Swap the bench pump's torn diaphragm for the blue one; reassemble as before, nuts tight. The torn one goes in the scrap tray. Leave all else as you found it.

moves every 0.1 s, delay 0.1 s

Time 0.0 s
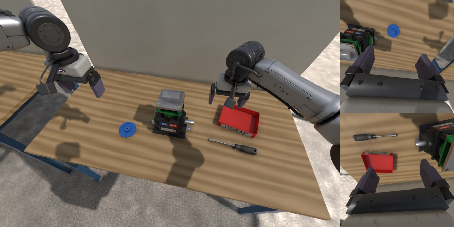C553 R551601338500600500402500519094e598565273 L434580333500600500402500520094e382520271

hold
B505500501
B517500503
B532500506
B546499508
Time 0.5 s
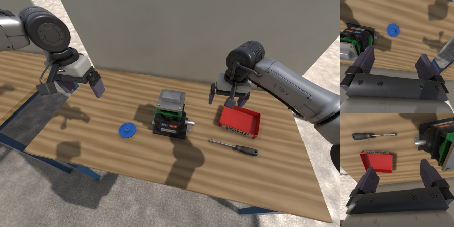C554 R551603339500600500402500519094e599566273 L434582333500600500402500519094e382521271

B553499510
B555499510
B550498509
B539499507
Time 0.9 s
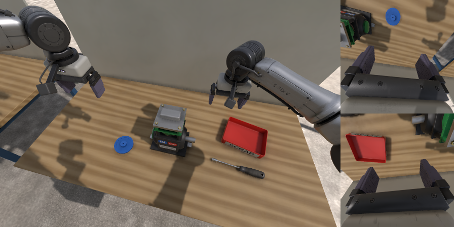C553 R555604340500600500402500519094e602568272 L438583334500600500402500519094e386523270

B524499505
hold
hold
hold
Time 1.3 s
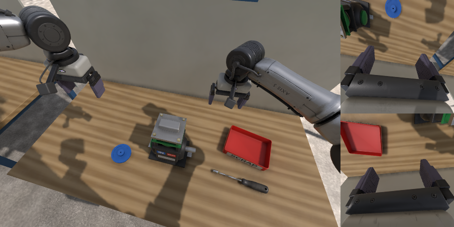C553 R550605336500600500402500520094e597569270 L433585331500600500402500520094e381524269

hold
hold
hold
hold
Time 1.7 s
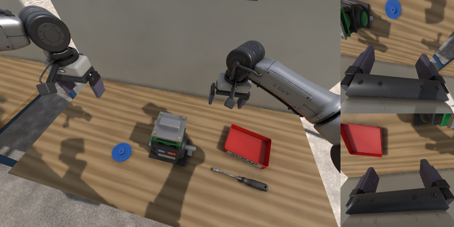C553 R552603336500600500402500519094e600567270 L435582330500600500402500519094e383522269

hold
hold
hold
L499500500
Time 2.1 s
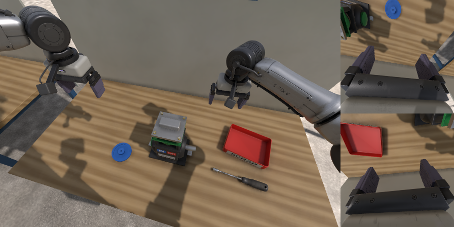C553 R552603336500600500402500519094e600567271 L435582330500600500402500519094e383522269

L496498499500499500500
L492497499501499501500
L488496498501498501500
L485495497501497501500e494496490
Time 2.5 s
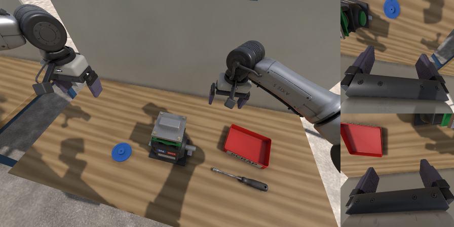C553 R552603336500600500402500519094e600567271 L433581330499600501402499518094e382522268

L482493496501497502500e494494488
L479492496502496502500e492495486
L475492495502496502500e489497484
L472492493501495502500e487498482
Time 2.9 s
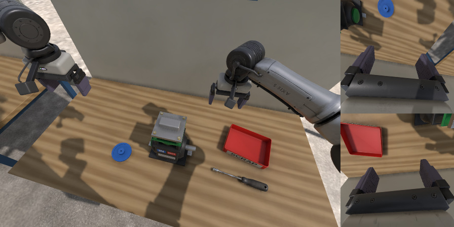C553 R552603336500600500402500519094e600567271 L424578328497600503401497513094e379520263

L470492491501495502500e486499480
L469492489502494502500e485500478
L468493487502494501500e485501476
L467494486501494501500e484502475
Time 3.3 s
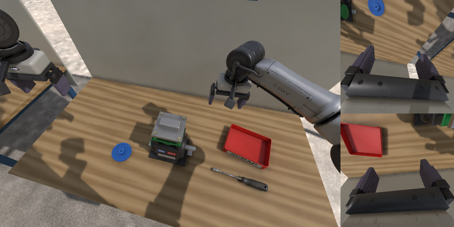C553 R550605336500600500402500520094e597569270 L409577325494600505400494505094e370522255

L466496485501494501500e484505475
L467498484501494500500e483507475
L469500482500494500500e483510475
L470502481500494499500e483512476
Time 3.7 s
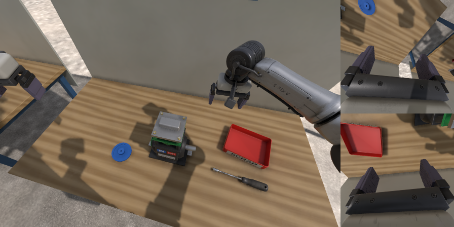C553 R552603336500600500402500519094e600567271 L397573317494600506400494496094e365522242

L472506481499494498500e483515476
L475508480499495498500e484517477
L478511481499496498500e485520479
L482512482499497498500e485522481
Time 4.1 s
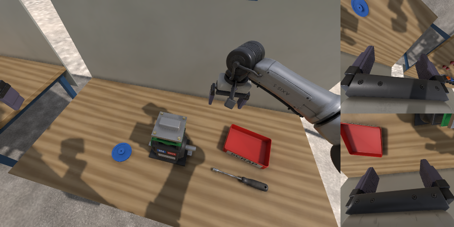C553 R550605336500600500402500520094e597569270 L383578310496600505401497488094e355531233

L485514484499498497500e486524484
L489516485498498496500e488525487
L493518487498499496500e489527490
L497518489498501497500e490527493
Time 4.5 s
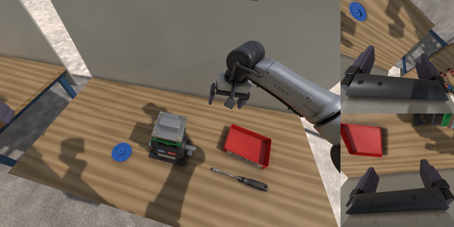C553 R552603336500600500402500519094e600567271 L379583302501600503401502484094e351539224

L501518492498502497500e492526498
L505518494499503497500e493527500
L508516495499504497500e494527501
L510515497499504498500e496525505
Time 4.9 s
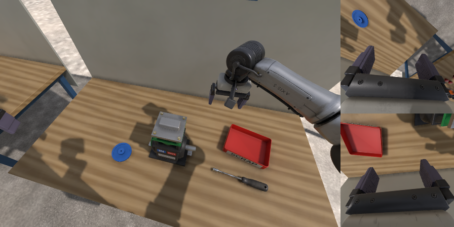C553 R550605336500600500402500520094e597569270 L378593300506600501401506488094e345553224

L512514499498505498500e497525509
L513512501499506499500e499521512
L515510502499506499500e500518513
L516508502499506499500e500516512
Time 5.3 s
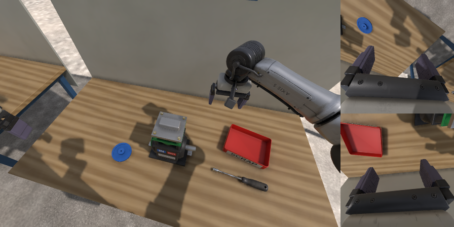C553 R550605336500600500402500520094e597569270 L383599299508600499400508496094e343563227

L516506503500506500500e501513513
L515505504500507501500e501512515
L515503504501507501500e502510514
L515502504501506502500
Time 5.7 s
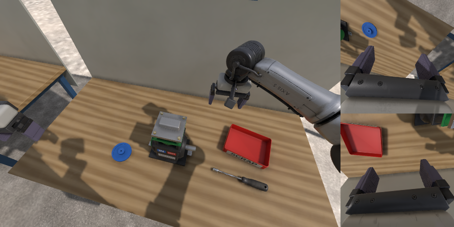C553 R552603336500600500402500519094e600567271 L392599300508600498400508505094e347567231

L514501503500505502500
L513500503500505502500
L511499503501505502500
L510499503501505502500
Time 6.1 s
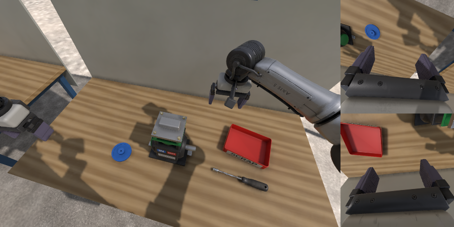C553 R552603336500600500402500519094e600567271 L398599301505600498401505513094e348570237

Re499500500 L509498503501505502500e503499509
L508498502501504502500e503499508
L506499502501503502500
L505499501
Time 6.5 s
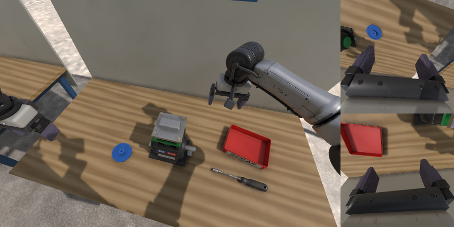C553 R550606336500600500402500520094e597570270 L399602303501600499402502520094e347574243

L504498501500502501500
L503499501
hold
hold
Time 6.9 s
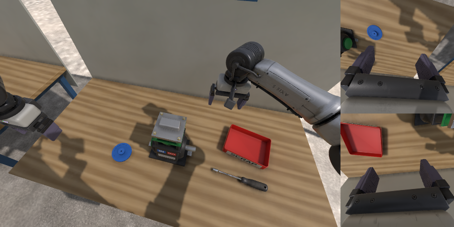C553 R550606336500600500402500520094e597570270 L401601304500600499403500523094e348575245

hold
hold
R494499498500511500460
R488499496500523500460
R480498493500536500460
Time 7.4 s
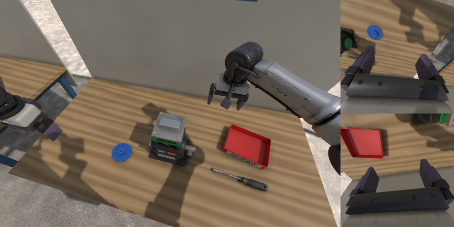C553 R548606336500600500405500531094e597570270 L401601304500600499403500523094e348575245

R475498491500546500500
R472498490500552500460
R471498490500554500460
R471497490500554500467
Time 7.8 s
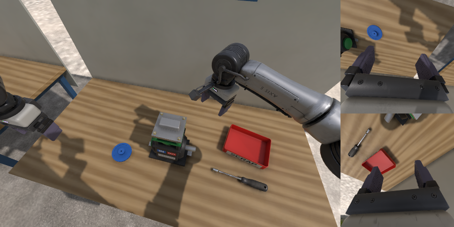C553 R537605332500600500446500584068e594570272 L401601304500600499403500523094e348575245

R471497489500554500500
R471498489500555500500
R471498490500555500500
R472497490500555500500
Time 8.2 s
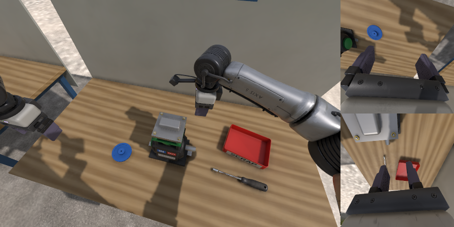C553 R525604327500600500525500597040e588569275 L401601304500600499403500523094e348575245

R471497490500554500500
R471497489500554500500
R471498489500555500500
R471498490501555500500
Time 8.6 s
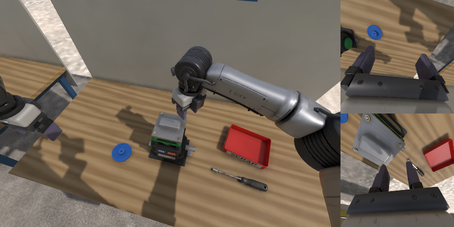C553 R512603323500600500587500549040e581568278 L401601304500600499403500523094e348575245

R472498490501554500500
R471497490500555501500
R471497490500555501500
R471497490500555500500
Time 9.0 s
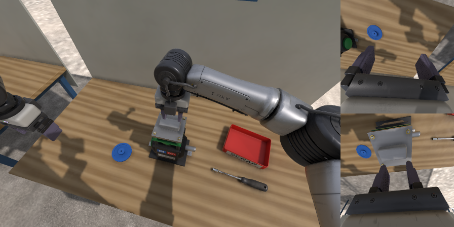C553 R500602318500600500595500470040e573566280 L401601304500600499403500523094e348575245

R472498490500554500500
R475501491500549500500
R479505492500542500500
R486511494500530500500
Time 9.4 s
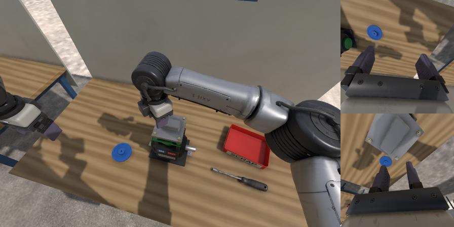C553 R488601314500600500549500413040e564564281 L401601304500600499403500523094e348575245

R492514497500518500500
R497510499500508500500
R499503500
hold
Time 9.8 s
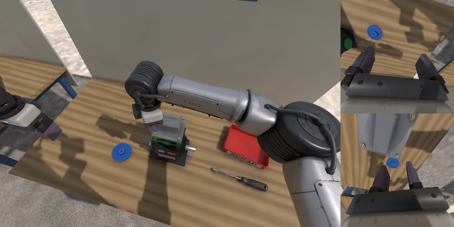C553 R485606313500600500527500404040e560566282 L401601304500600499403500523094e348575245

hold
R500510500500500501477
R500520500499499501500
R500526500499498500500
R500526501500498500500
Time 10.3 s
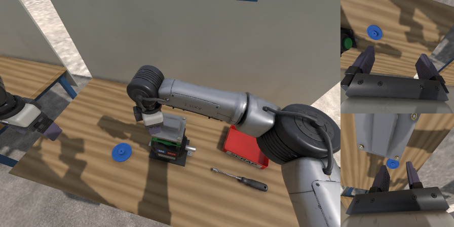C553 R485610313500600500528500404040e561569282 L401601304500600499403500523094e348575245

R500523501
R500519500
R500512500
R500506500
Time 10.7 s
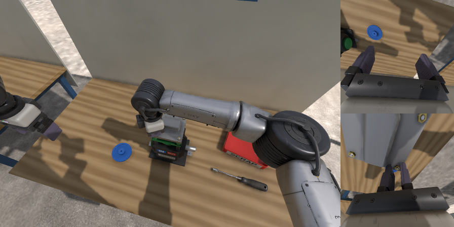C553 R485620313500600500529500404017e561574282 L401601304500600499403500523094e348575245

hold
hold
R500503500500500500484
hold
R500503500499500500500
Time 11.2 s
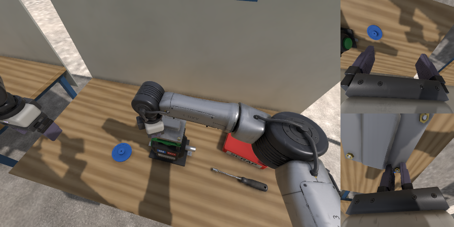C553 R485621313500600501529501404016e561575282 L401601304500600499403500523094e348575245

hold
hold
hold
hold
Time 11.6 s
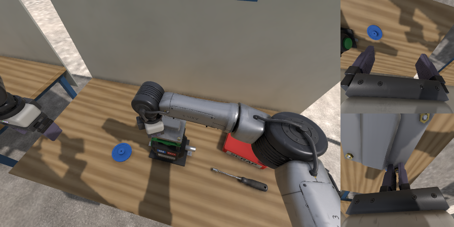C553 R485621313500600500529500404009e561575282 L401601304500600499403500523094e348575245

hold
R500502500500476500500
R500502500500452500500
R500502500500443500500
R500502500500443500500
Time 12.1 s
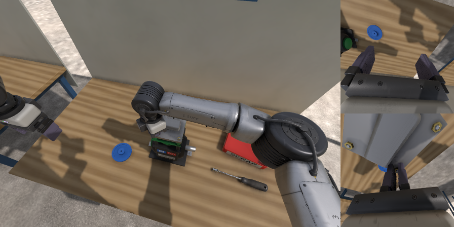C553 R485621313500600500560500420009e561575282 L401601304500600499403500523094e348575245

R500502500500443500500
R500502500501442501500
R500502500501442501500
R500502500500442500500
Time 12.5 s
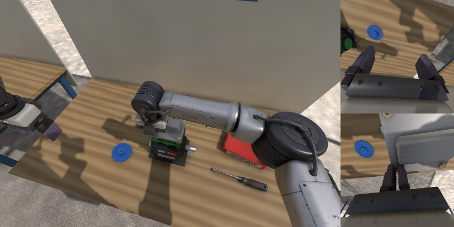C553 R485621313500600500600500492009e561575282 L401601304500600499403500523094e348575245

R500502500500443500500
R500502500500442500500
R500502500500442500500
R499502500500442500500
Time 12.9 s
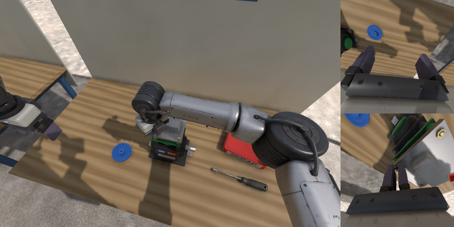C553 R485621313500600500572500569009e561575282 L401601304500600499403500523094e348575245

R499502500500443500500
R499502500500443501500
R499502500500442501500
R499502500500442500500
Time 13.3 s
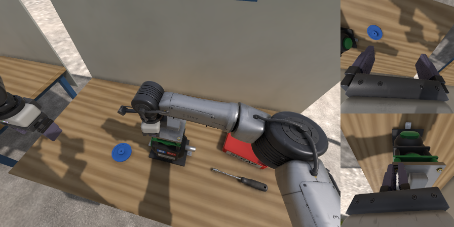C553 R485621313500600500495500600009e561574282 L401601304500600499403500523094e348575245

R499502500500442500500
R499502500500442500500
R499502500500442500500
R499502500500442501500
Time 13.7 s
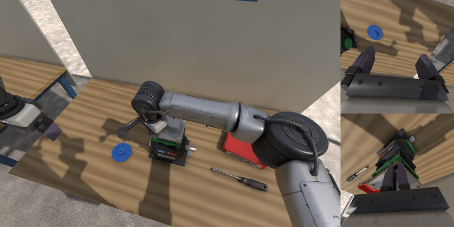C553 R485621314500600500422500562009e561574282 L401601304500600499403500523094e348575245

R500502500500443501500
R500502499500443500500
R500502499500442500500
R500502499500445500510
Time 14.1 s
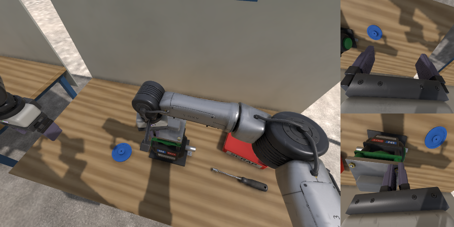C553 R485621314499600500402499482009e561574282 L401601304500600500403500523094e348575245

R500502500500463500506
R500502500500486500500
R500501500500518500500
R500498500500544500500
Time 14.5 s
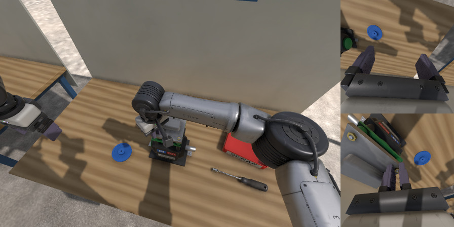C553 R485621314500600500425499434017e561575282 L401601304500600499403500523094e348575245

R500497500500556500500
R500498500500557500500
R502501499499558500500
R501501499499558500500
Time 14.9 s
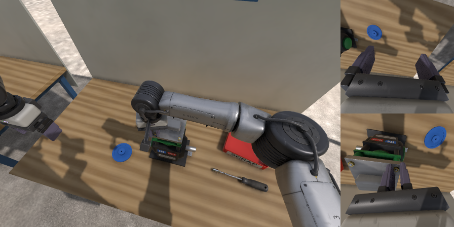C553 R485621314500600500400500502015e561574282 L401601304500600500403500523094e348575245

R499500500500558500500
R499499500500558500500
R500500500500558500500
R501500500500558500500
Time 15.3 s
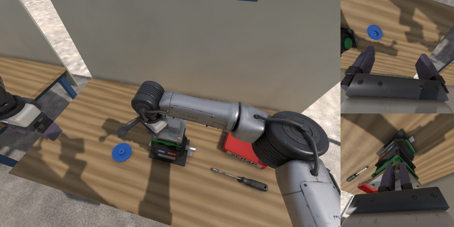C553 R485621313500600500437500577015e561574282 L401601304500600500403500523094e348575245

R500500500500558500500
R500500500500558500500
R500500500499558500500
R500500500499558500500
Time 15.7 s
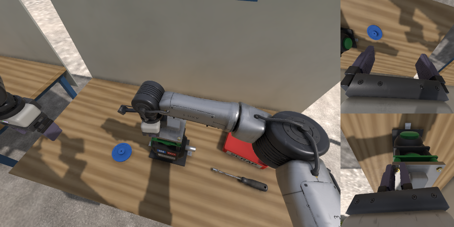C553 R485621314500600500518500598015e561574282 L401601304500600499403500523094e348575245

R500500500500557500500
R500500500500557499500
R500500500500558500500
R500500500500558500500
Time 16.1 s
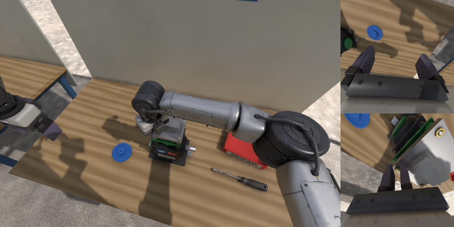C553 R485621314500600500586500550015e561574282 L401601304500600499403500523094e348575245

R500500500500558500500
R500500500500558500500
R500500500500558500500
R500501500499558500500
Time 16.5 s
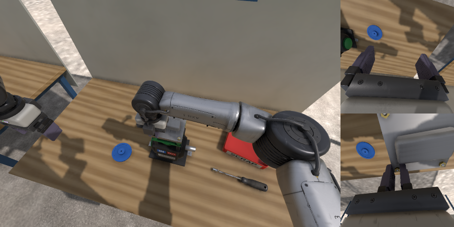C553 R485621313499600500594501467015e561574282 L401601304500600499403500523094e348575245

R500502500499558500500
R500502500500554500485
R500501500500537500500
R500501500500518500500
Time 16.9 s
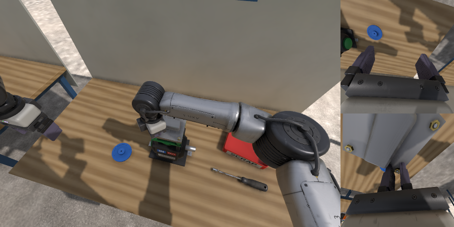C553 R485621314499600500538500407015e561574282 L401601304500600499403500523094e348575245

hold
hold
hold
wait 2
R501501500500476500500
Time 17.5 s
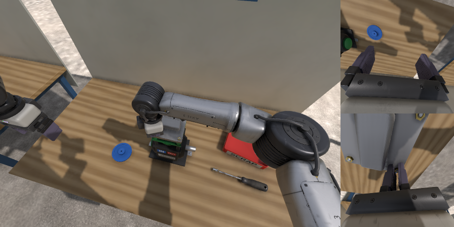C553 R485621313499600500523500403009e561574282 L401601304500600499403500523094e348575245

R501500500500452500500
R501500500500443500500
R501501500500442500500
R500501501501442500500
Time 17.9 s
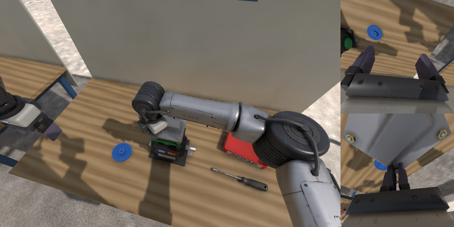C553 R485621313499600499571500429009e561574282 L401601304500600499403500523094e348575245

R500500501501442500500
R500500501501442500500
R500500501501442500500
R500500501500442500500
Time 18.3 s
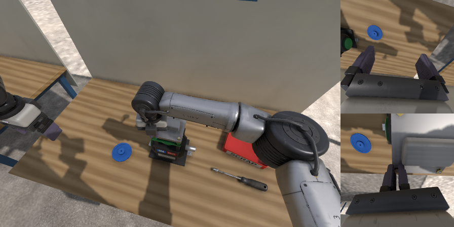C553 R485621313500600500600500508009e561574282 L401601304500600499403500523094e348575245

R500501501500442500500
R499501501500442501500
R499500501500442501500
R499500501500442501500
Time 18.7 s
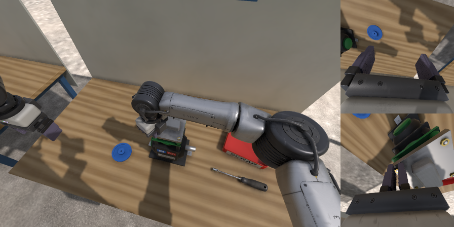C553 R485621313500600499559500581009e561574282 L401601304500600499403500523094e348575245

R499500500501442501500
R499500500501442501500
R499500500500442500500
R499500500500442500500
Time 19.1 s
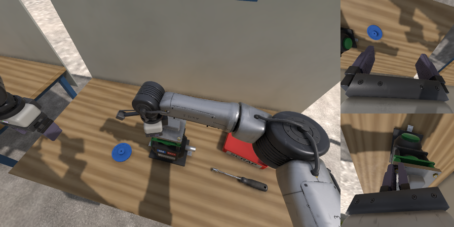C553 R485621314500600500476500597009e561574282 L401601304500600499403500523094e348575245

R499500500499441500500
R499500499500442500500
R499500499500442500500
R499500499500442500500
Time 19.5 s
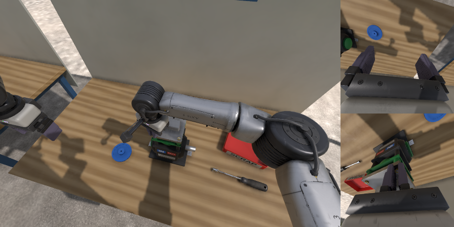C553 R485621314500600500411500545009e561574282 L401601304500600500403500523094e348575245

R500500499500442500500
R500500499500442500500
R500500499500446500510
R500501499499463500505
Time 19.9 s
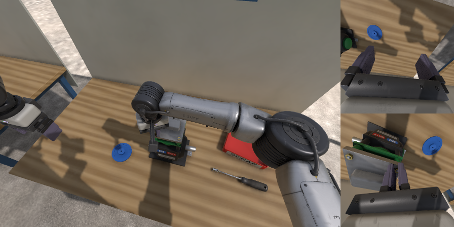C553 R485621314500600500408500461009e561574282 L401601304500600499403500523094e348575245

R500500499499487500500
R500500500500519500500
R500499500500544500500
R500499500500555500500
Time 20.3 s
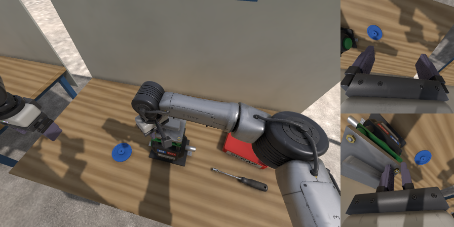C553 R485621313500600500418500443019e561574282 L401601304500600499403500523094e348575245

R500499500500558500500
R501499500500558500500
R501500500499558500500
R500500500499558500500
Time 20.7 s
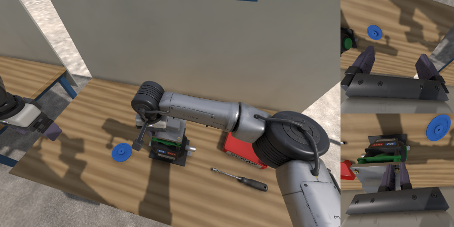C553 R485621313500600500403500523014e561574282 L401601304500600499403500523094e348575245

R500500500500558500500
R500500500500558500500
R500500500500558500500
R500500500500558500500
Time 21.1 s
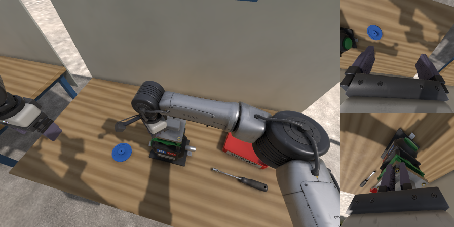C553 R485621313500600500455500589014e561574282 L401601304500600499403500523094e348575245

R500500500500558500500
R500500500500558500500
R500500500500558500500
R500500500500558500500
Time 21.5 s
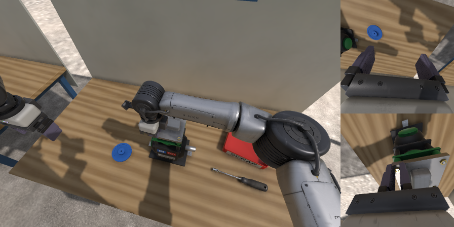C553 R485621313499600500539500592014e561574282 L401601304500600499403500523094e348575245

R500500500499558500500
R500500500499558500500
R500500500500558500500
R500500500500557499500
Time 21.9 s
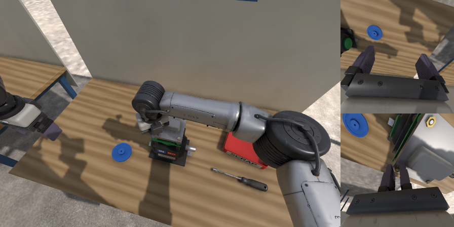C553 R485621313499600499595501530014e561574282 L401601304500600499403500523094e348575245

R500500500500558500500
R499500500500558500500
R500500500500558500500
R500501500499558500500
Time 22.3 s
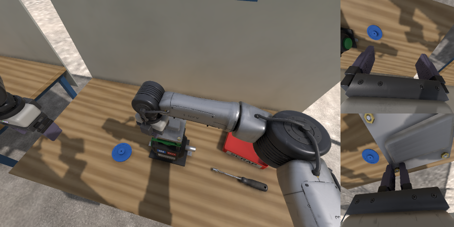C553 R485621313500600500585500447014e561573282 L401601304500600499403500523094e348575245

R500502500499554500486
R500501500500536500500
R500500500500517500500
R501500500500506500500
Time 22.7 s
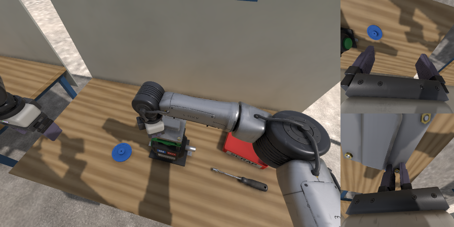C553 R485621313499600500528500404011e561573282 L401601304500600499403500523094e348575245

hold
hold
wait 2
R501500500500476499500
R501500500500452499500
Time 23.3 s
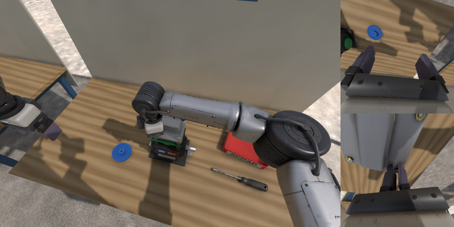C553 R485621313499600500523500403009e561573282 L401601304500600499403500523094e348575245

R501500500500443500500
R500500500500443500500
R500500501500442500500
R500500501500442500500
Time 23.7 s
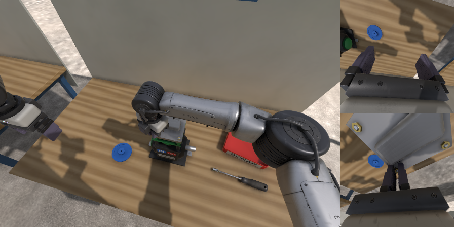C553 R485621313500600499584500446009e561574282 L401601304500600499403500523094e348575245

R500500501501442501500
R500500501501442501500
R500500501500442500500
R500500501500442500500
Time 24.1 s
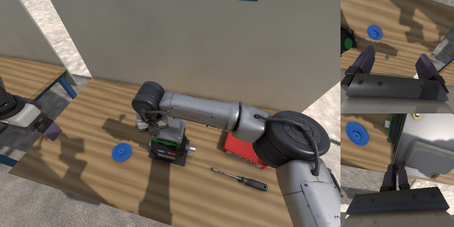C553 R485621313500600500596500530009e561574282 L401601304500600499403500523094e348575245

R499500501500442501500
R499500501500442501500
R499500500501442501500
R499500500501442501500
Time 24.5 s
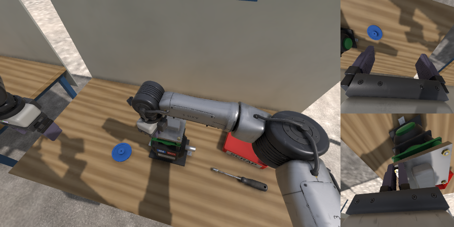C553 R485621313500600499540501592009e561574282 L401601304500600499403500523094e348575245

R499500500500442500500
R499500500500442500500
R499500500500442500500
R499500500499442500500
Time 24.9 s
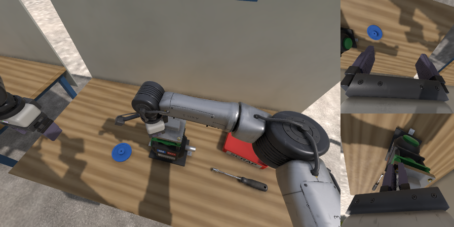C553 R485621314500600500456500590009e561574282 L401601304500600499403500523094e348575245

R499500499500442500500
R499500499500442501500
R499500499500442500500
R500500499500442500500
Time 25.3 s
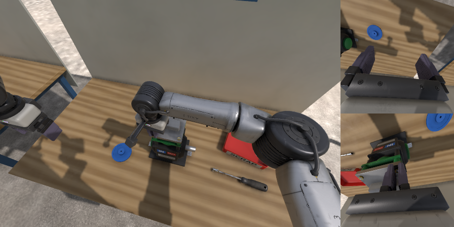C553 R485621314500600500403500525009e561574282 L401601304500600500403500523094e348575245

R500500499500442500500
R500500499500446500510
R500500499499463500506
R500500499499486500500
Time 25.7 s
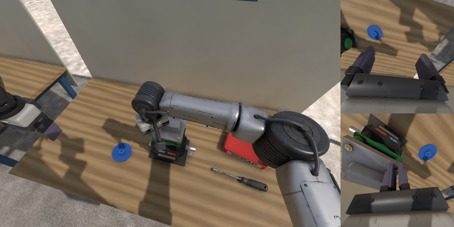C553 R485621314500600500417500444009e561574282 L401601304500600499403500523094e348575245

R500499500500518500500
R500499501500544500500
R500499501500556500500
R500500500500558500500
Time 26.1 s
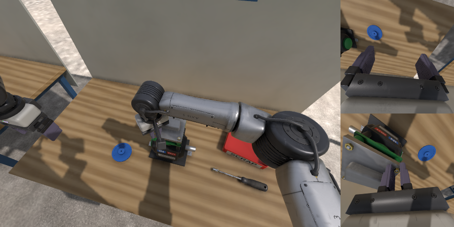C553 R485621314499600500408499460015e561574282 L401601304500600499403500523094e348575245

R500500500500558500500
R501500500500558500500
R501500500499558500500
R500500500499558500500
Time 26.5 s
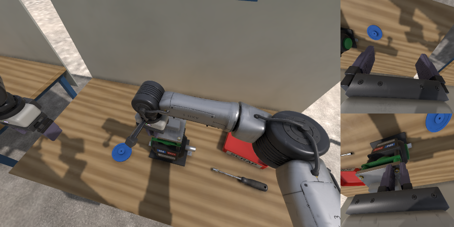C553 R485621314499600500410499544015e561574282 L401601304500600499403500523094e348575245

R499500500500558500500
R500500500500558499500
R500500500500558500500
R500500500500558500500
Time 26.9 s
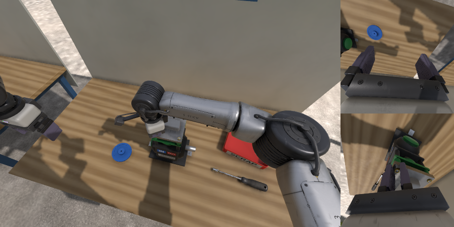C553 R485621314500600500475500597015e561574282 L401601304500600499403500523094e348575245

R500500500500558500500
R500500500500558500500
R500500500500558500500
R500500500499558500500
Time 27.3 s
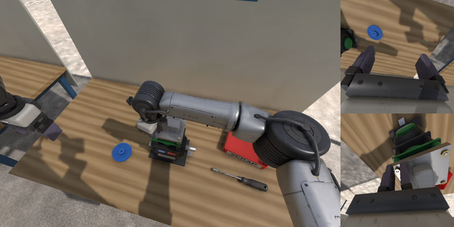C553 R485621314500600500558500582015e561573282 L401601304500600499403500523094e348575245

R500500500499557500500
R500500500500557500500
R500500500500558500500
R500500500500558500500
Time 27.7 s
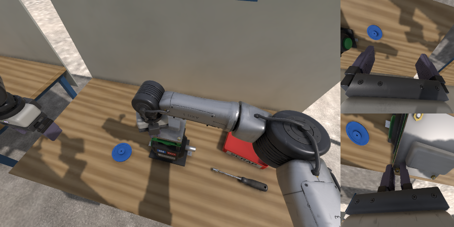C553 R485621314499600500600501510015e561573282 L401601304500600499403500523094e348575245

R500500500500558499500
R500500500500558499500
R500500500500558500500
R500501500500555500485
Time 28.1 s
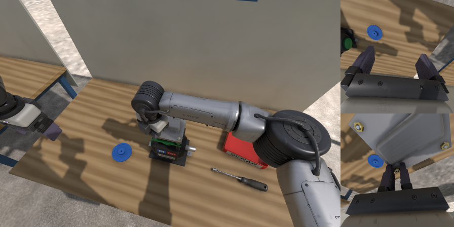C553 R485621313500600500572500431015e561573282 L401601304500600499403500523094e348575245

R500501500499537500500
R500500500500518500500
R501500500500506500500
hold
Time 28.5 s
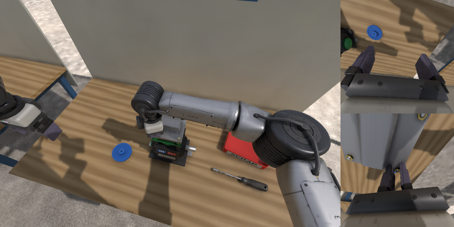C553 R485621314500600500524500403012e561573282 L401601304500600499403500523094e348575245

hold
hold
hold
R501500500500476500500
R501500500500452500500
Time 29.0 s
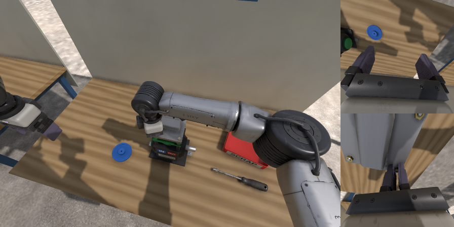C553 R485621313500600500526500403009e561573282 L401601304500600499403500523094e348575245

R501500501500442500500
R501500501500442500500
R501500501501442500500
R501500501501442501500
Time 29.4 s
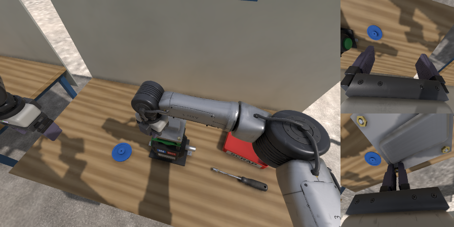C553 R485621313500600499590500456009e561573283 L401601304500600499403500523094e348575245

R500500501500442500500
R500500502500442500500
R500500502501442501500
R499500502501443501500
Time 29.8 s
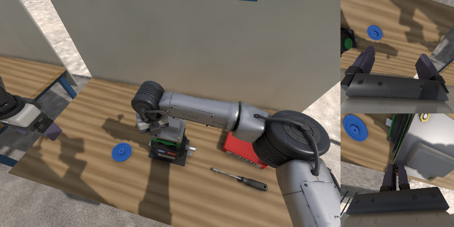C553 R485621313500600499592500540009e561573282 L401601304500600499403500523094e348575245

R499500501501442501500
R499500501500442500500
R499500501500442500500
R498500501500442501500
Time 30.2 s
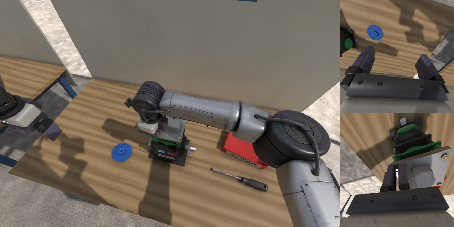C553 R485621313500600499530500595009e561574282 L401601304500600499403500523094e348575245

R498500500500442501500
R498500500500442501500
R498500500500442501500
R498500499499441500500
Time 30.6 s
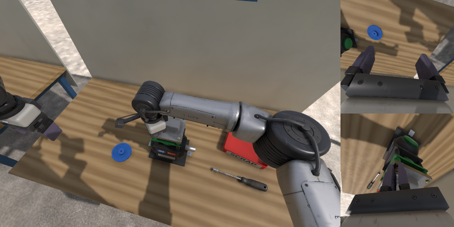C553 R485621314500600500447500585009e561574282 L401601304500600499403500523094e348575245

R498500499500441500500
R499500499500442500500
R499500498500442500500
R499500498500442500500
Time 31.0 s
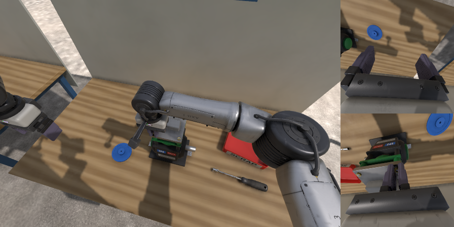C553 R485621314500600500401500515009e561574282 L401601304500600500403500523094e348575245

R500500498499442500500
R500500498499445500510
R500500498500463500506
R501500498500486500500
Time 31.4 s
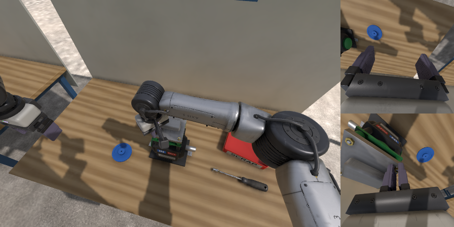C553 R485621314500600500421500438009e561574282 L401601304500600500403500523094e348575245

R501500499499518500500
R501500499499545500500
R500500500500556500500
R500500500500558500500
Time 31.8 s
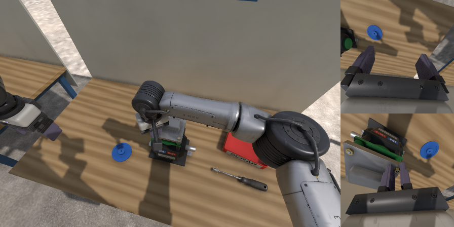C553 R485621314500600500404499471015e561574282 L401601304500600499403500523094e348575245

R500500500499558500500
R500500500499558500500
R500500500500558500500
R500500500500558500500
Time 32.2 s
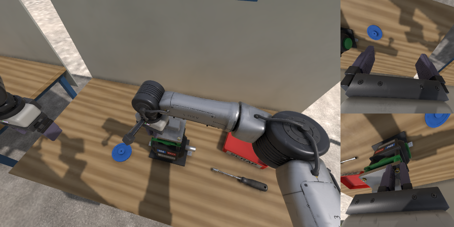C553 R485621314499600500416500553015e561574282 L401601304500600499403500523094e348575245

R500500500500558500500
R500500500500557500500
R500500500500557500500
R500500500499558500500
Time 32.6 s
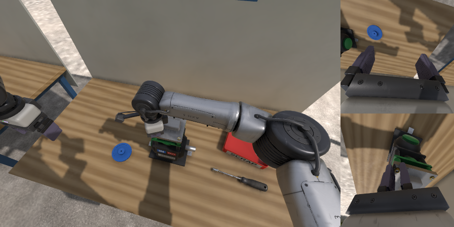C553 R485621314499600500485500599015e561574282 L401601304500600499403500523094e348575245

R500500500499558500500
R500500500500558500500
R500500500500558499500
R500500500500558500500
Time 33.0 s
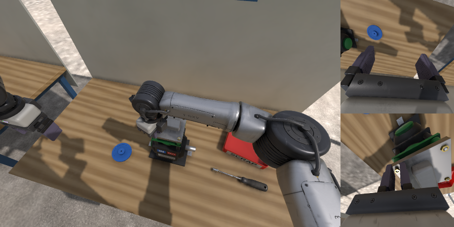C553 R485621314499600500566500575015e561574282 L401601304500600499403500523094e348575245

R499500500500558500500
R500500500500558500500
R500500500500558500500
R500500500500558500500
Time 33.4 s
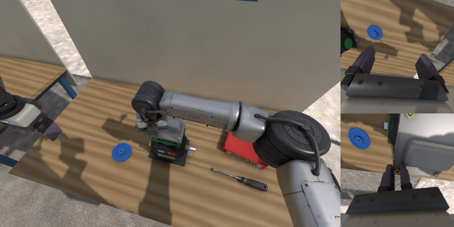C553 R485621313500600500600500499015e561573282 L401601304500600499403500523094e348575245

R500500500499558500500
R500500500499558500500
R500500500500558500500
R500500500500554500485
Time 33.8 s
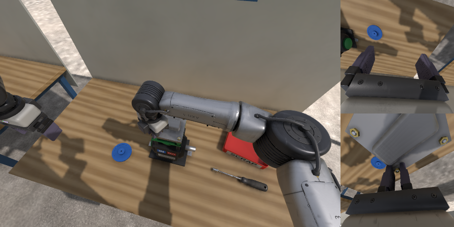C553 R485621314499600500564500423015e561573282 L401601304500600499403500523094e348575245

R500500500500536500500
R500500500500518500500
hold
hold
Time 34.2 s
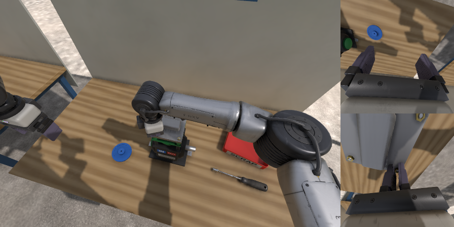C553 R485621314499600500523500403010e561573282 L401601304500600499403500523094e348575245

hold
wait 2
R500500500500477500500
R500500500500454500500
R500500500500445500500
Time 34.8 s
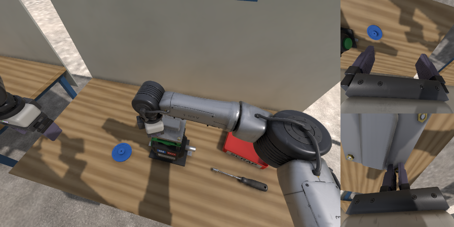C553 R485621313499600500535500406009e561573282 L401601304500600499403500523094e348575245

R500500500500445500500
R500500500500444500500
R500500500500444500500
R500500500501444500500
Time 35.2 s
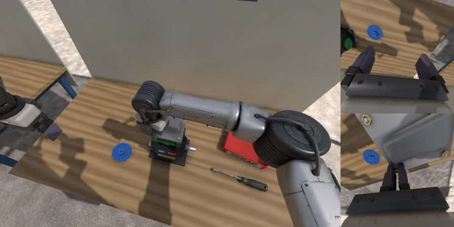C553 R485621313500600499593500462009e561573282 L401601304500600499403500523094e348575245

R500500500501444500500
R500500500500444500500
R500500500500444500500
R500500500500444501500
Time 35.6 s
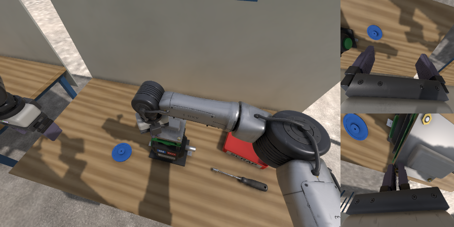C553 R485621313500600500590500543009e561573282 L401601304500600499403500523094e348575245

R500500500500444501500
R500500500500444500500
R500500500500445500500
R500500500500445500500
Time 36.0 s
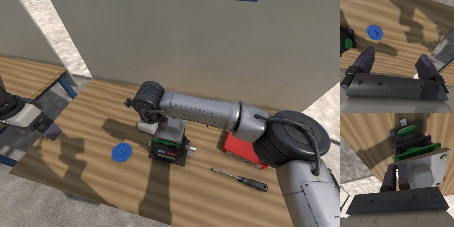C553 R485621313500600500529500596009e561574282 L401601304500600499403500523094e348575245

R500500500500444500500
R500500500500444500500
R500500500500444500500
R500500500500444500500
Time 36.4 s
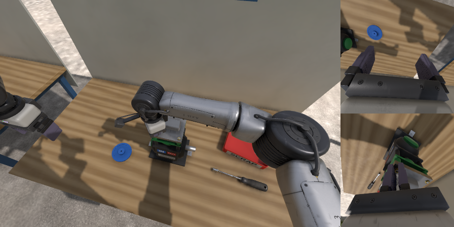C553 R485621314500600500448500586009e561574282 L401601304500600499403500523094e348575245

R500500500500444501500
R500500500500445501500
R500499500500445500500
R500499500500444500500
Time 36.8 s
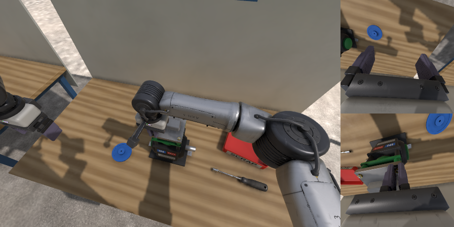C553 R485621314499600500402499520009e561574282 L401601304500600499403500523094e348575245

R500499500500444500500
R500499500501444500500
R500499500501448500500
R500499500500468500500
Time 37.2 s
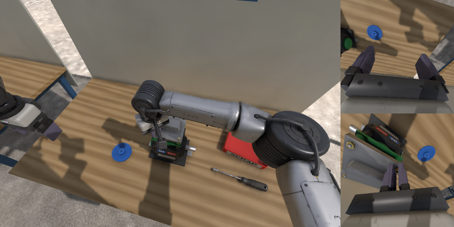C553 R485620314500600500420500440009e561574282 L401601304500600499403500523094e348575245

R500499500500488500500
R500500500500498500500
hold
R500498500
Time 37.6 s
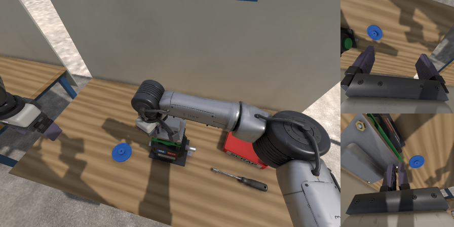C553 R485620314500600500440500420009e561574282 L401601304500600499403500523094e348575245

R500487499
R500476498500502500500
R502475492500506500500
R503480484500511500500
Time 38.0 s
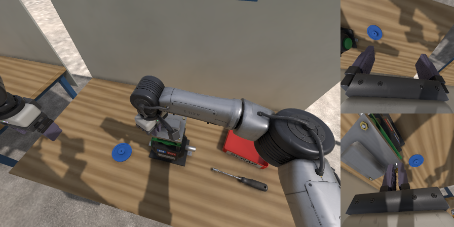C553 R485615313500600500439500421009e561571282 L401601304500600499403500523094e348575245

R505493472500519500500
R507507464499526500500
R507527466499531500500
R506542473499535500500
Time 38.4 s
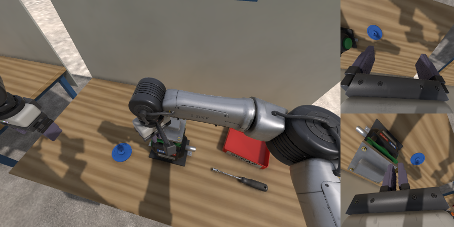C553 R487611302500600500420500440009e566568281 L401601304500600499403500523094e348575245

R504552478499538500500
R504558480500540500500
R504560481500540500500
R503560481500540500500
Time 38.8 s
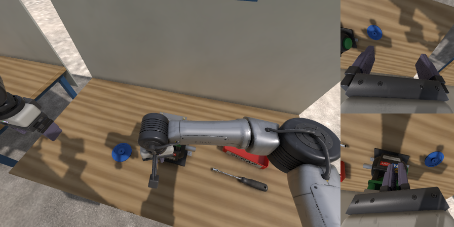C553 R489632292500600500400500491009e570580281 L401601304500600499403500523094e348575245

R503560481500541500500
R503560481500540500500
R504557484500535500500
R503551488500528500500
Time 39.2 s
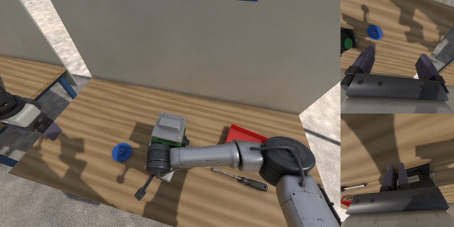C553 R491659284500600500413500548009e571598278 L401601304500600499403500523094e348575245

R502539493500516500500
R500526497500506500500
R500514500500502500500
R500505501500501500510
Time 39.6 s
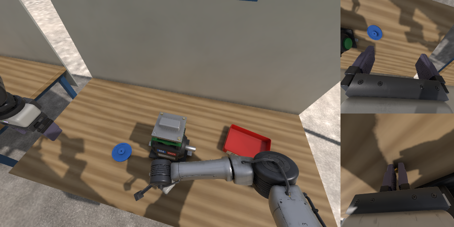C553 R491676280500600500429500570009e570610274 L401601304500600499403500523094e348575245

hold
R500501500
hold
hold
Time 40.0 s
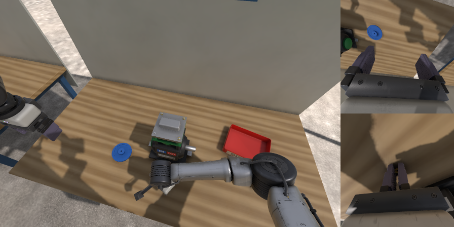C553 R491677280500600500429500571009e570611273 L401601304500600499403500523094e348575245

hold
hold
hold
R500489501500502500500
R500476501500507500500
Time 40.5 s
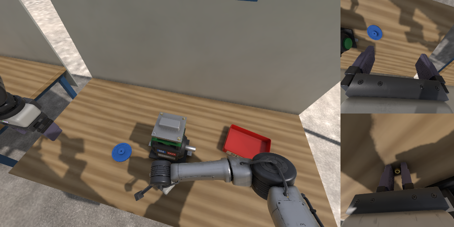C553 R491677280500600499430500571019e570611273 L401601304500600499403500523094e348575245

R502462504500522500497
R503453506500537500500
R503449507500547500500
R503449508500552500500
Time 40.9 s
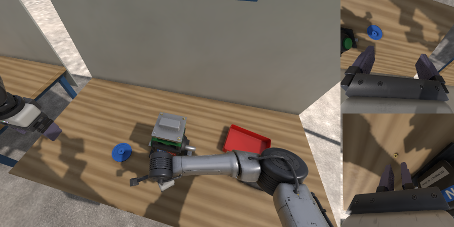C553 R492660282500600500463500593019e573606275 L401601304500600499403500523094e348575245

R503450508500553500500
R504451508500553499500
R504451510500554499500
R505452512500554500500e503473506
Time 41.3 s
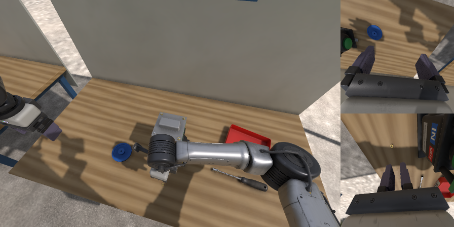C553 R494638286500600500540500592016e575600276 L401601304500600499403500523094e348575245

R507453516500553500500e503463507
R509455520500553500500e505454506
R509459523499552500500e507460503
R510464526500551500500e505469501
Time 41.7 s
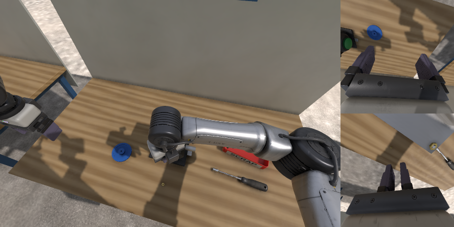C553 R497618293500600500594500535016e577585279 L401601304500600499403500523094e348575245

R513476532500551500500e506484499
R517487538500551500500
R519495543500552500500
R519499545500552500500
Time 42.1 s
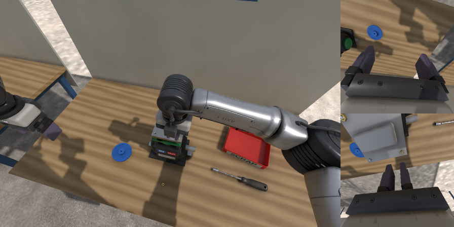C553 R503609308500600500592500460016e579576279 L401601304500600500403500523094e348575245

R519501544500550500500
R517503540500546499500
R513508531501536499500
R509514521501524500500
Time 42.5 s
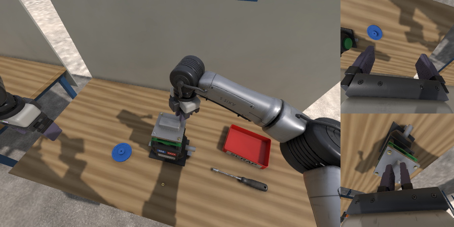C553 R511609326500600499543499410016e578575279 L401601304500600500403500523094e348575245

R505520511500513500500
R502521504500505500500
R500513501
hold
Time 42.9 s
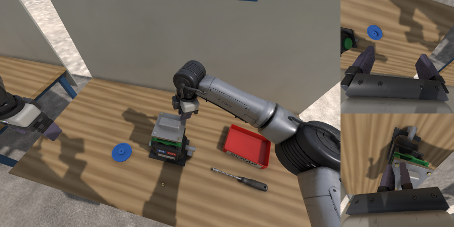C553 R513617330500600499527499404016e577579279 L401601304500600499403500523094e348575245

hold
R499506500501499500500
R499512500501498499500
R500511499
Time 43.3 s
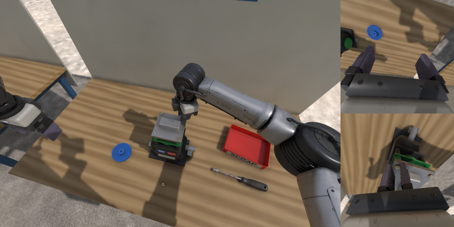C553 R513619330500600500528500404016e577580279 L401601304500600500403500523094e348575245

R500505500500499500484
R501503500
hold
hold
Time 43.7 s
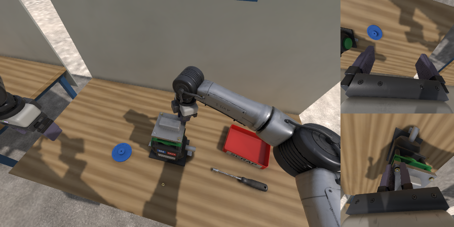C553 R513621330500600500529500404016e577581279 L401601304500600500403500523094e348575245

hold
hold
R500505500500496500500
R500505500500476500500
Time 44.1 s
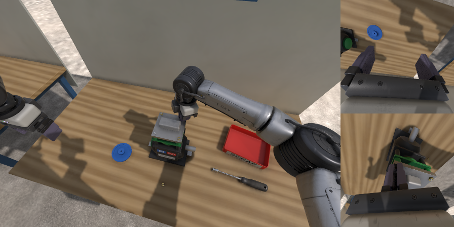C553 R513620330500600501530501405005e577581279 L401601304500600500403500523094e348575245

R500505500500454499500
R500505501500443499500
R500505500499444500500
R500505500499465500500
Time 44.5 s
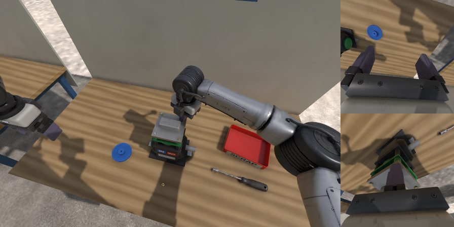C553 R513620330500600500582500443000e577580279 L401601304500600500403500523094e348575245

R501505500500488500500
hold
hold
R500500500
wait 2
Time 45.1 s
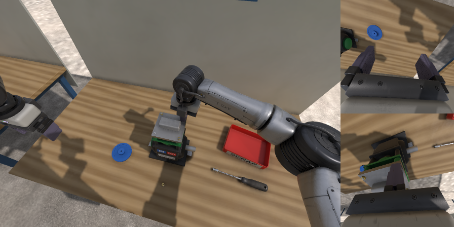C553 R513620330500600500592500461000e577579279 L401601304500600499403500523094e348575245

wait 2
R500499500500500500517
R501497499
hold
R500499500
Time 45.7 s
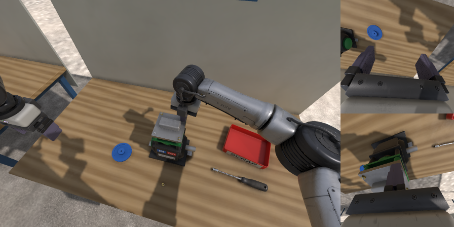C553 R513619330500600500592500461000e577579279 L401601304500600499403500523094e348575245

hold
hold
hold
hold
R500503500500490500500
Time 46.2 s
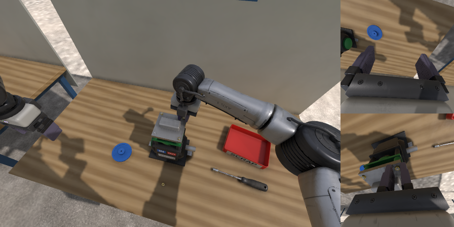C553 R513619330500600500592500461017e577579279 L401601304500600499403500523094e348575245

R500505500500482500500
R500505500500487500500
R501504500500495500483
hold
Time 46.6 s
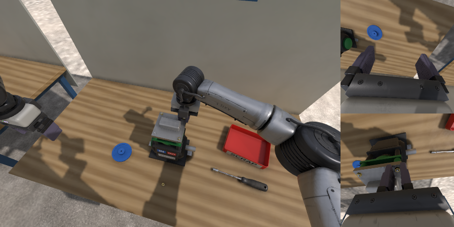C553 R513621330500600500597500476017e577579279 L401601304500600499403500523094e348575245

R500501500
hold
hold
hold
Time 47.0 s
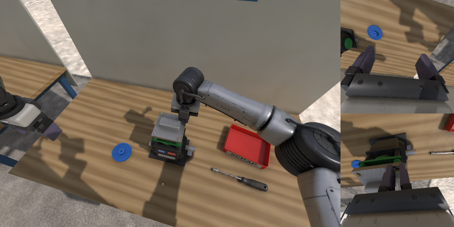C553 R513622330500600500597500477010e577580279 L401601304500600499403500523094e348575245

hold
hold
R500500500500477500500
R500500500500453500500
R500500500500444500500
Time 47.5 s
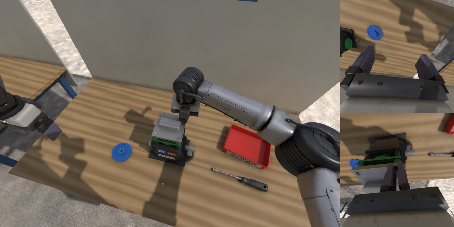C553 R513622330500600500600500490009e577580279 L401601304500600499403500523094e348575245

R500500500500444500500
R500500500500444500500
R500500500500444500500
R500500500500444500500
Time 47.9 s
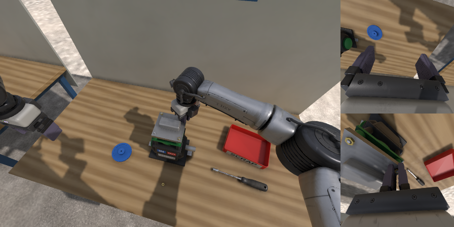C553 R513622330500600500574500567009e577579279 L401601304500600499403500523094e348575245

R500500500500444500500
R500500500500444500500
R500500500500444500500
R500500500500444500500
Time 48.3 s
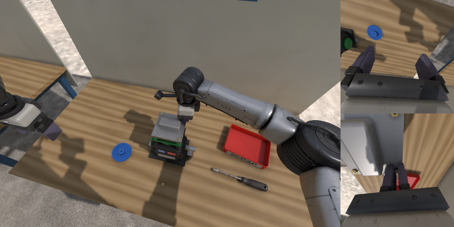C553 R513622330500600500499500600009e577578279 L401601304500600499403500523094e348575245

R500500500500443500500
R500500500500443500500
R500500500500444500500
R500500500500444500500
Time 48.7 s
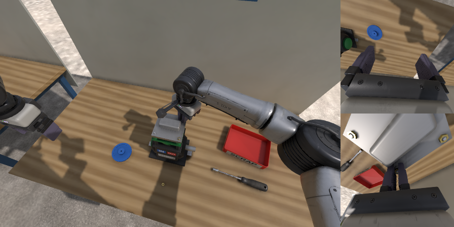C553 R513622330500600500425500566009e577577279 L401601304500600499403500523094e348575245

R500500500500444500500
R500500500500443500500
R500500500500447500510
R500500500500464500506
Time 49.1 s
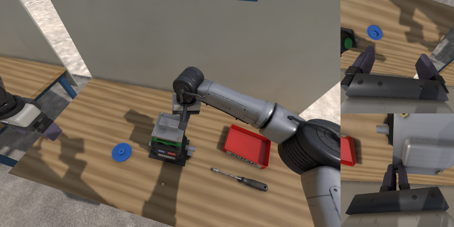C553 R513621330500600500401500488009e577577279 L401601304500600499403500523094e348575245

R500500500500486500500
R500499500500517500500
R500498500500543500500
R499498500500554500500
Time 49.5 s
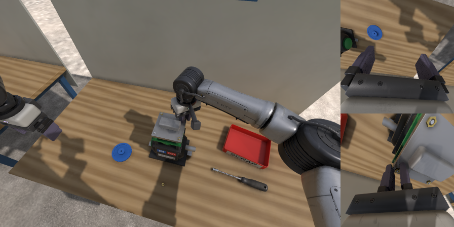C553 R513621330500600500405500467015e577576279 L401601304500600499403500523094e348575245

R498498500500556500500
R500499500500556500500
R501500500500556500500
R501501500500555500500
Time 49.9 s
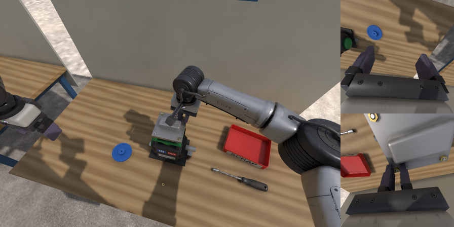C553 R513621330500600500411500546015e577576279 L401601304500600499403500523094e348575245

R500500500500555500500
R500500500500556500500
R500500500500555500500
R500500500500555500500
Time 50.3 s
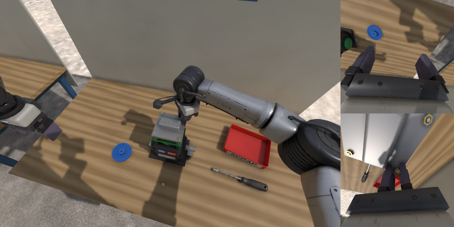C553 R513621330500600500474500597015e577577279 L401601304500600499403500523094e348575245

R499500500500556500500
R500500500500556500500
R500500500500555500500
R500500500500555500500
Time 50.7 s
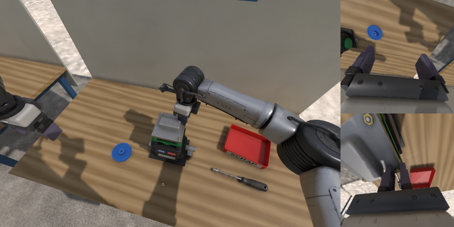C553 R513621330500600500554500584015e577578279 L401601304500600499403500523094e348575245

R500500500500555500500
R500500500500555500500
R500500500500556500500
R500501500500556500500
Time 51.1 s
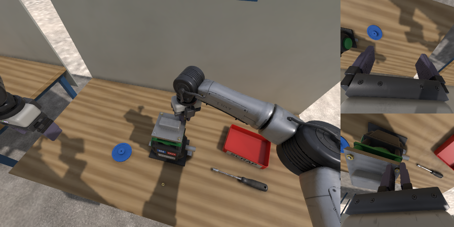C553 R513621330500600500598500518015e577578279 L401601304500600499403500523094e348575245

R500503500500552500485
R500502500500535500500
R500501500500516500500
R500500500500506500500
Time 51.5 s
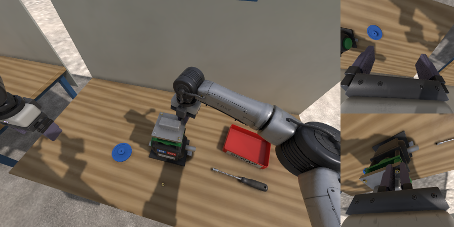C553 R513621330500600500586501449015e577579279 L401601304500600499403500523094e348575245

hold
hold
hold
hold
R500500500500476500500
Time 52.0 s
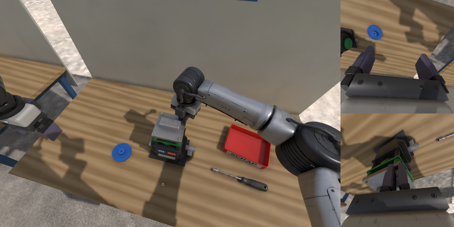C553 R513621330500600500583500445009e577579279 L401601304500600499403500523094e348575245

R500500500500454500500
R500500500500445500500
R500500500500445500500
R500500500500445500500
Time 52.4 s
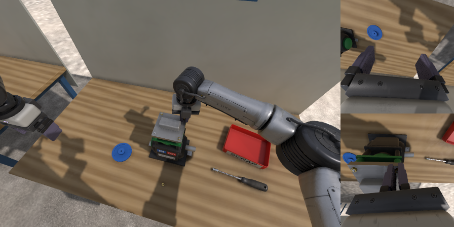C553 R513621330500600500600500507009e577579279 L401601304500600499403500523094e348575245

R500500500500445500500
R500500500500444500500
R500500500500444500500
R500500500500445500500
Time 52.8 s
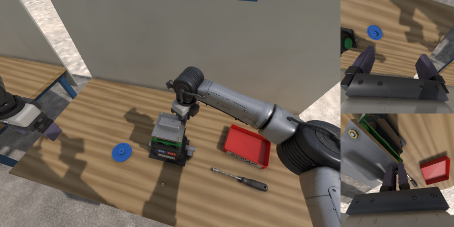C553 R513621330500600500563500578009e577578279 L401601304500600499403500523094e348575245

R500500500500445500500
R500500500500444500500
R500500500500445500500
R500500500500445500500
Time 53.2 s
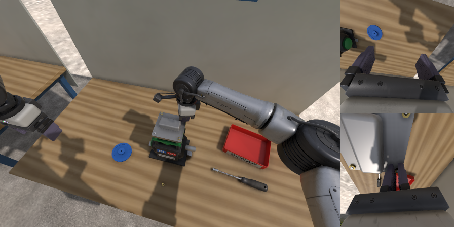C553 R513621330500600500485500599009e577577279 L401601304500600499403500523094e348575245

R500500500500444500500
R500500500500444500500
R500500500500445500500
R500500500500445500500
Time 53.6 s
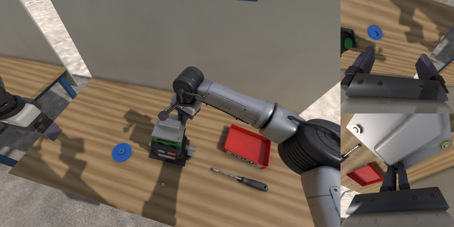C553 R513621330500600500417500556009e577577279 L401601304500600499403500523094e348575245

R500500500500445500500
R500500500500444500500
R500500500500448500510
R500500500500465500506
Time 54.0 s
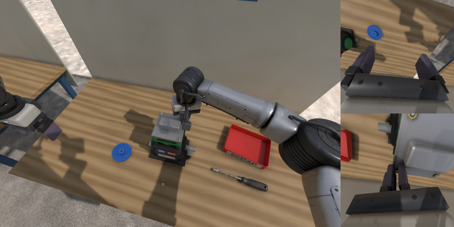C553 R513621330500600500403500478009e577576279 L401601304500600499403500523094e348575245

hold
R500499500500517500500
R500498500500542500500
R499498501500554500500
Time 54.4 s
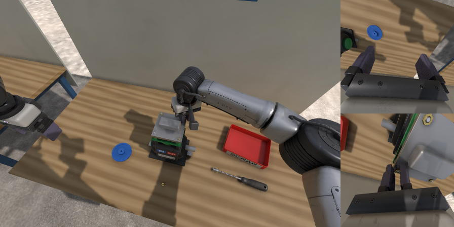C553 R514621330500600500403500476015e577576279 L401601304500600499403500523094e348575245

R498498501500557500500
R499500500500556500500
R501501499500555500500
R501500500500556500500
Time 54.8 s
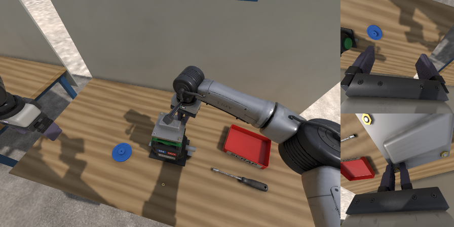C553 R513621330500600500416500555015e577576279 L401601304500600499403500523094e348575245

R500500500500556500500
R499500500500556500500
R500500500500555500500
R499500500500555501500
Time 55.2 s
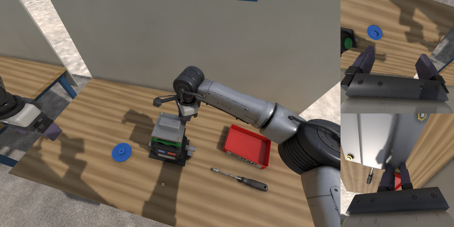C553 R514621330501600500485500599016e577577279 L401601304500600499403500523094e348575245

R496500501500556500500
R498500501500556500500
R501499500500555500500
R502500499500555500500
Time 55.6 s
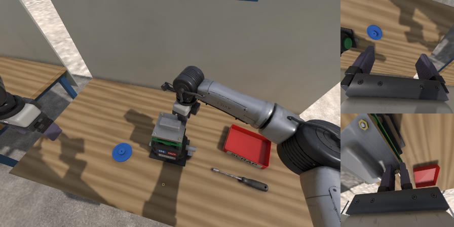C553 R513621330500600500562500578015e577577279 L401601304500600499403500523094e348575245

R500500500500555500500
R499500500500556500500
R500500500500555500500
R498501500500555500500
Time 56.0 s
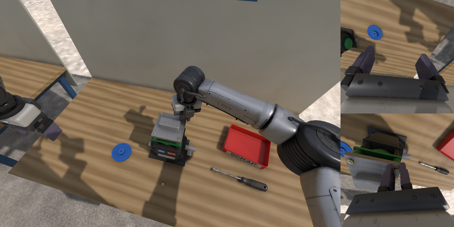C553 R513621330500600500600500507015e577578279 L401601304500600499403500523094e348575245

R499502500500552500485
R500501500500536500500
R501501500500517500500
R500500500500506500500
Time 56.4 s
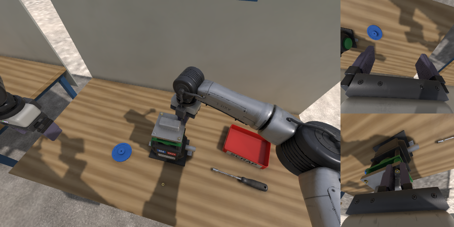C553 R513621330500600500585500447014e577579279 L401601304500600499403500523094e348575245

hold
R500500500
hold
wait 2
R500500500500477500500
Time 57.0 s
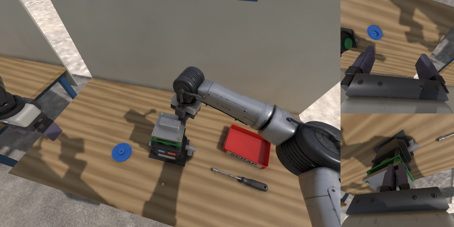C553 R513621330500600500583500445009e577579279 L401601304500600499403500523094e348575245

R500500500500454500500
R500500500500445500500
R500500500500444500500
R500500500500444500500
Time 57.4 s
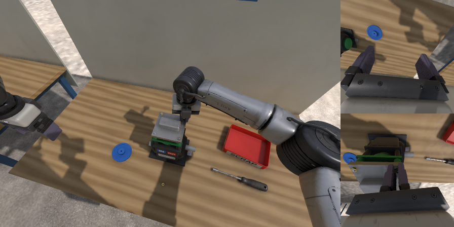C553 R513621330500600500600500506009e577578279 L401601304500600499403500523094e348575245

R500500500500445500500
R500500500500445500500
R500500500500444500500
R500500500500444500500
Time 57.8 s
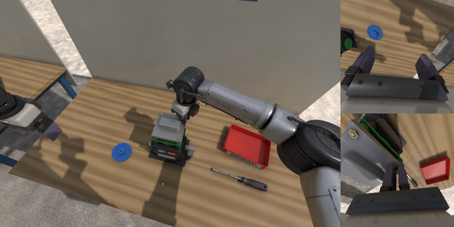C553 R513621330500600500563500578009e577578279 L401601304500600499403500523094e348575245

R500500500500445500500
R500500500500445500500
R500500500500445500500
R500500500500444500500
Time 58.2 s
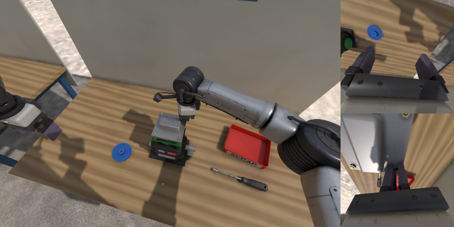C553 R513621330500600500486500599009e577577279 L401601304500600499403500523094e348575245

R500500500500444500500
R500500500500445500500
R500500500500445500500
R500500500500445500500
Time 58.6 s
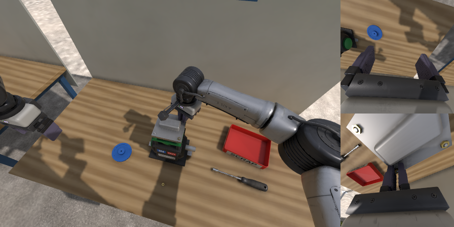C553 R513621330500600500418500557009e577576279 L401601304500600499403500523094e348575245

R500500500500444500500
R500500500500445500500
R500500500500448500510
R500500500500464500506
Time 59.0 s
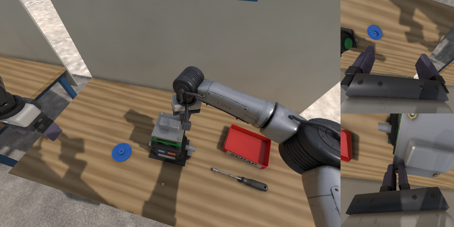C553 R513621330500600500402500478009e577576279 L401601304500600499403500523094e348575245

R500500500500487500500
R500500500500518500500
R500499500500542500500
R499499500500553501500
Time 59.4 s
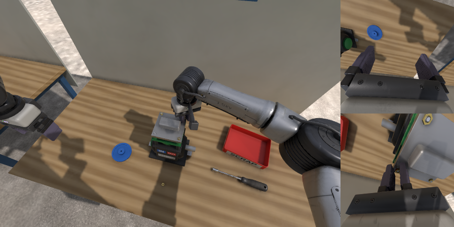C553 R514621330500600500403500476015e577576279 L401601304500600499403500523094e348575245

R498499501500557500500
R500500500500556500500
R500500500500555500500
R500500500500556500500
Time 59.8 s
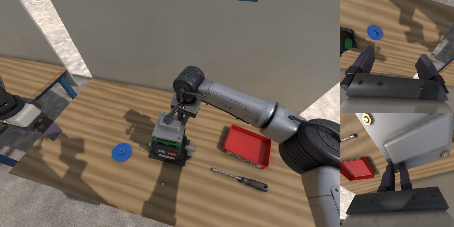C553 R513621330500600500416500555015e577576279 L401601304500600499403500523094e348575245

R500500500500556500500
R500500500500555500500
R500500500500555500500
R499500500500556501500
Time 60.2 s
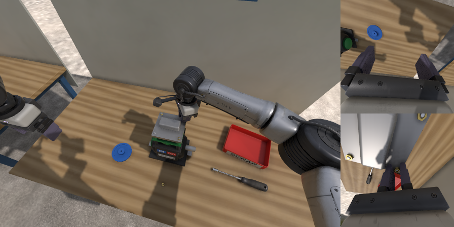C553 R514621330500600500484500599016e577577279 L401601304500600499403500523094e348575245

R497500500500555500500
R499500500500555500500
R501500500500556500500
R501500500500556500500
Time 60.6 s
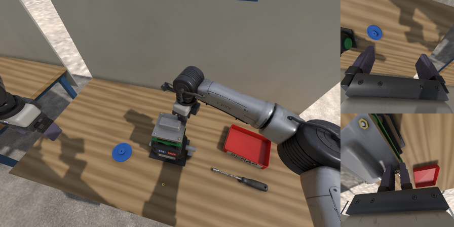C553 R513621330500600500562500578015e577577279 L401601304500600499403500523094e348575245

R500500500500555500500
R500500500500555500500
R500500500500555500500
R498502501500556500500
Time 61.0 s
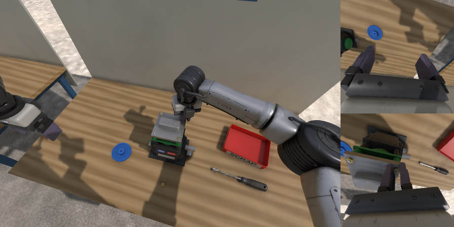C553 R513621330500600500600500508015e577578279 L401601304500600499403500523094e348575245

R498501501500553500485
R500501500500536500500
R501500500500517500500
hold
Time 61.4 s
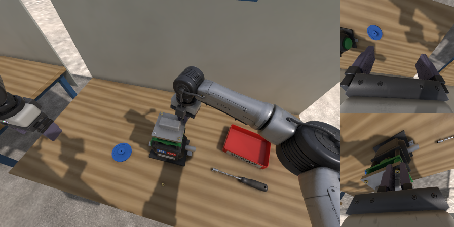C553 R513621330500600500585500447014e577579279 L401601304500600499403500523094e348575245

hold
hold
hold
hold
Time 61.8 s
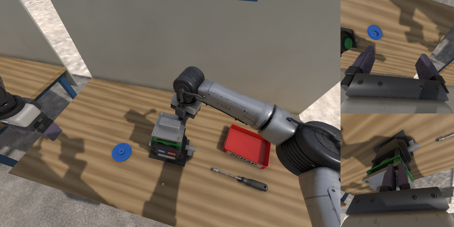C553 R513621330500600500584500445010e577579279 L401601304500600499403500523094e348575245

R500500500500477500500
R500500500500454500500
R500500500500446500500
R500500500500445500500
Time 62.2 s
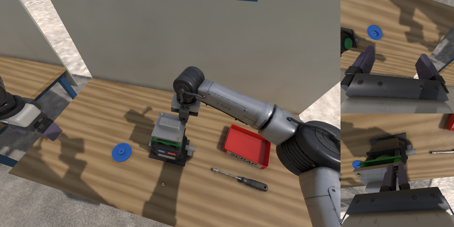C553 R513621330500600500599500486009e577578279 L401601304500600499403500523094e348575245

R500500500500444500500
R500500500501444500500
R500500500501445500500
R500500500500445500500
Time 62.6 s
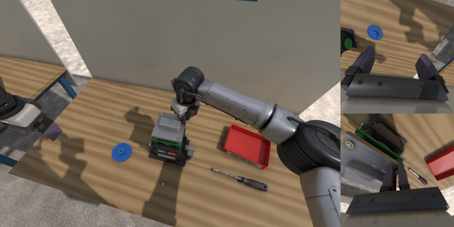C553 R513621330500600500577500563009e577578279 L401601304500600499403500523094e348575245

R500500500500445500500
R501500500500444500500
R501500500500445500500
R501500500500445500500
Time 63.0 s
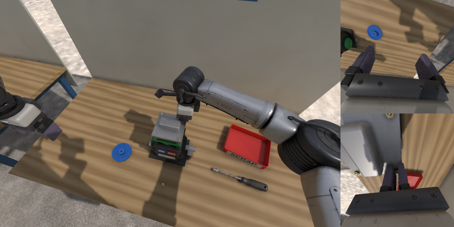C553 R513621330500600500506500600009e577577279 L401601304500600499403500523094e348575245

R501500500500445500500
R501500500500445500500
R501500500501445500500
R500500501501444500500
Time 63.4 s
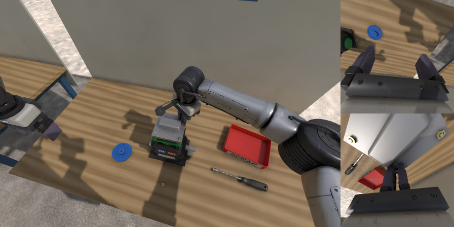C553 R513621330499600500431500572009e577577279 L401601304500600499403500523094e348575245

R500500501500444499500
R500500501500445499500
R500500501500445500500
R500500501500448500510
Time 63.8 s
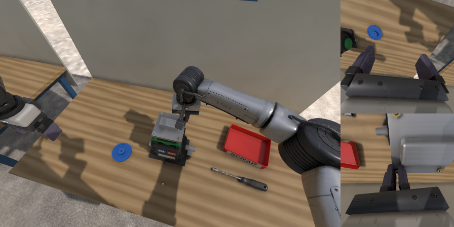C553 R513621330500600500400500498009e577576279 L401601304500600499403500523094e348575245

R500500501501464500506
R500500501501487500500
R500499500500517500500
R500499500500542500500
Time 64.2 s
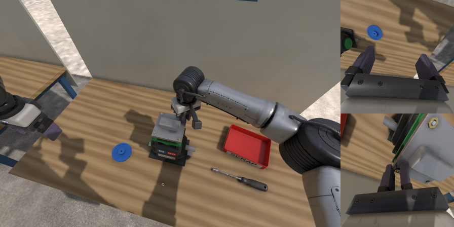C553 R513621330500600500408500461015e577576279 L401601304500600499403500523094e348575245

R499499500500554500500
R498500500500556500500
R499500500500556500500
R500500499500556500500
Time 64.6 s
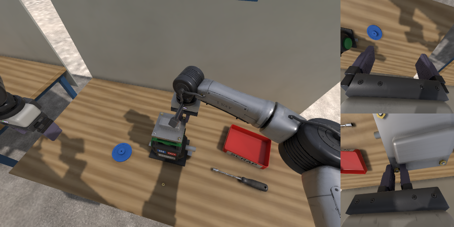C553 R513621330500600500407500537015e577576279 L401601304500600499403500523094e348575245

R500500500500556500500
R500500500500555501500
R500500500500555501500
R501500500500555500500
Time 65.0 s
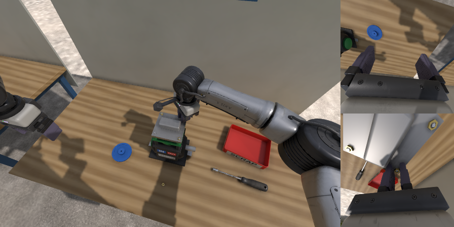C553 R513621330500600500464500593015e577576279 L401601304500600499403500523094e348575245

R500500500500555500500
R499500500500556500500
R500500500500556500500
R501500500500555500500
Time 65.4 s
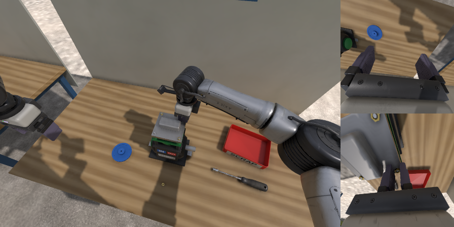C553 R513621330500600500545500589015e577577279 L401601304500600499403500523094e348575245

R500500500500555500500
R500500500500556500500
R500500500500556500500
R500500500500555500500
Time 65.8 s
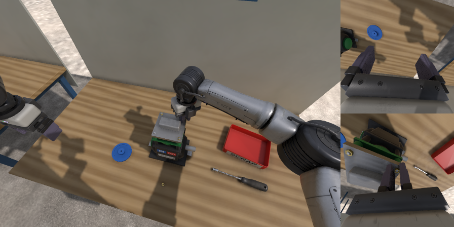C553 R514621330500600500596500528014e577578279 L401601304500600499403500523094e348575245

R498502501500555500500
R499501500500552500485
R500500500500536500500
R501500500500517500500
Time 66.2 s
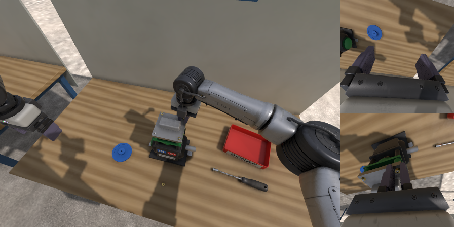C553 R513621330500600500588500453015e577578279 L401601304500600499403500523094e348575245

R500500500500506500500
hold
hold
hold
hold
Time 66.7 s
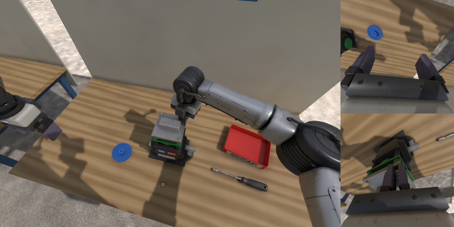C553 R513621330500600500583500445009e577578279 L401601304500600499403500523094e348575245

R500500500500477500500
R500500500500454500500
R500500500500445500500
R500500500500444500500
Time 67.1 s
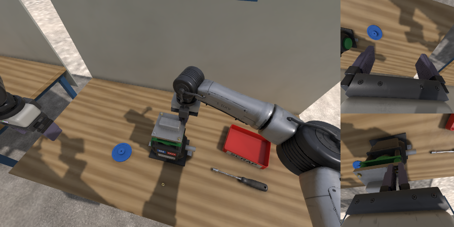C553 R513621330500600500599500485009e577578279 L401601304500600499403500523094e348575245

R500500500500445500500
R500500500500445500500
R500500500500445500500
R500500500500444500500
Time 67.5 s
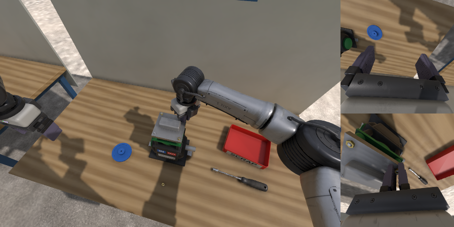C553 R513621330500600500578500563009e577577279 L401601304500600499403500523094e348575245

R500500500500444500500
R500500500500444500500
R500500500500445500500
R501500500500445500500
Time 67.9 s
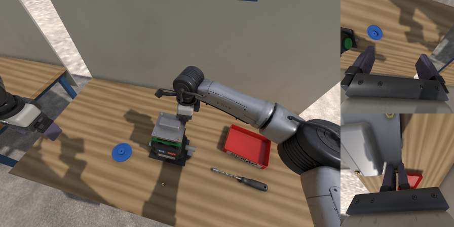C553 R513621330500600500506500600009e577577279 L401601304500600499403500523094e348575245

R501500500500445500500
R500500500500444500500
R500500500500444500500
R500500501500445500500
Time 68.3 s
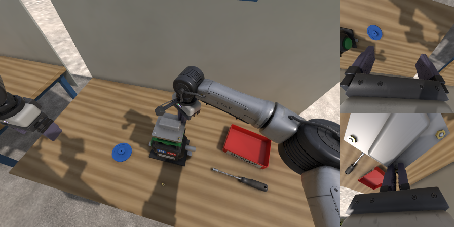C553 R513621330500600500431500572009e577576279 L401601304500600499403500523094e348575245

R500500501500445500500
R500500501501445500500
R500500501500444500500
R500500501500448500510
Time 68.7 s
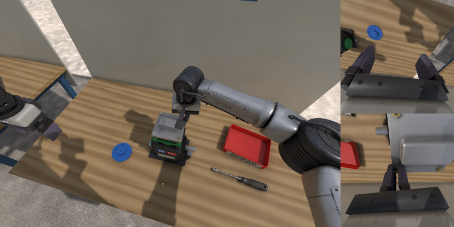C553 R513621330500600500400500498009e577576279 L401601304500600499403500523094e348575245

R500500501500465500506
hold
R500500501501518500500
R500500501501545500500
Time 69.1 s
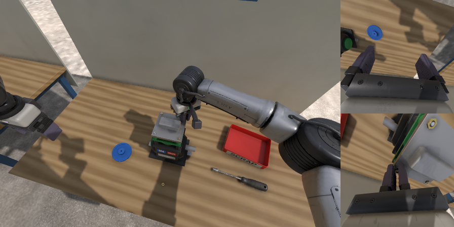C553 R513621330500600500408500461014e577576279 L401601304500600499403500523094e348575245

R498500499500556501500
R499500499500558501500
R500500500500558500500
R501500501499558500500
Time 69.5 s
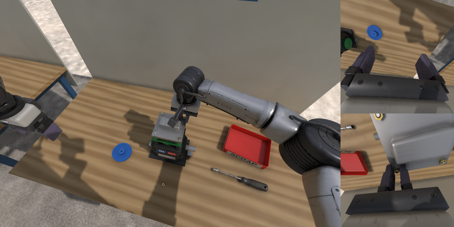C553 R513621330500600500408500540015e577576279 L401601304500600499403500523094e348575245

R500500500500558500500
R500500500500558500500
R500500500500558500500
R500500500500558500500
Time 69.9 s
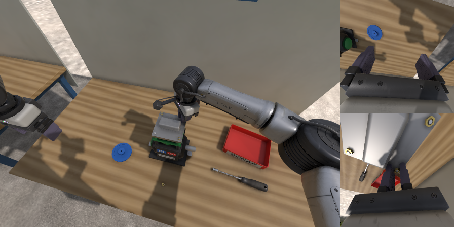C553 R513621330500600500471500596016e577576279 L401601304500600499403500523094e348575245

R497499500500558501500
R498500500500558500500
R500500500500558500500
R501500500500558500500
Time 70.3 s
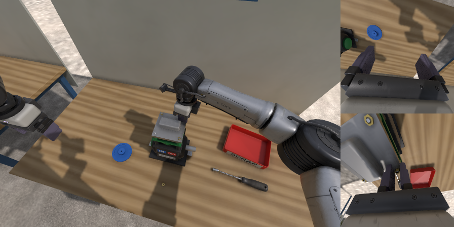C553 R513621330500600500554500584015e577577279 L401601304500600499403500523094e348575245

R501500500500558500500
R500500500500558500500
R500500500500558500500
R500500500500558500500
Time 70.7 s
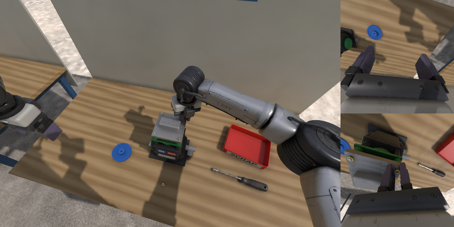C553 R513621330500600500599500513015e577578279 L401601304500600499403500523094e348575245

R500500500500558500500
R500500500500558500500
R500500500500558500500
R500500500500558500500
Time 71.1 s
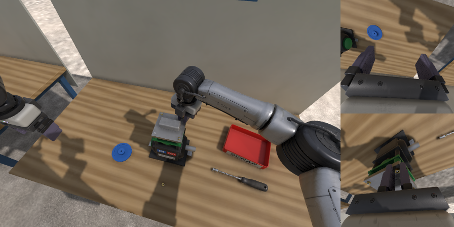C553 R513621330500600500574500433015e577578279 L401601304500600499403500523094e348575245

R500500500500558500500
R500500500499554500485
R500501500499537500500
R500501500500517500500
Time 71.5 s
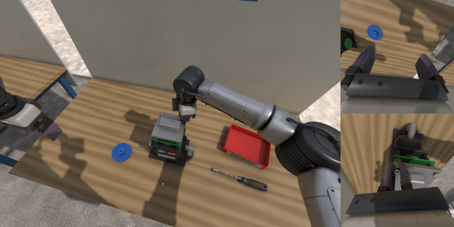C553 R513621330500600500503500400015e577579279 L401601304500600499403500523094e348575245

R500500500500505500500
hold
R500499500500500500500
hold
hold
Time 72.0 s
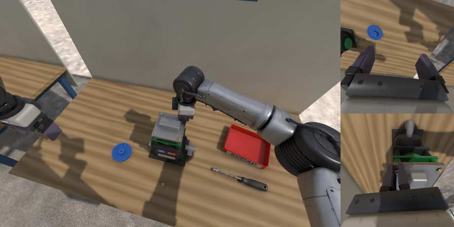C553 R513621330500600500495500400009e577580279 L401601304500600499403500523094e348575245

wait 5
R500498500500477500500
R500498500500454500500
R500498500501445500500
R500498500500445500500
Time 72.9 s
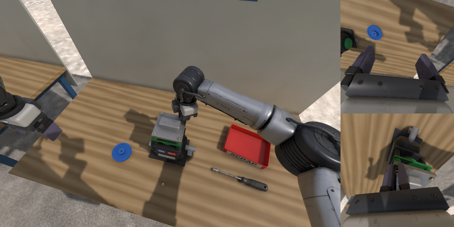C553 R513621330500600500537500407009e577579279 L401601304500600499403500523094e348575245

R500498500500444500500
R500498500500444500500
R500498500500444500500
R500498500500444500500
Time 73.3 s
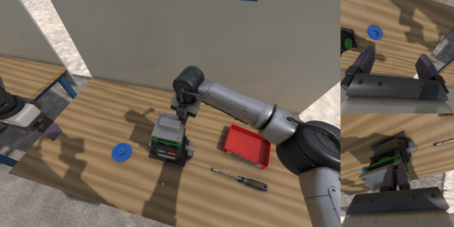C553 R513621330500600500594500465009e577578279 L401601304500600499403500523094e348575245

R500498500500445500500
R500498500500444500500
R500498500500444500500
R500498500500444500500
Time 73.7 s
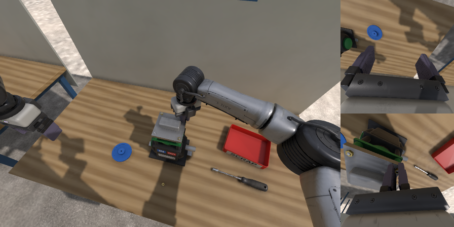C553 R513621330500600500589500546009e577578279 L401601304500600499403500523094e348575245

R500498500500445500500
R500498500500444500500
R500498500500444500500
R500498500500445500500
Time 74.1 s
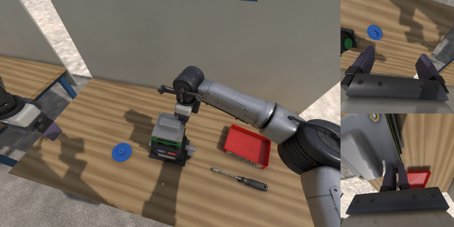C553 R513621330500600500526500597009e577577279 L401601304500600499403500523094e348575245

R500498500500444500500
R500498500500444500500
R500498500500444500500
R500498500500445500500
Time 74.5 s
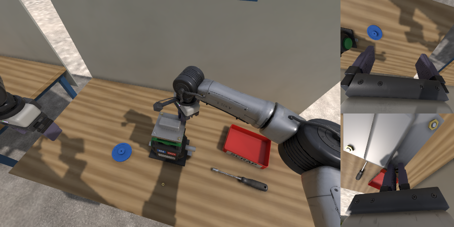C553 R513621330500600500446500584009e577576279 L401601304500600499403500523094e348575245

R500498500500444500500
R500498500500444500500
R500497500500444500500
R500497500500445500500
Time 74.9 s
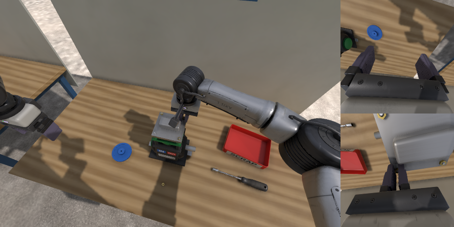C553 R513621330500600500401500517009e577576279 L401601304500600499403500523094e348575245

R501499500500445500500
R500500500500448500500
R500500500500467500500
R500500500500488499500
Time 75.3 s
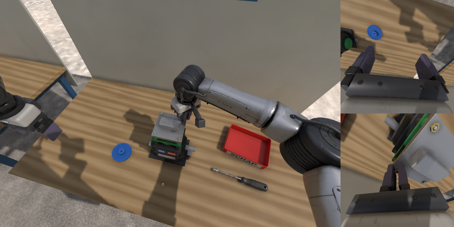C553 R513620330499600500417500444009e577575279 L401601304500600499403500523094e348575245

hold
R500500500500500500500
R500498500
R500488500
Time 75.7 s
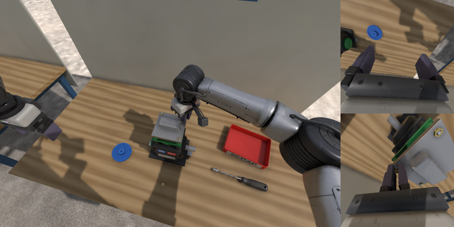C553 R513620330500600500420500440009e577575279 L401601304500600499403500523094e348575245

R500477499500501500500
R498475493500505500500
R496479485500510500500
R493487470500519500500
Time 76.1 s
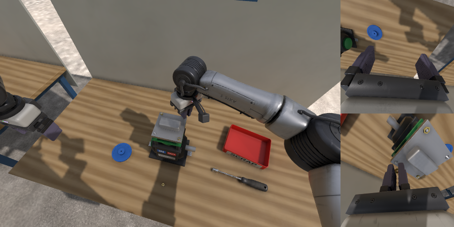C553 R512611328500600500417500444009e578571279 L401601304500600500403500523094e348575245

R490494457500528500500
R487499447499534500500
R486502444499536500500
R487509449499535500500
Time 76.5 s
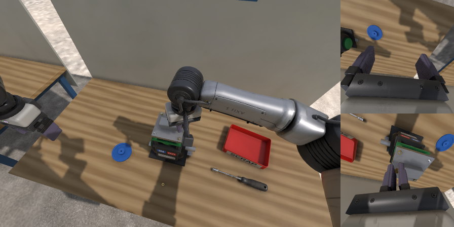C553 R508609309500600500401500484009e582569277 L401601304500600499403500523094e348575245

R489517457499533501500
R491532464499534501500
R493545469500536500500
R493553474500538500500
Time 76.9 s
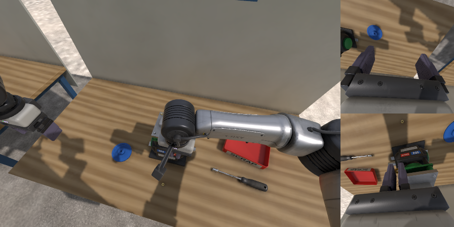C553 R504619291500600500406500534009e584573277 L401601304500600499403500523094e348575245

R494555479500538500500
R496557483500538500500
R497558487500538501500
R497559490500539501500
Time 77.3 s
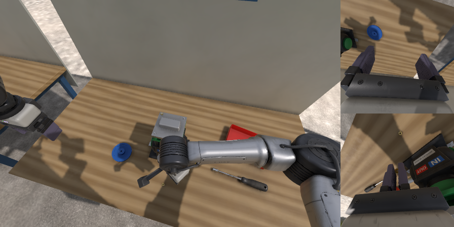C553 R501643282500600500439500579009e583588276 L401601304500600499403500523094e348575245

R498559491500538500500
R498556491500532500500
R499550493500524500500
R499537497501514500500
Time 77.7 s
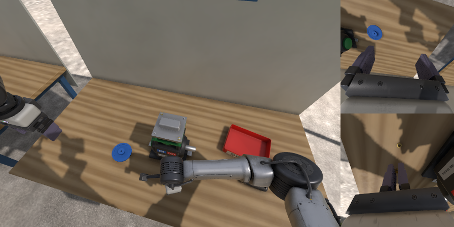C553 R500668279500600500486500599009e581607272 L401601304500600499403500523094e348575245

R500524499501506500500
R500512500
R500505500500500500510
R500502500
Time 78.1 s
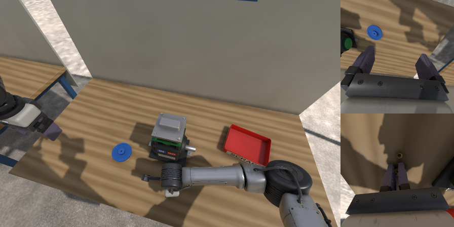C553 R500677278500600500495500600009e580614269 L401601304500600499403500523094e348575245

hold
hold
hold
hold
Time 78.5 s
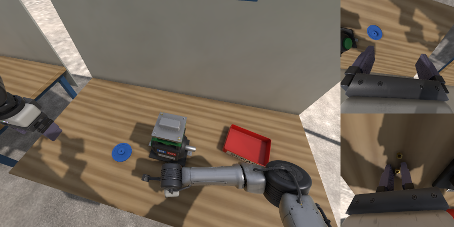C553 R500678278500600500495500600019e580615269 L401601304500600499403500523094e348575245

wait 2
R500487501500501500500
R500473501500503500497
R501458504500510500500
R502447507500517500500
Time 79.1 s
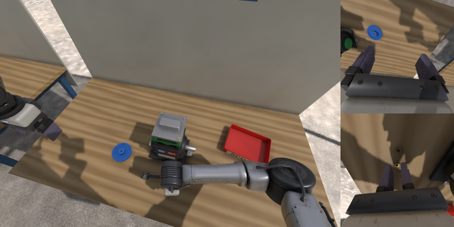C553 R500670278500600500499500600018e580612270 L401601304500600499403500523094e348575245

R502440509500522500500
R502439509499525500500e504471509
R502440509499527500500e502470509
R503442511500530500500
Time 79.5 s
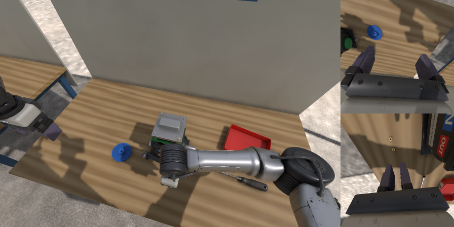C553 R501644282499600500532500595016e582601273 L401601304500600499403500523094e348575245

R503449514500538500500
R504457516500547500500e499475505
R504463518499552500500e501465505
R505465520499555500500
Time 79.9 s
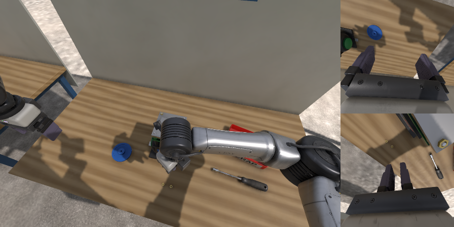C553 R502623288500600500581500559016e583590276 L401601304500600500403500523094e348575245

R505470520500556500500
R504477519500556500500e501478501
R504485519500556500500e501474501
R505490520500556499500e501482500
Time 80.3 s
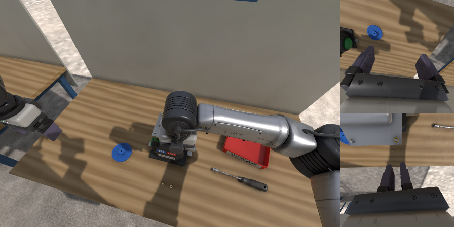C553 R504611296499600500598501480016e583578277 L401601304500600499403500523094e348575245

R505495520500556500500e500493500
R504499519500553500500
R504506516500545500500
R503512512500535500500
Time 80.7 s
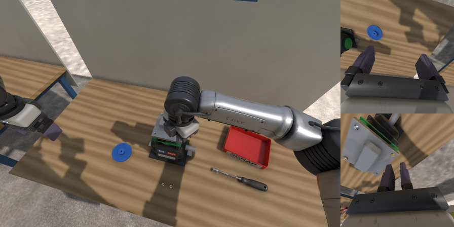C553 R507610305500600500554500416016e583573277 L401601304500600499403500523094e348575245

R502518507500522500500
R501519503500511500500
R500513501500504500500
hold
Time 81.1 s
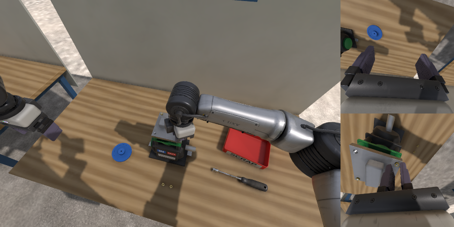C553 R507617308500600500527500404016e583577277 L401601304500600499403500523094e348575245

hold
hold
R500506500
R500512501
R500511501500499500500
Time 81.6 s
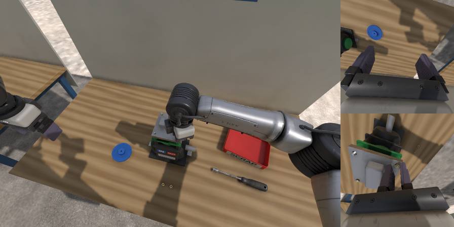C553 R507618308500600500527500404016e583578277 L401601304500600499403500523094e348575245

R500506500501499500484
hold
R501501500
hold
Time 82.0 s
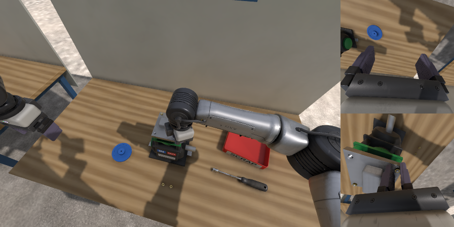C553 R507622308500600501528501404016e583580277 L401601304500600499403500523094e348575245

hold
hold
R500500500500496500500
R500500500500477500500
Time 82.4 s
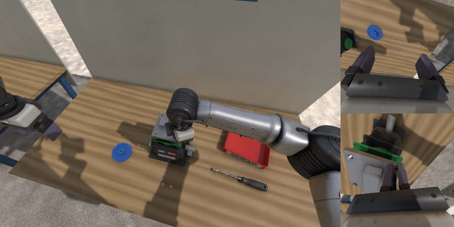C553 R507622308500600501528501404009e583580277 L401601304500600499403500523094e348575245

R500500500500455499500
R500500500500445499500
R500500500500443500500
R500500500500443500500
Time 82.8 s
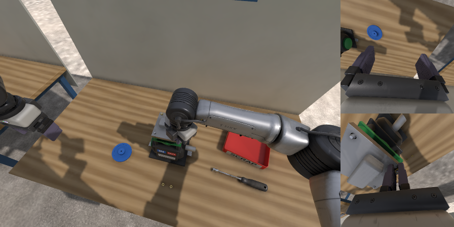C553 R507622308500600500574500433009e583579277 L401601304500600499403500523094e348575245

R500500500500443500500
R500500500500442500500
R500500500500442500500
R500500500500443500500
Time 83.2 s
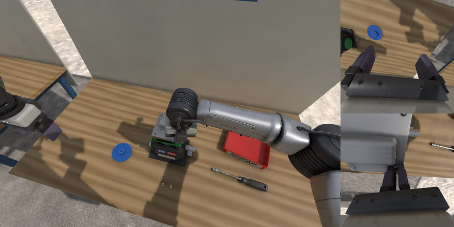C553 R507622308500600500599500512009e583578277 L401601304500600499403500523094e348575245

R500500500500443500500
R500500500500443500500
R500500500500443500500
R500500500500443500500
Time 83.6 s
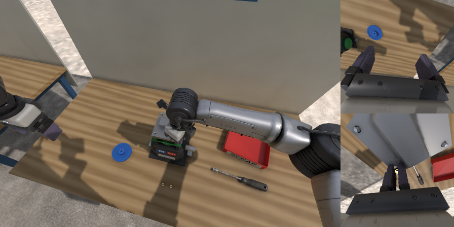C553 R507621308500600500556500583009e583578277 L401601304500600499403500523094e348575245

R500500500500443499500
R500500500500443499500
R500500500500442500500
R500500500500442500500
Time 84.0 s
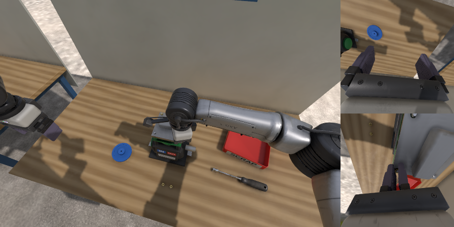C553 R507621308500600500475500597009e583577277 L401601304500600499403500523094e348575245

R500500501500443500500
R500500501500443500500
R500500501500443500500
R500500501500443500500
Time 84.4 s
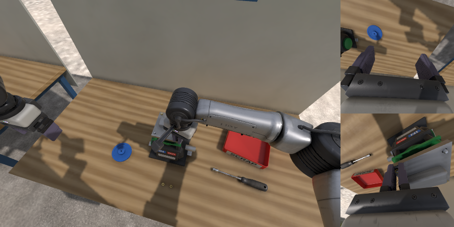C553 R507621308500600500410500544009e583577277 L401601304500600499403500523094e348575245

R500500501500443500500
R500500501500442500500
R500500501500446500510
R500500501500464500506
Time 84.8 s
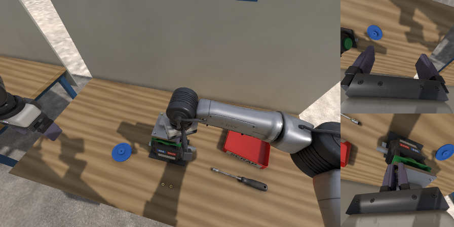C553 R507621308500600500408500461009e583576277 L401601304500600499403500523094e348575245

hold
R500499500500518500500
R500498500501545500500
R500498500500556500500
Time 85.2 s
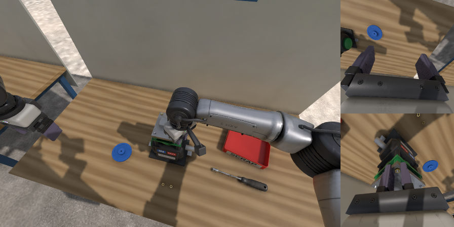C553 R507621308500600500418500443015e583576277 L401601304500600499403500523094e348575245

R500499500500557500500
R500500500500558500500e500499500
R500500500500558500500
R500500500500558500500
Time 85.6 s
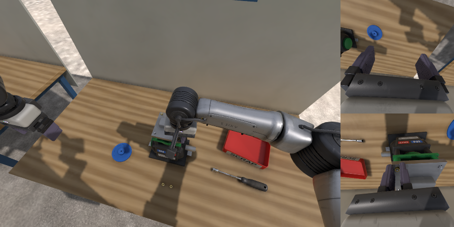C553 R507621308500600500403500523015e583576277 L401601304500600499403500523094e348574245

R500501500500558500500
R500500500500558500500
R500500500500558501500
R500500500500558501500
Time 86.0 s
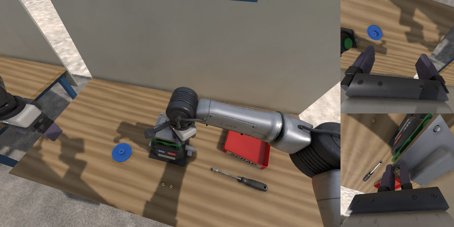C553 R507621308500600500455500589015e583577277 L401601304500600499403500523094e348575245

R500500500500558500500e501496500
R500499500500558500500
R500499500500558500500
R500499500500558500500
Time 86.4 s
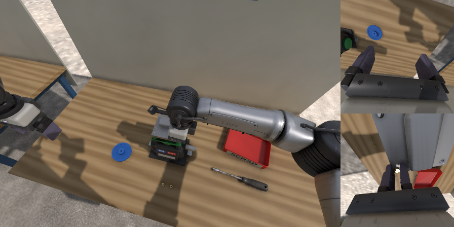C553 R510618308500600500538500592015e586573277 L403598303500600499402500522094e350572244

R500501500500557500500
R500501500500557500500
R500500500500558500500
R500500500500558500500
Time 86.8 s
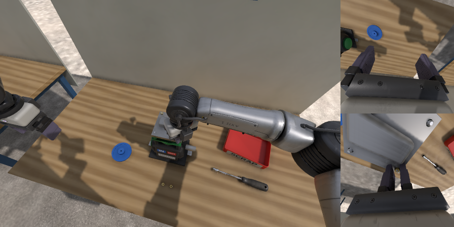C553 R510617308500600500595500532015e586573277 L403598303500600500402500522094e350572244

R500500500500558500500
R500500500500558500500
R500500500500558500500
R500501500500558500500
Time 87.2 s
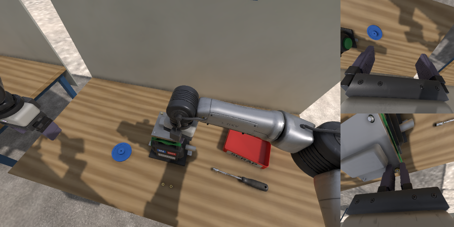C553 R510617308500600500585500448015e586574277 L403598303500600499402500522094e350572244

R500502500500554500485
R500502500500537500500
R500501500500518500500
hold
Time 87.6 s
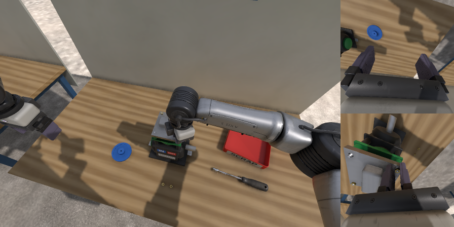C553 R510618308500600500528500404015e586575277 L403598303500600499402500522094e350572244

hold
R499500500500500500500
hold
hold
hold
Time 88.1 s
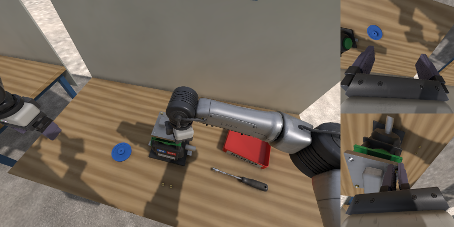C553 R510618308500600500523500403009e586575277 L403598303500600499402500522094e350572244

R500500500500476500500
R499500500500452500500
R499500500500443500500
R500500500500442500500
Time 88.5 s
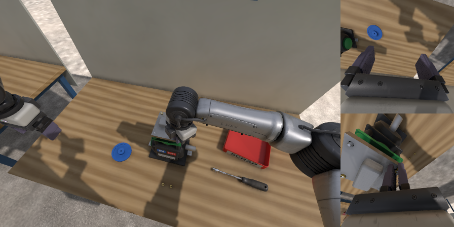C553 R510618308500600500564500423009e586574277 L403598303500600499402500522094e350572244

R500500500500442500500
R500500500500442500500
R500500500500442500500
R500500500500442500500
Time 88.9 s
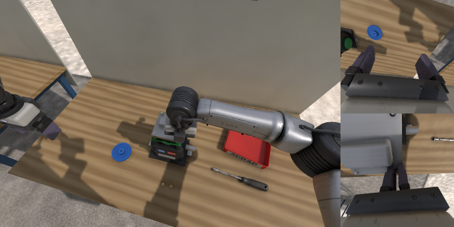C553 R510618308500600501600500499009e586574277 L403598303500600499402500522094e350572244

R500500500500443499500
R500500500500442499500
R501500500500442500500
R501500500500442500500
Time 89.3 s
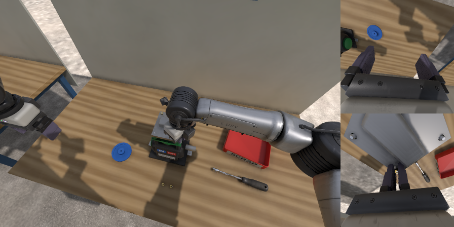C553 R509618308500600501566500575009e586574277 L403598303500600499402500522094e350572244

R501500500500442499500
R501500500500442499500
R501500500500442499500
R501500500500443500500
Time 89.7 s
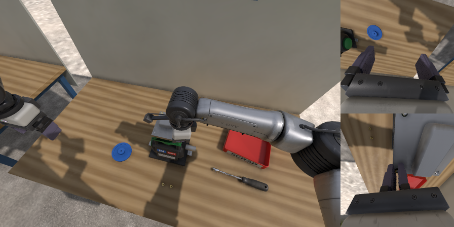C553 R510618308500600500486500599009e586574277 L403598303500600499402500522094e350572244

R501500501500442500500
R501500501500442499500
R501500501500442499500
R501500501500442500500
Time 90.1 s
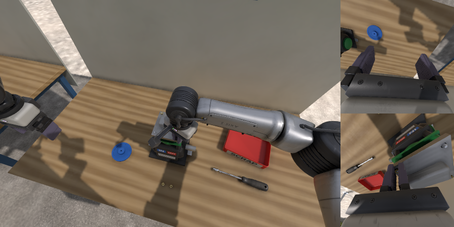C553 R510618307500600500416500554009e586573277 L403598303500600499402500522094e350572244

R501500501500442500500e500496500
R500500501500442500500
R500500501500442500500
R500500501501446500510
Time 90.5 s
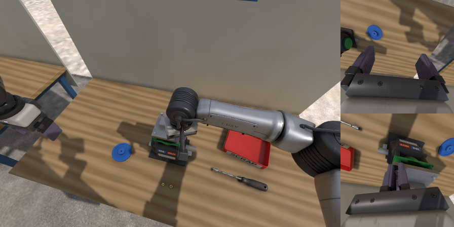C553 R507621308500600500404500471009e583575277 L401601304500600499403500523094e348575245

R500500501501464500506
hold
R500499501500518500500
R500498500500544500500
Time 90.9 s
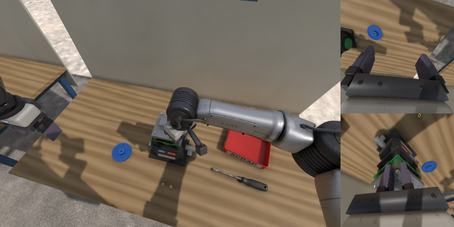C553 R507621308500600500423500436015e583575277 L401601304500600499403500523094e348575245

R500498500500556500500
R499499500500558500500
R499500500500558500500
R500501500500558500500
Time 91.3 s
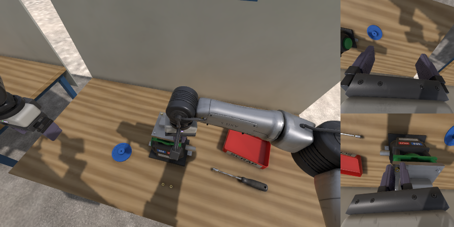C553 R507620308500600500401500513015e583575277 L401601304500600499403500523094e348575245

R501500500500558500500
R501500500500558500500
R500500500500558500500
R500500500500557500500
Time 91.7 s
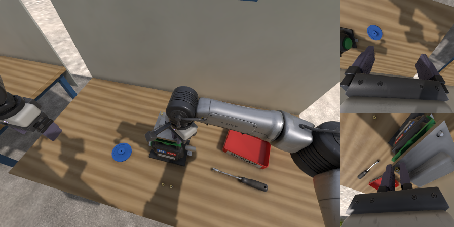C553 R507620308500600500446500584015e583576277 L401601304500600499403500523094e348575245

R500500500501557500500e500499500
R500500500501558500500
R500500500500558501500
R500501499500558501500
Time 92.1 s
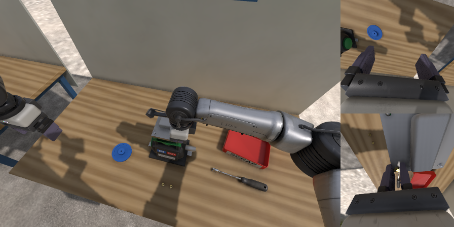C553 R507621308500600500528499596015e583576277 L401601304500600499403500523094e348575245

R500500500500558500500
R500500500500558500500e498497501
R500500500500558500500
R500500500500558500500
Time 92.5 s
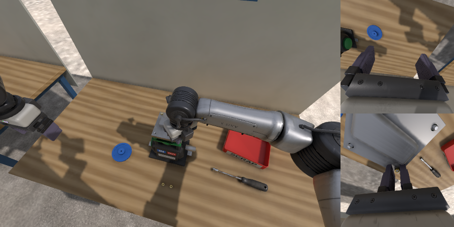C553 R507621308500600500591500541015e583576277 L401601304500600499403500523094e348575245

R500499500500558500500
R500500500500557500500
R500500500500558500500
R500500500500558500500
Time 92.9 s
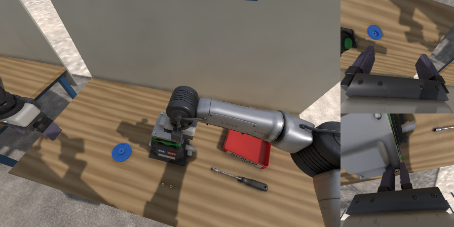C553 R507620308500600500590500457015e583576277 L401600304500600500403500523094e348575245

R500501500500557500500
R500502500500554500485
R500501500500537500500
R500500500500518500500
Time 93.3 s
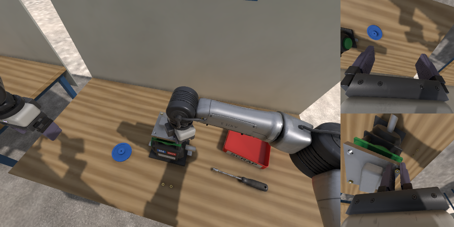C553 R507621308500600500532500405014e583577277 L401600304500600499403500523094e348575245

hold
hold
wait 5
R499501501
hold
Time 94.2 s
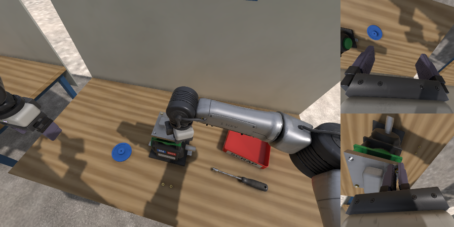C553 R507621308500600500523500403009e583577277 L401600304500600499403500523094e348575245

hold
hold
R500501501501477500500
R499501501501452500500
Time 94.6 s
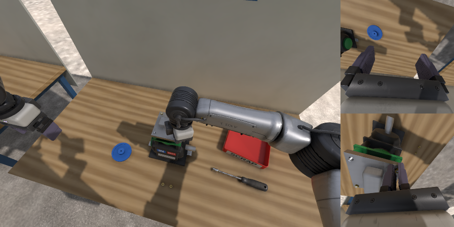C553 R507621308500600500527500404009e583577277 L401600304500600499403500523094e348575245

R499501501500443500500
R500501500500442500500
R500501500500442500500
R500501500500442500500
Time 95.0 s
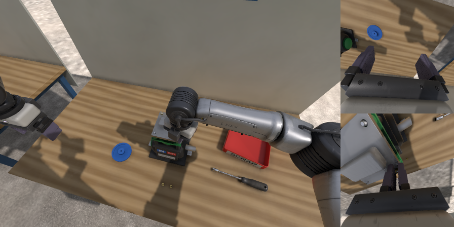C553 R507621308500600500590500456009e583577277 L401600304500600499403500523094e348575245

R500501500500442500500
R500501500500442500500
R500501500500442500500
R500501500500442499500
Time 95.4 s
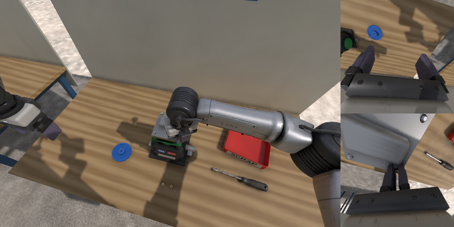C553 R507621308500600500592500540009e583577277 L401600304500600499403500523094e348575245

R500501500500443499500
R500501500500442500500
R501501500500442500500
R501501500500442500500
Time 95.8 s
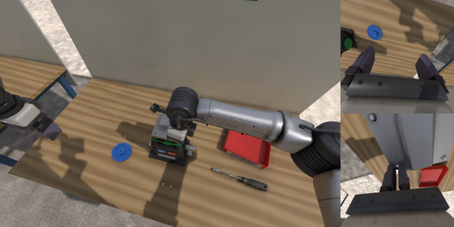C553 R507621308500600500529500596009e583576277 L401600304500600499403500523094e348575245

R501501501500442499500
R501501501500442499500
R501501501500443500500
R501501501500443500500
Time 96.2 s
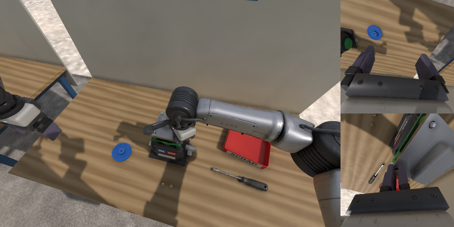C553 R507621308500600500446500584009e583576277 L401600304500600499403500523094e348575245

R501501501500442500500
R501501501500442500500
R500501501500442499500e500496500
R500501501501442499500
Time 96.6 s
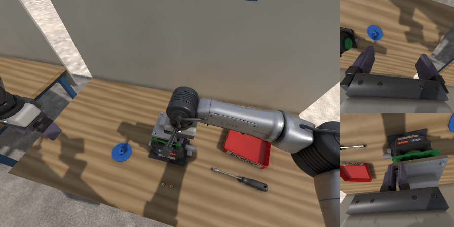C553 R507620308500600500401500514009e583576277 L401600304500600499403500523094e348575245

R500501501501443500500
R500501501500446500510
R500501501500463500506
R500501501500486500500
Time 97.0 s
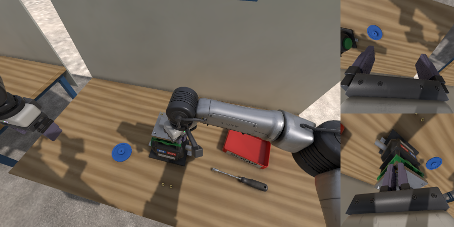C553 R507621308500600500421500438009e583575277 L401601304500600499403500523094e348575245

R500500501500518500500
R499499501501544500500
R499499500501556500500
R500499500500558500500
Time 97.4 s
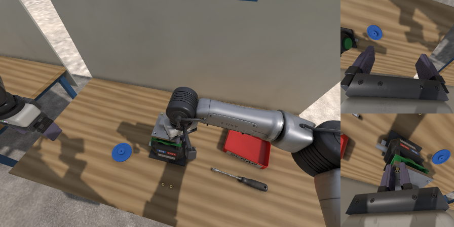C553 R507621308500600500405500470015e583575277 L401601304500600499403500523094e348575245

R500500500500558501500
R500500500500558500500
R500500500500558500500
R500500500500558500500
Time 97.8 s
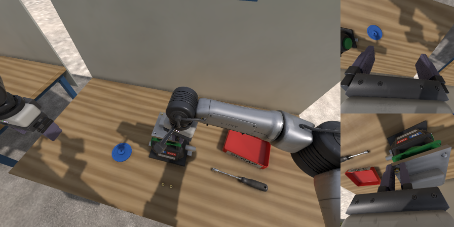C553 R507621308500600500415500553015e583576277 L401601304500600499403500523094e348575245

R501500500500558500500
R501500500500558500500e500499500
R500500500500558500500
R500500500500558500500
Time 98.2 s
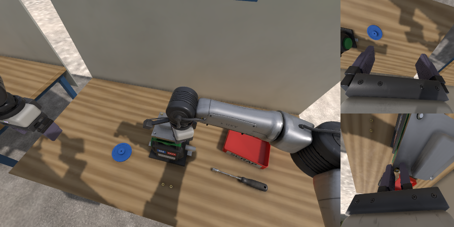C553 R507621308500600500486500599015e583576277 L401601304500600499403500523094e348575245

R500501500500557500500
R500500500501558500500
R500500500501558500500
R500500500500558500500
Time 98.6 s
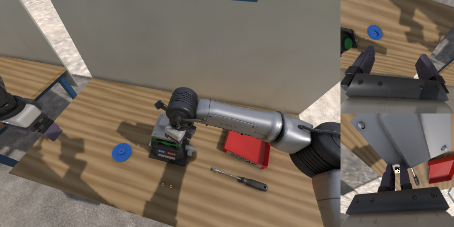C553 R507621308500600500566499575015e583577277 L401601304500600499403500523094e348575245

R501500500500558500500e500499500
R500500500500558500500
R500500500500558501500
R500500500500558500500
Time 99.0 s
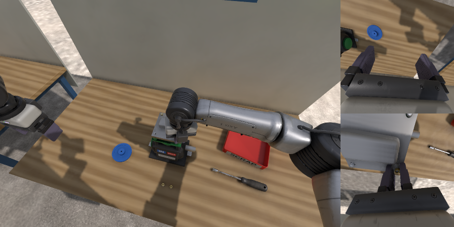C553 R507622308500600500600500499015e583577277 L401602304500600499403500523094e348575245

R500500500500558500500
R499500500500558500500
R500500500500558500500e501497500
R501500501500554500485
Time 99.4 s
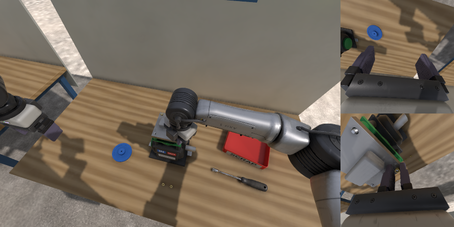C553 R507622307500600500564500423015e583578277 L401601303500600499403500523094e348575245

R502500502500537500500
R501500501500518500500
hold
hold
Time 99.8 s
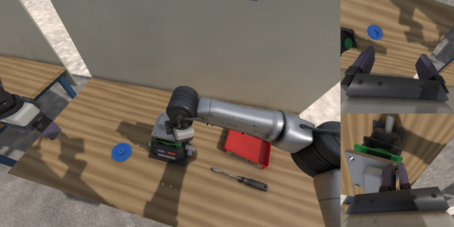C553 R510618308500600500524500403010e586574277 L403598303500600500402500522094e350572244

hold
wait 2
R499500501500476500500
R499500501500452500500
R499500500500443500500
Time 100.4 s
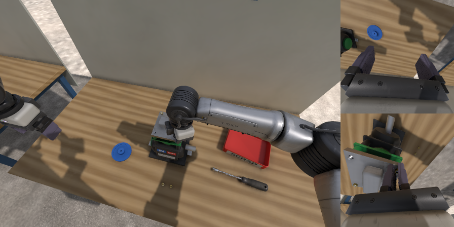C553 R510618308500600500537500407009e586574277 L403598303500600499402500522094e350572244

R499500500500442500500
R499500500500442500500
R500500500500442500500
R500500500500442500500
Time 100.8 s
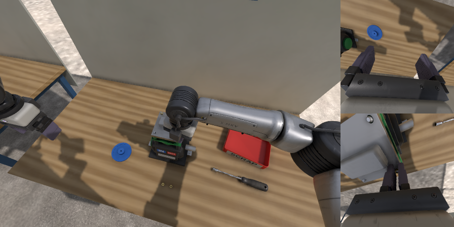C553 R510618308500600500594500467009e585573277 L403598303500600499402500522094e350572244

R500500500500442500500
R500500500500442500500
R500500500500442500500
R500500500500442500500
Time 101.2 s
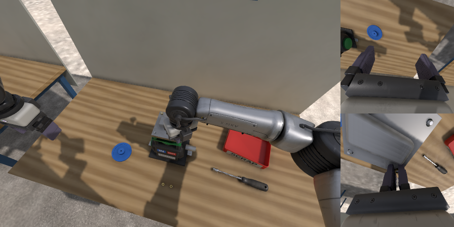C553 R510618308500600500587500550009e586573277 L403598303500600499402500522094e350572244

R501500500500442500500
R501500500500442500500
R501500500500443500500
R501500501500442500500
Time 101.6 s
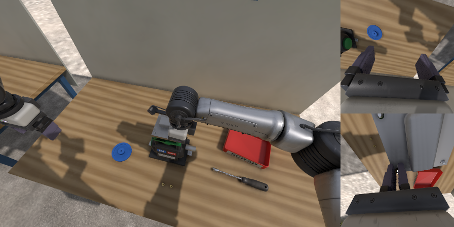C553 R509618308500600500518500598009e586573277 L403598303500600499402500522094e350572244

R501500501500442499500e500495500
R501500501500442499500
R501500501500442500500
R501500501500443500500
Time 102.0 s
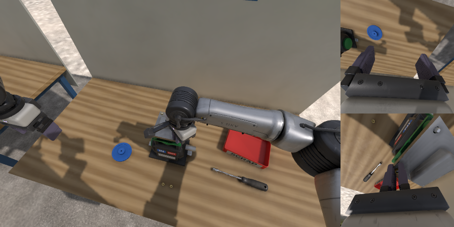C553 R507621308500600500437500578009e583575277 L401601304500600499403500523094e348574245

R501500501500443500500
R500500502500442500500
R500500502500442500500
R500500502501442500500
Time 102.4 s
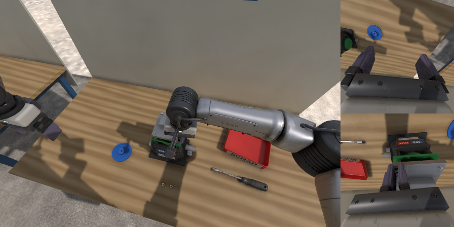C553 R507621308500600500400500503009e583575277 L401601304500600499403500523094e348575245

R500500502501446500510
R500500502500463500506
R500500501500486500500
R499500501501518500500
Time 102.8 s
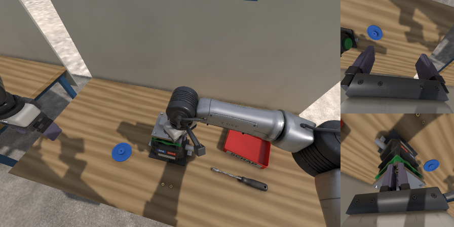C553 R507621308500600500424500435009e583575277 L401601304500600499403500523094e348575245

R499500501501545500500
R500500500500556500500
R500500500500557501500
R500500500500558500500
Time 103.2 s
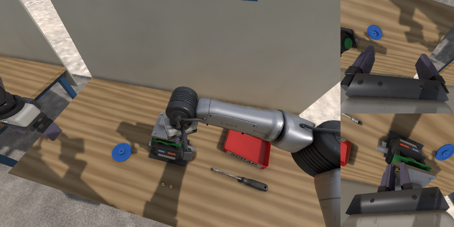C553 R507621308500600500402500480015e583575277 L401601304500600499403500523094e348575245

R500500500500558500500
R500500500500558500500e500498500
R500500500500558500500
R500500500501558500500
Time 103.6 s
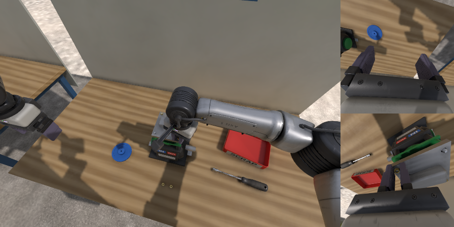C553 R507621308500600500421500562015e583575277 L401601304500600499403500523094e348574245

R501500501501558500500
R501500500500558501500
R500500500500558501500
R499500500500558500500
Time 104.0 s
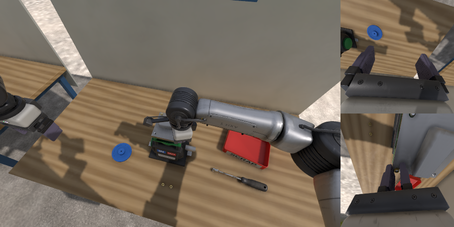C553 R507621308500600501496499600015e583576277 L401601304500600499403500523094e348575245

R499500500500558500500
R500500500500558500500e500499500
R501500500500557500500
R500500500500558500500
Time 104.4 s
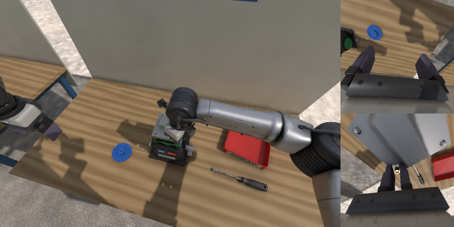C553 R507621308500600500574500568015e583577277 L401601304500600499403500523094e348575245

R500501500500558500500
R500500500500558500500
R500500500500558500500
R500500500500558500500e500499500
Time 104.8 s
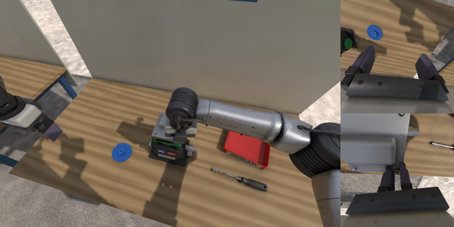C553 R507621308500600500599500488015e583577277 L401601304500600499403500523094e348575245

R500500500500558500500
R500499500500558500500
R501500501501554500485
R502500502501537500500
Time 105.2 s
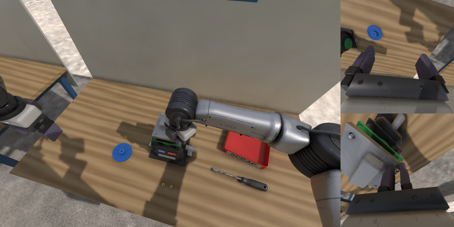C553 R507622308500600500555500417015e583578277 L401602304500600499403500523094e348575245

R500500500500518500500
hold
hold
hold
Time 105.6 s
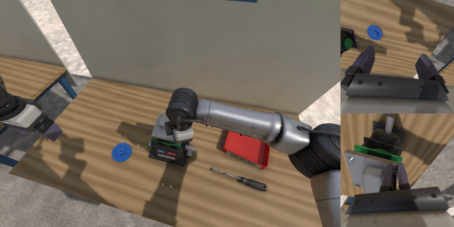C553 R507622308501600500523500403009e583578277 L401602304500600499403500523094e348575245

hold
hold
R499500500500477501500
R499500500500454501500
R499500500500444500500
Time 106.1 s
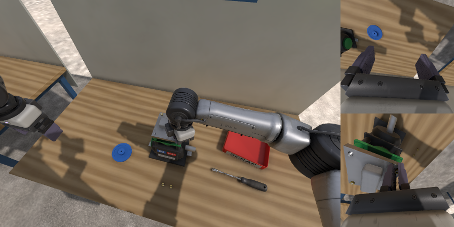C553 R508622308500600500544500410009e583578277 L401602304500600499403500523094e348575245

R499500500500444500500
R499500500500444500500
R499500500500444500500
R500500500500444500500
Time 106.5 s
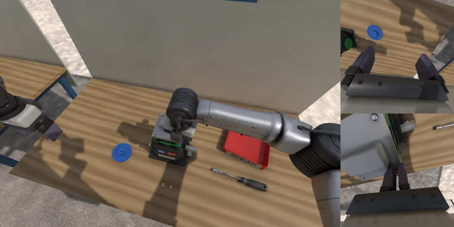C553 R507622308500600500596500473009e583578277 L401602304500600499403500523094e348575245

R500500499500444500500
R500499499500445500500
R500499499500445499500
R501499500500444499500
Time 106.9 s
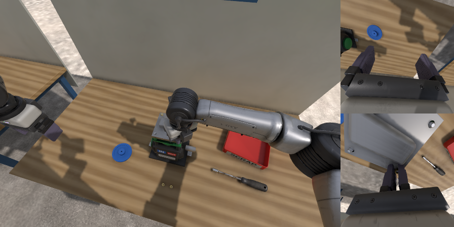C553 R507622308500600500585500552009e583577277 L401602304500600499403500523094e348575245

R501499500500444500500
R501499500500445500500
R501499500500445499500
R501499500500444499500
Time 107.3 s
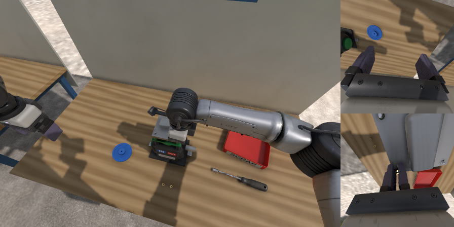C553 R507621308500600501518499598009e583577277 L401602304500600499403500523094e348575245

R501499501500444500500
R501499501500444500500
R501499501500445499500
R501499501500444499500
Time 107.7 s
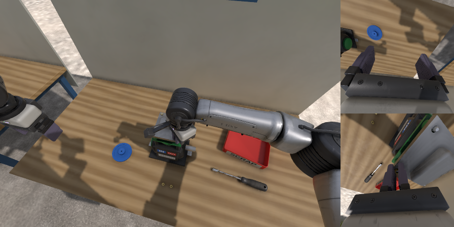C553 R507621308500600500440500580009e583576277 L401602304500600499403500523094e348575245

R501499502500444500500
R501499502500444500500
R501499502500445500500
R500499502501445500500
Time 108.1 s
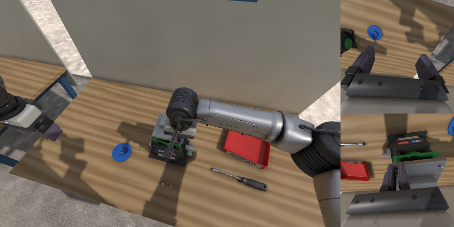C553 R507621308500600500400500509009e583576277 L401602304500600499403500523094e348575245

R500499502501444500500
R500498502500444500500
R500498501500448500500
R499498501501467500500
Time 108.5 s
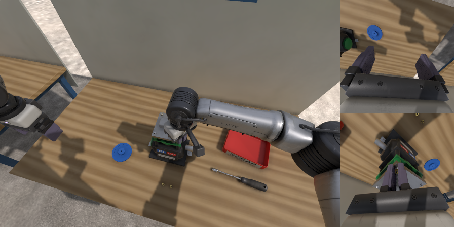C553 R507621308500600499426500433009e583576277 L401602304500600499403500523094e348575245

R499499501
hold
hold
R500489500
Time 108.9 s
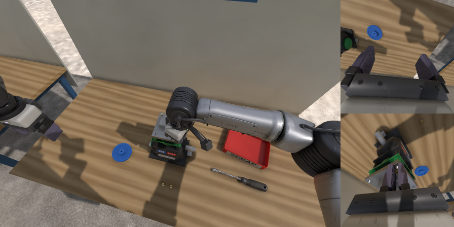C553 R507621308500600500440500420009e583575277 L401602304500600499403500523094e348575245

R500478499500501500500
R501475494500506500500
R501479488500512500500
R501489478500522500500
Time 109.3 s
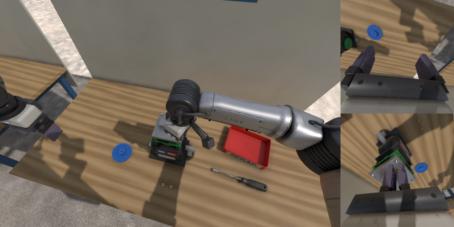C553 R507612306500600501435501424009e584572277 L401602304500600500403500523094e348575245

R501502470499531500500
R502519469499539500500e510505496
R502532471500545500500e508513497
R501541473500549500500e507523497 Le500501499
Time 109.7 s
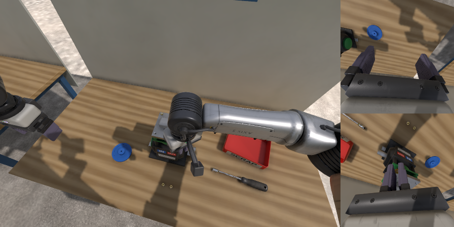C553 R508615294500600501407501464009e587570275 L401601304500600499403500523094e348575245

R501546476500551501500e506529497
R501550479500552501500e505533496
R501551482500552501500e501534496
R501552485500552500500e501539494
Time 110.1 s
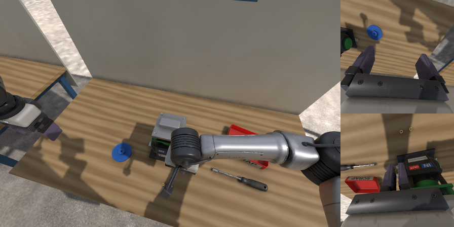C553 R508636284500600501408500538009e589582274 L401601304500600500403500523094e348575245

R501552486499552500500e500541492
R500552488500552500500e500543489
R500552489500551500500
R501549490500543500500
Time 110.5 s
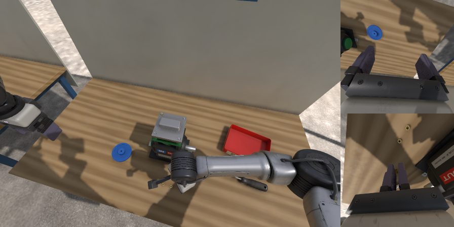C553 R509658279500600500460500592009e589599271 L401601304500600500403500523094e348575245

R501545493501533500500
R501534497501519500500
R500522499500507500500
R500512500500502500500
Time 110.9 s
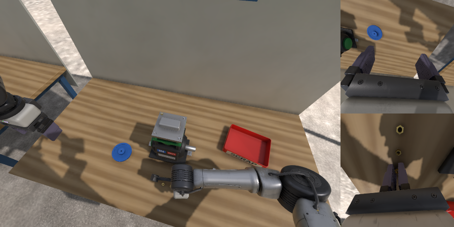C553 R509675276500600500501500600009e589614265 L401601304500600499403500523094e348575245

R500505500500500500510
R500502500
R500501500500500500500
hold
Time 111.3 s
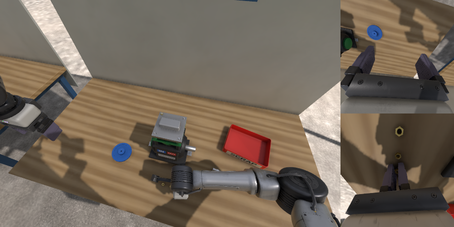C553 R509678276500600500501500600014e588616264 L401601304500600499403500523094e348575245

hold
hold
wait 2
R500488501
R499473502500502500497
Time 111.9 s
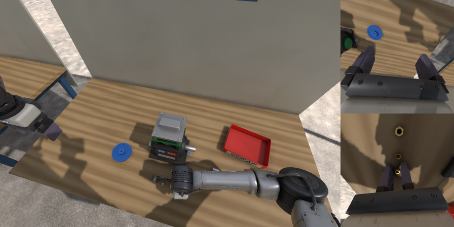C553 R509677276500600500501500600019e588616264 L401601304500600499403500523094e348575245

R499457505500506500500
R498446508500510500500
R497440509500512500500
R496439510500514500500
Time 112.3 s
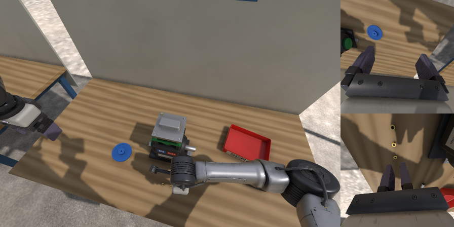C553 R508658278500600500512500599016e589609267 L401601304500600499403500523094e348575245

R496438512500516500500
R496439514500519500500
R494442519500526500500e490464513
R492444525500534500500e488452514
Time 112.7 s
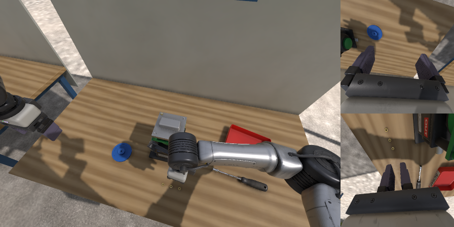C553 R507631284500600500538500593016e588596272 L401601304500600499403500523094e348575245

R491451529500539500500e488457511
R490459532500543500500e483468509
R488473535500548500500
R488486538500553500500
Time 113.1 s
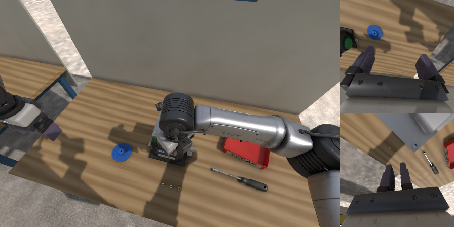C553 R502611297500600500584500554016e582579277 L401601304500600500403500523094e348575245

R488494540500555501500
R488498541501556500500
R488501541501556500500
R487501541501556500500
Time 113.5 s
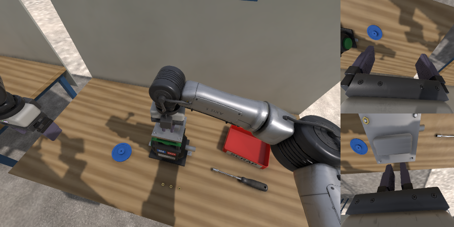C553 R497608314500600500597500475016e572575280 L401601304500600500403500523094e348575245

R487501541500555500500
R488503539501552500500
R491508532501543500500
R494514523501532500500
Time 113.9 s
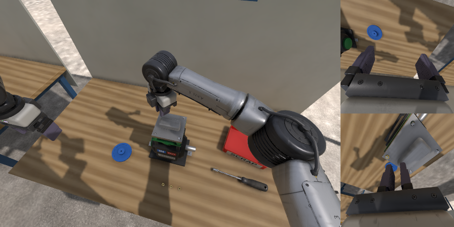C553 R492609331500600500550500414016e559574283 L401601304500600500403500523094e348575245

R497520513501518500500
R499522505501507500500
R500515501500502500500
R500505500
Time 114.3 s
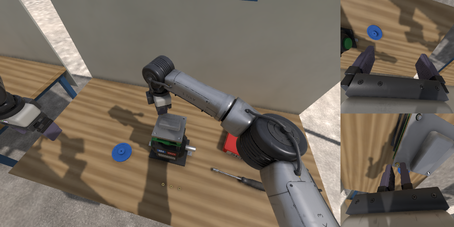C553 R491617336500600500528500404016e553577283 L401601304500600499403500523094e348575245

hold
hold
R499507500
R499513500
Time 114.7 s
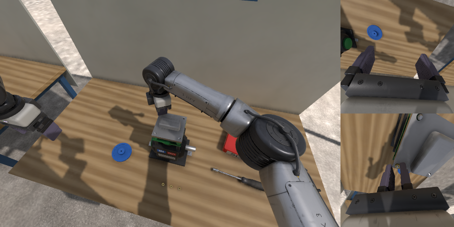C553 R491617336500600500528500404016e553577283 L401601304500600499403500523094e348575245

R500511500
R500505500500500500484
R500502500
hold
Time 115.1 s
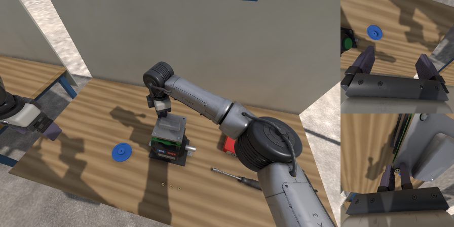C553 R491621336500600500528500404016e553580283 L401601304500600499403500523094e348575245

hold
hold
hold
R500500501500496500500
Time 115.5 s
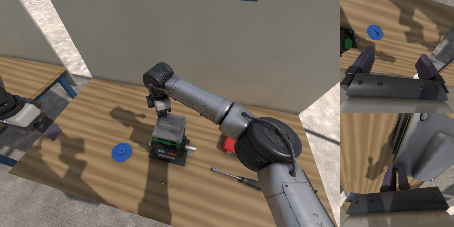C553 R491621336500600500528500404009e553580283 L401601304500600499403500523094e348575245

R500500501500476500500
R500500501501454500500
R500500501501444500500
R500500501500442499500
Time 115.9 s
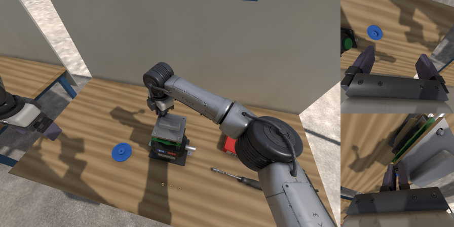C553 R491621336500600500568500426009e553579283 L401601304500600499403500523094e348575245

R500500501500441499500
R500500501500441500500
R500500501500441500500
R499500501500441500500
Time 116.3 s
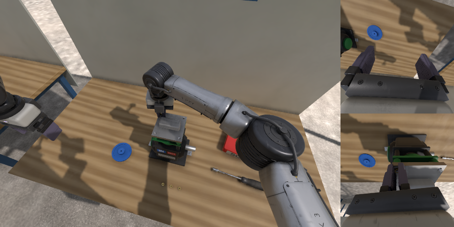C553 R491621336501600500600499504009e553578283 L401601304500600499403500523094e348575245

R499500501500441500500
R499500501500441500500
R499500501500441500500
R499500501500441500500
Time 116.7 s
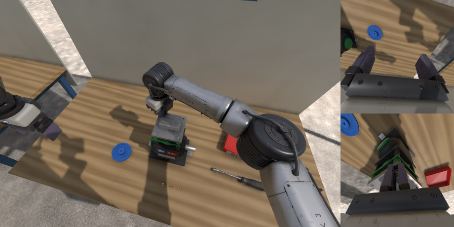C553 R491621336501600500561500579009e553577283 L401601304500600499403500523094e348575245

R499500501500441500500
R499500501500441500500
R499500500500441500500
R499500500500441500500
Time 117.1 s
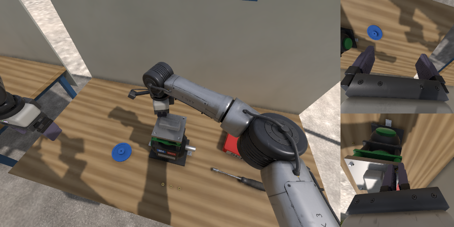C553 R491621336501600500478500598009e553576283 L401601304500600499403500523094e348575245

R499500500500441500500
R499500500500442500500
R499500500499441500500
R499500500499441500500
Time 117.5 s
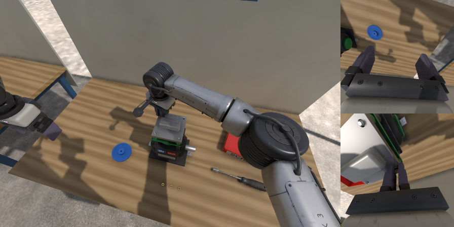C553 R491621336500600501411500546009e553576283 L401601304500600499403500523094e348575245

R499500500500441500500
R499500500500445500510
R499500500500463500506
R500500500500487500500
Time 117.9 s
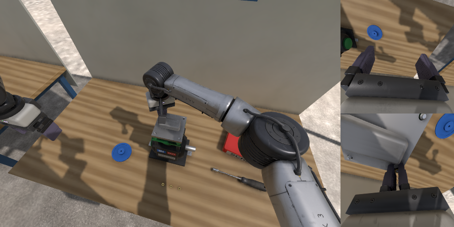C553 R491621336500600500406500466009e553575283 L401601304500600499403500523094e348575245

R500499500500518500500
R500498500500544500500
R500498500500556500500
R500499500500558500500
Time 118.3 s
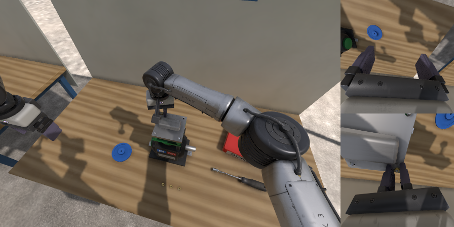C553 R491621336500600500400500502015e553575283 L401601304500600499403500523094e348575245

R500499500500558500500e499505500
R500500500500558500500
R500501500500558500500
R500501500501558500500
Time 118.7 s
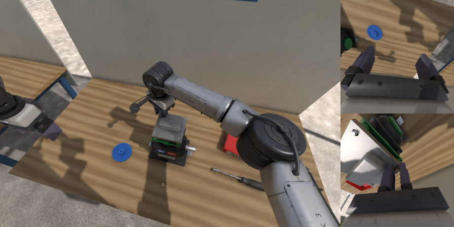C553 R491621336500600500436500577015e553577283 L401601304500600500403500523094e348575245

R500500500501558500500
R500500500500558501500
R500500500500558501500
R500500500500558500500
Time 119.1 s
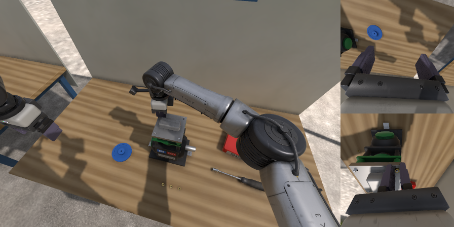C553 R491621336500600500517500598015e553577283 L401601304500600499403500523094e348575245

R500500500500558500500
R500500500500558500500
R500500500500557500500
R500500500500558500500
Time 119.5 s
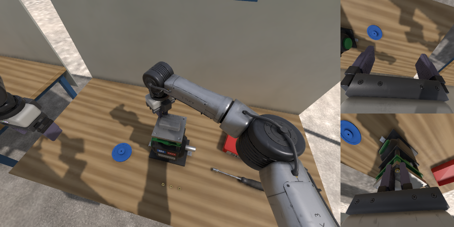C553 R491621336500600500586500551015e553578283 L401601304500600499403500523094e348575245

R500500500500558500500
R500500500500558500500
R500500500501558500500
R500500500501558500500
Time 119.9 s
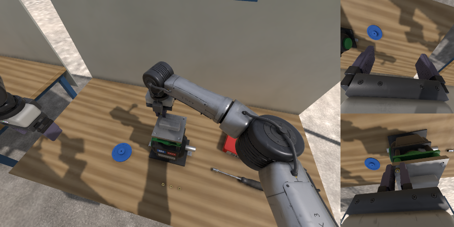C553 R491621336500600500595500467015e553578283 L401601304500600499403500523094e348575245

R500500500500558500500
R500500500500558500500
R500501499500558500500
R500502499500554501485
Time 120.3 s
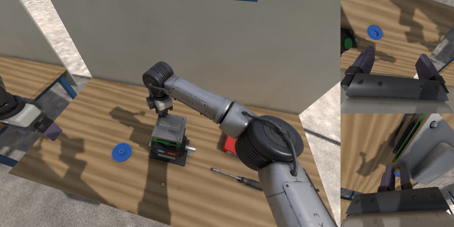C553 R491621336500600501537500407015e553579283 L401601304500600499403500523094e348575245

R500502500500537500500
R500501501500517500500
R500500500500505500500
R500500500
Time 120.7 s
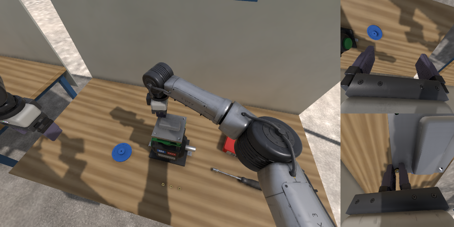C553 R490622336500600500492500400010e553579283 L401601304500600499403500523094e348575245

R500500500500500500500
hold
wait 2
R500500500500476500500
R500500500500452500500
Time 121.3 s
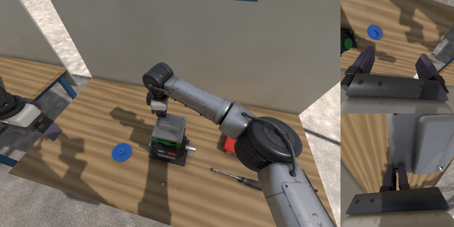C553 R491622336500600500491500400009e553580283 L401601304500600499403500523094e348575245

R500500500500443500500
R500500501500443500500
R500500501500442500500
R500500501500442500500
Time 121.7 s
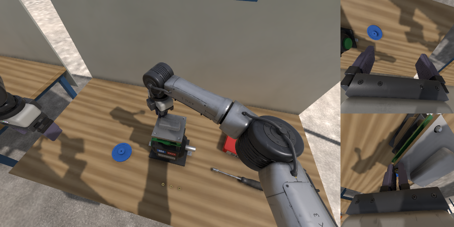C553 R491622336500600500564500423009e553579283 L401601304500600499403500523094e348575245

R500500501500442500500
R500500501501442500500
R500500501501442500500
R499500501500442500500
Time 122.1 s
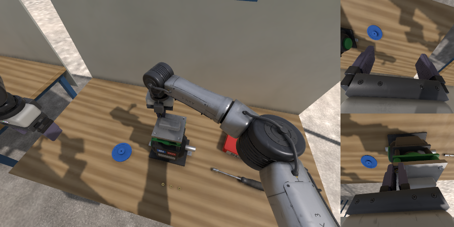C553 R491622336500600500600500498009e553578283 L401601304500600499403500523094e348575245

R499500501500442500500
R499500501500442500500
R499500501500442500500
R499500501500442500500
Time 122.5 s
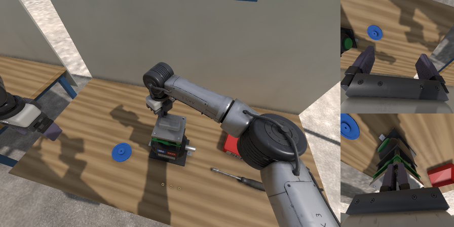C553 R491621336500600500566500575009e553577283 L401601304500600499403500523094e348575245

R498500501500443500500
R498500501500443500500
R498500500500442500500
R498500500500442500500
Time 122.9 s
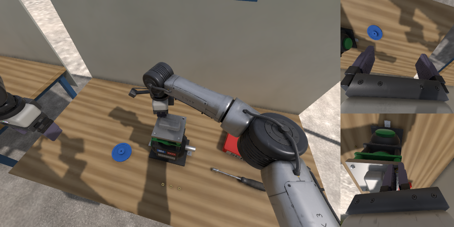C553 R491621336501600500486500599009e553576283 L401601304500600499403500523094e348575245

R498500500500442500500
R499500500499442500500
R499500500499442500500
R499500500500442500500
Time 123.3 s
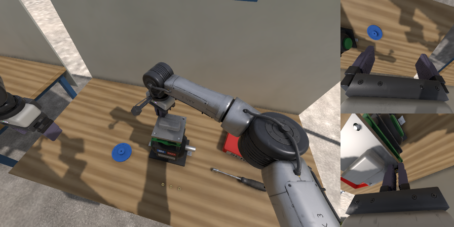C553 R491621336501600500416500554009e553576283 L401601304500600499403500523094e348575245

R499500500500442500500
R499500499500446500510
R499500499500463500506
R500500499500486500500
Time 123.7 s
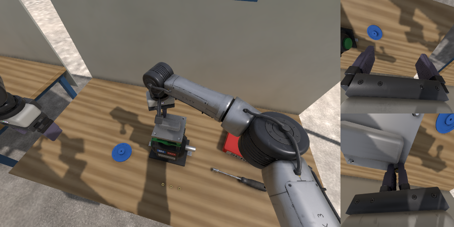C553 R491621336500600501404500473009e553575283 L401601304500600499403500523094e348575245

R500499500500518500500e498503501
R500498500499544500500
R500499499500556500500
R500499500500558500500
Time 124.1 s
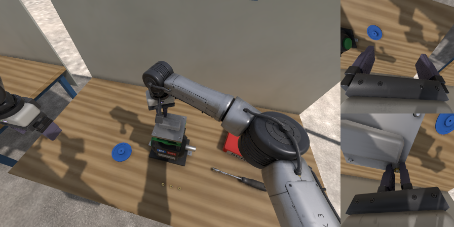C553 R493618336500600500401500490015e555573283 L403598303500600499402500522094e350572244

R500500500500558500500
R500500500500558500500
R500500500500558500500
R500500500501558500500
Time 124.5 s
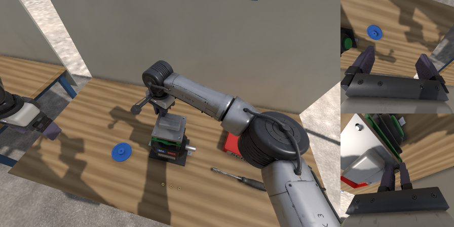C553 R493618335501600500428500569015e555573283 L403598303500600499402500522094e350572244

R500500500501558500500
R500500500500558501500
R500500500500558501500
R500500500500558500500e499504500
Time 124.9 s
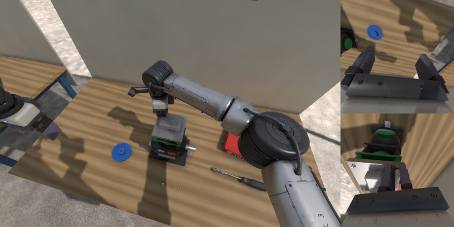C553 R493618336500600500506500600015e555573283 L403598303500600499402500522094e350572244

R500500500500558500500
R500501500500558500500
R500501500500558500500
R500500500500558500500
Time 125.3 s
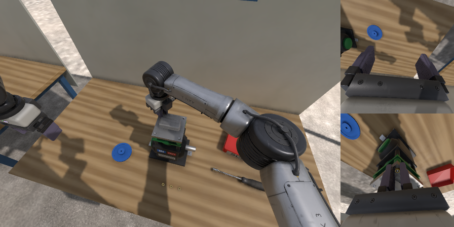C553 R491621336500600500580500560015e553577283 L401601304500600500403500523094e348575245

R500500500500558500500
R500500500501558500500
R500500500501558500500
R500499500500558500500
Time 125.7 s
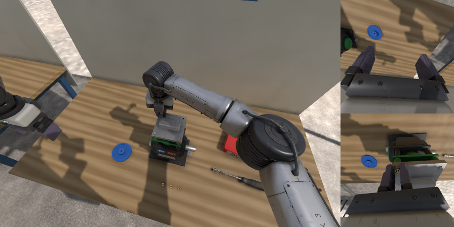C553 R491621336500600500597500478015e553577283 L401601304500600499403500523094e348575245

R500500500500558500500
R500500500500558500500
R500501500500557500500e500505499
R500501500500554500485
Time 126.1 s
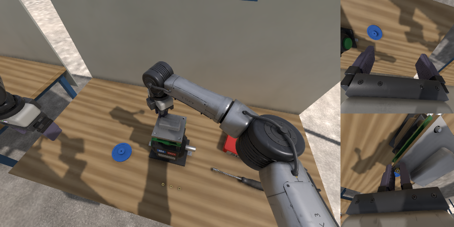C553 R491621336500600500546500411015e553578283 L401601304500600499403500523094e348575245

R500502500500537500500
R500501500500517500500
R500500500500506500500
hold
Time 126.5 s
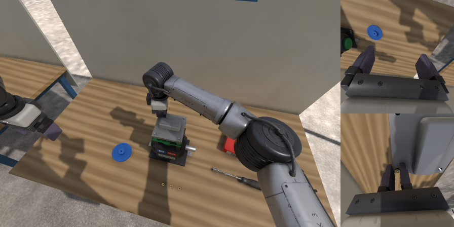C553 R491621336501600500493500400015e553580283 L401601304500600499403500523094e348575245

hold
hold
hold
R500500500500476500500
R500500500500452500500
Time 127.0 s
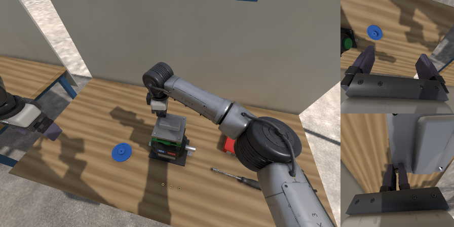C553 R491621336500600500491500400009e553580283 L401601304500600499403500523094e348575245

R500500500500443500500
R500500501500442500500
R500500501500442500500
R500500501500442500500
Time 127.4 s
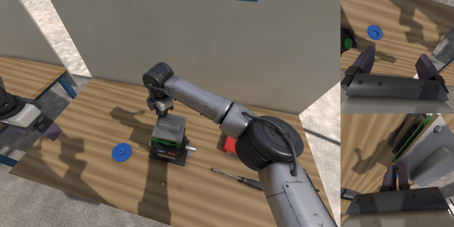C553 R491621336500600500564500423009e553579283 L401601304500600499403500523094e348575245

R500500501500442500500
R500500501500442500500
R499500501500442500500
R499500501500442500500
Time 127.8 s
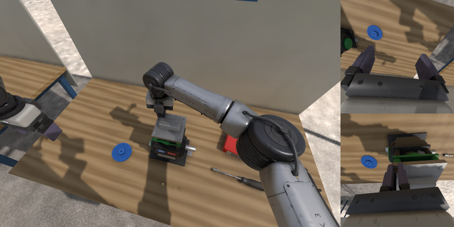C553 R491621336500600500600500498009e553578283 L401601304500600499403500523094e348575245

R499500501500442500500
R499500501500442500500
R499500501500442500500
R499499501500443500500
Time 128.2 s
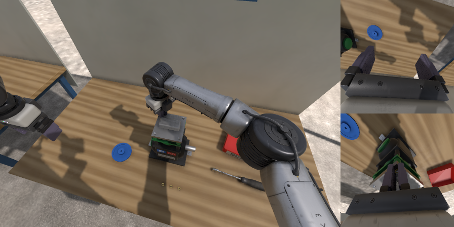C553 R491621336501600500566500575009e553577283 L401601304500600499403500523094e348575245

R499499501500442500500
R499499501500442500500
R499499500500442500500
R499500500500442500500
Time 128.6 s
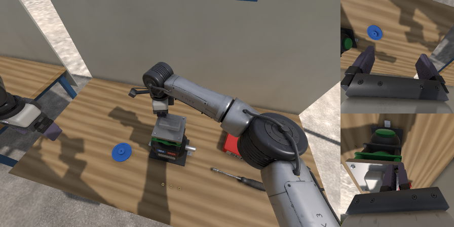C553 R491621336501600500486500599009e553576283 L401601304500600499403500523094e348575245

R499500500499442500500
R499499500499442500500
R499499500500442500500
R499499500500442500500
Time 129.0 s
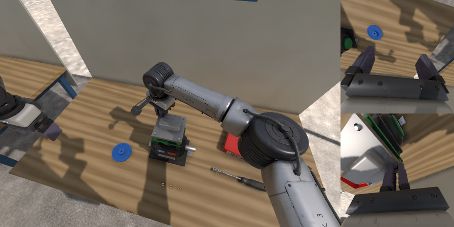C553 R491621336501600500416500553009e553576283 L401601304500600499403500523094e348575245

R499499500500442500500
R499500500499446500510
R499500500499464500506
R499499500500486500500
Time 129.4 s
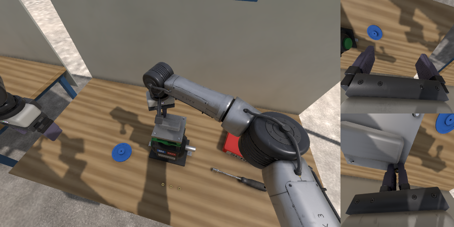C553 R491621336500600500404500473009e553575283 L401601304500600499403500523094e348575245

R500499500500518500500
R500499500500544500500
R500499500500556500500e500503500
R500500500501558500500
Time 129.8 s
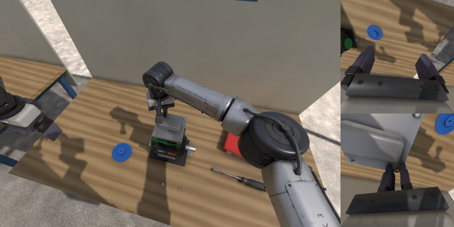C553 R491621336500600500400500491015e553575283 L401601304500600499403500523094e348575245

R500500500501558500500
R500500500500558500500
R500500500500558501500
R500500500500558501500
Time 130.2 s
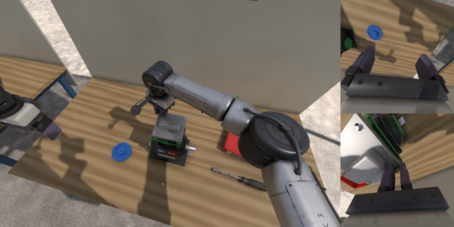C553 R491620336501600500428500570015e553575283 L401600304500600499403500523094e348575245

R501500500500558500500
R500500500500558500500
R500500500500558500500
R500500500500558500500
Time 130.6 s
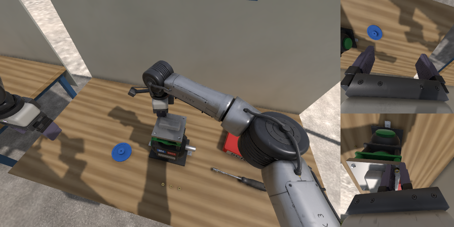C553 R491620336500600500507500600015e553575283 L401600304500600499403500523094e348575245

R500500500500558500500e499504500
R500500500500558500500
R500501500501558500500
R500501500501558500500
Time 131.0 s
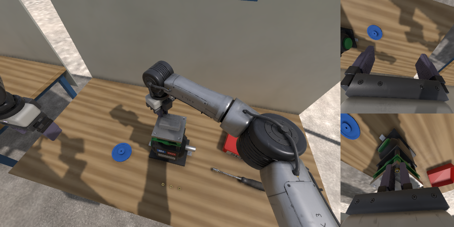C553 R491620336500600500580500560015e553577283 L401601304500600500403500523094e348575245

R500500500500557500500
R500500500500557500500
R499500500500558500500
R500500500500558500500
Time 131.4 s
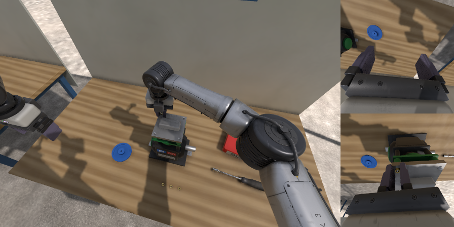C553 R491621336501600500598500478015e553577283 L401601304500600499403500523094e348575245

R500500500500558500500
R500500500501558500500
R500500499501558500500
R500501500500554501485
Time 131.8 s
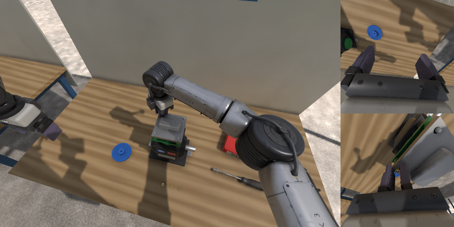C553 R491621336501600500547500412015e553578283 L401601304500600500403500523094e348575245

R500501500500536501500e500506500
R500500500500518500500
hold
hold
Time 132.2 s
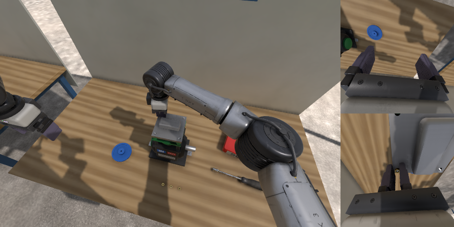C553 R491621336500600500492500400010e553579283 L401601304500600499403500523094e348575245

R500500500500500500500
hold
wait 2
R500500500500476500500
R500500500500452500500
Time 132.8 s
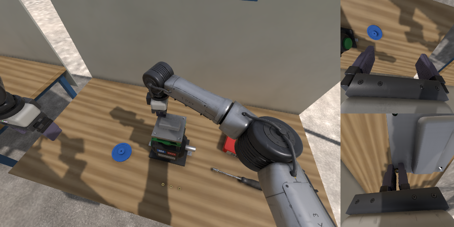C553 R491621336500600500491500400009e553579283 L401601304500600499403500523094e348575245

R500500500500443500500
R500500501500443500500
R500500501500442499500
R500500501500442499500
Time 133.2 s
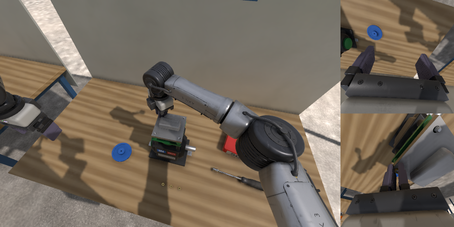C553 R491621336500600500564500423009e553578283 L401601304500600499403500523094e348575245

R500500501500442500500
R500500501500442500500
R499500501500442500500
R499500501500442500500
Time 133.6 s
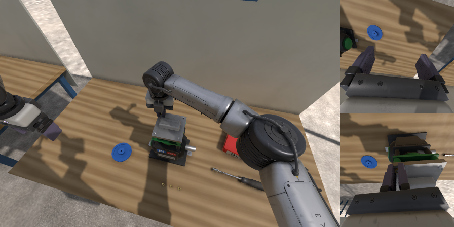C553 R491621336500600500600500498009e553577283 L401601304500600499403500523094e348575245

R499500501500442500500
R499500501500442500500
R499500501500442500500
R499500501500442500500
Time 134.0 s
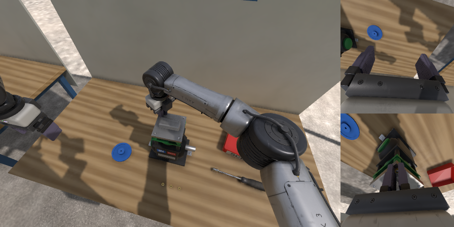C553 R491621336501600500566500575009e553576283 L401601304500600499403500523094e348575245

R499500501500442500500
R499500501500442500500
R499500500500442500500
R499500500500442500500
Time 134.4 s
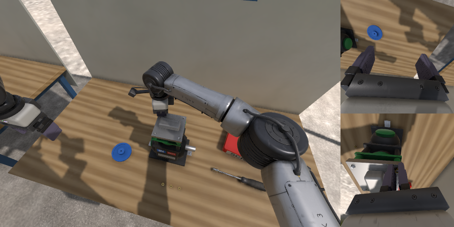C553 R491621336501600500486500599009e553576283 L401601304500600499403500523094e348575245

R499500500499442500500
R499500500499442500500
R499500500500443500500
R499499500500443500500
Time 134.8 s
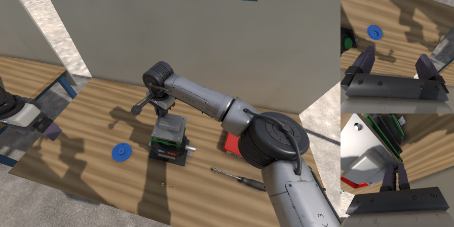C553 R491621336500600500415500553009e553575283 L401601304500600499403500523094e348575245

R499500500500442500500
R499500500500445500510
R499500500500463500506
hold
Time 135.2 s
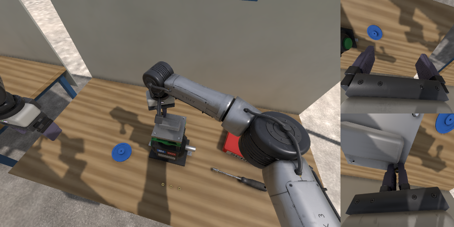C553 R491621336500600501404500473009e553575283 L401601304500600499403500523094e348575245

R500499500500518500500
R501499500500545500500
R501500500500556500500
R500500500500558500500
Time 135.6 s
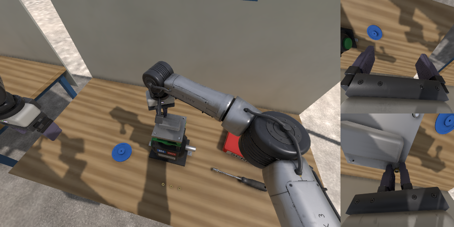C553 R491620336500600501400500491015e553575283 L401601304500600499403500523094e348575245

R500500500500558500500
R500500500500558501500e500504500 Le500500499
R500500500500558501500
R500500500500558500500
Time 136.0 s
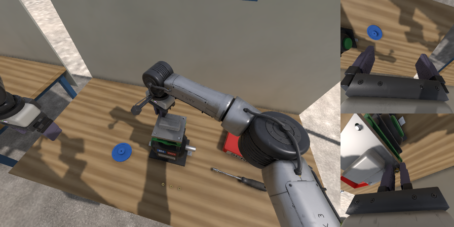C553 R491620336500600500428500570015e553575283 L401601304500600500403500523094e348575245

R500500500500558500500
R500500500500557500500
R500501500500558500500
R500500500500558500500
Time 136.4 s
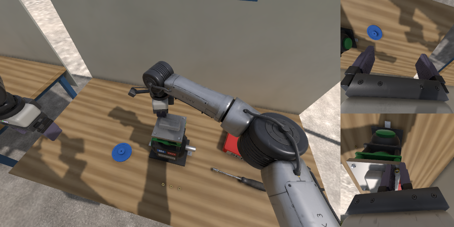C553 R491621336500600500506500600015e553576283 L401601304500600499403500523094e348575245

R500500500500558500500
R500500500500557500500
R500500500501557500500
R500500500501558500500
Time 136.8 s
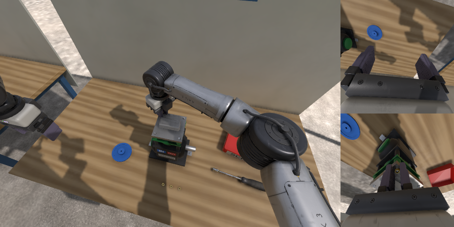C553 R491621336500600500580500560015e553576283 L401601304500600499403500523094e348575245

R500500500500558500500e499504500
R500500500500558500500
R500500500500558500500
R500500500500558500500
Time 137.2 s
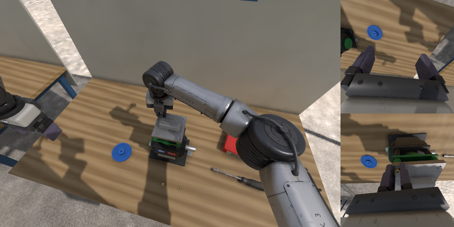C553 R491621336500600500598500478015e553577283 L401601304500600499403500523094e348575245

R500500500500558500500
R500500500501558500500
R500500500501558500500
R500500500500554501485
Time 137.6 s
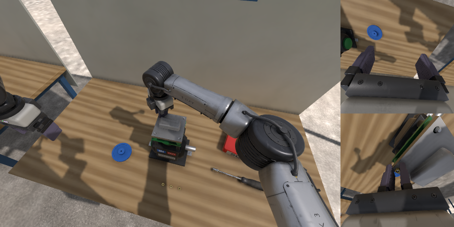C553 R491621336501600500547500411015e553578283 L401601304500600499403500523094e348575245

R500500500500536501500
R500501500500517500500
R500501500500506500500
R500500500
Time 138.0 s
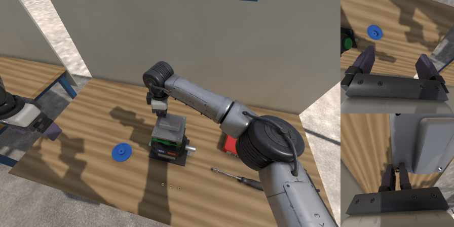C553 R491621336500600500493500400010e553578283 L401601304500600499403500523094e348575245

hold
hold
hold
hold
R500500500500477500500
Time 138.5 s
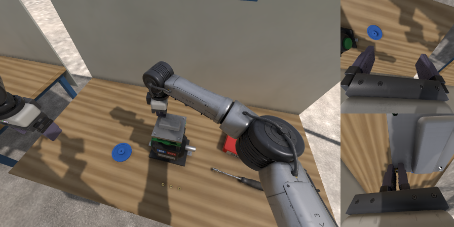C553 R491621336500600501491500400009e553578283 L401601304500600499403500523094e348575245

R500500500500454499500
R500500500500445499500
R500500501500444500500
R500500501500444500500
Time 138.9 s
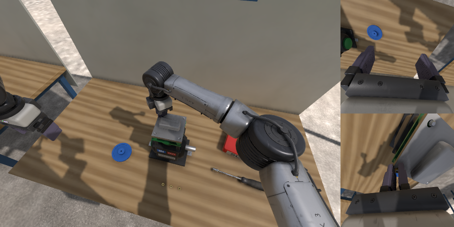C553 R491621336500600500553500415009e553578283 L401601304500600499403500523094e348575245

R500500501500445500500
R500500501500445500500
R500500501500444500500
R500500501500444500500
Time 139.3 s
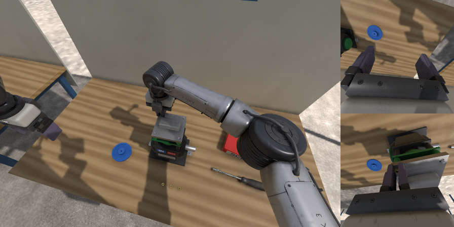C553 R491621336500600500598500482009e553577283 L401601304500600499403500523094e348575245

R499500501500444500500
R499500501500444500500
R499500501500444500500
R499500501500444500500
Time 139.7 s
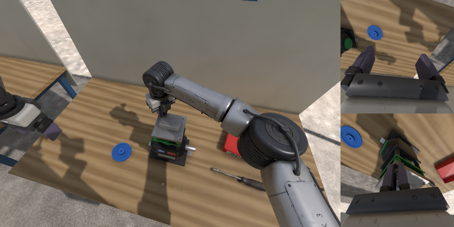C553 R491621336500600500579500561009e553576283 L401601304500600499403500523094e348575245

R499500501500445500500
R499500501500444500500
R499500501500444500500
R499500501500444500500
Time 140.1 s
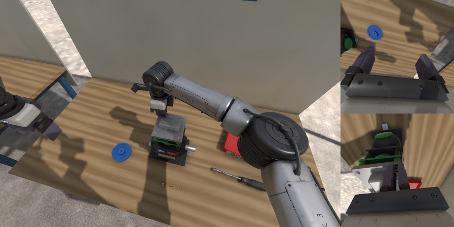C553 R491620336501600500509500600009e553576283 L401601304500600499403500523094e348575245

R499500500500444501500
R499500500500445501500
R499500500500444500500
R499500500500444500500
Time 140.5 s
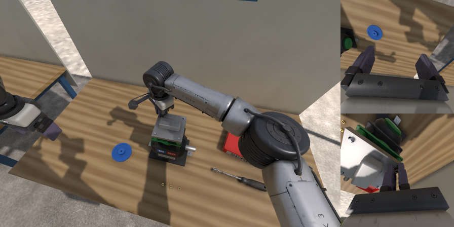C553 R491620336500600500432500574009e553575283 L401601304500600499403500523094e348575245

R499499500500444500500
R499499500500445500500
R499499500500445500500
R500498500500444499500
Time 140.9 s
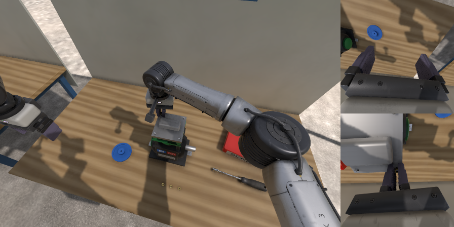C553 R491620336500600500400500500009e553575283 L401601304500600499403500523094e348575245

R500498500500448499500
R500499500500467500500
hold
hold
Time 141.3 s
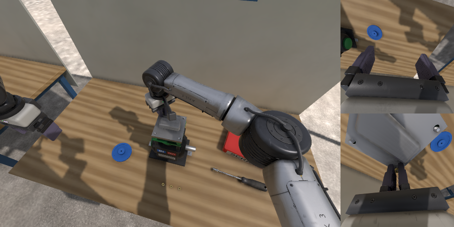C553 R491620336500600501418500443009e553574283 L401601304500600499403500523094e348575245

hold
R500489500
R501477498500501500500
R503474494500504500500
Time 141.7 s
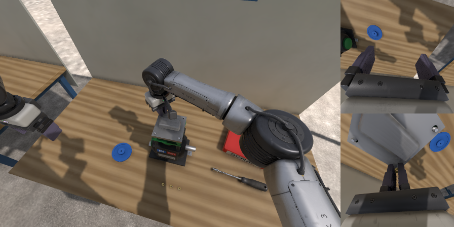C553 R491616336500600501418500443009e553573283 L401601304500600499403500523094e348575245

R506479487499509500500
R512487474499517500500
R517494461500524500500e539502496
R522498452500530500500e545503493
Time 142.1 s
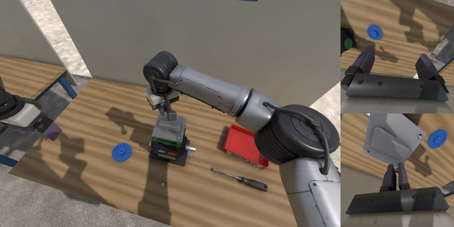C553 R494609327500600501409500459009e560568282 L401601304500600500403500523094e348575245

R523500447499533500500e544503491
R524502445499534500500e542501489
R523504447499534500500e539503488
R520514453499532500500e532509489
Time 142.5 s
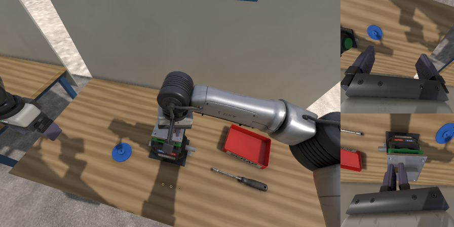C553 R504609305500600501400500506009e579569278 L401601304500600500403500523094e348575245

R517524461499530500500e526512490
R514536467499532500500e521520491 Le500502501
R513546471499533500500
R510552475500534501500
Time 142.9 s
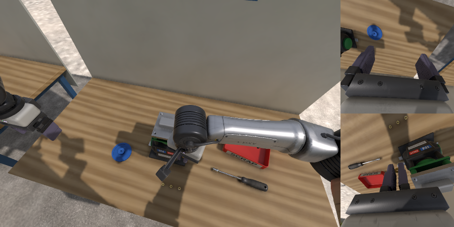C553 R511620289500600500414500551009e590574274 L401600304500600499403500523094e348575245

R509555478500535500500
R508556481500535500500
R507556484500534500500
R507556485500534500500
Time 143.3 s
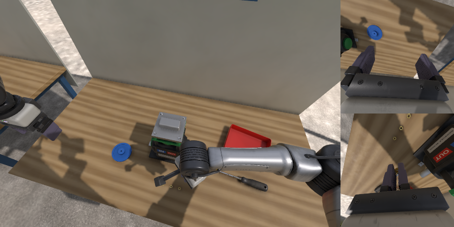C553 R515645280500600500451500587009e595590270 L401601304500600499403500523094e348575245

R506556487500534500500
R505554489500528500500
R503548493501521500500
R502535496501513500500
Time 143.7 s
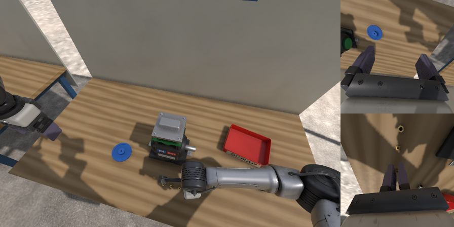C553 R517668274500600500494500600009e597608264 L401601304500600499403500523094e348575245

R501523499
R501512500500501500500
R500505500500500500510
R500502500
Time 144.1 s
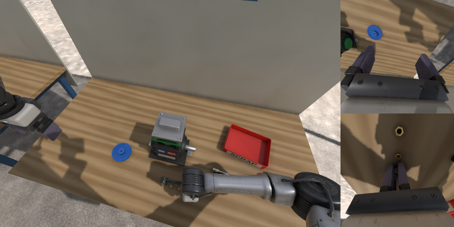C553 R518677274500600500502500600009e597615260 L401601304500600499403500523094e348575245

hold
hold
hold
hold
hold
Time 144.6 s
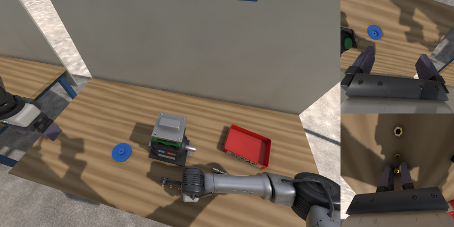C553 R518678274500600500502500600019e597615260 L401601304500600499403500523094e348575245

hold
R499490500
R499477501500500500540
R498461505500501500540
R498451508500503500540
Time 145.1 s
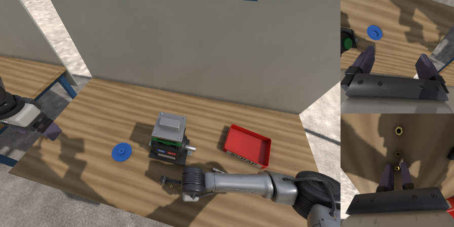C553 R517673274500600500502500600019e597613261 L401601304500600499403500523094e348575245

R496445511500504500540
R495444512500504500540e497468514
R494444513500504500500e495467514
R494444513499504500500e494467513
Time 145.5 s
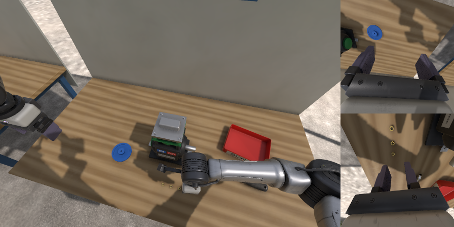C553 R516650278500600501507499600038e597601266 L401601304500600499403500523094e348575245

R495444513499504500500
R495445514500503500500
R494447515500503500500
R493452517500504500500
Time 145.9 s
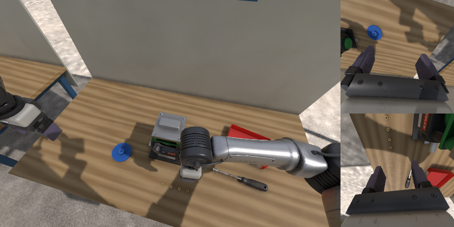C553 R514626284500600500513500599060e594587271 L401601304500600499403500523094e348575245

R490465524500504500500
R487477532500503500500
R484487542500503500500
R481494549500504500500
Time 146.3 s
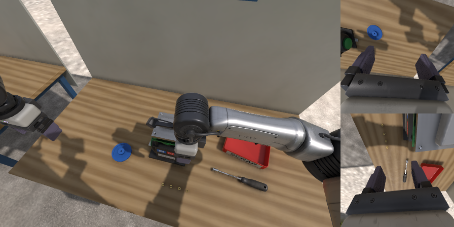C553 R510610294500600500518500598060e588577275 L401601304500600499403500523094e348575245

R480497551501504500500
R481498548501503500500
R486499537501502500500
R491500524501502500500
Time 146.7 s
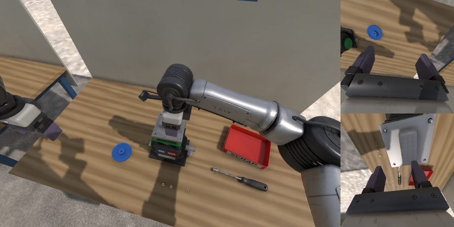C553 R502607315500600499523501597060e574574280 L401601304500600500403500523094e348575245

R496501512
hold
hold
R500500500
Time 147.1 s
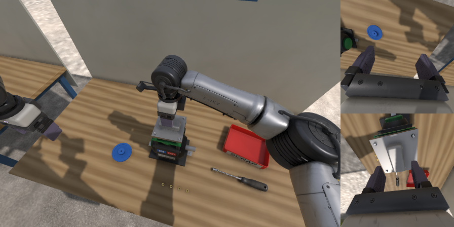C553 R499607322500600500525500597060e569573281 L401601304500600499403500523094e348575245

R500501500
R500508500
R500516500500499500500
R500522500500498500500
R501524500
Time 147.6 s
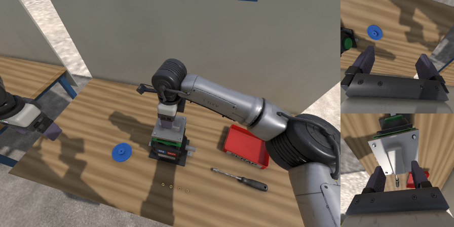C553 R499611322500600500524500597060e569575281 L401601304500600499403500523094e348575245

R501522500
R500516500
R500510500
R500505500
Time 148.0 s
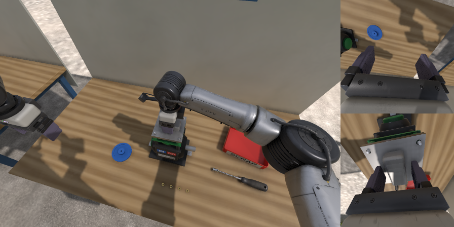C553 R499620322500600500523500597060e570580281 L401601304500600499403500523094e348575245

hold
hold
R499500500500500500460
R499500500500500500460
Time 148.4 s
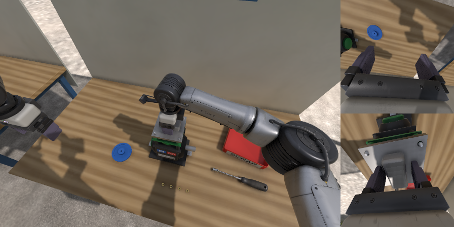C553 R499621322500600500523500597060e570581281 L401601304500600499403500523094e348575245

R500500500500500500460
hold
hold
R500500500500500500460
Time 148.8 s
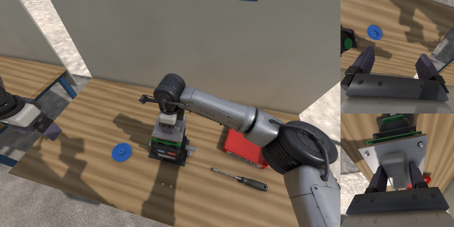C553 R499621322500600500523500597046e570581281 L401601304500600499403500523094e348575245

R500500500500500500460
R500500500500500500490
R500500500500500500490
R500500500500500500490
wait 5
R500490500
R500479500
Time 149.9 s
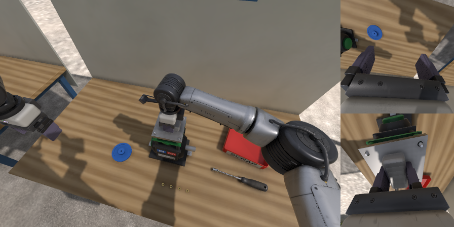C553 R499621322500600500523500597038e570581281 L401601304500600499403500523094e348575245

R503471502
R508471505
R519480510
R529490515
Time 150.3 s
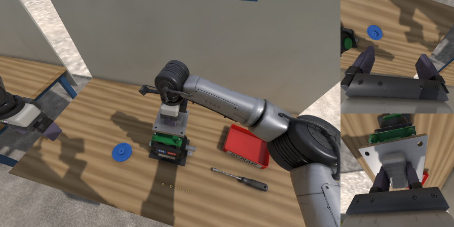C553 R502610323500600500523500597038e571575281 L401601304500600499403500523094e348575245

R538497519
R542499522
R544500523
R544500523500501500500
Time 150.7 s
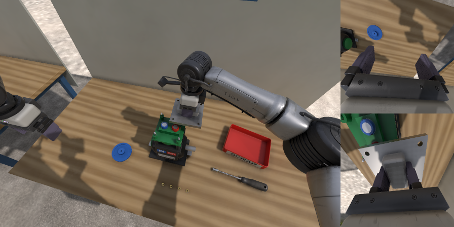C553 R518609331500600500523500597038e579574279 L401601304500600499403500523094e348575245

R544503522
R541508521
R536519518
R530529516
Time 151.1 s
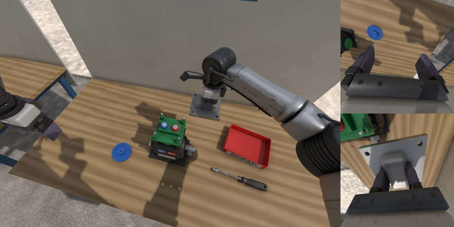C553 R536613341500600500524500597038e586575276 L401601304500600499403500523094e348575245

R527537514500501499500
R524539512
R521541511
R518543510
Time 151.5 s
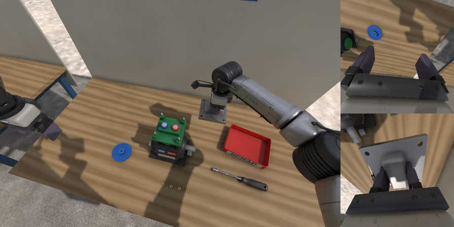C553 R548629346500600500525500597038e588582275 L401601304500600499403500523094e348575245

R511546506
R504547503
R500548501
R499548500
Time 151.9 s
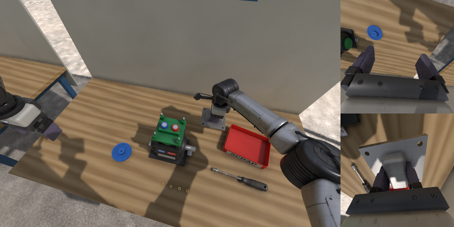C553 R552650349500600500525500597038e585591275 L401601304500600499403500523094e348575245

R499546500
R499541500
R499532501
R500521501
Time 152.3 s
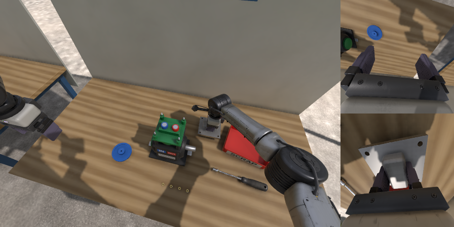C553 R552669348500600500525500597038e580602274 L401601304500600499403500523094e348575245

R500510501
R500504501501500500522
R500501500
R501501500
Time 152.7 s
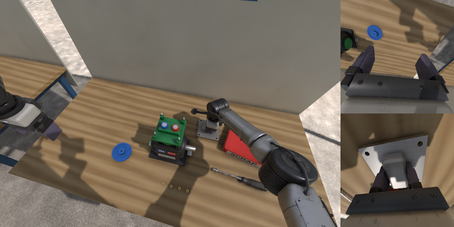C553 R552674349500600500525500597038e577605274 L401601304500600499403500523094e348575245

hold
hold
hold
hold
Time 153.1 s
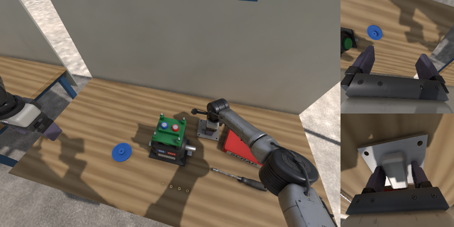C553 R552674349500600501525499597060e577605274 L401601304500600499403500523094e348575245

hold
R499488500
R499475499
R497459498500500500503
R492450496
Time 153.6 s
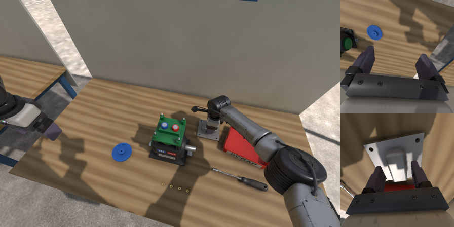C553 R552667348500600501525499597060e580602274 L401601304500600499403500523094e348575245

R486444494
R482444492
R478446489
R475449487
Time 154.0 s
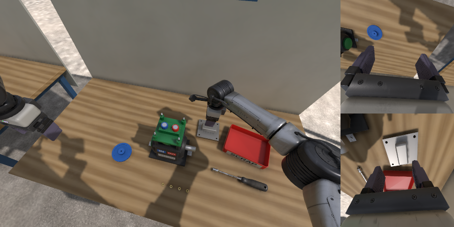C553 R546643345500600501525499597063e586591274 L401601304500600499403500523094e348575245

R469452484
R465455483
R462459482
R461465481
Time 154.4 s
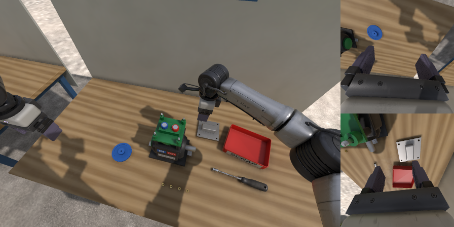C553 R532622338501600501525499597063e586581276 L401601304500600499403500523094e348575245

R457476478
R453488476
R451496475
R453501477
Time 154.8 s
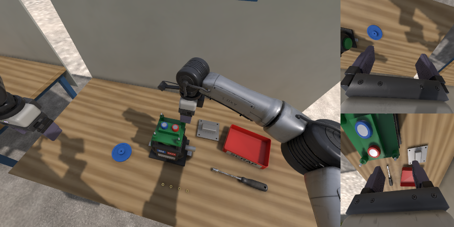C553 R513614329501600501525499597063e579576279 L401601304500600499403500523094e348575245

R465505482
R477507488
R490505495
R497502499
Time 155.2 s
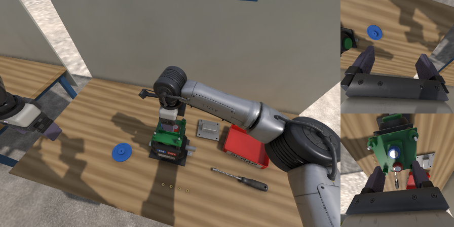C553 R499616322501600501525499597063e570577281 L401601304500600499403500523094e348575245

hold
hold
R500507500
R500516500499500501500
R500523500
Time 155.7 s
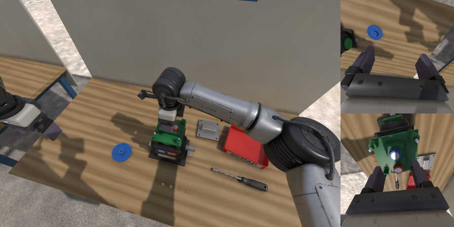C553 R499617322500600501525499597063e569578281 L401601304500600500403500523094e348575245

R501524500
R500520500
R500516500
R500510500
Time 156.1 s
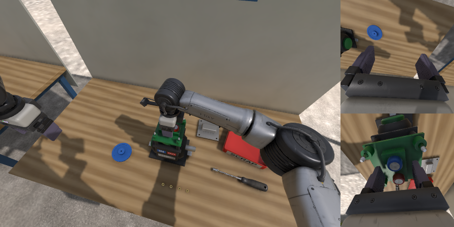C553 R499626322500600500525501597063e570583281 L401601304500600499403500523094e348575245

R500505500
hold
hold
R500500500500500500460
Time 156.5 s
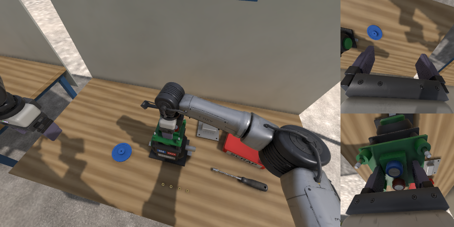C553 R499629322500600500525500597063e570585280 L401601304500600499403500523094e348575245

R500500500500500500460
R500501500500500500460
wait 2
R500500500500500500460
R500500500500500500460
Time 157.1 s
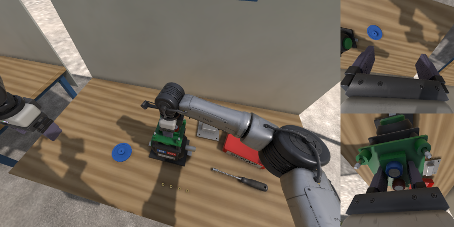C553 R499629322500600500525500597043e570585280 L401601304500600499403500523094e348575245

R500500500500500500490
R500500500500500500490
R500500500500500500490
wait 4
R500489500
R500477500
R500468501
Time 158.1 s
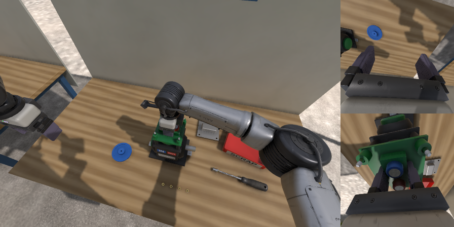C553 R499627322500600499525501597042e570584280 L401601303500600499403500523094e348575245

R500463501
R500460500
R502459498
R507468492
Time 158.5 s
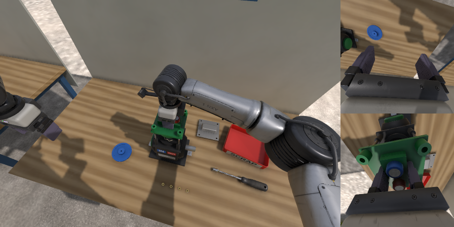C553 R499612321500600500525500597042e570576281 L401601304500600499403500523094e348575245

R513479484e517495496
R521489473e529495492
R528495464e540489487 Le500498500
R532498460e544492484
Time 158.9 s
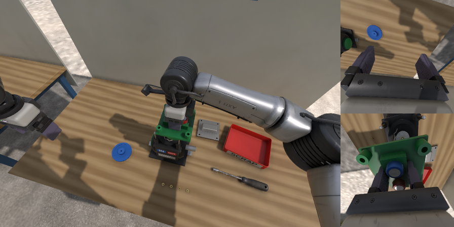C553 R508601312500600500524500597042e580569279 L403598303500600499402500522094e351572244

R533499460e543497482
R532502460
R531505460
R528517464
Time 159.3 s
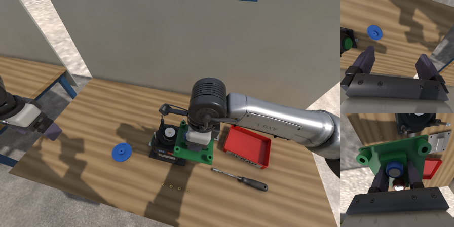C553 R520605295500600500525500597042e595570272 L401601304500600499403500523094e348575245

R525528468
R522535471
R520537474
R519540476
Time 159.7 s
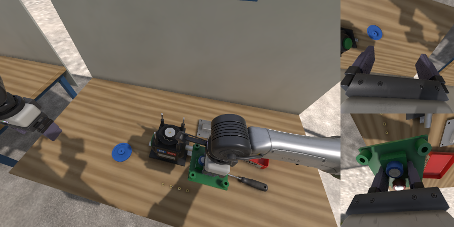C553 R530618281499600500525500597042e609578263 L401601304500600499403500523094e348575245

R517542479
R514544483
R510547487
R509548489
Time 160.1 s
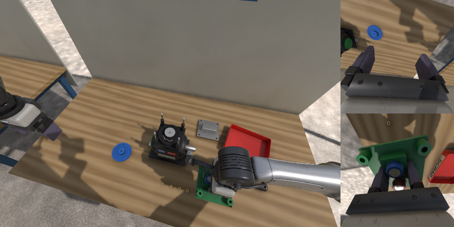C553 R537638273500600500525500597042e616589254 L401601304500600499403500523094e348575245

R508548490
R507546491
R506543493
R504533496
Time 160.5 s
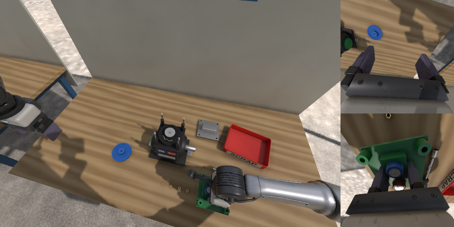C553 R540659268500600500525500597042e619601248 L401601304500600499403500523094e348575245

R501522499
R500511500
R500505501500500499520
hold
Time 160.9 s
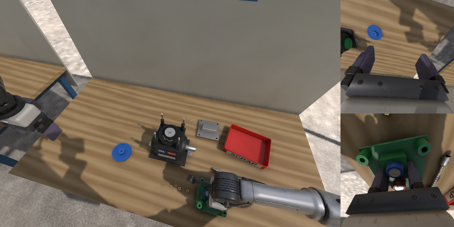C553 R541669268500600500525500597042e618608245 L401601304500600499403500523094e348575245

R501501500
hold
hold
R500500500
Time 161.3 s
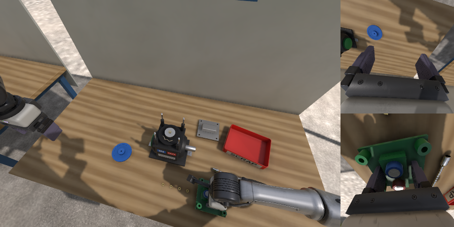C553 R541669268500600500525500597062e618608245 L401601304500600499403500523094e348575245

hold
hold
R500488500
R499475501500502500460
R496464506500510500460
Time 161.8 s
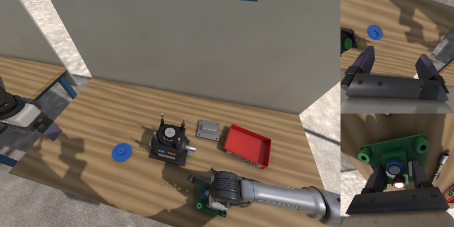C553 R541665268500600500525500597062e618607245 L401601304500600499403500523094e348575245

R491457512500519500460
R484454520500533500500
R478455527500545500460e479486527
R476455531500550500467e476484529
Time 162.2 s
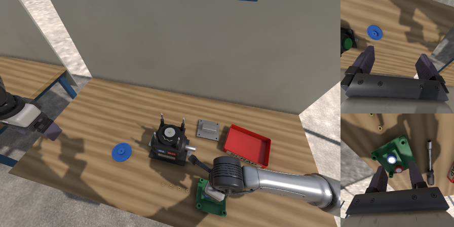C553 R536647274500600500559500581045e616601251 L401601304500600499403500523094e348575245

R476454532500551500500
R476455531500552500500
R475456531500552500500e473468527
R475459531501550500500e472464525
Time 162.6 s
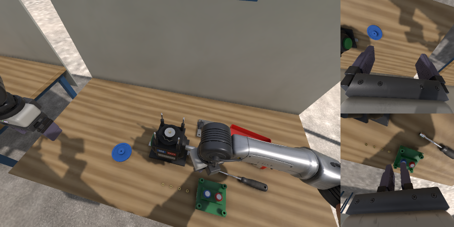C553 R525627288500600499599500517017e604594263 L401601304500600499403500523094e348575245

R476463532501549500500e471473521
R472476536500548500500e466483520
R468489540500547500500e461492519
R466497543500548500500e456497518
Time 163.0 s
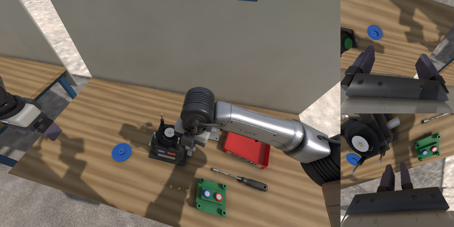C553 R514614303500600500585500447017e591582273 L401601304500600499403500523094e348575245

R467501543501547500500e457496515
R473506535501539500500e463499511
R481512525501528500500
R490525514501517500500
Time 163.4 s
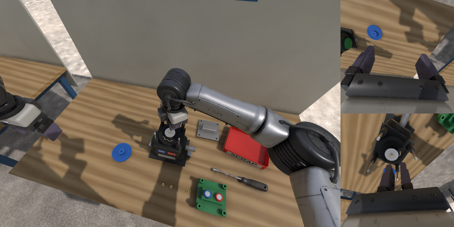C553 R501615319500600500537500407017e573581280 L401601304500600500403500523094e348575245

R496536506500508500500
R499535502
R500526500
R500513500
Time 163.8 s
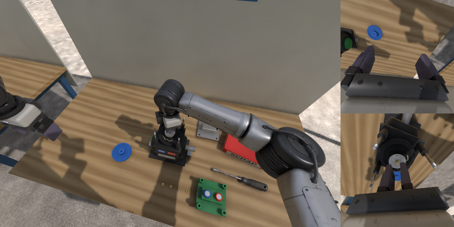C553 R499628322500600499527499404017e569587280 L401601304500600499403500523094e348575245

hold
hold
hold
R500507500501500500500
R500513500501499500500
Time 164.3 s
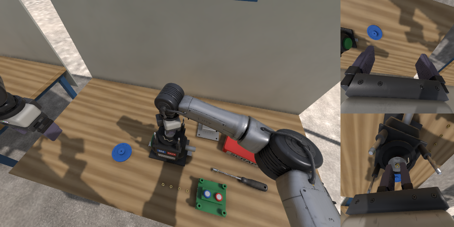C553 R499630322500600500527500404017e569589280 L401601304500600499403500523094e348575245

R500512499
R501506500500500500483
hold
R500501500
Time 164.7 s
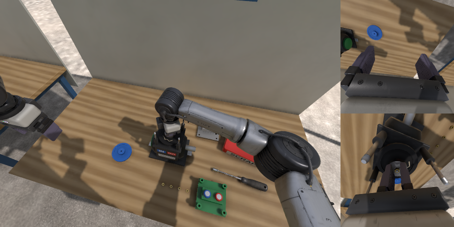C553 R499634322500600500528500404017e569591280 L401601304500600499403500523094e348575245

hold
hold
hold
R500500500500496500500
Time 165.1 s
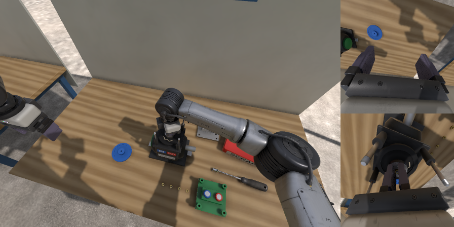C553 R499635322500600500527500404010e569591279 L401601304500600499403500523094e348575245

R500500500500477500500
R500500500500456500500
R500500500500446500500
R500500500500445500500
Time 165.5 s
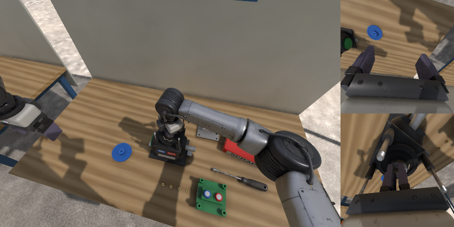C553 R499635322500600500558500418009e569590280 L401601304500600499403500523094e348575245

R500500500500445500500
R500500500500445499500
R500499500500444500500
R500499500500444500500
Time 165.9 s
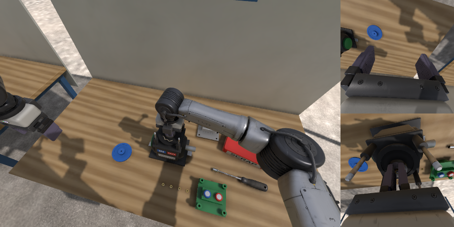C553 R499635322500600500599500487009e569588280 L401601304500600499403500523094e348575245

R500499500500444500500
R500500500500445500500
R500500500500445500500
R501499500500445500500
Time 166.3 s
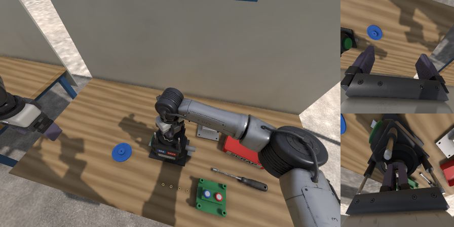C553 R499635322500600500577500564009e569586280 L401601304500600499403500523094e348575245

R501499500500444500500
R501499500500444500500
R501499500500444500500
R501500500500445500500
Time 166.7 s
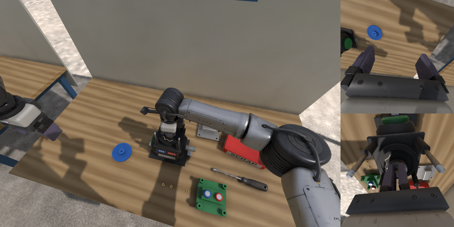C553 R499634322500600500504500600009e570584280 L401601304500600499403500523094e348575245

R501500500500445500500
R501499500500445499500
R501499500501444499500
R501499501500444500500
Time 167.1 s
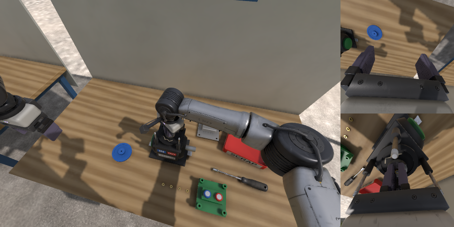C553 R499634322500600500429500571009e570583281 L401601304500600499403500523094e348575245

R501499501500444500500
R500499501500445499500
R500499501500445499500
R500499501500448500510
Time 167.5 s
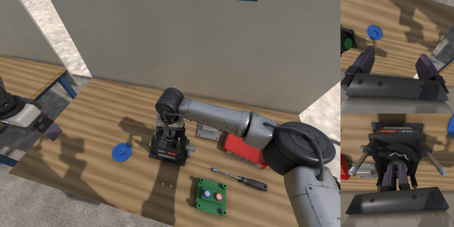C553 R499634322500600500400500495009e570582281 L401601304500600499403500523094e348575245

R500500501500464500506
R500500501501487500500
R500500501501518500500
R500500500500544500500
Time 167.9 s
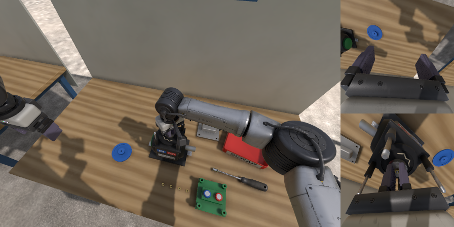C553 R499634322500600500416500446017e570581281 L401601304500600499403500523094e348575245

R500500499500556500500
R500500499500558500500
R500500500500558501500
R500500500500558501500
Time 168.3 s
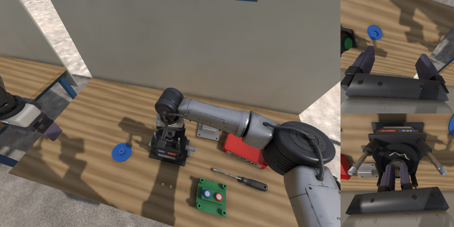C553 R499634322500600500402500517015e570582281 L401601304500600499403500523094e348575245

R500500500500558500500
R500500500500558500500
R500500500500558500500
R500500500500558500500
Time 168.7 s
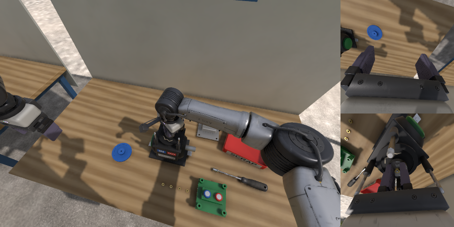C553 R499634322500600500450500586015e570583281 L401601304500600499403500523094e348575245

R500500500500558500500
R500500500500558501500
R500500500500558501500
R500500500500557500500
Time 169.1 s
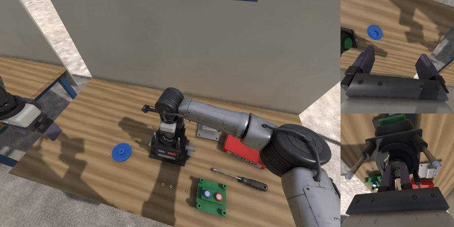C553 R499634322500600500533500594015e570584280 L401601304500600499403500523094e348575245

R500500500500558500500
R499500500500558500500
R500500500500558500500
R500500500500558500500
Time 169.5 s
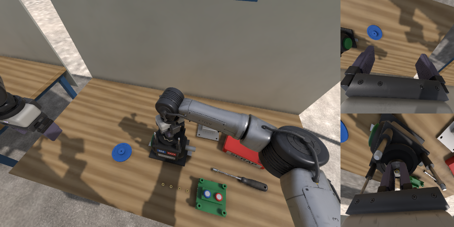C553 R499634322500600500593500536015e570586280 L401601304500600499403500523094e348575245

R500500500500558500500
R500500500500558500500
R500500500500557500500
R500500500500558500500
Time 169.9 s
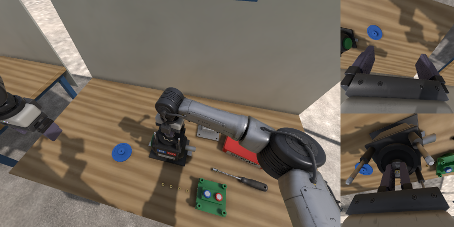C553 R499634322500600500588500452015e570588280 L401601304500600499403500523094e348575245

R500500500500558500500
R500500500500554500485
R500500500500537500500e499508499
R500500500500518500500
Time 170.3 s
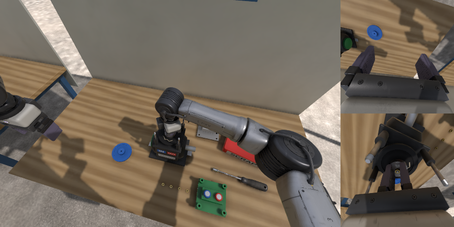C553 R499634322500600500523500403015e569590280 L401601304500600499403500523094e348575245

hold
R500500500
R500500500500500500500
hold
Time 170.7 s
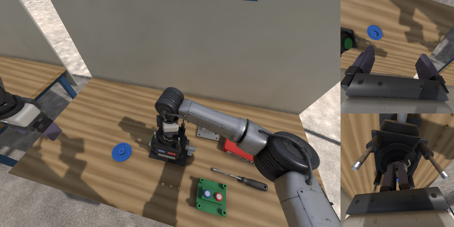C553 R499634322500600500507500400009e569591280 L401601304500600499403500523094e348575245

hold
hold
R500500500500476500500
R500500500500452500500
R500500500500443500500
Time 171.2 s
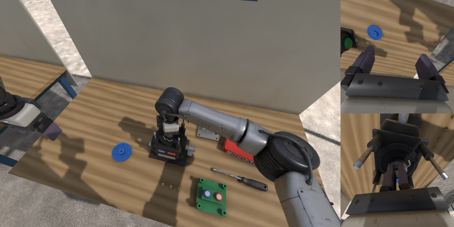C553 R499634322500600500521500402009e569591280 L401601304500600499403500523094e348575245

R500500500500442500500
R500500500500442500500
R500500500500442500500
R500500500500443500500
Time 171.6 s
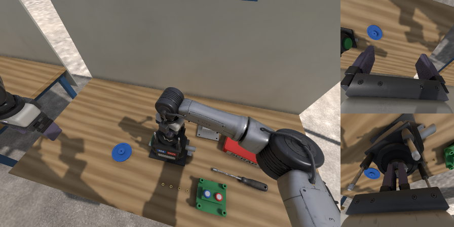C553 R499634322500600500588500452009e569588280 L401601304500600499403500523094e348575245

R500500500500442500500
R500500500500442500500
R500500500500442500500
R500500500500442500500
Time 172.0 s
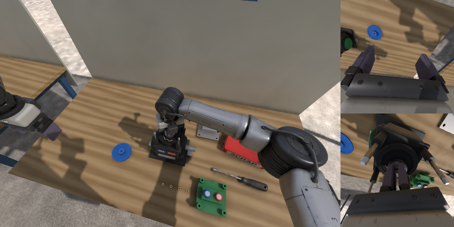C553 R499634322500600500594500535009e570586280 L401601304500600499403500523094e348575245

R500500500501442500500
R500500500501442500500
R500500500500442499500
R500500500500443499500
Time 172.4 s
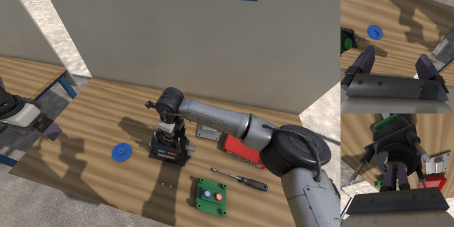C553 R499634322500600500534500594009e570584280 L401601304500600499403500523094e348575245

R500500500500442500500
R501500500500442500500
R500500500500442500500
R500500500500442500500
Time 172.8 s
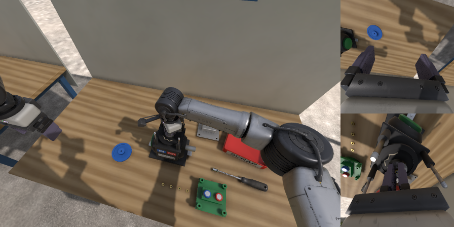C553 R499634322500600500451500587009e570583281 L401601304500600499403500523094e348575245

R500500500500442499500
R500500500500443499500
R500500500500442500500
R500500500500442500500
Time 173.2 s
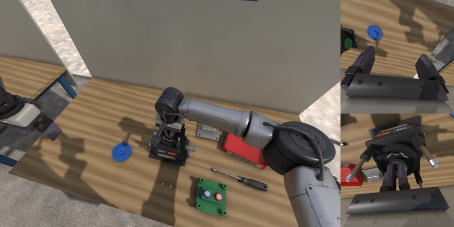C553 R499634322500600500402500519009e570581281 L401601304500600499403500523094e348575245

R500500500500445500510
R500500500500463500506
R500500500500487500500
R500500500500518500500
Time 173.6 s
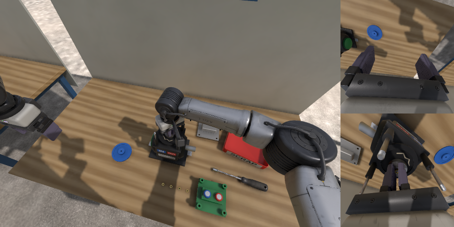C553 R499634322500600500415500448009e570581281 L401601304500600499403500523094e348575245

R500500500500544500500
R500500500500556500500
R500500500500558500500
R500500500500558500500
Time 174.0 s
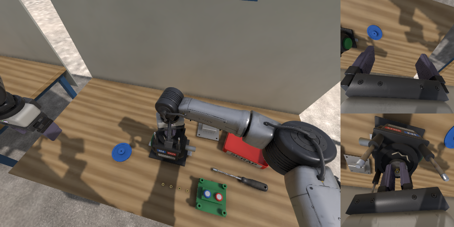C553 R499634322500600500400500496015e570581281 L401601304500600499403500523094e348575245

R500500500500558500500
R500500500500558500500
R500500500500558501500
R500500500500557501500
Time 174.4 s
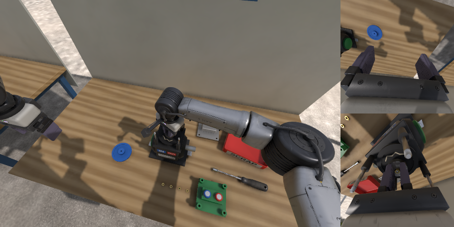C553 R499634322500600500433500574015e570582281 L401601304500600499403500523094e348575245

R500500500500558500500
R500500500500558500500
R500500500500558500500
R500500500500558500500
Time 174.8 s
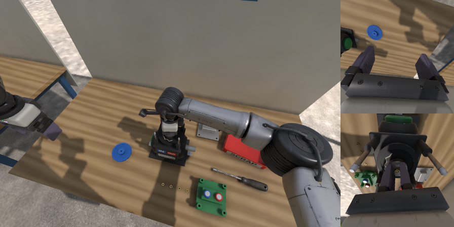C553 R499634322500600500512500599015e570583280 L401601304500600499403500523094e348575245

R500500500500558500500
R500500500500558500500
R500500500500558500500
R500500500500557500500
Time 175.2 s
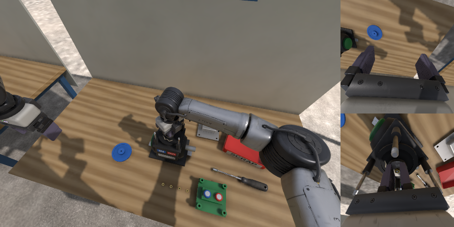C553 R499634322500600500583500555015e570585280 L401601304500600499403500523094e348575245

R500500500500558500500
R500500500500558500500
R500500500500558500500
R500500500500557500500
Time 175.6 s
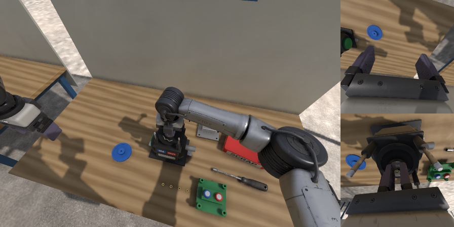C553 R499634322500600500596500472015e570587280 L401601304500600499403500523094e348575245

R500500500500558500500
R500500500500558500500e498509499
R500500500500554500485
R499500500500537500500
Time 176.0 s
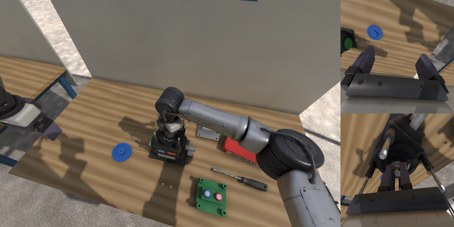C553 R499634322500600500542500409015e569589280 L401601304500600500403500523094e348574245

R500501500500517500500
R500500500500506500500
hold
hold
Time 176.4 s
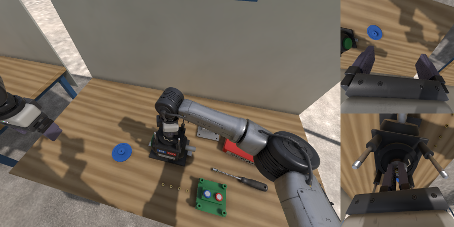C553 R499634322500600500507500400010e569591280 L401601304500600499403500523094e348575245

hold
hold
R501500500500476500500
R501500500500452500500
R501500500500443500500
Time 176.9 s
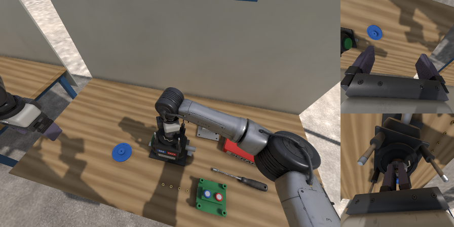C553 R499634322500600500531500405009e569591280 L401601304500600499403500523094e348575245

R501500500500442499500
R500500500501442499500
R500500501501442500500
R500500501500442500500
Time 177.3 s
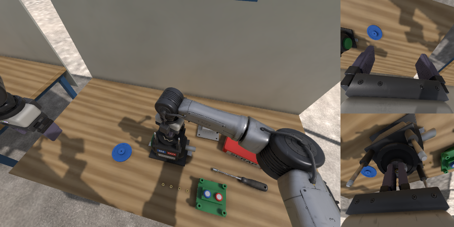C553 R499634322500600501592500462009e569588280 L401601304500600499403500523094e348575245

R500500501500443500500
R500500501500442500500
R500500501500442500500
R500500501500442500500
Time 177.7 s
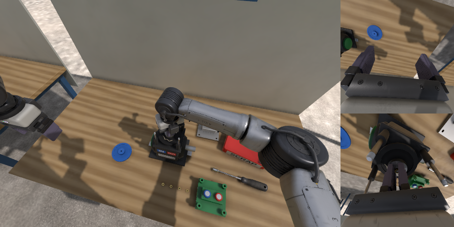C553 R499634322500600500589500545009e570586280 L401601304500600499403500523094e348575245

R500500501500442500500
R500500500500442500500
R500500500500442500500
R500500500500442500500
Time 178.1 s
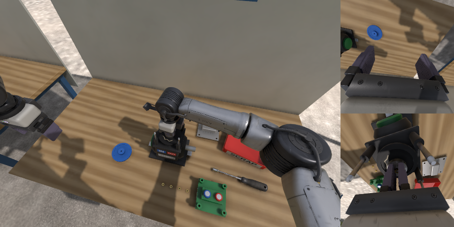C553 R499634322500600500524500597009e570584280 L401601304500600499403500523094e348575245

R500500500500442500500
R500500500500443500500
R500500500500442500500
R500500500500442500500
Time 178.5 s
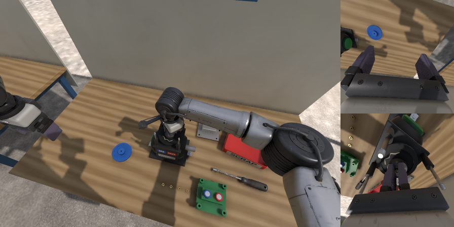C553 R499634322500600500442500581009e570583281 L401601304500600499403500523094e348575245

R500500500500442500500
R500500500501442500500
R500500500501442500500
R500500500500442499500
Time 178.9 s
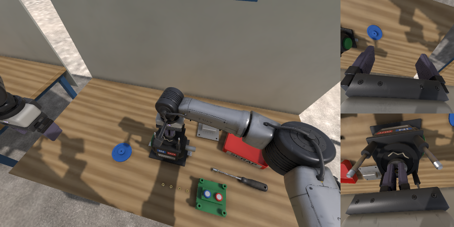C553 R499634322500600501400500508009e570582281 L401601304500600499403500523094e348575245

R500500500500446499510
R500500500500463500506
R500500500500486500500
R500500500500518500500
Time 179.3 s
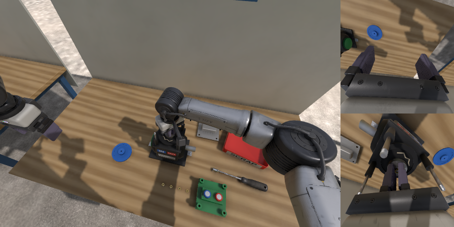C553 R499634322500600500416500446009e570581281 L401601304500600499403500523094e348575245

R500500500500544500500
R500500500500556500500
R500500500500558500500
R500500500500558500500
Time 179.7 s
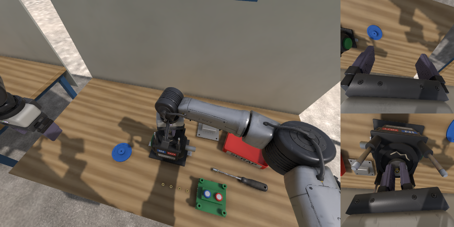C553 R499634322500600500400500507015e570581281 L401601304500600499403500523094e348575245

R500500500500558500500
R500500500500558501500
R500500500500558501500
R501500500500558500500
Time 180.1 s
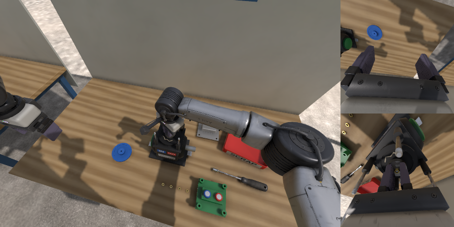C553 R499634322500600500440500580015e570582281 L401601304500600499403500523094e348575245

R500500500500558500500
R500500500500558500500
R500500500500558500500
R500500500500558500500
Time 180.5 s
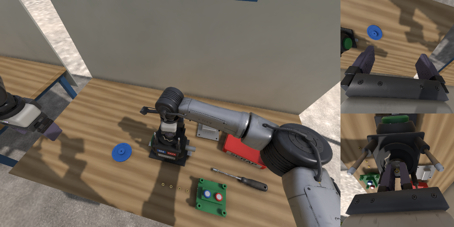C553 R499634322500600500523500597015e570583280 L401601304500600499403500523094e348575245

R500500500500558500500
R500500500500558500500
R500500500500558500500
R500500500500557500500
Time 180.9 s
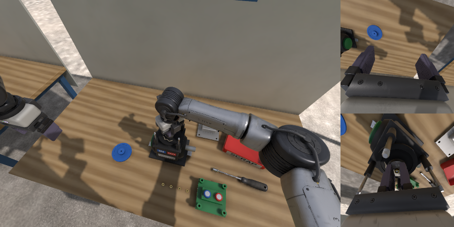C553 R499634322500600500589500546015e570585280 L401601304500600499403500523094e348575245

R500500500500557500500
R500500499500558500500
R500500499501558500500
R500500500501558500500
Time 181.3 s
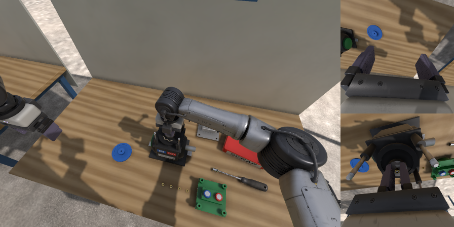C553 R499634322500600500593500462015e570587280 L401601304500600499403500523094e348575245

R500500501500558500500
R500500500500558501500
R500500500500554500485
R500500500500537500500
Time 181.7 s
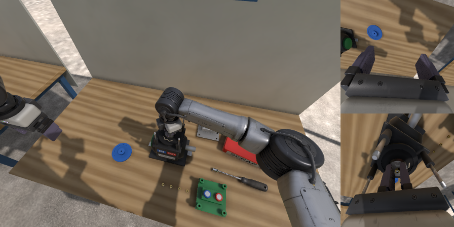C553 R499634322500600501532501405015e570589280 L401601304500600499403500523094e348575245

R499500500500517500500
R500500500500506500500
hold
hold
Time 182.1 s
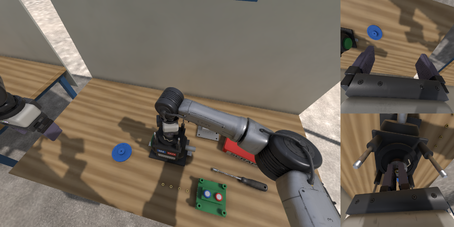C553 R499634322500600501507500400009e569590280 L401601304500600499403500523094e348575245

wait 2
R500500500500476500500
R500500500500452500500
R500500500500443500500
R500500500500442500500
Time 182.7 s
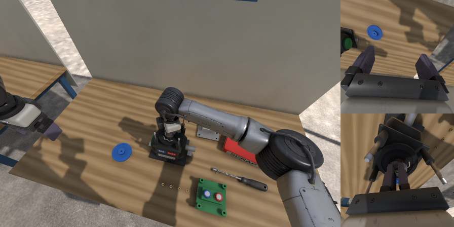C553 R499634322500600500541500409009e569589280 L401601304500600499403500523094e348575245

R500500500500442500500
R500500500500442500500
R500500500500443499500
R500500500500443499500
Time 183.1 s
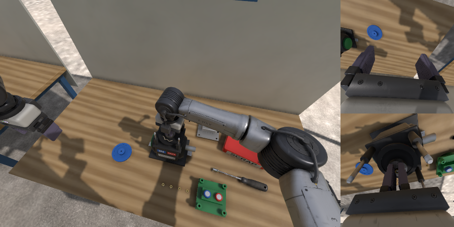C553 R499634322500600500596500472009e570586280 L401601304500600499403500523094e348575245

R500500500500442500500
R500500500500442500500
R500500500500442500500
R500500500500442500500
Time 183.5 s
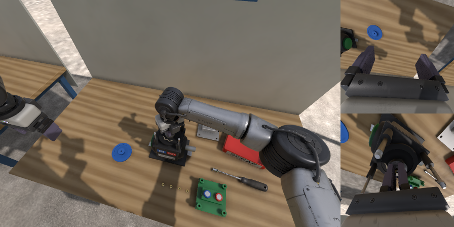C553 R499634322500600500584500554009e570584280 L401601304500600499403500523094e348575245

R500500500500442500500
R500500500500442500500
R501500500500442499500
R501500500500442499500
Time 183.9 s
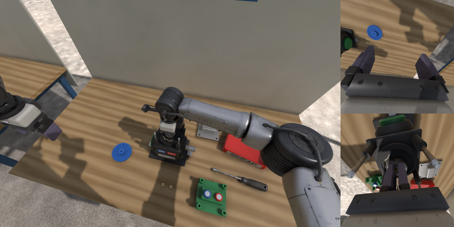C553 R499634322500600500513500599009e570583281 L401601304500600499403500523094e348575245

R500500500500442500500
R500500500500442500500
R500500500500442500500
R500500500500442500500
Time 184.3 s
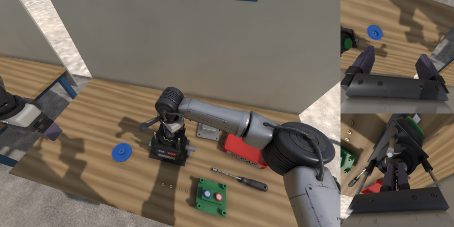C553 R499634322500600500433500574009e570582281 L401601304500600499403500523094e348575245

R500500500500442500500
R500500500500442500500
R500500501500442500500
R500500501500446500510
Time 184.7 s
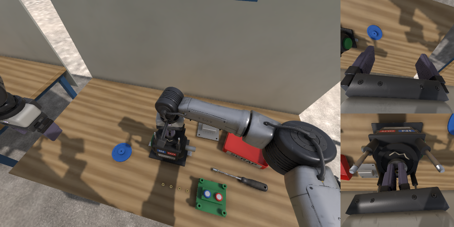C553 R499634322500600500400500497009e570581281 L401601304500600499403500523094e348575245

R500500501501463500506
R500500500501487500500
R500500500500518500500
R500500500500544500500
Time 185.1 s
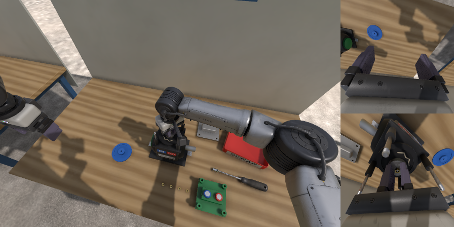C553 R499634322500600501415500447019e570580281 L401601304500600499403500523094e348575245

R500501500500556500500
R500500500500558500500
R500500500500558500500
R500500500500557501500
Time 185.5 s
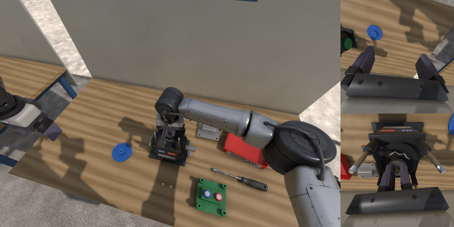C553 R499634322500600500402500518015e570581281 L401601304500600499403500523094e348575245

R500500500500558501500
R500500500500558500500
R500500500500558500500
R500500500500558500500
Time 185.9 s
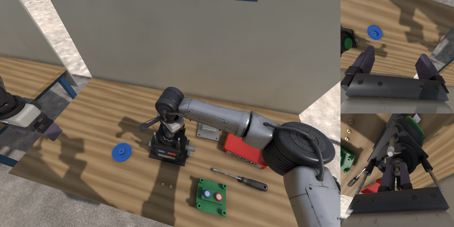C553 R499634322500600500450500586015e570582281 L401601304500600499403500523094e348575245

R500500500500558500500
R500500500500558500500
R500500500500557500500
R500500500500557500500
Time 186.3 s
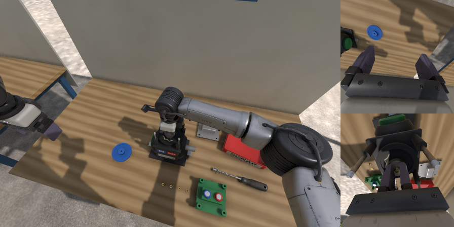C553 R499634322500600500533500594015e569583281 L401601304500600499403500523094e348575245

R500500500500558500500
R500500500501558500500
R500500500501558500500
R500500500500558501500
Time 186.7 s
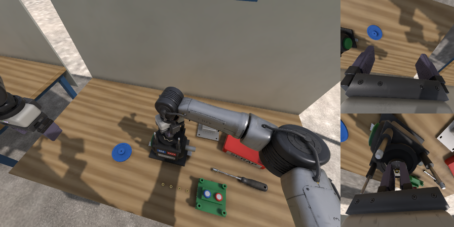C553 R499634322500600500593500536015e570585280 L401601304500600499403500523094e348575245

R500500500500558501500
R500500500500558500500
R500500500500558500500e499509499
R500500500500558500500
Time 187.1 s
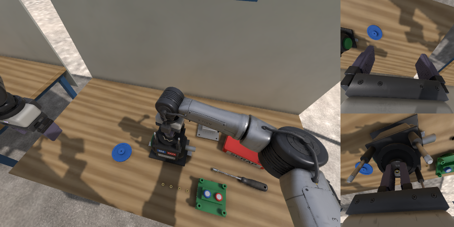C553 R499634322500600500588500453015e570586280 L401601304500600499403500523094e348575245

R500500499500558500500
R500500500500554500485
R500500500500537500500
R500500500500518500500
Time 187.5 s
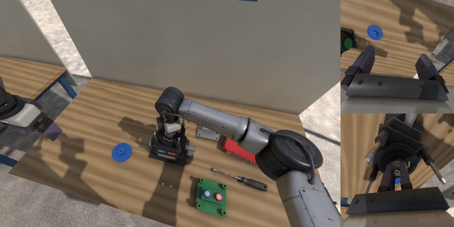C553 R499633322500600501523501403015e569590280 L401601304500600499403500523094e348575245

hold
hold
hold
hold
hold
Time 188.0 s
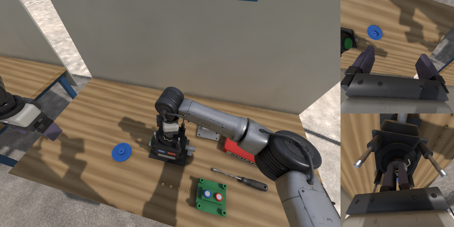C553 R499633322500600500508500400009e569590280 L401601304500600499403500523094e348575245

R500500500500477500500
R500500500500454500500
R500500500500445500500
R500500500500445500500
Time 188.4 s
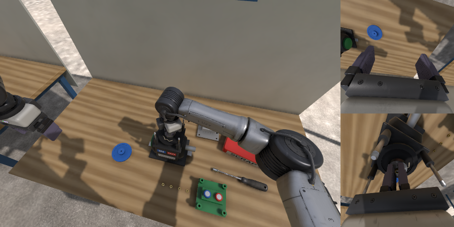C553 R499633322500600500549500413009e569589280 L401601304500600499403500523094e348575245

R500500500500445500500
R500500500500444499500
R500500500500444499500
R500500500500444500500
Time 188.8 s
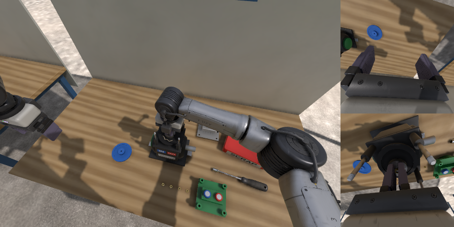C553 R499633322500600500597500478009e570587280 L401601304500600499403500523094e348575245

R500500500500444500500
R500500500500444500500
R500500500500444500500
R500500500500445500500
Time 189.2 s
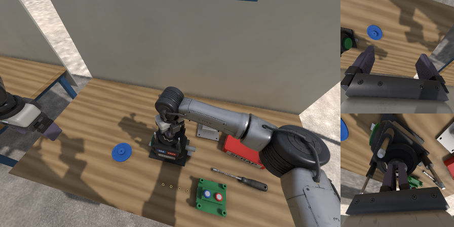C553 R499633322500600500582500557009e570585280 L401601304500600499403500523094e348575245

R500500500500445500500
R501500500500444499500
R501500500500444499500
R501500500500444500500
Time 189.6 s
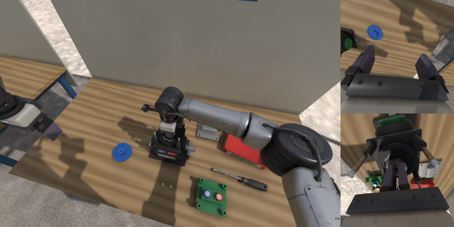C553 R499633322500600500513500599009e570583281 L401601304500600499403500523094e348575245

R501500500500444500500
R501500500500444500500
R501500500500445500500
R501500500500445499500
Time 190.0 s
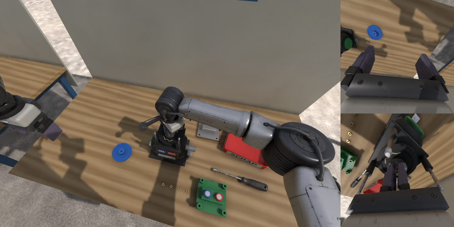C553 R499633322500600500435500576009e570582281 L401601304500600499403500523094e348575245

R501500501500444499500
R500500501500444500500
R500499501500444500500
R500499500500444500500
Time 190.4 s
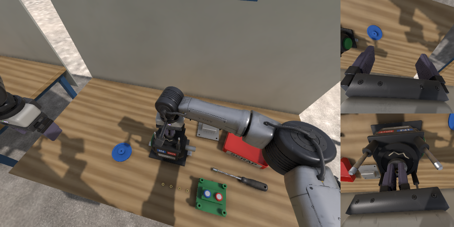C553 R499633322500600500400500504009e570581281 L401601304500600499403500523094e348575245

R500498500501444500500
R500498500500449500500
R500499500500468500500
R500500500500488500500
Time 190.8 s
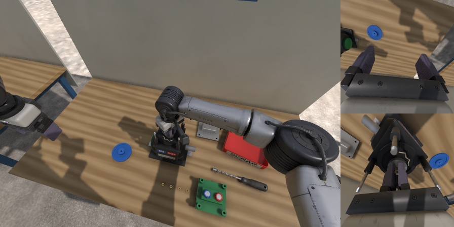C553 R499633322500600500425500434009e570580281 L401601304500600499403500523094e348575245

hold
hold
R500489500
R500477500
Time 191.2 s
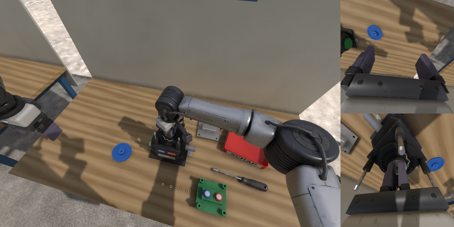C553 R499632322500600500428500430009e570580281 L401601304500600499403500523094e348575245

R500465500500501500500
R499461498500502500500
R496468491500507500500
R492479483500515500500
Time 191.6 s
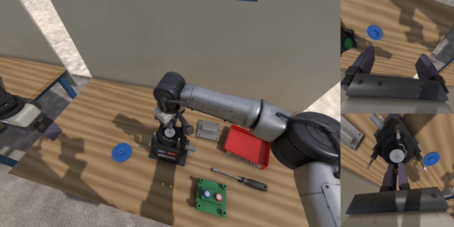C553 R499618321500600501427500432009e570573281 L401601304500600500403500523094e348575245

R487490470500526500500
R483498460499535500500
R483507457499539500500
R484516461500539500500
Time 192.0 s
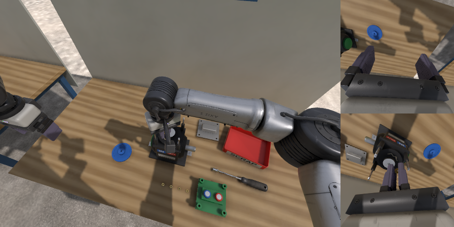C553 R493614307500600500405500468009e571569281 L401601304500600499403500523094e348575245

R486529467500541500500
R488541472499543501500
R490549475500545501500
R491552478500547500500
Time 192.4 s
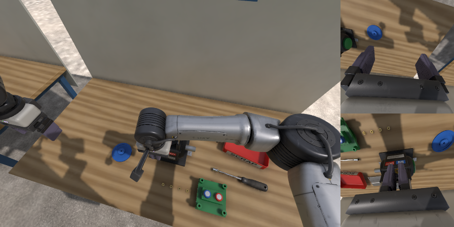C553 R487628293500600500404500529009e568575281 L401601304500600499403500523094e348575245

R493554482500547500500
R494555486500547501500
R495556489500547501500
R496555489500545500500
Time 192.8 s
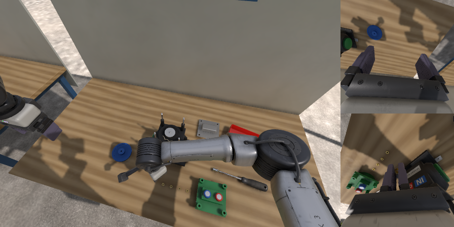C553 R484652286500600500446500584009e565590280 L401601304500600499403500523094e348575245

R497551491500538500500
R497546494500528500500
R499535497500516500500
R500522499501506500500
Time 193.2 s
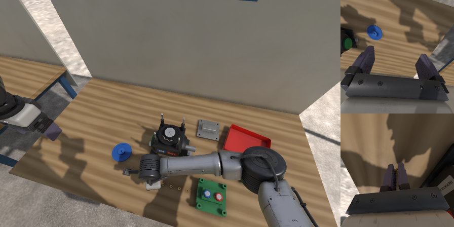C553 R483673283500600500493500600009e562607276 L401601304500600499403500523094e348575245

R501511501
R500505501500500500510
R500502500
hold
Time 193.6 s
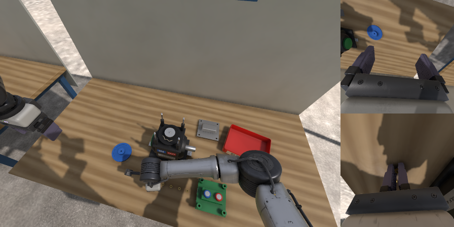C553 R483678283500600500496500600009e561611275 L401601304500600499403500523094e348575245

hold
hold
hold
hold
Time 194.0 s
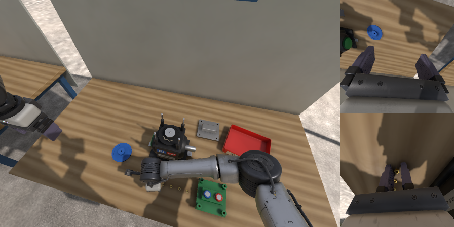C553 R483678283500600500496500600019e561611275 L401601304500600499403500523094e348575245

hold
R500488499500501500500
R500474500500501500538
R501457505500502500500
R503446508500504500500
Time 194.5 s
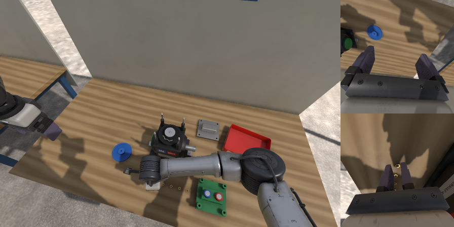C553 R483670283500600500497500600019e562608276 L401601304500600499403500523094e348575245

R504440509500505500500
R504439509500506500500
R504439510500506500500
R505439512499506500500
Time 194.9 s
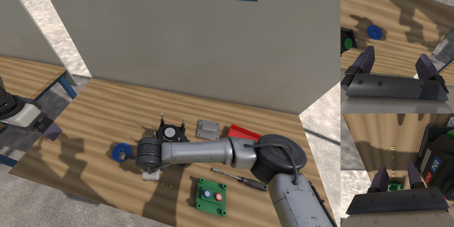C553 R484644287500600501505499600049e566595279 L401601304500600499403500523094e348575245

R506441514499506499500
R507445516500506499500
R509457522500505500500
R512470529500504500500
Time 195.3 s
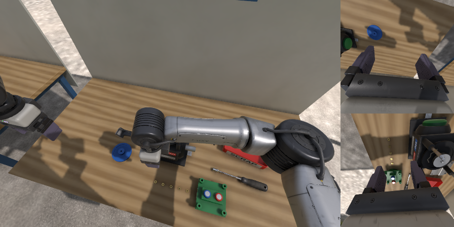C553 R487620293500600500514500599057e568580281 L401601304500600500403500523094e348575245

R517485541500505500500
R520494550500506500500
R520501549500505500500
R517506541501504500500
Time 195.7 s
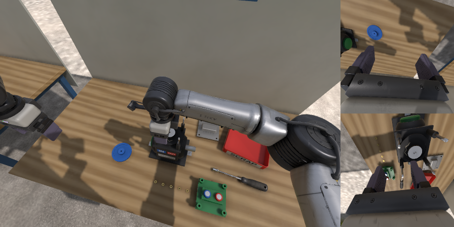C553 R495613312500600500522500598057e570575281 L401601304500600500403500523094e348575245

R511518527
R506528514500501500500
R502530505
R500525501
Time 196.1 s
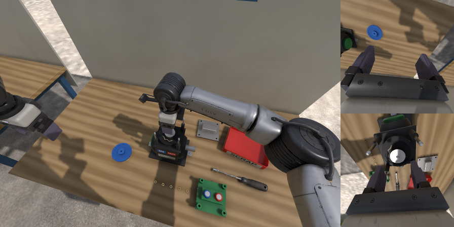C553 R499622322500600499525501597057e570578281 L401601304500600499403500523094e348575245

R499515500
hold
hold
hold
R500509500
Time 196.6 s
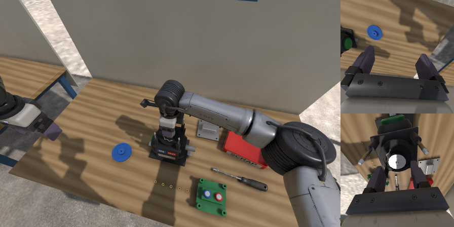C553 R499627322500600500525500597057e570582281 L401601304500600499403500523094e348575245

R500518500501501499500
R500521500
R500518500500500500500
R500512500
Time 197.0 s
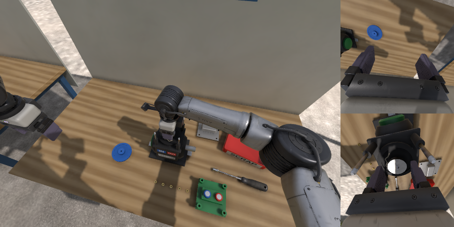C553 R499633322501600501525499597057e569585280 L401601304500600499403500523094e348575245

R500506500
hold
hold
R500500500500500500460
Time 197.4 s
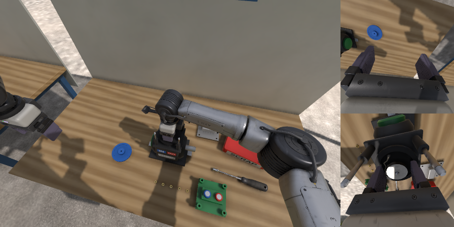C553 R499636322500600500525500597057e569587280 L401601304500600499403500523094e348575245

R500500500500500500460
R500501500500500500460
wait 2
R500500500500500500460
R500500500500500500490
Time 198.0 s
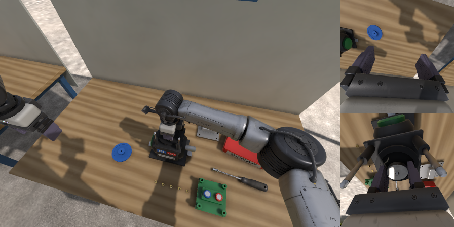C553 R499637322500600500525500597043e569587280 L401601304500600499403500523094e348575245

R500500500500500500490
R500500500500500500490
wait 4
R500489500
R500477500
R500465500
R500458499
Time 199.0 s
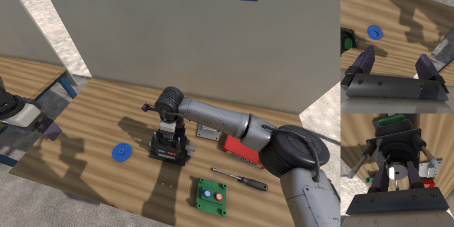C553 R499632322500600500525500597043e570584281 L401601304500600499403500523094e348575245

R500460496
R499469490
R498482478
R496492465
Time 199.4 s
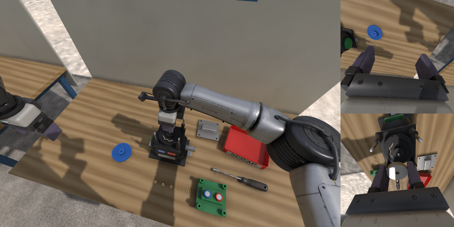C553 R499616320500600500525500597043e571576281 L401601304500600500403500523094e348575245

R495499454
R495504449
R496514453
R496524460
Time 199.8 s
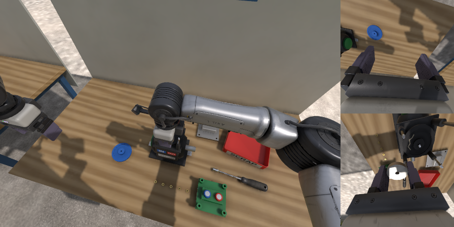C553 R497614302500600501525499597043e575575280 L401601304500600499403500523094e348575245

R496537466
R496546469
R497550469
R497550470
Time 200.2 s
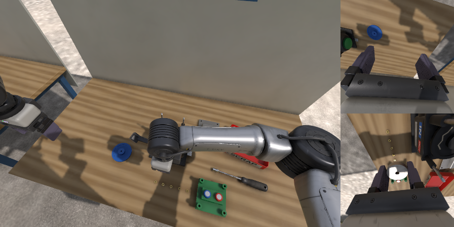C553 R495629286500600500525500597043e577584279 L401601304500600499403500523094e348575245

R497550470
R497549470
R497549470
R497549471
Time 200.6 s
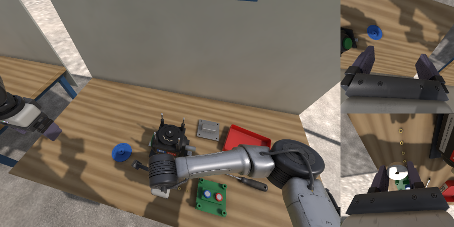C553 R494651273500600500525500597043e575599276 L401601304500600499403500523094e348575245

R497547476
R498543482
R500533490
R501522497
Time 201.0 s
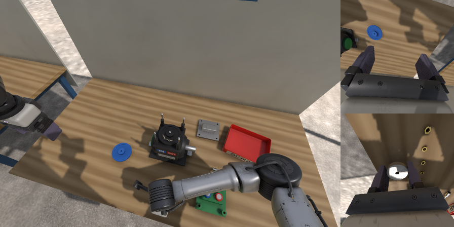C553 R493671262500600500525500597043e573612272 L401601304500600499403500523094e348575245

R500511500
R500505501500500500514
R500502500
R500502500
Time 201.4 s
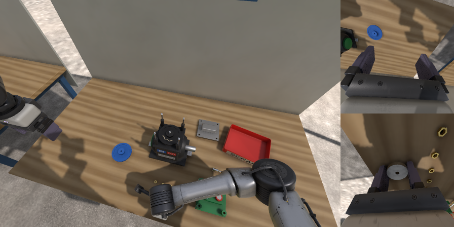C553 R493678262500600500525500597043e572616270 L401601304500600499403500523094e348575245

hold
hold
hold
hold
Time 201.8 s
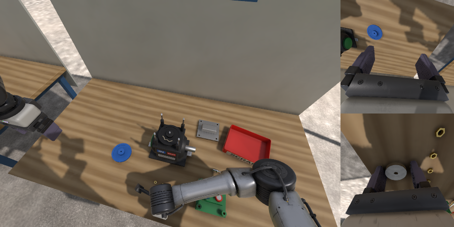C553 R493678262500600500525500597056e573616270 L401601304500600500403500523094e348575245

hold
R500490498
R500477500500500500489
R501463509
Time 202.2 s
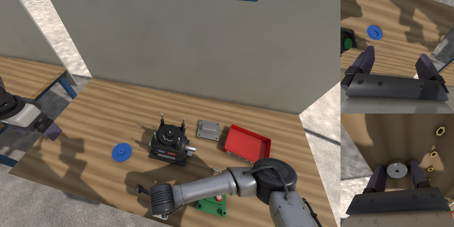C553 R493675261500600500525500597057e573615271 L401601303500600499403500523094e348575245

R502453519
R502449526
R502449528
R503449528
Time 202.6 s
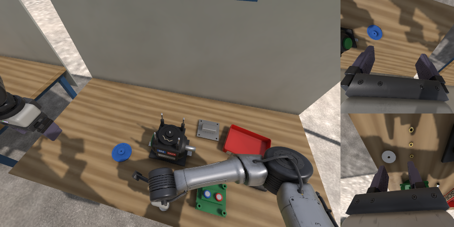C553 R494655270500600500525500597045e575604275 L401601304500600500403500523094e348575245

R503449528
R503449529
R503450530
R503452530
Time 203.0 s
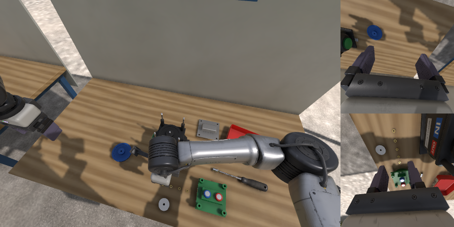C553 R495633282500600500525500597045e577589278 L401601304500600500403500523094e348575245

R503455530
R503466534
R503478539
R504489547
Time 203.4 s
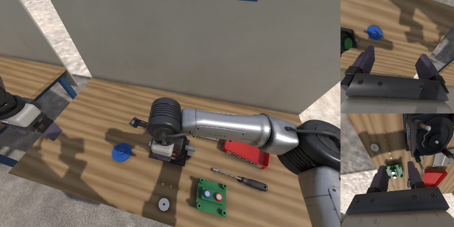C553 R496616297500600500525500597045e576578279 L401601304500600500403500523094e348575245

R505496552
R505503548
R504508538
R503519523
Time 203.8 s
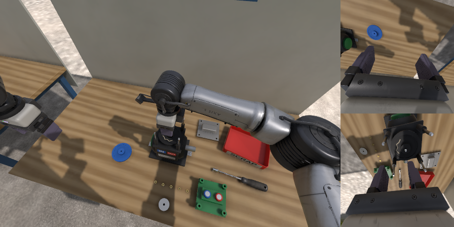C553 R498614317500600500525500597045e572575280 L401601304500600500403500523094e348575245

R502528511
R500530504
R499523501
R500514500
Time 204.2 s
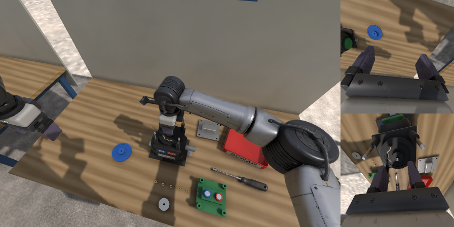C553 R499625322500600500525500597045e570580281 L401601304500600499403500523094e348575245

hold
hold
hold
R499512500
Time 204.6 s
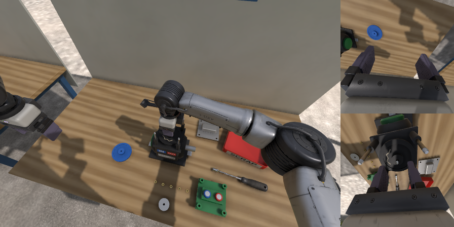C553 R499627322500600500525500597045e570582281 L401601304500600499403500523094e348575245

R499523500
R500527500
R500522500
R500515500
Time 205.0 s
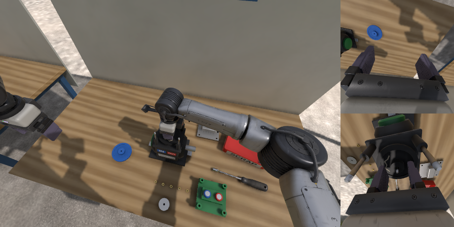C553 R499636322500600500525500597045e569586280 L401601304500600499403500523094e348575245

R500506500
R500502500
hold
R500500500500500500460
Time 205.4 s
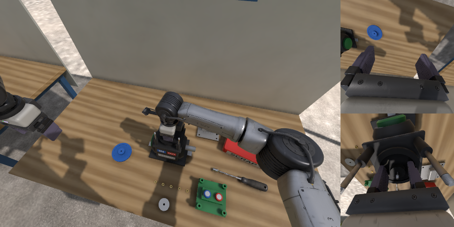C553 R499639322500600500525500597045e569588280 L401601304500600499403500523094e348575245

R500500500500499500460
R500500500500500500460
R501500500500500500500
R501500500500500500460
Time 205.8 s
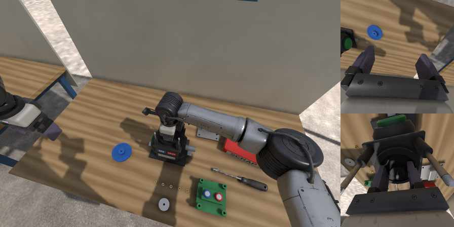C553 R499639322500600500525500597039e569588280 L401601304500600499403500523094e348575245

R500500500500500500465
hold
hold
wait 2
R500490500 L506510502500500500460
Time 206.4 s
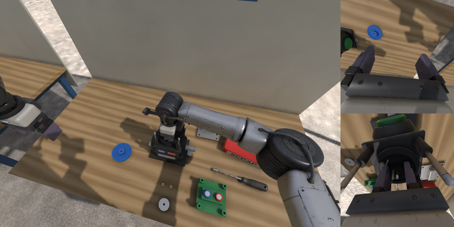C553 R499639322500600500525500597031e569588280 L401601304500600499403500523094e348575245

R500479500 L513522504500500500460
R500469501 L520535508500500500460
R500464501 L525544510
R501460500 L528549510500500500460
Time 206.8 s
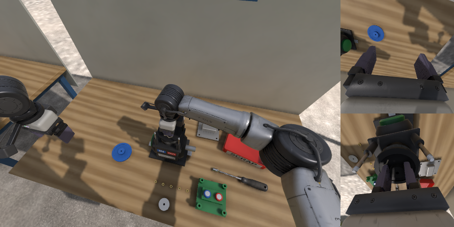C553 R499629322500600500525500597031e570584280 L407612306500600499403500523083e349577249

R504458500 L530551510500500500466
R511467500 L530552510
R521479500 L529551511501500500500
R536491500 L529551510
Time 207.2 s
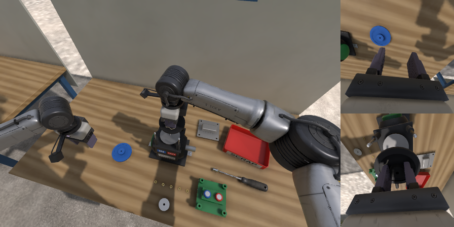C553 R502614322500600500525500597031e572575281 L420634310500600499403500522047e355587259

R548497500 L529551510e521527521
R555502500 L529549510e522525520
R556507500 L527545510
R553517501 L520535507
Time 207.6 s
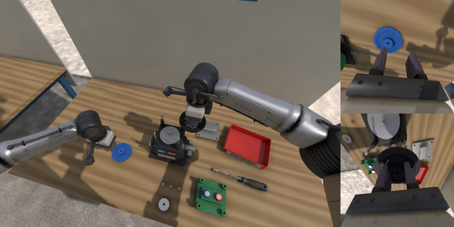C553 R523613322500600500525500597031e587574276 L432656315500600500403500523045e364599268

R550527500 L513523504
R548533500 L505511502
R548534500
R548534500 L500499500
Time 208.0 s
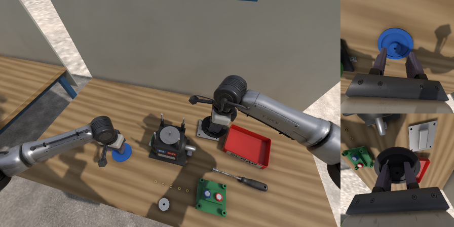C553 R545625322500600500525500597031e603580267 L437665317500600500403500523045e370606272

R548534501
R548534501
R549534500
R548533500
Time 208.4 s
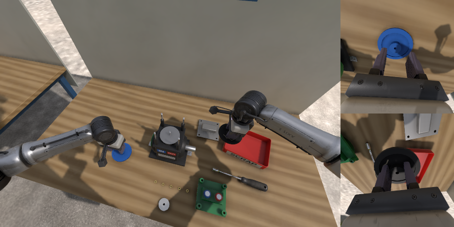C553 R566639322500600500525500597031e613587258 L437664317500600500403500523045e370606272

R548533500
R546532501
R543530500
R533522500
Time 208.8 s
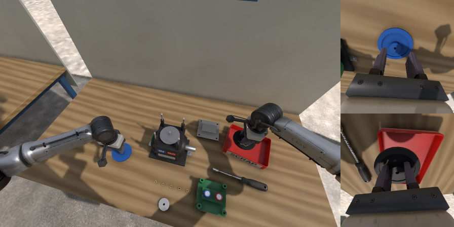C553 R586654322500600500525500597031e620592250 L437664316500600500403500523045e370606272

R522515500
R510507501
hold
hold
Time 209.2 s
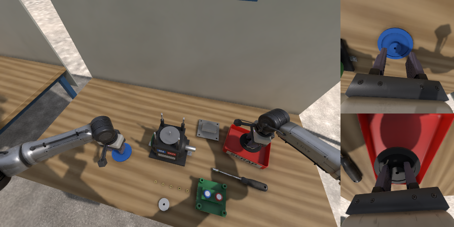C553 R594659322500600500525500597031e622595247 L437664316500600500403500523045e370606272

R500500500
R501502500
R502512499
R502522499
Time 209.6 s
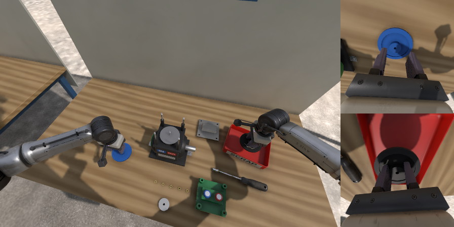C553 R594660322500600500525500597031e621595247 L437664317500600500403500523045e370606272

R501526499
R500524499
R501521500
R500519500
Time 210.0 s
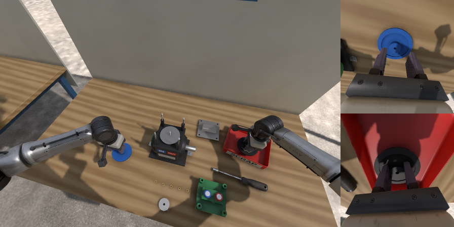C553 R595671322500600500525500597031e620600247 L437664317500600500403500523045e370606272

R500512500
R500506500500500500514
hold
R500501500
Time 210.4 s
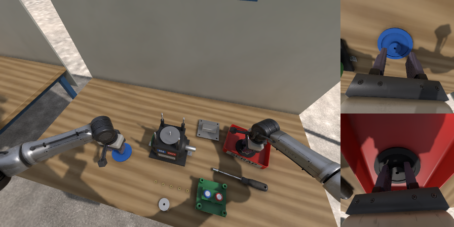C553 R595675322500600500525500597031e618603248 L437664317500600500403500523045e370606272

R500501500
hold
hold
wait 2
R500487500e504490500 L502512502
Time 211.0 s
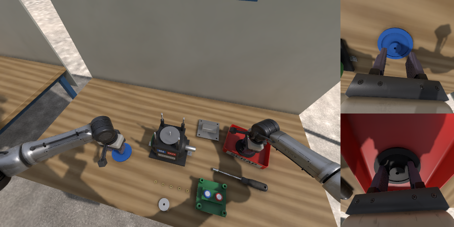C553 R595676322500600500525500597045e618603248 L437664317500600500403500523045e370606272

R499475499 L504524504
R499468497 L505527503
R494469492500500500512 L503523501
R483477482 L500514500
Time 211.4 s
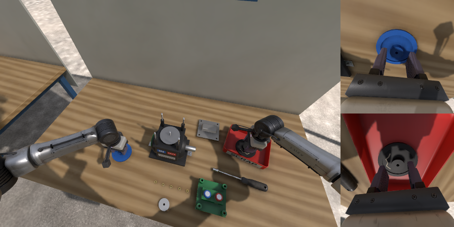C553 R595667321500600500525500597045e621598247 L439672318500600500403500523045e373610272

R473488472 L499507499500500500460
R464493464 L499502499501500500460
R458494460 L500501500501500500460
R455494459 L500500500500500500500
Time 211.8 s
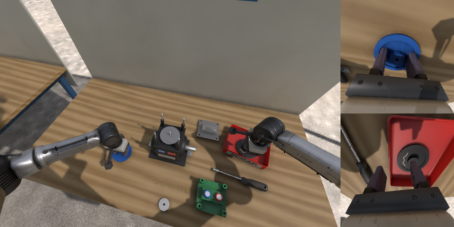C553 R584659310500600501525499597057e625595242 L439676318500600500403500523045e373611272

R453495460 L500500500500500500460
R451495462
R449495464
R448494466e485505518
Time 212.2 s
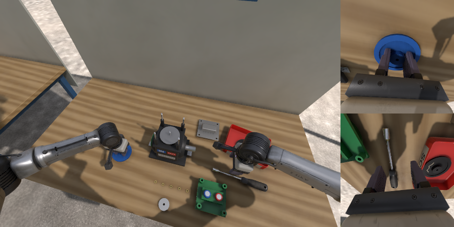C553 R564657293500600501525499597057e625596241 L439676318500600501403500523031e373611272

R448495468
R446497471
R445500472499500500500
R444506475
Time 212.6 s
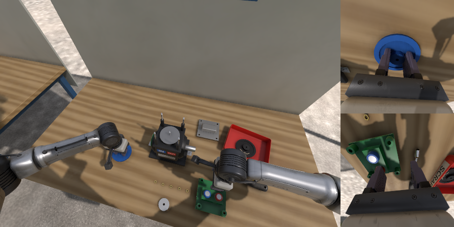C553 R541655279500600501525499597057e617600250 L439676318500600501403500523031e373611272

R445513477
R445518479
R445520480
R446519483
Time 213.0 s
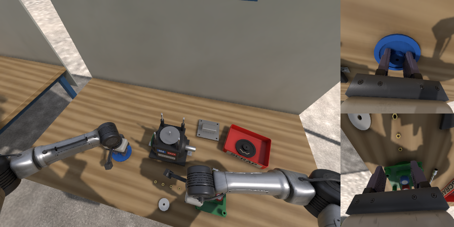C553 R517659269501600500525500597057e598610262 L439676318500600501403500523031e373611272

R450517486
R462513490
R474510494
R488505497
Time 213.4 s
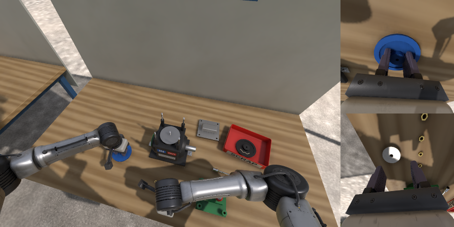C553 R496667263501600500525500597057e578619267 L438676318500600501403500523031e373611272

hold
hold
hold
L501488500
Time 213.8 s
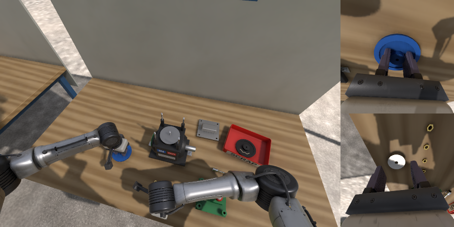C553 R493668262500600500525500597057e574621267 L439676318500600501403500523031e373611272

L502473500
L507458501
L512449502
R500500501 L516443502499501500500e505481514
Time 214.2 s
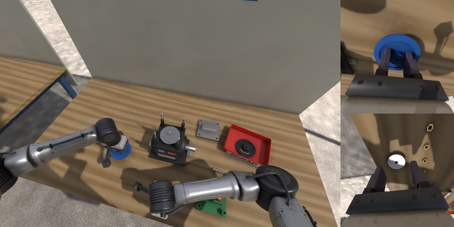C553 R493668262500600500525500597057e575620267 L440666318500600501403500523031e372608273

L518442502e508480517
L521443502e513481520
L525445501
L532448502
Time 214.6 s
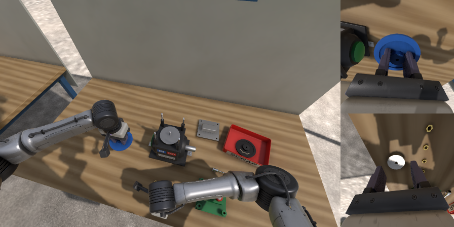C553 R493668262500600500525500597057e574621267 L448641318500600500403500523031e376600280

L537452503500501500500e530481528
L540456504e531468529
L541462504e532462527
L546473504e537466525
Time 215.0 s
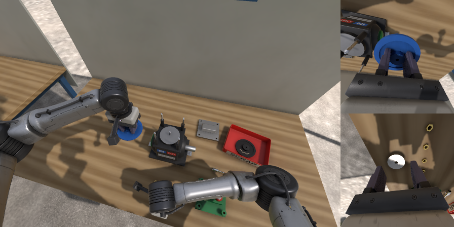C553 R493668262500600500525500597057e574621267 L463620319500600500403500524031e388591292

L551486503e543481522
L555494503e549492520
L555499504
L544505503
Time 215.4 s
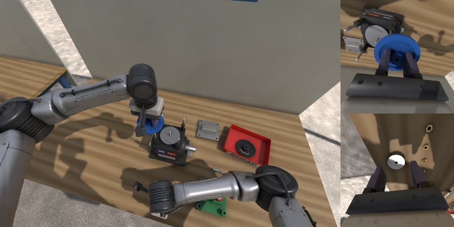C553 R493669262500600500525500597057e574621267 L484613321500600500403500524031e407581301

L529512502
L515526501
L506537501500501500500
L501535500
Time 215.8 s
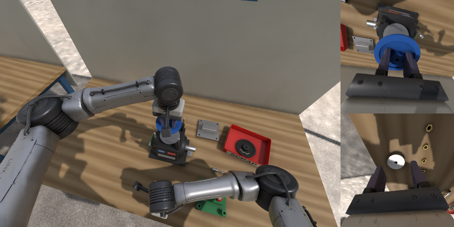C553 R493668262500600500525500597057e574620267 L499618322500600500403500524031e420584304

L500526500
L500513501
hold
L500500500
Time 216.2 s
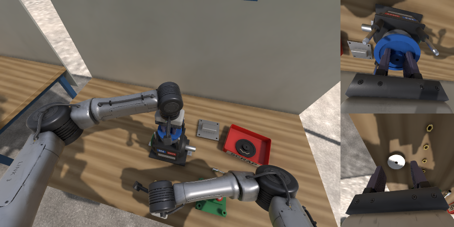C553 R493668262500600500525500597057e574620267 L499629322500600500403500525031e420590304

hold
hold
L500502500
L500504499
L500505499
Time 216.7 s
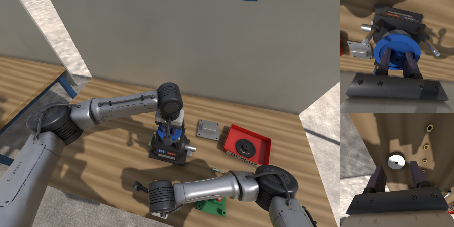C553 R493668262500600500525500597057e574620267 L499630322500600500403500525031e420590304

L500505500
L500506500
L500506500
L500505500
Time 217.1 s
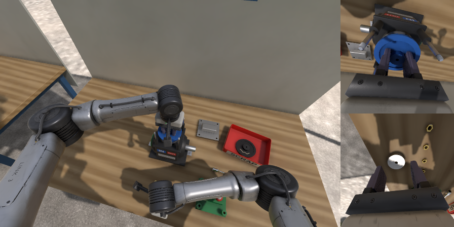C553 R493668262500600500525500597057e574620267 L499632322500600500403500525031e420592303

L500505500
L500505500
L500506500
L500506500
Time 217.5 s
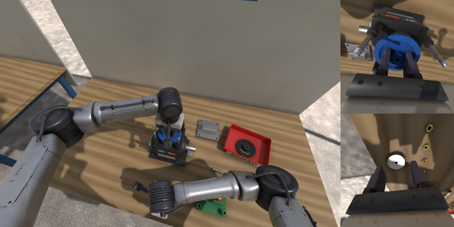C553 R493668262500600500525500597057e574620267 L499634322500600500403500525031e420593303

L500505500
L500505500
L500505500
L500506500
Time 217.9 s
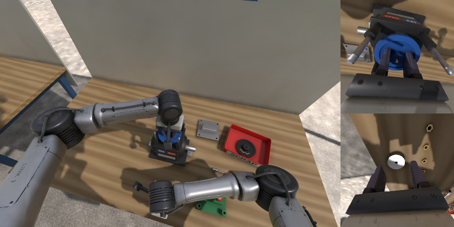C553 R493668262500600500525500597057e574620267 L499637322500600500403500525031e420594303

L500505500
L500503500
Le499498500
hold
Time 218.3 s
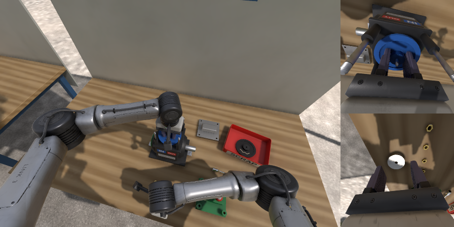C553 R493668262500600500525500597057e574620267 L499639322500600500403500525031e420595303

hold
R500509499 L500500500500500500514
R500518498 L500498500
R500520497 L500488499
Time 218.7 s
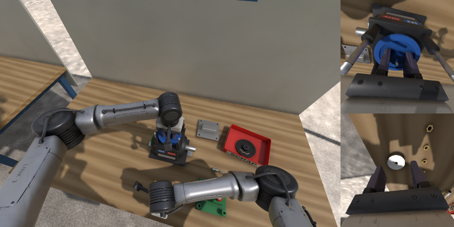C553 R493670262500600500525500597057e574621267 L499639322500600500403500525031e420595303

R500517499 L500474499
R500511500 L500460500
R500506500500500500460 L499452500
R500503500500500500460 L495456499e497475503
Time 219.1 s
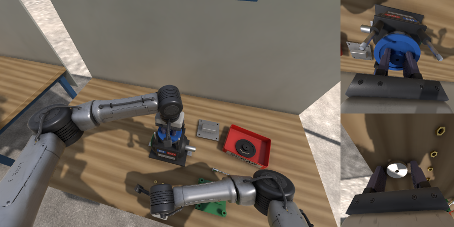C553 R493677262500600500525500597057e574624265 L499629321500600500403500525031e420590304

R500501500500500500460 L489465498e488480500
L474477496e476488496
L461487493e462494491
L452492490
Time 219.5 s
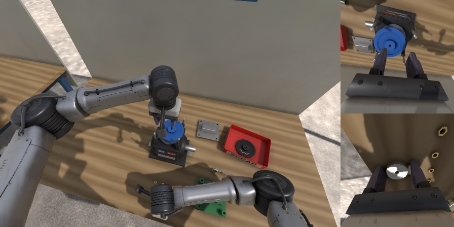C553 R493678262500600500525500597057e574625264 L493613321500600500403500525045e415582304

L448493490
R501500501500500500460 L446494490
R500500500500500500460 L446494490
R500500500500500500490 L447493490
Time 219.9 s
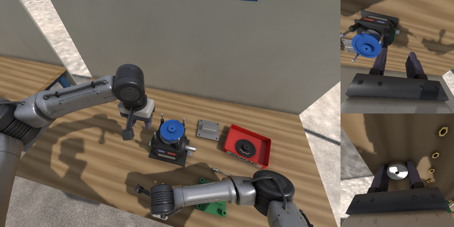C553 R493677262500600500525500597043e574625264 L472610316500600500403500525045e394581296

R500500500500500500490 L447494490
R500500500500500500490 L447494490
L446494490
L446493490e459490459
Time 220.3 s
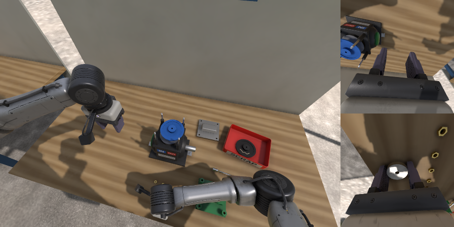C553 R493677262500600500525500597043e574625264 L448607312500600500403500525045e374579283

L446493490
L447493491
L447494490
L448493490
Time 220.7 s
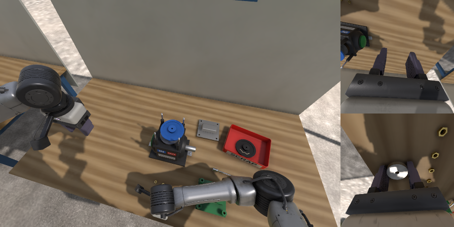C553 R493678262500600500525500597043e574625264 L425604308500600500403500525045e358576265

L450493491
L460495493
L473497495
L487499498
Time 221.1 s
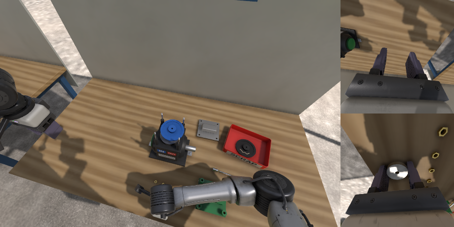C553 R493678261500600500525500597043e574625264 L404602304500600500403500525045e349574247

hold
L500500500
hold
hold
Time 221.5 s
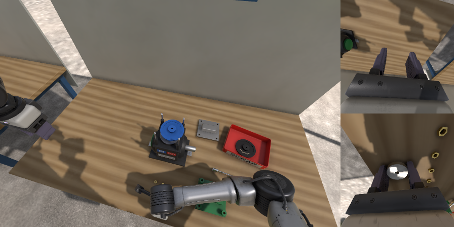C553 R493678262500600500525500597043e574625264 L401601304500600500403500525045e347573244

R500488501
R501475504
R502462514
R502453522
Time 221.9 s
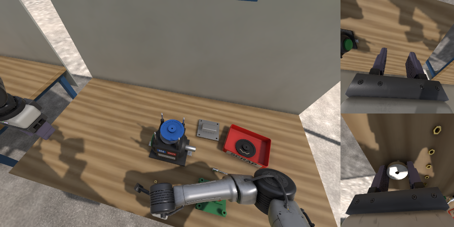C553 R493672262500600500525500597043e575622266 L401601303500600500403500525045e347573244

R502449528
R502448530
R503448531
R503448531
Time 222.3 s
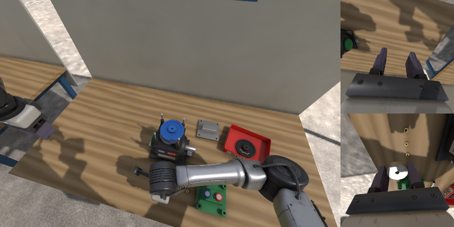C553 R494651273500600500525500597043e576610272 L401601304500600500403500525045e347573244

R503449530
R503449530e501452512
R503451531e502451510
R503455533e498460507
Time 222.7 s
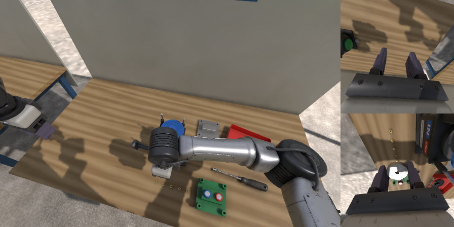C553 R495629286500600500525500597043e576593277 L401601303500600500403500525045e347573244

R503468538e496476504
R504480544
R505491549
R505498551
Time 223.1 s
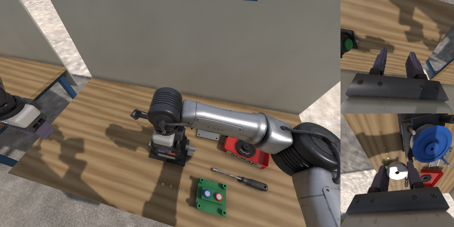C553 R497614303500600499525501597043e574580280 L401601304500600500403500525045e347573244

R504505541
R503514528
R502528515
R501538506
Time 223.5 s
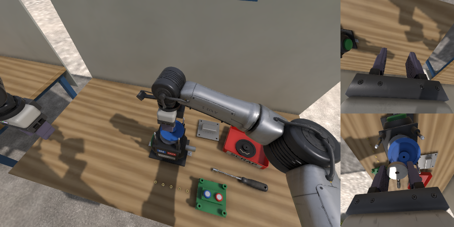C553 R499615320500600499525501597043e570579281 L401601304500600500403500525045e347573244

R500535501
R500526500
R500514500
R501505500
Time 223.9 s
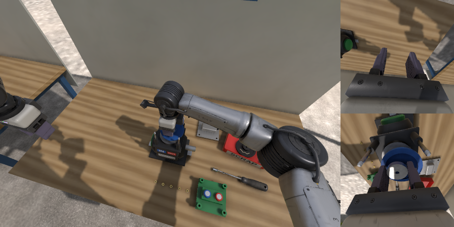C553 R499629322500600500525500597043e569586280 L401601304500600500403500525045e347573244

hold
hold
R501504499
R502506499
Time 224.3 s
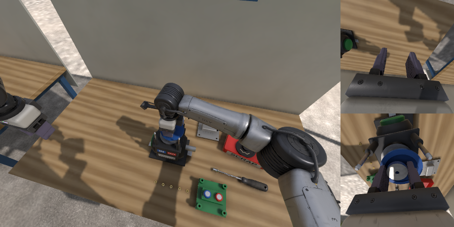C553 R499630322500600500525500597043e569587280 L401601304500600500403500525045e347573244

R502508499
R503510499
R503512498
R501500499
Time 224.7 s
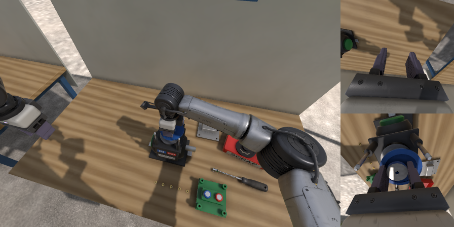C553 R499630322500600501524500597043e569587280 L401601304500600500403500525045e347573244

R501500498
hold
hold
hold
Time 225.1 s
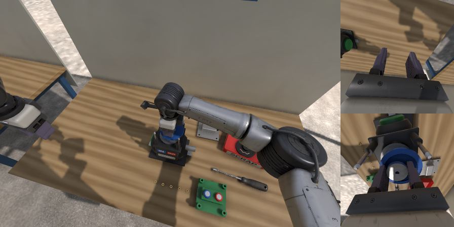C553 R499629322500600500525500597043e569586280 L401601304500600500403500525045e347573244

hold
R502503498
R503504497
R502505497499501500500
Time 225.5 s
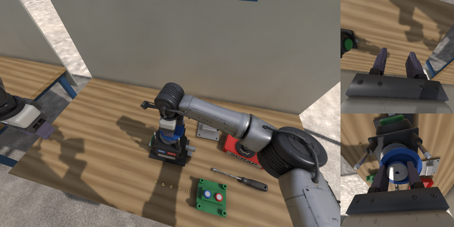C553 R499629322500600501525499597043e570587280 L401601304500600500403500525045e347573244

hold
hold
hold
hold
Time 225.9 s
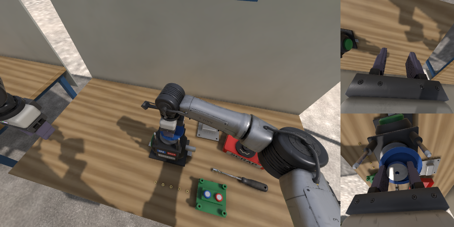C553 R499630322500600501525499597043e570587280 L401601304500600500403500525045e347573244

hold
R501502498 L512502501500500500503
R501499498 L525503504
R501497498 L538505507
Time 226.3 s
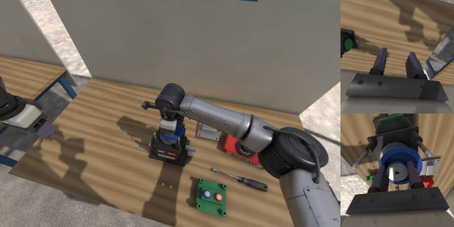C553 R500630322500600501525499597043e570587280 L402601304500600500403500525045e348573246

R500493499 L546506509
R500483500 L550507510
R501473500 L551506510
R504469498 L550506510
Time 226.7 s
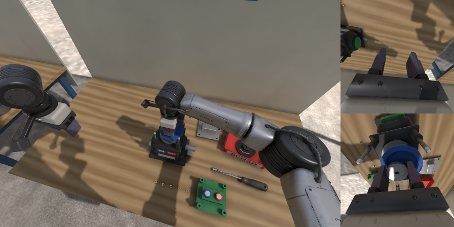C553 R500626321500600500525500597043e570585280 L421604307500600500403500525048e356576262

R510470495 L550507510e533503540
R522480489 L550507510
R534489484 L551506510
R541495481 L551507509
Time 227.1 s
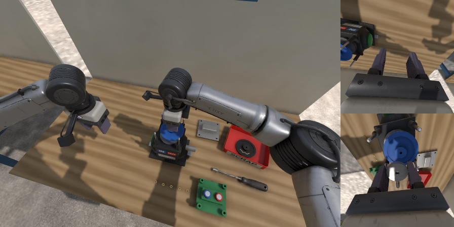C553 R504614319500600500525500597043e576579279 L443607312499600500403499525048e370579280

R542497479 L551507509
R541498479 L550506510
R541497480 L550506510e542497525
R542497480 L550507510e542490522
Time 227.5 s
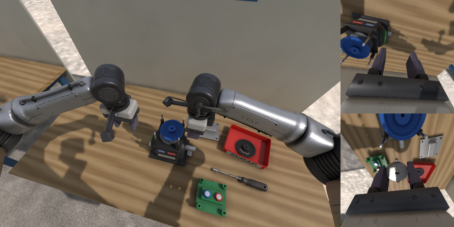C553 R522613310500600500525500597043e594579272 L465610316500600500403500525048e389582293

R542497479499500500500 L550506511e545491520
R541497479 L550506510
R540497481 L548507509
R533497484 L541510508
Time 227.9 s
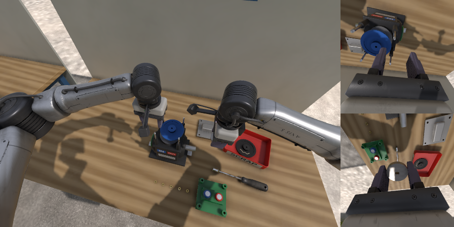C553 R540611301500600500525500597043e610579261 L487612320499600500403500525048e408579302

R524498488 L532514506
R512500494 L518517504
R504500498 L507518502
L501513501
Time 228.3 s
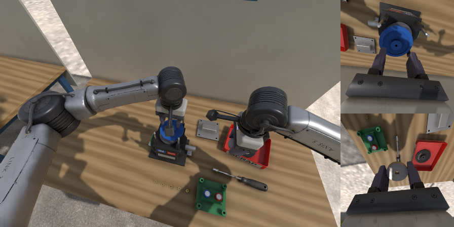C553 R551610296500600499525501597043e619579253 L501617323500600500403500525048e422581305

hold
hold
hold
L499511501500500497500
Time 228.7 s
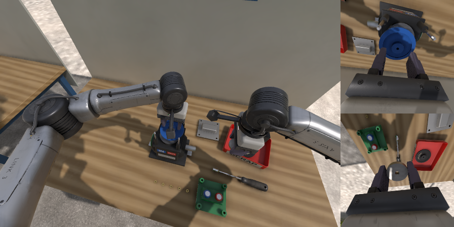C553 R551610296500600499525501597043e619579253 L501621323500600500403500525048e422583305

L499522502499500494500
L499524501
L500519500500500498500
L501512500
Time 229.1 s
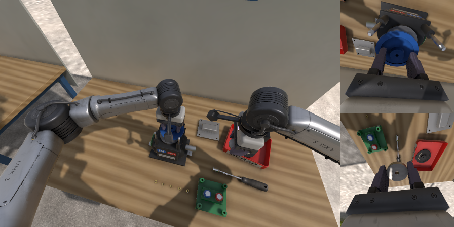C553 R551610296500600499525501597043e619579253 L501629323505600499403505525048e420588304

L500506500
hold
L500500500
L500500500500500500460
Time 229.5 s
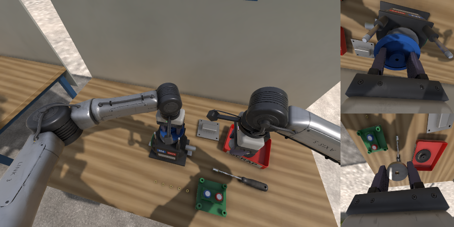C553 R551610296500600499525501597043e619579253 L501631323506600500403506525048e419590304

L500500500500500500460
L500500500500500500460
L500500500500500500460
L500500500500500500466
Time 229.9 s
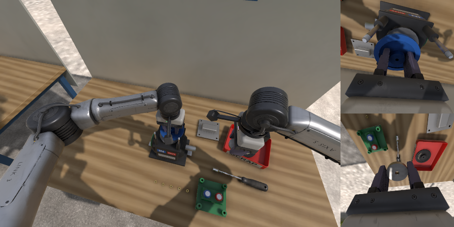C553 R551610296500600499525501597043e619579253 L501631323506600500403506525032e419590304

hold
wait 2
L499497499500500501500
L498494498500500502500
L496494497500500503500
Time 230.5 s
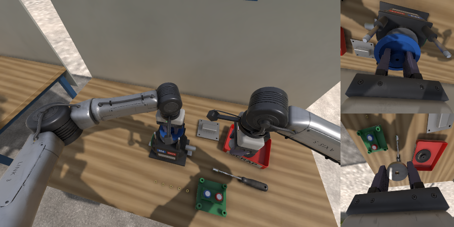C553 R551610296500600499525501597043e619579253 L501630323505600500403505525031e419590304

L494496496500500505500
L495498497
hold
hold
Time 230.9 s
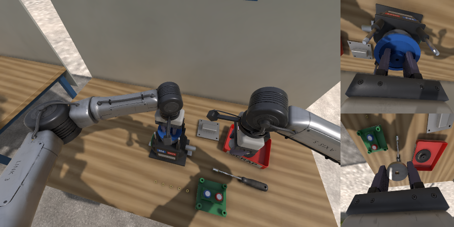C553 R551610296500600499525501597043e619579253 L499629322500600500403500525031e420588304

hold
L501501500
L501503499501500500500e500498500
L500505499
L500506500
L500506500
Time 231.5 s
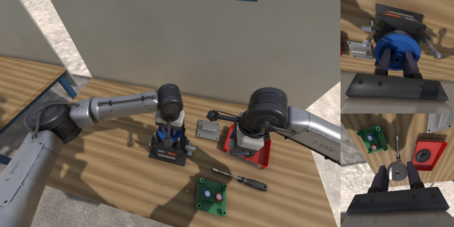C553 R551610296500600499525501597043e619579253 L499630322500600501403500525031e419588304

R500500500 L500505500
L500506500
L500506500
L500505500
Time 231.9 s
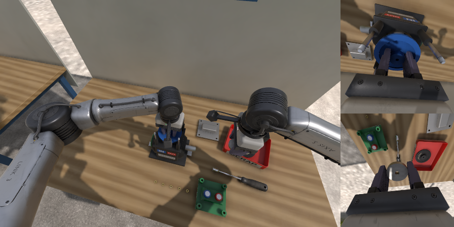C553 R551611296500600499525501597043e619579253 L499633322500600500403500525031e419590304

L500505500
L500506500
L500505500
L500505500
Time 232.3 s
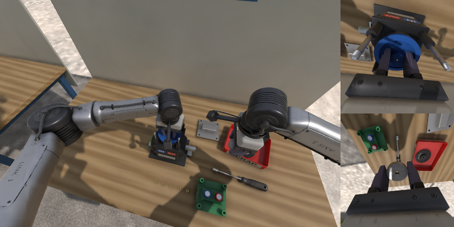C553 R551611296500600499525501597043e619579253 L499636322500600500403500525031e419591303

L500506500
L500506500
L500506500
L500504500
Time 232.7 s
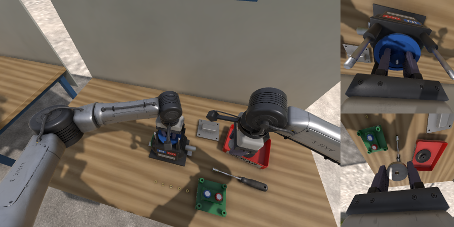C553 R551611296500600499525501597043e619579253 L499638322500600500403500525031e420592303

hold
hold
L500501500500500500514
hold
hold
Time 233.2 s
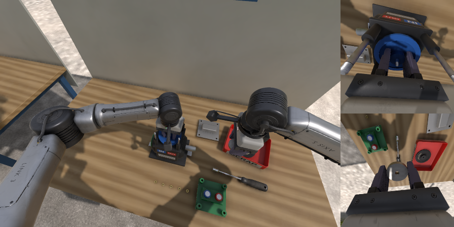C553 R551611296500600499525501597043e619579253 L499639322500600500403500525031e420593303

hold
hold
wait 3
L500499500500500500494
hold
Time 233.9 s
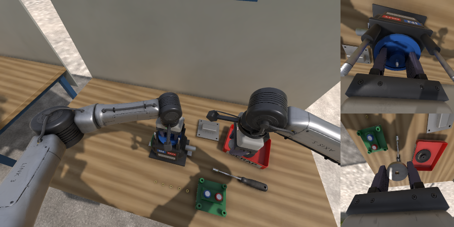C553 R551611296500600499525501597043e619579253 L499639322500600500403500525045e419593303

hold
hold
L500499500
L500497500
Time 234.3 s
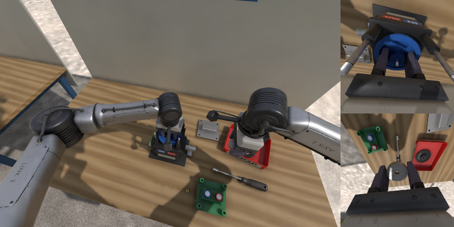C553 R551611296500600499525501597043e619579253 L499639322500600500403500525039e420593303

L500493500
L500490500
L500487500
L500485500
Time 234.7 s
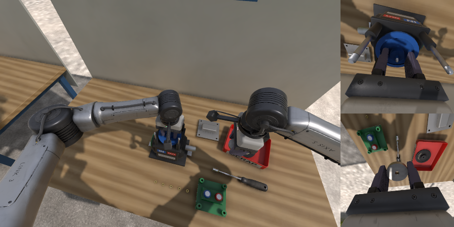C553 R551611296500600499525501597043e619579253 L499636322500600500403500525039e419592303

L500488500
L500494500
hold
hold
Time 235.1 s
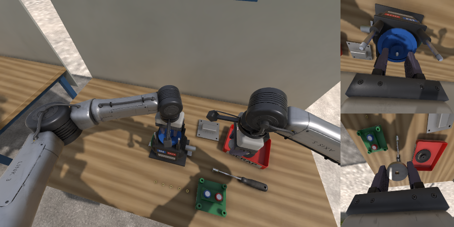C553 R551611296500600499525501597043e619579253 L499632321500600500403500525039e419590304

hold
L500489500
L500476500
L499465500e500478503
R498500501 L496462500
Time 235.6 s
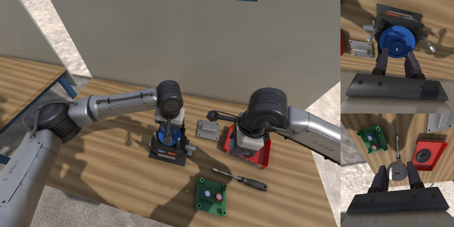C553 R551611296500600499525501597043e619579253 L499625321500600500403500525039e419587304

R490500505500500501500 L487469498
R479501510500500502500 L477480496
R465503516501500503500 L464488493
R455504522502500504500 L454491492
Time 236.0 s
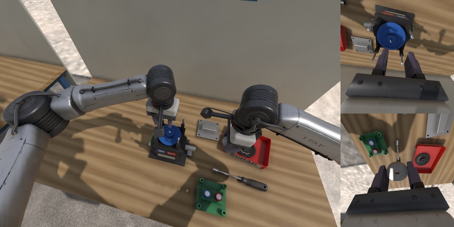C553 R545611299498600499525501597043e616579256 L492613320500600500403500525039e414579304

R449504524501500504500 L449493491
R448503525501500504500 L449494490
R448503525502500505500 L450495490
R448504525502500505500 L450494491
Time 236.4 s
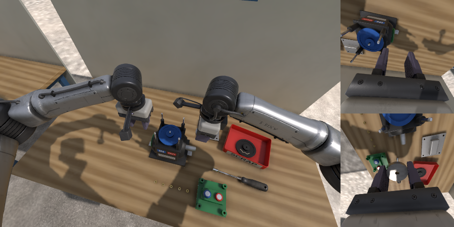C553 R524612310492600501525501597043e600581269 L470610316500600501403500525039e395579297

R451504524501500504500 L449494491e455494471
R455505522501500504500 L449494491e457492468
R466509516502500503500 L449493490e460495466
R479516510502500502500 L450493490e463496464
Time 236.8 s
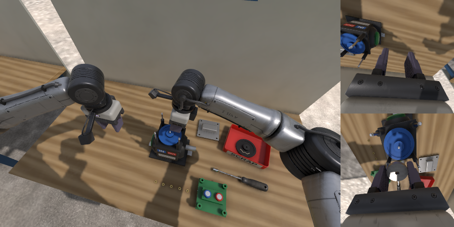C553 R503614319486599502525501597043e581582277 L448607312500600501403500525039e376577285

R490530505 L450495490e466498462
R497536502 L450493491e466495459
R500533500 L449494491
R500524500 L450494490
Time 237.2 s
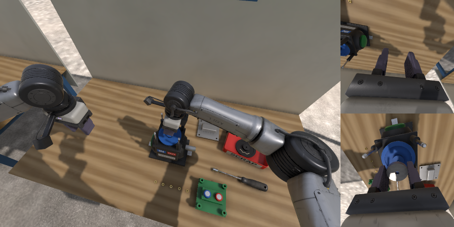C553 R499627321485599503525501597043e576588278 L426604308500600501403500525039e360575268

R500512500 L451494491
L454494492
L463495493
L475497495
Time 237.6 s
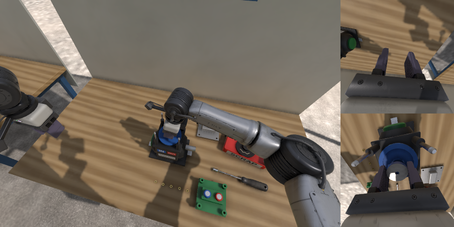C553 R499632321485599504525500597043e576592278 L406601305500600500403500525039e350573250

L488499498
L496499500
hold
R500500500
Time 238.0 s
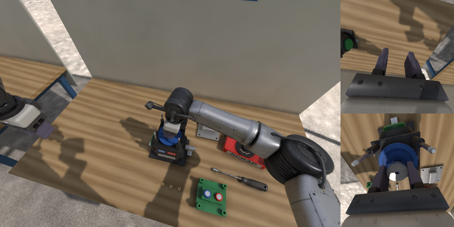C553 R499632321485599504525500597043e576592278 L401601304500600500403500525039e347573244

hold
R500502501
R501504502
R500505501500499500500
R500506500
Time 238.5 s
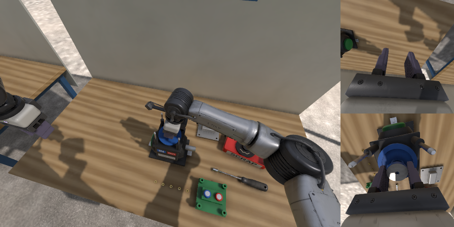C553 R499633322485599504525500597043e576592278 L401601304500600500403500525039e347573244

R500506500
R500506500
R500506500
R500505500
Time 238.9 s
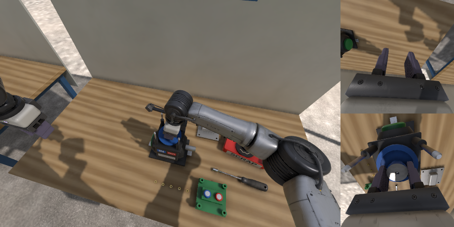C553 R499635322485599504524500597043e576593277 L401601304500600500403500525039e347573244

R500505500
R500505500
hold
hold
R500500500
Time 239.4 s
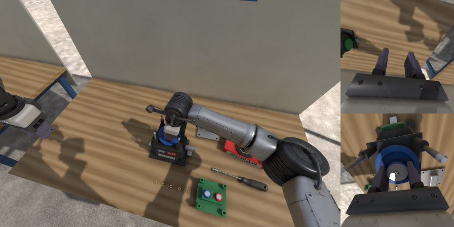C553 R499637322485599504524500597043e576594277 L401601304500600500403500525039e347573244

hold
hold
hold
R500500500500500500514
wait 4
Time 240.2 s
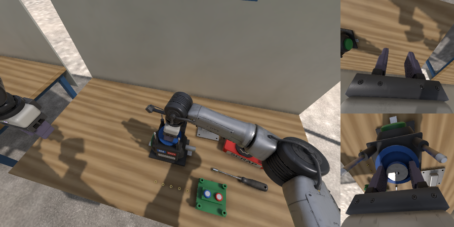C553 R499637322485599503524500597055e576594277 L401601304500600500403500525039e347573244

hold
R500496500
R500487500
R500475500
R500461500
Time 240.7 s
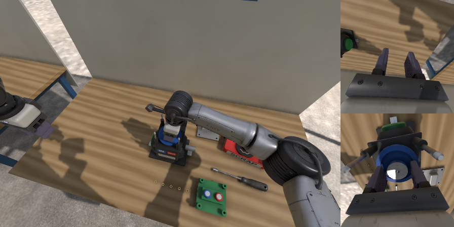C553 R499634322485599504524500597057e576593278 L401601304500600500403500525039e347573244

R500455499500500500462
R498461495
R494472487500499499500
R489485475500497498500
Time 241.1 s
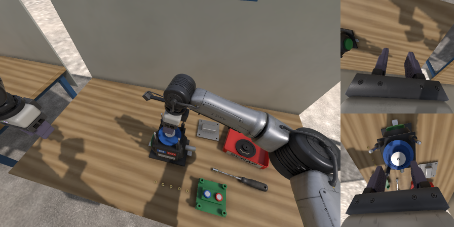C553 R499617321485599504524500597057e576584279 L401601304500600500403500525039e347573244

R485494464500496498500
R481500455499495498500
R480505453499495497500
R482512458500495497500
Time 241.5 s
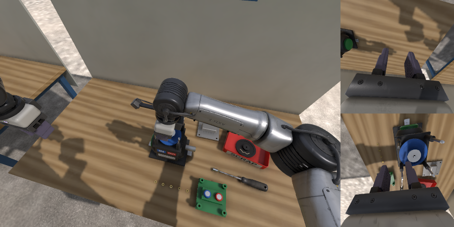C553 R493613306488599503519499598032e575582279 L401601304500600500403500525039e347573244

R486522467500495498500
R490536476499495498500
R493548482499495497500
R494553486499495497500
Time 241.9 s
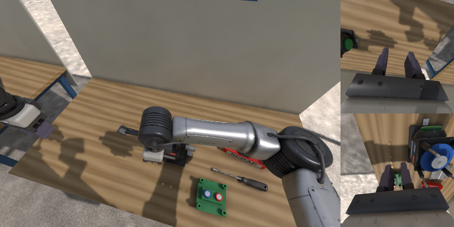C553 R486623292491600502512499599019e571587280 L401601304500600500403500525039e347573244

R495556488499494497500
R497557489500494497500
R497556490500495497500
R497554491499495497500
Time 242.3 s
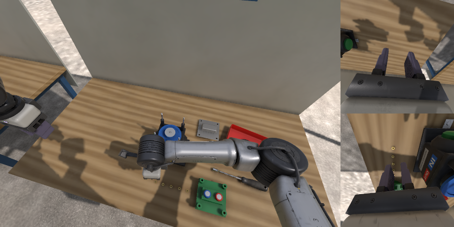C553 R484647286496600501503500600019e567599278 L401601304500600500403500525039e347573244

R497547493499495498500
R499534495500496499500
R500521497
R500509500
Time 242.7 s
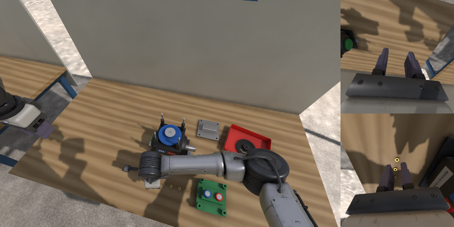C553 R483667283499600499496501600019e564609275 L401601304500600500403500525039e347573245

hold
L500500500
R500499500500500499500
hold
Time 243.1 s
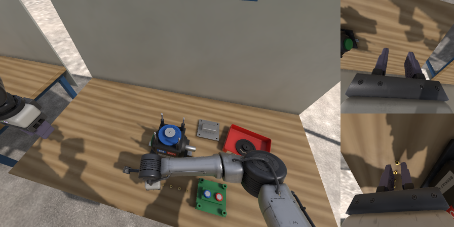C553 R483669283499600500496500600019e564610275 L401601304500600500403500525039e347573244

hold
R500508499500503500500
R501516499500506500500
R501518499500506500500
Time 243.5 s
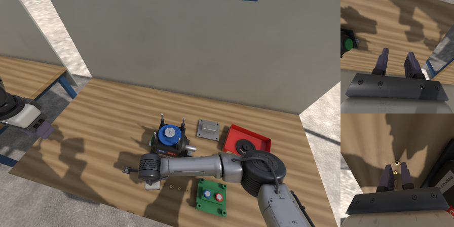C553 R483670283500600500497500600019e563611275 L401601304500600500403500525039e347573244

R501514500500504500500
R500509500
R500505501
hold
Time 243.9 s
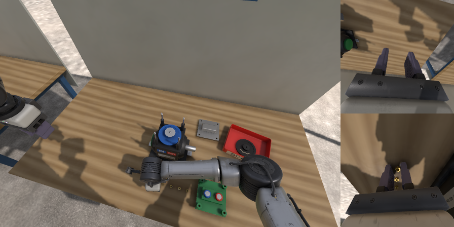C553 R483677282500600499504501600019e563614273 L401601304500600500403500525039e347573244

hold
R500500500500500500481
hold
hold
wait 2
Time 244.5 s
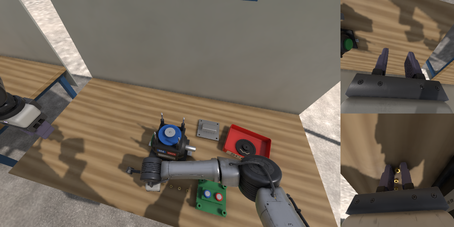C553 R483677283500600500504500600017e563615273 L401601304500600500403500525039e347573244

hold
hold
hold
R500488500500498500500
R500474501500494500500
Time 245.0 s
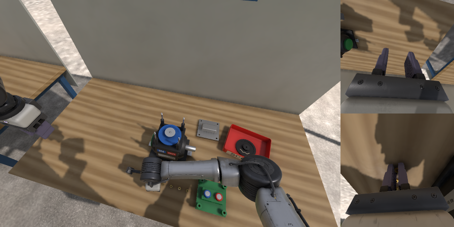C553 R483677283500600500504500600009e563615273 L401601304500600500403500525039e347573244

R501458504500481500500
R503447507500467500500
R504441509500459500500
R505440511500455500500
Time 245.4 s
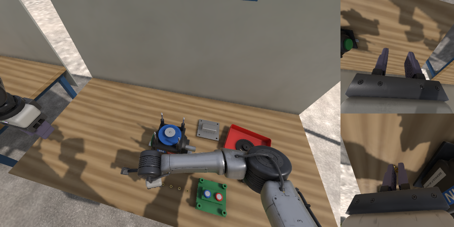C553 R484660284500600500476500597009e565603277 L401601304500600500403500525039e347573244

R505440514500454500500
R507442517500453500500
R509444521499453500500
R510447526499454500500
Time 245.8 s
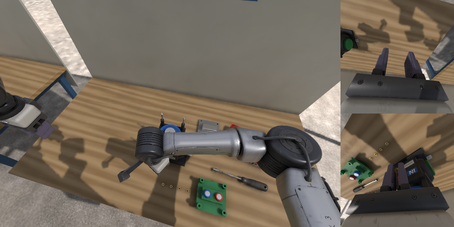C553 R486635290500600500420499560009e568584281 L401601304500600500403500525039e347573244

R511456531500457500500
R513468535501459500500
R517482542501459500500
R519493547500459500500
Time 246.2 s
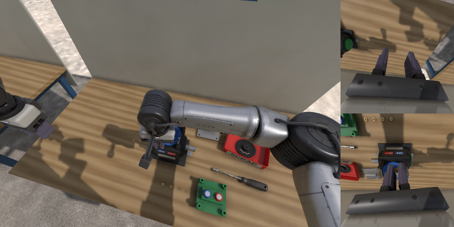C553 R491615303499600500400499499009e570572281 L401601304500600500403500525039e347573244

R516503541500465500500
R512512530501474500500
R507526517501484500500
R503536507501492500500
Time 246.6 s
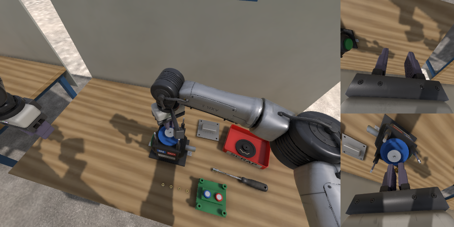C553 R498616320499600499413499451009e570573281 L401601304500600500403500525039e347573244

R500536502
R499527500
R500514500
hold
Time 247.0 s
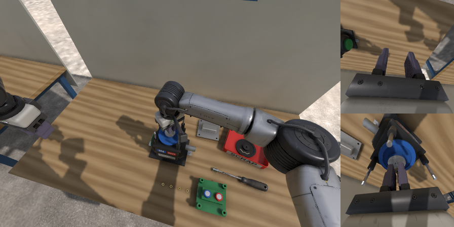C553 R499629322499600500417499445009e570580281 L401601304500600500403500525039e347573245

R500500500
hold
hold
hold
R500502500500500499500
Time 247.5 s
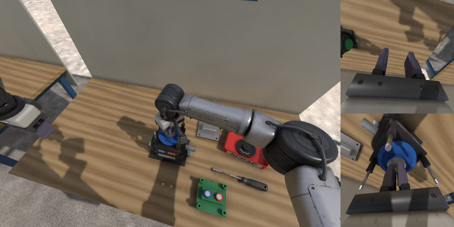C553 R499630322499600500417500445009e570581281 L401601304500600500403500525039e347573244

R501505500
R500505500
R500504500
R500503500
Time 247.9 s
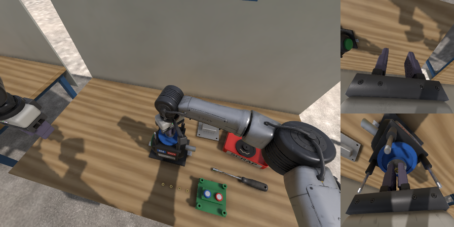C553 R499632322500600500417500445009e570581281 L401601304500600500403500525039e347573244

R500503500500504500500
R500502500500524500500
R500501500500546500500
R500501500500556500500
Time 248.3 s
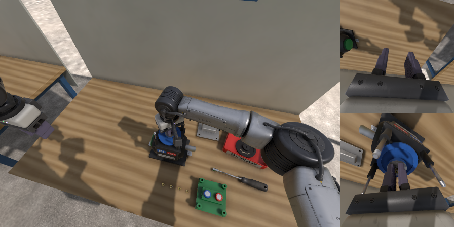C553 R499633322500600500406500466009e569582281 L401601304500600500403500525039e347573244

R500501500500558500500
R500501500500558500500
R500501500500558500500
R500501500500559500500e500508499
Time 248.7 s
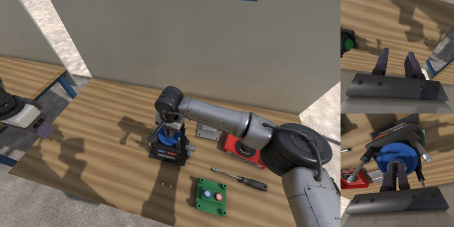C553 R499633322500600500413500550009e569583281 L401601304500600500403500525039e347573244

R500501500500559500500
R500501500500558500500
R500501500501558500500
R500501500501559500500
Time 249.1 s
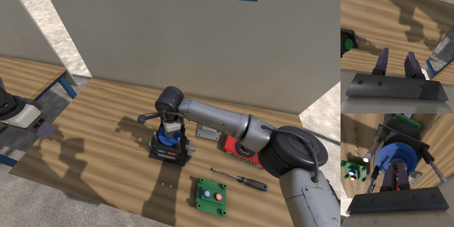C553 R499633322500600500482500598009e569586280 L401601304500600500403500525039e347573244

R500501500500559500500
R500501500500558500500
R500501500500558500500
R500501500500559500500
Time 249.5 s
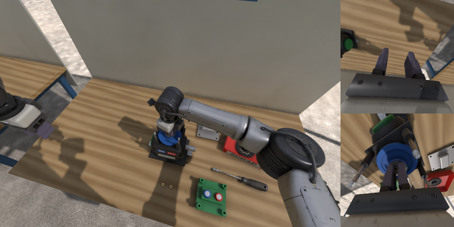C553 R499633322500600500564500577009e569588280 L401601304500600500403500525039e347573244

R500501500500559500500
R500501500500558500500
R500501500500558500500
R500501500500558500500
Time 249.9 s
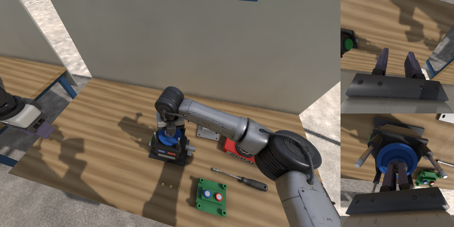C553 R499633322500600500600500500009e569590280 L401601304500600500403500525039e347573244

R500501500500559499500
R500501500500559499500e497512498
R500501500500559500500
R500501500500558500500
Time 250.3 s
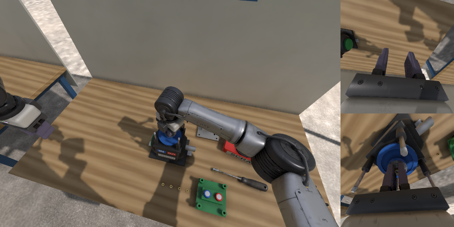C553 R499633322500600500564500423009e568593279 L401601304500600500403500525039e347573244

R500500500500554500500
R500499500500534500500
R500497500500513500500
hold
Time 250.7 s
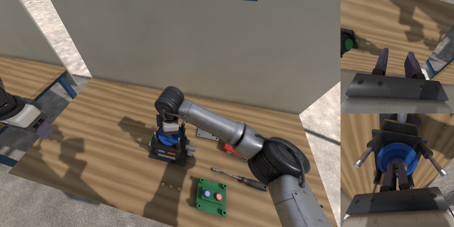C553 R499633322500600500507500400009e568597279 L401601304500600500403500525039e347573244

hold
R500498500500499500510
R500499500500495500506
R500500500500476500500
R500500500500455500500
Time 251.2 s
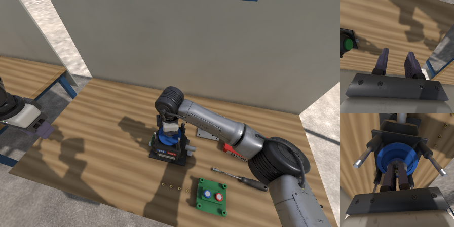C553 R499633322500600500509500400009e568597279 L401601304500600500403500525039e347573244

R500500500500445500500
R500500500500443500500
R500500500500442500500
R500500500500442500500
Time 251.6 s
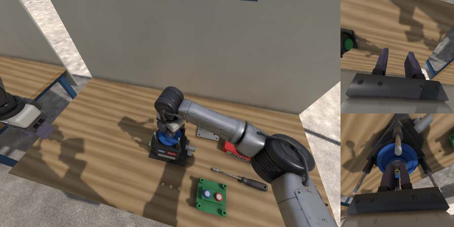C553 R499633322500600500574500433015e568593279 L401601304500600500403500525039e347573244

R501500500499442500500
R501500500499442500500
R500500500500442500500
R500500500500442501500
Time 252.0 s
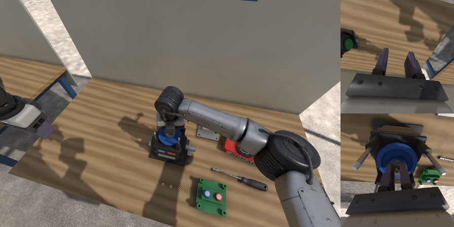C553 R499633322501600500599499513015e569590280 L401601304500600500403500525039e347573244

R500500500500442500500
R500500500500443500500
R499500500500442500500
R500500500499442500500
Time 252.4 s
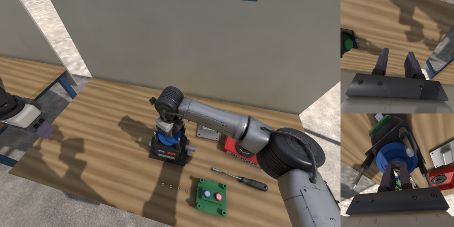C553 R499633322500600500554500584015e569587280 L401601304500600500403500525039e347573244

R500500500499442500500
R500500500500442500500
R500500500500443501500
R500500500500442500500
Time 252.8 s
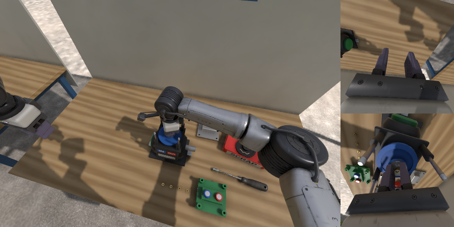C553 R499633322501600500471500596015e569585280 L401601304500600500403500525039e347573244

R500500500500442500500
R500500500500442500500
R500500500499443500500
R500500500499443500500
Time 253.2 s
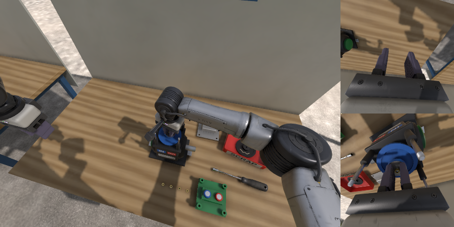C553 R499633322500600500408500540015e570583280 L401601304500600500403500525039e347573244

R500500500500442500500
R500500500500445500485
R500500500500463500500
R500500500500487500500
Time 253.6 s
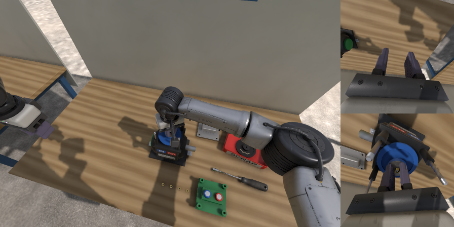C553 R499633322500600500409500459015e570582281 L401601304500600500403500525039e347573244

R500500500500518500500
R500500500500544500500
R500500500500556500500
R500500500500558500500
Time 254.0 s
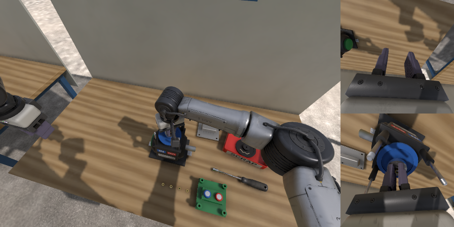C553 R499633322500600500403500476009e569582281 L401601304500600500403500525039e347573244

R500500500500558500500
R500500500500558500500e501506499
R500500500500558500500
R500500500500557499500
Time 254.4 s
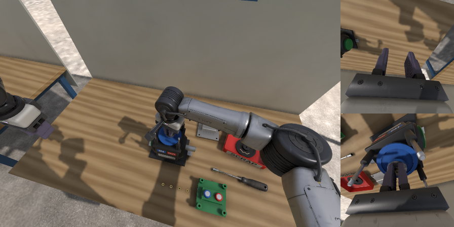C553 R499633322500600500419500559009e570584280 L401601304500600500403500525039e347573244

R500500500500557499500
R500500500500558500500
R500500500501558500500
R500500500501558500500
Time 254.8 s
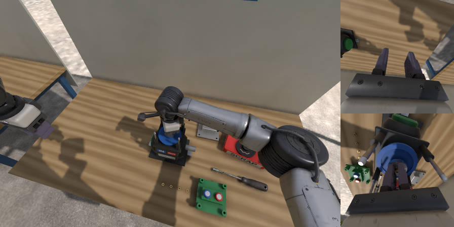C553 R499633322500600500492501600009e569586280 L401601304500600500403500525039e347573244

R500500500500558500500
R500500500500558500500
R500500500500558500500e499508499
R500500500500558500500
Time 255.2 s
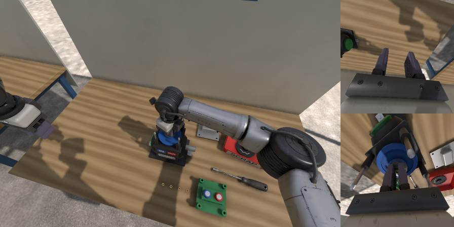C553 R499633322500600500570500571009e569587280 L401601304500600500403500525039e347573244

R500500500500557500500
R500500500500558500500
R500500500500558500500
R500500500500558499500
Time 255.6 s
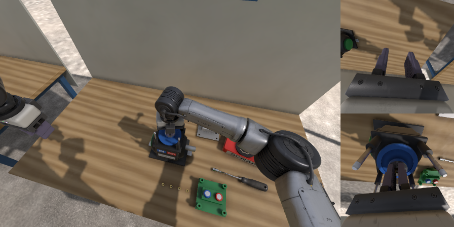C553 R499633322500600500600500493009e569591280 L401601304500600500403500525039e347573244

R500500500500558499500
R500500500500558500500
R500500500500558500500
R500500500500554500510
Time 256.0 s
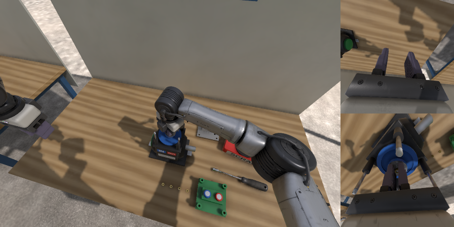C553 R499633322500600500559500419009e568593279 L401601304500600500403500525039e347573244

R500500500500537500506e499508498
R500500500500517500500
R500500500500506500500
hold
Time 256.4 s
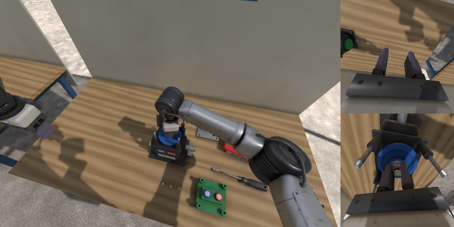C553 R499634322500600500507500400019e568596279 L401601304500600500403500525039e347573244

hold
hold
hold
R500500500500476500500
R500500500500452500500
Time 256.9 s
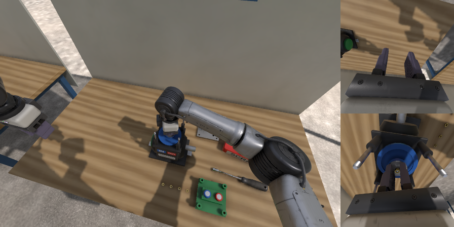C553 R499634322500600500510500400015e568596279 L401601304500600500403500525039e347573244

R500500500500442500500
R500500500500442500500
R500499500500442500500
R500500500500442500500
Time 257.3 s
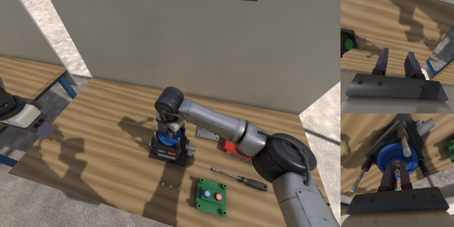C553 R499633322500600500581500442015e569593279 L401601304500600500403500525039e347573244

R500500500500442500500
R500500500500443500500
R500500500499443500500
R500500500499442500500
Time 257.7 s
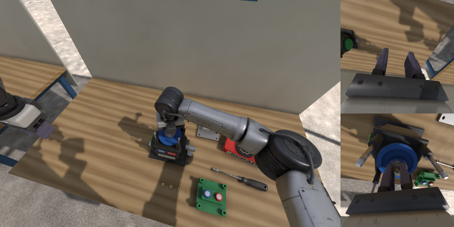C553 R499633322500600500597500524015e569590280 L401601304500600500403500525039e347573244

R500500500500442500500
R500500500500442500500
R500500500500442500500
R500499500500442501500
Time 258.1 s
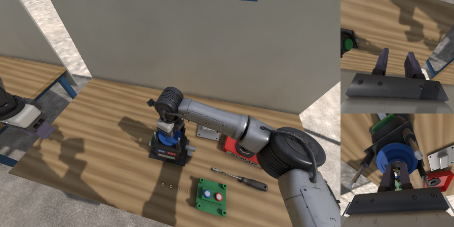C553 R499634322501600500545500589015e569587280 L401601304500600500403500525039e347573244

R500500500500442501500
R500500500499442500500
R500500500499442499500
R500500500500443500500
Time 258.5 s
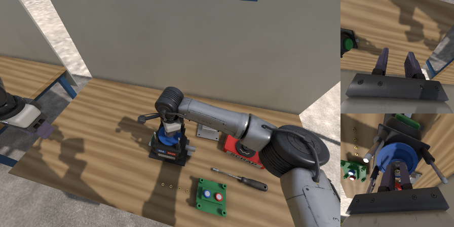C553 R499633322500600499461501592015e569585280 L401601304500600500403500525039e347573244

R500500500500442501500
R500500500500442500500
R500500500500442500500
R500500500500443500500
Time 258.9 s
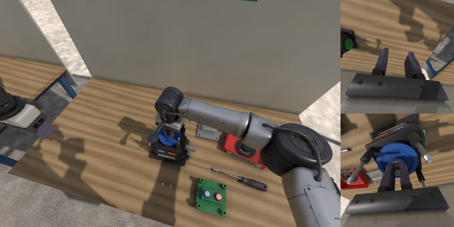C553 R499634322500600500405500530015e569583281 L401601304500600500403500525039e347573244

R500500500500443500500
R500500500500445500485
R500500500500463500500
R500500500500487500500
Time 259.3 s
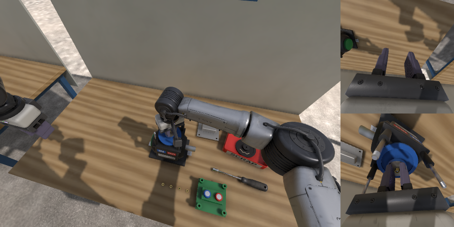C553 R499634322500600500412500452015e570582281 L401601304500600500403500525039e347573244

R500500500500518500500
R500500500500544500500
R500500500500556500500
R500500500500558500500
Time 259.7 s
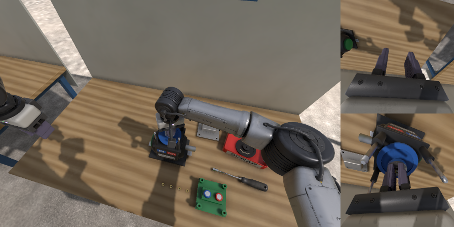C553 R499634322500600500401500486009e570582281 L401601304500600500403500525039e347573244

R500500500500558500500e498508500
R500500500500558500500
R500500500500558500500
R500500500500558500500
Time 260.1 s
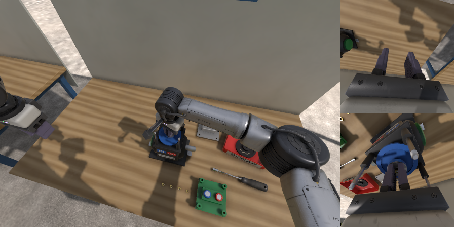C553 R499634322500600500426500567009e570585280 L401601304500600500403500525039e347573244

R500500500500558500500
R500500500500557500500
R500500500500557500500
R500500500500558500500
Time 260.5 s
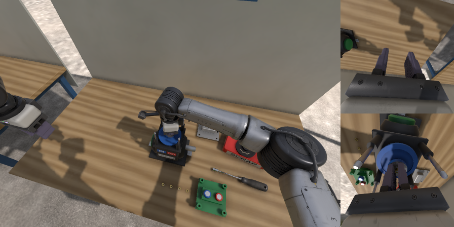C553 R499634322500600500502500600009e569587280 L401601304500600500403500525039e347573244

R500500500500558500500
R500500500500558500500
R500500500500558500500
R500500500500558500500
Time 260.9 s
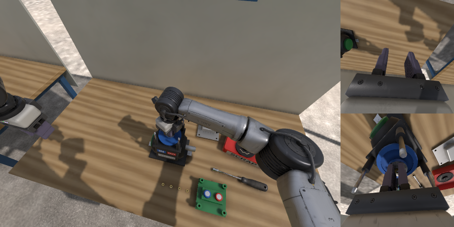C553 R499634322500600500578500563009e569588280 L401601304500600500403500525039e347573244

R500500500500558499500
R500500500500558499500
R500500500500558500500
R500500500500558500500
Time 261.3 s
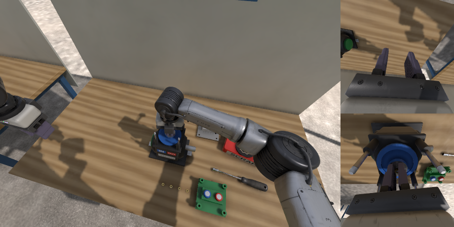C553 R499634322500600500598500482009e569591280 L401601304500600500403500525039e347573244

R500500500500558500500
R500500500501558500500
R500500500500558499500
R500500500500554500510
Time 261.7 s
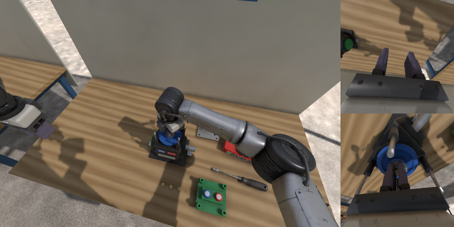C553 R499634322500600500550500413009e569594279 L401601304500600500403500525039e347573244

R500500500500537500506
R500500500500517500500
R500500500500506500500
hold
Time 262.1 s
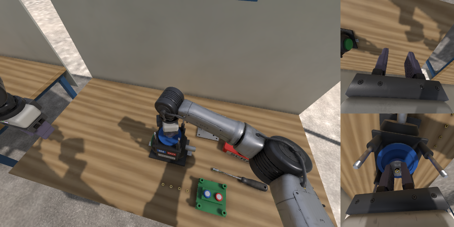C553 R499634322500600500507500400019e568596279 L401601304500600500403500525039e347573244

hold
hold
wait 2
R500500500500476500500
R500500500500452500500
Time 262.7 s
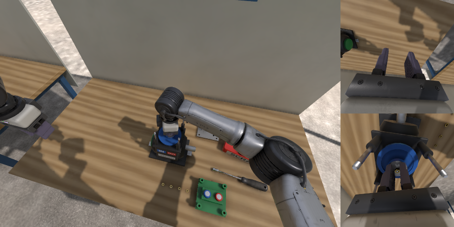C553 R499634322500600500506500400015e568596279 L401601304500600500403500525039e347573244

R500500500500443500500
R500499500500442500500
R500500500500442500500
R500500500500442500500
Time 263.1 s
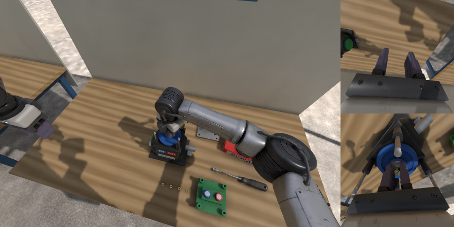C553 R499634322500600500574500433015e569592279 L401601304500600500403500525039e347573244

R500500500500442500500
R500499500500442500500
R500500500499442500500
R500500500499442500500
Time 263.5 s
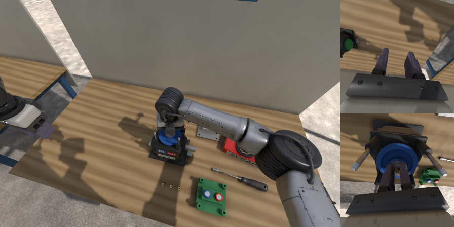C553 R499634322500600500599500513015e569589280 L401601304500600500403500525039e347573244

R500500500500442500500
R500500500500442500500
R500500500500442500500
R499499500500442500500
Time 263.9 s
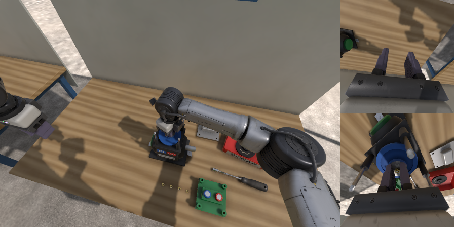C553 R499634322501600500554500584015e569587280 L401601304500600500403500525039e347573244

R500500500500442500500
R500500500499443500500e500500500
R500500500499443500500
R500500500499442500500
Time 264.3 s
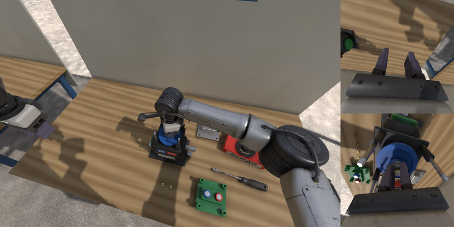C553 R499634322501600500472500596015e569585280 L401601304500600500403500525039e347573244

R500500500500442500500
R500500500500442501500
R500500500500442500500
R500500500500442500500
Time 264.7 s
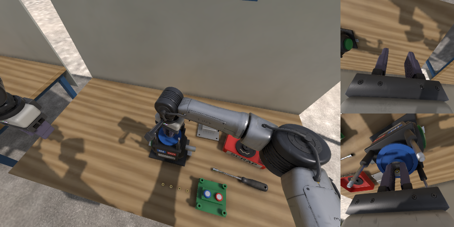C553 R499634322500600500409500541015e570584280 L401601304500600500403500525039e347573244

R500500500499442500500
R500500500499445500485
R500500500500463500500
R500500500500487500500
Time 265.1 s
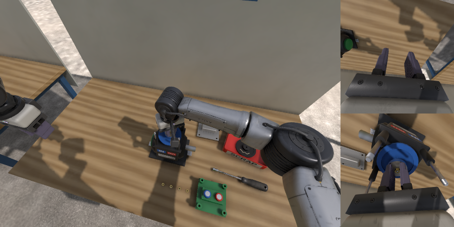C553 R499634322500600499409500458015e569582281 L401601304500600500403500525039e347573244

R500500500500518500500
R500500500500544500500
R500500500500556500500
R500500500500558500500
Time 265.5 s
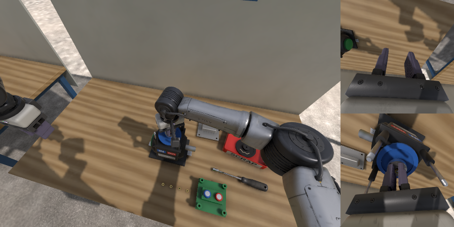C553 R499634322500600500403500476009e569583281 L401601304500600500403500525039e347573244

R500500500501558500500
R500500500501558499500
R500500500500558500500
R500500500500557500500
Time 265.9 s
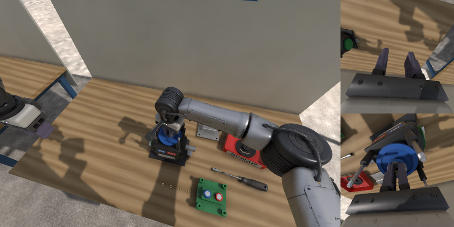C553 R499634322500600500419500559009e570584281 L401601304500600500403500525039e347573244

R500500500500558500500
R500500500500558500500
R500500500500558500500
R500500500500558500500e500507499
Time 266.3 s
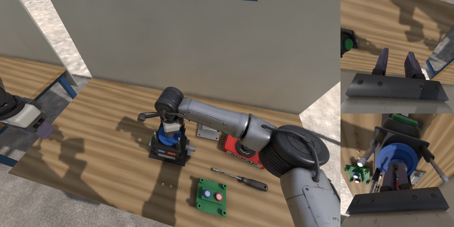C553 R499634322500600500491500600009e569585280 L401601304500600500403500525039e347573244

R500500500500558500500
R500500500500558500500
R500500500500558500500
R500500500500558500500
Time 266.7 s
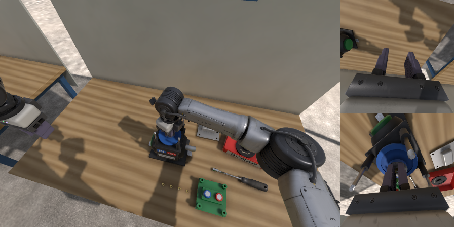C553 R499634322500600500570500571009e569588280 L401601304500600500403500525039e347573244

R500500500500558500500
R500500500500558500500
R500500500500557499500
R500500500500557499500e497509499
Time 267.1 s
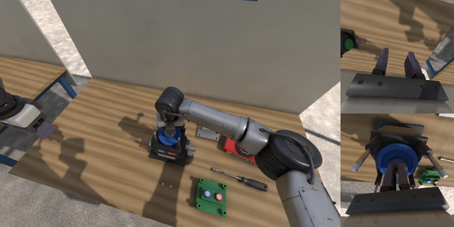C553 R499634322500600500600500492009e569590280 L401601304500600500403500525039e347573244

R500500500500558500500
R500500500500558500500
R500500500500558500500
R500500500500555500510
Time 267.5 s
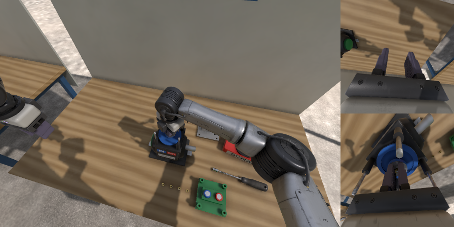C553 R499634322500600500559500420009e568594279 L401601304500600500403500525039e347573244

R500500500500537500506
R500500500500517500500
R500500500500506500500
hold
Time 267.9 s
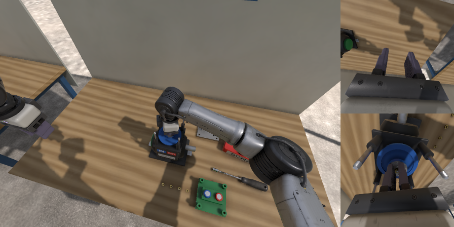C553 R499634322500600500508500400014e568596279 L401601304500600500403500525039e347573244

hold
hold
hold
hold
R500500500500476500500
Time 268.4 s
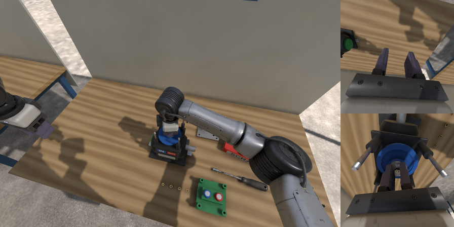C553 R499634322500600500506500400015e568596279 L401601304500600500403500525039e347573244

R500500500500452500500
R500500500500443500500
R500499500500442500500
R500500500500442500500
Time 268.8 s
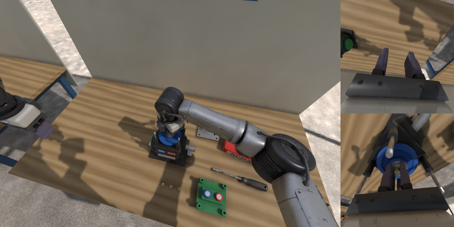C553 R499634322500600500566500425015e569593279 L401601304500600500403500525039e347573244

R500500500500442500500
R500500500500442500500
R500500500500442500500
R500500500500442500500
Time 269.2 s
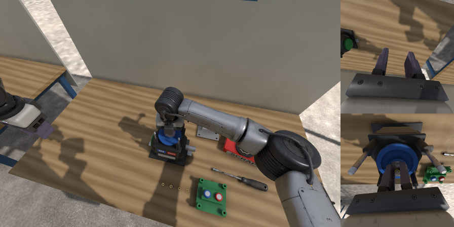C553 R499634322500600500600500503015e569590280 L401601304500600500403500525039e347573244

R500499500500442500500
R500499500499442500500
R500500500499443500500
R500500500500442500500
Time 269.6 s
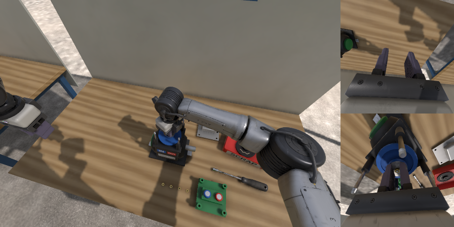C553 R499634322501600499563500578015e569587280 L401601304500600500403500525039e347573244

R500500500500442500500
R500500500500442500500
R500500500499442500500
R500500500499442500500
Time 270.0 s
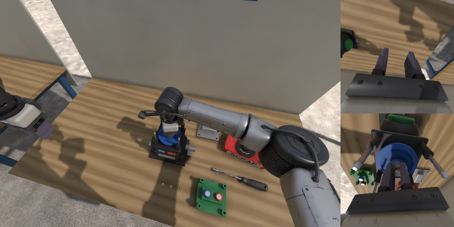C553 R499634322501600500482500598015e569585280 L401601304500600500403500525039e347573244

R500500500500442501500
R500500500500442501500
R500500500500443500500
R500500500500443500500
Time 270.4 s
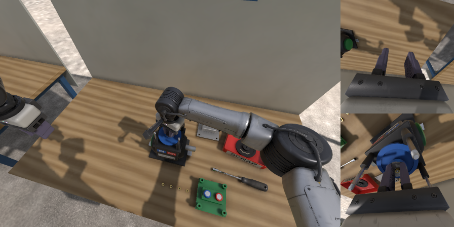C553 R499634322500600500413500550015e570584280 L401601304500600500403500525039e347573244

R500500500500442500500
R500500500500442500500
R500500500500446500485
R500500500500463500500
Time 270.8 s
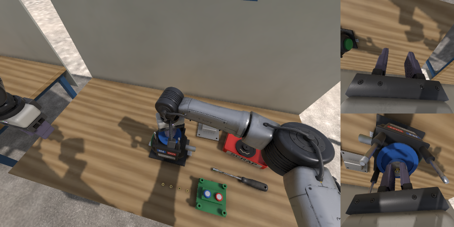C553 R499634322500600500405500468015e570582281 L401601304500600500403500525039e347573244

R500500500500486499500
R500500500500519499500
R500500500500546500500
R500500500500558500500
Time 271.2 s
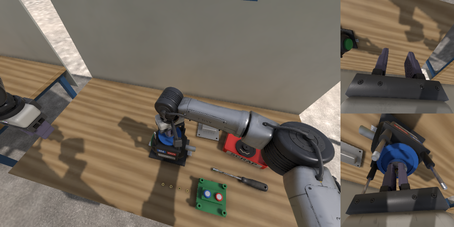C553 R499634322501600500406501467009e569582281 L401601304500600500403500525039e347573244

R500500500500560500500
R500500500500560500500
R500500500500561500500e500508499
R500500500500561500500
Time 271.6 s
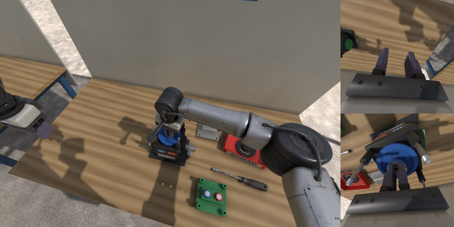C553 R499634322500600500415500552009e569583281 L401601304500600500403500525039e347573244

R500500500501560500500
R500500500500560500500
R500500500500560500500
R500500500500560500500
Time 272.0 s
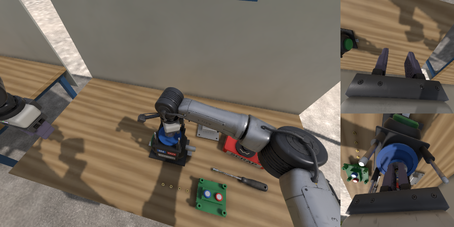C553 R499634322500600500488500599009e569586280 L401601304500600500403500525039e347573244

R500500500500560499500
R500500500500560499500
R500500500500560500500
R500500500501560500500
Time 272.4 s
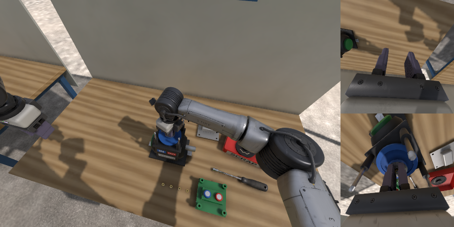C553 R499634322501600500570500571009e569588280 L401601304500600500403500525039e347573244

R500500500500561500500
R500500500500560500500
R500500500500560500500
R500500500500560500500
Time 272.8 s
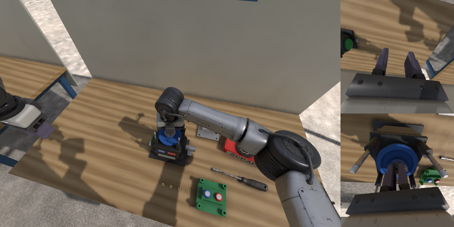C553 R499634322500600500599500490009e569590280 L401601304500600500403500525039e347573244

R500500500500557500510
R500500500500538499506
R500500500500518499500
R500500500500507500500
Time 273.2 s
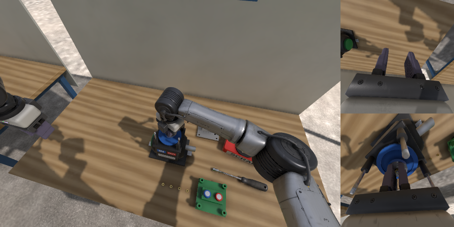C553 R499634322500600500572499430012e569592279 L401601304500600500403500525039e347573244

hold
hold
hold
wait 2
R500489500
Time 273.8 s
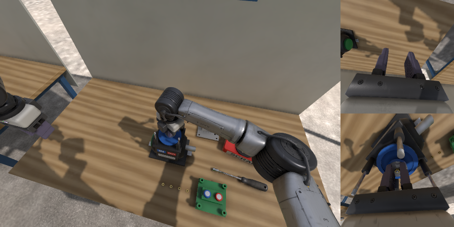C553 R499634322500600500569500427015e569593279 L401601304500600500403500525039e347573244

R500476500
R500463500
R502459499500499500540
R507465497500495500500
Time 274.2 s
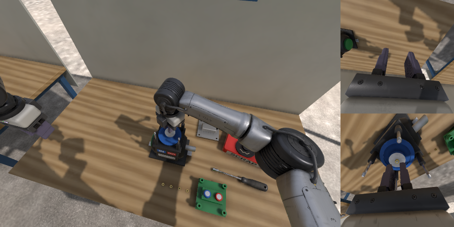C553 R499623322500600500569500428015e569588280 L401601304500600500403500525039e347573244

R515477493500490500500e517482498
R528488487500483500500e532485493
R540495482500476500500e542493488
R547501478499472500500e547502483
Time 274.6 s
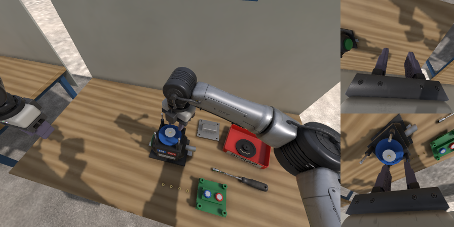C553 R508614318500600500582500442037e577580279 L401601304500600500403500525039e348573244

R549506476499470500500e551503478
R548516476500469500500e548510475
R547525478500468500500e544513473
R545531479499468500500e541514471
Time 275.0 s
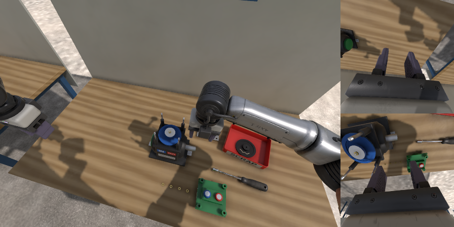C553 R529618307500600500599500484055e598582270 L401601304500600500403500525039e347573244

R544532479499469500500
R544532479500469500500
R544532479500468499500
R544532479500468499500
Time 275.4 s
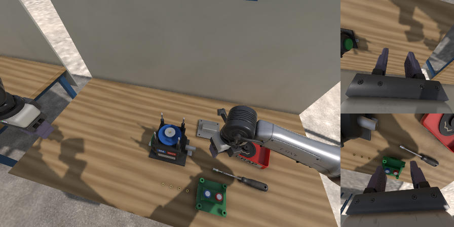C553 R548632298500600500595500531055e615587256 L401601304500600500403500525039e347573244

R543532479500468500500e529514460
R544532479499469500500e527511459
R544532479499469500500
R542531480500470500500
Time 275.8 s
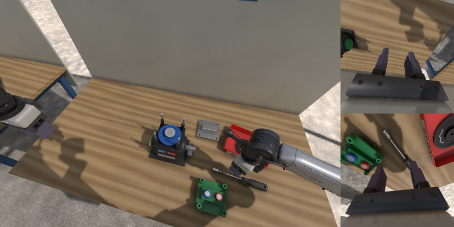C553 R567646289500600500570500571055e628593239 L401601304500600500403500525039e347573244

R538528482500472500500
R529521486500478500500
R519514491500486500500
R509506496500493500500
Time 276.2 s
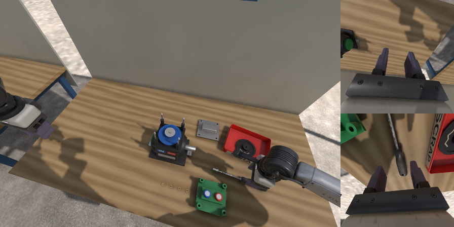C553 R582657282500600500540500592055e635593224 L401601304500600500403500525039e347573244

R503502499
hold
hold
R499511502
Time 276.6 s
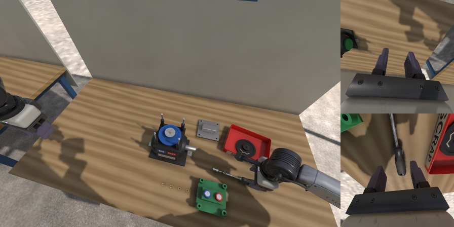C553 R583658281500600500537500593055e636593222 L401601304500600500403500525039e347573244

R498523503
R497532504
R498535504
R499531503
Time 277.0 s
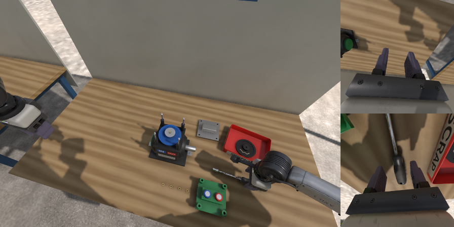C553 R582668283500600500537500593055e635597224 L401601304500600500403500525039e347573244

R500523501
R501513500
R500506500
hold
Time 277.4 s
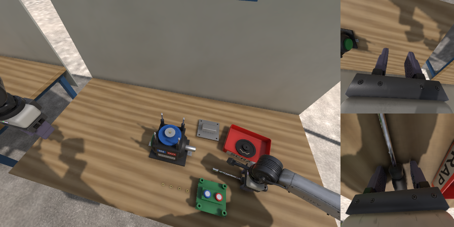C553 R582677283500600500537500593055e633602225 L401601304500600500403500525039e347573244

hold
R500500500500500500460
R500500499500500500460
R500500500500500500460
R500500500500500500460
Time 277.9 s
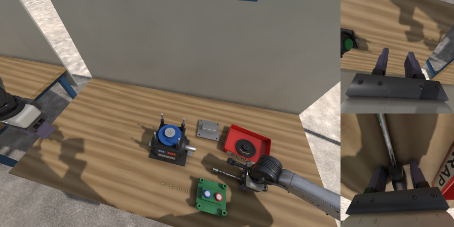C553 R582677283500600500537500593050e632602225 L401601304500600500403500525039e347573244

R500500500500500500460
hold
hold
hold
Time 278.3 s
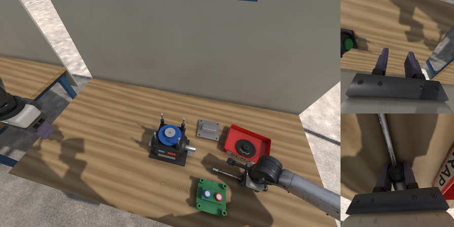C553 R582677283500600500537500593029e632603225 L401601304500600500403500525039e347573244

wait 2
R499488500500502500500e502493501 L511496498500499498513
R496475500500505501500e504488500 L523491496500498495500
R488464502500515504500e504487500 L535485495500497493500
R480459502498525508500 L543482494500496491500
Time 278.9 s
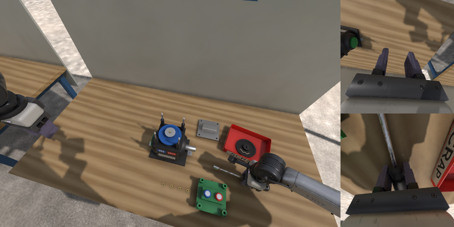C553 R581670283499600500542501591029e633600225 L407598303505600500403505523043e348573246

R474457503497531509500 L546481493500496490500
R472460502496533509500 L547481493500496489500
R470460502495534510500 L547480493500496489500
R471460503493534510500 L547480492500496490500
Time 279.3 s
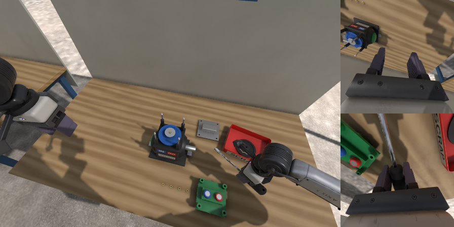C553 R570652284486599499578512561029e634596227 L427590299519598501403519517052e353572256

R471460503492534510500 L547480492499496490500
R471460503491534510500e497491511 L547480493499496489500
R471460502489533510500e496489513 L547480493499496489500e520491526
R472460502488532509500 L547480492499496489500
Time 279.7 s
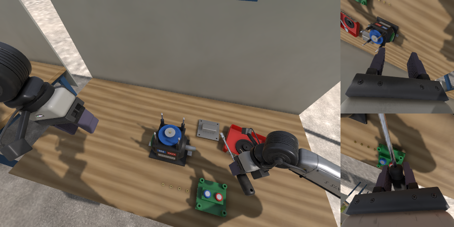C553 R557635285470595498595530513029e632593231 L448581296534594502406533511052e360570268

R472460502487532509500 L547479493499496490500
R472460503486532509500 L546479493499497490500
R471460503485531509500 L546480493499497489500
R471460502484531509500 L546480493499496489500
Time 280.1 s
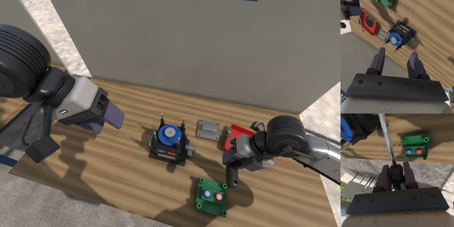C553 R545617286457590497584539462029e630589238 L468572293547588503412547505052e371566280

R471459502483530509500 L547479493499496489500
R472459502481529509500 L547479493498497490500
R473460503480529509500 L545480493498497490500e532488519
R472460503479528509500 L543481493499497490500e530488516
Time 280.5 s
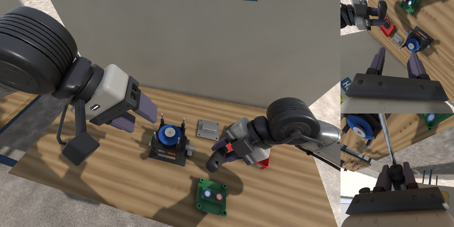C553 R532600287443582496552532421029e625584245 L488563289560580503420560499052e385562291

R472460502479527509500e489480515 L534485494499498492500e524491512
R473462502479525508500 L524489496499499494500e517492507
R479470501482519506500 L512495499e507496503
R485478501487513505500 Le502500501
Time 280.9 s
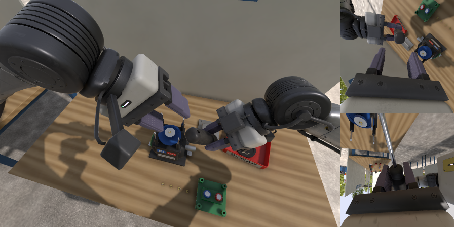C553 R521583288432573496515508401029e621576252 L502557287568574504427568496052e396557296

R493489501494507503500 L499500500
R498497500
R500500500500500500500
L500500500
L501501500
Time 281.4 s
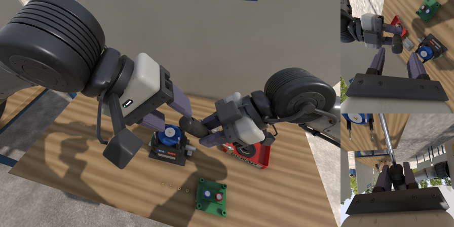C553 R518579288429571496506500400029e619573254 L502557287568573504427568496052e397557296

L506507501
L512514501
L517518501
L519520501
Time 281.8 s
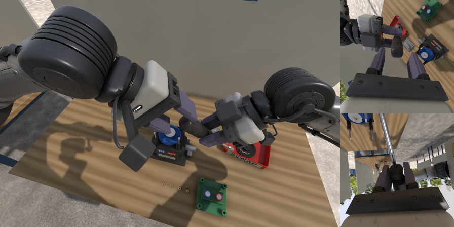C553 R518579288429571496506500400029e619573254 L505561287568573504427568496052e399558297

L519521502
L519520502
L516518501
L513513501500499500460
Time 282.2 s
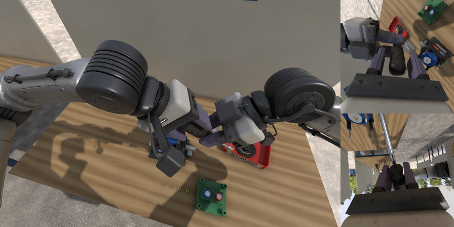C553 R518579288429571496506500400029e619573254 L514570288568573504427568496052e405562301

L507508500500499500460
L503503500500500500460
hold
hold
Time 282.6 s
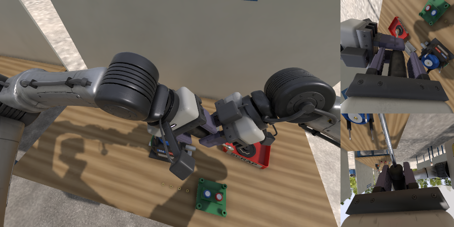C553 R518579288429571496506500400029e619573254 L516573288568573504427568495047e409564302

L500500500500500500460
L500500500500500500466
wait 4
R500500500500500500526
hold
hold
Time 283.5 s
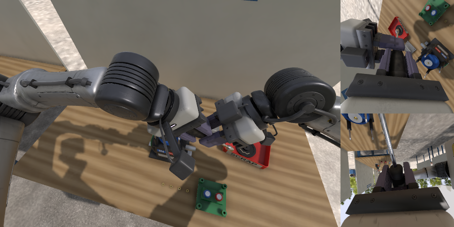C553 R518579288429571496506500400029e619573254 L516573288568574504427568495029e409564302

hold
hold
hold
hold
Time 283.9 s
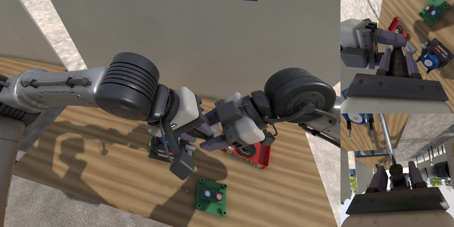C553 R518579288429571496506500400053e619573254 L516573288568574504427568495029e409564302

hold
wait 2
R508492500
R517483501 L499500502500500501500
R524477501 L495501511501500507500
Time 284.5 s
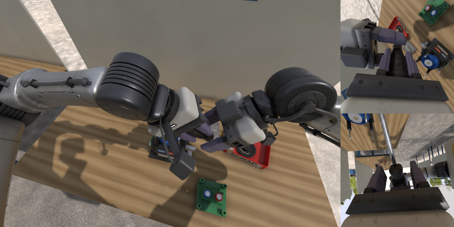C553 R519578288429571496506500400055e619573253 L516573288568574504427568495029e409564302

R527476502502498499507 L489501522501499515500
R522486500505494498500 L482501533501498523500
R515500498510490497500 L477500540502498528500
R509521494517481494500 L475499543502499530500
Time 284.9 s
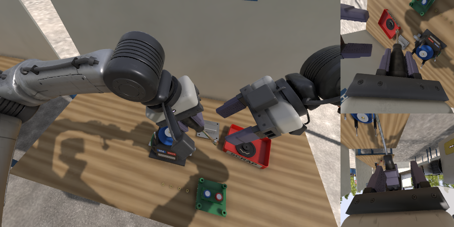C553 R529569288431572496510504401061e623569248 L512574297551586506414551495029e411558302

R507537491524473491500 L475500542501499530500
R506548488528465490500 L479503535501499526500
R506553487529460489500 L485508525501499519500
R506556486527457488500 L491521514501499512500e506499501
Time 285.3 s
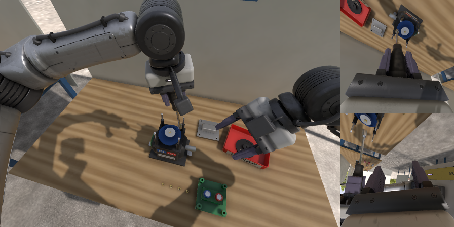C553 R533583285441581496548531418062e625576246 L502574314511599507401511495029e418550301

R506556486526456488500 L496531506
R506556487524454488500 L499531502501500502500
R507555487521453487500e500519497 L500524500
R507554487519452487500e498517498 L500512500
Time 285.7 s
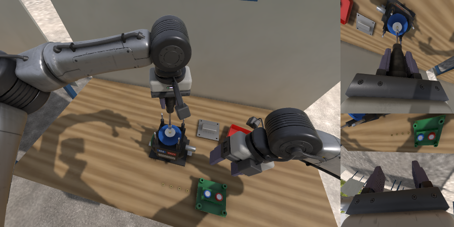C553 R535608279459591497590540480062e625587245 L499585318500600509400500494029e420552302

R506554487516452487500e498518499
R506555486513451487500e494519501 L500500500
R506554487511450487500e494518502
R506551487508451488500e492516503
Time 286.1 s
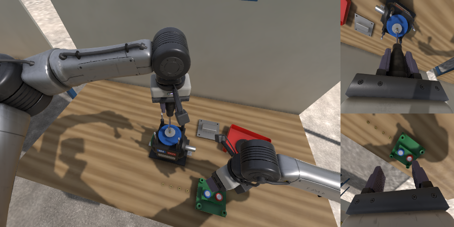C553 R538632273480598498583518553062e623595245 L499589318499600509400500494029e419554303

R506547489505455488500e492515504
R505537491503465491500e492510504
R503524494502477494500
R502511498501489497500
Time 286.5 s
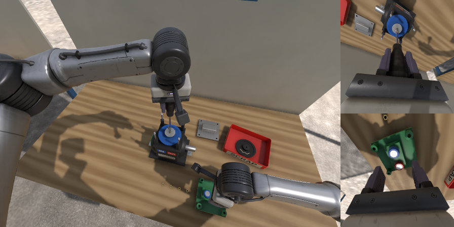C553 R540652268497600499534502594062e620601246 L499589318499600509400500494029e420554303

hold
R500500500
hold
L500500500
L500503500499501500500
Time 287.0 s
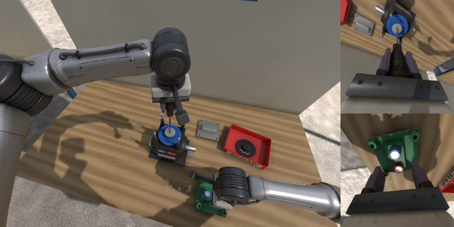C553 R541655268500600500525500597062e620602246 L499589318499600509400500494029e420554303

L501506500498502500500
L501506500499503500500
L500505500
L500504501500502500500
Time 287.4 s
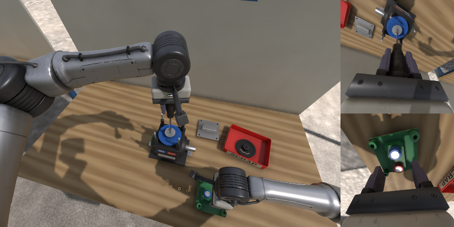C553 R541655268500600500525500597062e620602246 L500591318500600507400500497029e420556303

L500502501500503500500
L500501502
L500501502500503500500
L500502503500505501500
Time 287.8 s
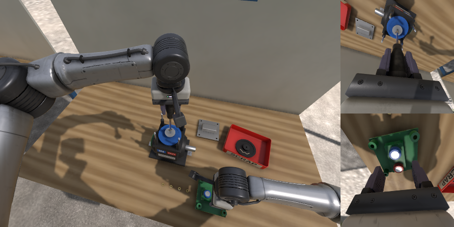C553 R541655268500600500525500597062e620602246 L500592318500600507400500500029e420556303

L500502503501509501500
L499503502501519501500
L499503501501528502500
L500503501501532503500
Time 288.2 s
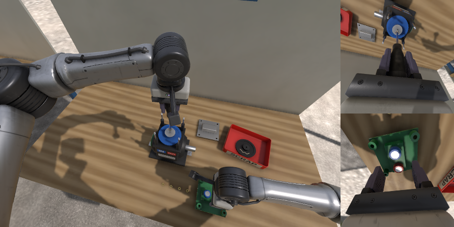C553 R541655268500600500525500597062e620602246 L500592319500600506401499516029e420557303

L500503501501533503500
L500503500501533503500e500501500
L500503500501533503500
L500503500501533503500
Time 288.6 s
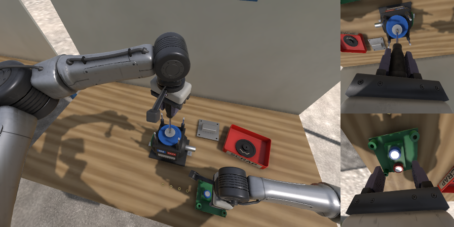C553 R541655268500600500525500597062e620602246 L500592319499600507420495560029e420558304

L500503500501532503500
L500503501501532503500
L499503501500533503500
L499502501500533503500e499500500
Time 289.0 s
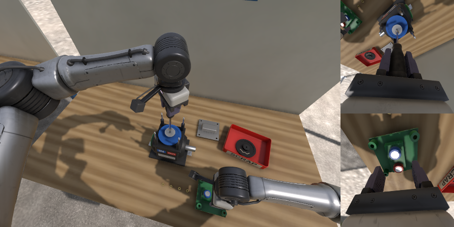C553 R541654268500600500525500597062e620602246 L500592319499600508457493590029e420559304

L500500500501533503500
L500500500501533503500
L500500500501534503500
L500500500501535503500
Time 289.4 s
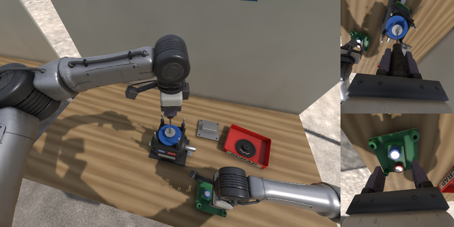C553 R541655268500600500525500597062e620602246 L500593319499600508503492600029e420560304

L500500500501533503500
L500500500500494500500
hold
L500499500500492499500
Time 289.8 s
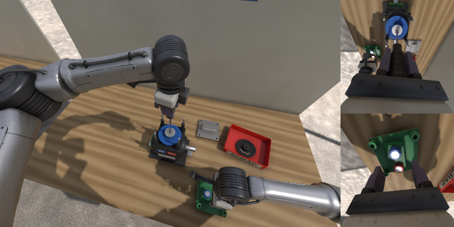C553 R541655268500600500525500597062e620602246 L500593319499600508530493595029e420561304

hold
hold
L500500502499512501500
L500500503498526502500
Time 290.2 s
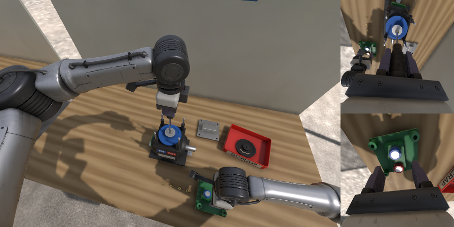C553 R541655268500600500525500597062e620602246 L499593319499600508524492597029e420561304

L500500502499532503500e501499500
L501500500500532503500
L500500499501522502500
L500500499501511501500
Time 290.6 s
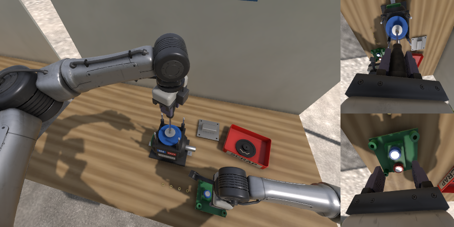C553 R541655268500600500525500597062e620602246 L499593319499600506558496581029e421561304

hold
L501500500
R500501500 L501498500
R500508500 L501488500
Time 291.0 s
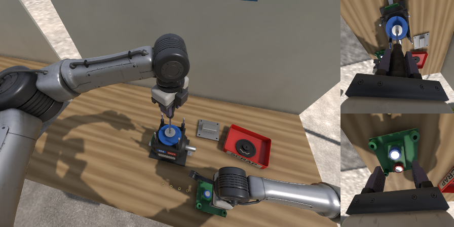C553 R541655268500600500525500597062e620602246 L499593319499600507564496577029e421562304

R500516500 L500475500e502479497
R499521500 L500456500e501462493
R499523503500499500500 L498438500e502451490
R500521504 L491454501e495462489
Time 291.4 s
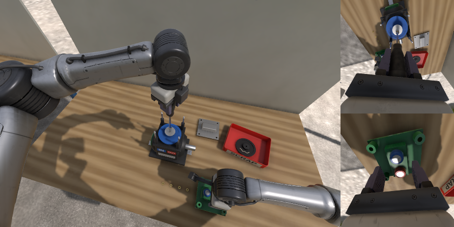C553 R540655269500600500525500597062e618599248 L498580321499600507566495575029e419549305

R500517499 L482478497e485481491
R500510497 L469490493499500500500e471494491
R500505500501500500460 L457496492
R500502502501500500460 L450500493499499500500
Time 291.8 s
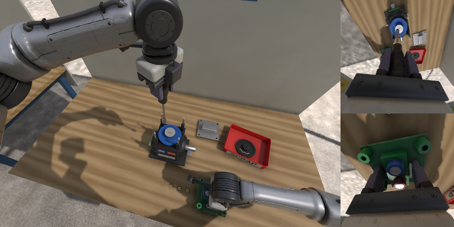C553 R541668267500600499524500597062e618608245 L492572318499600507566496575029e414544299

R500501500500500500460 L448503492498499500500
L448505491
R500500500500500500460 L448504491499500500500e454509478
R499500500500500500460 L448504491499500500500e455509475
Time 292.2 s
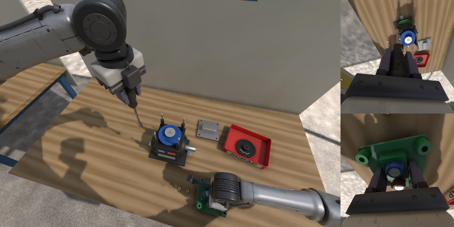C553 R541668268500600500524500597047e618608244 L470573314499600505566497575029e394549293

R499500500500500500490 L447504491e456511472
R499500500500500500490 L447504491498500500500e458513470
R500500500500500500490 L448504491
L448504491
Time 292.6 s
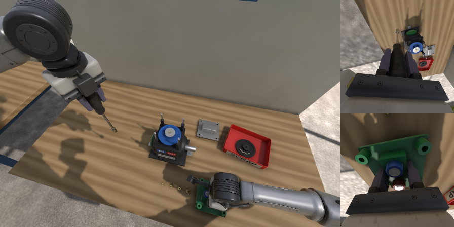C553 R541668267500600500524500597042e618609244 L447575310500600504566497575029e374553281

L448504491499500500500
L448504491
L449504492499500500500
L449504492
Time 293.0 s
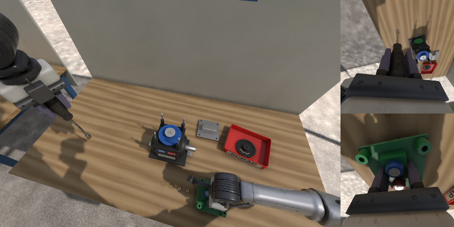C553 R541668267500600500524500597042e618609244 L424577307500600502566498575029e360560266

L452503492499500500500
L462502493
L474502496499500500500
L487501498
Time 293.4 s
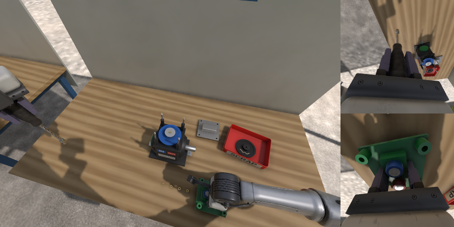C553 R541668268500600500524500597042e618609244 L404578303501600501566499575029e351566251

hold
hold
hold
hold
R499487501
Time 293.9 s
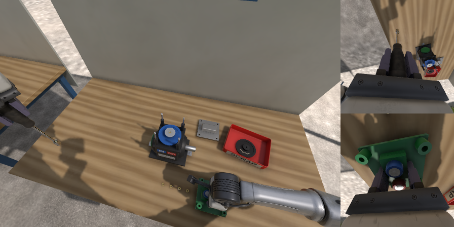C553 R541668267500600500524500597042e618609244 L401579303500600500566500575029e350567249

R498473502
R497458506
R495448509
R493445510
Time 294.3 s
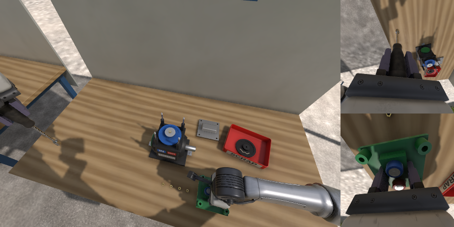C553 R540656269500600500524500597042e619604247 L401579303500600500566500575029e350567249

R492446511
R491447512e492470518
R489448514e490469519
R486451519e486471520
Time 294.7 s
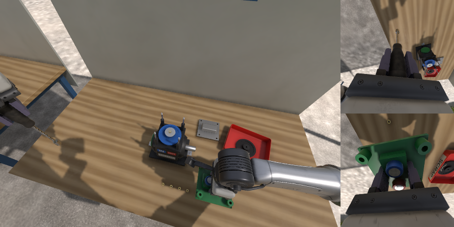C553 R536633273500600500524500597042e616592254 L401579303500600500566500575029e350567249

R482454523e480474522
R480457526e477475522
R479458527e475475521
R477464531e473477520 Le500497499
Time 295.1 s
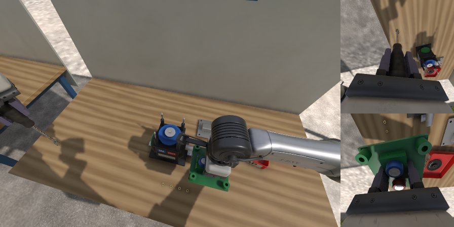C553 R529614283500600500524500597042e608581263 L401578303500600500566500575029e350567249

R475472535e471481520
R471483538500501500500
R468491541
R468497542
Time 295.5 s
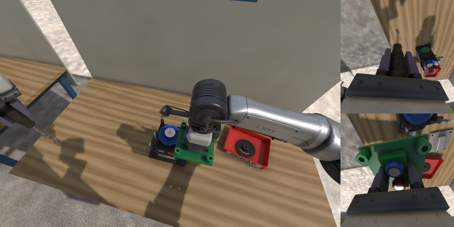C553 R517605298500600499525501597042e595574272 L401579303500600500566500575029e349567249

R468497542
R470499540
R473502536
R481511526
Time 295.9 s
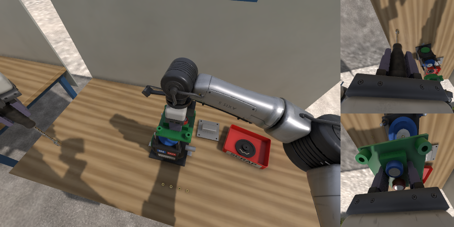C553 R504605316500600499525501597042e577572279 L401579303500600500566500575029e349567249

R489520516
R497525507 L500500500
R500523502
R501513501
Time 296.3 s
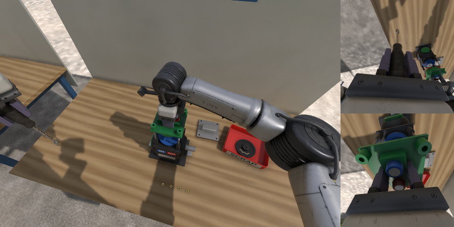C553 R499613322500600500525500597042e569575281 L401579303500600500566500575029e349567249

hold
R500498501
hold
hold
R500500500
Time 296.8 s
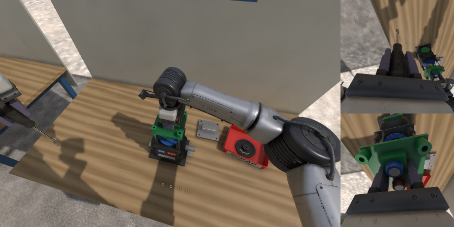C553 R500616322500600500525500597042e570578281 L401579303500600500566500575029e349567249

R500502500
R500504500
R500504500
R500503501
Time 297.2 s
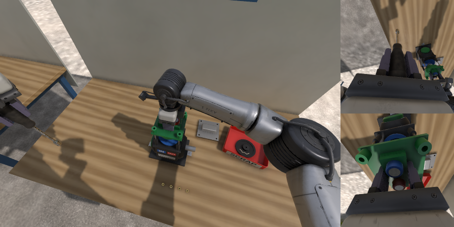C553 R499618322500600500525500597042e570578281 L401579303500600500566500575029e349567249

R500503501
R500503501
R500503500
R500501500
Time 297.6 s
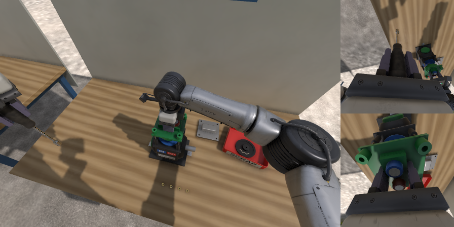C553 R499620322500600500525500597042e570580281 L401579303500600500566500575029e349567249

hold
R500498501501500501500
hold
R500498501500500500500
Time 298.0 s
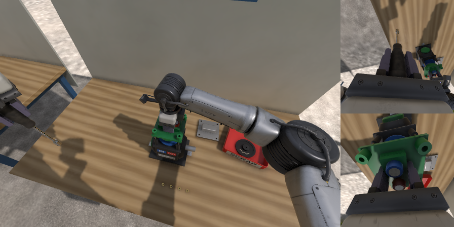C553 R499621322500600500525500597042e570580281 L401579303500600500566500575029e349567249

hold
hold
R500506500
R500515500
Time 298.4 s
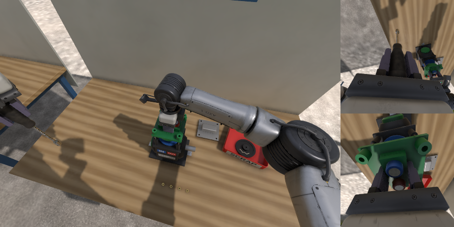C553 R499621322500600500525500597042e570580281 L401579303500600500566500575029e349567249

R500519500
R500516500
R500510501
R500504501
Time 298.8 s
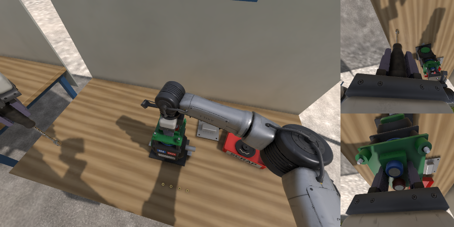C553 R499629322500600500525500597042e570584280 L401579303500600500566500575029e349567249

hold
hold
R500498500
hold
hold
R500498501
R500500501500500500520
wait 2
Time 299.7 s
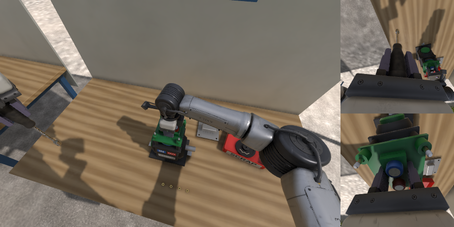C553 R499630322500600500525500597042e570585280 L401579303500600500566500575029e349567249

hold
hold
hold
R500496500
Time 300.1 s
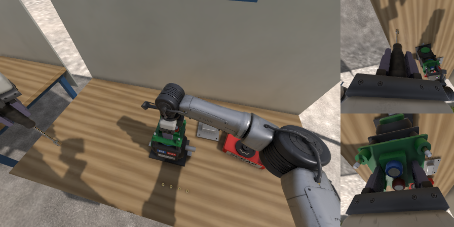C553 R499630322500600500525500597062e570585280 L401579303500600500566500575029e349567249

R500486500
R501476500
R502468501
R507468504500500500497
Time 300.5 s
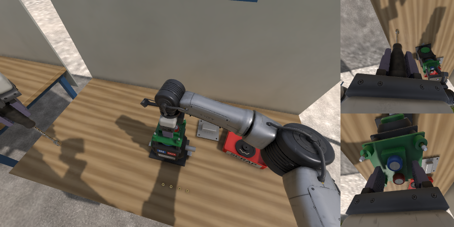C553 R500625322500600500525500597062e570582281 L401579303500600500566500575029e349567249

R516477508500500500497
R527488514500500500497
R539495520
R546501523
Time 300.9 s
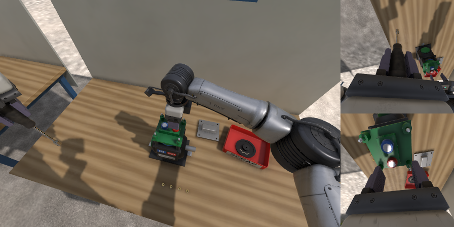C553 R506614325500600500525500597060e574576280 L401579303500600500566500575029e349567249

R547507524
R544516523
R539528520
R536538518
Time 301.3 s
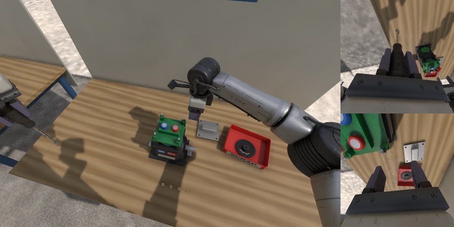C553 R526617335500600500525500597059e583578277 L401579303500600500566499575029e349567249

R535542518
R533544517
R529547515
R525549513
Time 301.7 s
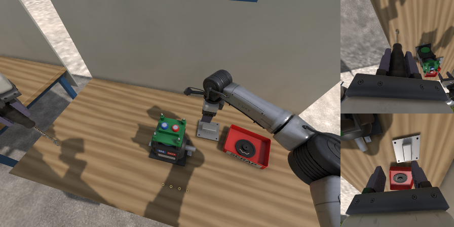C553 R541635343500600500525500597059e587586275 L401579303500600500566500575029e349567249

R520549511
R515543509
R511532506
R507520504
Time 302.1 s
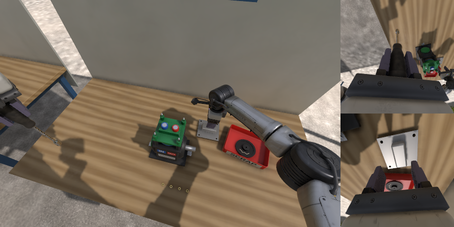C553 R551656348500600500525500597059e584596274 L401579303500600500566500575029e349567249

R503509502
hold
hold
hold
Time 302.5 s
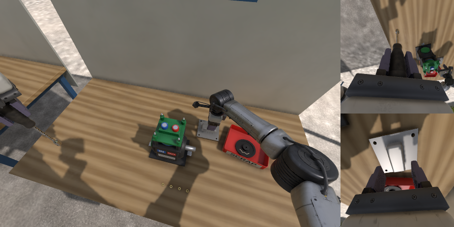C553 R552661349500600500525500597059e582598274 L401579303500600500566500575029e349567249

R500508500
R499516500
R498522499
R499524499
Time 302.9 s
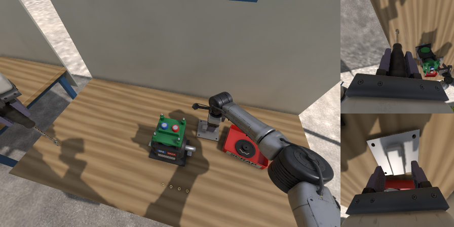C553 R552665349500600500525500597059e581600274 L401579303500600500566500575029e349567249

R500521500
R500516500
R499509500
R500504501
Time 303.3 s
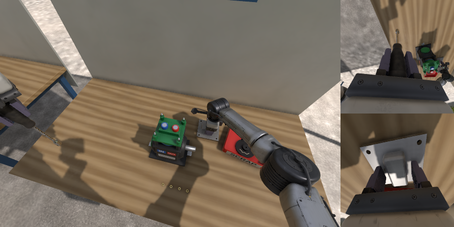C553 R552674348500600500525500597059e577604274 L401579303500600500566500575029e349567249

R500502501
R500501500
hold
R500500500500500500460
R500500500500500500460
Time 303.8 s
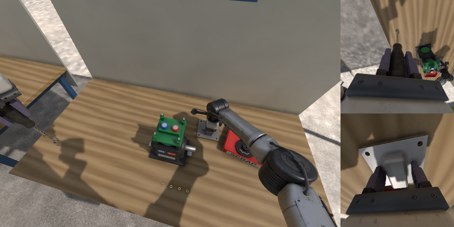C553 R552674349500600500525500597059e577605274 L401579303500600500566500575029e349567249

R500500500500500500460
hold
R500500500500500500460
R500500500500500500460
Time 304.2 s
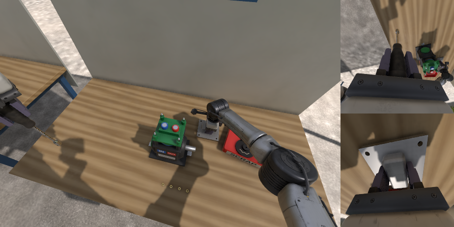C553 R552674349500600500525500597038e577605274 L401579303500600500566500575029e349567249

hold
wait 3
R500487500
R500473500
R500457502
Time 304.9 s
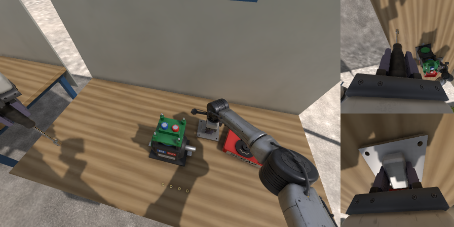C553 R552673348500600500525500597038e578604274 L401579303500600500566500575029e349567249

R499447501
R498443500
R498444500
R496445499
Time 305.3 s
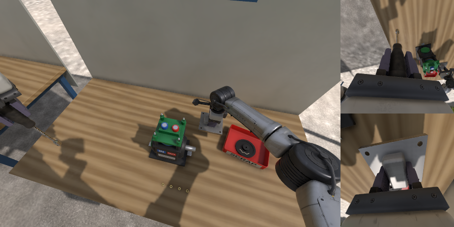C553 R552653348500600500525500597038e585594274 L401579303500600500566499575029e349567249

R492446497
R485449494
R478451490
R474453488
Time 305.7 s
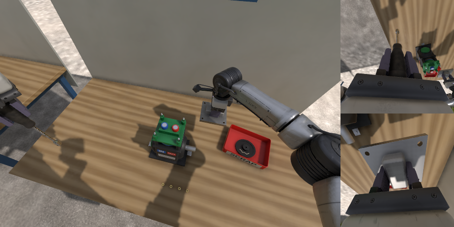C553 R548630346500600500525500597038e588583275 L401579303500600500566500575029e349567249

R472457486
R467467484
R461478481
R456488478
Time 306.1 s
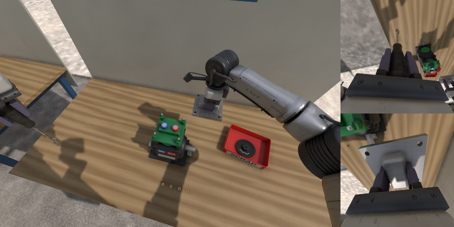C553 R536613340500600500525500597038e586574276 L401579303500600500566500575029e349567249

R453494477
R452497477
R453498477
R457500479
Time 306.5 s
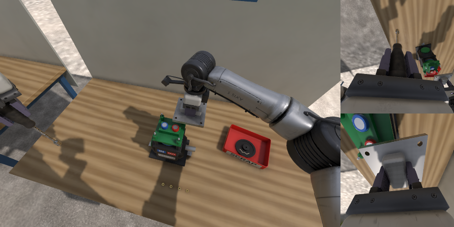C553 R516610330500600500525500597038e579573279 L401579303500600500566500575029e349567249

R463503481
R475509487
R486512493
R495508498
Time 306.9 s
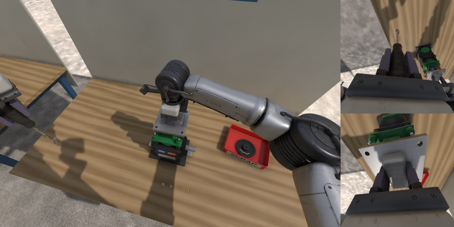C553 R500612322500600500525500597038e570574281 L401579303500600500566500575029e349567249

hold
hold
hold
R500499501
R500500501
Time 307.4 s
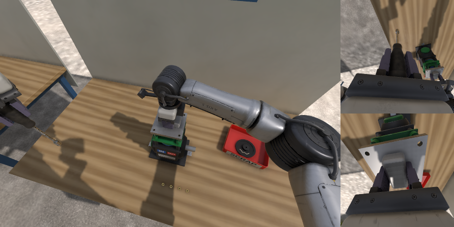C553 R499614322500600500525500597038e570576281 L401579303500600500566500575029e349567249

R501502501
R501504501
R501504500
R500504500
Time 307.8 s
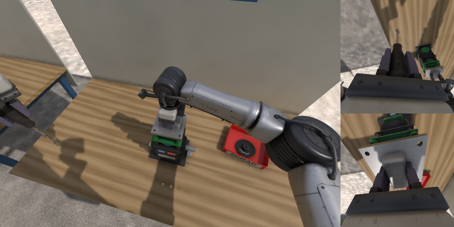C553 R499616322500600500525500597038e570577281 L401579303500600500566500575029e349567249

R500504501
R500504501
R500504500
R500504500
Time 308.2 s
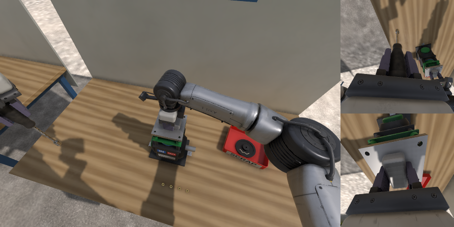C553 R499618322500600500525500597038e570578281 L401579303500600500566500575029e349567249

R500504500
R500504500
R500504500
R500503501
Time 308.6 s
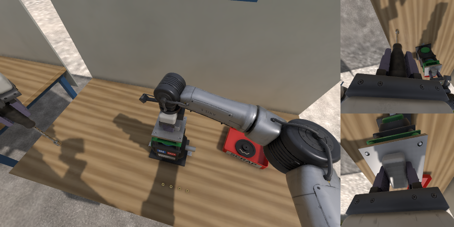C553 R499621322500600500525500597038e570579281 L401579303500600500566500575029e349567249

hold
hold
hold
R500498500
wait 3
R500500501500500500522
hold
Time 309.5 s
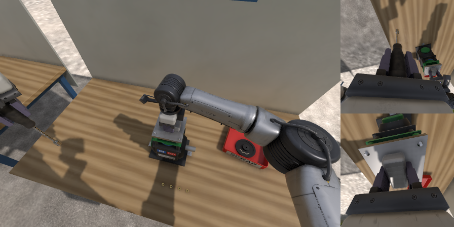C553 R499622322500600500525500597038e570580281 L401579303500600500566500575029e349567249

hold
hold
hold
hold
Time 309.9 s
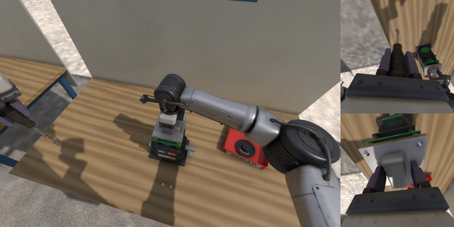C553 R499622322500600500525500597060e570580281 L401579303500600500566500575029e349567249

R500496500
R499486500
R499477498500501500460
R498473493500501500460
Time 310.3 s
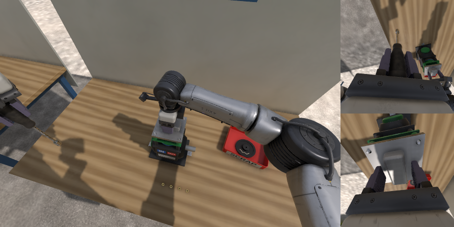C553 R499618322500600500525500597060e570578281 L401579303500600500566500575029e349567249

R497477484500500500460
R495486470
R493495457499500500463
R491501449
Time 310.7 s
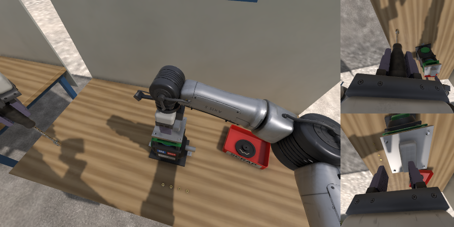C553 R497609312500600501525500597043e572573280 L401579303500600500566499575029e349567249

R490507449
R492515458
R494528469
R496543478
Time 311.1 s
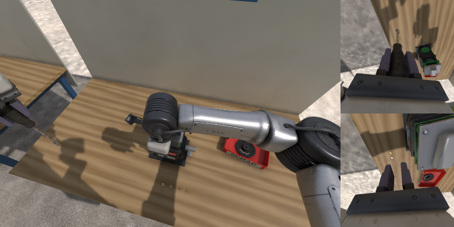C553 R494614293500600500525500597020e574576280 L401579303500600500566500575029e349567249

R497553483
R497557486500501500500
R498559488
R498559490
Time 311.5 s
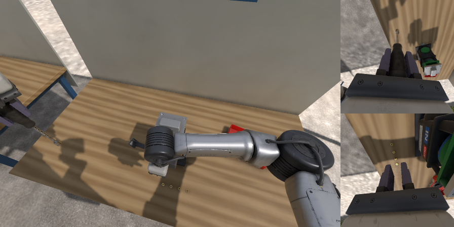C553 R492637286500600500526500596020e574588279 L401579303500600500566500575029e349567249

R498558491
R498556491
R498549491
R499536494
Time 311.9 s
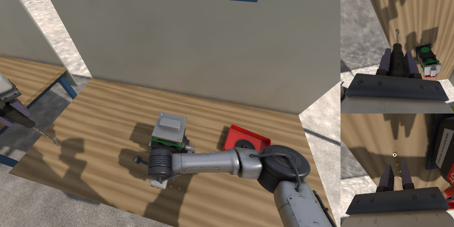C553 R492662282500600500526500596020e573603276 L401579303500600500566500575029e349567249

R500522497
R500510499
hold
hold
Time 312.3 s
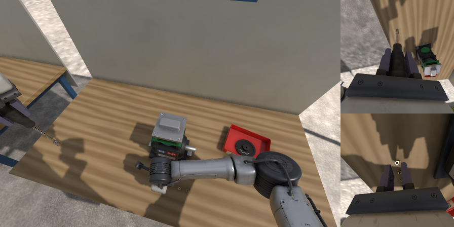C553 R491670280500600500526500596020e572609273 L401579303500600500566500575029e349567249

R500507500500502500500
R500515500500504500500
R499517499500503500500
R499514500
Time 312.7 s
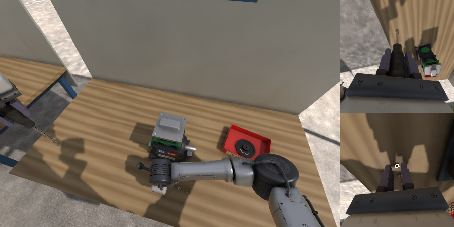C553 R491674280500600500530500595020e571611273 L401579303500600500566500575029e349567249

R500509500500501500500
R500505500
hold
hold
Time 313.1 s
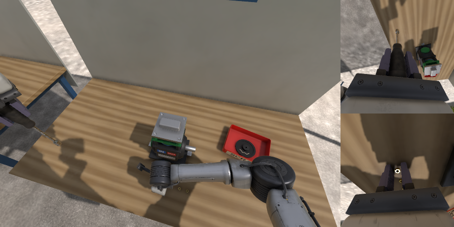C553 R491678280500600500531500595020e571614272 L401579303500600500566500575029e349567249

R500500501500500500481
hold
hold
R500500500
hold
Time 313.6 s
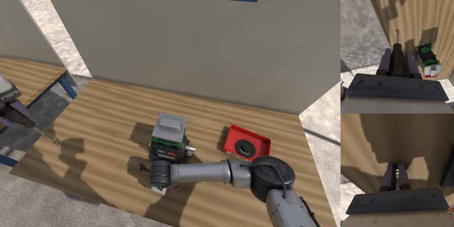C553 R491678280500600500531500595010e570614272 L401579303500600500566500575029e349567249

hold
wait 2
R500487500500497500500
R500473501500491500500
R499458506500475500500
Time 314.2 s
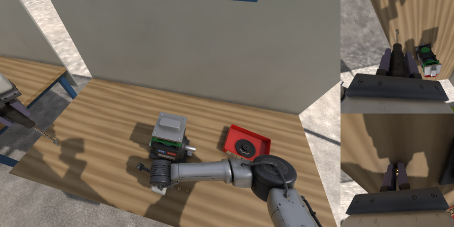C553 R491674280500600500527500596009e571613272 L401579303500600500566500575029e349567249

R499448509500459500500
R498442510500449500500
R498443510500445500500
R498443511500444500500
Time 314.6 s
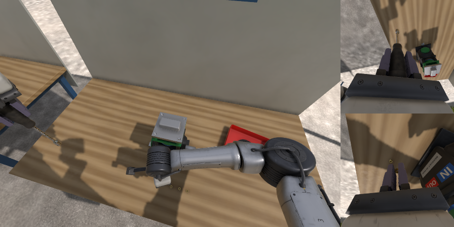C553 R491652284500600500466500594009e572596278 L401579303500600500566499575029e349567249

R497444512500444500500
R496446518500443500500
R495448524500443499500
R495452528500445499500
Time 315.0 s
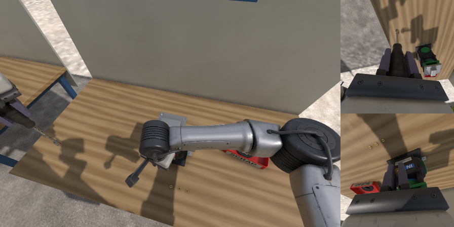C553 R489628290500600500407499537009e571578281 L401579303500600500566500575029e349567249

R494456531500446500500
R494467535500449500500
R493480538500453500500
R493497532501464500500
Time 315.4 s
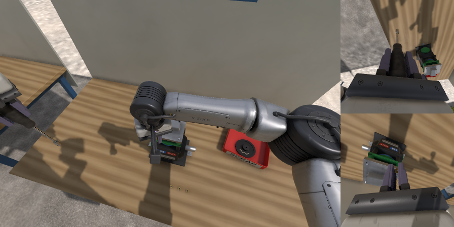C553 R487611304500600499408500461009e566568281 L401579303500600500566500575029e349567249

R495510524501475500500
R498520513501485500500
R499522505
R500515502500498500500
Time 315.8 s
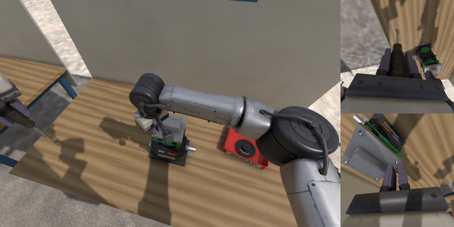C553 R485616313500600500426500433009e561570282 L401579303500600500566500575029e349567249

R500506500
hold
hold
R500503501
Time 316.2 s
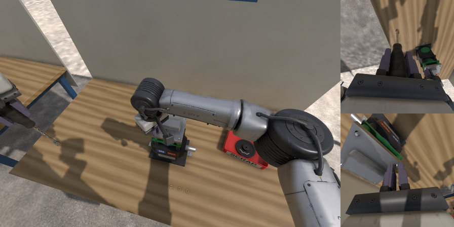C553 R485618313500600500426500433009e561572282 L401579303500600500566500575029e349567249

R500506501
R500506500501501500500
R500504500
R500503500500500500500
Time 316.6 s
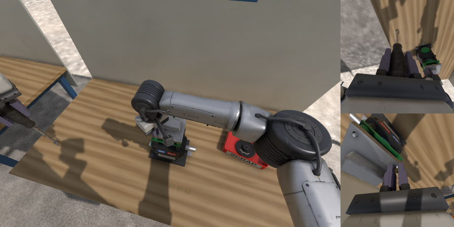C553 R485620314500600501426500433009e561573282 L401579303500600500566500575029e349567249

R500503500499504500500
R500502501500524500500
R500501500501546500500
R500501500500556500500
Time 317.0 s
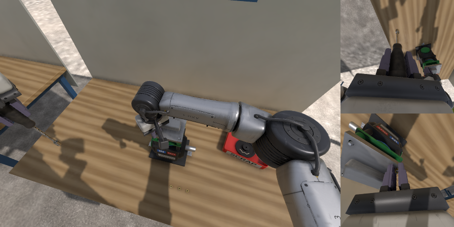C553 R485621313500600500412500453009e561574282 L401579303500600500566500575029e349567249

R500501500500558500500
R500501501500559500500
R500501501500558500500
R500501501500558500500
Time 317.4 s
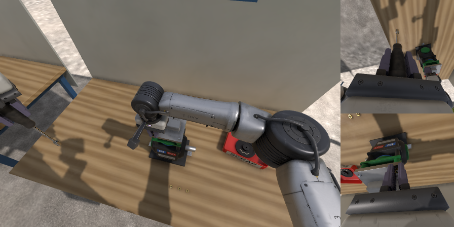C553 R485621313500600500407500537009e561573282 L401579303500600500566500575029e349567249

R500501501500559500500
R500501501501559500500
R500501501501558500500
R500501501500558500500
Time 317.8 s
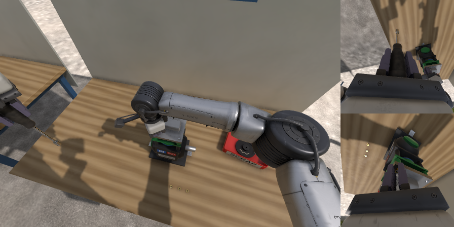C553 R485621313500600500469500595009e560573282 L401579303500600500566500575029e349567249

R500501501500559500500
R500501501501559500500
R500501501501558500500
R500501501501559501500
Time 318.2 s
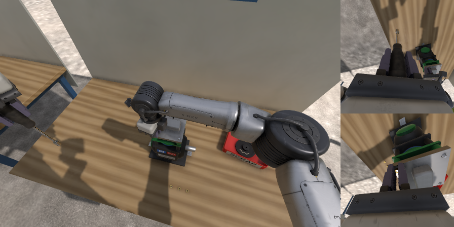C553 R485621314501600500552500585009e560573282 L401579303500600500566500575029e349567249

R500501501501559501500
R500501501500558500500
R500501500500558500500
R500501500500558500500
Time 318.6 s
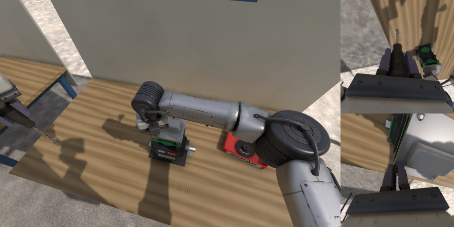C553 R485621314500600500599500514009e560573282 L401579303500600500566500575029e349567249

R500501500500559500500
R500501500500559500500
R500501500500558500500
R500501500500558500500
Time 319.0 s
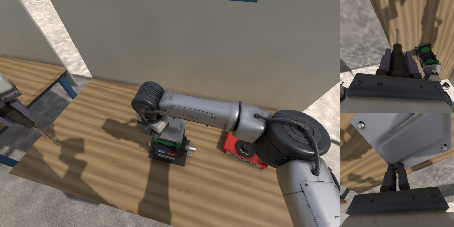C553 R485621314500600500575500433009e561573282 L401579303500600500566500575029e349567249

R500500500500555500500
R500499500500535500500
R500497500
hold
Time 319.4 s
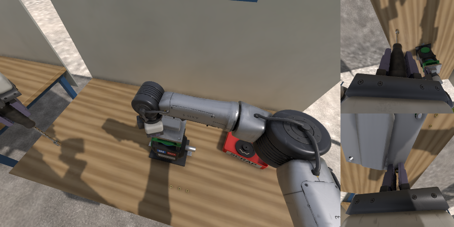C553 R485621314500600500521500402009e561573282 L401579303500600500566500575029e349567249

hold
R500498501500500500510
R500499500500495500506
R500500500500476500500
R500500501500455500500
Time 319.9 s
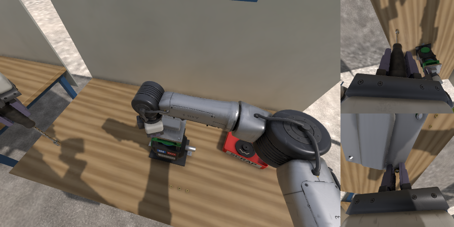C553 R485621314500600500528500404017e561573282 L401579303500600500566500575029e349567249

R500501500500445500500
R500500500500442500500
R500500500500442500500
R500500500500442500500
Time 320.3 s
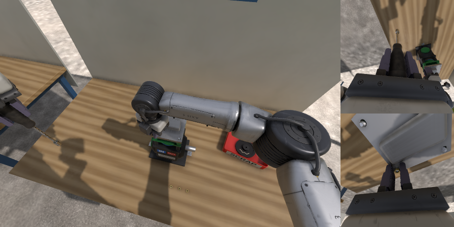C553 R485621314500600500589500454015e561573282 L401579303500600500566500575029e349567249

R500500500500442500500
R500500500500442500500
R500500500500442500500
R500500500500442500500
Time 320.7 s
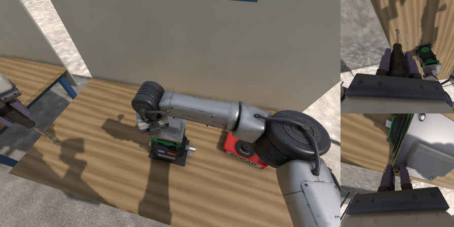C553 R485621314500600500593500538015e561573282 L401579303500600500566500575029e349567249

R500500500500442500500
R500500500500443500500
R500500500500442500500
R500500500500442500500
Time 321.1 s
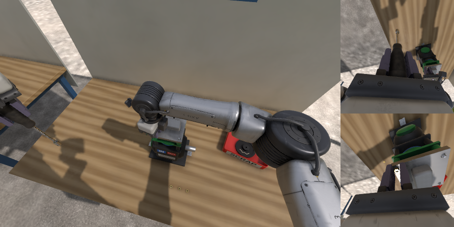C553 R485621314500600500532500595015e561573282 L401579303500600500566500575029e349567249

R500500500500442500500
R499500500500442500500
R499500500500442500500
R500500500500442500500
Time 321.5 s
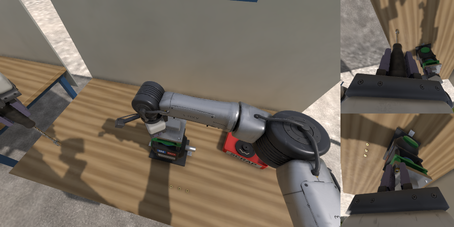C553 R485621314500600500448500585015e561574282 L401579303500600500566500575029e349567249

R500500500500443499500
R500500500500442499500
R500500500500442500500
R500500500500442500500
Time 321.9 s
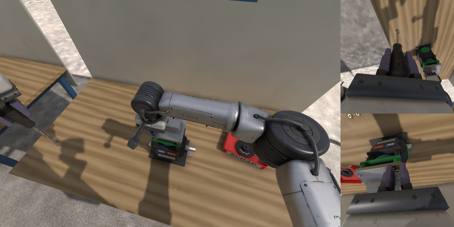C553 R485621314500600500401500516015e561574282 L401579303500600500566500575029e349567249

R500500500500442500500
R500500500500446500485
R500500500500464500500
hold
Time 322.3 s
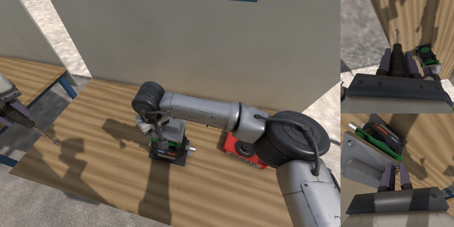C553 R485621314500600500420500440015e561574282 L401579303500600500566500575029e349567249

R500500500500518500500
R500500501500544500500
R500500501500556500500
R500500501500558500500
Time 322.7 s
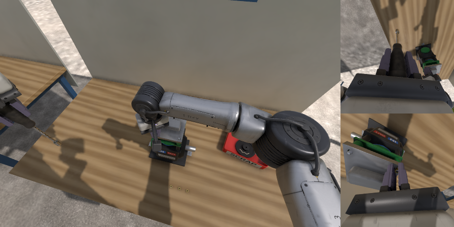C553 R485621314500600500404500472009e561574282 L401579303500600500566500575029e349567249

R500500501500558500500
R500500501500558500500
R500500501500558500500
R500500501500558500500
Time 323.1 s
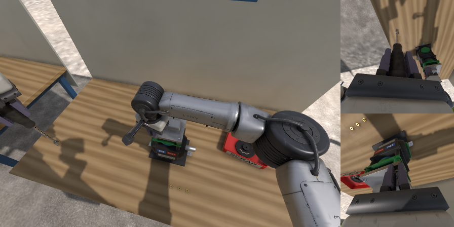C553 R485621314500600500417500555009e561574282 L401579303500600500566500575029e349567249

R500500501500558500500
R500500501500558500500
R500500501501558500500
R500500501501558500500
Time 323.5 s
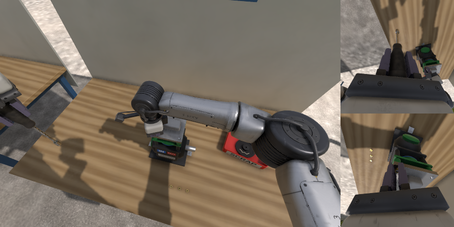C553 R485621314500600500488500599009e560574282 L401579303500600500566500575029e349567249

R500500501501557500500
R500500500500558500500
R500500500500558500500
R500500500500558500500
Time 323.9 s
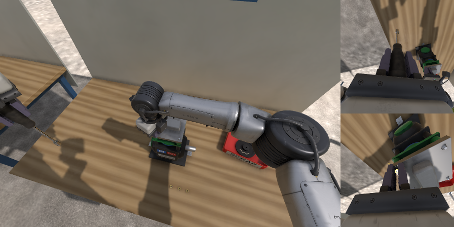C553 R485621314500600500568500574009e561574282 L401579303500600500566500575029e349567249

R500500500501558500500
R500500500501558500500
R500500500500558500500
R500500500500558500500
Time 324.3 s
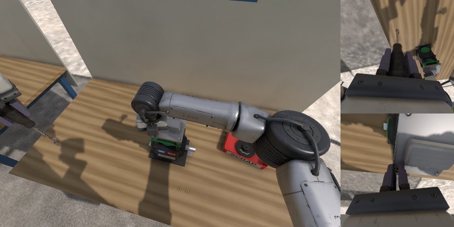C553 R485621314500600500600500496009e561573282 L401579303500600500566500575029e349567249

R500500500500558500500
R500500500500558500500
R500500500500557500500
R500500500500554500510
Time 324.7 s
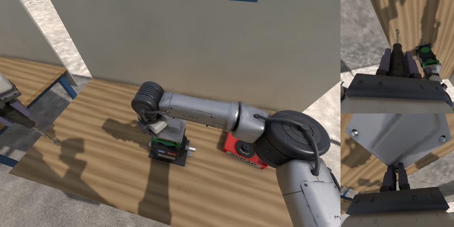C553 R485621314500600500562500422009e561573282 L401579303500600500566500575029e349567249

R500500500500537500506
R500500500500518500500
hold
hold
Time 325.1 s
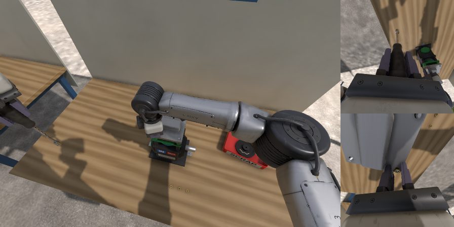C553 R485621313500600500521500402019e561573282 L401579303500600500566500575029e349567249

hold
hold
hold
R500500501500476500500
R500500501500452500500
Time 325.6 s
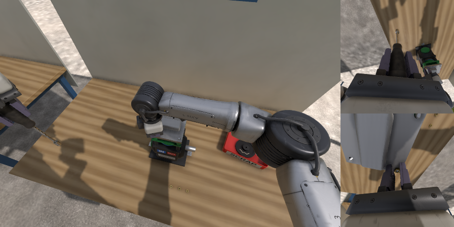C553 R485621314500600500525500403015e561573282 L401579303500600500566500575029e349567249

R500500500500443500500
R500500500500443500500
R500500500500442500500
R500500500500442500500
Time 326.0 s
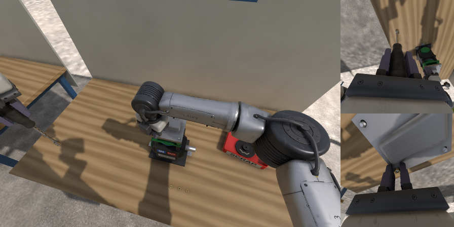C553 R485621314500600500589500454015e561573282 L401579303500600500566500575029e349567249

R500500500500442500500
R500500500500442500500
R500500500500442500500
R500500501500442500500
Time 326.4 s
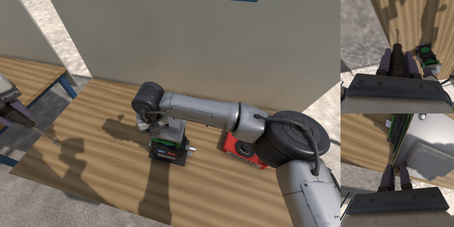C553 R485621313500600500593500538015e561573282 L401579303500600500566500575029e349567249

R499499501500442500500
R499499500500442500500
R500500499500442500500
R500500500500442500500
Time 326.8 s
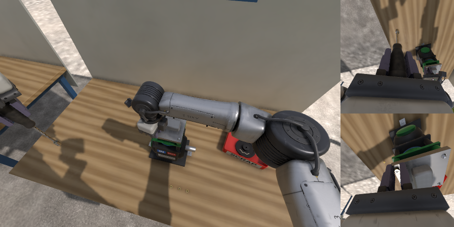C553 R485621314500600500531500595015e561574282 L401579303500600500566500575029e349567249

R500500501500443500500
R500500500500442500500
R500500500500442499500
R500500500500442499500
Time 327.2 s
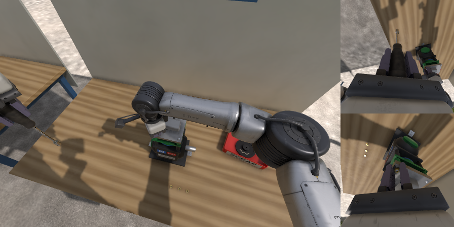C553 R485621314500600500448500586015e561574282 L401579303500600500566500575029e349567249

R500500500500442500500
R500500500500442500500
R500500500500442500500
R500500500500443500500
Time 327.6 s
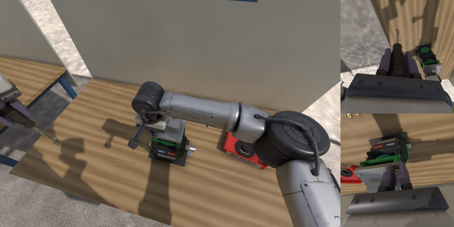C553 R485621314500600501401500516015e561574282 L401579303500600500566500575029e349567249

R500501500500443500500
R500501500500445499485
R500500500500463499500
R499500500500486500500
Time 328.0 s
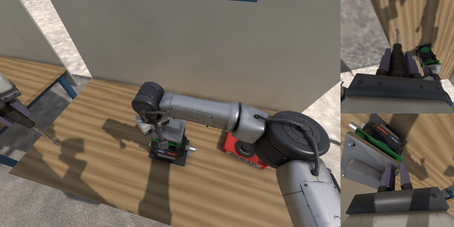C553 R485621314500600501420500440015e561574282 L401579303500600500566500575029e349567249

R500500500500518500500
R500500500500544500500
R500500500500556500500
R500500500500558500500
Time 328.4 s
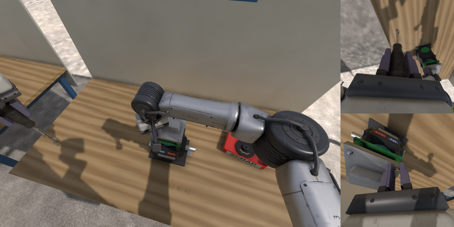C553 R485621314500600500404500472015e561574282 L401579303500600500566500575029e349567249

R501500500500558500500
R500500500500557501500
R500500500500558501500
R500500500500558500500
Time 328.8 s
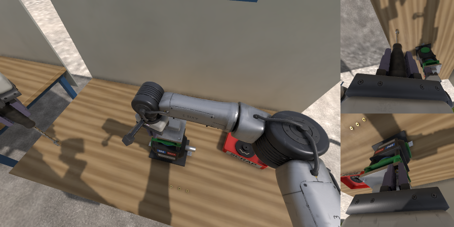C553 R485621314500600500416500555009e561574282 L401579303500600500566500575029e349567249

R500500500500558500500
R500500500500558500500
R500500500500558500500
R500500500500558500500
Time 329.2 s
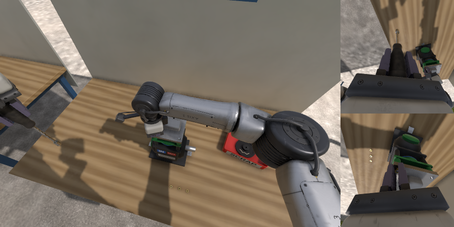C553 R485621314500600500488500599009e561574282 L401579303500600500566500575029e349567249

R500500501500558500500
R500500501500558500500
R500500501501558500500
R500500501501558500500
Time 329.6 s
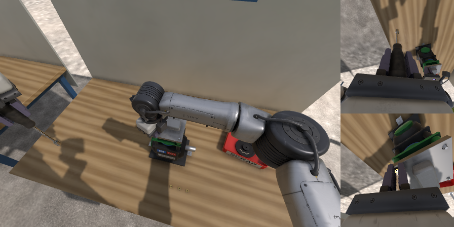C553 R485621314500600500568500574009e561574282 L401579303500600500566500575029e349567249

R500500501500558500500
R500500501500557500500
R500500501500558500500
R500500501500558500500
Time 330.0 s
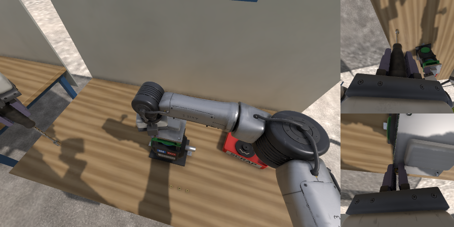C553 R485622314500600500600500497009e561574282 L401579303500600500566500575029e349567249

R500500501500558500500
R500500501501558500500
R500500501501558500500
R500500501500554500510
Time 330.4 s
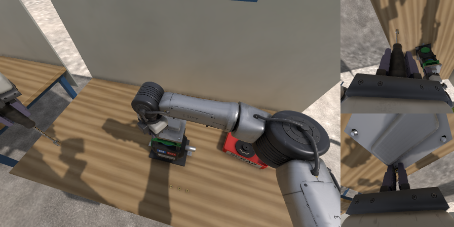C553 R485622314500600500562500422009e561574282 L401579303500600500566500575029e349567249

R500500501500537500506
R500500501500517500500
R500500501500506500500
hold
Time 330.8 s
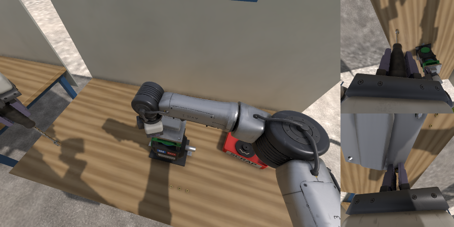C553 R485622314500600500521500402013e560573282 L401579303500600500566500575029e349567249

hold
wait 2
R500499500500475500500
R500499500500452500500
R500499501500443500500
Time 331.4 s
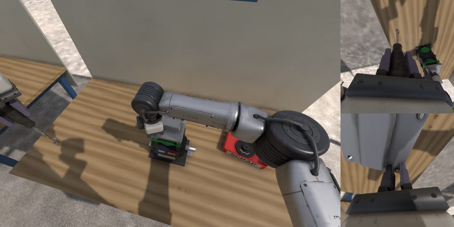C553 R485622313500600500534500406015e561573282 L401579303500600500566500575029e349567249

R500500500500442500500
R500500500500442500500
R500500500500442500500
R500500500500442500500
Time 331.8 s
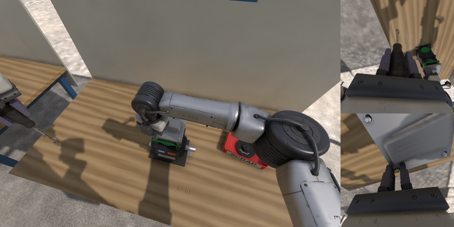C553 R485621314500600500593500463015e561573282 L401579303500600500566500575029e349567249

R500500500500441500500
R500500500500442500500
R500500501500442500500
R499499502500442500500
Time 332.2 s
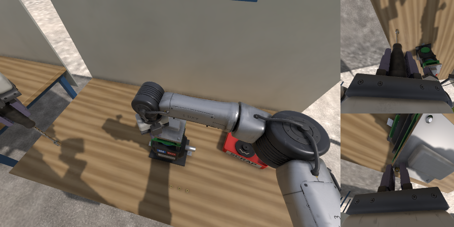C553 R485621313500600500588500547015e561574282 L401579303500600500566500575029e349567249

R499500500500442500500
R500500499500442500500
R501500500500442500500
R500500500500442500500
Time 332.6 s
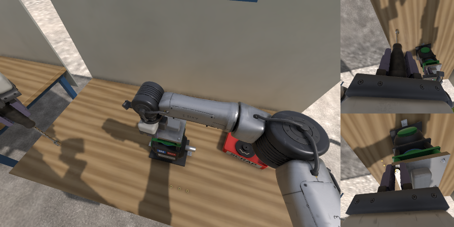C553 R485621314500600500521500598015e561574282 L401579303500600500566500575029e349567249

R500500500500442500500
R500500500500442500500
R500500500500442500500
R500500500500442499500
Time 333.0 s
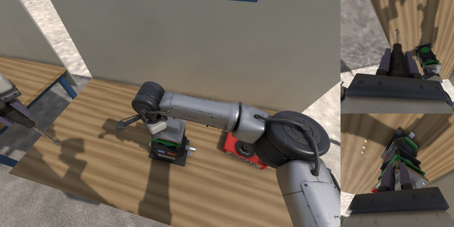C553 R485621314500600500439500580015e561574282 L401579303500600500566500575029e349567249

R500500500500442499500
R500500500500442500500
R500500500500442500500
R500501500500442500500
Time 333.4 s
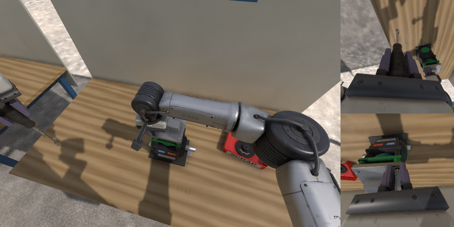C553 R485621314500600500400500505015e561574282 L401579303500600500566500575029e349567249

R499501500500446500485
R500501500500463500500
R500501500500486500500
R500500500500518500500
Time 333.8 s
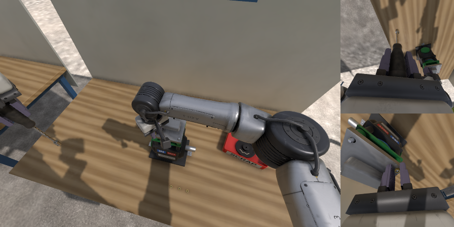C553 R485622314500600500422500437015e561574282 L401579303500600500566500575029e349567249

R500500501500545500500
R500500501500556500500
R500500501500558500500
R500500501500558500500
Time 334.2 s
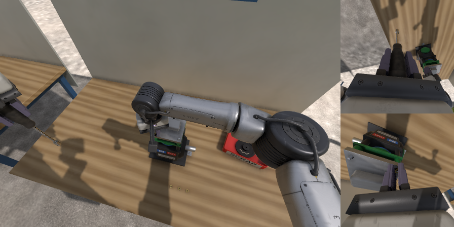C553 R485622314500600500402500483009e561574282 L401579303500600500566500575029e349567249

R500500501500558500500
R500500501500558500500
R500500501500558500500
R500500501501558500500
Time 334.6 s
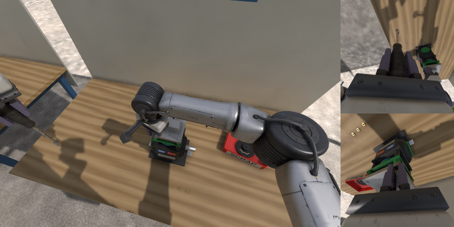C553 R485622314500600500423500564009e561574282 L401579303500600500566500575029e349567249

R500500501501558500500
R500500501500558500500
R500500501500558500500
R500500501501558500500
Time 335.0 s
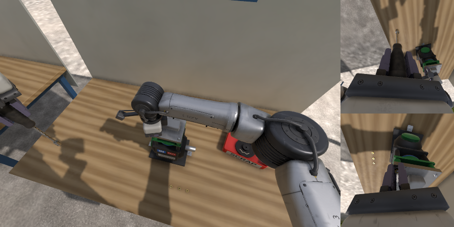C553 R485622314500600500499500600009e560574282 L401579303500600500566500575029e349567249

R500500501501558500500
R500500500501558500500
R500500500500558500500
R500500500500557500500
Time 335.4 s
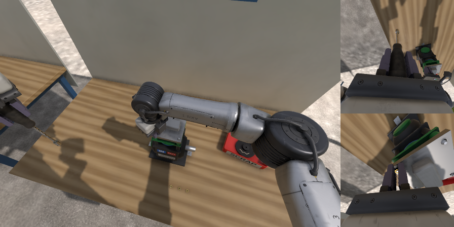C553 R485622314500600500575500566009e561574282 L401579303500600500566500575029e349567249

R500500500500557500500
R500500500501558500500
R500500500500558500500
R500500500500558500500
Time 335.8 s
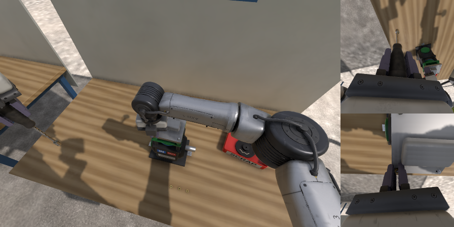C553 R485622314500600500599500486009e561574282 L401579303500600500566500575029e349567249

R500500500500558500500
R500500500500558500500
R500500500500554500510
R500500500500536500506
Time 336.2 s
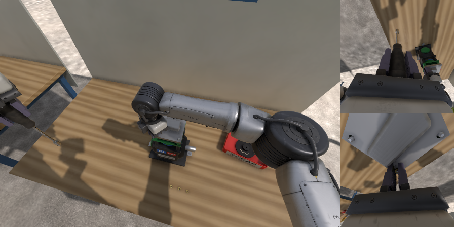C553 R485622314500600500553500415009e561574282 L401579303500600500566500575029e349567249

R500500500500518500500
hold
hold
hold
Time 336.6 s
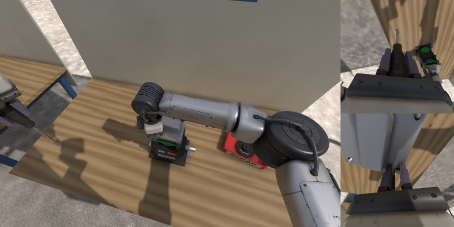C553 R485622313500600500521500402015e561574282 L401579303500600500566500575029e349567249

hold
hold
R500499501500476500500
R500498501500452500500
R500498501500443500500
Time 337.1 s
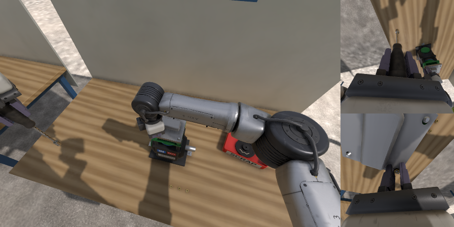C553 R485622313500600500543500410015e561574282 L401579303500600500566500575029e349567249

R500499500500442500500
R500500500500442500500
R500500500500442500500
R500500500500442500500
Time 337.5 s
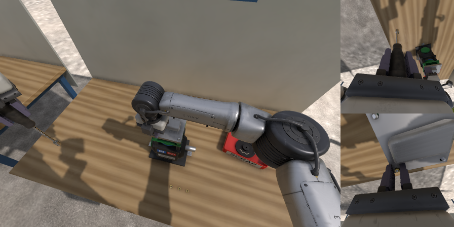C553 R485621314500600500597500474015e561574282 L401579303500600500566500575029e349567249

R500500500500442500500
R500500500500442500500
R500500500500443500500
R500500500500442500500
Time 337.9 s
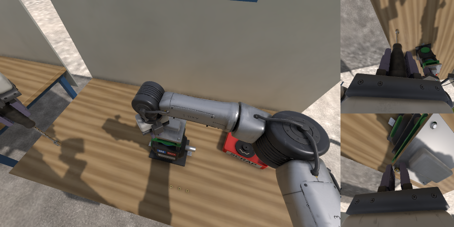C553 R485621314500600500582500557015e561574282 L401579303500600500566500575029e349567249

R500500500500442500500
R500500500500442500500
R500500500500442500500
R500500500500443500500
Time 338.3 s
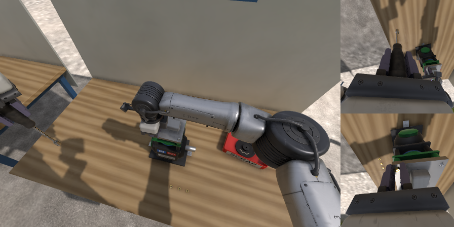C553 R485621314500600500510500600015e561574282 L401579303500600500566500575029e349567249

R500500500500443500500
R500500500500442500500
R500500500500442500500
R499500500500442500500
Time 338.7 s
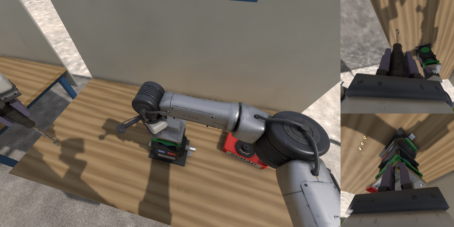C553 R485621314500600500431500573015e561574282 L401579303500600500566500575029e349567249

R499500500500442500500
R500500500500442499500
R500500500500442499500
R500501501500442500500
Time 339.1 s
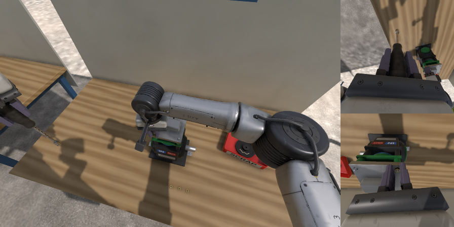C553 R485621313500600500400500495015e561574282 L401579303500600500566500575029e349567249

R500502501500446500485
R500502500500463500500
R500500500500487500500
R500500500500519500500
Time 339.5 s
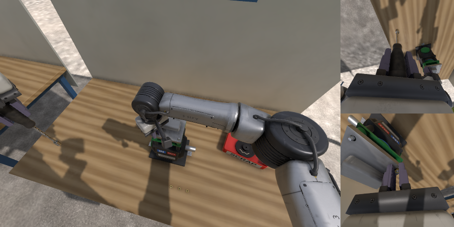C553 R485622314500600500424500435010e561574282 L401579303500600500566500575029e349567249

R500500500500546500500
R500500500500558500500
R500500500500560500500
R500500500500560500500
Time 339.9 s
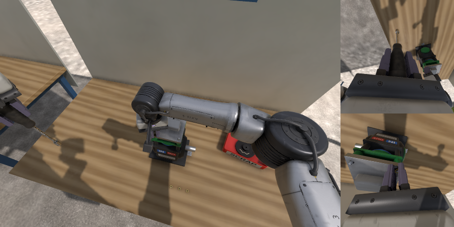C553 R485622314500600500400500496009e561574282 L401579303500600500566500575029e349567249

R500500500500560500500
R500500500500560500500
R500500500500560500500
R500500500500560500500
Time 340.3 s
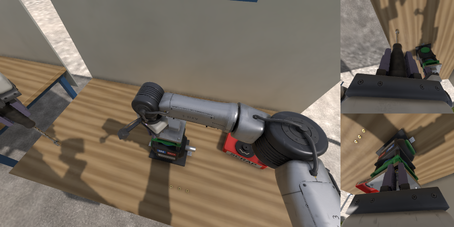C553 R485622314500600500434500576009e561574282 L401579303500600500566500575029e349567249

R500500500501560500500
R500500500501560500500
R500500500500561500500
R500500501500560501500
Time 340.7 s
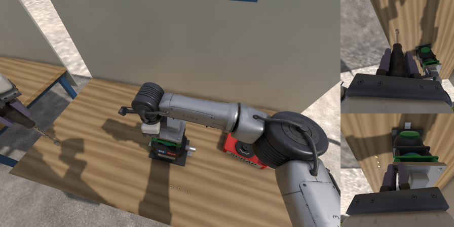C553 R485622314500600500518500598009e561574282 L401579303500600500566500575029e349567249

R500500501500560500500
R500500501500561500500
R500500501501560500500
R500500501501560500500
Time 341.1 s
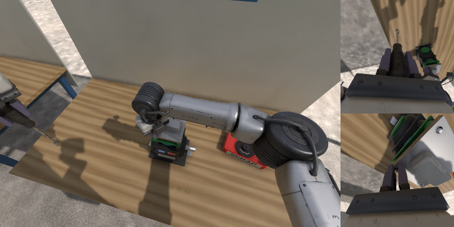C553 R485622314500600500588500547009e561574282 L401579303500600500566500575029e349567249

R500500501500560500500
R500500501500560500500
R500500501500557500510
R500500501500539500506
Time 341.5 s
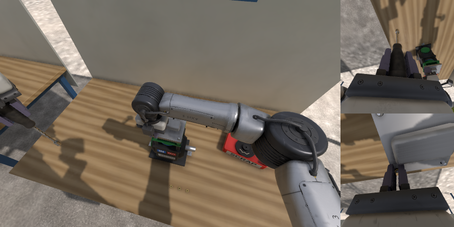C553 R485622314500600500592500461009e561574282 L401579303500600500566500575029e349567249

R500500501500518500500
hold
R500500500500501500500
hold
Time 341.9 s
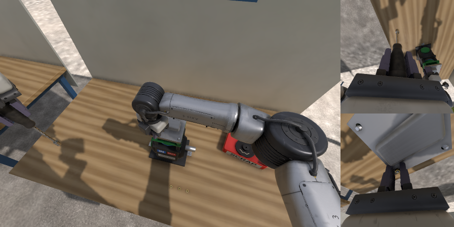C553 R485622314500600500579500438015e561575282 L401579303500600500566500575029e349567249

hold
hold
hold
R500488500
R501476499500498500504
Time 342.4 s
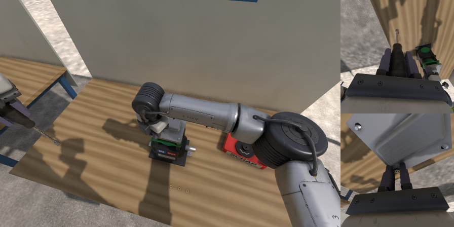C553 R485622313500600500579500438015e561575282 L401579303500600500566500575029e349567249

R502472496501492500500
R504475492500484500500
R506484484500472500500
R509493479500460500500
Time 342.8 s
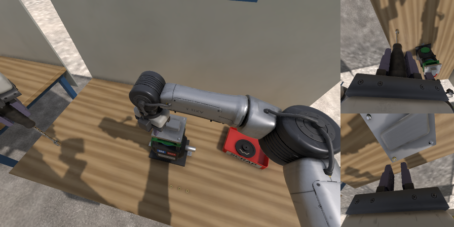C553 R486611311500600500588500453019e562569282 L401579303500600500566500575029e349567249

R511501474500452499500
R512507472500448499500
R512517471499446500500
R513526471499446500500
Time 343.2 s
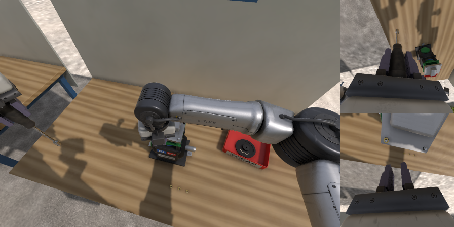C553 R491612300500600501597500523019e569569281 L401579303500600500566499575029e349567249

R513538471500446500500
R512546472500448500500
R510553476499454500500
R508556481500463499500
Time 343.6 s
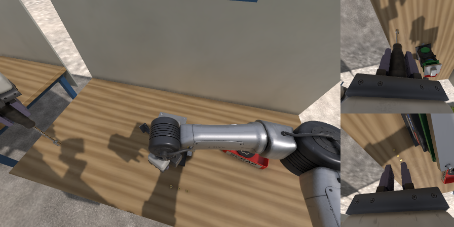C553 R496629287500600500552500585019e577579279 L401579303500600500566500575029e349567249

R506558485500472500500
R505558488500478500500
R505556490500481500500
R504552491500482500500
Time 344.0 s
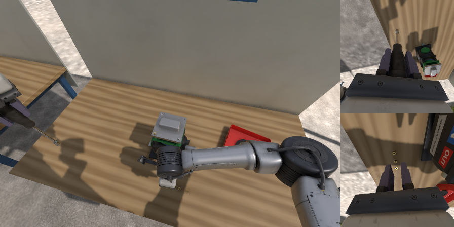C553 R499654281500600500514500599019e579592277 L401579303500600500566500575029e349567249

R503540493500486500500
R502526495500491500500
R501512498
hold
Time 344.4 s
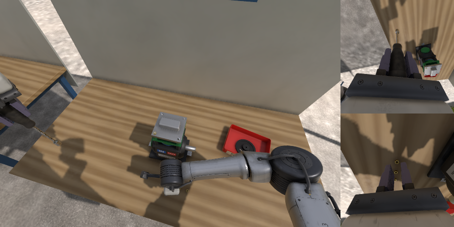C553 R500670278500600500495500600019e579601274 L401579303500600500566500575029e349567249

hold
R500508500500501500500
R500515500500502500500
R500517500500502500500
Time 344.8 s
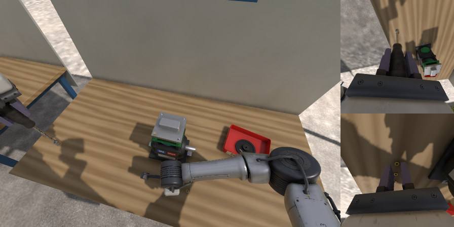C553 R500672278500600500496500600019e579603274 L401579303500600500566500575029e349567249

R500514500
R500510500
R500505500
hold
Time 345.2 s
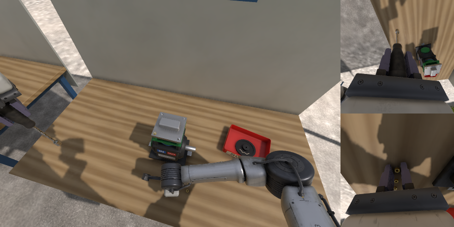C553 R500678278500600500498500600019e578607273 L401579303500600500566500575029e349567249

hold
R500500501500500500481
hold
R499500500
hold
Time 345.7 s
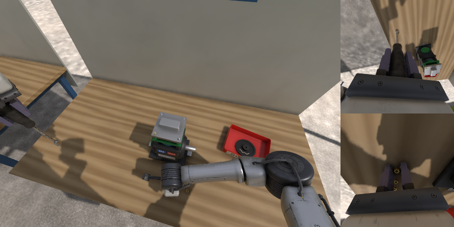C553 R500678278500600500498500600017e578607273 L401579303500600500566500575029e349567249

hold
hold
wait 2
R500489500500499500500
R501475501500496500500e503481506
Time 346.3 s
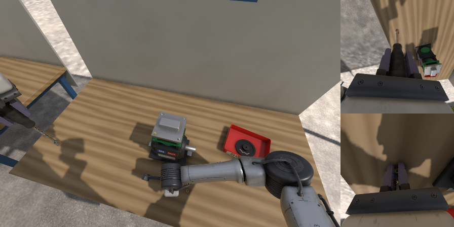C553 R500678278500600500498500600009e578607273 L401579303500600500566500575029e349567249

R502461505500486500500
R502451507500476500500
R502444509500469500500
R502443509499466500500
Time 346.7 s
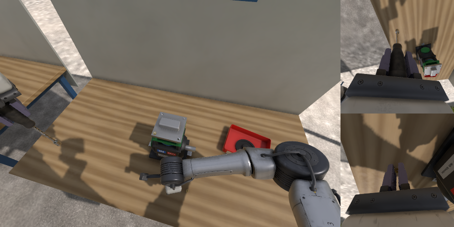C553 R501662280500600501478499597009e580595276 L401579303500600500566500575029e349567249

R502443510499464499500
R502443511500464499500
R503444515500464500500
R505447519500464500500
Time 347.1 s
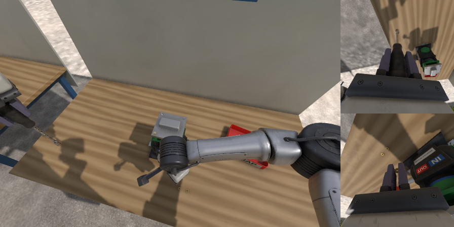C553 R501637284500600500432500573009e582576278 L401579303500600500566500575029e349567249

R506449524500464500500
R507454527500465500500
R508466533500467500500
R509478538500469499500
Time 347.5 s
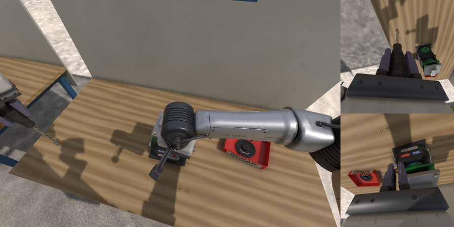C553 R504615294500600500404500528009e584564276 L401579303500600500566500575029e349567249

R511489547500468499500
R513497553500466500500
R513501553501466500500
R512503548501469500500
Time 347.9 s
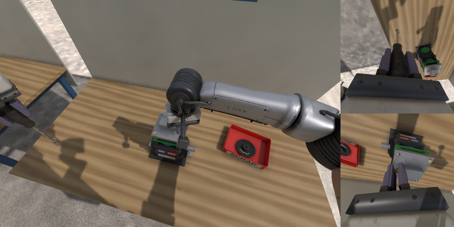C553 R509609313500600499402500480009e582564277 L401579303500600500566500575029e349567249

R508510535501477500500
R506517522501485500500
R503521511501492500500
R501520504
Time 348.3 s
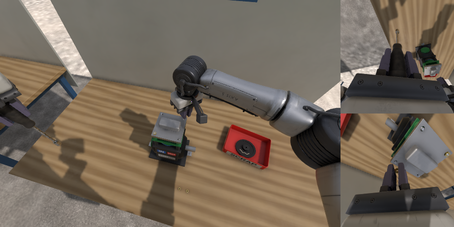C553 R513613329500600500415500447009e578567279 L401579303500600500566500575029e349567249

R500513501
hold
hold
hold
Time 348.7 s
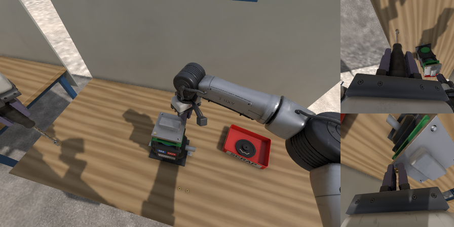C553 R513618330500600500416500445009e577570279 L401579303500600500566500575029e349567249

R500504500
R499507500
R499506500
R500504500
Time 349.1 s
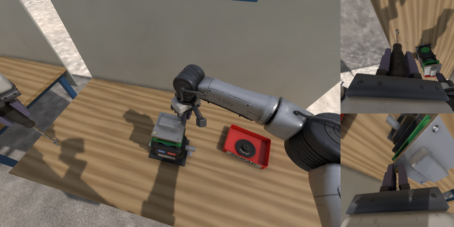C553 R513620330500600500416500445009e577571279 L401579303500600500566500575029e349567249

R500503500
R500503500500503499500
R500502500500524499500e499497500
R500501500500546500500
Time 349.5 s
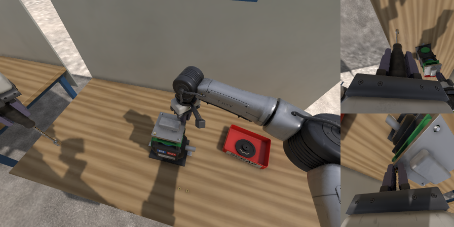C553 R513621330500600500413501450009e577572279 L401579303500600500566500575029e349567249

R500501500500556500500
R500501500500558500500
R500501500500559500500
R500501500500558500500
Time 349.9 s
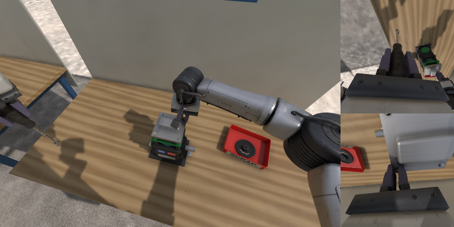C553 R513621330500600500405501531009e577571279 L401580303500600500566500575029e349567249

R500501500500558500500
R499501500501558500500e501496499
R499501500501559500500
R499501500500559500500
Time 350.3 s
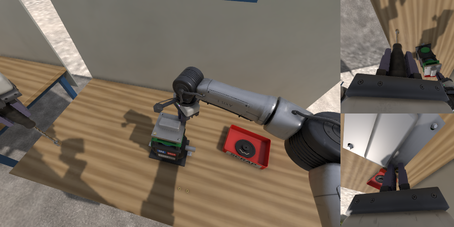C553 R513621330500600500462500593009e577570279 L401580303500600500566500575029e349567249

R499501500500558500500
R499501500500558500500
R500501501501558500500
R500501501501558500500
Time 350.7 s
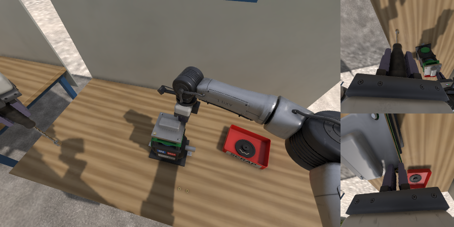C553 R513621330500600500547500588009e576570279 L401580303500600500566500575029e349567249

R500501501501559500500e499494500
R500501501500559500500
R500501501500559500500
R500501501501558500500
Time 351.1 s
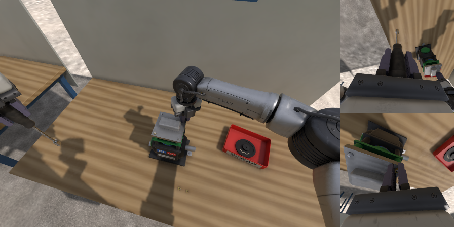C553 R513621330500600499598500521009e576567279 L401579303500600500566500575029e349567249

R500501501501558500500
R500501501500559500500
R500501501500559500500
R500501501500558499500
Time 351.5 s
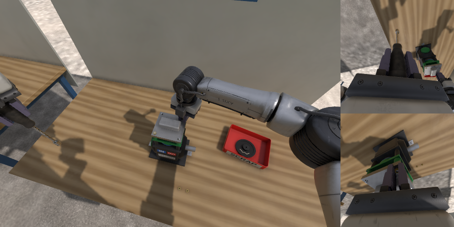C553 R513621330500600500579500438009e576566279 L401579303500600500566500575029e349567249

R500501500500558499500
R500501500501554500500
R500499500501535500500
R500498500500513500500
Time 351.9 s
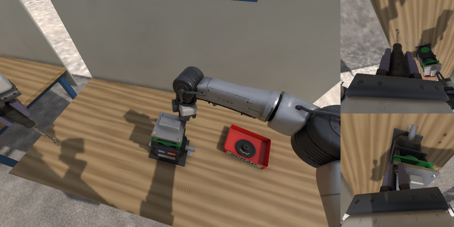C553 R513621330500600500511500401009e576565279 L401579303500600500566500575029e349567249

R500497500
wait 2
R500499500500499500510
R500500500500495500506
R500500500500476500500
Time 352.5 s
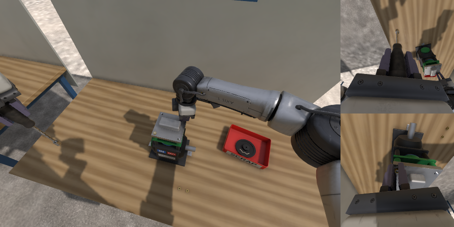C553 R513621330500600500507500400009e576565279 L401579303500600500566500575029e349567249

R500500500500455500500
R500500500500445500500
R500500500500443500500
R500500500500442500500
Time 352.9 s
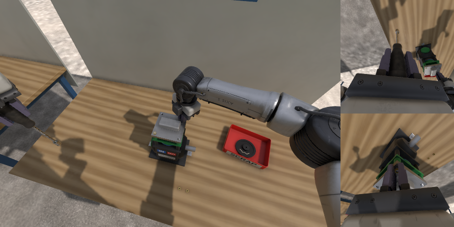C553 R513621330500600500566500425010e576566279 L401579303500600500566500575029e349567249

R500500500500442500500
R500500500500442500500
R500500500500442500500
R500500500500442500500e500499500
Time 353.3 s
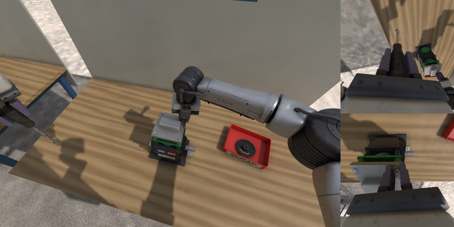C553 R513621330500600500600500502015e577568279 L401579303500600500566500575029e349567249

R500500500500442500500
R500500501500442500500
R500501500500442500500
R500500500500442500500
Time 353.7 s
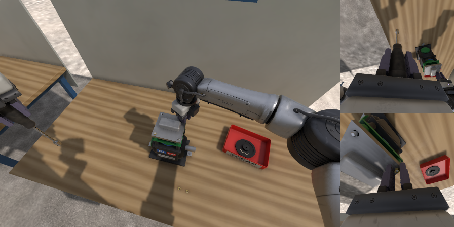C553 R513621330500600500563500577015e577568279 L401579303500600500566500575029e349567249

R500500500500443500500
R500500500500442500500
R500500500500442500500
R500500500500442500500
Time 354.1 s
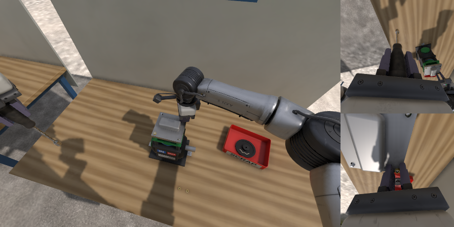C553 R513621330500600500482500598015e577570279 L401579303500600500566500575029e349567249

R500500500500442500500
R500500500500442500500
R500500500500443499500
R500500500500443499500
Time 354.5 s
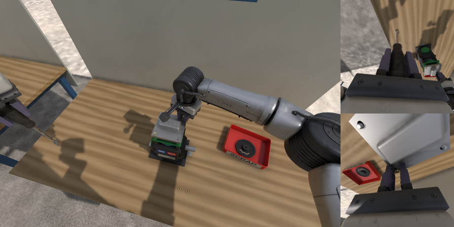C553 R513621330500600500414500550015e577571279 L401579303500600500566500575029e349567249

R500500500500442500500
R500500500499442500500
R500500500499445500485
R499500501500463500500
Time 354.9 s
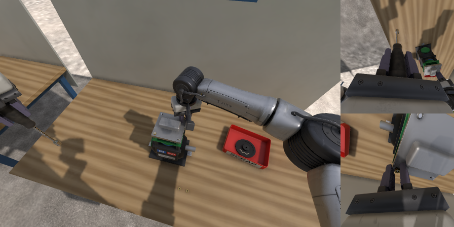C553 R513621330500600500405500468015e577572279 L401579303500600500566500575029e349567249

R500500500500487500500
R500500500500518500500
R500500500500544500500
R500500500500556500500e501495499
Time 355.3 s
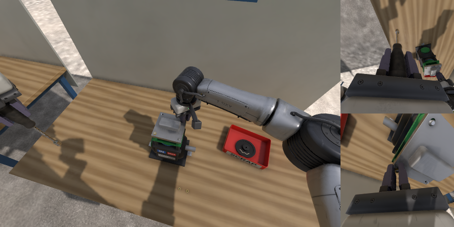C553 R513621330500600500406500466010e577572279 L401579303500600500566500575029e349567249

R500500500500558500500
R500500500501558500500
R500500500501558500500
R500500500500558500500
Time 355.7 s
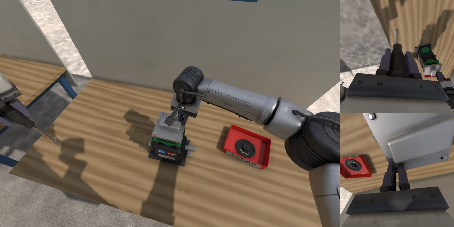C553 R513621330500600500413500550009e577570279 L401579303500600500566500575029e349567249

R500500500500558500500
R500500500500558500500
R499500500500558500500
R499500500500558500500
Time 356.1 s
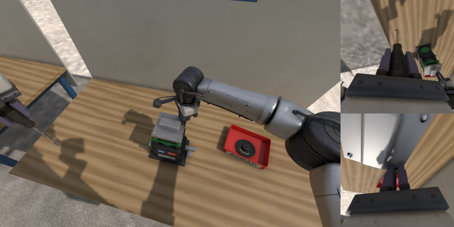C553 R513621330500600500481500598009e577570279 L401579303500600500566500575029e349567249

R499500500500558500500
R499500500500558500500
R500500501501558500500e498494501
R500500501501558500500
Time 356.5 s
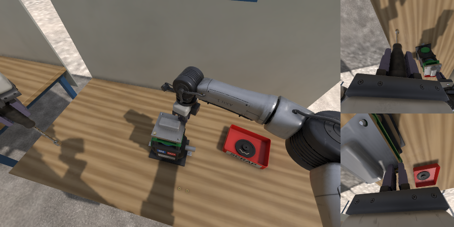C553 R513621330500600500563500578009e577570279 L401579303500600500566500575029e349567249

R500500501500558500500
R500500501500558500500
R500500501501558500500
R500500501501557500500
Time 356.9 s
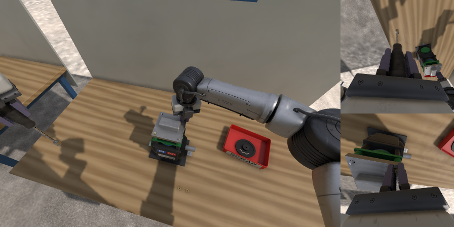C553 R513621330500600500600500503009e576568279 L401579303500600500566500575029e349567249

R500500501500557500500
R500500501500558500500
R500500501500558500500
R500500501500558500500
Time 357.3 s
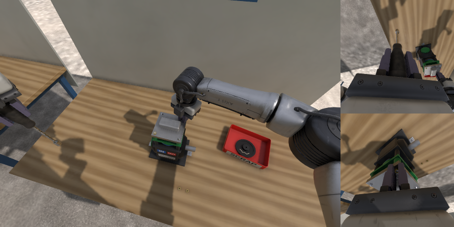C553 R513622330500600500567500426009e576567279 L401579303500600500566500575029e349567249

R500500501500555500510
R500500501500537499506
R500500500500517499500
R500500500500506500500
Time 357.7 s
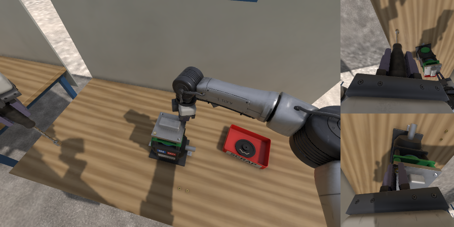C553 R513622330501600500508500400012e576566279 L401579303500600500566500575029e349567249

hold
R500500500
hold
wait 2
R500500500500476500500
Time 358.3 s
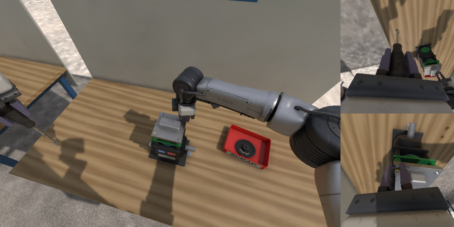C553 R513622330500600500506500400015e576566279 L401579303500600500566500575029e349567249

R500499500500452500500e500500500
R500499500500443500500
R500500499500442500500
R500501500500442500500
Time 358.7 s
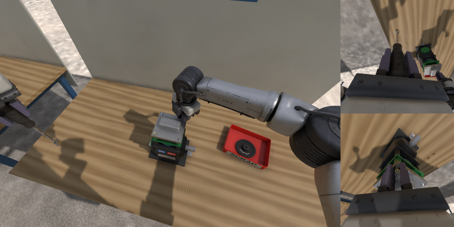C553 R513621330500600500566500425015e576566279 L401579303500600500566500575029e349567249

R500500500500442500500
R500500500500442500500
R500500500500442500500
R500500500500442500500
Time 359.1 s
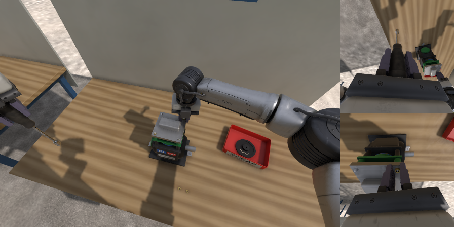C553 R513621330500600500600500502015e576568279 L401579303500600500566500575029e349567249

R500500501500442500500
R500500500499442500500
R500500500500442500500
R500500500500442500500
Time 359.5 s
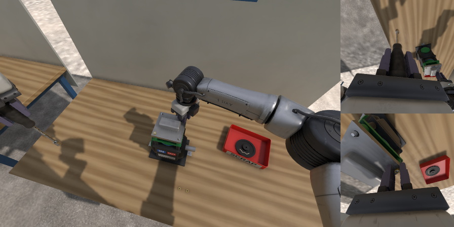C553 R513621330500600500563500577015e576569279 L401579303500600500566500575029e349567249

R500500500500442500500
R500500500500442500500
R500500500500442500500
R500500500500442500500e500498500
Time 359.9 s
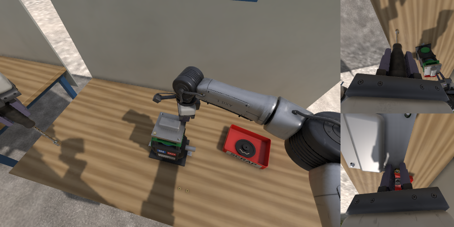C553 R513621330500600500482500598015e577570279 L401579303500600500566500575029e349567249

R500500499499442500500
R500500499499442500500
R500500500500442500500
R500500501500442500500
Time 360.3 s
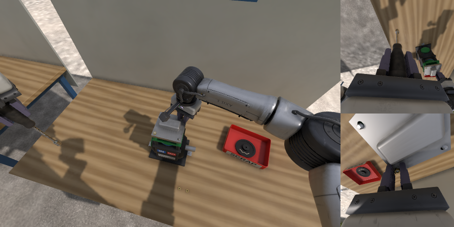C553 R513621330500600500414500550015e577570279 L401579303500600500566500575029e349567249

R500500500500443500500
R500501500500443500500
R500501500500445500485
R500501500500463500500
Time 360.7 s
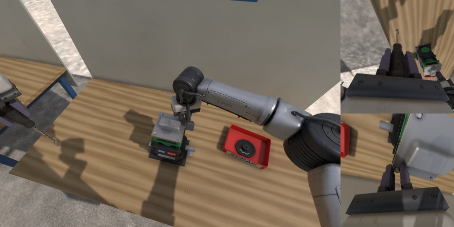C553 R513621330500600500405500468015e577571279 L401579303500600500566500575029e349567249

hold
R500500500500518500500
R500500500500545500500
R500500500500556500500
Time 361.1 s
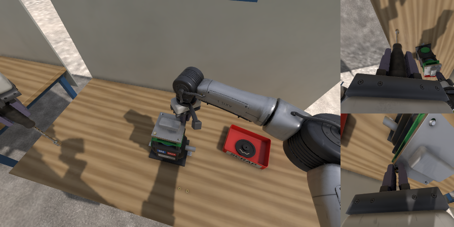C553 R513622330500600500406500466009e577572279 L401579303500600500566500575029e349567249

R500500500500558500500
R500500500500558500500
R500500500500558500500e501495499
R500500500500558500500
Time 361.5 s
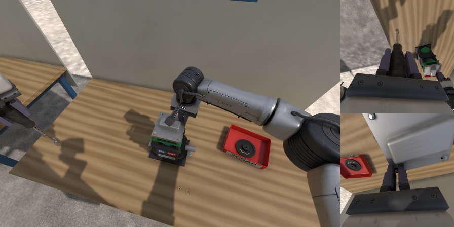C553 R513622330500600500413500549009e577572279 L401579303500600500566500575029e349567249

R500500500500558500500
R500500500500558500500
R500500500500558500500
R499500500500558500500
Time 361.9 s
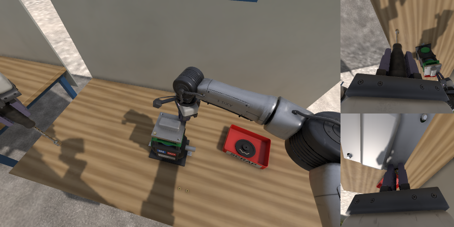C553 R513622330500600500481500598009e577570279 L401579303500600500566500575029e349567249

R499500500500558500500
R499500500500557500500
R500500501500557500500
R500500501500558500500
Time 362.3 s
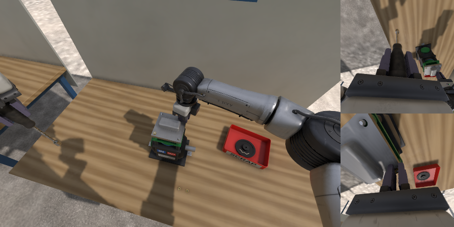C553 R513622330500600500562500578009e577570279 L401579303500600500566500575029e349567249

R500500501501558499500
R500500501501558499500e500494499
R500500501500558500500
R500500501500558500500
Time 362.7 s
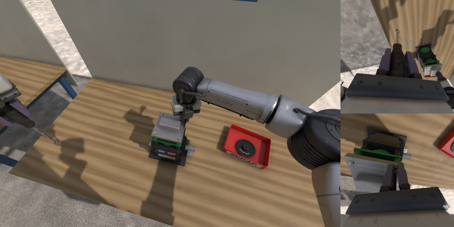C553 R513622330500600500600500503009e577568279 L401579303500600500566500575029e349567249

R500500501500558500500
R500500501501558500500
R500500501501558500500
R500500501500558500500
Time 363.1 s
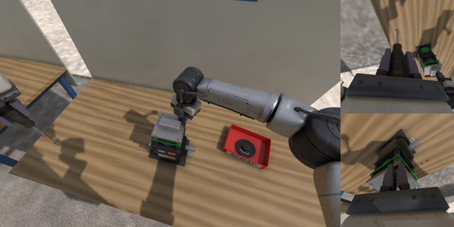C553 R513622330500600500567500426009e576567279 L401579303500600500566500575029e349567249

R500500501500554500510
R500500501500537500506
R500500500500518500500
hold
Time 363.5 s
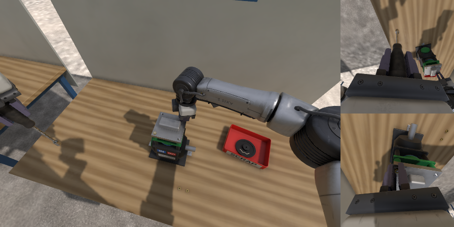C553 R513622330500600500508500400009e576566279 L401579303500600500566500575029e349567249

hold
R500500500
hold
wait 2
R500499500500476500500
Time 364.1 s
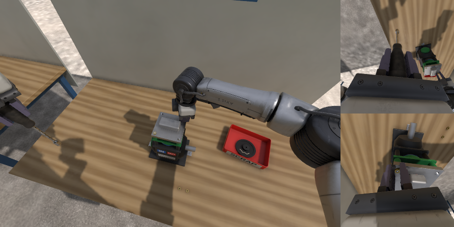C553 R513622330500600500506500400015e576566279 L401579303500600500566500575029e349567249

R500498500500452500500
R500499500500443500500
R500500499500443500500
R500500500500442500500e500500500
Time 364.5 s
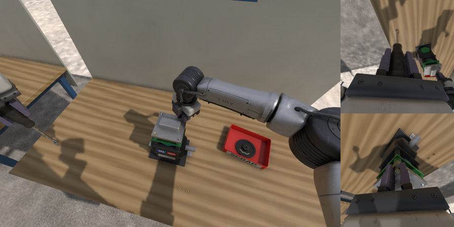C553 R513621330500600500566500425015e576567279 L401579303500600500566500575029e349567249

R500500501500442500500
R500500501500442500500
R500500500500442500500
R500500500500442500500
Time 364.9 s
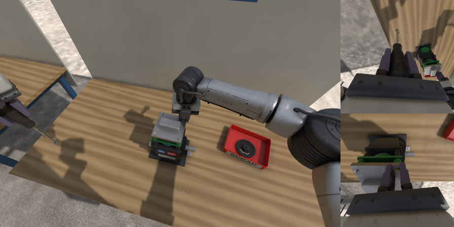C553 R513621330500600500600500502015e576568279 L401579303500600500566500575029e349567249

R500500500500442500500
R500500500500442500500
R500500499500442500500
R500500500500443500500
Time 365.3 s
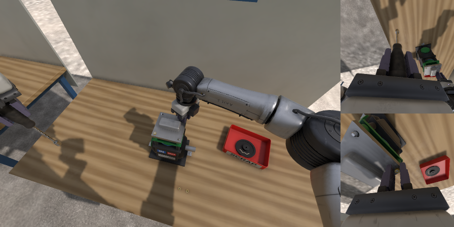C553 R513621330500600500563500577015e577569279 L401579303500600500566500575029e349567249

R500500500500442500500
R500500500500442500500
R500500500500442500500
R500500500500442500500
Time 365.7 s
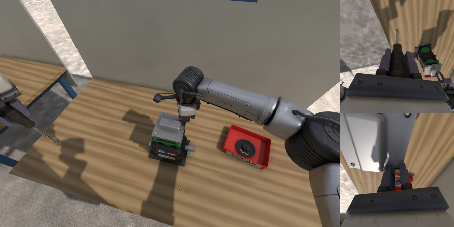C553 R513621330500600500482500598015e577570279 L401579303500600500566500575029e349567249

R500500500500442500500
R500500500500442500500
R500500500500442500500
R500500500500442500500
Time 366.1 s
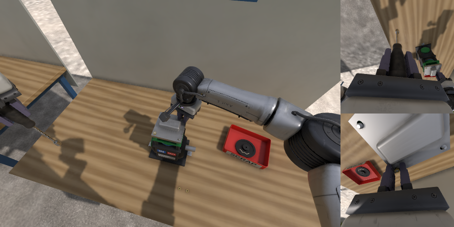C553 R513621330500600500414500550015e577571279 L401579303500600500566500575029e349567249

R500500500500443499500
R500501500500443499500
R500502500499446500485
R500501500499463500500
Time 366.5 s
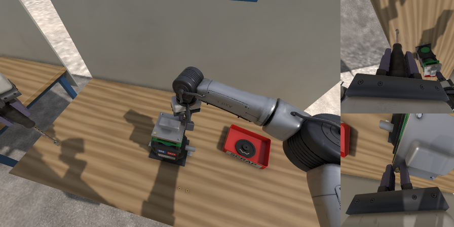C553 R513621330500600500405500468015e577572279 L401579303500600500566500575029e349567249

R500500499500486500500
R500500500500518500500e501495499
R500500500500544500500
R500500500500556500500
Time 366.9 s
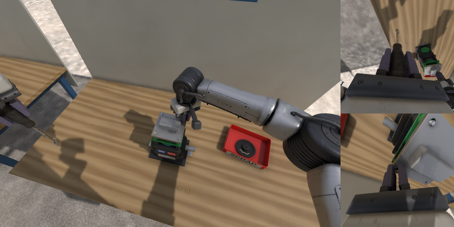C553 R513622330500600500406500467009e577572279 L401579303500600500566500575029e349567249

R500500500500558500500
R500500500500558500500
R500500500500558500500
R500500500501558500500
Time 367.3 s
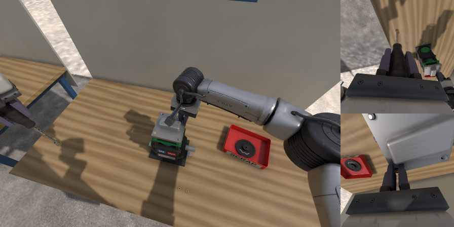C553 R513622330500600500413500550009e577571279 L401579303500600500566500575029e349567249

R500500500500557500500
R500500500500558500500
R500500500500558500500
R500500500500558500500
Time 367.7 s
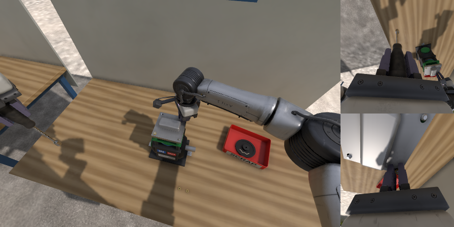C553 R513622330500600500481500598009e577571279 L401579303500600500566500575029e349567249

R500500500500558500500
R500500500500558500500
R500500500500558500500e499493500
R500500500500557500500
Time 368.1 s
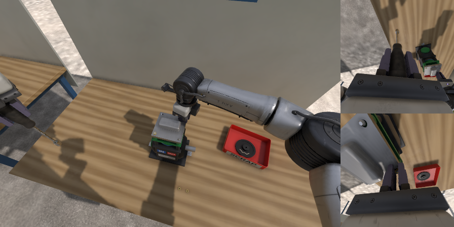C553 R513622330500600500563500578009e577570279 L401579303500600500566500575029e349567249

R500500500500557500500
R500500501500558499500
R500500501500558500500
R500500501500558500500
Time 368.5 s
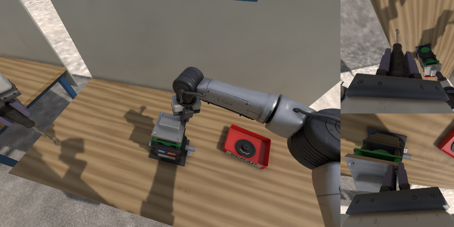C553 R513622330500600500600500503009e576568279 L401579303500600500566500575029e349567249

R500500501500558500500
R500500501501558499500
R500500501501558499500
R500500500500557500500
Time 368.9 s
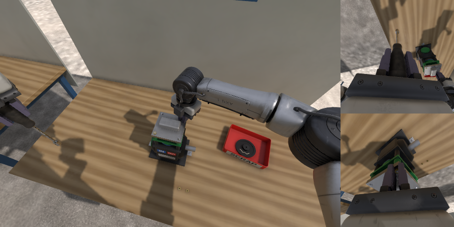C553 R513622330501600500567500426009e576567279 L401579303500600500566500575029e349567249

R500500500500554500510
R500500500500537500506
R500500500500518500500
hold
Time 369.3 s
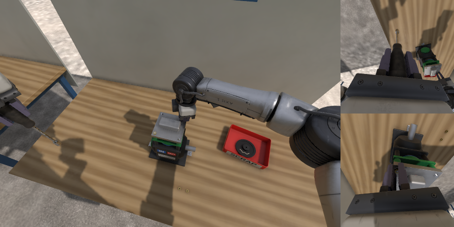C553 R513622330500600500508500400009e576566279 L401579303500600500566500575029e349567249

R500500500500501500500
hold
hold
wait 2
R500498500500476500500
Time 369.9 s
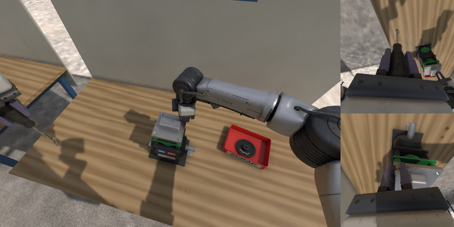C553 R513622330500600500506500400015e576566279 L401579303500600500566500575029e349567249

R500497500500452500500
R500498500500443500500
R500500499500442500500
R500501500500442500500
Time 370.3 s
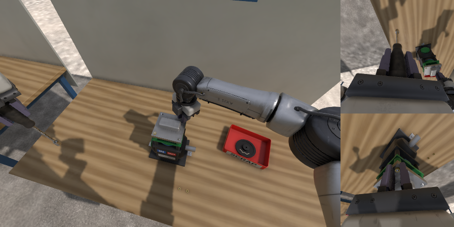C553 R513621330500600500566500425015e576566279 L401579303500600500566500575029e349567249

R500500501500442500500
R500500501500442500500
R500500500500442500500
R500500500500442500500
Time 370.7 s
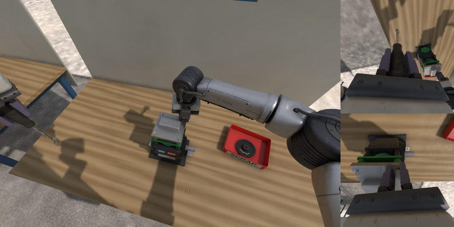C553 R513621330500600500600500502015e576568279 L401579303500600500566500575029e349567249

R500500500500442500500
R500500500499442500500
R500500500499442500500
R500500500500442500500
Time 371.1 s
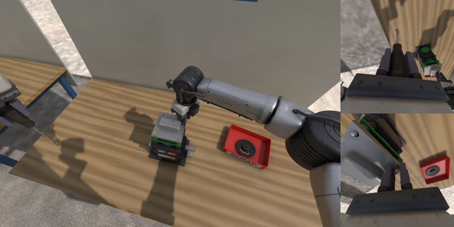C553 R513621330500600500563500577015e577569279 L401579303500600500566500575029e349567249

R500500500500442500500
R500500500500442500500e500498500
R500500500500442500500
R500500500500442500500
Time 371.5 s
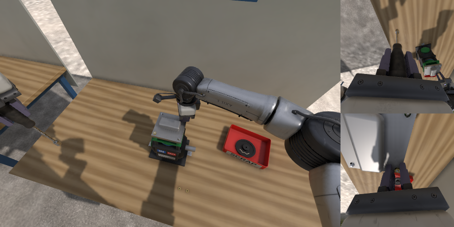C553 R513621330500600500482500598015e577570279 L401579303500600500566500575029e349567249

R500500500499443500500
R500500500499442500500
R500500500500442500500
R500500500500442500500
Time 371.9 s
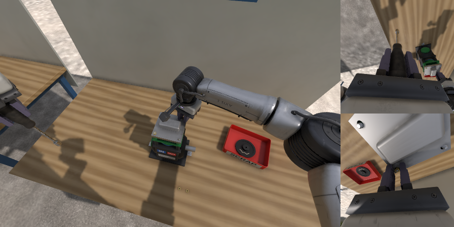C553 R513621330500600500414501550015e577571279 L401579303500600500566500575029e349567249

R500500500500442500500
R500502500500442500500
R500502500500446500485
R500501500500463500500
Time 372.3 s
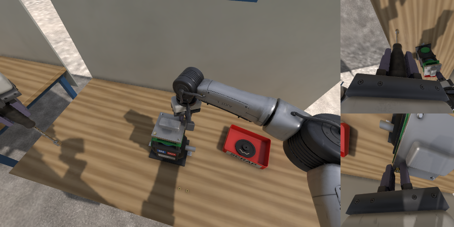C553 R513622330500600500405500468015e577572279 L401579303500600500566500575029e349567249

R500501499500487500500
R500500500500519500500
R500500500500546500500
R500500500500558500500
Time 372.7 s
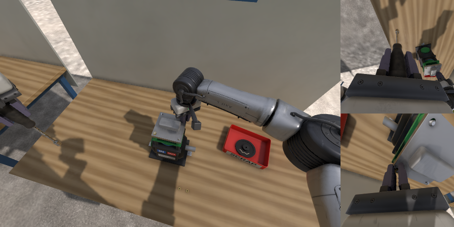C553 R513622330500600500406500467009e577572279 L401579303500600500566500575029e349567249

R500500500500560500500
R500500500500560500500e498496501
R500500500500560500500
R500500500500560500500
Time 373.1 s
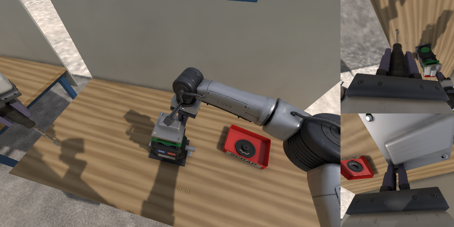C553 R513622330500600500415500553009e577572279 L401579303500600500566500575029e349567249

R500500500500560500500
R500500500501560500500
R500500500501560500500
R500500500500560500500
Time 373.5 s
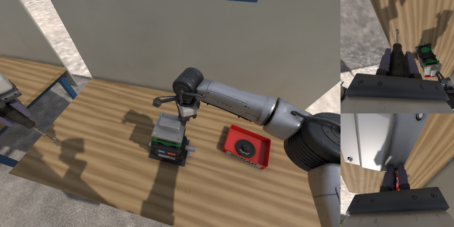C553 R513622330500600500489500599009e577571279 L401579303500600500566500575029e349567249

R500500500500560500500
R500500500500560500500
R500500500500560500500e498495501
R500500500500560500500
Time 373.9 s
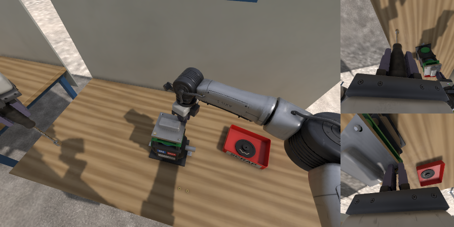C553 R513622330500600500570500571009e577571279 L401579303500600500566500575029e349567249

R500500500501560500500
R500500500501560500500
R500500500500560500500
R500500500500560500500
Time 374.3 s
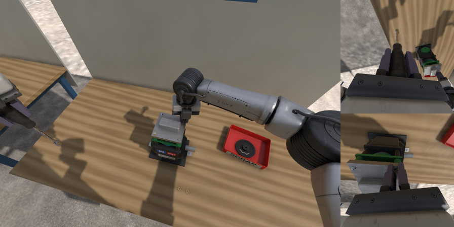C553 R513622330500600500599500489009e577569279 L401580303500600500566500575029e349567249

R500500500500556500510
R500500500500538500506
R500500500500518500500
R500500500500506500500
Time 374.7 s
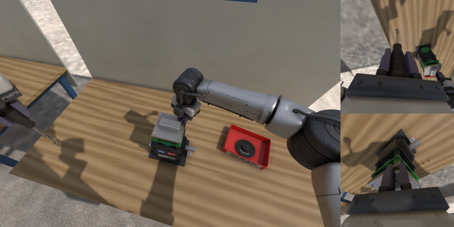C553 R513622330500600500571500429018e577569279 L401580303500600500566500575029e349567249

hold
hold
hold
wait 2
R500487500
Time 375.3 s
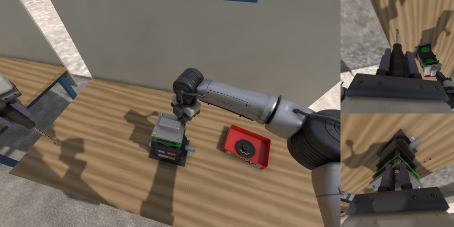C553 R513622330500600500569500427015e577568279 L401580303500600500566500575029e349567249

R500475499500499500504
R499471495500493500500
R499475488500484500500
R498484477500471500500
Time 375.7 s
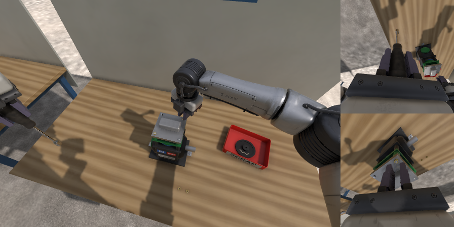C553 R513613328500600500574500433015e577564278 L401580303500600500566499575029e349567249

R498493467499458500500
R497498460499450500500
R497500457500446500500e515498494
R496502455500444500500e514498494
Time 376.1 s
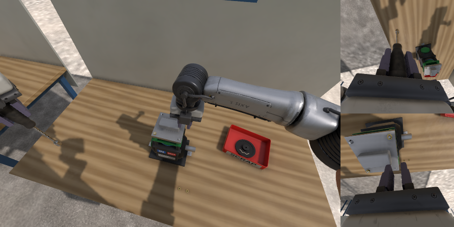C553 R512610314500600500600500491019e583562276 L401580303500600500566500575029e349567249

R497504455499444500500
R497511459499448500500
R497520463500453500500
R497535467500458500500
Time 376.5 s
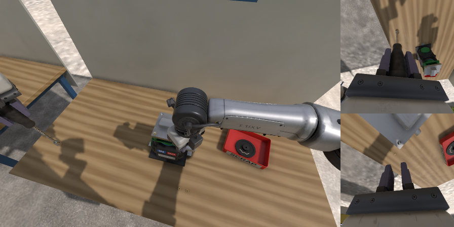C553 R510613295500600500576500565019e589563274 L401579303500600500566499575029e349567249

R497547470499463500500
R498556475499469500500
R498558480500474500500
R499560484500480500500e496533500
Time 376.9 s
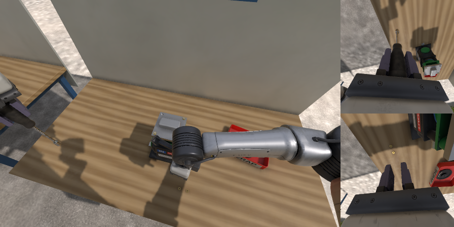C553 R509634283500600500533500594019e590574274 L401579303500600500566500575029e349567249

R499561487500484500500e495533499
R500559490500487500500e493533498
R500555491500488500500
R500543492500490500500
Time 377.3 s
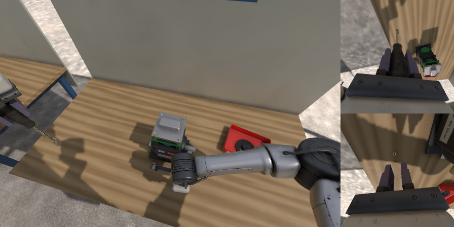C553 R509660278501600500510500600019e588589274 L401579303500600500566500575029e349567249

R500528495500494500500
R500513498500497500500
R500504500
hold
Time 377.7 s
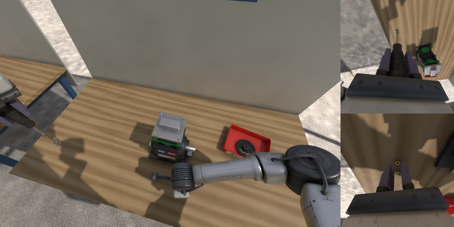C553 R509670276500600500501500600019e586597273 L401579303500600500566500575029e349567249

hold
R500507500500501500500
R501515500
R501517500500501501500
R501514500
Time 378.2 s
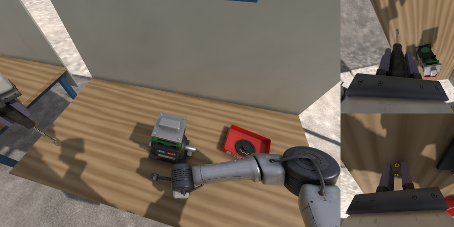C553 R509673276501600500502500600019e586599272 L401579303500600500566500575029e349567249

R501509500
R500505500
hold
hold
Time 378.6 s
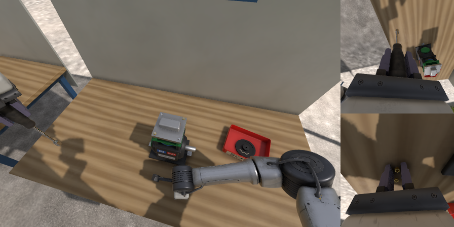C553 R509678276500600500503500600019e586602271 L401579303500600500566500575029e349567249

R500500500500500500481
hold
hold
hold
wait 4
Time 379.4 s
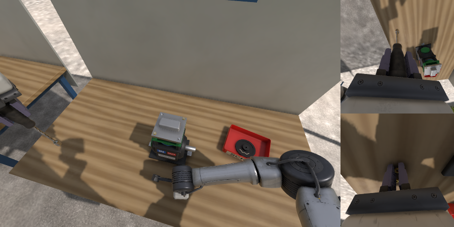C553 R509678276500600500502500600010e586602271 L401579303500600500566500575029e349567249

hold
hold
R500488501500498500500
R500475502500494500500
R500460504500481500500
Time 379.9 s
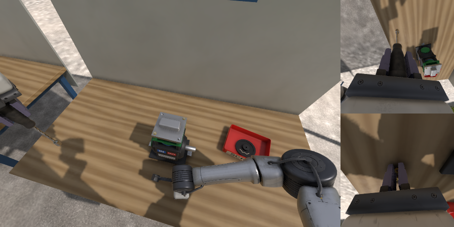C553 R509675276500600500500500600009e586601272 L401579303500600500566500575029e349567249

R499449507500467500500
R499443509500459500500
R499442510500455499500
R499441511500452499500
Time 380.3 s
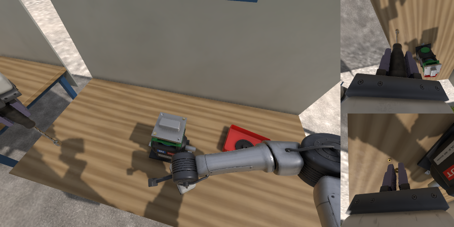C553 R509653279499600500452499588009e587585275 L401579303500600500566499575029e349567249

R499442514500452500500e502454499
R499444519500452500500
R498446524500452500500
R498450528500453500500
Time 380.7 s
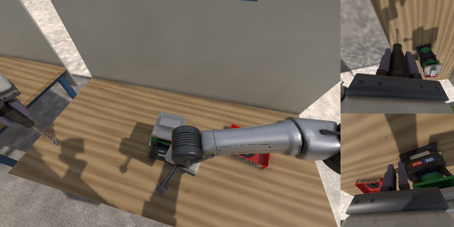C553 R509627286500600500406500535009e588565275 L401579303500600500566500575029e349567249

R498455530500455500500
R498468534500458499500
R497483536500463499500
R497500530500473500500
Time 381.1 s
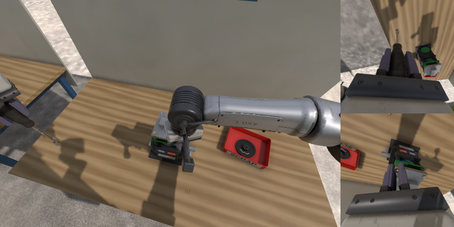C553 R508610300500600500404500471009e586557274 L401579303500600500566500575029e349567249

R499513521501482500500
R500520511501490500500e497509503
R500521504500496500500
R500513502
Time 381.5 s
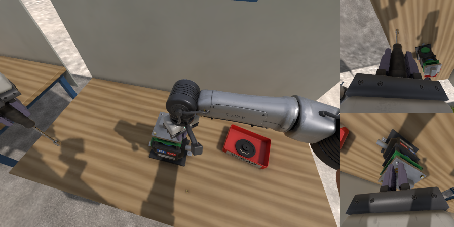C553 R507616308500600500414500449009e583561276 L401579303500600500566499575029e349567249

hold
R500500500
hold
R500501500
R500503500
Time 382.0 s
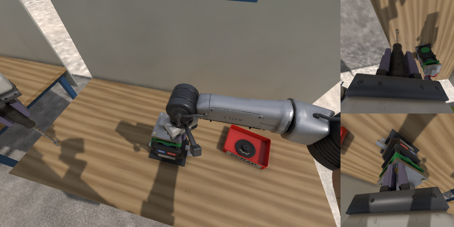C553 R507618308500600500414500449009e582563277 L401579303500600500566500575029e349567249

R499506500
R499506500
R500505500
R500503500
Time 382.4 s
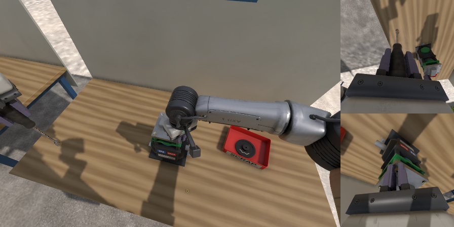C553 R507620308500600500414500449009e582564277 L401579303500600500566500575029e349567249

R500502500501504500500
R500501500500524500500
R500501500500545500500
R500501500500556500500
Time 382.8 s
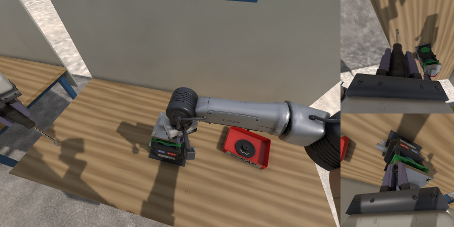C553 R507621308500600500404500471009e582565277 L401579303500600500566500575029e349567249

R500501500500559500500e498495500
R500501500500558500500
R500501500500558501500
R500501500500559500500
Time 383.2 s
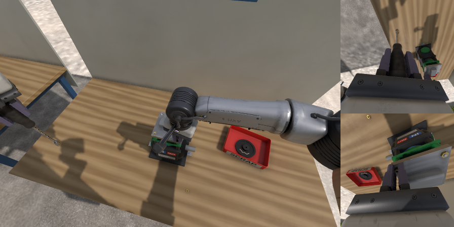C553 R507621308500600500416500554009e582563277 L401579303500600500566500575029e349567249

R500501500500558500500e498494500
R500501500500558500500
R500501500500559500500
R500501500500559500500
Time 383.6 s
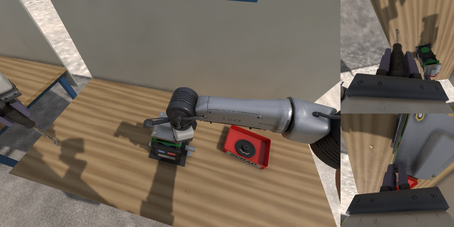C553 R507621308500600500488500599009e582561277 L401579303500600500566499575029e349567249

R499501500500558500500e496492500
R499501500500558500500
R499501500500558500500
R500501500500558500500
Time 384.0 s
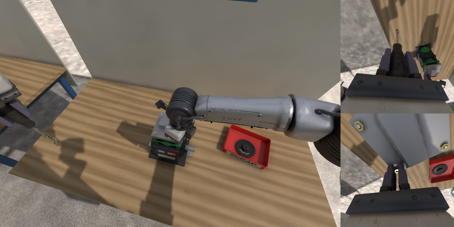C553 R507621308500600500568500573009e581558276 L401579303500600500566500575029e349567249

R500501500500559500500
R500501500500559500500
R500501500500559500500e496490499
R500501500500558500500
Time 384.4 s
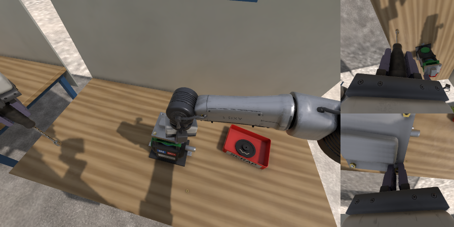C553 R507621308500600500600500494009e580555276 L401579303500600500566500575029e349567249

R500501500500558500500
R500501500500558500500
R500501500500558500500
R500501500500558500500e493488499
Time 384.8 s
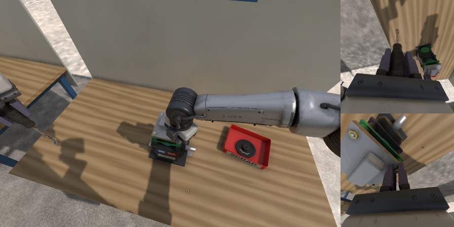C553 R507621308500600500560500420009e579551276 L401579303500600500566500575029e349567249

R500501500500555500500
R500499500500534500500
R500498500500513500500
R500497500
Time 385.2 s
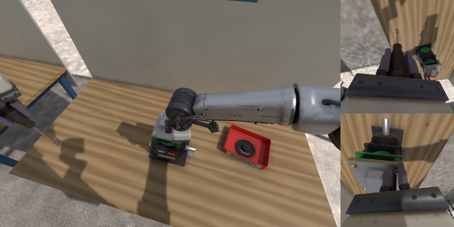C553 R507621308500600500502500400009e577547275 L401579303500600500566500575029e349567249

hold
hold
R500499500500499500510
R500500500500495500506
R500500500500476500500
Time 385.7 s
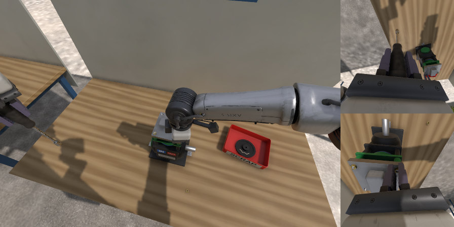C553 R507621308500600500502500400009e577547275 L401579303500600500566500575029e349567249

R500500500500455500500
R500501500500445500500
R500501500500442500500
R500500500500442500500
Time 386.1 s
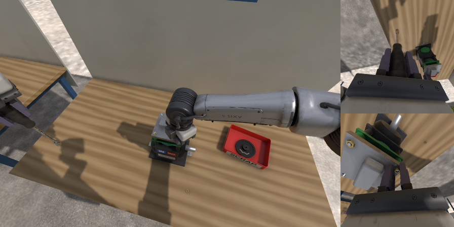C553 R507621308500600500563500422015e578550275 L401579303500600500566500575029e349567249

R500500500500442499500
R500500500500442500500e502507501
R500500500500442500500
R500500500500442500500
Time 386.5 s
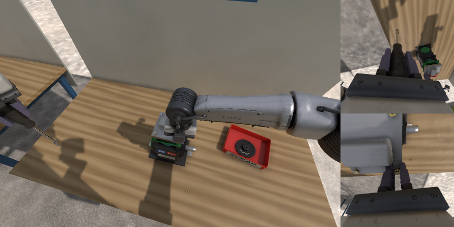C553 R507621308500600500600500498015e580554276 L401579303500600500566500575029e349567249

R500501500500443500500
R500500500500443500500
R500500501500442500500e502504500
R500500500500442500500
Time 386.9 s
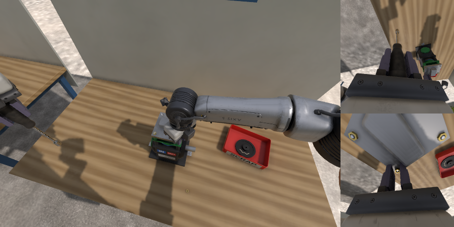C553 R507621308500600500567500574015e581558276 L401579303500600500566500575029e349567249

R500500500500442500500
R500500500500442500500
R500500500500442500500
R500500500500442500500e501503500
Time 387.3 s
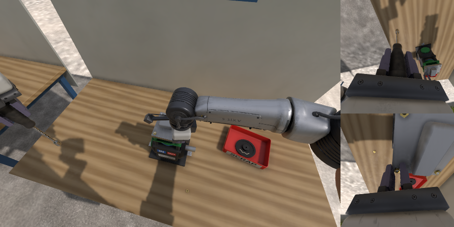C553 R507621308500600500487500599015e582560277 L401579303500600500566500575029e349567249

R500500500500443500500
R500500500500443500500
R500500500500442500500
R500500500500442500500
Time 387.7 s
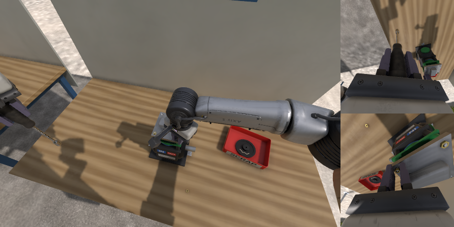C553 R507621308500600500416500555015e582562277 L401579303500600500566500575029e349567249

R500500500500442500500
R500500500500442500500e500500500
R500500500500446500485
R499500500500463500500
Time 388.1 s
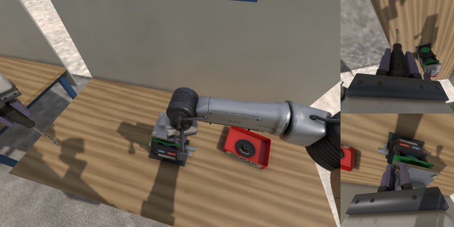C553 R507621308500600500404500472015e583564277 L401579303500600500566500575029e349567249

R499500500500486500500
R500500500500518500500
R500500501500545500500
R500500500500556500500
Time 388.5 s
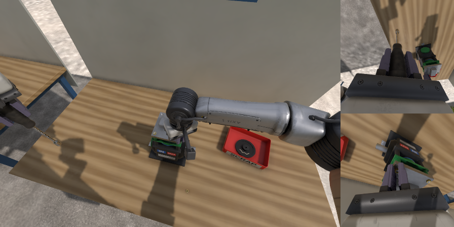C553 R507621308500600500404500471009e582565277 L401579303500600500566500575029e349567249

R500500500500558500500
R500500500500558500500
R500500500500558500500e498494500
R500500500500557500500
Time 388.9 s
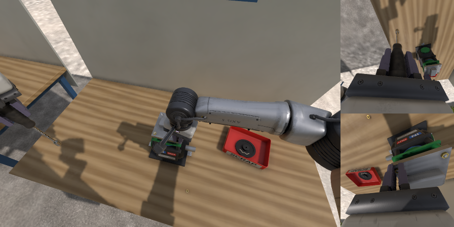C553 R507621308500600500416500554009e582564277 L401579303500600500566500575029e349567249

R500500500500558500500
R500500500500558500500e500493499
R500500500500557500500
R500500500500558500500
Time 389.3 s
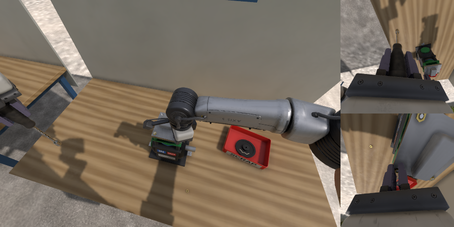C553 R507621308500600500486500599009e582561277 L401579303500600500566500575029e349567249

R500500500500558500500
R500500500500558500500
R500500500500558500500e498491499
R500500500500558500500
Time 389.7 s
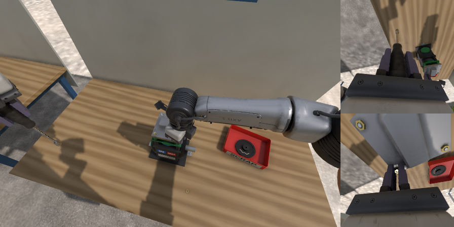C553 R507622308500600500566500575009e581559277 L401579303500600500566500575029e349567249

R500500500500558500500
R500500500500558500500
R500500500500558500500
R500500500500557500500e496489499
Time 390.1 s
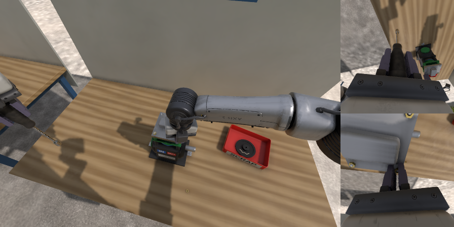C553 R507621308500600500600500498009e580556276 L401579303500600500566500575029e349567249

R500500500500558500500
R500500500500558500500
R500500500500558500500
R500500500500558500500
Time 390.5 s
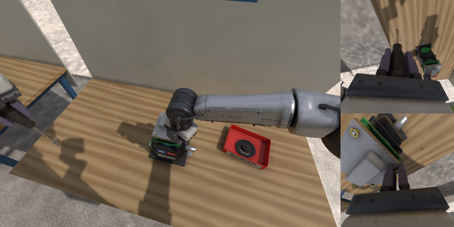C553 R507622308500600500564500423009e579552276 L401580303500600500566500575029e349567249

R500500500500555500510
R500500500500537500506e497491498
R500500500500517500500
R500500500500506500500
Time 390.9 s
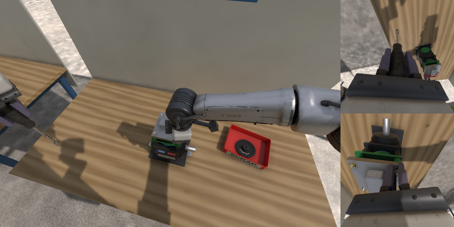C553 R507622308500600500504500400009e577548275 L401579303500600500566500575029e349567249

hold
hold
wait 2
R500499500500476500500
R500499500500452500500
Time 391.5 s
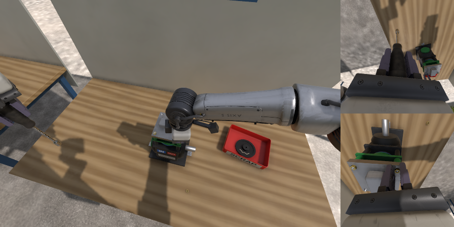C553 R507622308500600500501500400015e577547275 L401579303500600500566500575029e349567249

R500500500500443500500
R500500500500442500500
R499500500500442500500
R500500501500442500500e502507501
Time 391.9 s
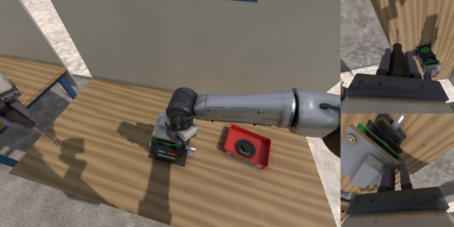C553 R507621308500600500571500429015e579552276 L401579303500600500566500575029e349567249

R500500500500442500500
R500500500500442500500
R500500500500442500500
R500500500500442500500
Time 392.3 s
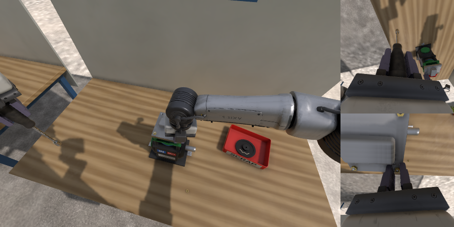C553 R507621308500600500600500508015e580555276 L401579303500600500566500575029e349567249

R500500500500443500500e503505500
R500500500500443500500
R500500500500442500500
R500501500500442500500
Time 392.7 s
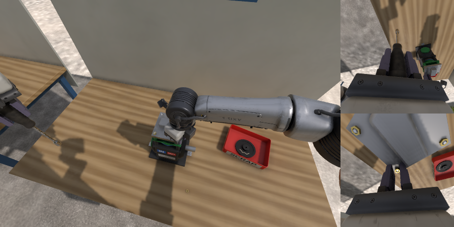C553 R507621308500600500559500581015e581558276 L401579303500600500566499575029e349567249

R500500500500442500500
R500500500500442500500e501503500
R500500500500442500500
R500500500500442500500
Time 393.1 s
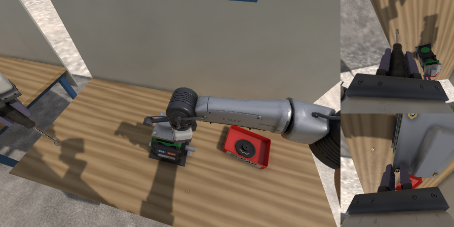C553 R507621308500600500477500597015e582561277 L401579303500600500566500575029e349567249

R499500500500442500500
R499500500500442500500
R500500500500442500500e501502500
R501501501500442500500
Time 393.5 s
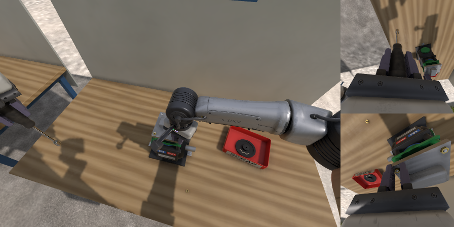C553 R507621308500600500411500545015e582564277 L401579303500600500566500575029e349567249

R500500501500443500500
R500501500500446500485
R500500500500463500500
R500500500500487500500
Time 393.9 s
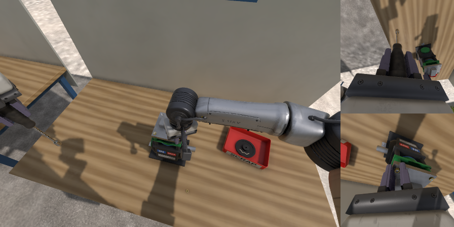C553 R507622308500600500407500463015e583565277 L401579303500600500566500575029e349567249

R500500500500518500500
R500500500500544500500e499496500
R500500500500556500500
R500500500500558500500
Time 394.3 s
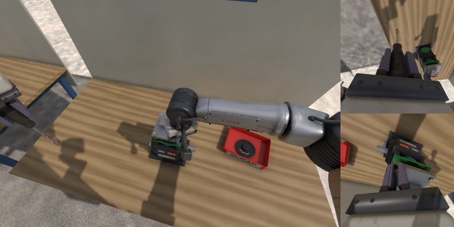C553 R507622308500600500402500481009e583565277 L401579303500600500566500575029e349567249

R500500500500558500500e498494500
R500500500500558500500
R500500500500558500500
R500500500500558500500
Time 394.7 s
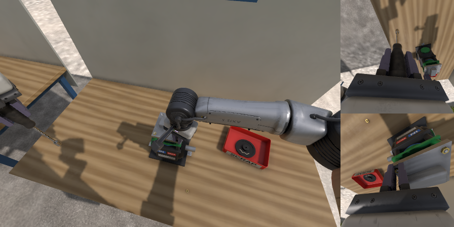C553 R507622308500600500422500562009e582563277 L401579303500600500566500575029e349567249

R500500500500558500500e500493499
R500500500500558500500
R500500500500558500500
R500500500500557500500
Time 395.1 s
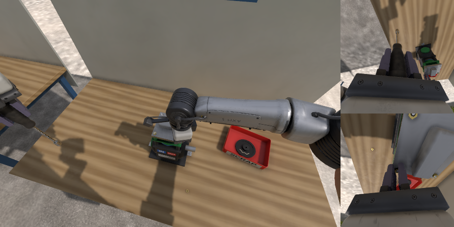C553 R507622308500600500497500600009e582561277 L401579303500600500566500575029e349567249

R500500500500558500500
R500500500500558500500e498491499
R500500500500558500500
R500500500500558500500
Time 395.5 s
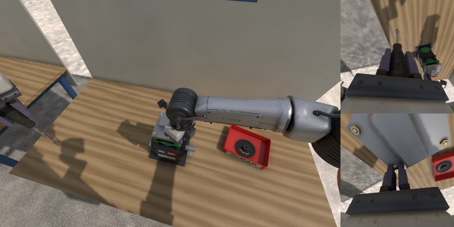C553 R507622308500600500574500567009e581558276 L401579303500600500566500575029e349567249

R500500500500558500500
R500500500500558500500
R500500500500558500500e497490499
R500500500500558500500
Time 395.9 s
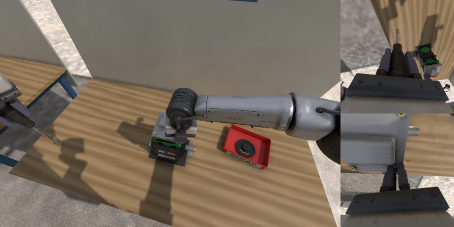C553 R507622308500600500599500488009e580555276 L401579303500600500566500575029e349567249

R500500500500558500500
R500500500500558500500
R500500500500557500500
R500500500500554500510
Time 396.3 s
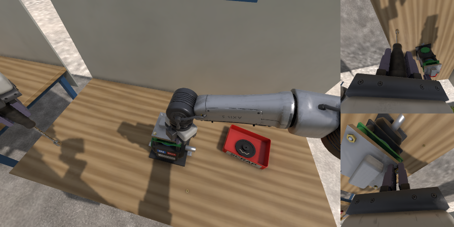C553 R507622308500600500555500416009e579552276 L401580303500600500566500575029e349567249

R500500500500537500506e495491499
R500500500500518500500
hold
R500500500500501500500
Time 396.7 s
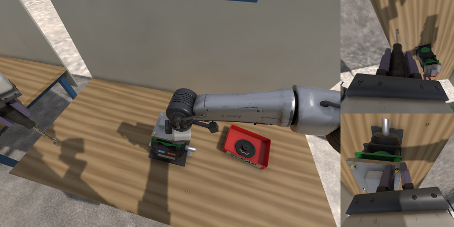C553 R507622308500600500502500400019e577548275 L401580303500600500566500575029e349567249

hold
hold
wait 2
R500499500500476500500
R500498500500452500500
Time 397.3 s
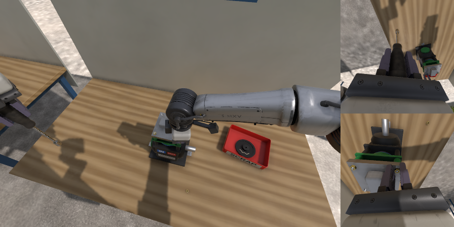C553 R507622308500600500501500400015e577548275 L401579303500600500566500575029e349567249

R500499500500443500500
R500500500500443500500
R500501500500442499500
R500500500501441500500
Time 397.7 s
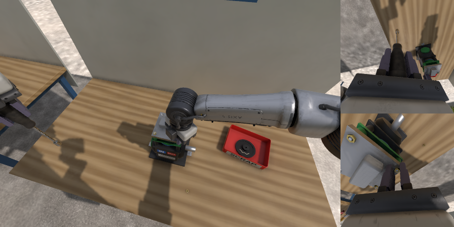C553 R507621308500600500570500429015e579553276 L401579303500600500566500575029e349567249

R500500500500442500500e503505500
R500500500500443500500
R500500500500442500500
R500500500500442500500
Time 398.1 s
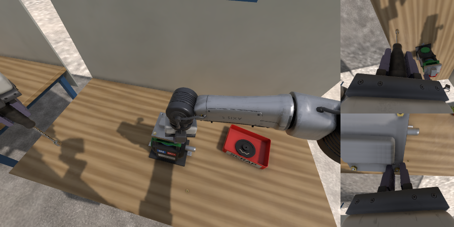C553 R507621308500600500600500508015e580556276 L401579303500600500566500575029e349567249

R500500501500442500500
R500500501500442500500
R500500500500443500500e502504500
R500500500500442500500
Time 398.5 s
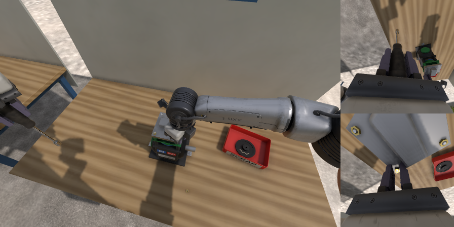C553 R507621308500600500558500581015e581559277 L401579303500600500566500575029e349567249

R500500500500442500500
R500500500500442500500
R499500500500442500500
R499500500500443500500e501503500
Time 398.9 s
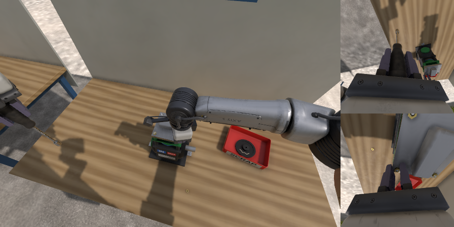C553 R507621308500600500476500597015e582562277 L401579303500600500566500575029e349567249

R500500500500443500500
R500500500500442500500
R500500500500442500500
R500501500500442500500e500501500
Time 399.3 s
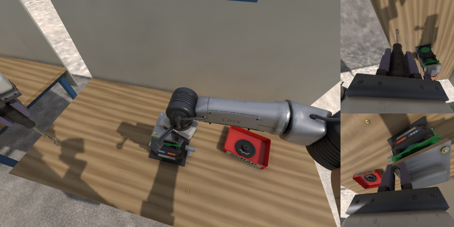C553 R507621308500600500411500545015e582564277 L401579303500600500566500575029e349567249

R500501500500442500500
R500501500500445500485
R500501500500463500500
R500500500500487500500
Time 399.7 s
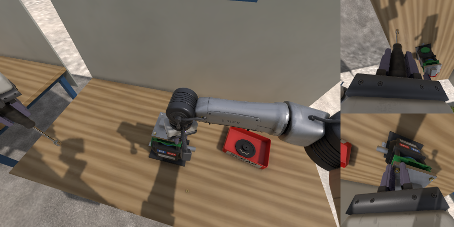C553 R507622308500600500407500463015e582565277 L401579303500600500566500575029e349567249

R500500500500518500500
R500500500500544500500
R500500500500556500500
R500500500500558500500
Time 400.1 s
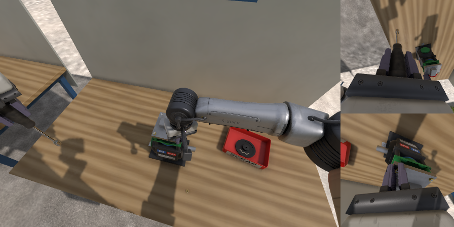C553 R507622308500600500402500481009e582565277 L401579303500600500566500575029e349567249

R500500500500558500500e498493500
R500500500500558500500
R500500500500558500500
R500500500500558500500
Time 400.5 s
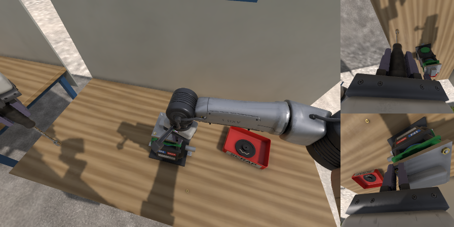C553 R507622308500600500422500562009e582563277 L401579303500600500566500575029e349567249

R500500500500558500500
R500500500500558500500e497493500
R500500500500558500500
R500500500500558500500
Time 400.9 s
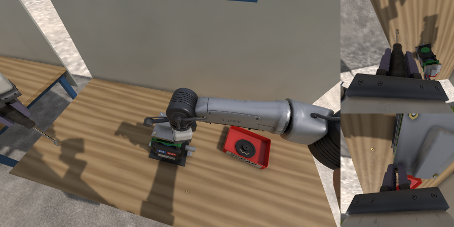C553 R507622308500600500497500600009e582561277 L401579303500600500566500575029e349567249

R500500500500558500500
R500500500500557500500
R500500500500557500500e498491499
R500500500500558500500
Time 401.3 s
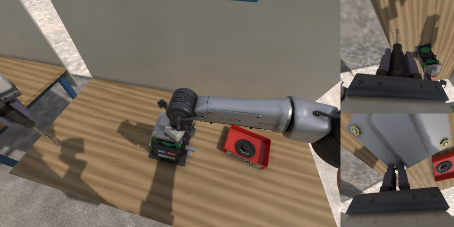C553 R507622308500600500574500567009e581559277 L401579303500600500566500575029e349567249

R500500500500558500500
R500500500500558500500
R500500500500558500500
R500500500500558500500
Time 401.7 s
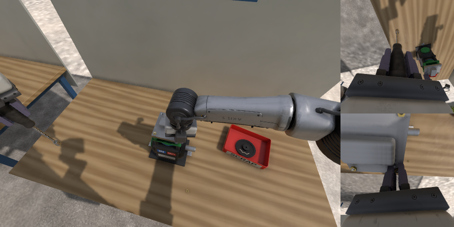C553 R507622308500600500599500488009e580556276 L401579303500600500566500575029e349567249

R500500500500558500500e496489499
R500500500500558500500
R500500500500558500500
R500500500500554500510
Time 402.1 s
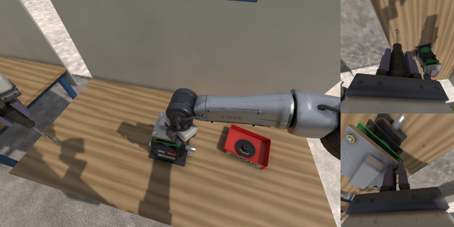C553 R507622308500600500555500416009e579552276 L401579303500600500566499575029e349567249

R500500500500537500506
R500500500500517500500
R500500500500506500500
hold
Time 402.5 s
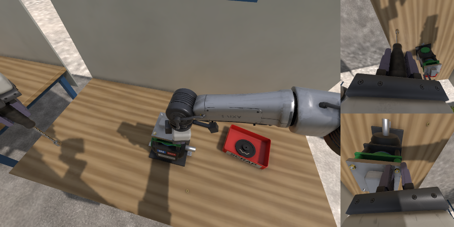C553 R507622308500600500502500400019e578550276 L401579303500600500566500575029e349567249

hold
hold
hold
R500499500500476500500
R500498500500452500500
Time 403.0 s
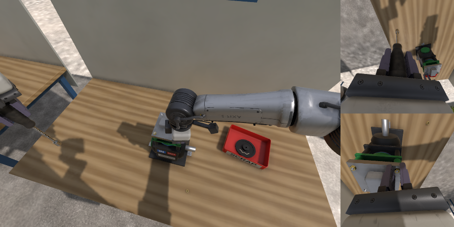C553 R507622308500600500505500400015e578550275 L401579303500600500566500575029e349567249

R500498500500442500500
R500499500500442500500e502506501
R499500500500442500500
R500500501500443500500
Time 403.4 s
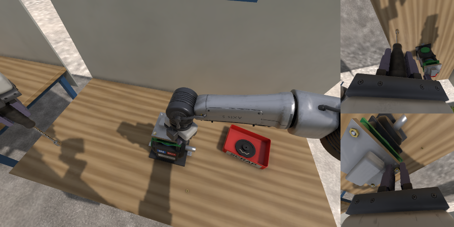C553 R507621308500600500578500438015e579553276 L401579303500600500566500575029e349567249

R500500500500442500500
R500500500501442500500
R500501500500442500500
R500500500500442500500
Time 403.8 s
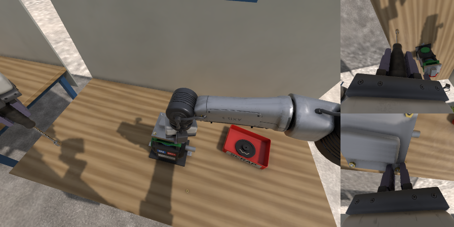C553 R507622308500600500598500519015e581557276 L401580303500600500566500575029e349567249

R500500500500443500500e501503500
R500500500500442500500
R500500500500442500500
R498501500500442500500
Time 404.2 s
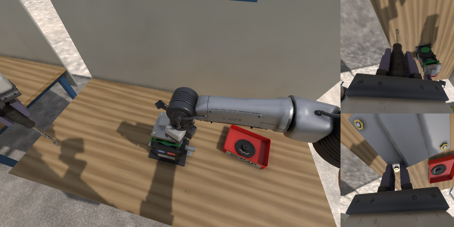C553 R507621308500600500549500587015e581559276 L401579303500600500566499575029e349567249

R499500501500442500500
R501500500500442500500
R501500500500443500500
R500500500500443500500e500500500
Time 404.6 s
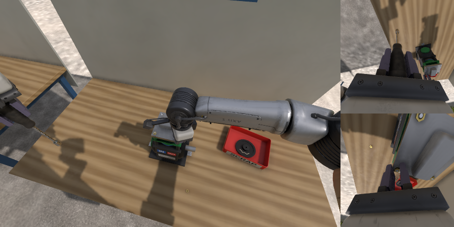C553 R507621308500600500466500594015e582562277 L401579303500600500566499575029e349567249

R499500500500442500500
R500500500500442500500
R497500500500442500500
R498502500500442500500
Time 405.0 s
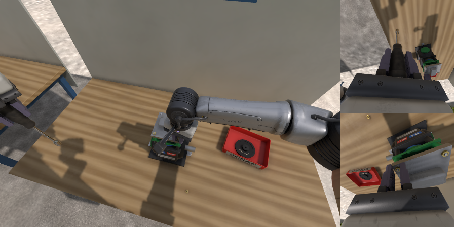C553 R507621308500600500407500536015e582563277 L401579303500600500566499575029e349567249

R500501500500442500500
R501502500500445500485
R500502500500463500500
R500501500500487500500
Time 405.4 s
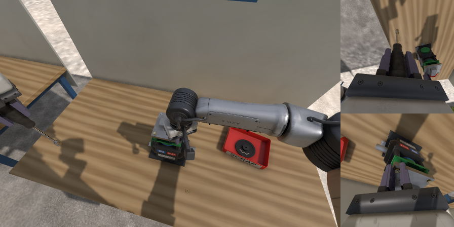C553 R507622308500600500410500457015e583566277 L401579303500600500566500575029e349567249

R500500500500519500500e499495500
R501500500500546500500
R500499500500558500500
R500500500500560500500
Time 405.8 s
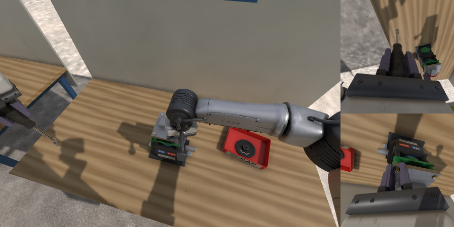C553 R507622308500600500400500494014e583566277 L401580303500600500566499575029e349567249

R500500500500560500500
R500500500500560500500e498494500
R500500500500560500500
R500500500500560500500
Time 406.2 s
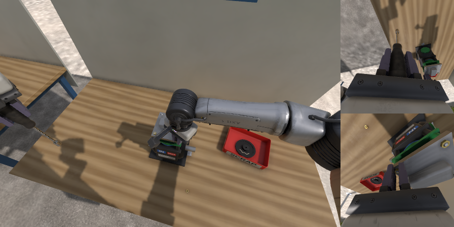C553 R507622308500600500433500574010e582564277 L401580303500600500566500575029e349567249

R500500500500560500500
R500500500500560500500e500493499
R500500500500560500500
R500500500500560500500
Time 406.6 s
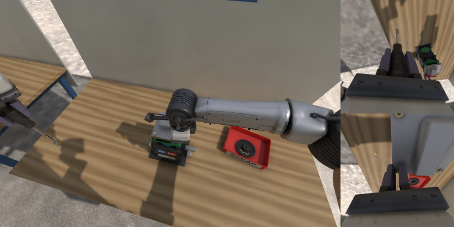C553 R507622308500600500516500599010e582562277 L401579303500600500566500575029e349567249

R500500500500560500500
R500500500500560500500
R500500500500560500500e498491499
R500500500500561500500
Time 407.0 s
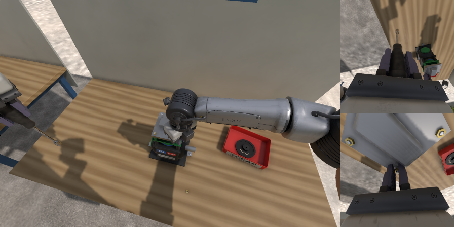C553 R507622308500600500587500550010e581560277 L401579303500600500566500575029e349567249

R500500500500561500500
R500500500500560500500
R500500500500560500500
R500500500500556500510
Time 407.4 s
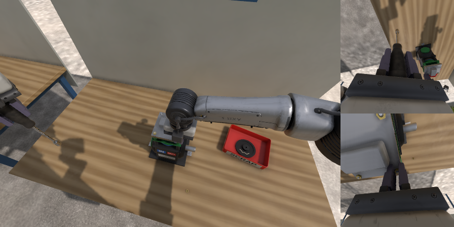C553 R507622308500600500593500463010e580556276 L401579303500600500566500575029e349567249

R500499500500538500504e498492499
R500499500500518500500
R500499500500506500500
hold
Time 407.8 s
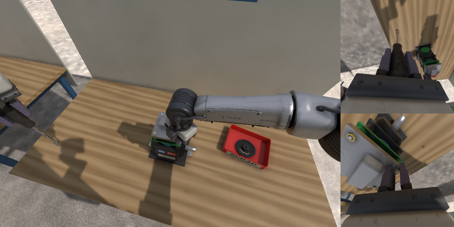C553 R507622308500600500565500424014e579554276 L401579303500600500566500575029e349567249

hold
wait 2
R500489500
R500477499500498500505
R501473496500492500500
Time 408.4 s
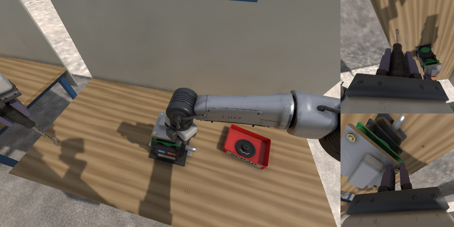C553 R507620308500600500565500424014e580553276 L401579303500600500566500575029e349567249

R502476492500484500500
R504484486500472500500
R506494481500461500500
R507504477500453500500
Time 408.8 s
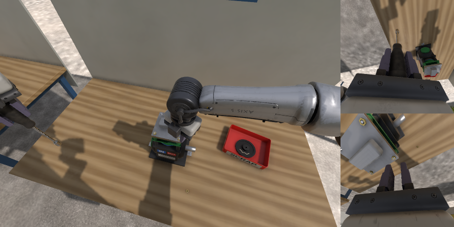C553 R508610304500600500582500442019e583548273 L401579303500600500566500575029e349567249

R507512475500449500500
R508523474500447500500e514515498
R508532474500446500500e512518499
R508539474500446500500e510523500
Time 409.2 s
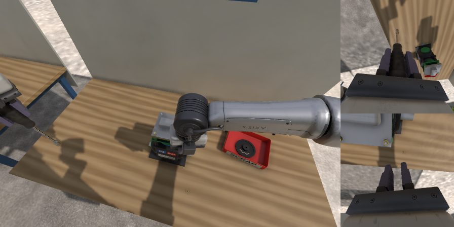C553 R511615294500600500599500513019e589553272 L401579303500600500566499575029e349567249

R508542475500447500500e510526500
R508546477500452500500e506528501
R506551480500457500500e503530502
R505555482500463500500e499531503
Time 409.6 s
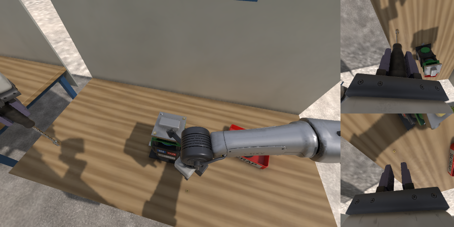C553 R515633283500600500562500578019e593563272 L401579303500600500566500575029e349567249

R504557485500469499500
R504554488500475500500
R503552490500479500500
R503539492500485500500
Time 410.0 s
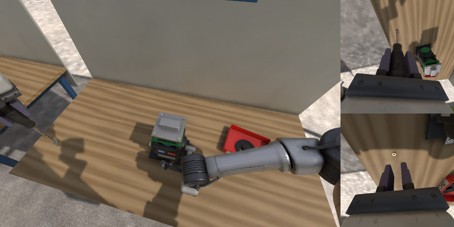C553 R517658276500600500518500598019e592578273 L401580303500600500566500575029e349567249

R502526495500491500500
R501512498500496500500
hold
R500500501500500500500
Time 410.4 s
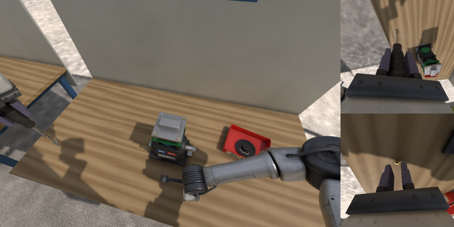C553 R518670274500600500502500600019e590586273 L401579303500600500566500575029e349567249

hold
R500501500500501500500
R500507500500506500500
R500514500500511500500
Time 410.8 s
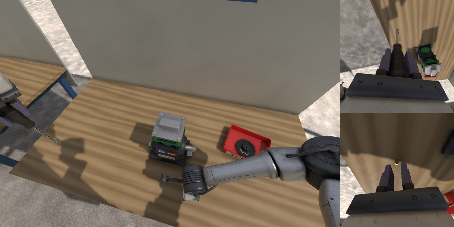C553 R518670274500600500502500600019e590586273 L401579303500600500566500575029e349567249

R500516499500510500500e497512499
R500514499500506500500
R499510500
R500505501
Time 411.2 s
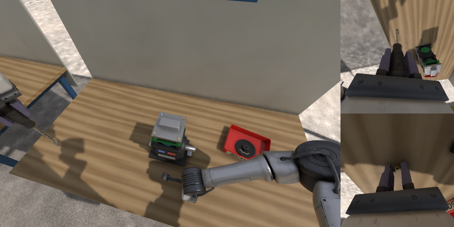C553 R518677274500600500515500599019e590591273 L401579303500600500566500575029e349567249

R500502500
hold
R500500500
R500500500500500500481
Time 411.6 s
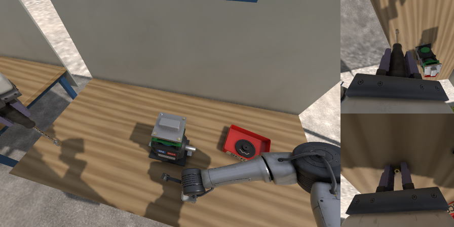C553 R518678274500600500516500599019e589592273 L401580303500600500566500575029e349567249

hold
hold
hold
hold
hold
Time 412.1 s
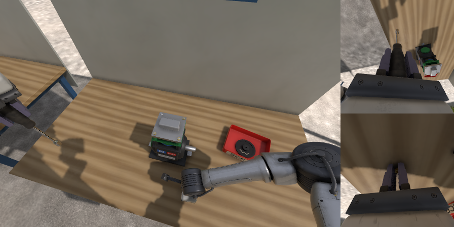C553 R518678274500600500516500599009e589592273 L401580303500600500566500575029e349567249

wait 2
R500487501500499500500
R499472502500495500500
R498457506500485500500
R496446509500475500500
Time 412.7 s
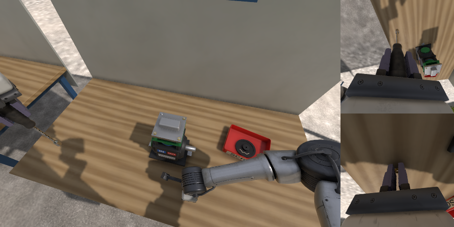C553 R518672274500600500513500599009e590588273 L401579303500600500566500575029e349567249

R494440513500469500500e498448503 Le500500500
R493440515500466500500
R492440517500465500500
R492441518500465500500
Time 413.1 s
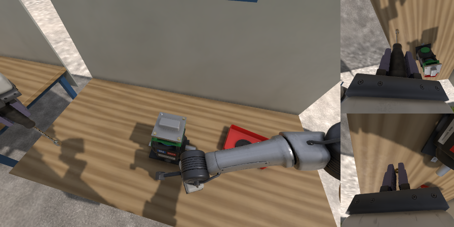C553 R515648279500600501470499595009e590568274 L401579303500600500566499575029e349567249

R490443522500465500500
R489445526500465499500
R487451529500466499500
R486458532500468500500
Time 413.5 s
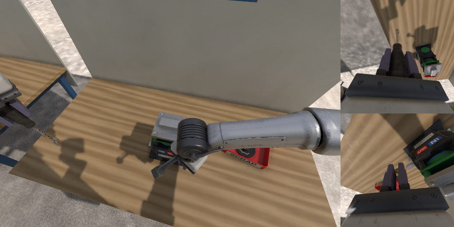C553 R511623288500600500426500567009e588553273 L401579303500600500566500575029e349567249

R483472539500468500500e478494507
R479485547500468500500
R476495553500467500500
R475500556501465500500
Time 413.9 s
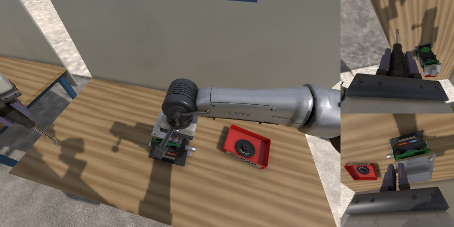C553 R504609305500600500403500525009e579551275 L401579303500600500566500575029e349567249

R476502556501466500500
R478503552501469500500
R483509540501476500500
R488516526501484500500
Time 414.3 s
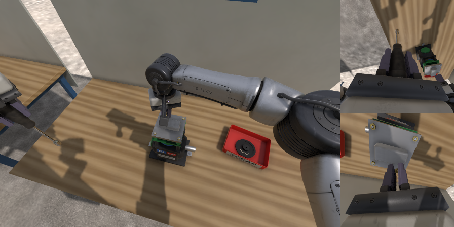C553 R494609328500600499403500477009e560558281 L401579303500600500566500575029e349567249

R494522514501491500500
R498524506
R500516502501499500500
hold
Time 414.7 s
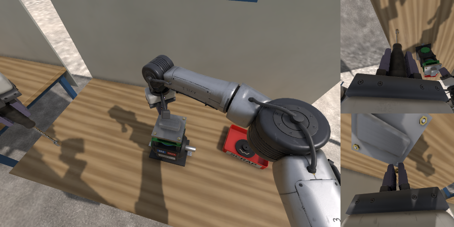C553 R491617336500600499408499461009e552565282 L401579303500600500566500575029e349567249

hold
hold
R500503499
R501506499500500499500
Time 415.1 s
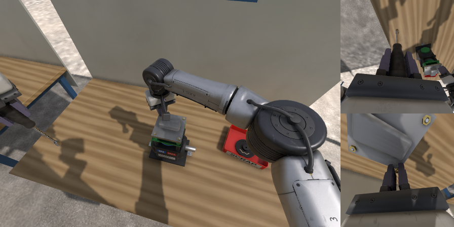C553 R491618336500600500408500461009e553565283 L401579303500600500566500575029e349567249

R501506500
R500504500
R499503500
R500503500500504500500
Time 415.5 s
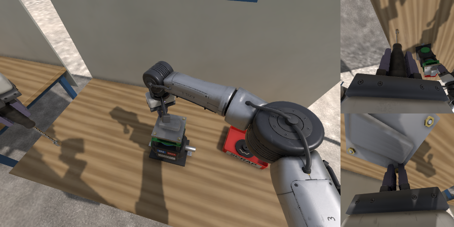C553 R491621336500600500408500461009e552566283 L401579303500600500566500575029e349567249

R500502500500524500500
R500501500500546500500
R500501500500556500500e499494499
R500501501501558500500
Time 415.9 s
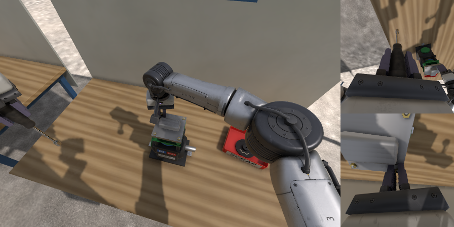C553 R491621336500600500400500506009e552566283 L401579303500600500566500575029e349567249

R500501501501558500500
R500501500500559500500
R500501500500559500500
R500501500500559500500
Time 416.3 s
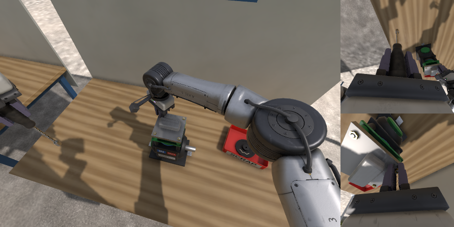C553 R491621336500600500440500580009e552564282 L401579303500600500566500575029e349567249

R501501500500558500500
R501501500500558500500e498492499
R501501500501559500500
R501501500500559500500
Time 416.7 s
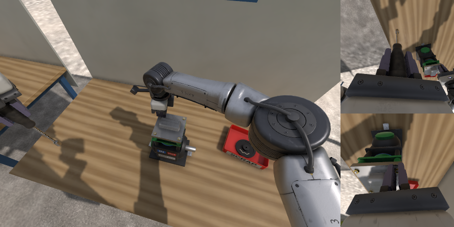C553 R491621336500600500523500597009e551562282 L401579303500600500566500575029e349567249

R500501500500559500500
R500501500500559499500
R500501500500558500500
R500501500500558500500
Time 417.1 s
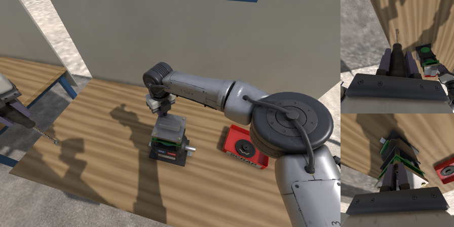C553 R491621336500600500590500544009e550559282 L401579303500600500566500575029e349567249

R500501500500558500500e495490498
R500501500500558500500
R500501500500559500500
R500501500500559499500
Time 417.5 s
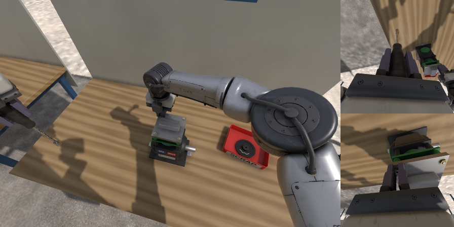C553 R491622336500600500592500460009e548555281 L401580303500600500566499575029e349567249

R500501500500558499500
R500500500501558500500
R500500500501558500500
R500500500500555500500
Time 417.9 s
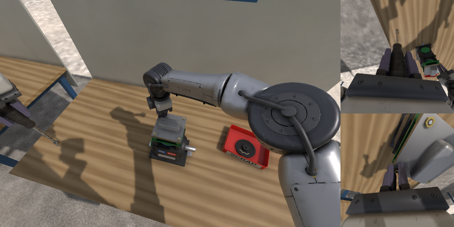C553 R491622336500600500529500404009e546552280 L401580303500600500566500575029e349567249

R500499500500535500500
R500497500
hold
hold
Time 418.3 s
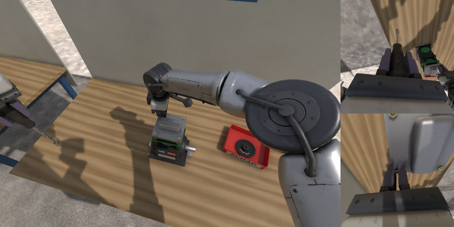C553 R491622336500600500487500401009e544550280 L401579303500600500566500575029e349567249

R500498500500499500510
R500499500500495500506
R500499500500476500500
R500499500500455500500
R500501500500445500500
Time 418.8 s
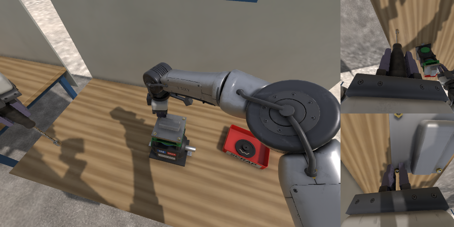C553 R491621336500600500503500400016e545550280 L401579303500600500566500575029e349567249

R500501500500443500500
R500501500500442500500e503507502
R500500500500442499500
R500500500500442500500
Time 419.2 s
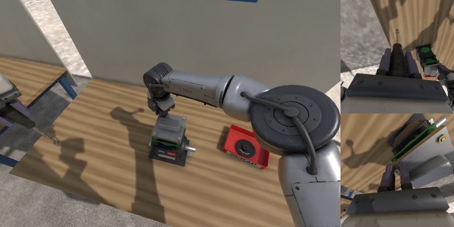C553 R491622336500600500576500435015e548554281 L401580303500600500566500575029e349567249

R500500501500442500500
R500500500500442500500
R500500500500443500500
R500500500500442500500
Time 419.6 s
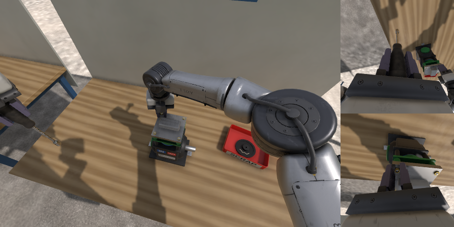C553 R491621336500600500599500516015e549557281 L401579303500600500566500575029e349567249

R500500500500442500500
R500500500500442500500
R500500500500442500500
R500500500500442500500e500502501
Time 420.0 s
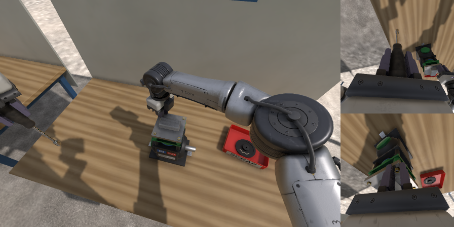C553 R491621336500600500552500585015e551561282 L401579303500600500566500575029e349567249

R500501500500443499500
R500500500500442499500
R500500500499442500500
R500500501499442500500
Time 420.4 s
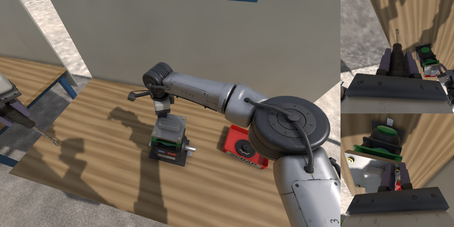C553 R491621336501600500469500595015e551562282 L401579303500600500566500575029e349567249

R500500500500442500500
R500500500500442500500
R500500500500443500500
R500500500500442500500
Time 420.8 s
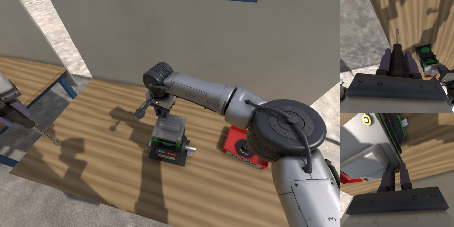C553 R491621336500600500407500538015e552565282 L401579303500600500566500575029e349567249

R500500500500446500485
R500501500500464500500
hold
R499500500500518500500
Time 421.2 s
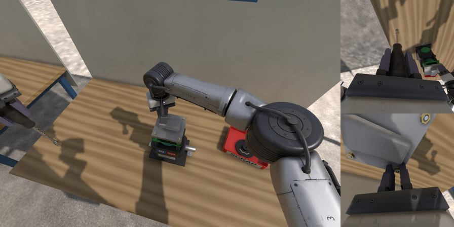C553 R491621336500600500406500466015e553567283 L401579303500600500566500575029e349567249

R500500500500544500500
R500500500500556500500e497493500
R500500500500558500500
R500500500500558500500
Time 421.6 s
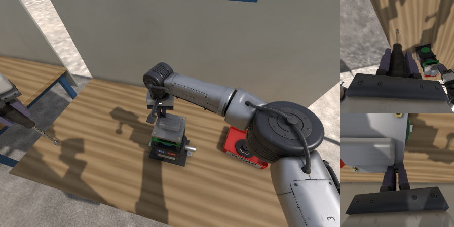C553 R491621336500600500401500516009e552566283 L401579303500600500566500575029e349567249

R500500500500558500500
R500500500500558500500
R500500500500558500500
R500500500500558500500
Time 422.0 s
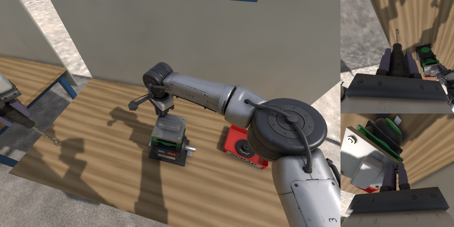C553 R491621336500600500448500586009e552564282 L401579303500600500566500575029e349567249

R500500500500558500500
R500499500500558500500e497491499
R500499500500558500500
R500499500501558500500
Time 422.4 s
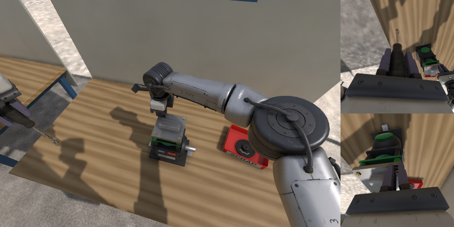C553 R491621336500600500532500595009e551561282 L401579303500600500566500575029e349567249

R500499500501558500500
R500499500500557500500
R500499500500557500500
R500499500500558500500
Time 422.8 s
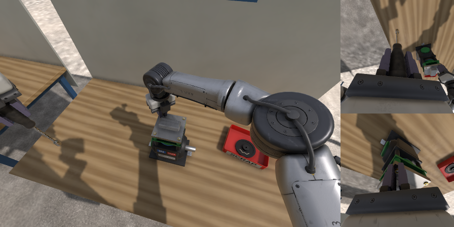C553 R491622336500600500593500538009e550559282 L401579303500600500566500575029e349567249

R500499500500558500500e495490498
R500499500500558500500
R500499500500558500500
R500499500500558500500
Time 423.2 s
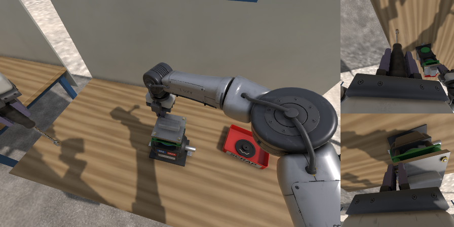C553 R491622336500600500589500454009e548555281 L401579303500600500566500575029e349567249

R500499500500558500500
R500499500500558500500
R500499500500554500510
R500499500500536500506
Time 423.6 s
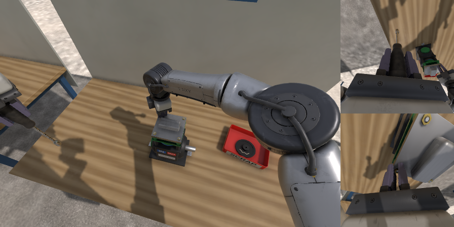C553 R491622336500600500522500403009e546552280 L401579303500600500566500575029e349567249

R500499500500517500500
R500499500500506500500
hold
hold
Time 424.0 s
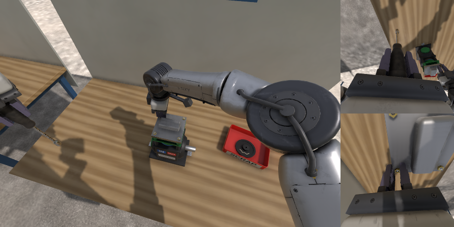C553 R491621336500600500487500401015e545550280 L401579303500600500566500575029e349567249

hold
hold
R500500500500476500500e500500500
R500500500500452500500
R500499500500443500500
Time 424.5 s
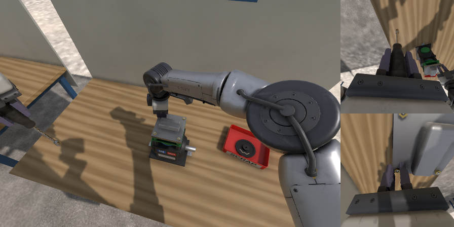C553 R491621336500600500511500401015e545550280 L401579303500600500566500575029e349567249

R500500500500442500500
R500500501500442500500
R500500500500442500500
R500500500500442500500
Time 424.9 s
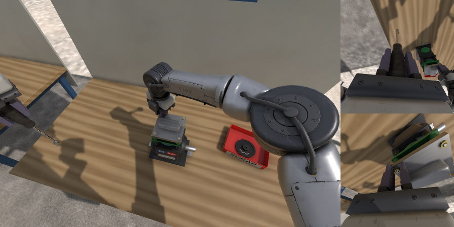C553 R491621336500600500583500444015e547554281 L401579303500600500566500575029e349567249

R500500500500442500500
R500500500500442500500
R500500500500443500500
R500500500500442500500
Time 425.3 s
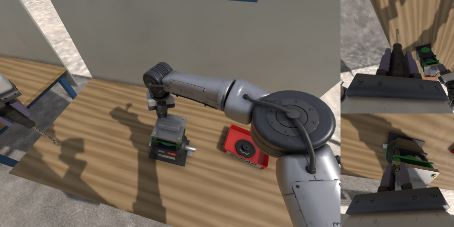C553 R491621336500600500596500527015e550558282 L401579303500600500566500575029e349567249

R500500500500442500500
R500501500500442500500
R500500500500443500500e502503500
R500500500500443500500
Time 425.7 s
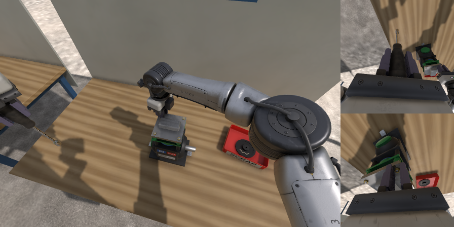C553 R491621336500600500542500591015e551561282 L401579303500600500566500575029e349567249

R500500500500442500500
R500500500500442500500
R500500500500442500500
R500500500500442500500
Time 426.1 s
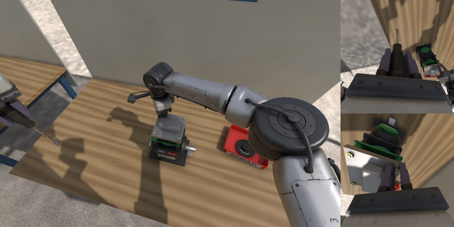C553 R491621336500600500459500591015e552563282 L401579303500600500566500575029e349567249

R500500500500443499500
R500500500500442499500
R499500500500442500500
R500500500499442500500
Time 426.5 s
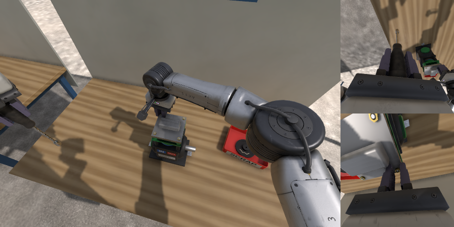C553 R491621336500600500404500527015e552565283 L401579303500600500566500575029e349567249

R500501500499446500485
R500501501500463500500
R500501500500487500500
R500500500500518500500e498494500
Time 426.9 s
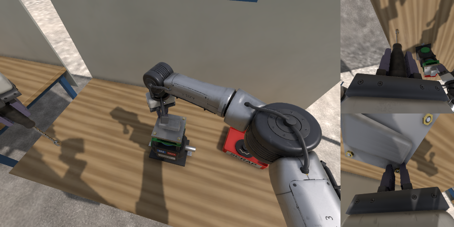C553 R491621336500600500407500464015e552568283 L401579303500600500566500575029e349567249

R500500500500544500500
R500499501501556500500
R500499501501558500500
R500499501500558500500
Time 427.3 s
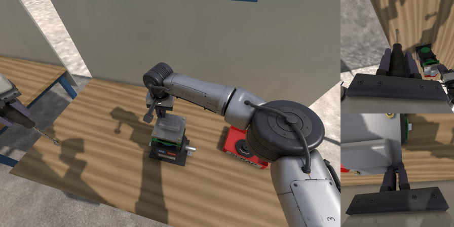C553 R491622336500600500404500527009e552565283 L401579303500600500566500575029e349567249

R500499501500558500500
R500499501500558500500
R501499500501558500500
R501499500501558500500
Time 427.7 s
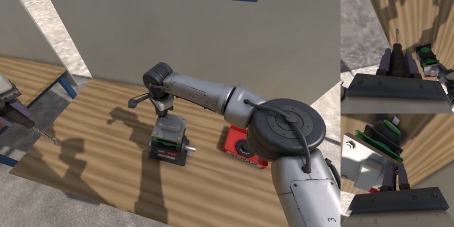C553 R491622336500600500458500591009e551564282 L401579303500600500566500575029e349567249

R501499500500558500500
R501499500500558500500e497491499
R501499500500558500500
R501499500500558500500
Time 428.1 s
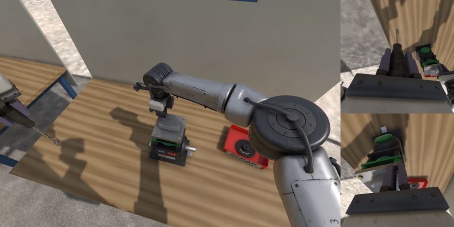C553 R491622336500600500542500591009e551562282 L401579303500600500566500575029e349567249

R501499500500558500500
R501499500500557500500
R500499500500557500500
R500499500500558500500
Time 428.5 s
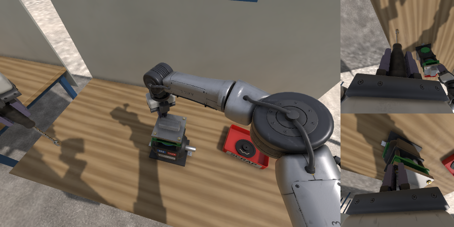C553 R491622336500600500596500528009e550559282 L401579303500600500566500575029e349567249

R500499500500558500500e494489498
R500499500500558500500
R500499500500558500500
R500499500500558500500
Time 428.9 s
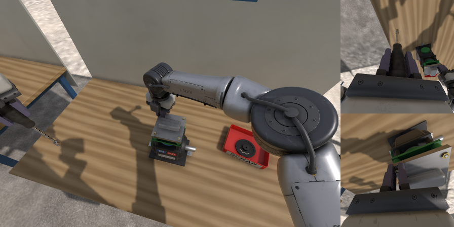C553 R491622336500600500583500445009e548555281 L401579303500600500566500575029e349567249

R500499500500558500500
R500499500500558500500
R500499500500554500510
R500499500500537500506
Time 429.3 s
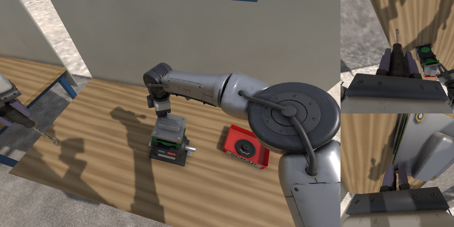C553 R491622336500600500513500401009e546552280 L401579303500600500566500575029e349567249

R500499500500517500500
R500500500500506500500
hold
hold
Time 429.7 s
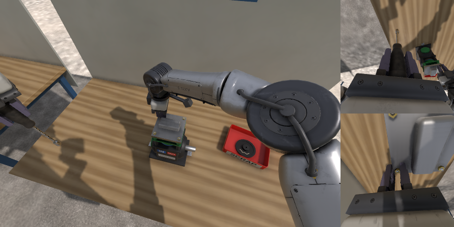C553 R491622336500600500487500401015e545550280 L401579303500600500566500575029e349567249

hold
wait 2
R500499500500476500500
R500498500500452500500
R500498500500443499500
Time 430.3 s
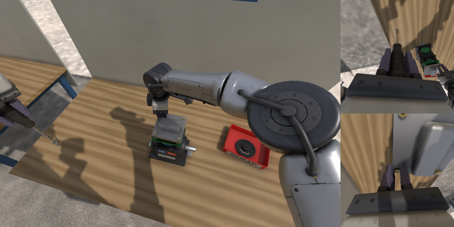C553 R491621336500600500511500401015e545551280 L401579303500600500566500575029e349567249

R500499500500442499500
R500500500500442500500
R500500500500442500500
R500501500499442500500
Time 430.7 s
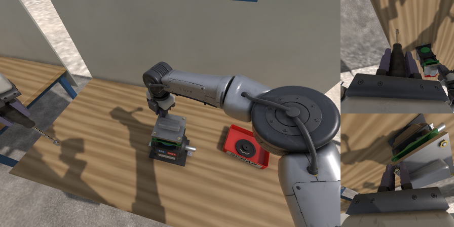C553 R491621336500600500583500444015e548554281 L401579303500600500566500575029e349567249

R500500500499442500500e502505501
R500500501500442500500
R500500500500443500500
R500501500500443500500
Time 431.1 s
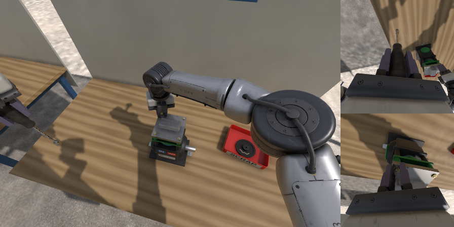C553 R491621336500600500596500527015e549557281 L401579303500600500566499575029e349567249

R500500500500442500500
R500500500500442500500
R500500500500442500500
R500500500500442500500
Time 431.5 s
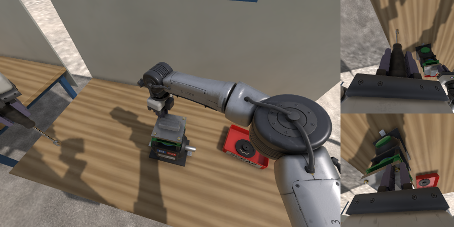C553 R491621336500600500543500590015e551561282 L401579303500600500566500575029e349567249

R500500500500442500500
R500500500500442500500
R500500500500442500500
R500500500500442499500
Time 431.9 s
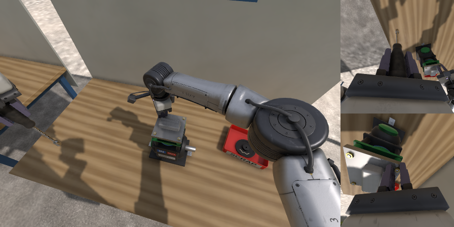C553 R491621336500600500459500591015e552564282 L401579303500600500566500575029e349567249

R500500500499443499500e498501500
R499500500499443500500
R499500501500442500500
R500501500500442500500
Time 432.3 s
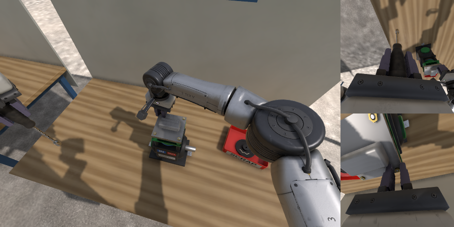C553 R491621336500600500404500528015e552565283 L401579303500600500566500575029e349567249

R500501500500446500485
R500502500500463500500
R500501500500486500500
R500500500500518500500
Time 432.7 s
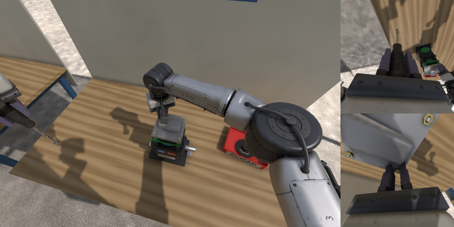C553 R491622336500600500407500464015e552567283 L401579303500600500566500575029e349567249

R500500500500544500500
R500500500500556500500
R500500500500558500500
R500500500500558500500e499493499
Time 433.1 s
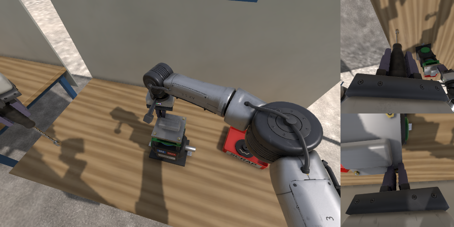C553 R491622336500600500404500527009e552567283 L401579303500600500566500575029e349567249

R500500500500558500500
R500500500500558500500
R500500500500558500500
R500500500501558500500
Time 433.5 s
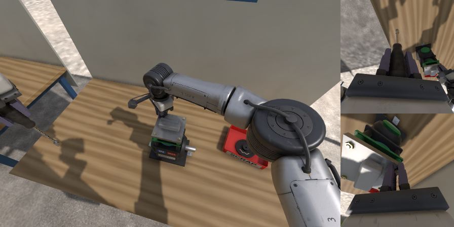C553 R491622336500600500458500591009e552564282 L401579303500600500566500575029e349567249

R500499500500558500500
R500499500500557500500
R500499500500558500500
R500500500500558500500e498491498
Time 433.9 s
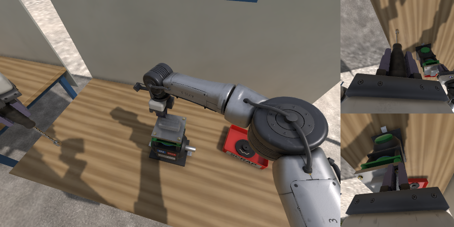C553 R491622336500600500541500591009e551563282 L401579303500600500566500575029e349567249

R500500500500558500500
R500500500500558500500
R500500500500558499500
R500499500500558499500
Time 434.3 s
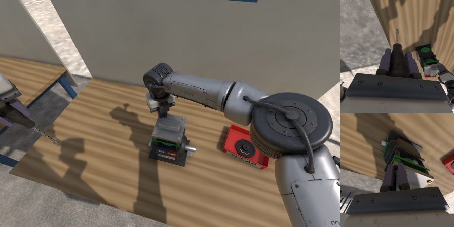C553 R491622336500600500596500527009e550559282 L401579303500600500566500575029e349567249

R500499500501558500500
R500499500501558500500
R500499500500557500500e495489497
R500499500500558500500
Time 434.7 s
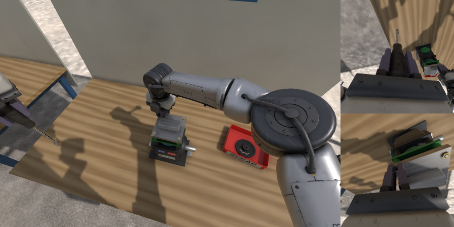C553 R491622336500600500583500445009e549556281 L401579303500600500566500575029e349567249

R500499500500558500500
R500499500500558500500
R500499500500554500510
R500499500500536500506
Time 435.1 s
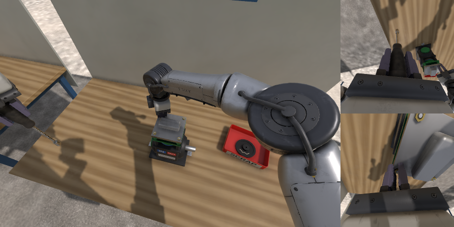C553 R491622336500600500512500401009e546552280 L401579303500600500566500575029e349567249

R500499500500517500500
R500499500500506500500
hold
hold
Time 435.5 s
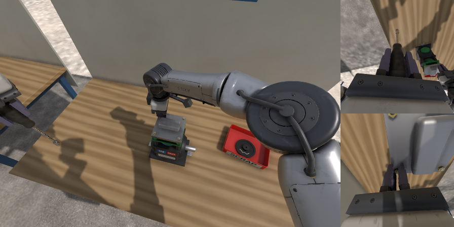C553 R491622336500600500487500401013e545551280 L401579303500600500566500575029e349567249

hold
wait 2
R500499500500476500500
R500498500500452500500
R500499500500443500500
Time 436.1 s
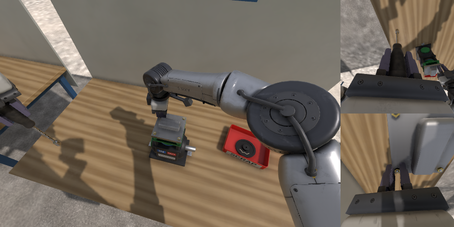C553 R491621336500600500501500400015e546551280 L401579303500600500566500575029e349567249

R500500500500442500500
R500500500500442499500
R500500500500442500500
R500500500500443500500
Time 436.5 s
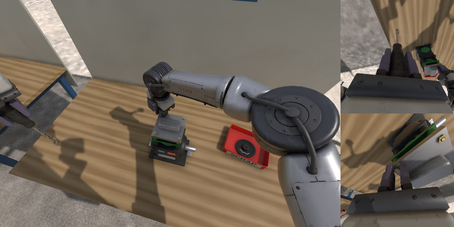C553 R491621336500600500577500436015e548555281 L401579303500600500566500575029e349567249

R500500501500443500500
R500500500500442500500e503505501
R500500500500442500500
R500500500500442500500
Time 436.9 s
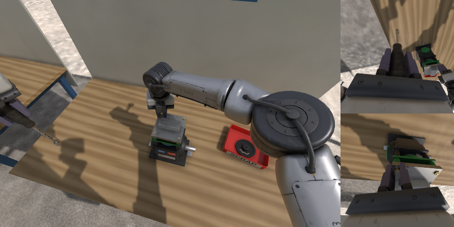C553 R491621336500600500599500516015e550558282 L401579303500600500566500575029e349567249

R500501500500442500500
R500500500500442500500
R500500500500442500500
R500500500500442500500
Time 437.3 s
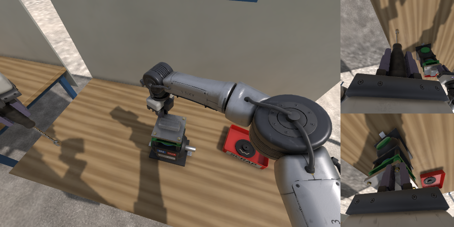C553 R491621336500600500552500585015e551561282 L401579303500600500566500575029e349567249

R500500500500442499500
R500500500500442499500
R500500500499442500500
R500500500499443500500e500501500
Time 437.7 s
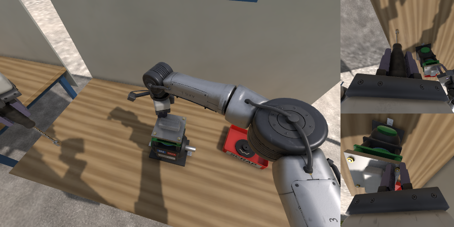C553 R491621336501600501468500595015e552564282 L401579303500600500566500575029e349567249

R500500501500442500500
R499500500500442500500
R500501500500442500500
R500501500500442500500
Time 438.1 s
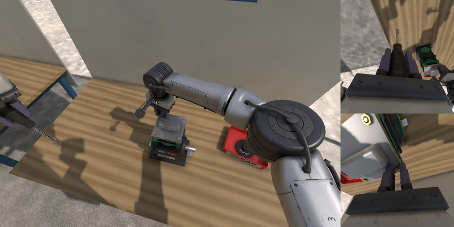C553 R491621336500600500407500538015e552565283 L401579303500600500566500575029e349567249

R500502500500446500485
R500502500500463500500
R500501500500487500500
R500500500500519500500
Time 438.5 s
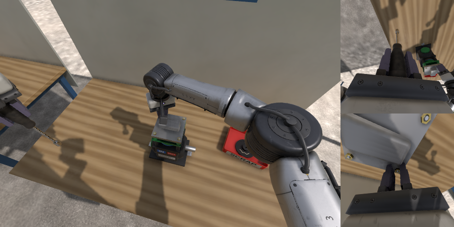C553 R491622336500600500406500466011e553568283 L401579303500600500566500575029e349567249

R500500500500546500500
R500500500500558500500
R500500500500560500500
R500500500500560500500e499494499
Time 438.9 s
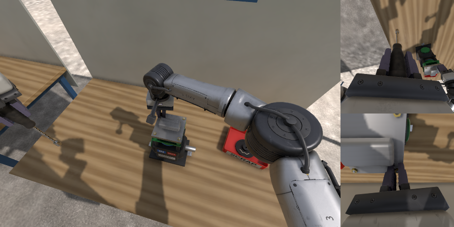C553 R491622336500600500402500518009e553567283 L401579303500600500566500575029e349567249

R500500500500560500500
R500500500500560500500
R500500500500560500500
R500500500500560500500
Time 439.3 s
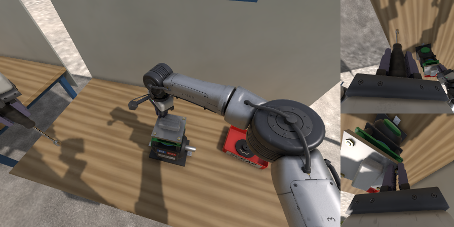C553 R491622336500600500453500588009e552565282 L401579303500600500566500575029e349567249

R500500500500560500500e498493499
R500500500500560500500
R500500500501560500500
R500500500501560500500
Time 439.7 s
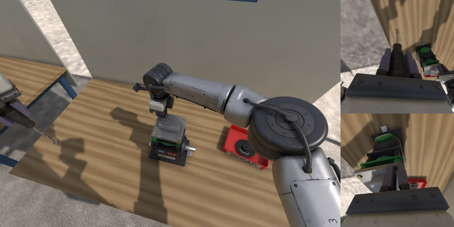C553 R491622336500600500540500592009e551562282 L401579303500600500566500575029e349567249

R500500500500560500500
R500500500500560500500
R500500500500560500500e496490498
R500500500500560500500
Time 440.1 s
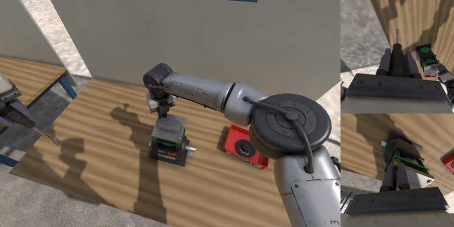C553 R491622336500600500596500526009e550560282 L401579303500600500566500575029e349567249

R500500500500560500500
R500500500500560500500
R500500500500557500510
R500500500500538500506
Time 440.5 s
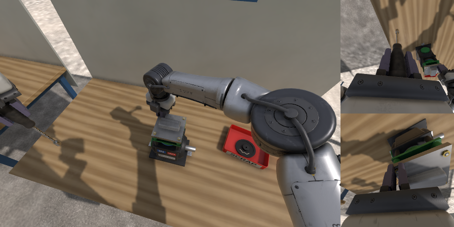C553 R491622336500600500581500441009e548556281 L401579303500600500566500575029e349567249

R500500500500518500500
hold
R500500500500502499500
hold
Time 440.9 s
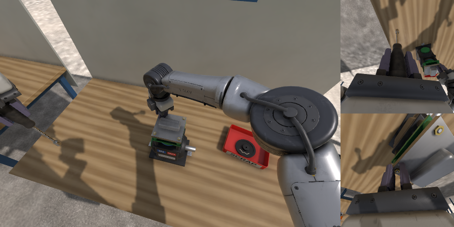C553 R491622336500600500554500416015e548555281 L401579303500600500566500575029e349567249

hold
hold
hold
R500487500 L511498501500491500500
R501475499 L524496502500482500500
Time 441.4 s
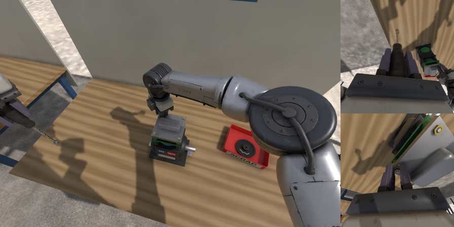C553 R491622336501600500554499416015e547555281 L401579303500600500566500575029e349567249

R506470497 L537495504501475500500
R512473492 L545494504501470499500
R523481483 L548494504501467499500
R534490475 L548494504501466499500
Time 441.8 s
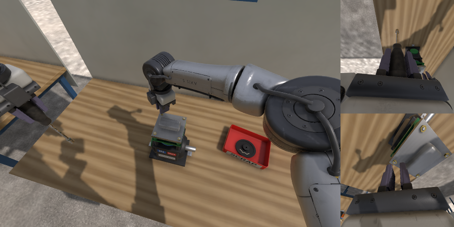C553 R493611334501600500554500416015e551547279 L415577304500600501536499593029e355563259

R541495470 L549494504501465498500e525483531
R544496467 L548494504501465498500e527481529
R544497467e549480479 L547493504501466498500e529481528
R545497467e547482477 L547494504501466498500e532482528
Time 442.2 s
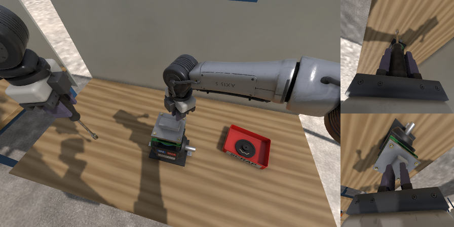C553 R509608322501600500554500416015e571538273 L436575306501600503485497599029e366556272

R545496466 L548494504501465498500e534481526
R545496466 L548494504500465498500e536481524
R545497467 L547493504500466498500e538481522
R544497467 L547493504501466498500e539482520
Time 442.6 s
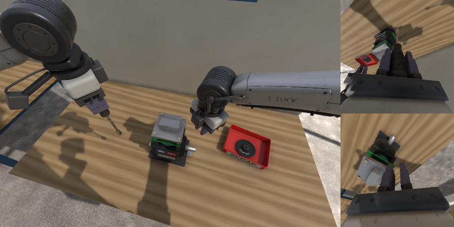C553 R529606307501600500554500416015e591531262 L457572307501600505439497579029e381548284

R544497467 L547494504501466497500e539482517
R545497467 L545496504501468497500e538482513
R545496467 L536501503501474498500
R544496466 L525508502500482499500
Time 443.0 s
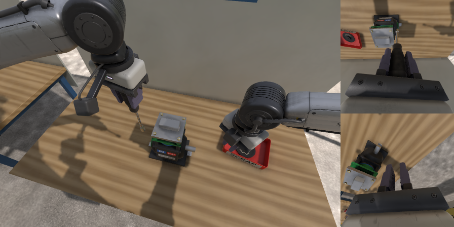C553 R548605293501600500554500416015e609530247 L477570309502600506408499540029e398540291

R544497466e544519454 L513514501500490499500
R544497467e543524451 L504518500500496499500
R543497468500500500500e539529450 L500512500
R541496469e533532450
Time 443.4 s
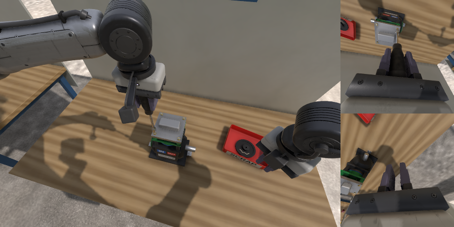C553 R567603278500600500554500416015e628536227 L484575309502600507403500523029e403540294

R534498476
R524498483 L500499500
R512499492
hold
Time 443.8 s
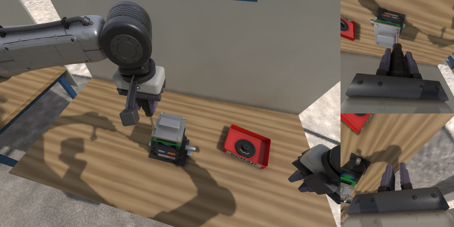C553 R581601267500600501554501416015e638547209 L484576309502600507403501523029e403541294

hold
hold
L500503500501501500500
L500507500501502501500
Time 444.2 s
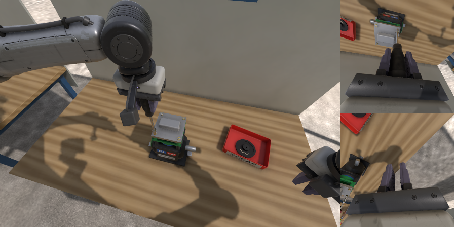C553 R582602267500600500554500416015e639548208 L484576309502600507403501523029e403541294

L500507500500503501500
L500505500500503500500
L500503501500502500500
L500503501500502500500
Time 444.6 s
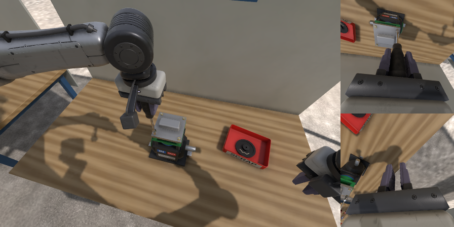C553 R582601267501600500554500416015e639548208 L485579309502600508404500527029e403542295

L500502501500502500500
L500502502500502500500
L500502502500503500500
L501502502501503500500
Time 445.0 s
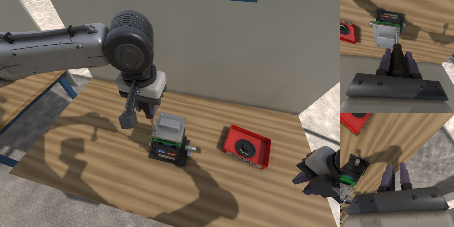C553 R582602267501600500554500416015e639548208 L484579310502600507404500529029e403543295

L501503502501503500500
L501503502501503500500
L500503501501503500500
L500503501501505500500
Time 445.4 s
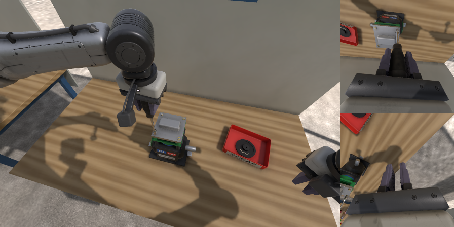C553 R582602267501600500554500416015e639548208 L485579310501600506406499534029e404543295

L500503501502515501500
L500504501502526502500
L500504501502532503500
L500504502502533503500e500505502
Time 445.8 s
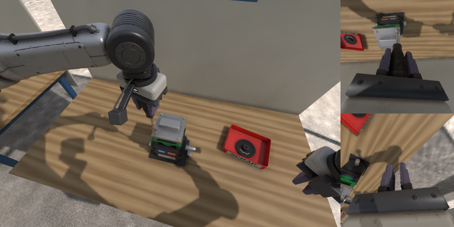C553 R582602267501600500554500416015e639548208 L485579310501600507416497553029e404544296

L500504501502533502500e500503501
L500504501502533502500
L500504501502533502500
L500502501501533503500
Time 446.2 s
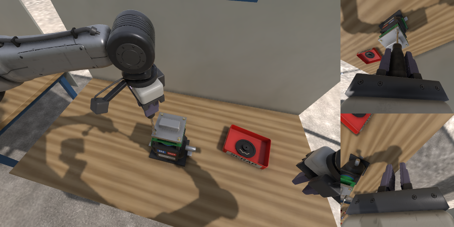C553 R582602267500600500554500416015e639548208 L485580310501600507451494587029e404546296

L500500500501532503500
L500500500502532503500
L500500500502533503500e500503501
L500500500500496500500
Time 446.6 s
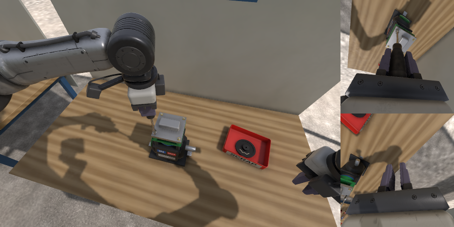C553 R582602267501600500554500416015e639548208 L485580310501600508497492600029e404549297

hold
hold
hold
hold
L500500501499513501500
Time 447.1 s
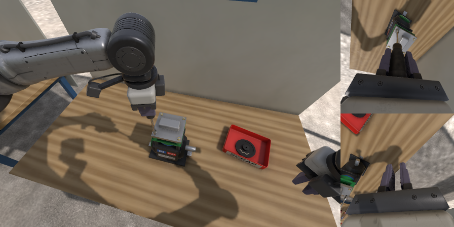C553 R582602267501600500554500416015e639548208 L485580310501600508494492600029e404549297

L500500503498527503500
L500501502499532503500
L500501501500530502500
L500501500501520502500
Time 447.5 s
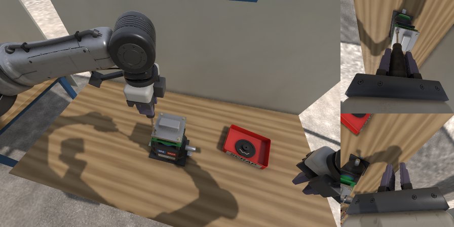C553 R582602267501600500554500416015e639548208 L485580311501600506524494597029e405551298

hold
hold
hold
L500501500501510501500
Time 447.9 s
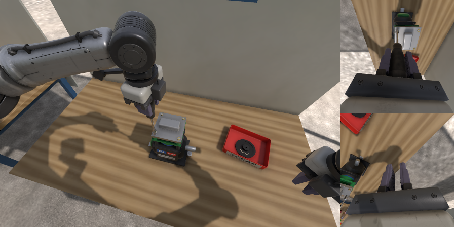C553 R582602267501600500554500416015e639548208 L485580311500600506540494591029e405552298

L500501500501518501500e500500500
L500501500501522502500
L500501500501521502500
L500501500501514501500
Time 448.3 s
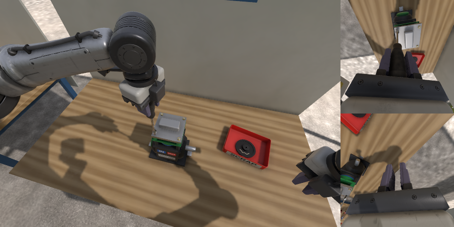C553 R582602267501600500554500416015e639548208 L485581311501600506557495582029e405552298

hold
hold
L500501500501509501500
L500501500501517501500
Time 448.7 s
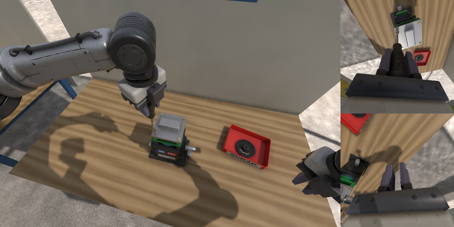C553 R582602267501600500554500416015e639548208 L485581311500600506566495575029e405553299

L500501500501520501500
L500501500501519501500
L500501500501513501500
hold
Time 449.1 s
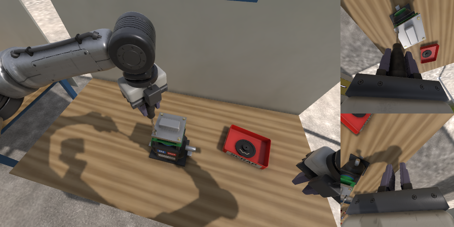C553 R582602267500600500554500416015e639548208 L485581311501600506581495558029e405554299

hold
L500489499e501491498
L501478500501501500500e502479495
L503469501501495500500e504470493
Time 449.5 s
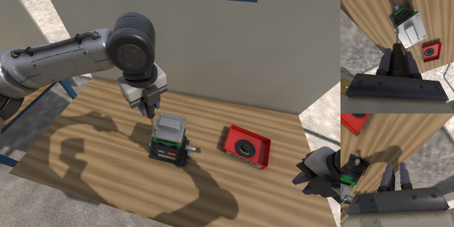C553 R582602266501600500554500416015e639548208 L485581311501600507583496555029e405553299

L506460503500486499500e509468494
L511480507500472498500e512481498
L515494508500461497500e515488500
L518499508500455497500e517490501
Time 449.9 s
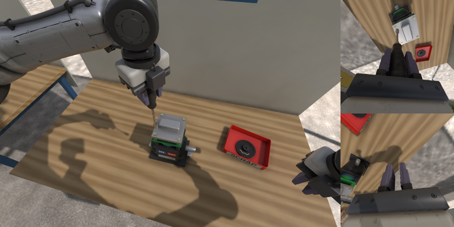C553 R582602267501600500554500416015e639548208 L487570312501600507569494572029e409543297

L518499510500453496500e518491501
L519500511500453496500e518491501
L519500510500452496500e518490500
L519500510500452497500e520491500
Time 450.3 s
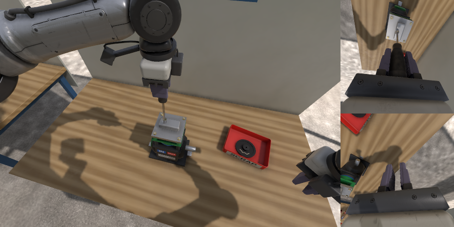C553 R582602267501600500554500416015e639548208 L495569317501600507507493599029e416539297

L519500511500452497500e520492500
L519499510500452496500e520491499
L519500510500452496500e520492499
L518501510500453496500e520493499
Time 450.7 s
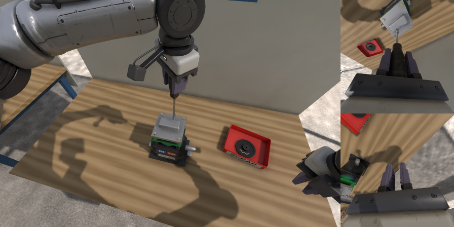C553 R582602267501600500554500416015e639548208 L503569321500600507439494579029e425535297

L518501510500454496500e520493498
L515505508500460497500e517496499
L512510506500469498500
L507515504500481498500
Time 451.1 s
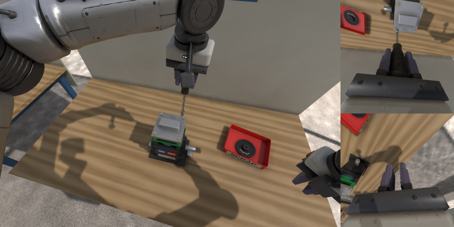C553 R582602267501600500554500416015e639548208 L511570325500600507403499525029e433532297

L503517502500491499500e501511505
L500511500e499509504
hold
hold
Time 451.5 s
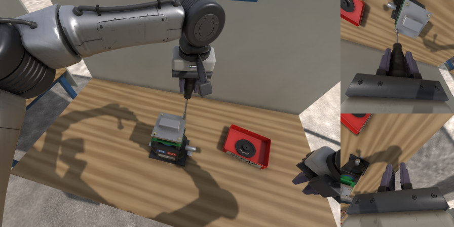C553 R582602267501600500554500416015e639548208 L513576326501600507400500506029e435536298

hold
L500503500500501500500
L500506500501502501500
L500507501501503501500
L500505501500503500500
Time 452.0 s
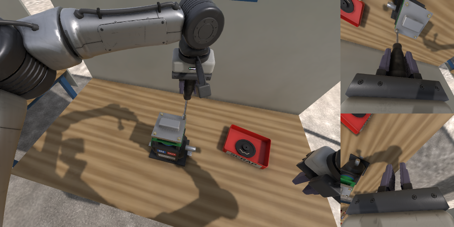C553 R582602267501600500554500416015e639548208 L513578326500600508400500508029e435536298

L500503501500502500500
L500502500500502500500
L500502501500503500500
L500502502500503500500
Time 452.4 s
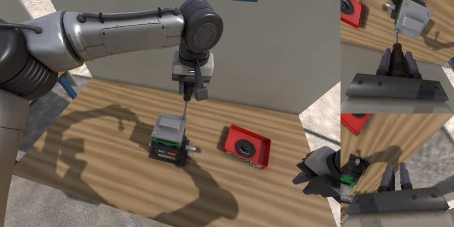C553 R582602267501600500554500416015e639548208 L513579326500600508401499512029e435537299

L501502503500505501500
L501503503501509501500
L500503502501519501500
L499504502501528502500
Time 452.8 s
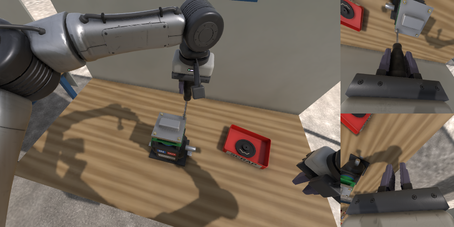C553 R582602267501600500554500416015e639548208 L513579327500600507402498520029e435538299

L500503501502532503500e499505502
L500500500502532503500
L500500501501532503500
L500500501501532503500e500502501
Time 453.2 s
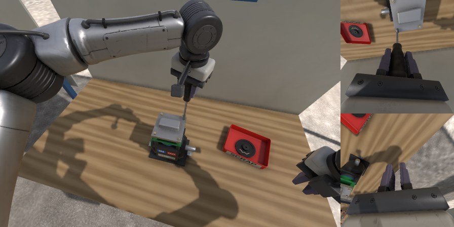C553 R582602267501600500554500416015e639548208 L513580327500600508421495560029e435541300

L500500501501532503500
L500500500502533503500
L500500501501533503500
L500500501501532503500e500502500
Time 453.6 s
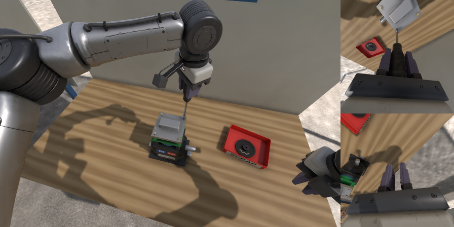C553 R582602267501600500554500416015e639548208 L513581327500600508458493591029e435543301

L500500501501532503500
L500500500502533503500
L500500500502533503500
L500500500502532503500e499502501
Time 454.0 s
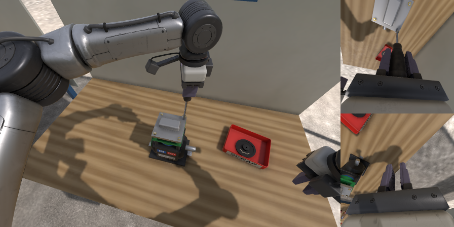C553 R582601267500600500554500416015e639548208 L513580327500600507505493600029e435544302

L500500500502525502500
L500500500502517501500
L500500501501513501500
L500500501501512501500
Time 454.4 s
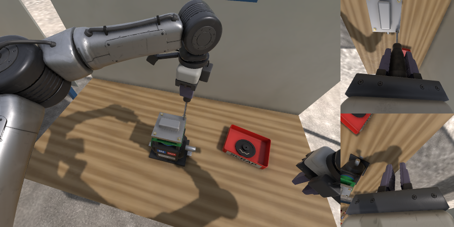C553 R582602267501600500554500416015e639548208 L513581327500600508540492592029e435546302

L500500500502512501500
L500500500502512501500
L500500501501512501500
L500500500500499500500
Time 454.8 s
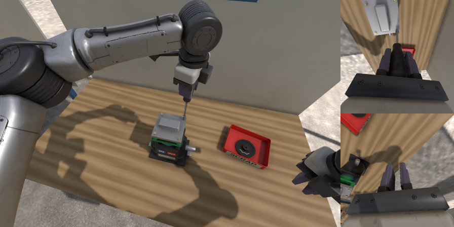C553 R582602267501600500554500416015e639548208 L513581327500600508554493584029e435546302

hold
hold
hold
hold
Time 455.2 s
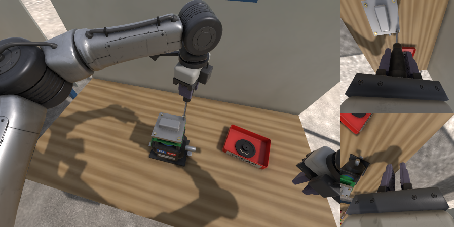C553 R582602267501600500554500416015e639548208 L513581327500600508553493584029e435547302

L500500502499513501500
L500500504498526502500
L500500503499532502500
L500501501500532502500e500501500
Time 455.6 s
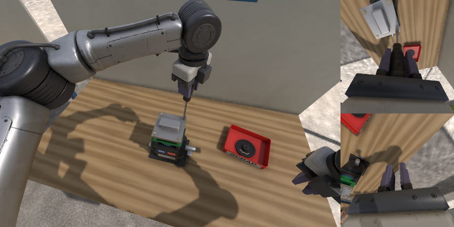C553 R582602267501600500554500416015e639548208 L513580328500600506571495570029e435548303

L500501500501522501500
hold
hold
hold
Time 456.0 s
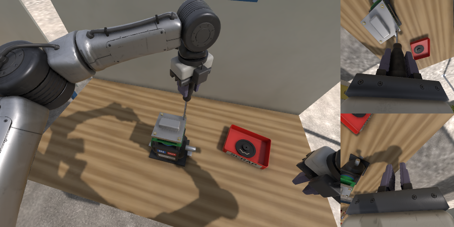C553 R582602267500600500554500416015e639548208 L513580328501600506585496553029e435548303

L501489500
L501478499501501500500
L500468497501493500500
L499460494500483499500
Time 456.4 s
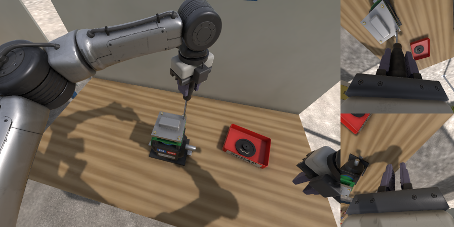C553 R581596269500600500554500416015e638542211 L512573330500600507584496554029e434542305

L497479491500469497500
L495495485500459496500e490489496
L494499482499453496500e488488495
L494499482499451497500e488489495
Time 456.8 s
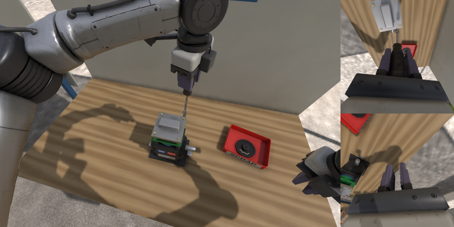C553 R582602266500600500554500416015e639548208 L512569322501600507549493587029e434541300

L495499483499451497500e491491496
L495500482500451496500e490489495
L495500481500451496500e490488494
L494500482499451496500e490487493
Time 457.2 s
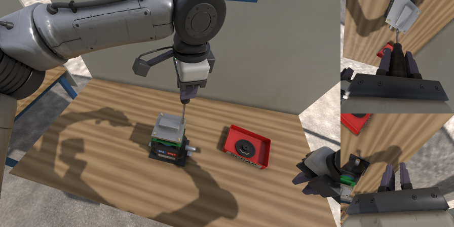C553 R582602267500600500554500416015e639548208 L509570314502600508477493597029e429536298

L495500483499451495500e491487493
L495501483499452496500e492487492
L496505485499457496500e493490494
L497509488499466497500e494494496
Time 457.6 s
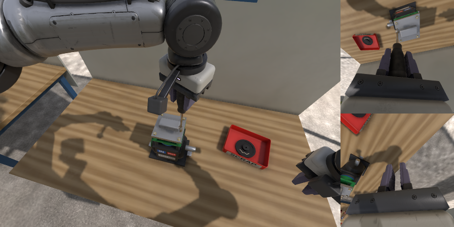C553 R582602267500600500554500416015e639548208 L507570307502600508419497558029e425531295

L498514493499479498500
L499517497500490499500
L500511499500496500500
hold
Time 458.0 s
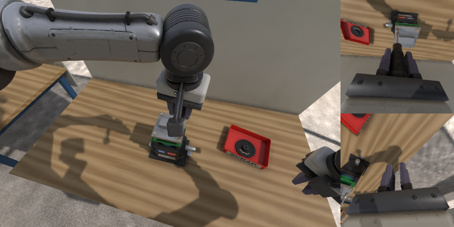C553 R582602267500600500554500416015e639548208 L506576304503600508406500534029e424530295

L500500500
hold
hold
L500503500500501500500
L500506501500502499500
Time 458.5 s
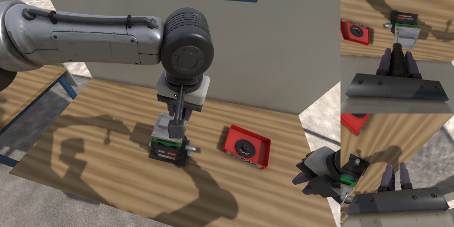C553 R582602267501600500554500416015e639548208 L506577304502600508406500534029e424531295

L499507501500503499500
L499505500500503500500
L500503500500502501500
L501502500500502501500
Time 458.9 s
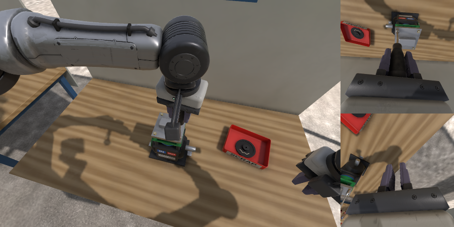C553 R582602267501600500554500416015e639548208 L506580304503600508407500538029e423532296

L501502502500502500500
L501502502500503500500
L501502503501505500500
L501503503501509500500
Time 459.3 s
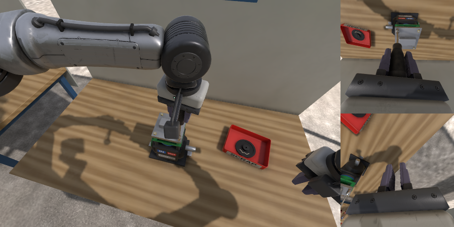C553 R582602267501600500554500416015e639548208 L506580304502600507409499541029e424533296

L501503502501519501500
L500504501502528502500e499507503
L500504501502532502500e499505502
L500504501502533502500
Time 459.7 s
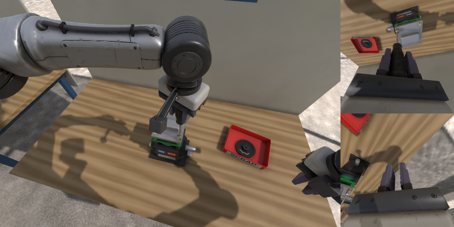C553 R582602267501600500554500416015e639548208 L507580305502600507426497567029e424535297

L500504501502533502500
L500504501502533502500
L500504501502533502500
L500504501502533502500
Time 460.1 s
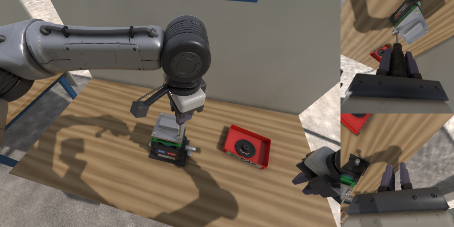C553 R582602267501600500554500416015e639548208 L507580305503600507467494594029e424538298

L500504500502533502500e500505502
L500504500502533502500
L500502500502533502500
L500500501502532503500
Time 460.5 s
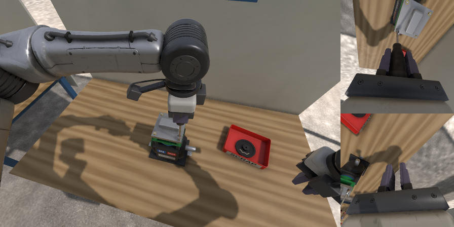C553 R582602267501600500554500416015e639548208 L506581305503600507515492599029e424540299

L501500500502533503500
L500500500502533503500e500503501
L500500500502533502500
L500500500502532502500
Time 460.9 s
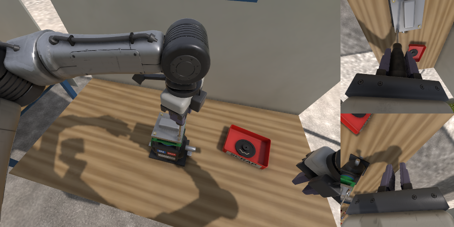C553 R582602267501600500554500416015e639548208 L506581305502600507558493581029e424543300

L500500500502525502500
L500500500500488499500
hold
hold
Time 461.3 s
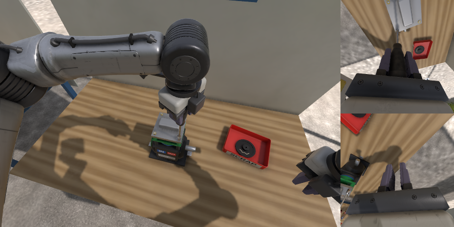C553 R582602267501600500554500416015e639548208 L506580305502600508565493576029e424545301

hold
hold
L500500502499513501500e501500500
L501500503499526502500
L501500502500532502500
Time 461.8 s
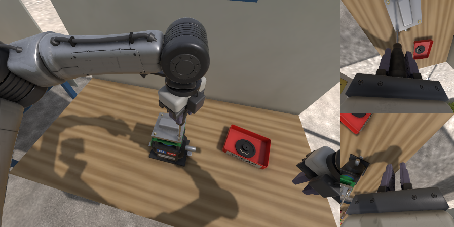C553 R582602267501600500554500416015e639548208 L506580305502600506574494567029e424544301

L501501501501532502500
L500501500501521501500
hold
L501501500501504500500
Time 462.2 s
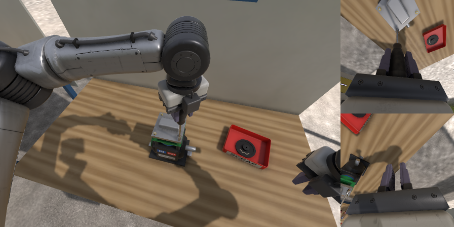C553 R582602267501600500554500416015e639548208 L507580306502600505591496541029e425547302

L501501500
hold
L500499499
L500488500
L500477500501500500500
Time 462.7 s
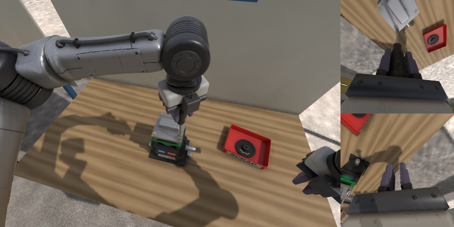C553 R582602267501600500554500416015e639548208 L507580306502600505592496540029e425547302

L499467503501492500500e501479493
L497464507500481499500e500475492
L493485512499466498500e495487495
L491495514500455497500e493490495
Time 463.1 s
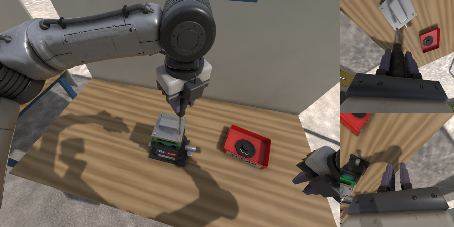C553 R582601267501600501554500416015e639548208 L506571307502600506586495551029e425541300

L490499516500450497500
L489499517500449497500
L490499517499449497500e493493496
L490500517499449497500e494492495
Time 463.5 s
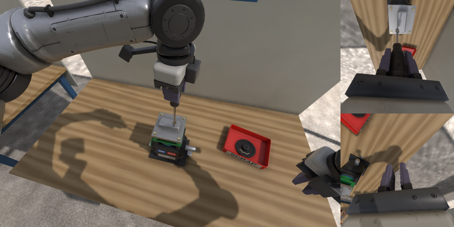C553 R582602267500600500554500416015e639548208 L502569313502600507531493595029e422538298

L490500517500449497500e494492495
L489500517501449497500e494494496
L490499517500449497500e495494496
L490500517500449496500e496494496
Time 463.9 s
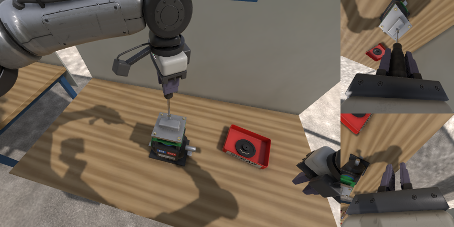C553 R582601267500600500554500416015e639548208 L497569321501600507456494590029e419534296

L490500517500449496500e496494496
L490501516501450497500e497494497
L491505514501456497500e497496498
L493509512500463497500e497499499
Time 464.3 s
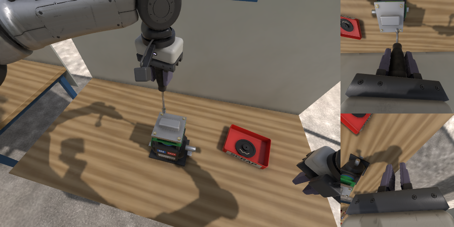C553 R582601267500600500554500416015e639548208 L493569328500600508406497535029e418532294

L495514507500476498500
L498517503500489499500
L500512501500496500500
hold
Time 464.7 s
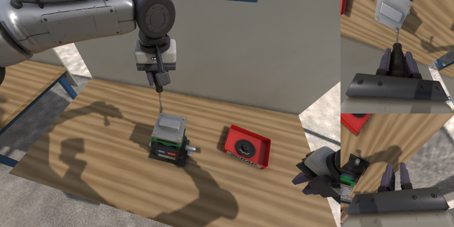C553 R582602267501600500554500416015e639548208 L491575332500600508400500497029e416533295

L500500500
hold
hold
L500503500500501500500
L501506501501503500500
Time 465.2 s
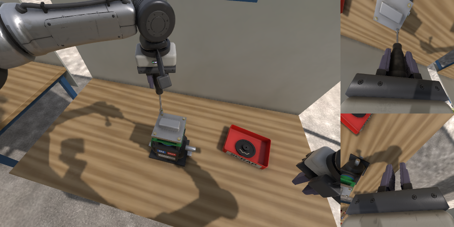C553 R582602267501600500554500416015e639548208 L491577332500600508400500496029e416534295

L501506501501503500500
L500505500500502500500
L500504500500502500500
L500503500500503500500
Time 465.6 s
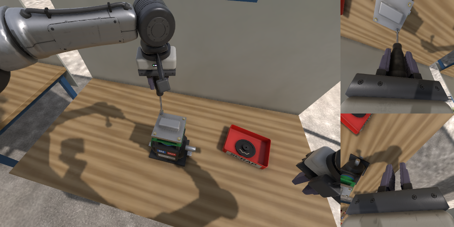C553 R582602267501600500554500416015e639548208 L491579332500600509400500500029e416535296

L500502501
L500502503500503500500
L500502503500506501500
L500503503501509501500
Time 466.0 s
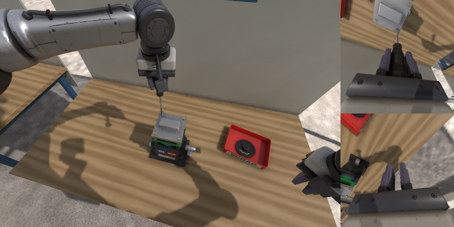C553 R582602267501600500554500416015e639548208 L491580332500600508400500504029e416536296

L500503502501518502500
L500504502501528502500e499504501
L500504501501532502500
L500504501501533503500
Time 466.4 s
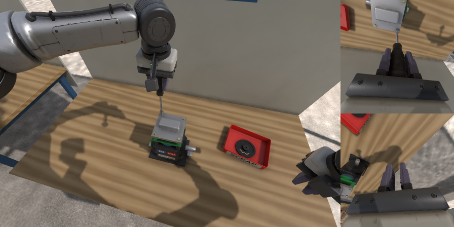C553 R582602267501600500554500416015e639548208 L491580333500600508405498530029e416537296

L500504500501533503500
L500504501501533503500
L500500500501532503500e499502501
L500500500501532503500
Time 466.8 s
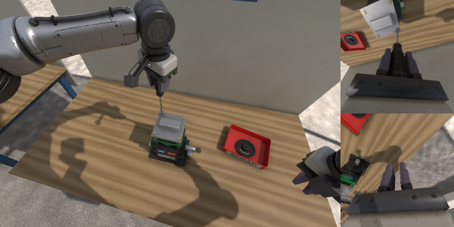C553 R582601267501600500554500416015e639548208 L491580333500600508430494571029e416540298

L500500500501533503500
L500500501501532503500
L500500501501525502500
L500500500501516502500e500499499
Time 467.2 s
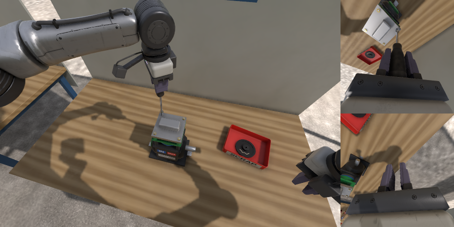C553 R582602267501600500554500416015e639548208 L491581333500600508470492595029e416542298

L500500500500497500500
hold
hold
hold
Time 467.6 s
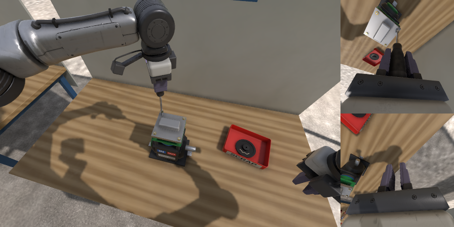C553 R582601267501600500554500416015e639548208 L491580333500600508474493596029e416541298

hold
L500500501499513501500
L500500502499527502500
L500500502499532502500
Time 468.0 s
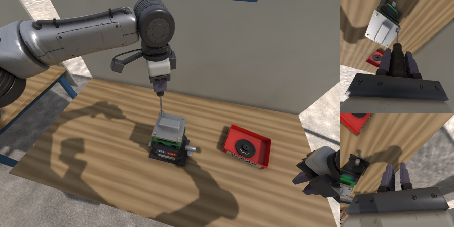C553 R582601267501600500554500416015e639548208 L491580333500600507487493599029e416542298

L500500501500531502500
L501500500500521502500
hold
hold
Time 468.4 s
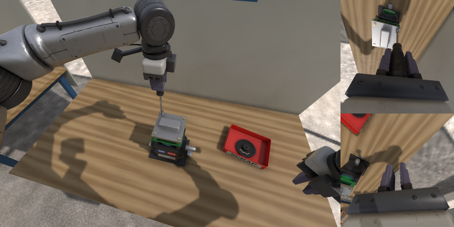C553 R582601267501600500554500416015e639548208 L491580333500600506520494598029e416544299

hold
hold
R491494504500503504540 L500489500
R481487508499505508500 L500477499
R471480513498508513500 L502466496500498498500e501482494
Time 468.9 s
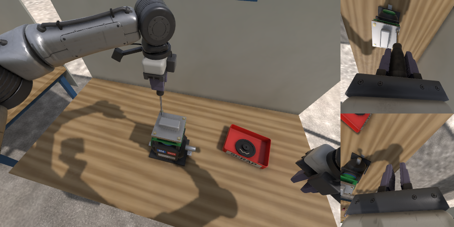C553 R579600268496600500551502414015e638547209 L491580333500600506520494598029e417544300

R464475518498510516500 L505456492500492495500
R461473520497511517500 L509471487499482491500
R461474516496511518500 L512494479498475488500
R460473515495511518500e489489518 L514500474496471486500
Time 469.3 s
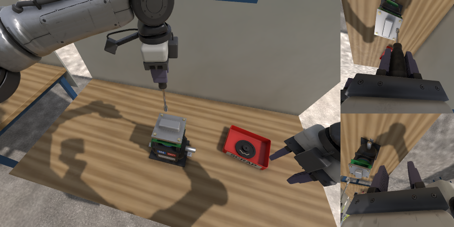C553 R564590274474596498537509407049e635543216 L494569328509599506502494600029e416539297

R461473517495511518500e488488518 L514502474495469486500
R461471519494511518500 L515503473493469485500
R461472517494510517500 L515503473491469485500e487500496
R461472516493509517500 L515504473489469485500e489500496
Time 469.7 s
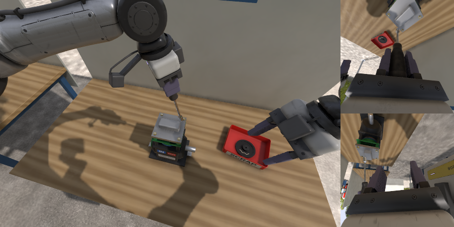C553 R547577282449586497519508402055e630538225 L501570317527596506458506590029e410540296

R464474516493509517500 L515504473489470485500e489500496
R472479513494507513500 L515504473487471485500e490501497
R481486508496504509500 L515504473485471485500e491500497
R491492504498502505500 L515504473484472485500
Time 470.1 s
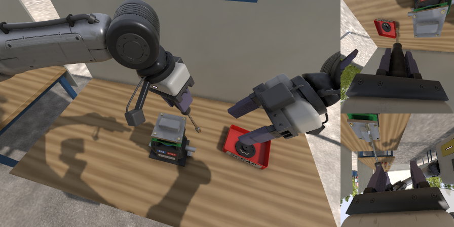C553 R533567288432573496507501400055e624536233 L507571305545589505427533560029e406539294

L515504473483473485500
R500500501 L515504473482474485500
L514504475481476486500
L511503480484481489500
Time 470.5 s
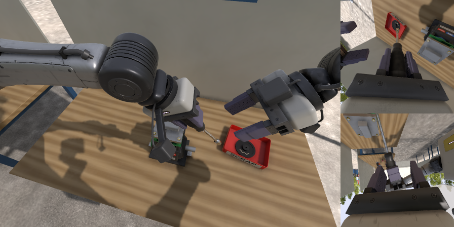C553 R532566289430571496506500400055e624536234 L514573293561579505422560517029e404539294

L507501486488487492500e500495497
L504500492494494496500e500496498
L501500497498498499500
hold
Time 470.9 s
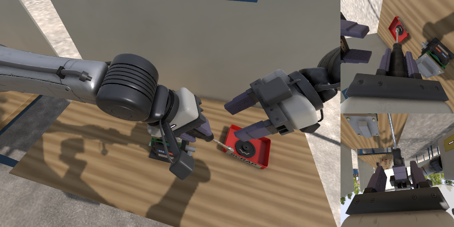C553 R532566289430571496506500400055e624536234 L516574288568573504427568495029e403538293

hold
R492509499
R483518498499500501500
R478524498
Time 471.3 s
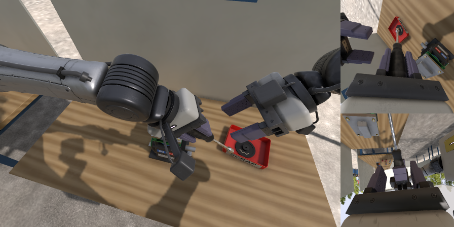C553 R529569289430571496506500400055e623536235 L516574288568573504427568495029e404538293

R476524498
R478522498
R482518499500500500460
R490511500500500500460 L500499500500500499500
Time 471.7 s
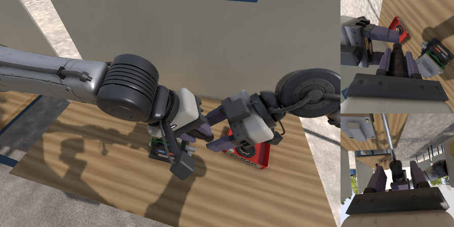C553 R520578288429570495506499400055e619537242 L516574288568574504427568495029e404538293

R496504500500500500460
L500500500
hold
R500499500500500500460
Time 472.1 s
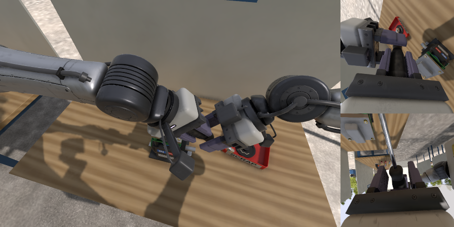C553 R518580288429570495506499400042e618538244 L516574288568573504427568495029e403538293

R500500500500500500463
hold
hold
L500500501500500500523
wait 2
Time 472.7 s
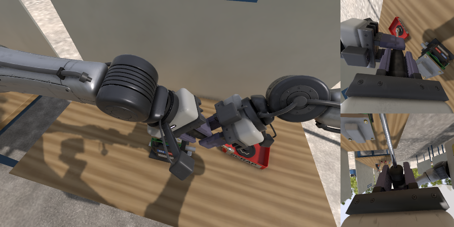C553 R518580288429570495506499400029e618538244 L516574288568573504427568495029e403538293

hold
hold
hold
hold
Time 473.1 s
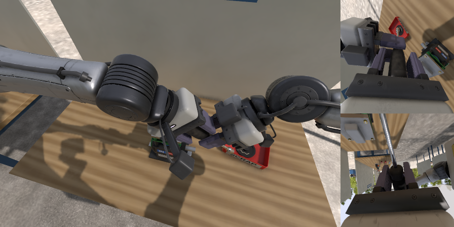C553 R518581288429570495506499400029e618538244 L516574288568573504427568495052e403538293

hold
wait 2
L492490499
L482480499
L472471498
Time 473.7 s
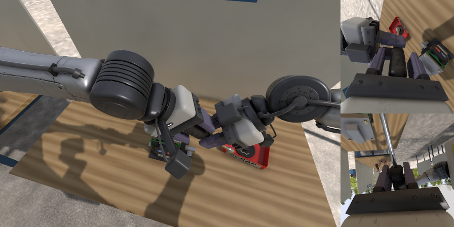C553 R518580288429570495506499400029e618538244 L514571288568573504427568495052e402538292

R501501500501499500500 L466467498500500501500
R507509499506494498500 L464476500500500503500
R514519499511488496500 L463491502500500505500e472503483
R521530499517482494500 L458507505500500507500e470510483
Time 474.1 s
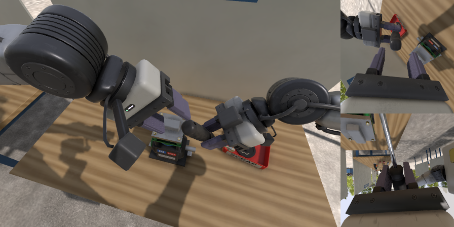C553 R520583288431572495512505401029e618539244 L499560288566575504425566495052e390538286

R526537498521476492500 L452518507499500510500e468514482
R528540497522473491500 L449524508499500511500
R529541498522472491500 L448524508499500512500
R529541498520472491500 L448525508499500512500
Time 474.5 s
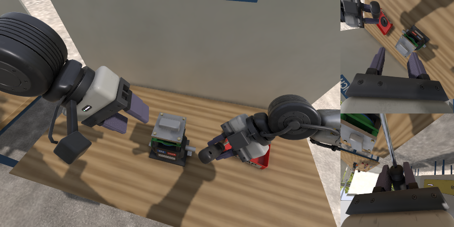C553 R531599287441581496548530418029e623547242 L479567291555583504417556495052e376543278

R529540498519471491500 L448525509499500512500
R529540498518470491500e508515494 L447525509499500512500
R529540498517470490500 L447524509499500512500
R529540498516469490500 L447524509499500512500e478516475
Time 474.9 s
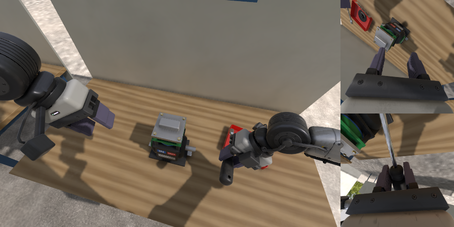C553 R544617286454589496581540457029e628556239 L456577294541591503409541494052e363553268

R529540498515468491500 L447524509499499512500
R529539498514468491500 L448524509499499512500
R529539498513467490500 L447525509499500512500
R529539498511467490500 L447524509500500512500
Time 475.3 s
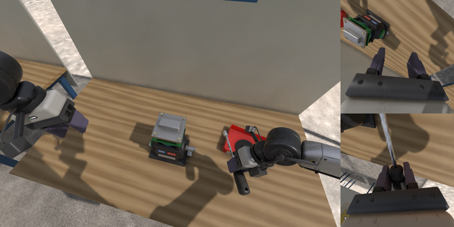C553 R556634285468595498594532508029e631563237 L434588298525597501403525493052e355561258

R529540498509467490500e502511499 L447523509500500512500
R529539498508466491500e501509500 L448523509499500512500
R529539499507466491500 L450522509499500512500
R529539499506466490500 L460518507500500509500
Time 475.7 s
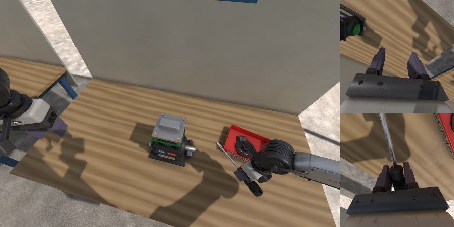C553 R569652284483599498581515557029e631569236 L411598302509600500401509494052e349568248

R528539498505466490500e502523498 L472513505500500507500e497506493
R525540498504469491500e501525498 L486507503e499505496
R521540498502475493500e499528499 L496502502
R512532500501484495500e498522501
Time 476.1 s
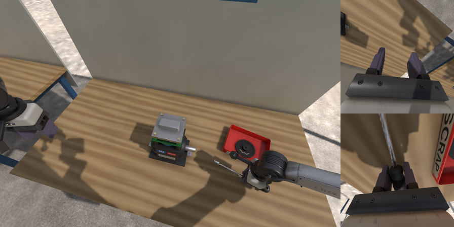C553 R580670283497600500546501589029e632578236 L401603303501600500400501494052e347570243

R505522500
R501512501
R500505500500500500526
hold
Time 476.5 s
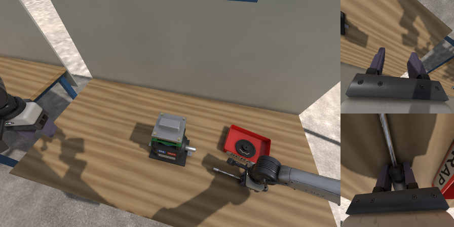C553 R583678283501600500537500593029e631584237 L401602304500600500400500494052e347570244

R500501500
hold
R500500500
hold
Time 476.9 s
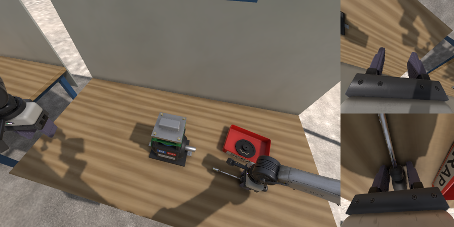C553 R583678283500600500537500593045e630584237 L401602304500600500400500494052e347570244

hold
hold
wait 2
R500488500
R500475499
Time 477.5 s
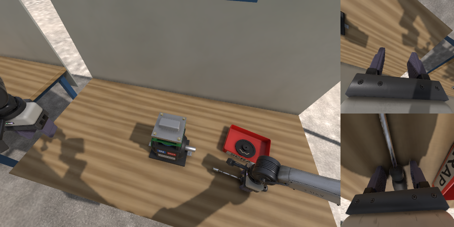C553 R583678283501600500537500593055e630584237 L401602304500600500400500494052e347570244

R500462498
R500454496
R500449492e511475483
R500449488e510475480 Le500499500
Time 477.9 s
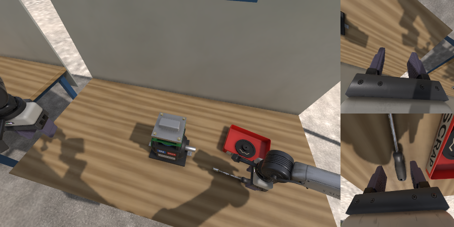C553 R582660282500600500537499593055e634577232 L401602304500600500400500494052e347570244

R500449487e509477479
R500450487e508479479
R499450487
R499450487
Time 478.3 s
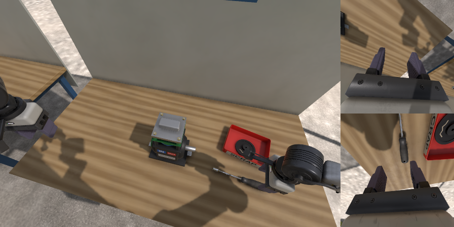C553 R582638276500600501537499593055e638567223 L401602304500600500400500494052e347570244

R500450486
R500449486
R499451487e502483484
R500453489e501484486
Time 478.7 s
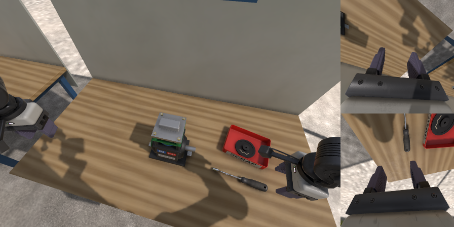C553 R582616270501600501537499593055e640561214 L401602304500600500400500494052e347570244

R500463491e500488490
R500475494
R499488497
hold
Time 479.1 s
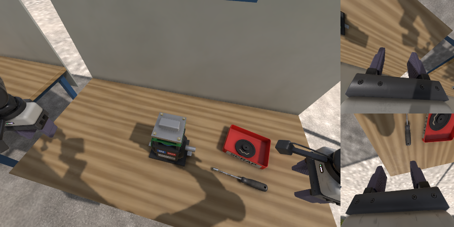C553 R582602267501600500537499593055e640556209 L401602304500600500400500494052e347570244

R500500500
hold
hold
hold
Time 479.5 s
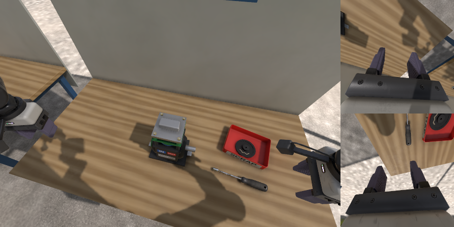C553 R582602266501600500537500593055e640555209 L401602304500600500400500494052e347570244

hold
hold
hold
hold
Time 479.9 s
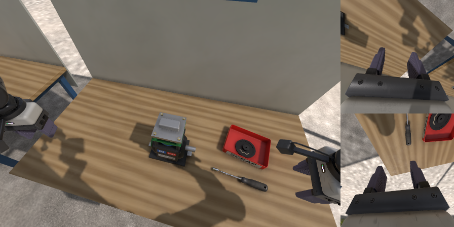C553 R582602266501600500537500593055e640555209 L401602304500600500400500494052e347570244

done
